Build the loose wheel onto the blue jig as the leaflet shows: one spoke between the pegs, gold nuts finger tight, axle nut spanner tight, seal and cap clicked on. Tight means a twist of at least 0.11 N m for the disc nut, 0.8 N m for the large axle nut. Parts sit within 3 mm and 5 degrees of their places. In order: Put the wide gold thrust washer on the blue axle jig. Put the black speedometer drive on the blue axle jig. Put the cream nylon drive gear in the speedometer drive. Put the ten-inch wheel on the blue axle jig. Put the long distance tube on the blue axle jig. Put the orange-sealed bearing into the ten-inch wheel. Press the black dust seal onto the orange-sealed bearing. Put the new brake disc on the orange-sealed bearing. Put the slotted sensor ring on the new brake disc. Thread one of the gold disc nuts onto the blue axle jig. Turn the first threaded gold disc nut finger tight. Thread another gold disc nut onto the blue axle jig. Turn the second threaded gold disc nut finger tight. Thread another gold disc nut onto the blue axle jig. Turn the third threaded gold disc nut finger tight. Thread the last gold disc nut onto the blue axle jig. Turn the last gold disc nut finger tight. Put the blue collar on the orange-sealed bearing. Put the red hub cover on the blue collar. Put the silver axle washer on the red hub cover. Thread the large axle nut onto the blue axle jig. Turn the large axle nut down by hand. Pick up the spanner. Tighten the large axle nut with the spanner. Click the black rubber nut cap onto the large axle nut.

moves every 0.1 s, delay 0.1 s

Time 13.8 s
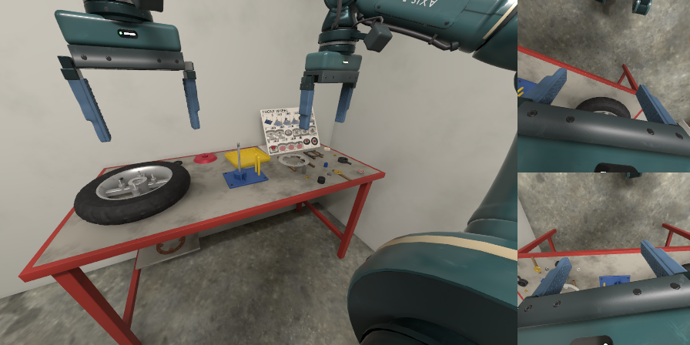C529 R537522345500600500416500445110e592495300 L461518313501600500416500445110e428497254 E467529

hold
R500497500 L500497500
R500490500e500491500 L500490500e501491500
R500482500e500482500 L500482500e500482500
R500477500e500477500 L500477500e499477500
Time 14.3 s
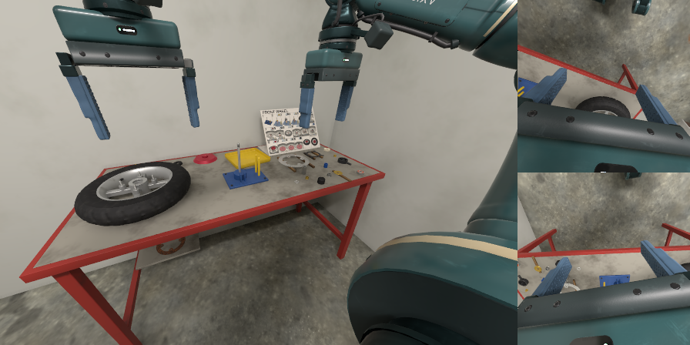C529 R537521345500600500416500445110e591496300 L461518313501600499416500445110e429498254 E467529

R500479500e501478500 L500479500e499478500
R500484500e501483500 L500484500e498482500
Le498491500
hold
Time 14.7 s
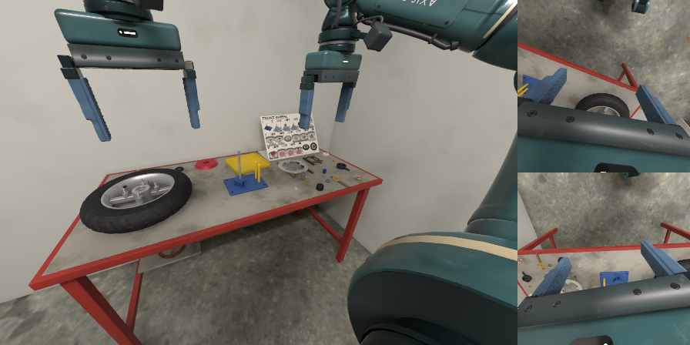C529 R537522345500600500416500445110e591495300 L461518313501600500416500445110e428497254 E467529

hold
L500499500
hold
hold
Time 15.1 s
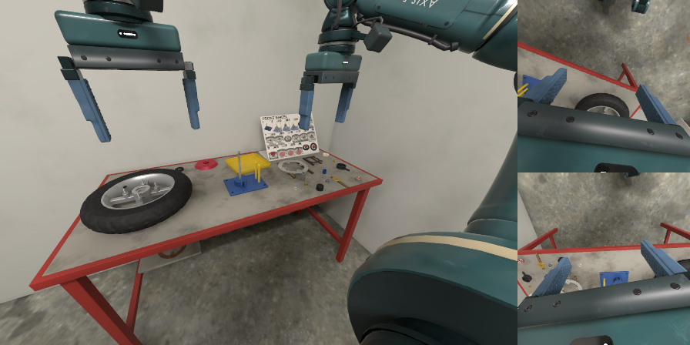C529 R537522345500600500416500445110e592495300 L461518313501600500416500445110e428497254 E467529

R501500500500501500500
R503500500500503501500
R505500500500506502500
R507500501501509503500
R510500501501512504500
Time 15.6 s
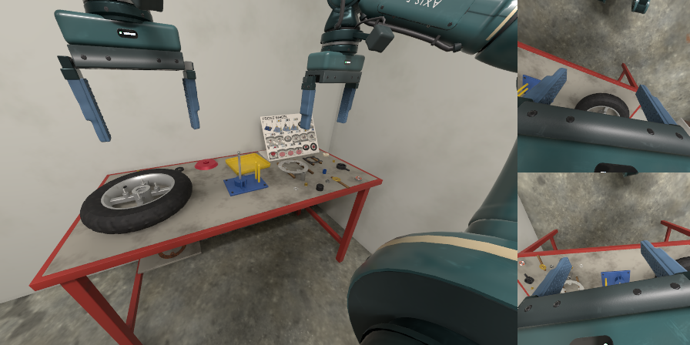C529 R538522345498600500414499449110e593496300 L461518313501600500416500445110e428497254 E467529

R512501501500516506500
R513502501499519507500e515510492
R514503501499521508500e516511491
R515504501499523509500e518515492
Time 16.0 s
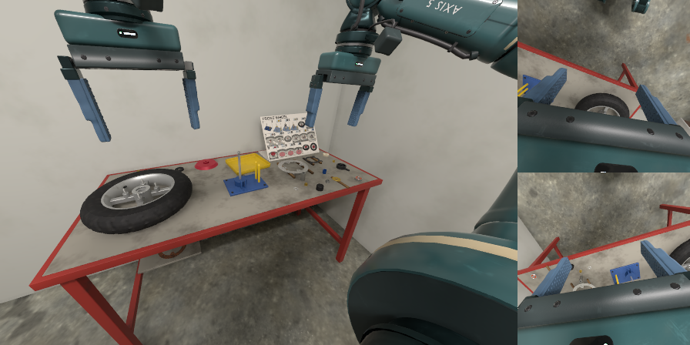C529 R543523345491600501405492469110e598500297 L461518313501600500416500445110e428497254 E467529

R514506501497525510500e519520493
R513507501496526511500e518522495
R511508501494527512500e517525496
R507510501492528513500e516528497
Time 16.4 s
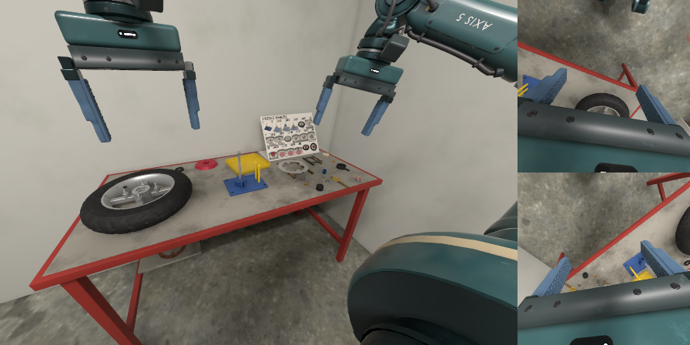C529 R549525345477597503403477504110e606507294 L461518313501600500416500445110e428497254 E467529

R503512502491528514500
R499512502489528514500
R494511501487527514500
R488510501485526514500e505531508
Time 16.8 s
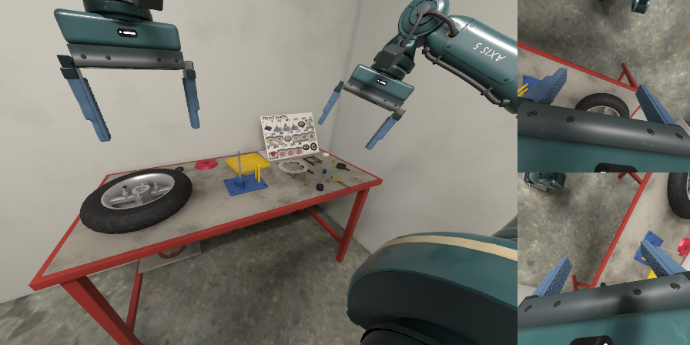C529 R551529346460591504419462546110e612520294 L461518313501600499416500445110e428497254 E467529

R483509501483525514500e501532513
R478508501482522513500e498531515
R474507500482519511500e494527518
R472507499483517508500e491523519
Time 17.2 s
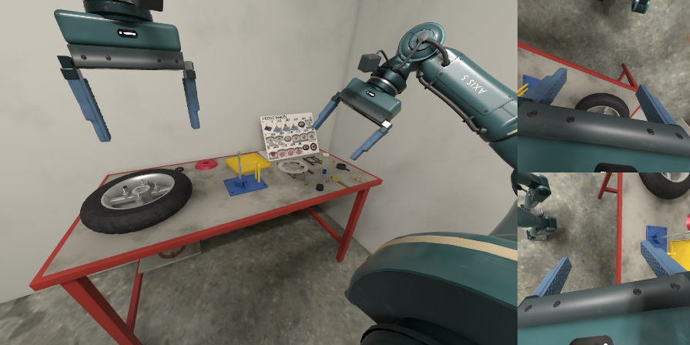C529 R545533347443582501450464579110e613533299 L461518313501600500416500445110e428497254 E467529

R471506499484514505500e488520520
R472507499485511503500e485516520
R472508499488508500500e486509519 Le499498500
R474510500490506498500e486504517 Le501500500
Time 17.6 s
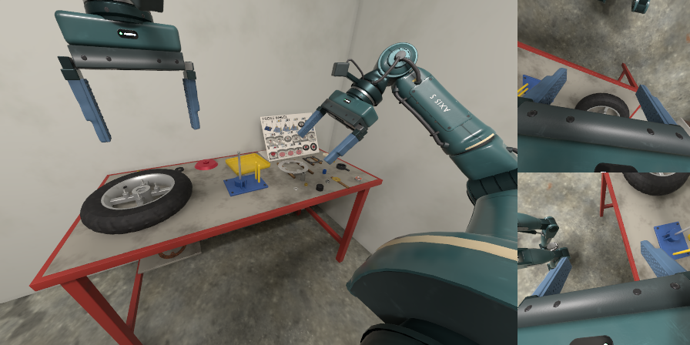C529 R533537346436577495470481594110e608542307 L461519313501600500416500445110e428497254 E467529

R474510500492505496500e484500518 Le502501500
R475510500493504494500e484497517 Le501500499
R479509499495503493500e485494514
R481508499497503492500e486492513 Le499498500
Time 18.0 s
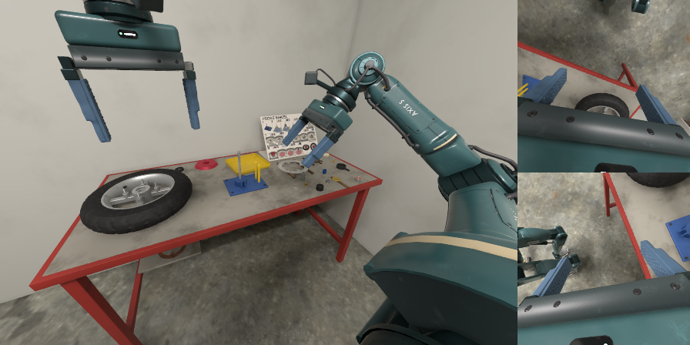C529 R522541346439579490477495597110e602542314 L461518313501600499416500445110e428496254 E467529

R482507499498504492500e486490511
R484506499499504492500e487490510
R486505499500504492500e489489508
R488504500501504492500e489486507
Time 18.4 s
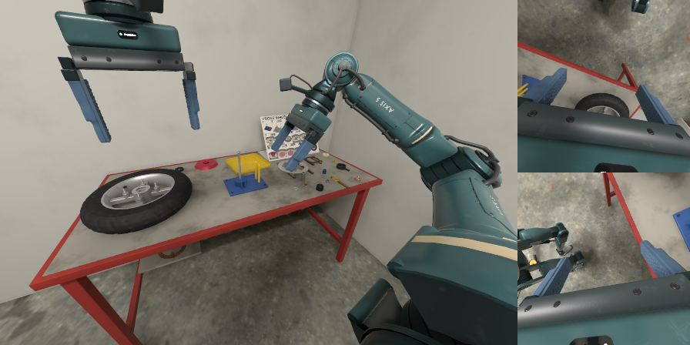C529 R515544346447584489481501598110e596539319 L461519313501600499417500445110e428496254 E467529

R490503500501504493500e491486505
R492502501501504493500e492487504
R494501501501504494500e493488503
R496501501502504494500e494488502
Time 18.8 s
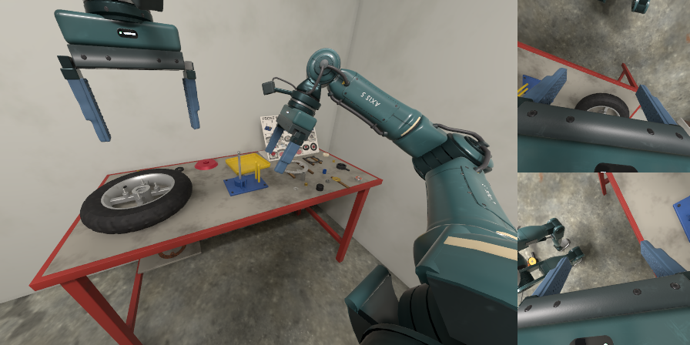C529 R510545346458590493488502599110e592533322 L461518313501600500416500445110e428496254 E467529

R497501501502504495500e496490501
R498501501501503496500
R499500501501502497500
R499500501501502498500e499494499
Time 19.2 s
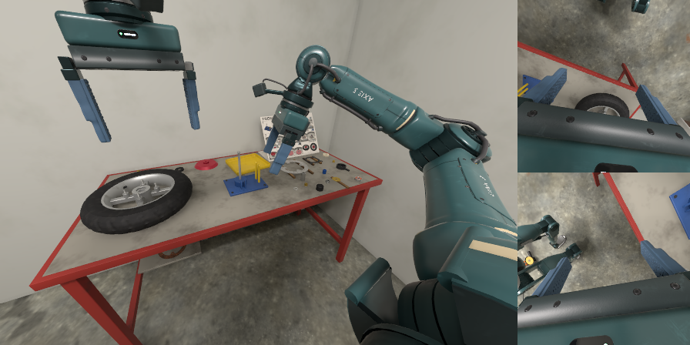C529 R509546346464593497493501600110e590529323 L461519313501600500416500445110e428496254 E467529

R499500500
hold
hold
hold
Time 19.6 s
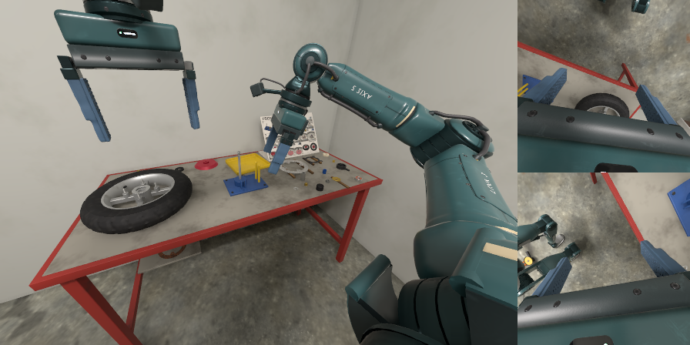C529 R508546346466594498495500600110e589527322 L461518313501600500416500445110e428496254 E467529

E508505
E532519
E565537
E594554
E607562
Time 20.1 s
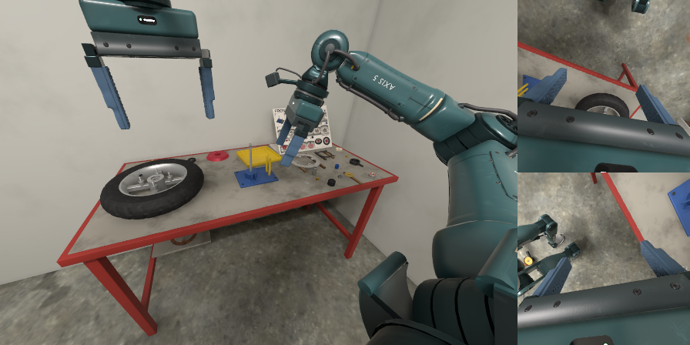C532 R521544346466594502505500600110e599526313 L471517317501600499411500454110e432495262 E473532

E599558
E572542
hold
hold
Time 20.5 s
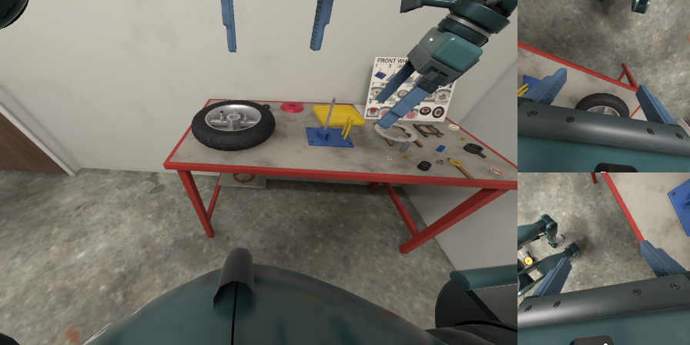C546 R568538330469594515545500589110e627520269 L511511324500600499400500494110e453489290 E496546

hold
hold
hold
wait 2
B502499500
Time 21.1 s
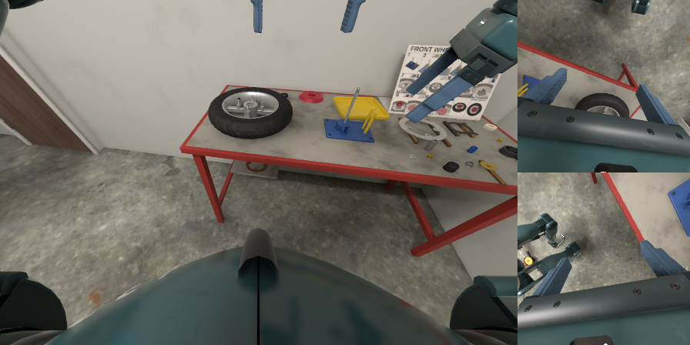C548 R574537326470594517550500587110e629519262 L517510324500600499400500500110e457488293 E500548

B507496498
B515492497
B523487495
B530483494
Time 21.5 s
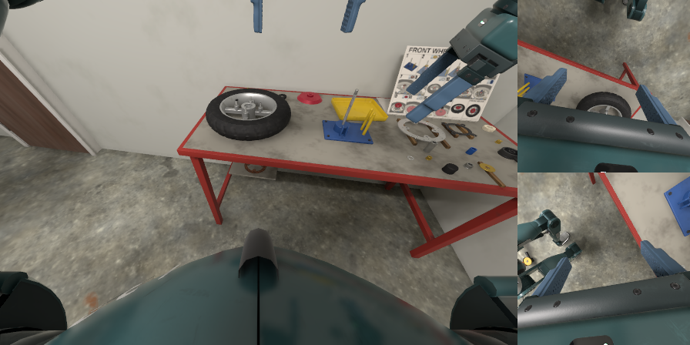C548 R574537326470594517550500586110e628519261 L517510324501600499400501500110e456488292 E500548

B537480492
B543477491
B549473489
B553470488
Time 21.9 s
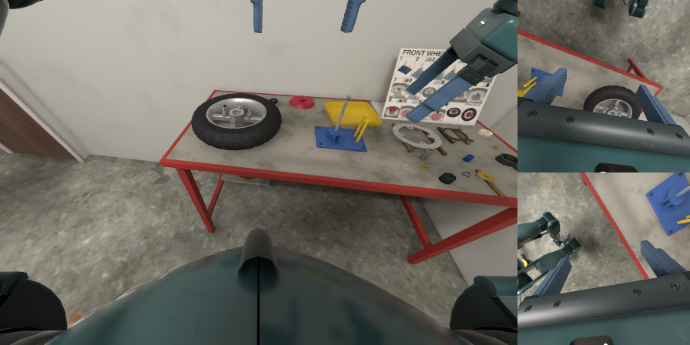C548 R574537326470594517550500586110e628519260 L517510324501600499400501500110e455488290 E500548

B556468488
B560466487
B562465487
B564465486
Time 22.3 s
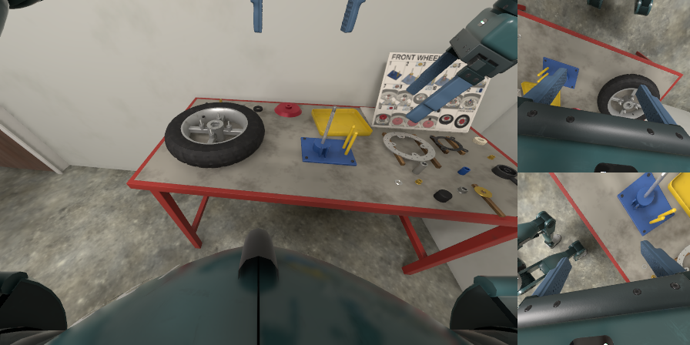C548 R574537326470594517550500586110e627519259 L517510324501600499400501500110e455488289 E500548

B564465486
B563464486
B562465487
B560466487
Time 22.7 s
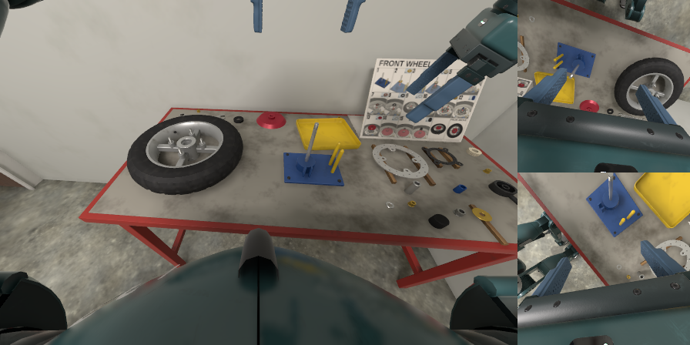C548 R574537326470594517550500586110e627519259 L517510324500600499400500500110e455488289 E500548

B556469488
B552471489
B547474490
B542476491
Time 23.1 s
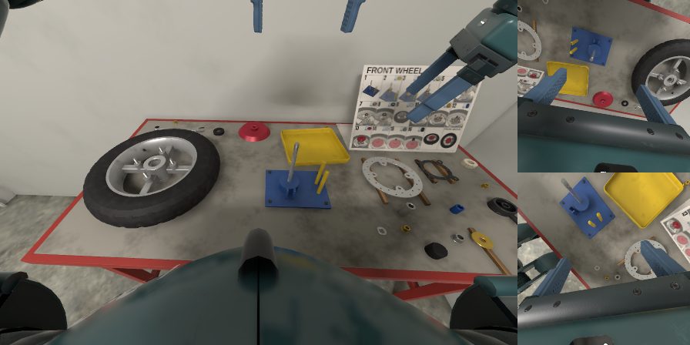C548 R574537326470594517550500587110e627519260 L516510324500600499400500500110e455488290 E500548

B536480492
B529484494
B522488495
B514492497
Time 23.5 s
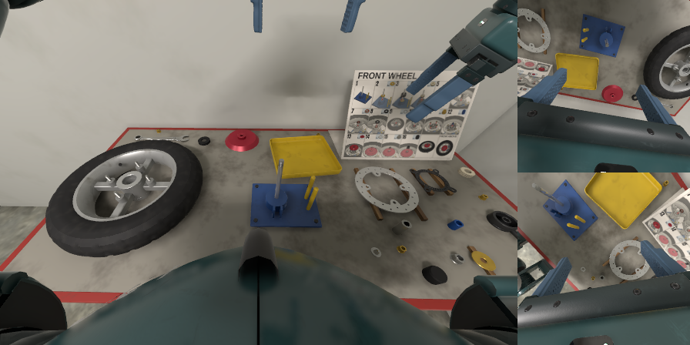C548 R574537326470594517550500587110e628519261 L516510324500600499400500500110e456488291 E500548

B507496498
hold
hold
hold
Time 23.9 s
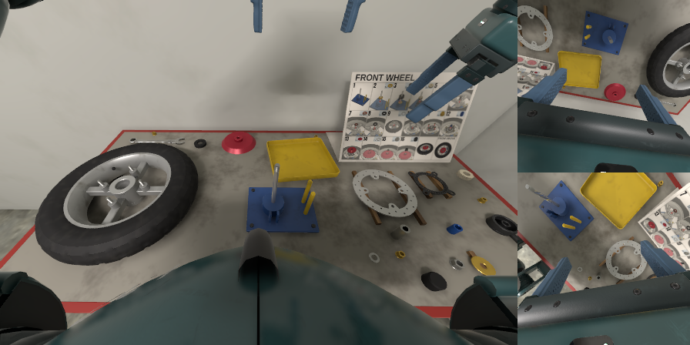C548 R574537326470594517550500587110e629519262 L517510324500600499400500500110e457488293 E500548

hold
B500500500
B493499500
B479498499
B465497499
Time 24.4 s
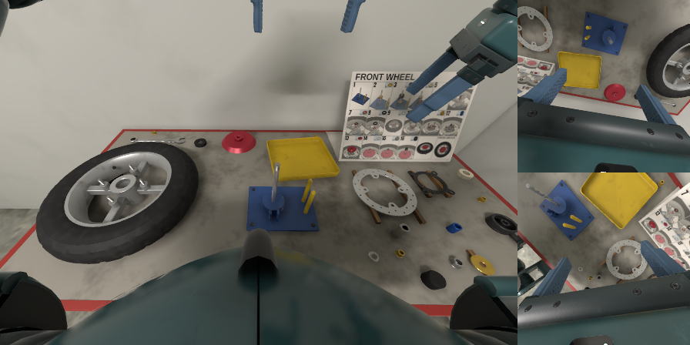C548 R574538326470594517550500587110e629519262 L516510324501600499400501500110e457488293 E500548

B459497498
B466498499
B482499499
hold
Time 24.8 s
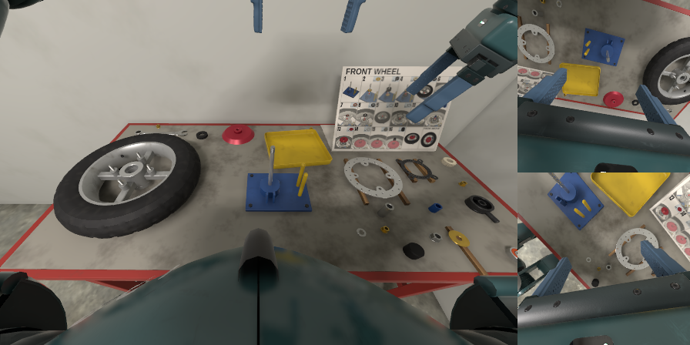C548 R574537326470594518550500587110e629519264 L517510324500600500400500500110e457488295 E500548

hold
hold
hold
hold
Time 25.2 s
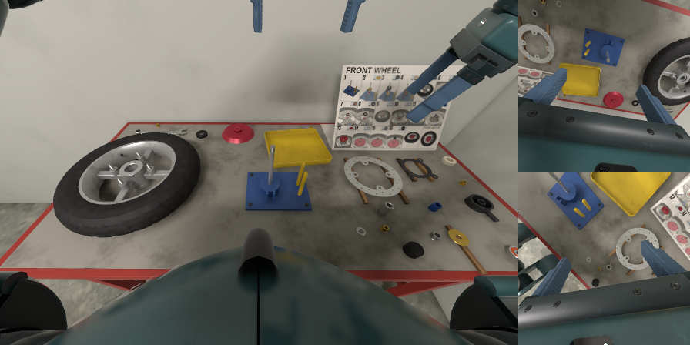C548 R574537326470594517550500586110e629519262 L516510324500600499400500500110e457488293 E500548

hold
R507506496501501501460 L491504499500496500500e488497500
R514513492501502503460 L482507497499492500500e475494499
R523520487502504505460 L471511496499487500500e461491496
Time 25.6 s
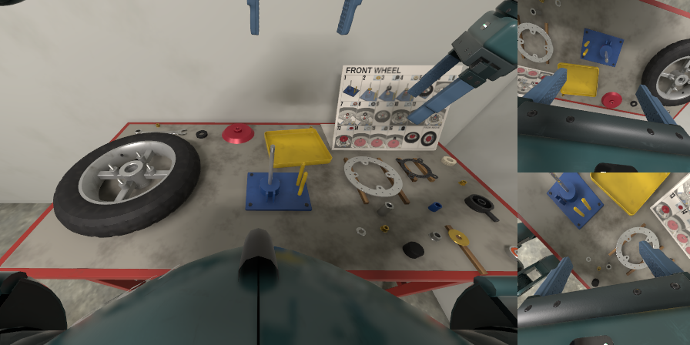C548 R576539325469593518551500586101e630520261 L514511324500600499400500496110e455487293 E500548

R529525483503505506460 L464515496498483500500e455488492
R534530481504506506500 L458517495498481499500e451491490
R534531481504505506500 L457517494498480499500e452497490
R535532480504505506500 L457517494498480499500e454503492
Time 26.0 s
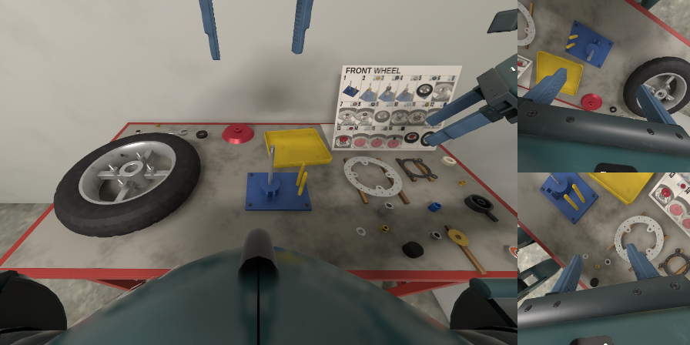C548 R589550318464590525557500582065e635529245 L499517322501600497404501472110e437484290 E500548

R535531480504506506500 L458517495498481500500e456505491
R535532481504506506500 L457517494498481500500e457507489
R535532481504506506500 L457517494498480499500e458509487
R534532482504506506500 L458517495498480499500e460510485
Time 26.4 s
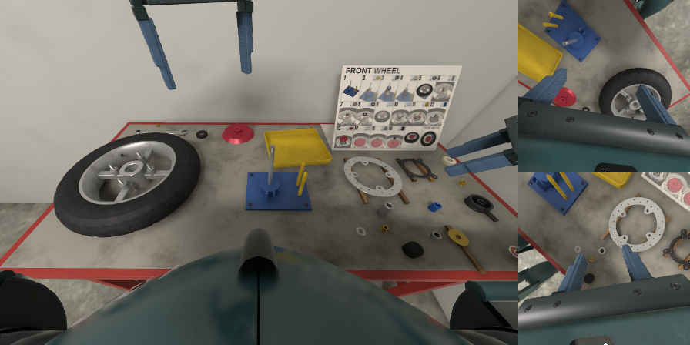C548 R603563310458584534564501577057e636539223 L481525319503600495416500446110e418485286 E500548

R534532482505506506500 L458517495498481499500e462511483
R535533482505506506500 L458517495498481499500
R535534482505506505500 L458517495498480499500
R533534483505506505500e488514476 L458517495499480499500
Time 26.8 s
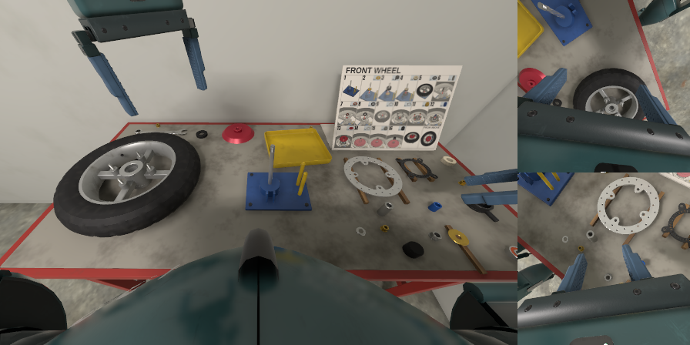C548 R618577302455578544570501571057e631545207 L464532317507600494434500425110e401490279 E500548

R531534483505506505500e488516480 L458517495499481499500
R528533486505505505500 L458517495499481499500
R522530489504504504500 L458517496499481499500
R514526493503503502500 L458517496499481498500e473522474
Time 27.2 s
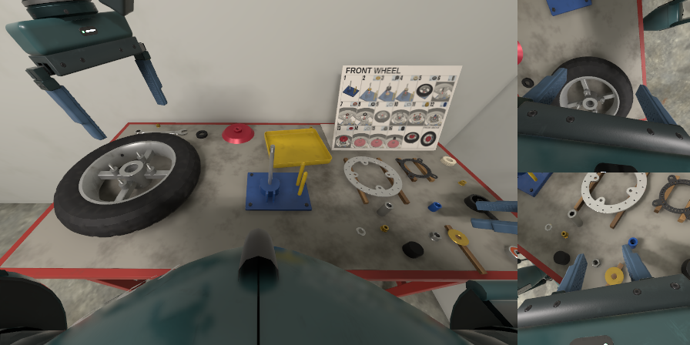C548 R630591295453571553576502566057e627551198 L446539315510599495458500409110e387499270 E500548

R507521497502502501500 L458517496499481498500e476522473
R503512499 L458517496499480499500
L458518496499480499500
R500500500 L458517496500481498500
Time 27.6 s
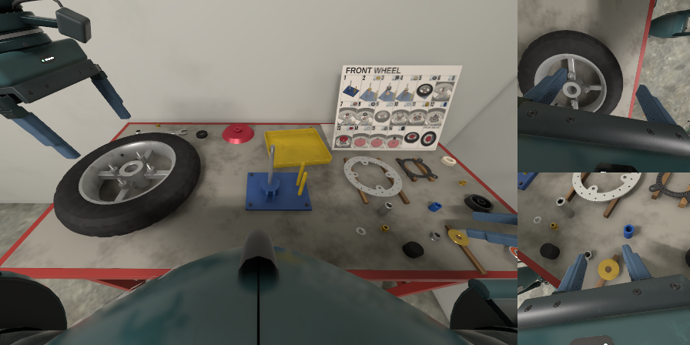C548 R633598294453569555577501564057e625554197 L430546313514599497482499402110e376509259 E500548

L458517495500481498500
L460517496500481499500
L462516496500482499500
L469512497500486499500
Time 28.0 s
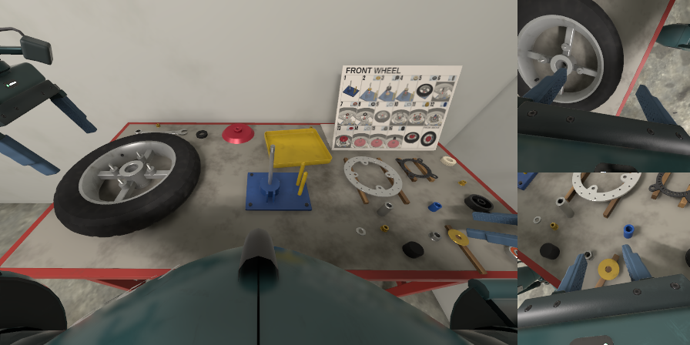C548 R633598294453569555577501564057e625554197 L411554311517599501513499401110e370521248 E500548

L478508498500490500500
L489504500500495500500
L496502500
hold
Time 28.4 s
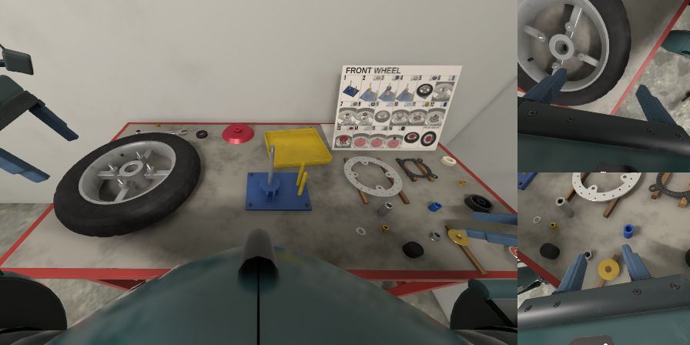C548 R633598294453569555577501564057e625554197 L403557310517598503526499403110e368528243 E500548

hold
R501509499
R502519497
R502524496499501499500e498507500
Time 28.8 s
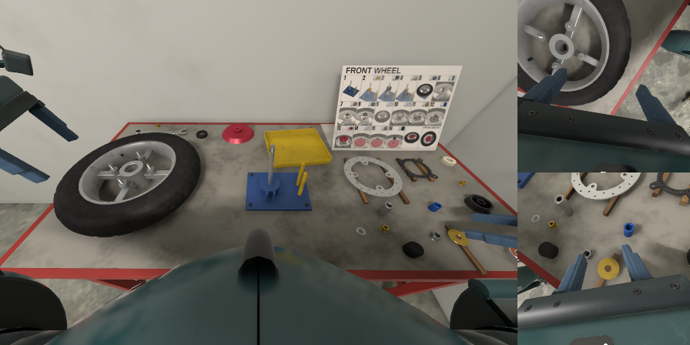C548 R633601293453569555577501564057e625554197 L403557310517598503526499403110e368528242 E500548

R502524496
R501520498
R501514499
R500507500
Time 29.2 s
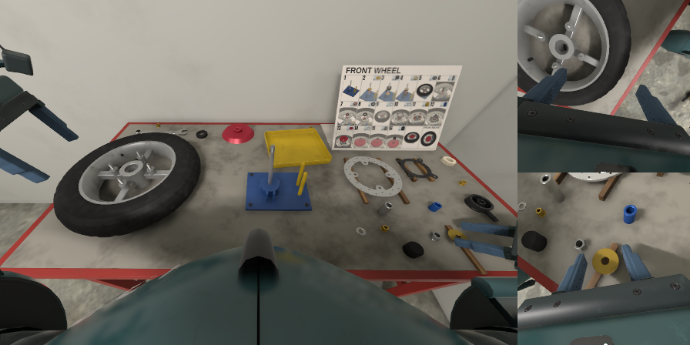C548 R634610292454570555578501563057e625556197 L403557310517598503525499403110e368528242 E500548

hold
hold
R500500500500500500476
hold
hold
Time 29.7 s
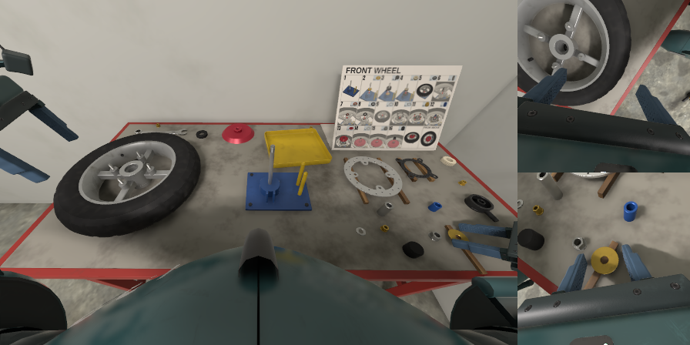C548 R634611292454570555578501563057e625556198 L403557310517598503525499403110e368528242 E500548

hold
hold
hold
R500498500
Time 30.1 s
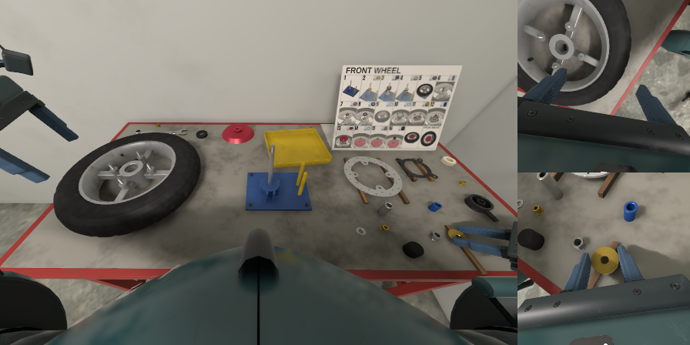C548 R634611292454570555578501563043e625556198 L403557310517598503525499403110e368528242 E500548

R500489500
R500478500
R500466500
R500459500e500493496
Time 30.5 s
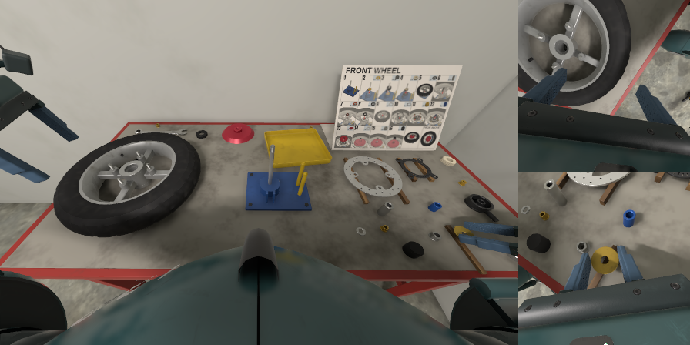C548 R634605292454570555578501563043e625555197 L403557310517598503525499403110e368528242 E500548

R499462500e500496498
R499470500
R500483500
hold
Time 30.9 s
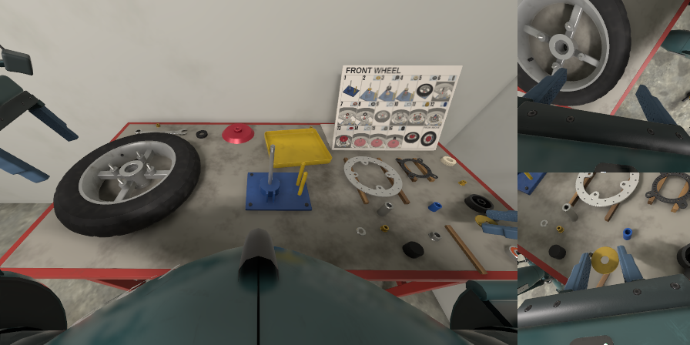C548 R634590292454570555578501563043e625552196 L403557310517598503525499403110e368528242 E500548

hold
R500500500
R498499501
R491498505500502500500
R481496511500504500500
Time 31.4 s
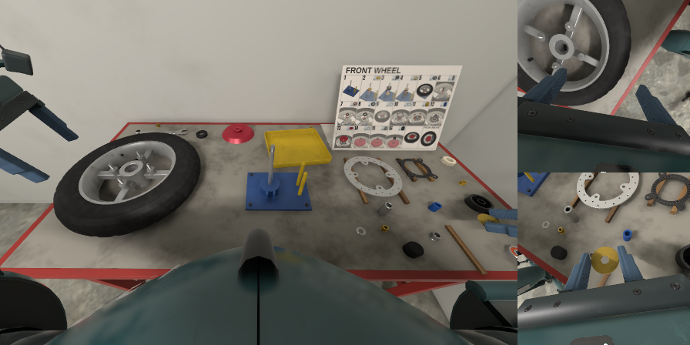C548 R634590292454570555577501563043e625552196 L403557310517598503525499403110e368528242 E500548

R470493518500506500500
R463491525500508500500e503496504
R458490529500509500500e506494509
R457489531501509500500e509491514
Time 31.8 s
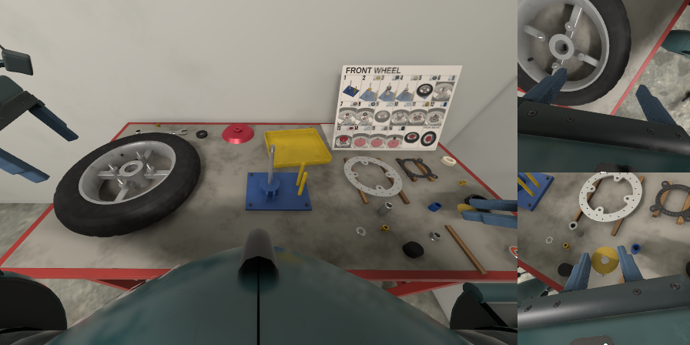C548 R623587300459570558582501557043e626550196 L403557310517598503525499403110e368528242 E500548

R457489532501509500500e512487521
R457490532501509500500e514485528
R456490532500509500500e516485534
R456490530500509501500
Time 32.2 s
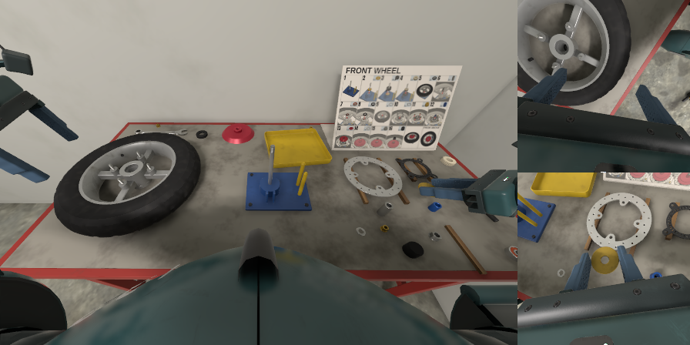C548 R605583313467570563589500545043e630545204 L403557310517598504525499403110e368528242 E500548

R455488529500509501500
R454489527500510501500
R453489524500510500500
R453489522500510500500
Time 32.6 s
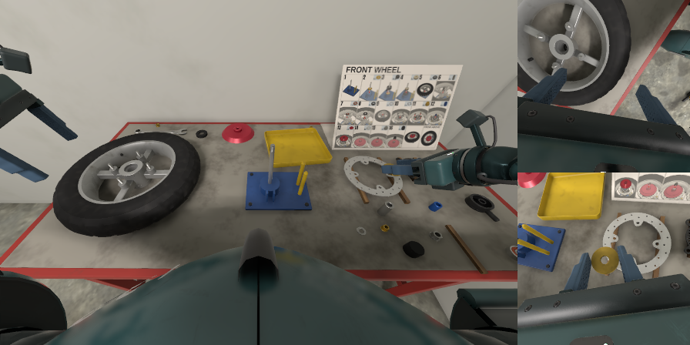C548 R586578326476570567594501534043e636539224 L403556310517598503525499403110e368528243 E500548

R452488519500511500500e493479569
R451488515500512501500e487477571
R450488511500511500500e478476572 L500500500
R449489508500511500500e469478572
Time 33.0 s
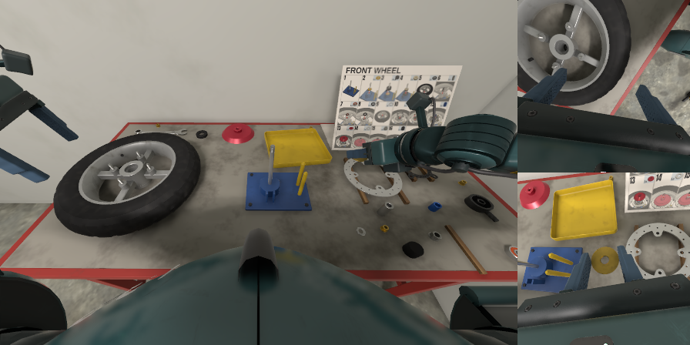C548 R568575333485571569598500521043e634531252 L403557310517598503525499403110e368528242 E500548

R449488506500511500500e460477569
R448487503500511501500e452477564
R448488501500511500500e444479559
R448488501500511500500e438482552
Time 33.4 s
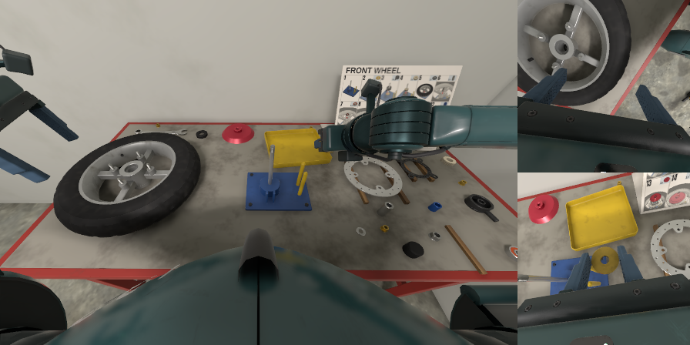C548 R544569337497571571600500504043e618522281 L403557310517598503525499403110e368528242 E500548

R450489502500511500500e437482542
R453489503500510500500
R463491504500507500500
R474494504500505500500
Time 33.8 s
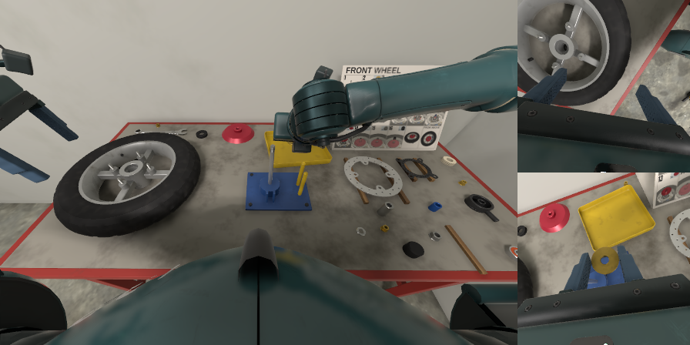C548 R523564338509571570599500488043e592514299 L403557310517598503525499403110e368528242 E500548

R487497503
R495499501
R500500500500500501500
hold
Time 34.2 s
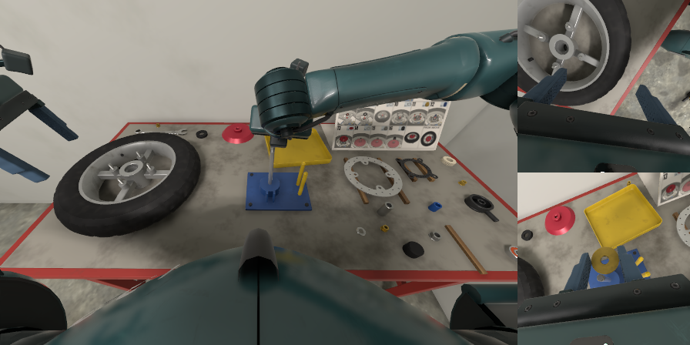C548 R516562339512571570599500483043e583513303 L403557310517598503525499403110e368528242 E500548

R499500499
R495502495
R490503489
R489503487500501500500
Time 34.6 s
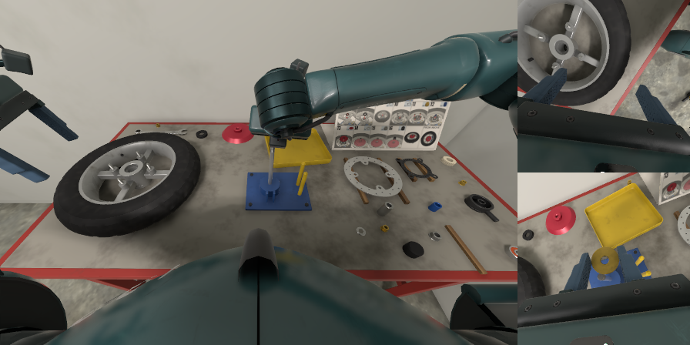C548 R515563338512571570599501483043e583513303 L403557310517598503525499403110e368528242 E500548

R490503489
R494505493
R498507497
R500508500
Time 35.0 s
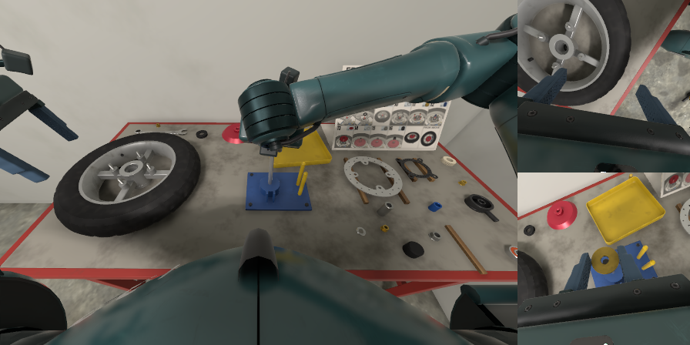C548 R511564334512571569598501482043e578514305 L403557310517598503525499403110e368528242 E500548

R500507500
R500504500
hold
hold
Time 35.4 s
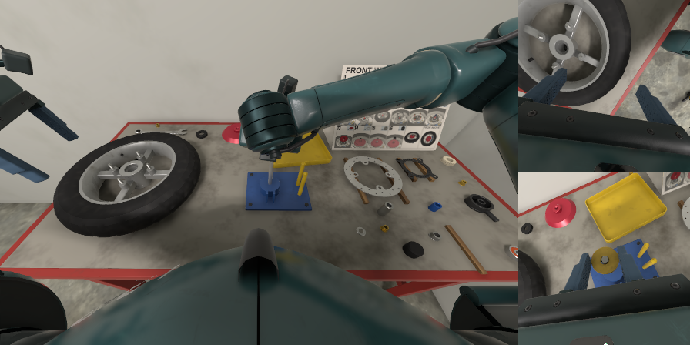C548 R511567334512571569598501482043e578515305 L403557310517598503525499403110e368528242 E500548

R500511500
R500522500
R500530500
R500532500e495514504
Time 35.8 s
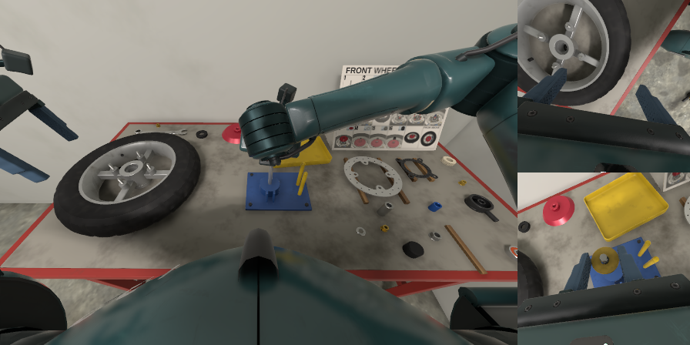C548 R511570334512571569598500482043e577518306 L403557310517598504525499403110e368528242 E500548

R500533500
R500534500
R500535500
R500534500
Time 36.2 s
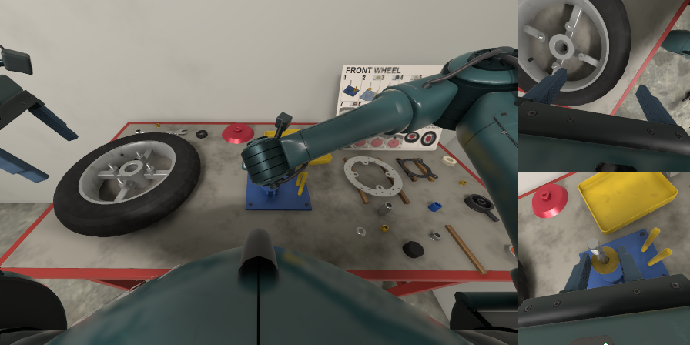C548 R511585334513571570598500482043e575524308 L403557310517598503525499403110e368528242 E500548

R500532499
R500529499
R500522500
R500514500e497504501
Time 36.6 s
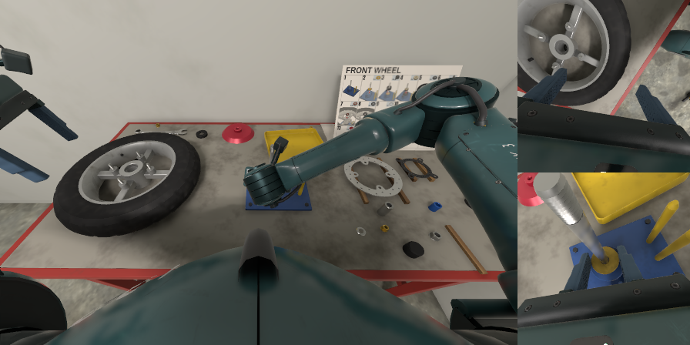C548 R511597333513571570598500482043e573533309 L403557310517598503525499403110e368528242 E500548

Re497501500
hold
R500500500
hold
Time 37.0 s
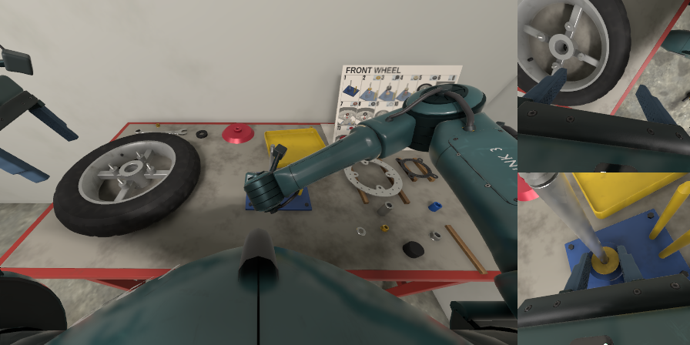C548 R511602333513571570598500482043e572534309 L403557310517598503525499403110e368528242 E500548

R500500500500500500514
R500500500500500500509
hold
hold
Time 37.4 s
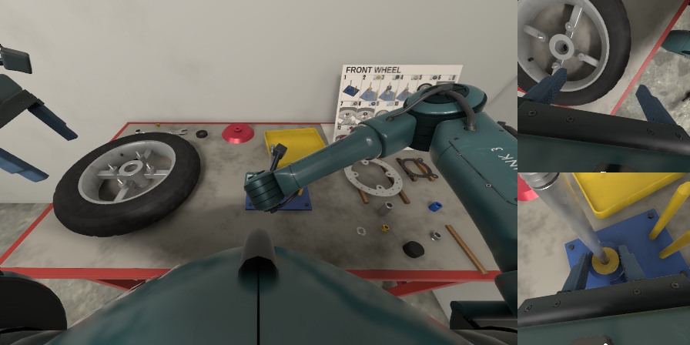C548 R511602333513571570598500482051e572534309 L403556310517598503525499403110e368528243 E500548

hold
hold
R499493492
R498484485
R497476480
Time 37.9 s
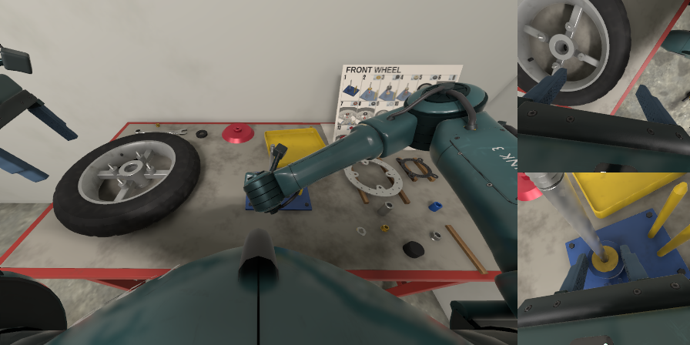C548 R511600331512571570598500482052e572534309 L403556310517598503525499403110e368528242 E500548

R500470480500501500516
R513465484500503499500e509479497
R528463490500504499500e523466492
R542469497500504500500e539464485
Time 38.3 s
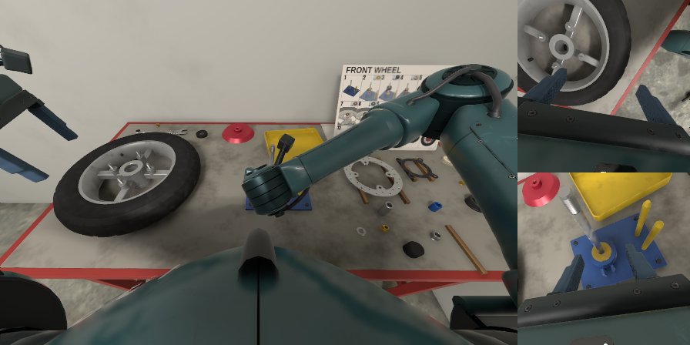C548 R514587324514571569598500480068e573528309 L403557310517598503526499403110e368528242 E500548

R551477503500505500500e551473479
R556485507499505500500e558485472
R558490509500505500500e559495467
R558493510500505500500e559501462
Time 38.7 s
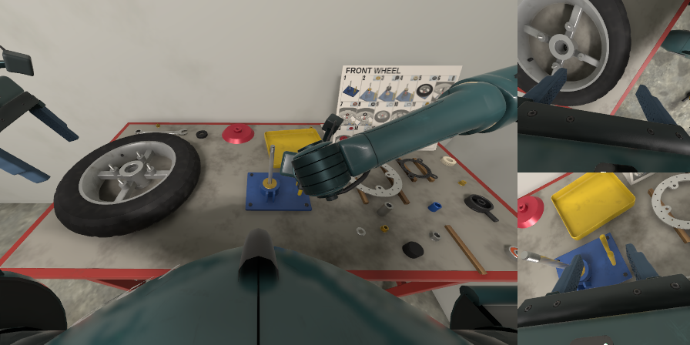C548 R532579325518571568597500475068e593517300 L403557310517598503525499403110e368528242 E500548

R558495510500504499500
R558498510500504499500
R558500510500505500500
R558501508500505500500
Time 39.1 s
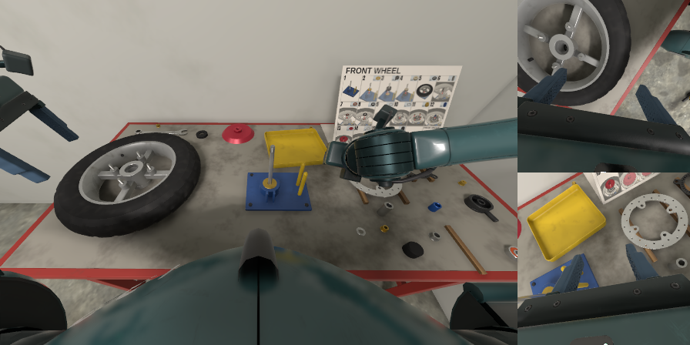C548 R560577329523571567595500468068e616520282 L403557310517598503525499403110e368528242 E500548

R559502507500504499500
R559503505501504499500
R559504503501505500500
R559506499500505500500
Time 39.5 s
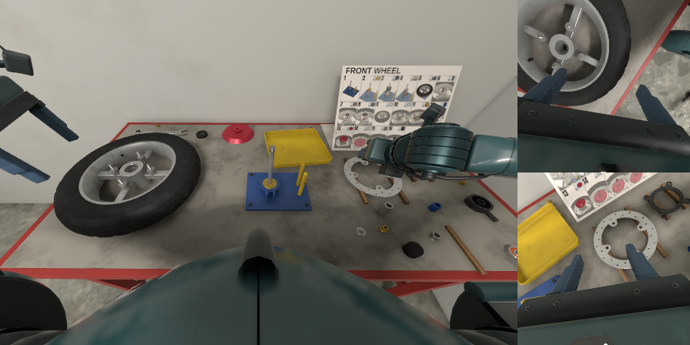C548 R584578332527570566593500462068e631528259 L403557310518598503525499403110e368528242 E500548

R558506497500505500500
R558507495500504500500
R558507494500504500500
R558508492501505499500e498518460
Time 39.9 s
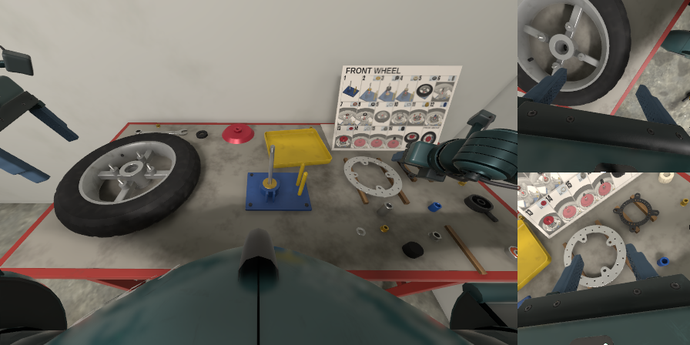C548 R609581330531571563590500456068e636536238 L403557310518598503525499403110e368528242 E500548

R557509490501505499500e497517463
R556510489500504500500e496514466
R557510488500504500500e495510470
R556511488500505500500e495509476
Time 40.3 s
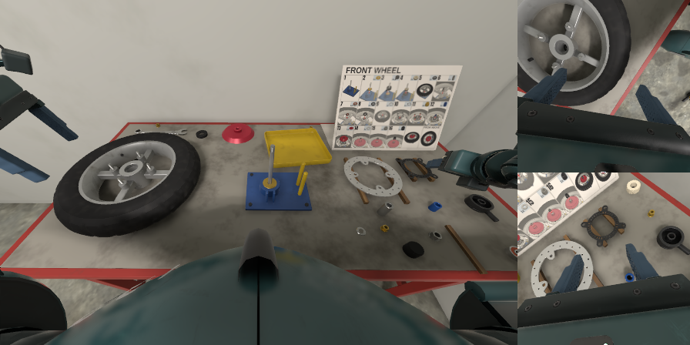C548 R633585326535571562587500451068e635542222 L403557310517598503525499403110e368528242 E500548

R555512488500505500500e495508482
R555514488500504500500
R554515489500504499500
R549516492500504499500
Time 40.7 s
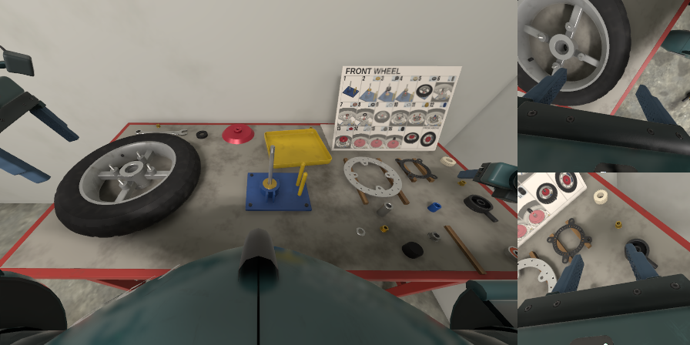C548 R656591320539570559584500446068e633546214 L403557310517598504525499403110e368528242 E500548

R540516495500504500500
R527517497
R514517499e501502504
R505511500
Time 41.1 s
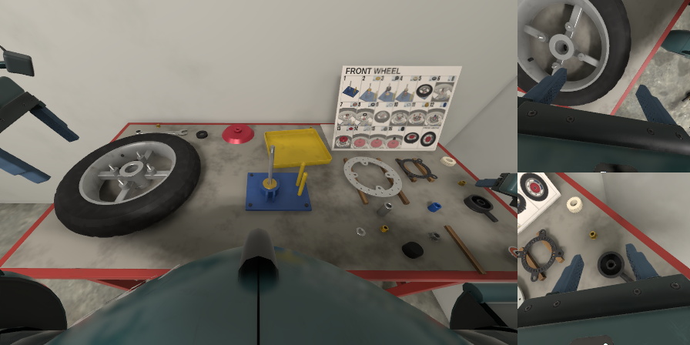C548 R671598318541570558581500442068e634544214 L403557310517598503525499403110e368528242 E500548

hold
hold
hold
R499509500500497500500
R499518499500494500500
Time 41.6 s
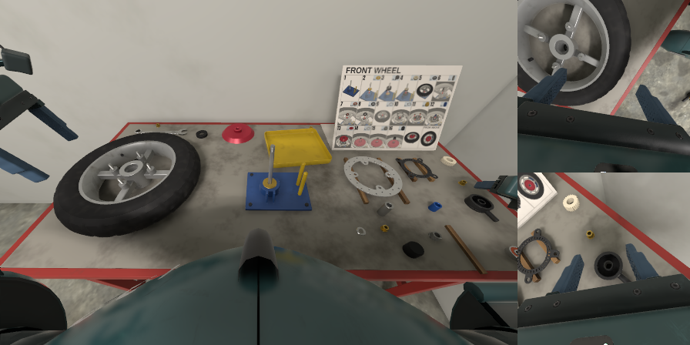C548 R672599318542570558581500442068e634545215 L403557310517598504525499403110e368528242 E500548

R499524499500492500500
R499524500500491500500
R499520500
R500514499
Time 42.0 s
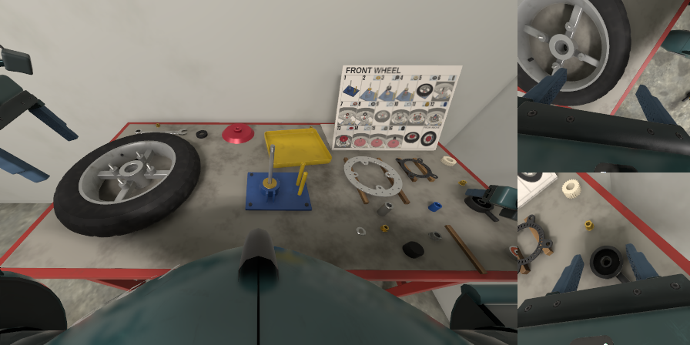C548 R671608318535570562587499451068e634544216 L403557310517598503525499403110e368528242 E500548

R499507500
hold
R500500500
hold
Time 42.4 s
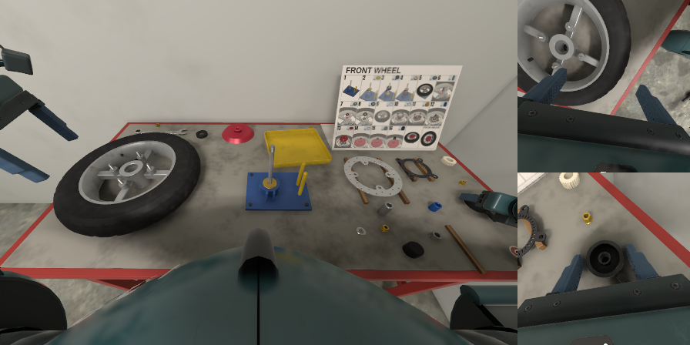C548 R671611318534570562588499452068e635543217 L403557310517598503525499403110e368528242 E500548

R500500500500500500476
R500500500
hold
hold
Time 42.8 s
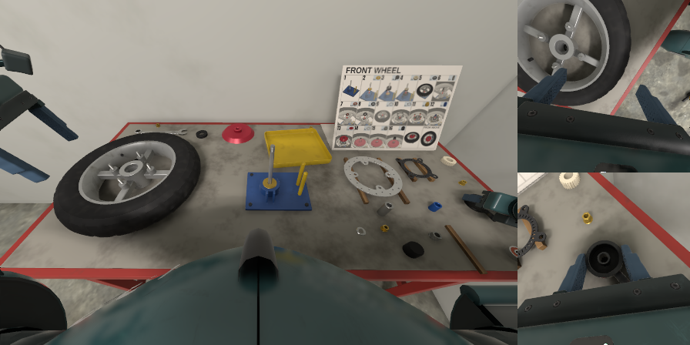C548 R671611318534570562588499452054e635543217 L403557310517598503525499403110e368528242 E500548

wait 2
R500494500
R500484500
R500472500
R500461500
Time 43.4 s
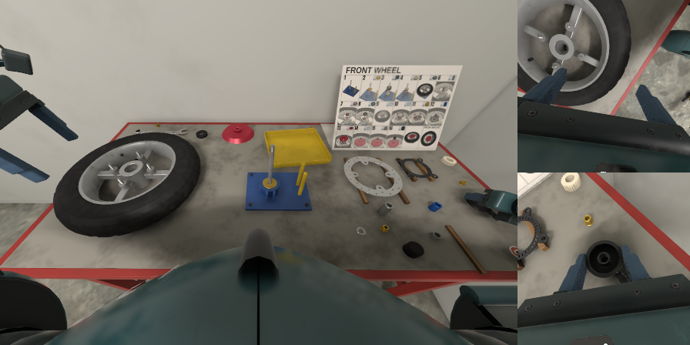C548 R671609318535570562588499452054e634543216 L403557310517598503525499403110e368528242 E500548

R500458500
R500463500
R500476500
R500489501
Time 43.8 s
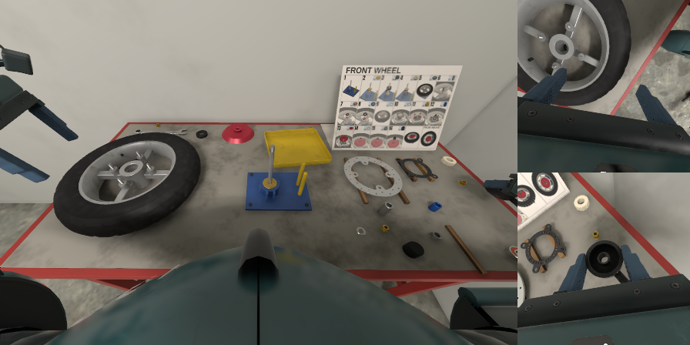C548 R671593318534570562588500452054e633543212 L403557310517598503525499403110e368528242 E500548

hold
hold
hold
hold
R489498501
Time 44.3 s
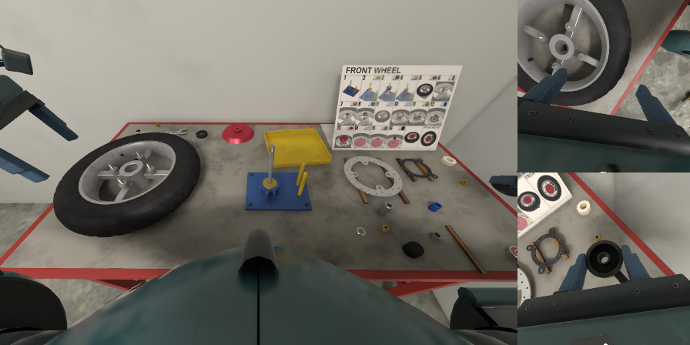C548 R671590318534570562588500452054e633542212 L403557310517598503525499403110e368528242 E500548

R476495503
R462492504e499503498
R452490506500501500500e500503501
R446489507e501502505
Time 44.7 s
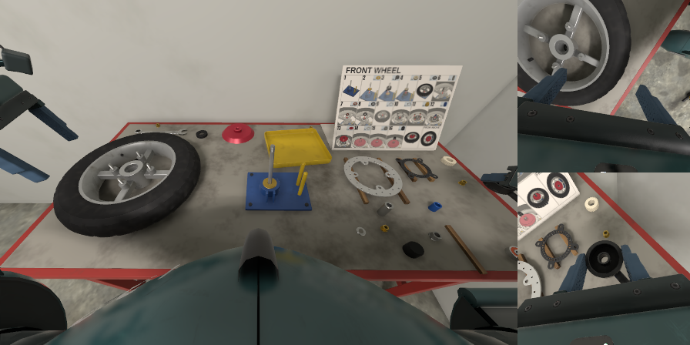C548 R662588319534570562588499452054e633543211 L403557310517598503525499403110e368528242 E500548

R444489507e502500510
R444489507500501500500
R444489507
R443490507
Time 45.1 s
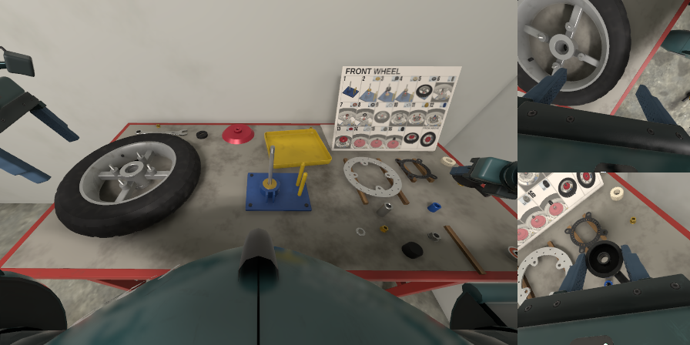C548 R642585322535570562587499451054e634543215 L403557310517598503525499403110e368528242 E500548

R443489507
R444489507500501501500
R444489507
R444490507
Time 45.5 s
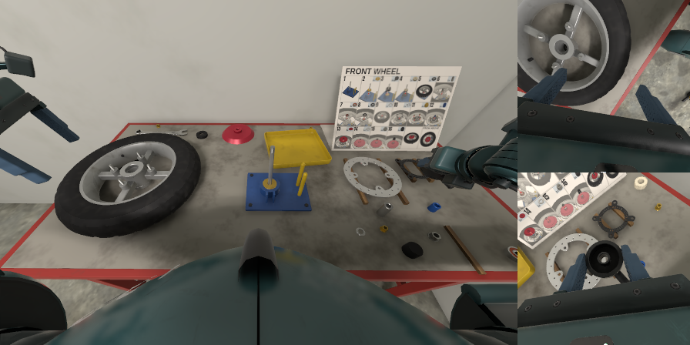C548 R619581325536570562587499450054e636539229 L403558310517598503525499403110e368528242 E500548

R444489507499501500500
R444489507
R444489506e479478564
R444489506e472476562
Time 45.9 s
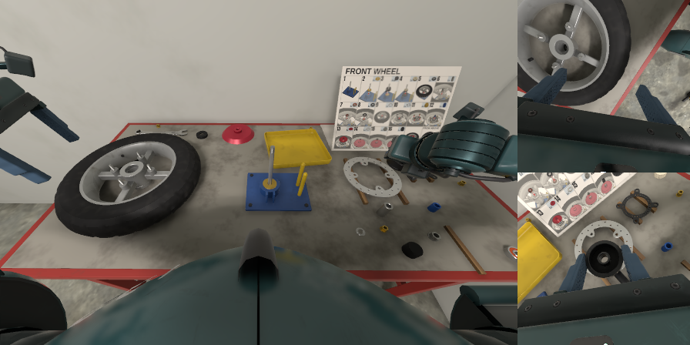C548 R595576328537571561586499449054e634531253 L403558310517598503525499403110e368528242 E500548

R444488507500501500500e464476562
R443489508e458479559
R444490507e455482552
R444489506e451486546
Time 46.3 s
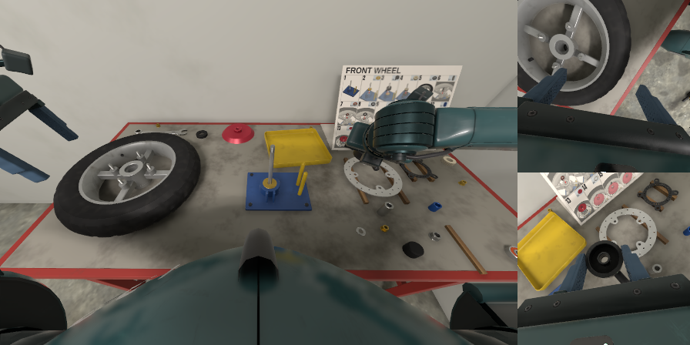C548 R568570332538571560585499448054e619521279 L403557310517598503525499403110e368528242 E500548

R444489507500501500500e446480540
R443489507e441468531
R444489507e440464521
R446489506500500501500e441468513
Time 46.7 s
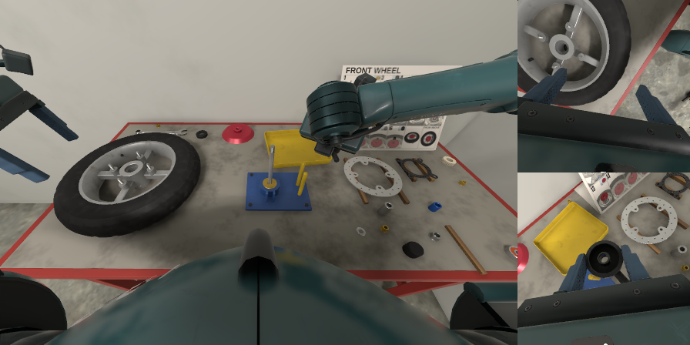C548 R545566335538571559585499447054e597512296 L403557310517598503525499403110e368528242 E500548

R449490506e447479510
R459491505500500500500e458490508
R471494503500500500500e471497505
R485497502
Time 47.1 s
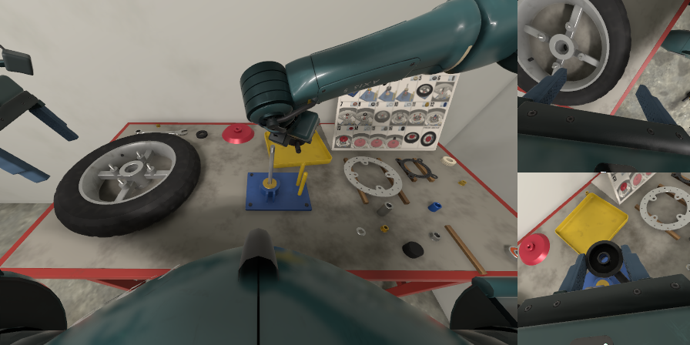C548 R524562337539571559584499446054e575502301 L403557310517598503525499403110e368528242 E500548

hold
hold
hold
hold
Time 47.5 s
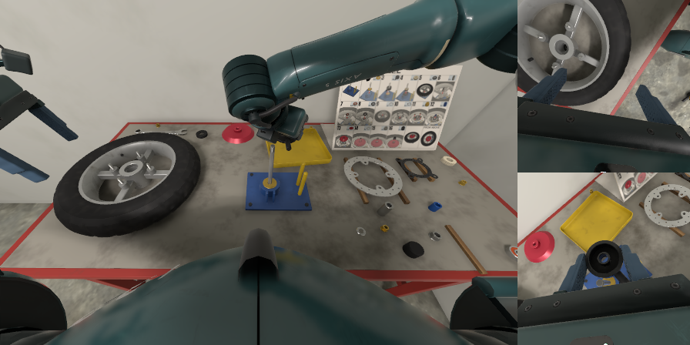C548 R520560338538571559584499446054e571502301 L403557310517598503525499403110e368528242 E500548

hold
R491502495e489494499
R483503491e479488497
R479503489e476491498
R482503491
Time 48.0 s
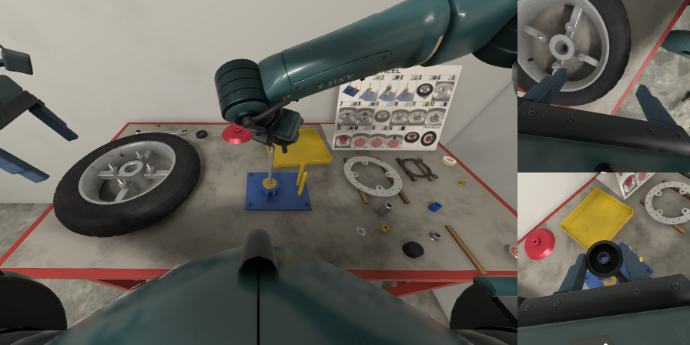C548 R517561336538571559584499446054e567499301 L403557310517598503525499403110e368528242 E500548

R490505494
R496507498500499500500
R500508500
R500507500
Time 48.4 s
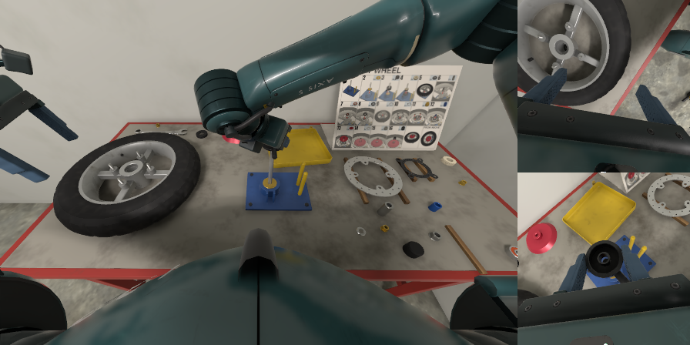C548 R512563333538571559584499446054e562499301 L403557310517598503525499403110e368528242 E500548

hold
R500501500
hold
hold
R500510500
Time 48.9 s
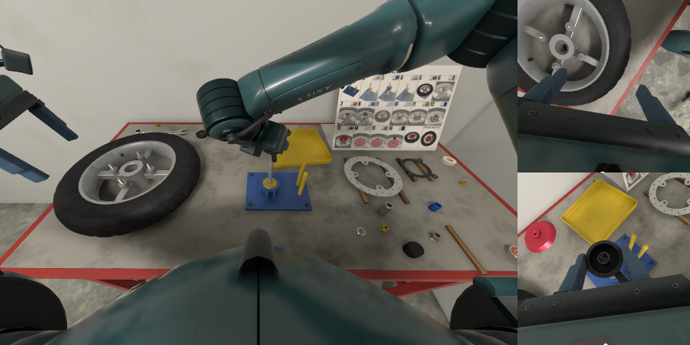C548 R512565333538571559585499447054e561500302 L403557310517598503525499403110e368528242 E500548

R500521500
R500530500
R500533500
R500534500
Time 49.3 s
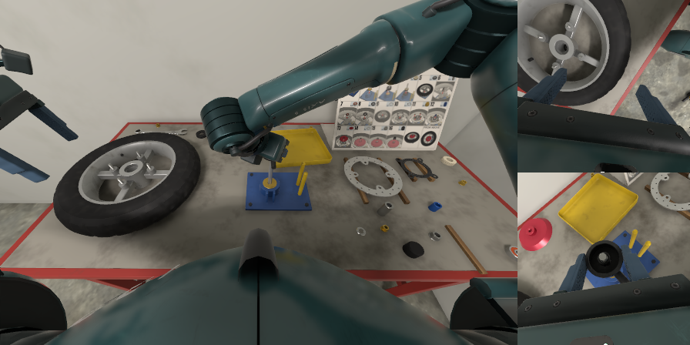C548 R512572333538571559585499447054e560504304 L403557310517598503525499403110e368528242 E500548

R500534500
R500534500
R500534500
R500532500e490516504
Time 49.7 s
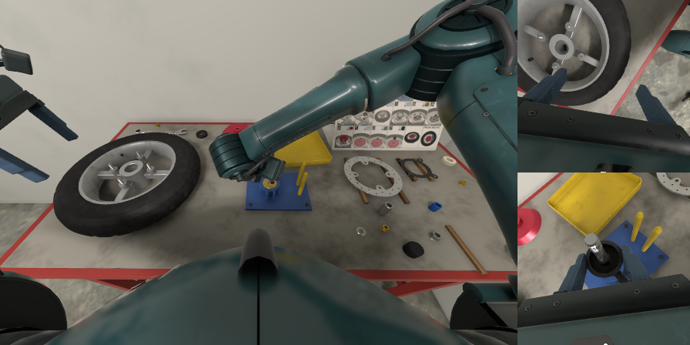C548 R512587333538571559585499447054e557513307 L403557310517598504525499403110e368528242 E500548

R500529500
R500522500
R500514500
R500506500
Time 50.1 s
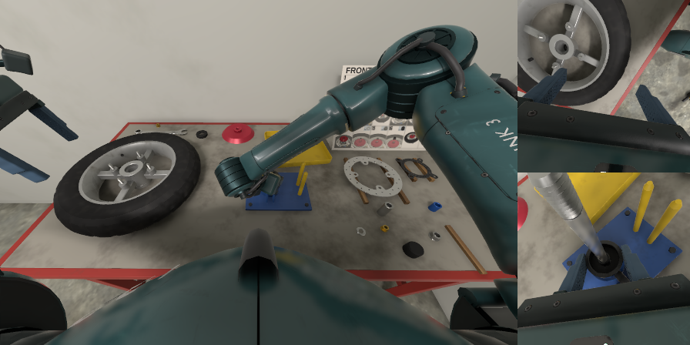C548 R512599333538571559585499447054e553519308 L403557310517598503525499403110e368528242 E500548

hold
hold
R500500500
R500500500500500500514
R500500500500500500510
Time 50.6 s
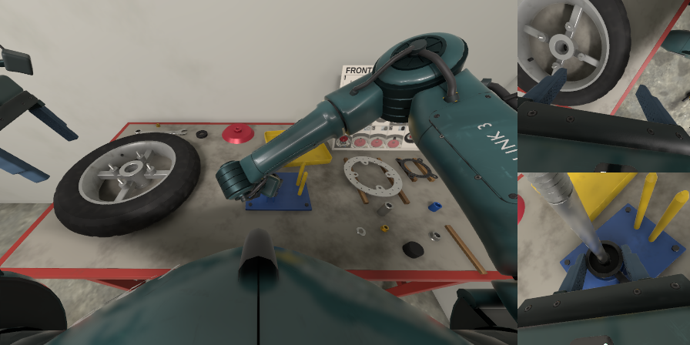C548 R512601333538571559585499447054e553520309 L403557310517598503525499403110e368528242 E500548

hold
hold
hold
hold
R497494494
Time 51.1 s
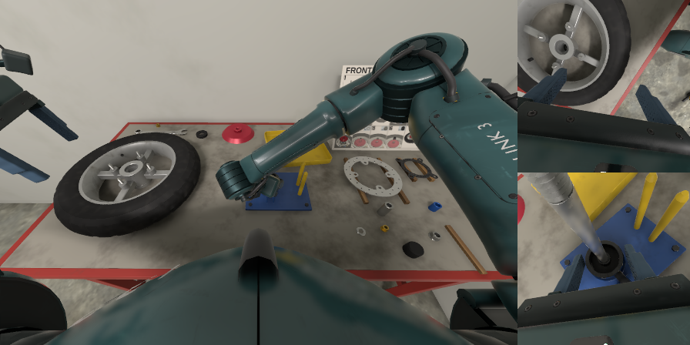C548 R512601333538571559585499447064e553520309 L403557310517598503525499403110e368528242 E500548

R493487489
R490480485
R490474485
R491466486
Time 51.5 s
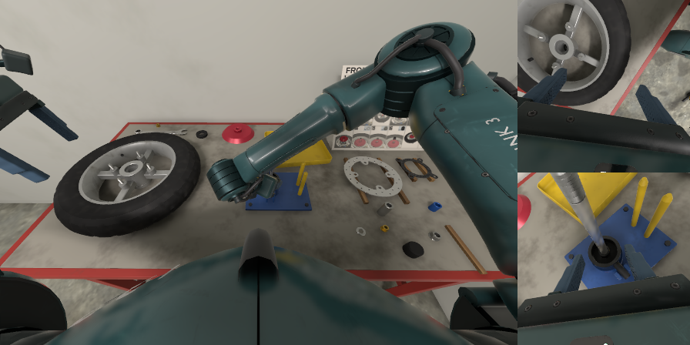C548 R509596329538571560585499447064e552518308 L403557310517598503525499403110e368528242 E500548

R493458489
R495452492e504470490
R498450496e504459484
R500451500e507461483
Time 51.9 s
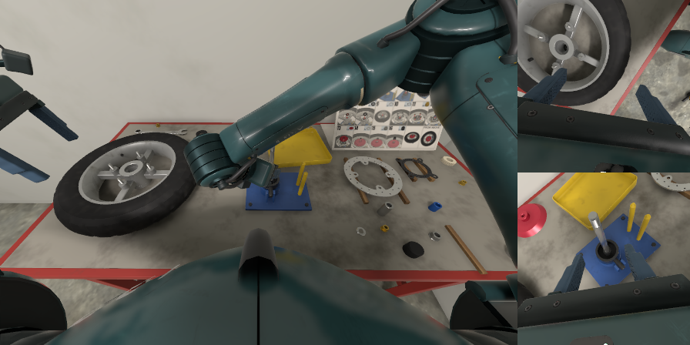C548 R506576324538571559585499447064e552508305 L403557310517598503525499403110e368528242 E500548

R502454503e509465482
R504465505e508471483
R503475505e506479487
R502487503
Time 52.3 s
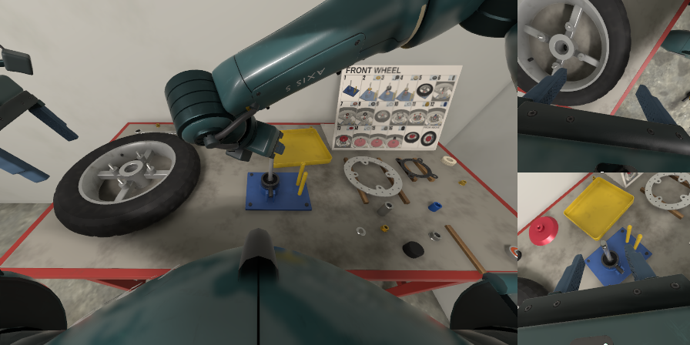C548 R507559326538571559585499447064e555493298 L403557310517598503525499403110e368528242 E500548

hold
R500500501
hold
B502500500
B510501500
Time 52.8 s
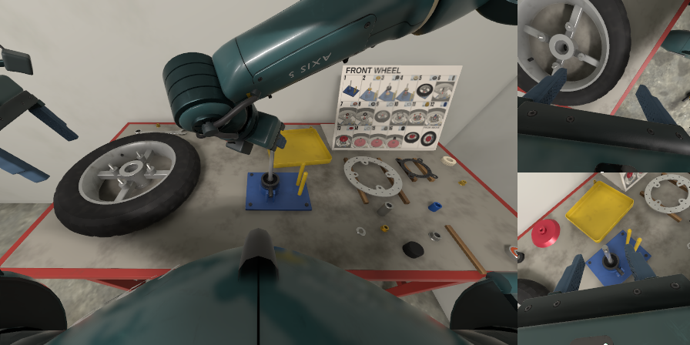C548 R507557326538571559585499447064e556491296 L403557310517598503525499403110e368528242 E500548

B524502501
B536503502
B539503502
B531503501
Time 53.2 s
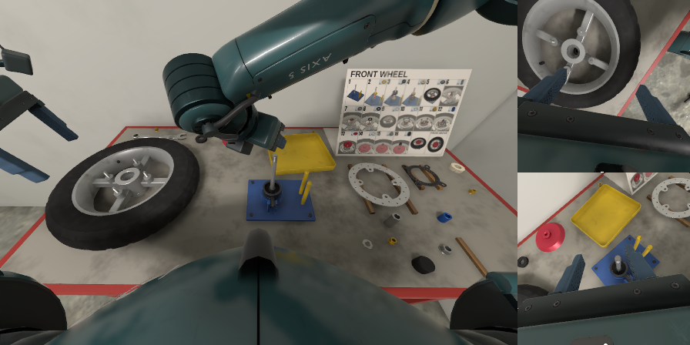C548 R507557326538571560585499447064e556491296 L403557310517598504526499403110e368528243 E500548

B515501500
hold
hold
hold
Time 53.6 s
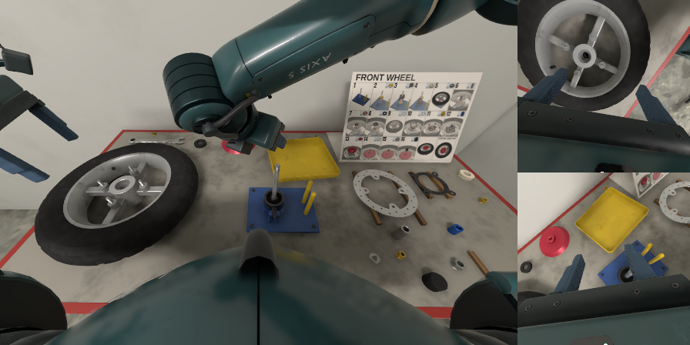C548 R507557326538571559585499447064e556491296 L403557310517598503525499403110e368528243 E500548

hold
hold
hold
R511502501500500500490
R524504503500499500500
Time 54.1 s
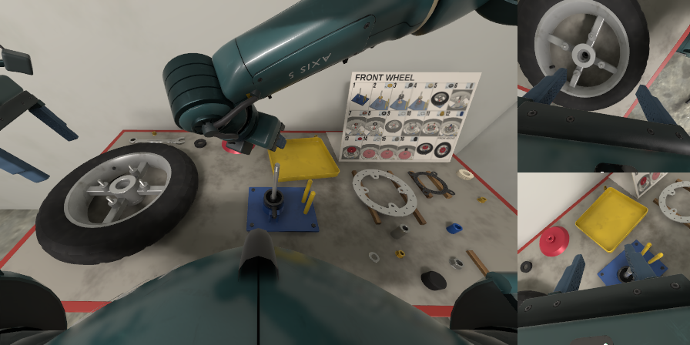C548 R507557326538571559585499447064e556491296 L403557310517598503525499403110e368528242 E500548

R538506505
R548508507500499500500
R553509507500498500500
R556509507500498500500
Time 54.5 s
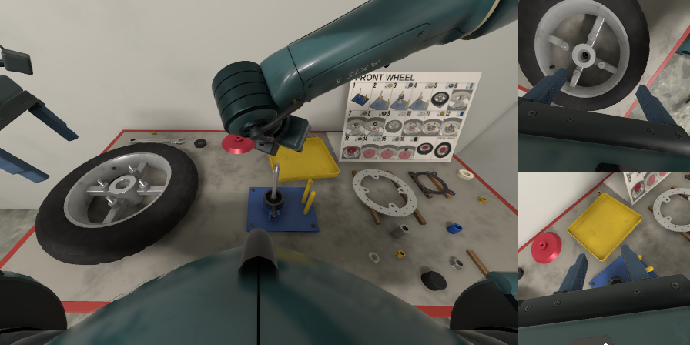C548 R521560328537571560585500448054e570491296 L403557310518598504525499403110e368528242 E500548

R556509507500498500500e555507482
R556510507e554509478
R556510507500499500500e554513474
R555510507500498500500e554518471
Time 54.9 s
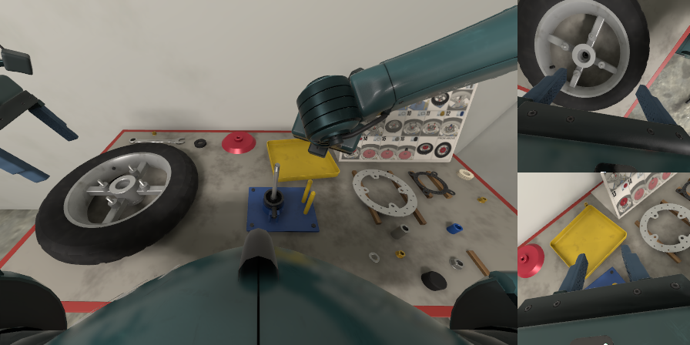C548 R545564331535571561587500451054e594494289 L403557310518598503525499403110e368528242 E500548

R555509507500498500500e555528467
R555509507500498500500e554538463
R555510508e550545460
R555510508501499499500e544547456
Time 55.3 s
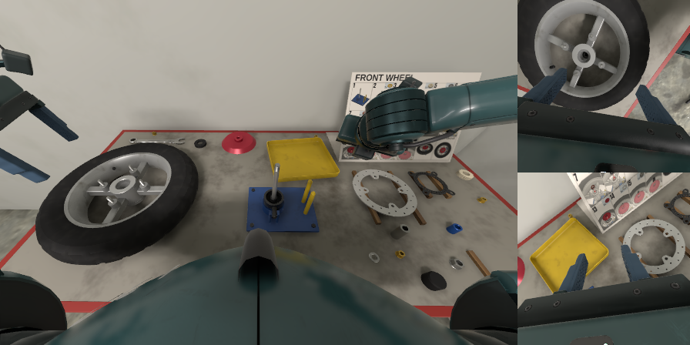C548 R568568334533571562588500453054e617506275 L403557310518598503525499403110e368528242 E500548

R556510507501498499500e535545452
R556511507
R556510508500499500500
R555511508500498500500
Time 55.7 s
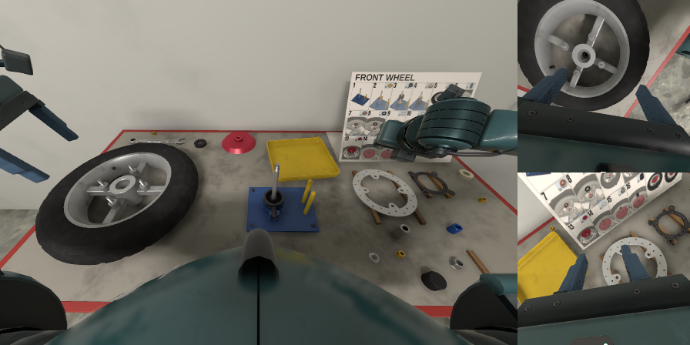C548 R592572337532570563589500455054e632524256 L403557310518598503525499403110e368528242 E500548

R556511507
R556511507500498500500
R555511507
R555511507501498500500
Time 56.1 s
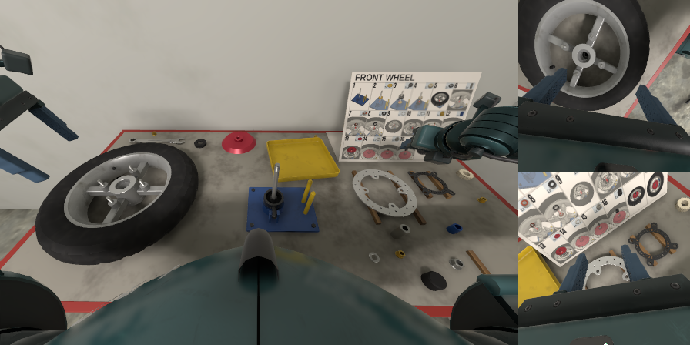C548 R615577340530571564591500458054e636534240 L403557310517598504525499403110e368528242 E500548

R555511507
R555512507500498500500
R555512508
R555512508500498499500
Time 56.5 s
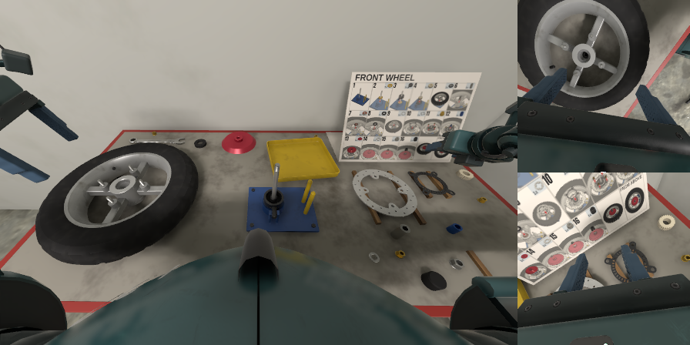C548 R639582342528571565592500460054e636538233 L403557310517598504525499403110e368528242 E500548

R555513507
R554514507501498500500
R553515507
R551515507500498500500
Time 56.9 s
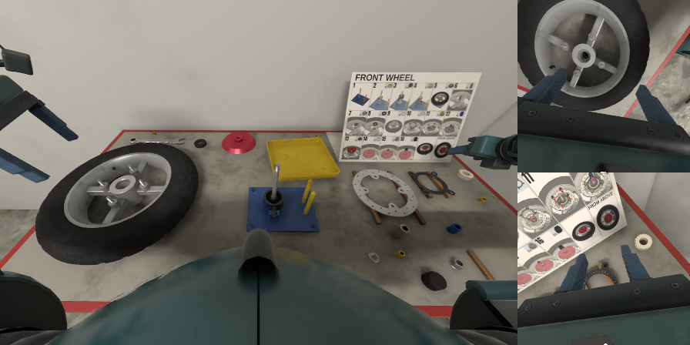C548 R662588345527570566593500462054e636537236 L403557310517598504525499403110e368528242 E500548

R546515506
R539515506
R525517504500499499500
R513516503
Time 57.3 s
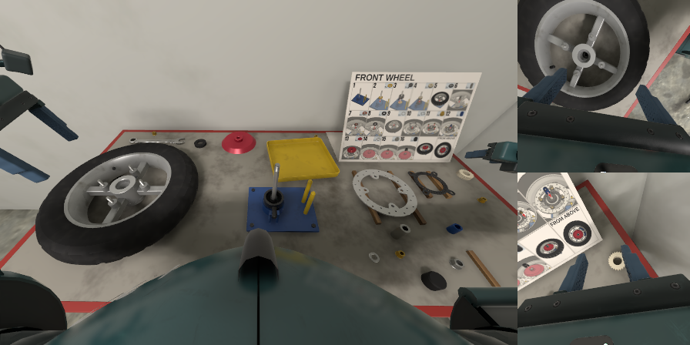C548 R682594347526570567593500464054e635535246 L403557310517598504525499403110e368528242 E500548

R504511501
hold
R500501500
R500500500
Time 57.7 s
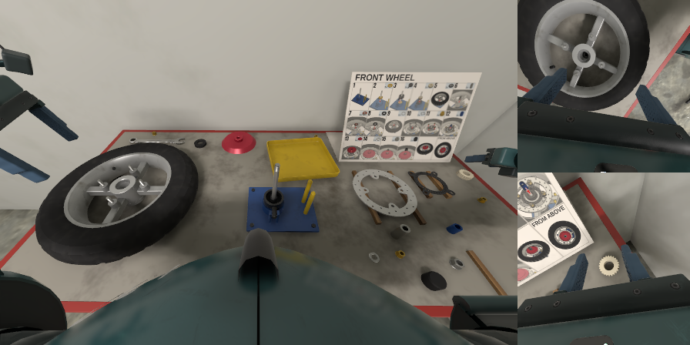C548 R685598348526570567594499465054e634536250 L403557310517598503525499403110e368528242 E500548

R500502500
R499509500
R500517500
R500523500
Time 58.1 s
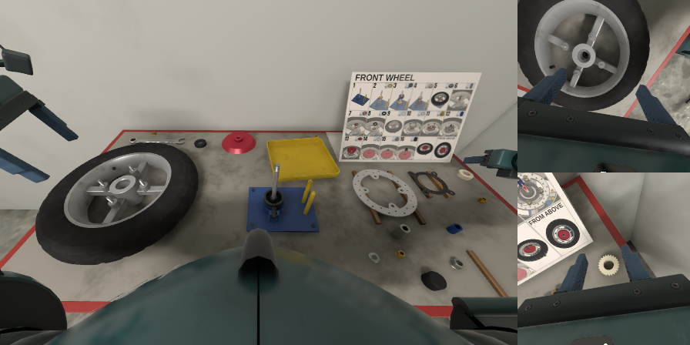C548 R685601348526570567594499465054e634536251 L403557310517598503525499403110e368528242 E500548

R500524500
R500520499
R500514499
R500507500
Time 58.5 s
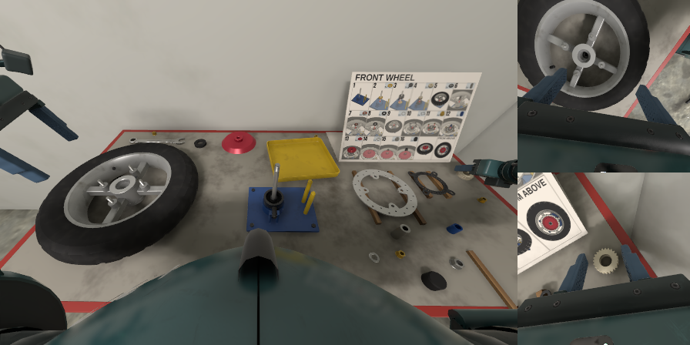C548 R685609347526570567594499465054e633539254 L403557310517598503525499403110e368528242 E500548

hold
hold
R500500500500500500476
hold
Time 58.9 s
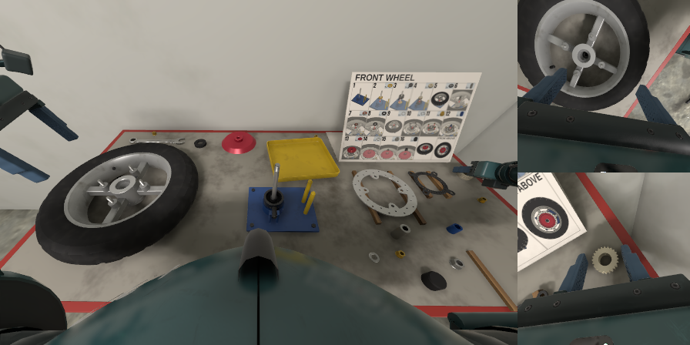C548 R685610348526570567594499465052e633540255 L403557310517598503525499403110e368528242 E500548

hold
hold
R500498500
R500489500
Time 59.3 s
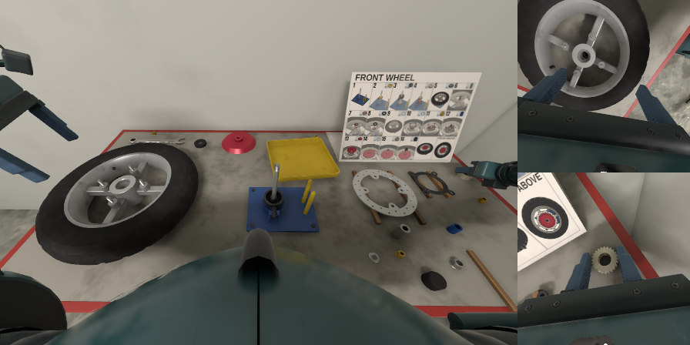C548 R685611348526570567594499465040e633540255 L403557310517598503525499403110e368528242 E500548

R500478500
R500466500
R500458500
R501461500
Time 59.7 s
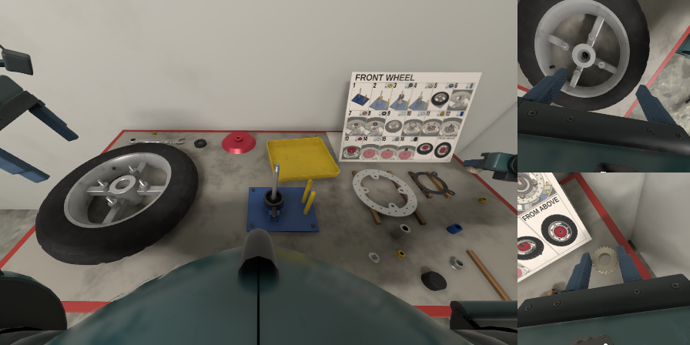C548 R685600348526570567594499465040e634537252 L403557310517598503525499403110e368528242 E500548

R500469500
R500483500
R500494500
hold
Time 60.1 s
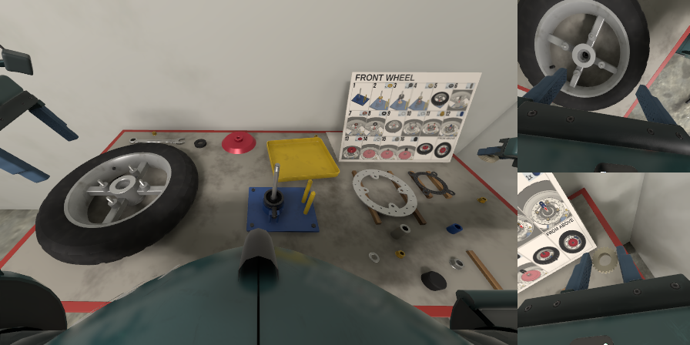C548 R685590348526570567594499465040e635535247 L403557310517598503525499403110e368528242 E500548

hold
hold
R489498500
R477496499
R463493499500499500500
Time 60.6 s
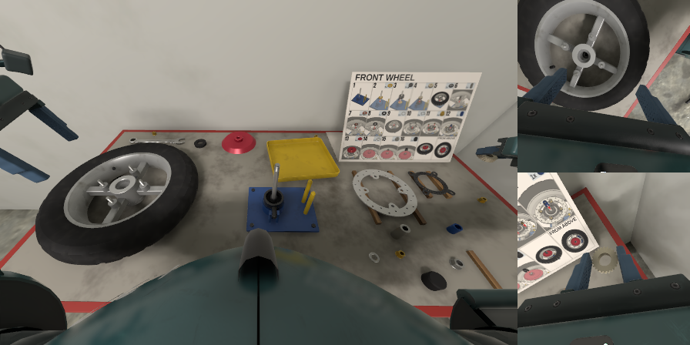C548 R684589348526570567594499465040e635535246 L403557310517598503525499403110e368528242 E500548

R453492501500498501500
R447490503
R445490504500498500500
R444490505500498500500
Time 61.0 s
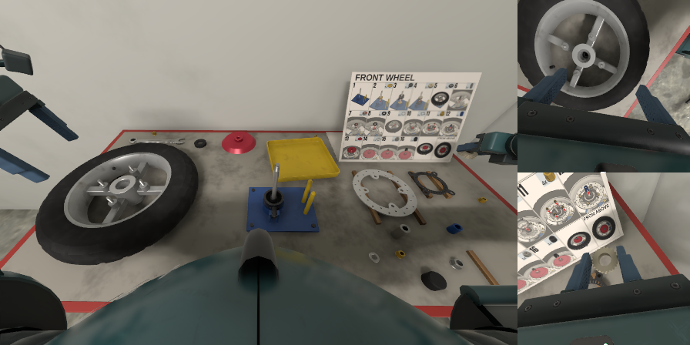C548 R663585349524570567594500466040e636536239 L403557310517598503525499403110e368528242 E500548

R445491505
R444491505500498501500
R445491505
R445491503499498500500
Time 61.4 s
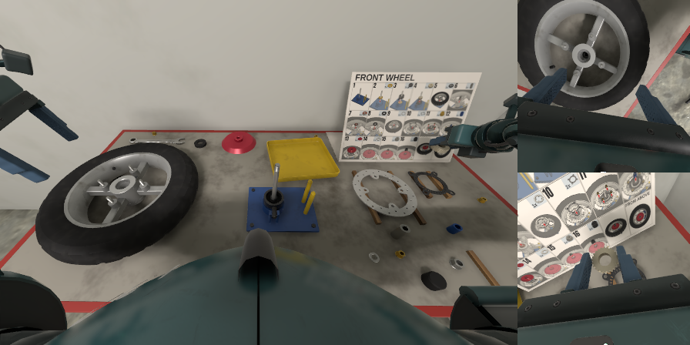C548 R640582351522570568595500469040e636535239 L403557310517598503525499403110e368528242 E500548

R444490503499498500500
R444490500500498500500e497490517 Le501500500
R444490498500498500500
R445489496500498500500
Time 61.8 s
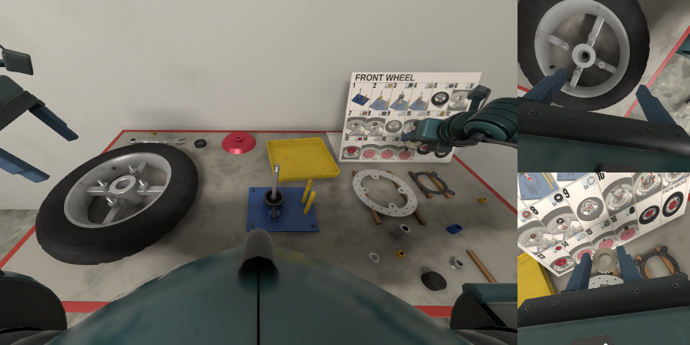C548 R616577352521570568596500471040e635533245 L403557310517598503525499403110e368528242 E500548

R445492493
R446491491500498500500
R446491489e491487526
R446490486500498500500e488483528
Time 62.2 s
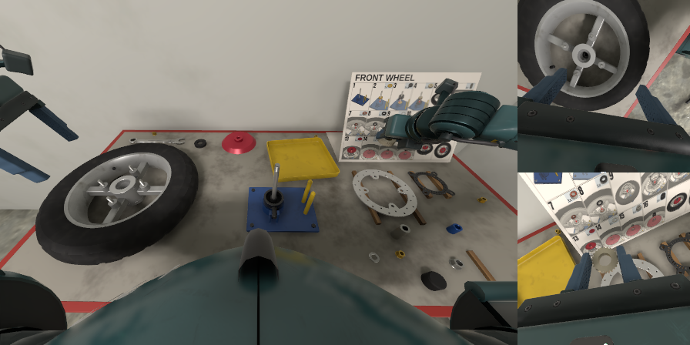C548 R593573349519570569596500474040e633529254 L403557310517598503525499403110e368528242 E500548

R446490485500498500500
R447491483499498500500
R448492481499498501500
R448491480e475480534
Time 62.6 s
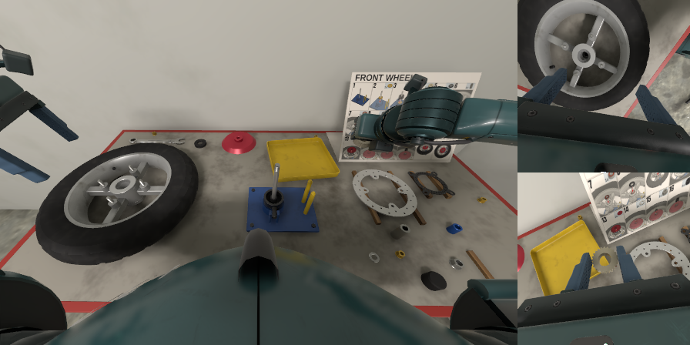C548 R571569342517570569597500476040e627522267 L403557310517598503525499403110e368528242 E500548

R448491479500498500500e469478536
R448491479e465478537
R449491479499498500500e459481536
R449491479e455480534
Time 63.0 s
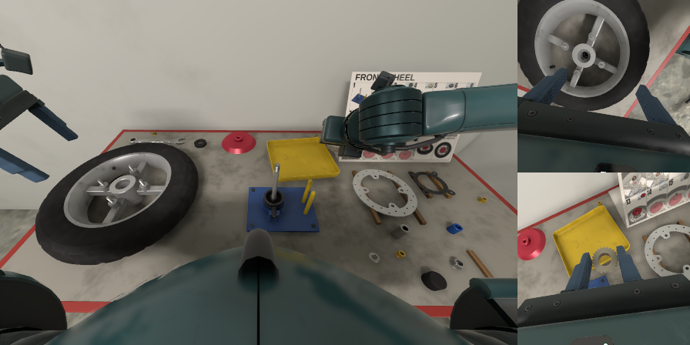C548 R549565334516570569598500478040e615514282 L403557310517598503525499403110e368528243 E500548

R449491480500498500500e451481531
R449491481e449484528
R452492484500498501500e450486521
R462494488
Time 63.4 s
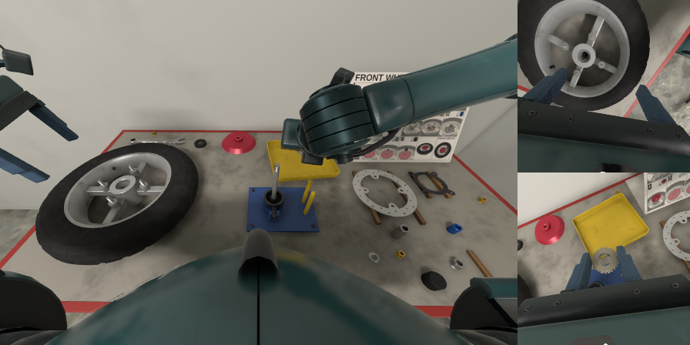C548 R527561325514571569598500480040e595506295 L403557310517598503525499403110e368528242 E500548

R473495493
R485497496
hold
R500500500500499500500
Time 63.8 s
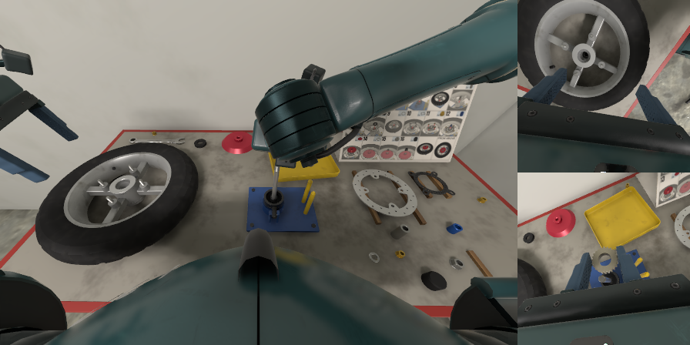C548 R518560323513571569598500481040e582503299 L403557310517598503525499403110e368528242 E500548

hold
hold
R495502494
R490503488
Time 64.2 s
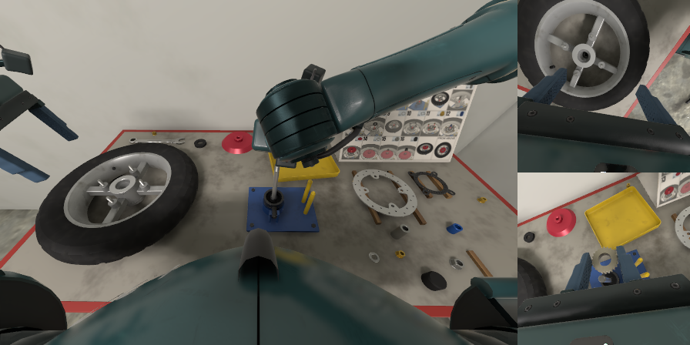C548 R517560323513571569598500482040e582503299 L403557310517598503525499403110e368528242 E500548

R488504486
R490505488
R494511493
R497519497499500500500
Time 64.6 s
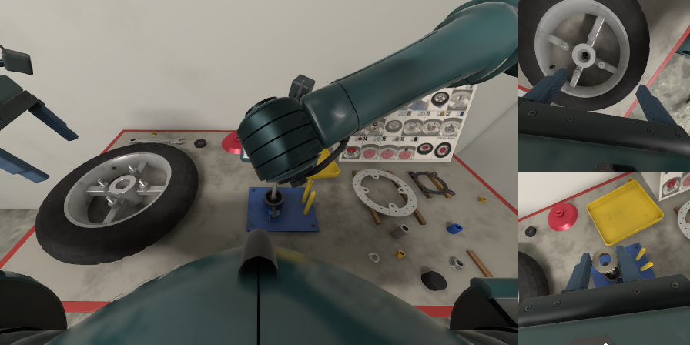C548 R513561317513571570598500482040e575503301 L403557310517598503526499403110e368528242 E500548

R500526500
R500529500
R500531500e489514506
R500531500
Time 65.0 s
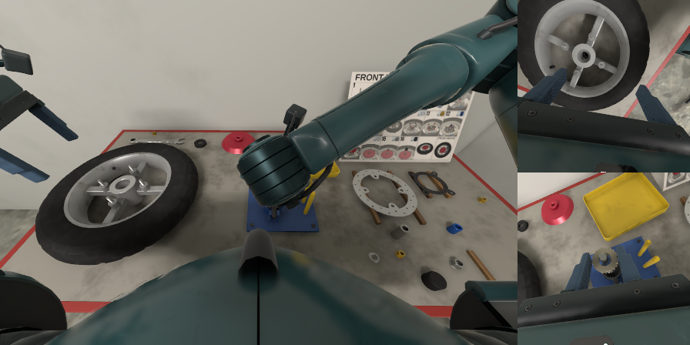C548 R513573317513571569598500482040e572508304 L403557310517598503525499403110e368528242 E500548

R500531500
R500531499
R500528500
R500524500
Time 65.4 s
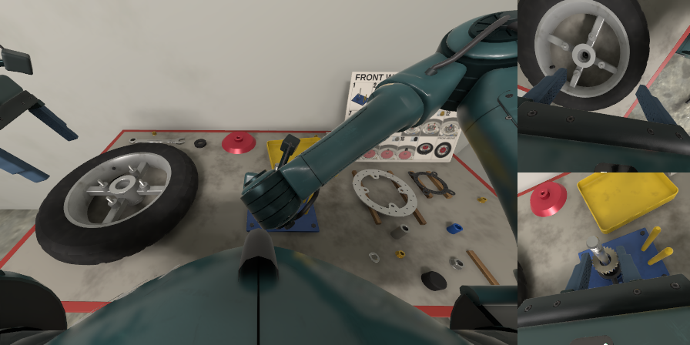C548 R513584317513571569598500482040e568515307 L403557310517598503525499403110e368528242 E500548

R500518500
R500512499
hold
R500501500
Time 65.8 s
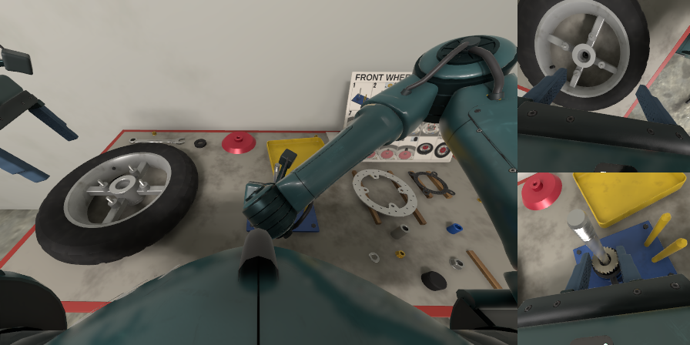C548 R513593317513571569598500482040e566521308 L403557310517598503525499403110e368528242 E500548

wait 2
R500501500
R500503500
R500506500
R500507500
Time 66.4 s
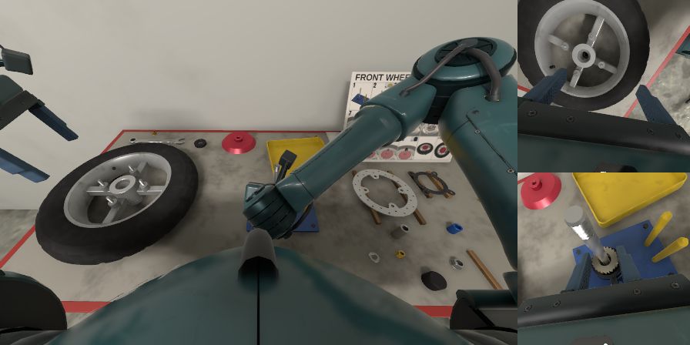C548 R513593317513571569598500482040e566521309 L403557310517598503525499403110e368528242 E500548

R500508500
R500508500
hold
hold
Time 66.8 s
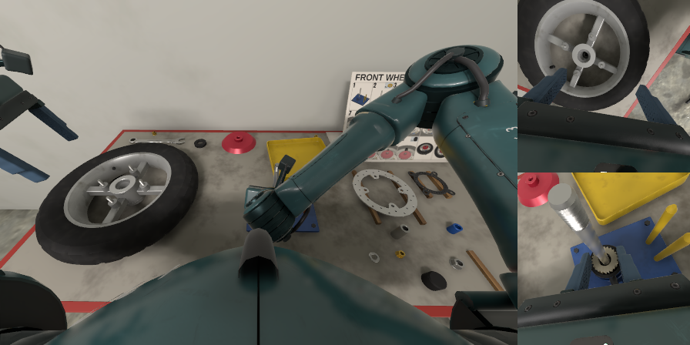C548 R513596317513571569598500482040e565523309 L403557310517598503525499403110e368528242 E500548

hold
R500500500500500500514
R500500500500500500510
Re497497499
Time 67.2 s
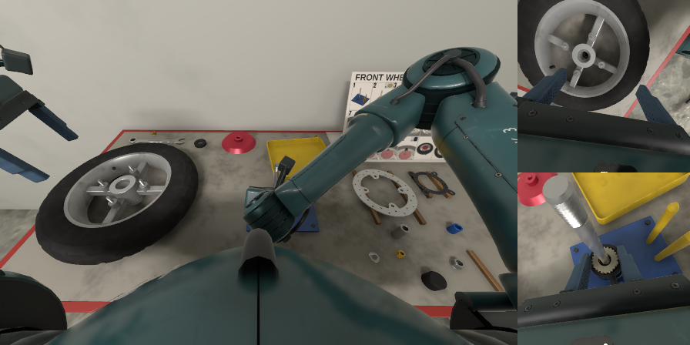C548 R513597317513571569598500482046e565524309 L403557310517598503525499403110e368528242 E500548

hold
hold
hold
R499493493 L500505504501497498475
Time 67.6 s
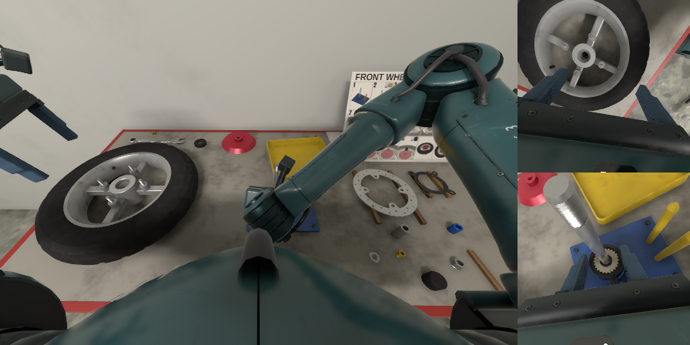C548 R513596317513571569598500482050e565522309 L403557310517598503526499403110e368528243 E500548

R498485486 L500512508501494496500
R497475482 L500519511502490494500
R497467483e494474495 L501524514503487492500
R501457488e502458489 L501527517504485491500
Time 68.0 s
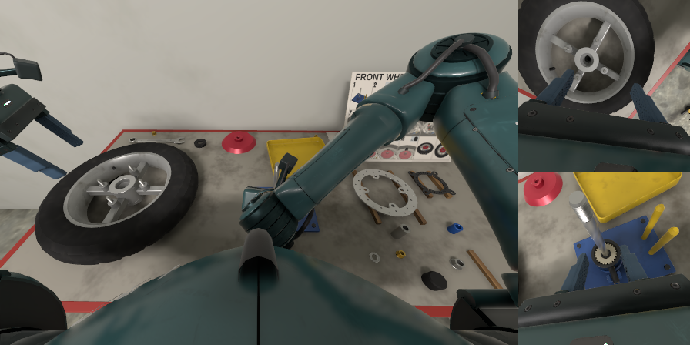C548 R512589311513571569598500482050e564520309 L403562314523597508536499407086e367529242 E500548

R506450494499499500500e518457485 L500528517505485491500
R514448500e536465483 L501529516505485492500
R521449505498499500500e548473480 L501529515506484492500
R529453509e555480475 L501530514506484492500
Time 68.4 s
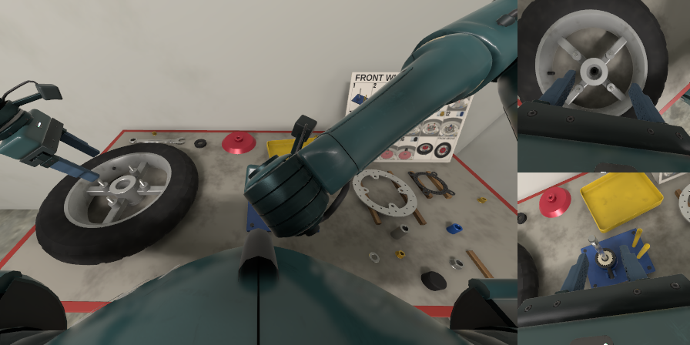C548 R515568309511572568599500483050e570504303 L404575321532593520555499416085e367534238 E500548

R535458511499499500500e559488471 L500529512506485492500
R540464512499499500500 L500527508505489495500
R544468513499499500500 L500521504504492497500
R548474512 L500513501
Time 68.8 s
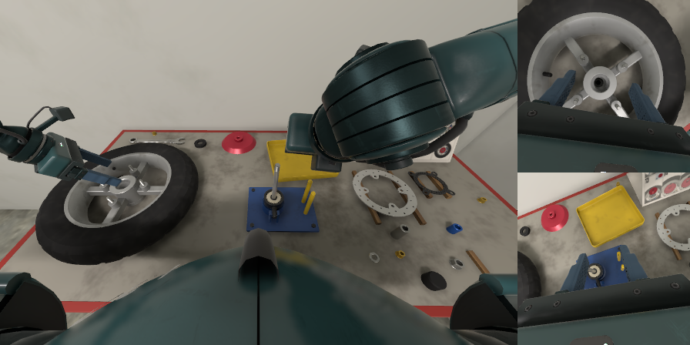C548 R528553313510574567599500485050e595499291 L404585325535588532569499427085e367538234 E500548

R550478510499499500500 L500504500501499499500
R552482508
R554486506499499500500
R555491503
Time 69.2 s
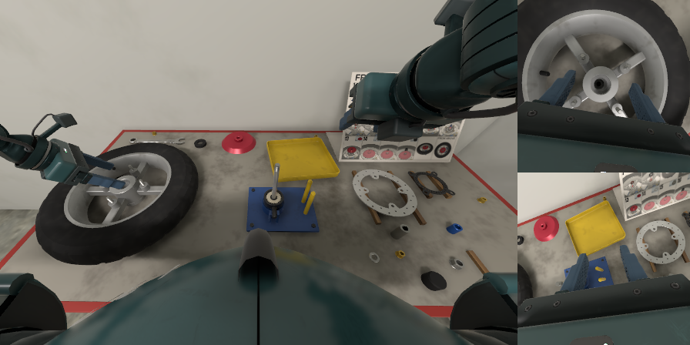C548 R549543317508575566599501487050e618507274 L404589325535587535571499430085e367539233 E500548

R556495500499499500500
R556498498
R556502496499499499500
R555507495498499499500
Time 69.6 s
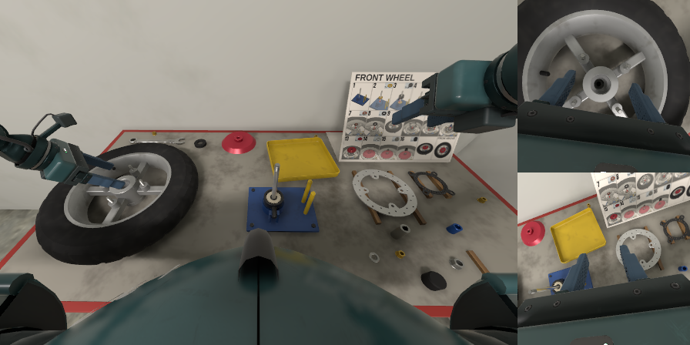C548 R575541317507575565599501488050e633522252 L403588325535587535571499430085e367539233 E500548

R554512495
R549520497499499500500
R543526498
R529526498499500500500e497519470
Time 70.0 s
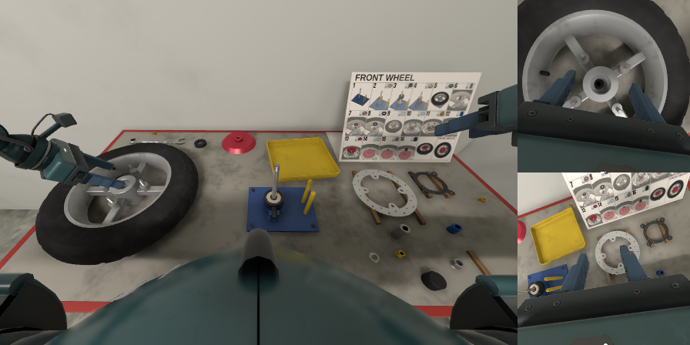C548 R597547316506577564599501490050e636536230 L403588325535587535571499430085e367539233 E500548

R514522498499500500500e497513484
R505513499
hold
R500501500
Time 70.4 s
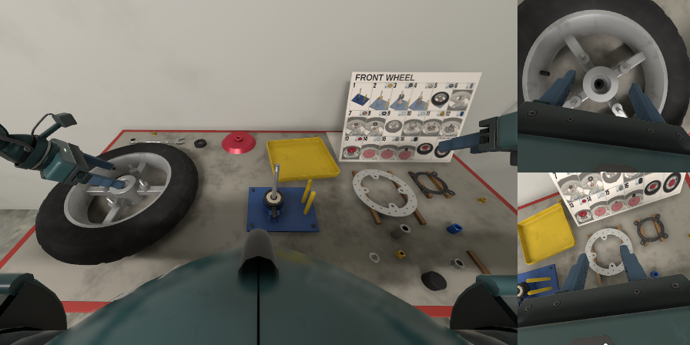C548 R603555315506577563600501490050e635542221 L403588325535587535571499430085e367539233 E500548

hold
L500502500
L500509501
L500518501
L500523501
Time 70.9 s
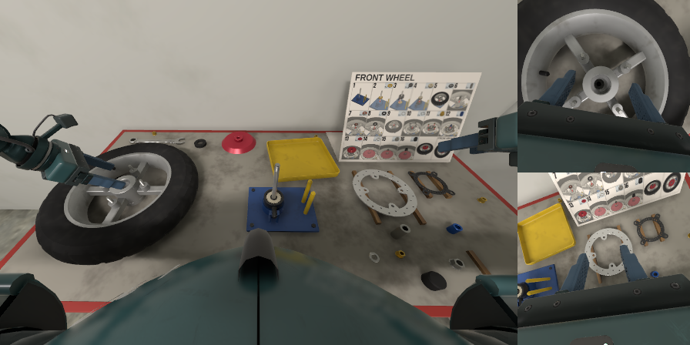C548 R603555315506577563600501490050e635542221 L404590325535587535571499430085e367539233 E500548

L500523500
L500519500
L500514500
L500507500
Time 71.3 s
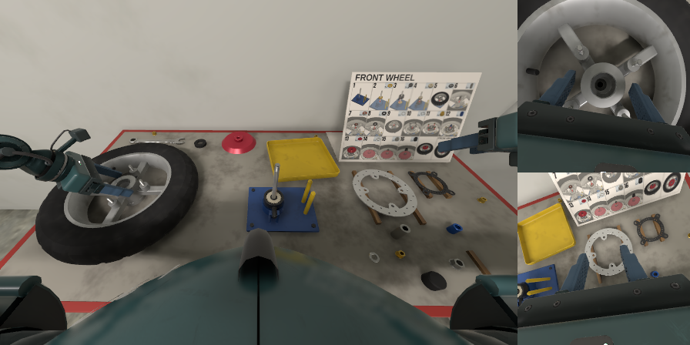C548 R603555315506577563600501490050e635542221 L404599325535587535571499430085e367538234 E500548

hold
L500500500
L500500500500499500473
hold
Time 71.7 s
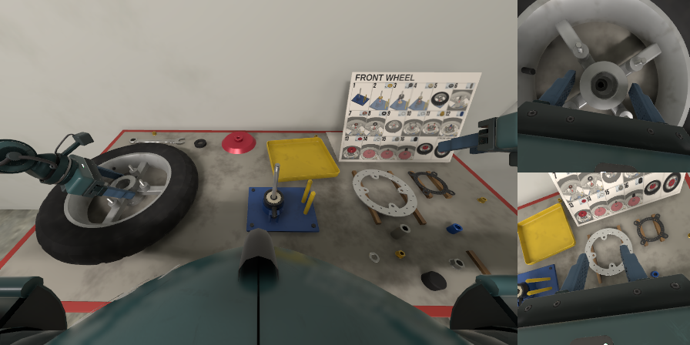C548 R603555315506577563600501490050e635542221 L404601325535587535571499430085e367538235 E500548

hold
hold
hold
hold
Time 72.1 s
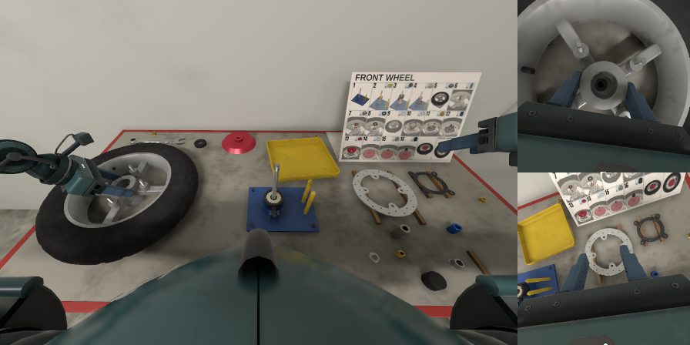C548 R603555315506577563600501490050e635542221 L404601325535587535572499430068e367538234 E500548

L500496500
L500487500
L500477500
L500465501
L501453502502500499500
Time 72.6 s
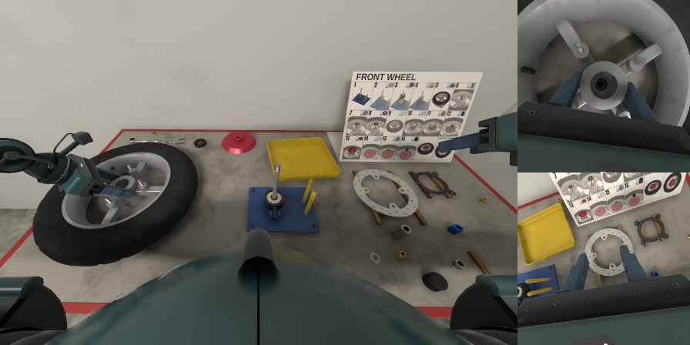C548 R603555315506578563600500490050e636542221 L404600324534588534571499430068e367538233 E500548

L503446505
L501438503
L500443501
L500456501
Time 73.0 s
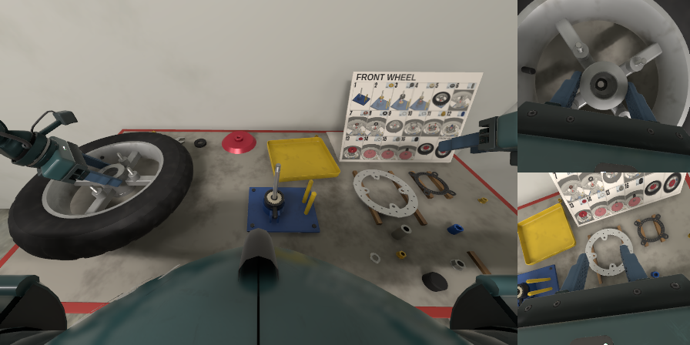C548 R603555315506577563600500490050e636542221 L404585324534589531571498430068e367538233 E500548

L502475501
hold
hold
L500482500
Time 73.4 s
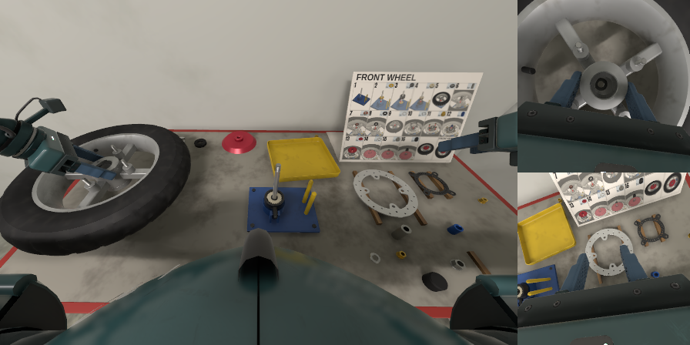C548 R603555315506577563600500490050e636542221 L404581324534588533571498430068e367538233 E500548

L501476500
L504467500
L514455498504500499500
L527447496
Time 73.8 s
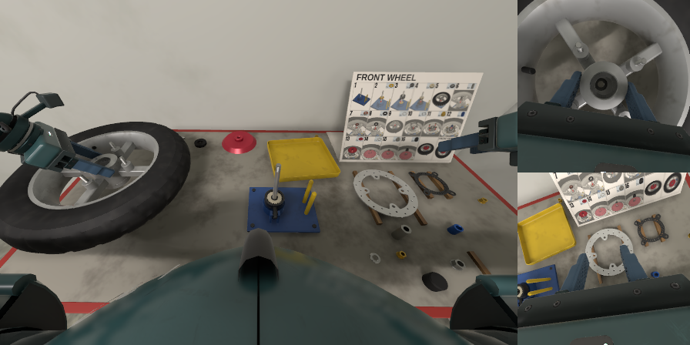C548 R603555315506577563600500490050e636542221 L404579324534588532572498430068e368537233 E500548

L538445494
L544447494
L547452493
L549455492
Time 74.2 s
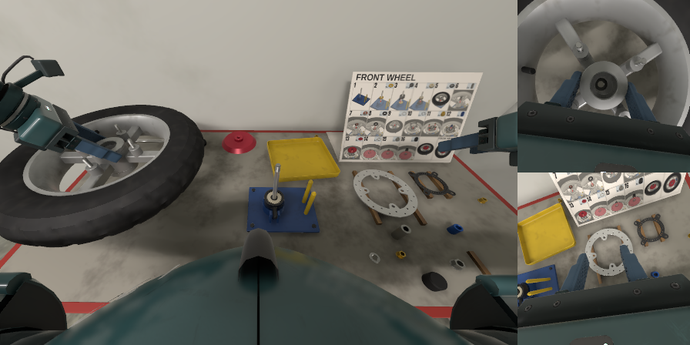C548 R603555315506577563600500490050e636542221 L420562322533588534572499431068e368533238 E500548

L550457492504502498500
L551459492
L551462492
L552463492e514470528
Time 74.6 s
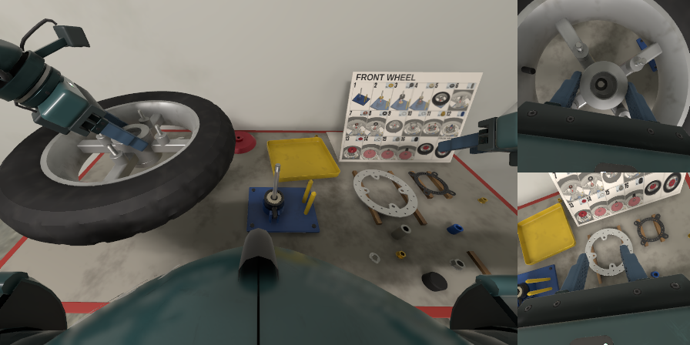C548 R603555315506577563600500490050e636542221 L441552319533588534572499431068e370524249 E500548

L553465492e518467528
L553466492e523467529
L554469492e526467528
L554471492504502497500e532466527
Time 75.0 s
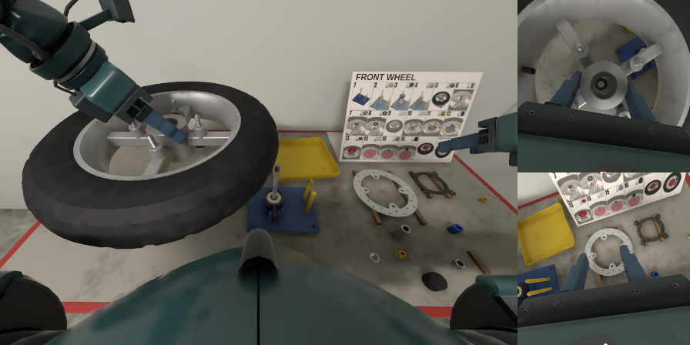C548 R603555315506577563599500490050e636542221 L461545317533588534572500431068e378510263 E500548

L555475493e535468526
L554479493e538470524
L550485494503502497500e538475521
L543492495e535481518
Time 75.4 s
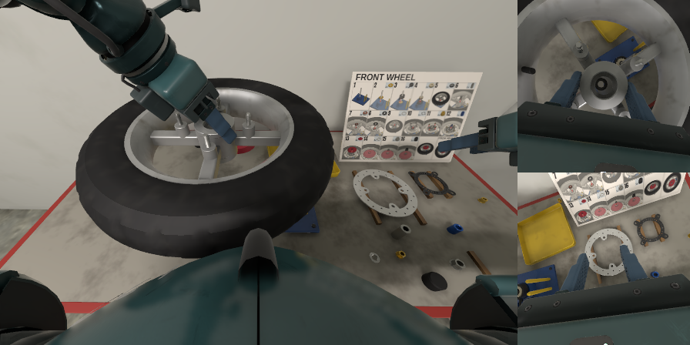C548 R603555315506577563599501490050e635542221 L486543313533588534571500430068e393497276 E500548

L531499496e526490513
L516503499e514497508
L504500501e505501503
L499491502e500500498
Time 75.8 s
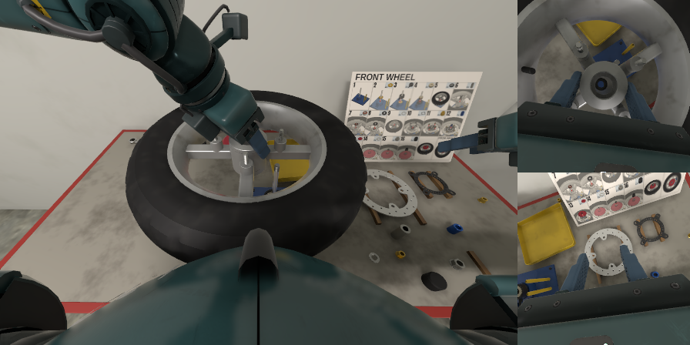C548 R603555315506577563600501490050e635542221 L498550311535588533570500428068e404493283 E500548

Le499498496
Le499497495
Le499496496
Le499497496
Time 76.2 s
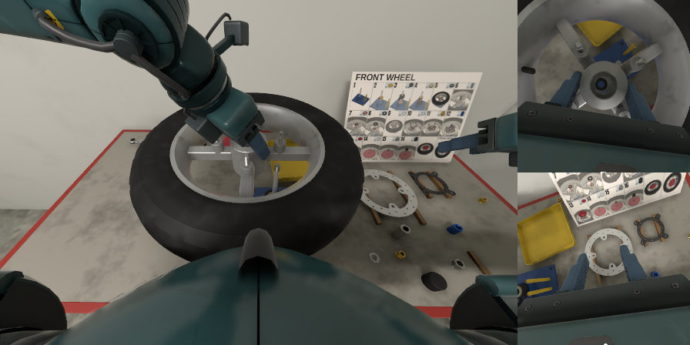C548 R603555315506577563600501490050e635542221 L498550312534588534570500429068e405493284 E500548

Le500497496
L500483498e500497495
L501481498e500496495
L501480497e500496495
Le500496496
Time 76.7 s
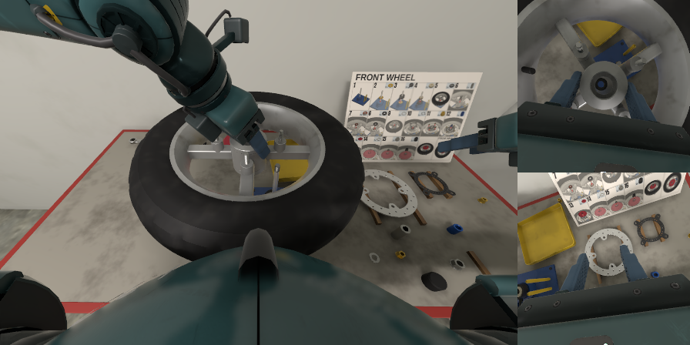C548 R603555315506577563600501490050e635542221 L498550312534588534570500429068e405493284 E500548

Le499497496
Le500497496
Le500496496
Le500496496
L500485498e500497495
L506486499e507496499
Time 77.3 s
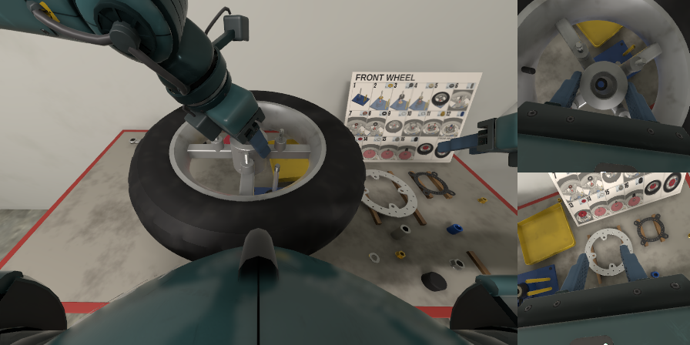C548 R603555315506577563600501490050e635542221 L498549312534588534570500429068e405493284 E500548

L516488501e516494504
L525490503e524493508
L529490505e527494509
L526489505502502497500e525496508
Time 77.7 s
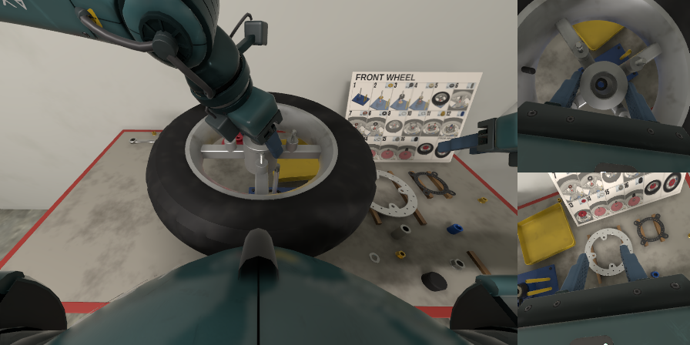C548 R603555315506577563599501490050e635542221 L505551313534588534571500429068e411491287 E500548

L522488503e521497505
L514489501e513498502
L505491499502500497500e506499500
L499492498e501499498
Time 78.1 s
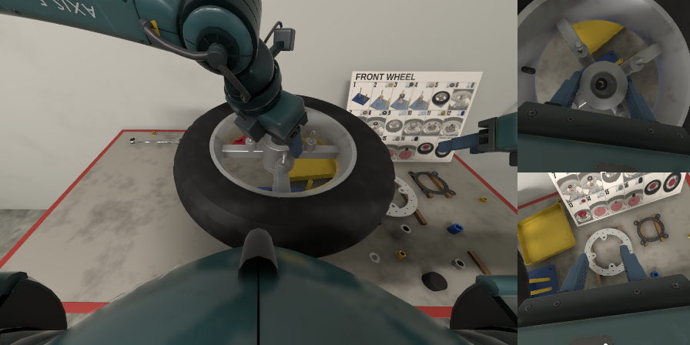C548 R603555315506577563600501490050e635542221 L514553315535587534570500428068e420491291 E500548

L497492498e500499498
L498490497e501499497
Le501497497
L500486498e501498496
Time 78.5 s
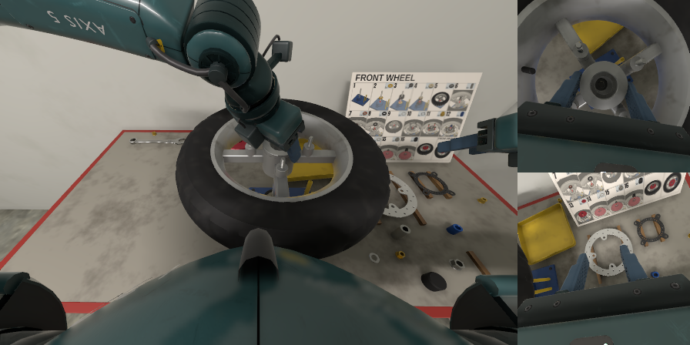C548 R603556315506577563600501490050e635542221 L513556315535587534570499429068e420492292 E500548

L500484498e501496497
Le501496496
Le501495496
Le501496496
L500492498e502499497
L500502498e503502500
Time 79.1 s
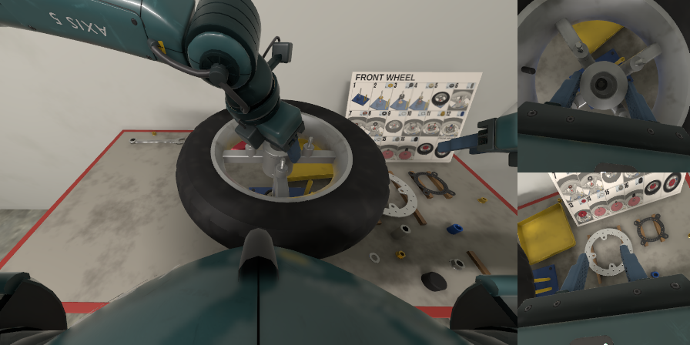C548 R603555315506577563600501490050e635542221 L513556315535588533570499429068e420492292 E500548

L500514498e506505504
L500518498e507508506
L500523498e508511507
L500522498e509512507
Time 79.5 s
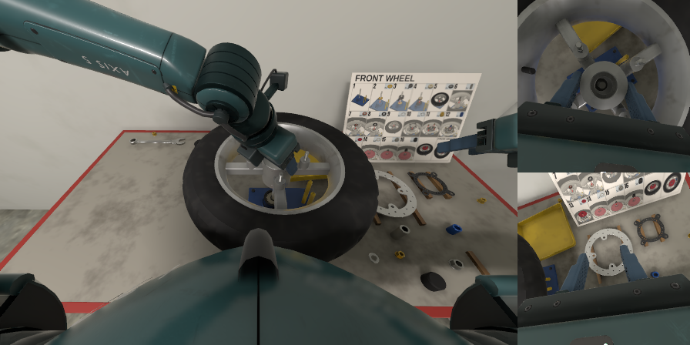C548 R603556315506577563600501490050e635542221 L513567315535587534570500429068e422495295 E500548

L500515498e503503501
L500505498
L500494497
hold
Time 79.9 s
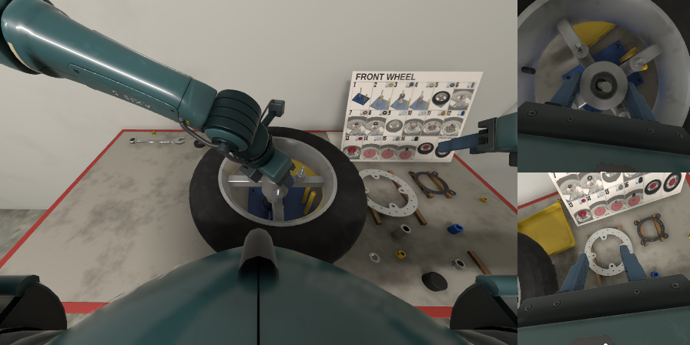C548 R603555315506578563600501490050e635542221 L513577315536587533570499428068e424498297 E500548

hold
hold
L500488498
L500492498
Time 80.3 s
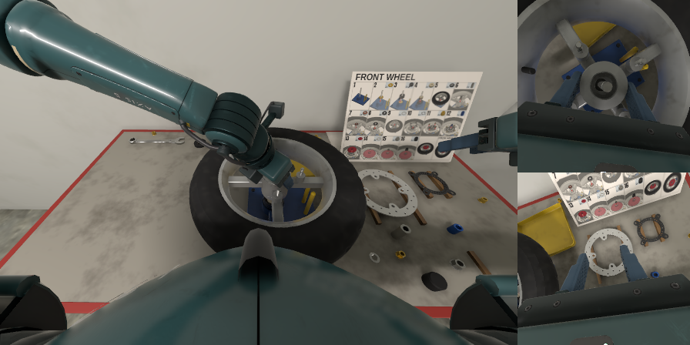C548 R603555315506577563600501490050e635542221 L513578315535587534570499428068e425499298 E500548

L500499497
L500504497
L500504497
L500499497
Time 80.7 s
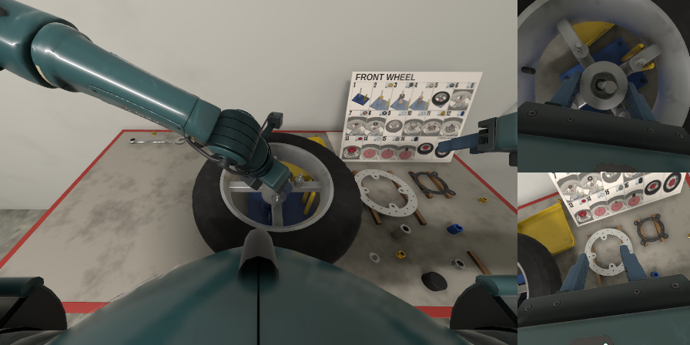C548 R603555315506577563600501490050e635542221 L513584315536587534570499429068e426502300 E500548

hold
hold
L500486498
hold
hold
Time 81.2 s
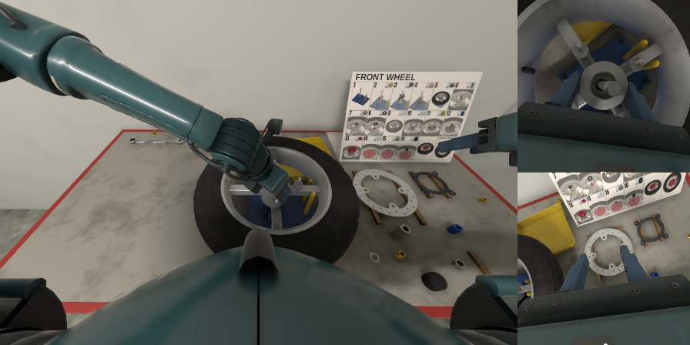C548 R603555315506577563600501490050e635542221 L513586315536587534570499428068e426504301 E500548

hold
L500486497501500499500
L502496499500500500514
L502496499500500500513
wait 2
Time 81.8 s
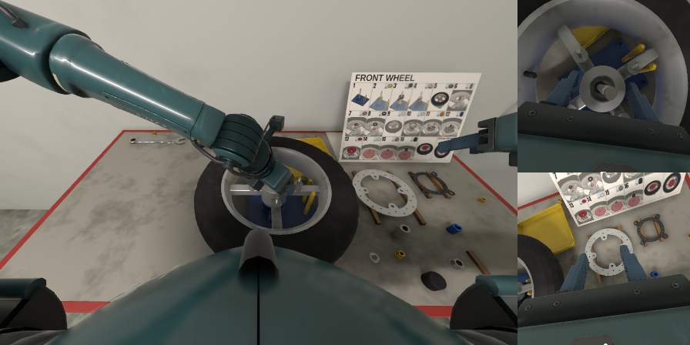C548 R603555315506577563600501490050e635542221 L514584316536587534570499428080e427504302 E500548

L499503498
hold
hold
hold
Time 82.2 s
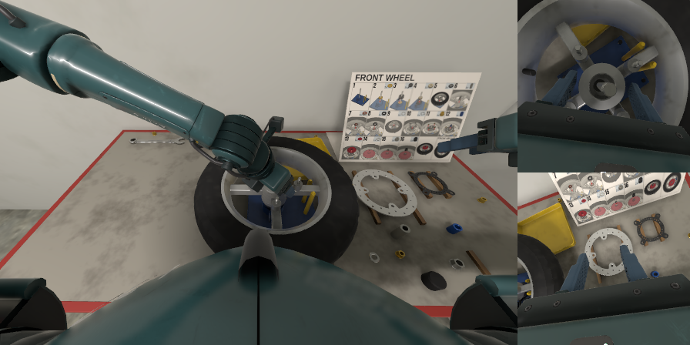C548 R603555315506577563600501490050e635542221 L514585316536587534570499428081e426504301 E500548

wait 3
L500501500
L499502500
L499503500
Le502498499
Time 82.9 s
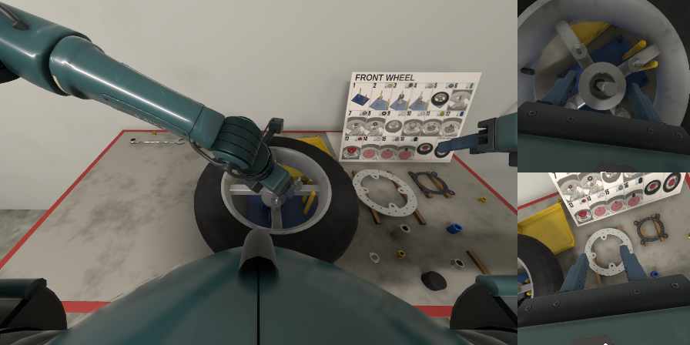C548 R603555315506577563600501490050e635542221 L513586315536587534570499428081e426504302 E500548

hold
hold
hold
R499502498499496500486 L496491497
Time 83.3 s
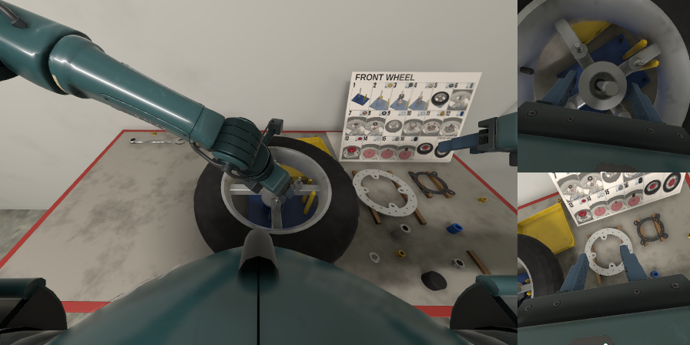C548 R603555315506577563600501490050e635542221 L513586315536587534570499428081e427504301 E500548

R497506495498493500500 L493481493
R495511492497489500500 L489471489
R494515489495485500500 L486468488
R494517488495483500500 L480471490e475483480
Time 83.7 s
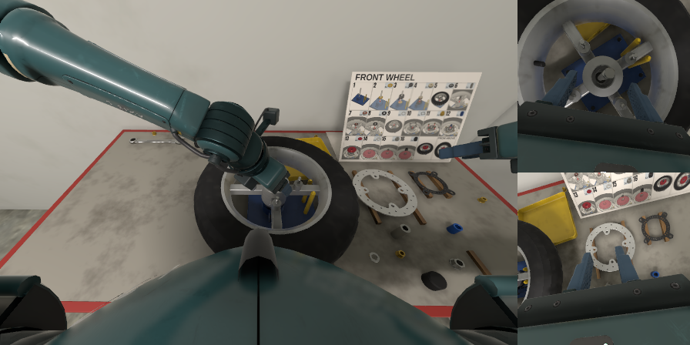C548 R601558312498579561600501502036e635543219 L510577312536587534570499428081e423500298 E500548

R494518487495483499500 L473476493
R493517487495482499500 L462481496
R494517487494482499500 L451485498
R494518488494482498500e498504496 L445488500e442513461
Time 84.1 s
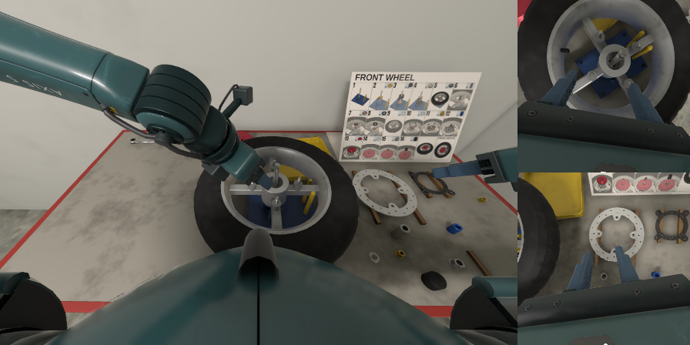C548 R599566307484584553596501528036e633546213 L497568310536587534570499428081e409496289 E500548

R495518488495483498500 L445489501
R495518488495483498500 L444491501
R495519488495483497500 L443492501
R495519488495482497500 L443492502
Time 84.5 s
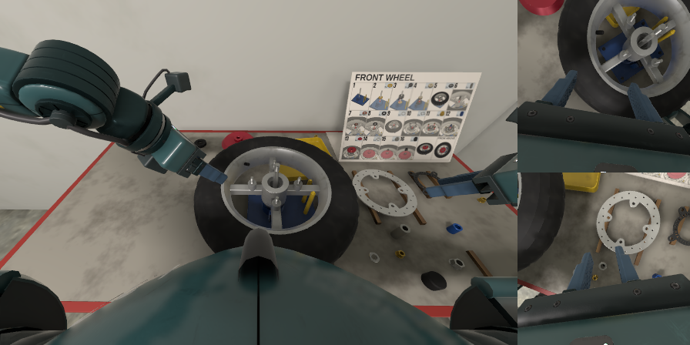C548 R597572303476587543588501548036e633547211 L476564310536587534570499428081e385504272 E500548

R496519488495482497500 L443493503
R497519489496482496500 L443493503
R497519490496482496500e501500505 L443493503
R497519491496483496500 L442493503
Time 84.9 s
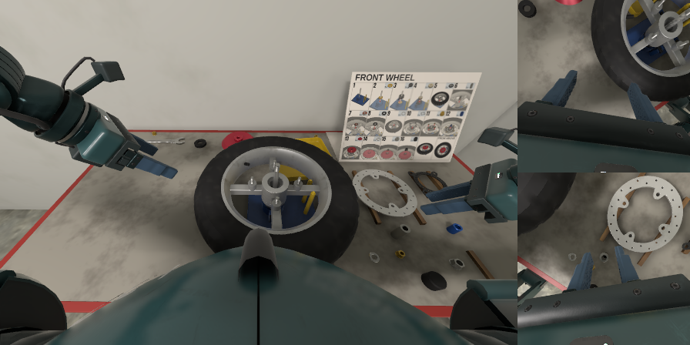C548 R595581297470591528570501571036e633546211 L450560311536587534570499428081e370521251 E500548

R498519493497484496500 L443494503
R499520495497487496500 L442494503
R500518497498490497500 L442495504
R500511499 L444495504
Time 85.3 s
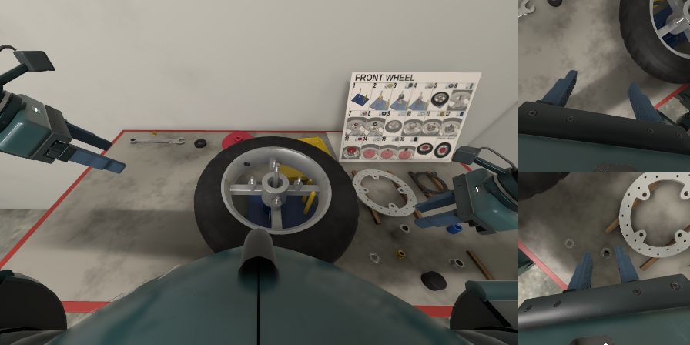C548 R594590295470594518554501584036e634545214 L426557311536587534570499428081e367534236 E500548

L447496503e501515488
L457496502e501512493
L469498502e501505499
L483499502e500501499
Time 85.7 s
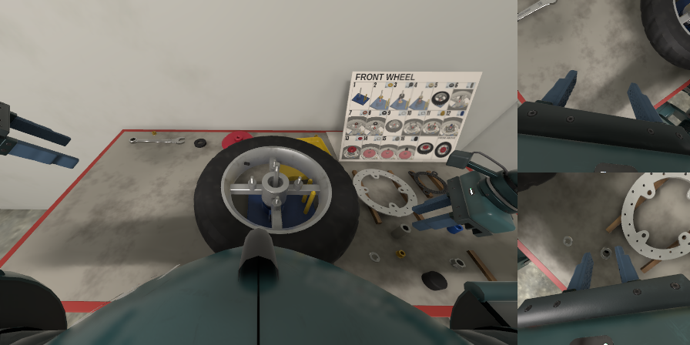C548 R594591294470594516551501586036e634544214 L407555312536587534570499428081e367541230 E500548

Le500499500
hold
hold
R500509500
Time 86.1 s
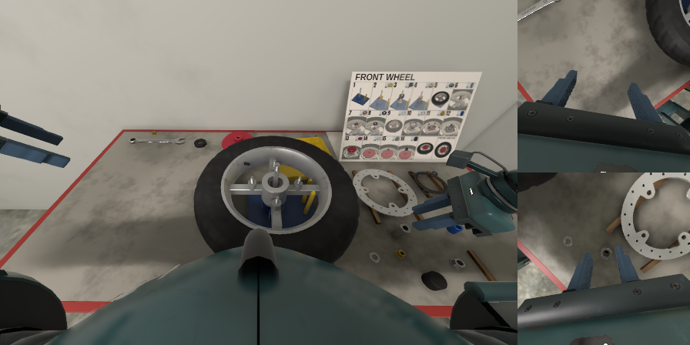C548 R594591294470594516551501586036e634544214 L404555313535587534570499429081e367541230 E500548

R500518500
R500524500
R500524500
R500520500
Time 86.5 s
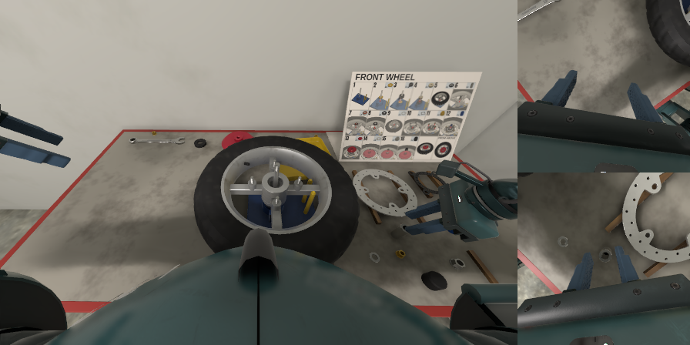C548 R594599294470594516551501586036e634543214 L404555313535587534570499429081e367541230 E500548

R500514500
R501507500
hold
hold
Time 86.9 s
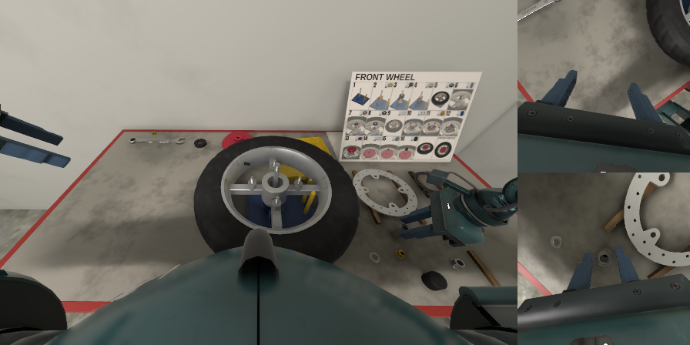C548 R594604294471594516551501586036e634543215 L404555313535587534570499429081e367541230 E500548

R500500500500500500476
hold
hold
hold
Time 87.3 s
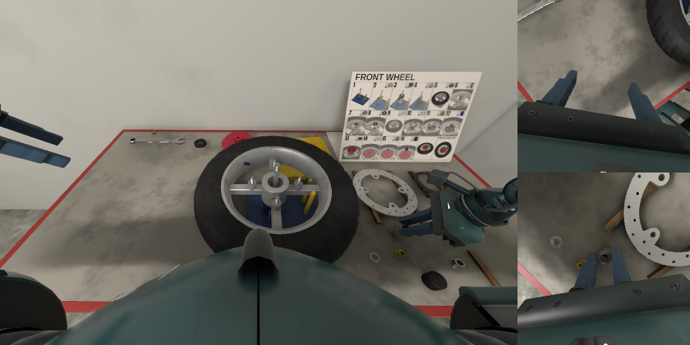C548 R594604294470594516551501586023e634543215 L404555313535587534570499429081e367541230 E500548

R500498500
R500489500
R500478500e499505496
R500466500e499506498
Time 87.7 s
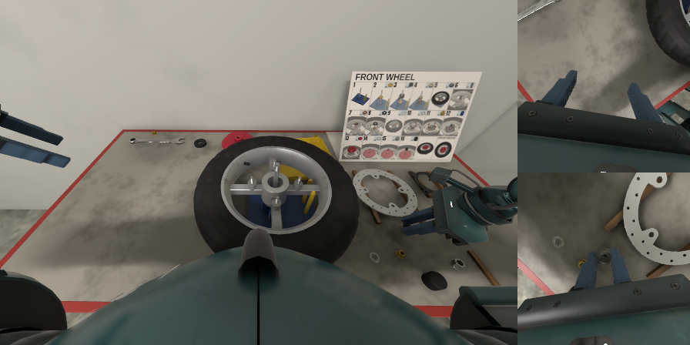C548 R594601294470594516551501586022e634543215 L404555313535587534570499429081e367541230 E500548

R499458500 L500500500
R499461500
R500469500
R500483500
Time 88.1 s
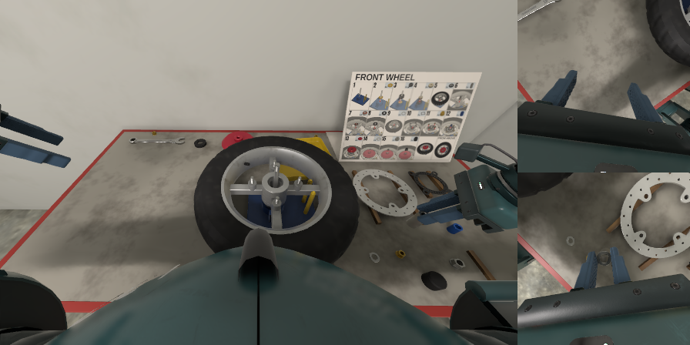C548 R594585294470594517551501586022e634544215 L404555313535587534570499429081e367541230 E500548

R500494500
hold
hold
R494492502
R486483504500501500500
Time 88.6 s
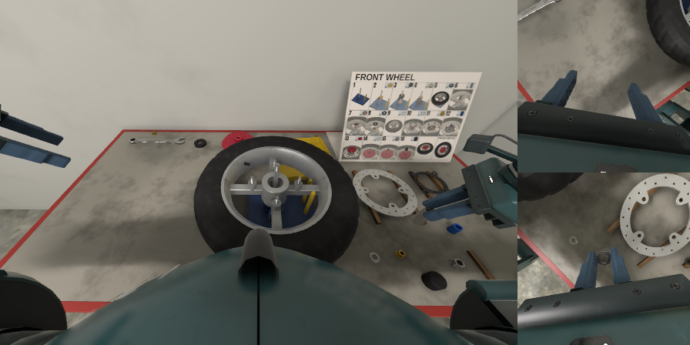C548 R594582294470594516551501586022e634544215 L404555313535587534570499429081e367541230 E500548

R474476507501502500500
R464474510501503500500
R456474511500503500500
R453475512500503500500
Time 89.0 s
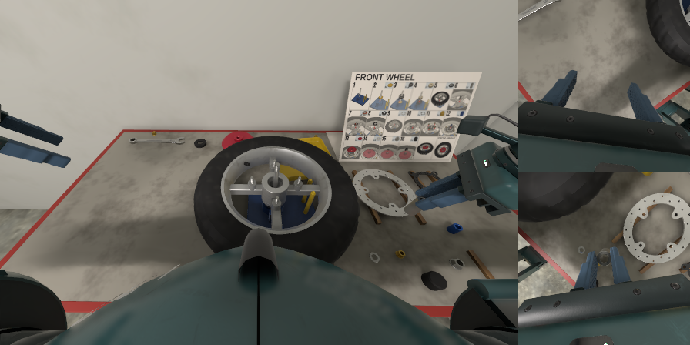C548 R584574297471594518554500584022e636540224 L404555313535587534570499429081e367541230 E500548

R451477513500503501500
R451478513500503501500e492469552
R451479513e488466551
R451480513501503500500e482466551
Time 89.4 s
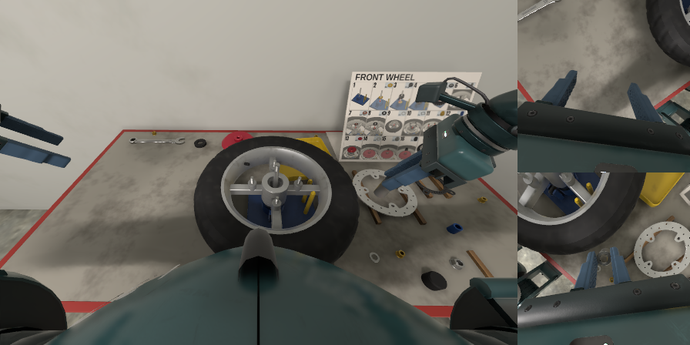C548 R566565302471594518557501582022e635529245 L404555313535587534570499429081e367541230 E500548

R450482513501503500500e476468551
R449482513501503501500e471468548
R449483513500503501500e466469545
R449485513500503501500e462471542
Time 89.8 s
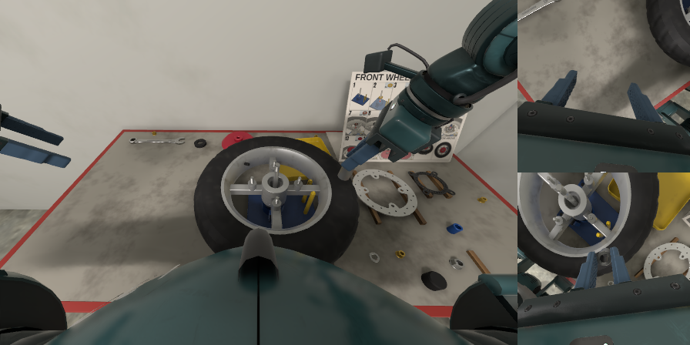C548 R543556308473594520560500580022e626515267 L404556313535587534570499429081e367541230 E500548

R450489513500503500500e460474538
R453492512501503500500e460478532
R464499510e469487523
R477505507501501501500
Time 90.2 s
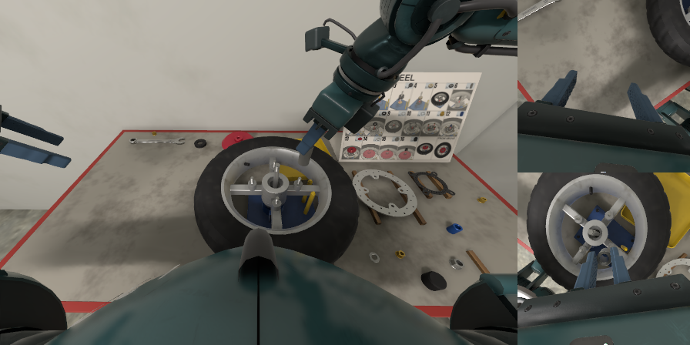C548 R522551314474594521564501577022e609504283 L404556313535587534570499429081e367541230 E500548

R490506503
hold
hold
hold
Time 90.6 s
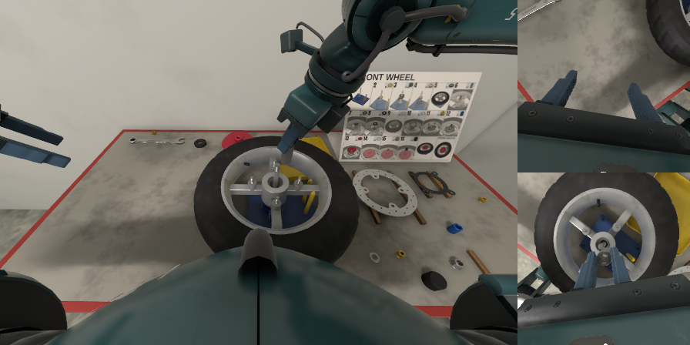C548 R516553315473594522564500576022e603502287 L404555313535587534570499429081e367541230 E500548

R495501501
R490503502
R489504502
R491504501
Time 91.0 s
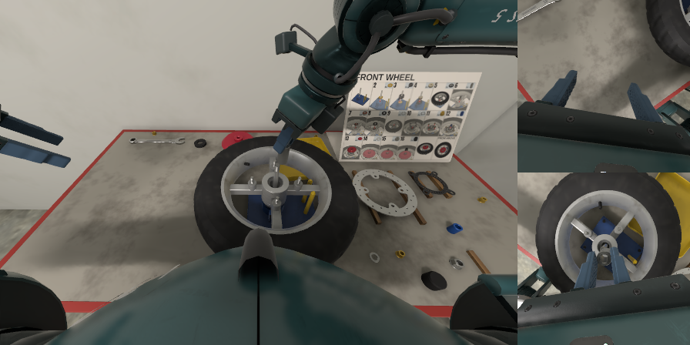C548 R513554316473594522564500576022e602502288 L404555313535587534570499429081e367541230 E500548

R495505501
R498506500
R500507500
R500506500
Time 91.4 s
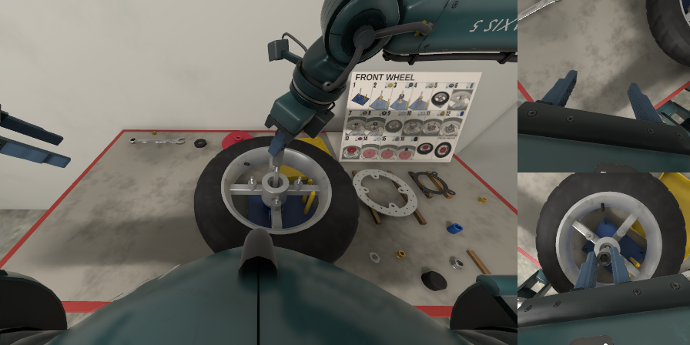C548 R511556316473594522564500576022e599503290 L404555313535587534570499429081e367541230 E500548

R500504500
hold
hold
hold
R500508500
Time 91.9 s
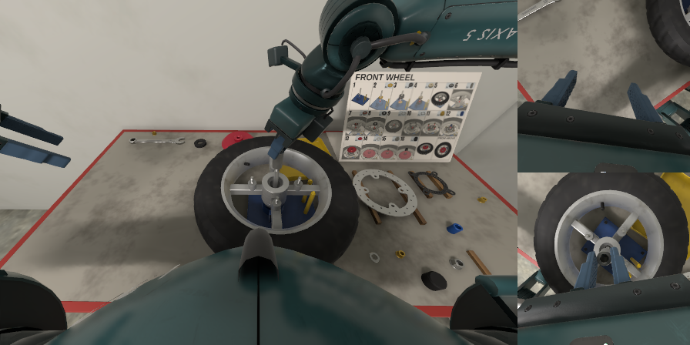C548 R511557316473594522565500576022e600503290 L404555313535587534570499429081e367541230 E500548

R500517500
R500525500
R500527500e499508505
R500529499
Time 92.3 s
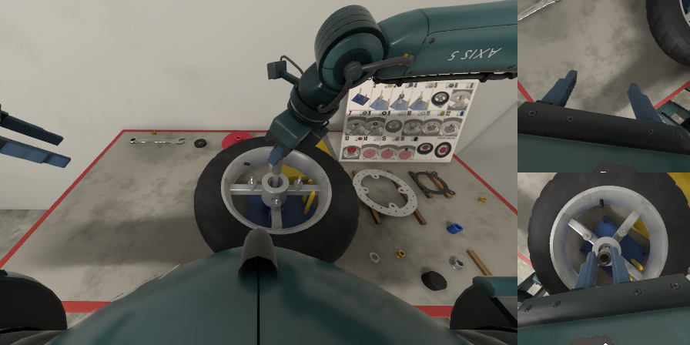C548 R511564316473594522565500576022e600506292 L404555313535587534570499429081e367541230 E500548

R500528500
R500526500
R500522500
R500515500
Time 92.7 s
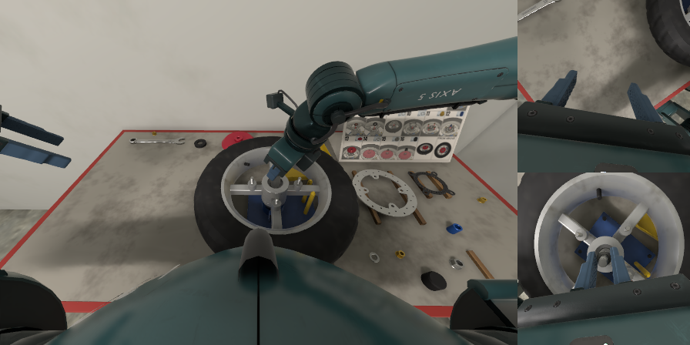C548 R511576316473594522565500576022e599511294 L404556313535587534570499429081e367541229 E500548

R500510500
R500505500
hold
hold
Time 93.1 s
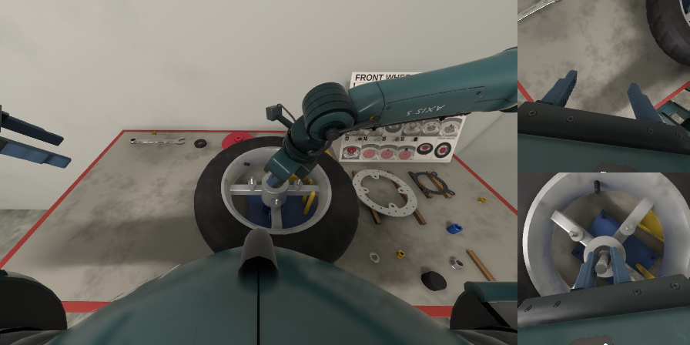C548 R511581316474594522565500576022e599513295 L404556313535587534570499429081e367541229 E500548

R500500500500500500515
R500500500500500500510
hold
hold
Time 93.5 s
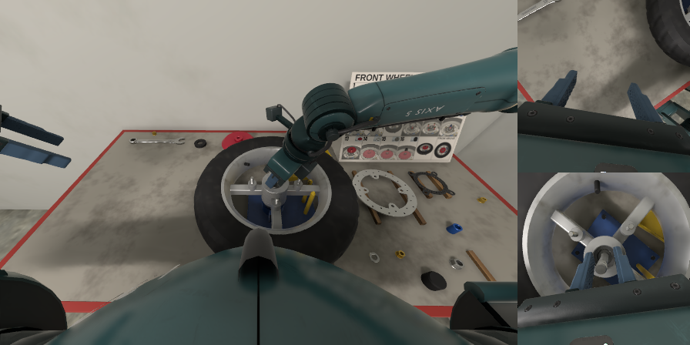C548 R511581316474594522565500576031e599513295 L404556313535587534570499429081e367541230 E500548

hold
hold
R501490499
R503479497
R504469496e505482489
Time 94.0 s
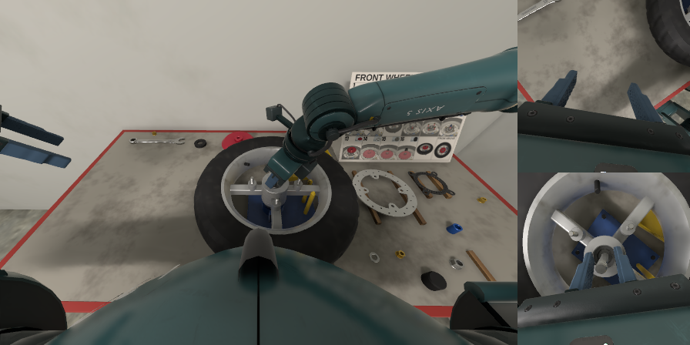C548 R512580316474594522565500576032e599513295 L404556313535587534570499429081e367541229 E500548

R506467495e505483488
R510471495
R518481495500500500518
R531490494500499500500
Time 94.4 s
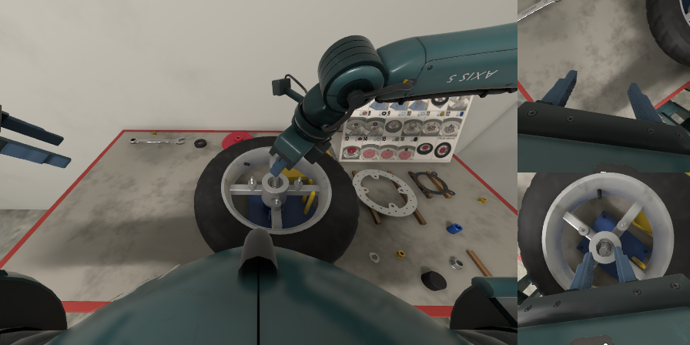C548 R513568314473594522565500576032e602507290 L404556313535587534570499429081e367541230 E500548

R543497494
R551502494500498499500
R554505495499498499500
R555507497499498500500e538526453
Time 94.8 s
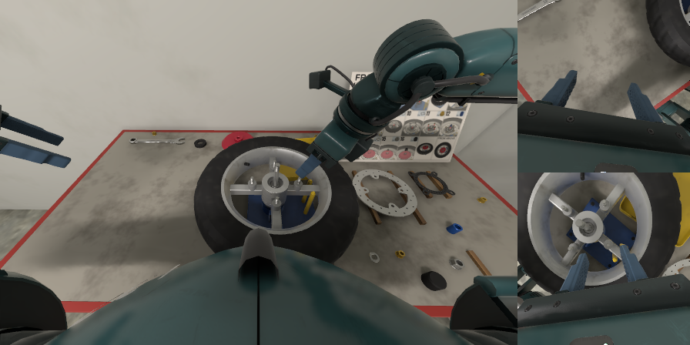C548 R530564312473594522563500577050e617512278 L404556313535587534570499429081e367541230 E500548

R555508498e533525450
R555509497500499499500
R555509496500498499500 L500500500
R555510494
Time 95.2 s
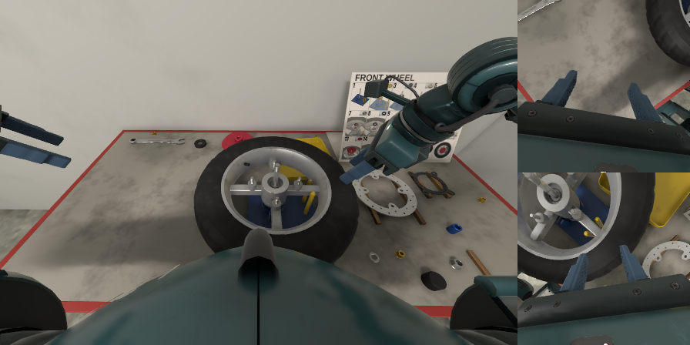C548 R554568310472594521562500579050e631523258 L404556313535587534570499429081e367541230 E500548

R555510493499498500500
R554510491
R553510489500498499500
R553511486e498525458
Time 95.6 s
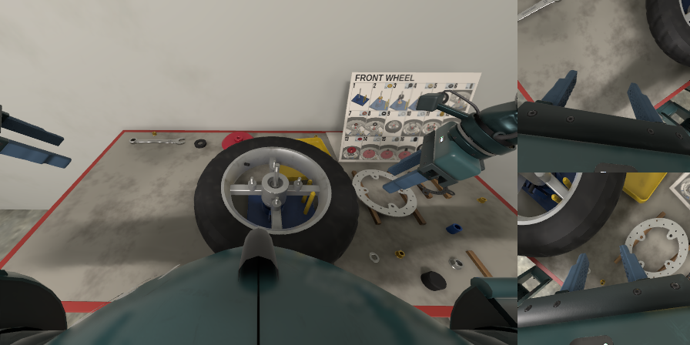C548 R577572307471594520559501581050e636534237 L404556313535587534570499429081e367541229 E500548

R552511484500498499500e496523462
R551511482
R551511479499499499500
R550511477499499499500
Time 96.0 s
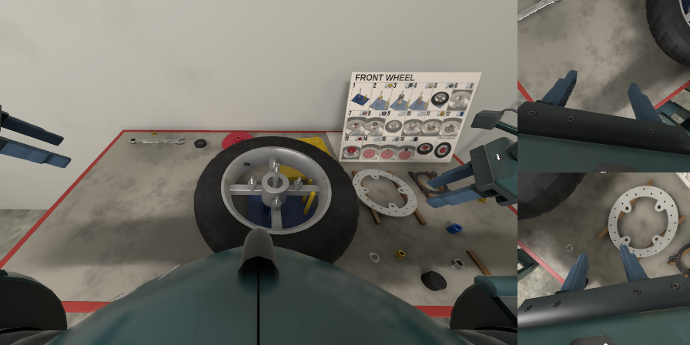C548 R598576300471594520557500582050e635544220 L404556313535587534570499429081e367541230 E500548

R549511476500498500500e490515472
R548512474500498500500e490513476
R547512473e490511478
R547512472499499499500e491508482
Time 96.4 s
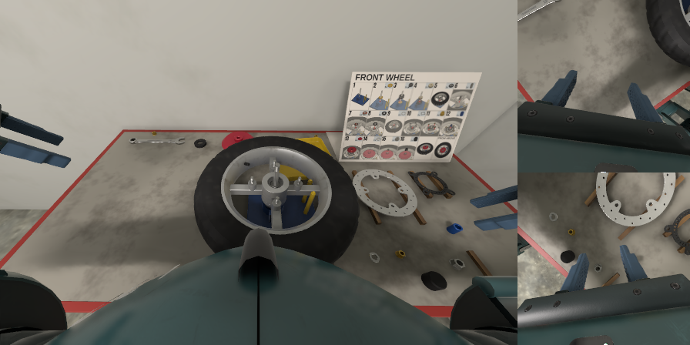C548 R619581289470594519555501583050e631549207 L404555313535587534570499429081e367541230 E500548

R547512472500498499500e492506485
R546514472
R546515473499499500500e497492490
R545515474499498500500
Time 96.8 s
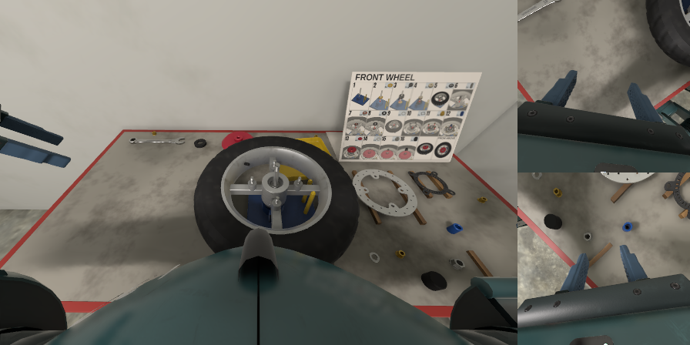C548 R638586277470594519554500584050e627552200 L404555313535587534570499429081e367541230 E500548

R544515475
R540516478500499499500
R533517483500499499500
R522517491
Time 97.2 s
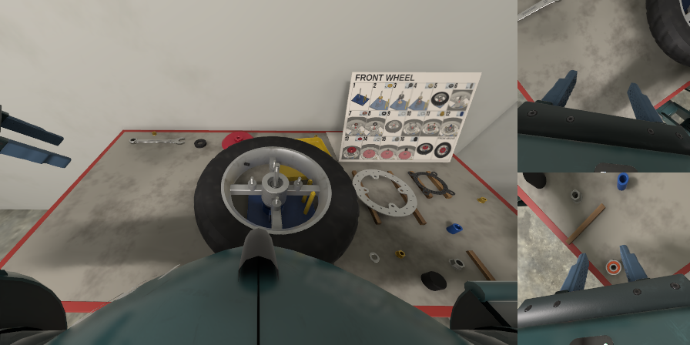C548 R656593266470594518552501585050e627549198 L404556313535587534570499429081e367541230 E500548

R511516496e501503503
R504510499e500505502
R501504499
hold
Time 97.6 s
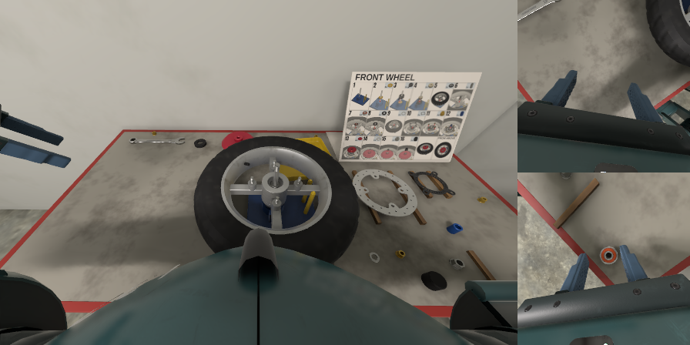C548 R663599263470594517551501586050e628550200 L404555313535587534570499429081e367541230 E500548

R500500500
R500502501
R501509501
R502517501
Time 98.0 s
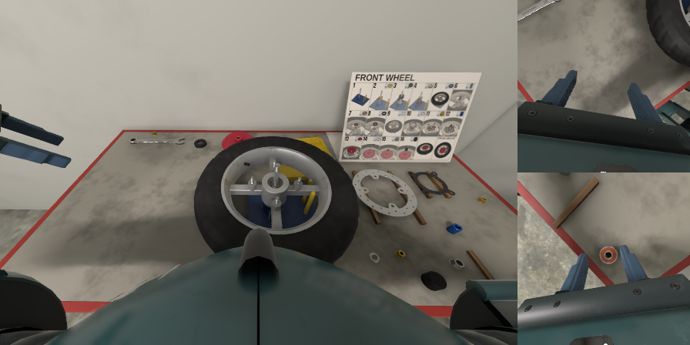C548 R663599263470594517551500586050e628550200 L404556313535587534570499429081e367541230 E500548

R503523501
R503524501
R502520501
R501514500
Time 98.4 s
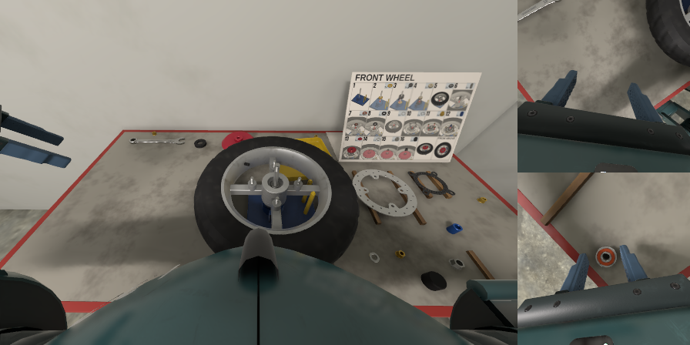C548 R664608264470594517551501586050e628551201 L404556313535587534570499429081e367541230 E500548

R500507500
hold
hold
R500500500499500500476
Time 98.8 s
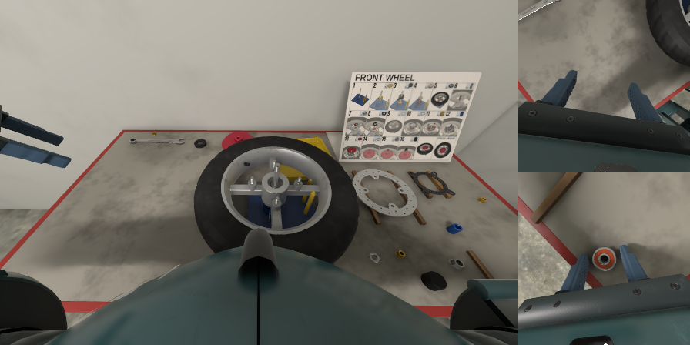C548 R664612264470594517551500586050e628551201 L404556313535587534570499429081e367541230 E500548

Re500502501
hold
hold
hold
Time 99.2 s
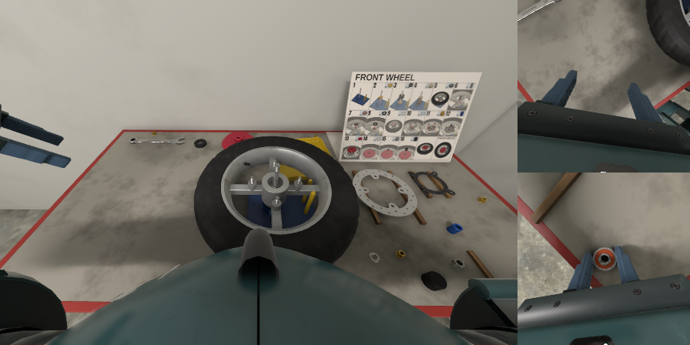C548 R664612264470594516551501586035e628551202 L404555313535587534570499429081e367541230 E500548

hold
R500498500
R500489500
R500478500
R500466500e500495498
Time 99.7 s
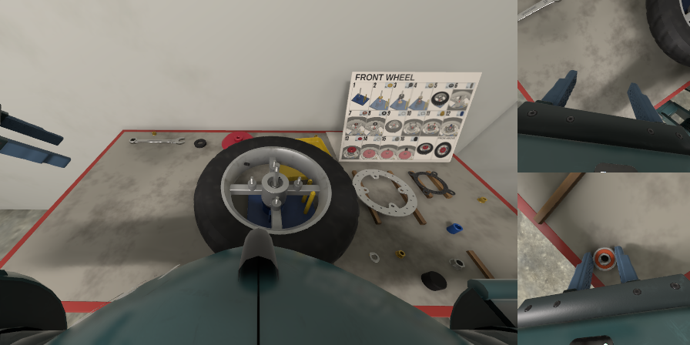C548 R664609264470594517551501586035e628551201 L404555313535587534570499429081e367541230 E500548

R500458500e500496499
R500461500e501494500
R500470500500499500500e502491501
R500483500e502492501
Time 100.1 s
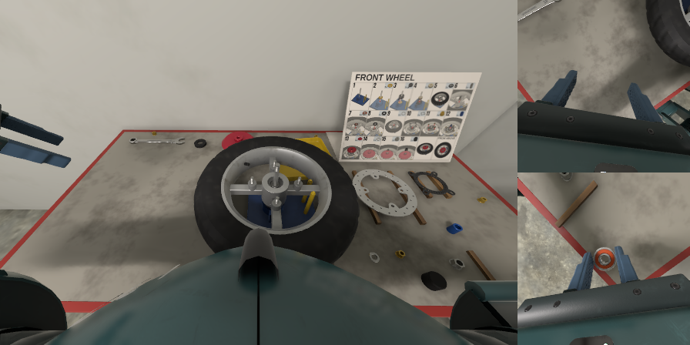C548 R664593264471594517551501586035e628549201 L404555313535587534570499429081e367541230 E500548

Re501495500
hold
hold
R490498505500501500500
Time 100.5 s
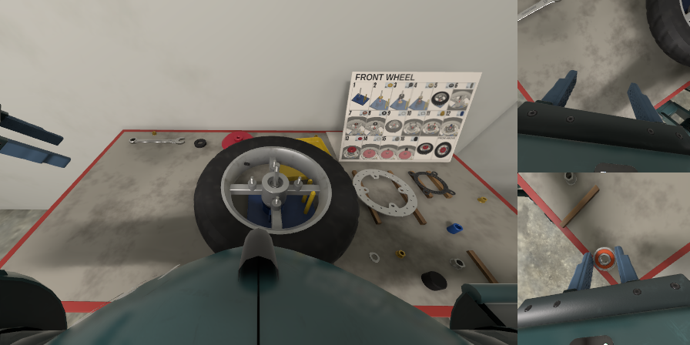C548 R664590264470594517551501586035e629546201 L404555313535587534570499429081e367541230 E500548

R479496510500503500500
R467493516500504500500
R459492521500504500500e496505494
R454491526500504500500e498505498
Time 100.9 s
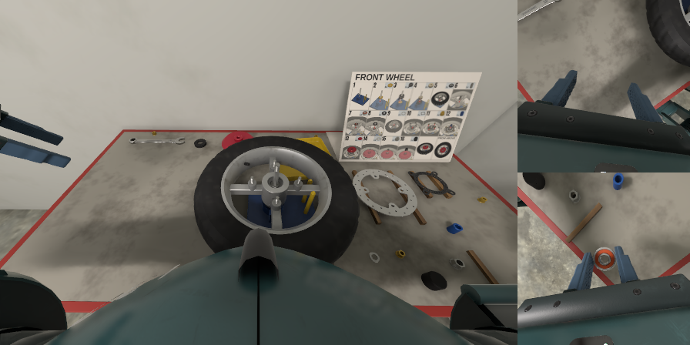C548 R654588269471594517554501584035e628547199 L404555313535587534570499429081e367541230 E500548

R453490528501505501500e501502503
R453490529501505501500e503499506
R453490529500505501500e506497512
R453490529500504501500e508495516
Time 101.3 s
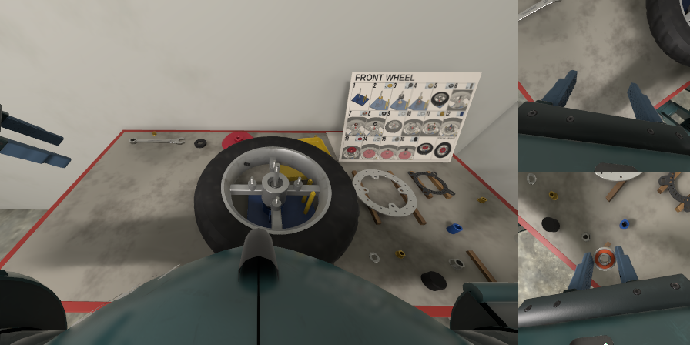C548 R637585279472594520559501581035e628548199 L404556313535587534570499429081e367541230 E500548

R453491529500504500500e509494519
R452490528501505500500e509493522
R452490527501505501500e509493526
R452490525501505501500
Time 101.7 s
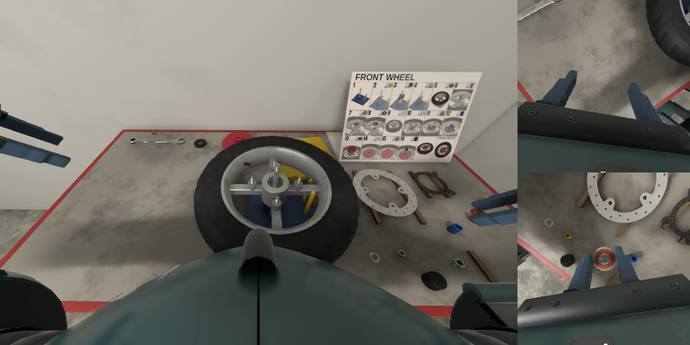C548 R615580293474594521565501576035e631545207 L404555313535587534570499429081e367541230 E500548

R451490524500505500500
R450490521500505500500
R449489519500505501500
R448489517501506501500
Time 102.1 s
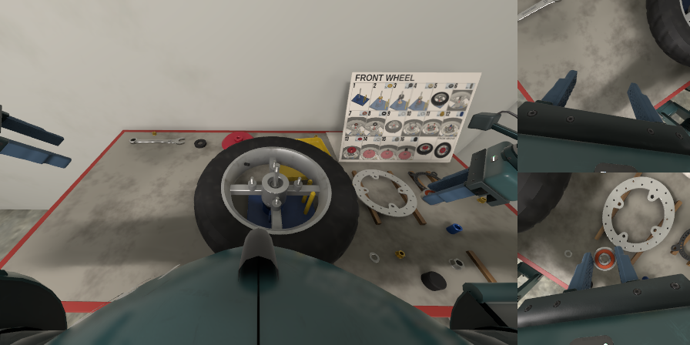C548 R597577302476594523570501572035e635540220 L404556313535587534570499429081e367541230 E500548

R447489515501506501500
R447489511500505501500
R447489508500505501500
R446489507500506500500e490478553
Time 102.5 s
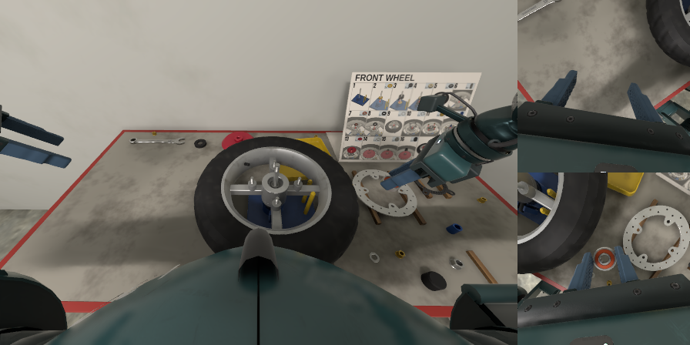C548 R572572308477594525576501565035e636534239 L404556313535587534570499429081e367541230 E500548

R445489505500506500500
R446489503500506500500
R446489502500506501500
R446489503500505501500
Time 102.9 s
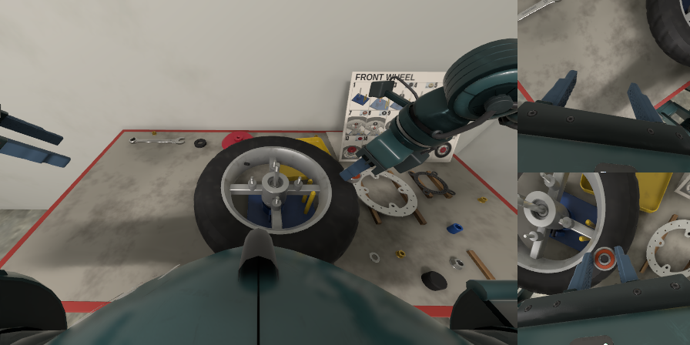C548 R549567311480594527581501559035e630523262 L404555313535587534570499429081e367541230 E500548

R446488503501505501500e460472548
R448489504501505501500e456472542
R452490505500505501500
R461492505500504500500
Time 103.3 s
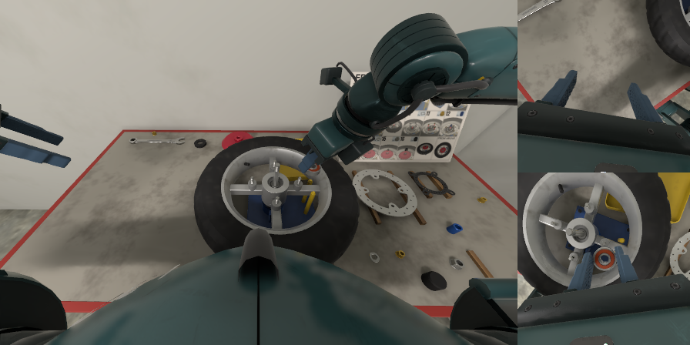C548 R529563312481594529585501553035e613512283 L404555313535587534570499429081e367541230 E500548

R472494504500503500500
R486497503
hold
R500500500
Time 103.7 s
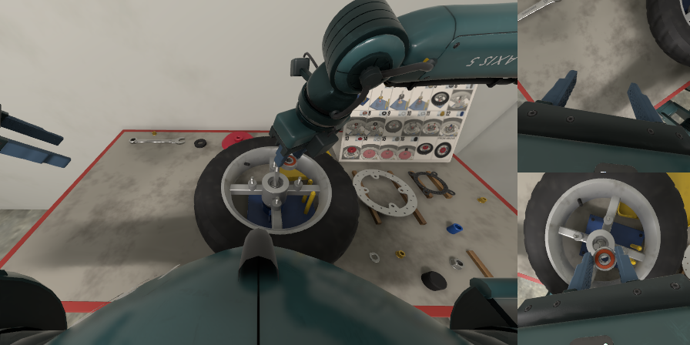C548 R517561314482594529587501549035e601507292 L404555313535587534570499429081e367541230 E500548

R500500500
R499500501
R495501503
R489503506501500501500
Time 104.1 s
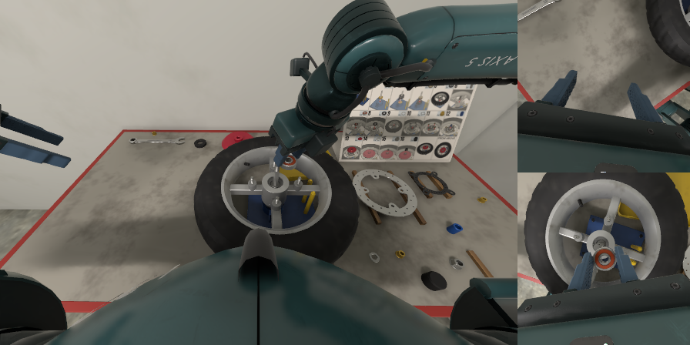C548 R516561314482594529587501549035e601508292 L404555313535587534570499429081e367541230 E500548

R487504507
R489504506
R494505503
R498507501
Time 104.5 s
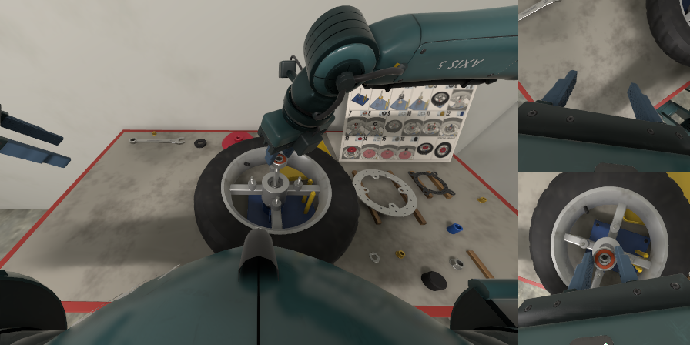C548 R512562316481594530587502549035e597508295 L404555313535587534570499429081e367541230 E500548

R500507500
R500507500
hold
hold
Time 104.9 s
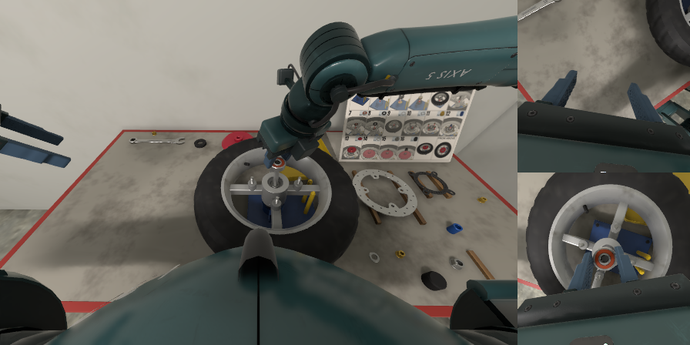C548 R511565317481594530587502549035e596509295 L404555313535587534570499429081e367541230 E500548

hold
R500507500
R500515500
R500523500e498508504
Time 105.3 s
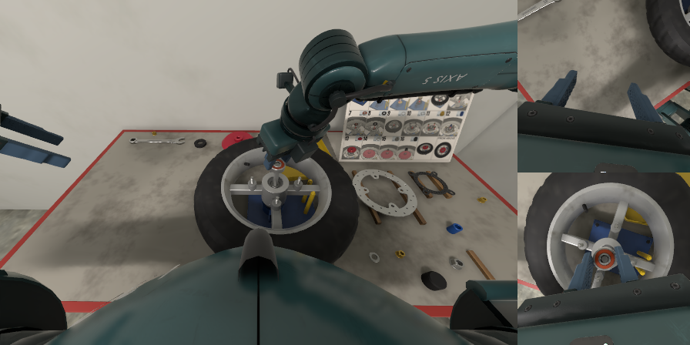C548 R511566317481594530587502549035e596510296 L404555313535587534570499429081e367541230 E500548

R500525500e498508504
R500523500
R499519500
R499514500
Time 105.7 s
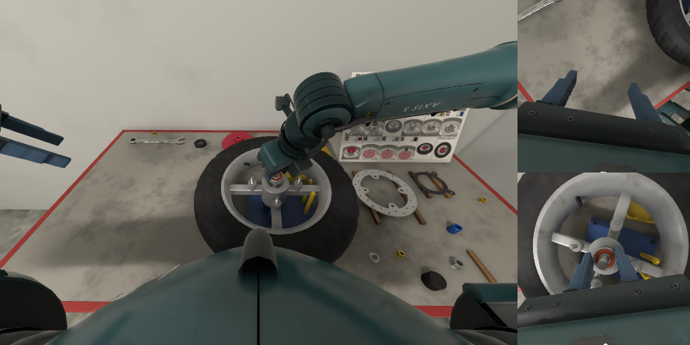C548 R511577317481594530587502549035e596514297 L404556313535587534570499429081e367541230 E500548

R500509500
R500505500
hold
hold
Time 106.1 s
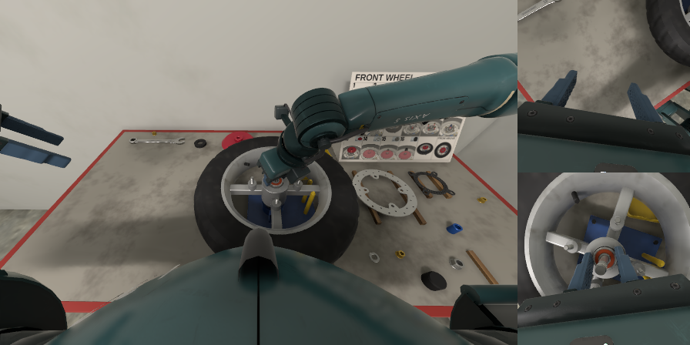C548 R511581317481594530587501549035e595516298 L404556313535587534570499429081e367541230 E500548

hold
R499500500500500500514
R499500500500500500511
hold
hold
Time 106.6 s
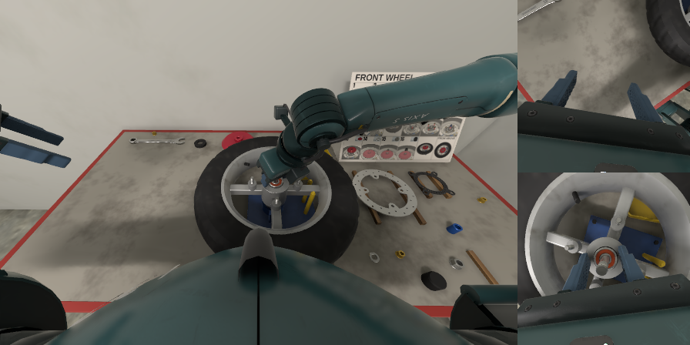C548 R511581317481594530587501549046e595516298 L404556313535587534570499429081e367541230 E500548

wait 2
R502490498 L504504510499497501481
R503479497 L509508521499494502500
R503470496 L515513533499491502500
R504466495 L518517541498489502500
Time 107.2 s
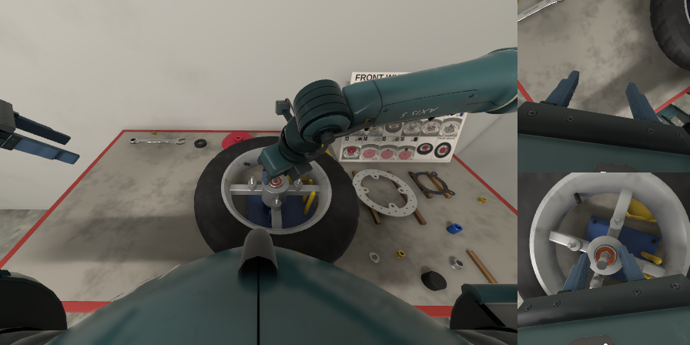C548 R512577316481594530587502549046e596514297 L406557317533588534573499432070e367538232 E500548

R509468495 L520520546498488501500
R517474496 L521521548498487501500e509468542
R531482497e529496477 L521521548498487502500e515467545
R544486498 L521520548498486502500e520468549
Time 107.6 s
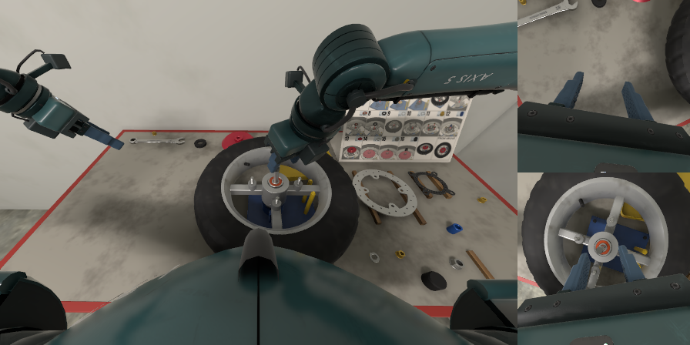C548 R516564314481593530587502549046e601509293 L414565335525590536583499444062e369526248 E500548

R552490499 L522521547498487502500e524477551
R554492499 L522521548498487501500e528484551
R554494499 L521522548498487501500e533488551
R555495499 L521523547498486501500
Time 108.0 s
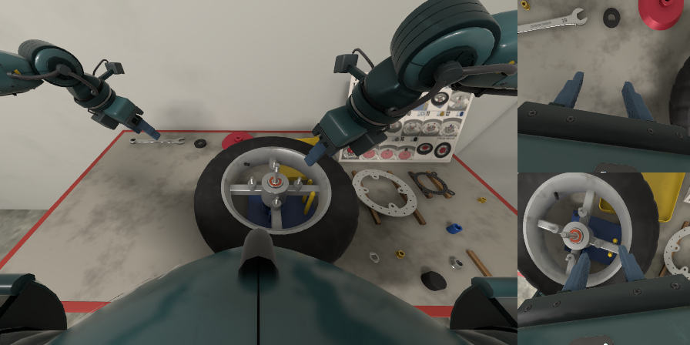C548 R536559313481593530587502549046e618513277 L423574355516592536592500461062e379516269 E500548

R555496499 L521523546498486501500
R555497500 L521524546498487501500
R555498500 L521525546498487501500
R555498500 L520525545498487501500
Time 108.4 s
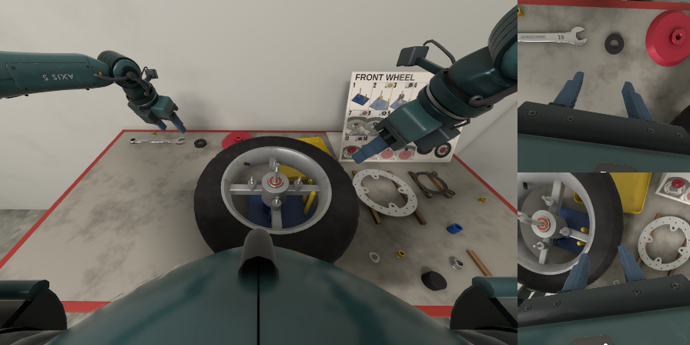C548 R559557313481593530587502550046e631523257 L431584374507594534598500479062e395515289 E500548

R555498500 L518525540498488500500
R555498500 L515525533498490500500
R554499500 L509524521499492500500
R550499500 L505521510500495500500
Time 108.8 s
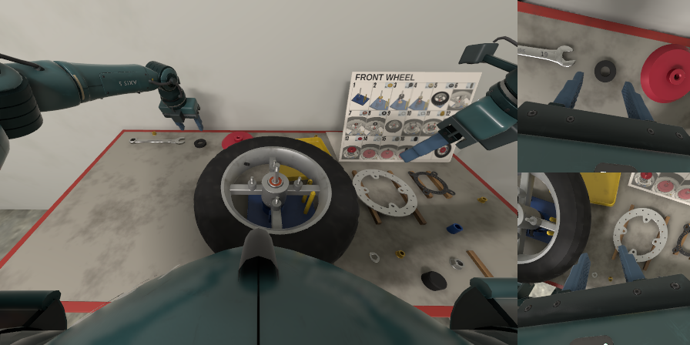C548 R582556313481593530587502550046e636531241 L439595390501595531600500495062e415525304 E500548

R540499500 L501512504
R528499500
R515500500
hold
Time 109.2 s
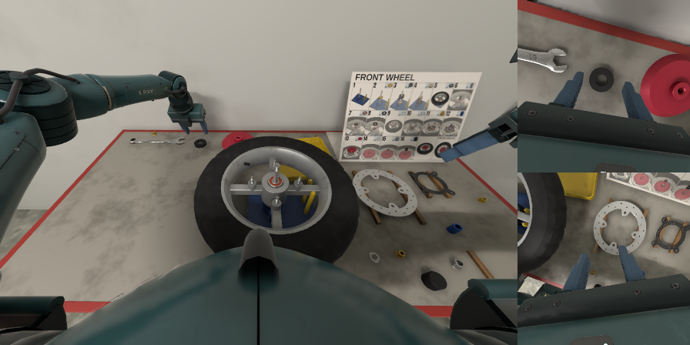C548 R600556312481593530587502550046e636535233 L440601393500595531600500500062e419529306 E500548

hold
R499500500500500499500
L500502500
R500500500 L500509500
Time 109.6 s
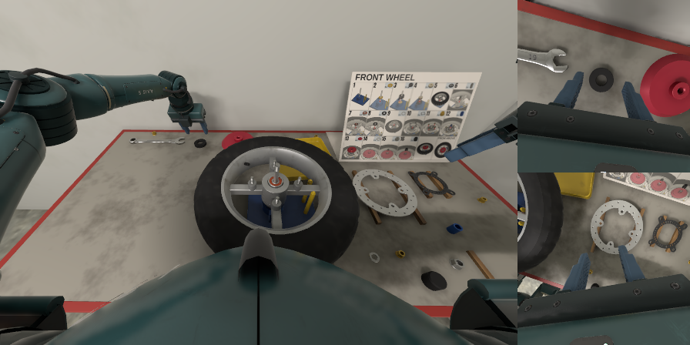C548 R601556312481593530587501550046e637535232 L440601393500595531600500500062e419529306 E500548

L500518499
L501524499
L501525499
L500520500
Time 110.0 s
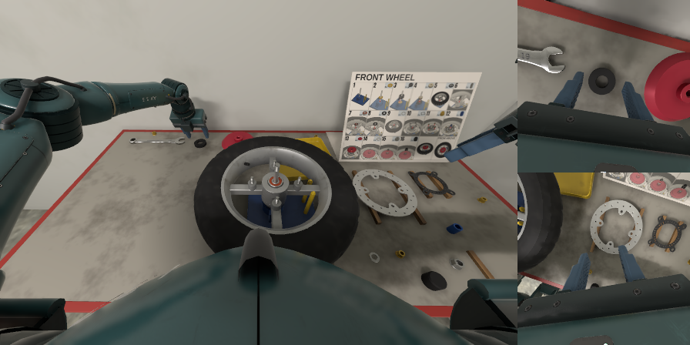C548 R601556312482594530587501550046e637535232 L440607392500595531600500500062e420532306 E500548

L500514500
L500507500
hold
hold
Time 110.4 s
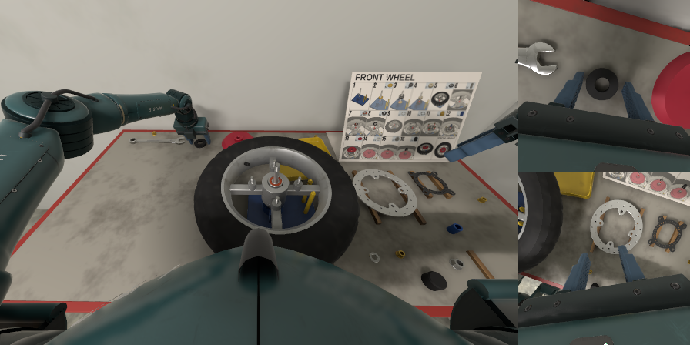C548 R601556312482594530587501550046e637535232 L440613392500595531600500500062e421536307 E500548

L500500500500500500476
hold
hold
hold
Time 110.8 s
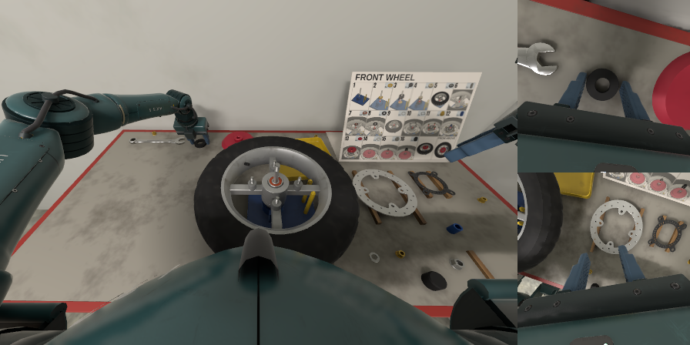C548 R601556312482594530587501550046e637535232 L440613392500595531600500500054e421536307 E500548

hold
hold
L500498500
L500489500
L500478500
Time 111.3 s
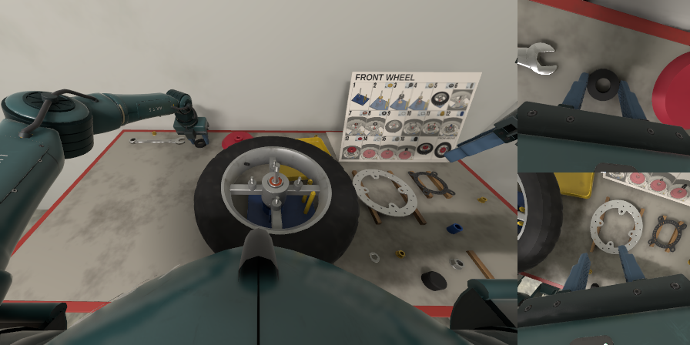C548 R601556312482594530587501550046e637535232 L440613392500595531600501500048e421536307 E500548

L500465500
L500458500
L500460500
L500470500
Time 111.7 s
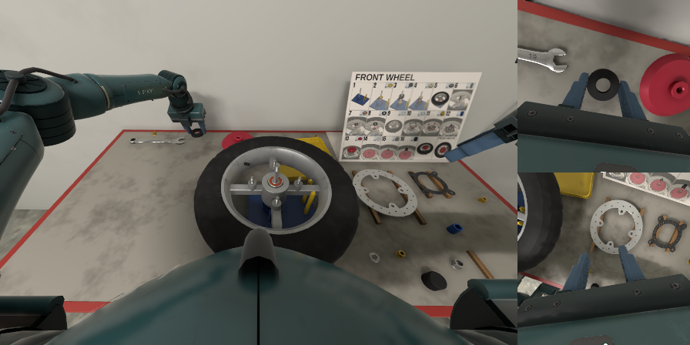C548 R601556312482594530587501550046e637535232 L440600392500595531600500500048e419529306 E500548

L500484500
Le502494500
hold
hold
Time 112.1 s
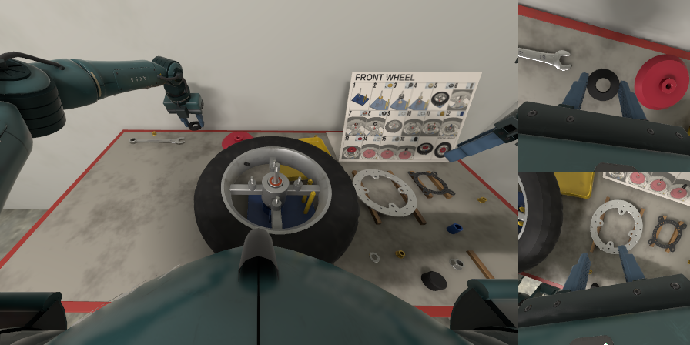C548 R601556312482594530587501550046e637535232 L440592392500595531600500500048e418524305 E500548

L505492495
L511484488
L520478479500501500500
L527477470500503500500
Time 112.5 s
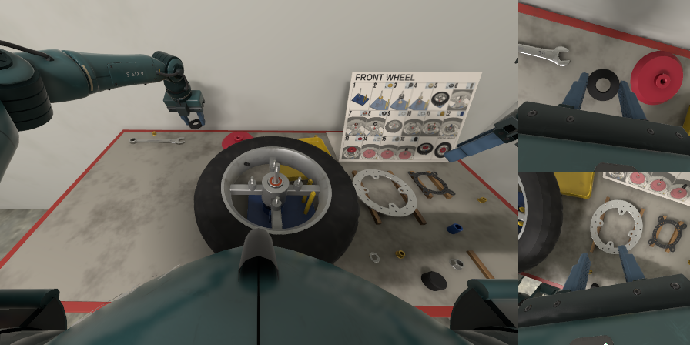C548 R601556312482594530587501550046e637535232 L443588389500595531600500500048e417521304 E500548

L532478465
L534479463499502500500
L536481462499503500500
L536482461
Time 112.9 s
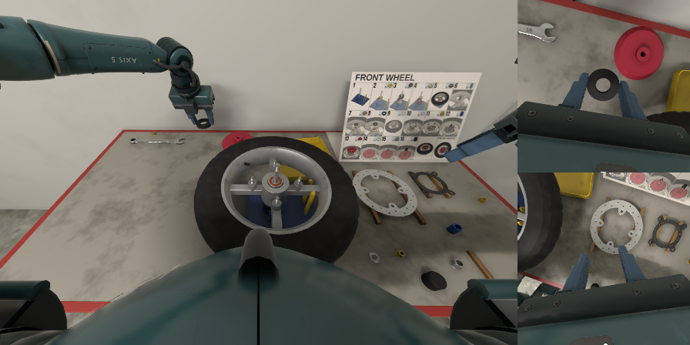C548 R601556312482594530587501550046e637535232 L457579375501595531600500496048e413510299 E500548

L537483461500503500500
L537483461500503500500
L537484461e511478493
L537484461499502500500e513478493
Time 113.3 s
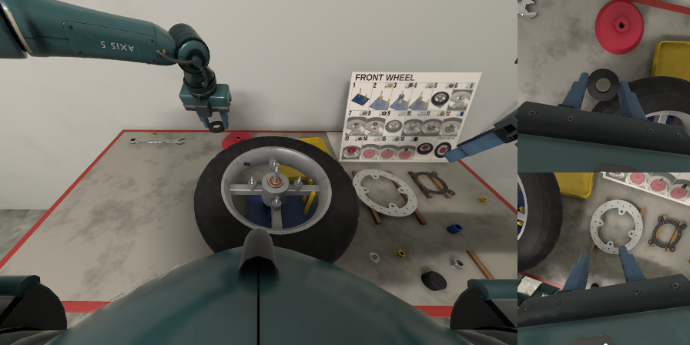C548 R601556312482594530587501550046e637535232 L472571359502595532600500492048e414501295 E500548

L537486461499503500500
L537486461500503500500
L537487461500503500500
L537488461500503500500
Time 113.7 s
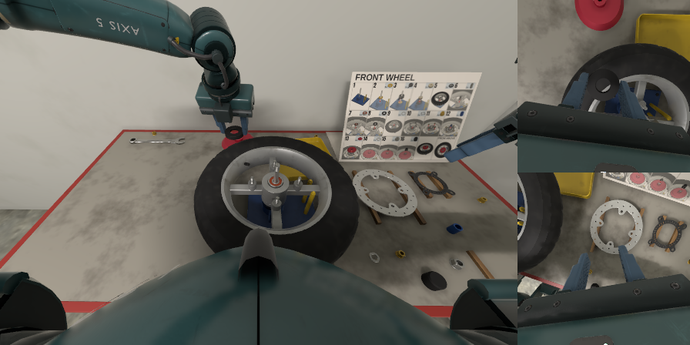C548 R601556312482594530587501550046e637535232 L488565343503595532599501488048e420493293 E500548

L537490460
L537491460500502500500
L536493462500503500500e528485494
L533497465
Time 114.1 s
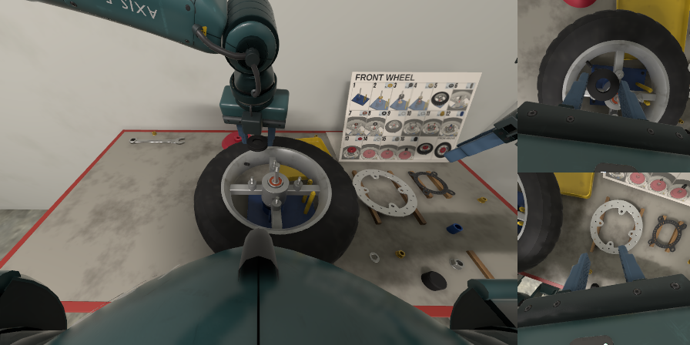C548 R601556312482594530587501550046e636535232 L503560326504595532599501485048e430487291 E500548

L525504473499502499500
L516512483
L508523493
L502531498
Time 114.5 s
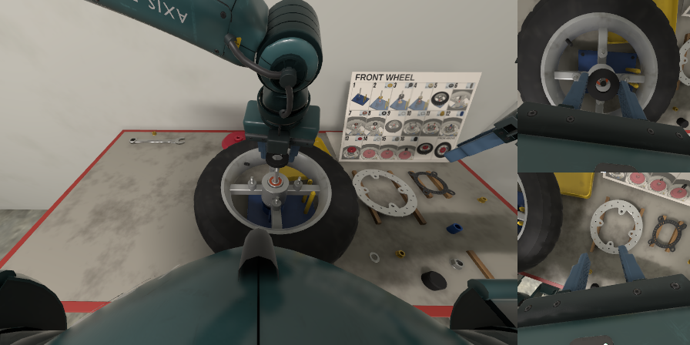C548 R601556312482594530587501550046e637535232 L513563316506595531598500483048e439483290 E500548

L500531500
L500525500
L500514500
hold
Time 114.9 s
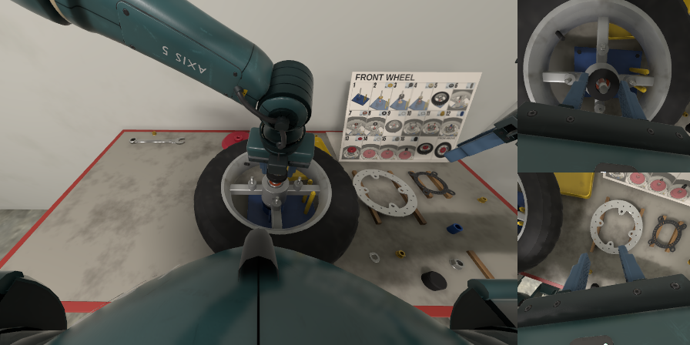C548 R601556312482594530587501550046e637535232 L513575316506595531598500483048e443487294 E500548

hold
hold
L500502500501500501500
L500506500
L500509500
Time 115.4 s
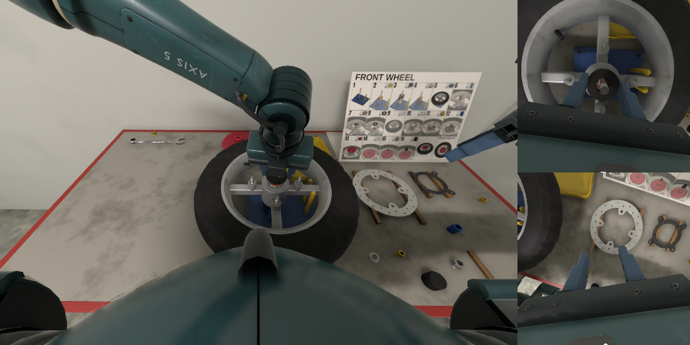C548 R601556312482594530587501550046e637535232 L513575316506595531598500483048e443488294 E500548

L500510500500501500500
L500510500
L500509500
L500508500
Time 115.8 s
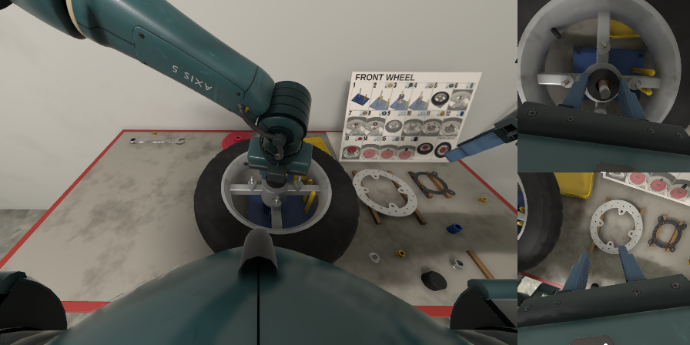C548 R601556312482594530587501550046e637535232 L513579316505595532598501482048e445489295 E500548

L500507500
hold
hold
hold
R500500501
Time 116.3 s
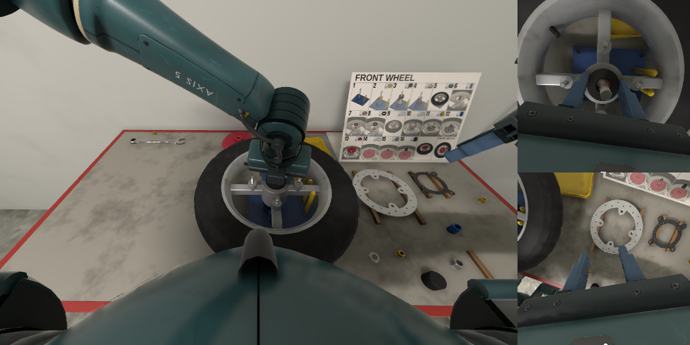C548 R601556312482594530587501550046e637535233 L513580316505595532598501482048e445490296 E500548

hold
hold
L500504500
L500502500
L500500500
L500498500
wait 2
L501498500501500500514
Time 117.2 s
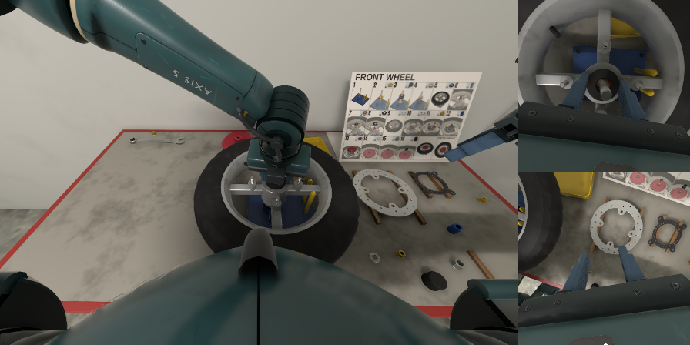C548 R601556312482594530587501550046e636535232 L513580316506595532598500482048e445489295 E500548

L501498500500500500510
hold
hold
hold
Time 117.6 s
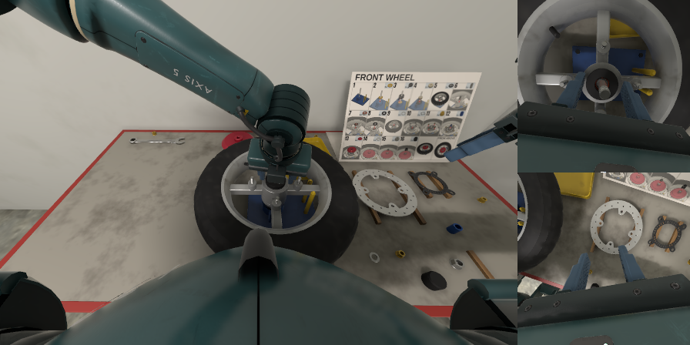C548 R601556312482594530587501550046e636535233 L513580316506595532598500482058e445489295 E500548

hold
R496508504500504500510 L499491498e500492494
R492517509500507500500 L499480497e496488491
R486528515500511500500 L499470495e491487489
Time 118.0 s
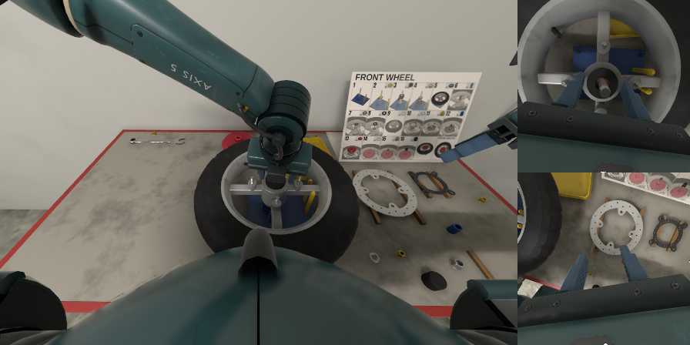C548 R600558313483594531589501546055e636535233 L513577315505595532598500482058e445488294 E500548

R482535519500514500500 L498466494e488488489
R481541520500516500500 L493469495e485489489
R481543520500516499500 L486476496e480491491
R481544520500517499500 L471483497e468494490
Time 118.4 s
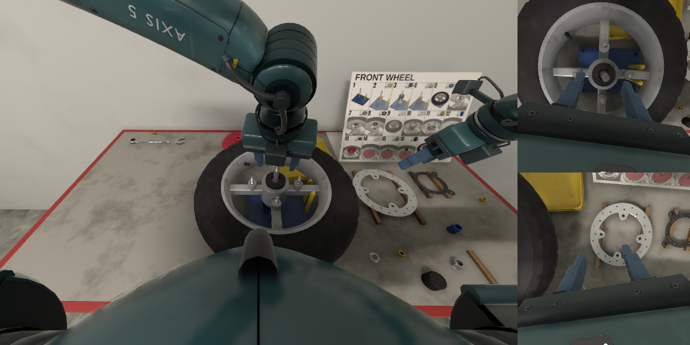C548 R593573321490594533596501527056e636534238 L511564313506595532598500482058e440483290 E500548

R482544519500517500500 L458487499e456497487
R485541515500515500500e494498527 L449491499
R489537511500513500500e494498524 L446493499
R494529507501509500500 L445495499
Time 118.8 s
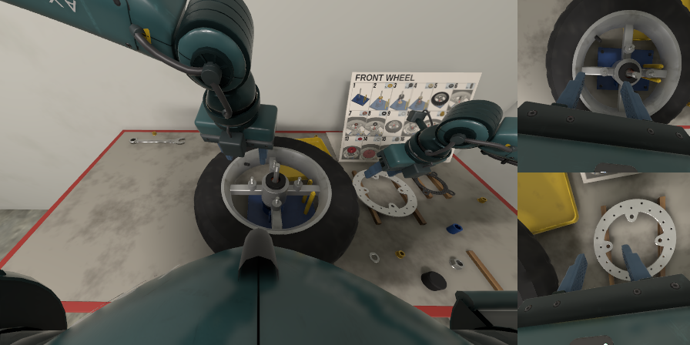C548 R586591328498594533600500505056e634533251 L493559313506595532598500482058e423482284 E500548

R498523503500506500500 L445495500
R500513501 L445496500
L444497500
L444498500e452526466
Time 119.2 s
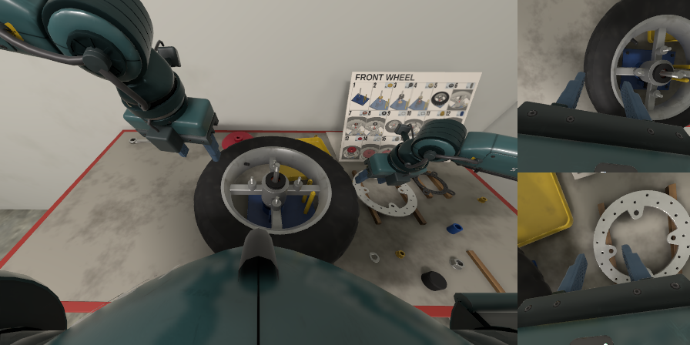C548 R585599329501594533600500498056e633533256 L470557313506595532598500482058e399488274 E500548

L444498500e456530463
L445498500e460537464
L444498501e463547466
L444499501
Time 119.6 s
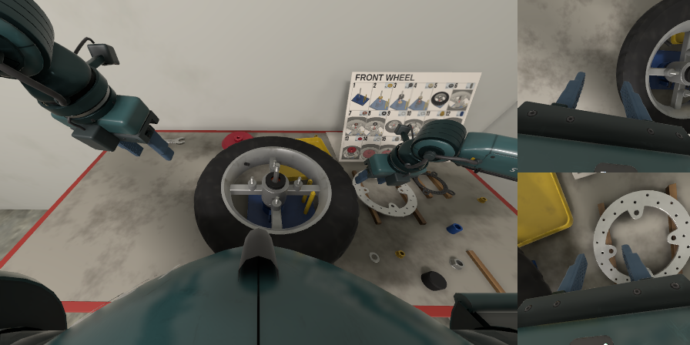C548 R585599329501594533600500498056e633533256 L447556312506595532598500482058e380502259 E500548

L443499501500499501500
L444499501
L444499501
L446499501
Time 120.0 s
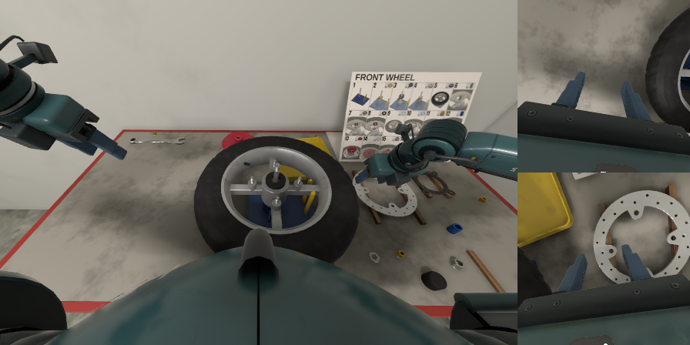C548 R585599329501594533600500498056e633533256 L423556312506595532598500482058e369521245 E500548

L449499501
L459500501500499500500
L470500501
L484499500
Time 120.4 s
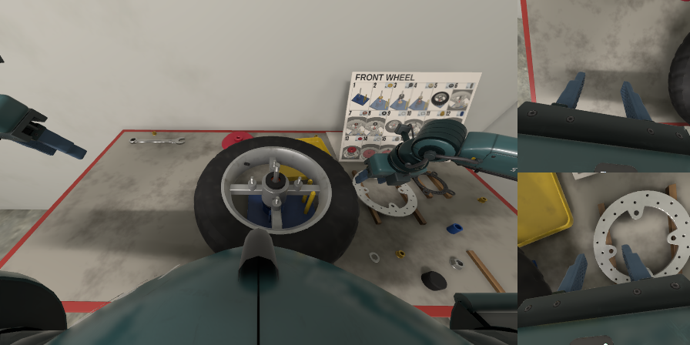C548 R585599329501594533600500498056e633533256 L406556312506594532598499483058e367534236 E500548

L494499500500500501500
hold
hold
R500509500
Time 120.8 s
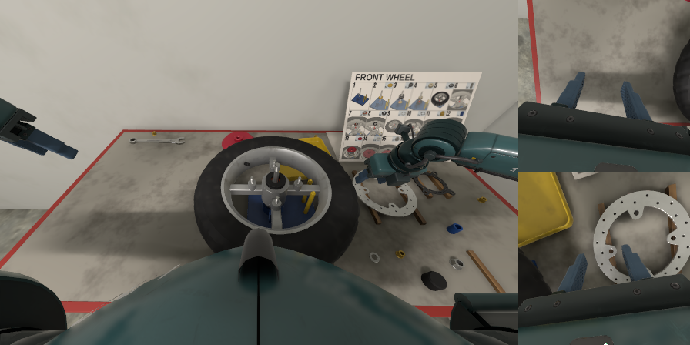C548 R585599329501594533600500498056e633533256 L402556312506595532598500483058e367536235 E500548

R500519500
R500525499
R500524499
R500519500
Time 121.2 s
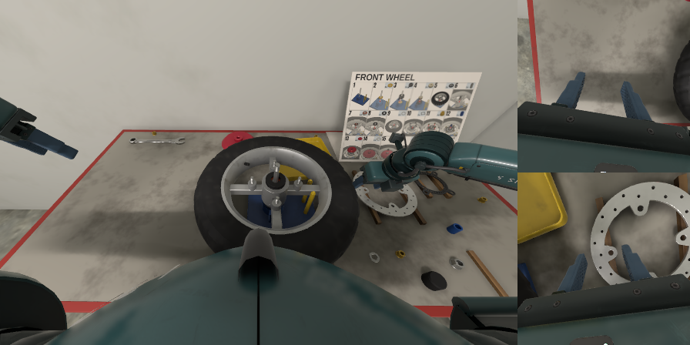C548 R585607329501594533600500498056e633535257 L402556312506595532599500483058e367536235 E500548

R500513500
R500507500
hold
hold
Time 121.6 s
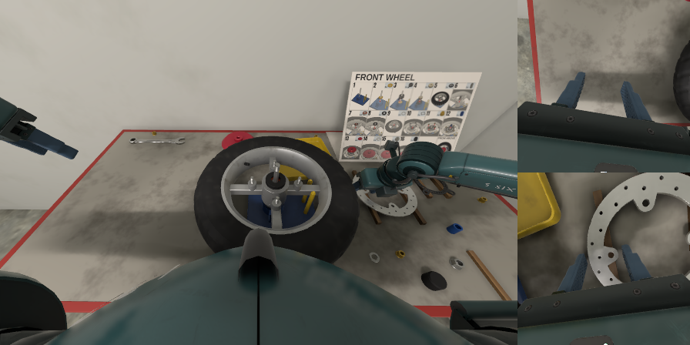C548 R585612329501594533600500498056e632536258 L402556312506595532599500483058e367536235 E500548

R500500500500500500477
hold
hold
hold
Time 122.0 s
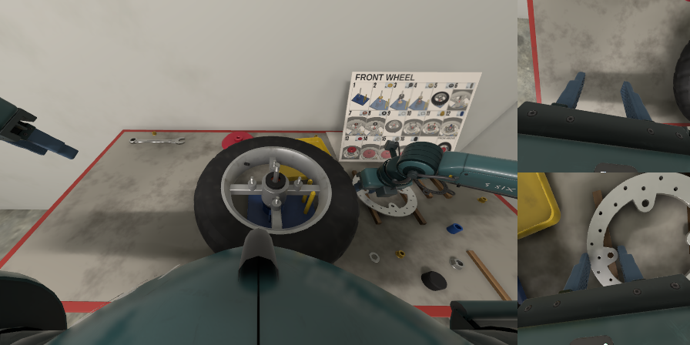C548 R585612329501594533600499498043e632536258 L402556312506595532599500483058e367536235 E500548

R500499500
R500490500
R500478500
R500463501 L500500500
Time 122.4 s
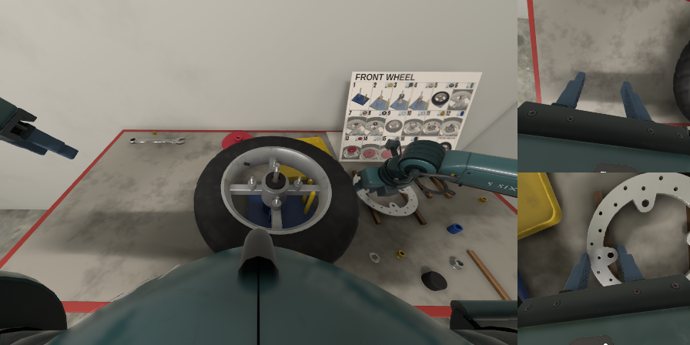C548 R585610329500594533600500498043e632536257 L402556312505595532599500483058e367536235 E500548

R500455500
R500458500
R500468500
R500482500e499493500
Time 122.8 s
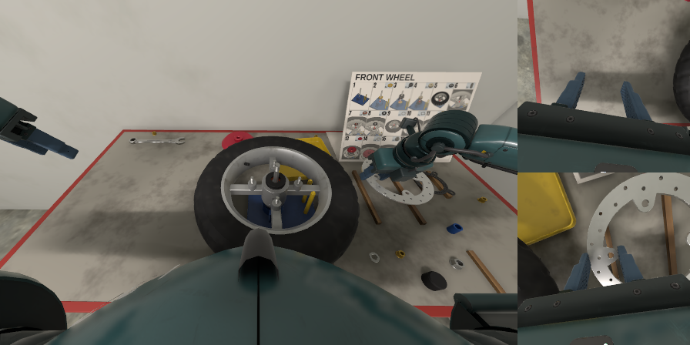C548 R585595329500594533600500498043e633533254 L402556312506595532599500483058e367536235 E500548

R500493500
hold
hold
R497489500
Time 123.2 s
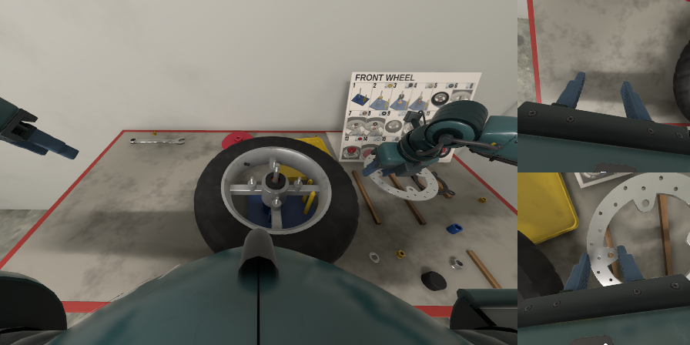C548 R585591329500594533600501498043e633532254 L402556312505595532599500483058e367536235 E500548

R493478499
R482468497
R471465495
R462465495
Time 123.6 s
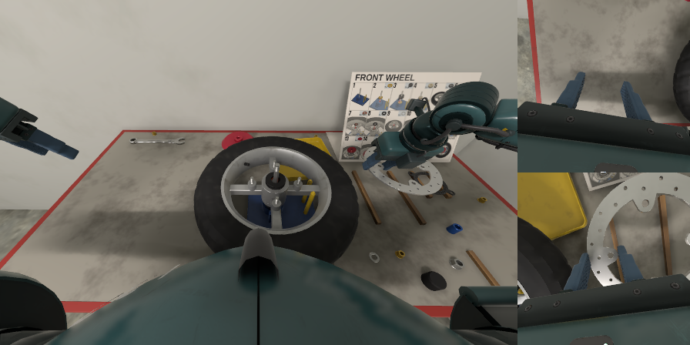C548 R580582328500594533600501498043e633530256 L402556312505595532599500483058e367536235 E500548

R457468494
R454471493501500499500e482478532
R452475492e478475533
R451477492e473474534
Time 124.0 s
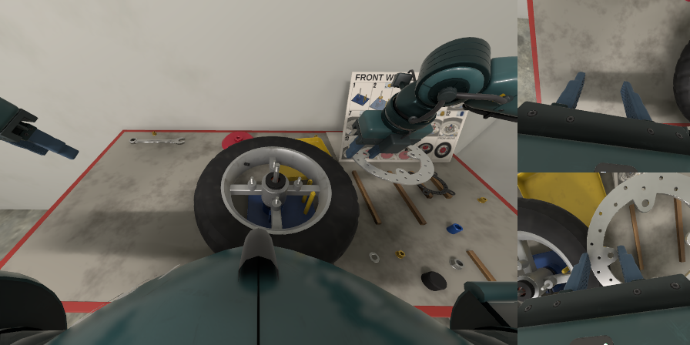C548 R561569326500594534600501497043e627523268 L402556312505595532599500483058e367536235 E500548

R450479492500499499500e470475534
R449481492e465477534
R449483492e461478532
R448486492e458478529
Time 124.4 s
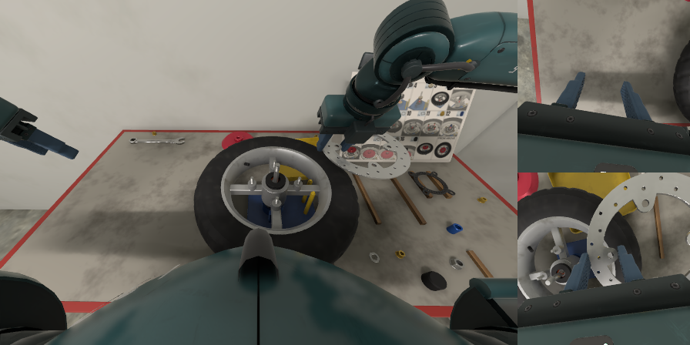C548 R540560323501594534600500498043e614512282 L402556312505595532599500483058e367536235 E500548

R448487492e456478526
R447490491e452481524
R447493491e450484521
R447498491e449488518
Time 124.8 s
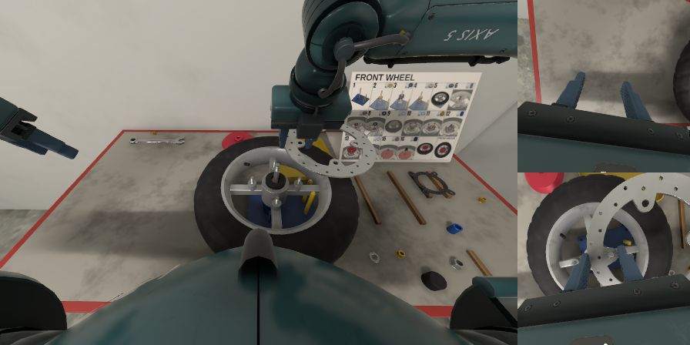C548 R518556319501594533600500498043e595504294 L402556313505595532599500483058e367536235 E500548

R448503492e449491515
R456513493
R467522495
R482531497 L500500500
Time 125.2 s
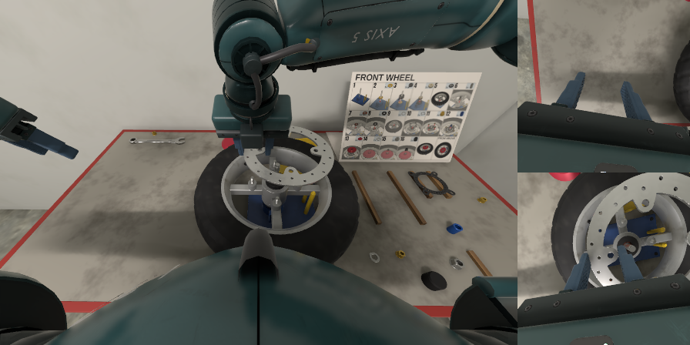C548 R498559316501594533600500498043e574501300 L402556312505595532599500483058e367536235 E500548

R494534499
R500531499
R501523500
R501513499
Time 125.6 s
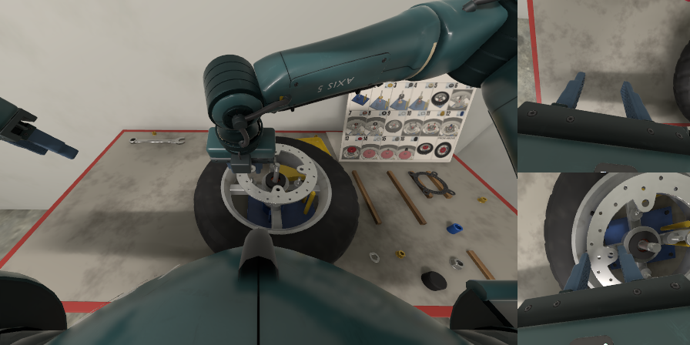C548 R495573316500594534600501498043e568506304 L402556312505595532599500483058e367536235 E500548

R501504499
hold
hold
R500501500
R500504500501500499500
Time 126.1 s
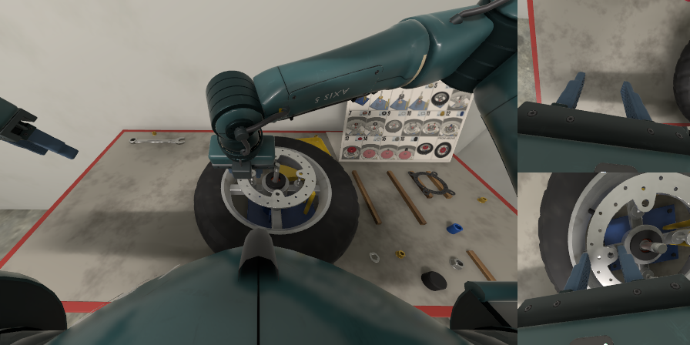C548 R495575316500594534600500498043e568508305 L402556312506595532599500483058e367536235 E500548

R500506500
R501506500
R501506500
R501506500
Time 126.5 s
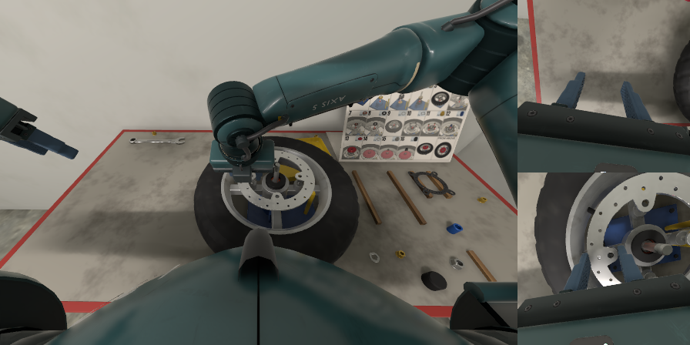C548 R495578316500594534600500498043e567509305 L402556312506595532599500483058e367536235 E500548

R500504500
hold
hold
hold
R500502500
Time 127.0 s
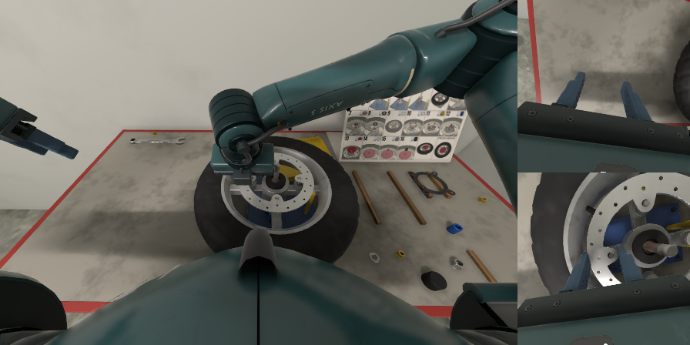C548 R495580316500594534600500498043e567510306 L402556312506595532599500483058e367536235 E500548

R500506499
R500508499
R500507500
R500504500
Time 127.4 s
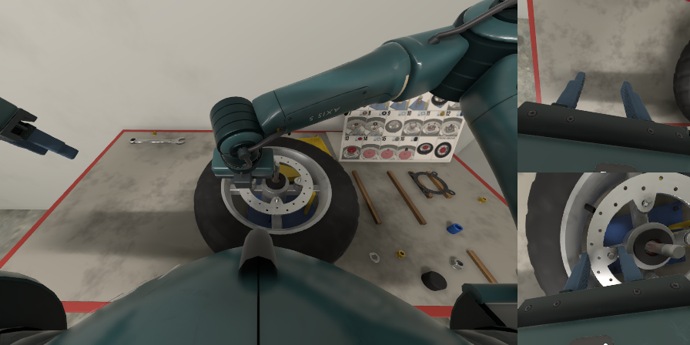C548 R495582316501594534600500498043e567512306 L402556312506595532599500483058e367536235 E500548

hold
hold
hold
R500500500500500501514
R500500500500500501505
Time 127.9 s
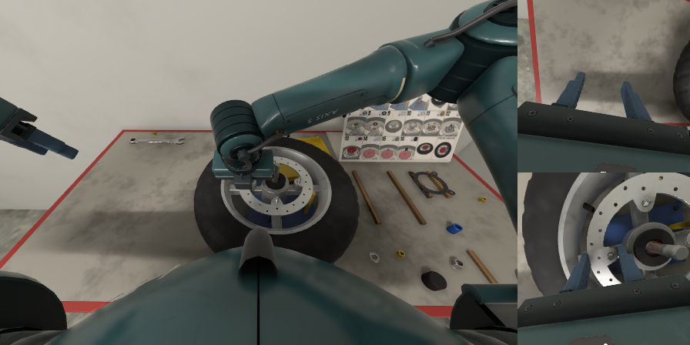C548 R495583316501594534600500498043e566512306 L402556313505595532599500483058e367536235 E500548

R500501500
hold
hold
hold
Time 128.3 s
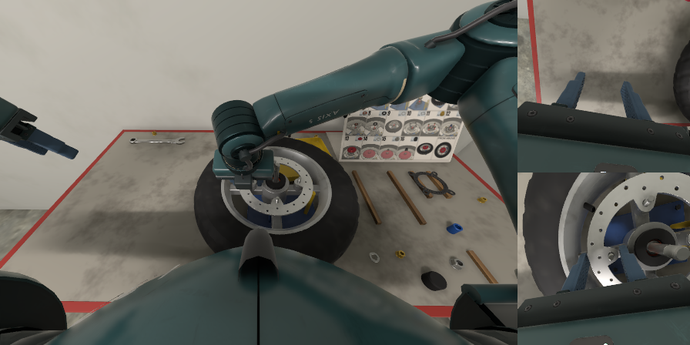C548 R495583316500594534600501498048e567513306 L402556313506595532599500483058e367536235 E500548

R500490498
R501479496
R506471496500505500500
R514471498499510500540e510482492
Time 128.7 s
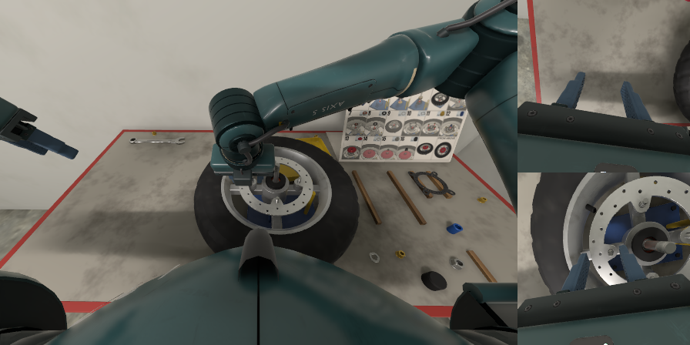C548 R495578315500594534600501497048e567510306 L402556313506595532599500483058e367536235 E500548

R525477501498514500540
R535485503497517500540
R542492505497519500540
R559493506497522496540
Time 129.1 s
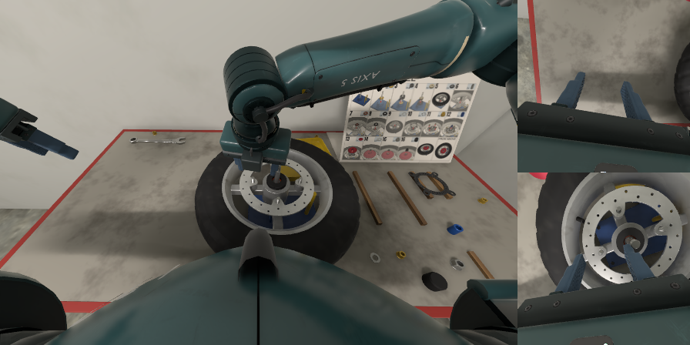C548 R502570315501595530598506479064e576506302 L402557312506595532599499483058e368536234 E500548

R507499498500500501494 B500500500
R508500499500501499500 B500500500
R507500499
L501500500
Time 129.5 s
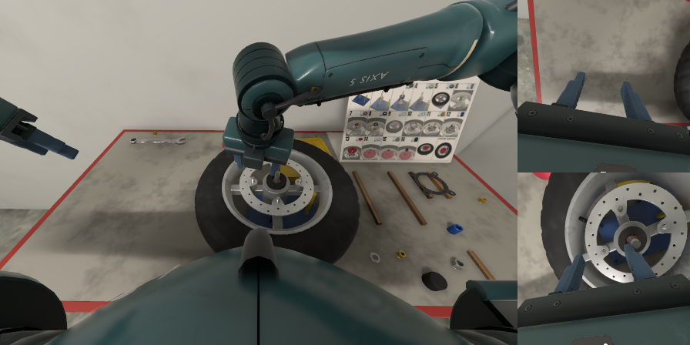C548 R501570315496595530597511479063e577507303 L402556313506595532599500483058e367536235 E500548

hold
R503500500500501497494
R500494500
R494485501
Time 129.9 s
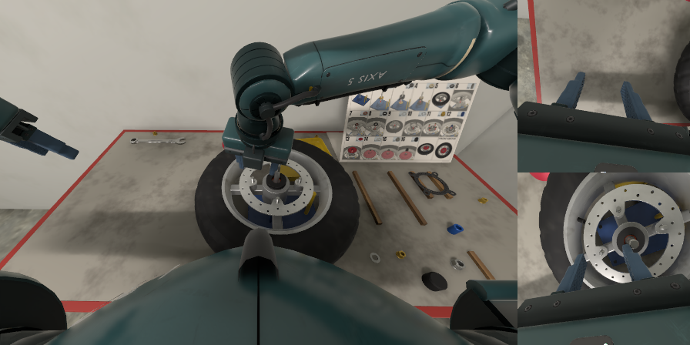C548 R501569315498595530597509479058e576507303 L402556313505595532599500483058e367536235 E500548

R494480502500501499500
R497480503500503500500
R509485504499507500500
R524493505498512500540
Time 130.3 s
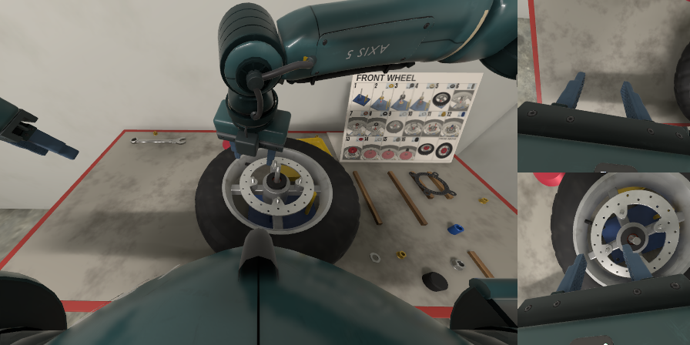C548 R500562316499595530597509476058e574504302 L402556312506595532599500483058e367536235 E500548

R536499506498516500540
R542503506498518500540
R544505506498519500540e532502488
R544506506497520500533
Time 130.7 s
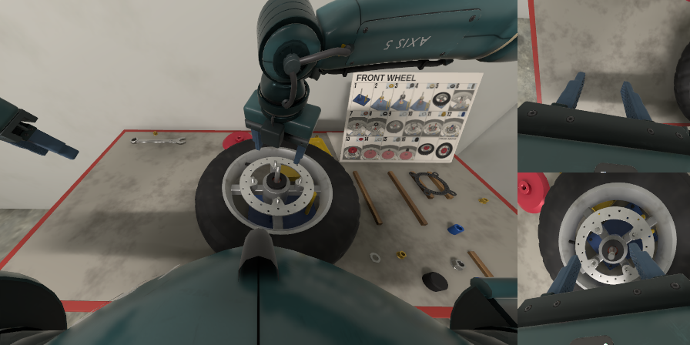C548 R515561319506596527588507454082e584504299 L402556313506595532599500483058e367536235 E500548

R543506506497520500500
R543507506497519500500
R543508505498519501500
R542508505498519501500
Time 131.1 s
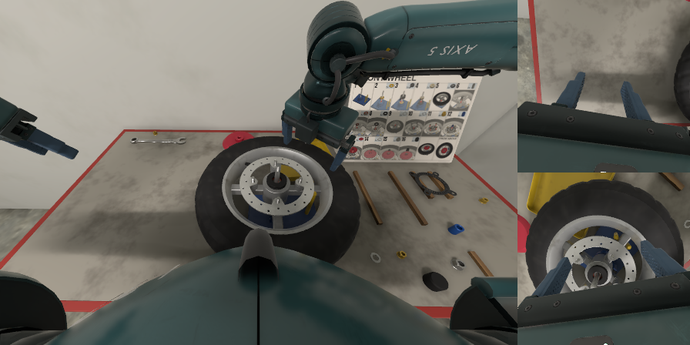C548 R531564321512597521574506433110e597506293 L402556313506595532599500483058e367536235 E500548

R542508506498519501500
R542508506498520501500
R542509505498520501500e524508481
R542509505498519501500
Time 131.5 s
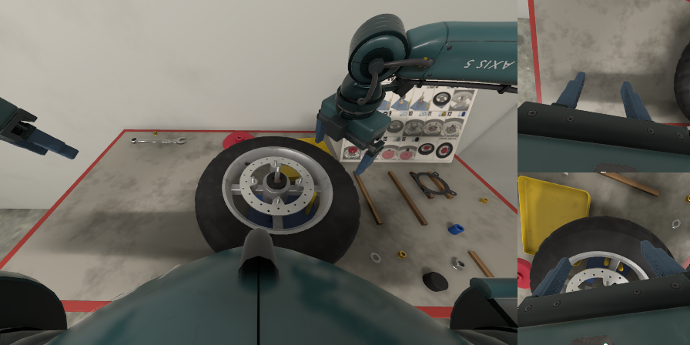C548 R551568323515598513549504413110e609511286 L402556313506595532599500483058e367536235 E500548

R542508506498519502500
R542509505498519502500
R541510505499519502500
R541510505499519501500
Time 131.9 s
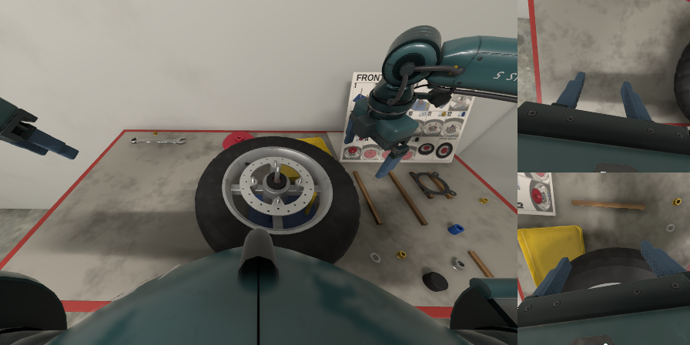C548 R568572325515599506523502403110e619516278 L402556313506595532599500483058e367536235 E500548

R541509506499520502500
R541509506499520502500
R541510505499519502500
R541511505499519502500e509506485
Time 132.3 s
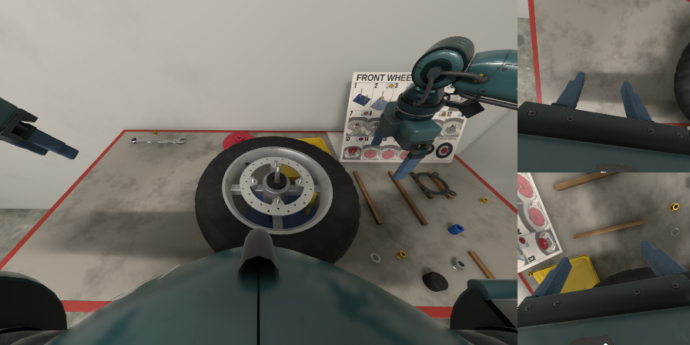C548 R586576327513599500495501400110e625521270 L402556313506595532599500483058e367536235 E500548

R541511506500519502500
R540510506500519502500
R540511506500519502500
R540511506500519502500
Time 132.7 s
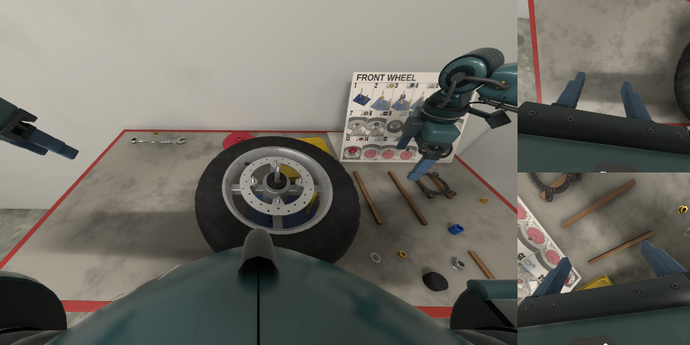C548 R601580329510599497471500404110e629524264 L402556313506595532599500483058e367536235 E500548

R540511506501519502500
R540512506501519502500
R540512506501520502500
R540513506501520502500
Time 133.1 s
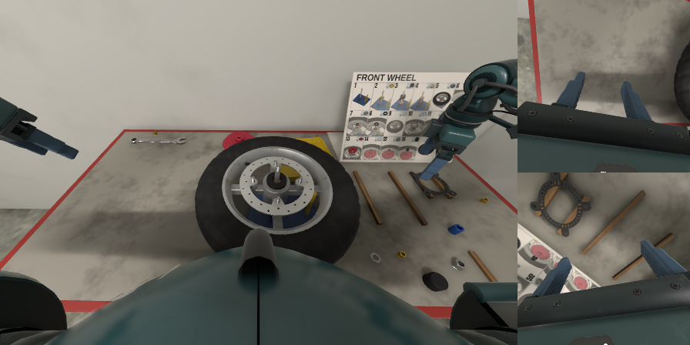C548 R618585332505600495446499416110e631527261 L402556313506595532599500483058e367536235 E500548

R539513507501519502500
R539514506501519502500
R538515506502519502500e498502506
R536517506502518501500e497503508
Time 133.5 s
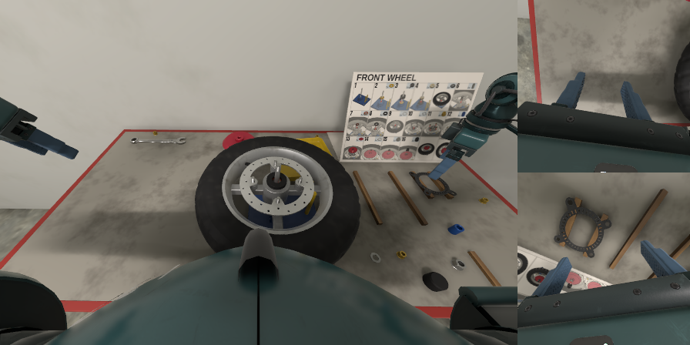C548 R636591334500600495422497438110e630529262 L402556312506595532599500483058e367536235 E500548

R527518505502515501500e497504509
R516519503501509501500
R507514502501492500500
R502506501500470500500
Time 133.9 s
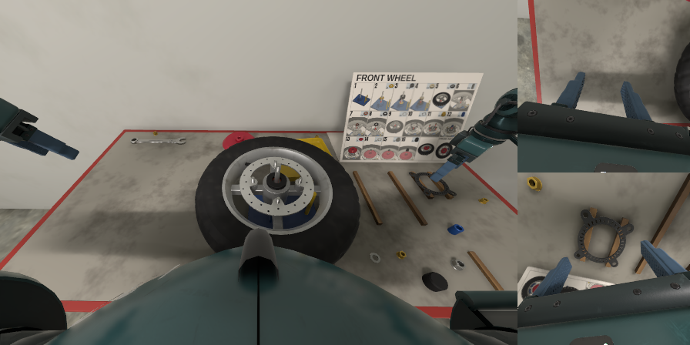C548 R646599335497600497412496452110e629531265 L402556312506595532599500483058e367536235 E500548

R500501500500455500500
R500499500500451500500
R500500500500451500500
R500500500500451500500
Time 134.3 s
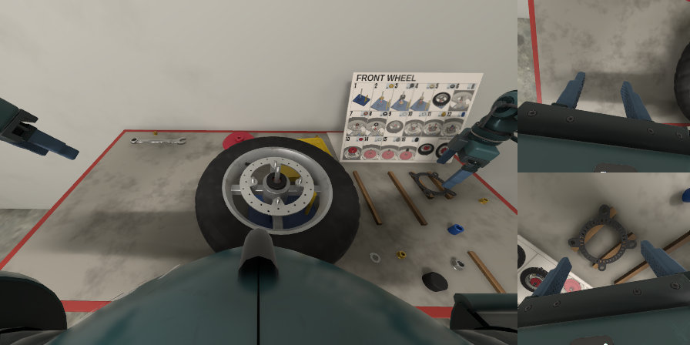C548 R647599336499600497457497410110e629532266 L402556313506595532599500483058e367536235 E500548

R500500500500462500500
R501500500500482500500
R500500500
hold
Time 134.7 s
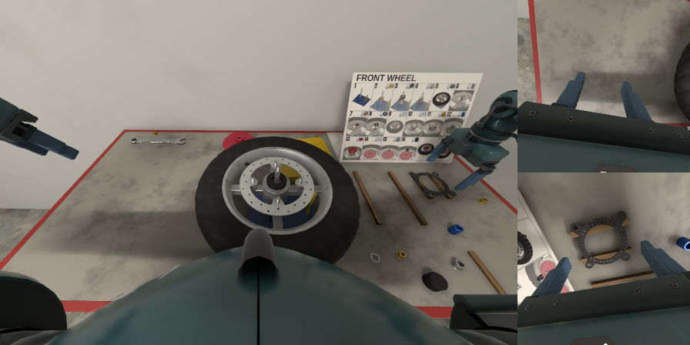C548 R647600336500600497498497400110e629533266 L402556313506595532599500483058e367536235 E500548

hold
R500505500501500500500
R500514500
R500522500
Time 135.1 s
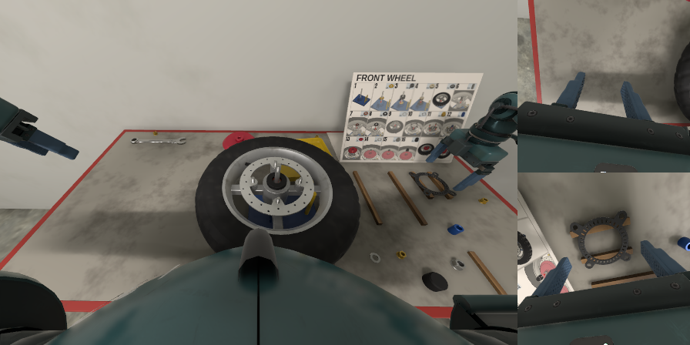C548 R647601336500600497498497400110e629533266 L402556313506595532599500483058e367536235 E500548

R500525500501501500500e498504504
R500522500
R500516500
R500510500
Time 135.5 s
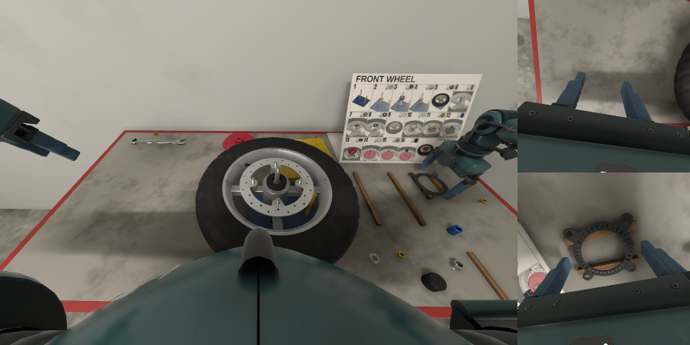C548 R647611336500600498497498400110e629535267 L402557313505595532599500483058e367536235 E500548

hold
hold
R500500500500500500475
hold
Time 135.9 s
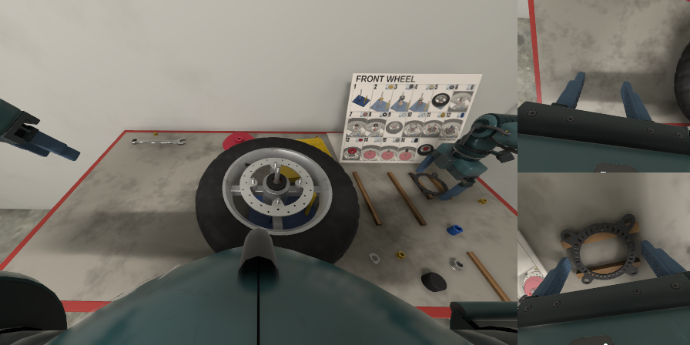C548 R647613336501600498497498400110e628536267 L402557312506595532599500483058e367536235 E500548

hold
hold
hold
R500493500
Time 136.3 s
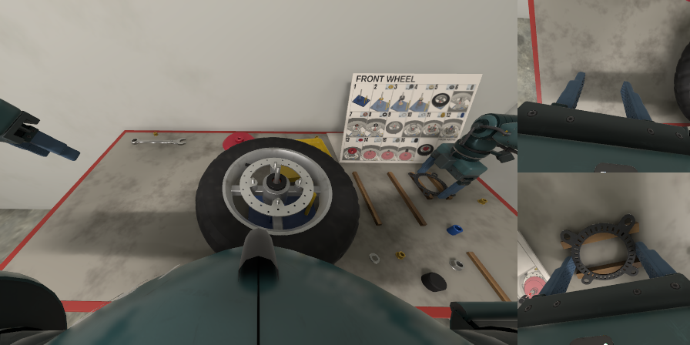C548 R647613336501600498497498400095e628536267 L402557312506595532599500483058e367536235 E500548

R500483500
R500470500
R500459500
R500458500
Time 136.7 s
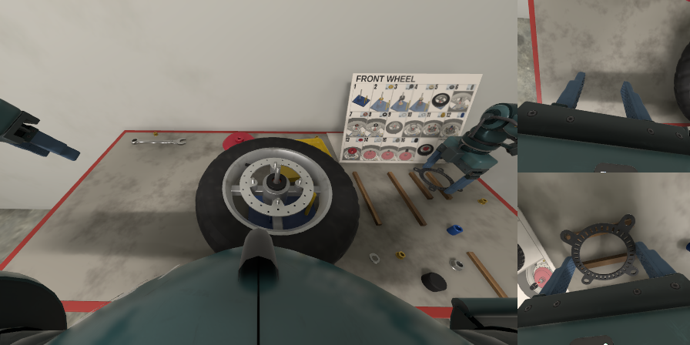C548 R647606336501600498498498400095e629534266 L402557312505595532599500483058e367536235 E500548

R500465500
R500478500
R500490500
hold
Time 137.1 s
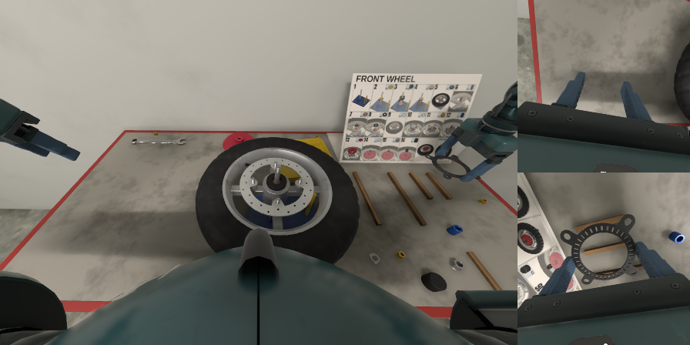C548 R647592336500600498498498400095e630531264 L402557313506595532599500483058e367536235 E500548

hold
R498500500500499500500
R492498499500496500500
R484496497500492500500
R475492495500487500500
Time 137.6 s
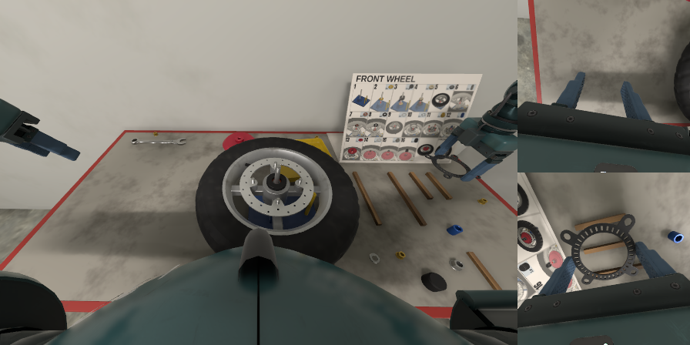C548 R646591336500600498499498400095e630530264 L402557312505595532599500483058e367536235 E500548

R467490495500483500500
R463490494500481500500
R461490494500480500500
R461490493500480500500
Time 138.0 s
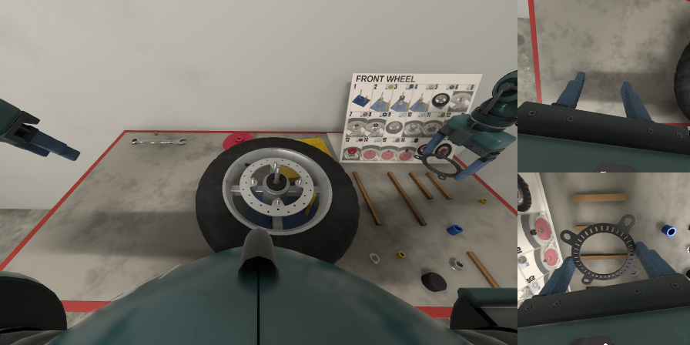C548 R633588334501600499522498403095e631530260 L402557312506595532599500483058e367536235 E500548

R461490493500481500500e500494497
R461490493500480500500
R461489494500480500500
R461490494499480500500
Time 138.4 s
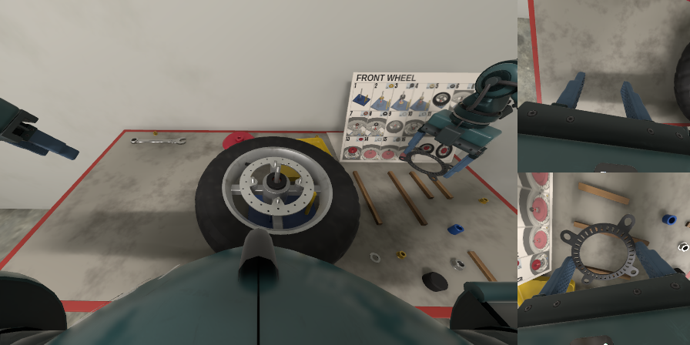C548 R616583331502600500549499413095e632527258 L402556312506595532599500483058e367536235 E500548

R461490494499480500500
R461490494500480500500
R461490494500480500500
R461490494500481500500
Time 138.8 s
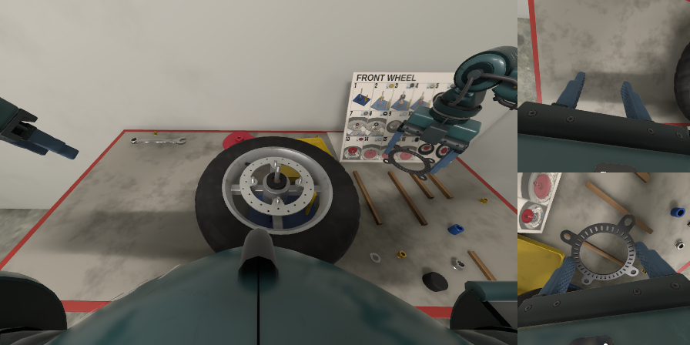C548 R600578329502600500572498431095e630526261 L402556313505595532599500483058e367536235 E500548

R461490493500481500500
R461490493500480500500e492489513
R461491493500480500500
R461491494500480500500
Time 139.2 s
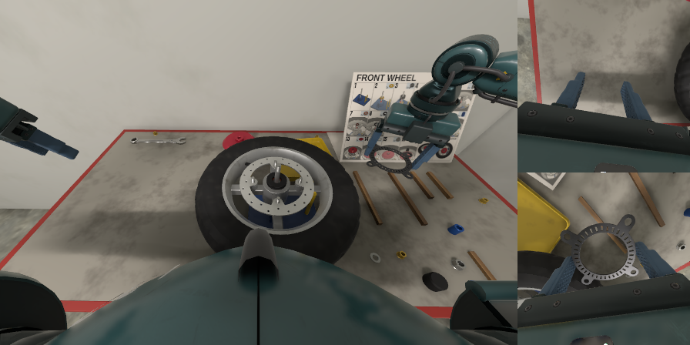C548 R585575326503600501587498451095e628523266 L402556313505595532599500483058e367536235 E500548

R461491494500480500500
R461491494500480500500
R460491494500480500500
R460492494500481500500e482488520
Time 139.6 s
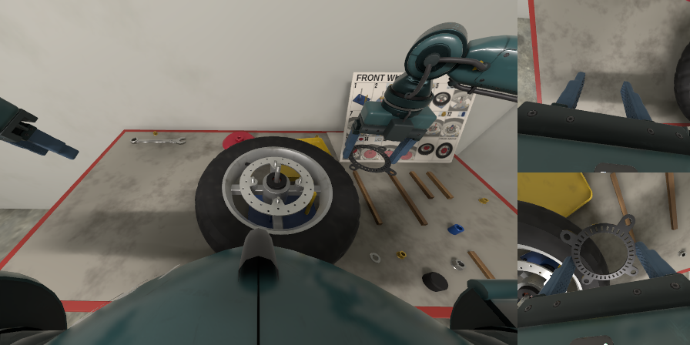C548 R567570324503600502598498482095e622519274 L402556312505595532599500483058e367536235 E500548

R460492493500480500500e480487520
R461492493500480500500
R461491494500480500500
R461492494500481500500
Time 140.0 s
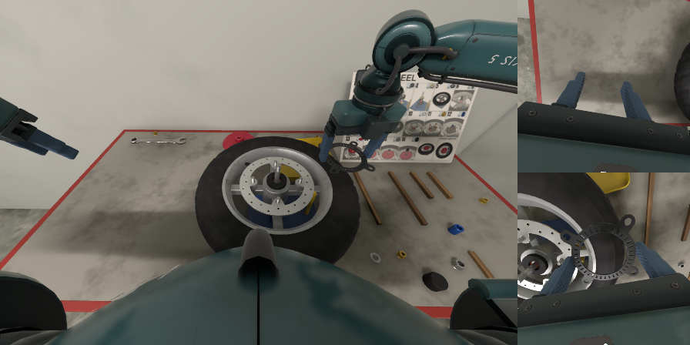C548 R550567321502600503599498511095e614514283 L402556313505595532599500483058e367536235 E500548

R460493494500481500500
R460493493500480500500
R460494494500480500500
R461495494500480500500e470491516
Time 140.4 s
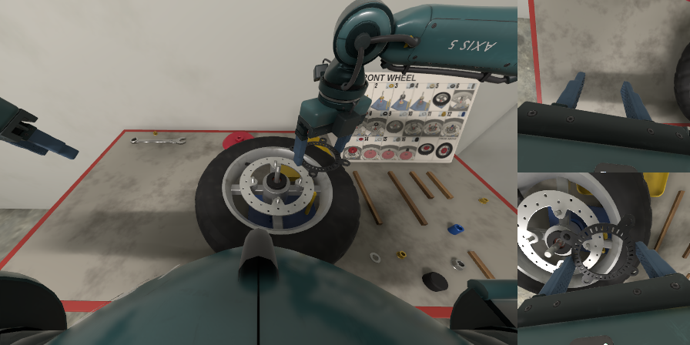C548 R533564319502600503592497539095e603510292 L402556313505595532599500483058e367536235 E500548

R461497494500481500500
R465499494500483500500
R472505495500486500500
R484516497500491501500
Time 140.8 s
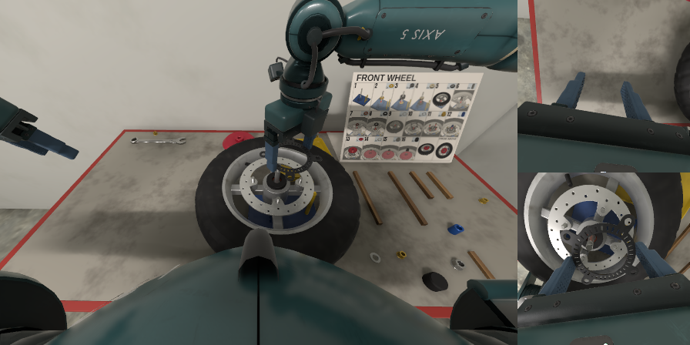C548 R517562316501600504578497562095e590508298 L402556313505595532599500483058e367536235 E500548

R494525499500496501500
R499529500
R500524500
R500514500
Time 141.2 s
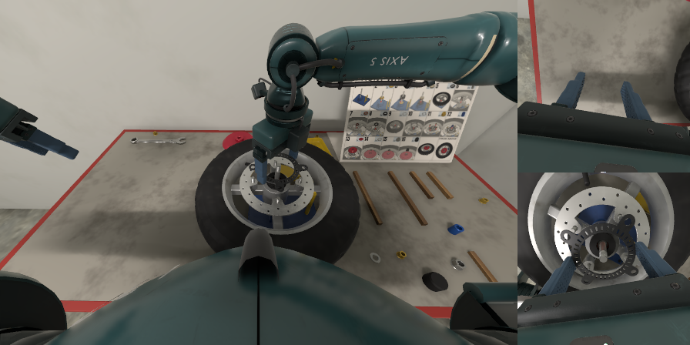C548 R513571315500600504573498569095e587512301 L402556312505595532599500483058e367536235 E500548

R500505500
hold
hold
R500502500
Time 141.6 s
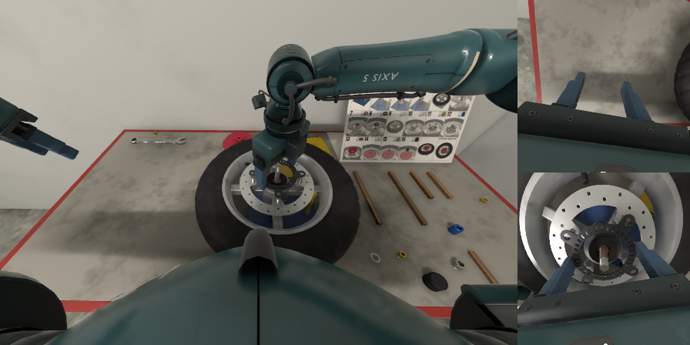C548 R513575315500600504573497569095e587514302 L402556313506595532599500483058e367536235 E500548

R500505499499499500500
R500508499
R500508500
R500507500
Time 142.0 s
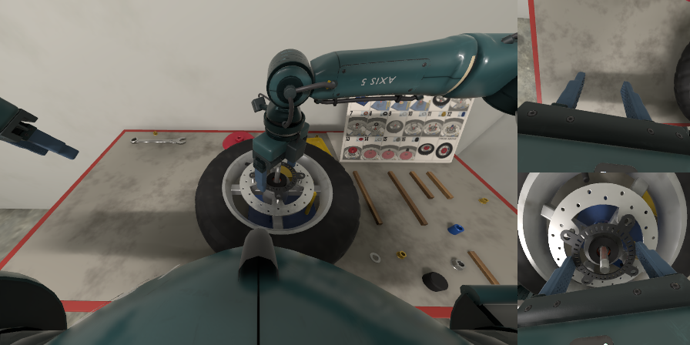C548 R513577315500600503572498569095e587515302 L402556312506595532599500483058e367536235 E500548

R500507500
hold
hold
hold
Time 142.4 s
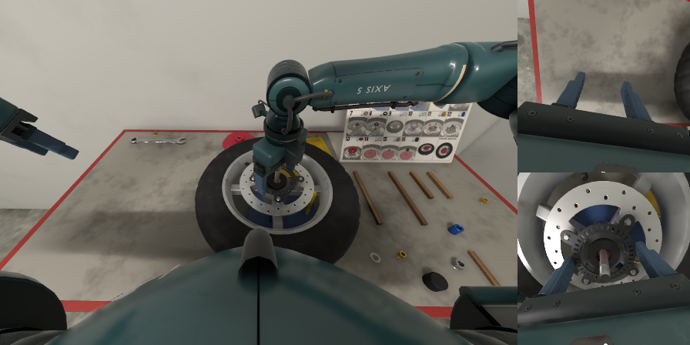C548 R513580315500600503572498569095e586516303 L402556312506595532599500483058e367536235 E500548

R500502500
R500505500
R500507500
R500506500
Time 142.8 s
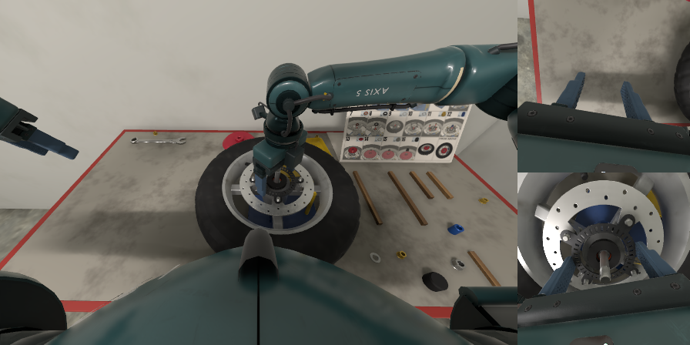C548 R513581315500600503572498569095e586517303 L402556313506595532599500483058e367536235 E500548

hold
R500501500
hold
hold
R500501500500500500514
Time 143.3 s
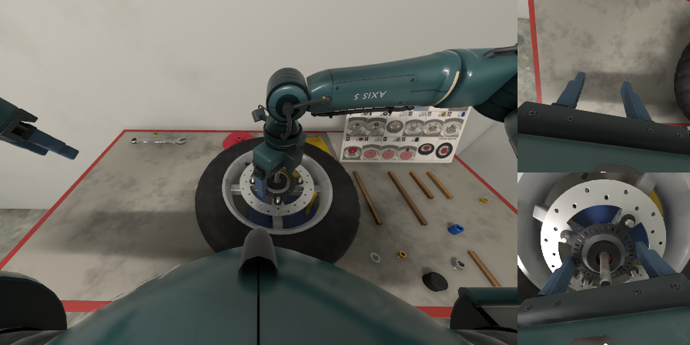C548 R513582315500600503572498569095e586518303 L402556313506595532599500483058e367536235 E500548

R500501500500500500507
hold
hold
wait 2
R500490500
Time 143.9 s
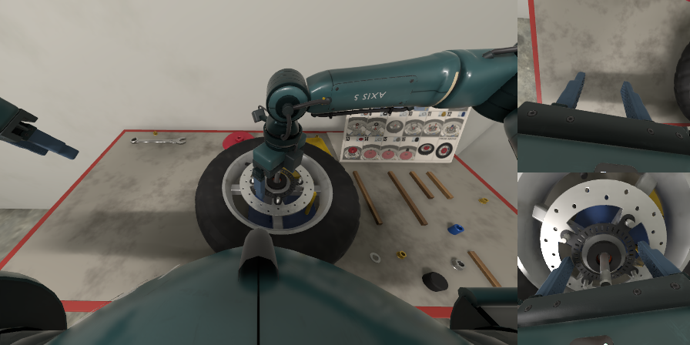C548 R513582315500600503572498569102e586518303 L402556313506595532599500483058e367536235 E500548

R500479500
R500468500e499483495
R500463501e501479493
R502467503500502500500
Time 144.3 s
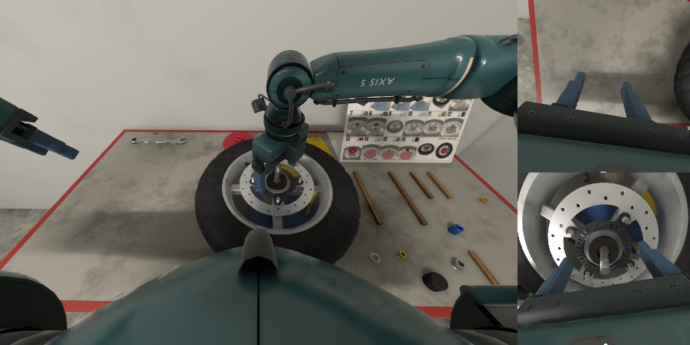C548 R513575315500600503572498569102e587514302 L402556313506595532599500483058e367536235 E500548

R505475508501504501500
R511486521503507502500
R518494534505511504460
R524502544506514505460
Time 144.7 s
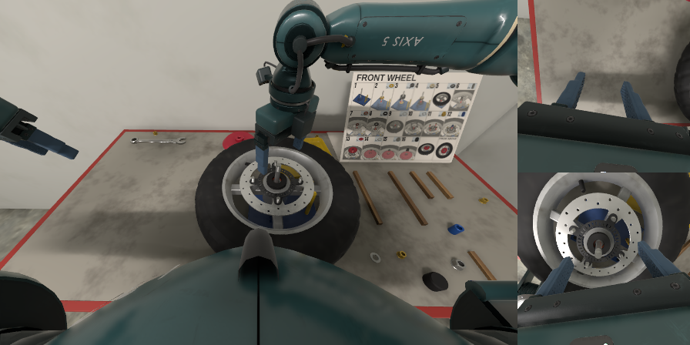C548 R515564319498600505576498565102e589509299 L402556313506595532599500483058e367536235 E500548

R526506548507515505460
R527509550507515504460
R527511550508516504460
R527513549508516504460
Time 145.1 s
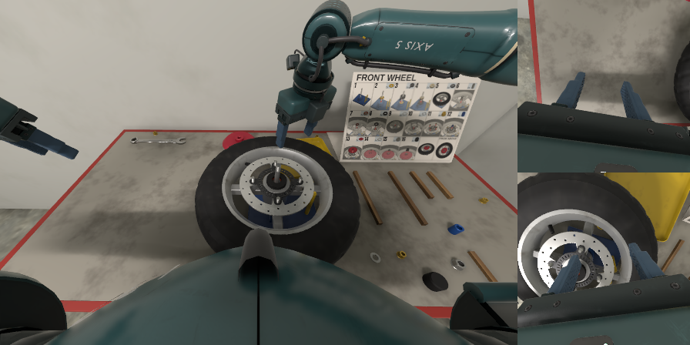C548 R526566339494599514588498548072e596513297 L402556313506595532599500483058e367536235 E500548

R527514549508516503460
R527515549509516503467e502507501
R527516548509516502500
R527517547509515502500
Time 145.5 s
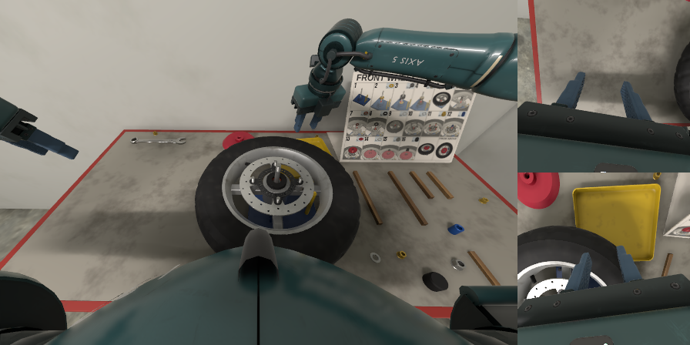C548 R538572359494596527597499526036e599518297 L402556312506595532599500483058e367536235 E500548

R527520547509515501500
R526521547509516501500
R526523546510516501500
R526526544510516500500
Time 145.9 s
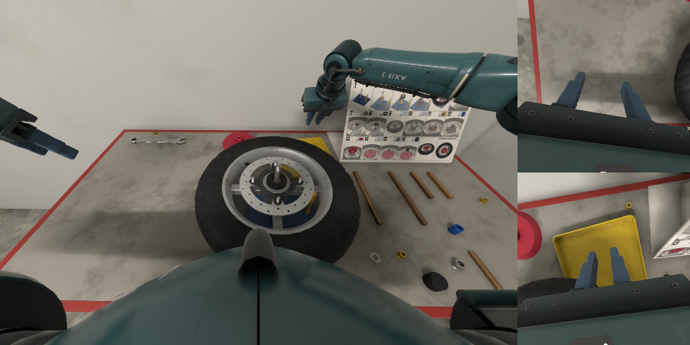C548 R549580379500592539600498503021e596523299 L402556312505595532599500483058e367536235 E500548

R525529541509515499500
R521530535508514499500
R516530527508512499500
R511527518506509499500
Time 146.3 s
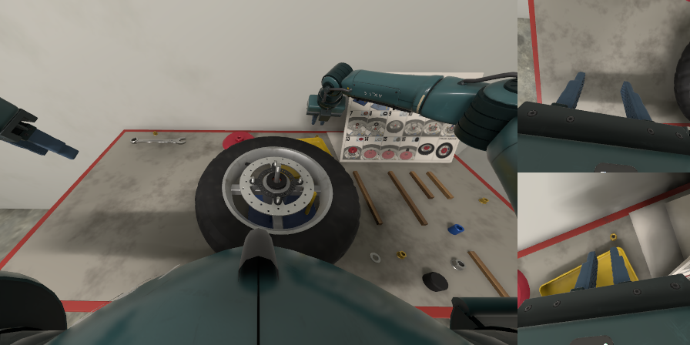C548 R559590394510588547599498483021e590531304 L402556312505595532599500483058e367536235 E500548

R506523511504506499500
R502513505
hold
R499500500
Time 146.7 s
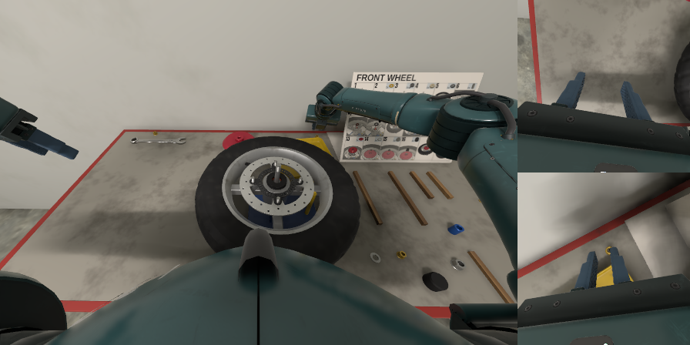C548 R564601400517584552596498471021e585537306 L402556312506595532599500483058e367536235 E500548

hold
hold
hold
R502507502498502501500
R504514505497505502500
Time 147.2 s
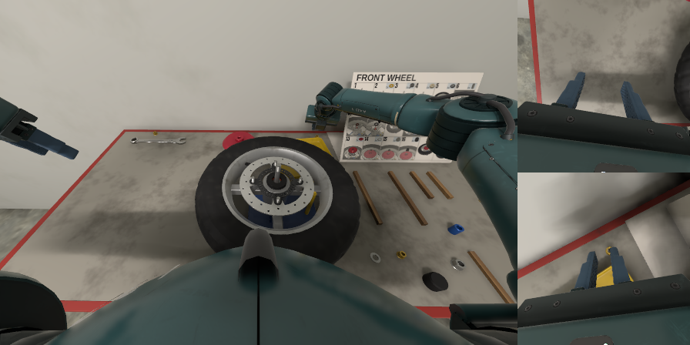C548 R564601400517584552596498471021e585537306 L402556313506595532599500483058e367536235 E500548

R506519506496506502500
R506518506497505501500
R505515505498503501500
R503512504
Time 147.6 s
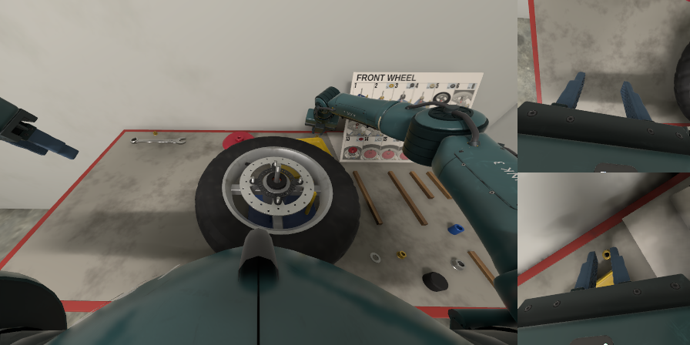C548 R567608403519587546593499464021e578542307 L402556313505595532599500483058e367536235 E500548

R503510503
R503509502
hold
hold
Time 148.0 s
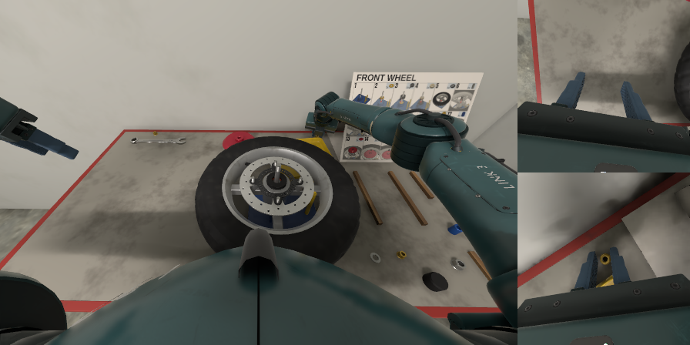C548 R568612404518587546593499464021e575545308 L402556313506595532599500483058e367536235 E500548

R500500500
R500500500500501499488
hold
R500500500500500500500
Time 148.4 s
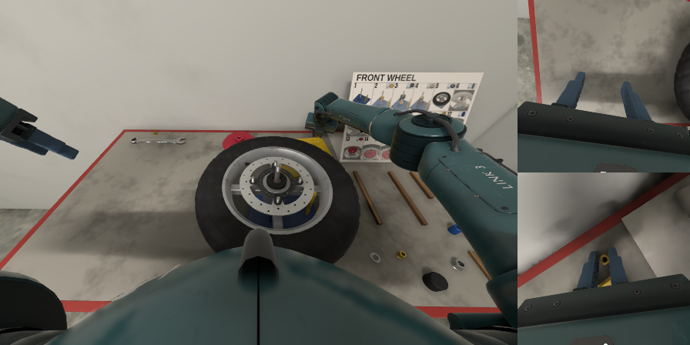C548 R568612404519587546593499464014e574546308 L402556313506595532599500483058e367536235 E500548

hold
R499495499
R496486496500500500496
R494477494500500500505
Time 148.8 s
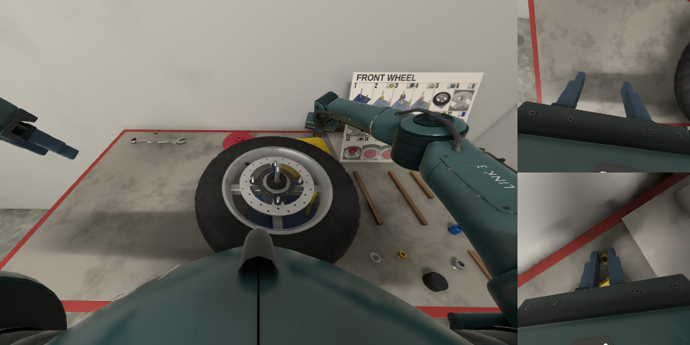C548 R567611403519587546593499464013e575545308 L402556312506595532599500483058e367536235 E500548

R492471492
R491469491
R491468491
R492471492
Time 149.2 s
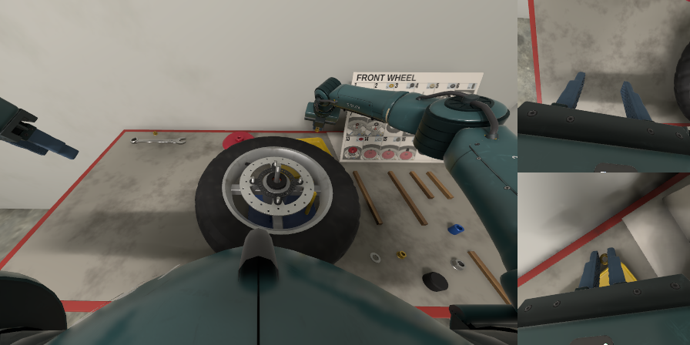C548 R564599400519587546593499464013e581538307 L402556313506595532599500483058e367536235 E500548

R493473493
R494480494
hold
R499499499
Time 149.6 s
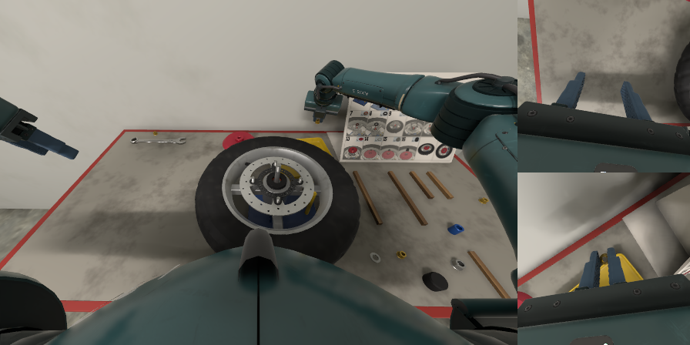C548 R561589398519587546593499464013e584531306 L402556313506595532599500483058e367536235 E500548

hold
hold
R496495492e505492498
R491489482500501500500e511486495
R486481470500502500500e517481491
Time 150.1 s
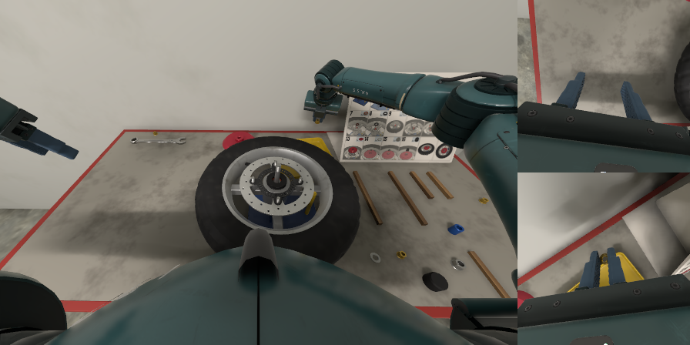C548 R560589396519587546593499464013e584530306 L402556312506595532599500483058e367536235 E500548

R482479462500502500500e518481490
R480477457499502500500e516479489
R479476455499502500500
R478476454499503500500
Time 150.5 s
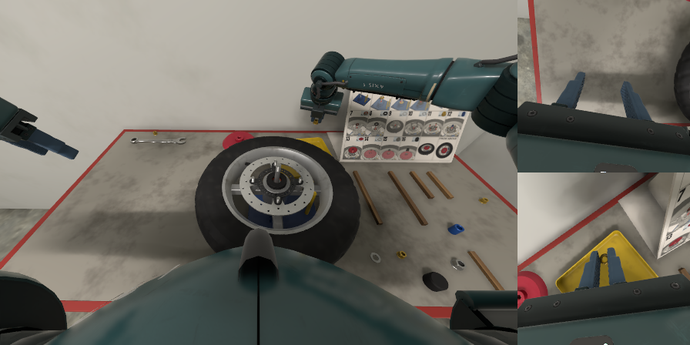C548 R553580382520587546592499462013e592522302 L402556313506595532599500483058e367536235 E500548

R477477454499503500500
R478478454499503500500
R477478453
R477479453499502500500
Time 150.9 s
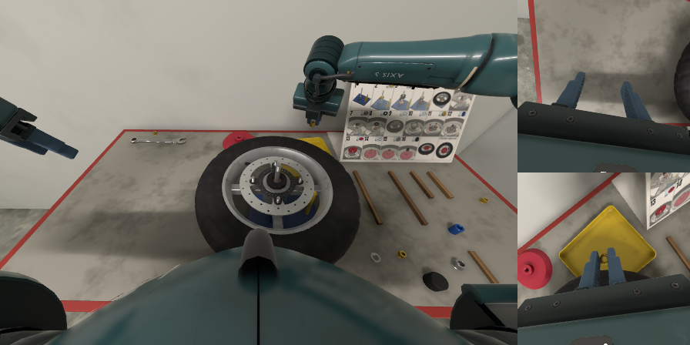C548 R544570363521587545591499458013e595514298 L402556313506595532599500483058e367536235 E500548

R477480452499503500500e494482497
R477482452e490481498
R476483452499502500500e488482499
R476485451499503500500e484483500
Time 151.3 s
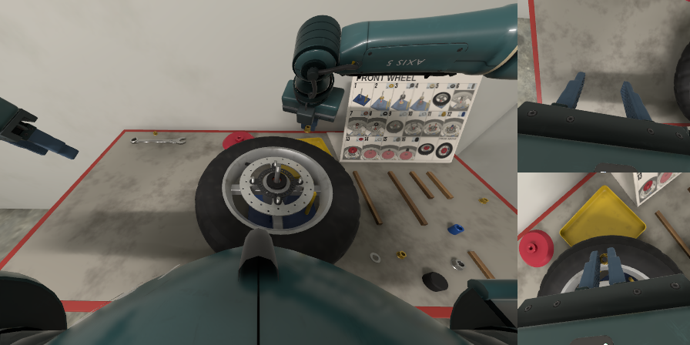C548 R534562344522587544590499456013e593508297 L402556313505595532599500483058e367536235 E500548

R475488450499503500500e480483501
R475492450499502500500
R475496450499502500500
R476504451499503500500
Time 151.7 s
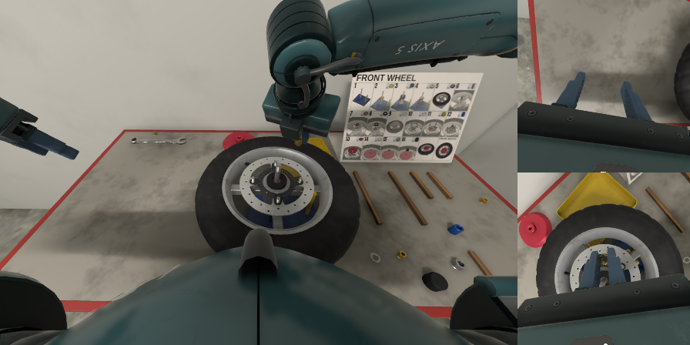C548 R525557326524587543588499453013e585501297 L402556312506595532599500483058e367536235 E500548

R478514454
R483525465499502501500
R489533477499502501500
R494532489
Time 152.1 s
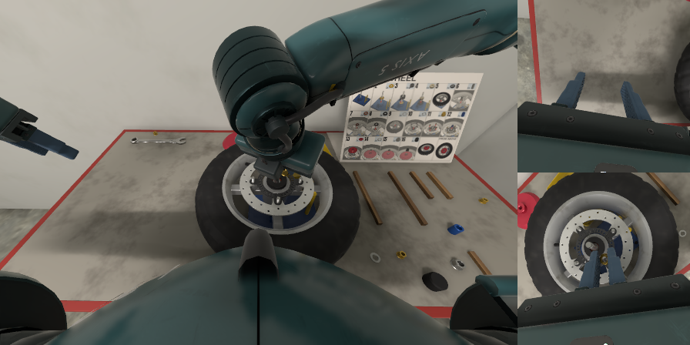C548 R515561305525587542586499450013e573498300 L402556313506595532599500483058e367536235 E500548

R497525495
R499514499
R500505500
hold
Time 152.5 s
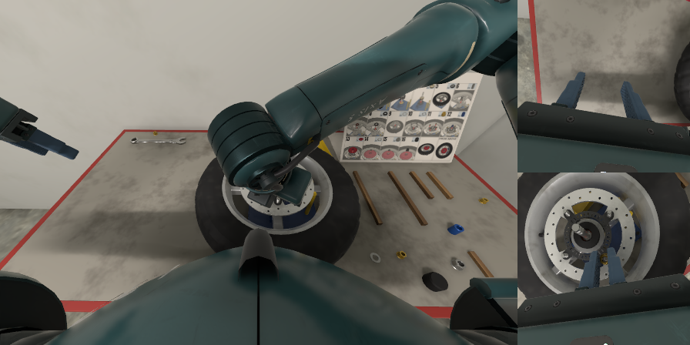C548 R513572302525588541586499449013e567503303 L402556313505595532599500483058e367536235 E500548

hold
R500503500
R500506500e499500500
R500508500500500501500e498501500
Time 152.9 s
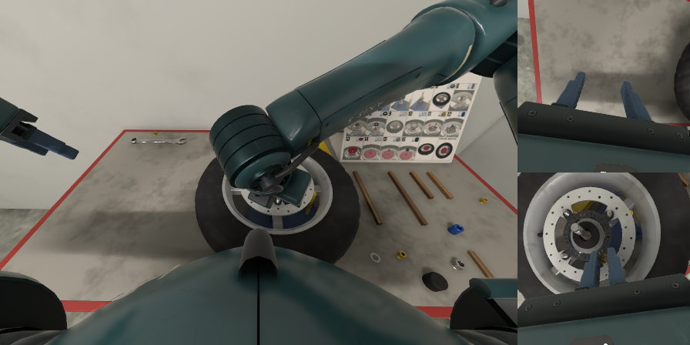C548 R513573302525588541586499449013e568503303 L402556313506595532599500483058e367536235 E500548

R499507500
R500507500
R500508500
R500507500
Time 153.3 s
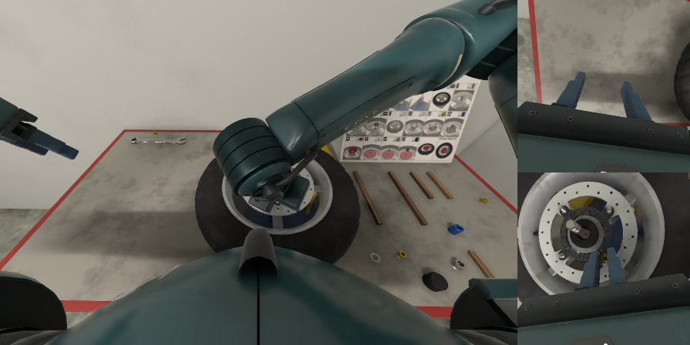C548 R513576302525588541586500449013e567504303 L402556313506595532599500483058e367536235 E500548

R500506500
R500504500
hold
hold
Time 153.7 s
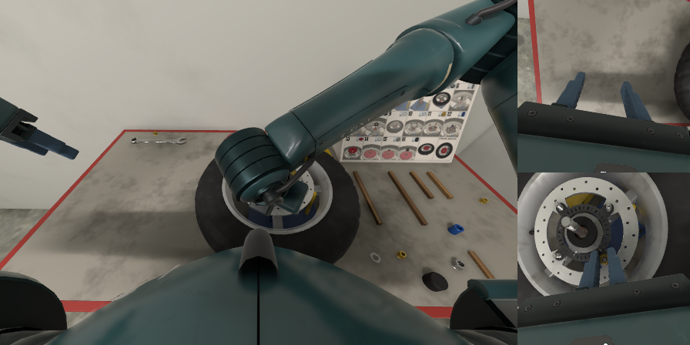C548 R513578302524588541586500449013e566505304 L402556313506595532599500483058e367536235 E500548

R500500500500500500515
R500500500500500500514
hold
hold
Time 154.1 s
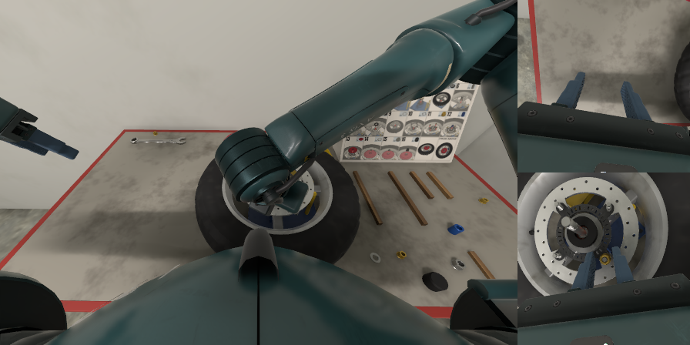C548 R513578302524588541586500449027e566505304 L402556312506595532599500483058e367536235 E500548

R500499500
R500493500499499500500
R499487500497497501500
R498489499493493503500
R498494499490490505500
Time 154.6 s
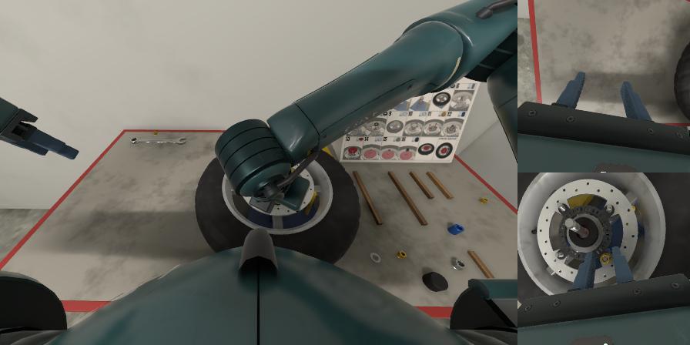C548 R513575302523589540587500450027e568504303 L402556313506595532599500483058e367536235 E500548

R498497498488488506500
R499497498488487505500
R499497499487487504500
R499498499487487504500
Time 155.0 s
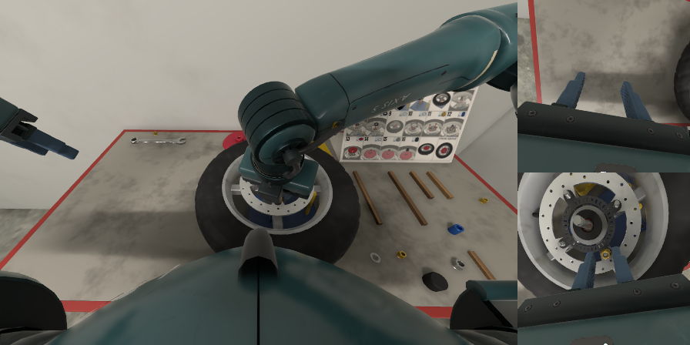C548 R512573301511595528594500465027e578508302 L402556313506595532599500483058e367536235 E500548

R499498499487487503500
R500497499487487503500
R501497499487488502500
R501498499489486501500
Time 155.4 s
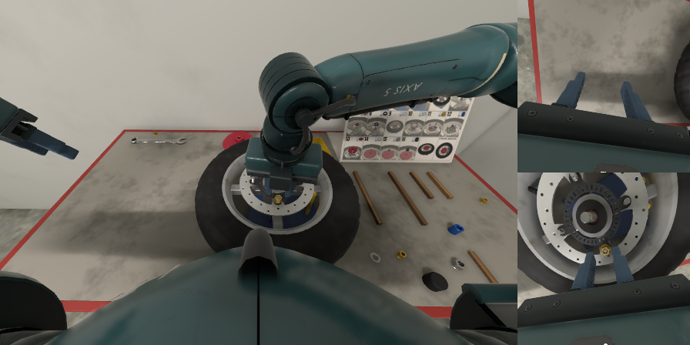C548 R512572301503599513598500481027e586513302 L402556313506595532599500483058e367536235 E500548

R500499500494472500500
R500500500498458499500
R500500500500450499500
R500501500501449500500
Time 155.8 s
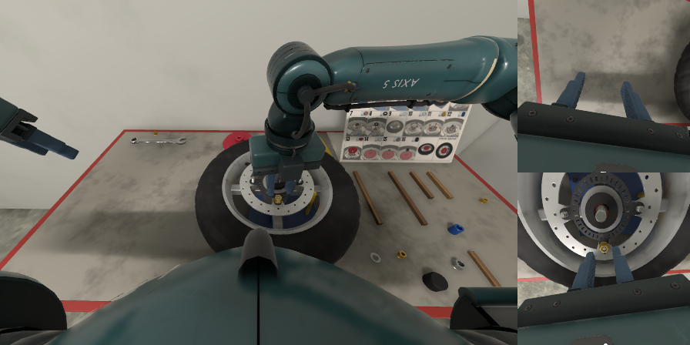C548 R512572301500600500597500522027e587517302 L402556313506595532599500483058e367536235 E500548

R500500500501448500500e501507501
R500500500501449500500
R499500501501449500500
R499500501501449500500
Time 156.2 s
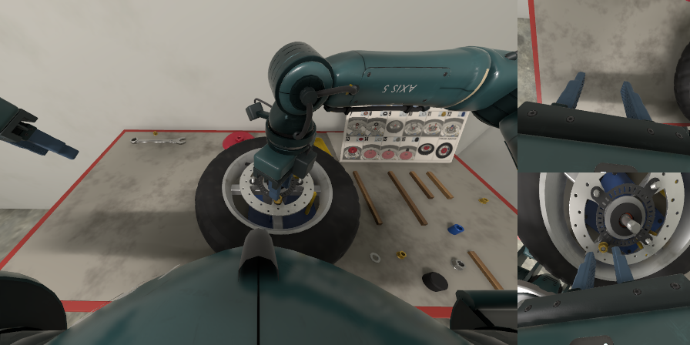C548 R512572301499600501557500582027e588521303 L402556313506595532599500483058e367536235 E500548

R500500500501448500500
R500500500501448500500e502505500
R500501500501448500500
R500500500501449500500
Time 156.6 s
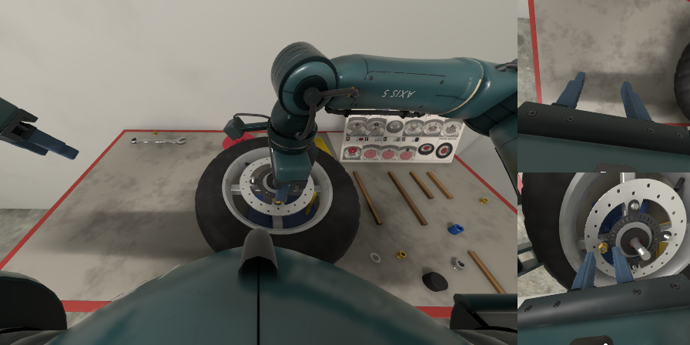C548 R512572301497600501486498599027e588524304 L402556313506595532599500483058e367536235 E500548

R500500499501449500500
R499500500501449500500
R500500500501448500500
R500500500501449500500
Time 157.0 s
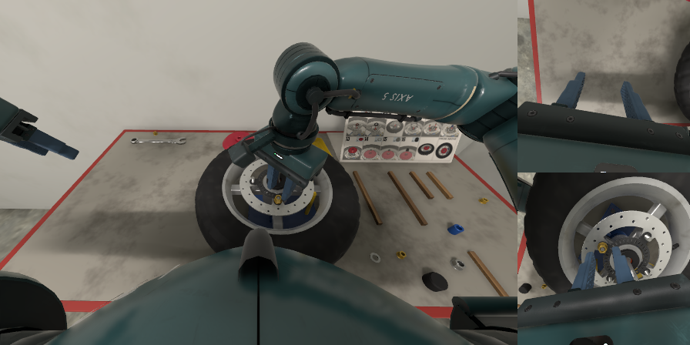C548 R512572301495600500423496563027e589528304 L402556313506595532599500483058e367536235 E500548

R500500500501449500500
R500500499501449500500
R500500499501448500500e497504501
R500500500501451500500
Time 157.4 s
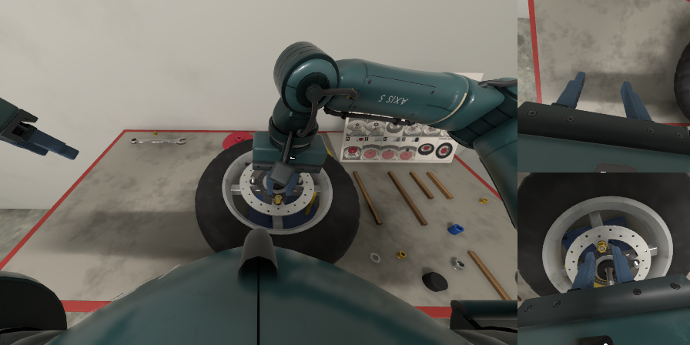C548 R512572301495600498400495504027e588531304 L402556312506595532599500483058e367536235 E500548

R500500500501469500500
R500500500500488500500
hold
hold
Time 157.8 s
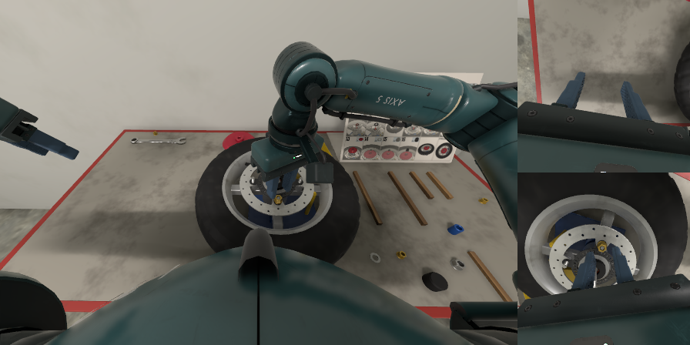C548 R512572300495600497413495451027e588532305 L402556313506595532599500483058e367536235 E500548

R500507500501500499500
R500513500501500498500
R501514500
R501513500
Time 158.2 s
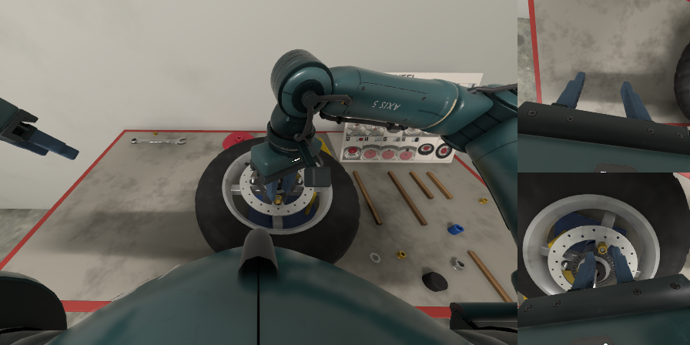C548 R512575300497600497413496450027e587533305 L402556313506595532599500483058e367536235 E500548

R500511500
R500508500501500500500
R500504500
R500502500
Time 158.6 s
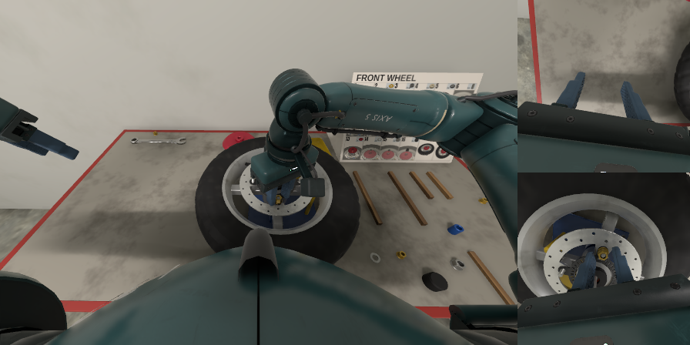C548 R512579301497600498413497451027e588536305 L402556312506595532599500483058e367536235 E500548

hold
hold
R500500500500500500482
hold
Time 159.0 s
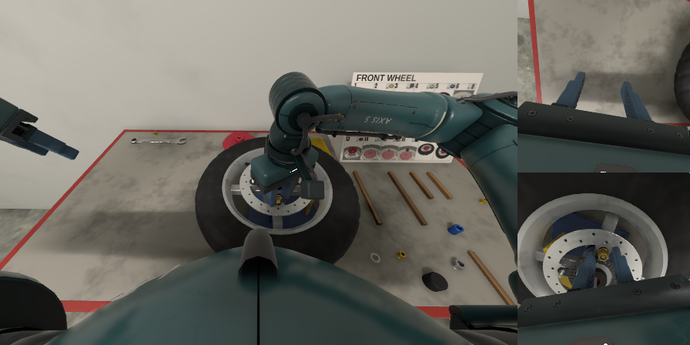C548 R512580301498600498413497451027e588536305 L402556313506595532599500483058e367536235 E500548

hold
hold
hold
R500500500500500500496
R500500500500500500504
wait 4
R499500500500521500500
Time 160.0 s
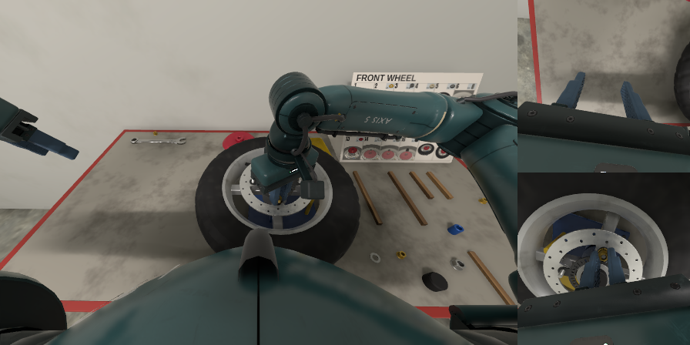C548 R513580301498600498413497451013e588536305 L402556313506595532599500483058e367536235 E500548

R499500500499542501500
R499500500500552501500
R499500500500552501500e503493499
R499500500500553501500
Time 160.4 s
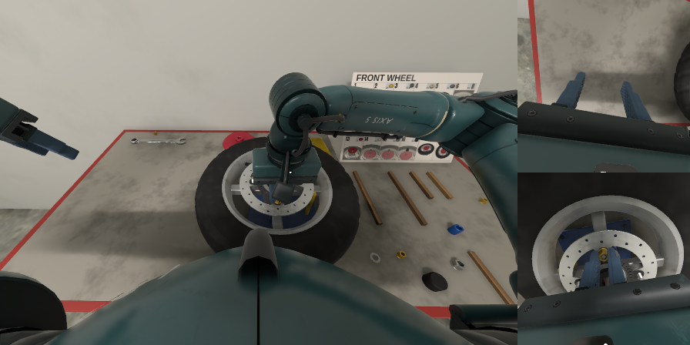C548 R513580301497600499400497496013e588535305 L402556313505595532599500483058e367536235 E500548

R499500500500553501500
R499500500500553502500
R499500500500552502500
R499500501500553502500
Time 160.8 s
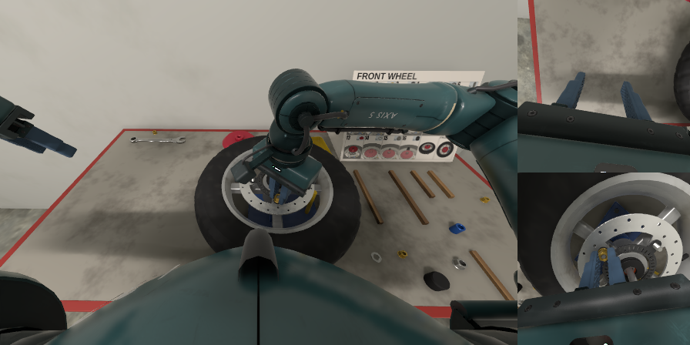C548 R513578301498600501431498572013e588531305 L402555313506595532599500483058e367535235 E500548

R499500501500553501500
R499500501501553501500
R499500501501552501500
R500500501501553501500
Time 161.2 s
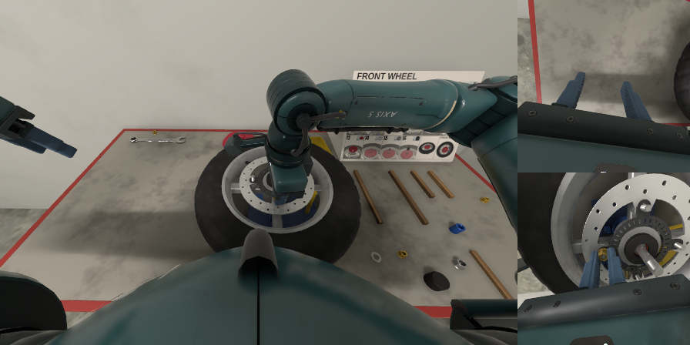C548 R513578301499600502490498600013e587530305 L402555313506595532599500483058e367536235 E500548

R500500501501553501500
R500500501501553501500
R500500501501553501500
R500500501501552501500
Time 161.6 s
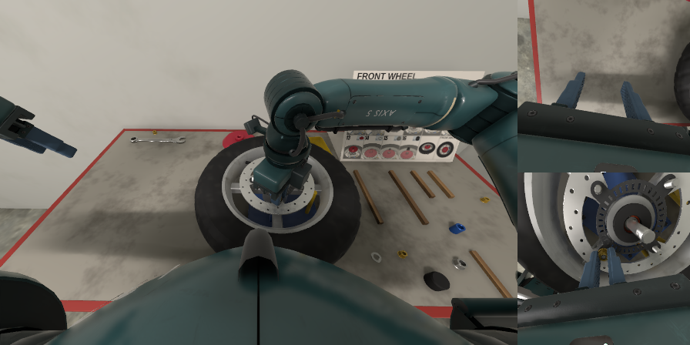C548 R513578300501600502569498572013e587529305 L402555313506595532599500483058e367536235 E500548

R500500501501552501500
R501500501500553500500e499493500
R501500501500553500500
R501500501500553500500
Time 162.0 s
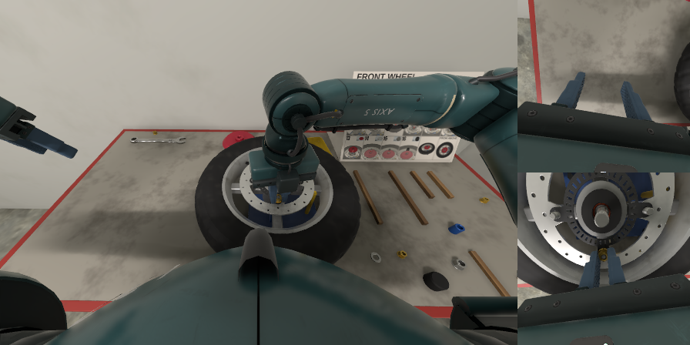C548 R513579300502600501599498515013e586528305 L402556313506595532599500483058e367536235 E500548

R501500501500553500500
R501500501500553500500
R501500500500552500500
R501500500500552501500
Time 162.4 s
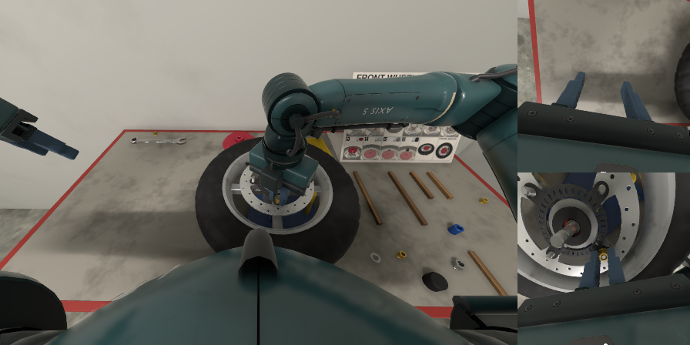C548 R513580300502600499582498443013e586527305 L402556312506595532599500483058e367536235 E500548

R501500500500550501500
R501500500500532500500e501492498
R501500500500513499514
R501500500500502500507
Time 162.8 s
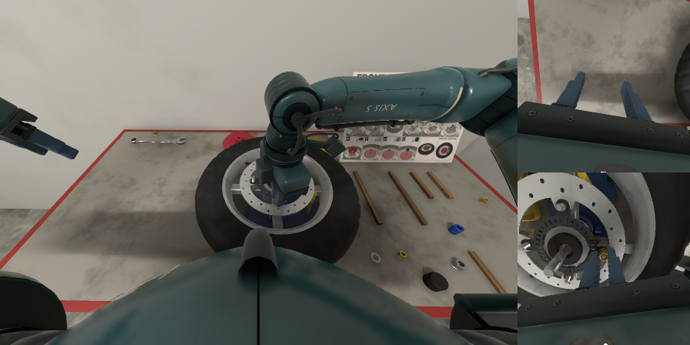C548 R512579300501600498530498405013e587524304 L402556313506595532599500483058e367536235 E500548

hold
R500500500
R499500500500496499500
R500500500500478499500
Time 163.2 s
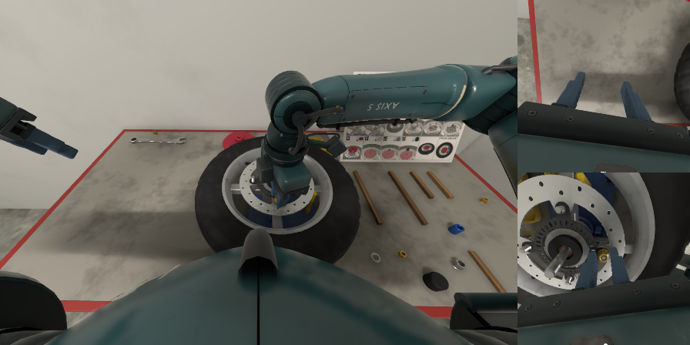C548 R513579300500600498530498405020e587524304 L402556313506595532599500483058e367536235 E500548

R500500500500457499500
R500500500500446500500
R500500501500444500500
R501500501500444499500
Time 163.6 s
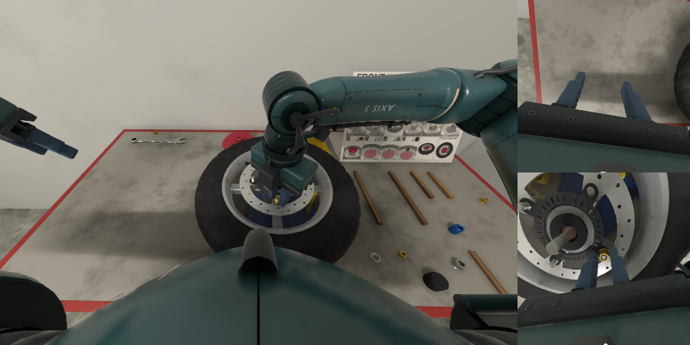C548 R513579300502600499579498439020e586525305 L402556313506595532599500483058e367536235 E500548

R500500500500444499500
R500500500500444500500
R500500500500444500500
R500500501501445500500
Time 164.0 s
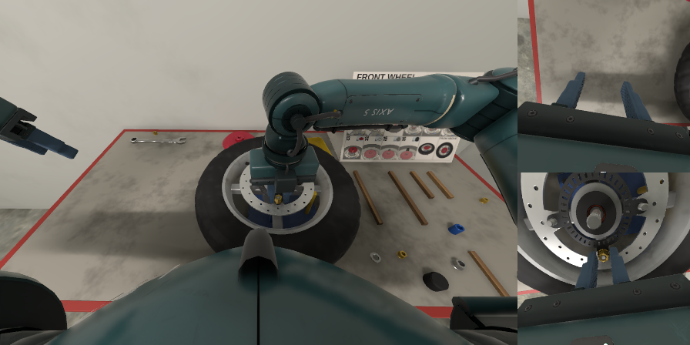C548 R513579301502600501600498505020e586528305 L402556313506595532599500483058e367536235 E500548

R499500500501444499500
R500500500500444499500
R500500500500444499500e503500499
R500500500500444500500
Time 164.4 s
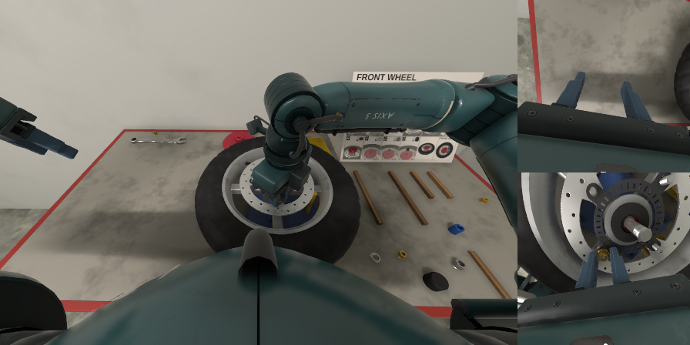C548 R513579301500600502558498581020e587530305 L402556313506595532599500483058e367536235 E500548

R499500500500444499500
R499500500500444499500
R499500500500444499500
R500500500500444500500
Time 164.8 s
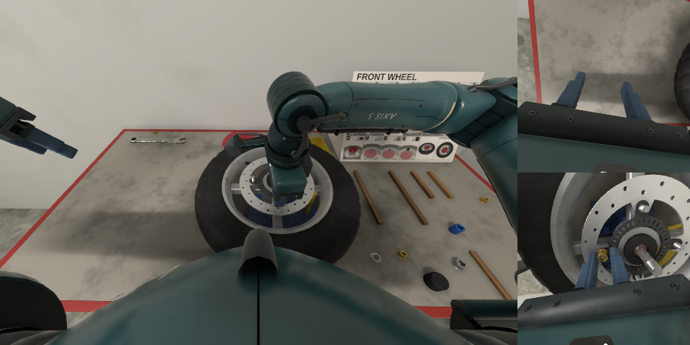C548 R512579301498600502482497598020e587531305 L402556313506595532599500483058e367536235 E500548

R500500500500444500500
R500500500500445499500
R500500500500445499500
R500500500500444499500
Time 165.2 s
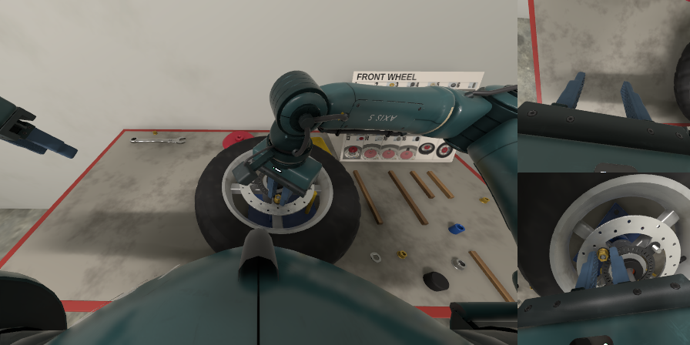C548 R512579301497600501417497555020e588533305 L402556313506595532599500483058e367536235 E500548

R500500499500444500500e499502500
R500500499500444500500
R500500500500444499500
R500500500500444499500
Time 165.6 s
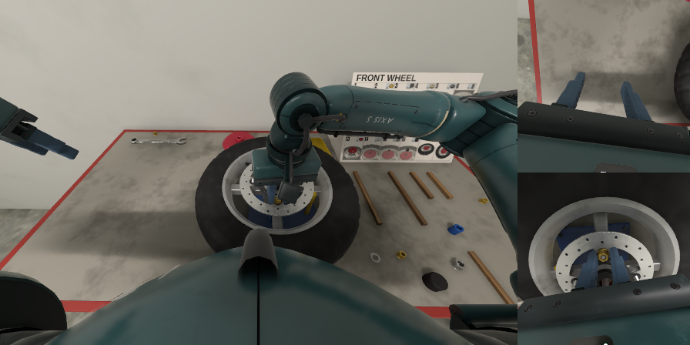C548 R512580300497600498403497478020e588535305 L402556313505595532599500483058e367536235 E500548

R500500500500447499500
R500500500500466500500
R500500500
R500500500500498500500
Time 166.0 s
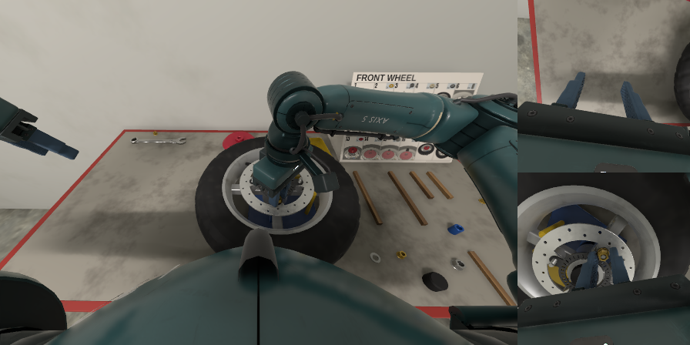C548 R512580300498600497432497427020e587537305 L402556312506595532599500483058e367536235 E500548

hold
R500500500500500500489
hold
hold
hold
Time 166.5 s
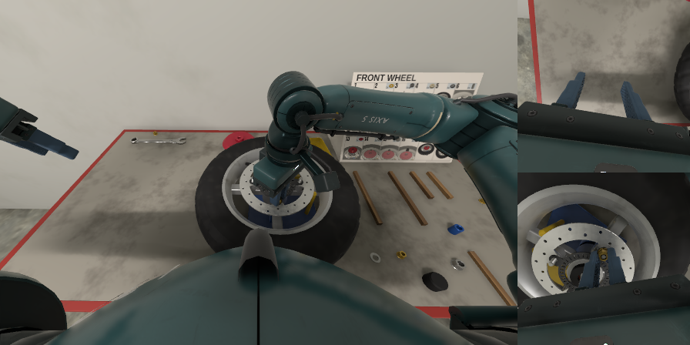C548 R512580301498600497432497426014e587537305 L402556312506595532599500483058e367536235 E500548

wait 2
R500500500500522500500
R500500500500545500500e502495500
R500500500500556501500
R500500500500556501500
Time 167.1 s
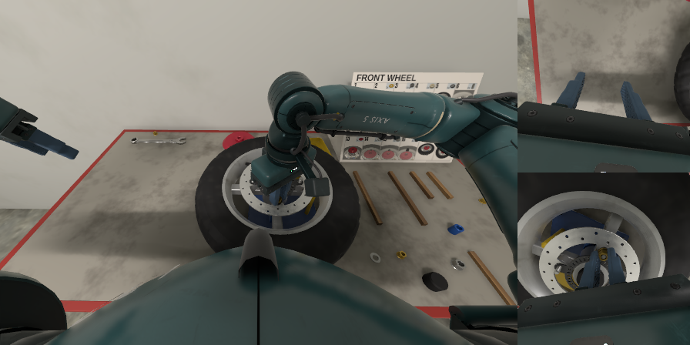C548 R512580301498600498413497450013e587536305 L402556313506595532599500483058e367536235 E500548

R499500500500556501500
R499500500500556501500
R499500500500555501500
R499500500500556501500e500494500
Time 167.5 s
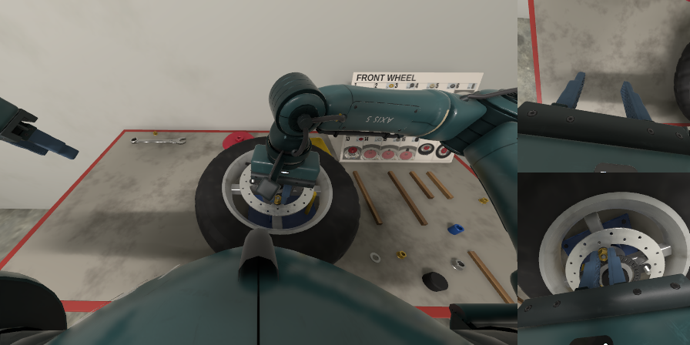C548 R512580301498600500404498528013e588534305 L402556313506595532599500483058e367536235 E500548

R499500500500556502500
R499500501501556502500
R499500501501556501500
R500500501500556501500
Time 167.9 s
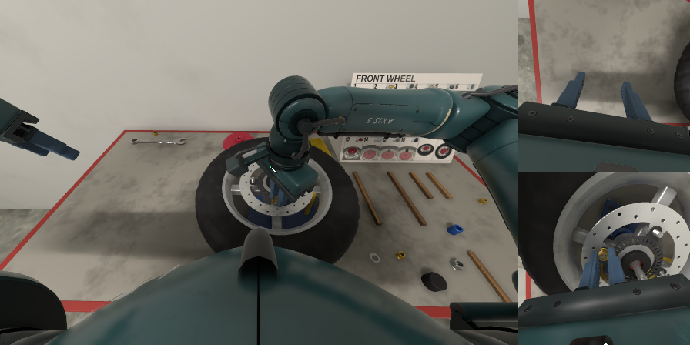C548 R512580301498600501454498589013e588533305 L402557313505595532599500483058e367536235 E500548

R500500501500556501500e498495500
R500500501501556501500
R500500501501556501500
R500500501501556501500
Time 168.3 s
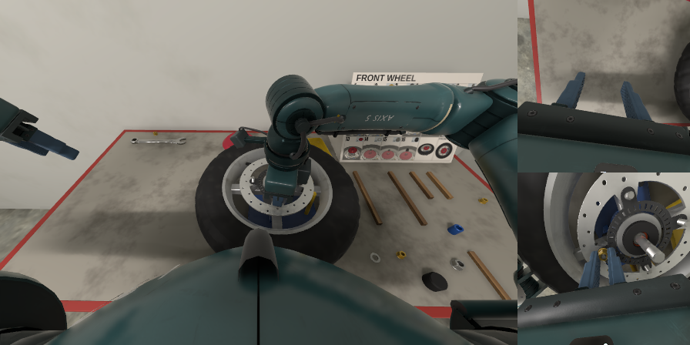C548 R513580301500600502532498595013e587531305 L402556313506595532599500483058e367536235 E500548

R500500501501556501500
R500500501500556500500e500492500
R501500501500556500500
R501501501500556500500
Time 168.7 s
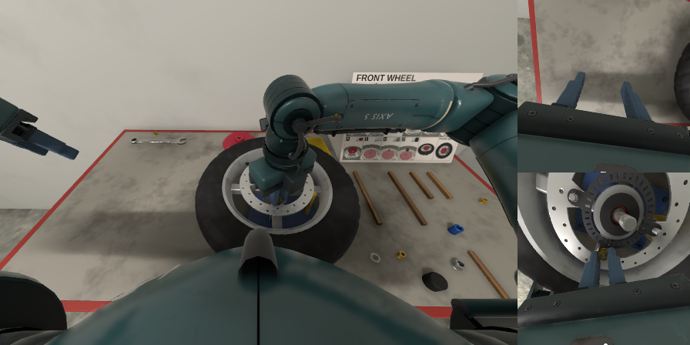C548 R512580300501600501590498543013e586529305 L402556313506595532599500483058e367536235 E500548

R501501501500557500500
R501500501500556500500
R501500501500556500500
R501500501500556501500
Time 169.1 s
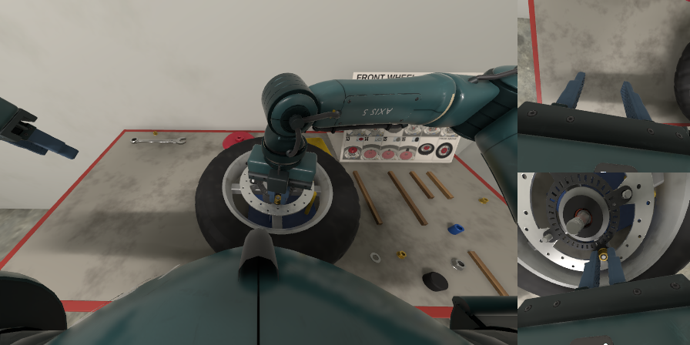C548 R512580300502600499593498464013e586527305 L402556313506595532599500483058e367536235 E500548

R501500500501556501500
R501500500500552500500
R501500500500534500500
R501500500500514500514
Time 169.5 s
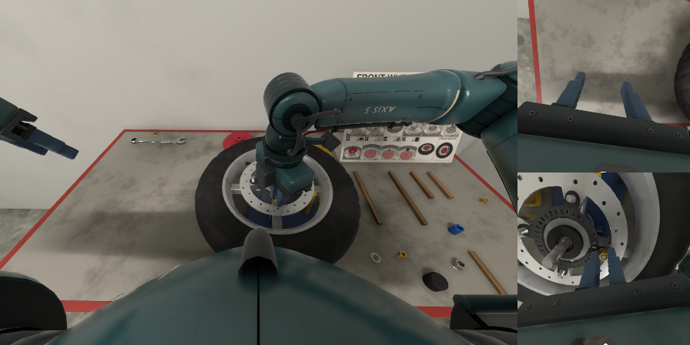C548 R512580300501600499548498413013e587525304 L402556313506595532599500483058e367536235 E500548

R501500500500503500507
hold
hold
R500500500500496500500
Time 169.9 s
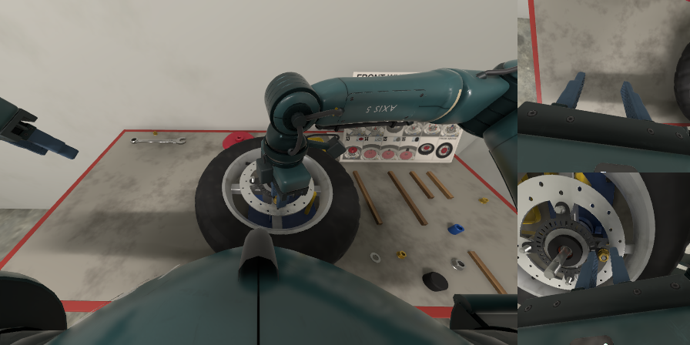C548 R513580300501600498529498404020e587525304 L402556313506595532599500483058e367536235 E500548

R500500500500477499500
R500500500500457499500
R500500500500446499500
R500500501500444500500e499501500
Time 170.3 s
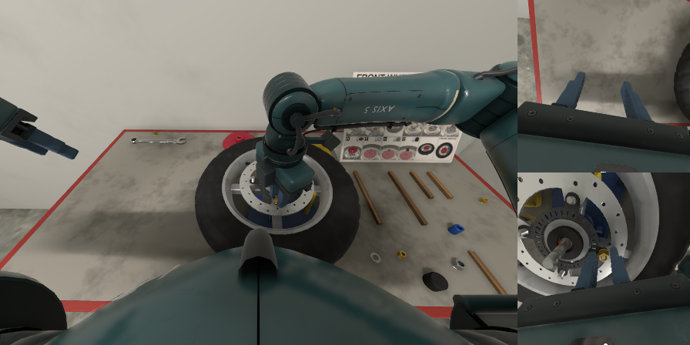C548 R513580300502600498557498418020e586526305 L402556313506595532599500483058e367536235 E500548

R500500501500444500500
R500500501500444499500
R500500500500444499500
R500500500500444500500
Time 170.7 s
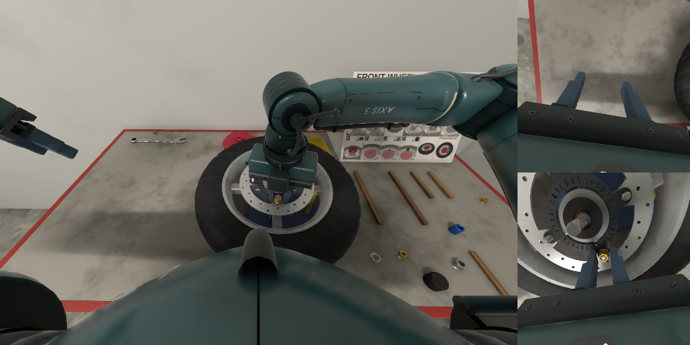C548 R513579301502600500599498484020e586527305 L402556313506595532599500483058e367536235 E500548

R500500500500445500500
R500500500501444500500
R499500500501444499500
R500500500500444499500
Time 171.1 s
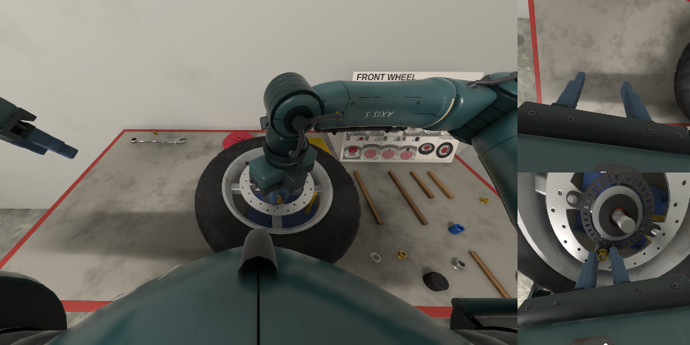C548 R513579301501600502580498560020e587529305 L402556313506595532599500483058e367536235 E500548

R499500500500444499500
R500500500500444499500e502501499
R500500500500444499500
R500500500500444500500
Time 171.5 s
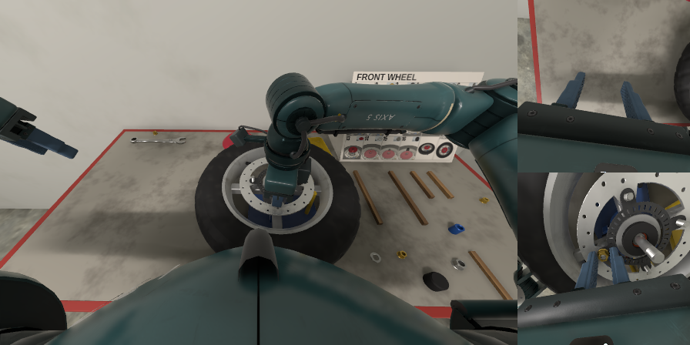C548 R512579301499600503512498599020e587531305 L402556313506595532599500483058e367536235 E500548

R499500500500444500500
R500500500500444499500
R500500500500444499500
R500500500500444499500
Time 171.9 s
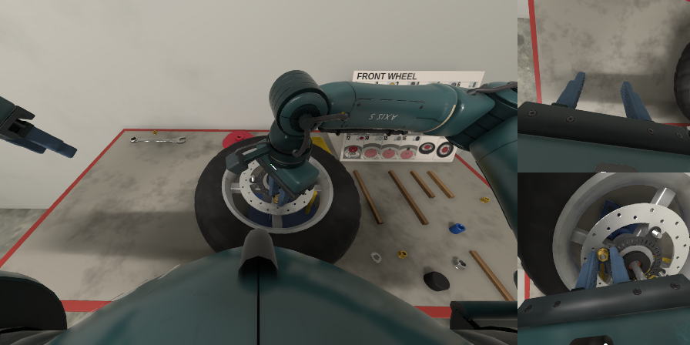C548 R512579301497600501437497577020e588532305 L402555313506595532599500483058e367536235 E500548

R500500500500444499500e500502501
R499500500500444500500
R500501499500444500500
R500501499500444499500
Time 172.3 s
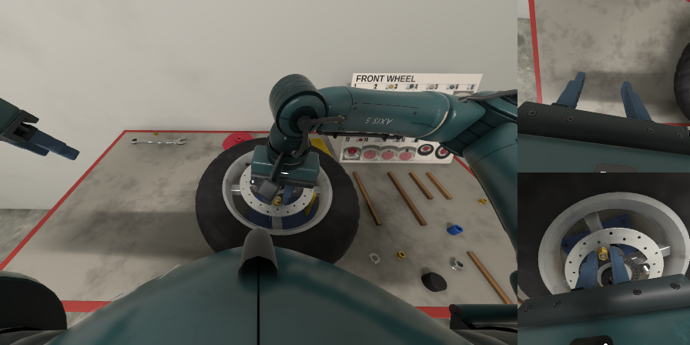C548 R512581301497600499400497508020e588536305 L402557313505595532599500483058e367536235 E500548

R500500500500445499500
R500500500500448499500
R500500500500467500500
R500499500500487500500
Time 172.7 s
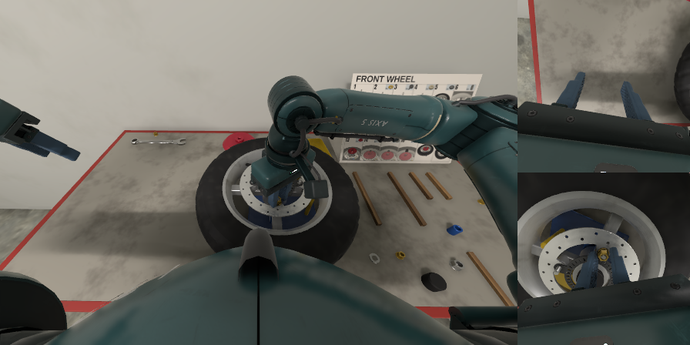C548 R512581301498600497424497435020e587537305 L402557312505595532599500483058e367537235 E500548

hold
R500500500
R500500500500500500489
hold
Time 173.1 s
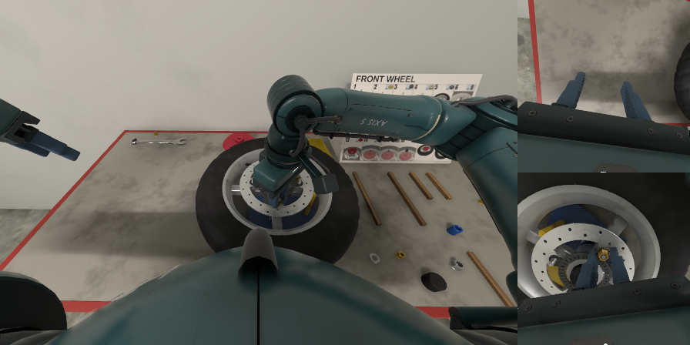C548 R512581300498600497432497427020e587537305 L402557312506595532599500483058e367536235 E500548

hold
hold
hold
R500500500500500500496
R500500500500500500505
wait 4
R500500500500523500500
R500500500500545500500
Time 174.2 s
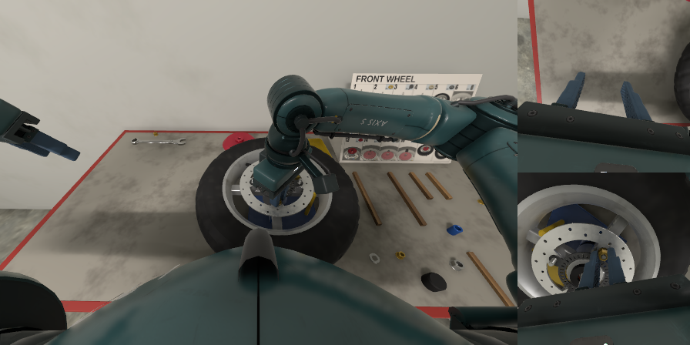C548 R512581301498600497432497427013e587537305 L402557312506595532599500483058e367536235 E500548

R500500500500555501500e502495500
R500500500500555501500
R499500500500556501500
R499500500500556501500
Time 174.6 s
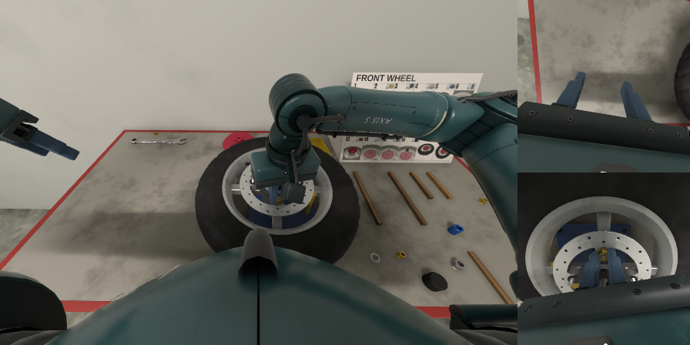C548 R512580301497600499401497488013e588535305 L402557312506595532599500483058e367536235 E500548

R499500500500556501500
R500500501500556501500
R500501501501556501500e501495500
R500501501501556501500 Le500501500
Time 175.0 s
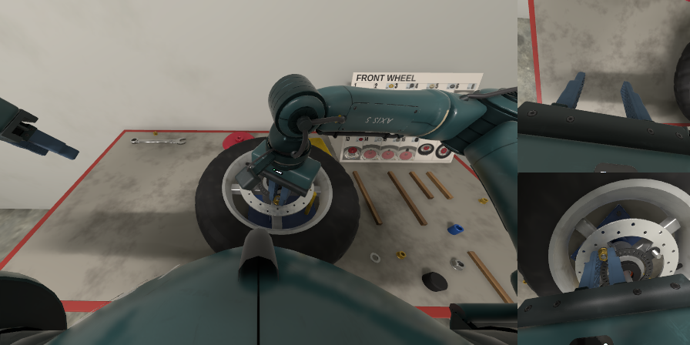C548 R512580301498600500423498564013e588534305 L402556313506595532599500483058e367536235 E500548

R500501501501556501500e499495500
R500501501500556501500
R500501501500556501500
R500501501501556501500
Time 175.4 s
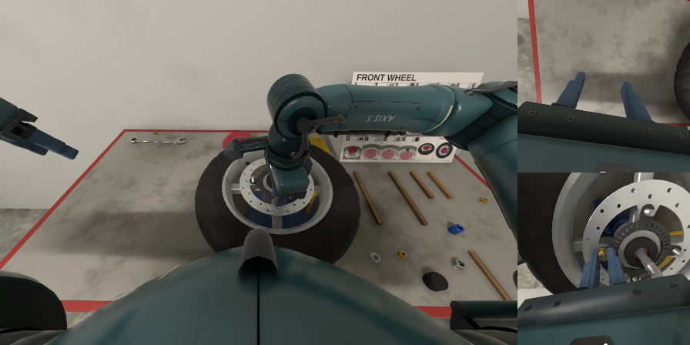C548 R513580301499600502492498600013e587532305 L402556313506595532599500483058e367536235 E500548

R500501501501556501500
R500501501501556501500e499493500
R501501501500556500500
R501501501500556500500
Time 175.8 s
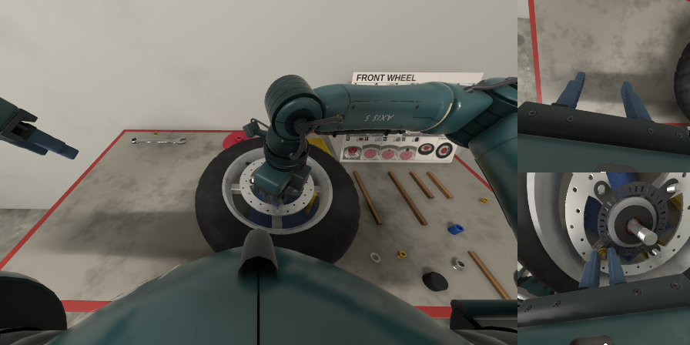C548 R512580300500600502566498575013e587530305 L402556313506595532599500483058e367536235 E500548

R501501501500556500500
R501501501500556500500
R501501501500556500500
R501501501500557500500
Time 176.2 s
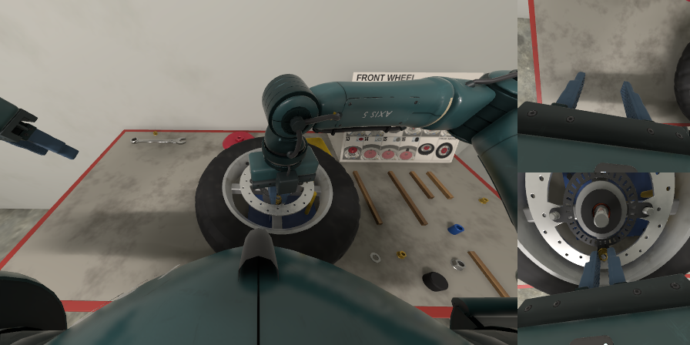C548 R513580300502600500600498504013e586528305 L402556313506595532599500483058e367536235 E500548

R501501501500557501500
R501501500500556501500e503493498
R501501500500556500500
R501501500500552500500
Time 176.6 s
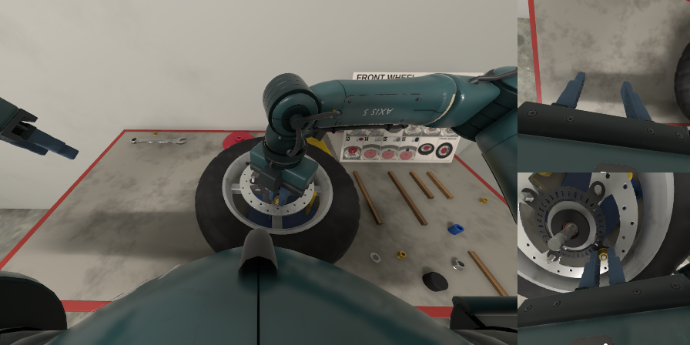C548 R512580300501600499572498430013e587527305 L402556313506595532599500483058e367536235 E500548

R501501500500534500500
R501501500500513500515
R501501500500502500507
hold
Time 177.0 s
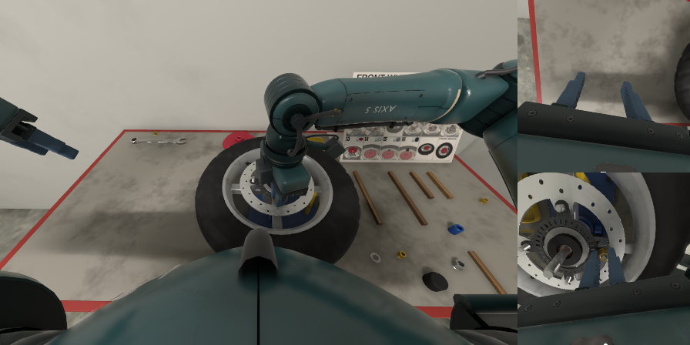C548 R512580300501600498529498404013e587525304 L402556313506595532599500483058e367536235 E500548

hold
hold
R500500500
R499499500500496500500
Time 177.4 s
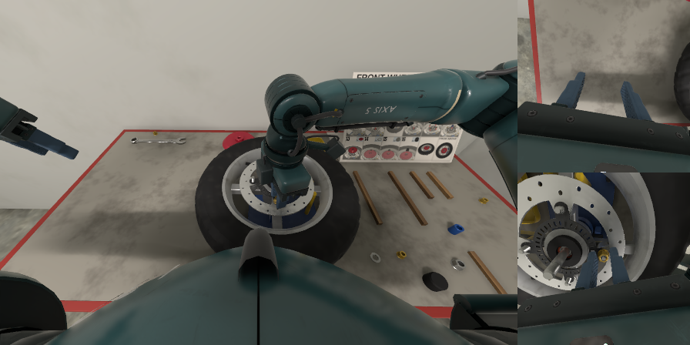C548 R513580300501600498529498404020e587525304 L402556312506595532599500483058e367536235 E500548

R499499500500477499500
R500500500500457499500
R500501501500447499500
R501500501500445499500
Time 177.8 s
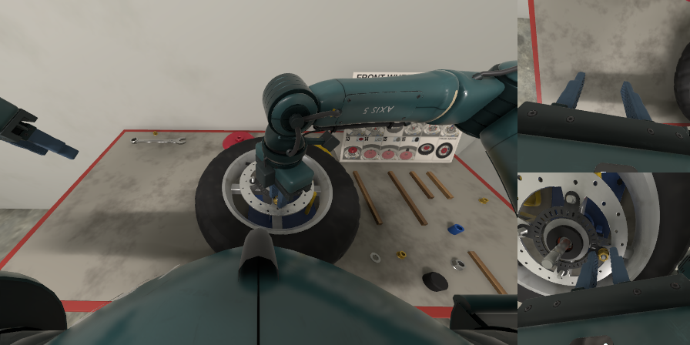C548 R512580300502600498557498418020e586526305 L402556313506595532599500483058e367536235 E500548

R500500501500444500500
R500500500500444500500
R500500500500444499500
R500500500500444499500
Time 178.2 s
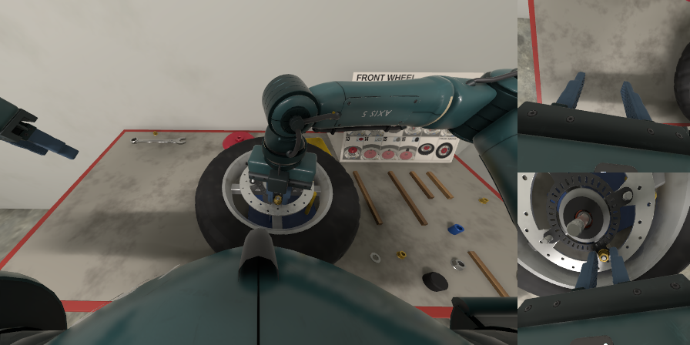C548 R513580301502600500599498484020e586528305 L402556313506595532599500483058e367536235 E500548

R499500500500444500500
R500500501500445500500e502501499
R500500500501445499500
R500500500501444499500
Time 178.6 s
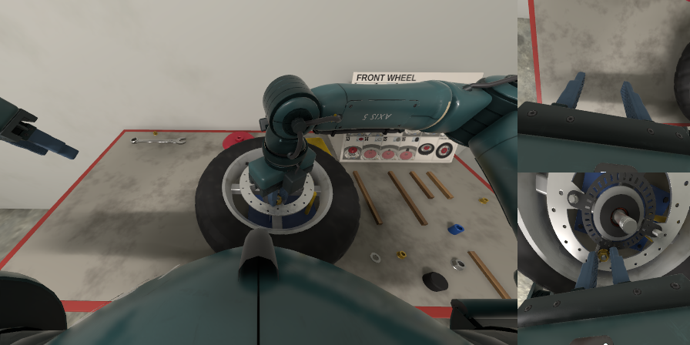C548 R512580301501600502580498560020e586530305 L402556312506595532599500483058e367536235 E500548

R499500500500444500500
R500500500499444500500
R500500500500444499500
R500500500501443499500
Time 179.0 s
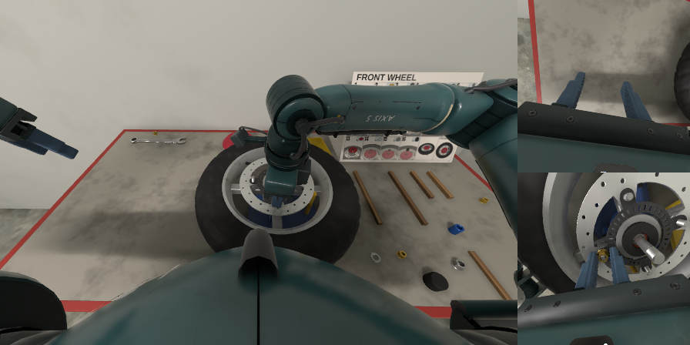C548 R512580301499600502513498599020e587531305 L402556313506595532599500483058e367536235 E500548

R499500500500444499500
R500500500500444499500
R500500500500445499500
R500500499500444500500e501500499
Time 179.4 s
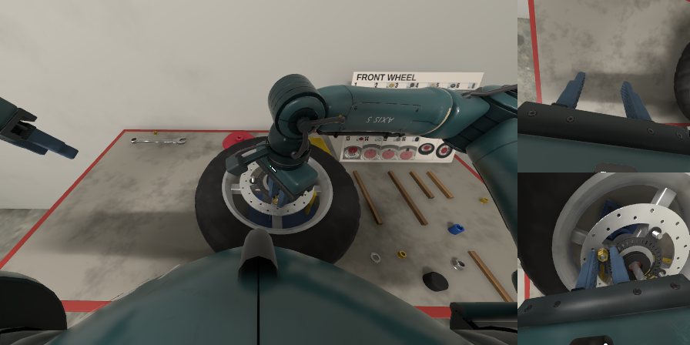C548 R512580301498600501437497577020e588533305 L402556313506595532599500483058e367536235 E500548

R499500499500444500500
R500500500500444499500
R500500500500445499500
R500500500500445499500
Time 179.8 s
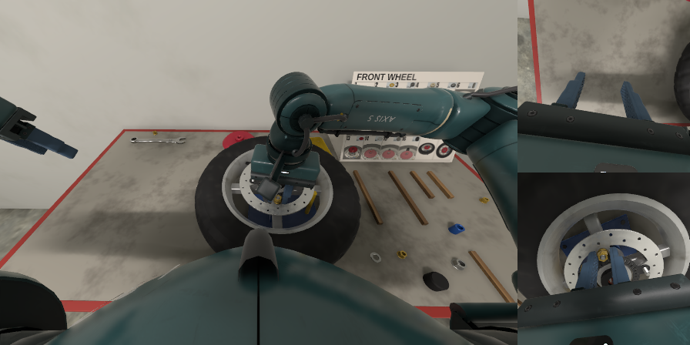C548 R512579301496600500402497518020e588534305 L402556313506595532599500483058e367536235 E500548

R500500500500444499500
R500500500500447499500
R500500500500466500500
R500500500500487500500
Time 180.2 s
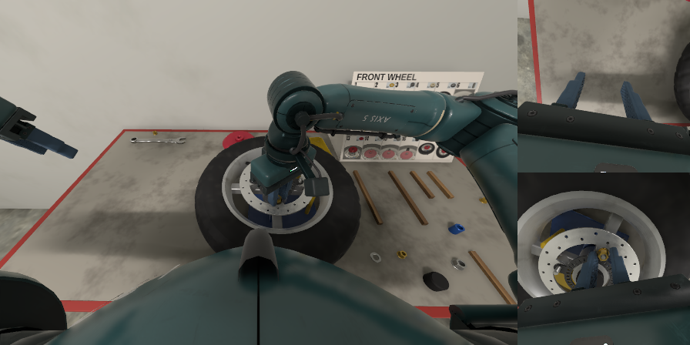C548 R512579301498600497424497435020e587536305 L402556313506595532599500483058e367536235 E500548

hold
hold
R500500500500500500489
hold
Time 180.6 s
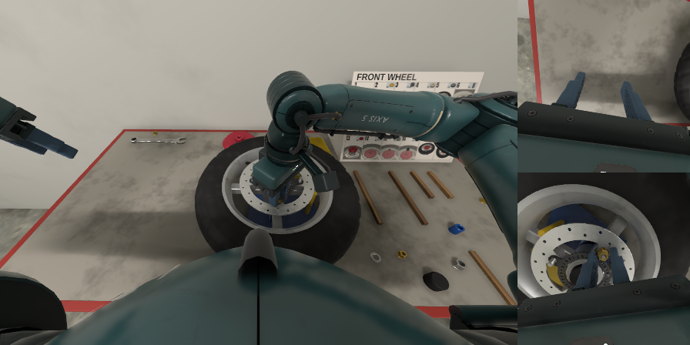C548 R512579301499600497432497427020e587536305 L402556313506595532599500483058e367536235 E500548

hold
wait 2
R500500499500500500496
R500500499500500500505
hold
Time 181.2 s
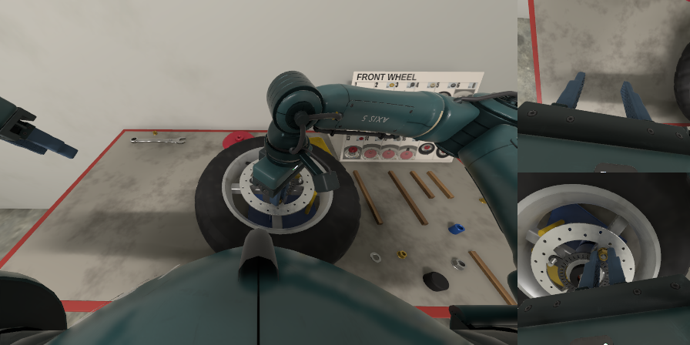C548 R512579301499600497432497427013e587536305 L402556313506595532599500483058e367536235 E500548

hold
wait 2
R500500500500522500500
R500500500500545501500
R500500500500555501500e503495499
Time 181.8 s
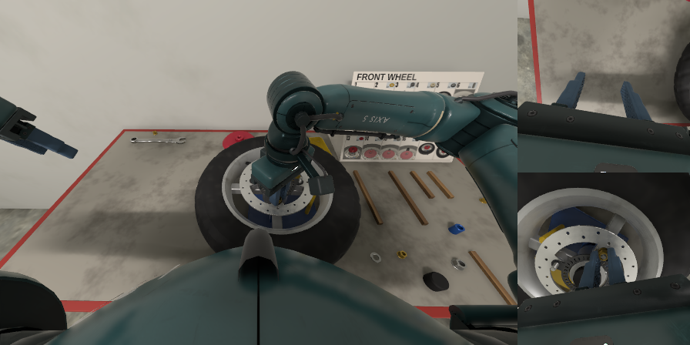C548 R512579301498600498419497442013e587536305 L402556313506595532599500483058e367536235 E500548

R499500500500556501500
R499500500500555501500
R499500500500555501500
R499500500500556502500
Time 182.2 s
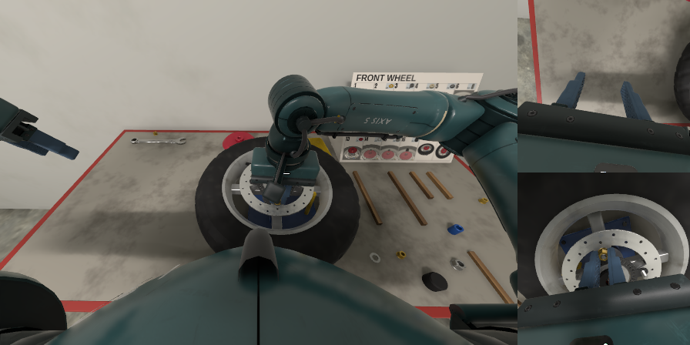C548 R512580301498600500402498518013e588535305 L402556313505595532599500483058e367536235 E500548

R499500500500556502500
R499500500500556502500e502493499
R499500500500555501500
R499500501500555501500
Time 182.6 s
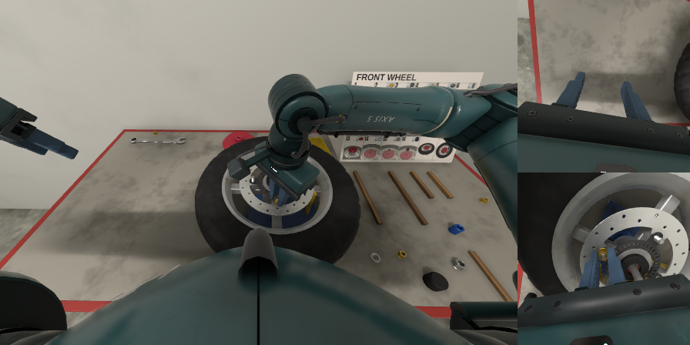C548 R512579301498600501444498583013e588532305 L402556313506595532599500483058e367535235 E500548

R499500501500556501500
R499501501501556501500
R499501501501556501500
R500501501501555501500
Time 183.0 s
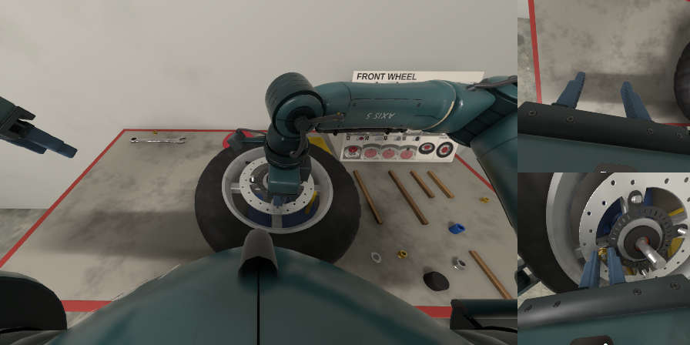C548 R512579301500600502521498598013e587530305 L402555313506595532599500483058e367536235 E500548

R500501501501556501500
R500501501501556501500
R500501501501556501500
R500500501501556501500
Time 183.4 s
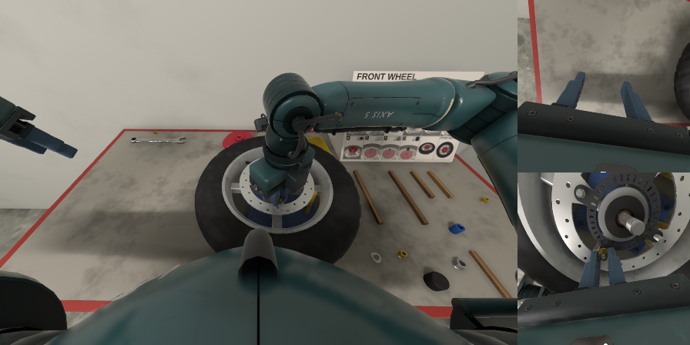C548 R512579300501600502585498553013e586529305 L402555313506595532599500483058e367536235 E500548

R500500501500552501500
R501500501500534500500
R501501501500514500500
hold
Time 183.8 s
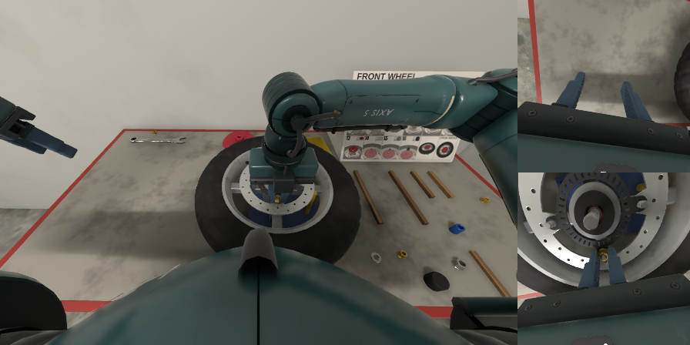C548 R512579300502600501600498497014e586528305 L402555313506595532599500483058e367536235 E500548

hold
R501500501500501499515
R501500501500501499506
hold
hold
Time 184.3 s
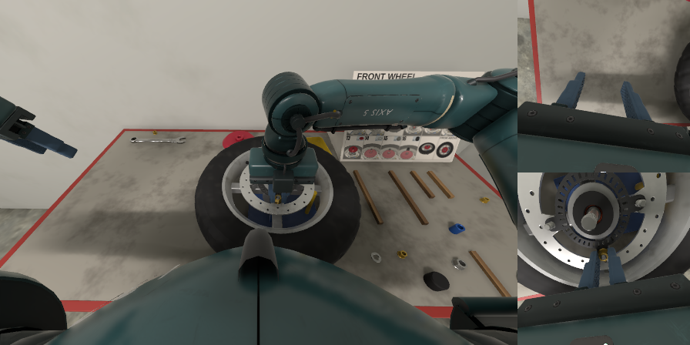C548 R512579301502600500600498496014e586528305 L402555313506595532599500483058e367536235 E500548

hold
hold
hold
hold
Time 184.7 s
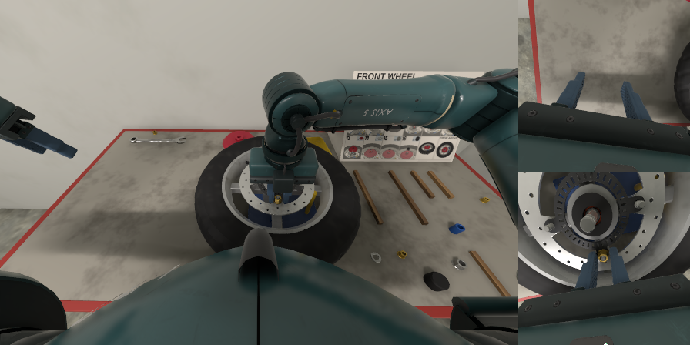C548 R513579301502600501600498496020e586528305 L402555313506595532599500483058e367536235 E500548

R499490500
R501481500500499500500
R508479501500496500500
R519484502500493500507
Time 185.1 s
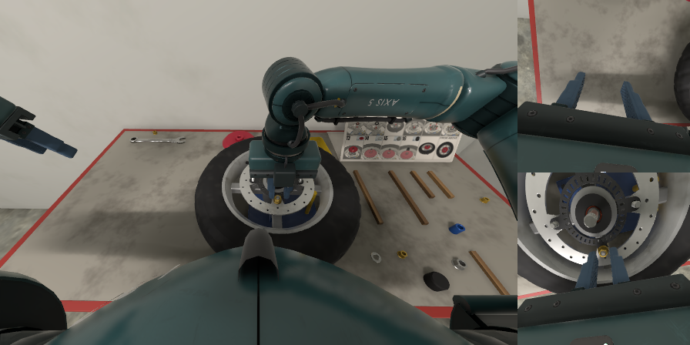C548 R513574301502600501600498497020e586526305 L402555313506595532599500483058e367536235 E500548

R534489504500488500500
R546493506500484500500
R553496507500481500500e551504469
R556499507500481499500
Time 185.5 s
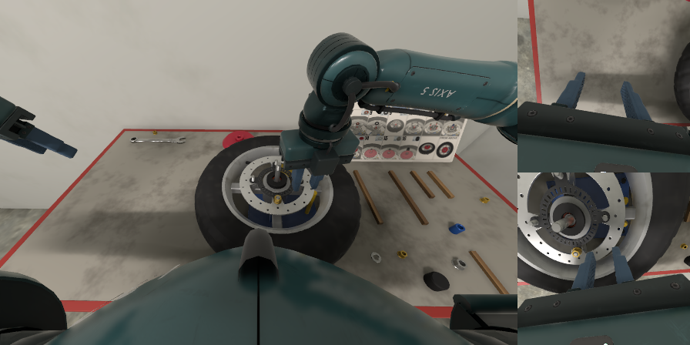C548 R528570303501600501599499516027e599526298 L402555313506595532599500483058e367536235 E500548

R557500507500481499500
R557502507500480499500
R557502507500480499500
R557502507500480499500
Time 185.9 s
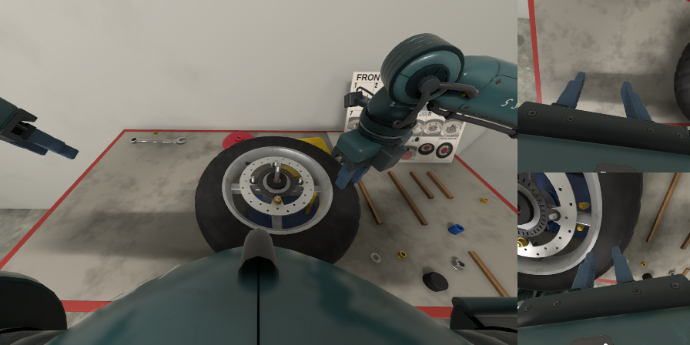C548 R552571306501600502590498543027e619530282 L402556312506595532599500483058e367536235 E500548

R557503507500480500500
R556504507500480500500
R556504507500480499500
R556505507500480499500
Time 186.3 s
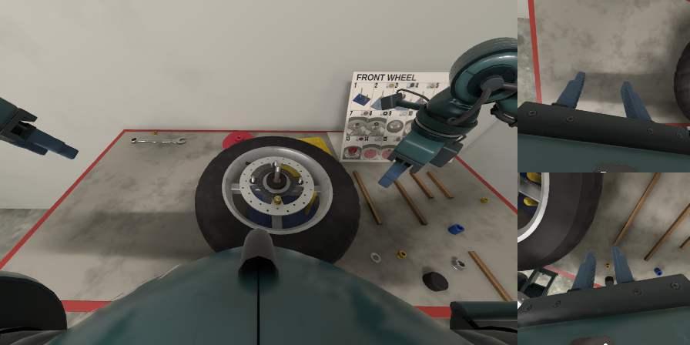C548 R576572308500600502575499566027e631533262 L402556313506595532599500483058e367536235 E500548

R556505507500480499500
R556506507500480499500
R556506508500480499500
R556507508500480499500
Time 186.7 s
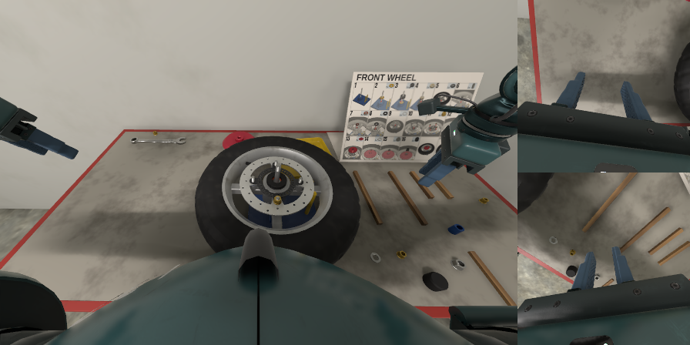C548 R600575311500600502553498585027e635535247 L402556313506595532599500483058e367536235 E500548

R556507508501480500500
R556508507501480500500
R557509507500480499500
R556510507500480499500
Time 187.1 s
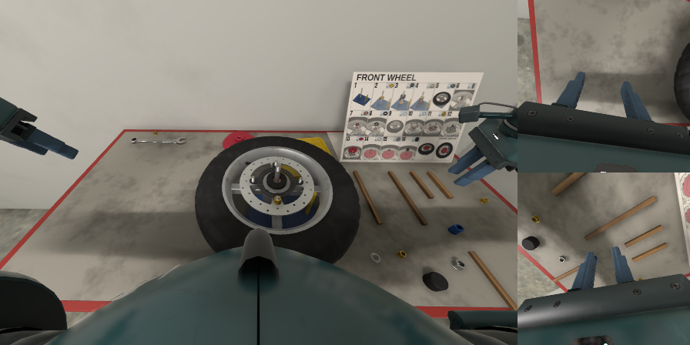C548 R624578314499600503527497596027e636535239 L402556313506595532599500483058e367536235 E500548

R555511507500480499500
R555512507501480499500
R555513508501480499500
R554515508500480499500
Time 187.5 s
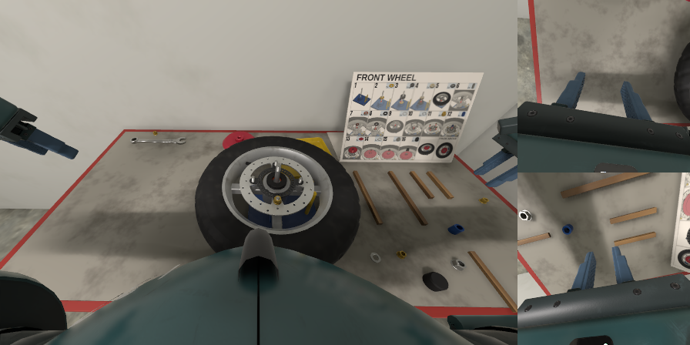C548 R647583316498600503499497600027e636535240 L402556313506595532599500483058e367536235 E500548

R553518508500480499500e496500524 Le500501500
R551520508500481499500
R545521508501482499500
R535526506500484499500
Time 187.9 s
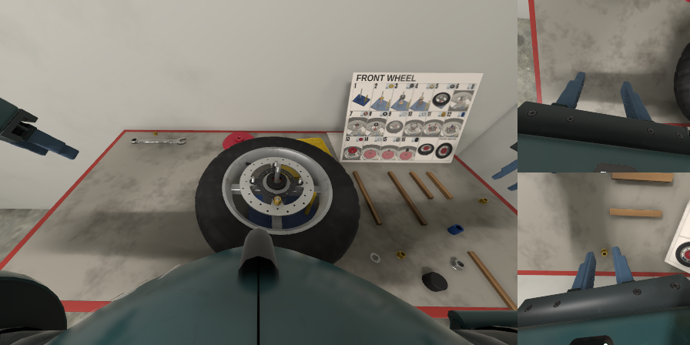C548 R667589318498600503475497597027e634536250 L402556313506594532599500483058e367537235 E500548

R522526504500488499500
R510523503500493499500
R502513502
R500505502
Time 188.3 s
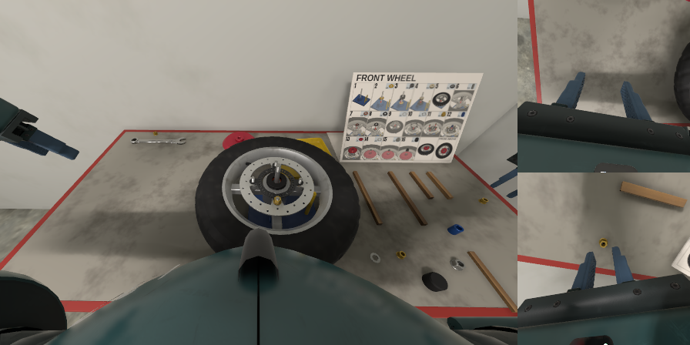C548 R678600319498600502459497591027e631539260 L402556313506595532599500483058e367537235 E500548

hold
R499500501500499500500
hold
hold
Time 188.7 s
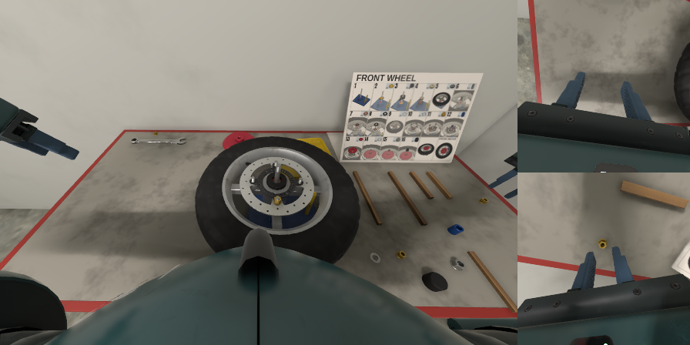C548 R678601319498600502458497591027e631540261 L402556313506595532599500483058e367537235 E500548

R500509500500501500500
R501519500
R501525500499501499500
R501524500499501499500
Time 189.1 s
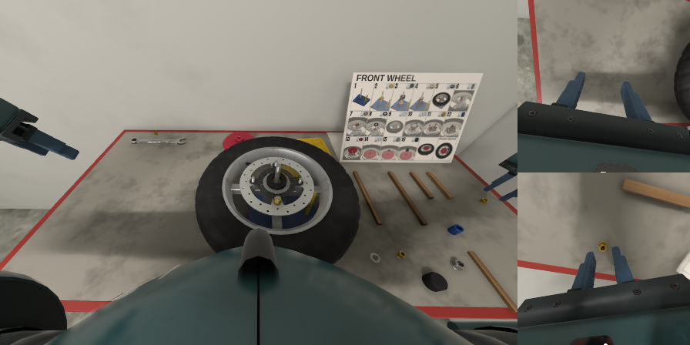C548 R678606319498600502459497591027e631541261 L402556313506595532599500483058e367537235 E500548

R500519500
R500513500
R500507500
hold
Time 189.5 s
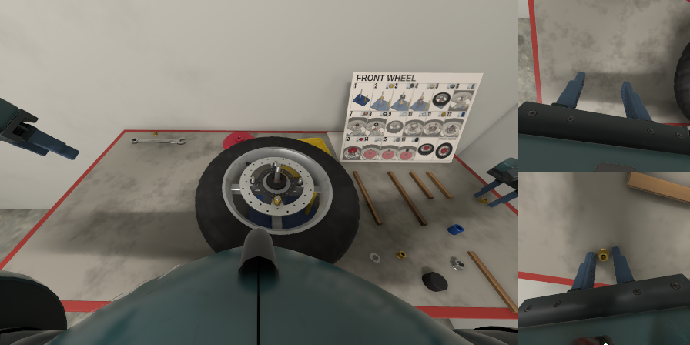C548 R678613319499600501459499591027e629544264 L402556313506595532599500483058e367537235 E500548

hold
R500500500500500500482
hold
hold
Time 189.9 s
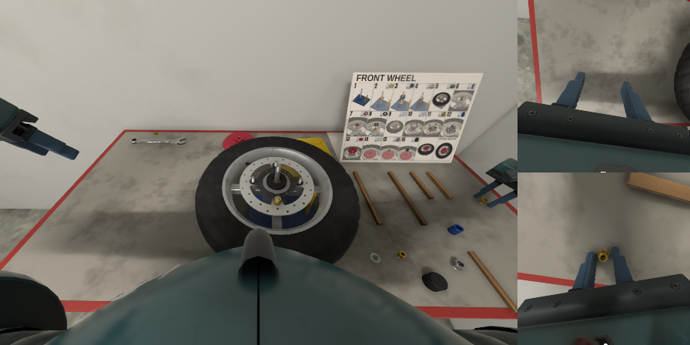C548 R678613319499600501459498591021e629545264 L402556313506595532599500483058e367537235 E500548

hold
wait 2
R500498500
R500490500
R500478500
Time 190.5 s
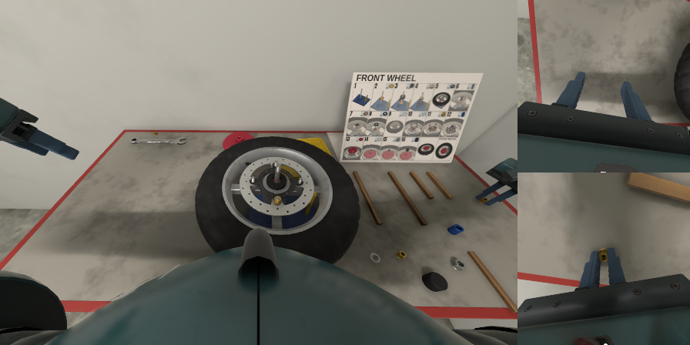C548 R678613319499600501459498591013e629545264 L402556313506595532599500483058e367537235 E500548

R500465500
R500458500
R500461499
R500470500
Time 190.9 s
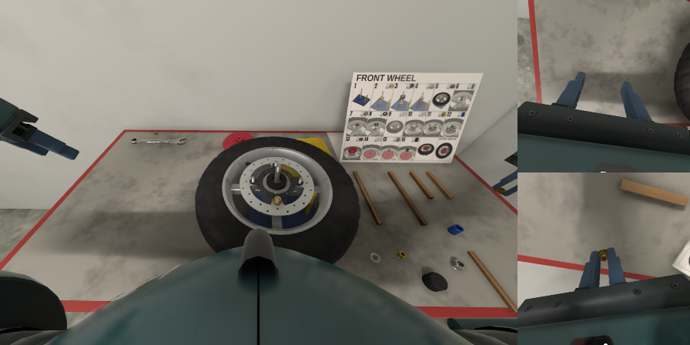C548 R678598319499600501459498591013e631540261 L402556313506595532599500483058e367537235 E500548

R500484500
R500494500
hold
hold
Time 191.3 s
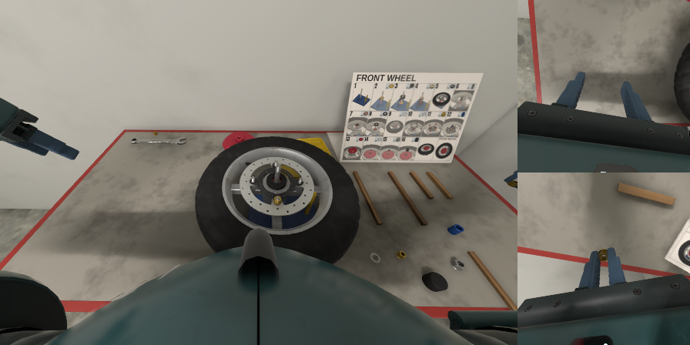C548 R678592319499600501459498591013e631537261 L402556313506595532599500483058e367537235 E500548

hold
B500503500
B500509500
B501516500
B501523499
B501528499
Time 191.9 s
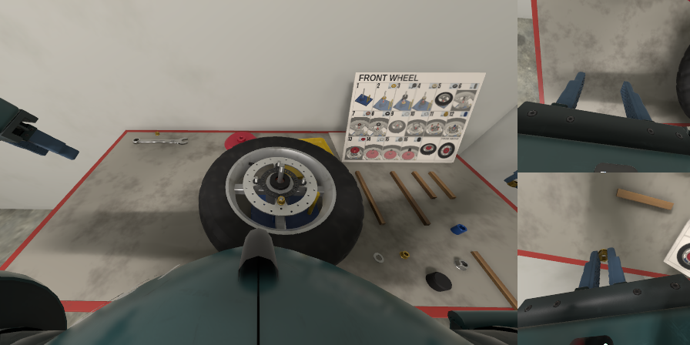C548 R678592319498600501459498591013e631537261 L402556313505595532599500483058e367537235 E500548

B501532499
B501534499
B501536499
B501535499
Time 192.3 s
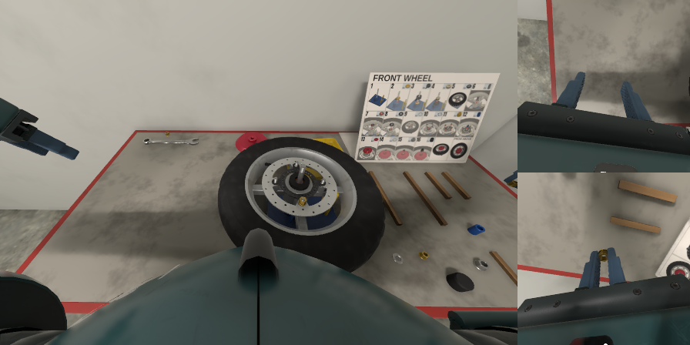C548 R678592319499600501459498591013e631537261 L402556313505595532599500483058e367537235 E500548

B501534499
B501532499
B501528499
B501523500
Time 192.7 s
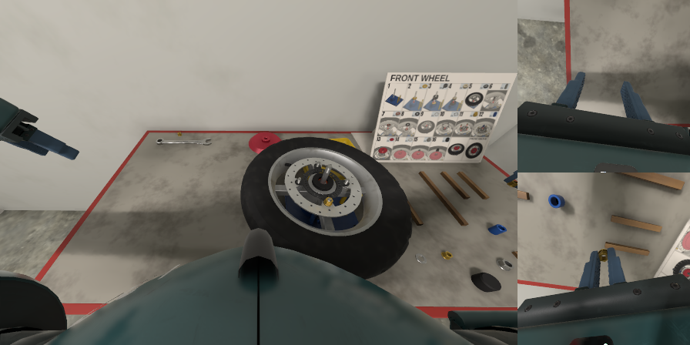C548 R678592319499600501459498591013e631537261 L402556313506595532599500483058e367537235 E500548

B501517500
B501511500
hold
hold
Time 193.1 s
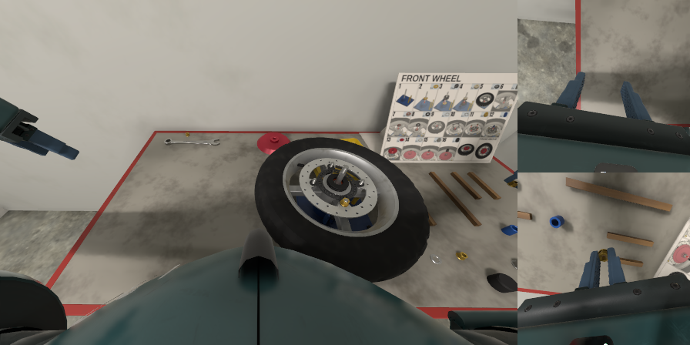C548 R678592319499600501459498591013e631537261 L402557313506595532599500483058e367537235 E500548

hold
hold
hold
R492493500500496500500
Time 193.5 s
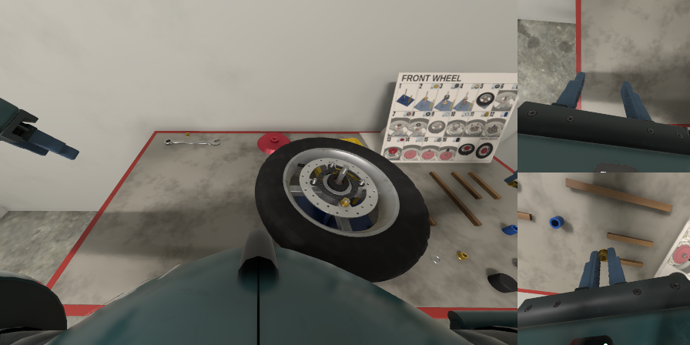C548 R678592319499600501459498591013e631537261 L402556313506595532599500483058e367537235 E500548

R482486501500492500500
R468482501500488500500
R456482502499484501500
R449483503499482501500
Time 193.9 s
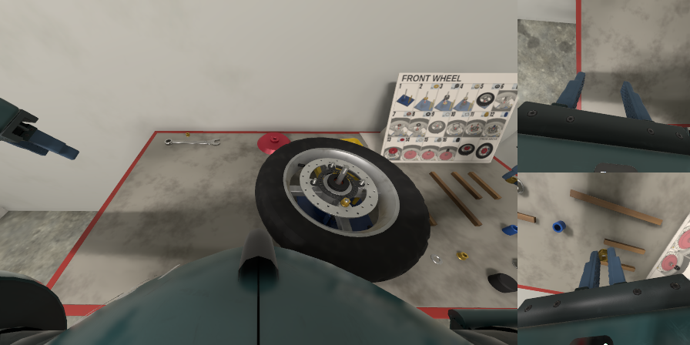C548 R671588320499600501450499587013e633536255 L402556313506595532599500483058e367537235 E500548

R446484503500481501500
R445486503500481501500
R445487503499481501500
R444489503499481501500
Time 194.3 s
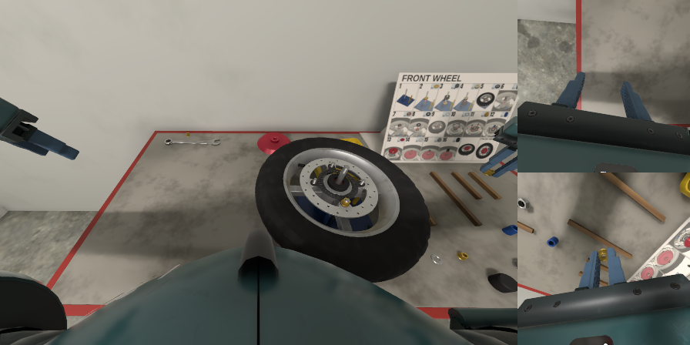C548 R649581321498600500429499570013e635535249 L402556313506595532599500483058e367537235 E500548

R444489503499480501500
R444490503499480501500
R444490503499481501500
R443491503499481501500
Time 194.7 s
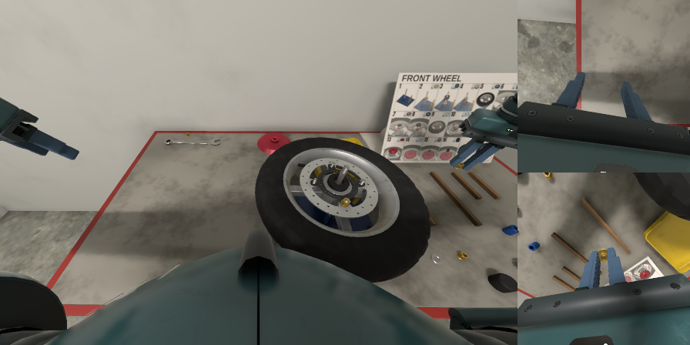C548 R626576323498600499412499548013e634535251 L402556313505595532599500483058e367537235 E500548

R445491503500481500500e494495520 Le500501500
R444491504500481500500
R445491504500481501500
R444493503499481501500
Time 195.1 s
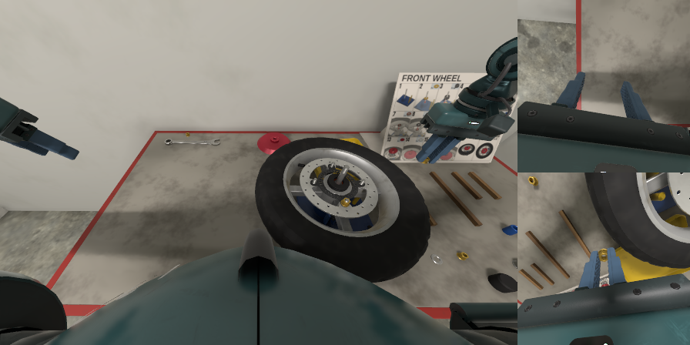C548 R605573324499600498403499525013e632534259 L402556313505595532599500483058e367537235 E500548

R445494503499481500500
R444494503500481500500
R443495503500481501500
R445497503500481501500e476494534
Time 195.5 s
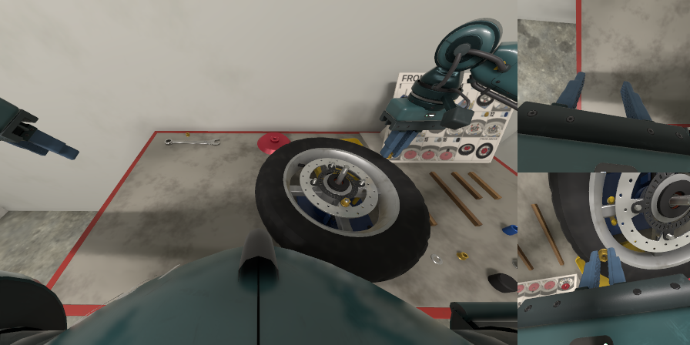C548 R579570326499600497400499494013e626533272 L402556313505595532599500483058e367537235 E500548

R448499503499482501500
R454503502500484500500
R463506502500487500500
R478511501500492501500
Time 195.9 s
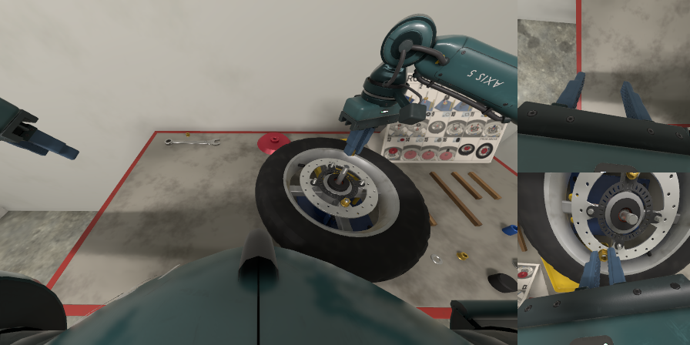C548 R557569327499600496405498469013e615532286 L402557313505595532599500483058e367537235 E500548

R490514501500496501500
R497511500
hold
hold
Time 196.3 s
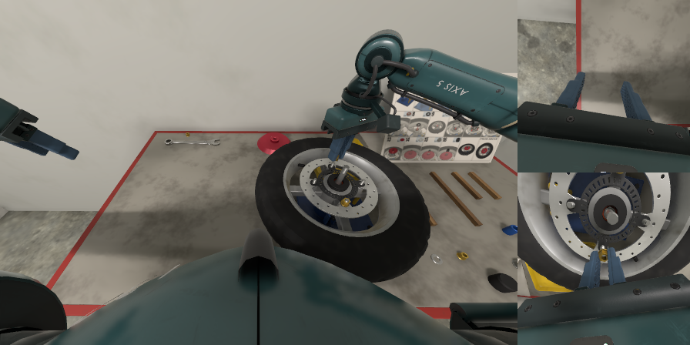C548 R551574328499600496408498461013e612534289 L402556313505595532599500483058e367537235 E500548

hold
R501500500
hold
R501500500
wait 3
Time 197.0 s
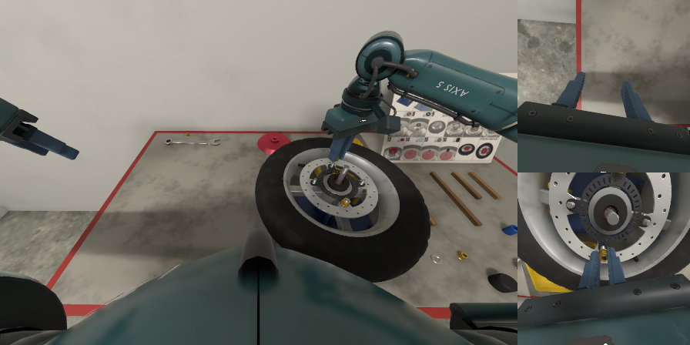C548 R551574328499600496408498461013e612534289 L402557313506595532599500483058e367537235 E500548

R501503501
R501506501501500500500
R500508500
R500508500
R500507500
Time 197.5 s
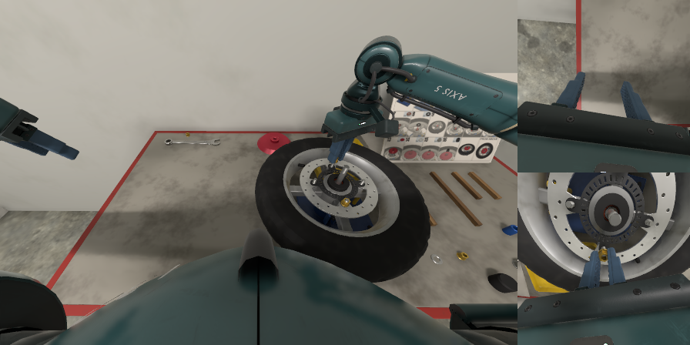C548 R551576328499600497408498461013e613535289 L402557313506595532599500483058e367537235 E500548

R500507500
R500507500
R500507500
R500504500
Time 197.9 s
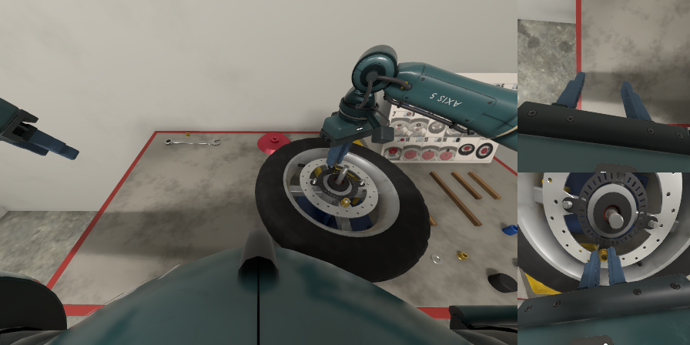C548 R551579328499600497408498461013e613536288 L402557313506595532599500483058e367537235 E500548

hold
hold
R499501500501523500500
R499501500501545500500
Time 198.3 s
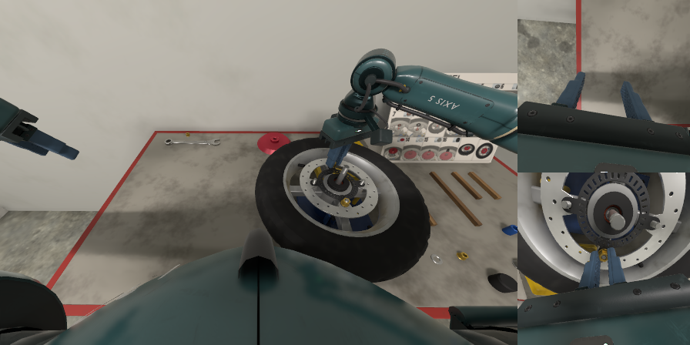C548 R552580328499600497408498461013e613536288 L402557313506595532599500483058e367537235 E500548

R499501500501556500500
R499501500501557500500e502496499
R499501500501557500500
R499501501501557500500
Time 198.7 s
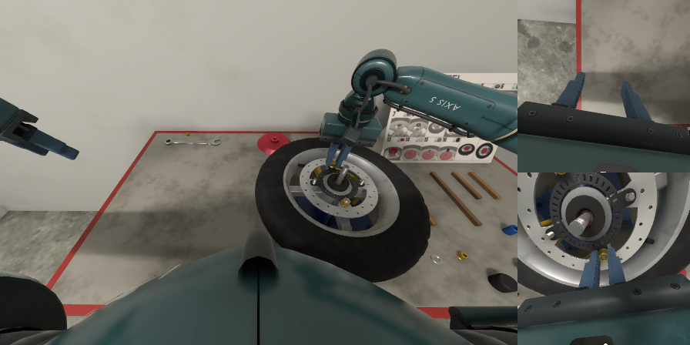C548 R551580328499600499405500531013e613536288 L402557313506595532599500483058e367537235 E500548

R499501501501556500500
R499501501502557500500
R499501501502557500500
R499501501502557501500
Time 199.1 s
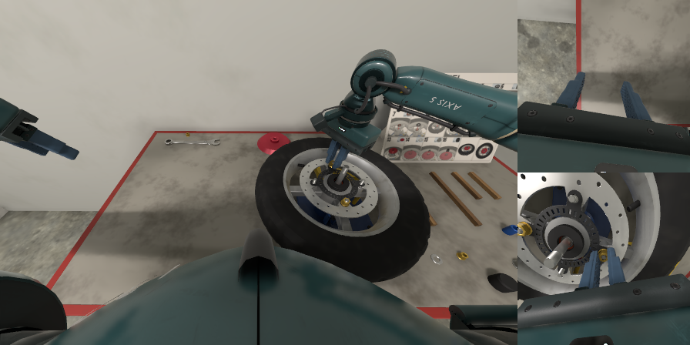C548 R551580328500600500458500591013e613536288 L402556313506595532599500483058e367537235 E500548

R500501501502557501500e500499501
R500501502502557500500
R500501502501557500500
R500501501502556500500
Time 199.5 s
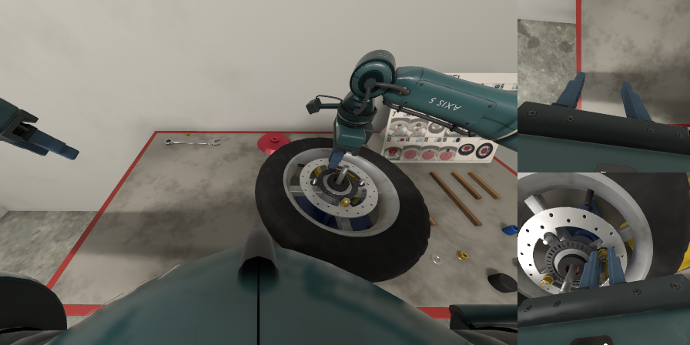C548 R551580328501600501537499593013e613535288 L402556313506595532599500483058e367537235 E500548

R501501501502556500500e499498502
R501501501502557499500
R501501501501557499500
R501501501501557499500
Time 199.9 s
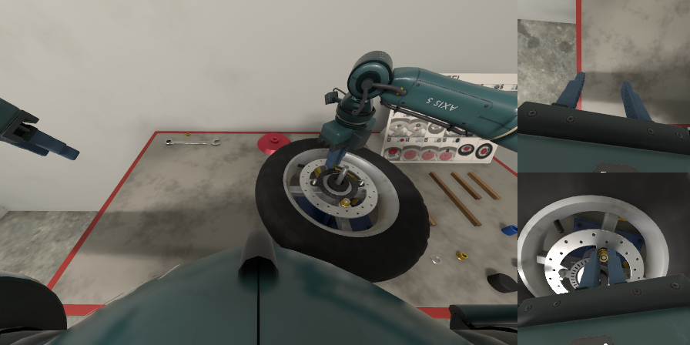C548 R551581328503600500593497537013e613535289 L402557313506595532599500483058e367537235 E500548

R501501501502557500500e499497501 Le500500501
R501501500502557499500
R501501500501557499500
R501501500501556500500
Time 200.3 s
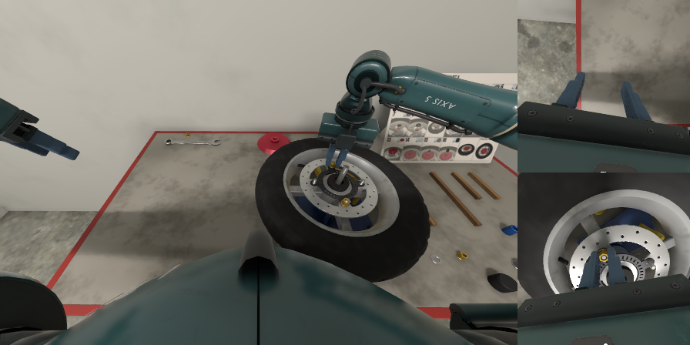C548 R552580328503600499590497457013e612534289 L402557313506595532599500483058e367537235 E500548

R501501500501556500500
R501501500501557499500
R500501500501557499500e501497499
R500501499501553500500
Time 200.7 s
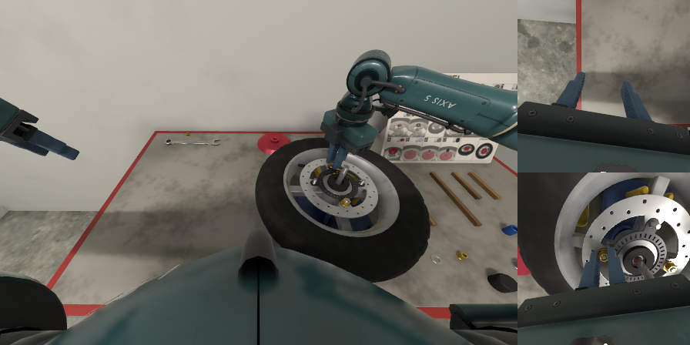C548 R552580328503600497531496405013e612535289 L402557313506595532599500483058e367537235 E500548

R500501499501534500500
R500501500500513500514
R500501500500502500507
hold
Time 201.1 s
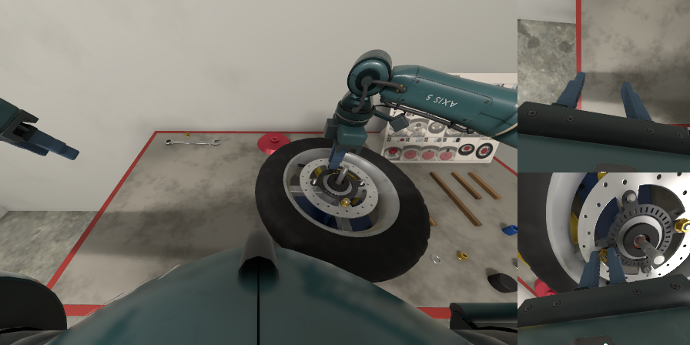C548 R552580328502600497481497402019e612534289 L402557313506595532599500483058e367537235 E500548

R500500500500500500500
R500500500500496500500
R500500500499478500500
R500500500499457500500
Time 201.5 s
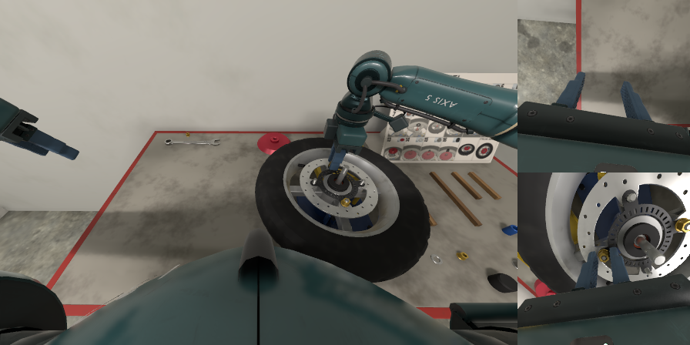C548 R552581328502600497482497402020e612534289 L402557313506595532599500483058e367537235 E500548

R500500500499446500500
R500500500499444500500
R500500500499444500500
R500500500499444500500
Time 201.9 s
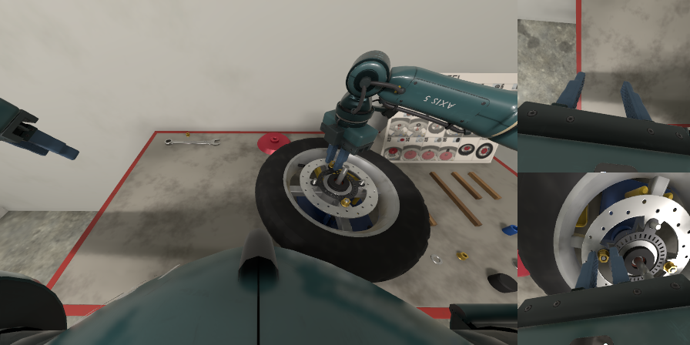C548 R552581328503600497540496408020e612535289 L402557313506595532599500483058e367537235 E500548

R500499501499445500500e502497498
R500499501499444500500
R500500501499444500500
R500500500499444500500
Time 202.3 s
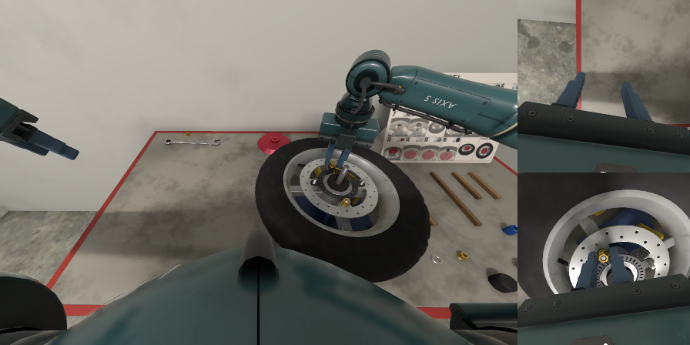C548 R552580328504600499594496465020e612534289 L402557312506595532599500483058e367537235 E500548

R500500500499444500500
R499500500499444500500
R499500500499444501500
R500500500499444501500
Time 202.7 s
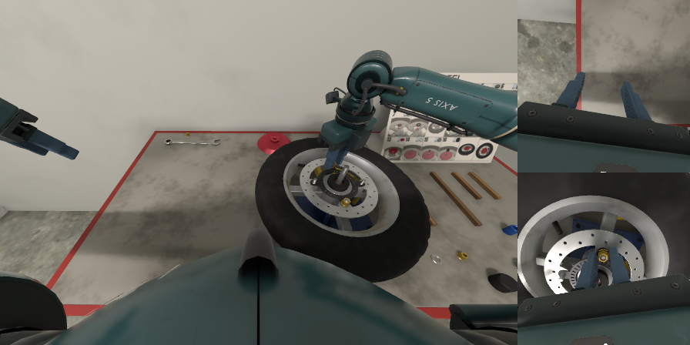C548 R552580328503600501585497553020e613535289 L402556313506595532599500483058e367537235 E500548

R500500500499445500500e502499499
R500500500499444500500
R499500500499444500500
R499500500499445500500
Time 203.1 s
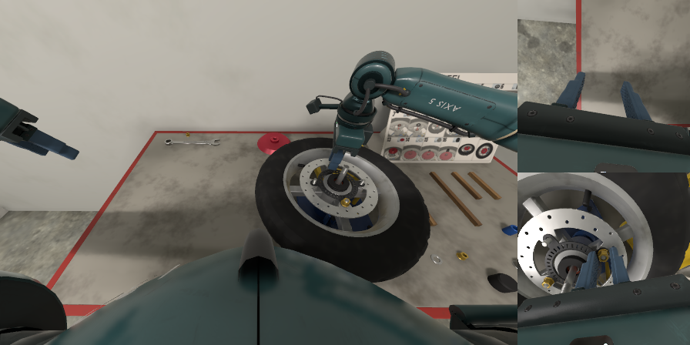C548 R551580328501600501521499598020e613536288 L402557313506595532599500483058e367537235 E500548

R499500500499444500500
R500500500499444500500e501498500
R500500500499444500500
R500499500499444500500
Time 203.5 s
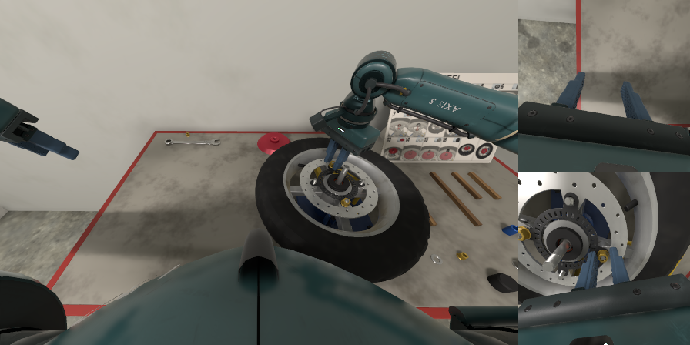C548 R551580328499600500444499583020e614536288 L402557313506595532599500483058e367537235 E500548

R499500499499444500500
R500500499499444500500
R500500499499444500500
R500500500499448500500
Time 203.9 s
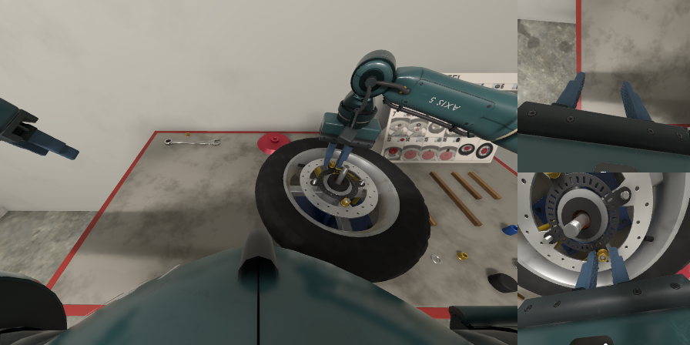C548 R551580328499600499402499517020e613536288 L402556313506595532599500483058e367537235 E500548

R500500500499467500500
R500500500500487500500
hold
R500500500500500500500
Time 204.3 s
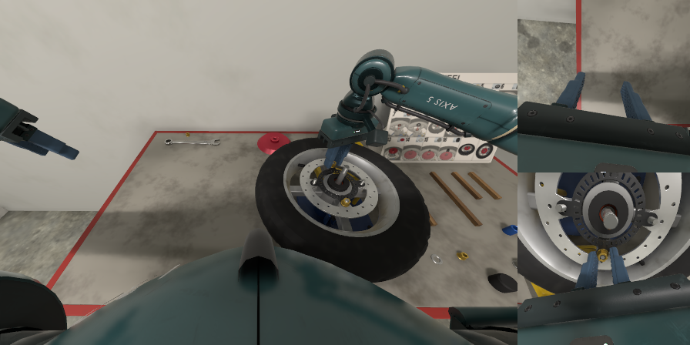C548 R551580328499600497405498468020e613537288 L402556313506595532599500483058e367537235 E500548

hold
R500500500500500500489
hold
hold
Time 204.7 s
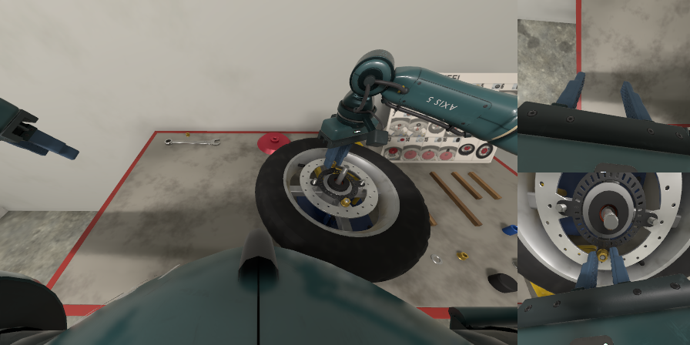C548 R551580328499600497405498468017e613537288 L402556313506595532599500483058e367537235 E500548

R499500500
hold
R499500500500500500496
R499500500500500500505
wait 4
R499500500500523500500
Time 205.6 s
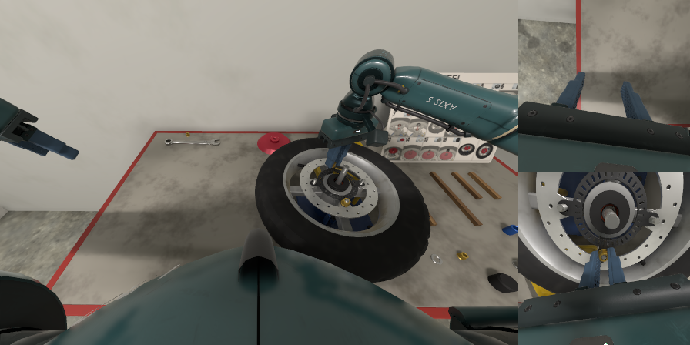C548 R551580328500600497405499468013e613537288 L402556313506595532599500483058e367537235 E500548

R499500500501546500500e503496498
R499500500501556500500
R499500500501557500500
R499500501501557500500
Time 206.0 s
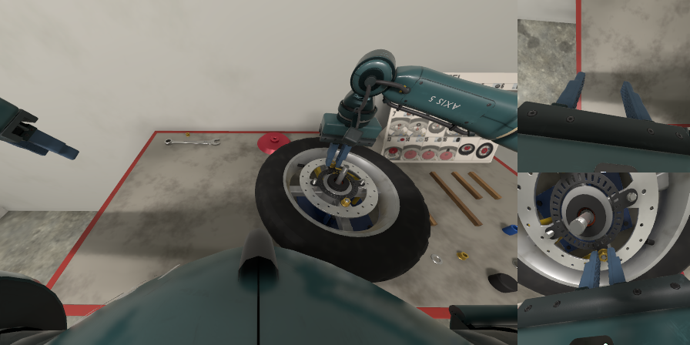C548 R551580328499600498404500528013e613536288 L402556313506595532599500483058e367537235 E500548

R500500501502557500500
R500500501502557500500
R500500501502556500500
R500500501502556500500e500497501
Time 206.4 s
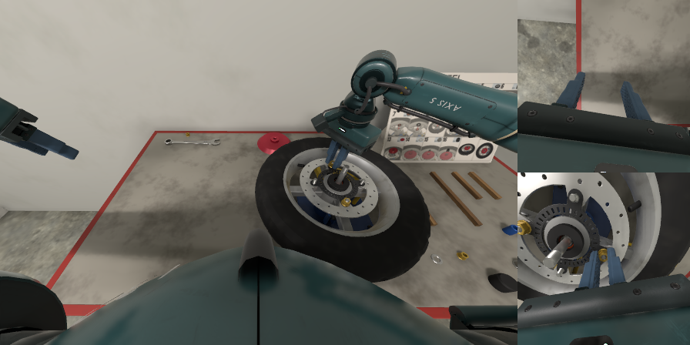C548 R551580328500600500455500589013e613536288 L402556313506595532599500483058e367537235 E500548

R500500501502557500500
R500500501502557500500
R500500501502557500500
R500500501502557500500
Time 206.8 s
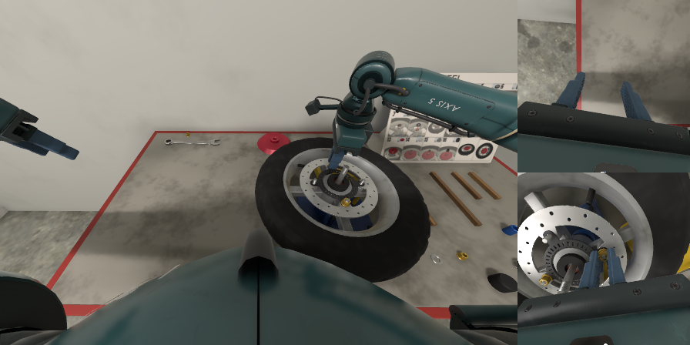C548 R551580328501600501534499594013e613535288 L402557313506595532599500483058e367537235 E500548

R501500501502557500500e499497502
R501500501502557500500
R501500500502557499500
R501500500501557499500
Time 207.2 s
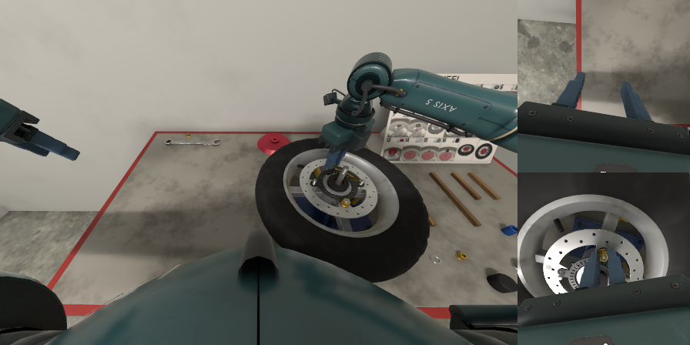C548 R551581328502600501587498549013e613536288 L402557313506595532599500483058e367537235 E500548

R501500500501557499500e498497501 Le500500501
R501500500501557499500
R500500500501557499500
R500500500501556499500
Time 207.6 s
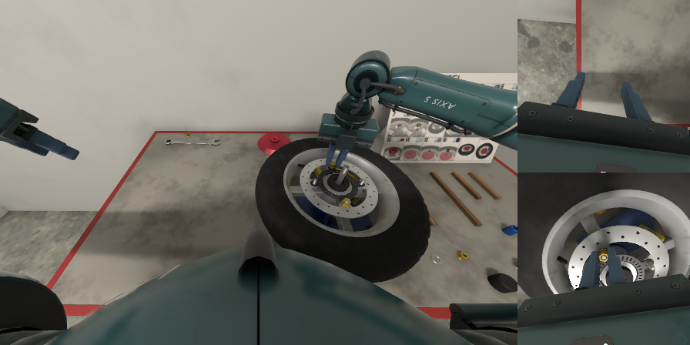C548 R551580328503600499592496460013e612535289 L402557313506595532599500483058e367537235 E500548

R500500500501557499500
R500500500501557500500
R500500500501556500500e502497498
R500500499501556499500
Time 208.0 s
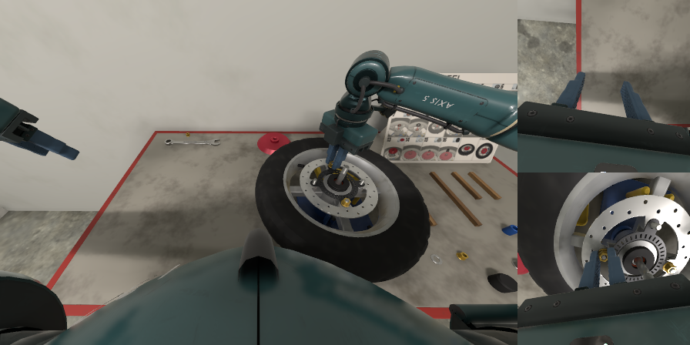C548 R551580328503600497533496406013e612535289 L402557313506595532599500483058e367537235 E500548

R500500499501553499500
R500500500501535500500
R500500500500514500514
R500500500500502500507
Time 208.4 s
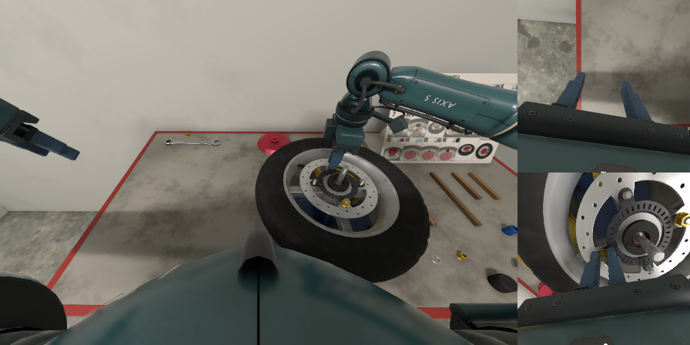C548 R551581328501600496474497404013e612534289 L402557313506595532599500483058e367537235 E500548

hold
hold
R500500500500496500500
R500500500500478500500
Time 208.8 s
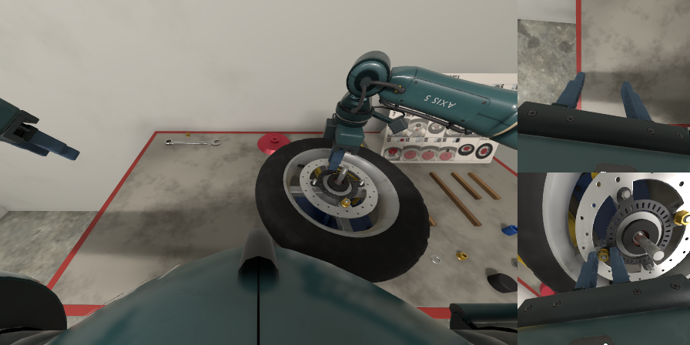C548 R551581328502600496474497403020e612534289 L402557313506595532599500483058e367537235 E500548

R500500500499457500500
R500500500499446500500
R500500500499444500500
R500500500499444500500
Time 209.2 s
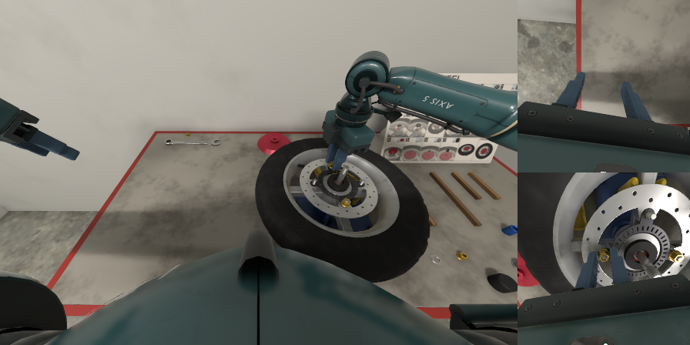C548 R551581328503600497533496406020e612535289 L402557313506595532599500483058e367537235 E500548

R500500500499444500500e499499500
R500500501499444500500
R500500501499444500500
R500500500499445500500
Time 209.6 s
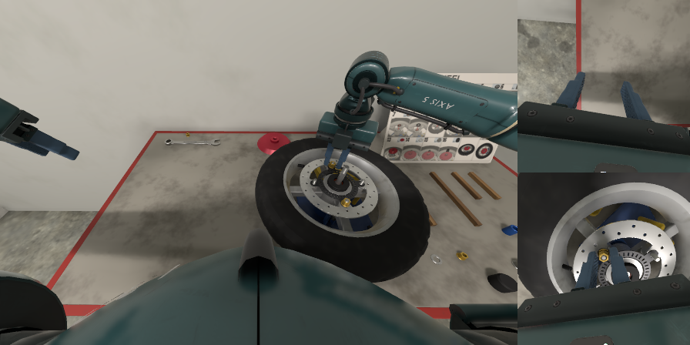C548 R551581328504600499591496459020e612535289 L402557313506595532599500483058e367537235 E500548

R500500500499445500500
R500500501499444501500e503499498
R500500501499444501500
R500500500499444500500
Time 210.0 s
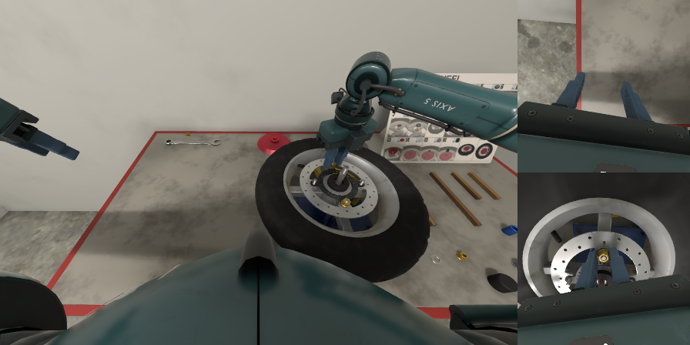C548 R551581328503600500593497537020e612536289 L402557313506595532599500483058e367537235 E500548

R500500499499444500500
R500500500499444500500
R500500500499444500500
R499500500499444500500
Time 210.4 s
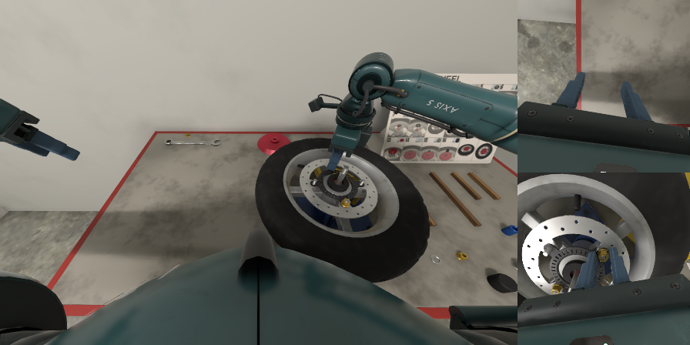C548 R551581328501600501537498593020e613536288 L402557313506595532599500483058e367537235 E500548

R499500500499444500500e502499499
R500500500499444500500
R500500500499445500500
R500500500499445500500
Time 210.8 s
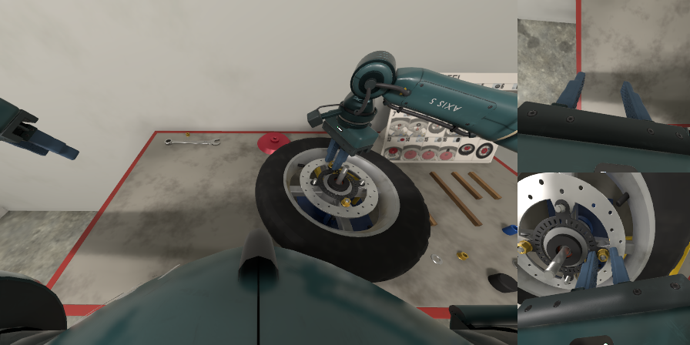C548 R551580328500600501459499591020e614536288 L402556313506595532599500483058e367537235 E500548

R499500499499444500500
R500500499499444500500
R500500500498444500500e500497501
R500500500498444500500
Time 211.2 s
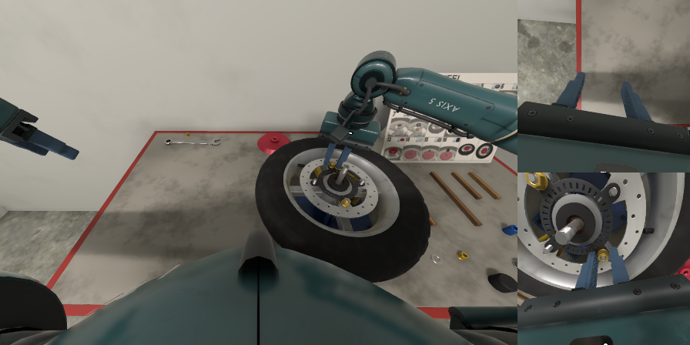C548 R551580328499600499406499534020e613537288 L402556313506595532599500483058e367537235 E500548

R500500500499448500500
R500500500500467500500
R500500500500487500500
hold
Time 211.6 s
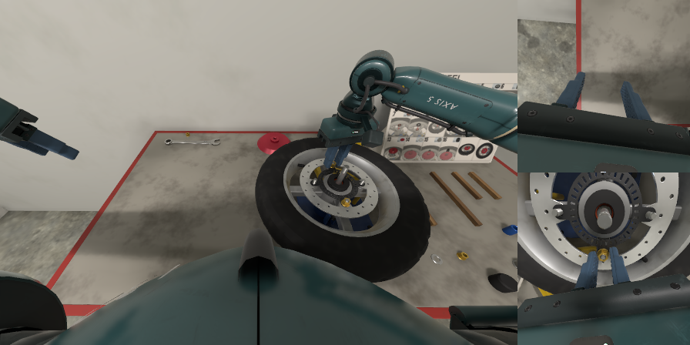C548 R551580328499600497403499475020e613536288 L402556313506595532599500483058e367537235 E500548

hold
R501500500500501500489
hold
R500500500
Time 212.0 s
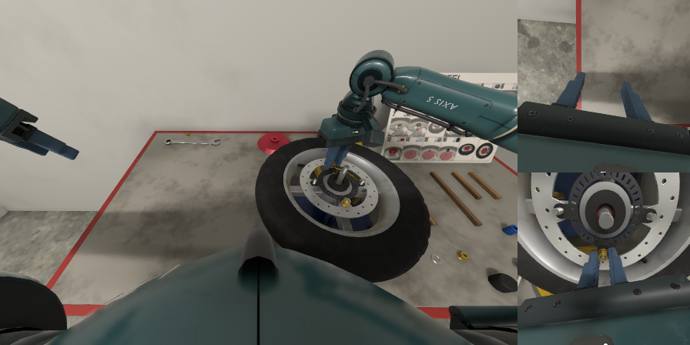C548 R551580328499600497403499475014e613536288 L402556313506595532599500483058e367537235 E500548

hold
hold
R500500500500500500496
R500500500500500500505
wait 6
R499500499
hold
hold
R499500500500522500500
R499500500501545500500
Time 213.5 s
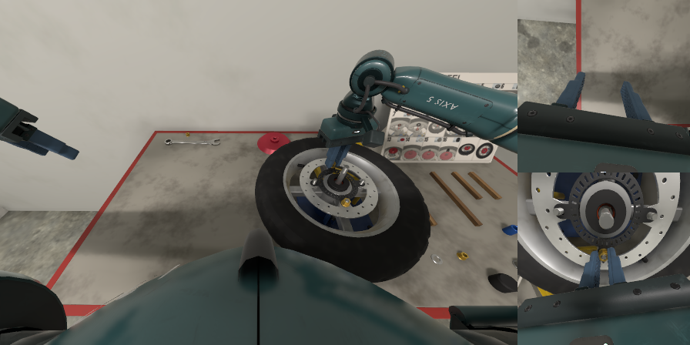C548 R551580328499600497403499475013e613536288 L402556313506595532599500483058e367537235 E500548

R499500500501556500500
R499500500501557500500
R499500500501556500500
R499500500502557500500e500497500
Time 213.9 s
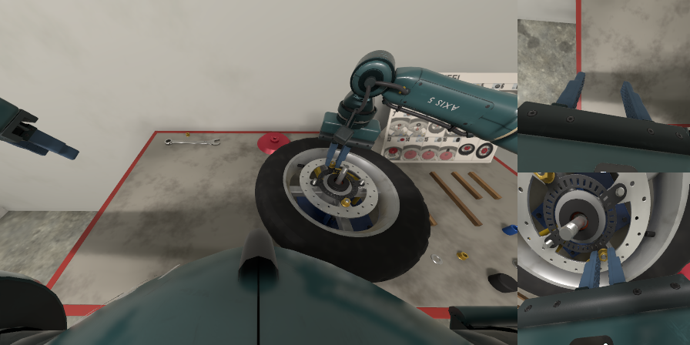C548 R551580328499600498410500544013e613536288 L402556313506595532599500483058e367537235 E500548

R499500500502557500500
R499500501502556501500
R499500501501556501500
R499500501502557501500
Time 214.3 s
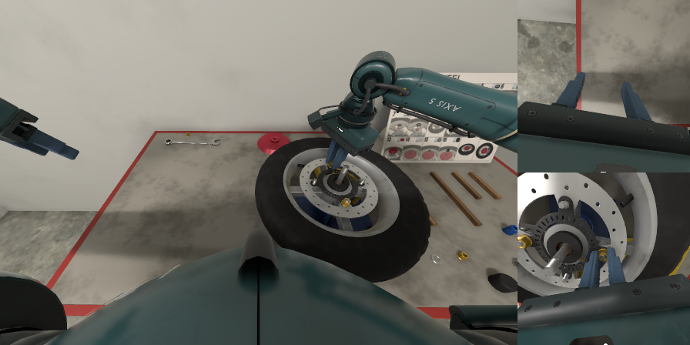C548 R551580328500600500471500596013e613536288 L402556313506595532599500483058e367537235 E500548

R500500501502557500500e500497501
R500500501502557500500
R500500501502556500500
R500500501502557500500
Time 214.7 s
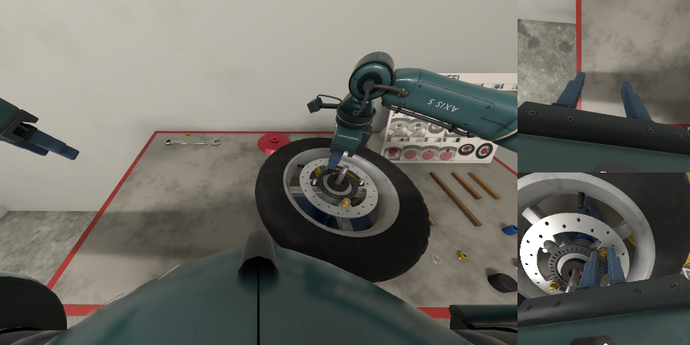C548 R551581328501600501549499587013e613535288 L402557313506595532599500483058e367537235 E500548

R500500501502557500500
R500500500501556499500e499497502
R501500500501556499500
R501500500501557499500
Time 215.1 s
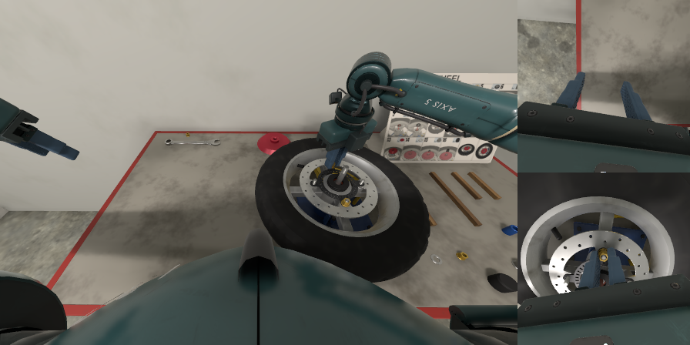C548 R551581328503600500597497524013e612536289 L402557313506595532599500483058e367537235 E500548

R501500500501557499500
R500500500501556499500
R500500500501557499500e499497501 Le500500501
R500500500501557499500
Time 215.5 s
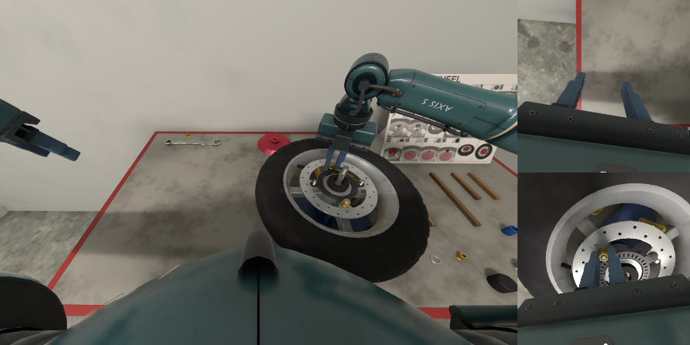C548 R551581328503600498584496446013e612536289 L402557312506595532599500483058e367537235 E500548

R500500500501557499500
R500500499501556500500
R500500499501556500500
R500500500501552500500
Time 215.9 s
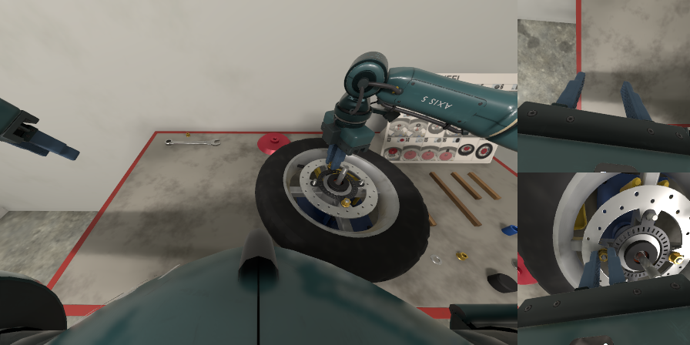C548 R551581328503600497518496402013e612535289 L402557312506595532599500483058e367537235 E500548

R500501500501534500500
R500500500500514500514
R500500499500503500507
Re500496499
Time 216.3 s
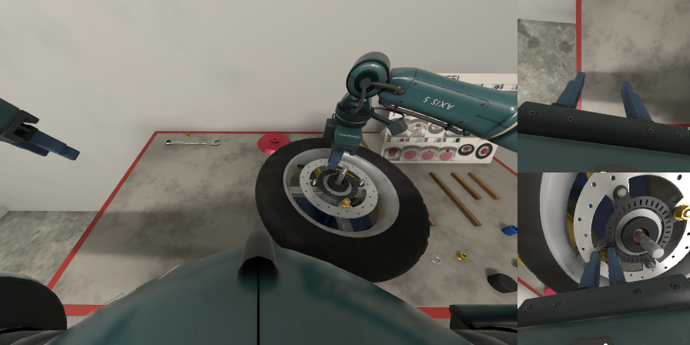C548 R551581328501600496468497405013e612535289 L402557313506595532599500483058e367537235 E500548

R500500500
R500500501500496500500
R500501500499478500500
R500500500499459500500
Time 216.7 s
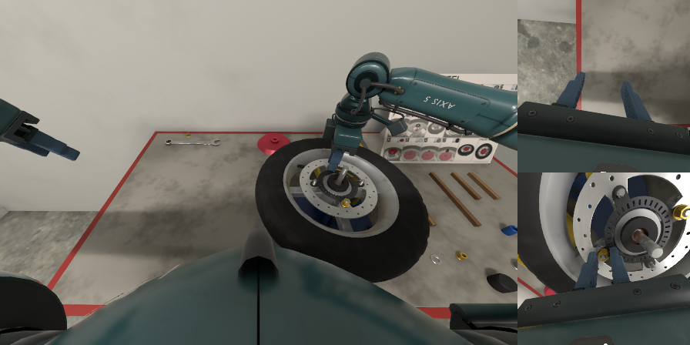C548 R551581328501600496469497405020e612535289 L402557313506595532599500483058e367537235 E500548

R500500500499449500500
R500500500500448500500
R500500500500448500500
R500500500499447500500
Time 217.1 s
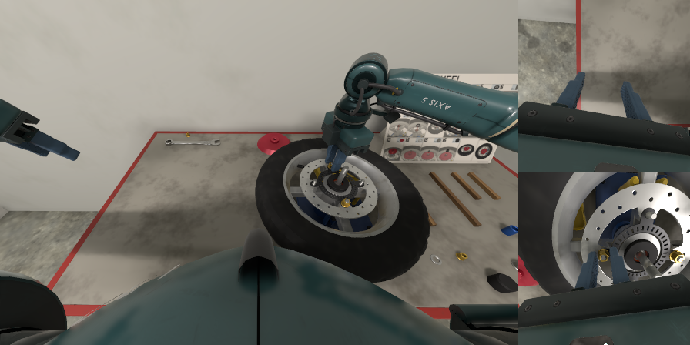C548 R551581328503600497534496406020e612535289 L402557312506595532599500483058e367537235 E500548

R500500501499447500500
R500500501499447500500
R501500500499447500500e502498499
R500500500499447500500
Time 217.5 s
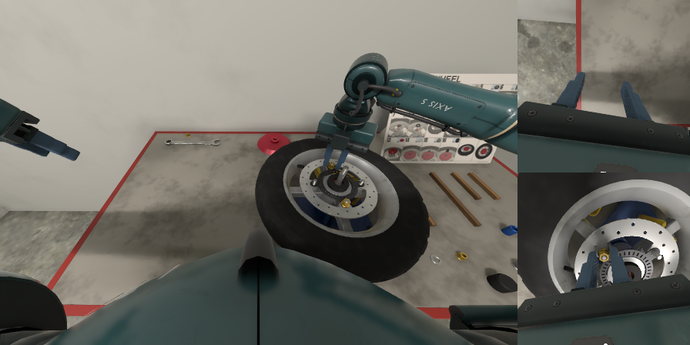C548 R551581328504600499589496455020e612536289 L402557313506595532599500483058e367537235 E500548

R500500501500448500500
R500500501500447500500
R500500500499447500500
R500500500499447500500
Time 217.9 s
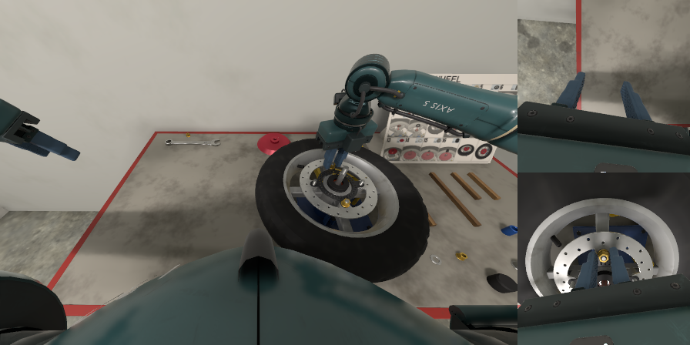C548 R551581328503600501596496529020e613536289 L402557313506595532599500483058e367537235 E500548

R500500500499447500500
R500500500499447500500
R499500500499448500500e502498499
R499500500499448500500
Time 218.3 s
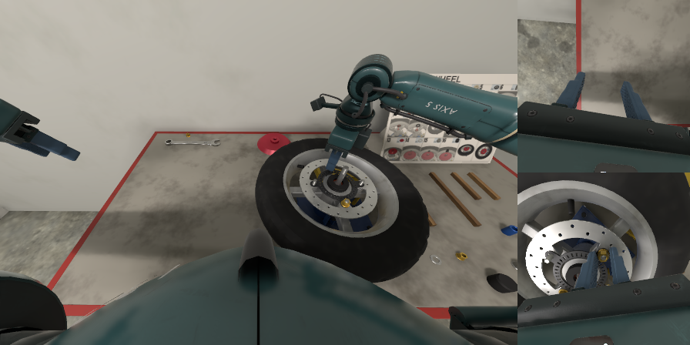C548 R551581328501600502549498587020e613537288 L402557313506595532599500483058e367537235 E500548

R499499500499447500500
R500500500499447500500
R500500500499447500500
R500500499499451500500
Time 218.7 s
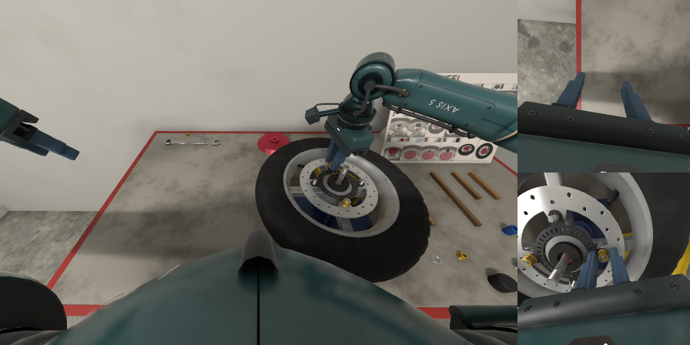C548 R551581328499600501475499597020e614536288 L402557313506595532599500483058e367537235 E500548

R500500499499468500500
hold
hold
hold
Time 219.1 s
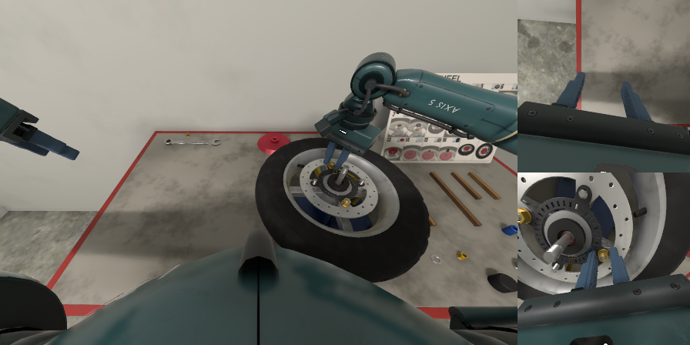C548 R551581328499600500434499575020e614537288 L402557313506595532599500483058e367537235 E500548

R499500500500500500489
hold
hold
R500500501
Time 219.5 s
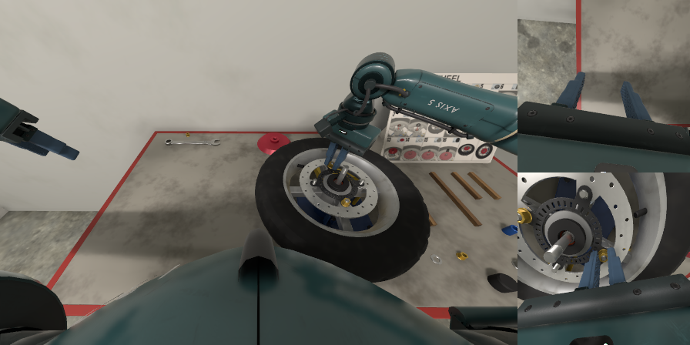C548 R551581328499600499434500575013e613537288 L402557313506595532599500483058e367537235 E500548

hold
R500500501501500500496
R500500501501500500505
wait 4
R500500501501522500500
R500500501501544500500e501496500
R500500501501553500500
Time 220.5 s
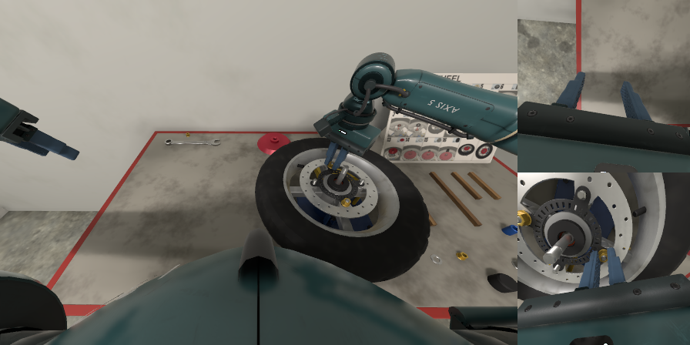C548 R551581328499600500436500577013e613537288 L402557313506595532599500483058e367537235 E500548

R500500501502554500500
R501500501502554500500
R501500501502554500500
R501500501502554499500
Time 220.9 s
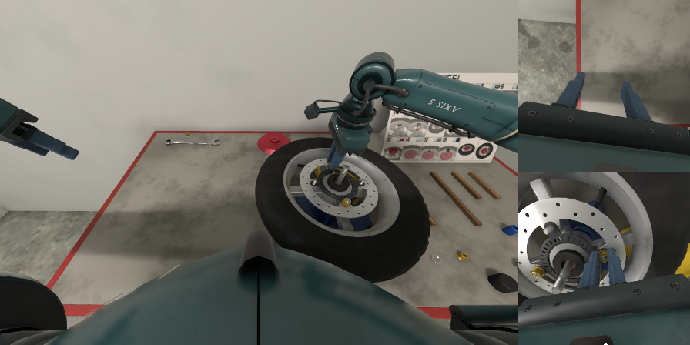C548 R551581328500600501516499599013e613536288 L402557313506595532599500483058e367537235 E500548

R501500501501554499500
R501500500501554500500e499497502
R501500500502554500500
R501500500502554499500
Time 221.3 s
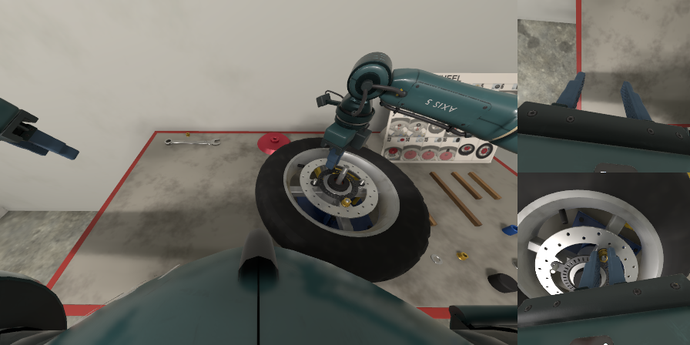C548 R551581328502600501574498567013e613535288 L402557313506595532599500483058e367537235 E500548

R501500500501554499500
R500500499501554499500
R500500499501554499500e498497501 Le500500501
R500501499501554499500
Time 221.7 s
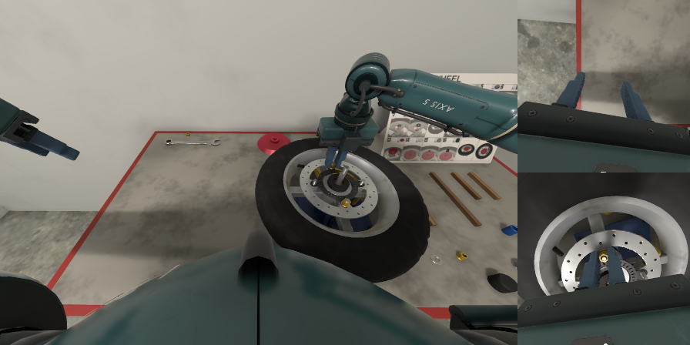C548 R551581328503600500599497486013e612536289 L402557312506595532599500483058e367537235 E500548

R500501499501554500500
R500501499501554500500
R500500499500551500500
R499500499500533500500
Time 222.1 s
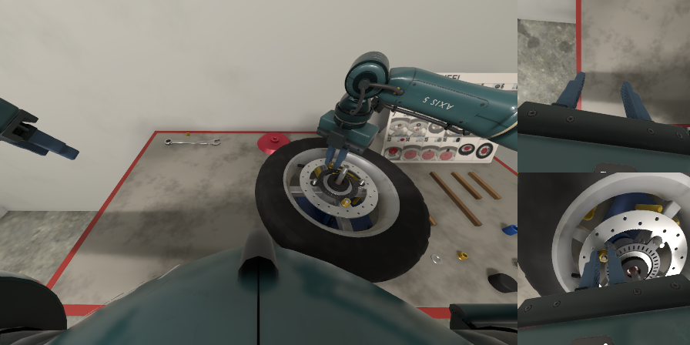C548 R551581328504600498561497421014e612535289 L402556313506595532599500483058e367537235 E500548

R500500500
R500500500500503500500
hold
hold
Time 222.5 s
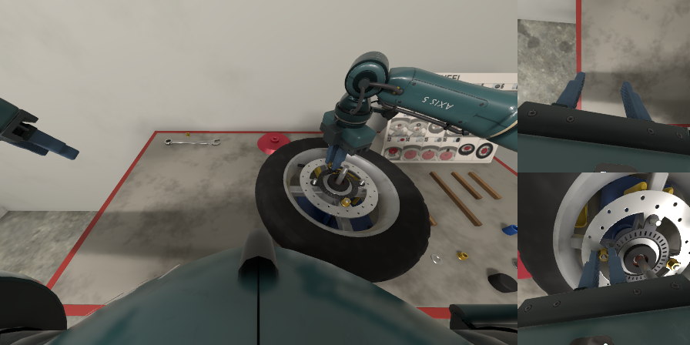C548 R551581328503600497536496407015e612535289 L402556313506595532599500483058e367537235 E500548

R500500500500500500515
R500500500500500500505
hold
hold
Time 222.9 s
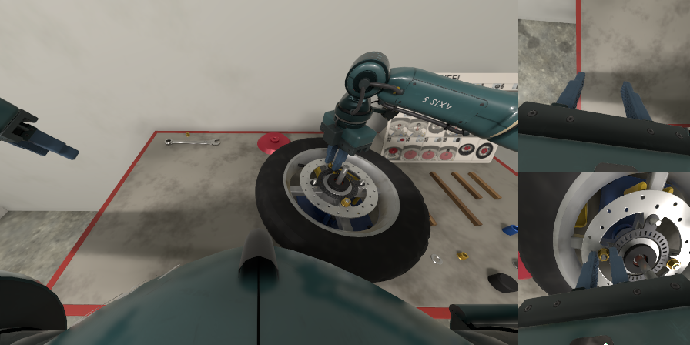C548 R551581328503600497536497407022e612535289 L402556313506595532599500483058e367537235 E500548

hold
hold
R500490500 L502503510501500500469
R501480500500499499500 L504507522503499499500
R506475498500494499500 L507512535504499499500
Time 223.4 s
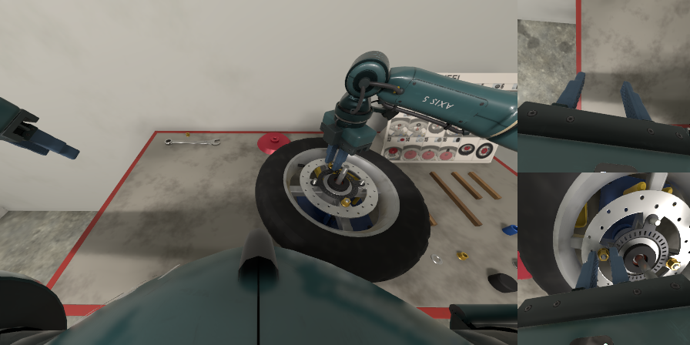C548 R551580328503600497536496407020e612535289 L402557314506594533599500483053e367536236 E500548

R513476496500488498500 L509515544506499499500
R522479493501484498500e513486486 L511516550507499499500e505478527
R527483491501482497500e517482480 L511517552507499499500
R530487490501482497500e519488477 L511518552507499499500
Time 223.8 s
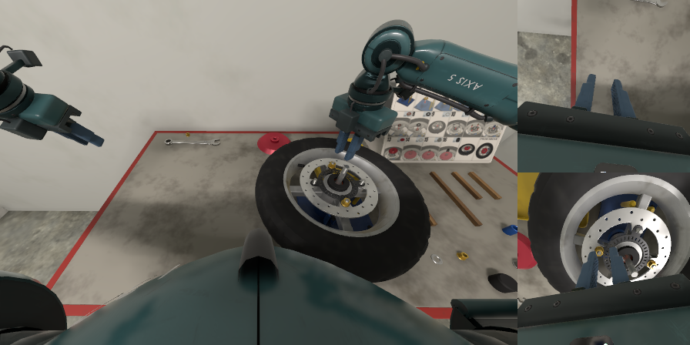C548 R556570326505600499549496413020e614530287 L405563331506592539599500484027e368527244 E500548

R531489490501482498500e519496476 L511517553508499499500
R532490490501481498500e519501475 L511517553508499499500
R532490490502481498500e518500473 L511518553507498499500
R531491490502481498500 L510519552507498499500
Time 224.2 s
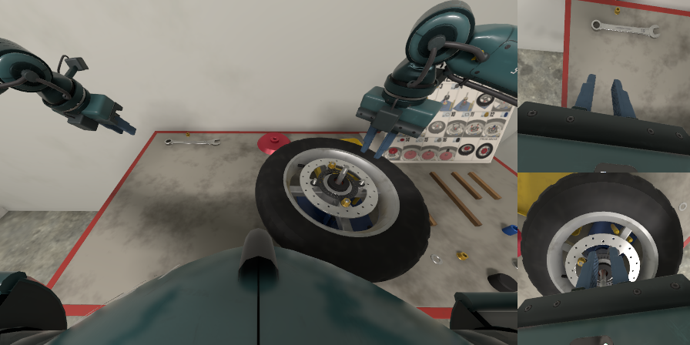C548 R569565322508600503570496429020e622527276 L410570353507588548599500486027e373519259 E500548

R532492490502482498500 L510519552508499499500
R532492490502482498500 L510519552508499499500
R532493490502481498500 L511519552507499499500
R531493491502481498500 L511519551507498499500
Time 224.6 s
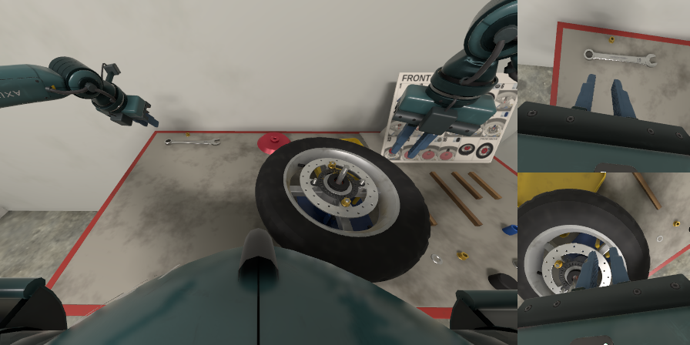C548 R581561318509599508585496447020e630528264 L414578371507583555599500487027e382518275 E500548

R531494490502481499500 L510520551508498499500
R530494490502482499500 L510522551508499499500
R528495491502483499500 L510523549507499499500
R522496493502486499500 L509523543507498500500
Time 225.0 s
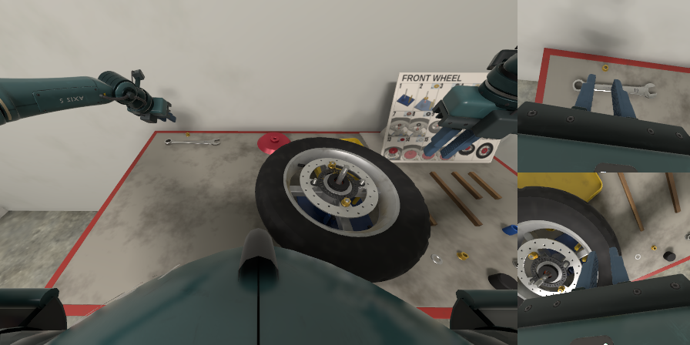C548 R595558313507599514597496475020e634530251 L418588395507577564599500489027e394525291 E500548

R516497495501491500500 L506522535506498500500
R508498497500495500500 L504520523504499500500
L502519512503500500500
R500500500 L500511505502500500500
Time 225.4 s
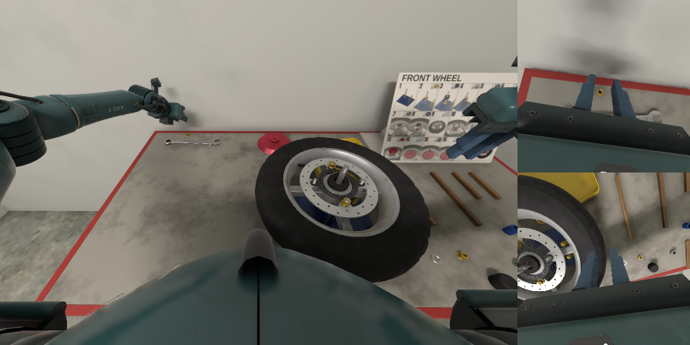C548 R602557311505598517599497490020e636532243 L421597409506572569600500491027e406536300 E500548

hold
hold
L500500500
hold
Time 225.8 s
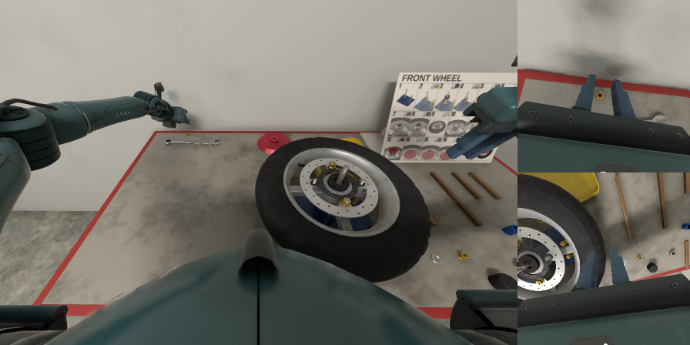C548 R603557311505598517599496490020e636532243 L421600410506571570600500491027e408538301 E500548

hold
L500509498
L501518497
L502525497
L502524497
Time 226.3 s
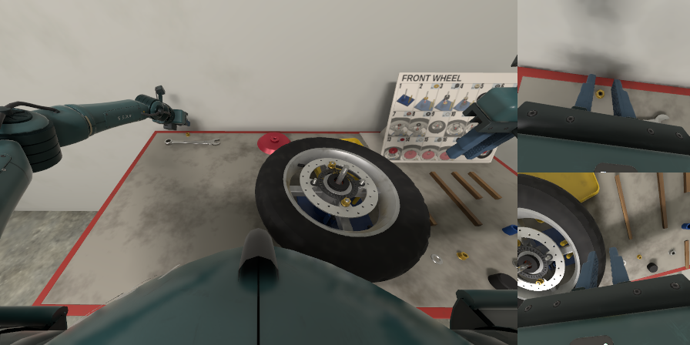C548 R602557311505598517599496490020e636532243 L422604410506571570600500491027e408540301 E500548

L501520498
L500514499
L501507500
hold
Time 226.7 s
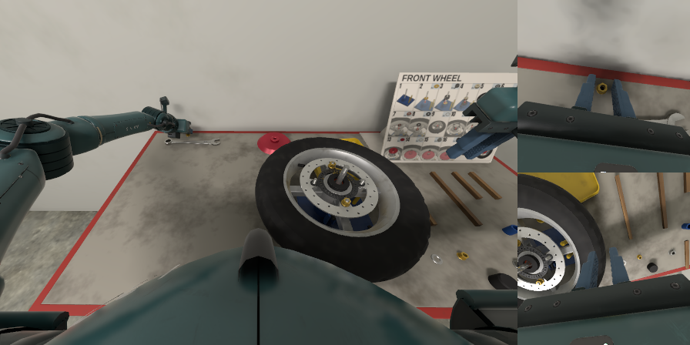C548 R602557311505598517599496490020e636532243 L422612409506571570600500491027e409544301 E500548

L500500500
L499500500500500500483
hold
hold
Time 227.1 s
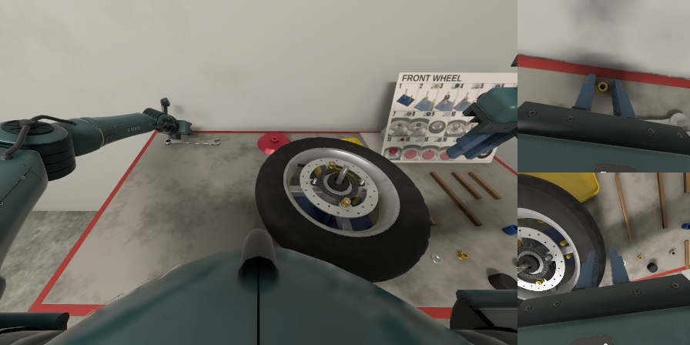C548 R602557311505598517599496490020e636532243 L422613409506571570600500491024e410545301 E500548

hold
L500499500
L500490500500500500495
L500478500e495483500
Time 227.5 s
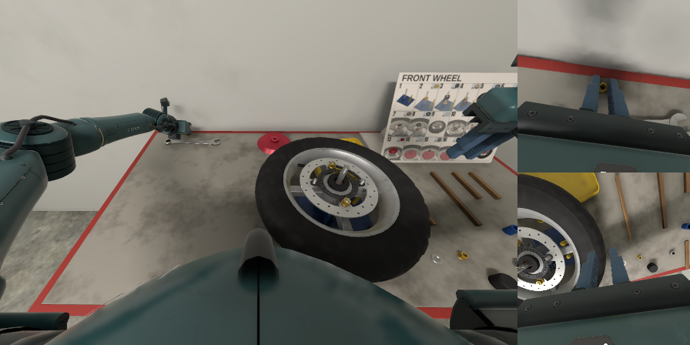C548 R602557311505598517599496490020e636532243 L422612409506571570600500491014e409545301 E500548

L500465500e493474499
L501458500e492474497
L500461500
L500469500
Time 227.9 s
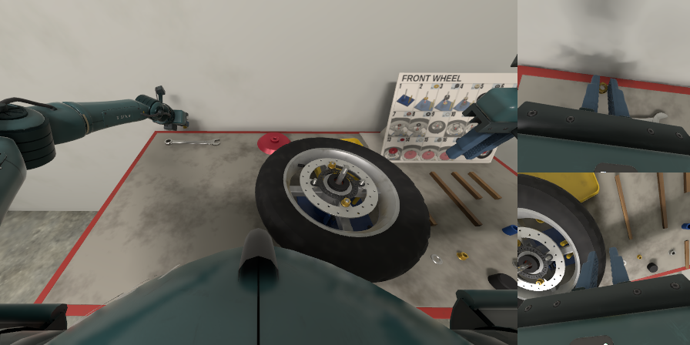C548 R602557311505598517599496490020e636532243 L422600409506571570600500491014e407536300 E500548

L500484500
L500493500
hold
hold
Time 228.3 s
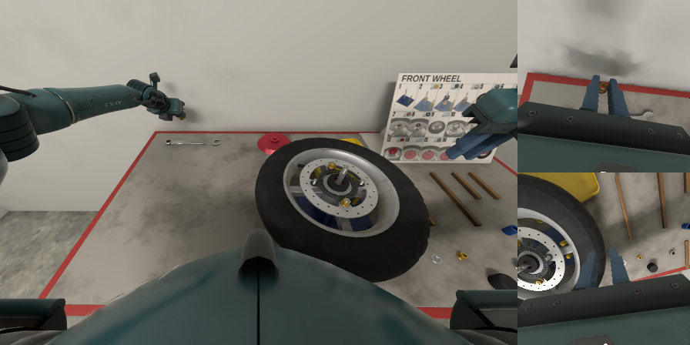C548 R602557311505598517599496490020e636532243 L422592409506571570600500491014e405532299 E500548

hold
hold
L500501501
L501501501
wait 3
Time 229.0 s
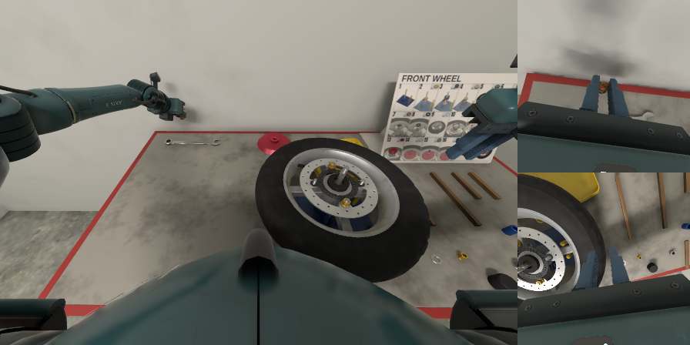C548 R602557311505598517599496490020e636532243 L422592409506571570600500491014e405532300 E500548

L509497493500501500500
L519495485500503500500
L530491475500506500500
L538490468500508500500
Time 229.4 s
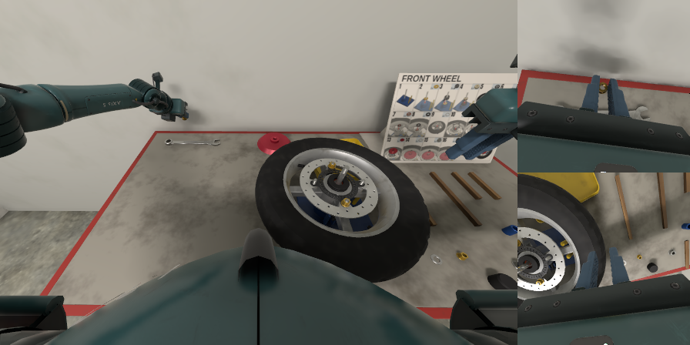C548 R602557311505598517599496490020e636532243 L428590405508571570599500488014e404529298 E500548

L544489464499509500500
L546489463499509500500e493481491
L546489463499509500500e495483492
L545490463499509500500e497486494
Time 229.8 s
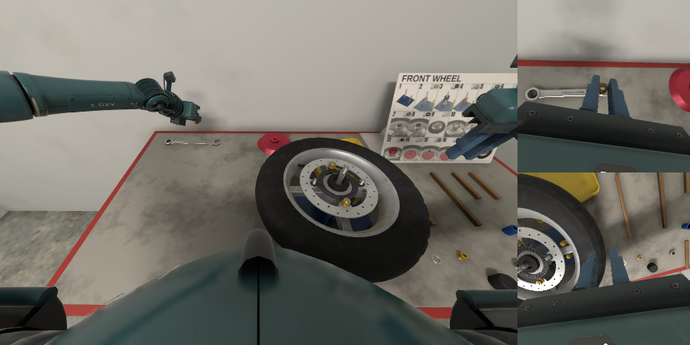C548 R602557311505598517599496490020e636532243 L446585391517571568597500476014e399521294 E500548

L545489463500509500500e499489496
L546489463500509500500e500491497
L547489463499509499500e503490499
L546490463499510500500e506490501
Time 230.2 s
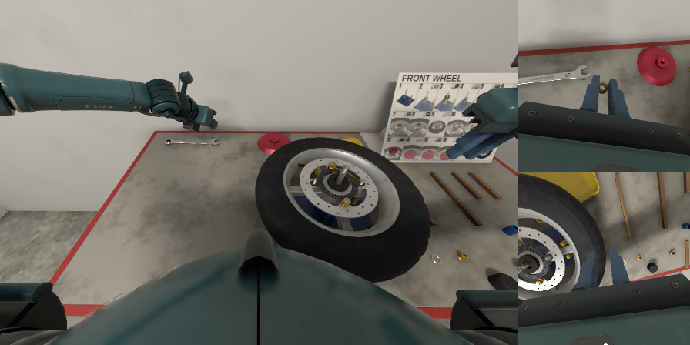C548 R602557311505598517599496490020e636532243 L462581377524571566594500465014e398516292 E500548

L546490463500510500500e509490503
L545490463500509500500e512491505
L545490462500509500500e514491506
L545491462499509500500e516491507
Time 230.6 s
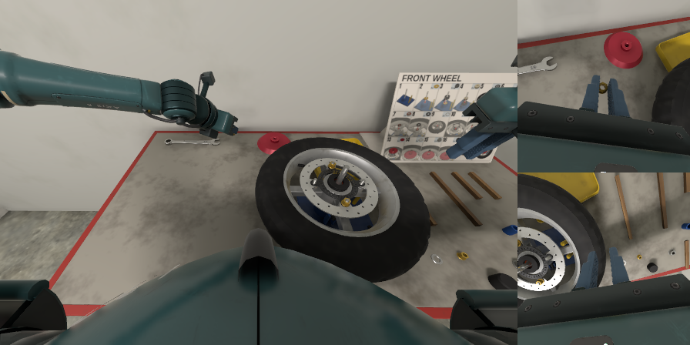C548 R602557311505598517599496490020e636532243 L482576362533571562588500453014e402512293 E500548

L546491463499509500500e520491509
L546490463500509500500e523491510
L545491462500509500500e525491510
L546492462500509500500e528491510
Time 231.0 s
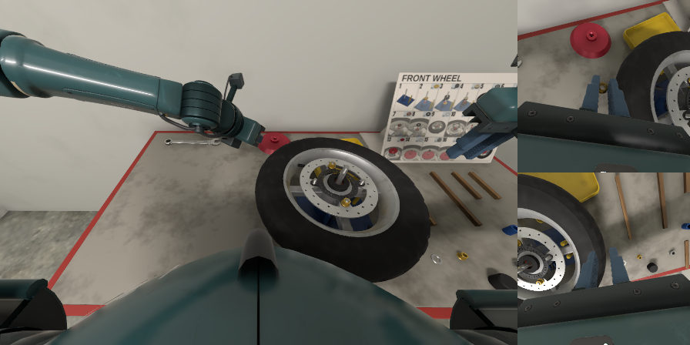C548 R602557311505598517599496490020e636532243 L503572344542571556581500441014e410508296 E500548

L546493462500509500500e531491509
L546493462500509500500e534492509
L544494463499509500500e535493508
L542496465499509499500e535494506
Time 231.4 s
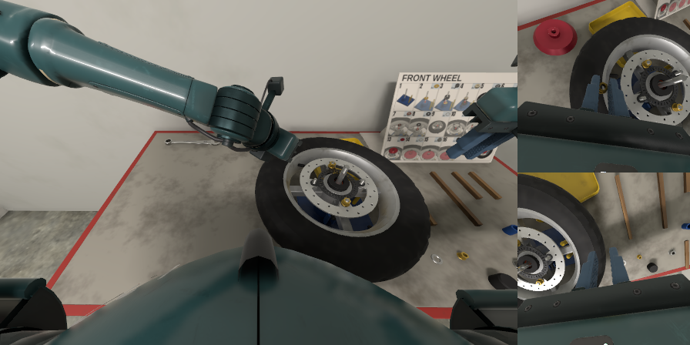C548 R602557311505598517599496490020e636532243 L522568328548571551572500431014e423504300 E500548

L537500469500508499500
L530503474500506500500
L519509484500504500500
L509513493
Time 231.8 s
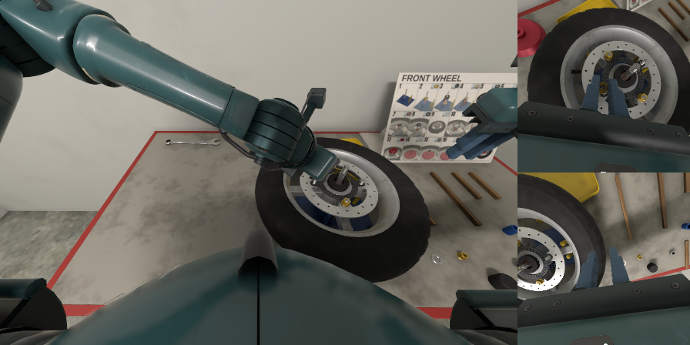C548 R602557311505598517599496490020e636532243 L537568316553572545565499424014e436503303 E500548

L502510498
L500504499
hold
hold
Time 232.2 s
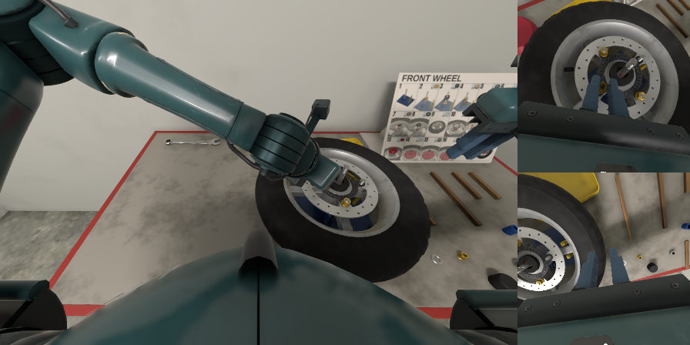C548 R602557311505598517599496490020e636532243 L538572315554571545564499424014e439506304 E500548

L500503501
L500506501
L500508500
L500508500
L500507500e502502501
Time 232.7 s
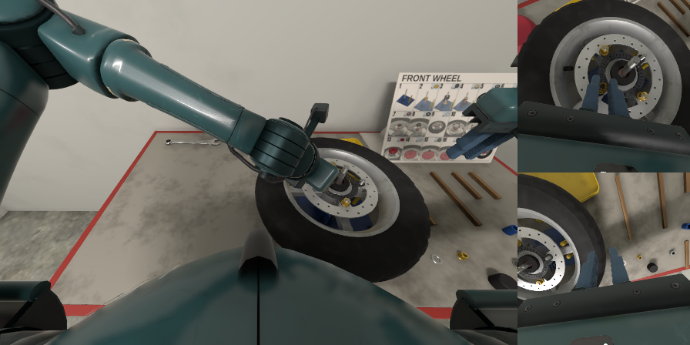C548 R602557311505598517599496490020e636532243 L538574315554571545564499424014e439507305 E500548

L500507500
L500507500500501500500
L500508499500501500504
L500508500499500500500
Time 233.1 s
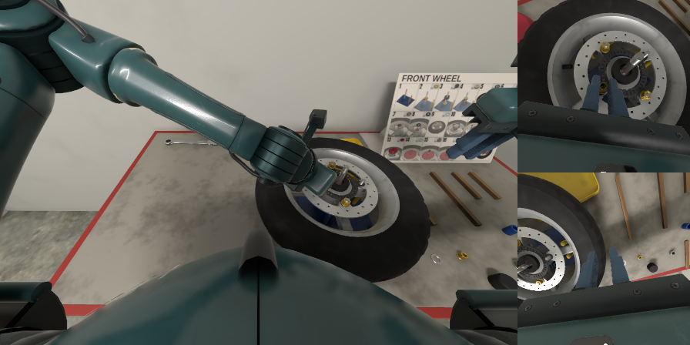C548 R603557311505598517599496490020e636532243 L538576315554571545564499423014e440508306 E500548

hold
L501502500
hold
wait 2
L501502500500500501514
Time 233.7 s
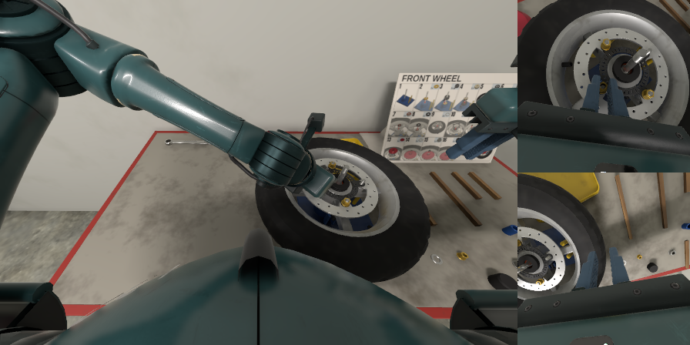C548 R603557311505598517599496490020e636532243 L538578315555571545564499423013e440510306 E500548

hold
L501501501500500500500
hold
L499496500499500500500
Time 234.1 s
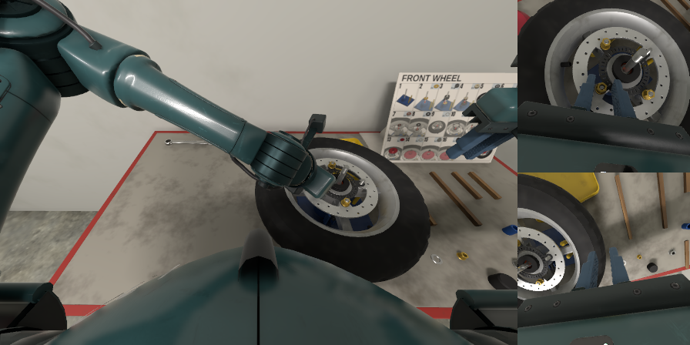C548 R602557311505598517599496490020e636532243 L538578315554571545564499423027e440510306 E500548

L499489500498499502500
L499487500496496504500
L498492500493493508500
L498497500491491511500e517483493
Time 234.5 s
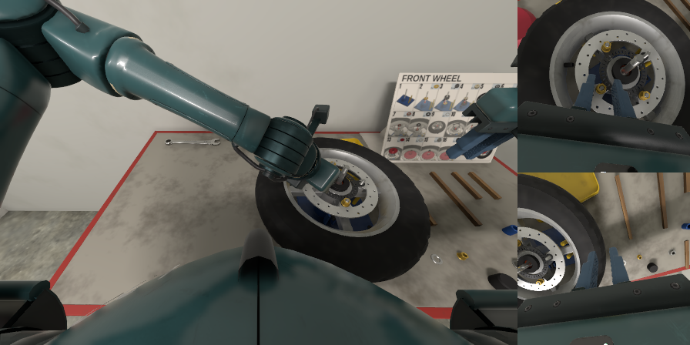C548 R602557311505598517599496490020e636532243 L537574315550575543567498426027e441506305 E500548

L498499500489490511500
L498498499489490510500
L498498499488491510500
L499499499488491510500
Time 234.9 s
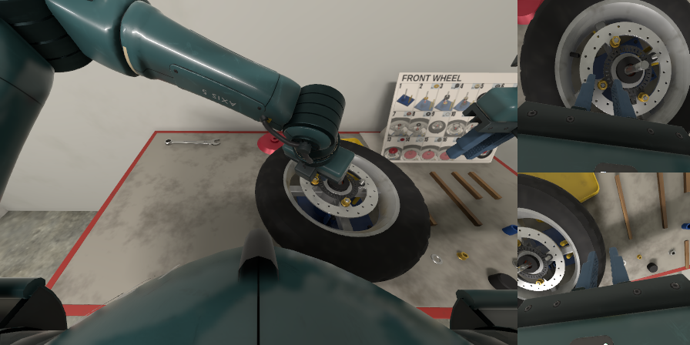C548 R602557311505598517599496490020e636532243 L536574315531588536577499436027e447502302 E500548

L499499499487490510500
L499499499487490509500
L499498499487490508500
L500498499487490508500
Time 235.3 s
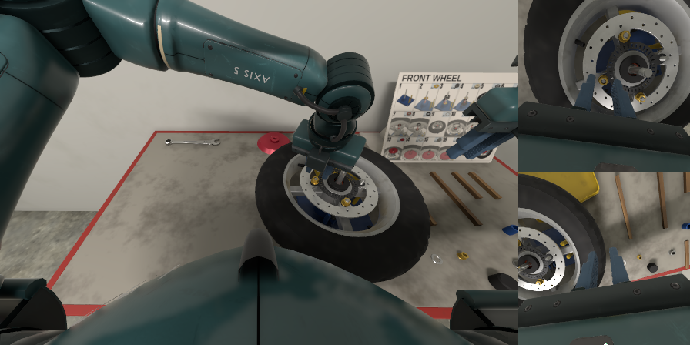C548 R602557311505598517599496490020e636532243 L536573315515596522585499447027e454503302 E500548

L500498499487490508500
L501499498487492507500
L501499499489493505500
L500499499492483503500
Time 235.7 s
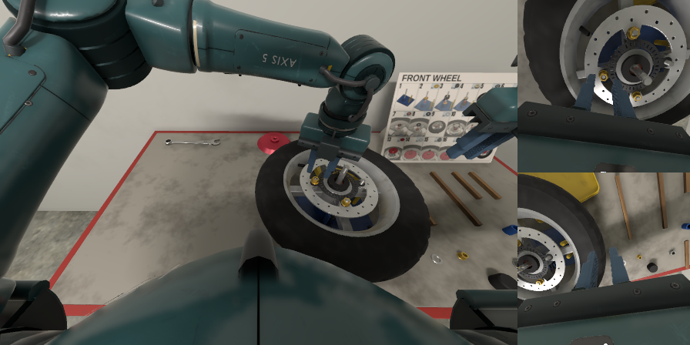C548 R602557311505598517599496490020e636532243 L536572314502600504591499459027e460506303 E500548

L500499500497464501500
L500500500500449500500
L500500500501444500500
L500501500500445500500e505485492
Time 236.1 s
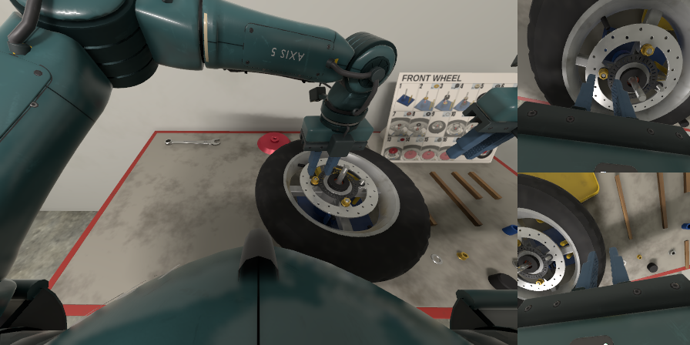C548 R602557311505598517599496490020e636532243 L536572314500600500599500512027e463505302 E500548

L500500501500445500500
L500500501500444500500
L500500500500444500500
L500500500500456500500
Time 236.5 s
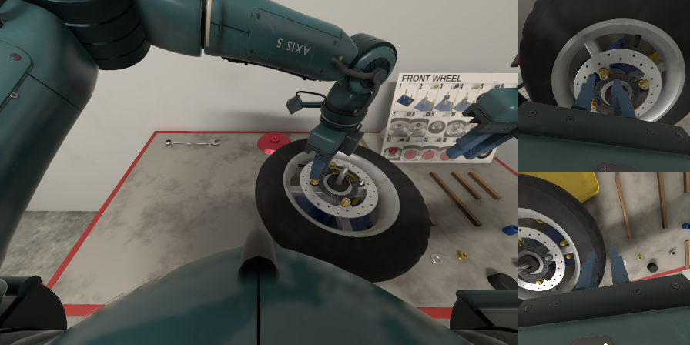C548 R602557311505598517599496490020e636532243 L536572314500600499560501580027e465500299 E500548

L500500500500478500500
L500500500500494500500
hold
hold
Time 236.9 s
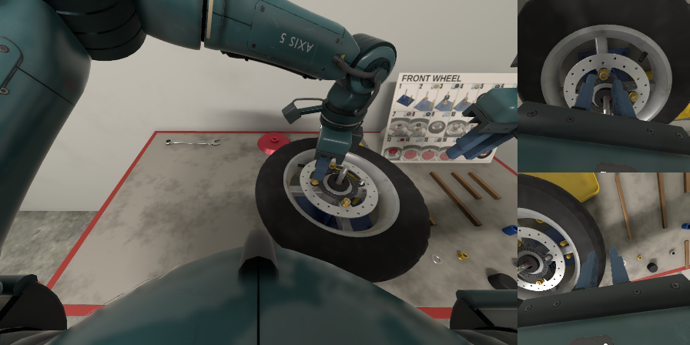C548 R602557311505598517599496490020e636532243 L536572314500600499533501594027e466497297 E500548

L500506500500499500500
L500512500500497500500
L499515500
L499513500500498500500
L500511500
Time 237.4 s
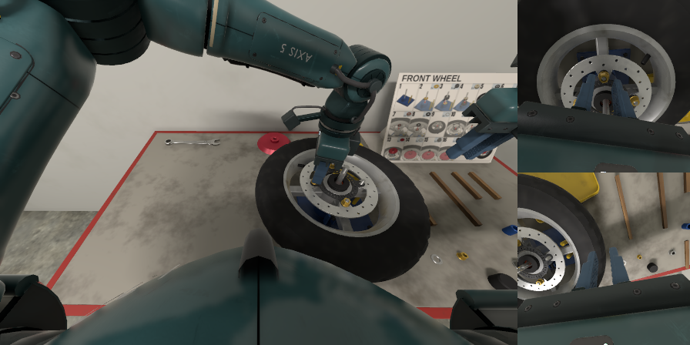C548 R602557311505598517599496490020e636532243 L536575314500600499531501595027e466498297 E500548

L500508500
L500505500
hold
hold
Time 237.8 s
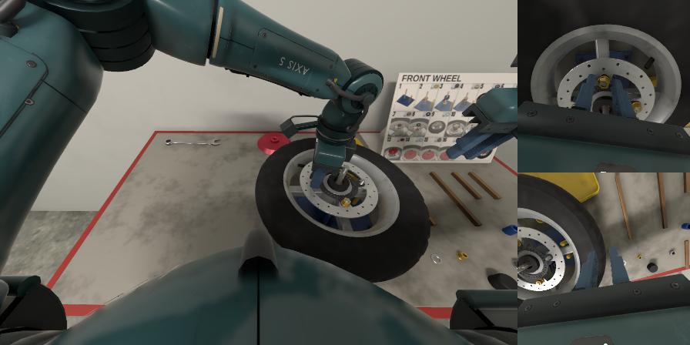C548 R602557311505598517599496490020e636532243 L536580314500600499530501595027e467500298 E500548

L500500500500500500482
hold
hold
hold
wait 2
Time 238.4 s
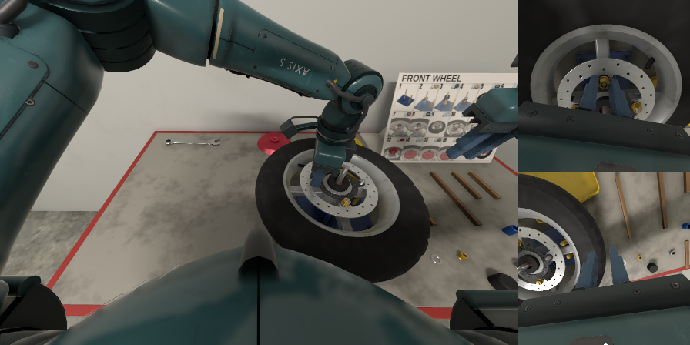C548 R602557311505598517599496490020e636532243 L536580314500600499530501595015e467500298 E500548

L500499500
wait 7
L500498500500523500500
L500498500500545500500
L500500500500555500500
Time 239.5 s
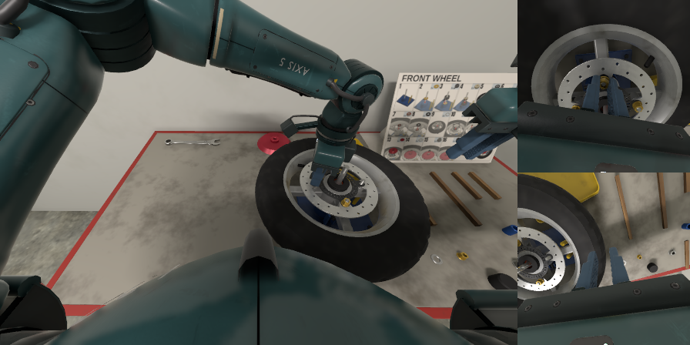C548 R602557311505598517599496490020e636532243 L536580314500600499541501591013e467501298 E500548

L500501500500556500500
L500501500500557500500
L500500500500557500500
L500500500500556499500
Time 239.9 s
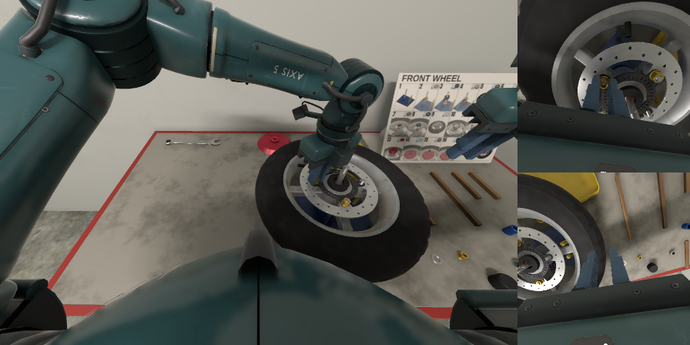C548 R602557311505598517599496490020e636532243 L536580314500600500594500534013e464506302 E500548

L500500500500557500500
L500500500500557500500
L500500500500556500500
L500501500500557500500
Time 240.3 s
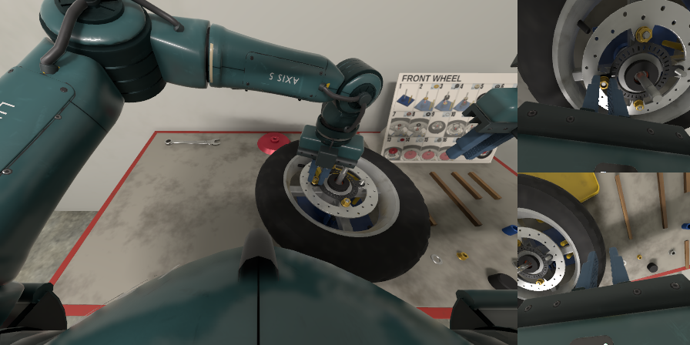C548 R602557311505598517599496490020e636532243 L536580314500600500589499454013e463511304 E500548

L500500500500557500500
L500500500500556500500
L500500500500556500500
L500500500500557500500
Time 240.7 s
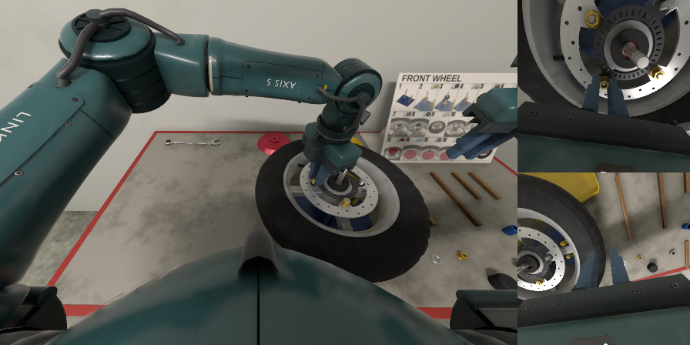C548 R602557311505598517599496490020e636532243 L536580314501600499528499404013e462515306 E500548

L500500499500557500500
L500500500500556500500
L500500500500556500500e500504501
L500500500499557500500
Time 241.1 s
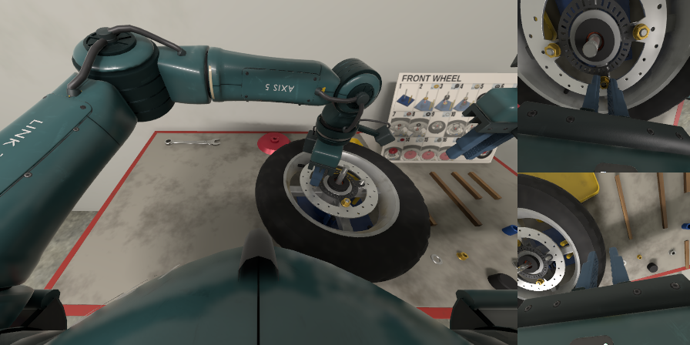C548 R602557311505598517599496490020e636532243 L536580314501600499449500414013e461519307 E500548

L500500500500557500500
L500501500500556500500
L500501500500556500500
L500500500500557500500
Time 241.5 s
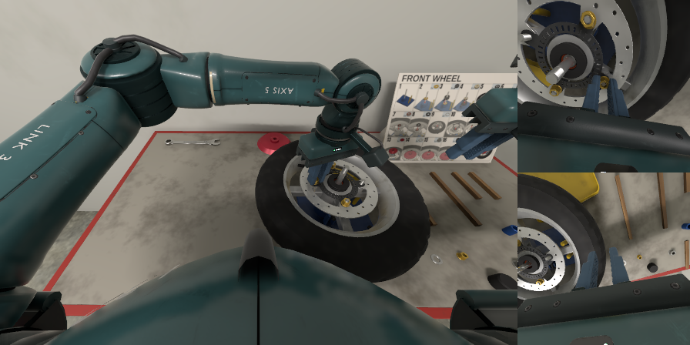C548 R602557311505598517599496490020e636532243 L536580314500600499402500478013e461522307 E500548

L500499500500557500500
L500499500500557500500
L500499500500553500500
L500499500500534500500
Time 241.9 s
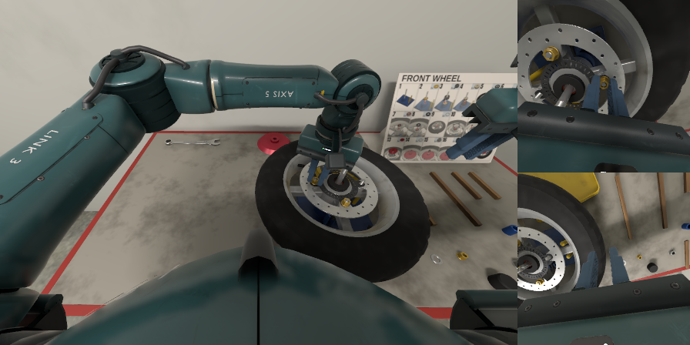C548 R602557311505598517599496490020e636532243 L536580314500600499417501556013e461524308 E500548

L500499500500513500515
L500499500500502500507
hold
hold
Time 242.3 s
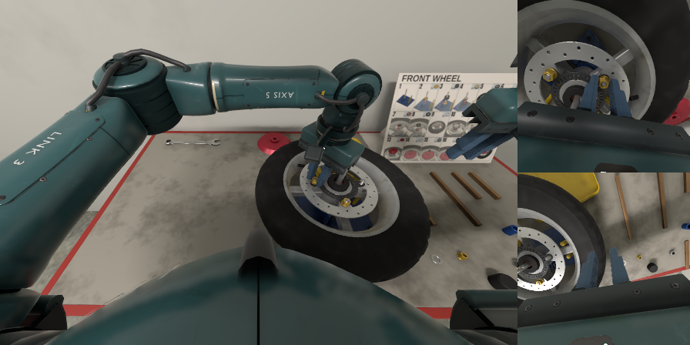C548 R602557311505598517599496490020e636532243 L536580314500600499438501578020e461525308 E500548

L500500499500496500500
L500500499500478500500
L500500500500457500500
L499500501500446500500
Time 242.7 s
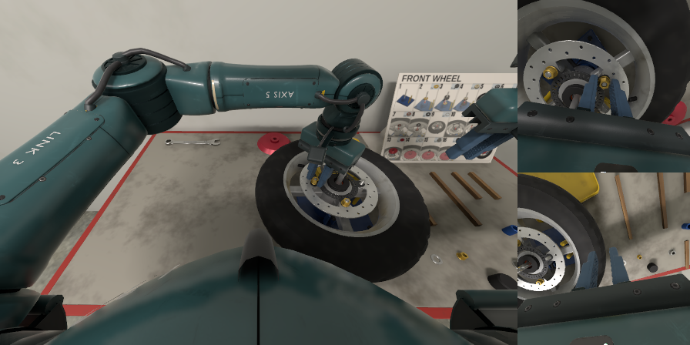C548 R602557311505598517599496490020e636532243 L536580314500600499429501570020e461525308 E500548

L500500500500444500500
L500500499500444500500e500493499
L500500500500444500500
L500500500500444500500
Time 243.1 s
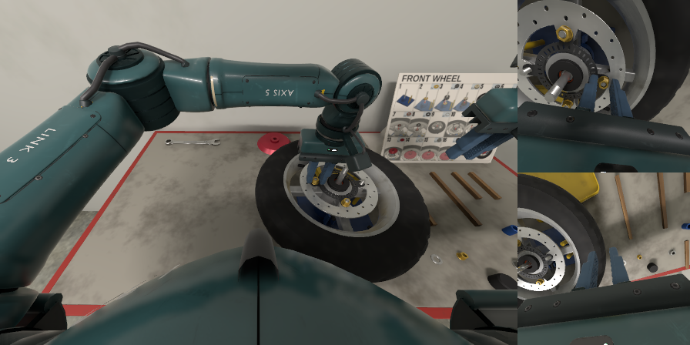C548 R602557311505598517599496490020e636532243 L536580314500600499400500499020e461523307 E500548

L500500500500444500500
L500500500500444500500
L500500500500445500500
L500500500500445500500e501489497
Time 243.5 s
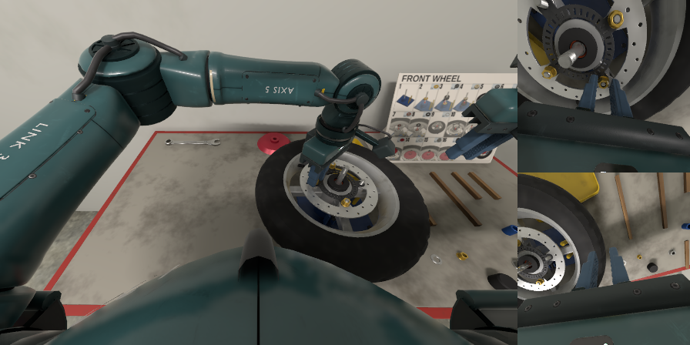C548 R602557311505598517599496490020e636532243 L536580314500600499432499427020e461520307 E500548

L500500500500444500500
L500500500500444500500
L500500500500444500500
L500500500500444500500
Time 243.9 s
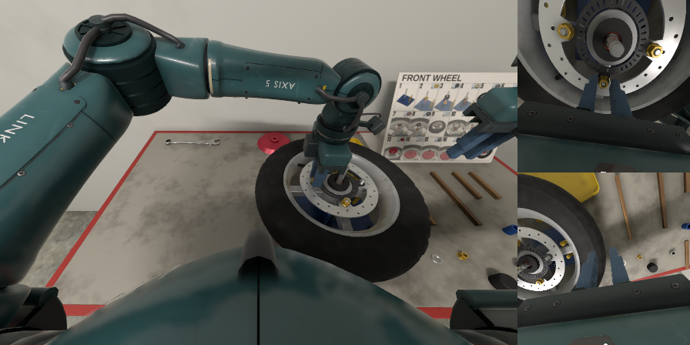C548 R603557311505598517599496490020e636532243 L536580314501600499495499400020e461516306 E500548

L500500500500444500500
L500500500500444500500
L500500500500444500500
L500500500500444500500
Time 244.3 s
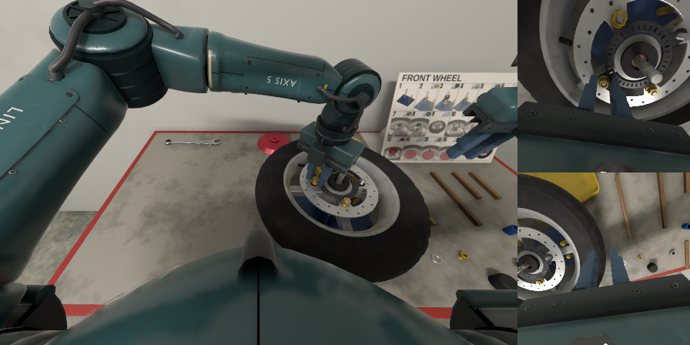C548 R602557311505598517599496490020e636532243 L536580314501600499576499435020e462512305 E500548

L500500500500445500500
L500500500500444500500
L500500500500444500500
L500500500500445500500
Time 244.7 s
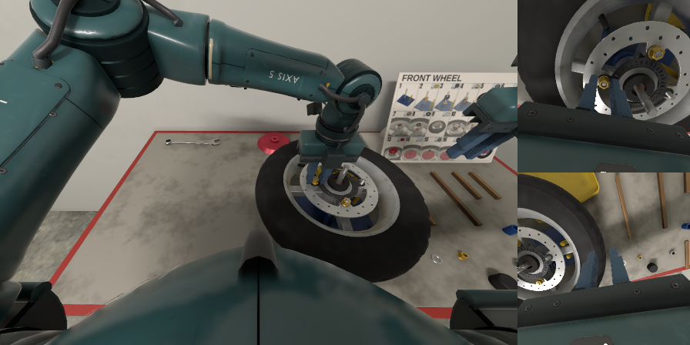C548 R602557311505598517599496490020e636532243 L536580314501600500600499509020e463508303 E500548

L500499500500445500500
L500500500500444500500
L500500501500448500500
L500500500500466500500
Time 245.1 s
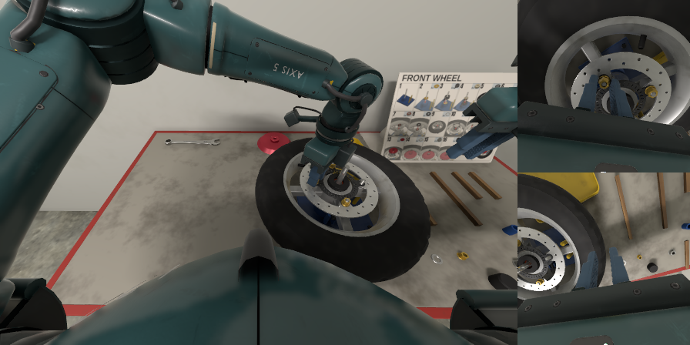C548 R602557311505598517599496490020e636532243 L536580314500600500563500578020e465503300 E500548

hold
hold
hold
L500500500500500500489
hold
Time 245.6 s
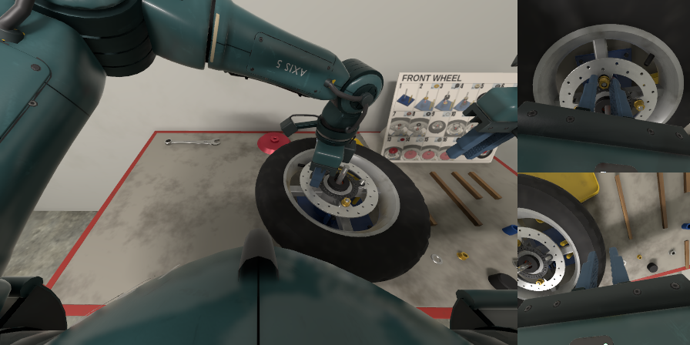C548 R602557311505598517599496490020e636532243 L536580314500600500537500593020e466501299 E500548

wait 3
L499500500500500500496
L499500500500500500505
hold
hold
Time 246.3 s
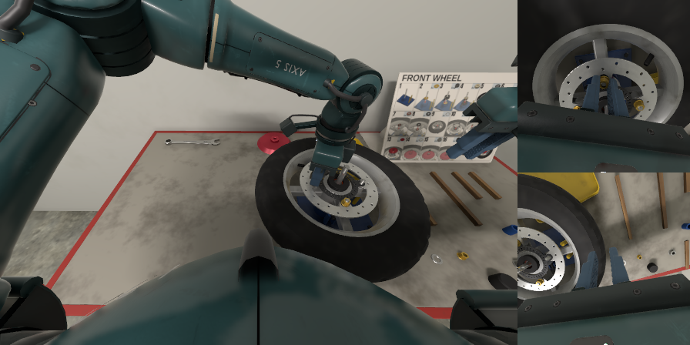C548 R602557311505598517599496490020e636532243 L536580314501600500537500593013e466501299 E500548

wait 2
L500500500500523501500
L500500500500546501500
L500500500500556500500
L500500500500556500500
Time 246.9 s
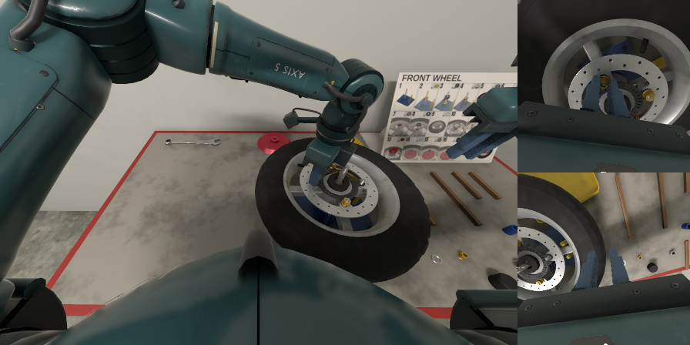C548 R602557311505598517599496490020e636532243 L536580314500600500571500570013e465504300 E500548

L500500500500556500500e496509505
L500500500499557500500
L500500500500556500500
L500500500500556500500
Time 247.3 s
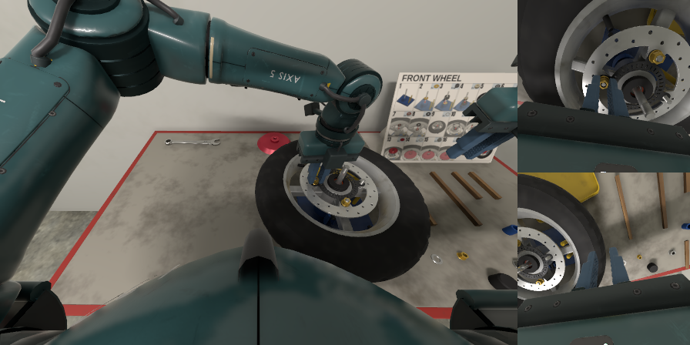C548 R602557311505598517599496490020e636532243 L536580314500600500600500497013e463508303 E500548

L500500500500557500500
L500500500500557500500
L500500500500556500500
L500500500499556500500
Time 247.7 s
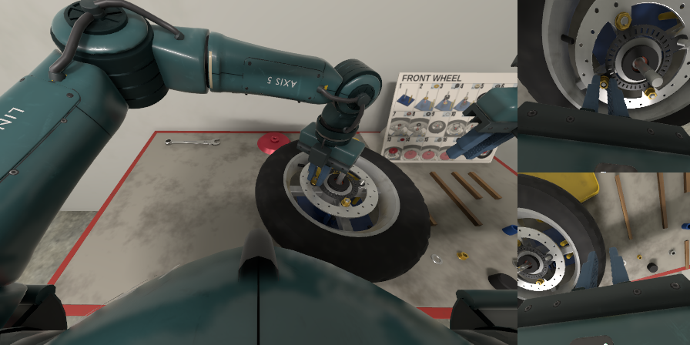C548 R602557311505598517599496490020e636532243 L536580314501600500566499425013e462513305 E500548

L500500500499557500500
L500500500500557500500
L500500499500556500500
L500500499500556500500
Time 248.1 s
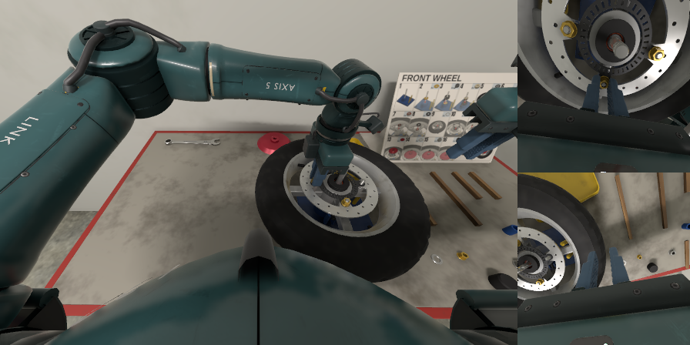C548 R602557311505598517599496490020e636532243 L536580314501600499491499400013e461517306 E500548

L500500500500557500500
L500500500499557500500
L500500500499557500500e500504501
L500500499500557500500
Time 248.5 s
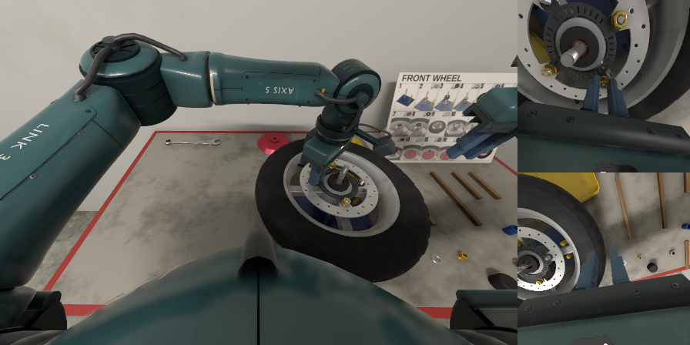C548 R602557311505598517599496490020e636532243 L536580314500600499421499438013e461521307 E500548

L500500499500557500500
L500500500500557500500
L500499500499557500500
L500500500500557500500
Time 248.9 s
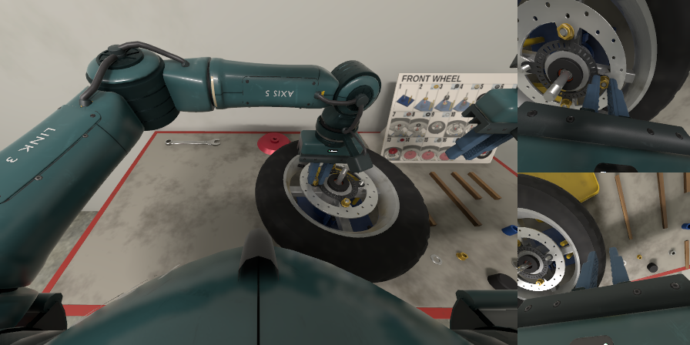C548 R602557311505598517599496490020e636532243 L536580314500600499401500515013e461523307 E500548

L500500500500557500500
L500500500500553500500
L500499500500533500500
L500499500500513500514
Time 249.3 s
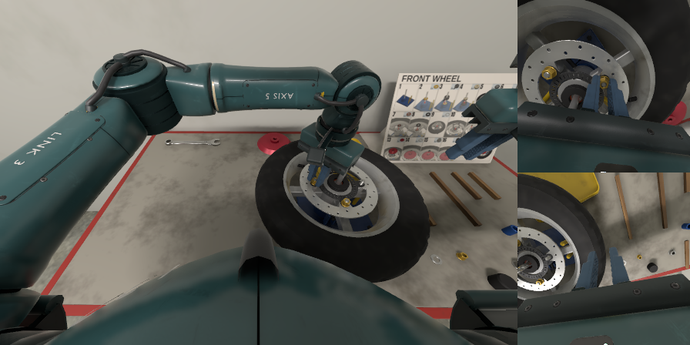C548 R602557311505598517599496490020e636532243 L536580314500600499439501579013e461525308 E500548

L500499500500503500507
hold
hold
L500501499500496500500
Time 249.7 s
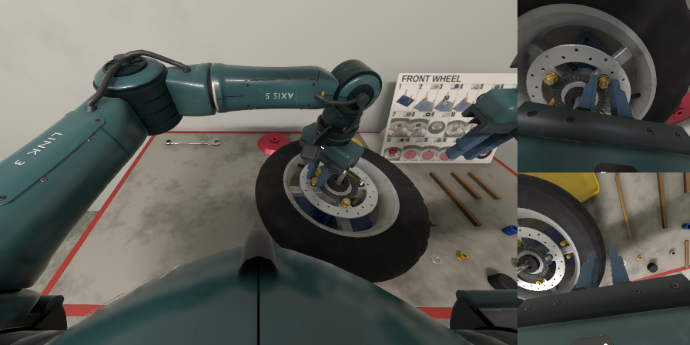C548 R602557311505598517599496490020e636532243 L536580314500600499444501583020e461525308 E500548

L500501499500477500500
L500500500500457500500
L500500501500446500500
L500500500500444500500
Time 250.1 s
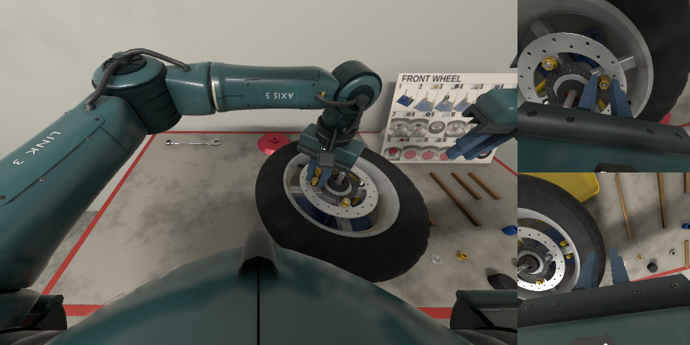C548 R602557311505598517599496490020e636532243 L536580314500600499415500553020e461525308 E500548

L500500500500444500500
L500500500500444500500e500491498
L500500500500444500500
L500500500500444500500
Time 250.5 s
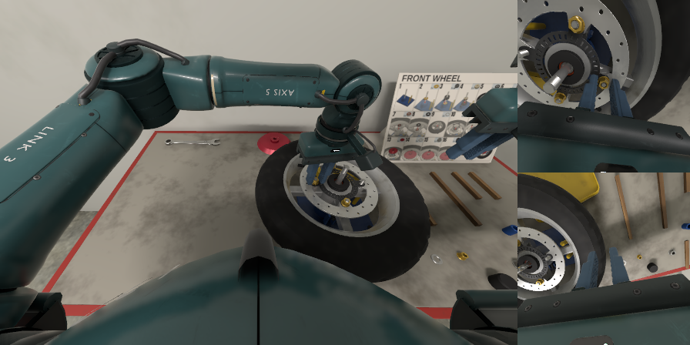C548 R602557311505598517599496490020e636532243 L536580314500600499403500476020e461522307 E500548

L500500500500444500500
L500500500500444500500
L500499500500444500500
L500500500500445500500
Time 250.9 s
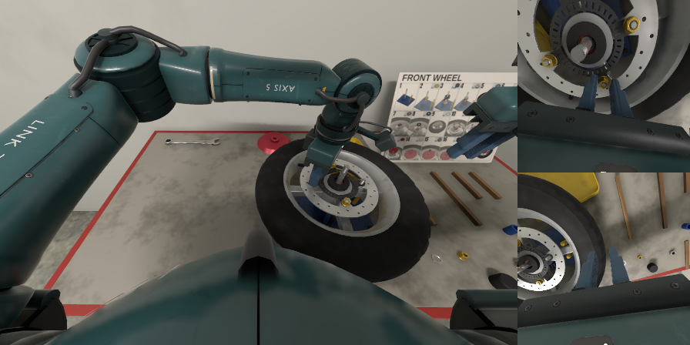C548 R602556311505598517599496490020e636532243 L536580314500600499451499413020e461519307 E500548

L500500500500445500500
L500500500500444500500
L500500500500444500500
L500500500500444500500
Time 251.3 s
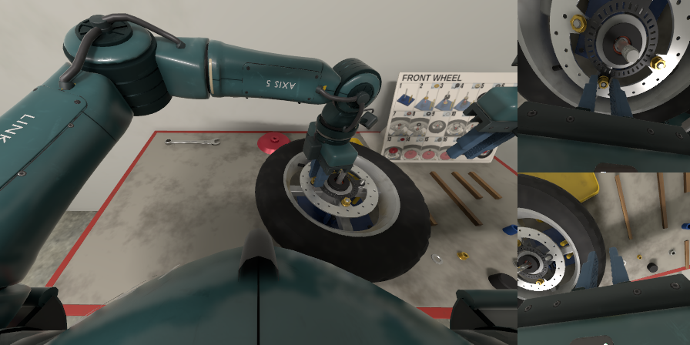C548 R602556311505598517599496490020e636532243 L536580314501600499528499404020e462516306 E500548

L500500500501444500500
L500500500500444500500
L500500500500444500500
L500500500500444500500
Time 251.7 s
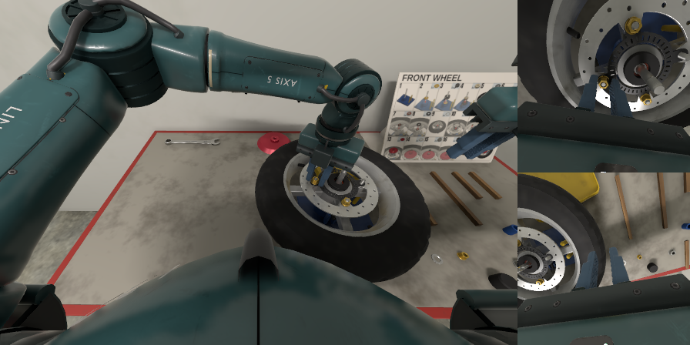C548 R602556311505598517599496490020e636532243 L536580314501600499589499454020e462512305 E500548

L499500500500445500500
L500500500500444500500e504486494
L500500500500444500500
L500499500500444500500
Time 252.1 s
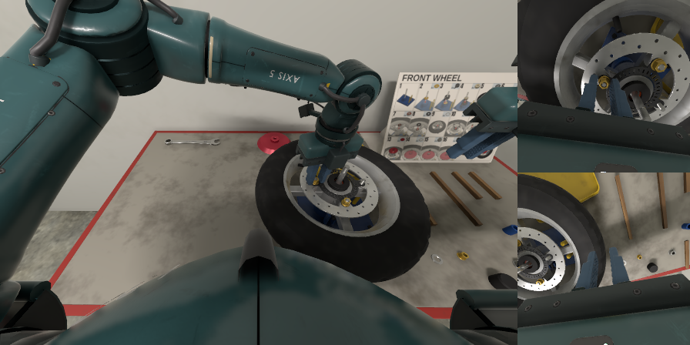C548 R602557311505598517599496490020e636532243 L536580314501600500595500532020e463508303 E500548

L500500500500444500500
L500500500500448500500
L500500500500466500500
hold
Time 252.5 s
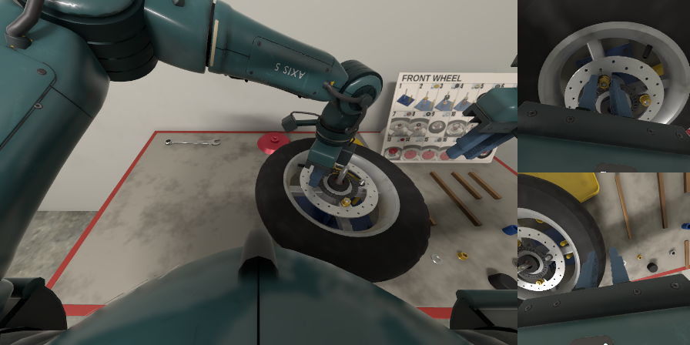C548 R602557311505598517599496490020e636532243 L536580314500600500547500588020e465503300 E500548

L500500500
hold
L500500500500500500489
hold
hold
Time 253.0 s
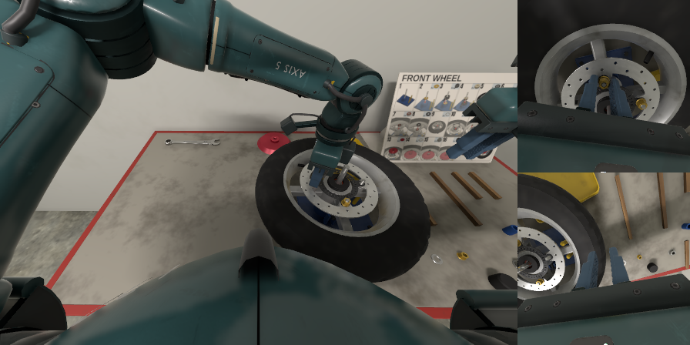C548 R602557311505598517599496490020e636532243 L536580314500600500543500590015e466502300 E500548

hold
hold
L500500500500500500496
L500500500500500500505
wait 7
L500501500
hold
hold
L500501500500523500500
L500501500500546500500
L500501500500556500500
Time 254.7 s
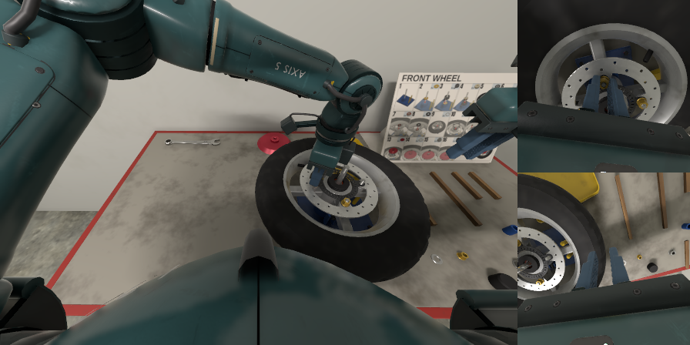C548 R602557311505598517599496490020e636532243 L536580314500600500553500585013e465503300 E500548

L500501500500557500500
L500501500500557500500
L500501500500556500500
L500501500500557500500
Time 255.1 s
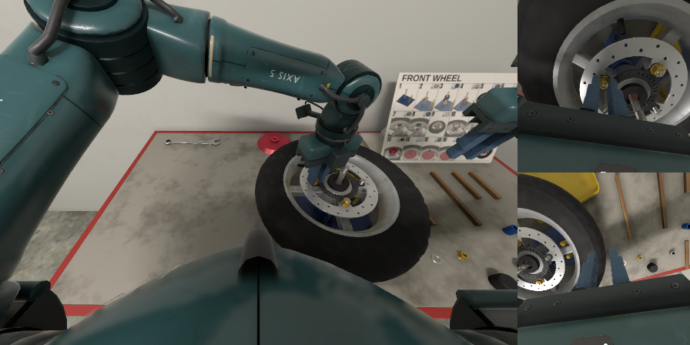C548 R602557311505598517599496490020e636532243 L536580314501600500598499520013e463508303 E500548

L500501500500557500500
L500501500500557500500
L500501500500556500500
L500501500500556500500
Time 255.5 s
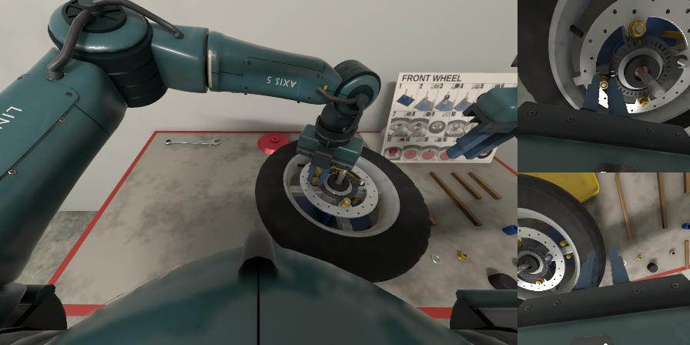C548 R602557311505598517599496490020e636532243 L536580314501600500582499442013e462513305 E500548

L500501500500557500500
L500501500500557500500
L500501500500557500500
L500501500500557500500
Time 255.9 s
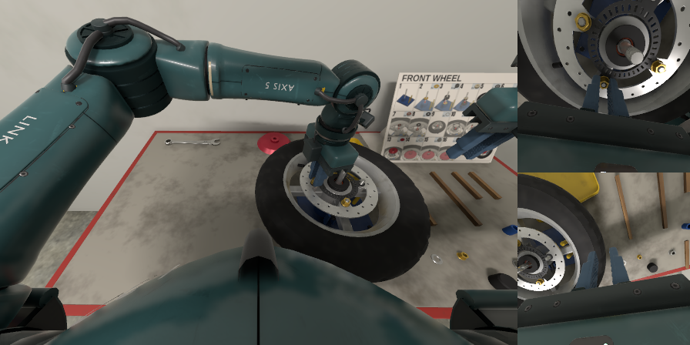C548 R602557311505598517599496490020e636532243 L536580314501600499514499401013e461517306 E500548

L500500500500556500500e501504501
L500500500500556500500
L500500500500557500500
L500501500500557500500
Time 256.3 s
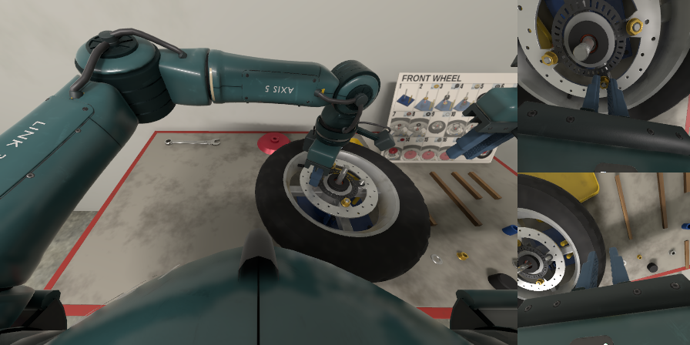C548 R602557311505598517599496490020e636532243 L536580314501600499438499422013e461520307 E500548

L500501500500556500500
L500501500500556500500
L500500500500557500500
L500500500500557500500
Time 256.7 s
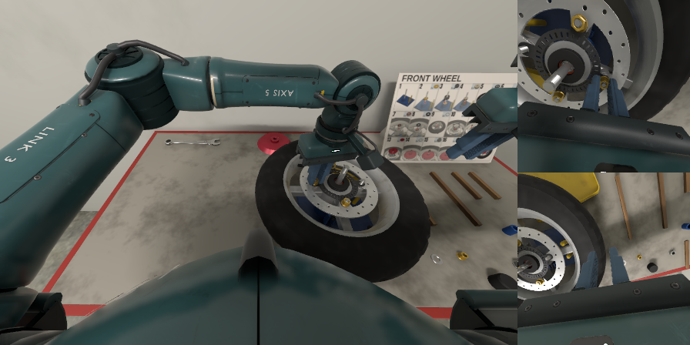C548 R602557311505598517599496490020e636532243 L536580314500600499400500491013e461523307 E500548

L500501500500557500500
L500501500500557500500
L500500500500553500500
L500500500500534500500
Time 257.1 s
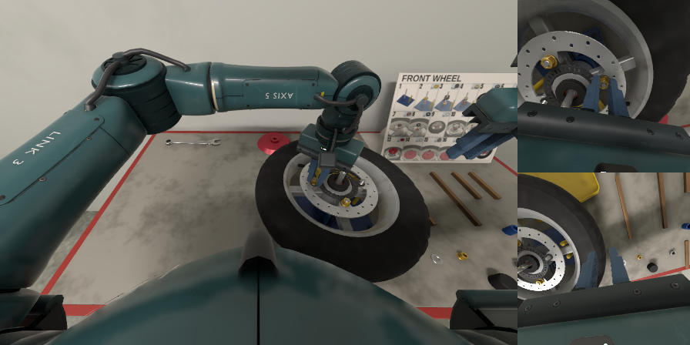C548 R603557311505598517599496490020e636532243 L536580314500600499426501567013e461525308 E500548

L500500500500513500515
L500500500500502500507
hold
hold
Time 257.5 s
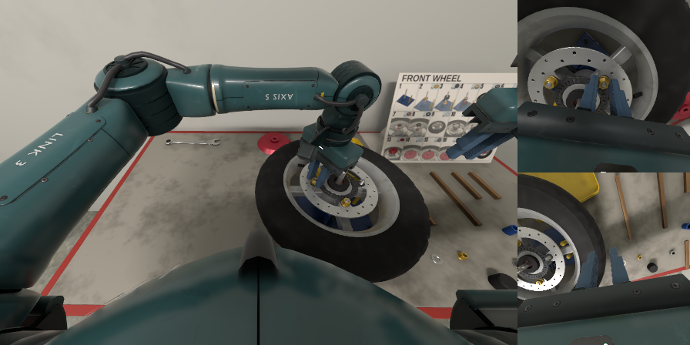C548 R602557311505598517599496490020e636532243 L536580314500600499449501586020e461526308 E500548

L500500500500496500500
L500500500500479500500
L500500500500460500500
L500500500500449500500
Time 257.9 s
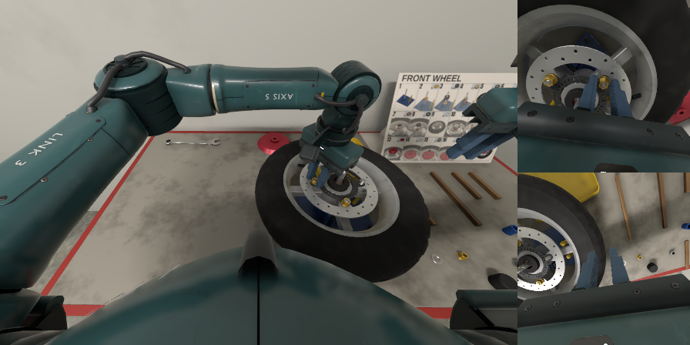C548 R602557311505598517599496490020e636532243 L536580314500600499440501580020e461525308 E500548

L500501500500447500500
L500500500500447500500e500493499
L501500500500448500500
L501500500500448500500
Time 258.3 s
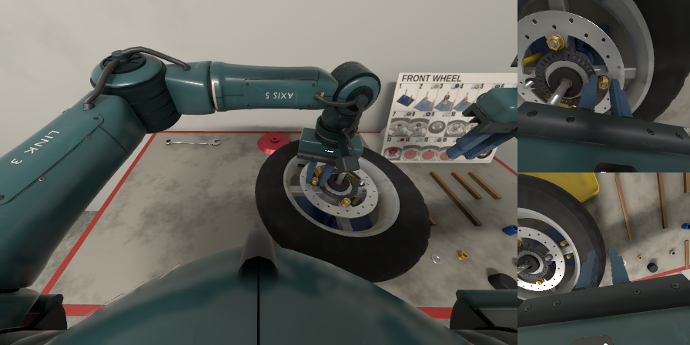C548 R602557311505598517599496490020e636532243 L536581314500600499402500517020e461524307 E500548

L500500500500447500500
L500499500500447500500
L500500500500447500500
L500501500500447500500
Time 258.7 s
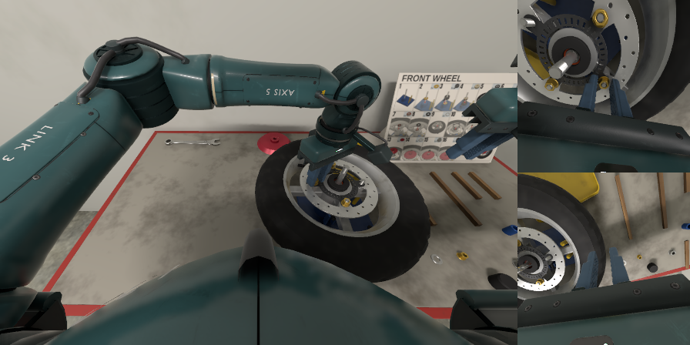C548 R602557311505598517599496490020e636532243 L536580314500600499417499445020e462521307 E500548

L500500500500447500500
L500500500500448500500
L500500500500448500500
L500500500500447500500e500489497
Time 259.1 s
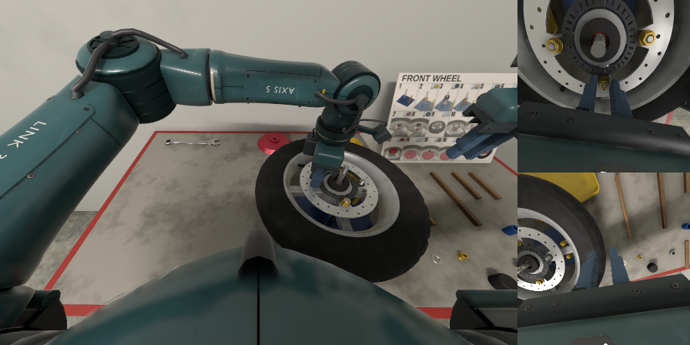C548 R602557311505598517599496490020e636532243 L536581314501600499478499403020e462519307 E500548

L500500500500447500500
L500500500501447500500
L500500500500447500500
L499500500500447500500
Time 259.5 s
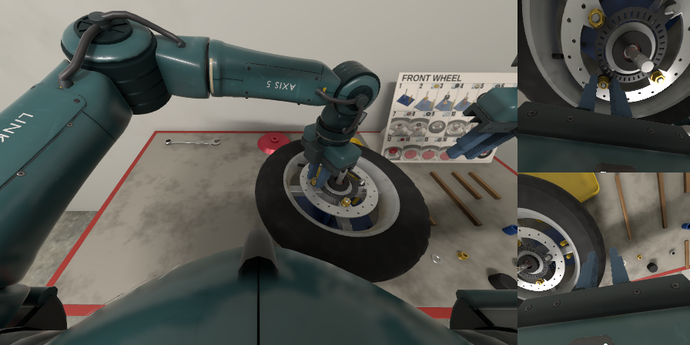C548 R603557311505598517599496490020e636532243 L536580314501600499551499414020e462515305 E500548

L500500500500447500500
L500500500500448500500
L500500500500451500500
L500499500500468500500
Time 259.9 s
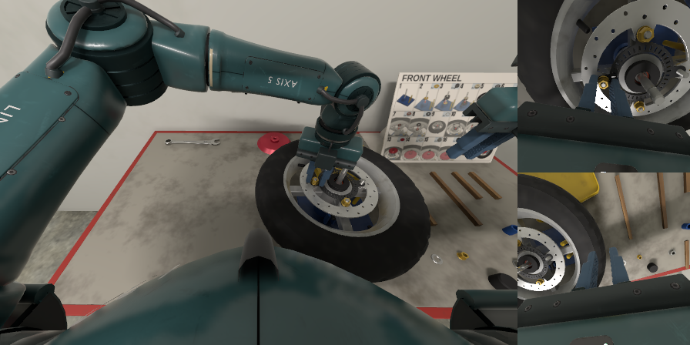C548 R602557311505598517599496490020e636532243 L536580314501600500596499473020e462511304 E500548

hold
L500500500500498500500
hold
L500500500500500500489
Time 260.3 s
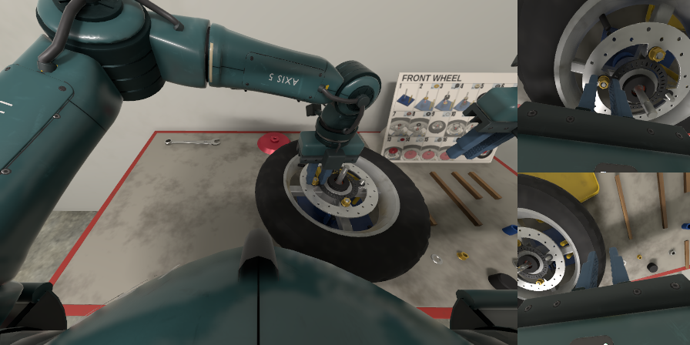C548 R602557311505598517599496490020e636532243 L536580314501600500600499501020e463510304 E500548

hold
hold
hold
hold
L500500500500500500496
L500500500500500500505
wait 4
L500500500500522500500
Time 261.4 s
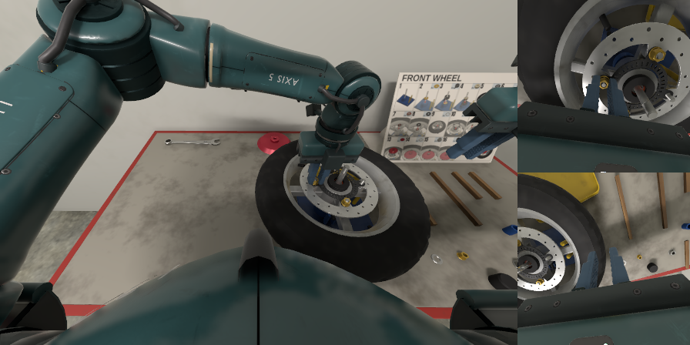C548 R602557311505598517599496490020e636532243 L536580314501600500600499501013e463510304 E500548

L500500500500543500500
L500500500500553500500
L500500500500554500500
L500500500500554500500
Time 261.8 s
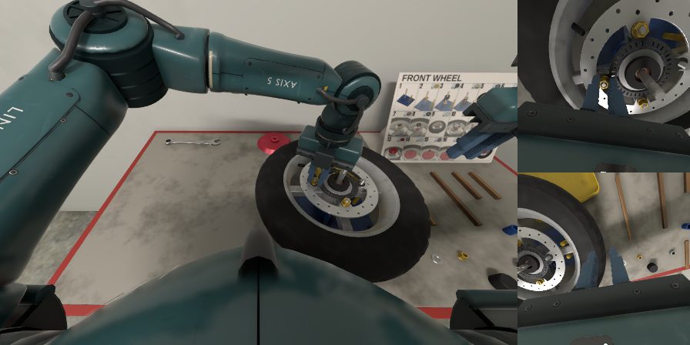C548 R602557311505598517599496490020e636532243 L536580314501600500584499446013e462513305 E500548

L500500500500554500500
L500500500500554500500
L500500500500554500500
L500500500500553500500
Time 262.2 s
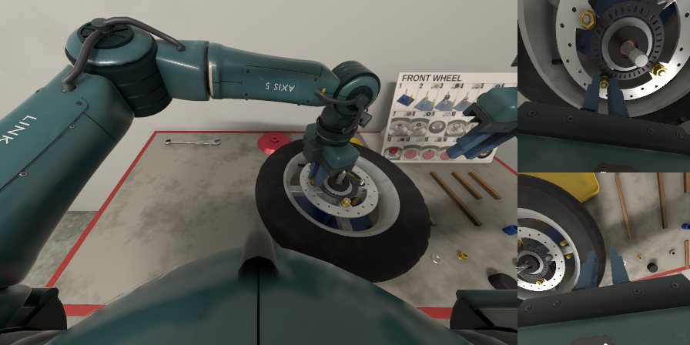C548 R602557311505598517599496490020e636532243 L536580314501600499522499402013e461517306 E500548

L500500500500554500500
L501500500500554500500
L500500500500553500500
L500500499500554500500e501504501
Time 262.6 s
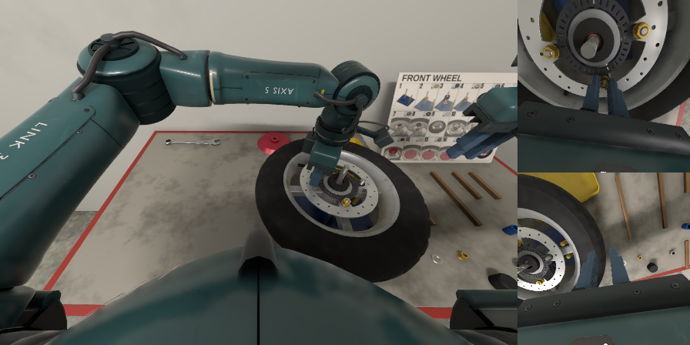C548 R602557311505598517599496490020e636532243 L536580314501600499447499415013e461520307 E500548

L500500499500554500500
L500500499500554500500
L500500500499554500500
L500500500499554500500
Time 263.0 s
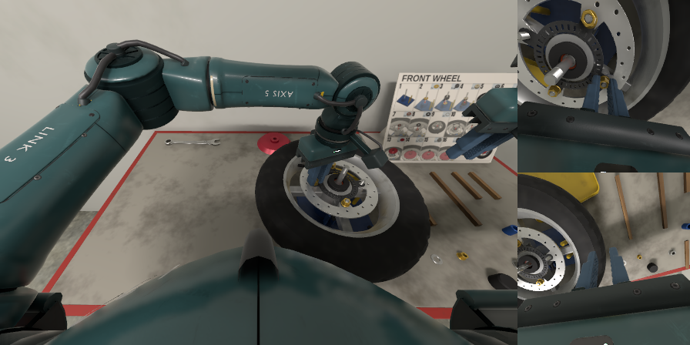C548 R602557311505598517599496490020e636532243 L536581314500600499403500476013e461522307 E500548

L500500499500550500500
L500500499500532500500
hold
L500500499500502500500
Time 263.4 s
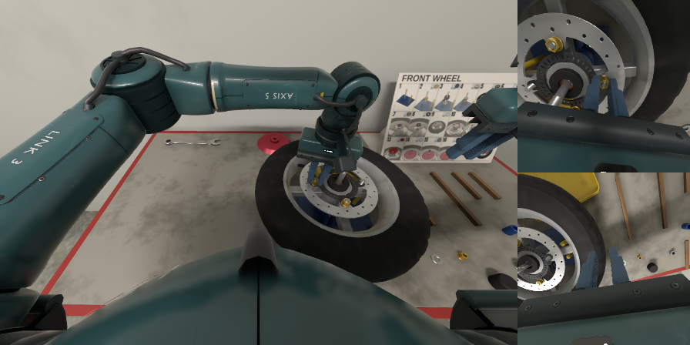C548 R602557311505598517599496490020e636532243 L536581314500600499406500533013e461524308 E500548

hold
hold
L500500500500512500500
L500500500500521500500
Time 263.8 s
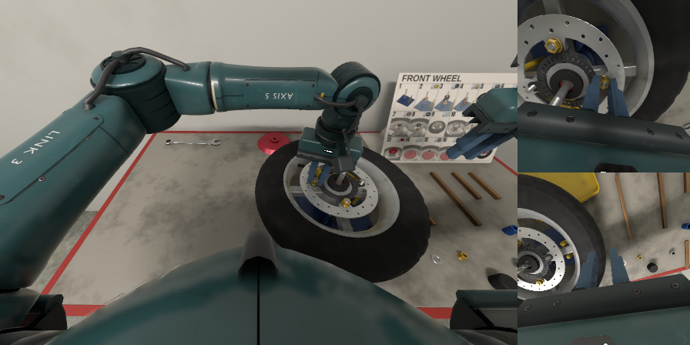C548 R602557311505598517599496490020e636532243 L536581314500600499406500534013e461524308 E500548

L500500500500517500500
hold
hold
hold
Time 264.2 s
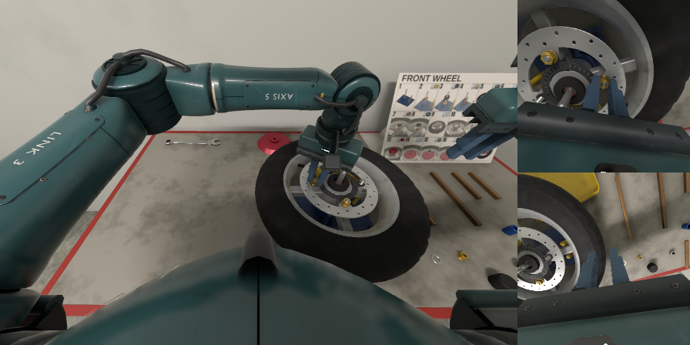C548 R602557311505598517599496490020e636532243 L536581314500600499415501552013e461525308 E500548

L500500500500511500500
L500500500500521500500
L500500500500517500500
hold
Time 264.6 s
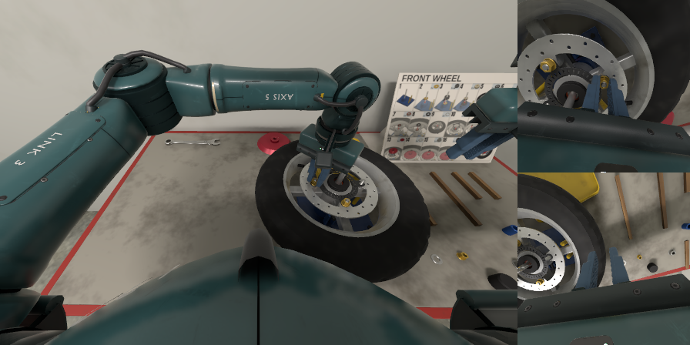C548 R602557311505598517599496490020e636532243 L536581314500600499426501567013e461525308 E500548

L500500500500501500500
hold
L500500500500502500500
L500500500500512500500
L500500500500520500500
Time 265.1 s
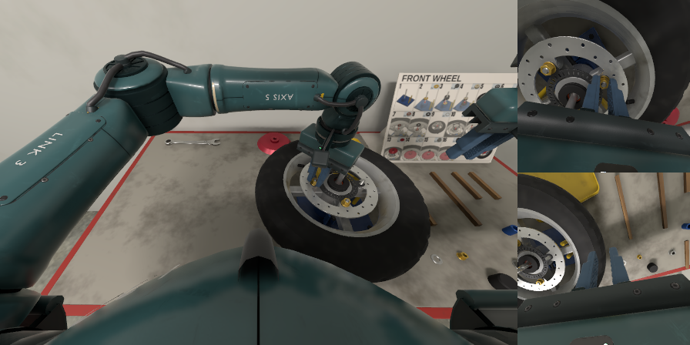C548 R602557311505598517599496490020e636532243 L536581314500600499428501569013e461525308 E500548

L500500500500516500500
hold
hold
hold
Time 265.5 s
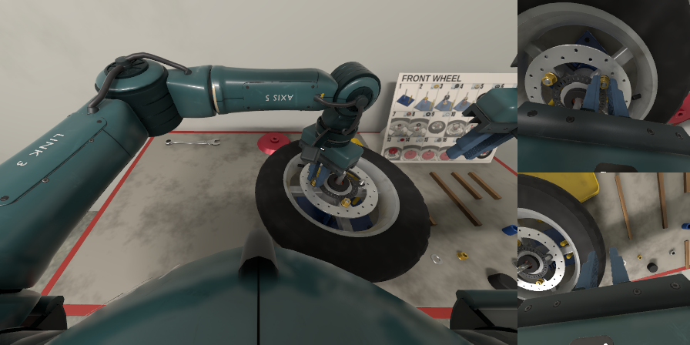C548 R602557311505598517599496490020e636532243 L536581314500600499443501582013e461526308 E500548

L500500500500512500500
L500500500500521500500
L500500500500517500500
hold
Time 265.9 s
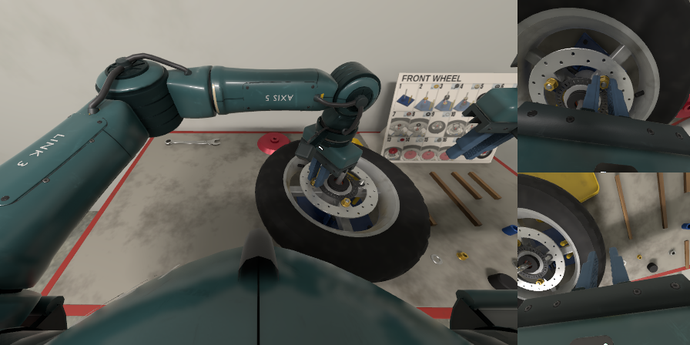C548 R602557311505598517599496490020e636532243 L536581314500600499456501590013e461526308 E500548

hold
hold
L500500500500510500500
L500500500500519500500
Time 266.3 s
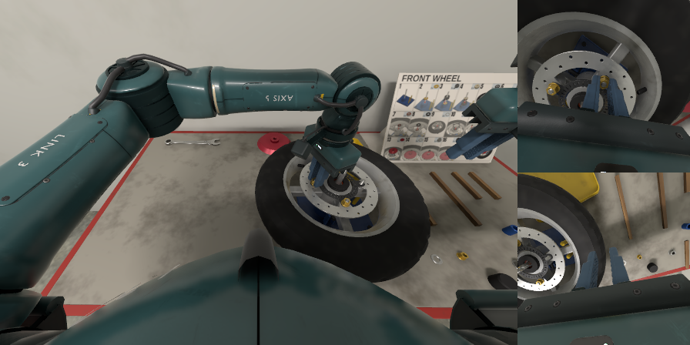C548 R602557311505598517599496490020e636532243 L536581314500600499461501592013e461526308 E500548

L500500500500515500500
L500500500500506500500
hold
hold
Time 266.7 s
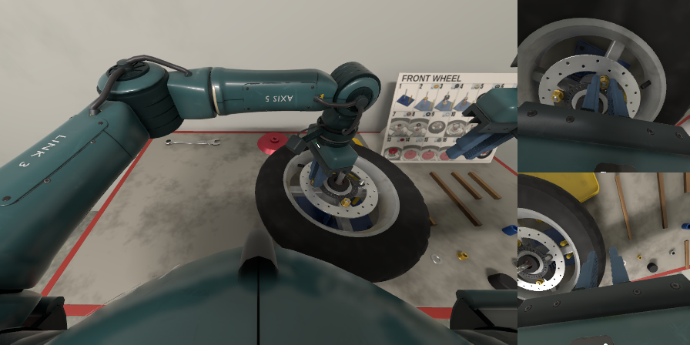C548 R602557311505598517599496490020e636532243 L536581314500600499479501598013e461527308 E500548

L500500500500500500514
L500500500500500500507
hold
hold
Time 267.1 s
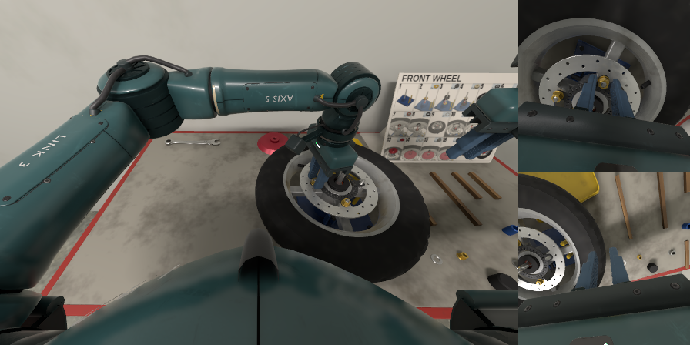C548 R602557311505598517599496490020e636532243 L536581314500600499479501598020e461527308 E500548

L500500500500490500500
L500500500500471500500
L500500500500457500500
L500499500500452500500
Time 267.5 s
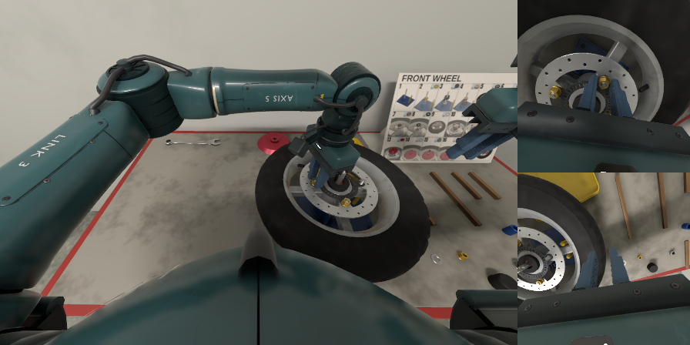C548 R602557311505598517599496490020e636532243 L536581314500600499469501595020e461526308 E500548

L500500500500452500500
L500500500500452500500e500493499
L500500500500462500500
L500500500500480500500
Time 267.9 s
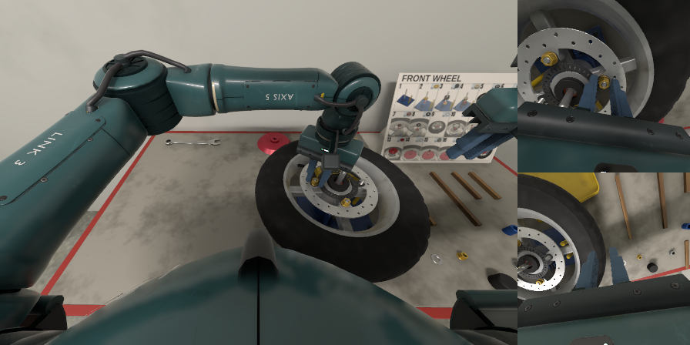C548 R602557311505598517599496490020e636532243 L536581314500600499412500547020e461525308 E500548

hold
hold
hold
L500500500500501500489
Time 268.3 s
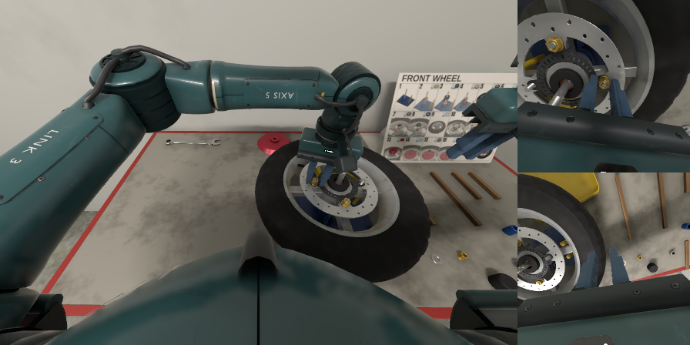C548 R602557311505598517599496490020e636532243 L536581314500600499405500530020e461524307 E500548

hold
hold
hold
hold
L500500500500500500496
L500500500500500500505
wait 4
L500500500500513500500
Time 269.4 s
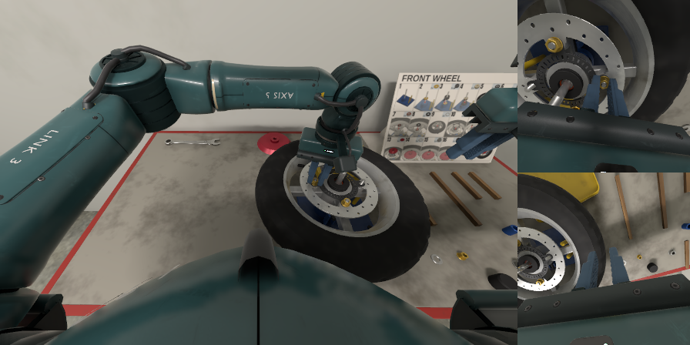C548 R602557311505598517599496490020e636532243 L536581314500600499405500531013e461524307 E500548

L500500500500524500500
L500500500500519500500
hold
hold
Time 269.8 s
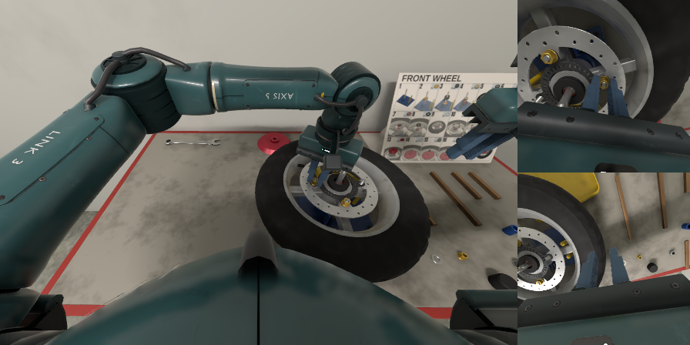C548 R602557311505598517599496490020e636532243 L536581314500600499414500551013e461524308 E500548

hold
L500500500500512500500
L500500500500521500500
L500500500500517500500
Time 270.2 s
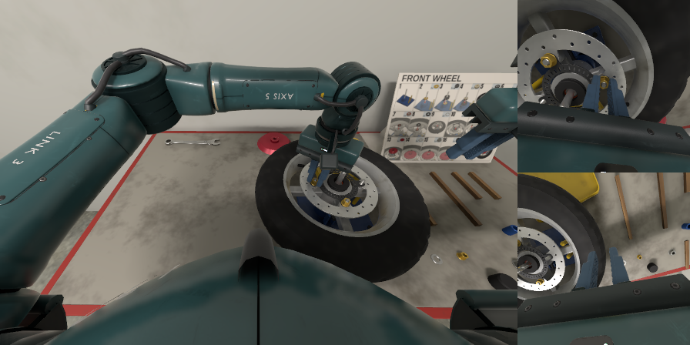C548 R602557311505598517599496490020e636532243 L536581314500600499421501561013e461525308 E500548

hold
hold
hold
L500500500500512500500
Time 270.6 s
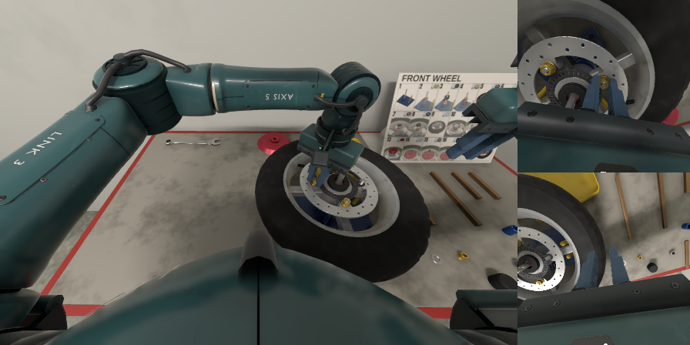C548 R602557311505598517599496490020e636532243 L536581314500600499427501569013e461525308 E500548

L500500500500522500500
L500500500500517500500
hold
hold
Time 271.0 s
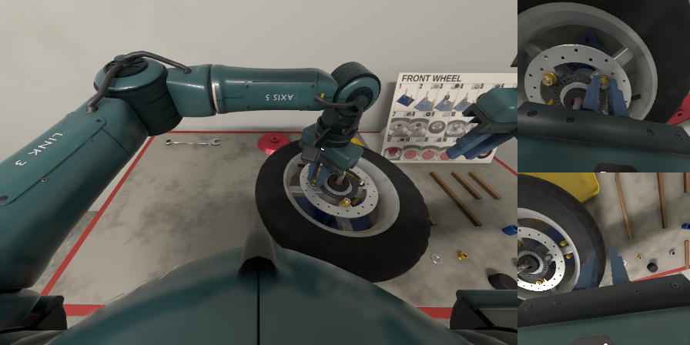C548 R602557311505598517599496490020e636532243 L536581314500600499443501582013e461525308 E500548

L500500500500512500500
L500500500500521500500
L500499500500517500500
hold
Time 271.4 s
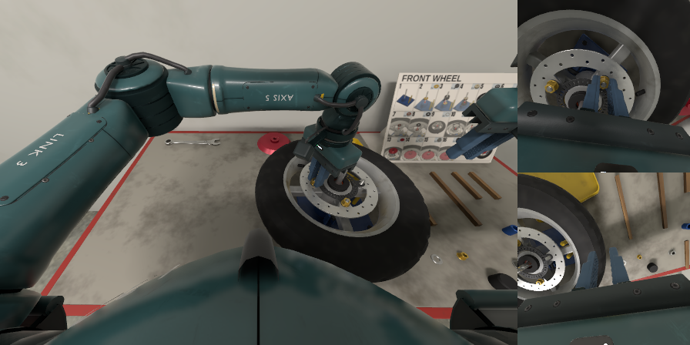C548 R602557311505598517599496490020e636532243 L536581314500600499459501591013e461526308 E500548

hold
hold
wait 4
L500499500500510500500
L500499500500519500500
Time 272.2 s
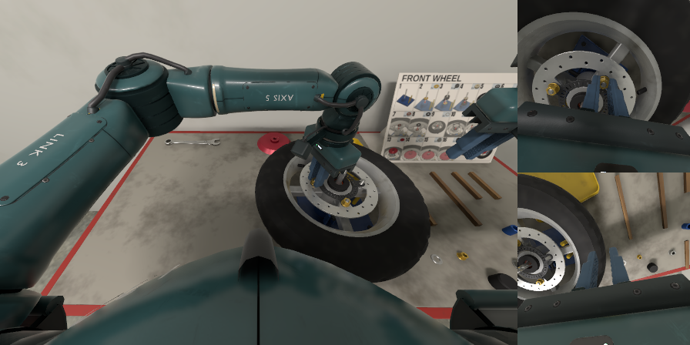C548 R602557311505598517599496490020e636532243 L536581314500600499463501593013e461526308 E500548

L500499500500515500500
L500499500500506500500
hold
hold
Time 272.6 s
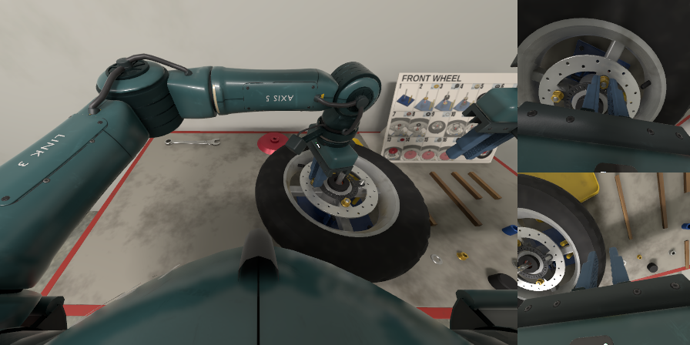C548 R602557311505598517599496490020e636532243 L536581314500600499479501598013e461526308 E500548

L500499500500500500514
L500499500500500500507
hold
hold
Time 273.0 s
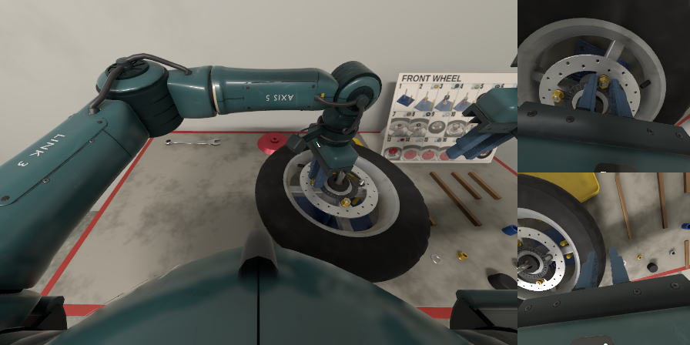C548 R602557311505598517599496490020e636532243 L536581314500600499479501598020e461526308 E500548

L500500500500497500500
L500500500500480500500
L500500500500463500500
L500500500500453500500
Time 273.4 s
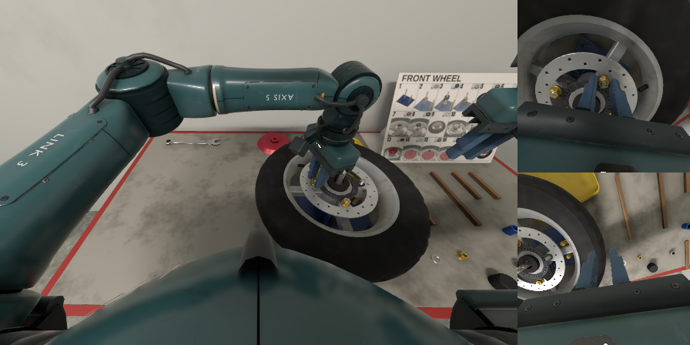C548 R602557311505598517599496490020e636532243 L536581314500600499462501592020e461526308 E500548

L500500499500452500500
L499500499500452500500
L499500500500455500500
L500500501500471500500
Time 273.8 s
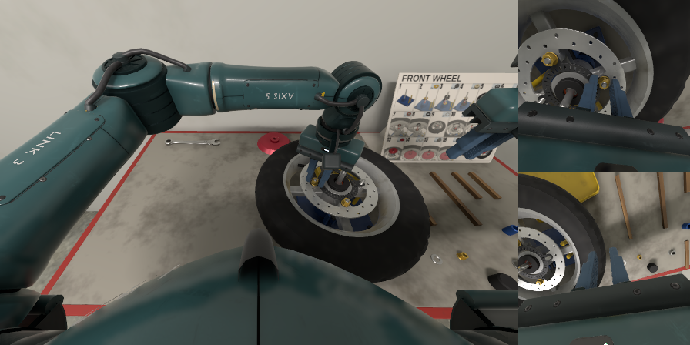C548 R602557311505598517599496490020e636532243 L536581314500600499412500547020e461525308 E500548

L500500500500488500500
hold
L500500500
hold
L500500500500501500489
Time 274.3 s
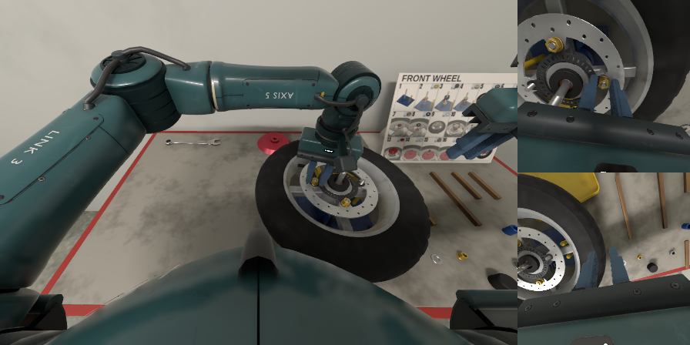C548 R602557311505598517599496490020e636532243 L536581314500600499405500531020e461524308 E500548

hold
L500500500
hold
hold
L500500500500500500496
L500500500500500500505
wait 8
L500501500500512500500
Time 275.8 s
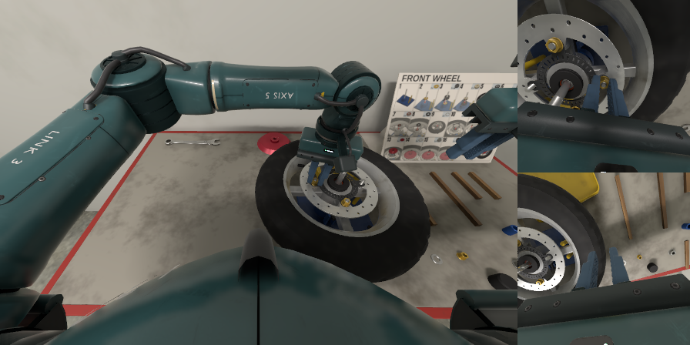C548 R602557311505598517599496490020e636532243 L536581314500600499405500531013e461524308 E500548

L500501500500523500500
L500501500500519500500
L500501500500508500500
hold
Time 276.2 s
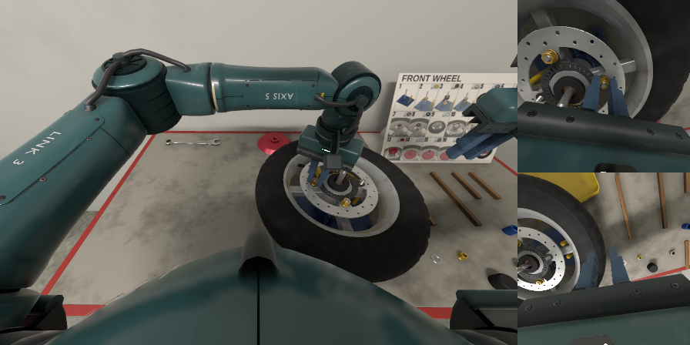C548 R602557311505598517599496490020e636532243 L536581314500600499414500551013e461525308 E500548

hold
L500501500499511500500
L500501500499521500500
L500500500500517500500
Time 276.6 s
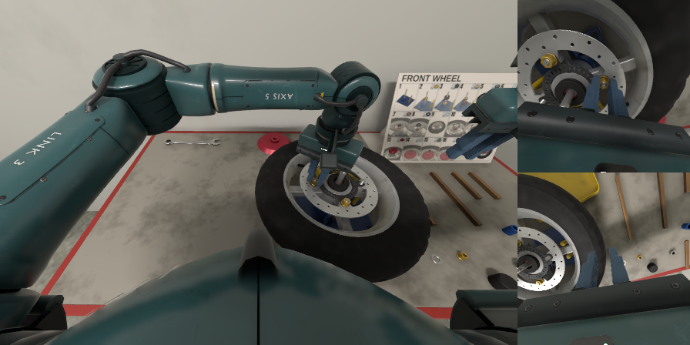C548 R602557311505598517599496490020e636532243 L536581314500600499420501561013e461525308 E500548

L501500500500507500500
hold
hold
L500501500500512500500
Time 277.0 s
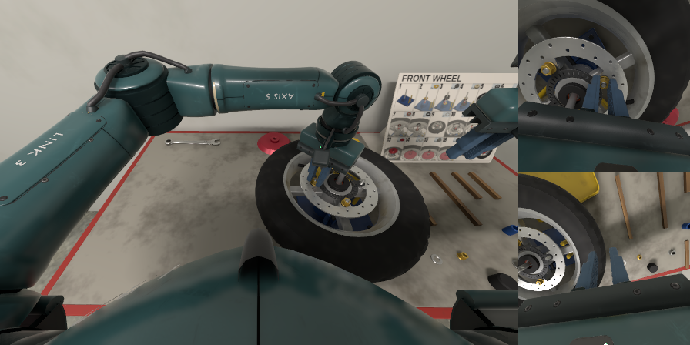C548 R603557311505598517599496490020e636532243 L536581314500600499427501569013e462525308 E500548

L500501500500521500500
L500501500500517500500
hold
hold
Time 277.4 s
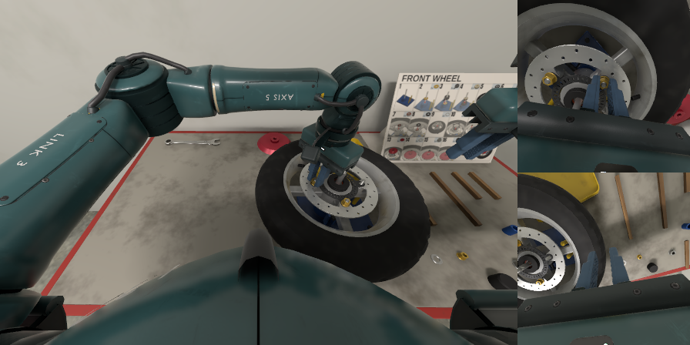C548 R603557311505598517599496490020e636532243 L536581314500600499442501582013e461526308 E500548

hold
L500501500500500500514
L500500500500500500508
hold
hold
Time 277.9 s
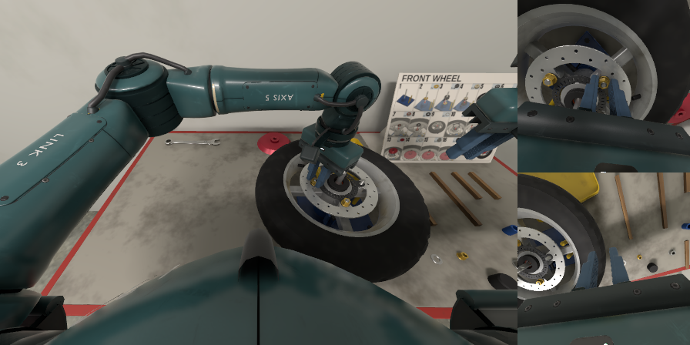C548 R602557311505598517599496490020e636532243 L536581314500600499444501583021e461526308 E500548

L500500500500488500500
L501500500500466500500
L500500500500450500500
L500500500500445500500
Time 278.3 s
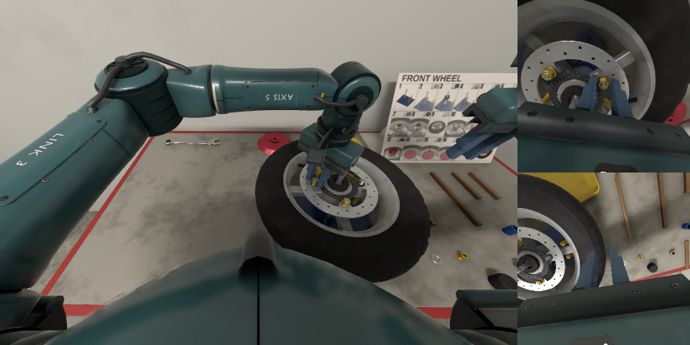C548 R602557311505598517599496490020e636532243 L536581314500600499434501575021e461526308 E500548

L500500500500444500500e499492499
L500500500500444500500
L500500500500444500500
L500500500500444500500
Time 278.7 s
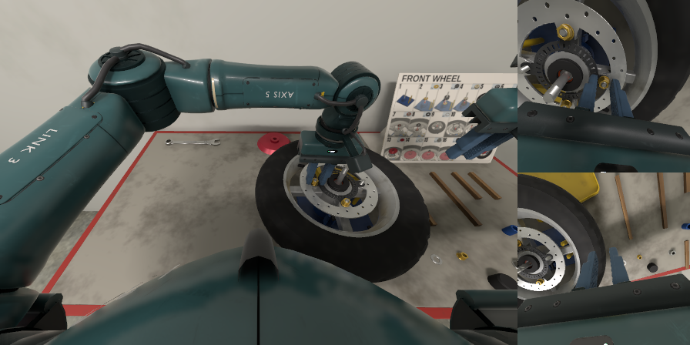C548 R602557311505598517599496490020e636532243 L536581314500600499400500506021e461523307 E500548

L500499500500444500500
L500500500500444500500
L500500500500444500500
L500500500500444500500
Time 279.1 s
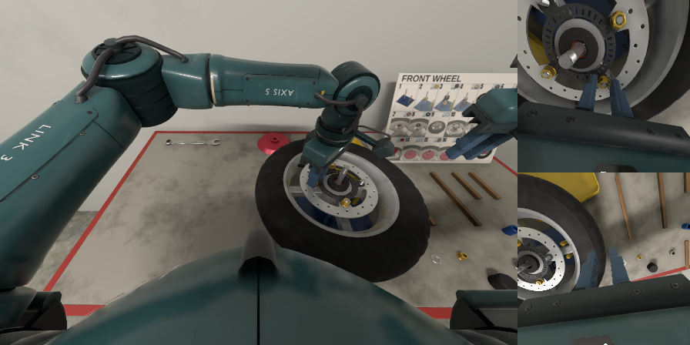C548 R602557311505598517599496490020e636532243 L536581314500600499434499425021e461521307 E500548

L500500500500445500500
L500500500500445500500
L500500500500444500500
L500500500500444500500
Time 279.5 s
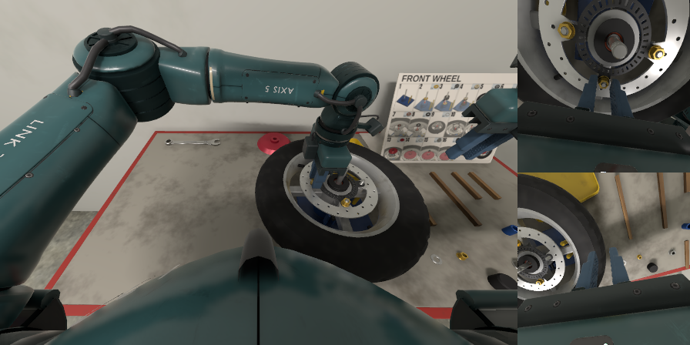C548 R602557311505598517599496490020e636532243 L536581314501600499508499400021e461518306 E500548

L500500500500444500500e502488496
L500500500500444500500
L500499500500444500500
L500499500500444500500
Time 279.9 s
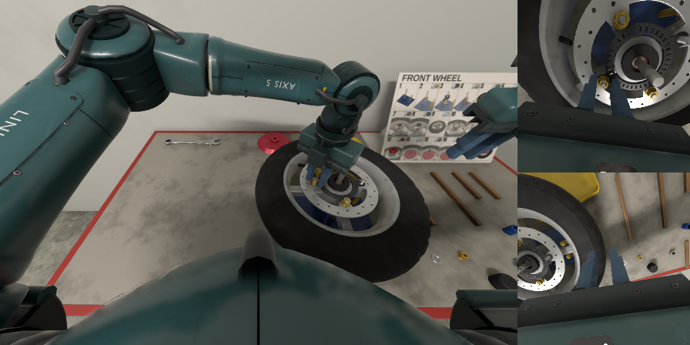C548 R603557311505598517599496490020e636532243 L536580314501600499571499430021e462514305 E500548

L500500500500444501500
L500500501500444501500
L500500501500445500500
L500500500500445500500
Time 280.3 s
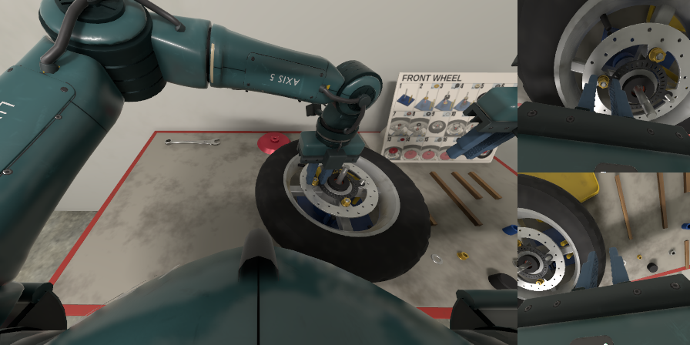C548 R602557311505598517599496490020e636532243 L536580314500600500599500513021e463510303 E500548

L500500499500444500500
L500500500500444500500
L499500500500456500500
L499500500500477500500
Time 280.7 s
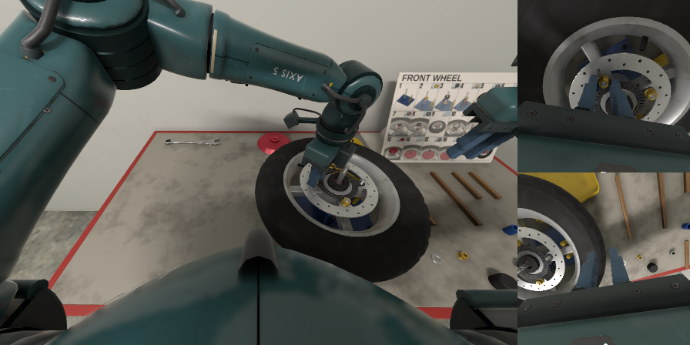C548 R602557311505598517599496490020e636532243 L536580314500600500560500580021e465505301 E500548

L500500500
hold
hold
hold
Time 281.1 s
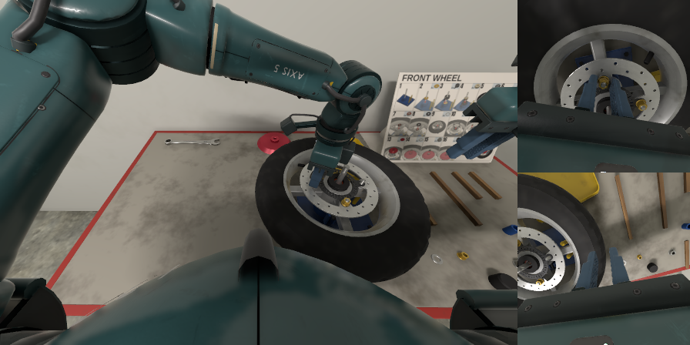C548 R602557311505598517599496490020e636532243 L536580314500600499543500590021e465504301 E500548

L500500500500500500488
hold
hold
hold
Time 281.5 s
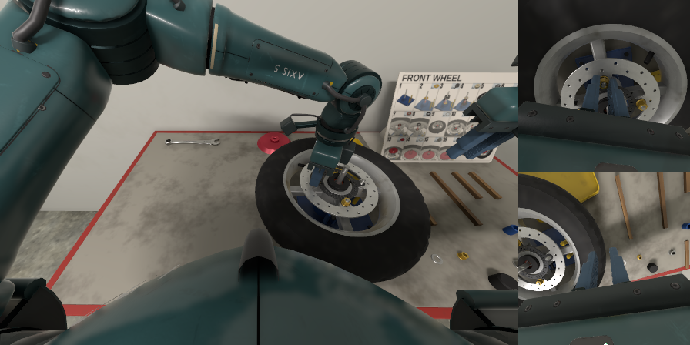C548 R602557311505598517599496490020e636532243 L536580314500600499543500590014e465504301 E500548

L500500500500512500500
L500500500500533500496
L500500500500548500505
L500500500500554500500
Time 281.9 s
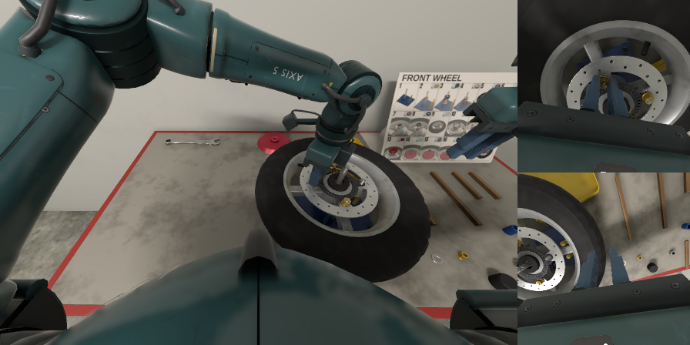C548 R602557311505598517599496490020e636532243 L536580314500600500560500580013e465505301 E500548

L500500500500554500500
L500500500500555500500
L500500500500555500500
L500500499500555500500
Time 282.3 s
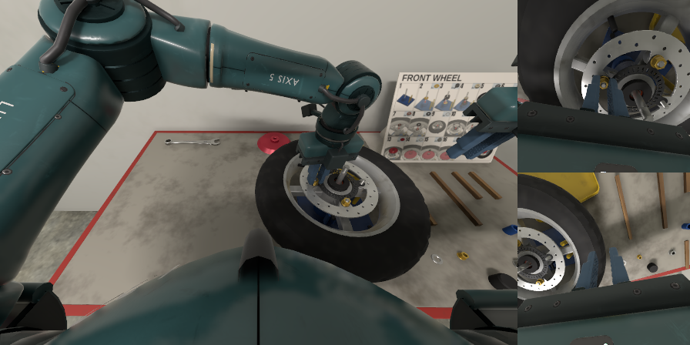C548 R602557311505598517599496490020e636532243 L536580314500600500600500504013e463510304 E500548

L500500499500555500500
L500500500500555500500
L500500500499555500500
L500500500499555500500
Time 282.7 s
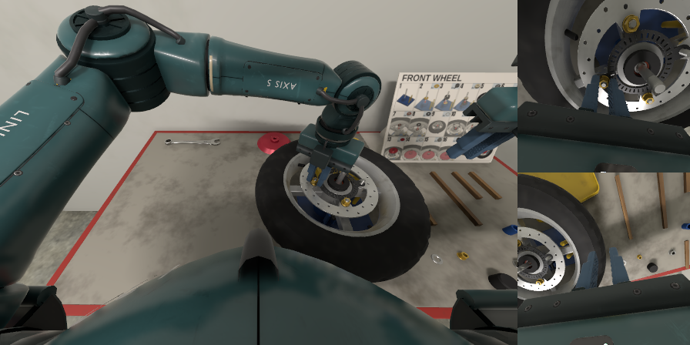C548 R602557311505598517599496490020e636532243 L536580314501600500574499433016e462514305 E500548

L500500500500544500500
L500500500500522499500
L500500500500506500500
hold
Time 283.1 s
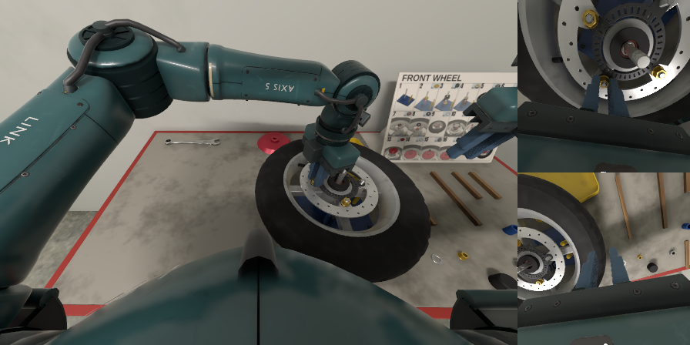C548 R602557311505598517599496490020e636532243 L536580314501600499534499406014e461517306 E500548

hold
L500500500500511500500
L500500500500521500500
L500500500500517500500
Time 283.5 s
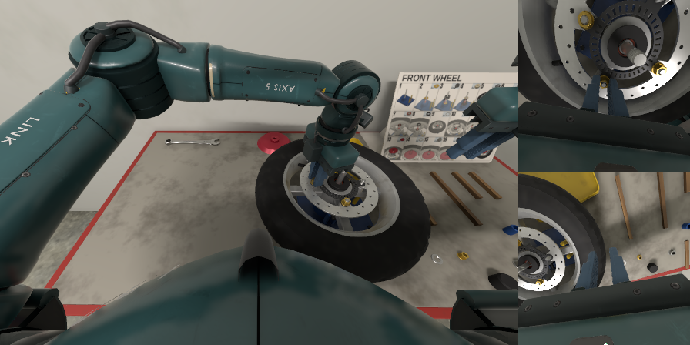C548 R602557311505598517599496490020e636532243 L536580314500600499523499403014e461517306 E500548

hold
hold
hold
L501500499500501500514
L500500499500501500506
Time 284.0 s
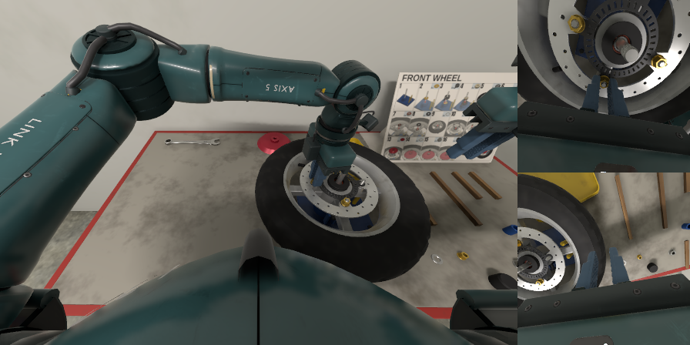C548 R602557311505598517599496490020e636532243 L536580314500600499514499401014e461518306 E500548

hold
hold
hold
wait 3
R503503497500496500507 L500490500
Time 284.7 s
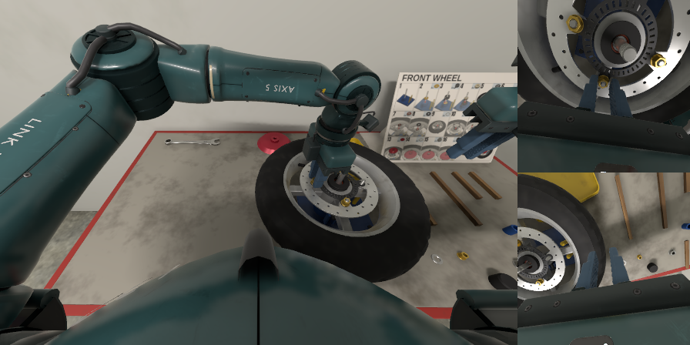C548 R602557311505598517599496490020e636532243 L536580314500600499513499401020e461518306 E500548

R505507494499492500500 L499480500
R508511489499487500500 L493477500500499499500e491485498
R510514487498483500500 L483480500
R512516485498481500500 L468483500500499499500
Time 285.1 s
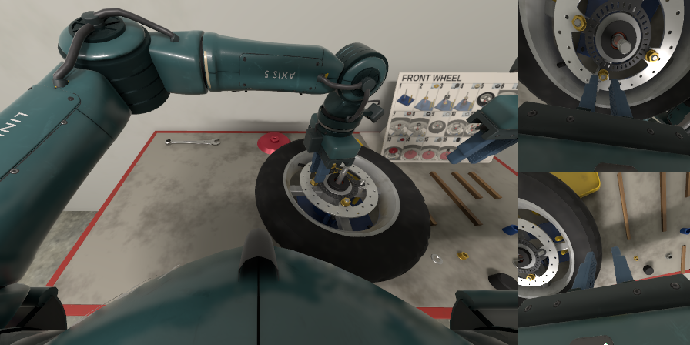C548 R604559309504599517600496501027e636533239 L535574314501600499513499401020e460515306 E500548

R512516485498481500500 L457486499500499498500
R513516485498481500500 L449489499500498498500
R513517485497481500500 L446490498500498498500
R513517485497480499500 L446491498
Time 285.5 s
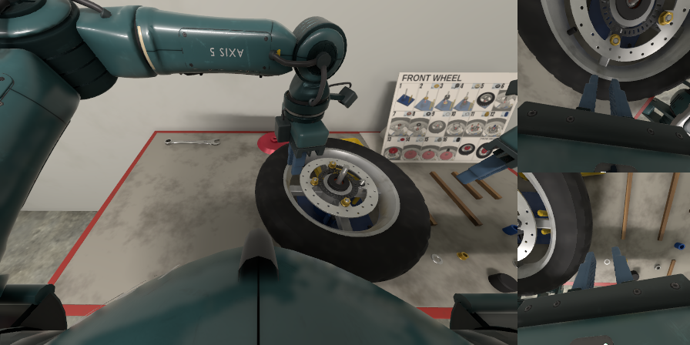C548 R610566303499599514596497528027e636535229 L519568314504600500515499401020e442511306 E500548

R512517485498480499500 L445492499500499499500
R512517485498480499500 L445493499500498498500
R512518485498481499500 L444493498
R513518486498481499500e497505484 L445494498500499499500e447503475
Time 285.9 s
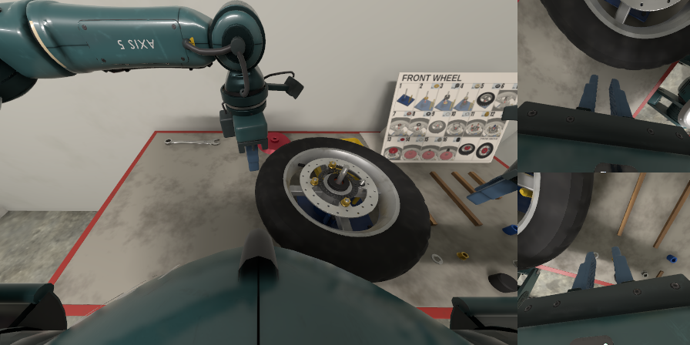C548 R615573296496599510584497554027e635536220 L496564313507600501517499402020e418511301 E500548

R513518486498481499500e497506485 L445494499500499499500e449505471
R512517486498480498500 L445495499500498498500e451508467
R512518485498480498500 L444495499
R512518486499480498500 L445495499500498499500
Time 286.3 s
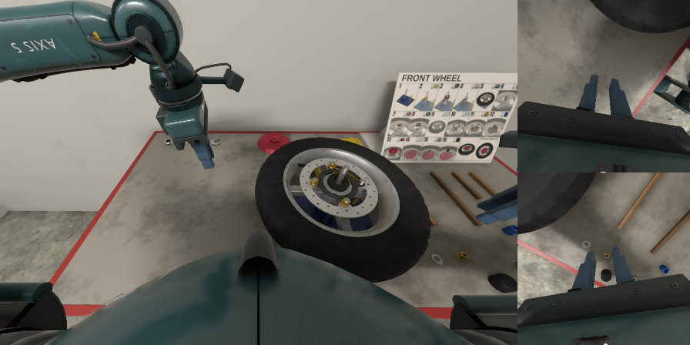C548 R619580291495600507569498573027e634537213 L476562312509600501519499402020e396514290 E500548

R512519487499481498500 L446495499500498499500
R512520487499481498500 L445495499500499498500
R511520487499481498500 L444496498500499498500
R510520488499480498500e496502490 L444496498500498499500
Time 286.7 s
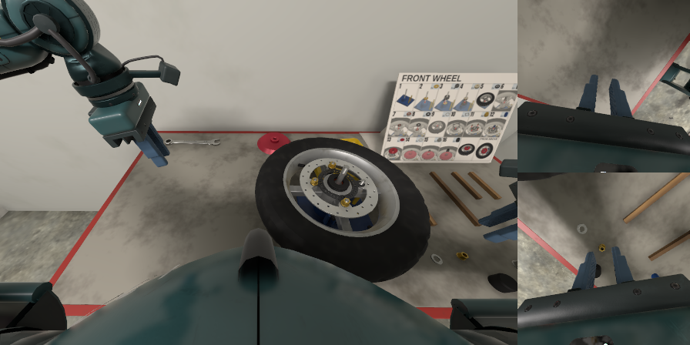C548 R625589284497600504542498591027e632537208 L450560312512599502522499402020e380520273 E500548

R509521491499481498500 L445496499500498499500
R507521494499485498500 L446496500500499499500
R504520496499489499500 L446496499500499499500
R501512498500494499500 L447496499501498499500
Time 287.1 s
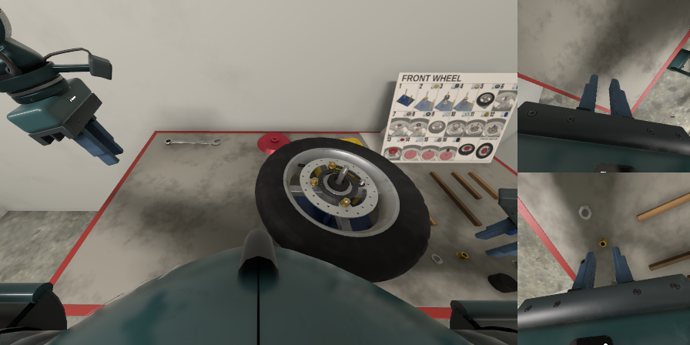C548 R629598280498600502517499599027e631537205 L427558311515599502524499403020e371526256 E500548

L450497499501498499500
R500500500 L460498499500499499500
L472498500500499499500
L486499500
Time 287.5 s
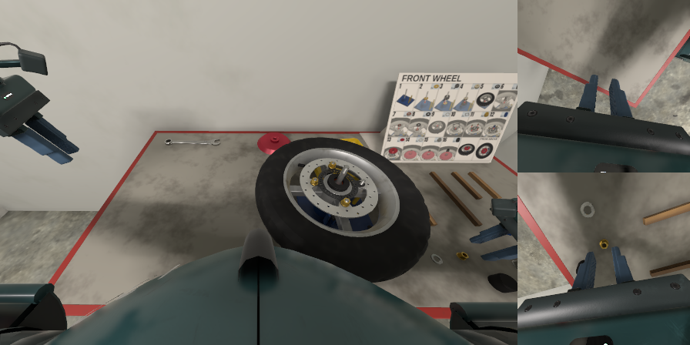C548 R629601279499600502512499599027e631537204 L408557311517599504526499403020e368530245 E500548

L495500500
hold
hold
R500505500500494500500
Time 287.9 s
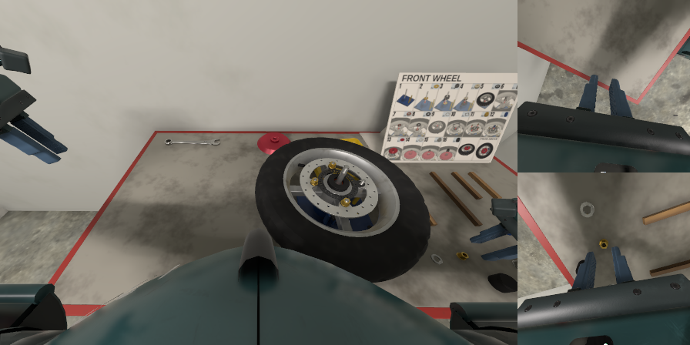C548 R629601280499600502512499599027e631537204 L402557311517598504526499404020e368531244 E500548

R500510500500488500500
R501515500499483500500
R501516500499481500500e501502505
R501516500500481500500
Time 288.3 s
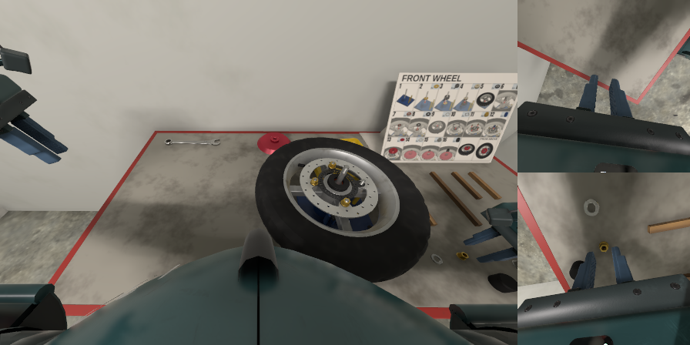C548 R630605280499600501494499600027e632536205 L402557311517598504526499404020e368531244 E500548

R500515500500483500500
R500515500500489500500
R500514500
R500509500
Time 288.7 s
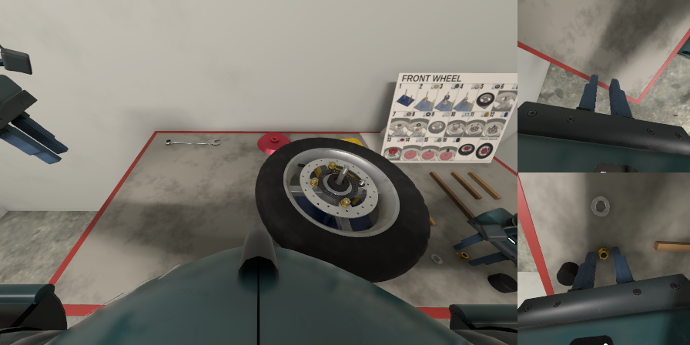C548 R630612279499600500474499596027e632536207 L402557311517598504526499404020e368531244 E500548

hold
hold
R500499500500500500483
hold
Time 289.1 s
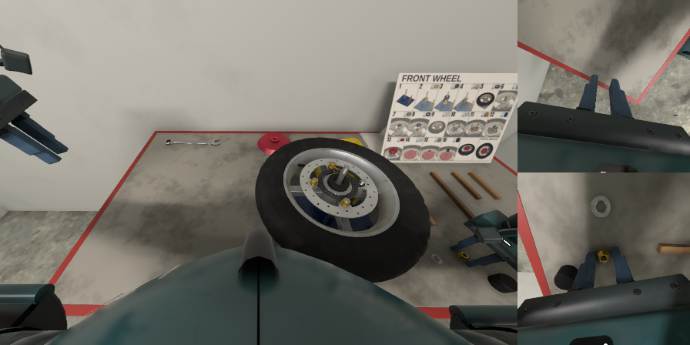C548 R630613279499600500474499596025e632536208 L402557311517598504526499404020e368531244 E500548

hold
hold
R500499500
R500490500500500500496
R500478500500500500504
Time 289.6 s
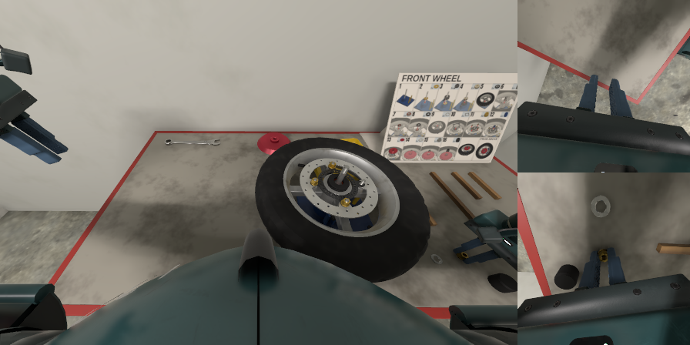C548 R630613279499600500474499596013e632536208 L402557311517598504526499404020e368531244 E500548

R500466500e497504492
R500459500
R500461500
R500469499
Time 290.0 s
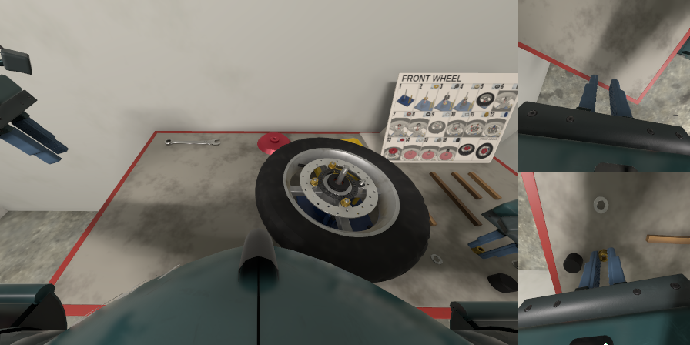C548 R629600280499600501474499596013e631537205 L402557311517598504526499404020e368531244 E500548

R500483500
hold
hold
hold
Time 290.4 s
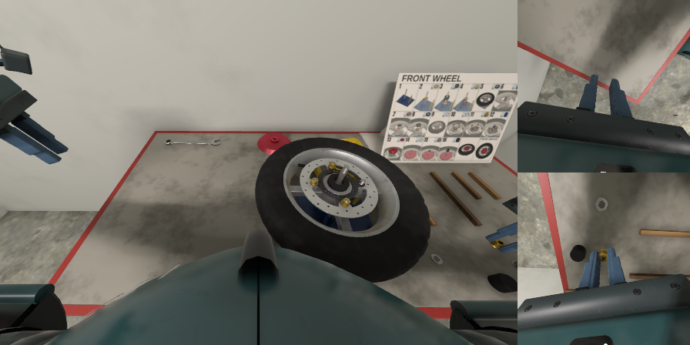C548 R629592280498600501474499596013e631537205 L402557311517598504526499404020e368531244 E500548

R499493501500496500500
R497485502499491500500
R492479504499487500500
R487476507500484500500
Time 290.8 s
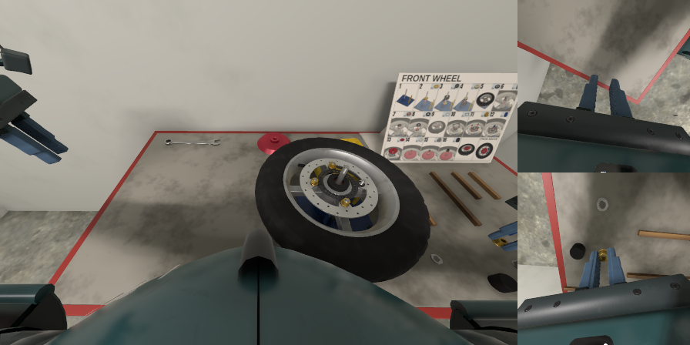C548 R629589280498600500468499595013e632537205 L402557311517598504526499404020e368531244 E500548

R481476510500481501500
R477479511500480501500
R475482512499481500500e506502523
R474484513500481500500
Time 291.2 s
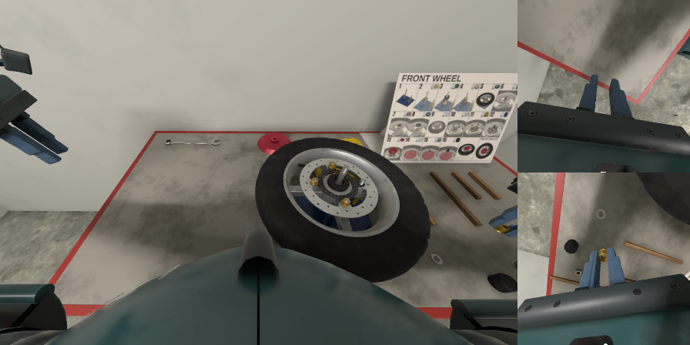C548 R622579284498600500445499583013e633536211 L402557311517598504526499404020e368531244 E500548

R473486514500481501500
R473488514500481501500
R472489515500481500500
R471491515500481500500
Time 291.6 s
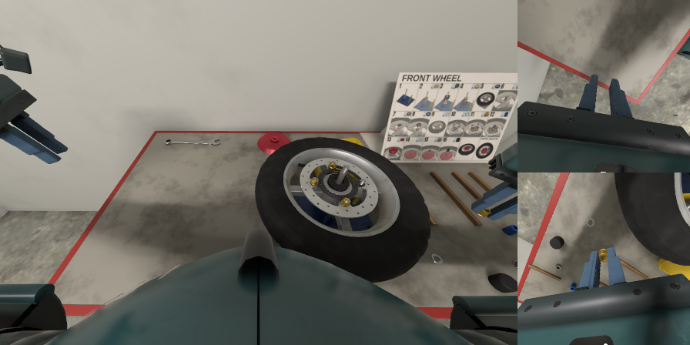C548 R610573290497600499424499565013e636536222 L402557311517598504526499404020e368531244 E500548

R471492515500480500500
R471492515500481501500
R471493515500481501500
R471494515500481501500
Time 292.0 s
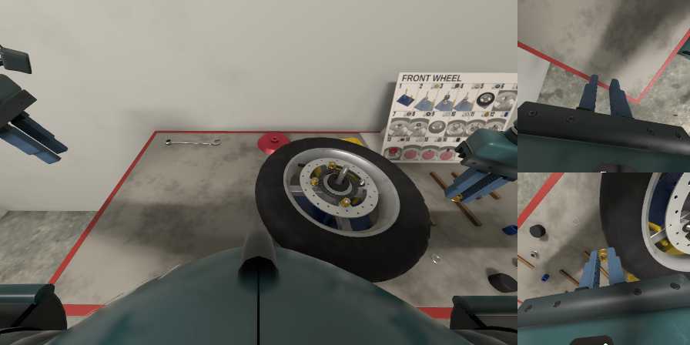C548 R598570296497600498409499541013e636534235 L402557311517598504526499404020e368531244 E500548

R470496515500481500500
R470496515500481500500
R471497515500481501500e491494534
R471498515500481501500e491493531
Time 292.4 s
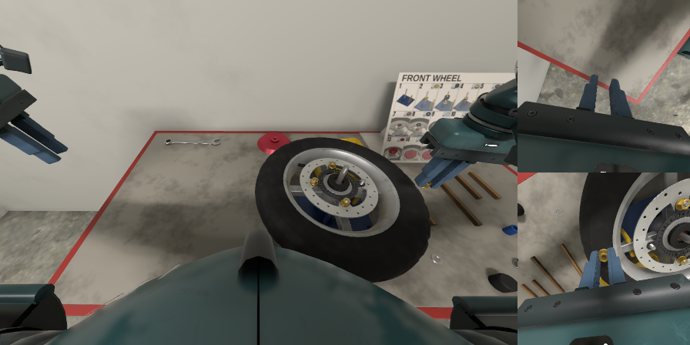C548 R586567302498600497401498514013e634532250 L402557311517598504526499404020e368531244 E500548

R470500515500480501500
R470502515500480500500
R471505515500481500500
R474509514500482501500
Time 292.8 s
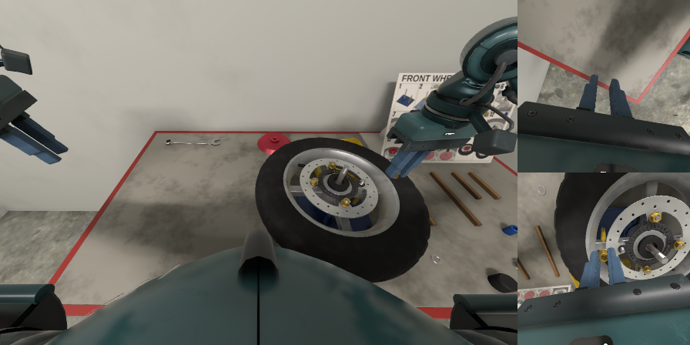C548 R573568309498600496401497485013e630530264 L402557311517598504526499404020e368531244 E500548

R483514509500487501500
R492517504500492500500
R498512501
hold
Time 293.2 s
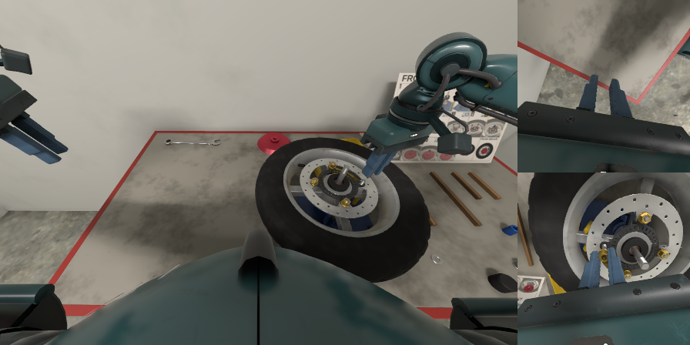C548 R566573313498600495406497467013e626532272 L402557311517598504526499404020e368531244 E500548

hold
hold
R500503500501500500500
R500505500
R500507500501500500500
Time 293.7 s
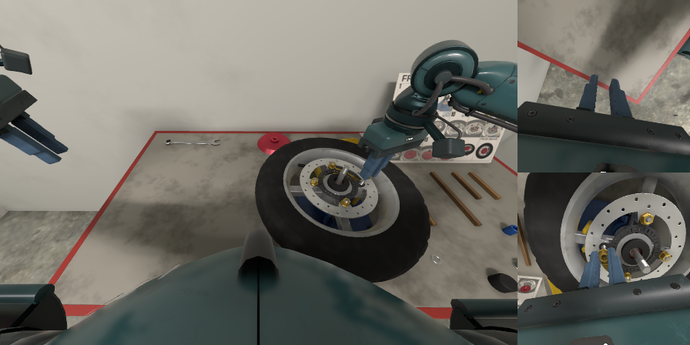C548 R566574313498600496406497466013e626532272 L402557311517598504526499404020e368531244 E500548

R500507500
R500508500
R500508501
R500507500
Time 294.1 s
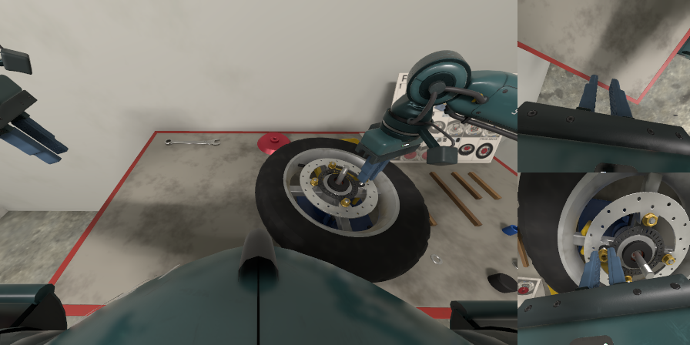C548 R566577313498600497406497466013e626533271 L402557311517598504526499404020e368531244 E500548

R500506500
R500504500
hold
R500501501
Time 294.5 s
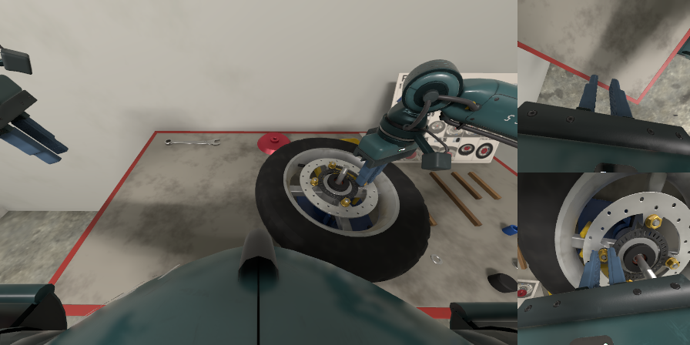C548 R566580313498600497406497466013e626534271 L402557311517598504526499404020e368531244 E500548

hold
R500501501500503500500
R500501501501522499500e500495499
R500501501501543499500
R499501501501555500500
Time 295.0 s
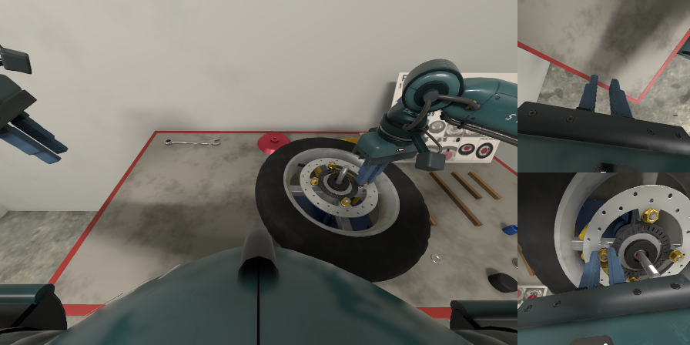C548 R566579313499600497401498485013e626533271 L402556311517598504526499404020e368531244 E500548

R499501501501557500500
R499501501501557500500
R500501501501557500500
R500501501502558500500
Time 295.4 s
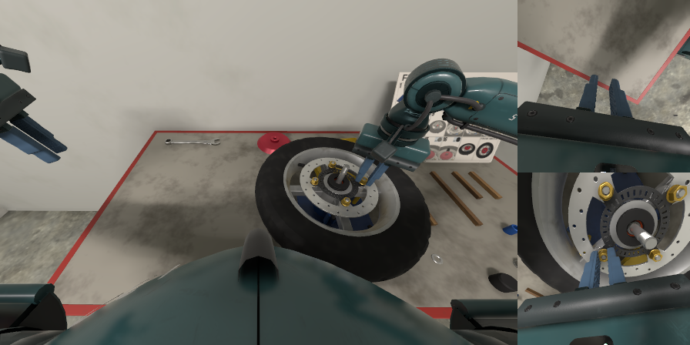C548 R565579313498600499421499562013e627533271 L402556311517598504526499404020e368531244 E500548

R500501502502557500500e500495499
R500501502501557500500
R500501502501557500500
R500501501502557500500
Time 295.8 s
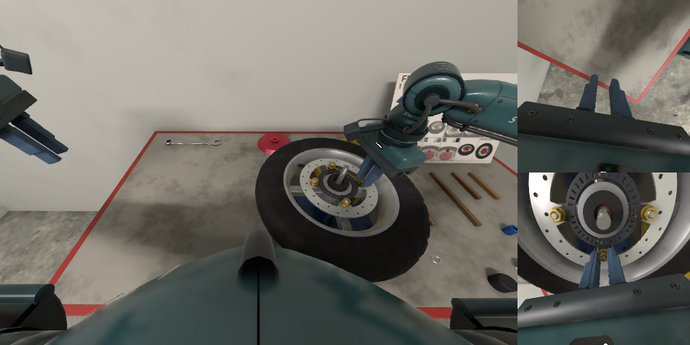C548 R565580313499600500481499598013e627532270 L402557311517598504526499404020e368531244 E500548

R500501501502557500500
R501501501501557500500
R501501502501557500500e498496502
R501501501501557499500
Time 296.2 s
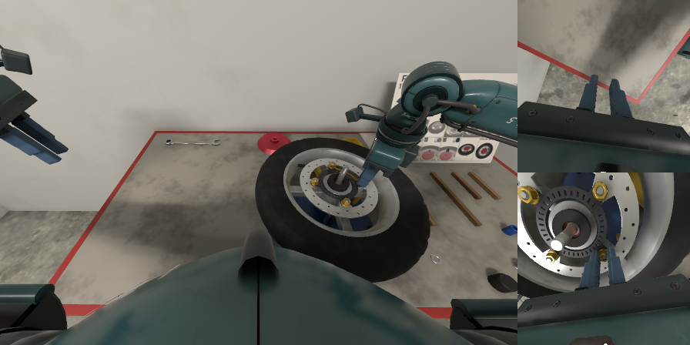C548 R566580313501600501567499574013e626532271 L402557311517598504526499404020e368531244 E500548

R501501501501557499500
R501501501501557499500
R501501501501557499500
R501501501501556499500
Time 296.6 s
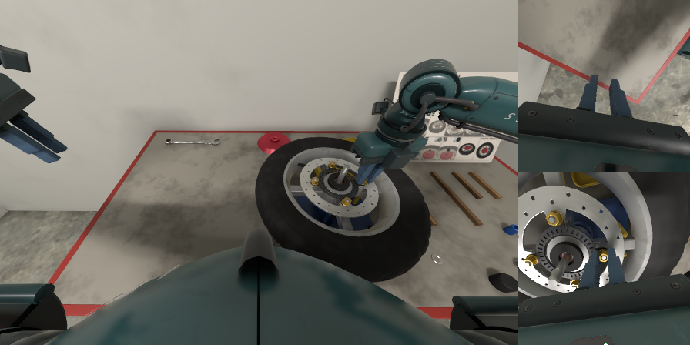C548 R566579314502600500600498502013e626531272 L402556311517598504526499404020e368531244 E500548

R501501500501556499500e499496501
R501501500501557499500
R501501500501557499500
R501501500501557499500
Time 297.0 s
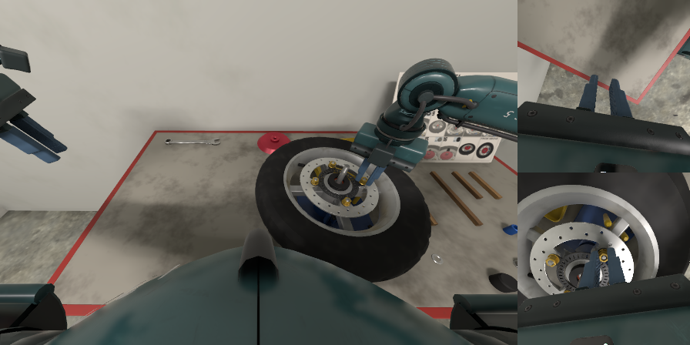C548 R566579313503600498570497429013e626530272 L402556311517598504526499404020e368531244 E500548

R500501500501557499500
R500501500500557500500
R500501500500553500500e501498499
R500501500500534500500
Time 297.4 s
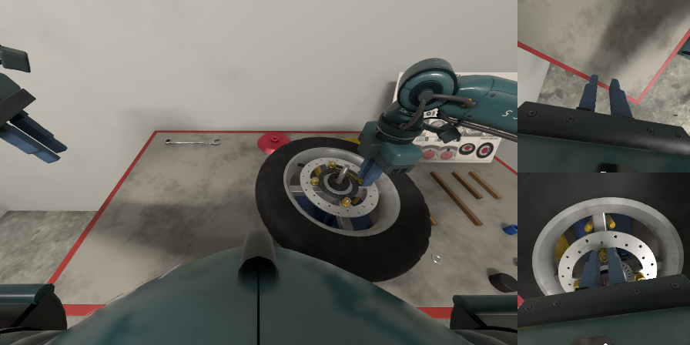C548 R566580313502600496497496400013e626530272 L402556311517598504526499404020e368531244 E500548

R500501500500513500514
R500501500500502500507
hold
hold
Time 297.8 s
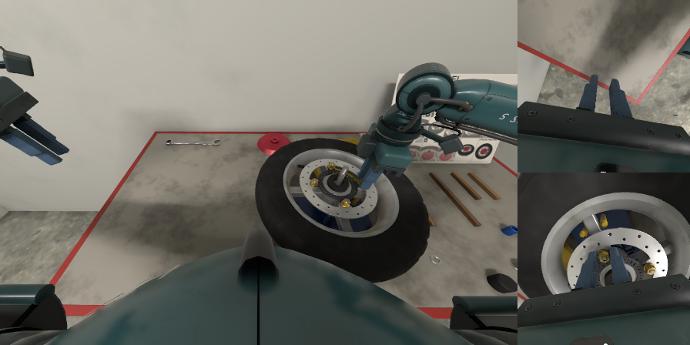C548 R566581313501600496476496403020e626531272 L402557311517598504526499404020e368531244 E500548

R500500500500496500500
R500500500500477500500
R500500500500457500500
R500500500500447500500
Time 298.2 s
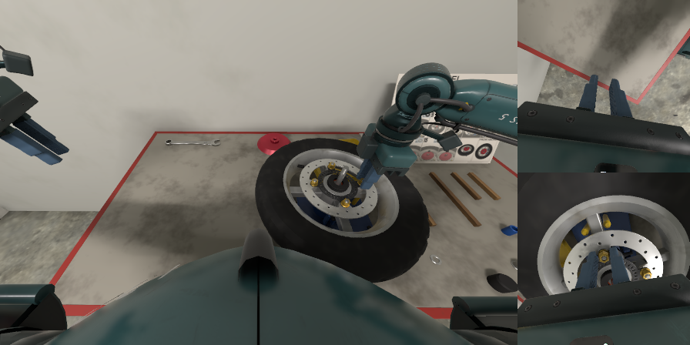C548 R566581313502600496497496400020e626531272 L402557311517598504526499404020e368531244 E500548

R500500500499445500500e500498500
R500500500499444500500
R500499501499444500500
R500500501500444500500
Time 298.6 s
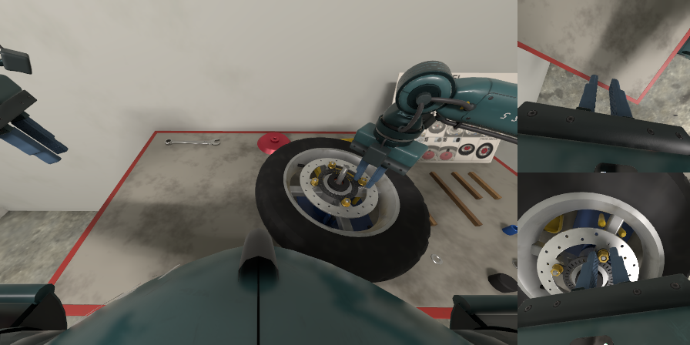C548 R566580313503600498569496428020e626530272 L402557311517598504526499404020e368531244 E500548

R500500500500444500500
R500500500499444500500
R500500501499444500500e500499499
R500500501499444500500
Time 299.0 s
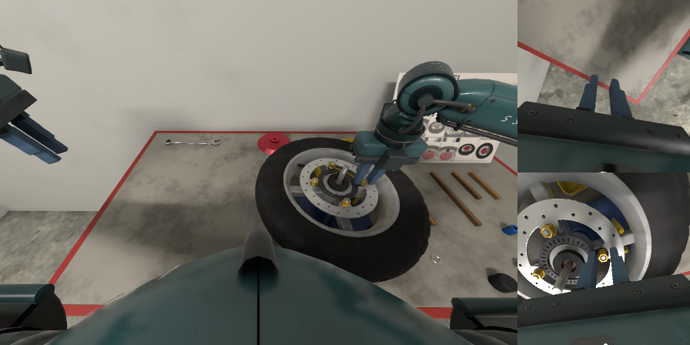C548 R566580313503600500599497490020e626532272 L402557311517598504526499404020e368531244 E500548

R500499500499444500500
R500500500499444500500
R500500500500444500500
R500500500500444501500e502500496
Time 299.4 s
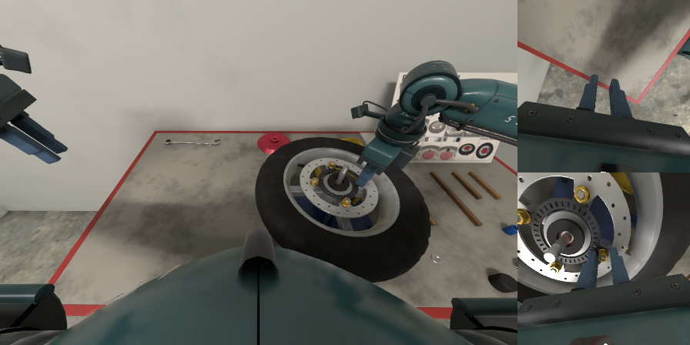C548 R566580314502600501569498572020e626532271 L402556311517598504526499404020e368531244 E500548

R500500500499444500500
R500500500499444500500
R499500500499444500500
R500500500499444500500
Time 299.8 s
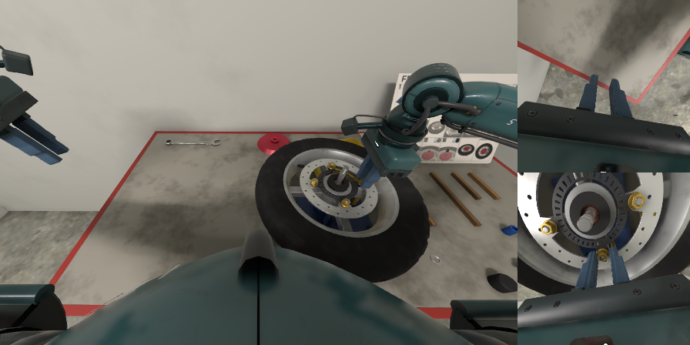C548 R566580314499600501496499600020e627533270 L402557311517598504526499404020e368531244 E500548

R500500500499444500500e500500500
R500500499499444500500
R500500499500445500500
R500500499499444500500
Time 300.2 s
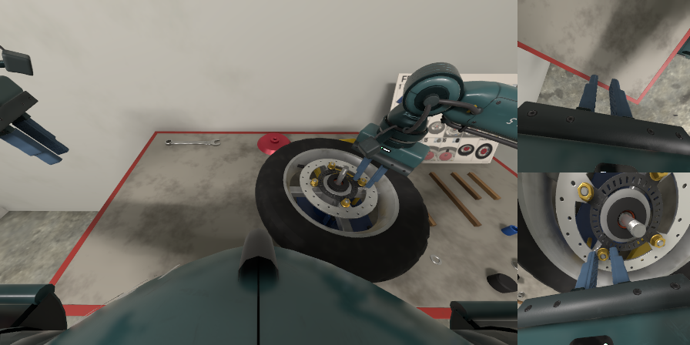C548 R566580313498600500425499566020e627533270 L402557311517598504526499404020e368531244 E500548

R500500500499444500500e498498502
R499500500499444500500
R500499500500448500500
R500500500500466500500
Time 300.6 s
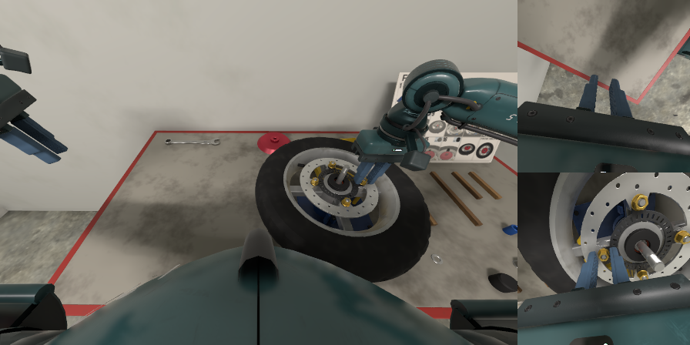C548 R565580313499600498400498492020e627533271 L402556311517598504526499404020e368531244 E500548

R500500500500487500500
R500500500
hold
R500500500500500500489
hold
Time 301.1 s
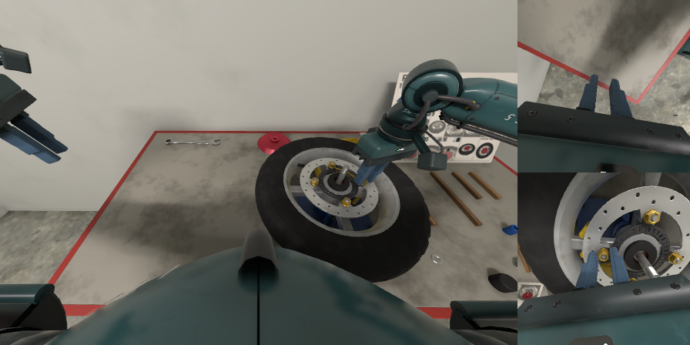C548 R566580313499600497404498472020e626533271 L402556311517598504526499404020e368531244 E500548

hold
hold
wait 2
R500500500500523500500
R500500500500545500500
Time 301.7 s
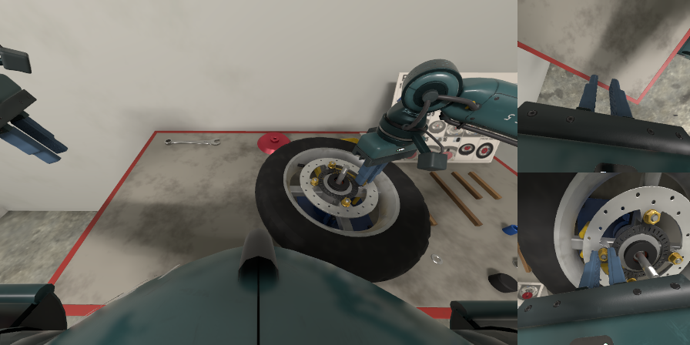C548 R565580313499600497404498472013e626533271 L402556311517598504526499404020e368531244 E500548

R500500500501556500500e502498497
R500500501501557500500
R500501501501557500500
R500500501501557500500
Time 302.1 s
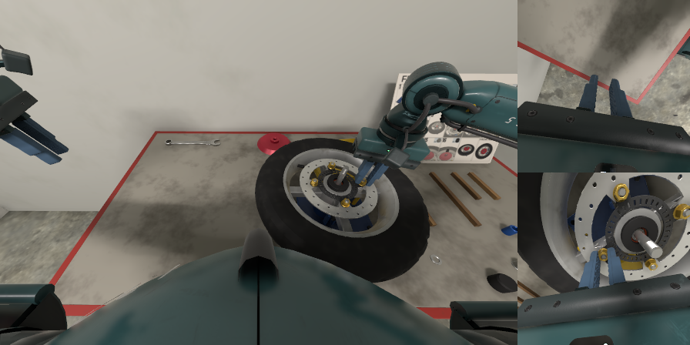C548 R566580313498600499405499532013e627533270 L402557311517598504526499404020e368531244 E500548

R500500501501556500500e501497498
R500500501501557500500
R500500501501557500500
R500500501502557500500
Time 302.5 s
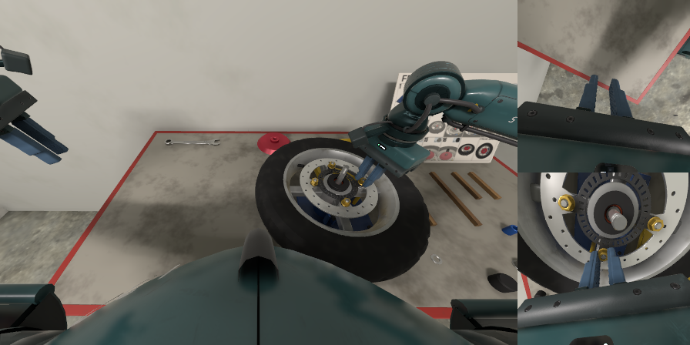C548 R566580313499600500468500595013e627532270 L402557311517598504526499404020e368531244 E500548

R501501501502556500500
R501501501501557500500e499497501
R501500501501557499500
R501500501501556499500
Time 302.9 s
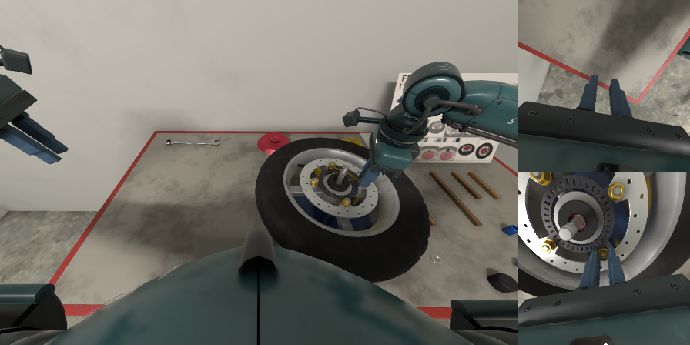C548 R566580313500600501548499588013e627533270 L402557311517598504526499404020e368531244 E500548

R501500501501557499500
R501500501501557499500e500497501
R501500501502557499500
R501500501502557499500
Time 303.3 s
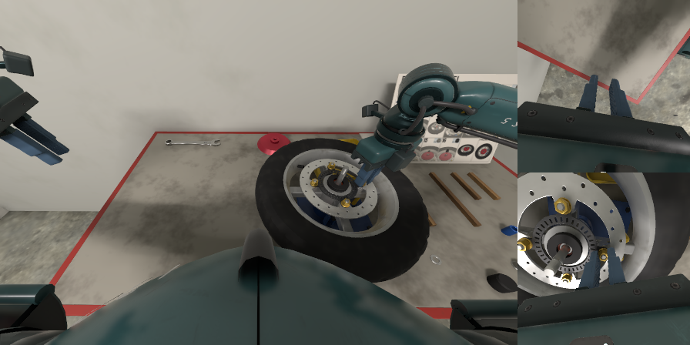C548 R566580313502600500597498526013e626532271 L402557311517598504526499404020e368531244 E500548

R501500500501556499500
R501500500501557499500
R501500500501557499500e499496501
R501500500501557499500
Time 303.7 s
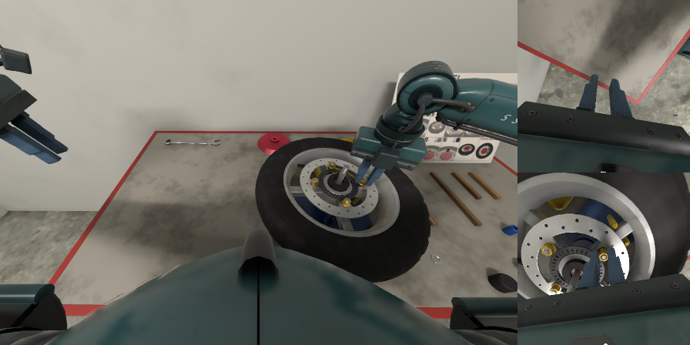C548 R566580313503600499590497456013e626532272 L402557311517598504526499404020e368531244 E500548

R501500500500556500500
R501500500500556500500
R501500500501557500500
R501500500501554499500e501496498
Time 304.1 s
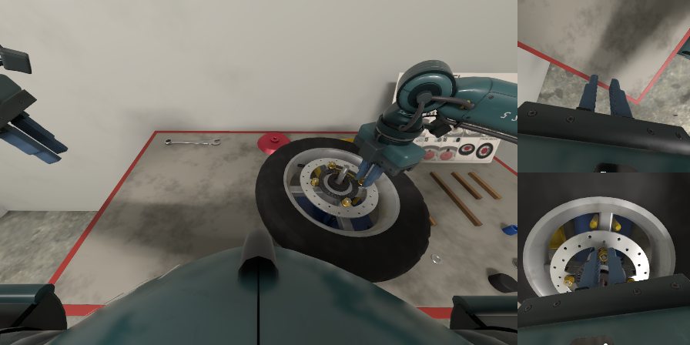C548 R566580313502600497520496402013e626531272 L402557311517598504526499404020e368531244 E500548

R501500500500535499500
R501500500500513500514
R501500499500502500507
hold
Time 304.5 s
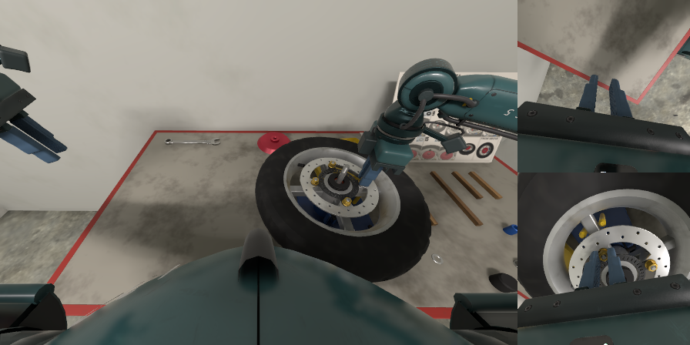C548 R566580313501600497469497405017e626529272 L402556311517598504526499404020e368531244 E500548

hold
R500500500500496500500
R500500500499477500500
R500500500499457500500
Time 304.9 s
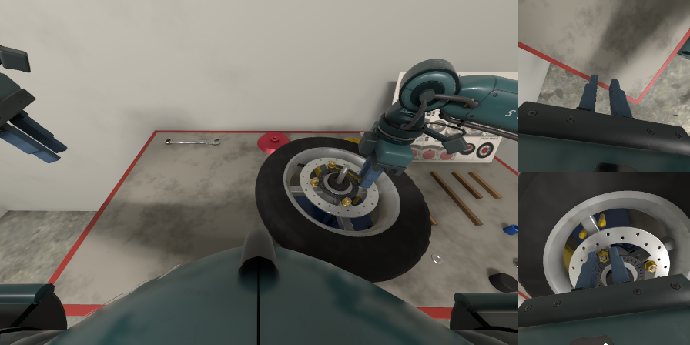C548 R566580313501600497471497404020e626529271 L402556311517598504526499404020e368531244 E500548

R500500501499446500500
R500501500500445500500
R500501500500444500500
R500500500499444500500e500498500
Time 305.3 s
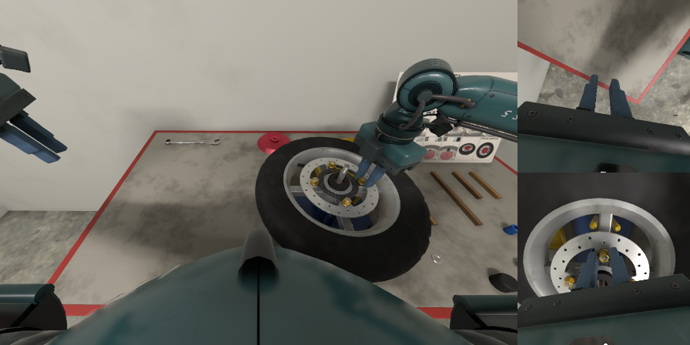C548 R566580313503600497539496408020e626530272 L402556311517598504526499404020e368531244 E500548

R500499501499444500500
R500500501500444500500
R500501500500445500500
R500500500499444500500
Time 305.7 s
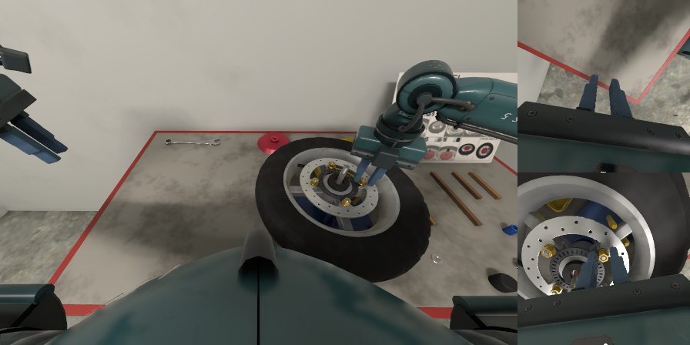C548 R566580314503600499593497464020e626531272 L402556311517598504526499404020e368531244 E500548

R500500500499444500500e501500498
R500500501499444500500
R500500500499444500500
R500500500499444500500
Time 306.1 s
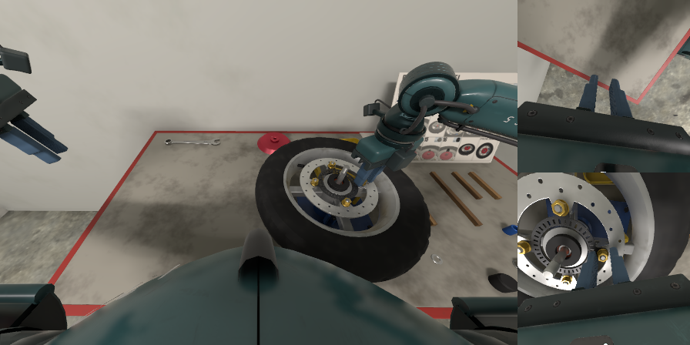C548 R566580314503600501590497543020e626531271 L402557311517598504526499404020e368531244 E500548

R500500500500444500500e501498497
R500500500500444501500
R499500500499444500500
R499500500499445500500
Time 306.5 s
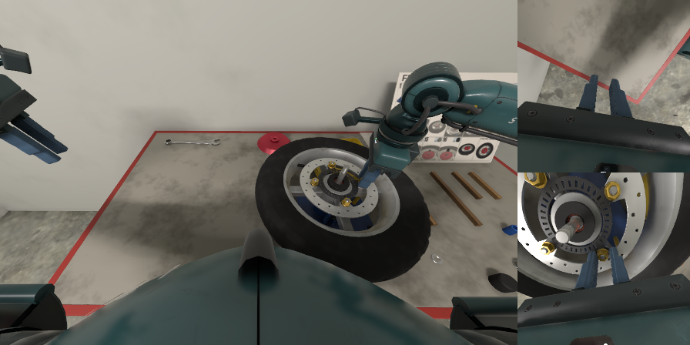C548 R566580314500600502532498595020e627531270 L402557311517598504526499404020e368531244 E500548

R499500500499444500500
R500500500499444500500
R500500500499444500500
R500500500499444500500e500497500
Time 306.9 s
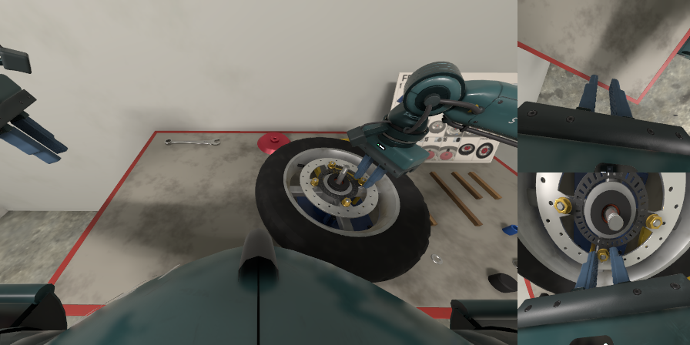C548 R566580314499600501454499589020e627533270 L402556311517598504526499404020e368531244 E500548

R500500499499444500500
R500500499500444500500
R500500499499444500500
R500500500499448500500
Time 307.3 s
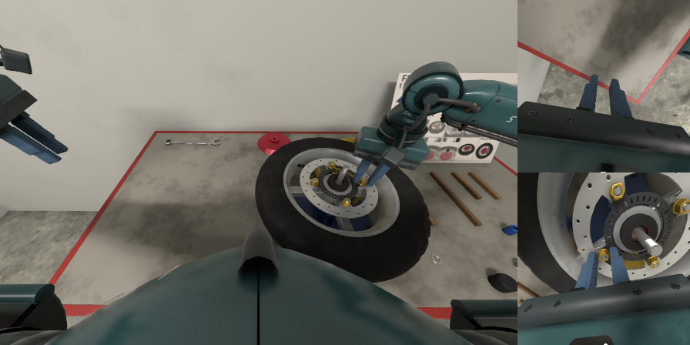C548 R565580313498600499404498528020e627533270 L402557311517598504526499404020e368531244 E500548

R500500500500467500500
R500500500500487500500
hold
hold
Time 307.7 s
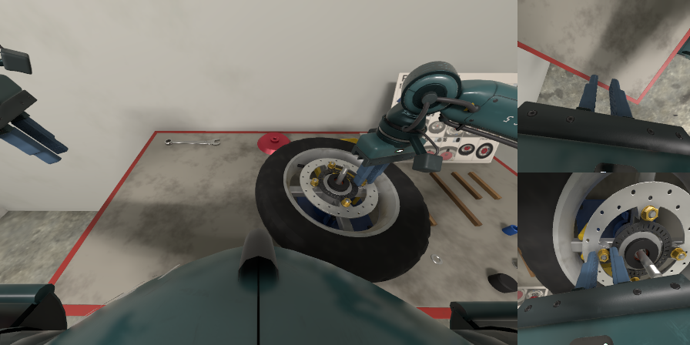C548 R566580313499600498402498479020e626534271 L402557311517598504526499404020e368531244 E500548

hold
R501500500500500500489
hold
hold
hold
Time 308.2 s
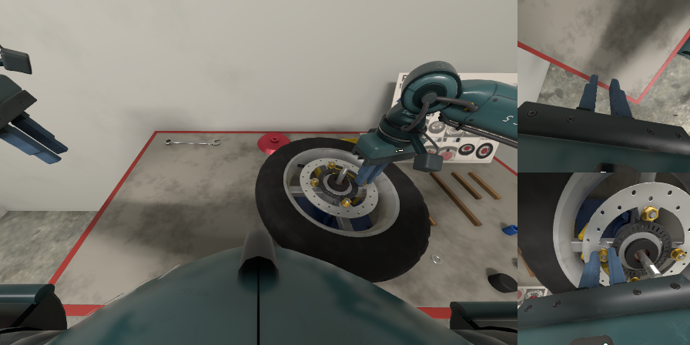C548 R566580313499600497402498478014e626534271 L402557311517598504526499404020e368531244 E500548

R500500500
R500500500500500500496
R500500500500500500505
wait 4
R500500500500523500500
R500500501501546500500
R500500501501556500500e501496498 Le500501500
R500500501501556500500
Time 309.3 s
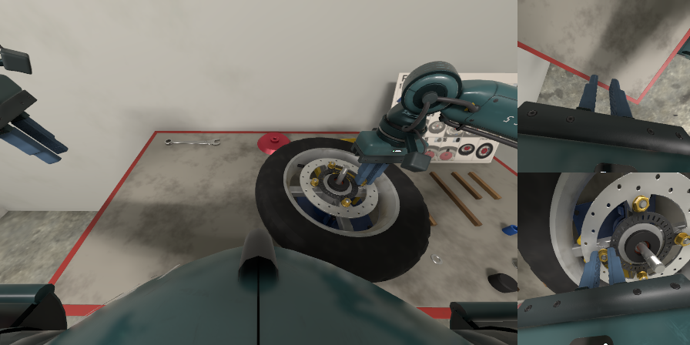C548 R566580313498600498400498510013e627534271 L402557311517598504526499404020e368531244 E500548

R500500501501556500500
R500500501501557500500
R500500501501557500500
R501500501501557499500
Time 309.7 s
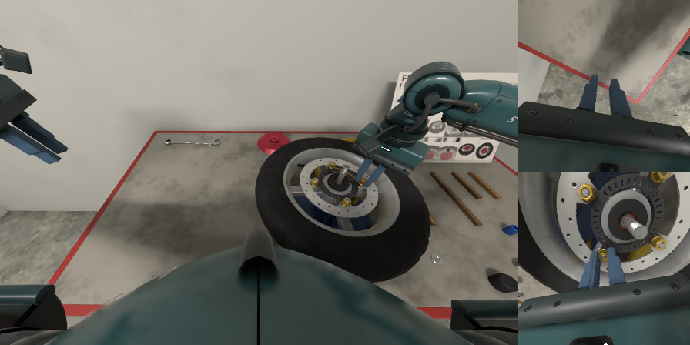C548 R565580313498600499439499579013e627533270 L402557311517598504526499404020e368531244 E500548

R501500501501556499500e500496500
R501500501502556499500
R501500501502556499500
R501500501501557500500
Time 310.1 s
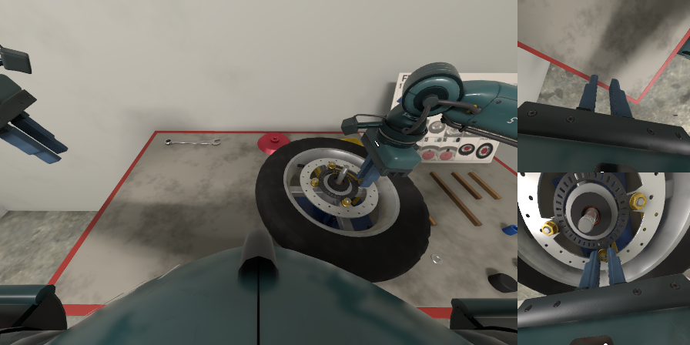C548 R566580314500600501515499599013e627532270 L402557311517598504526499404020e368531244 E500548

R501500501501557500500
R501500500501557499500e500497501
R501500500501557499500
R501500500501557499500
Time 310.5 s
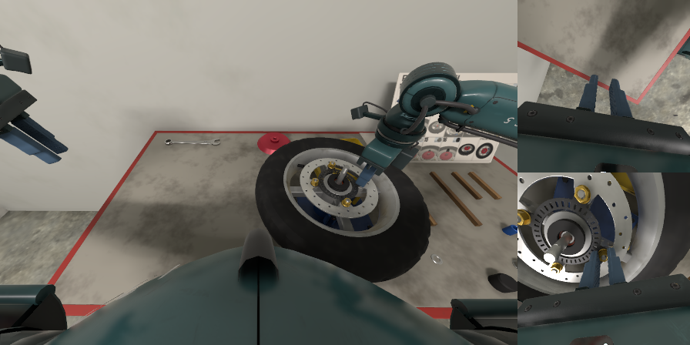C548 R566580314501600501582499557013e626532271 L402557311517598504526499404020e368531244 E500548

R501500500501557499500
R501500500501557499500e500498501
R501500500501556499500
R501500500501556499500
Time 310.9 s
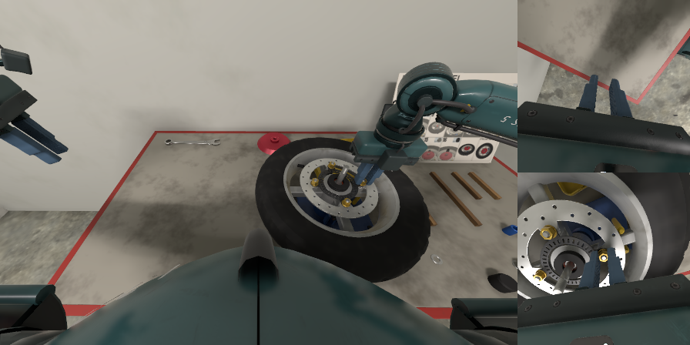C548 R566581314502600499598497478013e626532272 L402557311517598504526499404020e368531244 E500548

R501500499501556499500e500497500
R501500499501556499500
R501500499500557499500
R500500499500557500500
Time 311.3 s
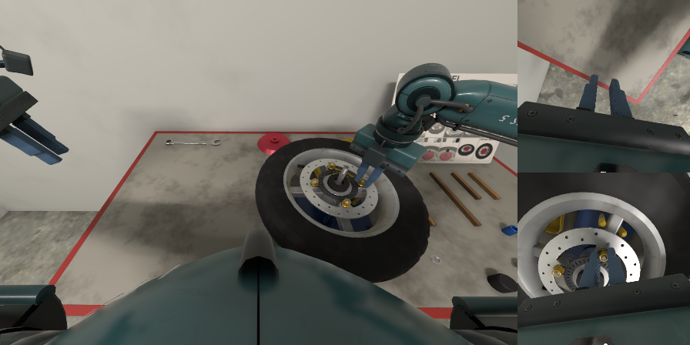C548 R566581313502600498552497414013e626531272 L402557311517598504526499404020e368531244 E500548

R500500499500557500500
R500500500500553500500e500497499
R500500500500534500500
R500500500500513500515
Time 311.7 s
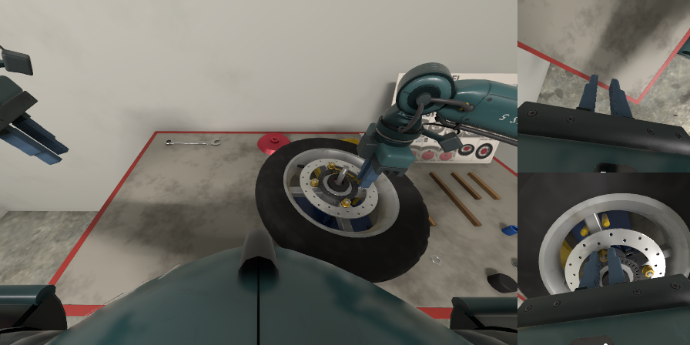C548 R566581313501600496483497401013e626531272 L402557311517598504526499404020e368531244 E500548

R500500500500502500507
hold
hold
R500500500500496500500
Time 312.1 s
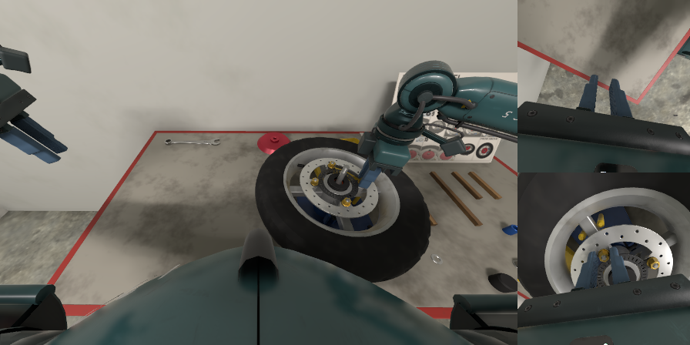C548 R566580313500600496463497407020e626530272 L402556311517598504526499404020e368531244 E500548

R500500500500479500500
R500500500500460500500
R500500500500449500500
R500500500500447500500
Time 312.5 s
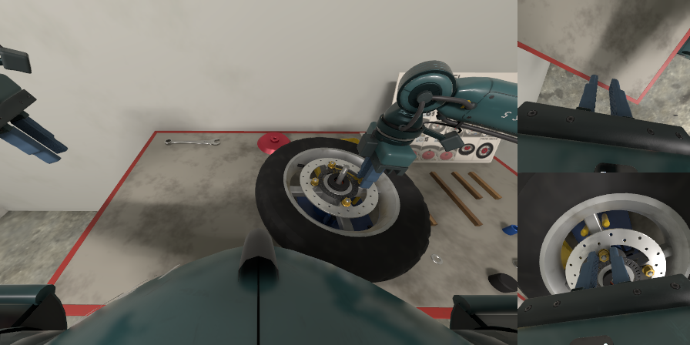C548 R566580313501600496491497400020e626530272 L402556311517598504526499404020e368531244 E500548

R500500500500447500500e501498499
R501500500499447500500
R501500500499447500500
R500500501499447500500
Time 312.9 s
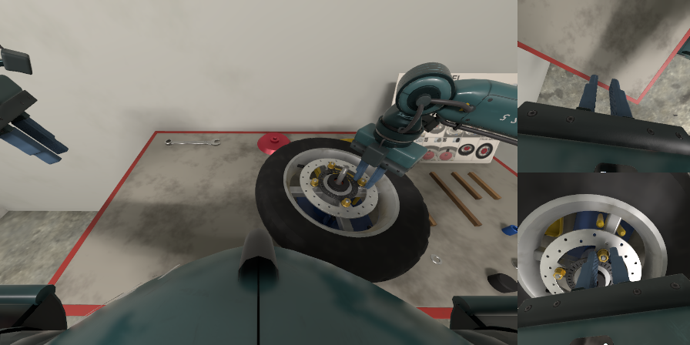C548 R566581313503600498563497422020e626531272 L402557311517598504526499404020e368531244 E500548

R500500500500447500500
R500500500500447500500
R500500500500447500500e502499497
R500500501499448500500
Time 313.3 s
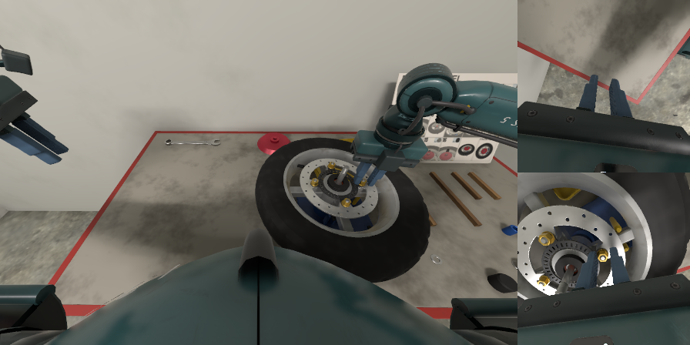C548 R566581313503600500599497487020e626532272 L402557311517598504526499404020e368531244 E500548

R500500501499447500500
R499500500500448500500
R499500500500447500500
R500500500499447500500
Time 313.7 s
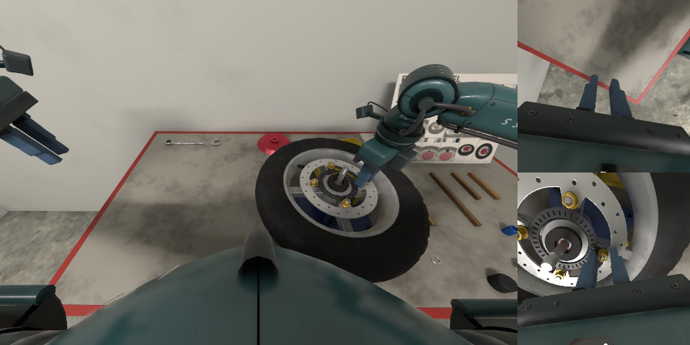C548 R566581314502600501581498559020e626533271 L402557311517598504526499404020e368531244 E500548

R500500500499447500500e501500498
R500500500499447500500
R500500500499447500500
R500500500499447500500
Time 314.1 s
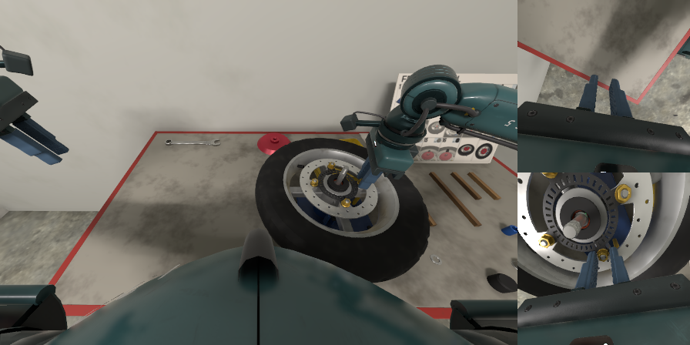C548 R566581314500600501518499598020e627533270 L402557311517598504526499404020e368531244 E500548

R500500500499447500500e500498499
R499500500500451500500 Le501500500
R499500500500469500500
R500500499500488500500
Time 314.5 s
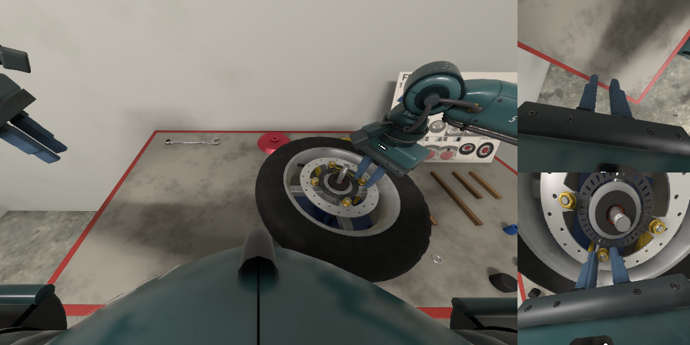C548 R566580314499600500454499589020e627532270 L402556311517598504526499404020e368531244 E500548

hold
R500500500
R500500500500500500489
hold
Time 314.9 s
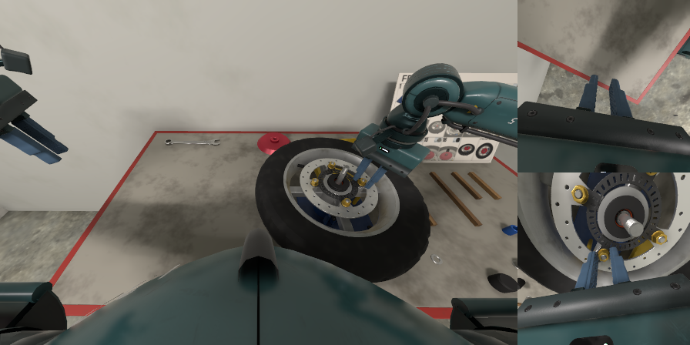C548 R566581313499600500438499578020e627532270 L402557311517598504526499404020e368531244 E500548

hold
hold
hold
R500500500500500500496
R500500500500500500505
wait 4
R500500500500522500500
R500500501500543500500
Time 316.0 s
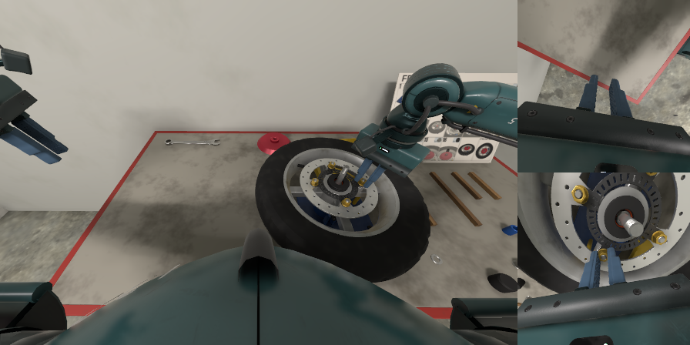C548 R566581313499600500438499578013e627532270 L402557311517598504526499404020e368531244 E500548

R500500501501553500500
R500500501501553500500
R500500501501554500500
R500500501502554500500
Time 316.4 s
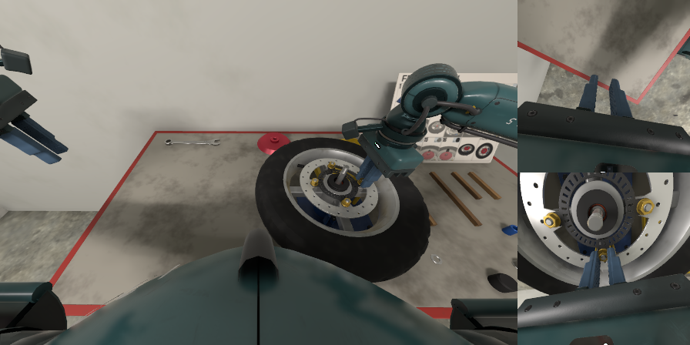C548 R566581314500600501501499600013e627532270 L402557311517598504526499404020e368531244 E500548

R501500501502554500500
R501500501502554500500e501497499
R501500501501554500500
R501500501501554499500
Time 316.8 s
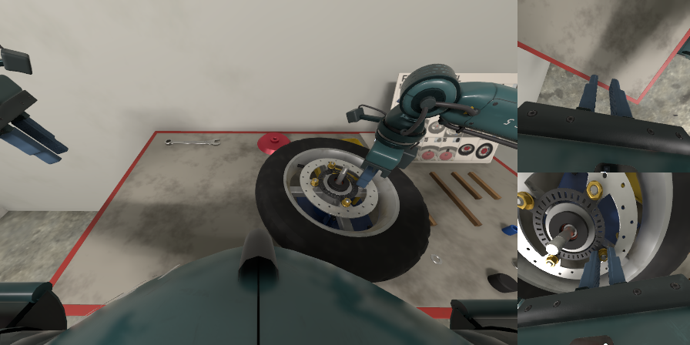C548 R566581314501600501570499571013e626532271 L402557311517598504526499404020e368531244 E500548

R501500501501554499500
R501500500501554499500
R501500500501554499500e499495501
R501500500501554499500
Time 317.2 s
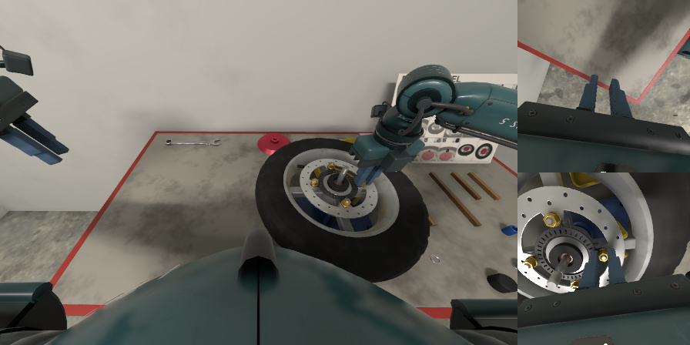C548 R566581313502600499600498502013e626533272 L402557311517598504526499404020e368531244 E500548

R501500500501554499500
R501500500501554499500
R501500500501554499500
R501500500500551499500
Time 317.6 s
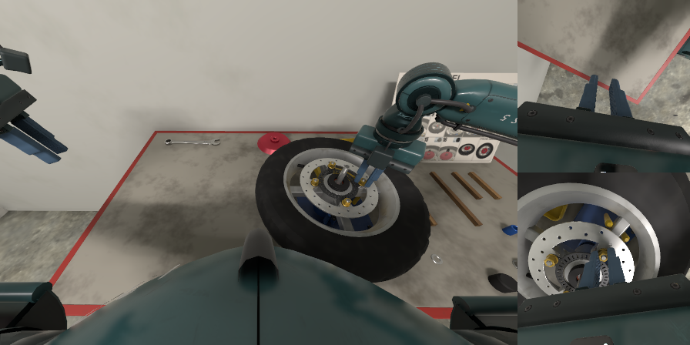C548 R566581313502600498572497431013e626531272 L402557311517598504526499404020e368531244 E500548

R501500500500533499500
hold
R500500499500503500500
hold
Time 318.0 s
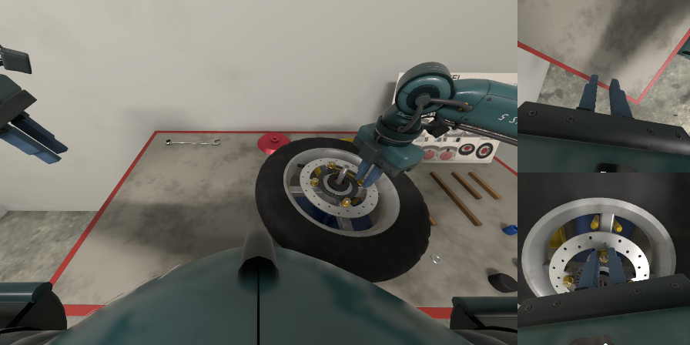C548 R566581314502600497533497406015e626531272 L402557311517598504526499404020e368531244 E500548

hold
R500500500499500500514
R500500500499500500506
hold
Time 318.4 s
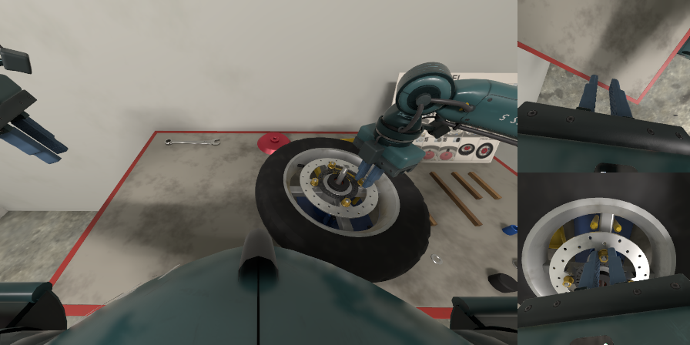C548 R566581313502600497532497405019e626531272 L402557311517598504526499404020e368531244 E500548

hold
hold
hold
R500490500
R501481500
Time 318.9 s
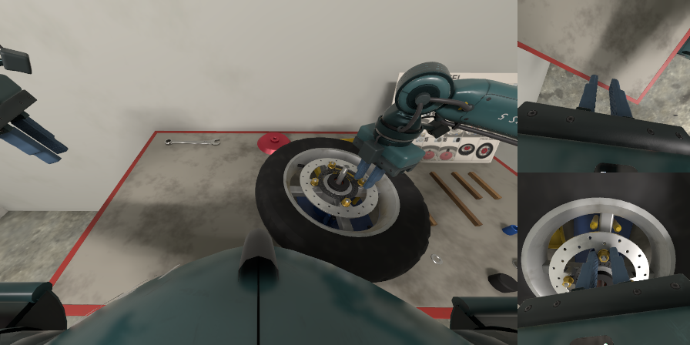C548 R566581313502600497532496405020e626531272 L402557311517598504526499404020e368531244 E500548

R508478499501498500500
R516482497500496500514
R530488495500493500500
R542492494500491500500
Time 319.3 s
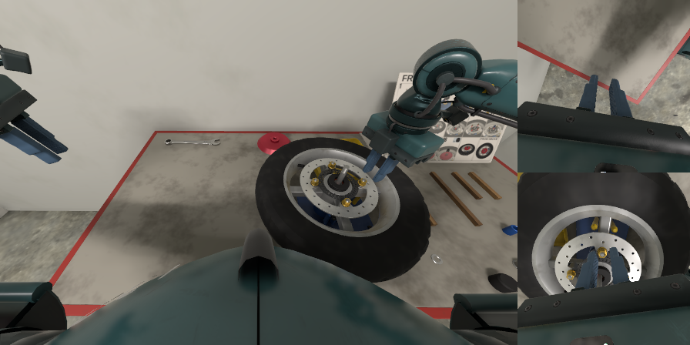C548 R569573313502600497534497406024e627529270 L402557311517598504526499404020e368531244 E500548

R551497492500489500500
R554499491500488499500
R555501491500488499500
R554503492500488500500
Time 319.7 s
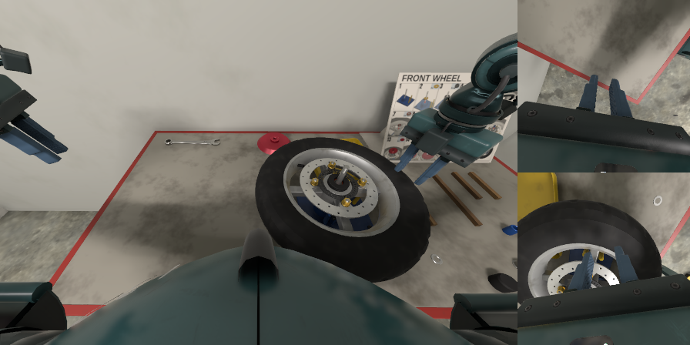C548 R589571310502600498548497412034e633532254 L402557311517598504526499404020e368531244 E500548

R554505492499488500500
R554506492499488499500
R554506491500488499500
R554507491500488499500
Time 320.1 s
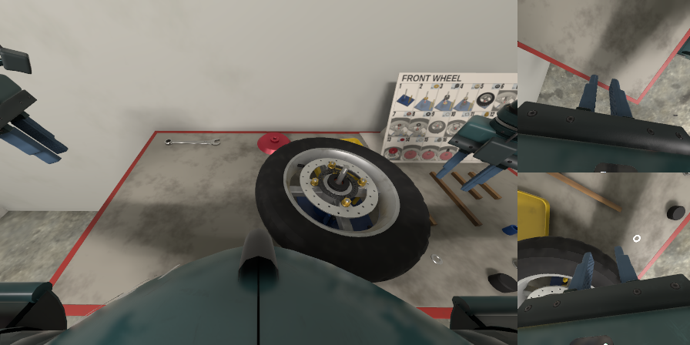C548 R611573306502600498562497422034e636534239 L402557311517598504526499404020e368531244 E500548

R554509492500488500500
R553510492500488500500
R552512492500488499500e500505487 Le499500500
R553513492500488499500
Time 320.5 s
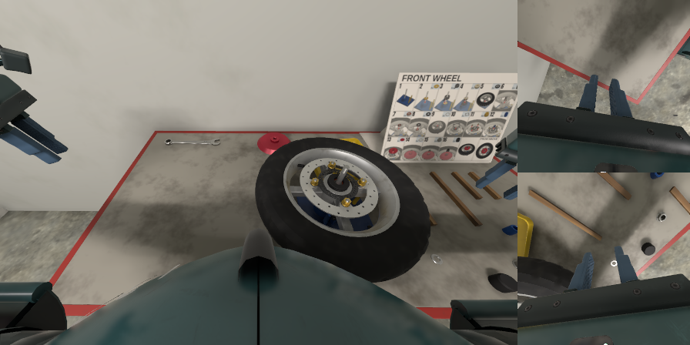C548 R634576302502600498575497434034e636535229 L402557311517598504526499404020e368531244 E500548

R552514492500487500500
R551517492500488500500
R550520493500488499500
R547523493500488499500
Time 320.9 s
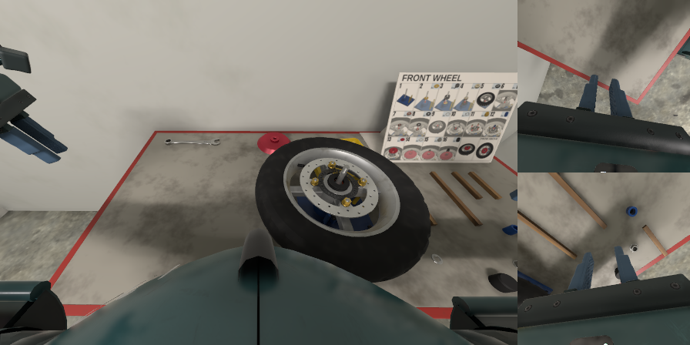C548 R653581299502600499584497446034e636536227 L402556311517598504526499404020e368531244 E500548

R539527494500489499500
R530529496500490499500
R517527499500493499500
R507522500501496500500
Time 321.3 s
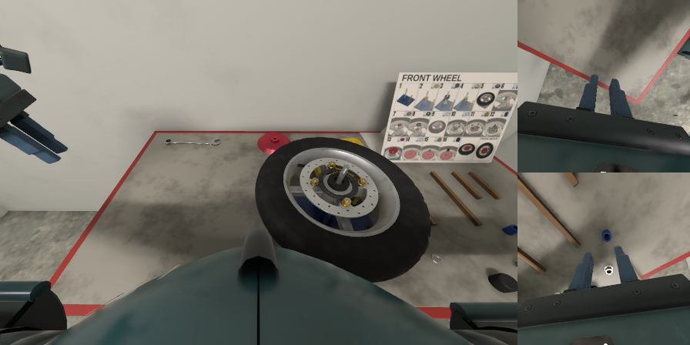C548 R673593295503600499592496462034e636536229 L402556311517598504526499404020e368531244 E500548

R501513501
R500505500
hold
hold
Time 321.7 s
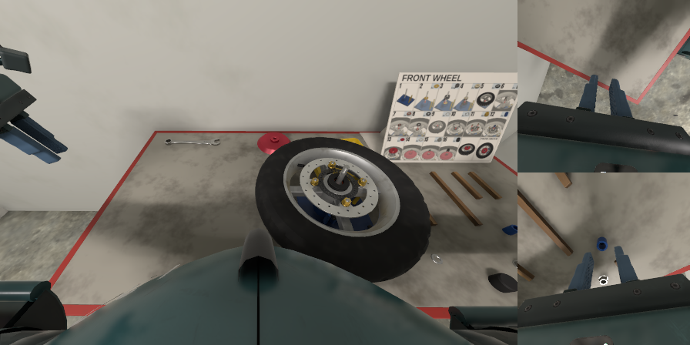C548 R675599295503600500594497465034e636536230 L402556311517598504526499404020e368531244 E500548

R500509501
R499518501
R499524501500500501500
R499524500
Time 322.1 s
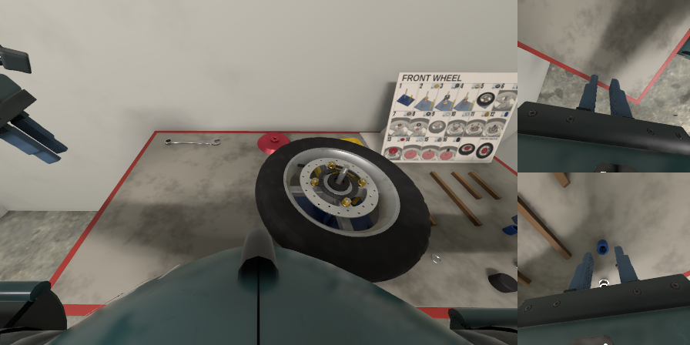C548 R675604295503600500594497465034e636536231 L402556311517598504526499404020e368531244 E500548

R500519500
R500514500
R500507500
hold
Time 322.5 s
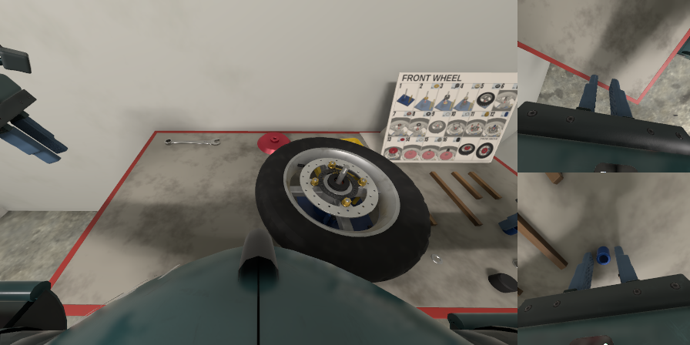C548 R675611295503600500594497465034e636536233 L402556311517598504526499404020e368531244 E500548

hold
R500500500500500500475
hold
hold
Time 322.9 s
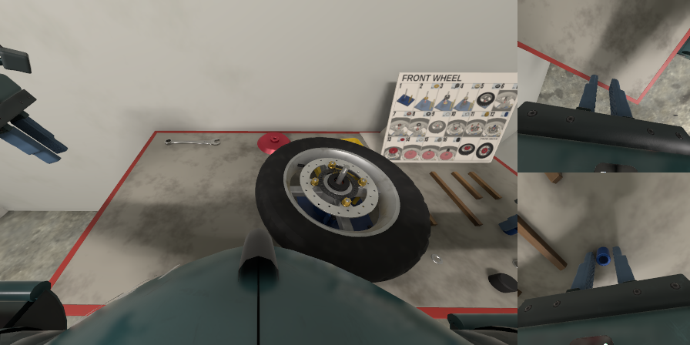C548 R675611295503600500594497465029e637536233 L402556311517598504526499404020e368531244 E500548

hold
R500498500
R500489500
R500478500
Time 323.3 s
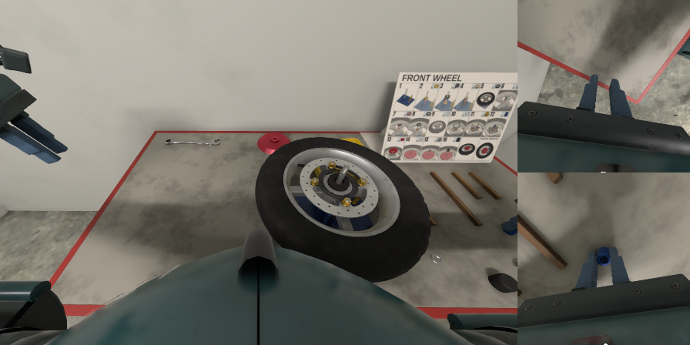C548 R675611295503600500594497465020e636536233 L402556311517598504526499404020e368531244 E500548

R500466500
R500459500
R500461500
R500469500
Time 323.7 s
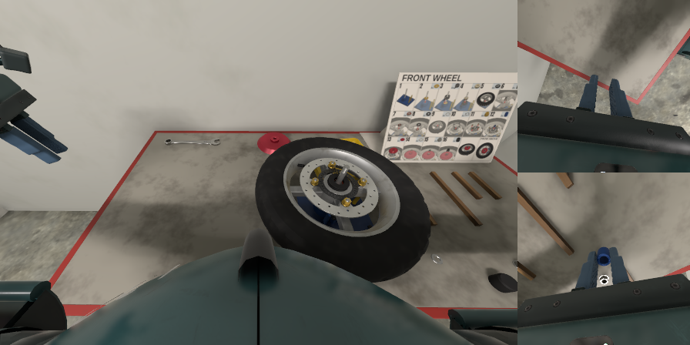C548 R674598295503600500594497465020e636535230 L402556311517598504526499404020e368531244 E500548

R500483500
hold
hold
hold
hold
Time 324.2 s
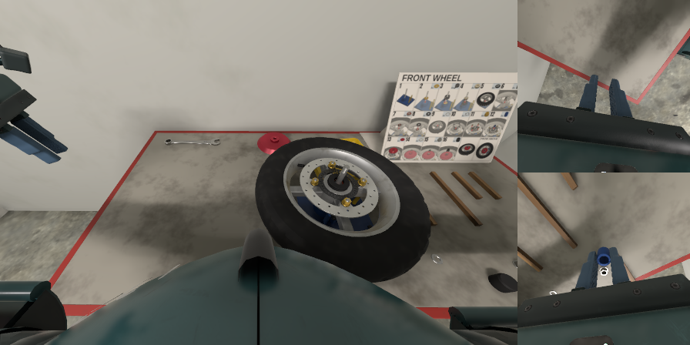C548 R674590295502600500594498465020e636535230 L402556311517598504526499404020e368531244 E500548

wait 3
R492493502500496500500
R481486503500491500500
R468482504500486500500
R457482505500483501500
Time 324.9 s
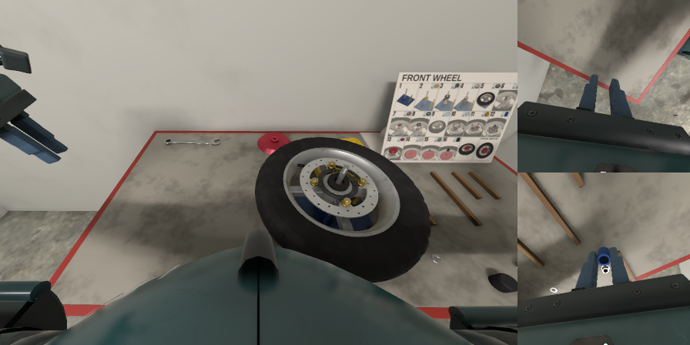C548 R671587296503600500596497471020e636535229 L402556311517598504526499404020e368531244 E500548

R450483507500481501500
R447485507500480501500
R446486507500480501500
R446487507500480501500
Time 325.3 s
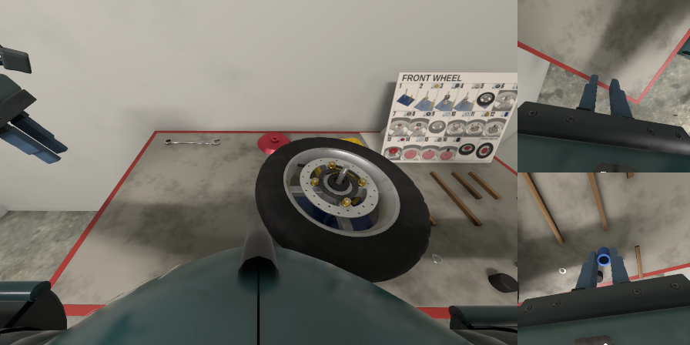C548 R651580299502600501600498497020e636534225 L402556311517598504526499404020e368531244 E500548

R445487508500480501500
R445488508500480500500
R445489507500480500500
R445489507500480501500
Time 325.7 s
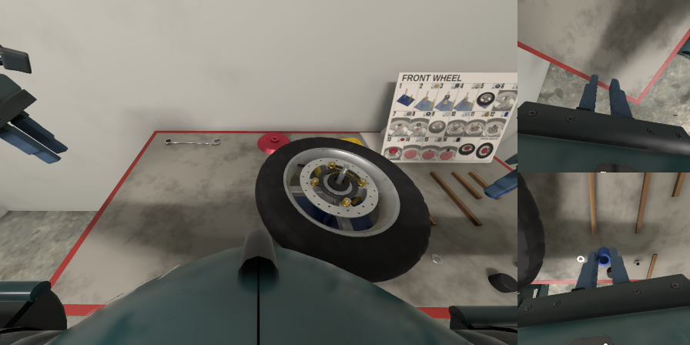C548 R629575302502600502597498525020e636534228 L402556311517598504526499404020e368531244 E500548

R446489507499480501500
R446489508500480501500
R446490508500480501500
R445490507500480501500e495495537 Le501500500
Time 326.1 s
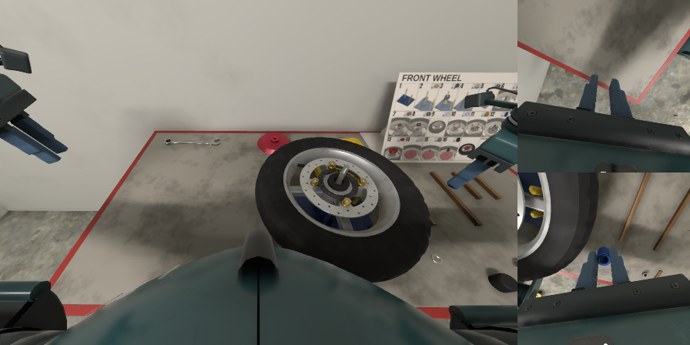C548 R606570306501600502585498552020e636534239 L402556311517598504526499404020e368531244 E500548

R445490507500480500500e492493540
R446489508500480500500e489492543
R446491507500480501500e485492544
R446491507500481501500
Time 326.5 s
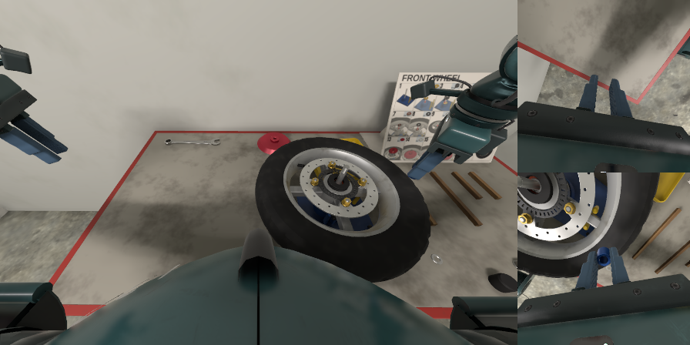C548 R583566309500600502567499575020e633532256 L402557311517598504526499404020e368531244 E500548

R447491507501481501500
R450491507500482501500
R460493505500485500500
R471495504500490500500
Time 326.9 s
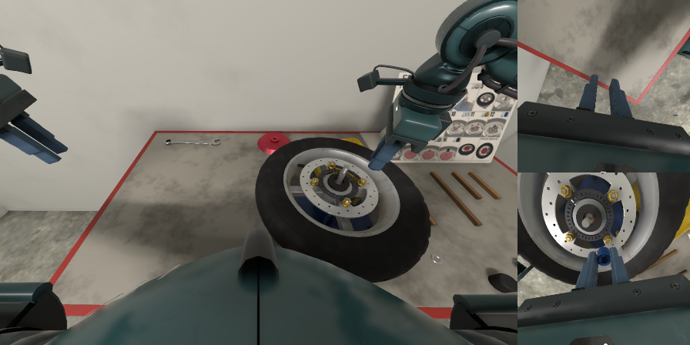C548 R563563312498600502547499588020e624528274 L402557311517598504526499404020e368531244 E500548

R485498502501495501500
R495499501
hold
hold
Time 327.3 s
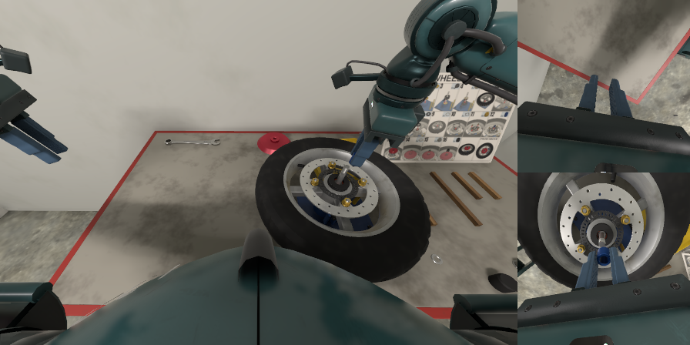C548 R553561313497600503535498594020e619527281 L402557311517598504526499404020e368531244 E500548

hold
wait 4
R495502501499499499500
R490505503
R492508503
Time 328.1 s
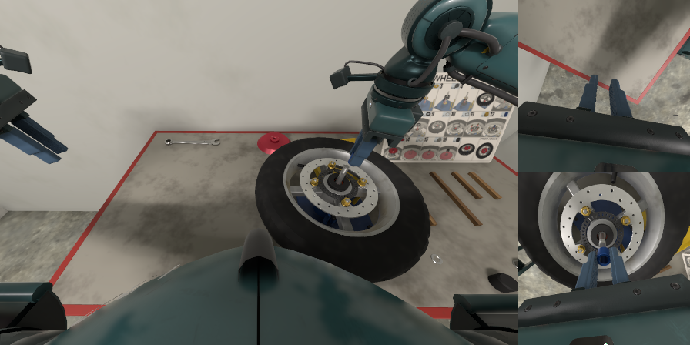C548 R552561313498600502534499594020e618527282 L402557311517598504526499404020e368531244 E500548

R497508501
R500508500
R500507500
R500504500
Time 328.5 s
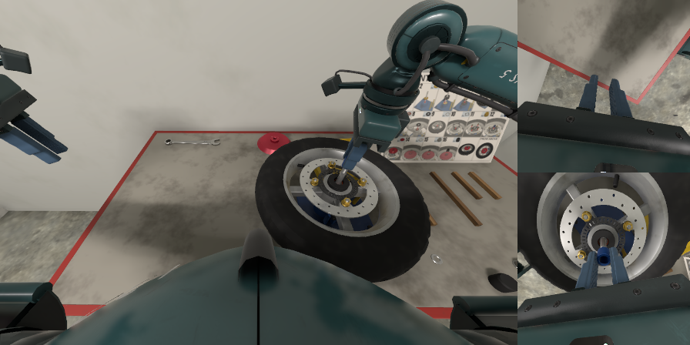C548 R550565314498600502534499594020e617528283 L402557311517598504526499404020e368531244 E500548

R500502500
hold
hold
R499510500
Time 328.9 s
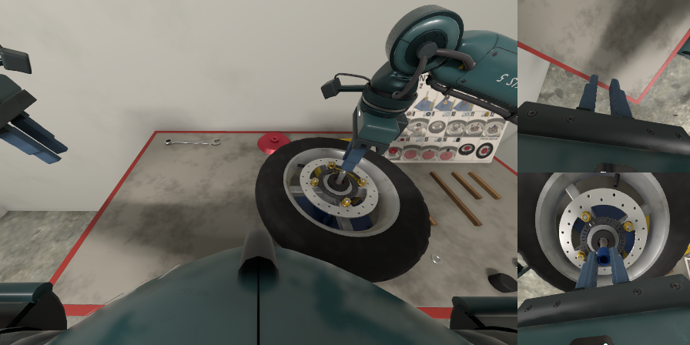C548 R551566314498600502534499594020e617529283 L402557311517598504526499404020e368531244 E500548

R499520500
R500526500
R500525500
R500521500
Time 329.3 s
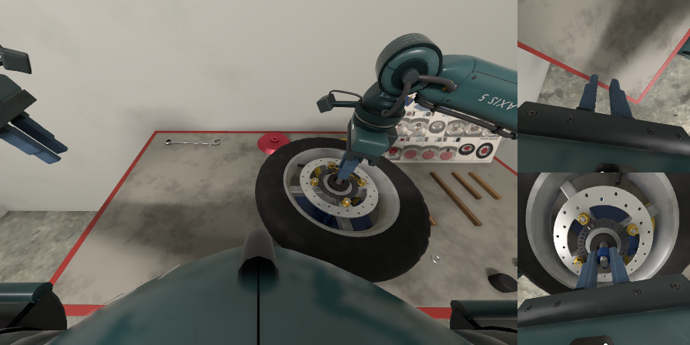C548 R551574314499600502534499594020e618532283 L402557311517598504526499404020e368531244 E500548

R499513500
R499506500
hold
hold
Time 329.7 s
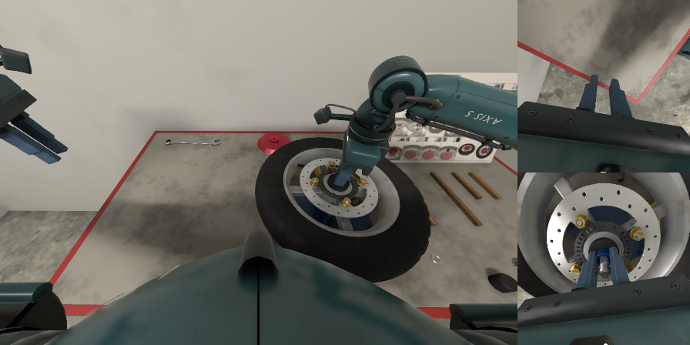C548 R551578314499600502534499594020e619535282 L402557311517598504526499404020e368531244 E500548

hold
R500500500500500500514
R500500500500500500510
hold
hold
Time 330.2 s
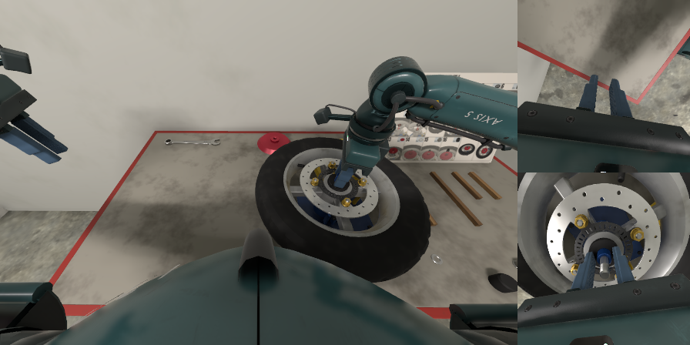C548 R551578314499600502534499594030e619535282 L402557311517598504526499404020e368531244 E500548

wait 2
R500490500e498493501
R500479500e498486501
R499470500e496485503
R499468501500501500500
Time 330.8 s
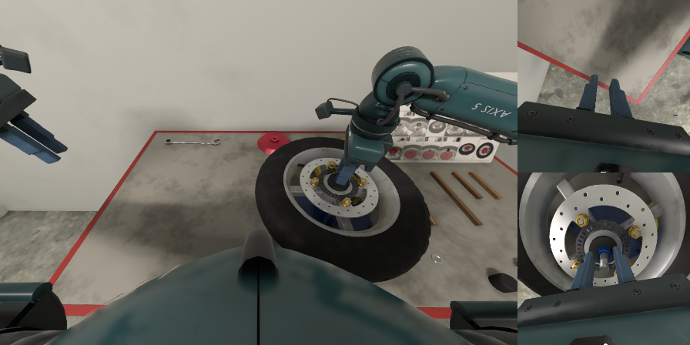C548 R551574314499600502534499594030e618532282 L402556311517598504526499404020e368531244 E500548

R497473507501503502500
R493481516501505503520
R487490530502509505500
R482497542503512507500
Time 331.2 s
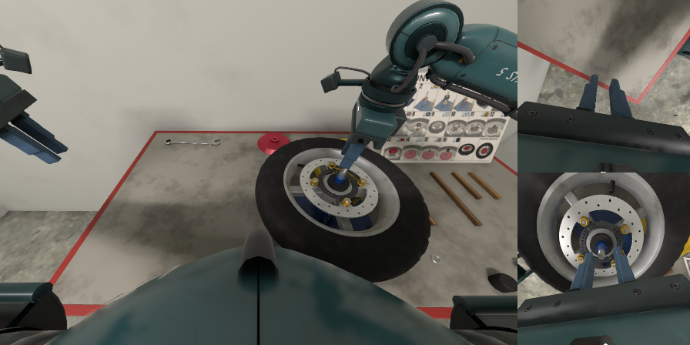C548 R549563317496600503538499592034e616528284 L402557311517598504526499404020e368531244 E500548

R479503549504514509500
R479507552505514509500
R478510553506514508500
R479511552507514508500
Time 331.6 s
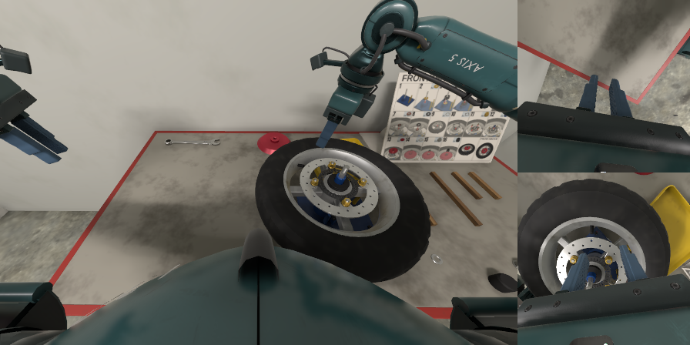C548 R542563333488599508553500585050e609529292 L402557311517598504526499404020e368531244 E500548

R479513552507515508500e478505516
R480515552507515507500
R479516552508515507500
R480518551509515507500
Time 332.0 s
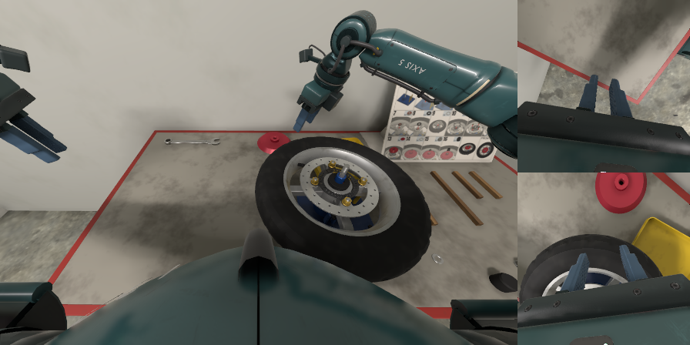C548 R534568355480596519569500572050e599531299 L402556311517598504526499404020e368531244 E500548

R481521551509515506500
R482523550509514506500
R482526548509514505500
R484529544509514505500
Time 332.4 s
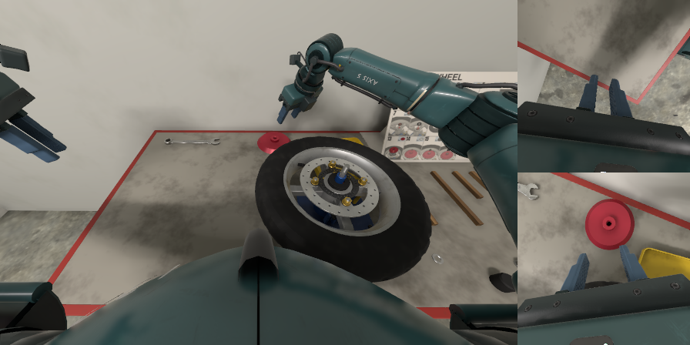C548 R525577379478591536584500554050e588536305 L402556311517598504526499404020e368531244 E500548

R487533536509513504500
R491533527509512503500
R495529516506509502500
R498523507504505502500
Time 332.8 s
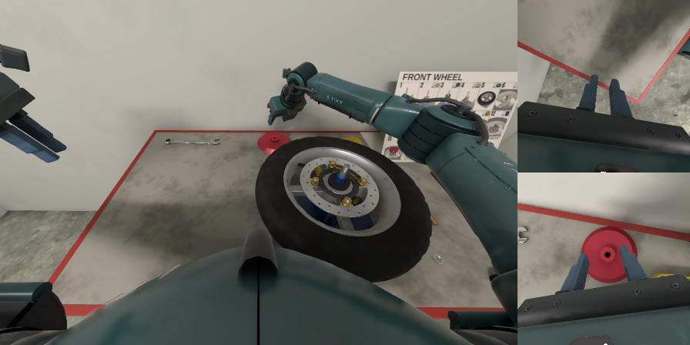C548 R520588393481585548592499539050e577543308 L402556311517598504526499404020e368531244 E500548

R500514502
hold
hold
hold
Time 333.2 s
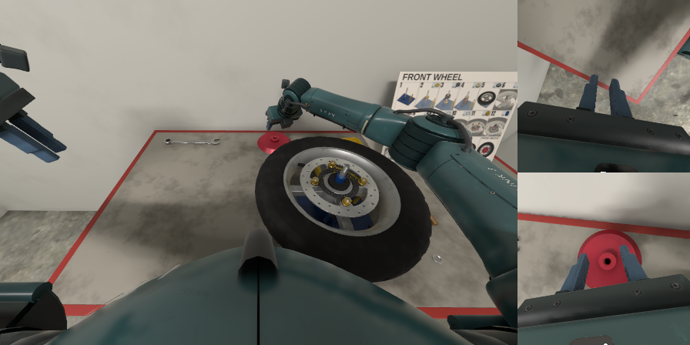C548 R519596396482582554595499532050e576546308 L402556311517598504526499404020e368531244 E500548

R500510499
R500519499
R500525499
R500524500
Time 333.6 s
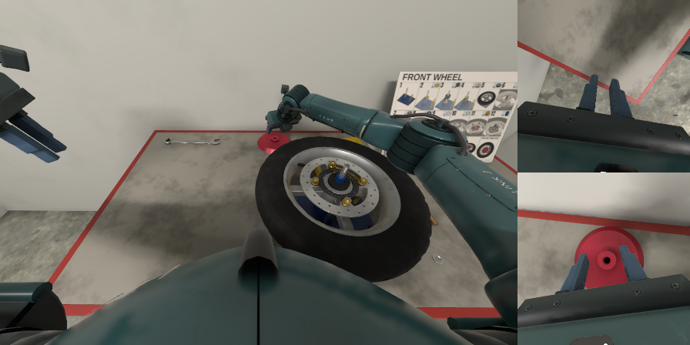C548 R519600395482583554595499532050e575548307 L402556311517598504526499404020e368531244 E500548

R501520500
R501514500
R500507500
hold
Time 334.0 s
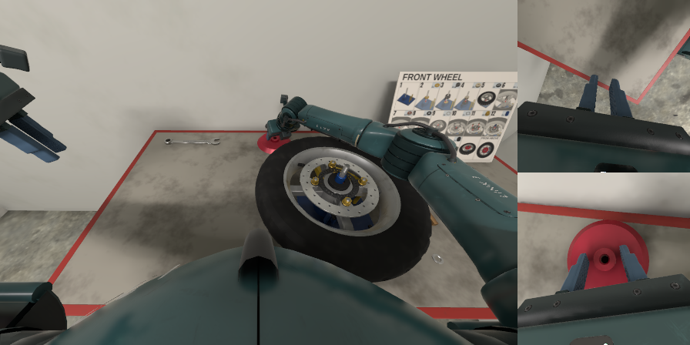C548 R520608395482582554595499532050e574552307 L402556311517598504526499404020e368531244 E500548

hold
R501500500500500500476
hold
R500500500
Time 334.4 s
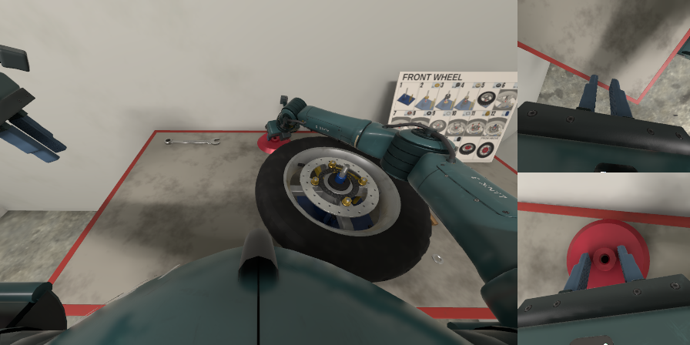C548 R520609395482582554595499532044e574552307 L402556311517598504526499404020e368531244 E500548

hold
R500498500
R500489500
R500477500
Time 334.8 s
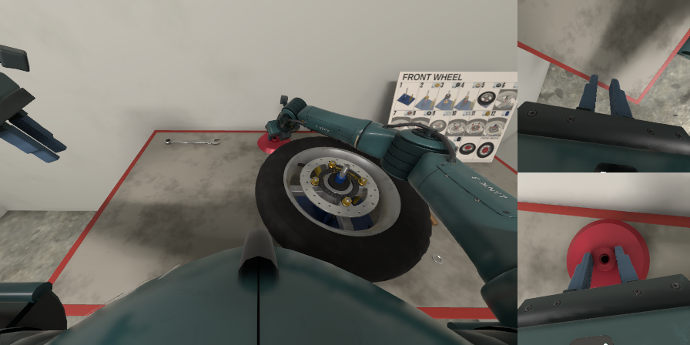C548 R520608395482583554595499532035e574552307 L402556311517598504526499404020e368531244 E500548

R500464500
R500458500
R500460500
R499469500
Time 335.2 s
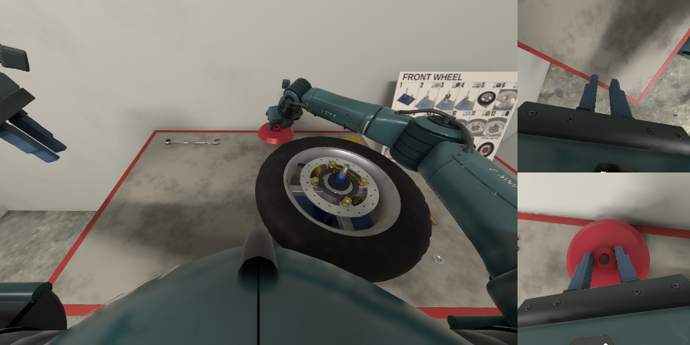C548 R520593395482582554595499532035e576546307 L402556311517598504526499404020e368531244 E500548

R500482500
hold
R500499500
hold
R500498500
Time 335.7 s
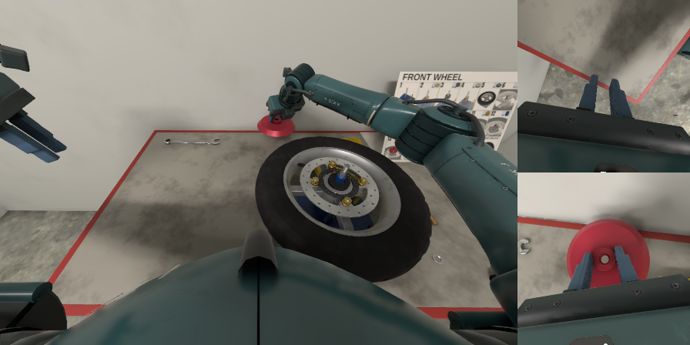C548 R520587395482583554595499532035e577542308 L402556311517598504526499404020e368531244 E500548

R501490497500497500500
R502481493500494500500
R506472484500491500500
R509467473500489501500
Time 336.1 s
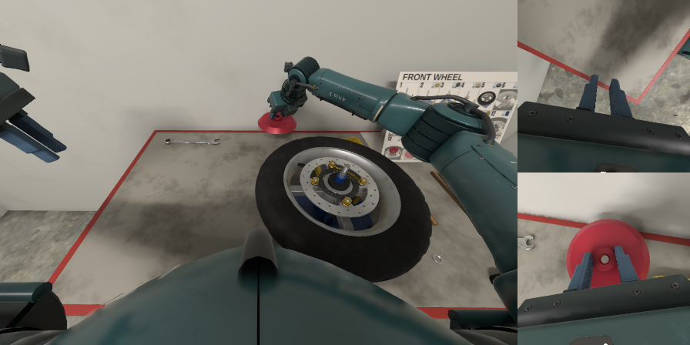C548 R520582393479583553593499538035e579541307 L402556311517598504526499404020e368531244 E500548

R513467464501487501500
R515472459500486500500e541490482
R517476456500486500500e540490480
R517478454500486500500
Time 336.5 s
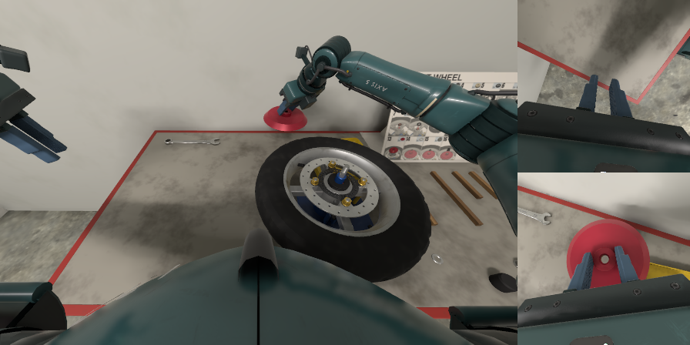C548 R525569378469582549584500554035e594537302 L402556311517598504526499404020e368531244 E500548

R518481452500486500500
R518482451499485500500
R519484451499485500500
R519486451500486500500
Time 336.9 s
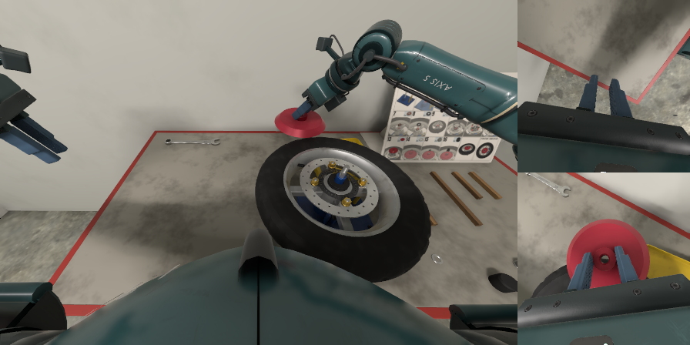C548 R533561359460582541571500570035e609535292 L402556311517598504526499404020e368531244 E500548

R519488450500486500500
R519489449500486500500
R519491449499486501500
R519494450499486501500
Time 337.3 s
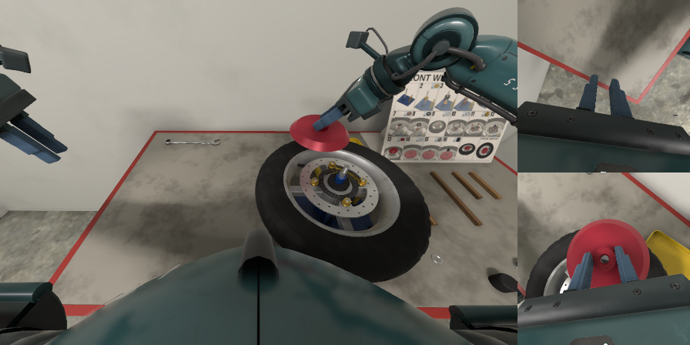C548 R540556338452581534556499583035e622535278 L402556311517598504526499404020e368531244 E500548

R519497451499486500500
R517500454500487500500
R513505465500489500500
R509509477500492500500
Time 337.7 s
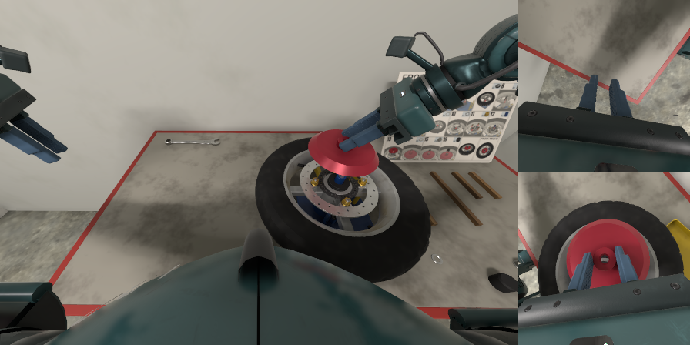C548 R547555321447581525542499591035e631535262 L402556311517598504526499404020e368531244 E500548

R504507489
R501503497
hold
hold
R501504499499500500500
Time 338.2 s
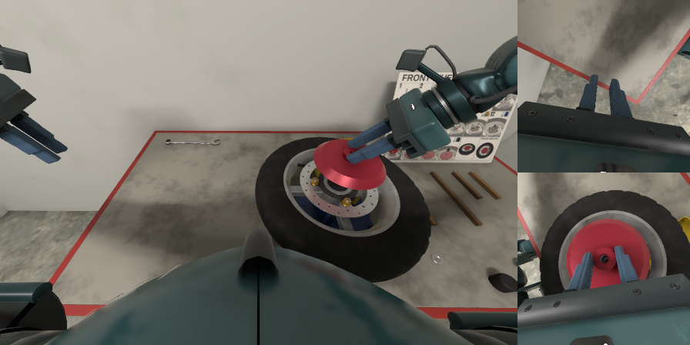C548 R549557314445581521535499594035e633536256 L402556311517598504526499404020e368531244 E500548

R501508498499500499500
R501509499
R501508500
R501508500
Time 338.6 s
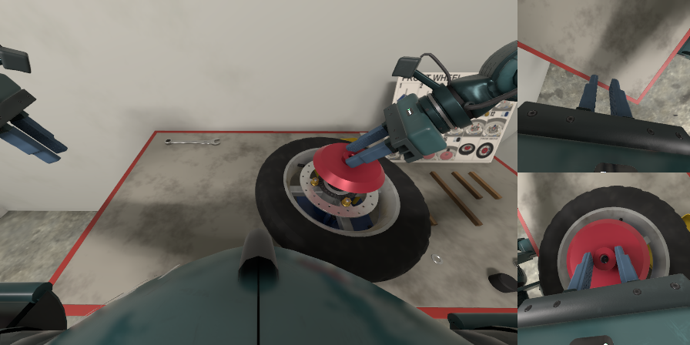C548 R549560314446581521535500594035e633536255 L402556311517598504526499404020e368531244 E500548

R500507499
hold
R500501500
hold
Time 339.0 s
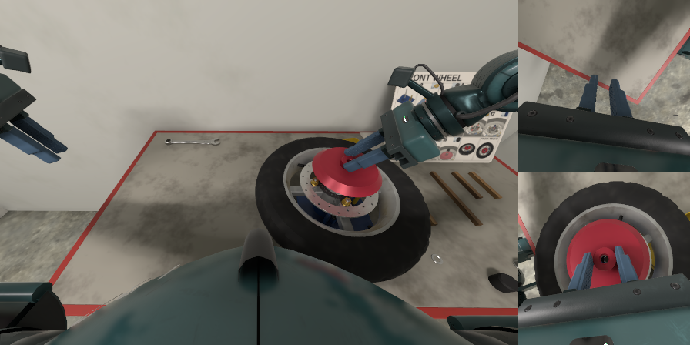C548 R549563314446581521535500594035e633537254 L402556311517598504526499404020e368531244 E500548

hold
R500507500
R500515500
R500520500
R499519498499499500500
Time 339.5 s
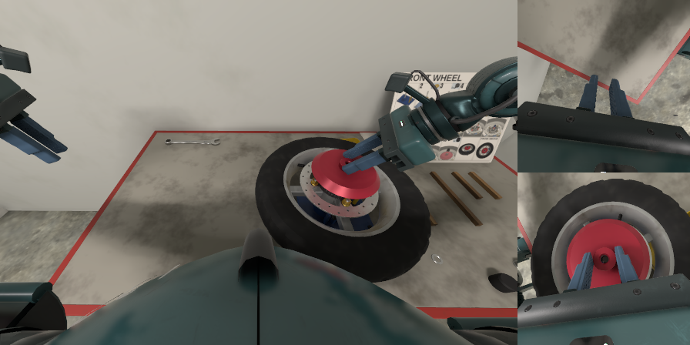C548 R550565314446581521535499594035e634537254 L402556311517598504526499404020e368531244 E500548

R499515498
R499510498
R499505498
hold
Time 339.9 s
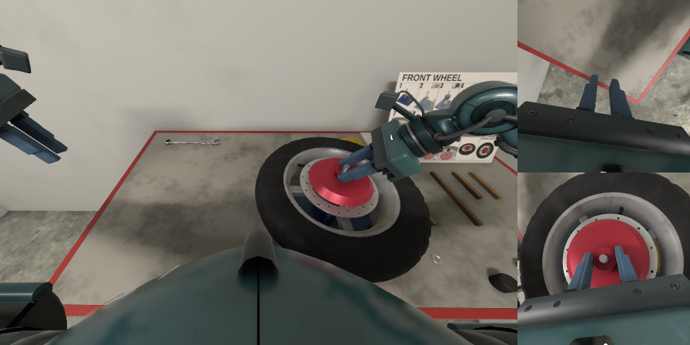C548 R550572314446582521535499594035e634538253 L402556311517598504526499404020e368531244 E500548

hold
R500501498
R499501498499500500514
R499501498499500500511e501496500
hold
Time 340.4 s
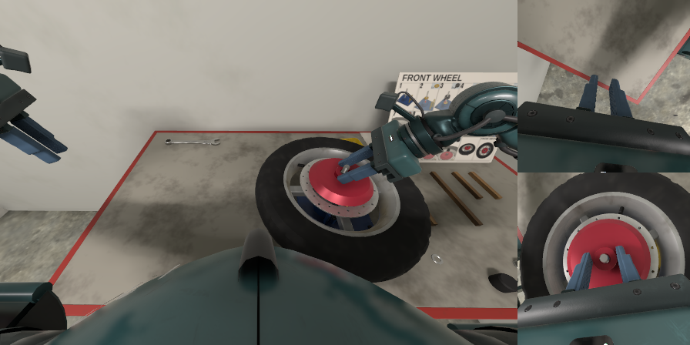C548 R549572314446582520535500594043e634538253 L402556311517598504526499404020e368531244 E500548

hold
hold
hold
R503490499
R507480498
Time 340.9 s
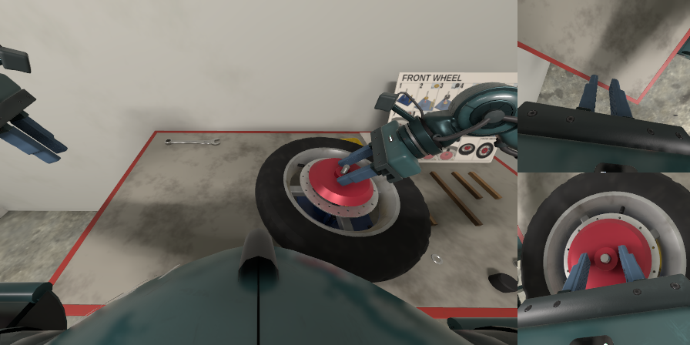C548 R549572314446582520535500594046e634537253 L402556311517598504526499404020e368531244 E500548

R513475495500503498500
R520478491498506496490
R533484484497510493500
R543492478495514491500
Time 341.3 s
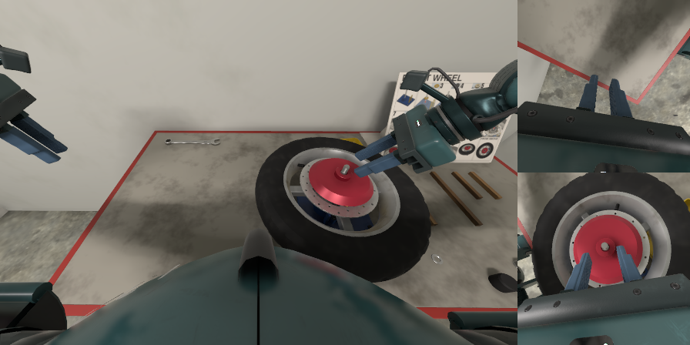C548 R555563312449583521539500592041e635535249 L402556311517598504526499404020e368531244 E500548

R550499474494516490500
R551505473494516490500
R551510472493515490500
R550515472492515491500
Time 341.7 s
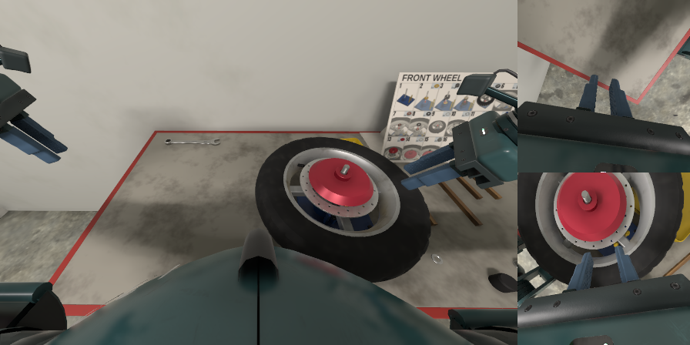C548 R577562300467591524559500580036e636533231 L402556311517598504526499404020e368531244 E500548

R549520473492516491500
R547524473491516491500e491496462
R544529474491516492500e490497467
R540534476491516492500
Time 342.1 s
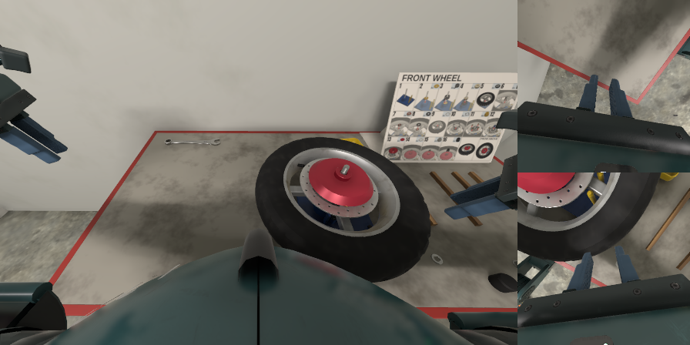C548 R597571288484597518576501565036e634531212 L402556311517598504526499404020e368531244 E500548

R535540479490516493500
R529544482490515494500
R521545487491514494500
R513542491492513495500
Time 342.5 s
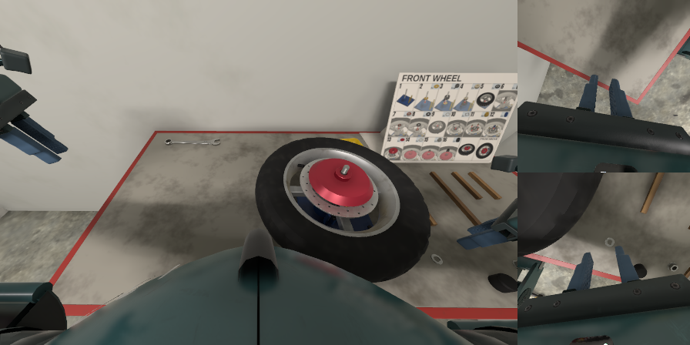C548 R611588280496600506589501546036e631528204 L402557311517598504526499404020e368531244 E500548

R506535495494510497500
R502526497496506498500
R501514499
R500505500e501504501
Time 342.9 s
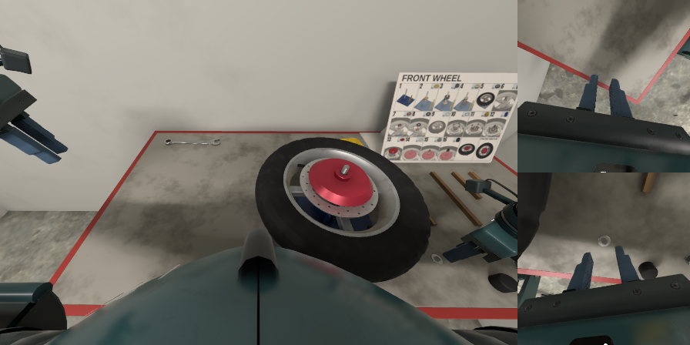C548 R613602277501600498594500535036e632527209 L402557311517598504526499404020e368531244 E500548

hold
hold
R500508501
R500518502
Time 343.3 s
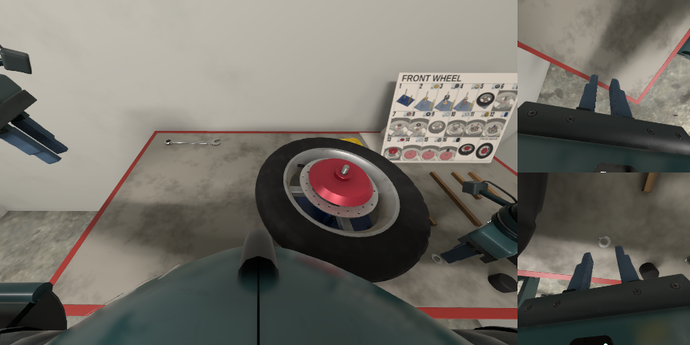C548 R613603278501600499594500535036e632528209 L402557311517598504526499404020e368531244 E500548

R500524502
R500523501
R500519500500501500500
R500513500
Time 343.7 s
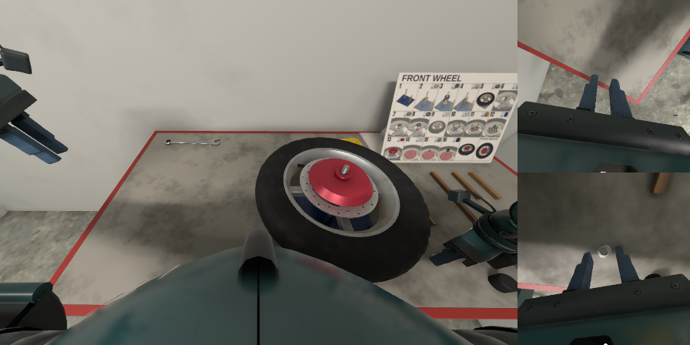C548 R613612278501600498594500535036e634528213 L402557311517598504526499404020e368531244 E500548

R500507500
R500502500
R500502500500500500476
hold
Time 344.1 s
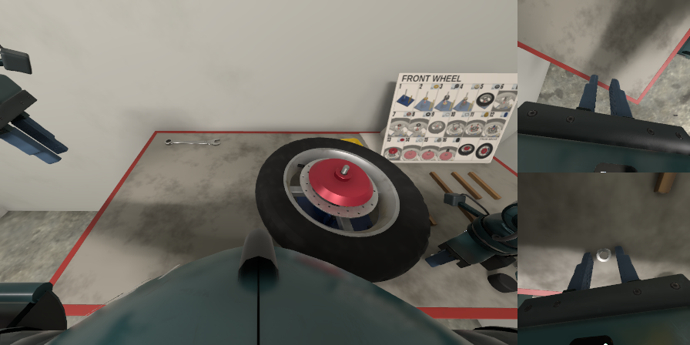C548 R613614278501600498594500534036e634528214 L402557311517598504526499404020e368531244 E500548

hold
hold
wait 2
R501497500
R501487500
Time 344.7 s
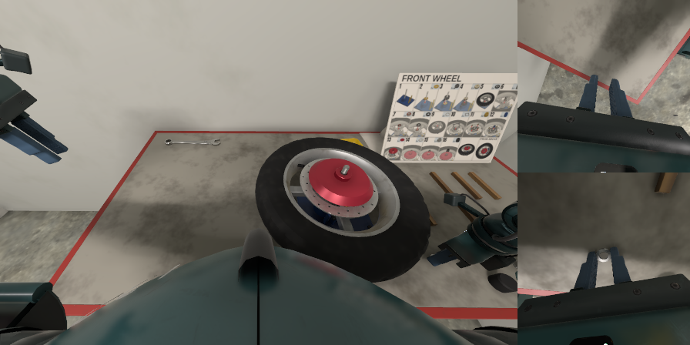C548 R613614278501600499594500534022e634528214 L402557311517598504526499404020e368531244 E500548

R500472500
R500460500e496499484
R500458500e496501486
R500465500
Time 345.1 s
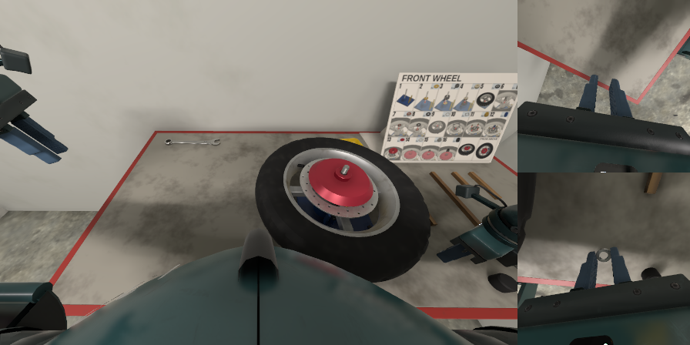C548 R613604278501600499594500534022e633528210 L402557311517598504526499404020e368531244 E500548

R500477500
R500489500
R500497500
hold
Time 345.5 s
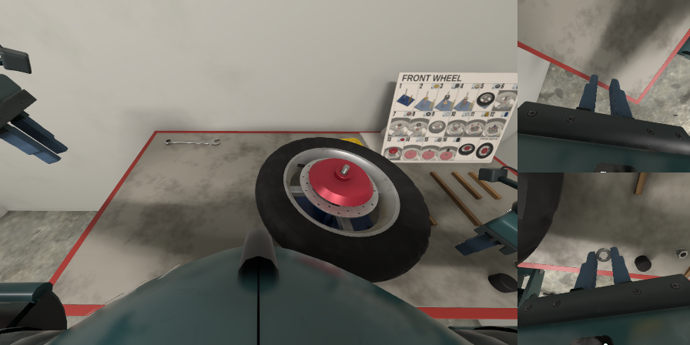C548 R613593278501600499594500534022e632527207 L402557311517598504526499404020e368531244 E500548

hold
R498490502500498500500
R494478504500495500500
R484467509500493500500
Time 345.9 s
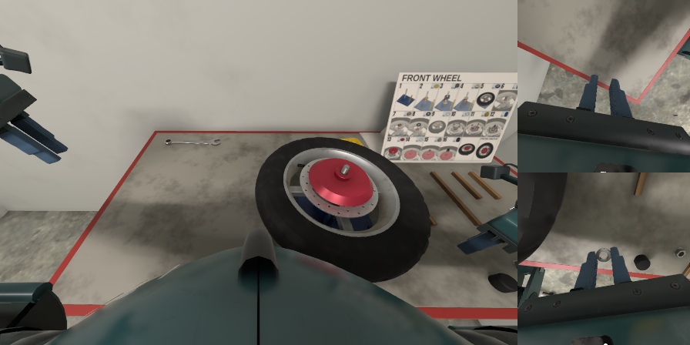C548 R613590279501600499593500536022e632528208 L402556311517598504526499404020e368531244 E500548

R474463515500491500500
R465465519500490500500
R459468522500490500500
R456472524500489501500
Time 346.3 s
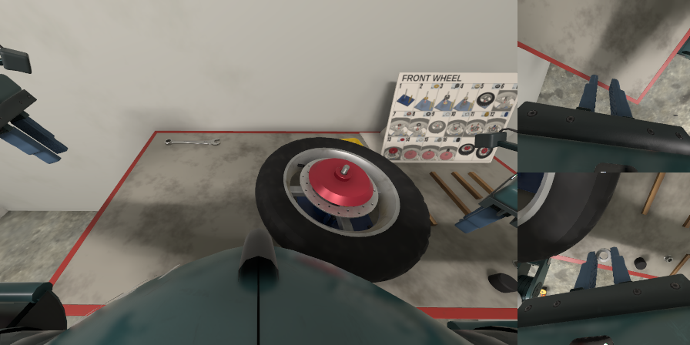C548 R601576285501600499588500548022e635530217 L402557311517598504526499404020e368531244 E500548

R455476525500489501500
R453479525500490501500
R452481526500490500500e486505573 Le500501500
R451484527500489500500e480501569
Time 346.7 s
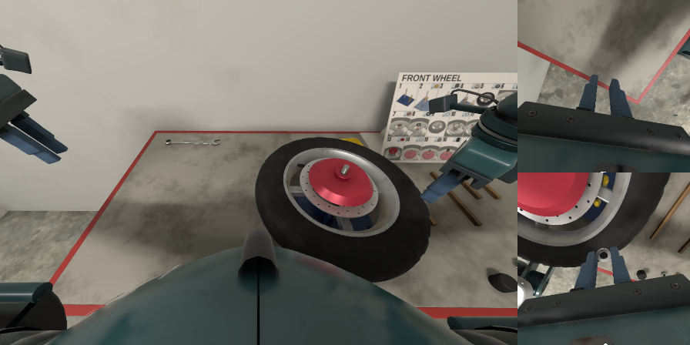C548 R582566296500600499579501561022e635535246 L402556311517598504526499404020e368531244 E500548

R451487527501489500500e476492561
R452492526500490501500e473483552
R455497524500491501500e473478542
R466504518501492501500e478487529
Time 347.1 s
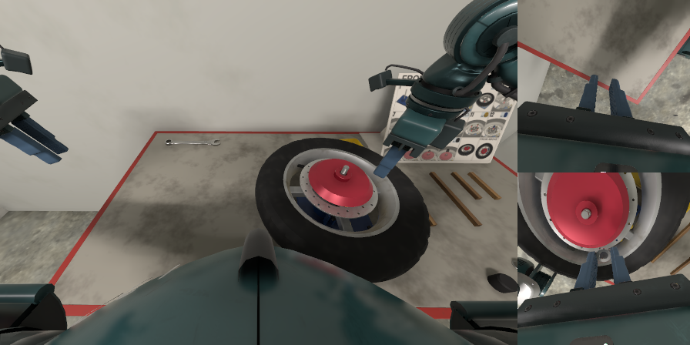C548 R562561307500600498569501572022e625532272 L402557311517598504526499404020e368531244 E500548

R478509512501494501500e487497517
R490508506
hold
hold
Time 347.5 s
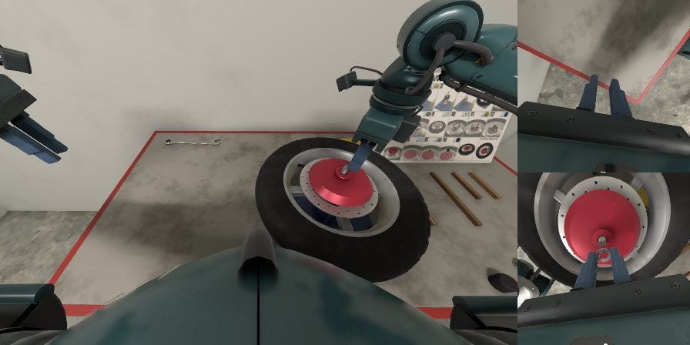C548 R553564312499600499564501577022e619529281 L402557311517598504526499404020e368531244 E500548

R500500500
R499500501
R495503504
R492506507501500500500
R494508505
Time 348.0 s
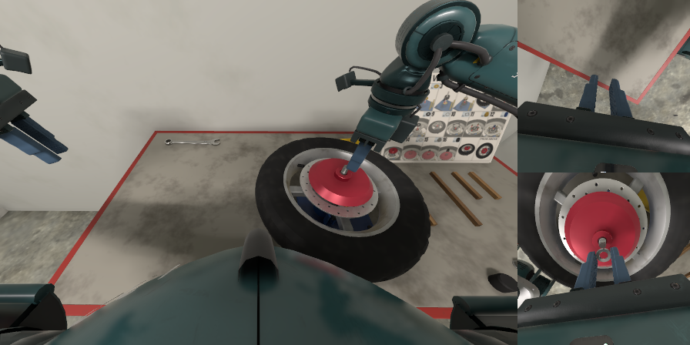C548 R552564312499600499564501576022e618529282 L402557311517598504526499404020e368531244 E500548

R498508502500500501500
R500508500
R500507500
hold
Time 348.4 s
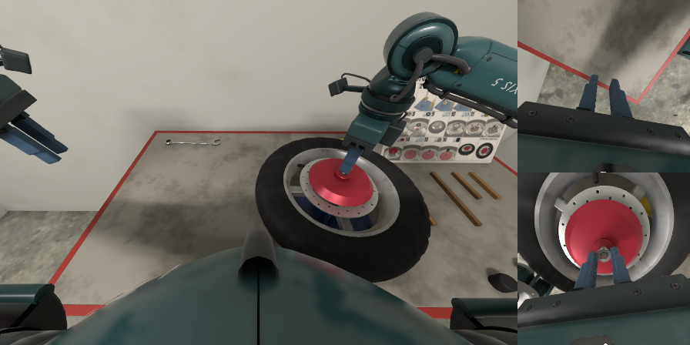C548 R551567314498600500564501576022e618530283 L402557311517598504526499404020e368531244 E500548

hold
hold
R500504500
R500507500
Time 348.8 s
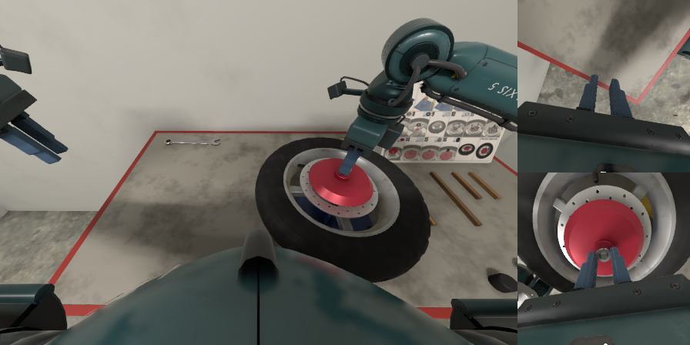C548 R551568314498600500564501577022e618531283 L402557311517598504526499404020e368531244 E500548

R500508500
R500507500
R500505500
hold
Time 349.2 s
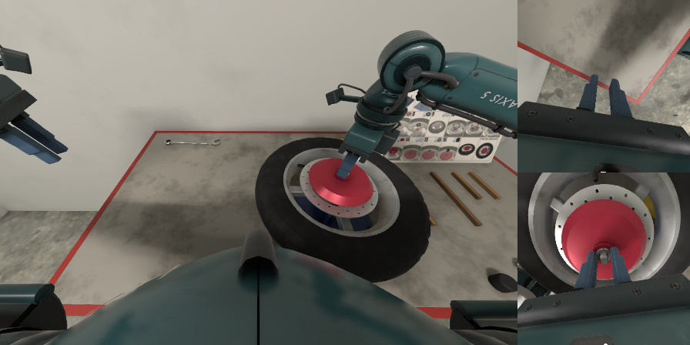C548 R551572314498600500564501576022e618532283 L402557311517598504526499404020e368531244 E500548

hold
R500501500500500500514
R500501500500500500510
hold
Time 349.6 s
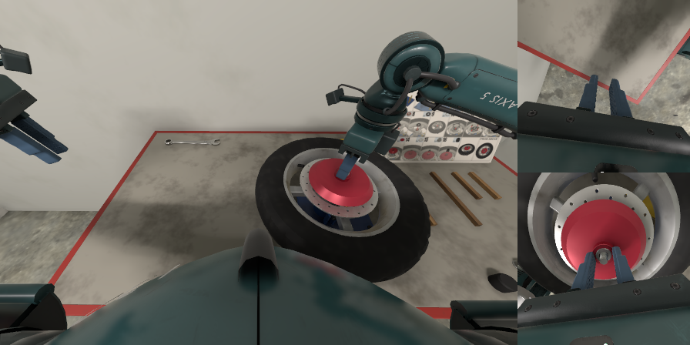C548 R551572314498600500564501576032e618532283 L402557311517598504526499404020e368531244 E500548

hold
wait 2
R500491499
R501482499
R507480497500498500500
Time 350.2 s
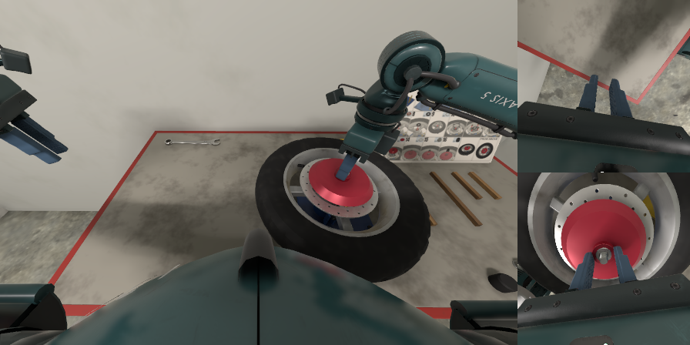C548 R551571314498600500564501576032e618532283 L402557311517598504526499404020e368531244 E500548

R517486494500495500500
R531494489500492500500
R542500485500489500500
R549506483500488500500
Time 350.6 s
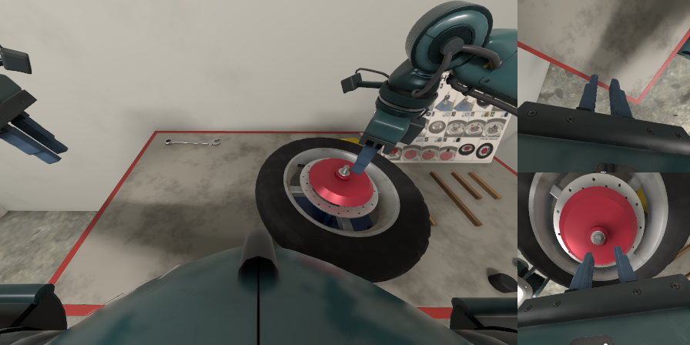C548 R558564311498600500559501580032e622530277 L402557311517598504526499404020e368531244 E500548

R552509482500487500500
R553511481500487500500
R553512481500487500500
R552513482499487500500
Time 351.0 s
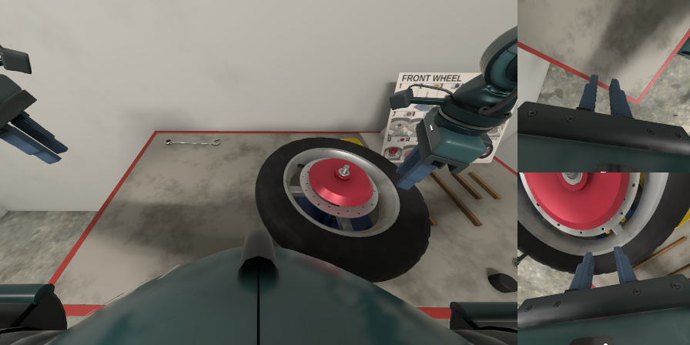C548 R579568303497600500544501590032e633533254 L402557311517598504526499404020e368531244 E500548

R552514482499486499500
R552515482500486499500
R553515481500487500500e499501451
R552516482500487500500e497502456
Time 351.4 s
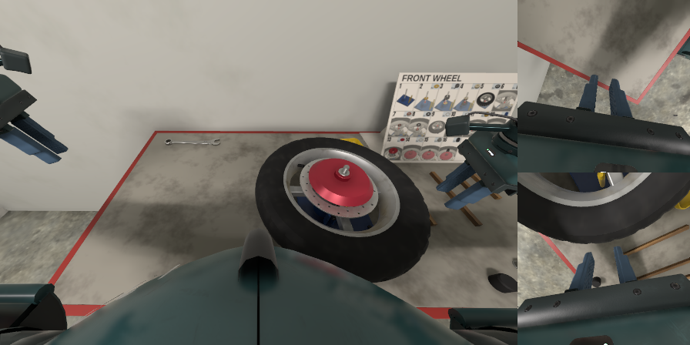C548 R601573295497600500526501597032e636534231 L402557311517598504526499404020e368531244 E500548

R552516482500486500500e494500463
R551516482500486500500e494500467
R551518482500487500500
R551518483501487499500
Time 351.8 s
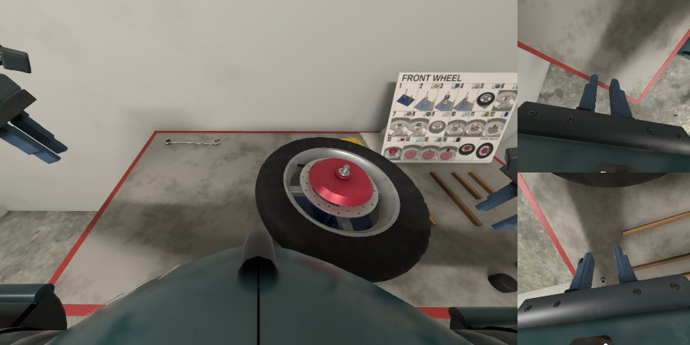C548 R620579288497600499509501600032e634534214 L402556311517598504526499404020e368531244 E500548

R551519482500486499500
R550520482500486500500
R548522483500487500500e498500494
R543522485500488500500e499504496
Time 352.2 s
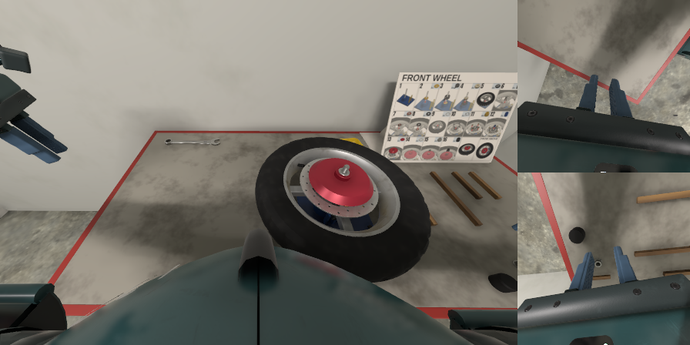C548 R644588280497600499487500599032e632533207 L402556311517598504526499404020e368531244 E500548

R536522488500490499500
R523521492500493499500
R512519496500495499500
R504512499
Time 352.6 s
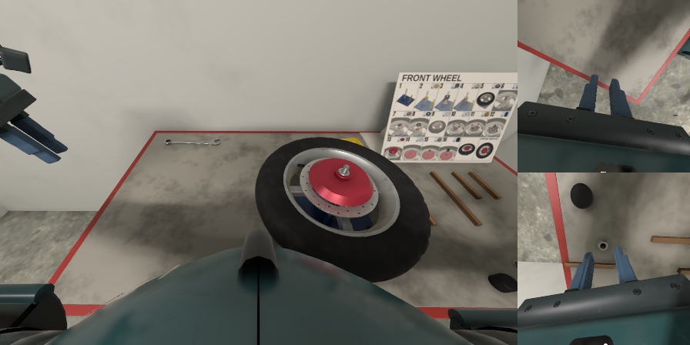C548 R659597274497600499474500596032e632534206 L402556311517598504526499404020e368531244 E500548

hold
hold
hold
hold
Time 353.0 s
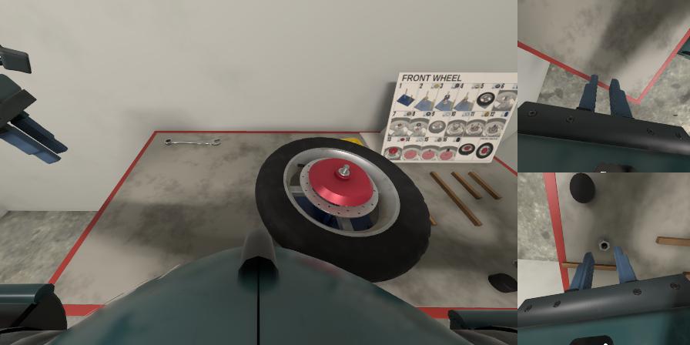C548 R661600274497600499471500596032e632534207 L402556311517598504526499404020e368531244 E500548

R500509500500502500500
R501518501500503500500
R501524501500503499500
R501524500500503499500
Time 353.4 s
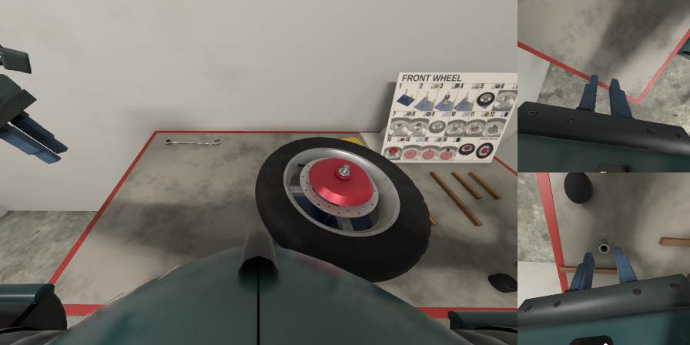C548 R661605274498600499474500597032e632534208 L402556311517598504526499404020e368531244 E500548

R501519500
R501513500501501500500
R500507500
hold
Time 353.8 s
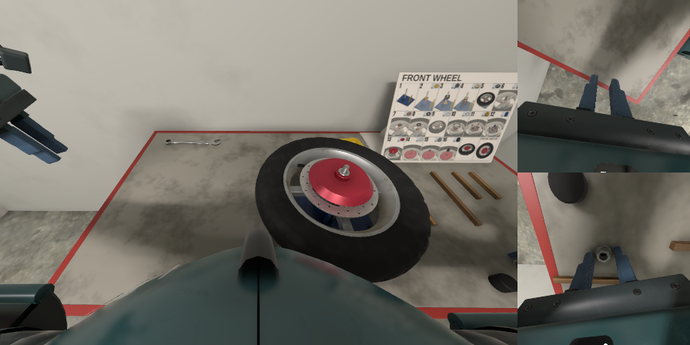C548 R661612274498600499477500597032e633534210 L402556311517598504526499404020e368531244 E500548

hold
R500500500500500500482
hold
hold
hold
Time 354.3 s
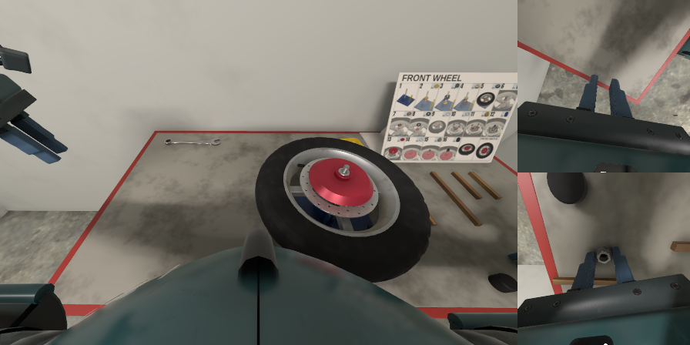C548 R661613274498600500477500597028e633534209 L402556311517598504526499404020e368531244 E500548

hold
hold
R500498500500500500495
R500490500e499503496
R500478500
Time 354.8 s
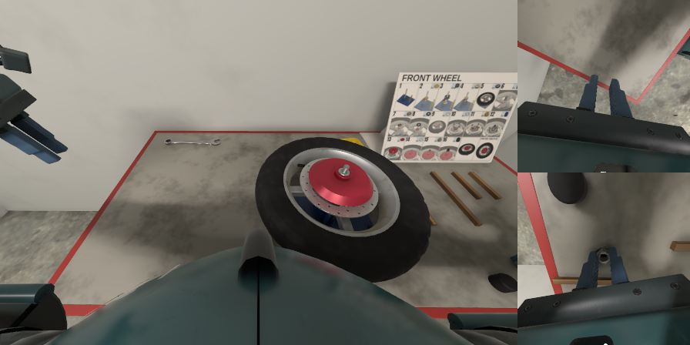C548 R661612274498600500477500597018e633534209 L402556311517598504526499404020e368531244 E500548

R500466500
R500459500
R500461500
R500469500
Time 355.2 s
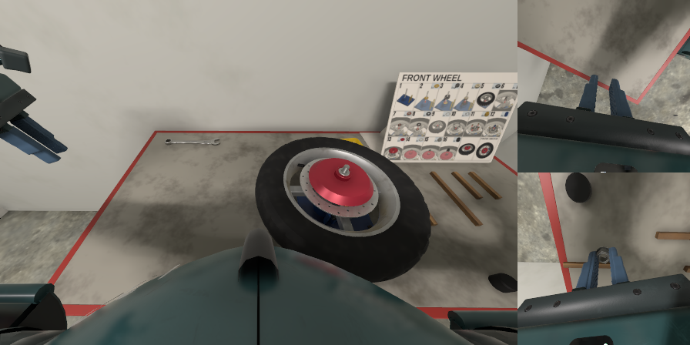C548 R661600274498600500477500597018e632533206 L402556311517598504526499404020e368531244 E500548

R500483500
hold
hold
hold
R492497503500496500500e500504499
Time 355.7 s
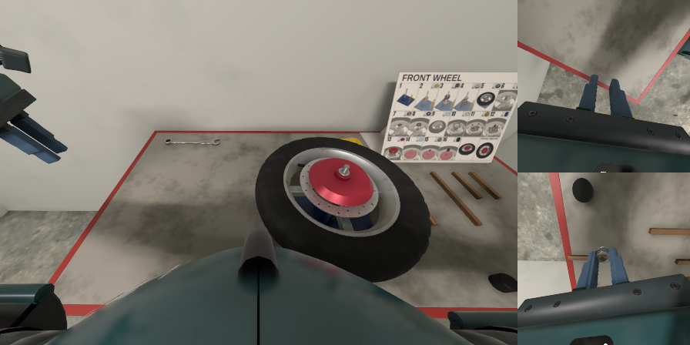C548 R661591274498600500477500597018e632532206 L402556311517598504526499404020e368531244 E500548

R483494506500492500500
R473491510499487500500
R466488513499483501500
R461486515500481501500
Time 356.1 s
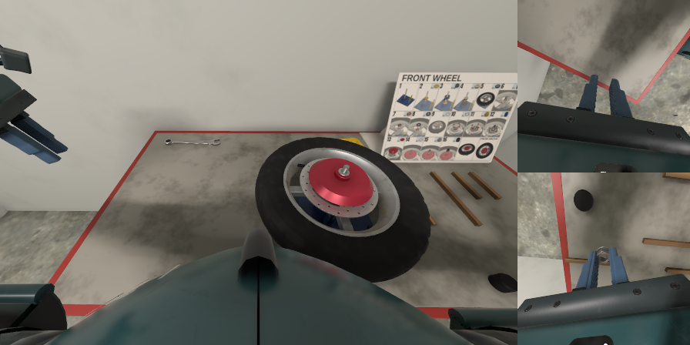C548 R655589276498600499466500594018e632533206 L402556311517598504526499404020e368531244 E500548

R459486515500481501500
R459487515500481501500e504503512
R459487515500480501500e505505516
R460486515500480501500
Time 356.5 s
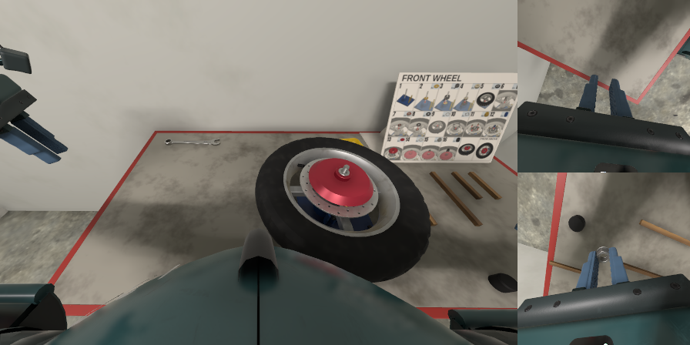C548 R638584283498600498442500581018e633533209 L402557311517598504526499404020e368531244 E500548

R460487515499481501500
R459487515499481500500
R459487515500480501500
R459487515500480501500
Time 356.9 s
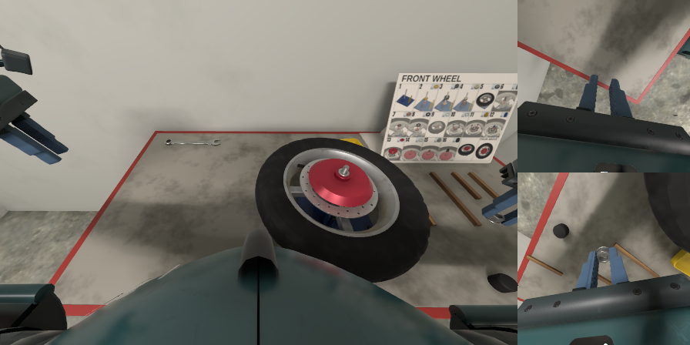C548 R621578289498600497421500562018e635534218 L402557311517598504526499404020e368531244 E500548

R459487516500481501500
R459487516500481501500
R460487515500481501500
R459488515500480501500
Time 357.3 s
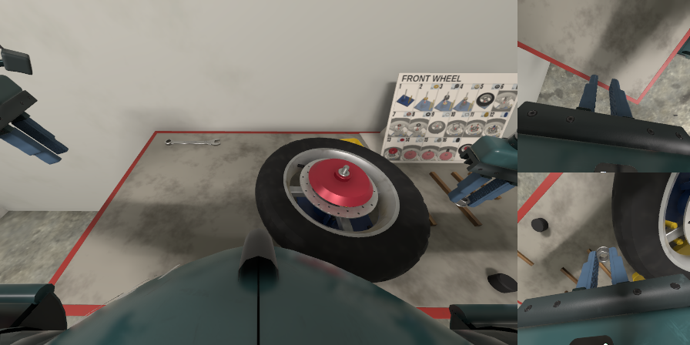C548 R604573296497600496407499537018e636534232 L402557311517598504526499404020e368531244 E500548

R459488515499480500500
R459488516500481500500
R459489516500481501500
R459489515500481501500
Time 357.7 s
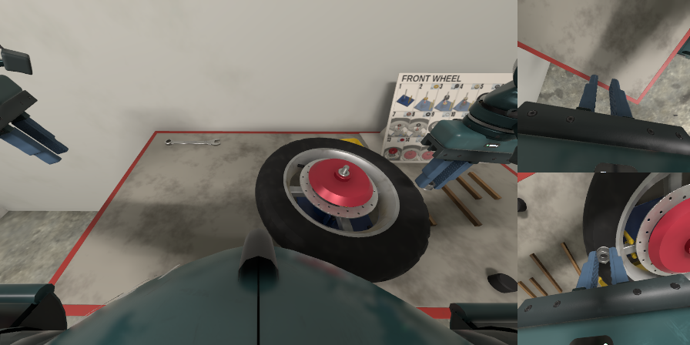C548 R587568303498600495400499509018e634534251 L402557311517598504526499404020e368531244 E500548

R459489515500480501500e482494544
R459490515500480501500e479490542
R459491516500481501500
R459493515500481500500e475489538
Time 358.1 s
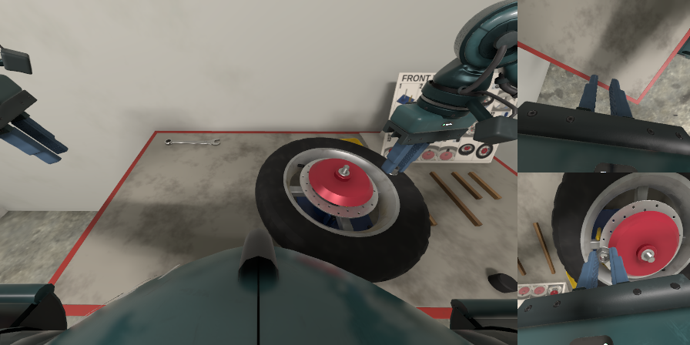C548 R571564308498600494401498484018e627531269 L402557311517598504526499404020e368531244 E500548

R462496514500482500500e476488532
R470501512500486501500e479491524
R478505509500489501500
R488504504
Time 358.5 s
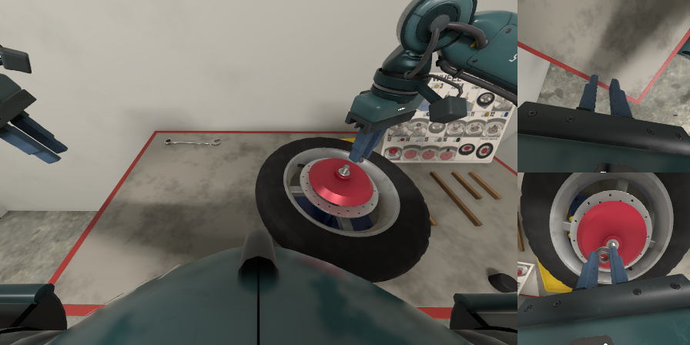C548 R554561315499600494410497457018e617526283 L402556311517598504526499404020e368531244 E500548

R496502501500498500500
hold
R501500500
R501500499
R501502494502500500500
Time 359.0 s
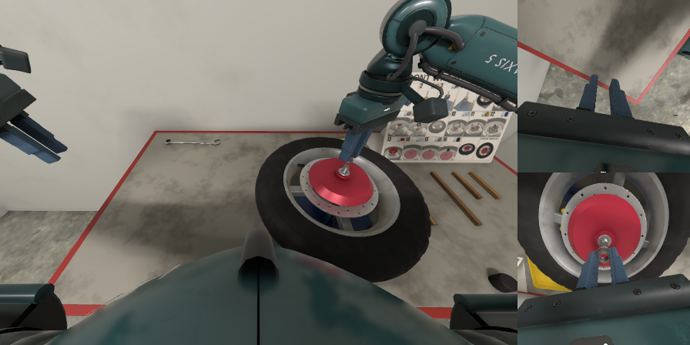C548 R551562316499600494412496452018e615527286 L402556311517598504526499404020e368531244 E500548

R500505490503501501500
R500507492
R500508497
R500508500
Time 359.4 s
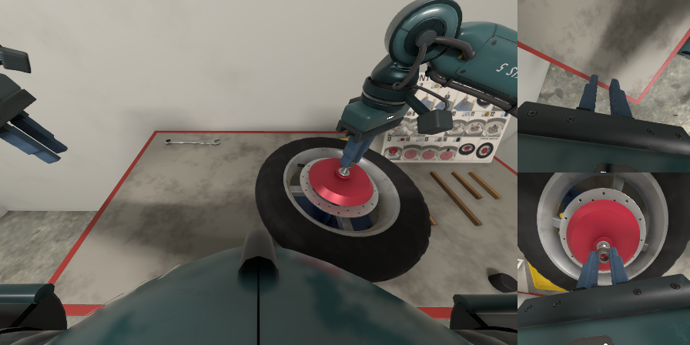C548 R551564313499600497412497453018e617527284 L402556311517598504526499404020e368531244 E500548

R500508500
R500507500
R500507499
R500504499
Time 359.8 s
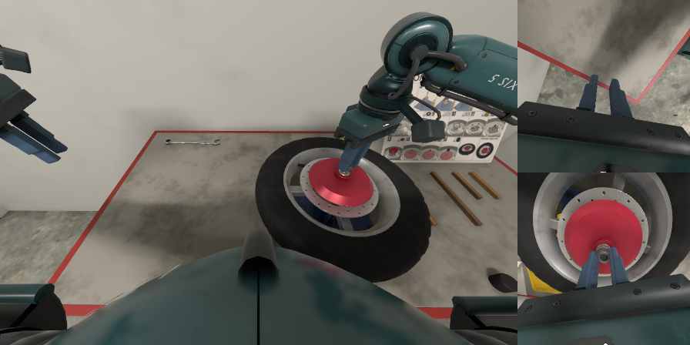C548 R551567313499600496412497453018e617529283 L402556311517598504526499404020e368531244 E500548

R500502499
hold
hold
R500501499500522500500
R499501499500545500500
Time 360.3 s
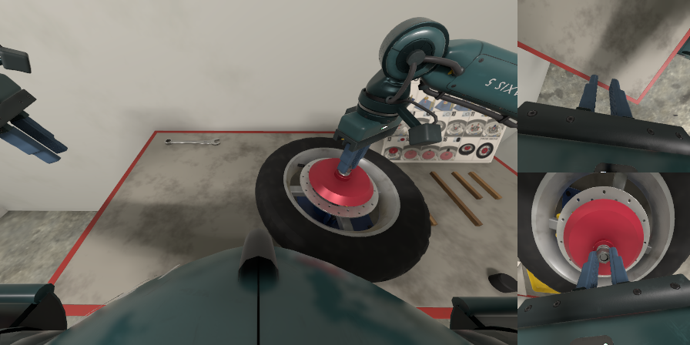C548 R551568314499600497412498453018e617529283 L402556311517598504526499404020e368531244 E500548

R499501499500556500500
R499501499500557500500e502494497
R499501500500557500500
R499501500501557500500
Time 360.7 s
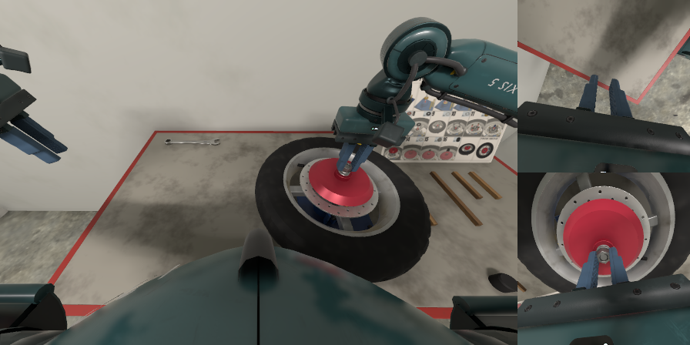C548 R551568314498600498402499521018e618528283 L402556311517598504526499404020e368531244 E500548

R499501500501557500500
R499501500501557500500
R499502500501557500500e501493498
R500502501501557500500
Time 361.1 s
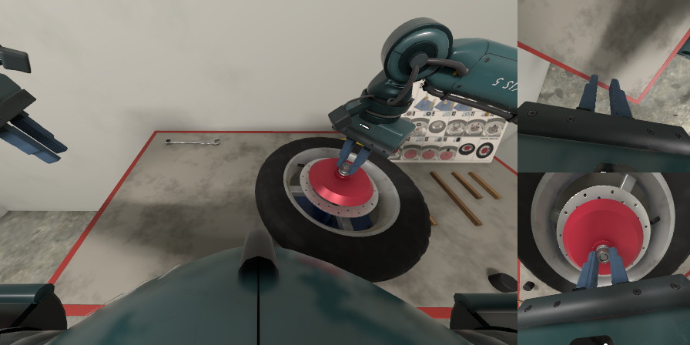C548 R551568314498600500440499580018e618527282 L402556311517598504526499404020e368531244 E500548

R500502501501557500500
R500502501501558500500
R500502501502558500500
R501502501502558499500e499494500
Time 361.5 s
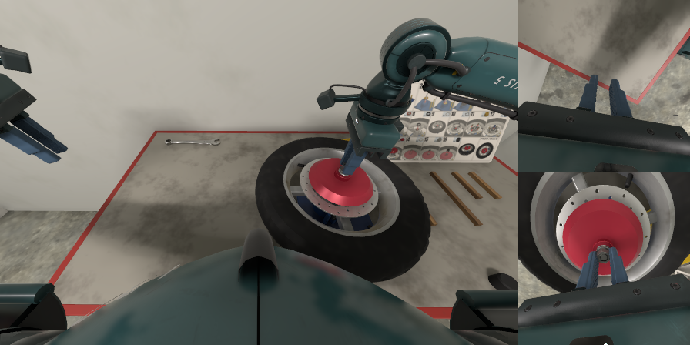C548 R551568314500600500517500599018e618525282 L402556311517598504526499404020e368531244 E500548

R501502501501557499500
R501502501501557499500
R501502500501557499500
R501502500501557499500e498493500
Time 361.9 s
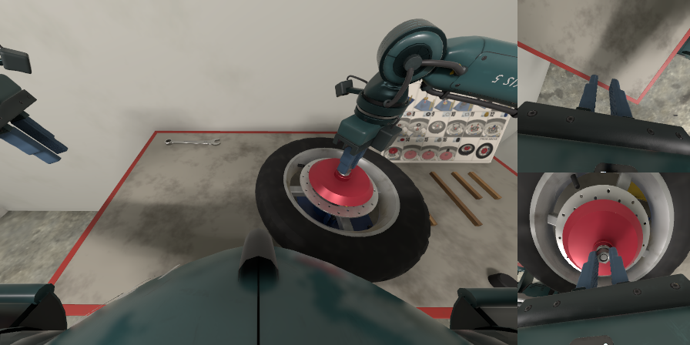C548 R551569314502600500589499546018e617523282 L402557311517598504526499404020e368531244 E500548

R501502500501558499500
R502502500501558499500
R502502500501558499500
R502502499500557499500
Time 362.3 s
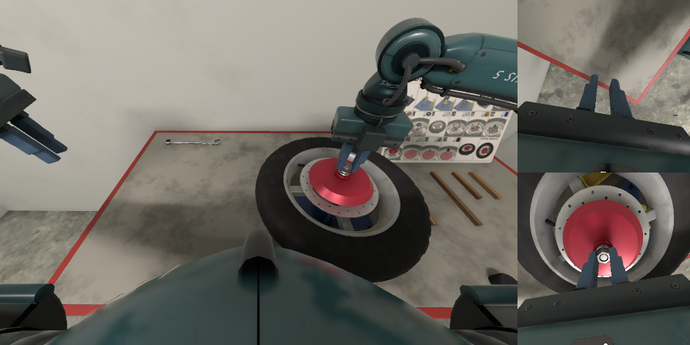C548 R551568314502600499594498467018e617521282 L402556311517598504526499404020e368531244 E500548

R501502499500557499500e499493499
R501502499500558499500
R501502499500558499500
R501502499500554499500
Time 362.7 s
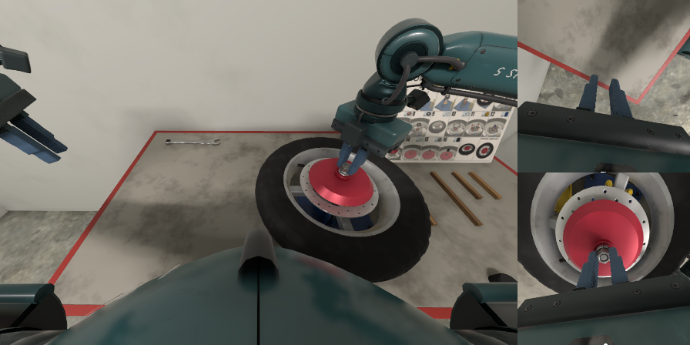C548 R551568314502600498541497409018e617518281 L402556311517598504526499404020e368531244 E500548

R501502499500534499500
R501502499499514499515
R501502499499503499509
hold
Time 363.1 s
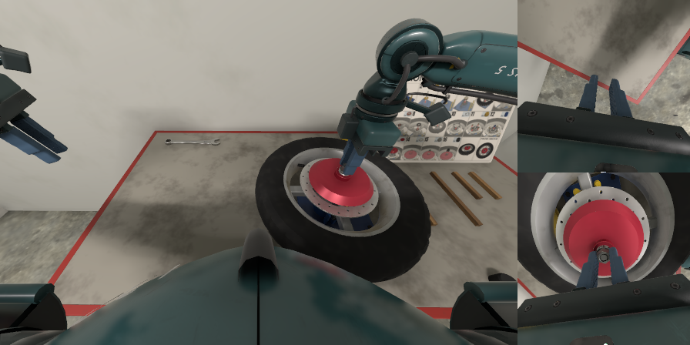C548 R551569314501600496491497400021e617518281 L402556311517598504526499404020e368531244 E500548

R500500500
R500500500500496500500
R500500500500478500500
R500500500500458500500e500502501
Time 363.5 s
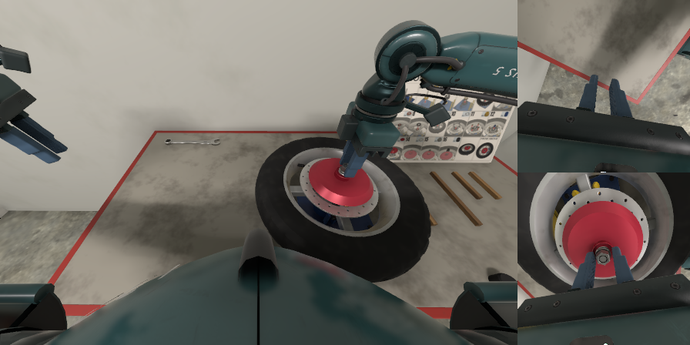C548 R551569313502600496492496400027e617518281 L402556311517598504526499404020e368531244 E500548

R500500500499447500500
R500500501499444500500
R500500501499444500500
R500500500499444501500e502503499
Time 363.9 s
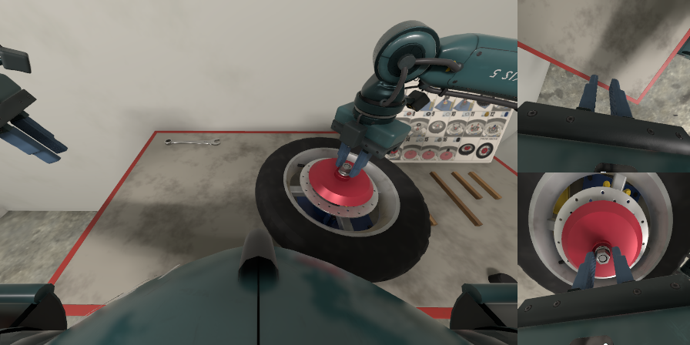C548 R551569313503600497548496413027e616519282 L402556311517598504526499404020e368531244 E500548

R500500500499444501500
R501500500500444500500
R500500501500444500500
R500500501499444500500e502503499
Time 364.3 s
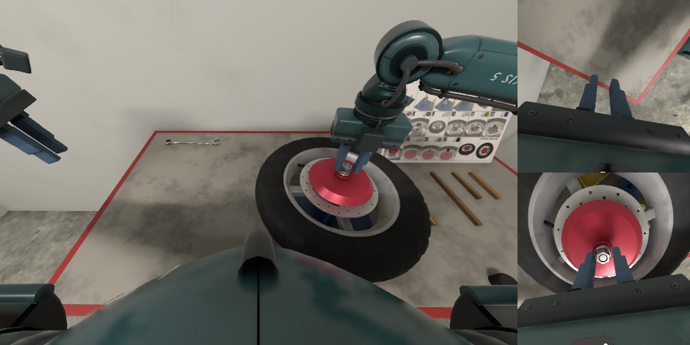C548 R551569314503600500599497484027e617521282 L402556311517598504526499404020e368531244 E500548

R500500500499444500500
R500500500500444500500
R499500500500444500500
R499500500499444500500
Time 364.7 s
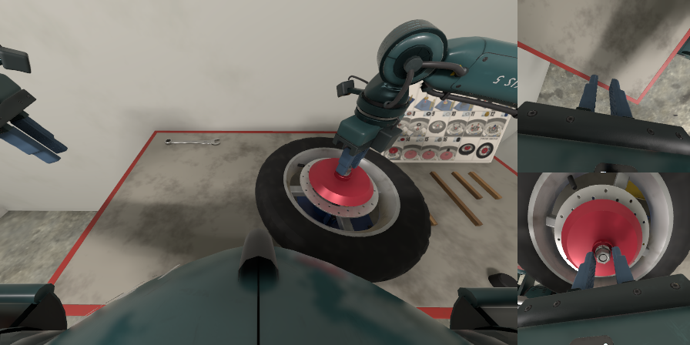C548 R551569314502600501580498560027e618523282 L402556311517598504526499404020e368531244 E500548

R500500500499445500500e503503498
R500500500499445500500
R500500500499444500500
R499500500499443500500
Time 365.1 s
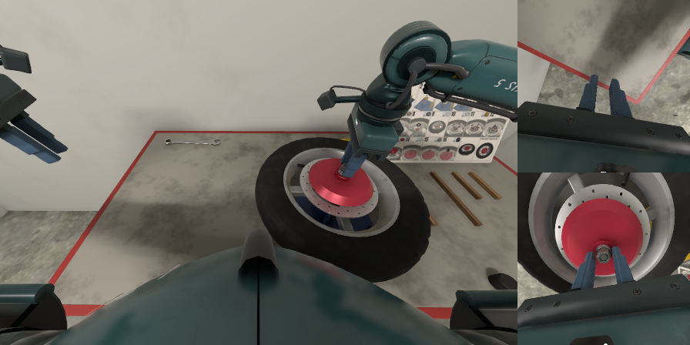C548 R551569314500600501512499599027e618525282 L402557311517598504526499404020e368531244 E500548

R500500500499444500500e501504500
R500500500499445500500
R500501500499444500500
R499500500499444500500e499503502
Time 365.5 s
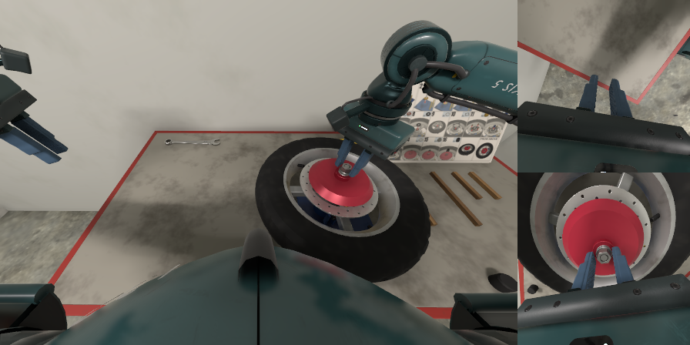C548 R551569314498600500437499577027e618527282 L402557311517598504526499404020e368531244 E500548

R500500499500444501500
R500500499500444500500
R500500499499444500500
R500500500499448500500e497501503
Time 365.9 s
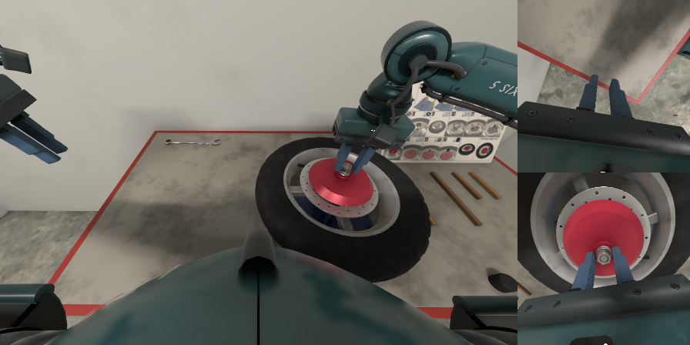C548 R551569313498600498400498507027e618529283 L402556311517598504526499404020e368531244 E500548

R500500500499467500500
R500500500500487500500
R500500500
hold
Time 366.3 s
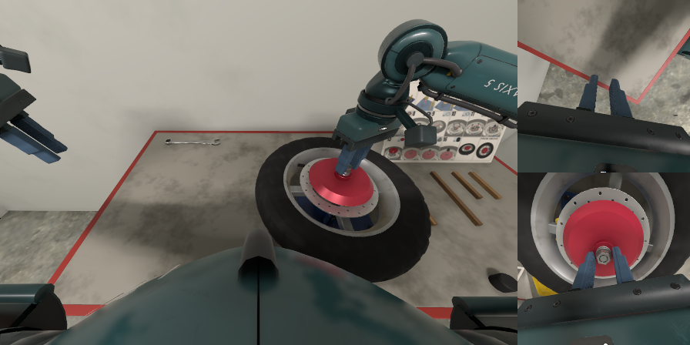C548 R551569313499600496409497459027e617529283 L402556311517598504526499404020e368531244 E500548

R500500500500501500487
hold
R500500500500500500500
hold
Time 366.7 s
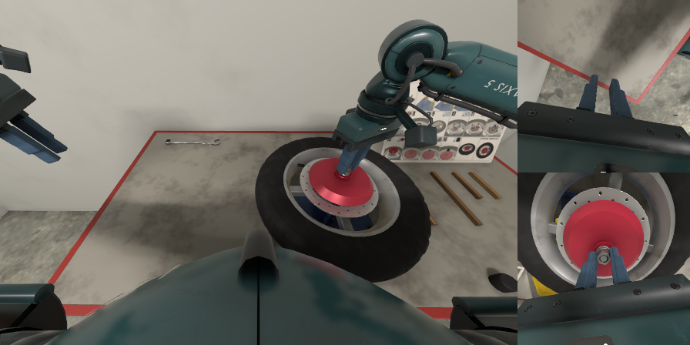C548 R551569313499600497409498459021e617529283 L402556311517598504526499404020e368531244 E500548

hold
R500500500500500500495
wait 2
R499500500500523500500
R499500500501545500500
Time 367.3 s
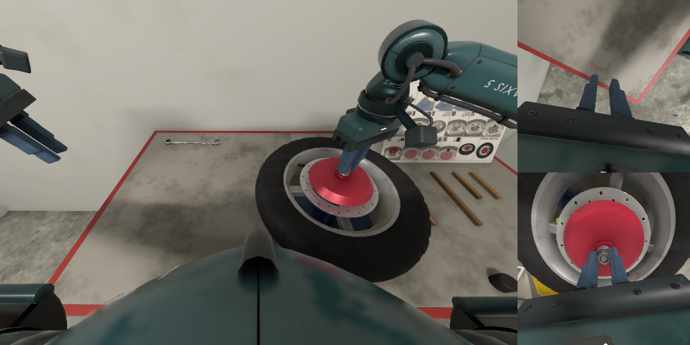C548 R551569313499600497409498459018e617529283 L402556311517598504526499404020e368531244 E500548

R499500500501556500500
R500500501501556500500e502495497
R500500501501557500500
R500500501501557500500
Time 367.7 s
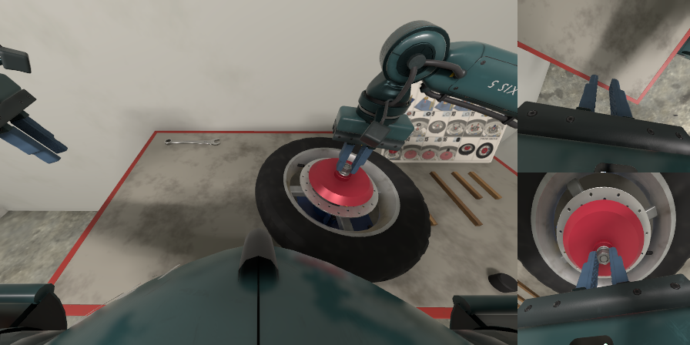C548 R551569313498600498404499529018e618528283 L402556311517598504526499404020e368531244 E500548

R500500501501557500500e502494497
R501500501502557500500
R501500501502556499500
R501500501501556499500
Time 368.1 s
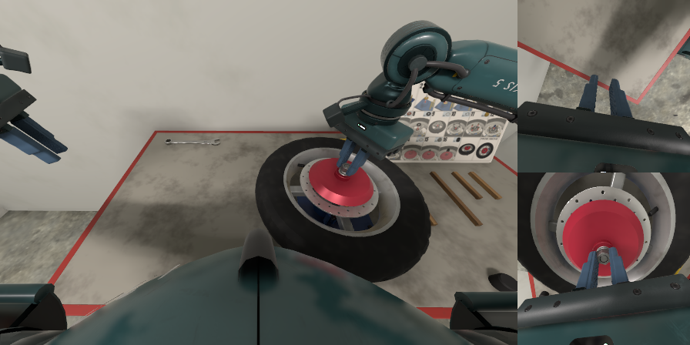C548 R551569314498600500465499594018e618526282 L402556311517598504526499404020e368531244 E500548

R501500500501556500500
R502500500501557499500e500493499
R502500500501557499500
R502500500501557499500
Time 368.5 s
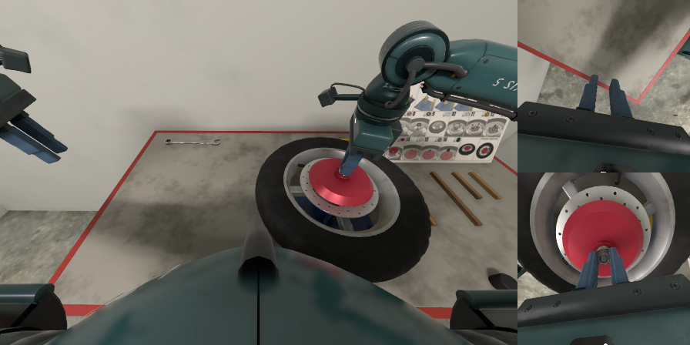C548 R551569314500600501544499590018e618525282 L402556311517598504526499404020e368531244 E500548

R502500499501557499500
R502500499501557499500
R502500499501556498500e498494501
R502500499501556498500
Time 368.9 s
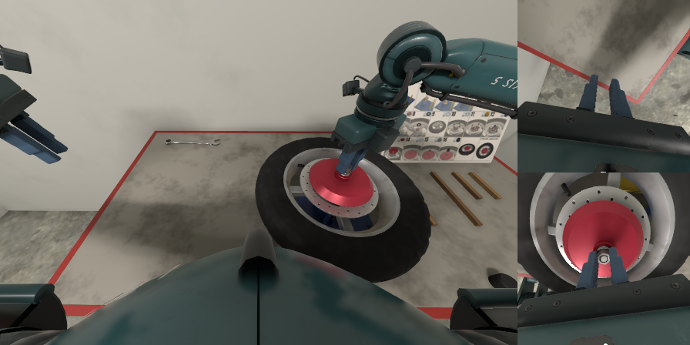C548 R551569314501600500596499529018e618523282 L402557311517598504526499404020e368531244 E500548

R502500498500557498500
R501500498500557499500e498493500
R501500498500556499500
R501500498500556499500
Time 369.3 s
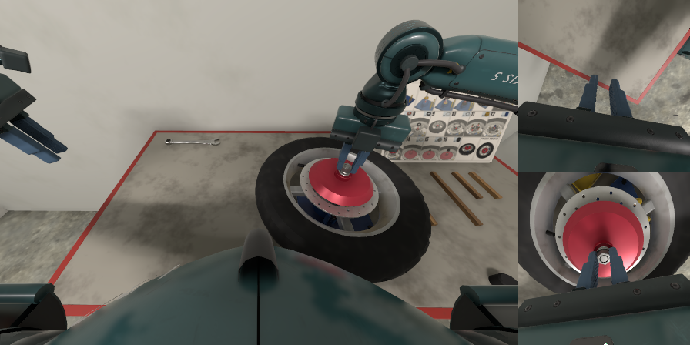C548 R551569314502600499587498450018e617521282 L402556311517598504526499404020e368531244 E500548

R501500498500556499500
R500501498500556499500e500494499
R500501498500557499500
R500501498500553499500
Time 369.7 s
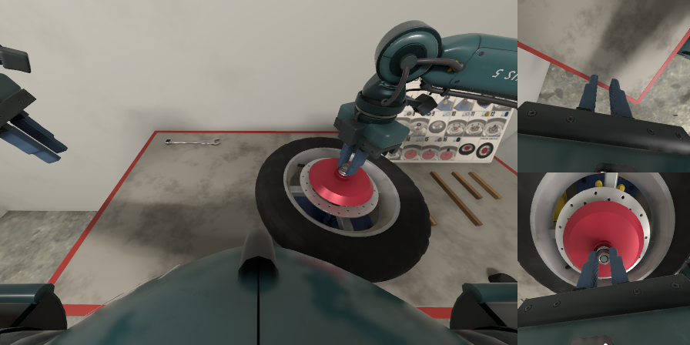C548 R551569314502600497524497403018e617519281 L402556311517598504526499404020e368531244 E500548

R500501498499534500500
R500500499499513500515
R500500499499502500509
R500500499500500500500
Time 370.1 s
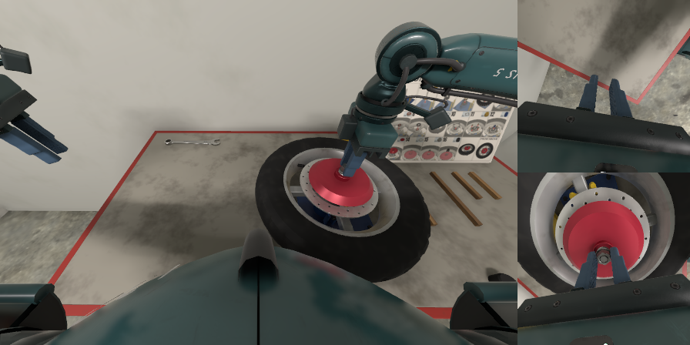C548 R551569313501600496483497401026e617518281 L402557311517598504526499404020e368531244 E500548

hold
R500500500500496500500
R500500500499477500500
R500500500499457500500e498501502
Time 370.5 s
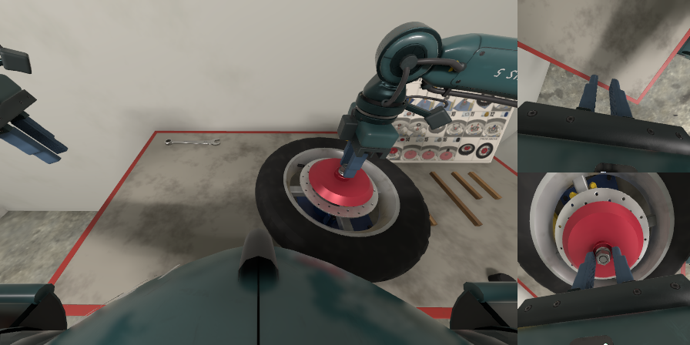C548 R551569313501600497485497401027e617518281 L402557311517598504526499404020e368531244 E500548

R500500500499447500500
R500500501500444500500
R500501501500444500500
R500500501500444500500
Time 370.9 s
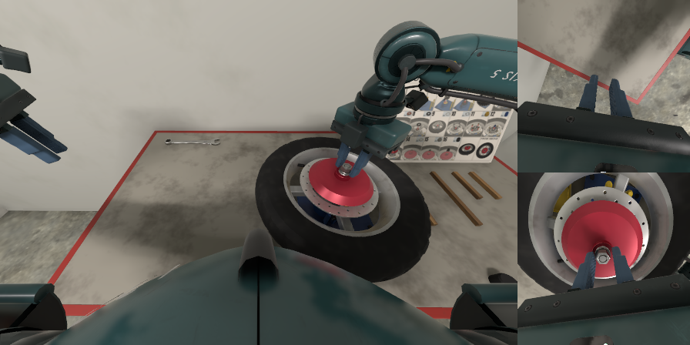C548 R551569314503600498560496420027e617519282 L402556311517598504526499404020e368531244 E500548

R500500500499444500500e501502500
R500500500499444500500
R500500500499444500500
R500500500499445500500
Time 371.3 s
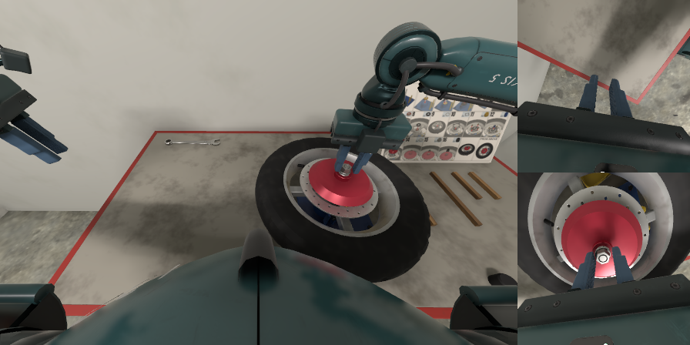C548 R551569314503600500599497488027e617521282 L402557311517598504526499404020e368531244 E500548

R500500500499444500500
R500500500500444500500e502503498
R500500501500444501500
R499500501499444500500
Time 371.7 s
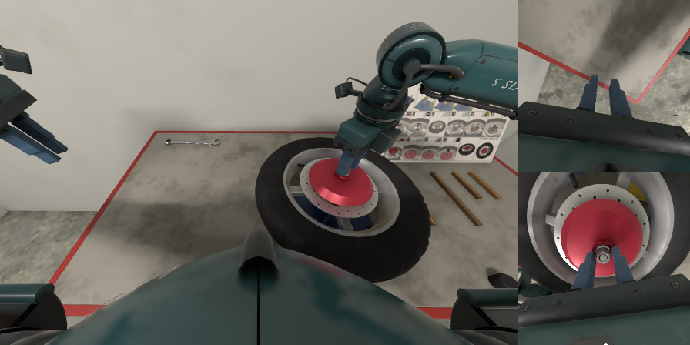C548 R551569314502600501584498555027e617523282 L402557311517598504526499404020e368531244 E500548

R499500500499444500500
R499500500499444500500e502503499
R500500500499444500500
R500500500499444500500
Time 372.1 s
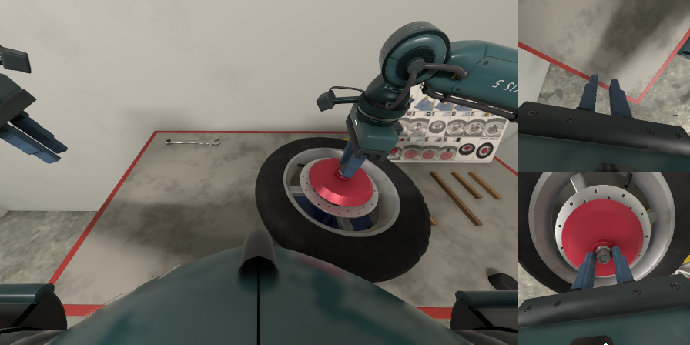C548 R551569314500600501508499600027e618525282 L402556311517598504526499404020e368531244 E500548

R500500500499445500500
R500500500500445501500e501503499
R500501499499444500500
R500500499499444500500
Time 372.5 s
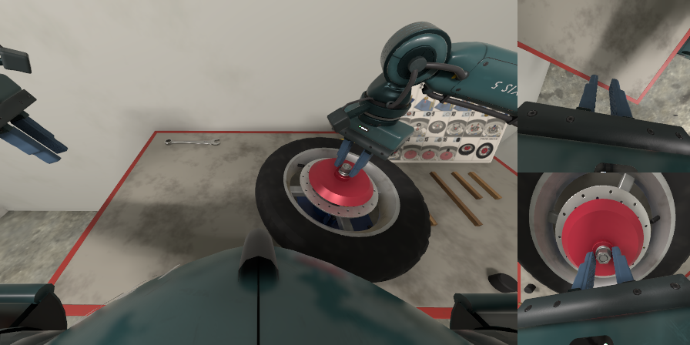C548 R551569314498600500434498575027e618527282 L402557311517598504526499404020e368531244 E500548

R500500500499444500500
R500500500500444500500e498502502
R500500500500444500500
R500500499499448500500
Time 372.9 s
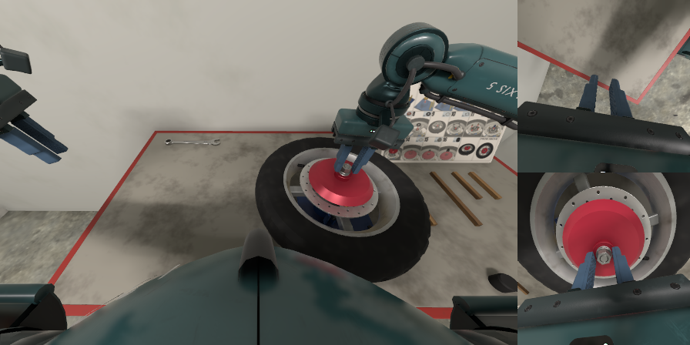C548 R551569313498600498400498505027e618529283 L402557311517598504526499404020e368531244 E500548

R500500500499466500500
R500500500500487500500
hold
R500500500500500500500
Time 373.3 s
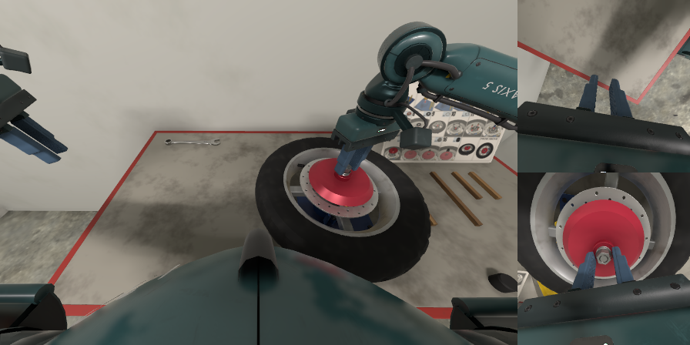C548 R551569313499600497406498465027e617530283 L402556311517598504526499404020e368531244 E500548

R500500500500500500487
hold
hold
hold
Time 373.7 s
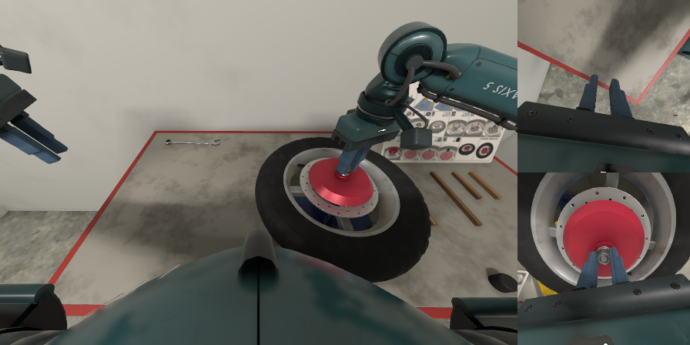C548 R551569313499600497406498465019e617530283 L402556311517598504526499404020e368531244 E500548

hold
R500500500500500500495
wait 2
R499500500500522500500
R499500500500545500500e503496497
R499500500501555500500
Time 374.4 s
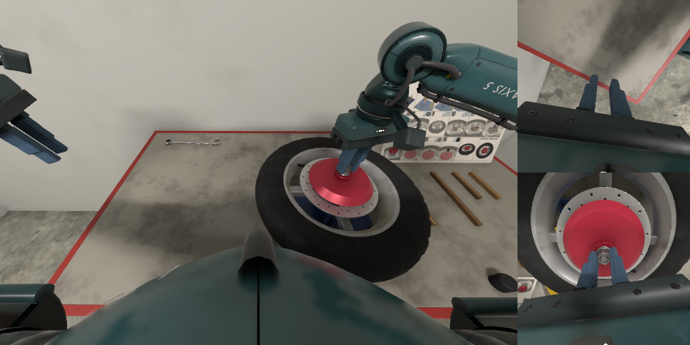C548 R551569313499600497401498485018e617530283 L402556311517598504526499404020e368531244 E500548

R500500501501556500500
R500500501501556500500
R500500501501556500500e502494497
R500500501501556500500
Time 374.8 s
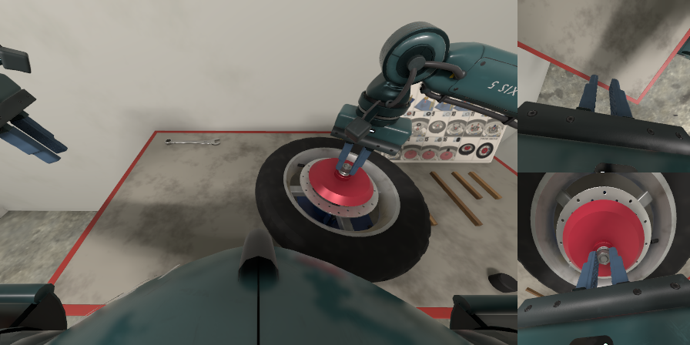C548 R551569313498600499421499561018e618528282 L402556311517598504526499404020e368531244 E500548

R501500501502556500500
R501500501502556499500
R501500501501557499500
R501500500501556500500e499492499
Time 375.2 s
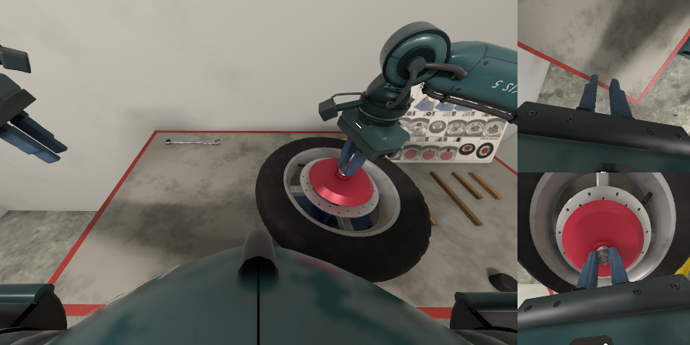C548 R551569314499600501489499599018e618526282 L402556311517598504526499404020e368531244 E500548

R502500500501556499500
R502500500501557499500
R502500500501557499500
R502500499501556499500
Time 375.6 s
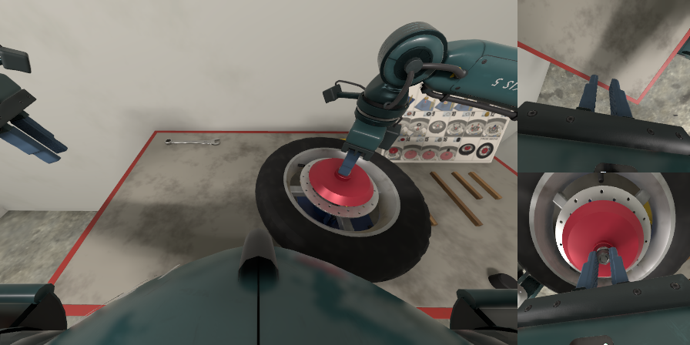C548 R551569314500600501565499576018e618524282 L402556311517598504526499404020e368531244 E500548

R502500499501556499500
R502500499501556499500e498493500
R502500499501556498500
R502500498500556498500
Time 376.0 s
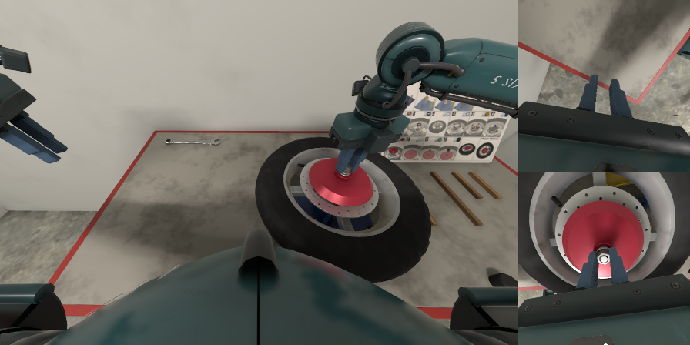C548 R551569314502600500600498506018e617522282 L402556311517598504526499404020e368531244 E500548

R501500498500556499500
R501500498500556499500e498493500
R501500498500556499500
R501500498500556499500
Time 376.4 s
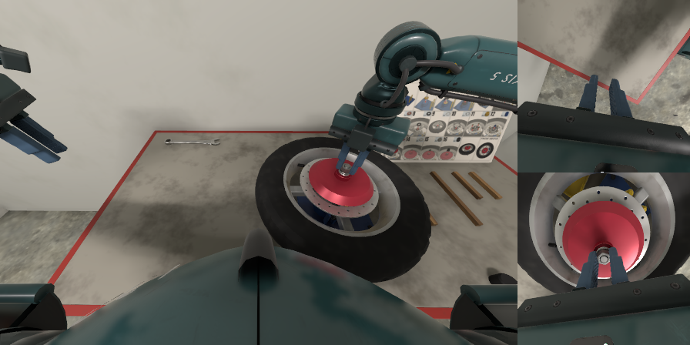C548 R551569314502600498573497432018e617520282 L402556311517598504526499404020e368531244 E500548

R500501498500556499500
R500501498500556499500
R500501498500552499500e500493498
R500501498500534500500
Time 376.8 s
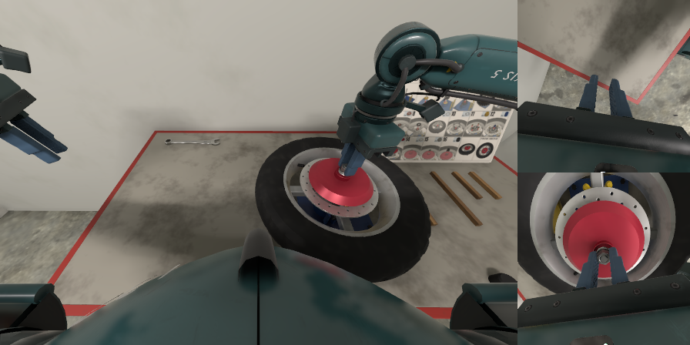C548 R551569314501600497502497400018e617519282 L402556311517598504526499404020e368531244 E500548

R500500499500513500514
R500500499499502500509
hold
hold
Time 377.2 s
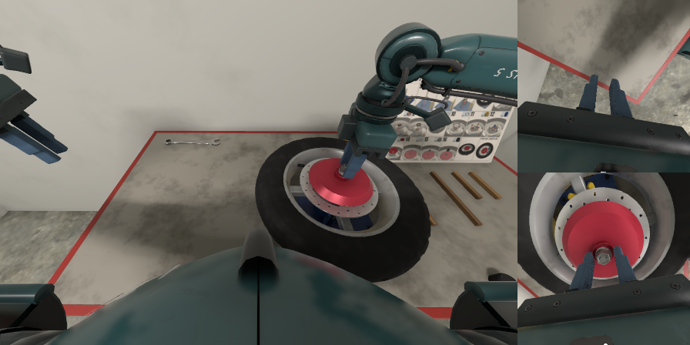C548 R551569313501600496481496402028e617518281 L402556311517598504526499404020e368531244 E500548

R500500500500496500500
R500500500500477500500
R500500500500457500500
R500500500500446500500
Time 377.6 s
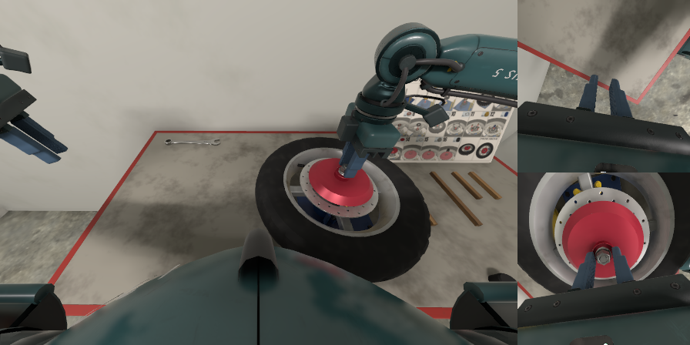C548 R551569313502600496503496400027e617518281 L402556311517598504526499404020e368531244 E500548

R500500500499445500500
R500500500499444500500e500502501
R500501501499444500500
R500500500500444500500
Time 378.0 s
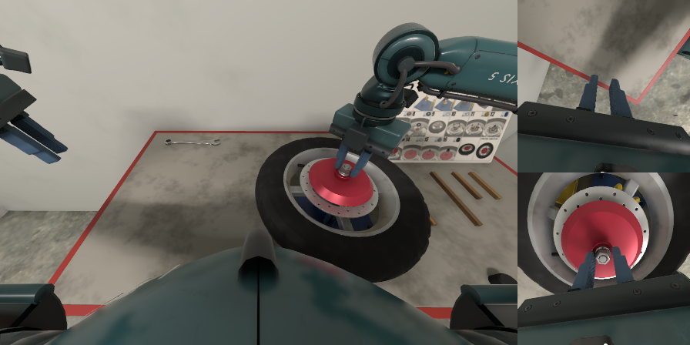C548 R551570313503600498573496432028e617520282 L402556311517598504526499404020e368531244 E500548

R500500500500444500500
R500500500499444500500
R500500501499444500500e502503499
R500500500499444500500
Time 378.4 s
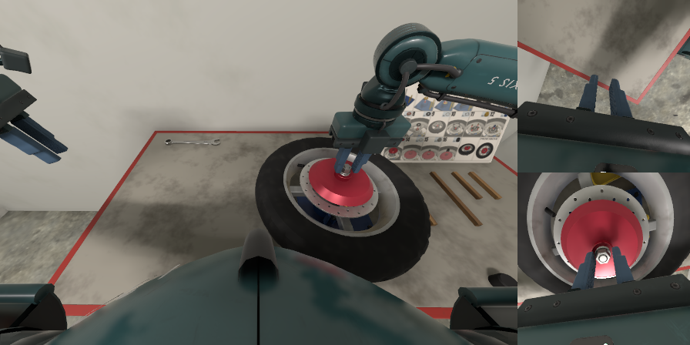C548 R551570314503600500600497506027e617522282 L402557311517598504526499404020e368531244 E500548

R500500500500444500500
R500500500499444500500
R500500501499445500500e503503498
R499500501499444501500
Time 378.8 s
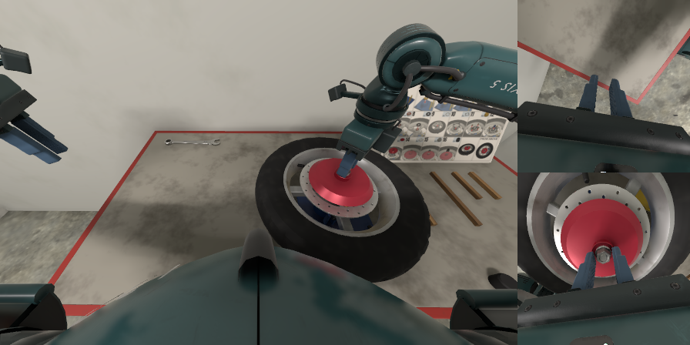C548 R551570314502600501572498569027e618524282 L402557311517598504526499404020e368531244 E500548

R499500500499444500500
R500500500499444500500
R500500500500444500500
R500500500500444501500e500502499
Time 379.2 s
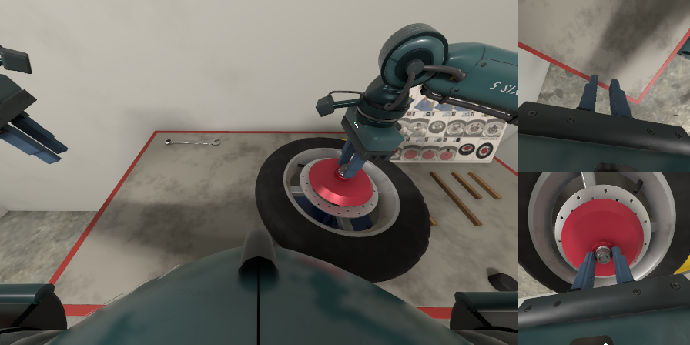C548 R551570314499600501490499600027e618526282 L402557311517598504526499404020e368531244 E500548

R499500499499444500500
R500500499499444500500
R500500500499444500500
R500500500499444500500
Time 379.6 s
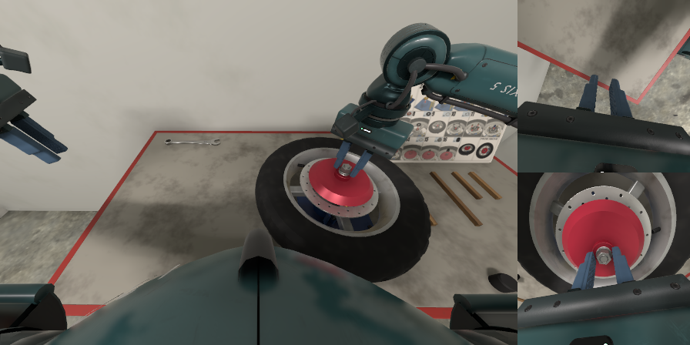C548 R551570313498600499422499562027e618528282 L402556311517598504526499404020e368531244 E500548

R499500499499444500500e499502502
R500500499500444500500
R501500500500448500500
R500500500500467500500
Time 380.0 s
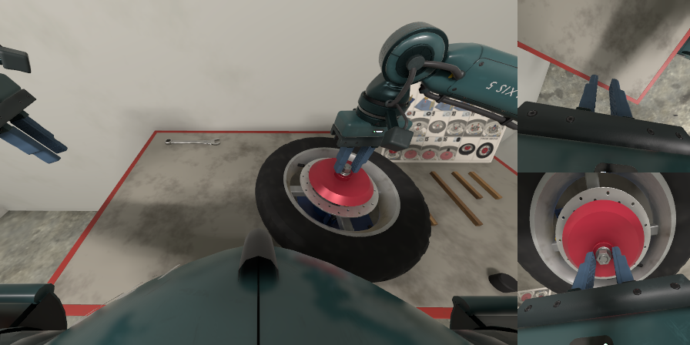C548 R551569313498600498401498486027e618529283 L402556311517598504526499404020e368531244 E500548

R500500500500487500500
R500500500
hold
R500500500500500500487
hold
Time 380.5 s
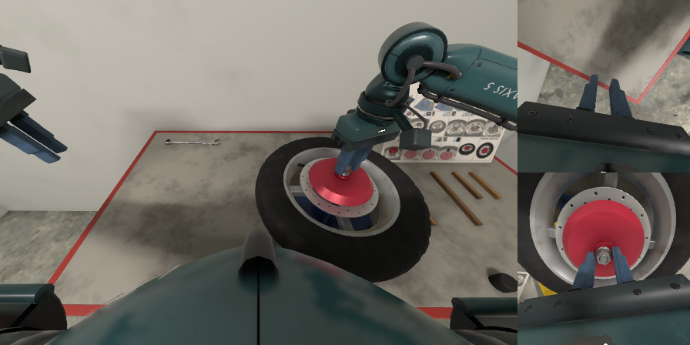C548 R551569313499600497406498467027e618530283 L402556311517598504526499404020e368531244 E500548

R500500500
hold
hold
R499500500500500500495
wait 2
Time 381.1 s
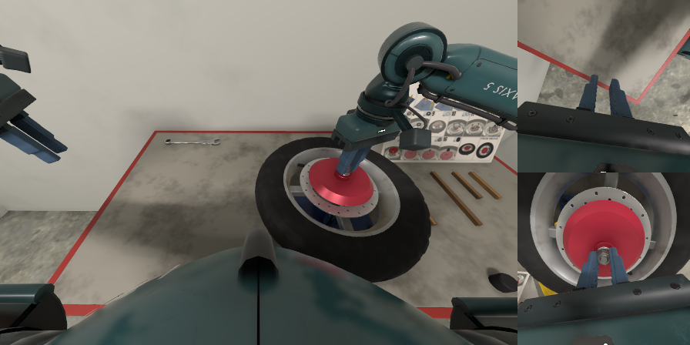C548 R551569313499600497406498467018e617530283 L402556311517598504526499404020e368531244 E500548

R499500500500523500500
R499500500500545500500e503495497
R499500501500555501500
R500500501501556500500
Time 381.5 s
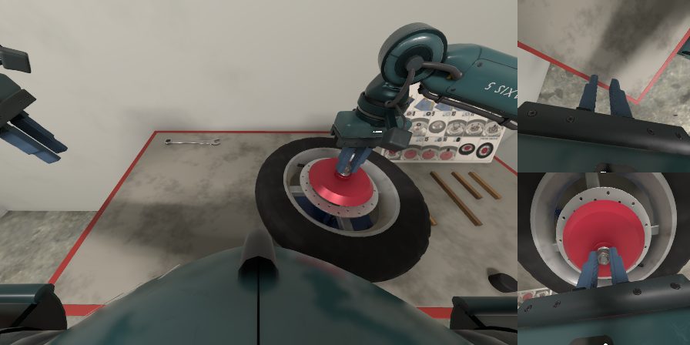C548 R551570313498600498400499507018e618529283 L402556311517598504526499404020e368531244 E500548

R500500501501556500500
R500500501501556500500e502494497
R501500501501556500500
R501500501502557500500
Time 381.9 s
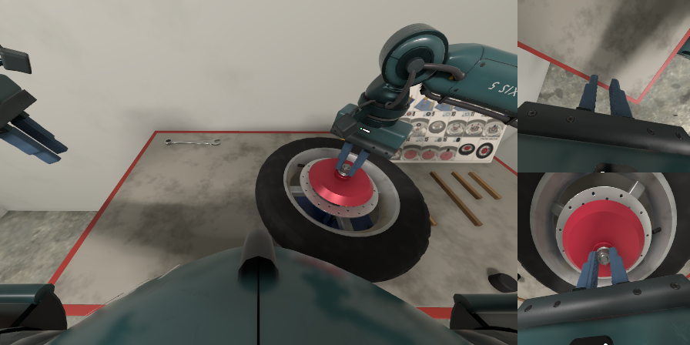C548 R551570313498600499428499569018e618527282 L402557311517598504526499404020e368531244 E500548

R501500501502556500500
R501500501501556500500
R502500500501556500500e499493499
R502500500501556499500
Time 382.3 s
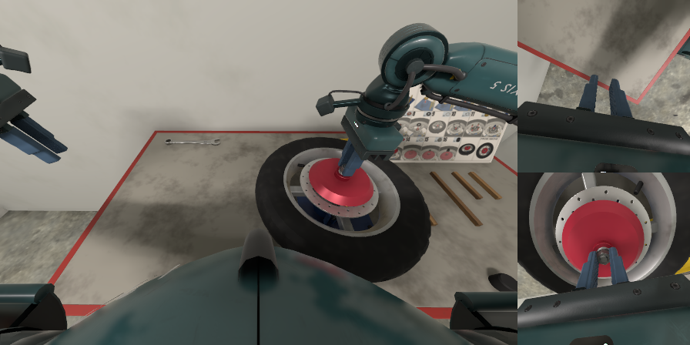C548 R551570314499600501511499599018e618526282 L402556311517598504526499404020e368531244 E500548

R502500500501556499500
R502500500501556499500
R502500499501556499500
R502500499501556498500e498494501
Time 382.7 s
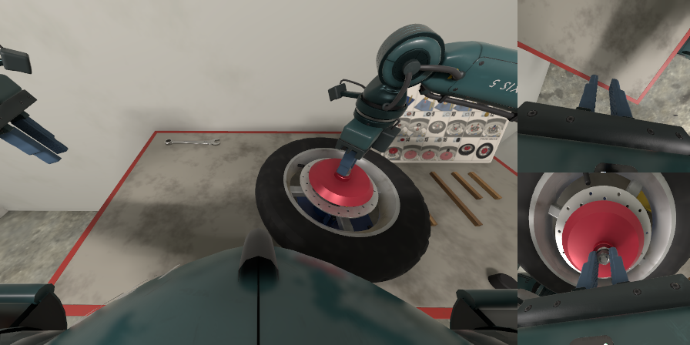C548 R551570314501600501579499561018e618524282 L402557311517598504526499404020e368531244 E500548

R502500499501557498500
R502500498501556498500
R502501498500556499500e498494500
R501501498500556499500
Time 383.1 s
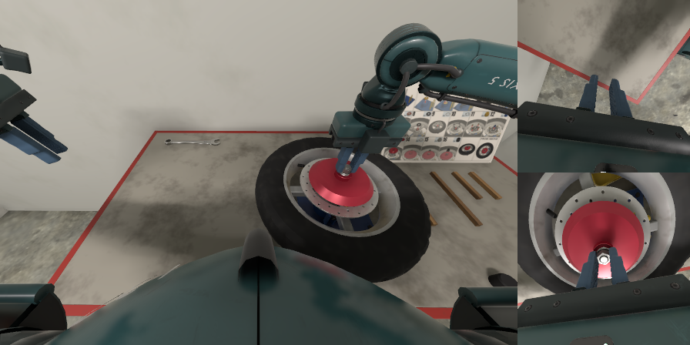C548 R551570314502600500599498485018e617522282 L402557311517598504526499404020e368531244 E500548

R501501498500556499500
R501501498500556499500
R501501498500556499500
R500501498500556499500e499493499
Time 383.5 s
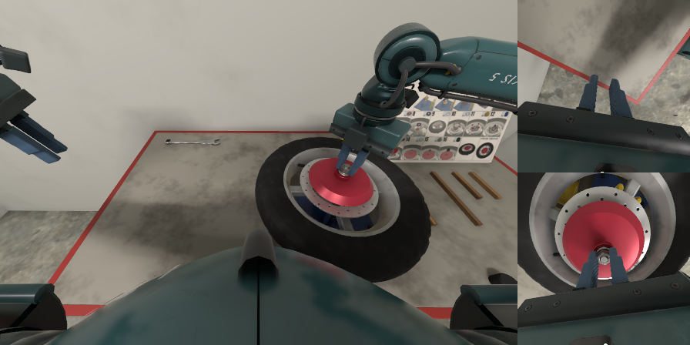C548 R551570314502600498558497418018e617520282 L402556311517598504526499404020e368531244 E500548

R500501498500556499500
R500501498500552500500
R500501498499533500500
R500501499499513500514
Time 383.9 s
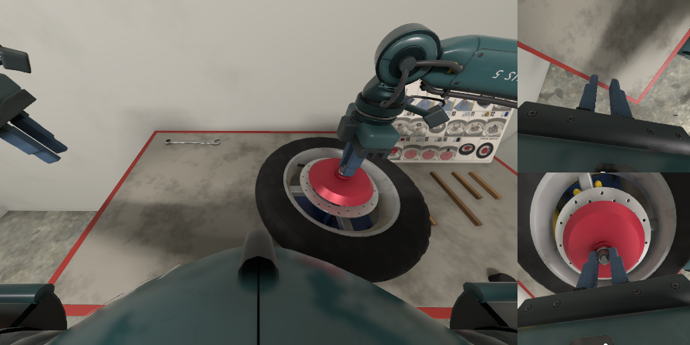C548 R551570314501600497492497400018e617518281 L402556311517598504526499404020e368531244 E500548

R500501499499502500509
hold
R500500500
R500499500500496500500
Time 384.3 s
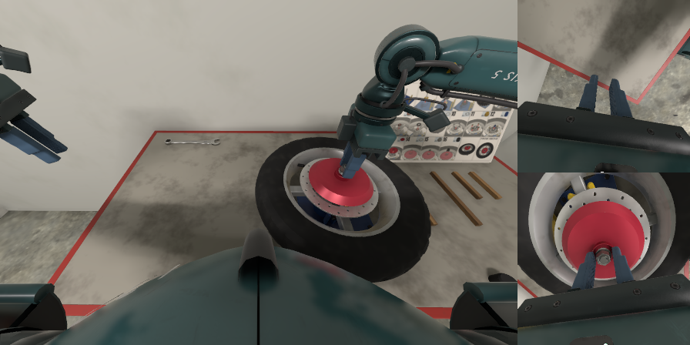C548 R551570313501600496481496402027e617518281 L402556311517598504526499404020e368531244 E500548

R500500500500479500500
R500500500500460500500
R500500500499449500500e499502502
R500500500499447500500
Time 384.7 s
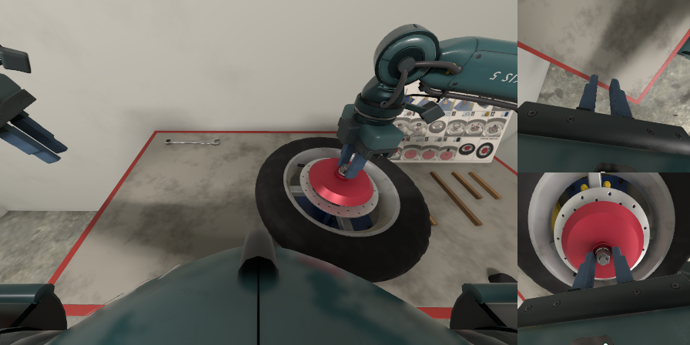C548 R551570313502600497519497402028e617519282 L402556311517598504526499404020e368531244 E500548

R500500500499447500500
R500500500500447500500
R500500500500447500500e500501500
R500500500499447500500
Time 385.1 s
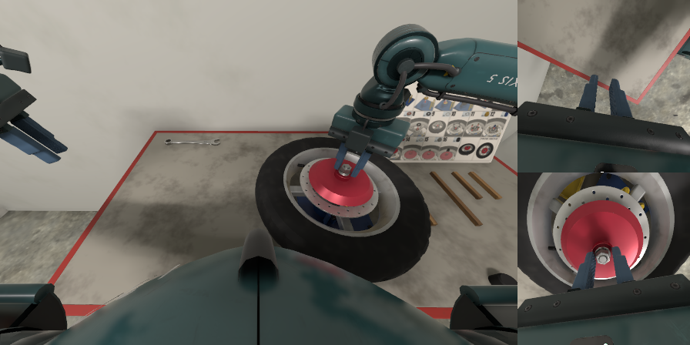C548 R551570313503600499582497442027e617521282 L402556311517598504526499404020e368531244 E500548

R500500501499447500500
R500500501499448500500
R500500500500448500500
R500500500500447500500
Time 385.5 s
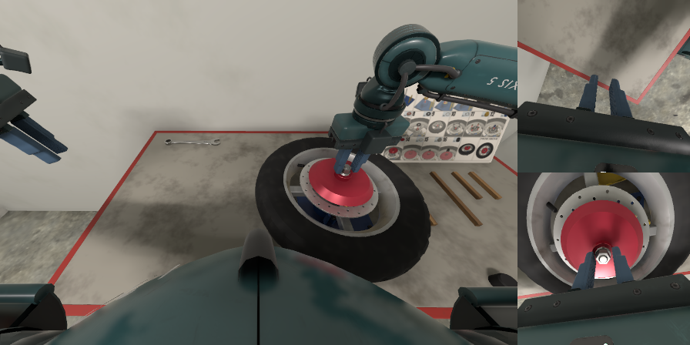C548 R551570314503600500599497514027e617522282 L402556311517598504526499404020e368531244 E500548

R500500500499447500500e503503498
R500500500499447500500
R500500500499447500500
R500500500499447500500
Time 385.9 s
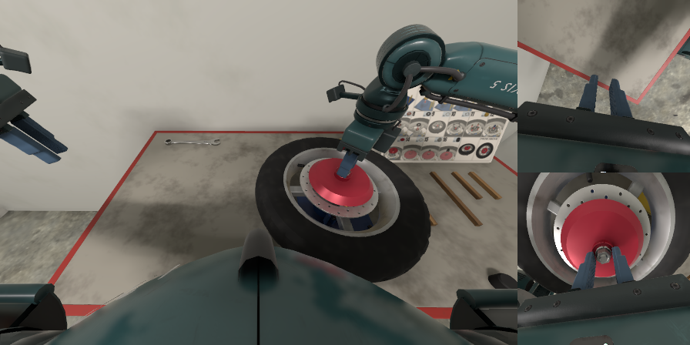C548 R551570314502600502569498573027e618524282 L402557311517598504526499404020e368531244 E500548

R499500500499448500500e500502500
R499500500499448501500
R500500500499447501500
R500500500500447500500
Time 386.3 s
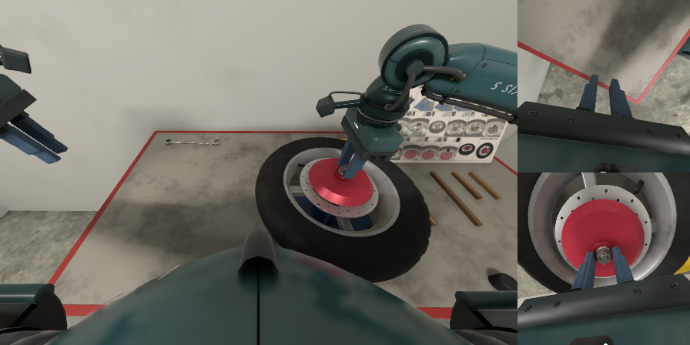C548 R551570314499600501490499600027e618526282 L402556311517598504526499404020e368531244 E500548

R500500500500447500500
R499500500499450500500e501501500
R500500500499468500500
R500500500500488500500
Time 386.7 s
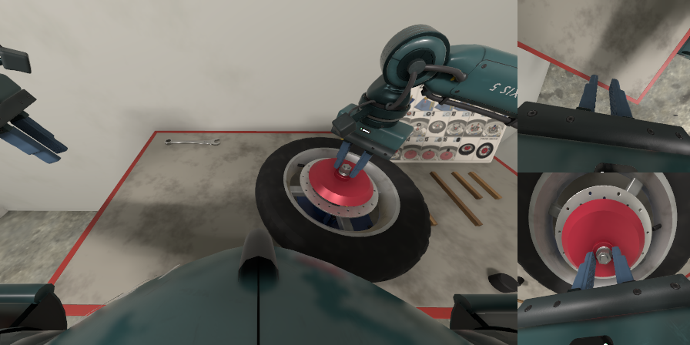C548 R551570314498600499427499569027e618528282 L402556311517598504526499404020e368531244 E500548

hold
hold
R500500500500500500487
hold
hold
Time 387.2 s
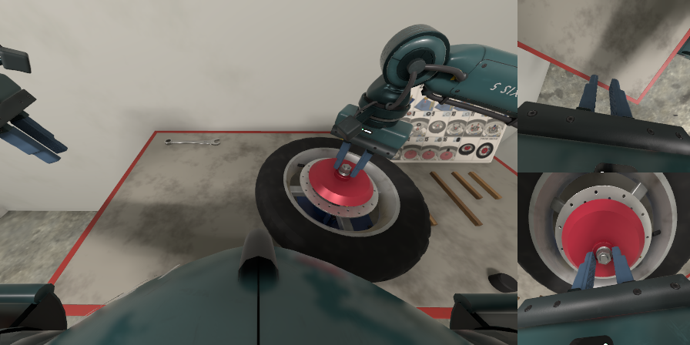C548 R551570314498600499424499565027e618527282 L402556311517598504526499404020e368531244 E500548

hold
hold
hold
R500500500500521500495
R500500500500541500500
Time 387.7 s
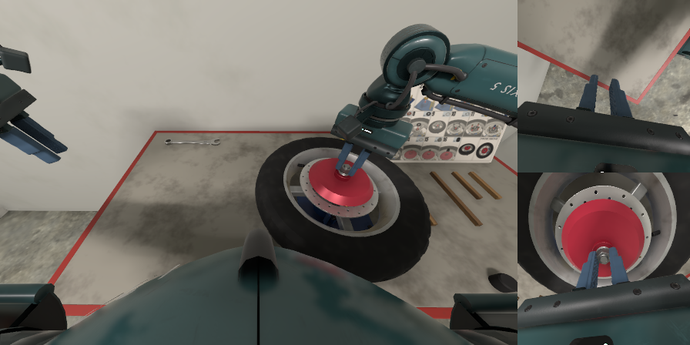C548 R551570314498600500424498565019e619527282 L402556311517598504526499404020e368531244 E500548

R500500500501550500500
R500501500501551500500
R501501500501551500500e499493499
R501501500501552499500
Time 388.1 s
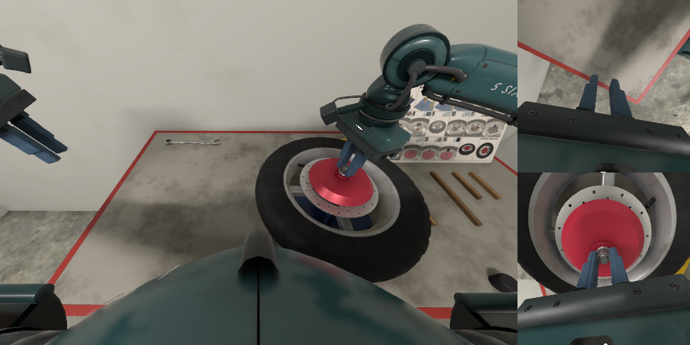C548 R551570314498600501479499598018e618527282 L402556311517598504526499404020e368531244 E500548

R501501500501552499500
R501501500501551499500
R501501500501551499500
R501501500501552499500
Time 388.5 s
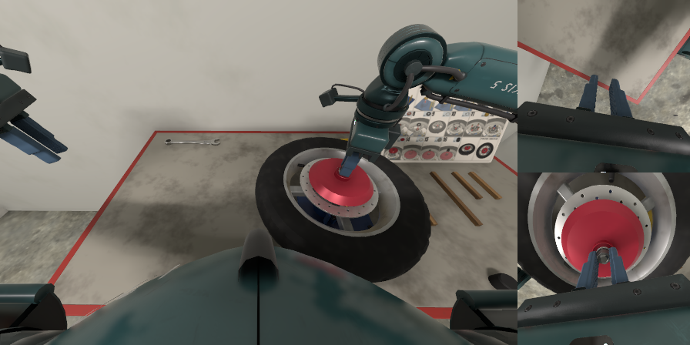C548 R551570314500600501550499586018e618525282 L402556311517598504526499404020e368531244 E500548

R501501500501552499500e499493500
R501501500501552499500
R501501499501551499500
R501501499501551499500
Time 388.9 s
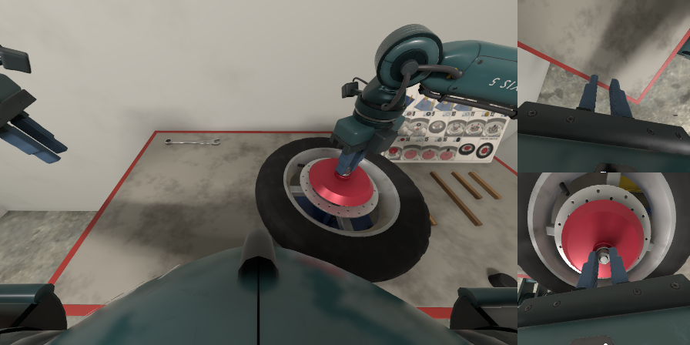C548 R551570314502600500596498529018e617523282 L402556311517598504526499404020e368531244 E500548

R501501499501551499500
R501501499501552499500
R501501499500551499500e499494500
R501501499500548499500
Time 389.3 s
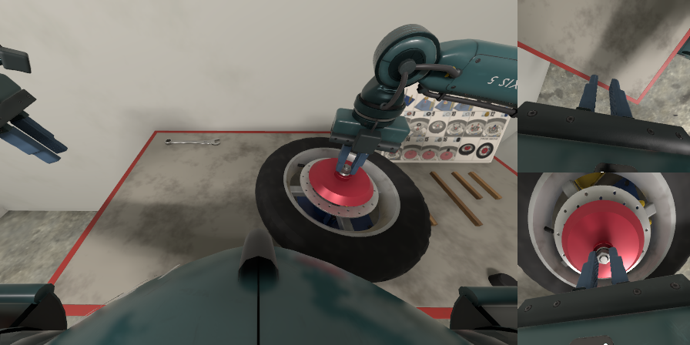C548 R551570314503600499590497457018e617522282 L402556311517598504526499404020e368531244 E500548

R501501499500531499500
hold
hold
hold
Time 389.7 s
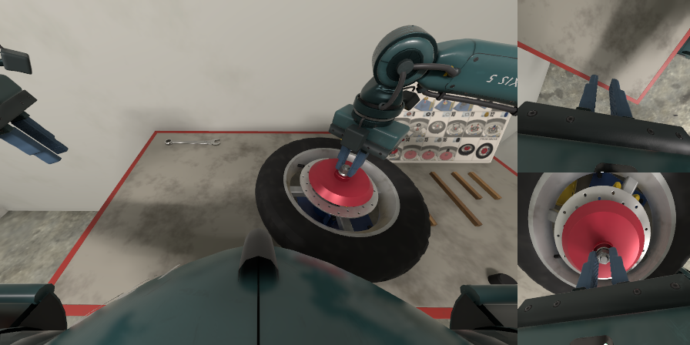C548 R551570314502600498562497422018e617520282 L402557311517598504526499404020e368531244 E500548

R501501499500500499515
R501501499500500499509
hold
hold
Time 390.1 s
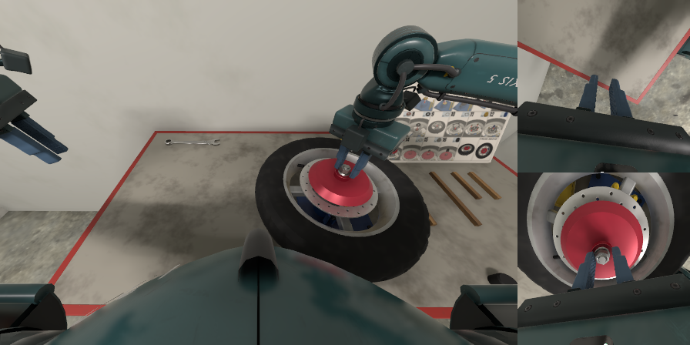C548 R551570313503600498562497421027e617520282 L402557311517598504526499404020e368531244 E500548

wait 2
R500492501
R500482501
R499472500
R500468500
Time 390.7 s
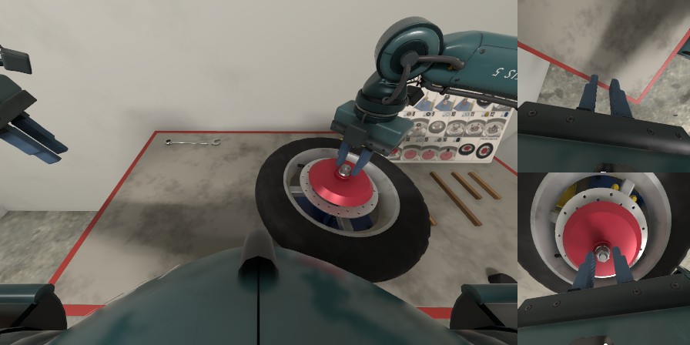C548 R551567313503600498562496421027e616519282 L402557311517598504526499404020e368531244 E500548

R500470500
R500477500
R500487500
hold
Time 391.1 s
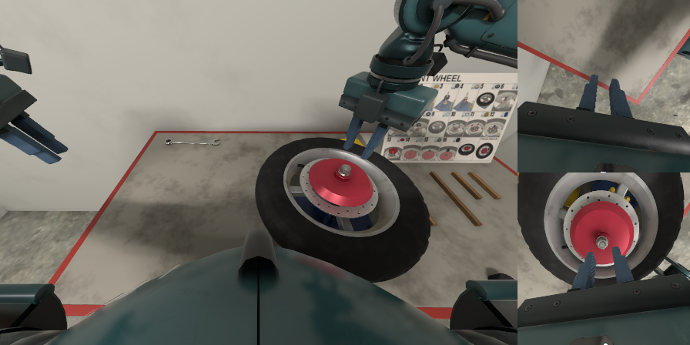C548 R551555313503600498562497422027e615515282 L402557311517598504526499404020e368531244 E500548

hold
hold
B499500503
B496501514
B492503529
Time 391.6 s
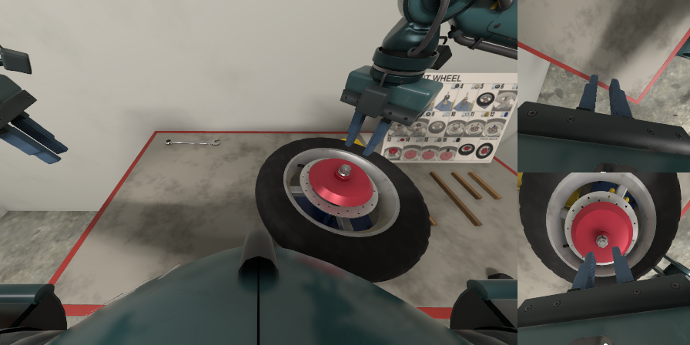C548 R551554314503600498562496422027e615514282 L402557311517598504526499404020e368531244 E500548

B488504544
B485505555
B482506565
B480507572
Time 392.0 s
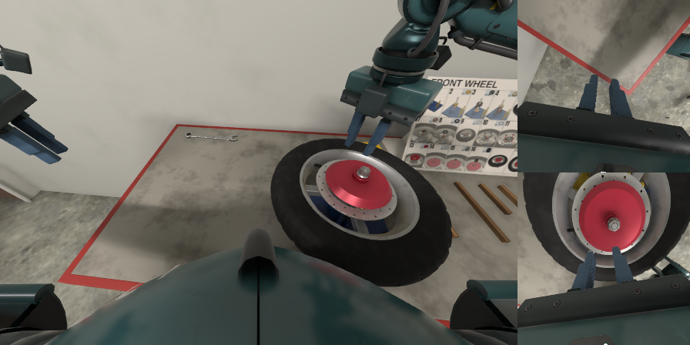C548 R551554314503600498562496422027e615514282 L402557311517598504526499404020e368531244 E500548

B479507576
B480507575
B481507572
B483506564
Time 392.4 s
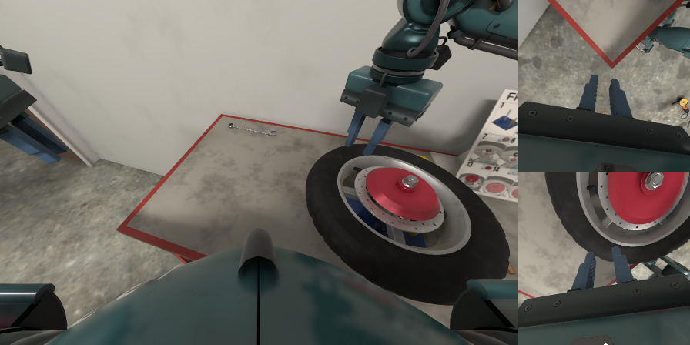C548 R551554314503600498562496422027e615514282 L402557311517598504526499404020e368531244 E500548

B485505554
B488504542
B492503528
B497501513
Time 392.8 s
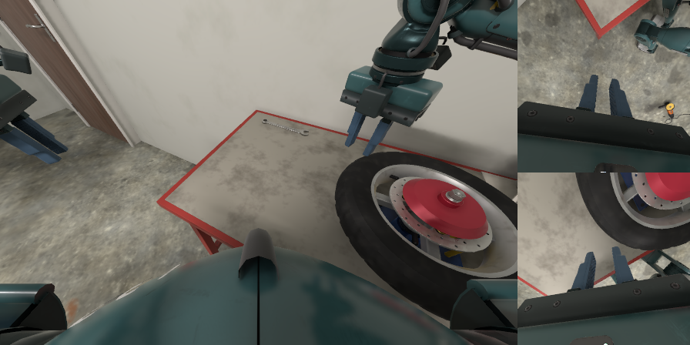C548 R551554314503600498562496422027e615514282 L402557311517598504526499404020e368531244 E500548

B500500509
B501500518
B501501534
B500502548
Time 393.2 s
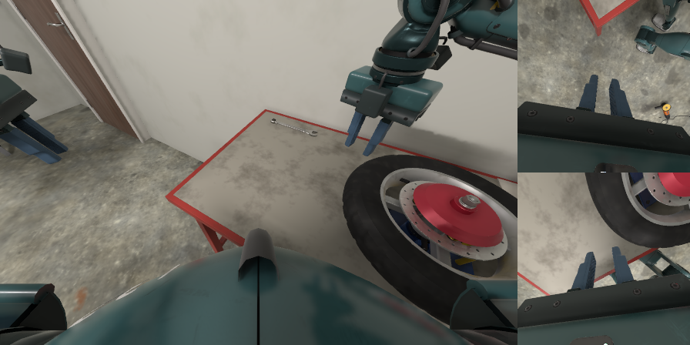C548 R551554314503600498562496422027e615514282 L402557311517598504526499404020e367531244 E500548

R499500500 B500503560
B500503569
B501503574
B501502576
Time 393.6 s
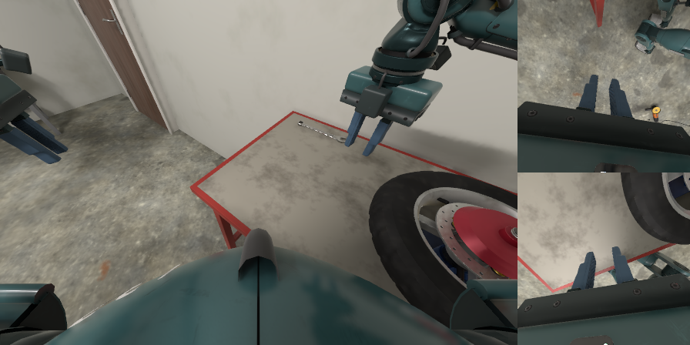C548 R551554314503600498562496422027e615514282 L402557311517598504527499404020e368531244 E500548

B501502574
B500503570
B500503562
B500502552
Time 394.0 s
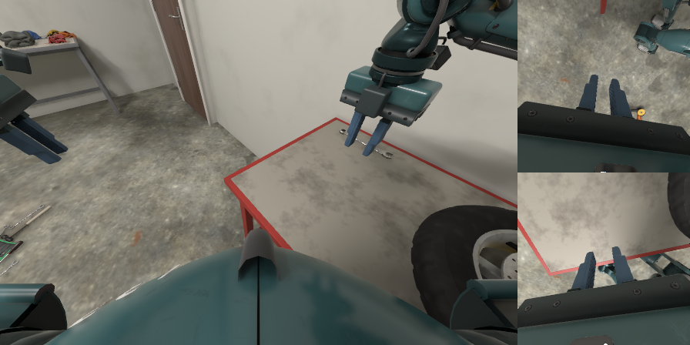C548 R551554314503600498562496422027e613514285 L402557311517598504526499404020e367531241 E500548

B501501539
B501501524
hold
hold
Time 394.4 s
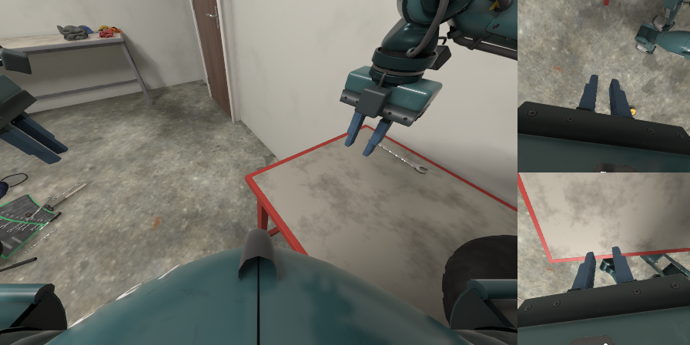C548 R551554314503600498562496422027e615514282 L402557311517598504526499404020e368531244 E500548

hold
hold
hold
R508503505501497498507
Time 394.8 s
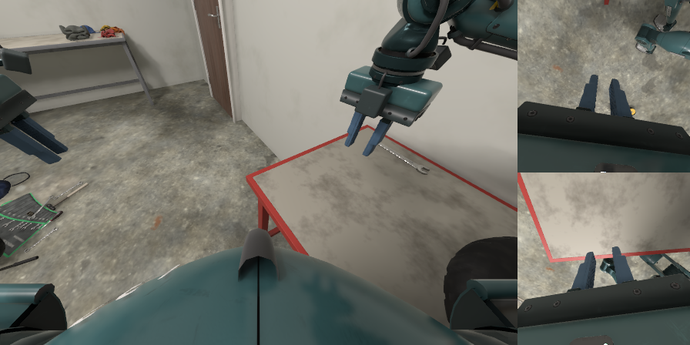C548 R551554314503600498562496422027e615514282 L402557311517598504526499404020e368531244 E500548

R518507510503493497500
R529511517505489495500
R536514521507485494500
R540515524508483493500
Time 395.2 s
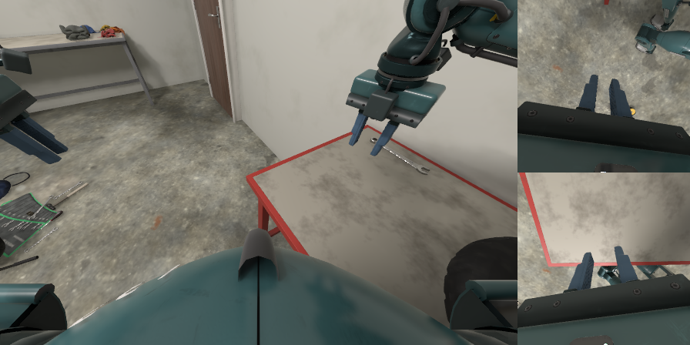C548 R558556317507600502569497427034e618516280 L402557311517598504526499404020e368531244 E500548

R541516524508483494500
R541516525509483494500
R541516525510483494500
R540516525510483495500
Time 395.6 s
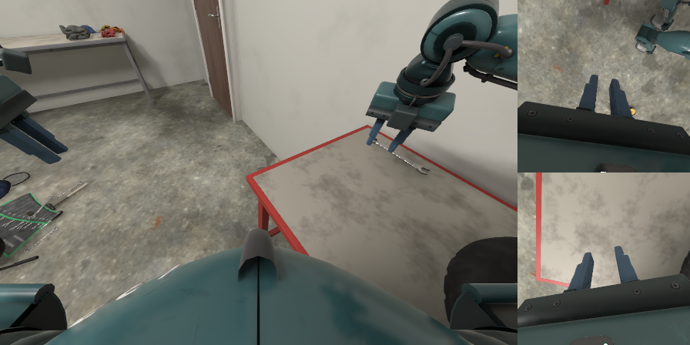C548 R575563327513598516584497446034e625523272 L402557311517598504526499404020e368531244 E500548

R539515525510483496500
R539516525510483496500
R539516525511483497500
R538516525511483498500
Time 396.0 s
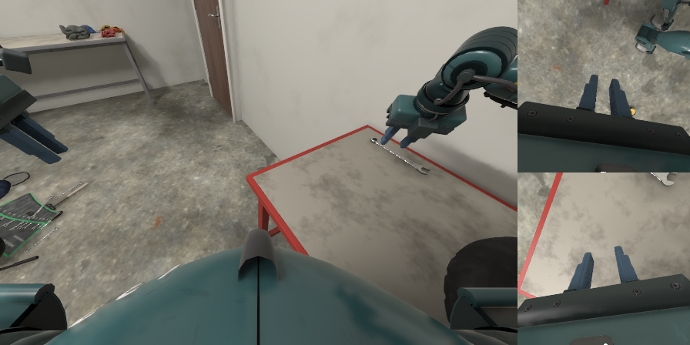C548 R590569336514594531594498465034e631529262 L402557311517598504526499404020e368531244 E500548

R538516525511483498500
R538517525511483499500
R537517525511483500500
R536517524511483501500
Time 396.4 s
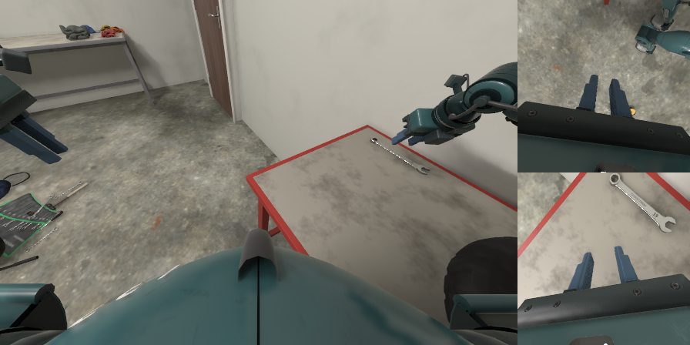C548 R606576346508588547599498489034e634533252 L402557311517598504526499404020e368531244 E500548

R536517524511483501500
R535518524511483502500
R535518524510483503500
R535518523510484503500
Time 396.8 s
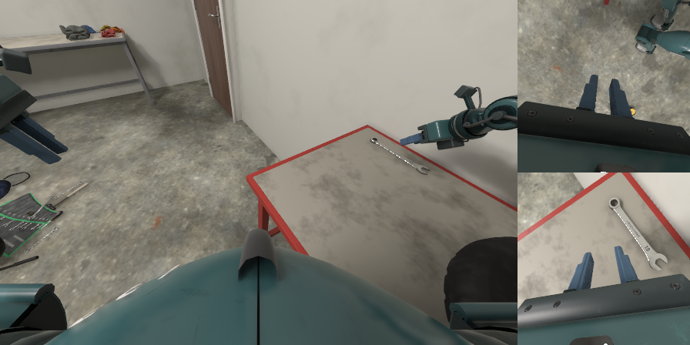C548 R623585357491579561599498516034e635536249 L402557311517598504526499404020e368531244 E500548

R533518522510484503500
R530519520510485503500
R526519518509486504500
R519519513507489503500
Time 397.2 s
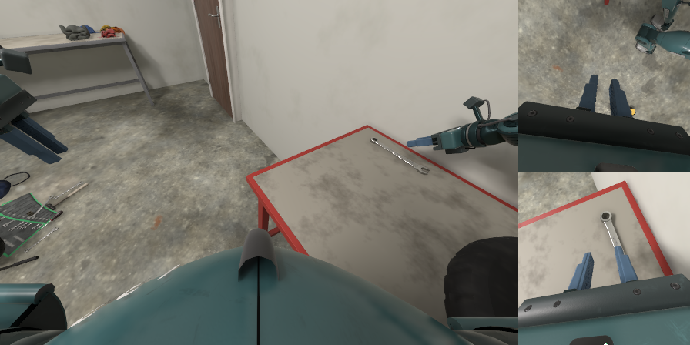C548 R638593366473569567593499538034e632541258 L402557311517598504526499404020e368531244 E500548

R511520508505492502500
R506515503503496501500
R502507501
hold
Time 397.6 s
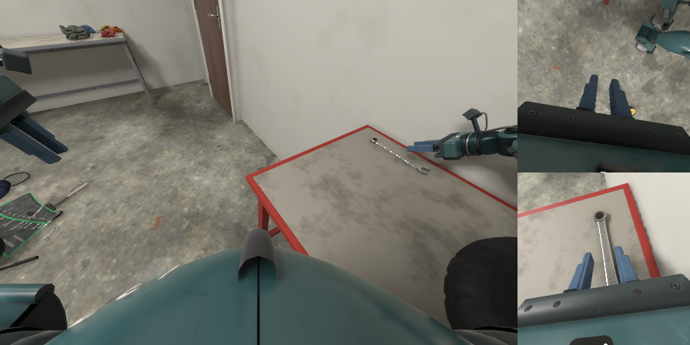C548 R643600369462563568587500549034e626548269 L402557311517598504526499404020e368531244 E500548

hold
R500501500
R500509500
R500518500499501499500
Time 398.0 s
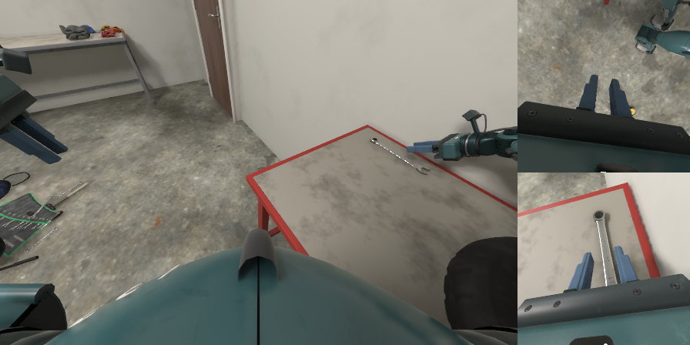C548 R643601369463563568587499549034e626548270 L402557311517598504526499404020e368531244 E500548

R500525500
R500524500
R500520500500501500500
R500514500
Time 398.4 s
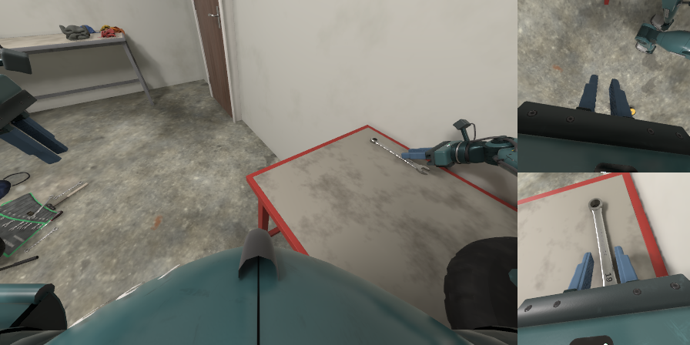C548 R643609369464564568588499548034e624553272 L402557311517598504526499404020e368531244 E500548

R500507500
hold
R500502500
R500502500499500500475
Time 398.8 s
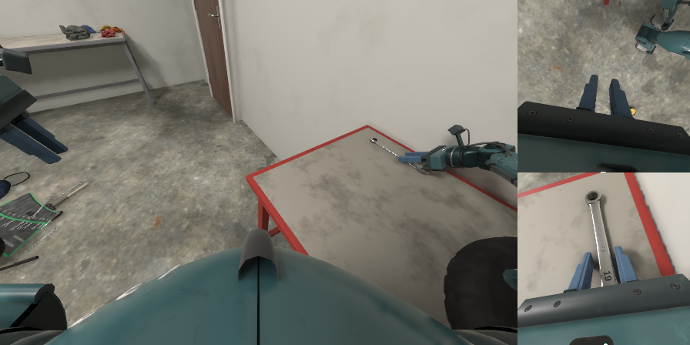C548 R643613369464563568588499547034e622555273 L402557311517598504526499404020e368531244 E500548

hold
hold
hold
R501500501
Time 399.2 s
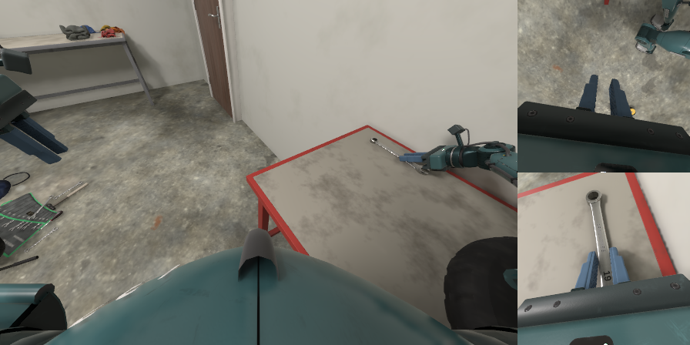C548 R643613369464564568588500547020e622555273 L402557311517598504526499404020e368531244 E500548

R501493501
R501482501
R500468500
R500460500
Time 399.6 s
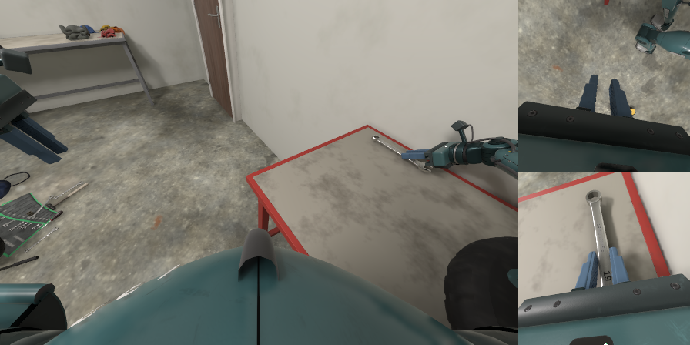C548 R643608369464564568588499547020e623553272 L402557311517598504526499404020e368531244 E500548

R500456500
R500454500
R500454499
R500455500e505479495
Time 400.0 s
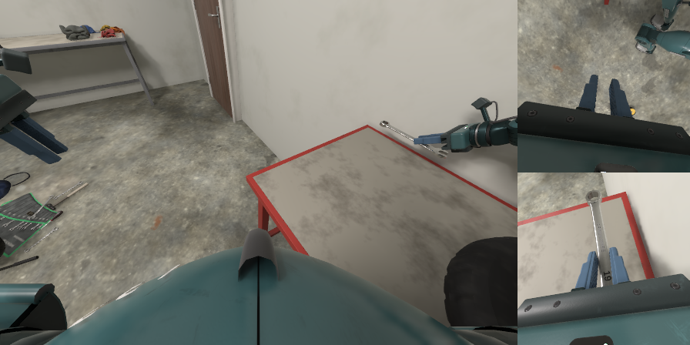C548 R643590369464564568588499547020e628545267 L402557311517598504526499404020e368531244 E500548

R500455500501500500500e504481496
R500457500
R500464500
R499473501
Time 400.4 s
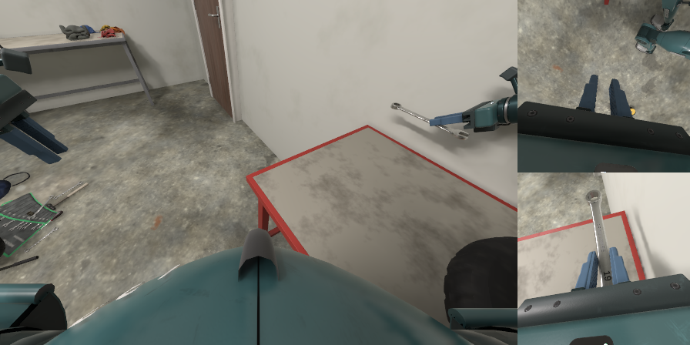C548 R643572369464564568588499547020e629537265 L402557311517598504526499404020e368531244 E500548

R500485501
R500494500
hold
hold
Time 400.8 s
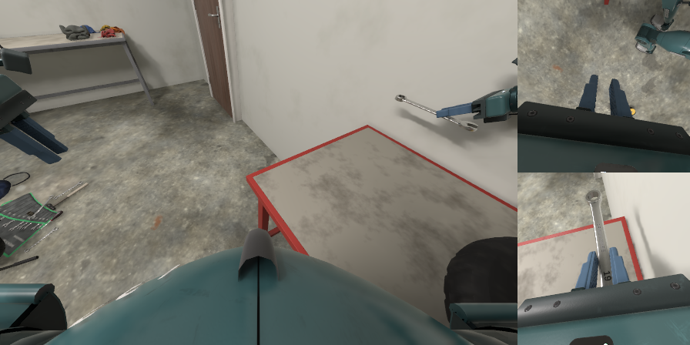C548 R643567370464564568588499547020e629535265 L402557311517598504526499404020e368531244 E500548

R494496492
R488492482
R482486470
R478484465
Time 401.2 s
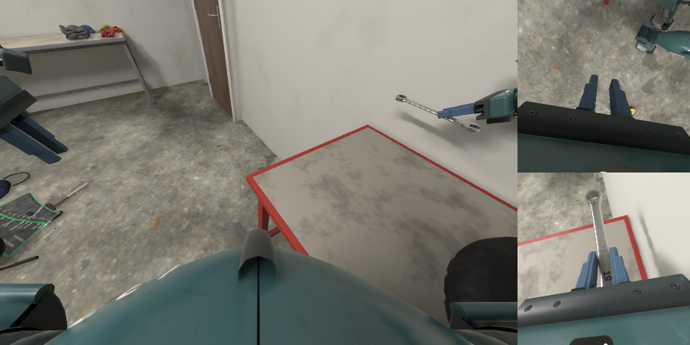C548 R640565365464564568588499547020e632535260 L402557311517598504526499404020e368531244 E500548

R480485469
R484489477
R491494488
R497498496
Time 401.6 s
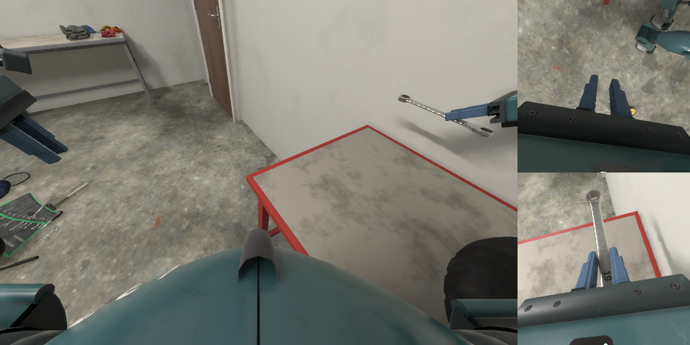C548 R632559353464564568588499547020e636534244 L402557311517598504526499404020e368531244 E500548

hold
hold
B499500497
B497501488
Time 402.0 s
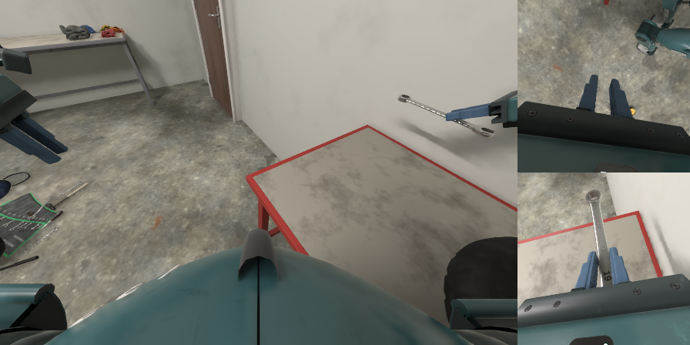C548 R632559353464564568588499547020e636534243 L402557311517598504526499404020e368531244 E500548

B493503476
B489504463
B486505451
B483507441
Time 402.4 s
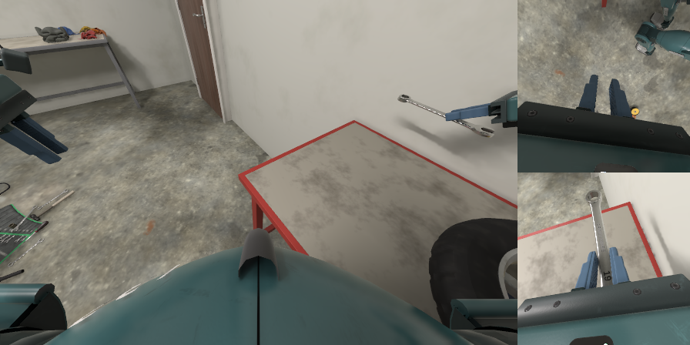C548 R632559353464564568588499547020e636534246 L402557311517598504526499404020e368531242 E500548

B481508432
B479509426
B478509422
B478510420
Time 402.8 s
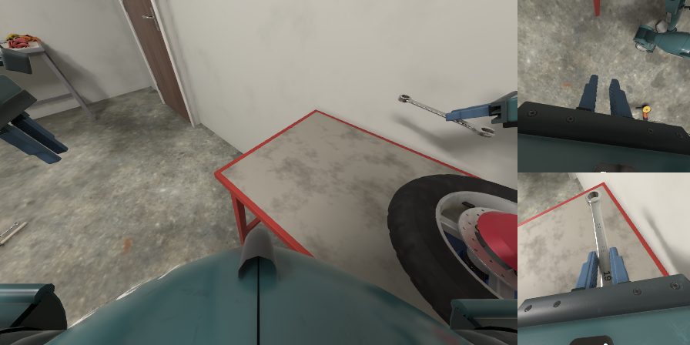C548 R632559353464564568588499547020e635534248 L402557311517598504526499404020e367531241 E500548

B478510421
B479509423
B480508428
B482507434
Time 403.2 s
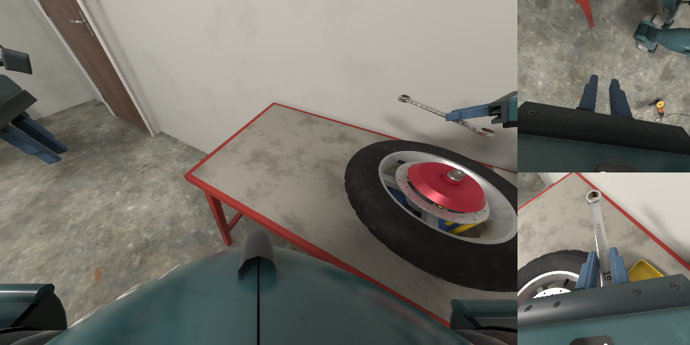C548 R632559353464564568588499547020e635534248 L402557311517598504526499404020e367531241 E500548

B484507444
B487505455
B490504466
B494502479
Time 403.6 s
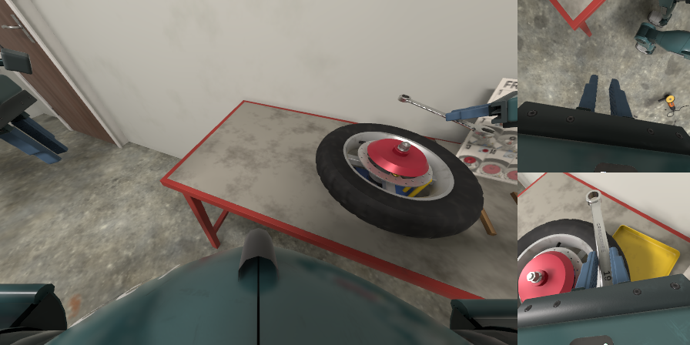C548 R632559353464564568588499547020e636534246 L402557311517598504526499404020e368531243 E500548

hold
hold
R498500500 B500500500
R490499501
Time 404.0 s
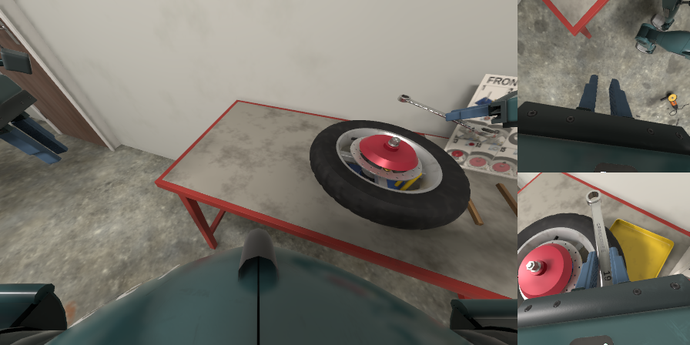C548 R632559353464564568588499547020e636534243 L402557311517598504526499404020e368531244 E500548

R479498502
R464498505500499500500
R454498506500498500500
R448498507500497501500
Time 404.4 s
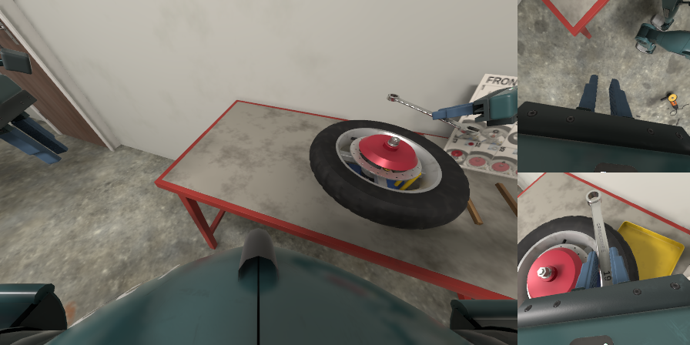C548 R621559355464564568588499548020e636534243 L402557311517598504526499404020e368531244 E500548

R447498507
R445500508500498501500
R445501507
R446503507500498501500
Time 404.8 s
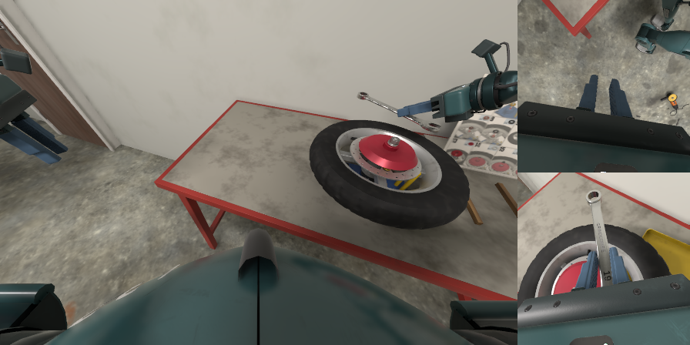C548 R599559358461564566586500550020e635534248 L402557311517598504526499404020e368531244 E500548

R449506507501498501500
R455510506500498500500e494497520 Le500501500
R464513504500498500500
R478515502
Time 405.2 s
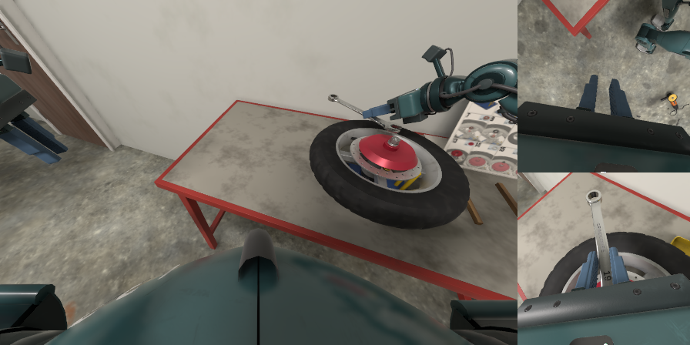C548 R579562361459564565585501552020e633534257 L402557311517598504526499404020e368531244 E500548

R491518500
R498512500
hold
R500500500
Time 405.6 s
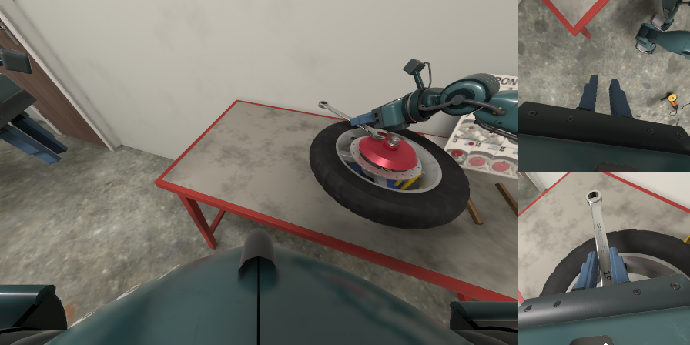C548 R574568362459564565585501553020e632534259 L402557311517598504526499404020e368531244 E500548

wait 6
R502499498
R505499496
R506499495
R506500495
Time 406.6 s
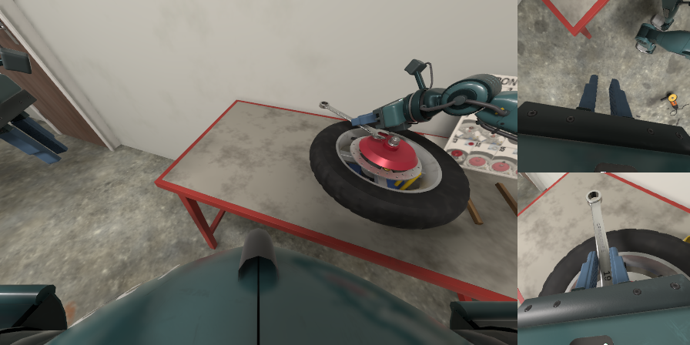C548 R575568361459564565585501553020e632535258 L402557311517598504526499404020e368531244 E500548

R505500495
R505499495
R505499496
R506500495
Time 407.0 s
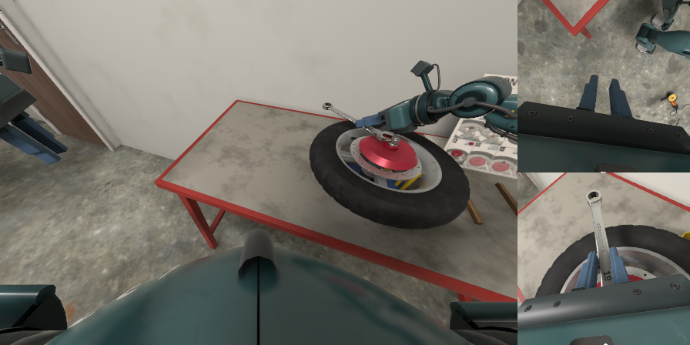C548 R578568359459563565585501553020e633535256 L402557311517598504526499404020e368531244 E500548

R507500494
R508500493
R510501491
R511501490
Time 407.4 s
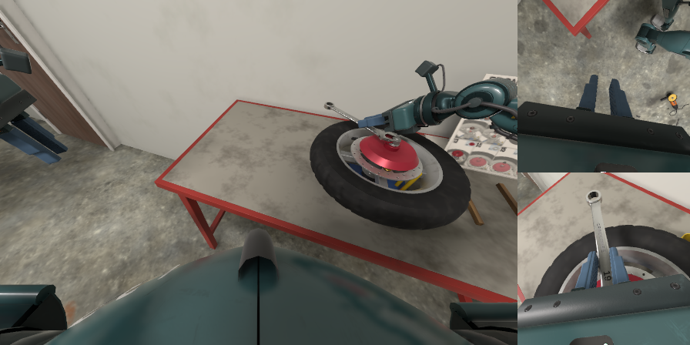C548 R579568358458563566584500554020e634535254 L402557310517598504526499404020e368531244 E500548

hold
R512502490
hold
hold
R511500492503502503500
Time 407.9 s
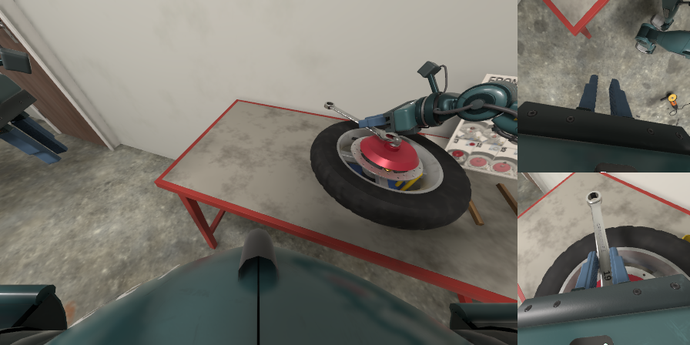C548 R579567358457561566584501554020e634535253 L403557310517598503526499404020e368531243 E500548

R510498493510502507500
R508497494514501510500
R506496495514501510500
R506497496512501509500
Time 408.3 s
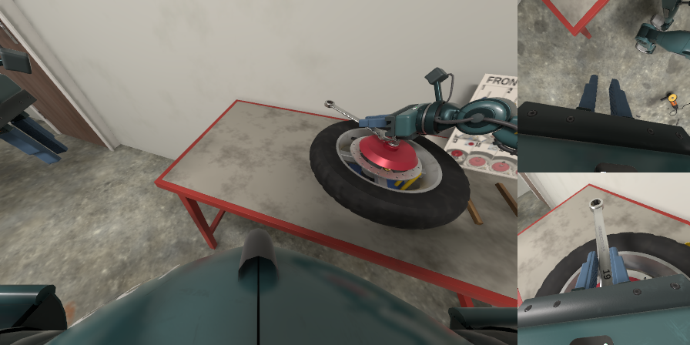C548 R579566358452547574584501554020e635536249 L402557311517598504526499404020e368531244 E500548

R505497497510501507500
R504500498510501507500
R503503499509501507500
R502506500508501506500
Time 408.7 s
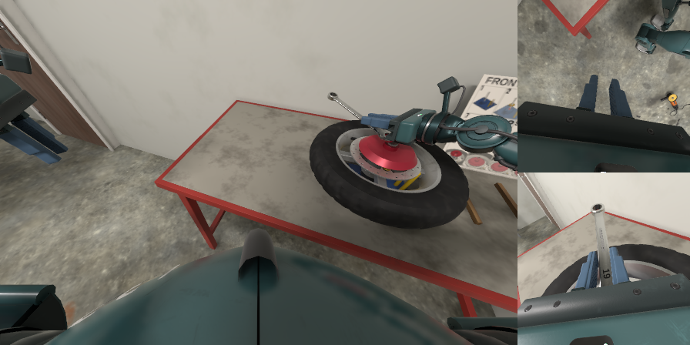C548 R579564358448531580584502554020e636538245 L403557311517598504526499404020e368531244 E500548

R500508500507500506500
R499508502506500507500
R498510503506500508500
R498511504506500509500
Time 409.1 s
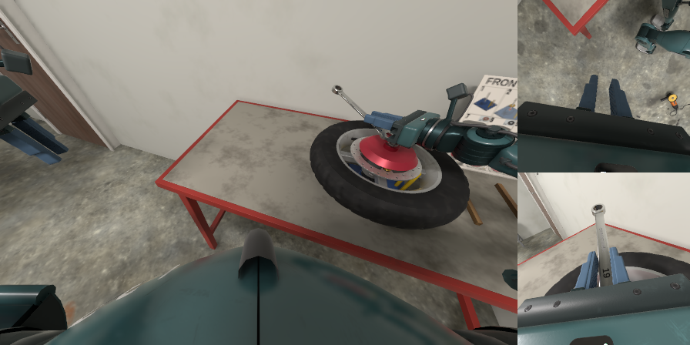C548 R581561358447518583584499554020e636539243 L403557311518598504526499404020e368531244 E500548

R497512505508500510500
R497513506509501511500
R497513507511501512500
R496514508515500515500
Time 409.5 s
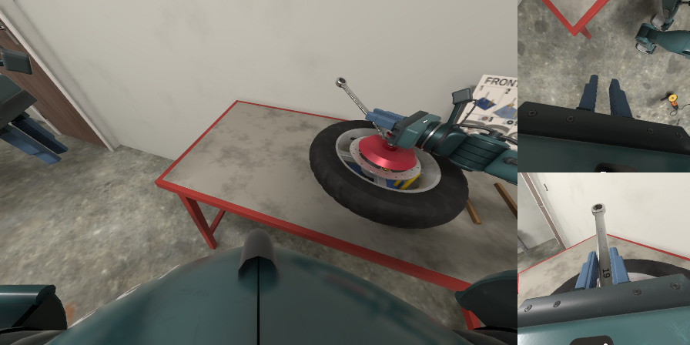C548 R580559357446508584584499554020e636544242 L403557311517598504526499404020e368531245 E500548

R495515509519500518500
R501504504499500500500 B500500500
R500505505499500499500 B500500500
R500503504
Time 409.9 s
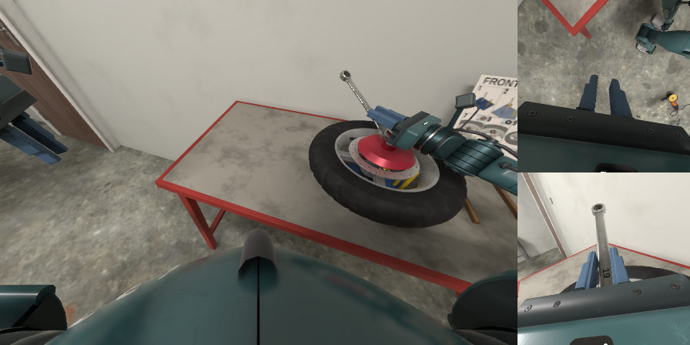C547 R581557358447500585585498553020e635551241 L402557311517598504526500404020e368531245 E500548

hold
hold
R500502503
R500497503
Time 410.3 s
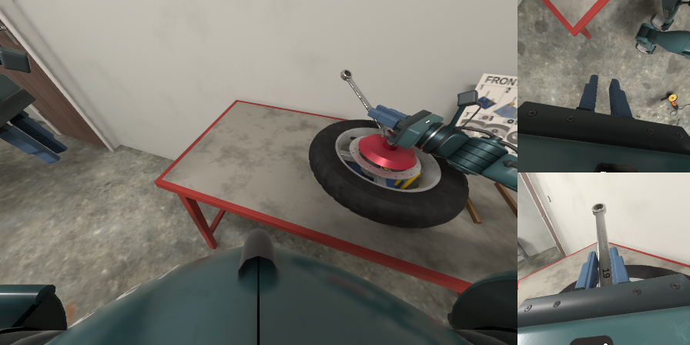C548 R580557357447501585585499553020e635549240 L402556311517598504526499404020e368531244 E500548

R500491503
R500487501499498499500
R500488499495496496500
R502492496492496495500
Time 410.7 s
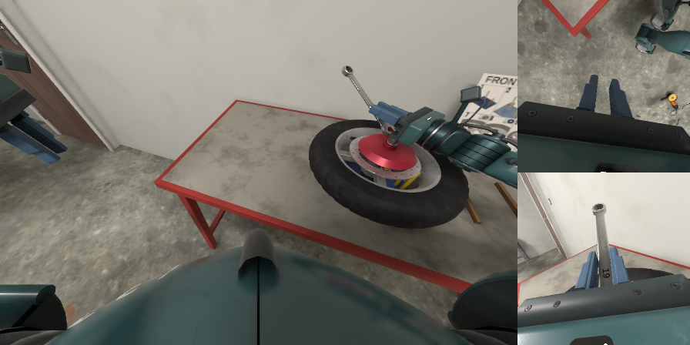C548 R580554357447502584584499554020e635546241 L402556311517598504526499404020e368531244 E500548

R504496495491497495500
R504498496491498494500 L500501500
R503501496490498493500
R503504496488499493500
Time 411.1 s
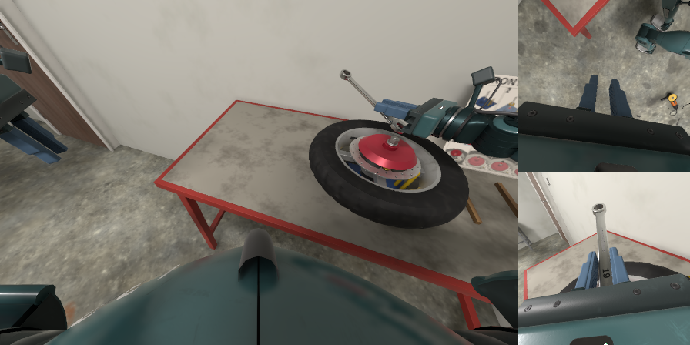C548 R582552355443516581582500558020e636538240 L402557311517598504526499404020e368531244 E500548

R504508495487500492500
R504511495486500490500
R504513495485500489500
R505514495485500489500
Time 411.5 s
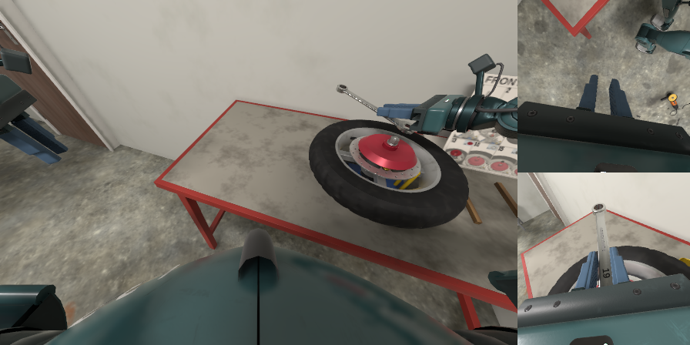C548 R583555353445534576581501558020e636537241 L402557311517598504526499404020e368531244 E500548

R504515495486500489500
R503514496487500490500
R502510498491501493500
R501504499496501497500
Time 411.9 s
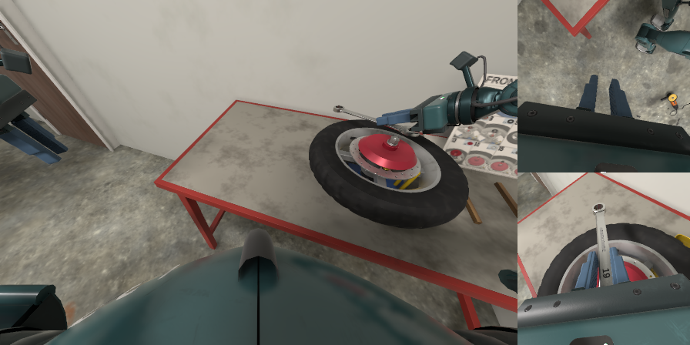C548 R585561351453561564581501559020e635539246 L402557311517598504526499404020e368531244 E500548

hold
hold
hold
hold
R500501499498499498500
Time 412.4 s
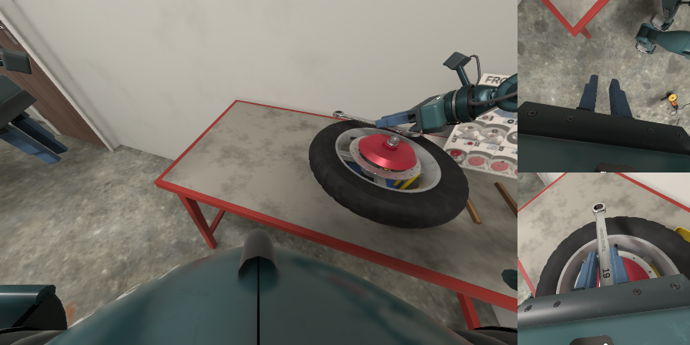C548 R585562351455564562582501558020e635540247 L402557311517598504526499404020e368531244 E500548

R501501498495499496500
R501501498494500495500
R500501498493500495500
R500501499493500495500
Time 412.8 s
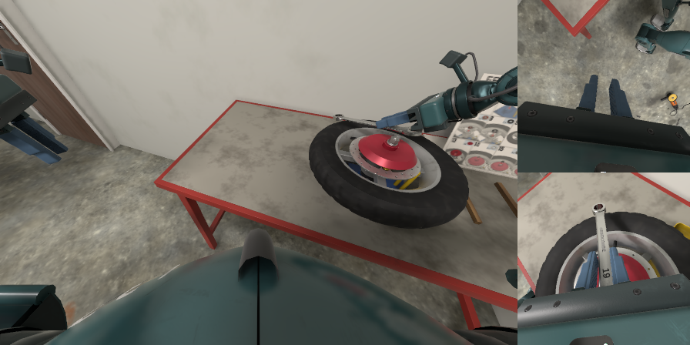C548 R585563350457569559581500559020e634540250 L402557311517598504526499404020e368531244 E500548

R500501500493500495500
R500501500493501495500
R499501500493500494500
R499501500493500494500
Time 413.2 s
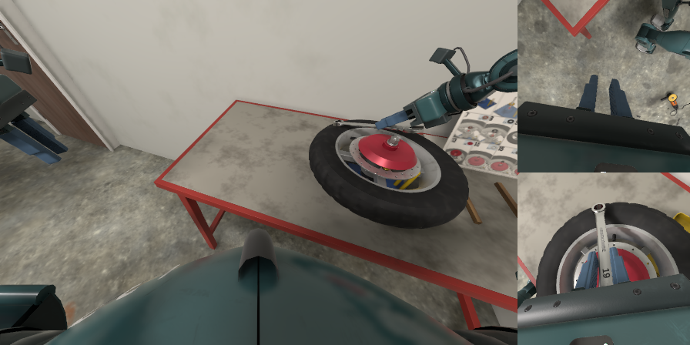C548 R585564350463578550581501558020e633541256 L402557311517598504526499404020e368531244 E500548

R500501500492500495500
R500501500493500495500
R500501500494500496500
R499501500
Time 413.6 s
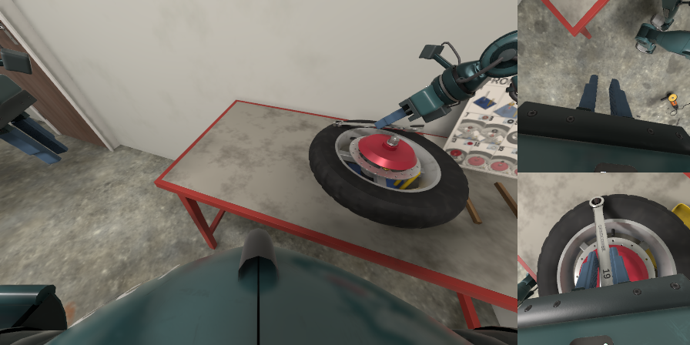C548 R585564350469585542581501558020e630541262 L402557311517598504526499404020e368531244 E500548

R499500501
R498498503504500503500
R496495505508500506500
R495493507510500507500
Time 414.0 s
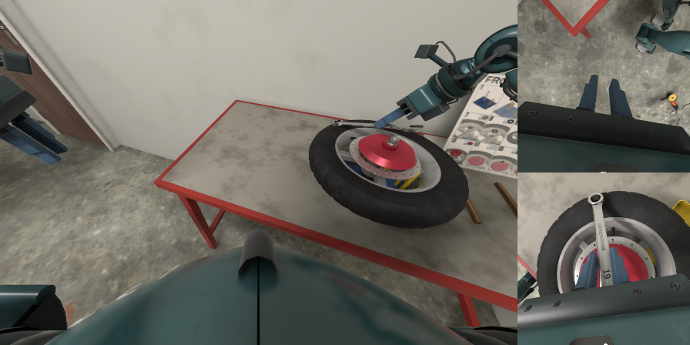C548 R585564350470586541581501558020e630542263 L402557311517598504526499404020e368531244 E500548

R493494509510499507500
R489495515511499508500
R486496520511500508500
R485496520510500507500
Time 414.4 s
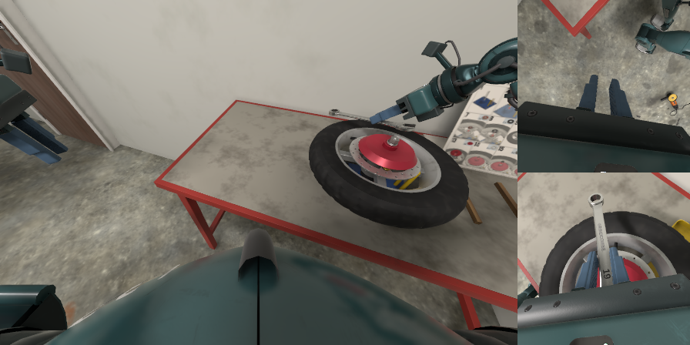C548 R582562354463577551581501559020e631543260 L402557311517598504526499404020e368531244 E500548

R488497515507500505500
R494497508504500503500
R498499503
hold
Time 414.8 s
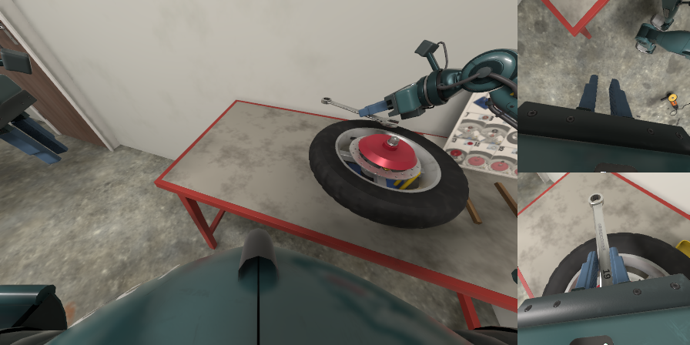C548 R577561361456567560581501559020e630545262 L402557311517598504526499404020e368531244 E500548

hold
hold
hold
R500499499
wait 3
R508499496501500501500
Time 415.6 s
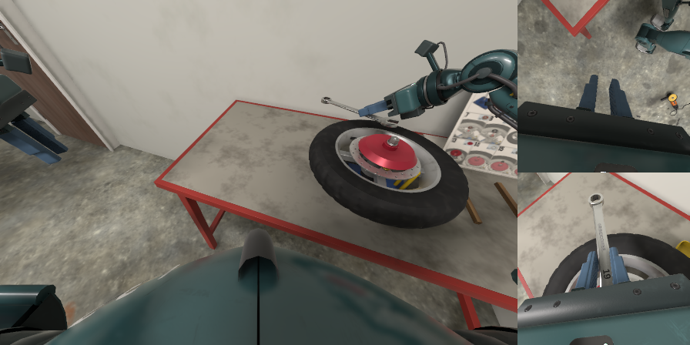C548 R577561361456566560581501558020e630545262 L402557311517598504526499404020e368531244 E500548

R518499492502500501500
R529499488503500502500
R535499485503500502500
R538499485503501502500
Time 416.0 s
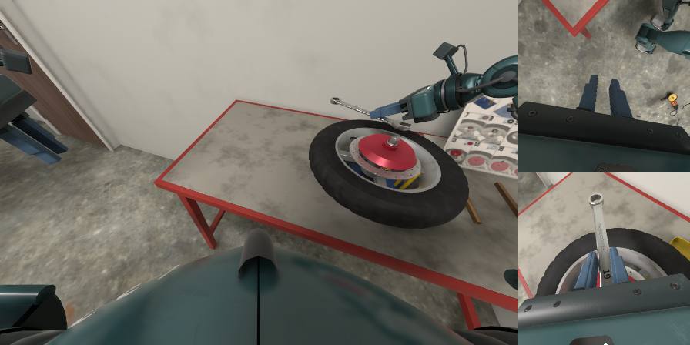C548 R583560358455564562581500559020e632543256 L402557311517598504526499404020e368531244 E500548

R535499485503501502500
R528500488
R520500492501500501500
R510499496
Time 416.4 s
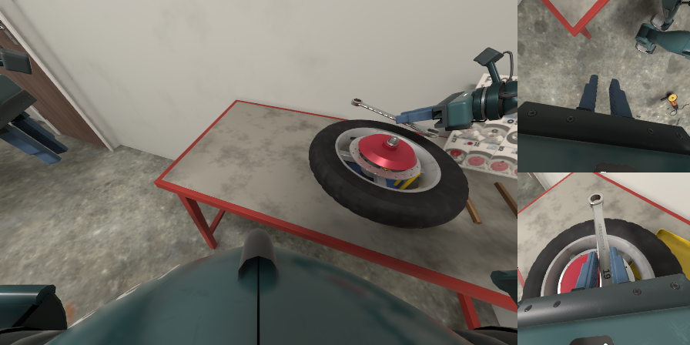C548 R599560352454561565582500558020e636538244 L402557311517598504526499404020e368531244 E500548

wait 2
R500500500
hold
R499500501
R491500506501503500500
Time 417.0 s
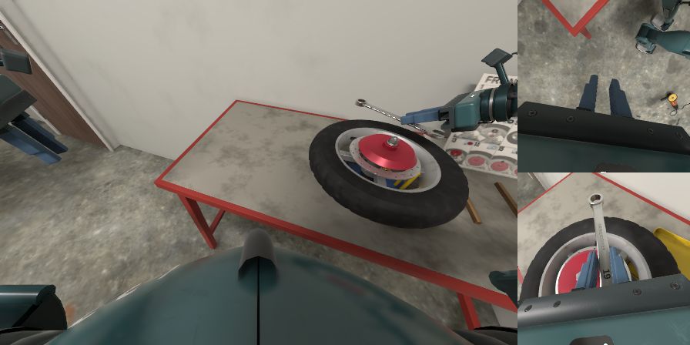C548 R600560351454560565582500558020e636538242 L402557311517598504526499404020e368531244 E500548

R482501512501506499500
R472502518501510499500
R467502522501512499500
R465502523501512499500
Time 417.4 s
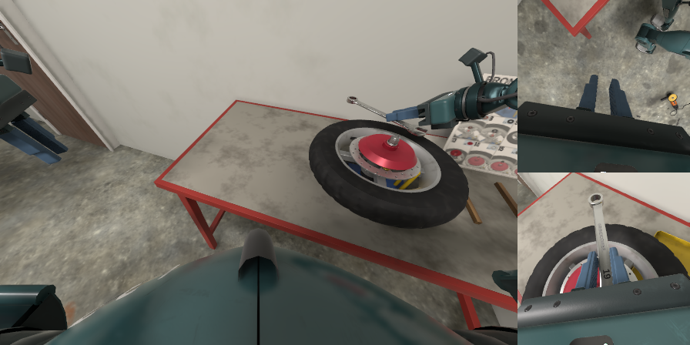C548 R592561357462560570587499549020e635540247 L402557311517598504526499404020e368531244 E500548

R468501521501512499500
R477502515502509499500
R486505509501506500500
R495510502
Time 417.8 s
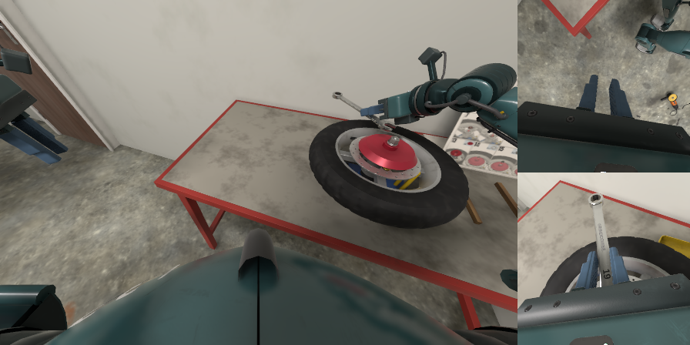C548 R581562365474560575593496536020e631546259 L402557311517598504526499404020e368531244 E500548

R500514498
R503513496
R503508496
hold
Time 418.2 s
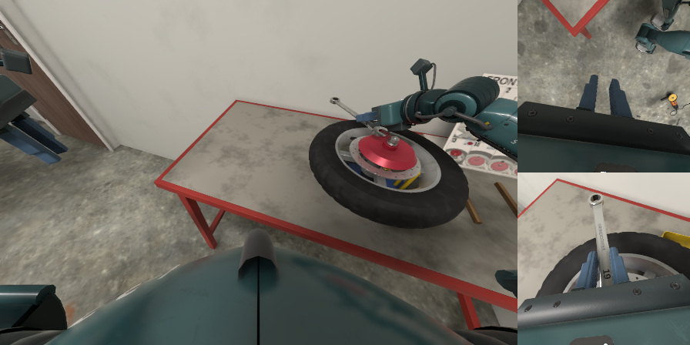C548 R580567364474560576594497534020e631547259 L402557311517598504526499404020e368531244 E500548

R501500499
hold
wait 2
R502500498
R505500495
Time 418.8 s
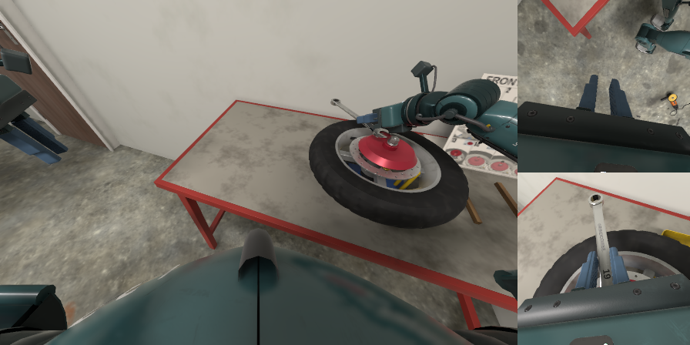C548 R581568364474560575594497534020e631547258 L402557311517598504526499404020e368531244 E500548

R506499494
R505499494
R504500495
R504500495
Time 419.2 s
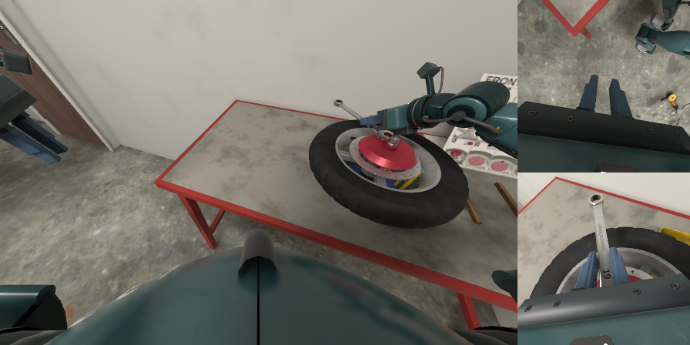C548 R583568361474560576594497534020e632546255 L402557311517598504526499404020e368531244 E500548

hold
R501499499
hold
hold
R502499497
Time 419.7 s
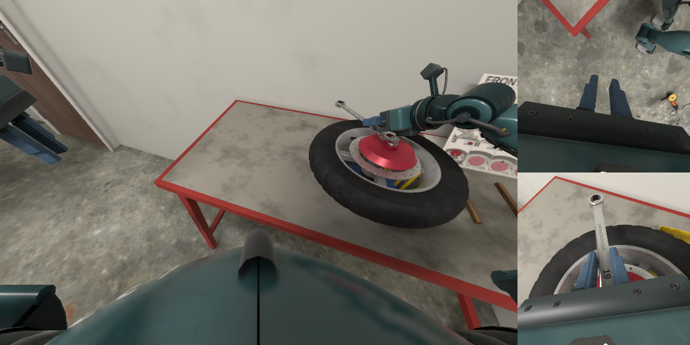C548 R584568360474560576594497534020e633545253 L402557311517598504526499404020e368531244 E500548

R503500495
R505500493
R505500492
R505500493
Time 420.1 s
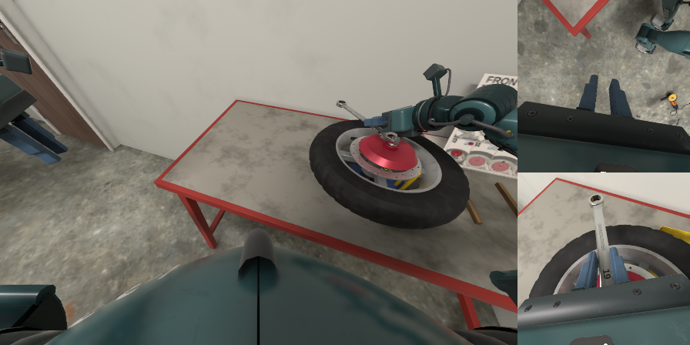C548 R585568359474559576594497534020e634544252 L402557310517598504526499404020e368531244 E500548

hold
hold
R500500500
R501499500501501500500
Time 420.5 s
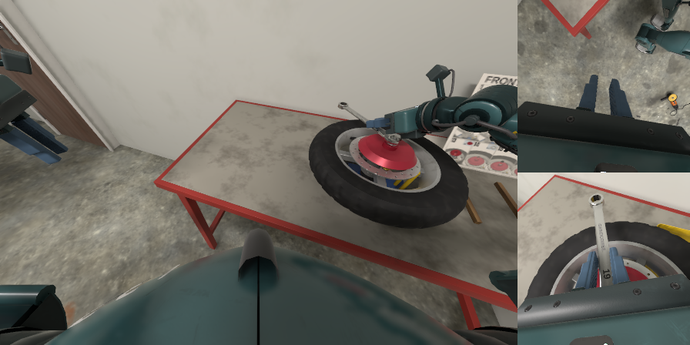C548 R585568358474560575594497534020e634543250 L402557311517598504526499404020e368531244 E500548

R504500501501506500500
R508500503500512499500
R510500503500515500500
R511499503501516500500
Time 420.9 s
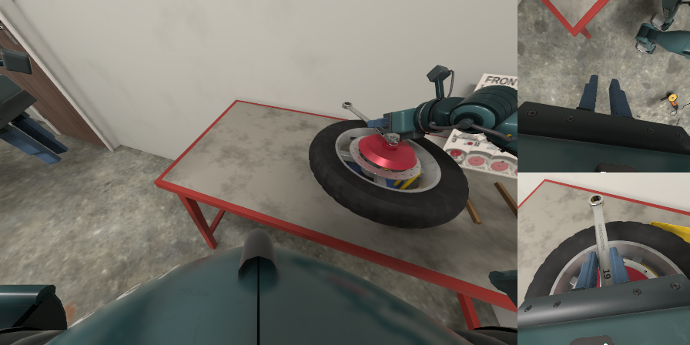C548 R587568358483561578597496524020e634544251 L402557311517598504526499404020e368531244 E500548

R512498503501517499500
R512498502501517499500e497502509
R513498502501518499500e497500510
R514498501502517499500e497503508
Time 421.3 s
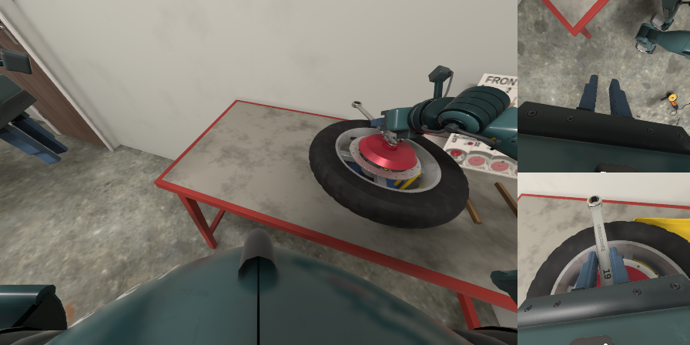C548 R591568359497560580600496506020e633545253 L402557311517598504526499404020e368531244 E500548

R511498501501512499500
hold
hold
R504498500501499499500
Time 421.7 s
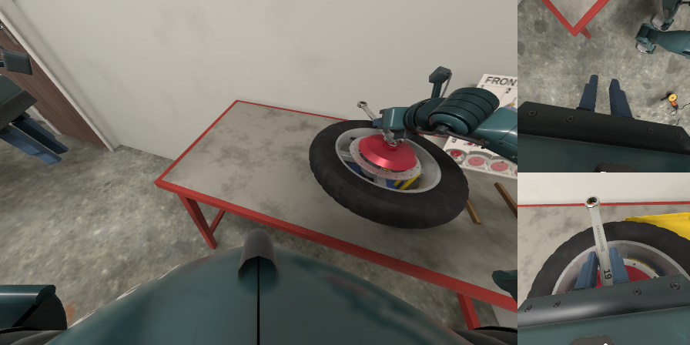C548 R593568359508560580600497493020e632546256 L402557311517598504526499404020e368531244 E500548

R501498500501494499500
R498498500500491499500
R495499501500491499500
R495499505500493499500
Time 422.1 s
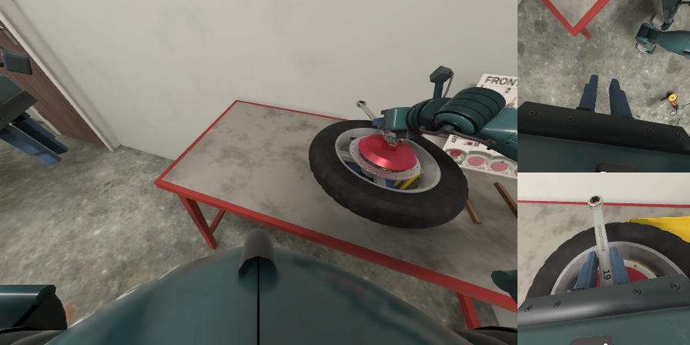C548 R592568359501560580600496501020e633545254 L402557311517598504526499404020e368531244 E500548

R495500510
R495500513
R495500513
R496499513
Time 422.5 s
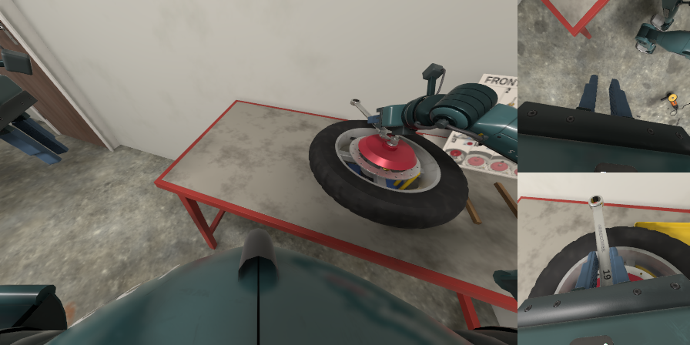C548 R589568363498560580600496505020e632547257 L402557311517598504526499404020e368531244 E500548

R496499512
R497500507
hold
hold
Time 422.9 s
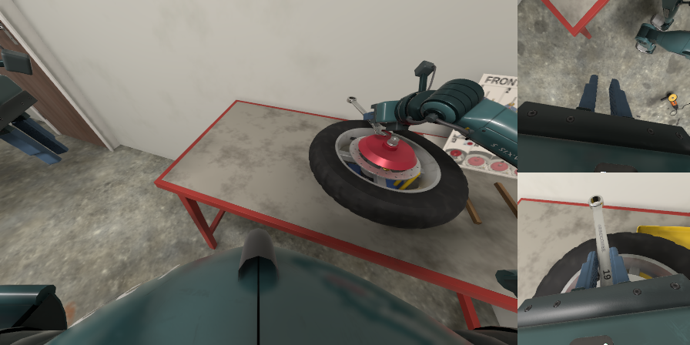C548 R588568367498560580600496506020e630549262 L402557311517598504526499404020e368531244 E500548

R500492500
R500484500
R500480500
R500483499
R500489500
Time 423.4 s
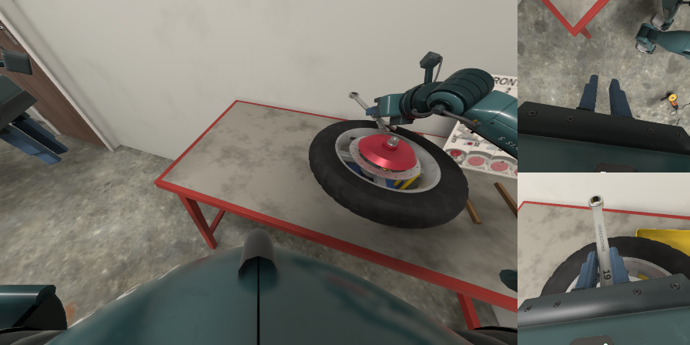C548 R588563367498560580600496506020e629548263 L402557311517598504526499404020e368531244 E500548

hold
hold
hold
B500499502
B500498508
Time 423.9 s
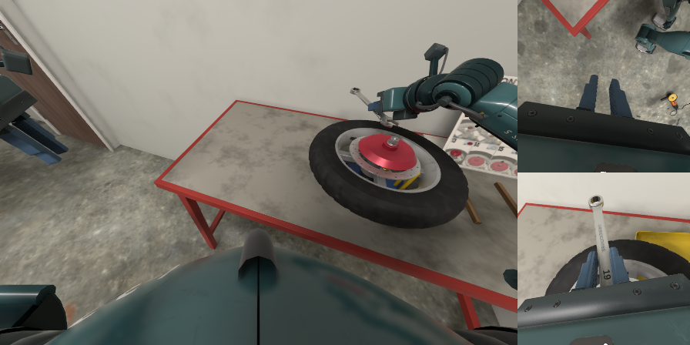C548 R588561367498560580600496506020e629547263 L402557311517598504526499404020e368531244 E500548

B500495517
B500493526
B499490535
B499487544
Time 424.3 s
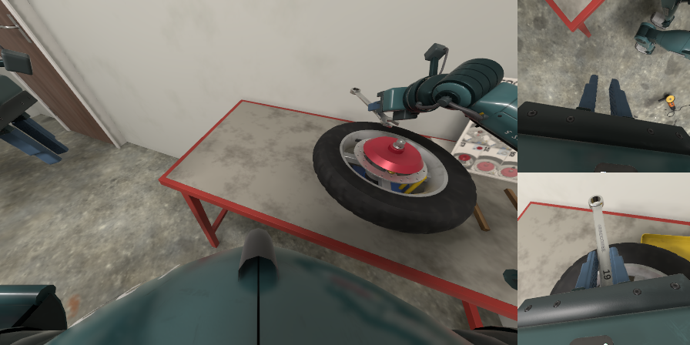C548 R588561367498560580600496506020e629547263 L402557311517598504526499404020e368531244 E500548

B499485552
B500483559
B500481565
B500480571
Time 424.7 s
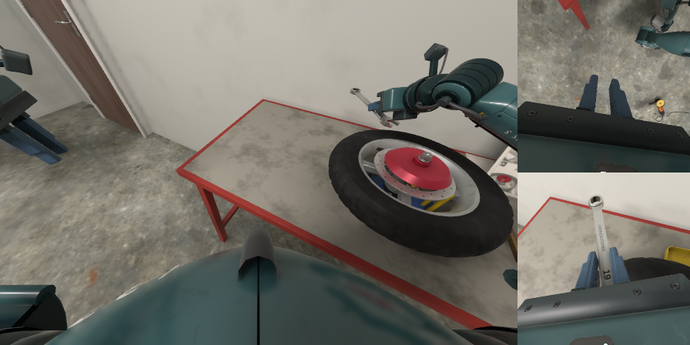C548 R588561367498560580600496506020e629547263 L402557311517598504526499404020e368531244 E500548

B500479575
B500477579
B500476582
B500476585
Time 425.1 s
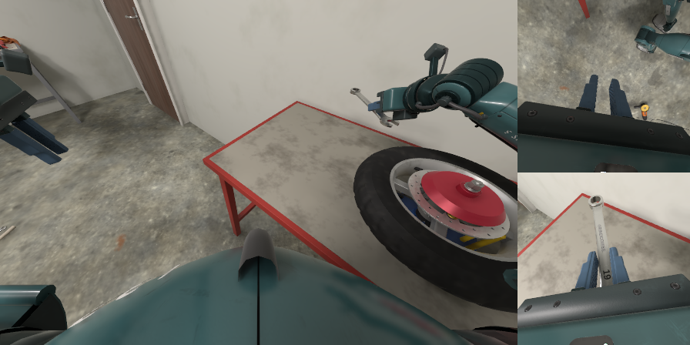C548 R588561367498560580600496506020e629547263 L402557311517598504526499404020e368531244 E500548

B500476585
B500476586
B500476585
B500476582
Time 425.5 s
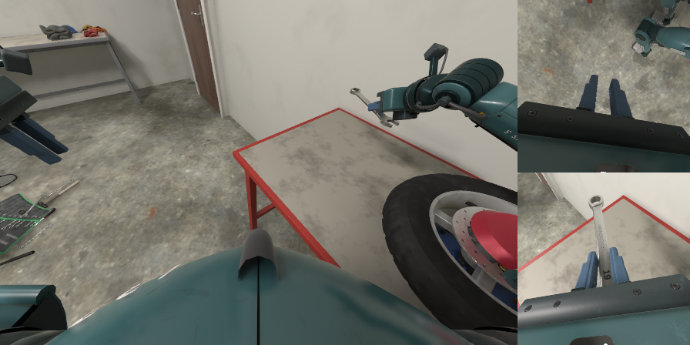C548 R588561367498560580600496506020e629547263 L402557311517598504526499404020e368531244 E500548

B500477578
B499479574
B499481569
B500482564
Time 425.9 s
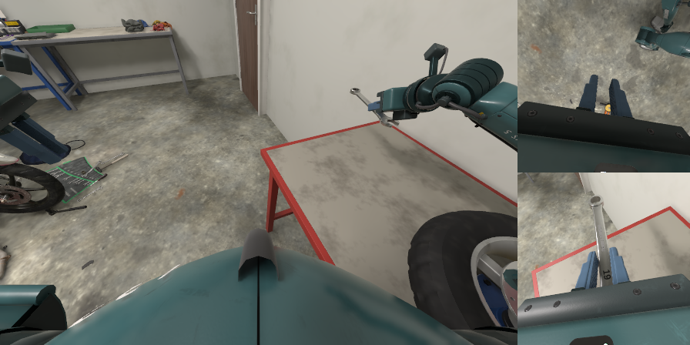C548 R588561367498560580600496506020e629547263 L402557311517598504526499404020e367531244 E500548

B500483557
B500486549
B499488542
B499491533
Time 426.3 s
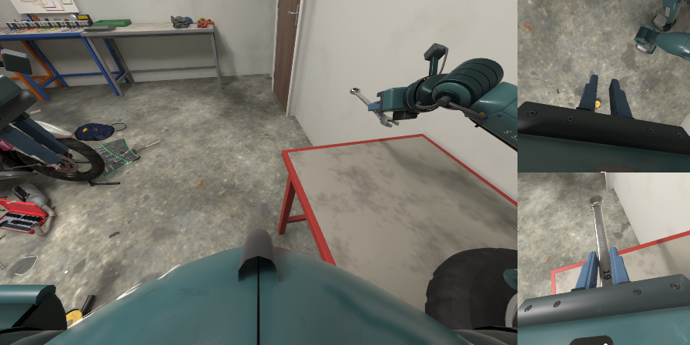C548 R588561367498560580600496506020e629547263 L402557311517598504526499404020e367531244 E500548

B499493524
B500496514
hold
hold
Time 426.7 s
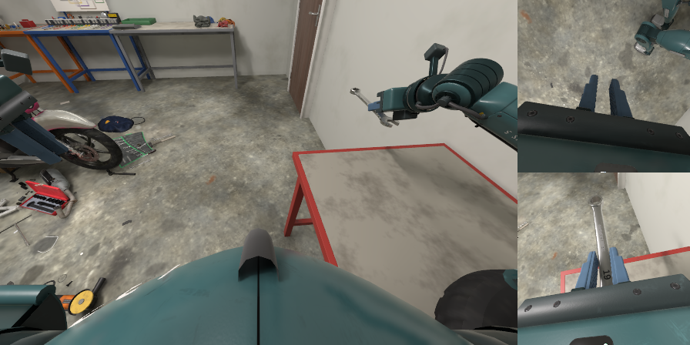C548 R588561367498560580600496506020e629547263 L402557311517598504526499404020e368531244 E500548

hold
hold
hold
R510503497
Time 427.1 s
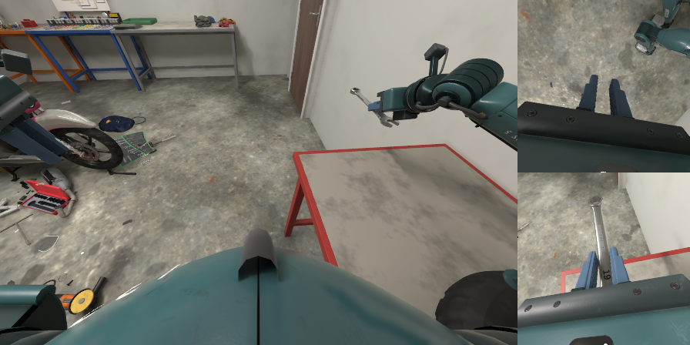C548 R588561367498560580600496506020e629547263 L402557311517598504526499404020e368531244 E500548

R521506493
R535510488
R543513485
R548516484501499500500
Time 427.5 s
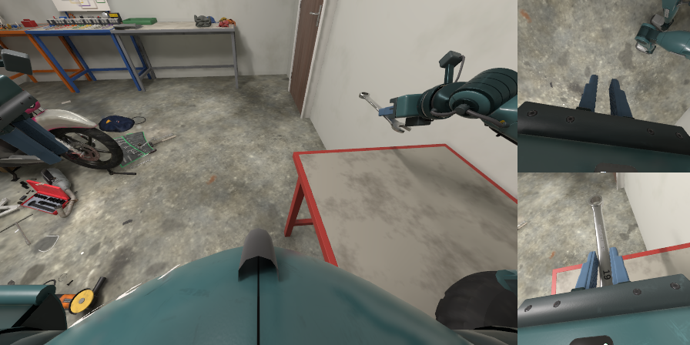C548 R599564364498560580600496506020e632545256 L402557311517598504526499404020e368531244 E500548

R550516484
R551517483
R550517483
R550517483500500500500
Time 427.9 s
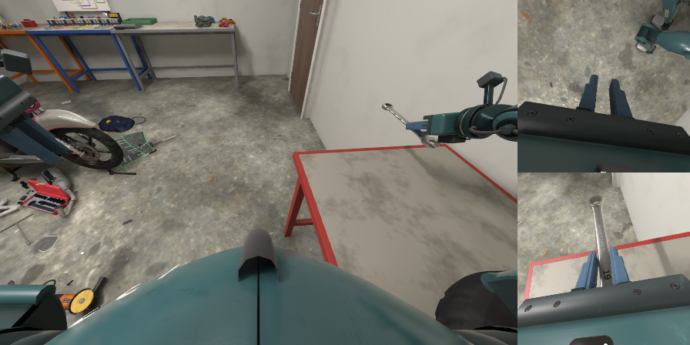C548 R619571357497559581600496507020e636538241 L402557311517598504526499404020e368531244 E500548

R551518483
R551517483
R550518484
R550518484501499500500
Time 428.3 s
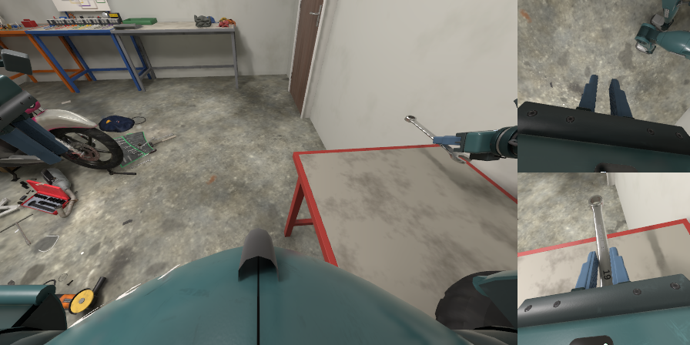C548 R641578350497559581600496507020e636531232 L402557311517598504526499404020e368531244 E500548

R550519483
R550519483
R549520484
R548522485
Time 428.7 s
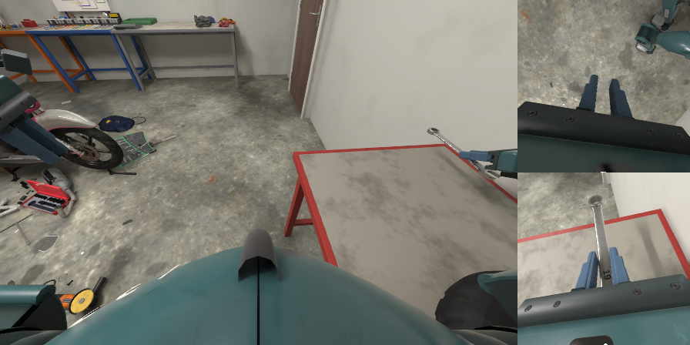C548 R662586342496558581600496508020e636532231 L402557311517598504526499404020e368531244 E500548

R546523485
R541523486
R534522488500499500500
R522521493
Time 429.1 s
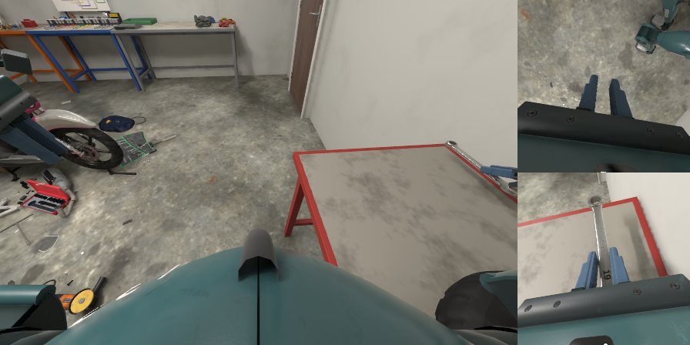C548 R680596336496558581600496508020e636537237 L402557311517598504526499404020e368531244 E500548

R511520496
R504520499
R501519499
R499520500
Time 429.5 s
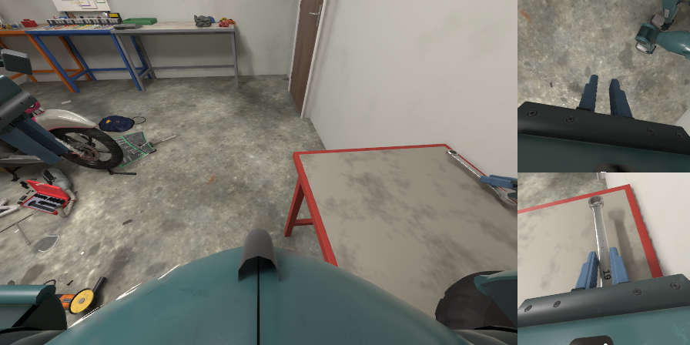C548 R685604335495558581600496509020e635544243 L402557311517598504526499404020e368531244 E500548

R500519500
R500514500501500500500
R500509500
hold
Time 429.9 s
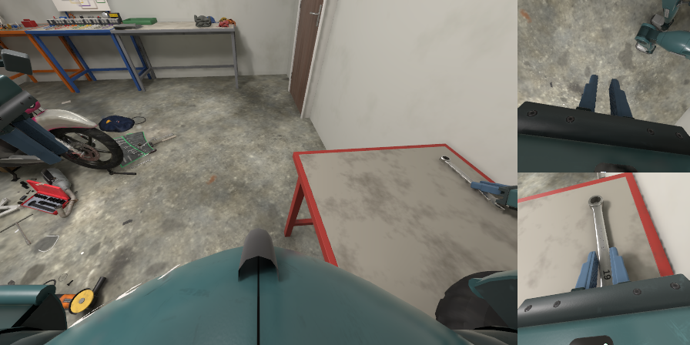C548 R684611334495557582600496509020e634548246 L402557311517598504526499404020e368531244 E500548

hold
hold
R500501500500500500514
R500501500500500500510
hold
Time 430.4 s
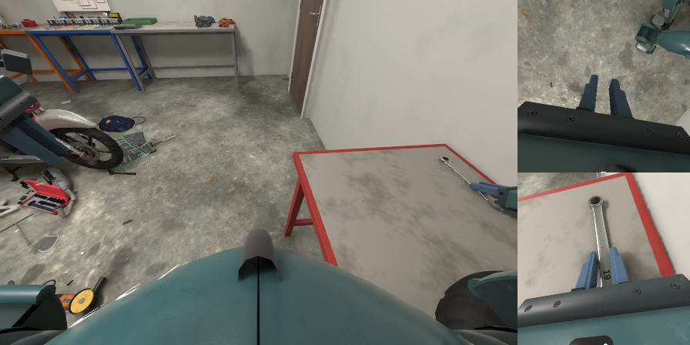C548 R685612334495557582600496509020e634549247 L402557311517598504526499404020e368531244 E500548

hold
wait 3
R500493496
R500486493
R501480490
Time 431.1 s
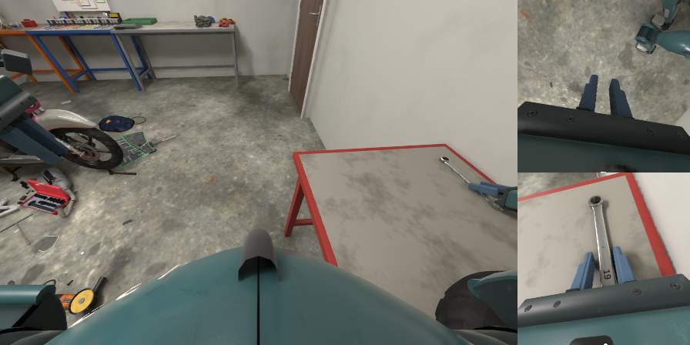C548 R684611334495557582600496509030e634548246 L402557311517598504526499404020e368531244 E500548

R500481490
R501488493
R501495498
hold
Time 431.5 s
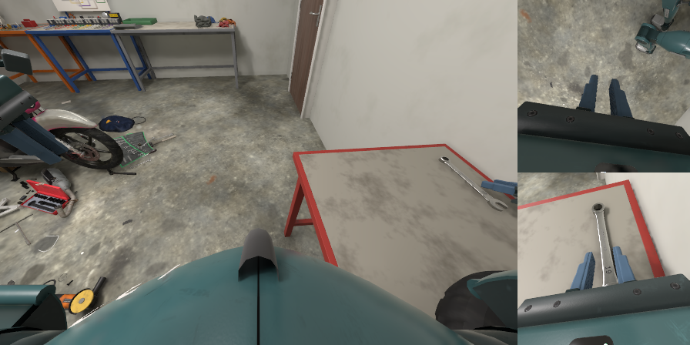C548 R685604330495557582600496509030e636542240 L402557311517598504526499404020e368531244 E500548

hold
R493494500497500500500
R484486499494501500500
R476476498491502500500
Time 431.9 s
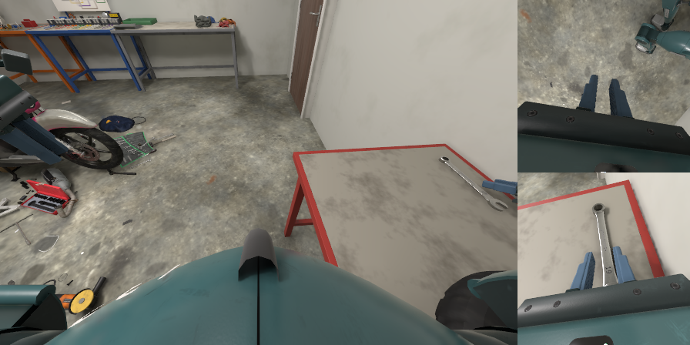C548 R684603330495559581600496509030e636541239 L402557311517598504526499404020e367531244 E500548

R469471497488502500500
R465467498487502499500
R464465497486503499500
R464464497486503500500
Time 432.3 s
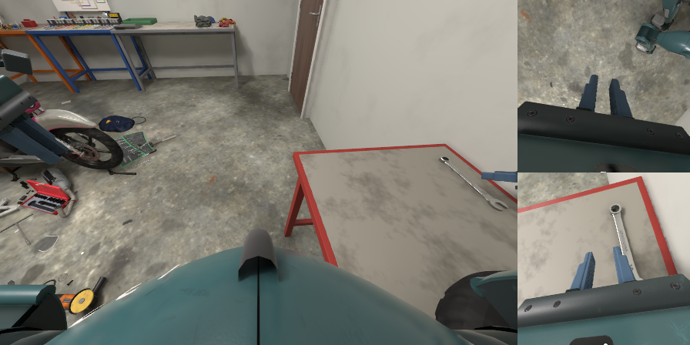C548 R672592330498570571600497507030e636530230 L402557311517598504526499404020e368531244 E500548

R464465497486503500500
R463466497486503501500
R463465497486503501500e499492505
R465466497486503501500e500497509
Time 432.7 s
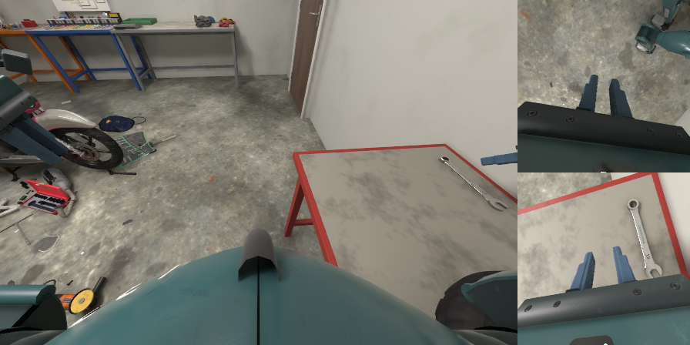C548 R656577329500583556600498503030e635522227 L402557311517598504526499404020e368531244 E500548

R467469497487502501500e502507514
R474475497490502501500
R482482498493501501500
R491490499496501500500
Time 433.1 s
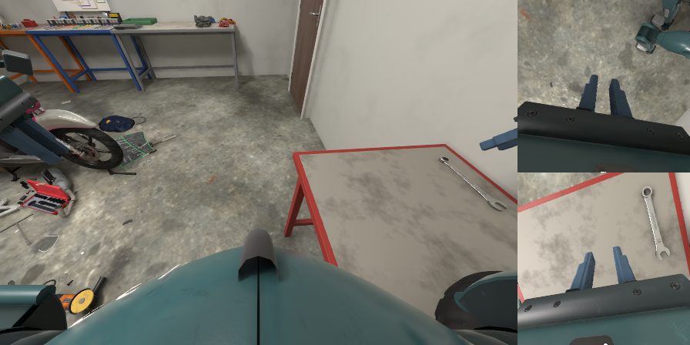C548 R642564328501591540600499500030e636523231 L402557311517598504526499404020e368531244 E500548

hold
hold
hold
B500500498
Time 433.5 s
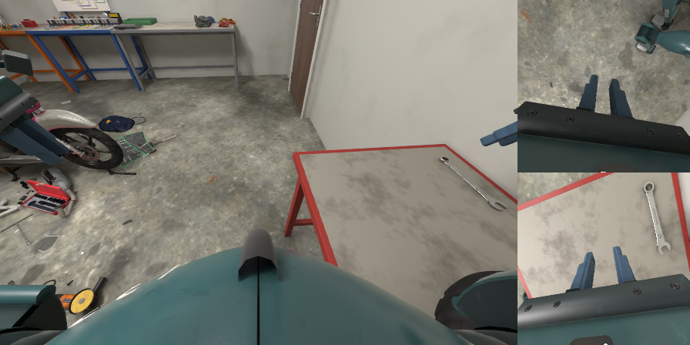C548 R640561328501593537600499499030e636527234 L402557311517598504526499404020e368531244 E500548

B500501493
B501503486
B501505479
B502506472
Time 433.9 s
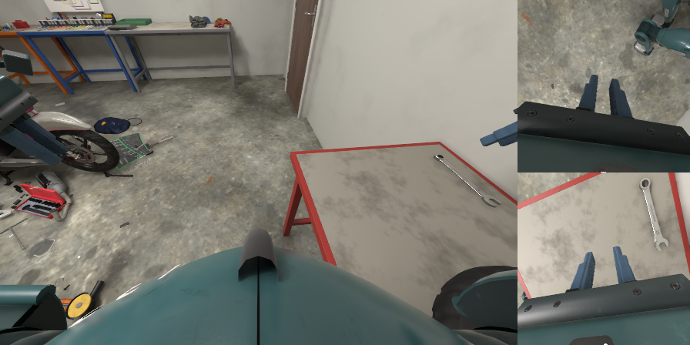C548 R640562328501593537600499499030e636527235 L402557311517598504526499404020e368531243 E500548

B502508464
B502509457
B502510451
B503511445
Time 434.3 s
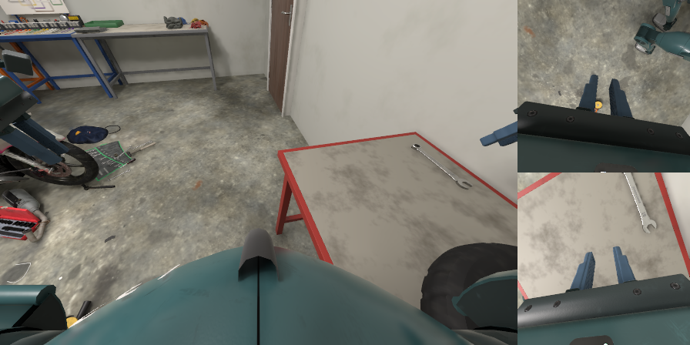C548 R640561328501593537600499499030e636527236 L402557311517598504526499404020e368531241 E500548

B504513439
B504514434
B504515429
B504515425
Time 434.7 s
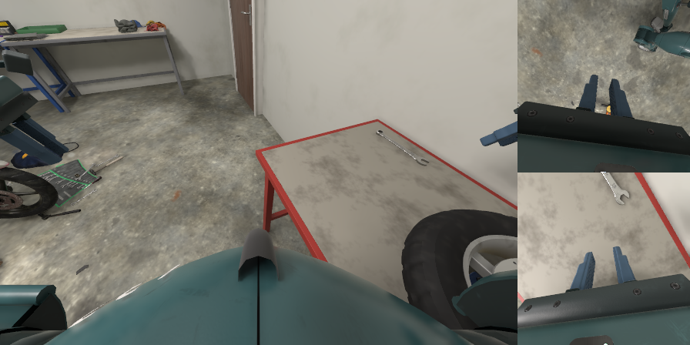C548 R640561328501593537600499499030e637527237 L402557311517598504526499404020e368531240 E500548

B505516421
B505517418
B505518417
B505518415
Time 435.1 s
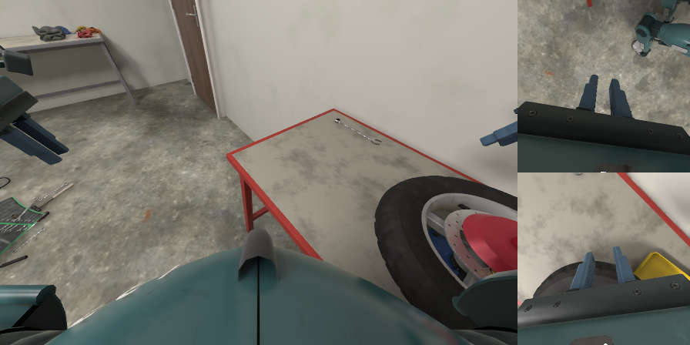C548 R640562328501593537600499499030e637527238 L402557311517598504526499404020e368531239 E500548

B505518413
B505518412
B506518413
B506518413
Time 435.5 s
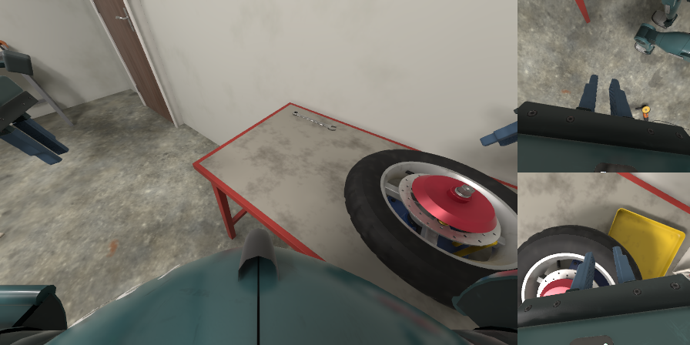C548 R640561328501593537600499499030e636527238 L402557311517598504526499404020e368531239 E500548

B505517415
B505517417
B505516420
B505516423
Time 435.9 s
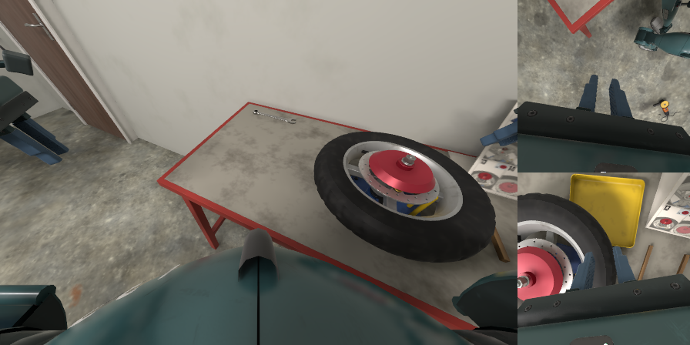C548 R640561328501593537600499499030e636527238 L402557311517598504526499404020e368531240 E500548

B504515428
B504514431
B503513436
B503512442
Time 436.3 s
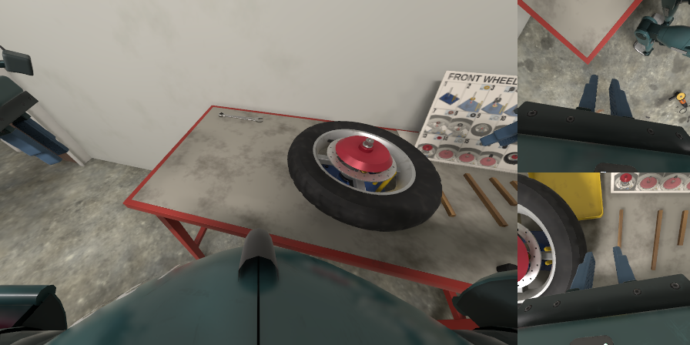C548 R640561328501593537600499499030e636527237 L402557311517598504526499404020e368531241 E500548

B503511448
B503510454
B502508461
B501506468
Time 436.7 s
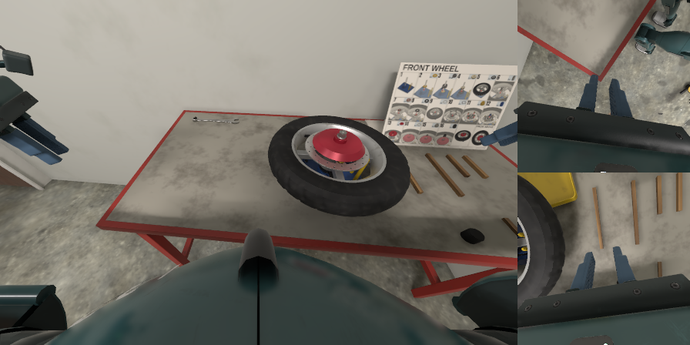C548 R640561328501593537600499499030e636527236 L402557311517598504526499404020e368531242 E500548

B501505475
B501504482
B501502490
hold
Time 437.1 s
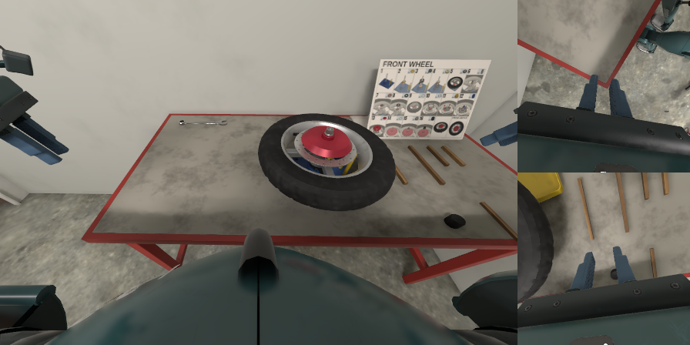C548 R640561328501593537600499499030e636527234 L402557311517598504526499404020e368531244 E500548

hold
hold
hold
R500510492497500500518
R501521483494500500500
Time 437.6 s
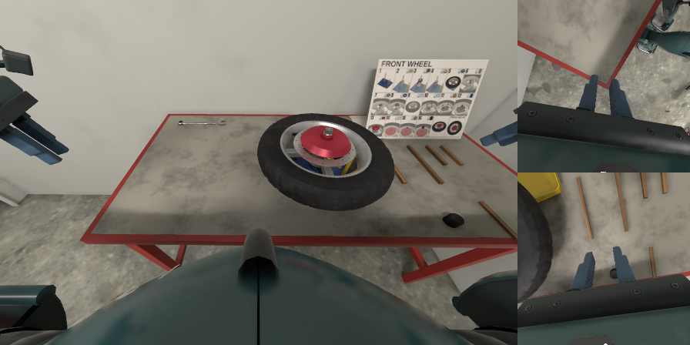C548 R640561328501593537600499499030e636527234 L402557311517598504526499404020e368531244 E500548

R501532473490500500500
R501541467487500500500
R501547465485500500500
R501549465485500501500
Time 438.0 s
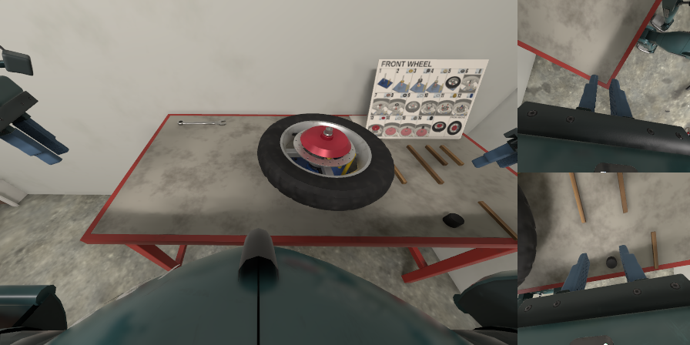C548 R640574318502597525600499499048e635519229 L402557311517598504526499404020e368531244 E500548

R501546470486500501500
R501543476487500500500
R500535485491500500500
R500527492494500500500
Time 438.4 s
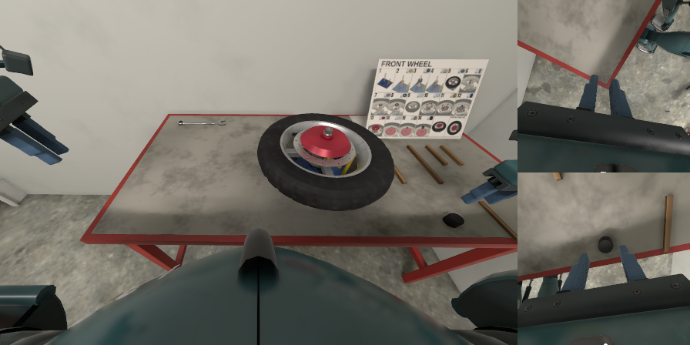C548 R641593305501600505600499499048e635519230 L402557311517598504526499404020e368531244 E500548

R501514497
hold
R500500500
hold
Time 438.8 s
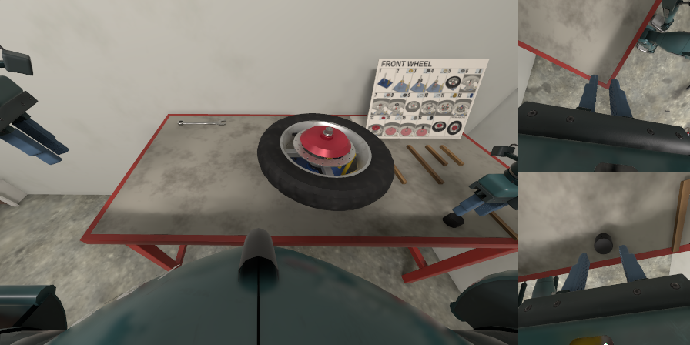C548 R641600303501600500600499499048e635523232 L402557311517598504526499404020e368531244 E500548

R500502500
R500509500
R499517500
R499523501
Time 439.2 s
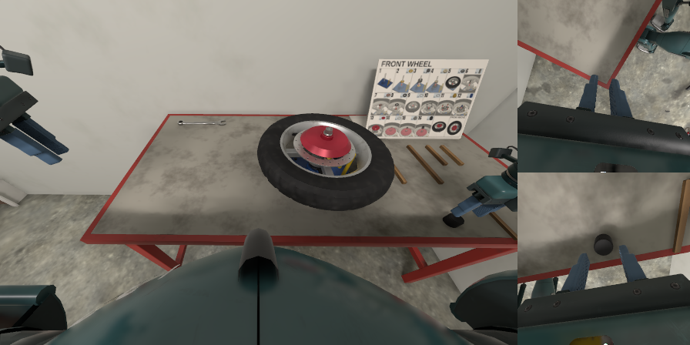C548 R641603303501600500600499499048e636523232 L402557311517598504526499404020e368531244 E500548

R500524501
R500520500
R500514500
R500507500
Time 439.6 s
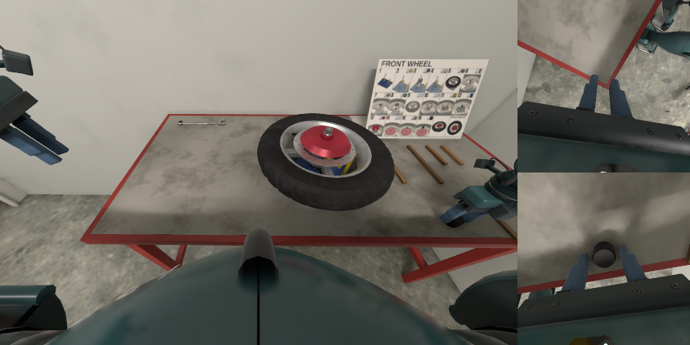C548 R641612303501600499600499499048e636528234 L402557311517598504526499404020e368531244 E500548

hold
hold
R500499500500500500476
hold
hold
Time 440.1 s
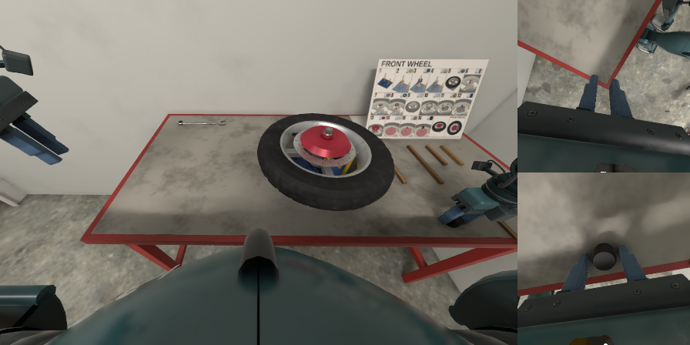C548 R641613303501600499600499499047e636529235 L402557311517598504526499404020e368531244 E500548

R500500500
hold
hold
R500499500
R500490500
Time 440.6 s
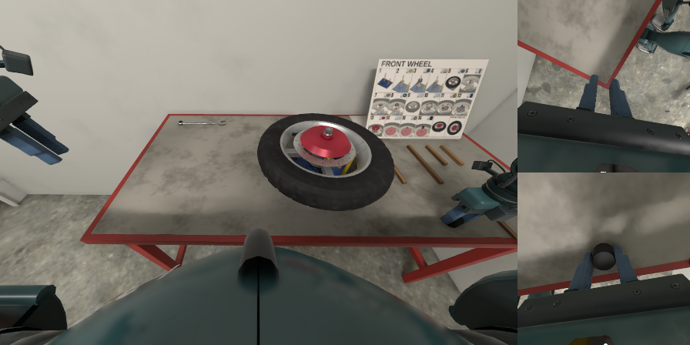C548 R641613303501600500600499499034e636529234 L402557311517598504526499404020e368531244 E500548

R500478500
R500465500
R500458500
R500461500
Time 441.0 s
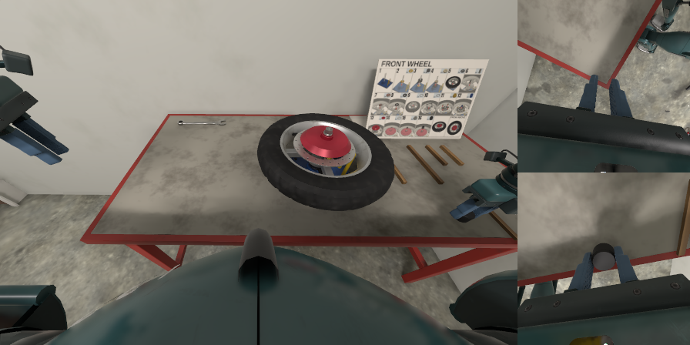C548 R641602303501600500600499499034e636524233 L402557311517598504526499404020e368531244 E500548

R500470500
R500483500
hold
hold
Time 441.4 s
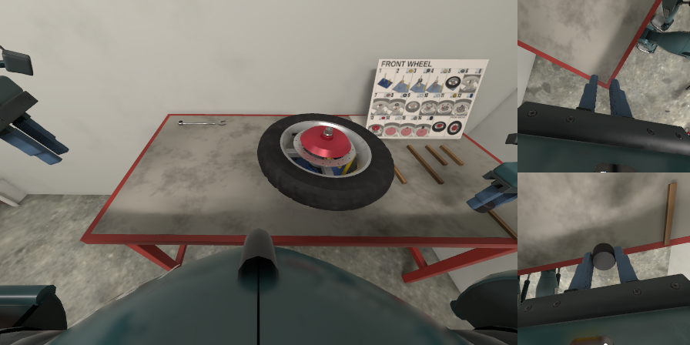C548 R641591303501600500600499499034e635519231 L402557311517598504526499404020e368531244 E500548

hold
hold
R494493503500498500500
R486485507500494500500
R473480514500491500500
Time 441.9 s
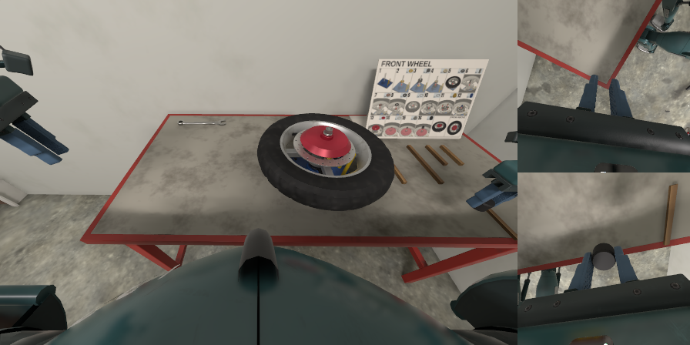C548 R639590304501600500600499501034e635520231 L402557311517598504526499404020e368531244 E500548

R463480520500488500500
R457481523500487500500e504566528
R456483523500487500500e496574540
R454483525500487500500e489555548
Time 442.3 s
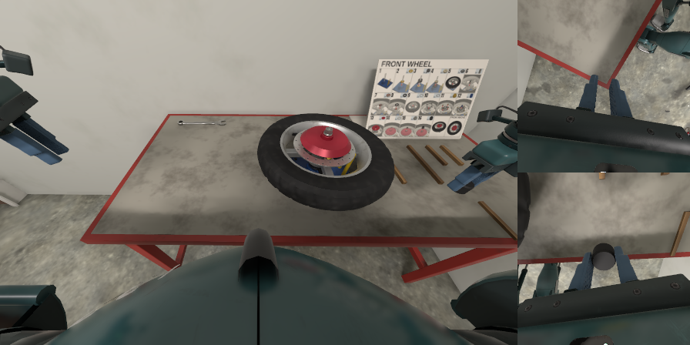C548 R623582312500600500598500518034e636534237 L402557311517598504526499404020e368531244 E500548

R452483526500486500500e485529551
R452484526500486500500e484511549
R452486525500487500500e484500545
R453487525500487501500e483495542
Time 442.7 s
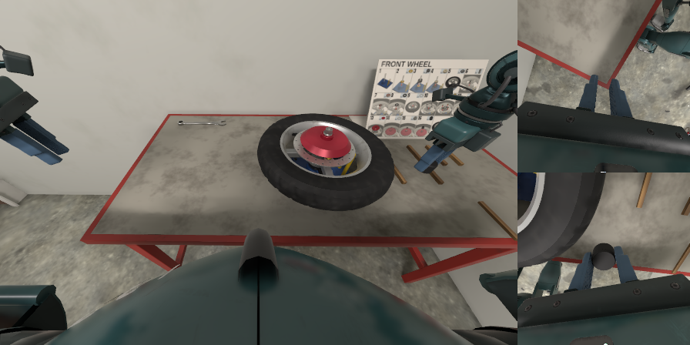C548 R606576322500600499594500535034e631550258 L402557311517598504526499404020e368531244 E500548

R453487525500486501500e480491542
R452487526500486501500e478489540
R452487526500486500500e475485540
R452488525500486500500e474483536
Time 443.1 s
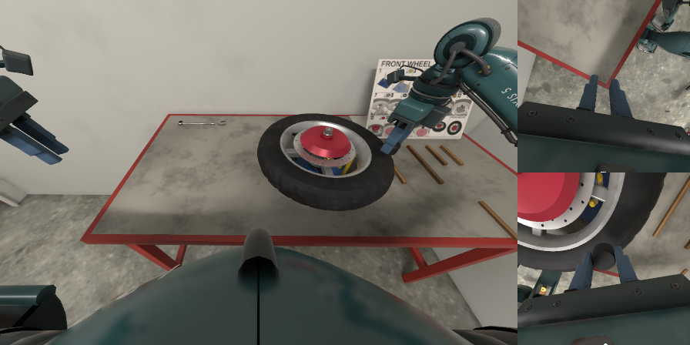C548 R584570334499600499584501555034e623547275 L402557311517598504526499404020e368531244 E500548

R452488525501486501500e474476533
R453488524501487501500e473471530
R457489523500488500500e473471525 Le500500499
R465491518500490501500e476473519
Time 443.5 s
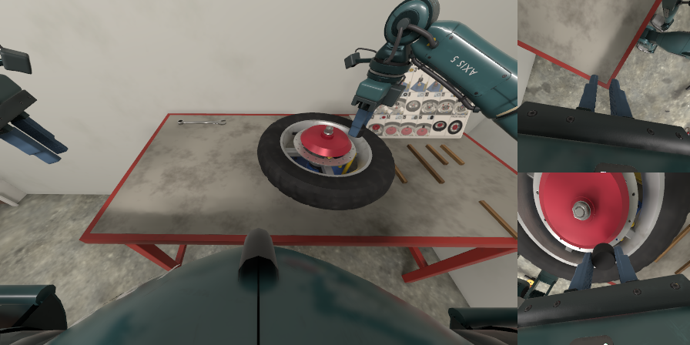C548 R564565344499600499572501570034e611537290 L402557311517598504526499404020e368532244 E500548

R476495513501493501500e484482511
R488497507e492490505
R496499503500499500500e496497503
hold
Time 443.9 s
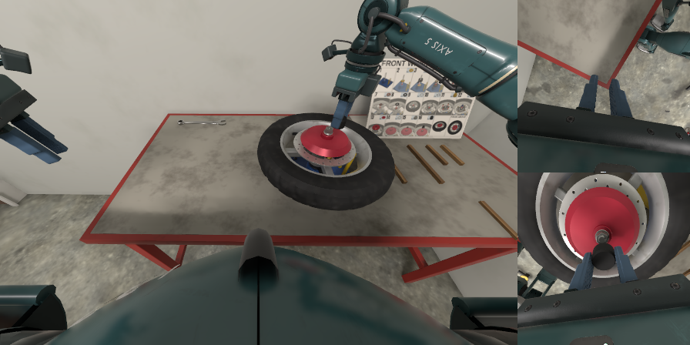C548 R556562349499600499565501576034e604528296 L402557311517598504526499404020e368531244 E500548

hold
hold
hold
R496502502
R493504505501500500500e495495503
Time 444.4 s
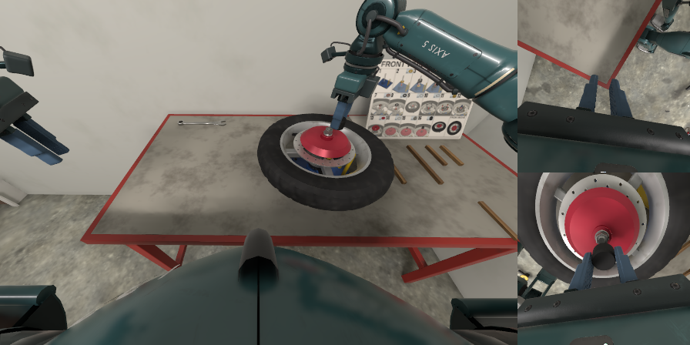C548 R556563349499600499565502576034e603529296 L402557311517598504526499404020e368531244 E500548

R492505507e494493503
R493504506e495495503
R496507503e497499502
R499509501
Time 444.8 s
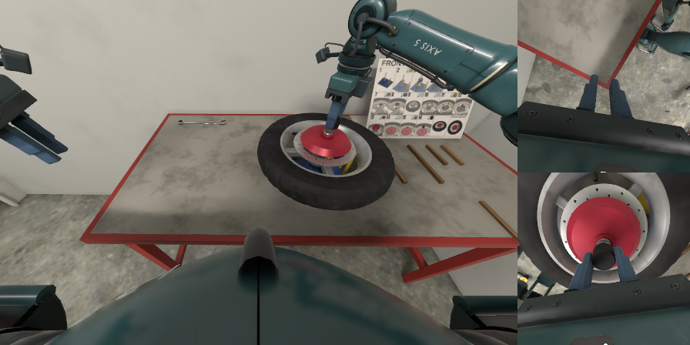C548 R553565351499600499565501576034e601527297 L402557311517598504527499404020e368531244 E500548

R500510500
R500509500
R500510500
R500510500
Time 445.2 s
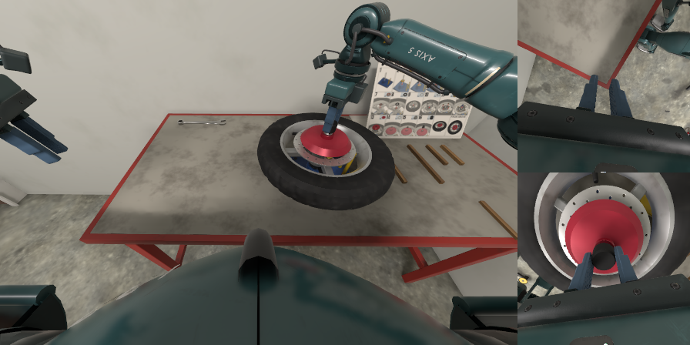C548 R552568352499600500565501576034e601528297 L402557311517598504526499404020e368531244 E500548

R500508500
R500508499
R500510499
R500512499
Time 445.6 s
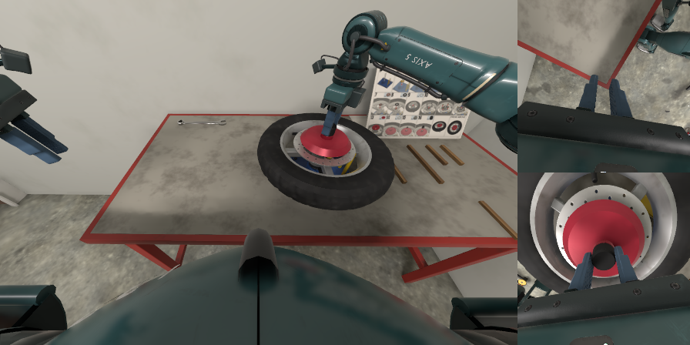C548 R552570352499600500565500576034e602529297 L402557311517598504526499404020e368531244 E500548

R499512499
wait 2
R499510499
R500508499
R500505499
R500503499
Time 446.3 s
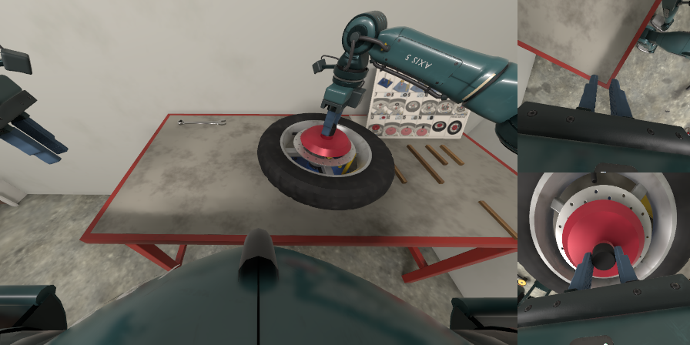C548 R553570352499600500565500576034e602529297 L402557311517598504526499404020e368531244 E500548

R499501499
R499499499
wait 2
R500499499499500500514
R500499499499500500510
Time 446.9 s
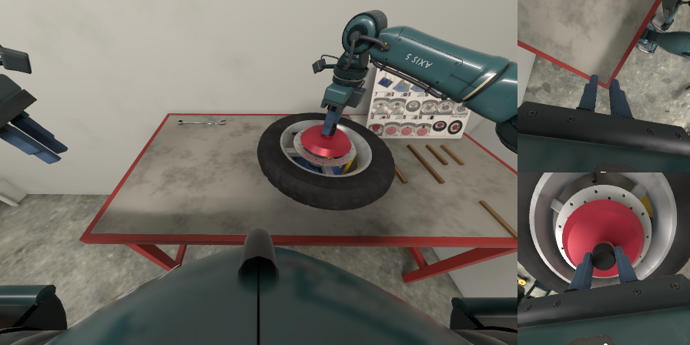C548 R552570352499600500565500576034e602529297 L402557311517598504526499404020e368531244 E500548

R500499500
hold
hold
hold
R500491500
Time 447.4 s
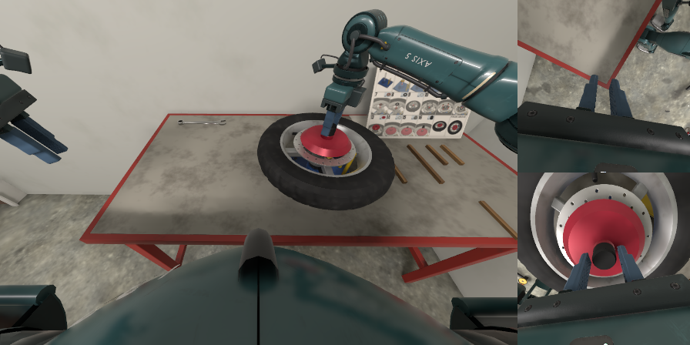C548 R552570352499600499565501576044e602529297 L402557311517598504526499404020e368531244 E500548

R500481499
R503473494
R508471487e509480491
R515471476e519473481
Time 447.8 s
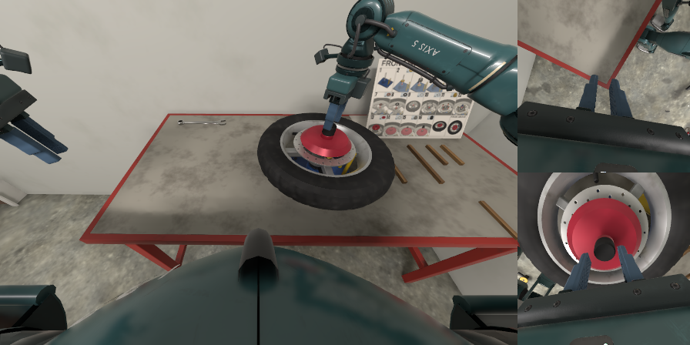C548 R553563351499600499565501576044e601526297 L402557311517598504526499404020e368531244 E500548

R519473466e526476474
R523477459e530487470
R524480457e530489467
R524483458e528492466
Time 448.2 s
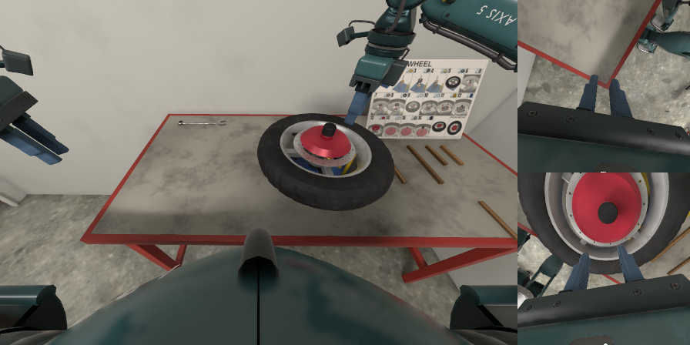C548 R559553340499600500565501576044e611518287 L402557311517598504526499404020e368531244 E500548

R523486460e524497469
R518490469e518501476
R513493478
R507497488
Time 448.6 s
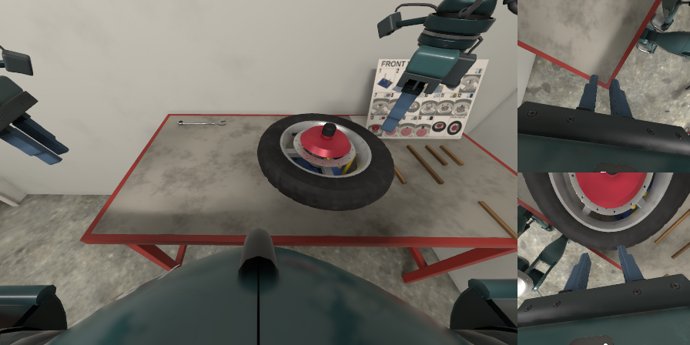C548 R569546322499600500565501576044e621516274 L402557311517598504526499404020e368531244 E500548

hold
R500500500
hold
hold
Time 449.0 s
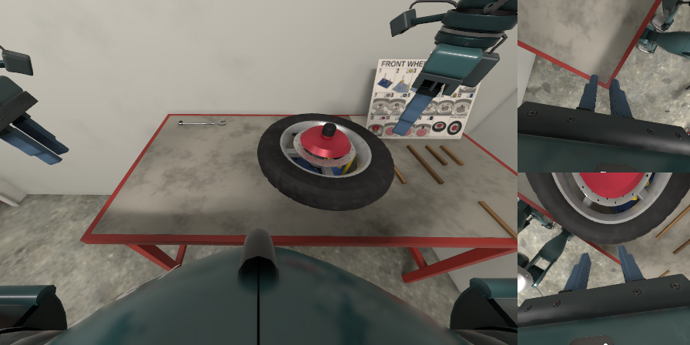C548 R571545319499600500565501576044e623516272 L402557311517598504526499404020e368531244 E500548

hold
hold
hold
hold
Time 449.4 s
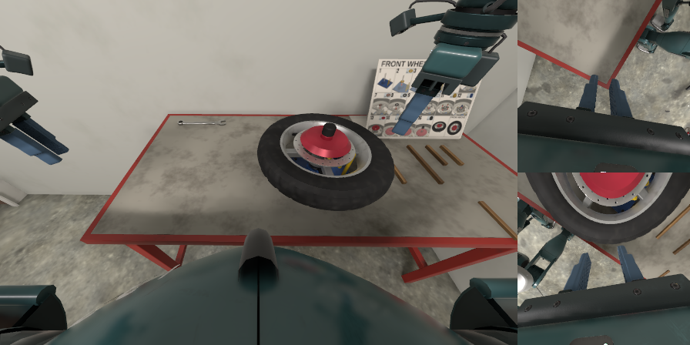C548 R571545319499600499565501576044e623516272 L402557311517598504526499404020e368531244 E500548

hold
hold
hold
hold
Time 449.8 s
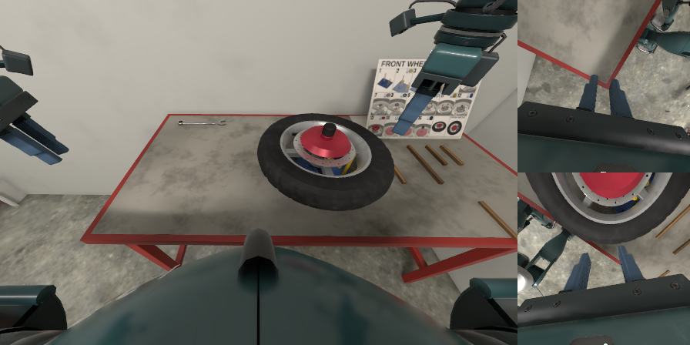C548 R571545319499600499565501576044e623516272 L402557311517598504526499404020e368531244 E500548

done
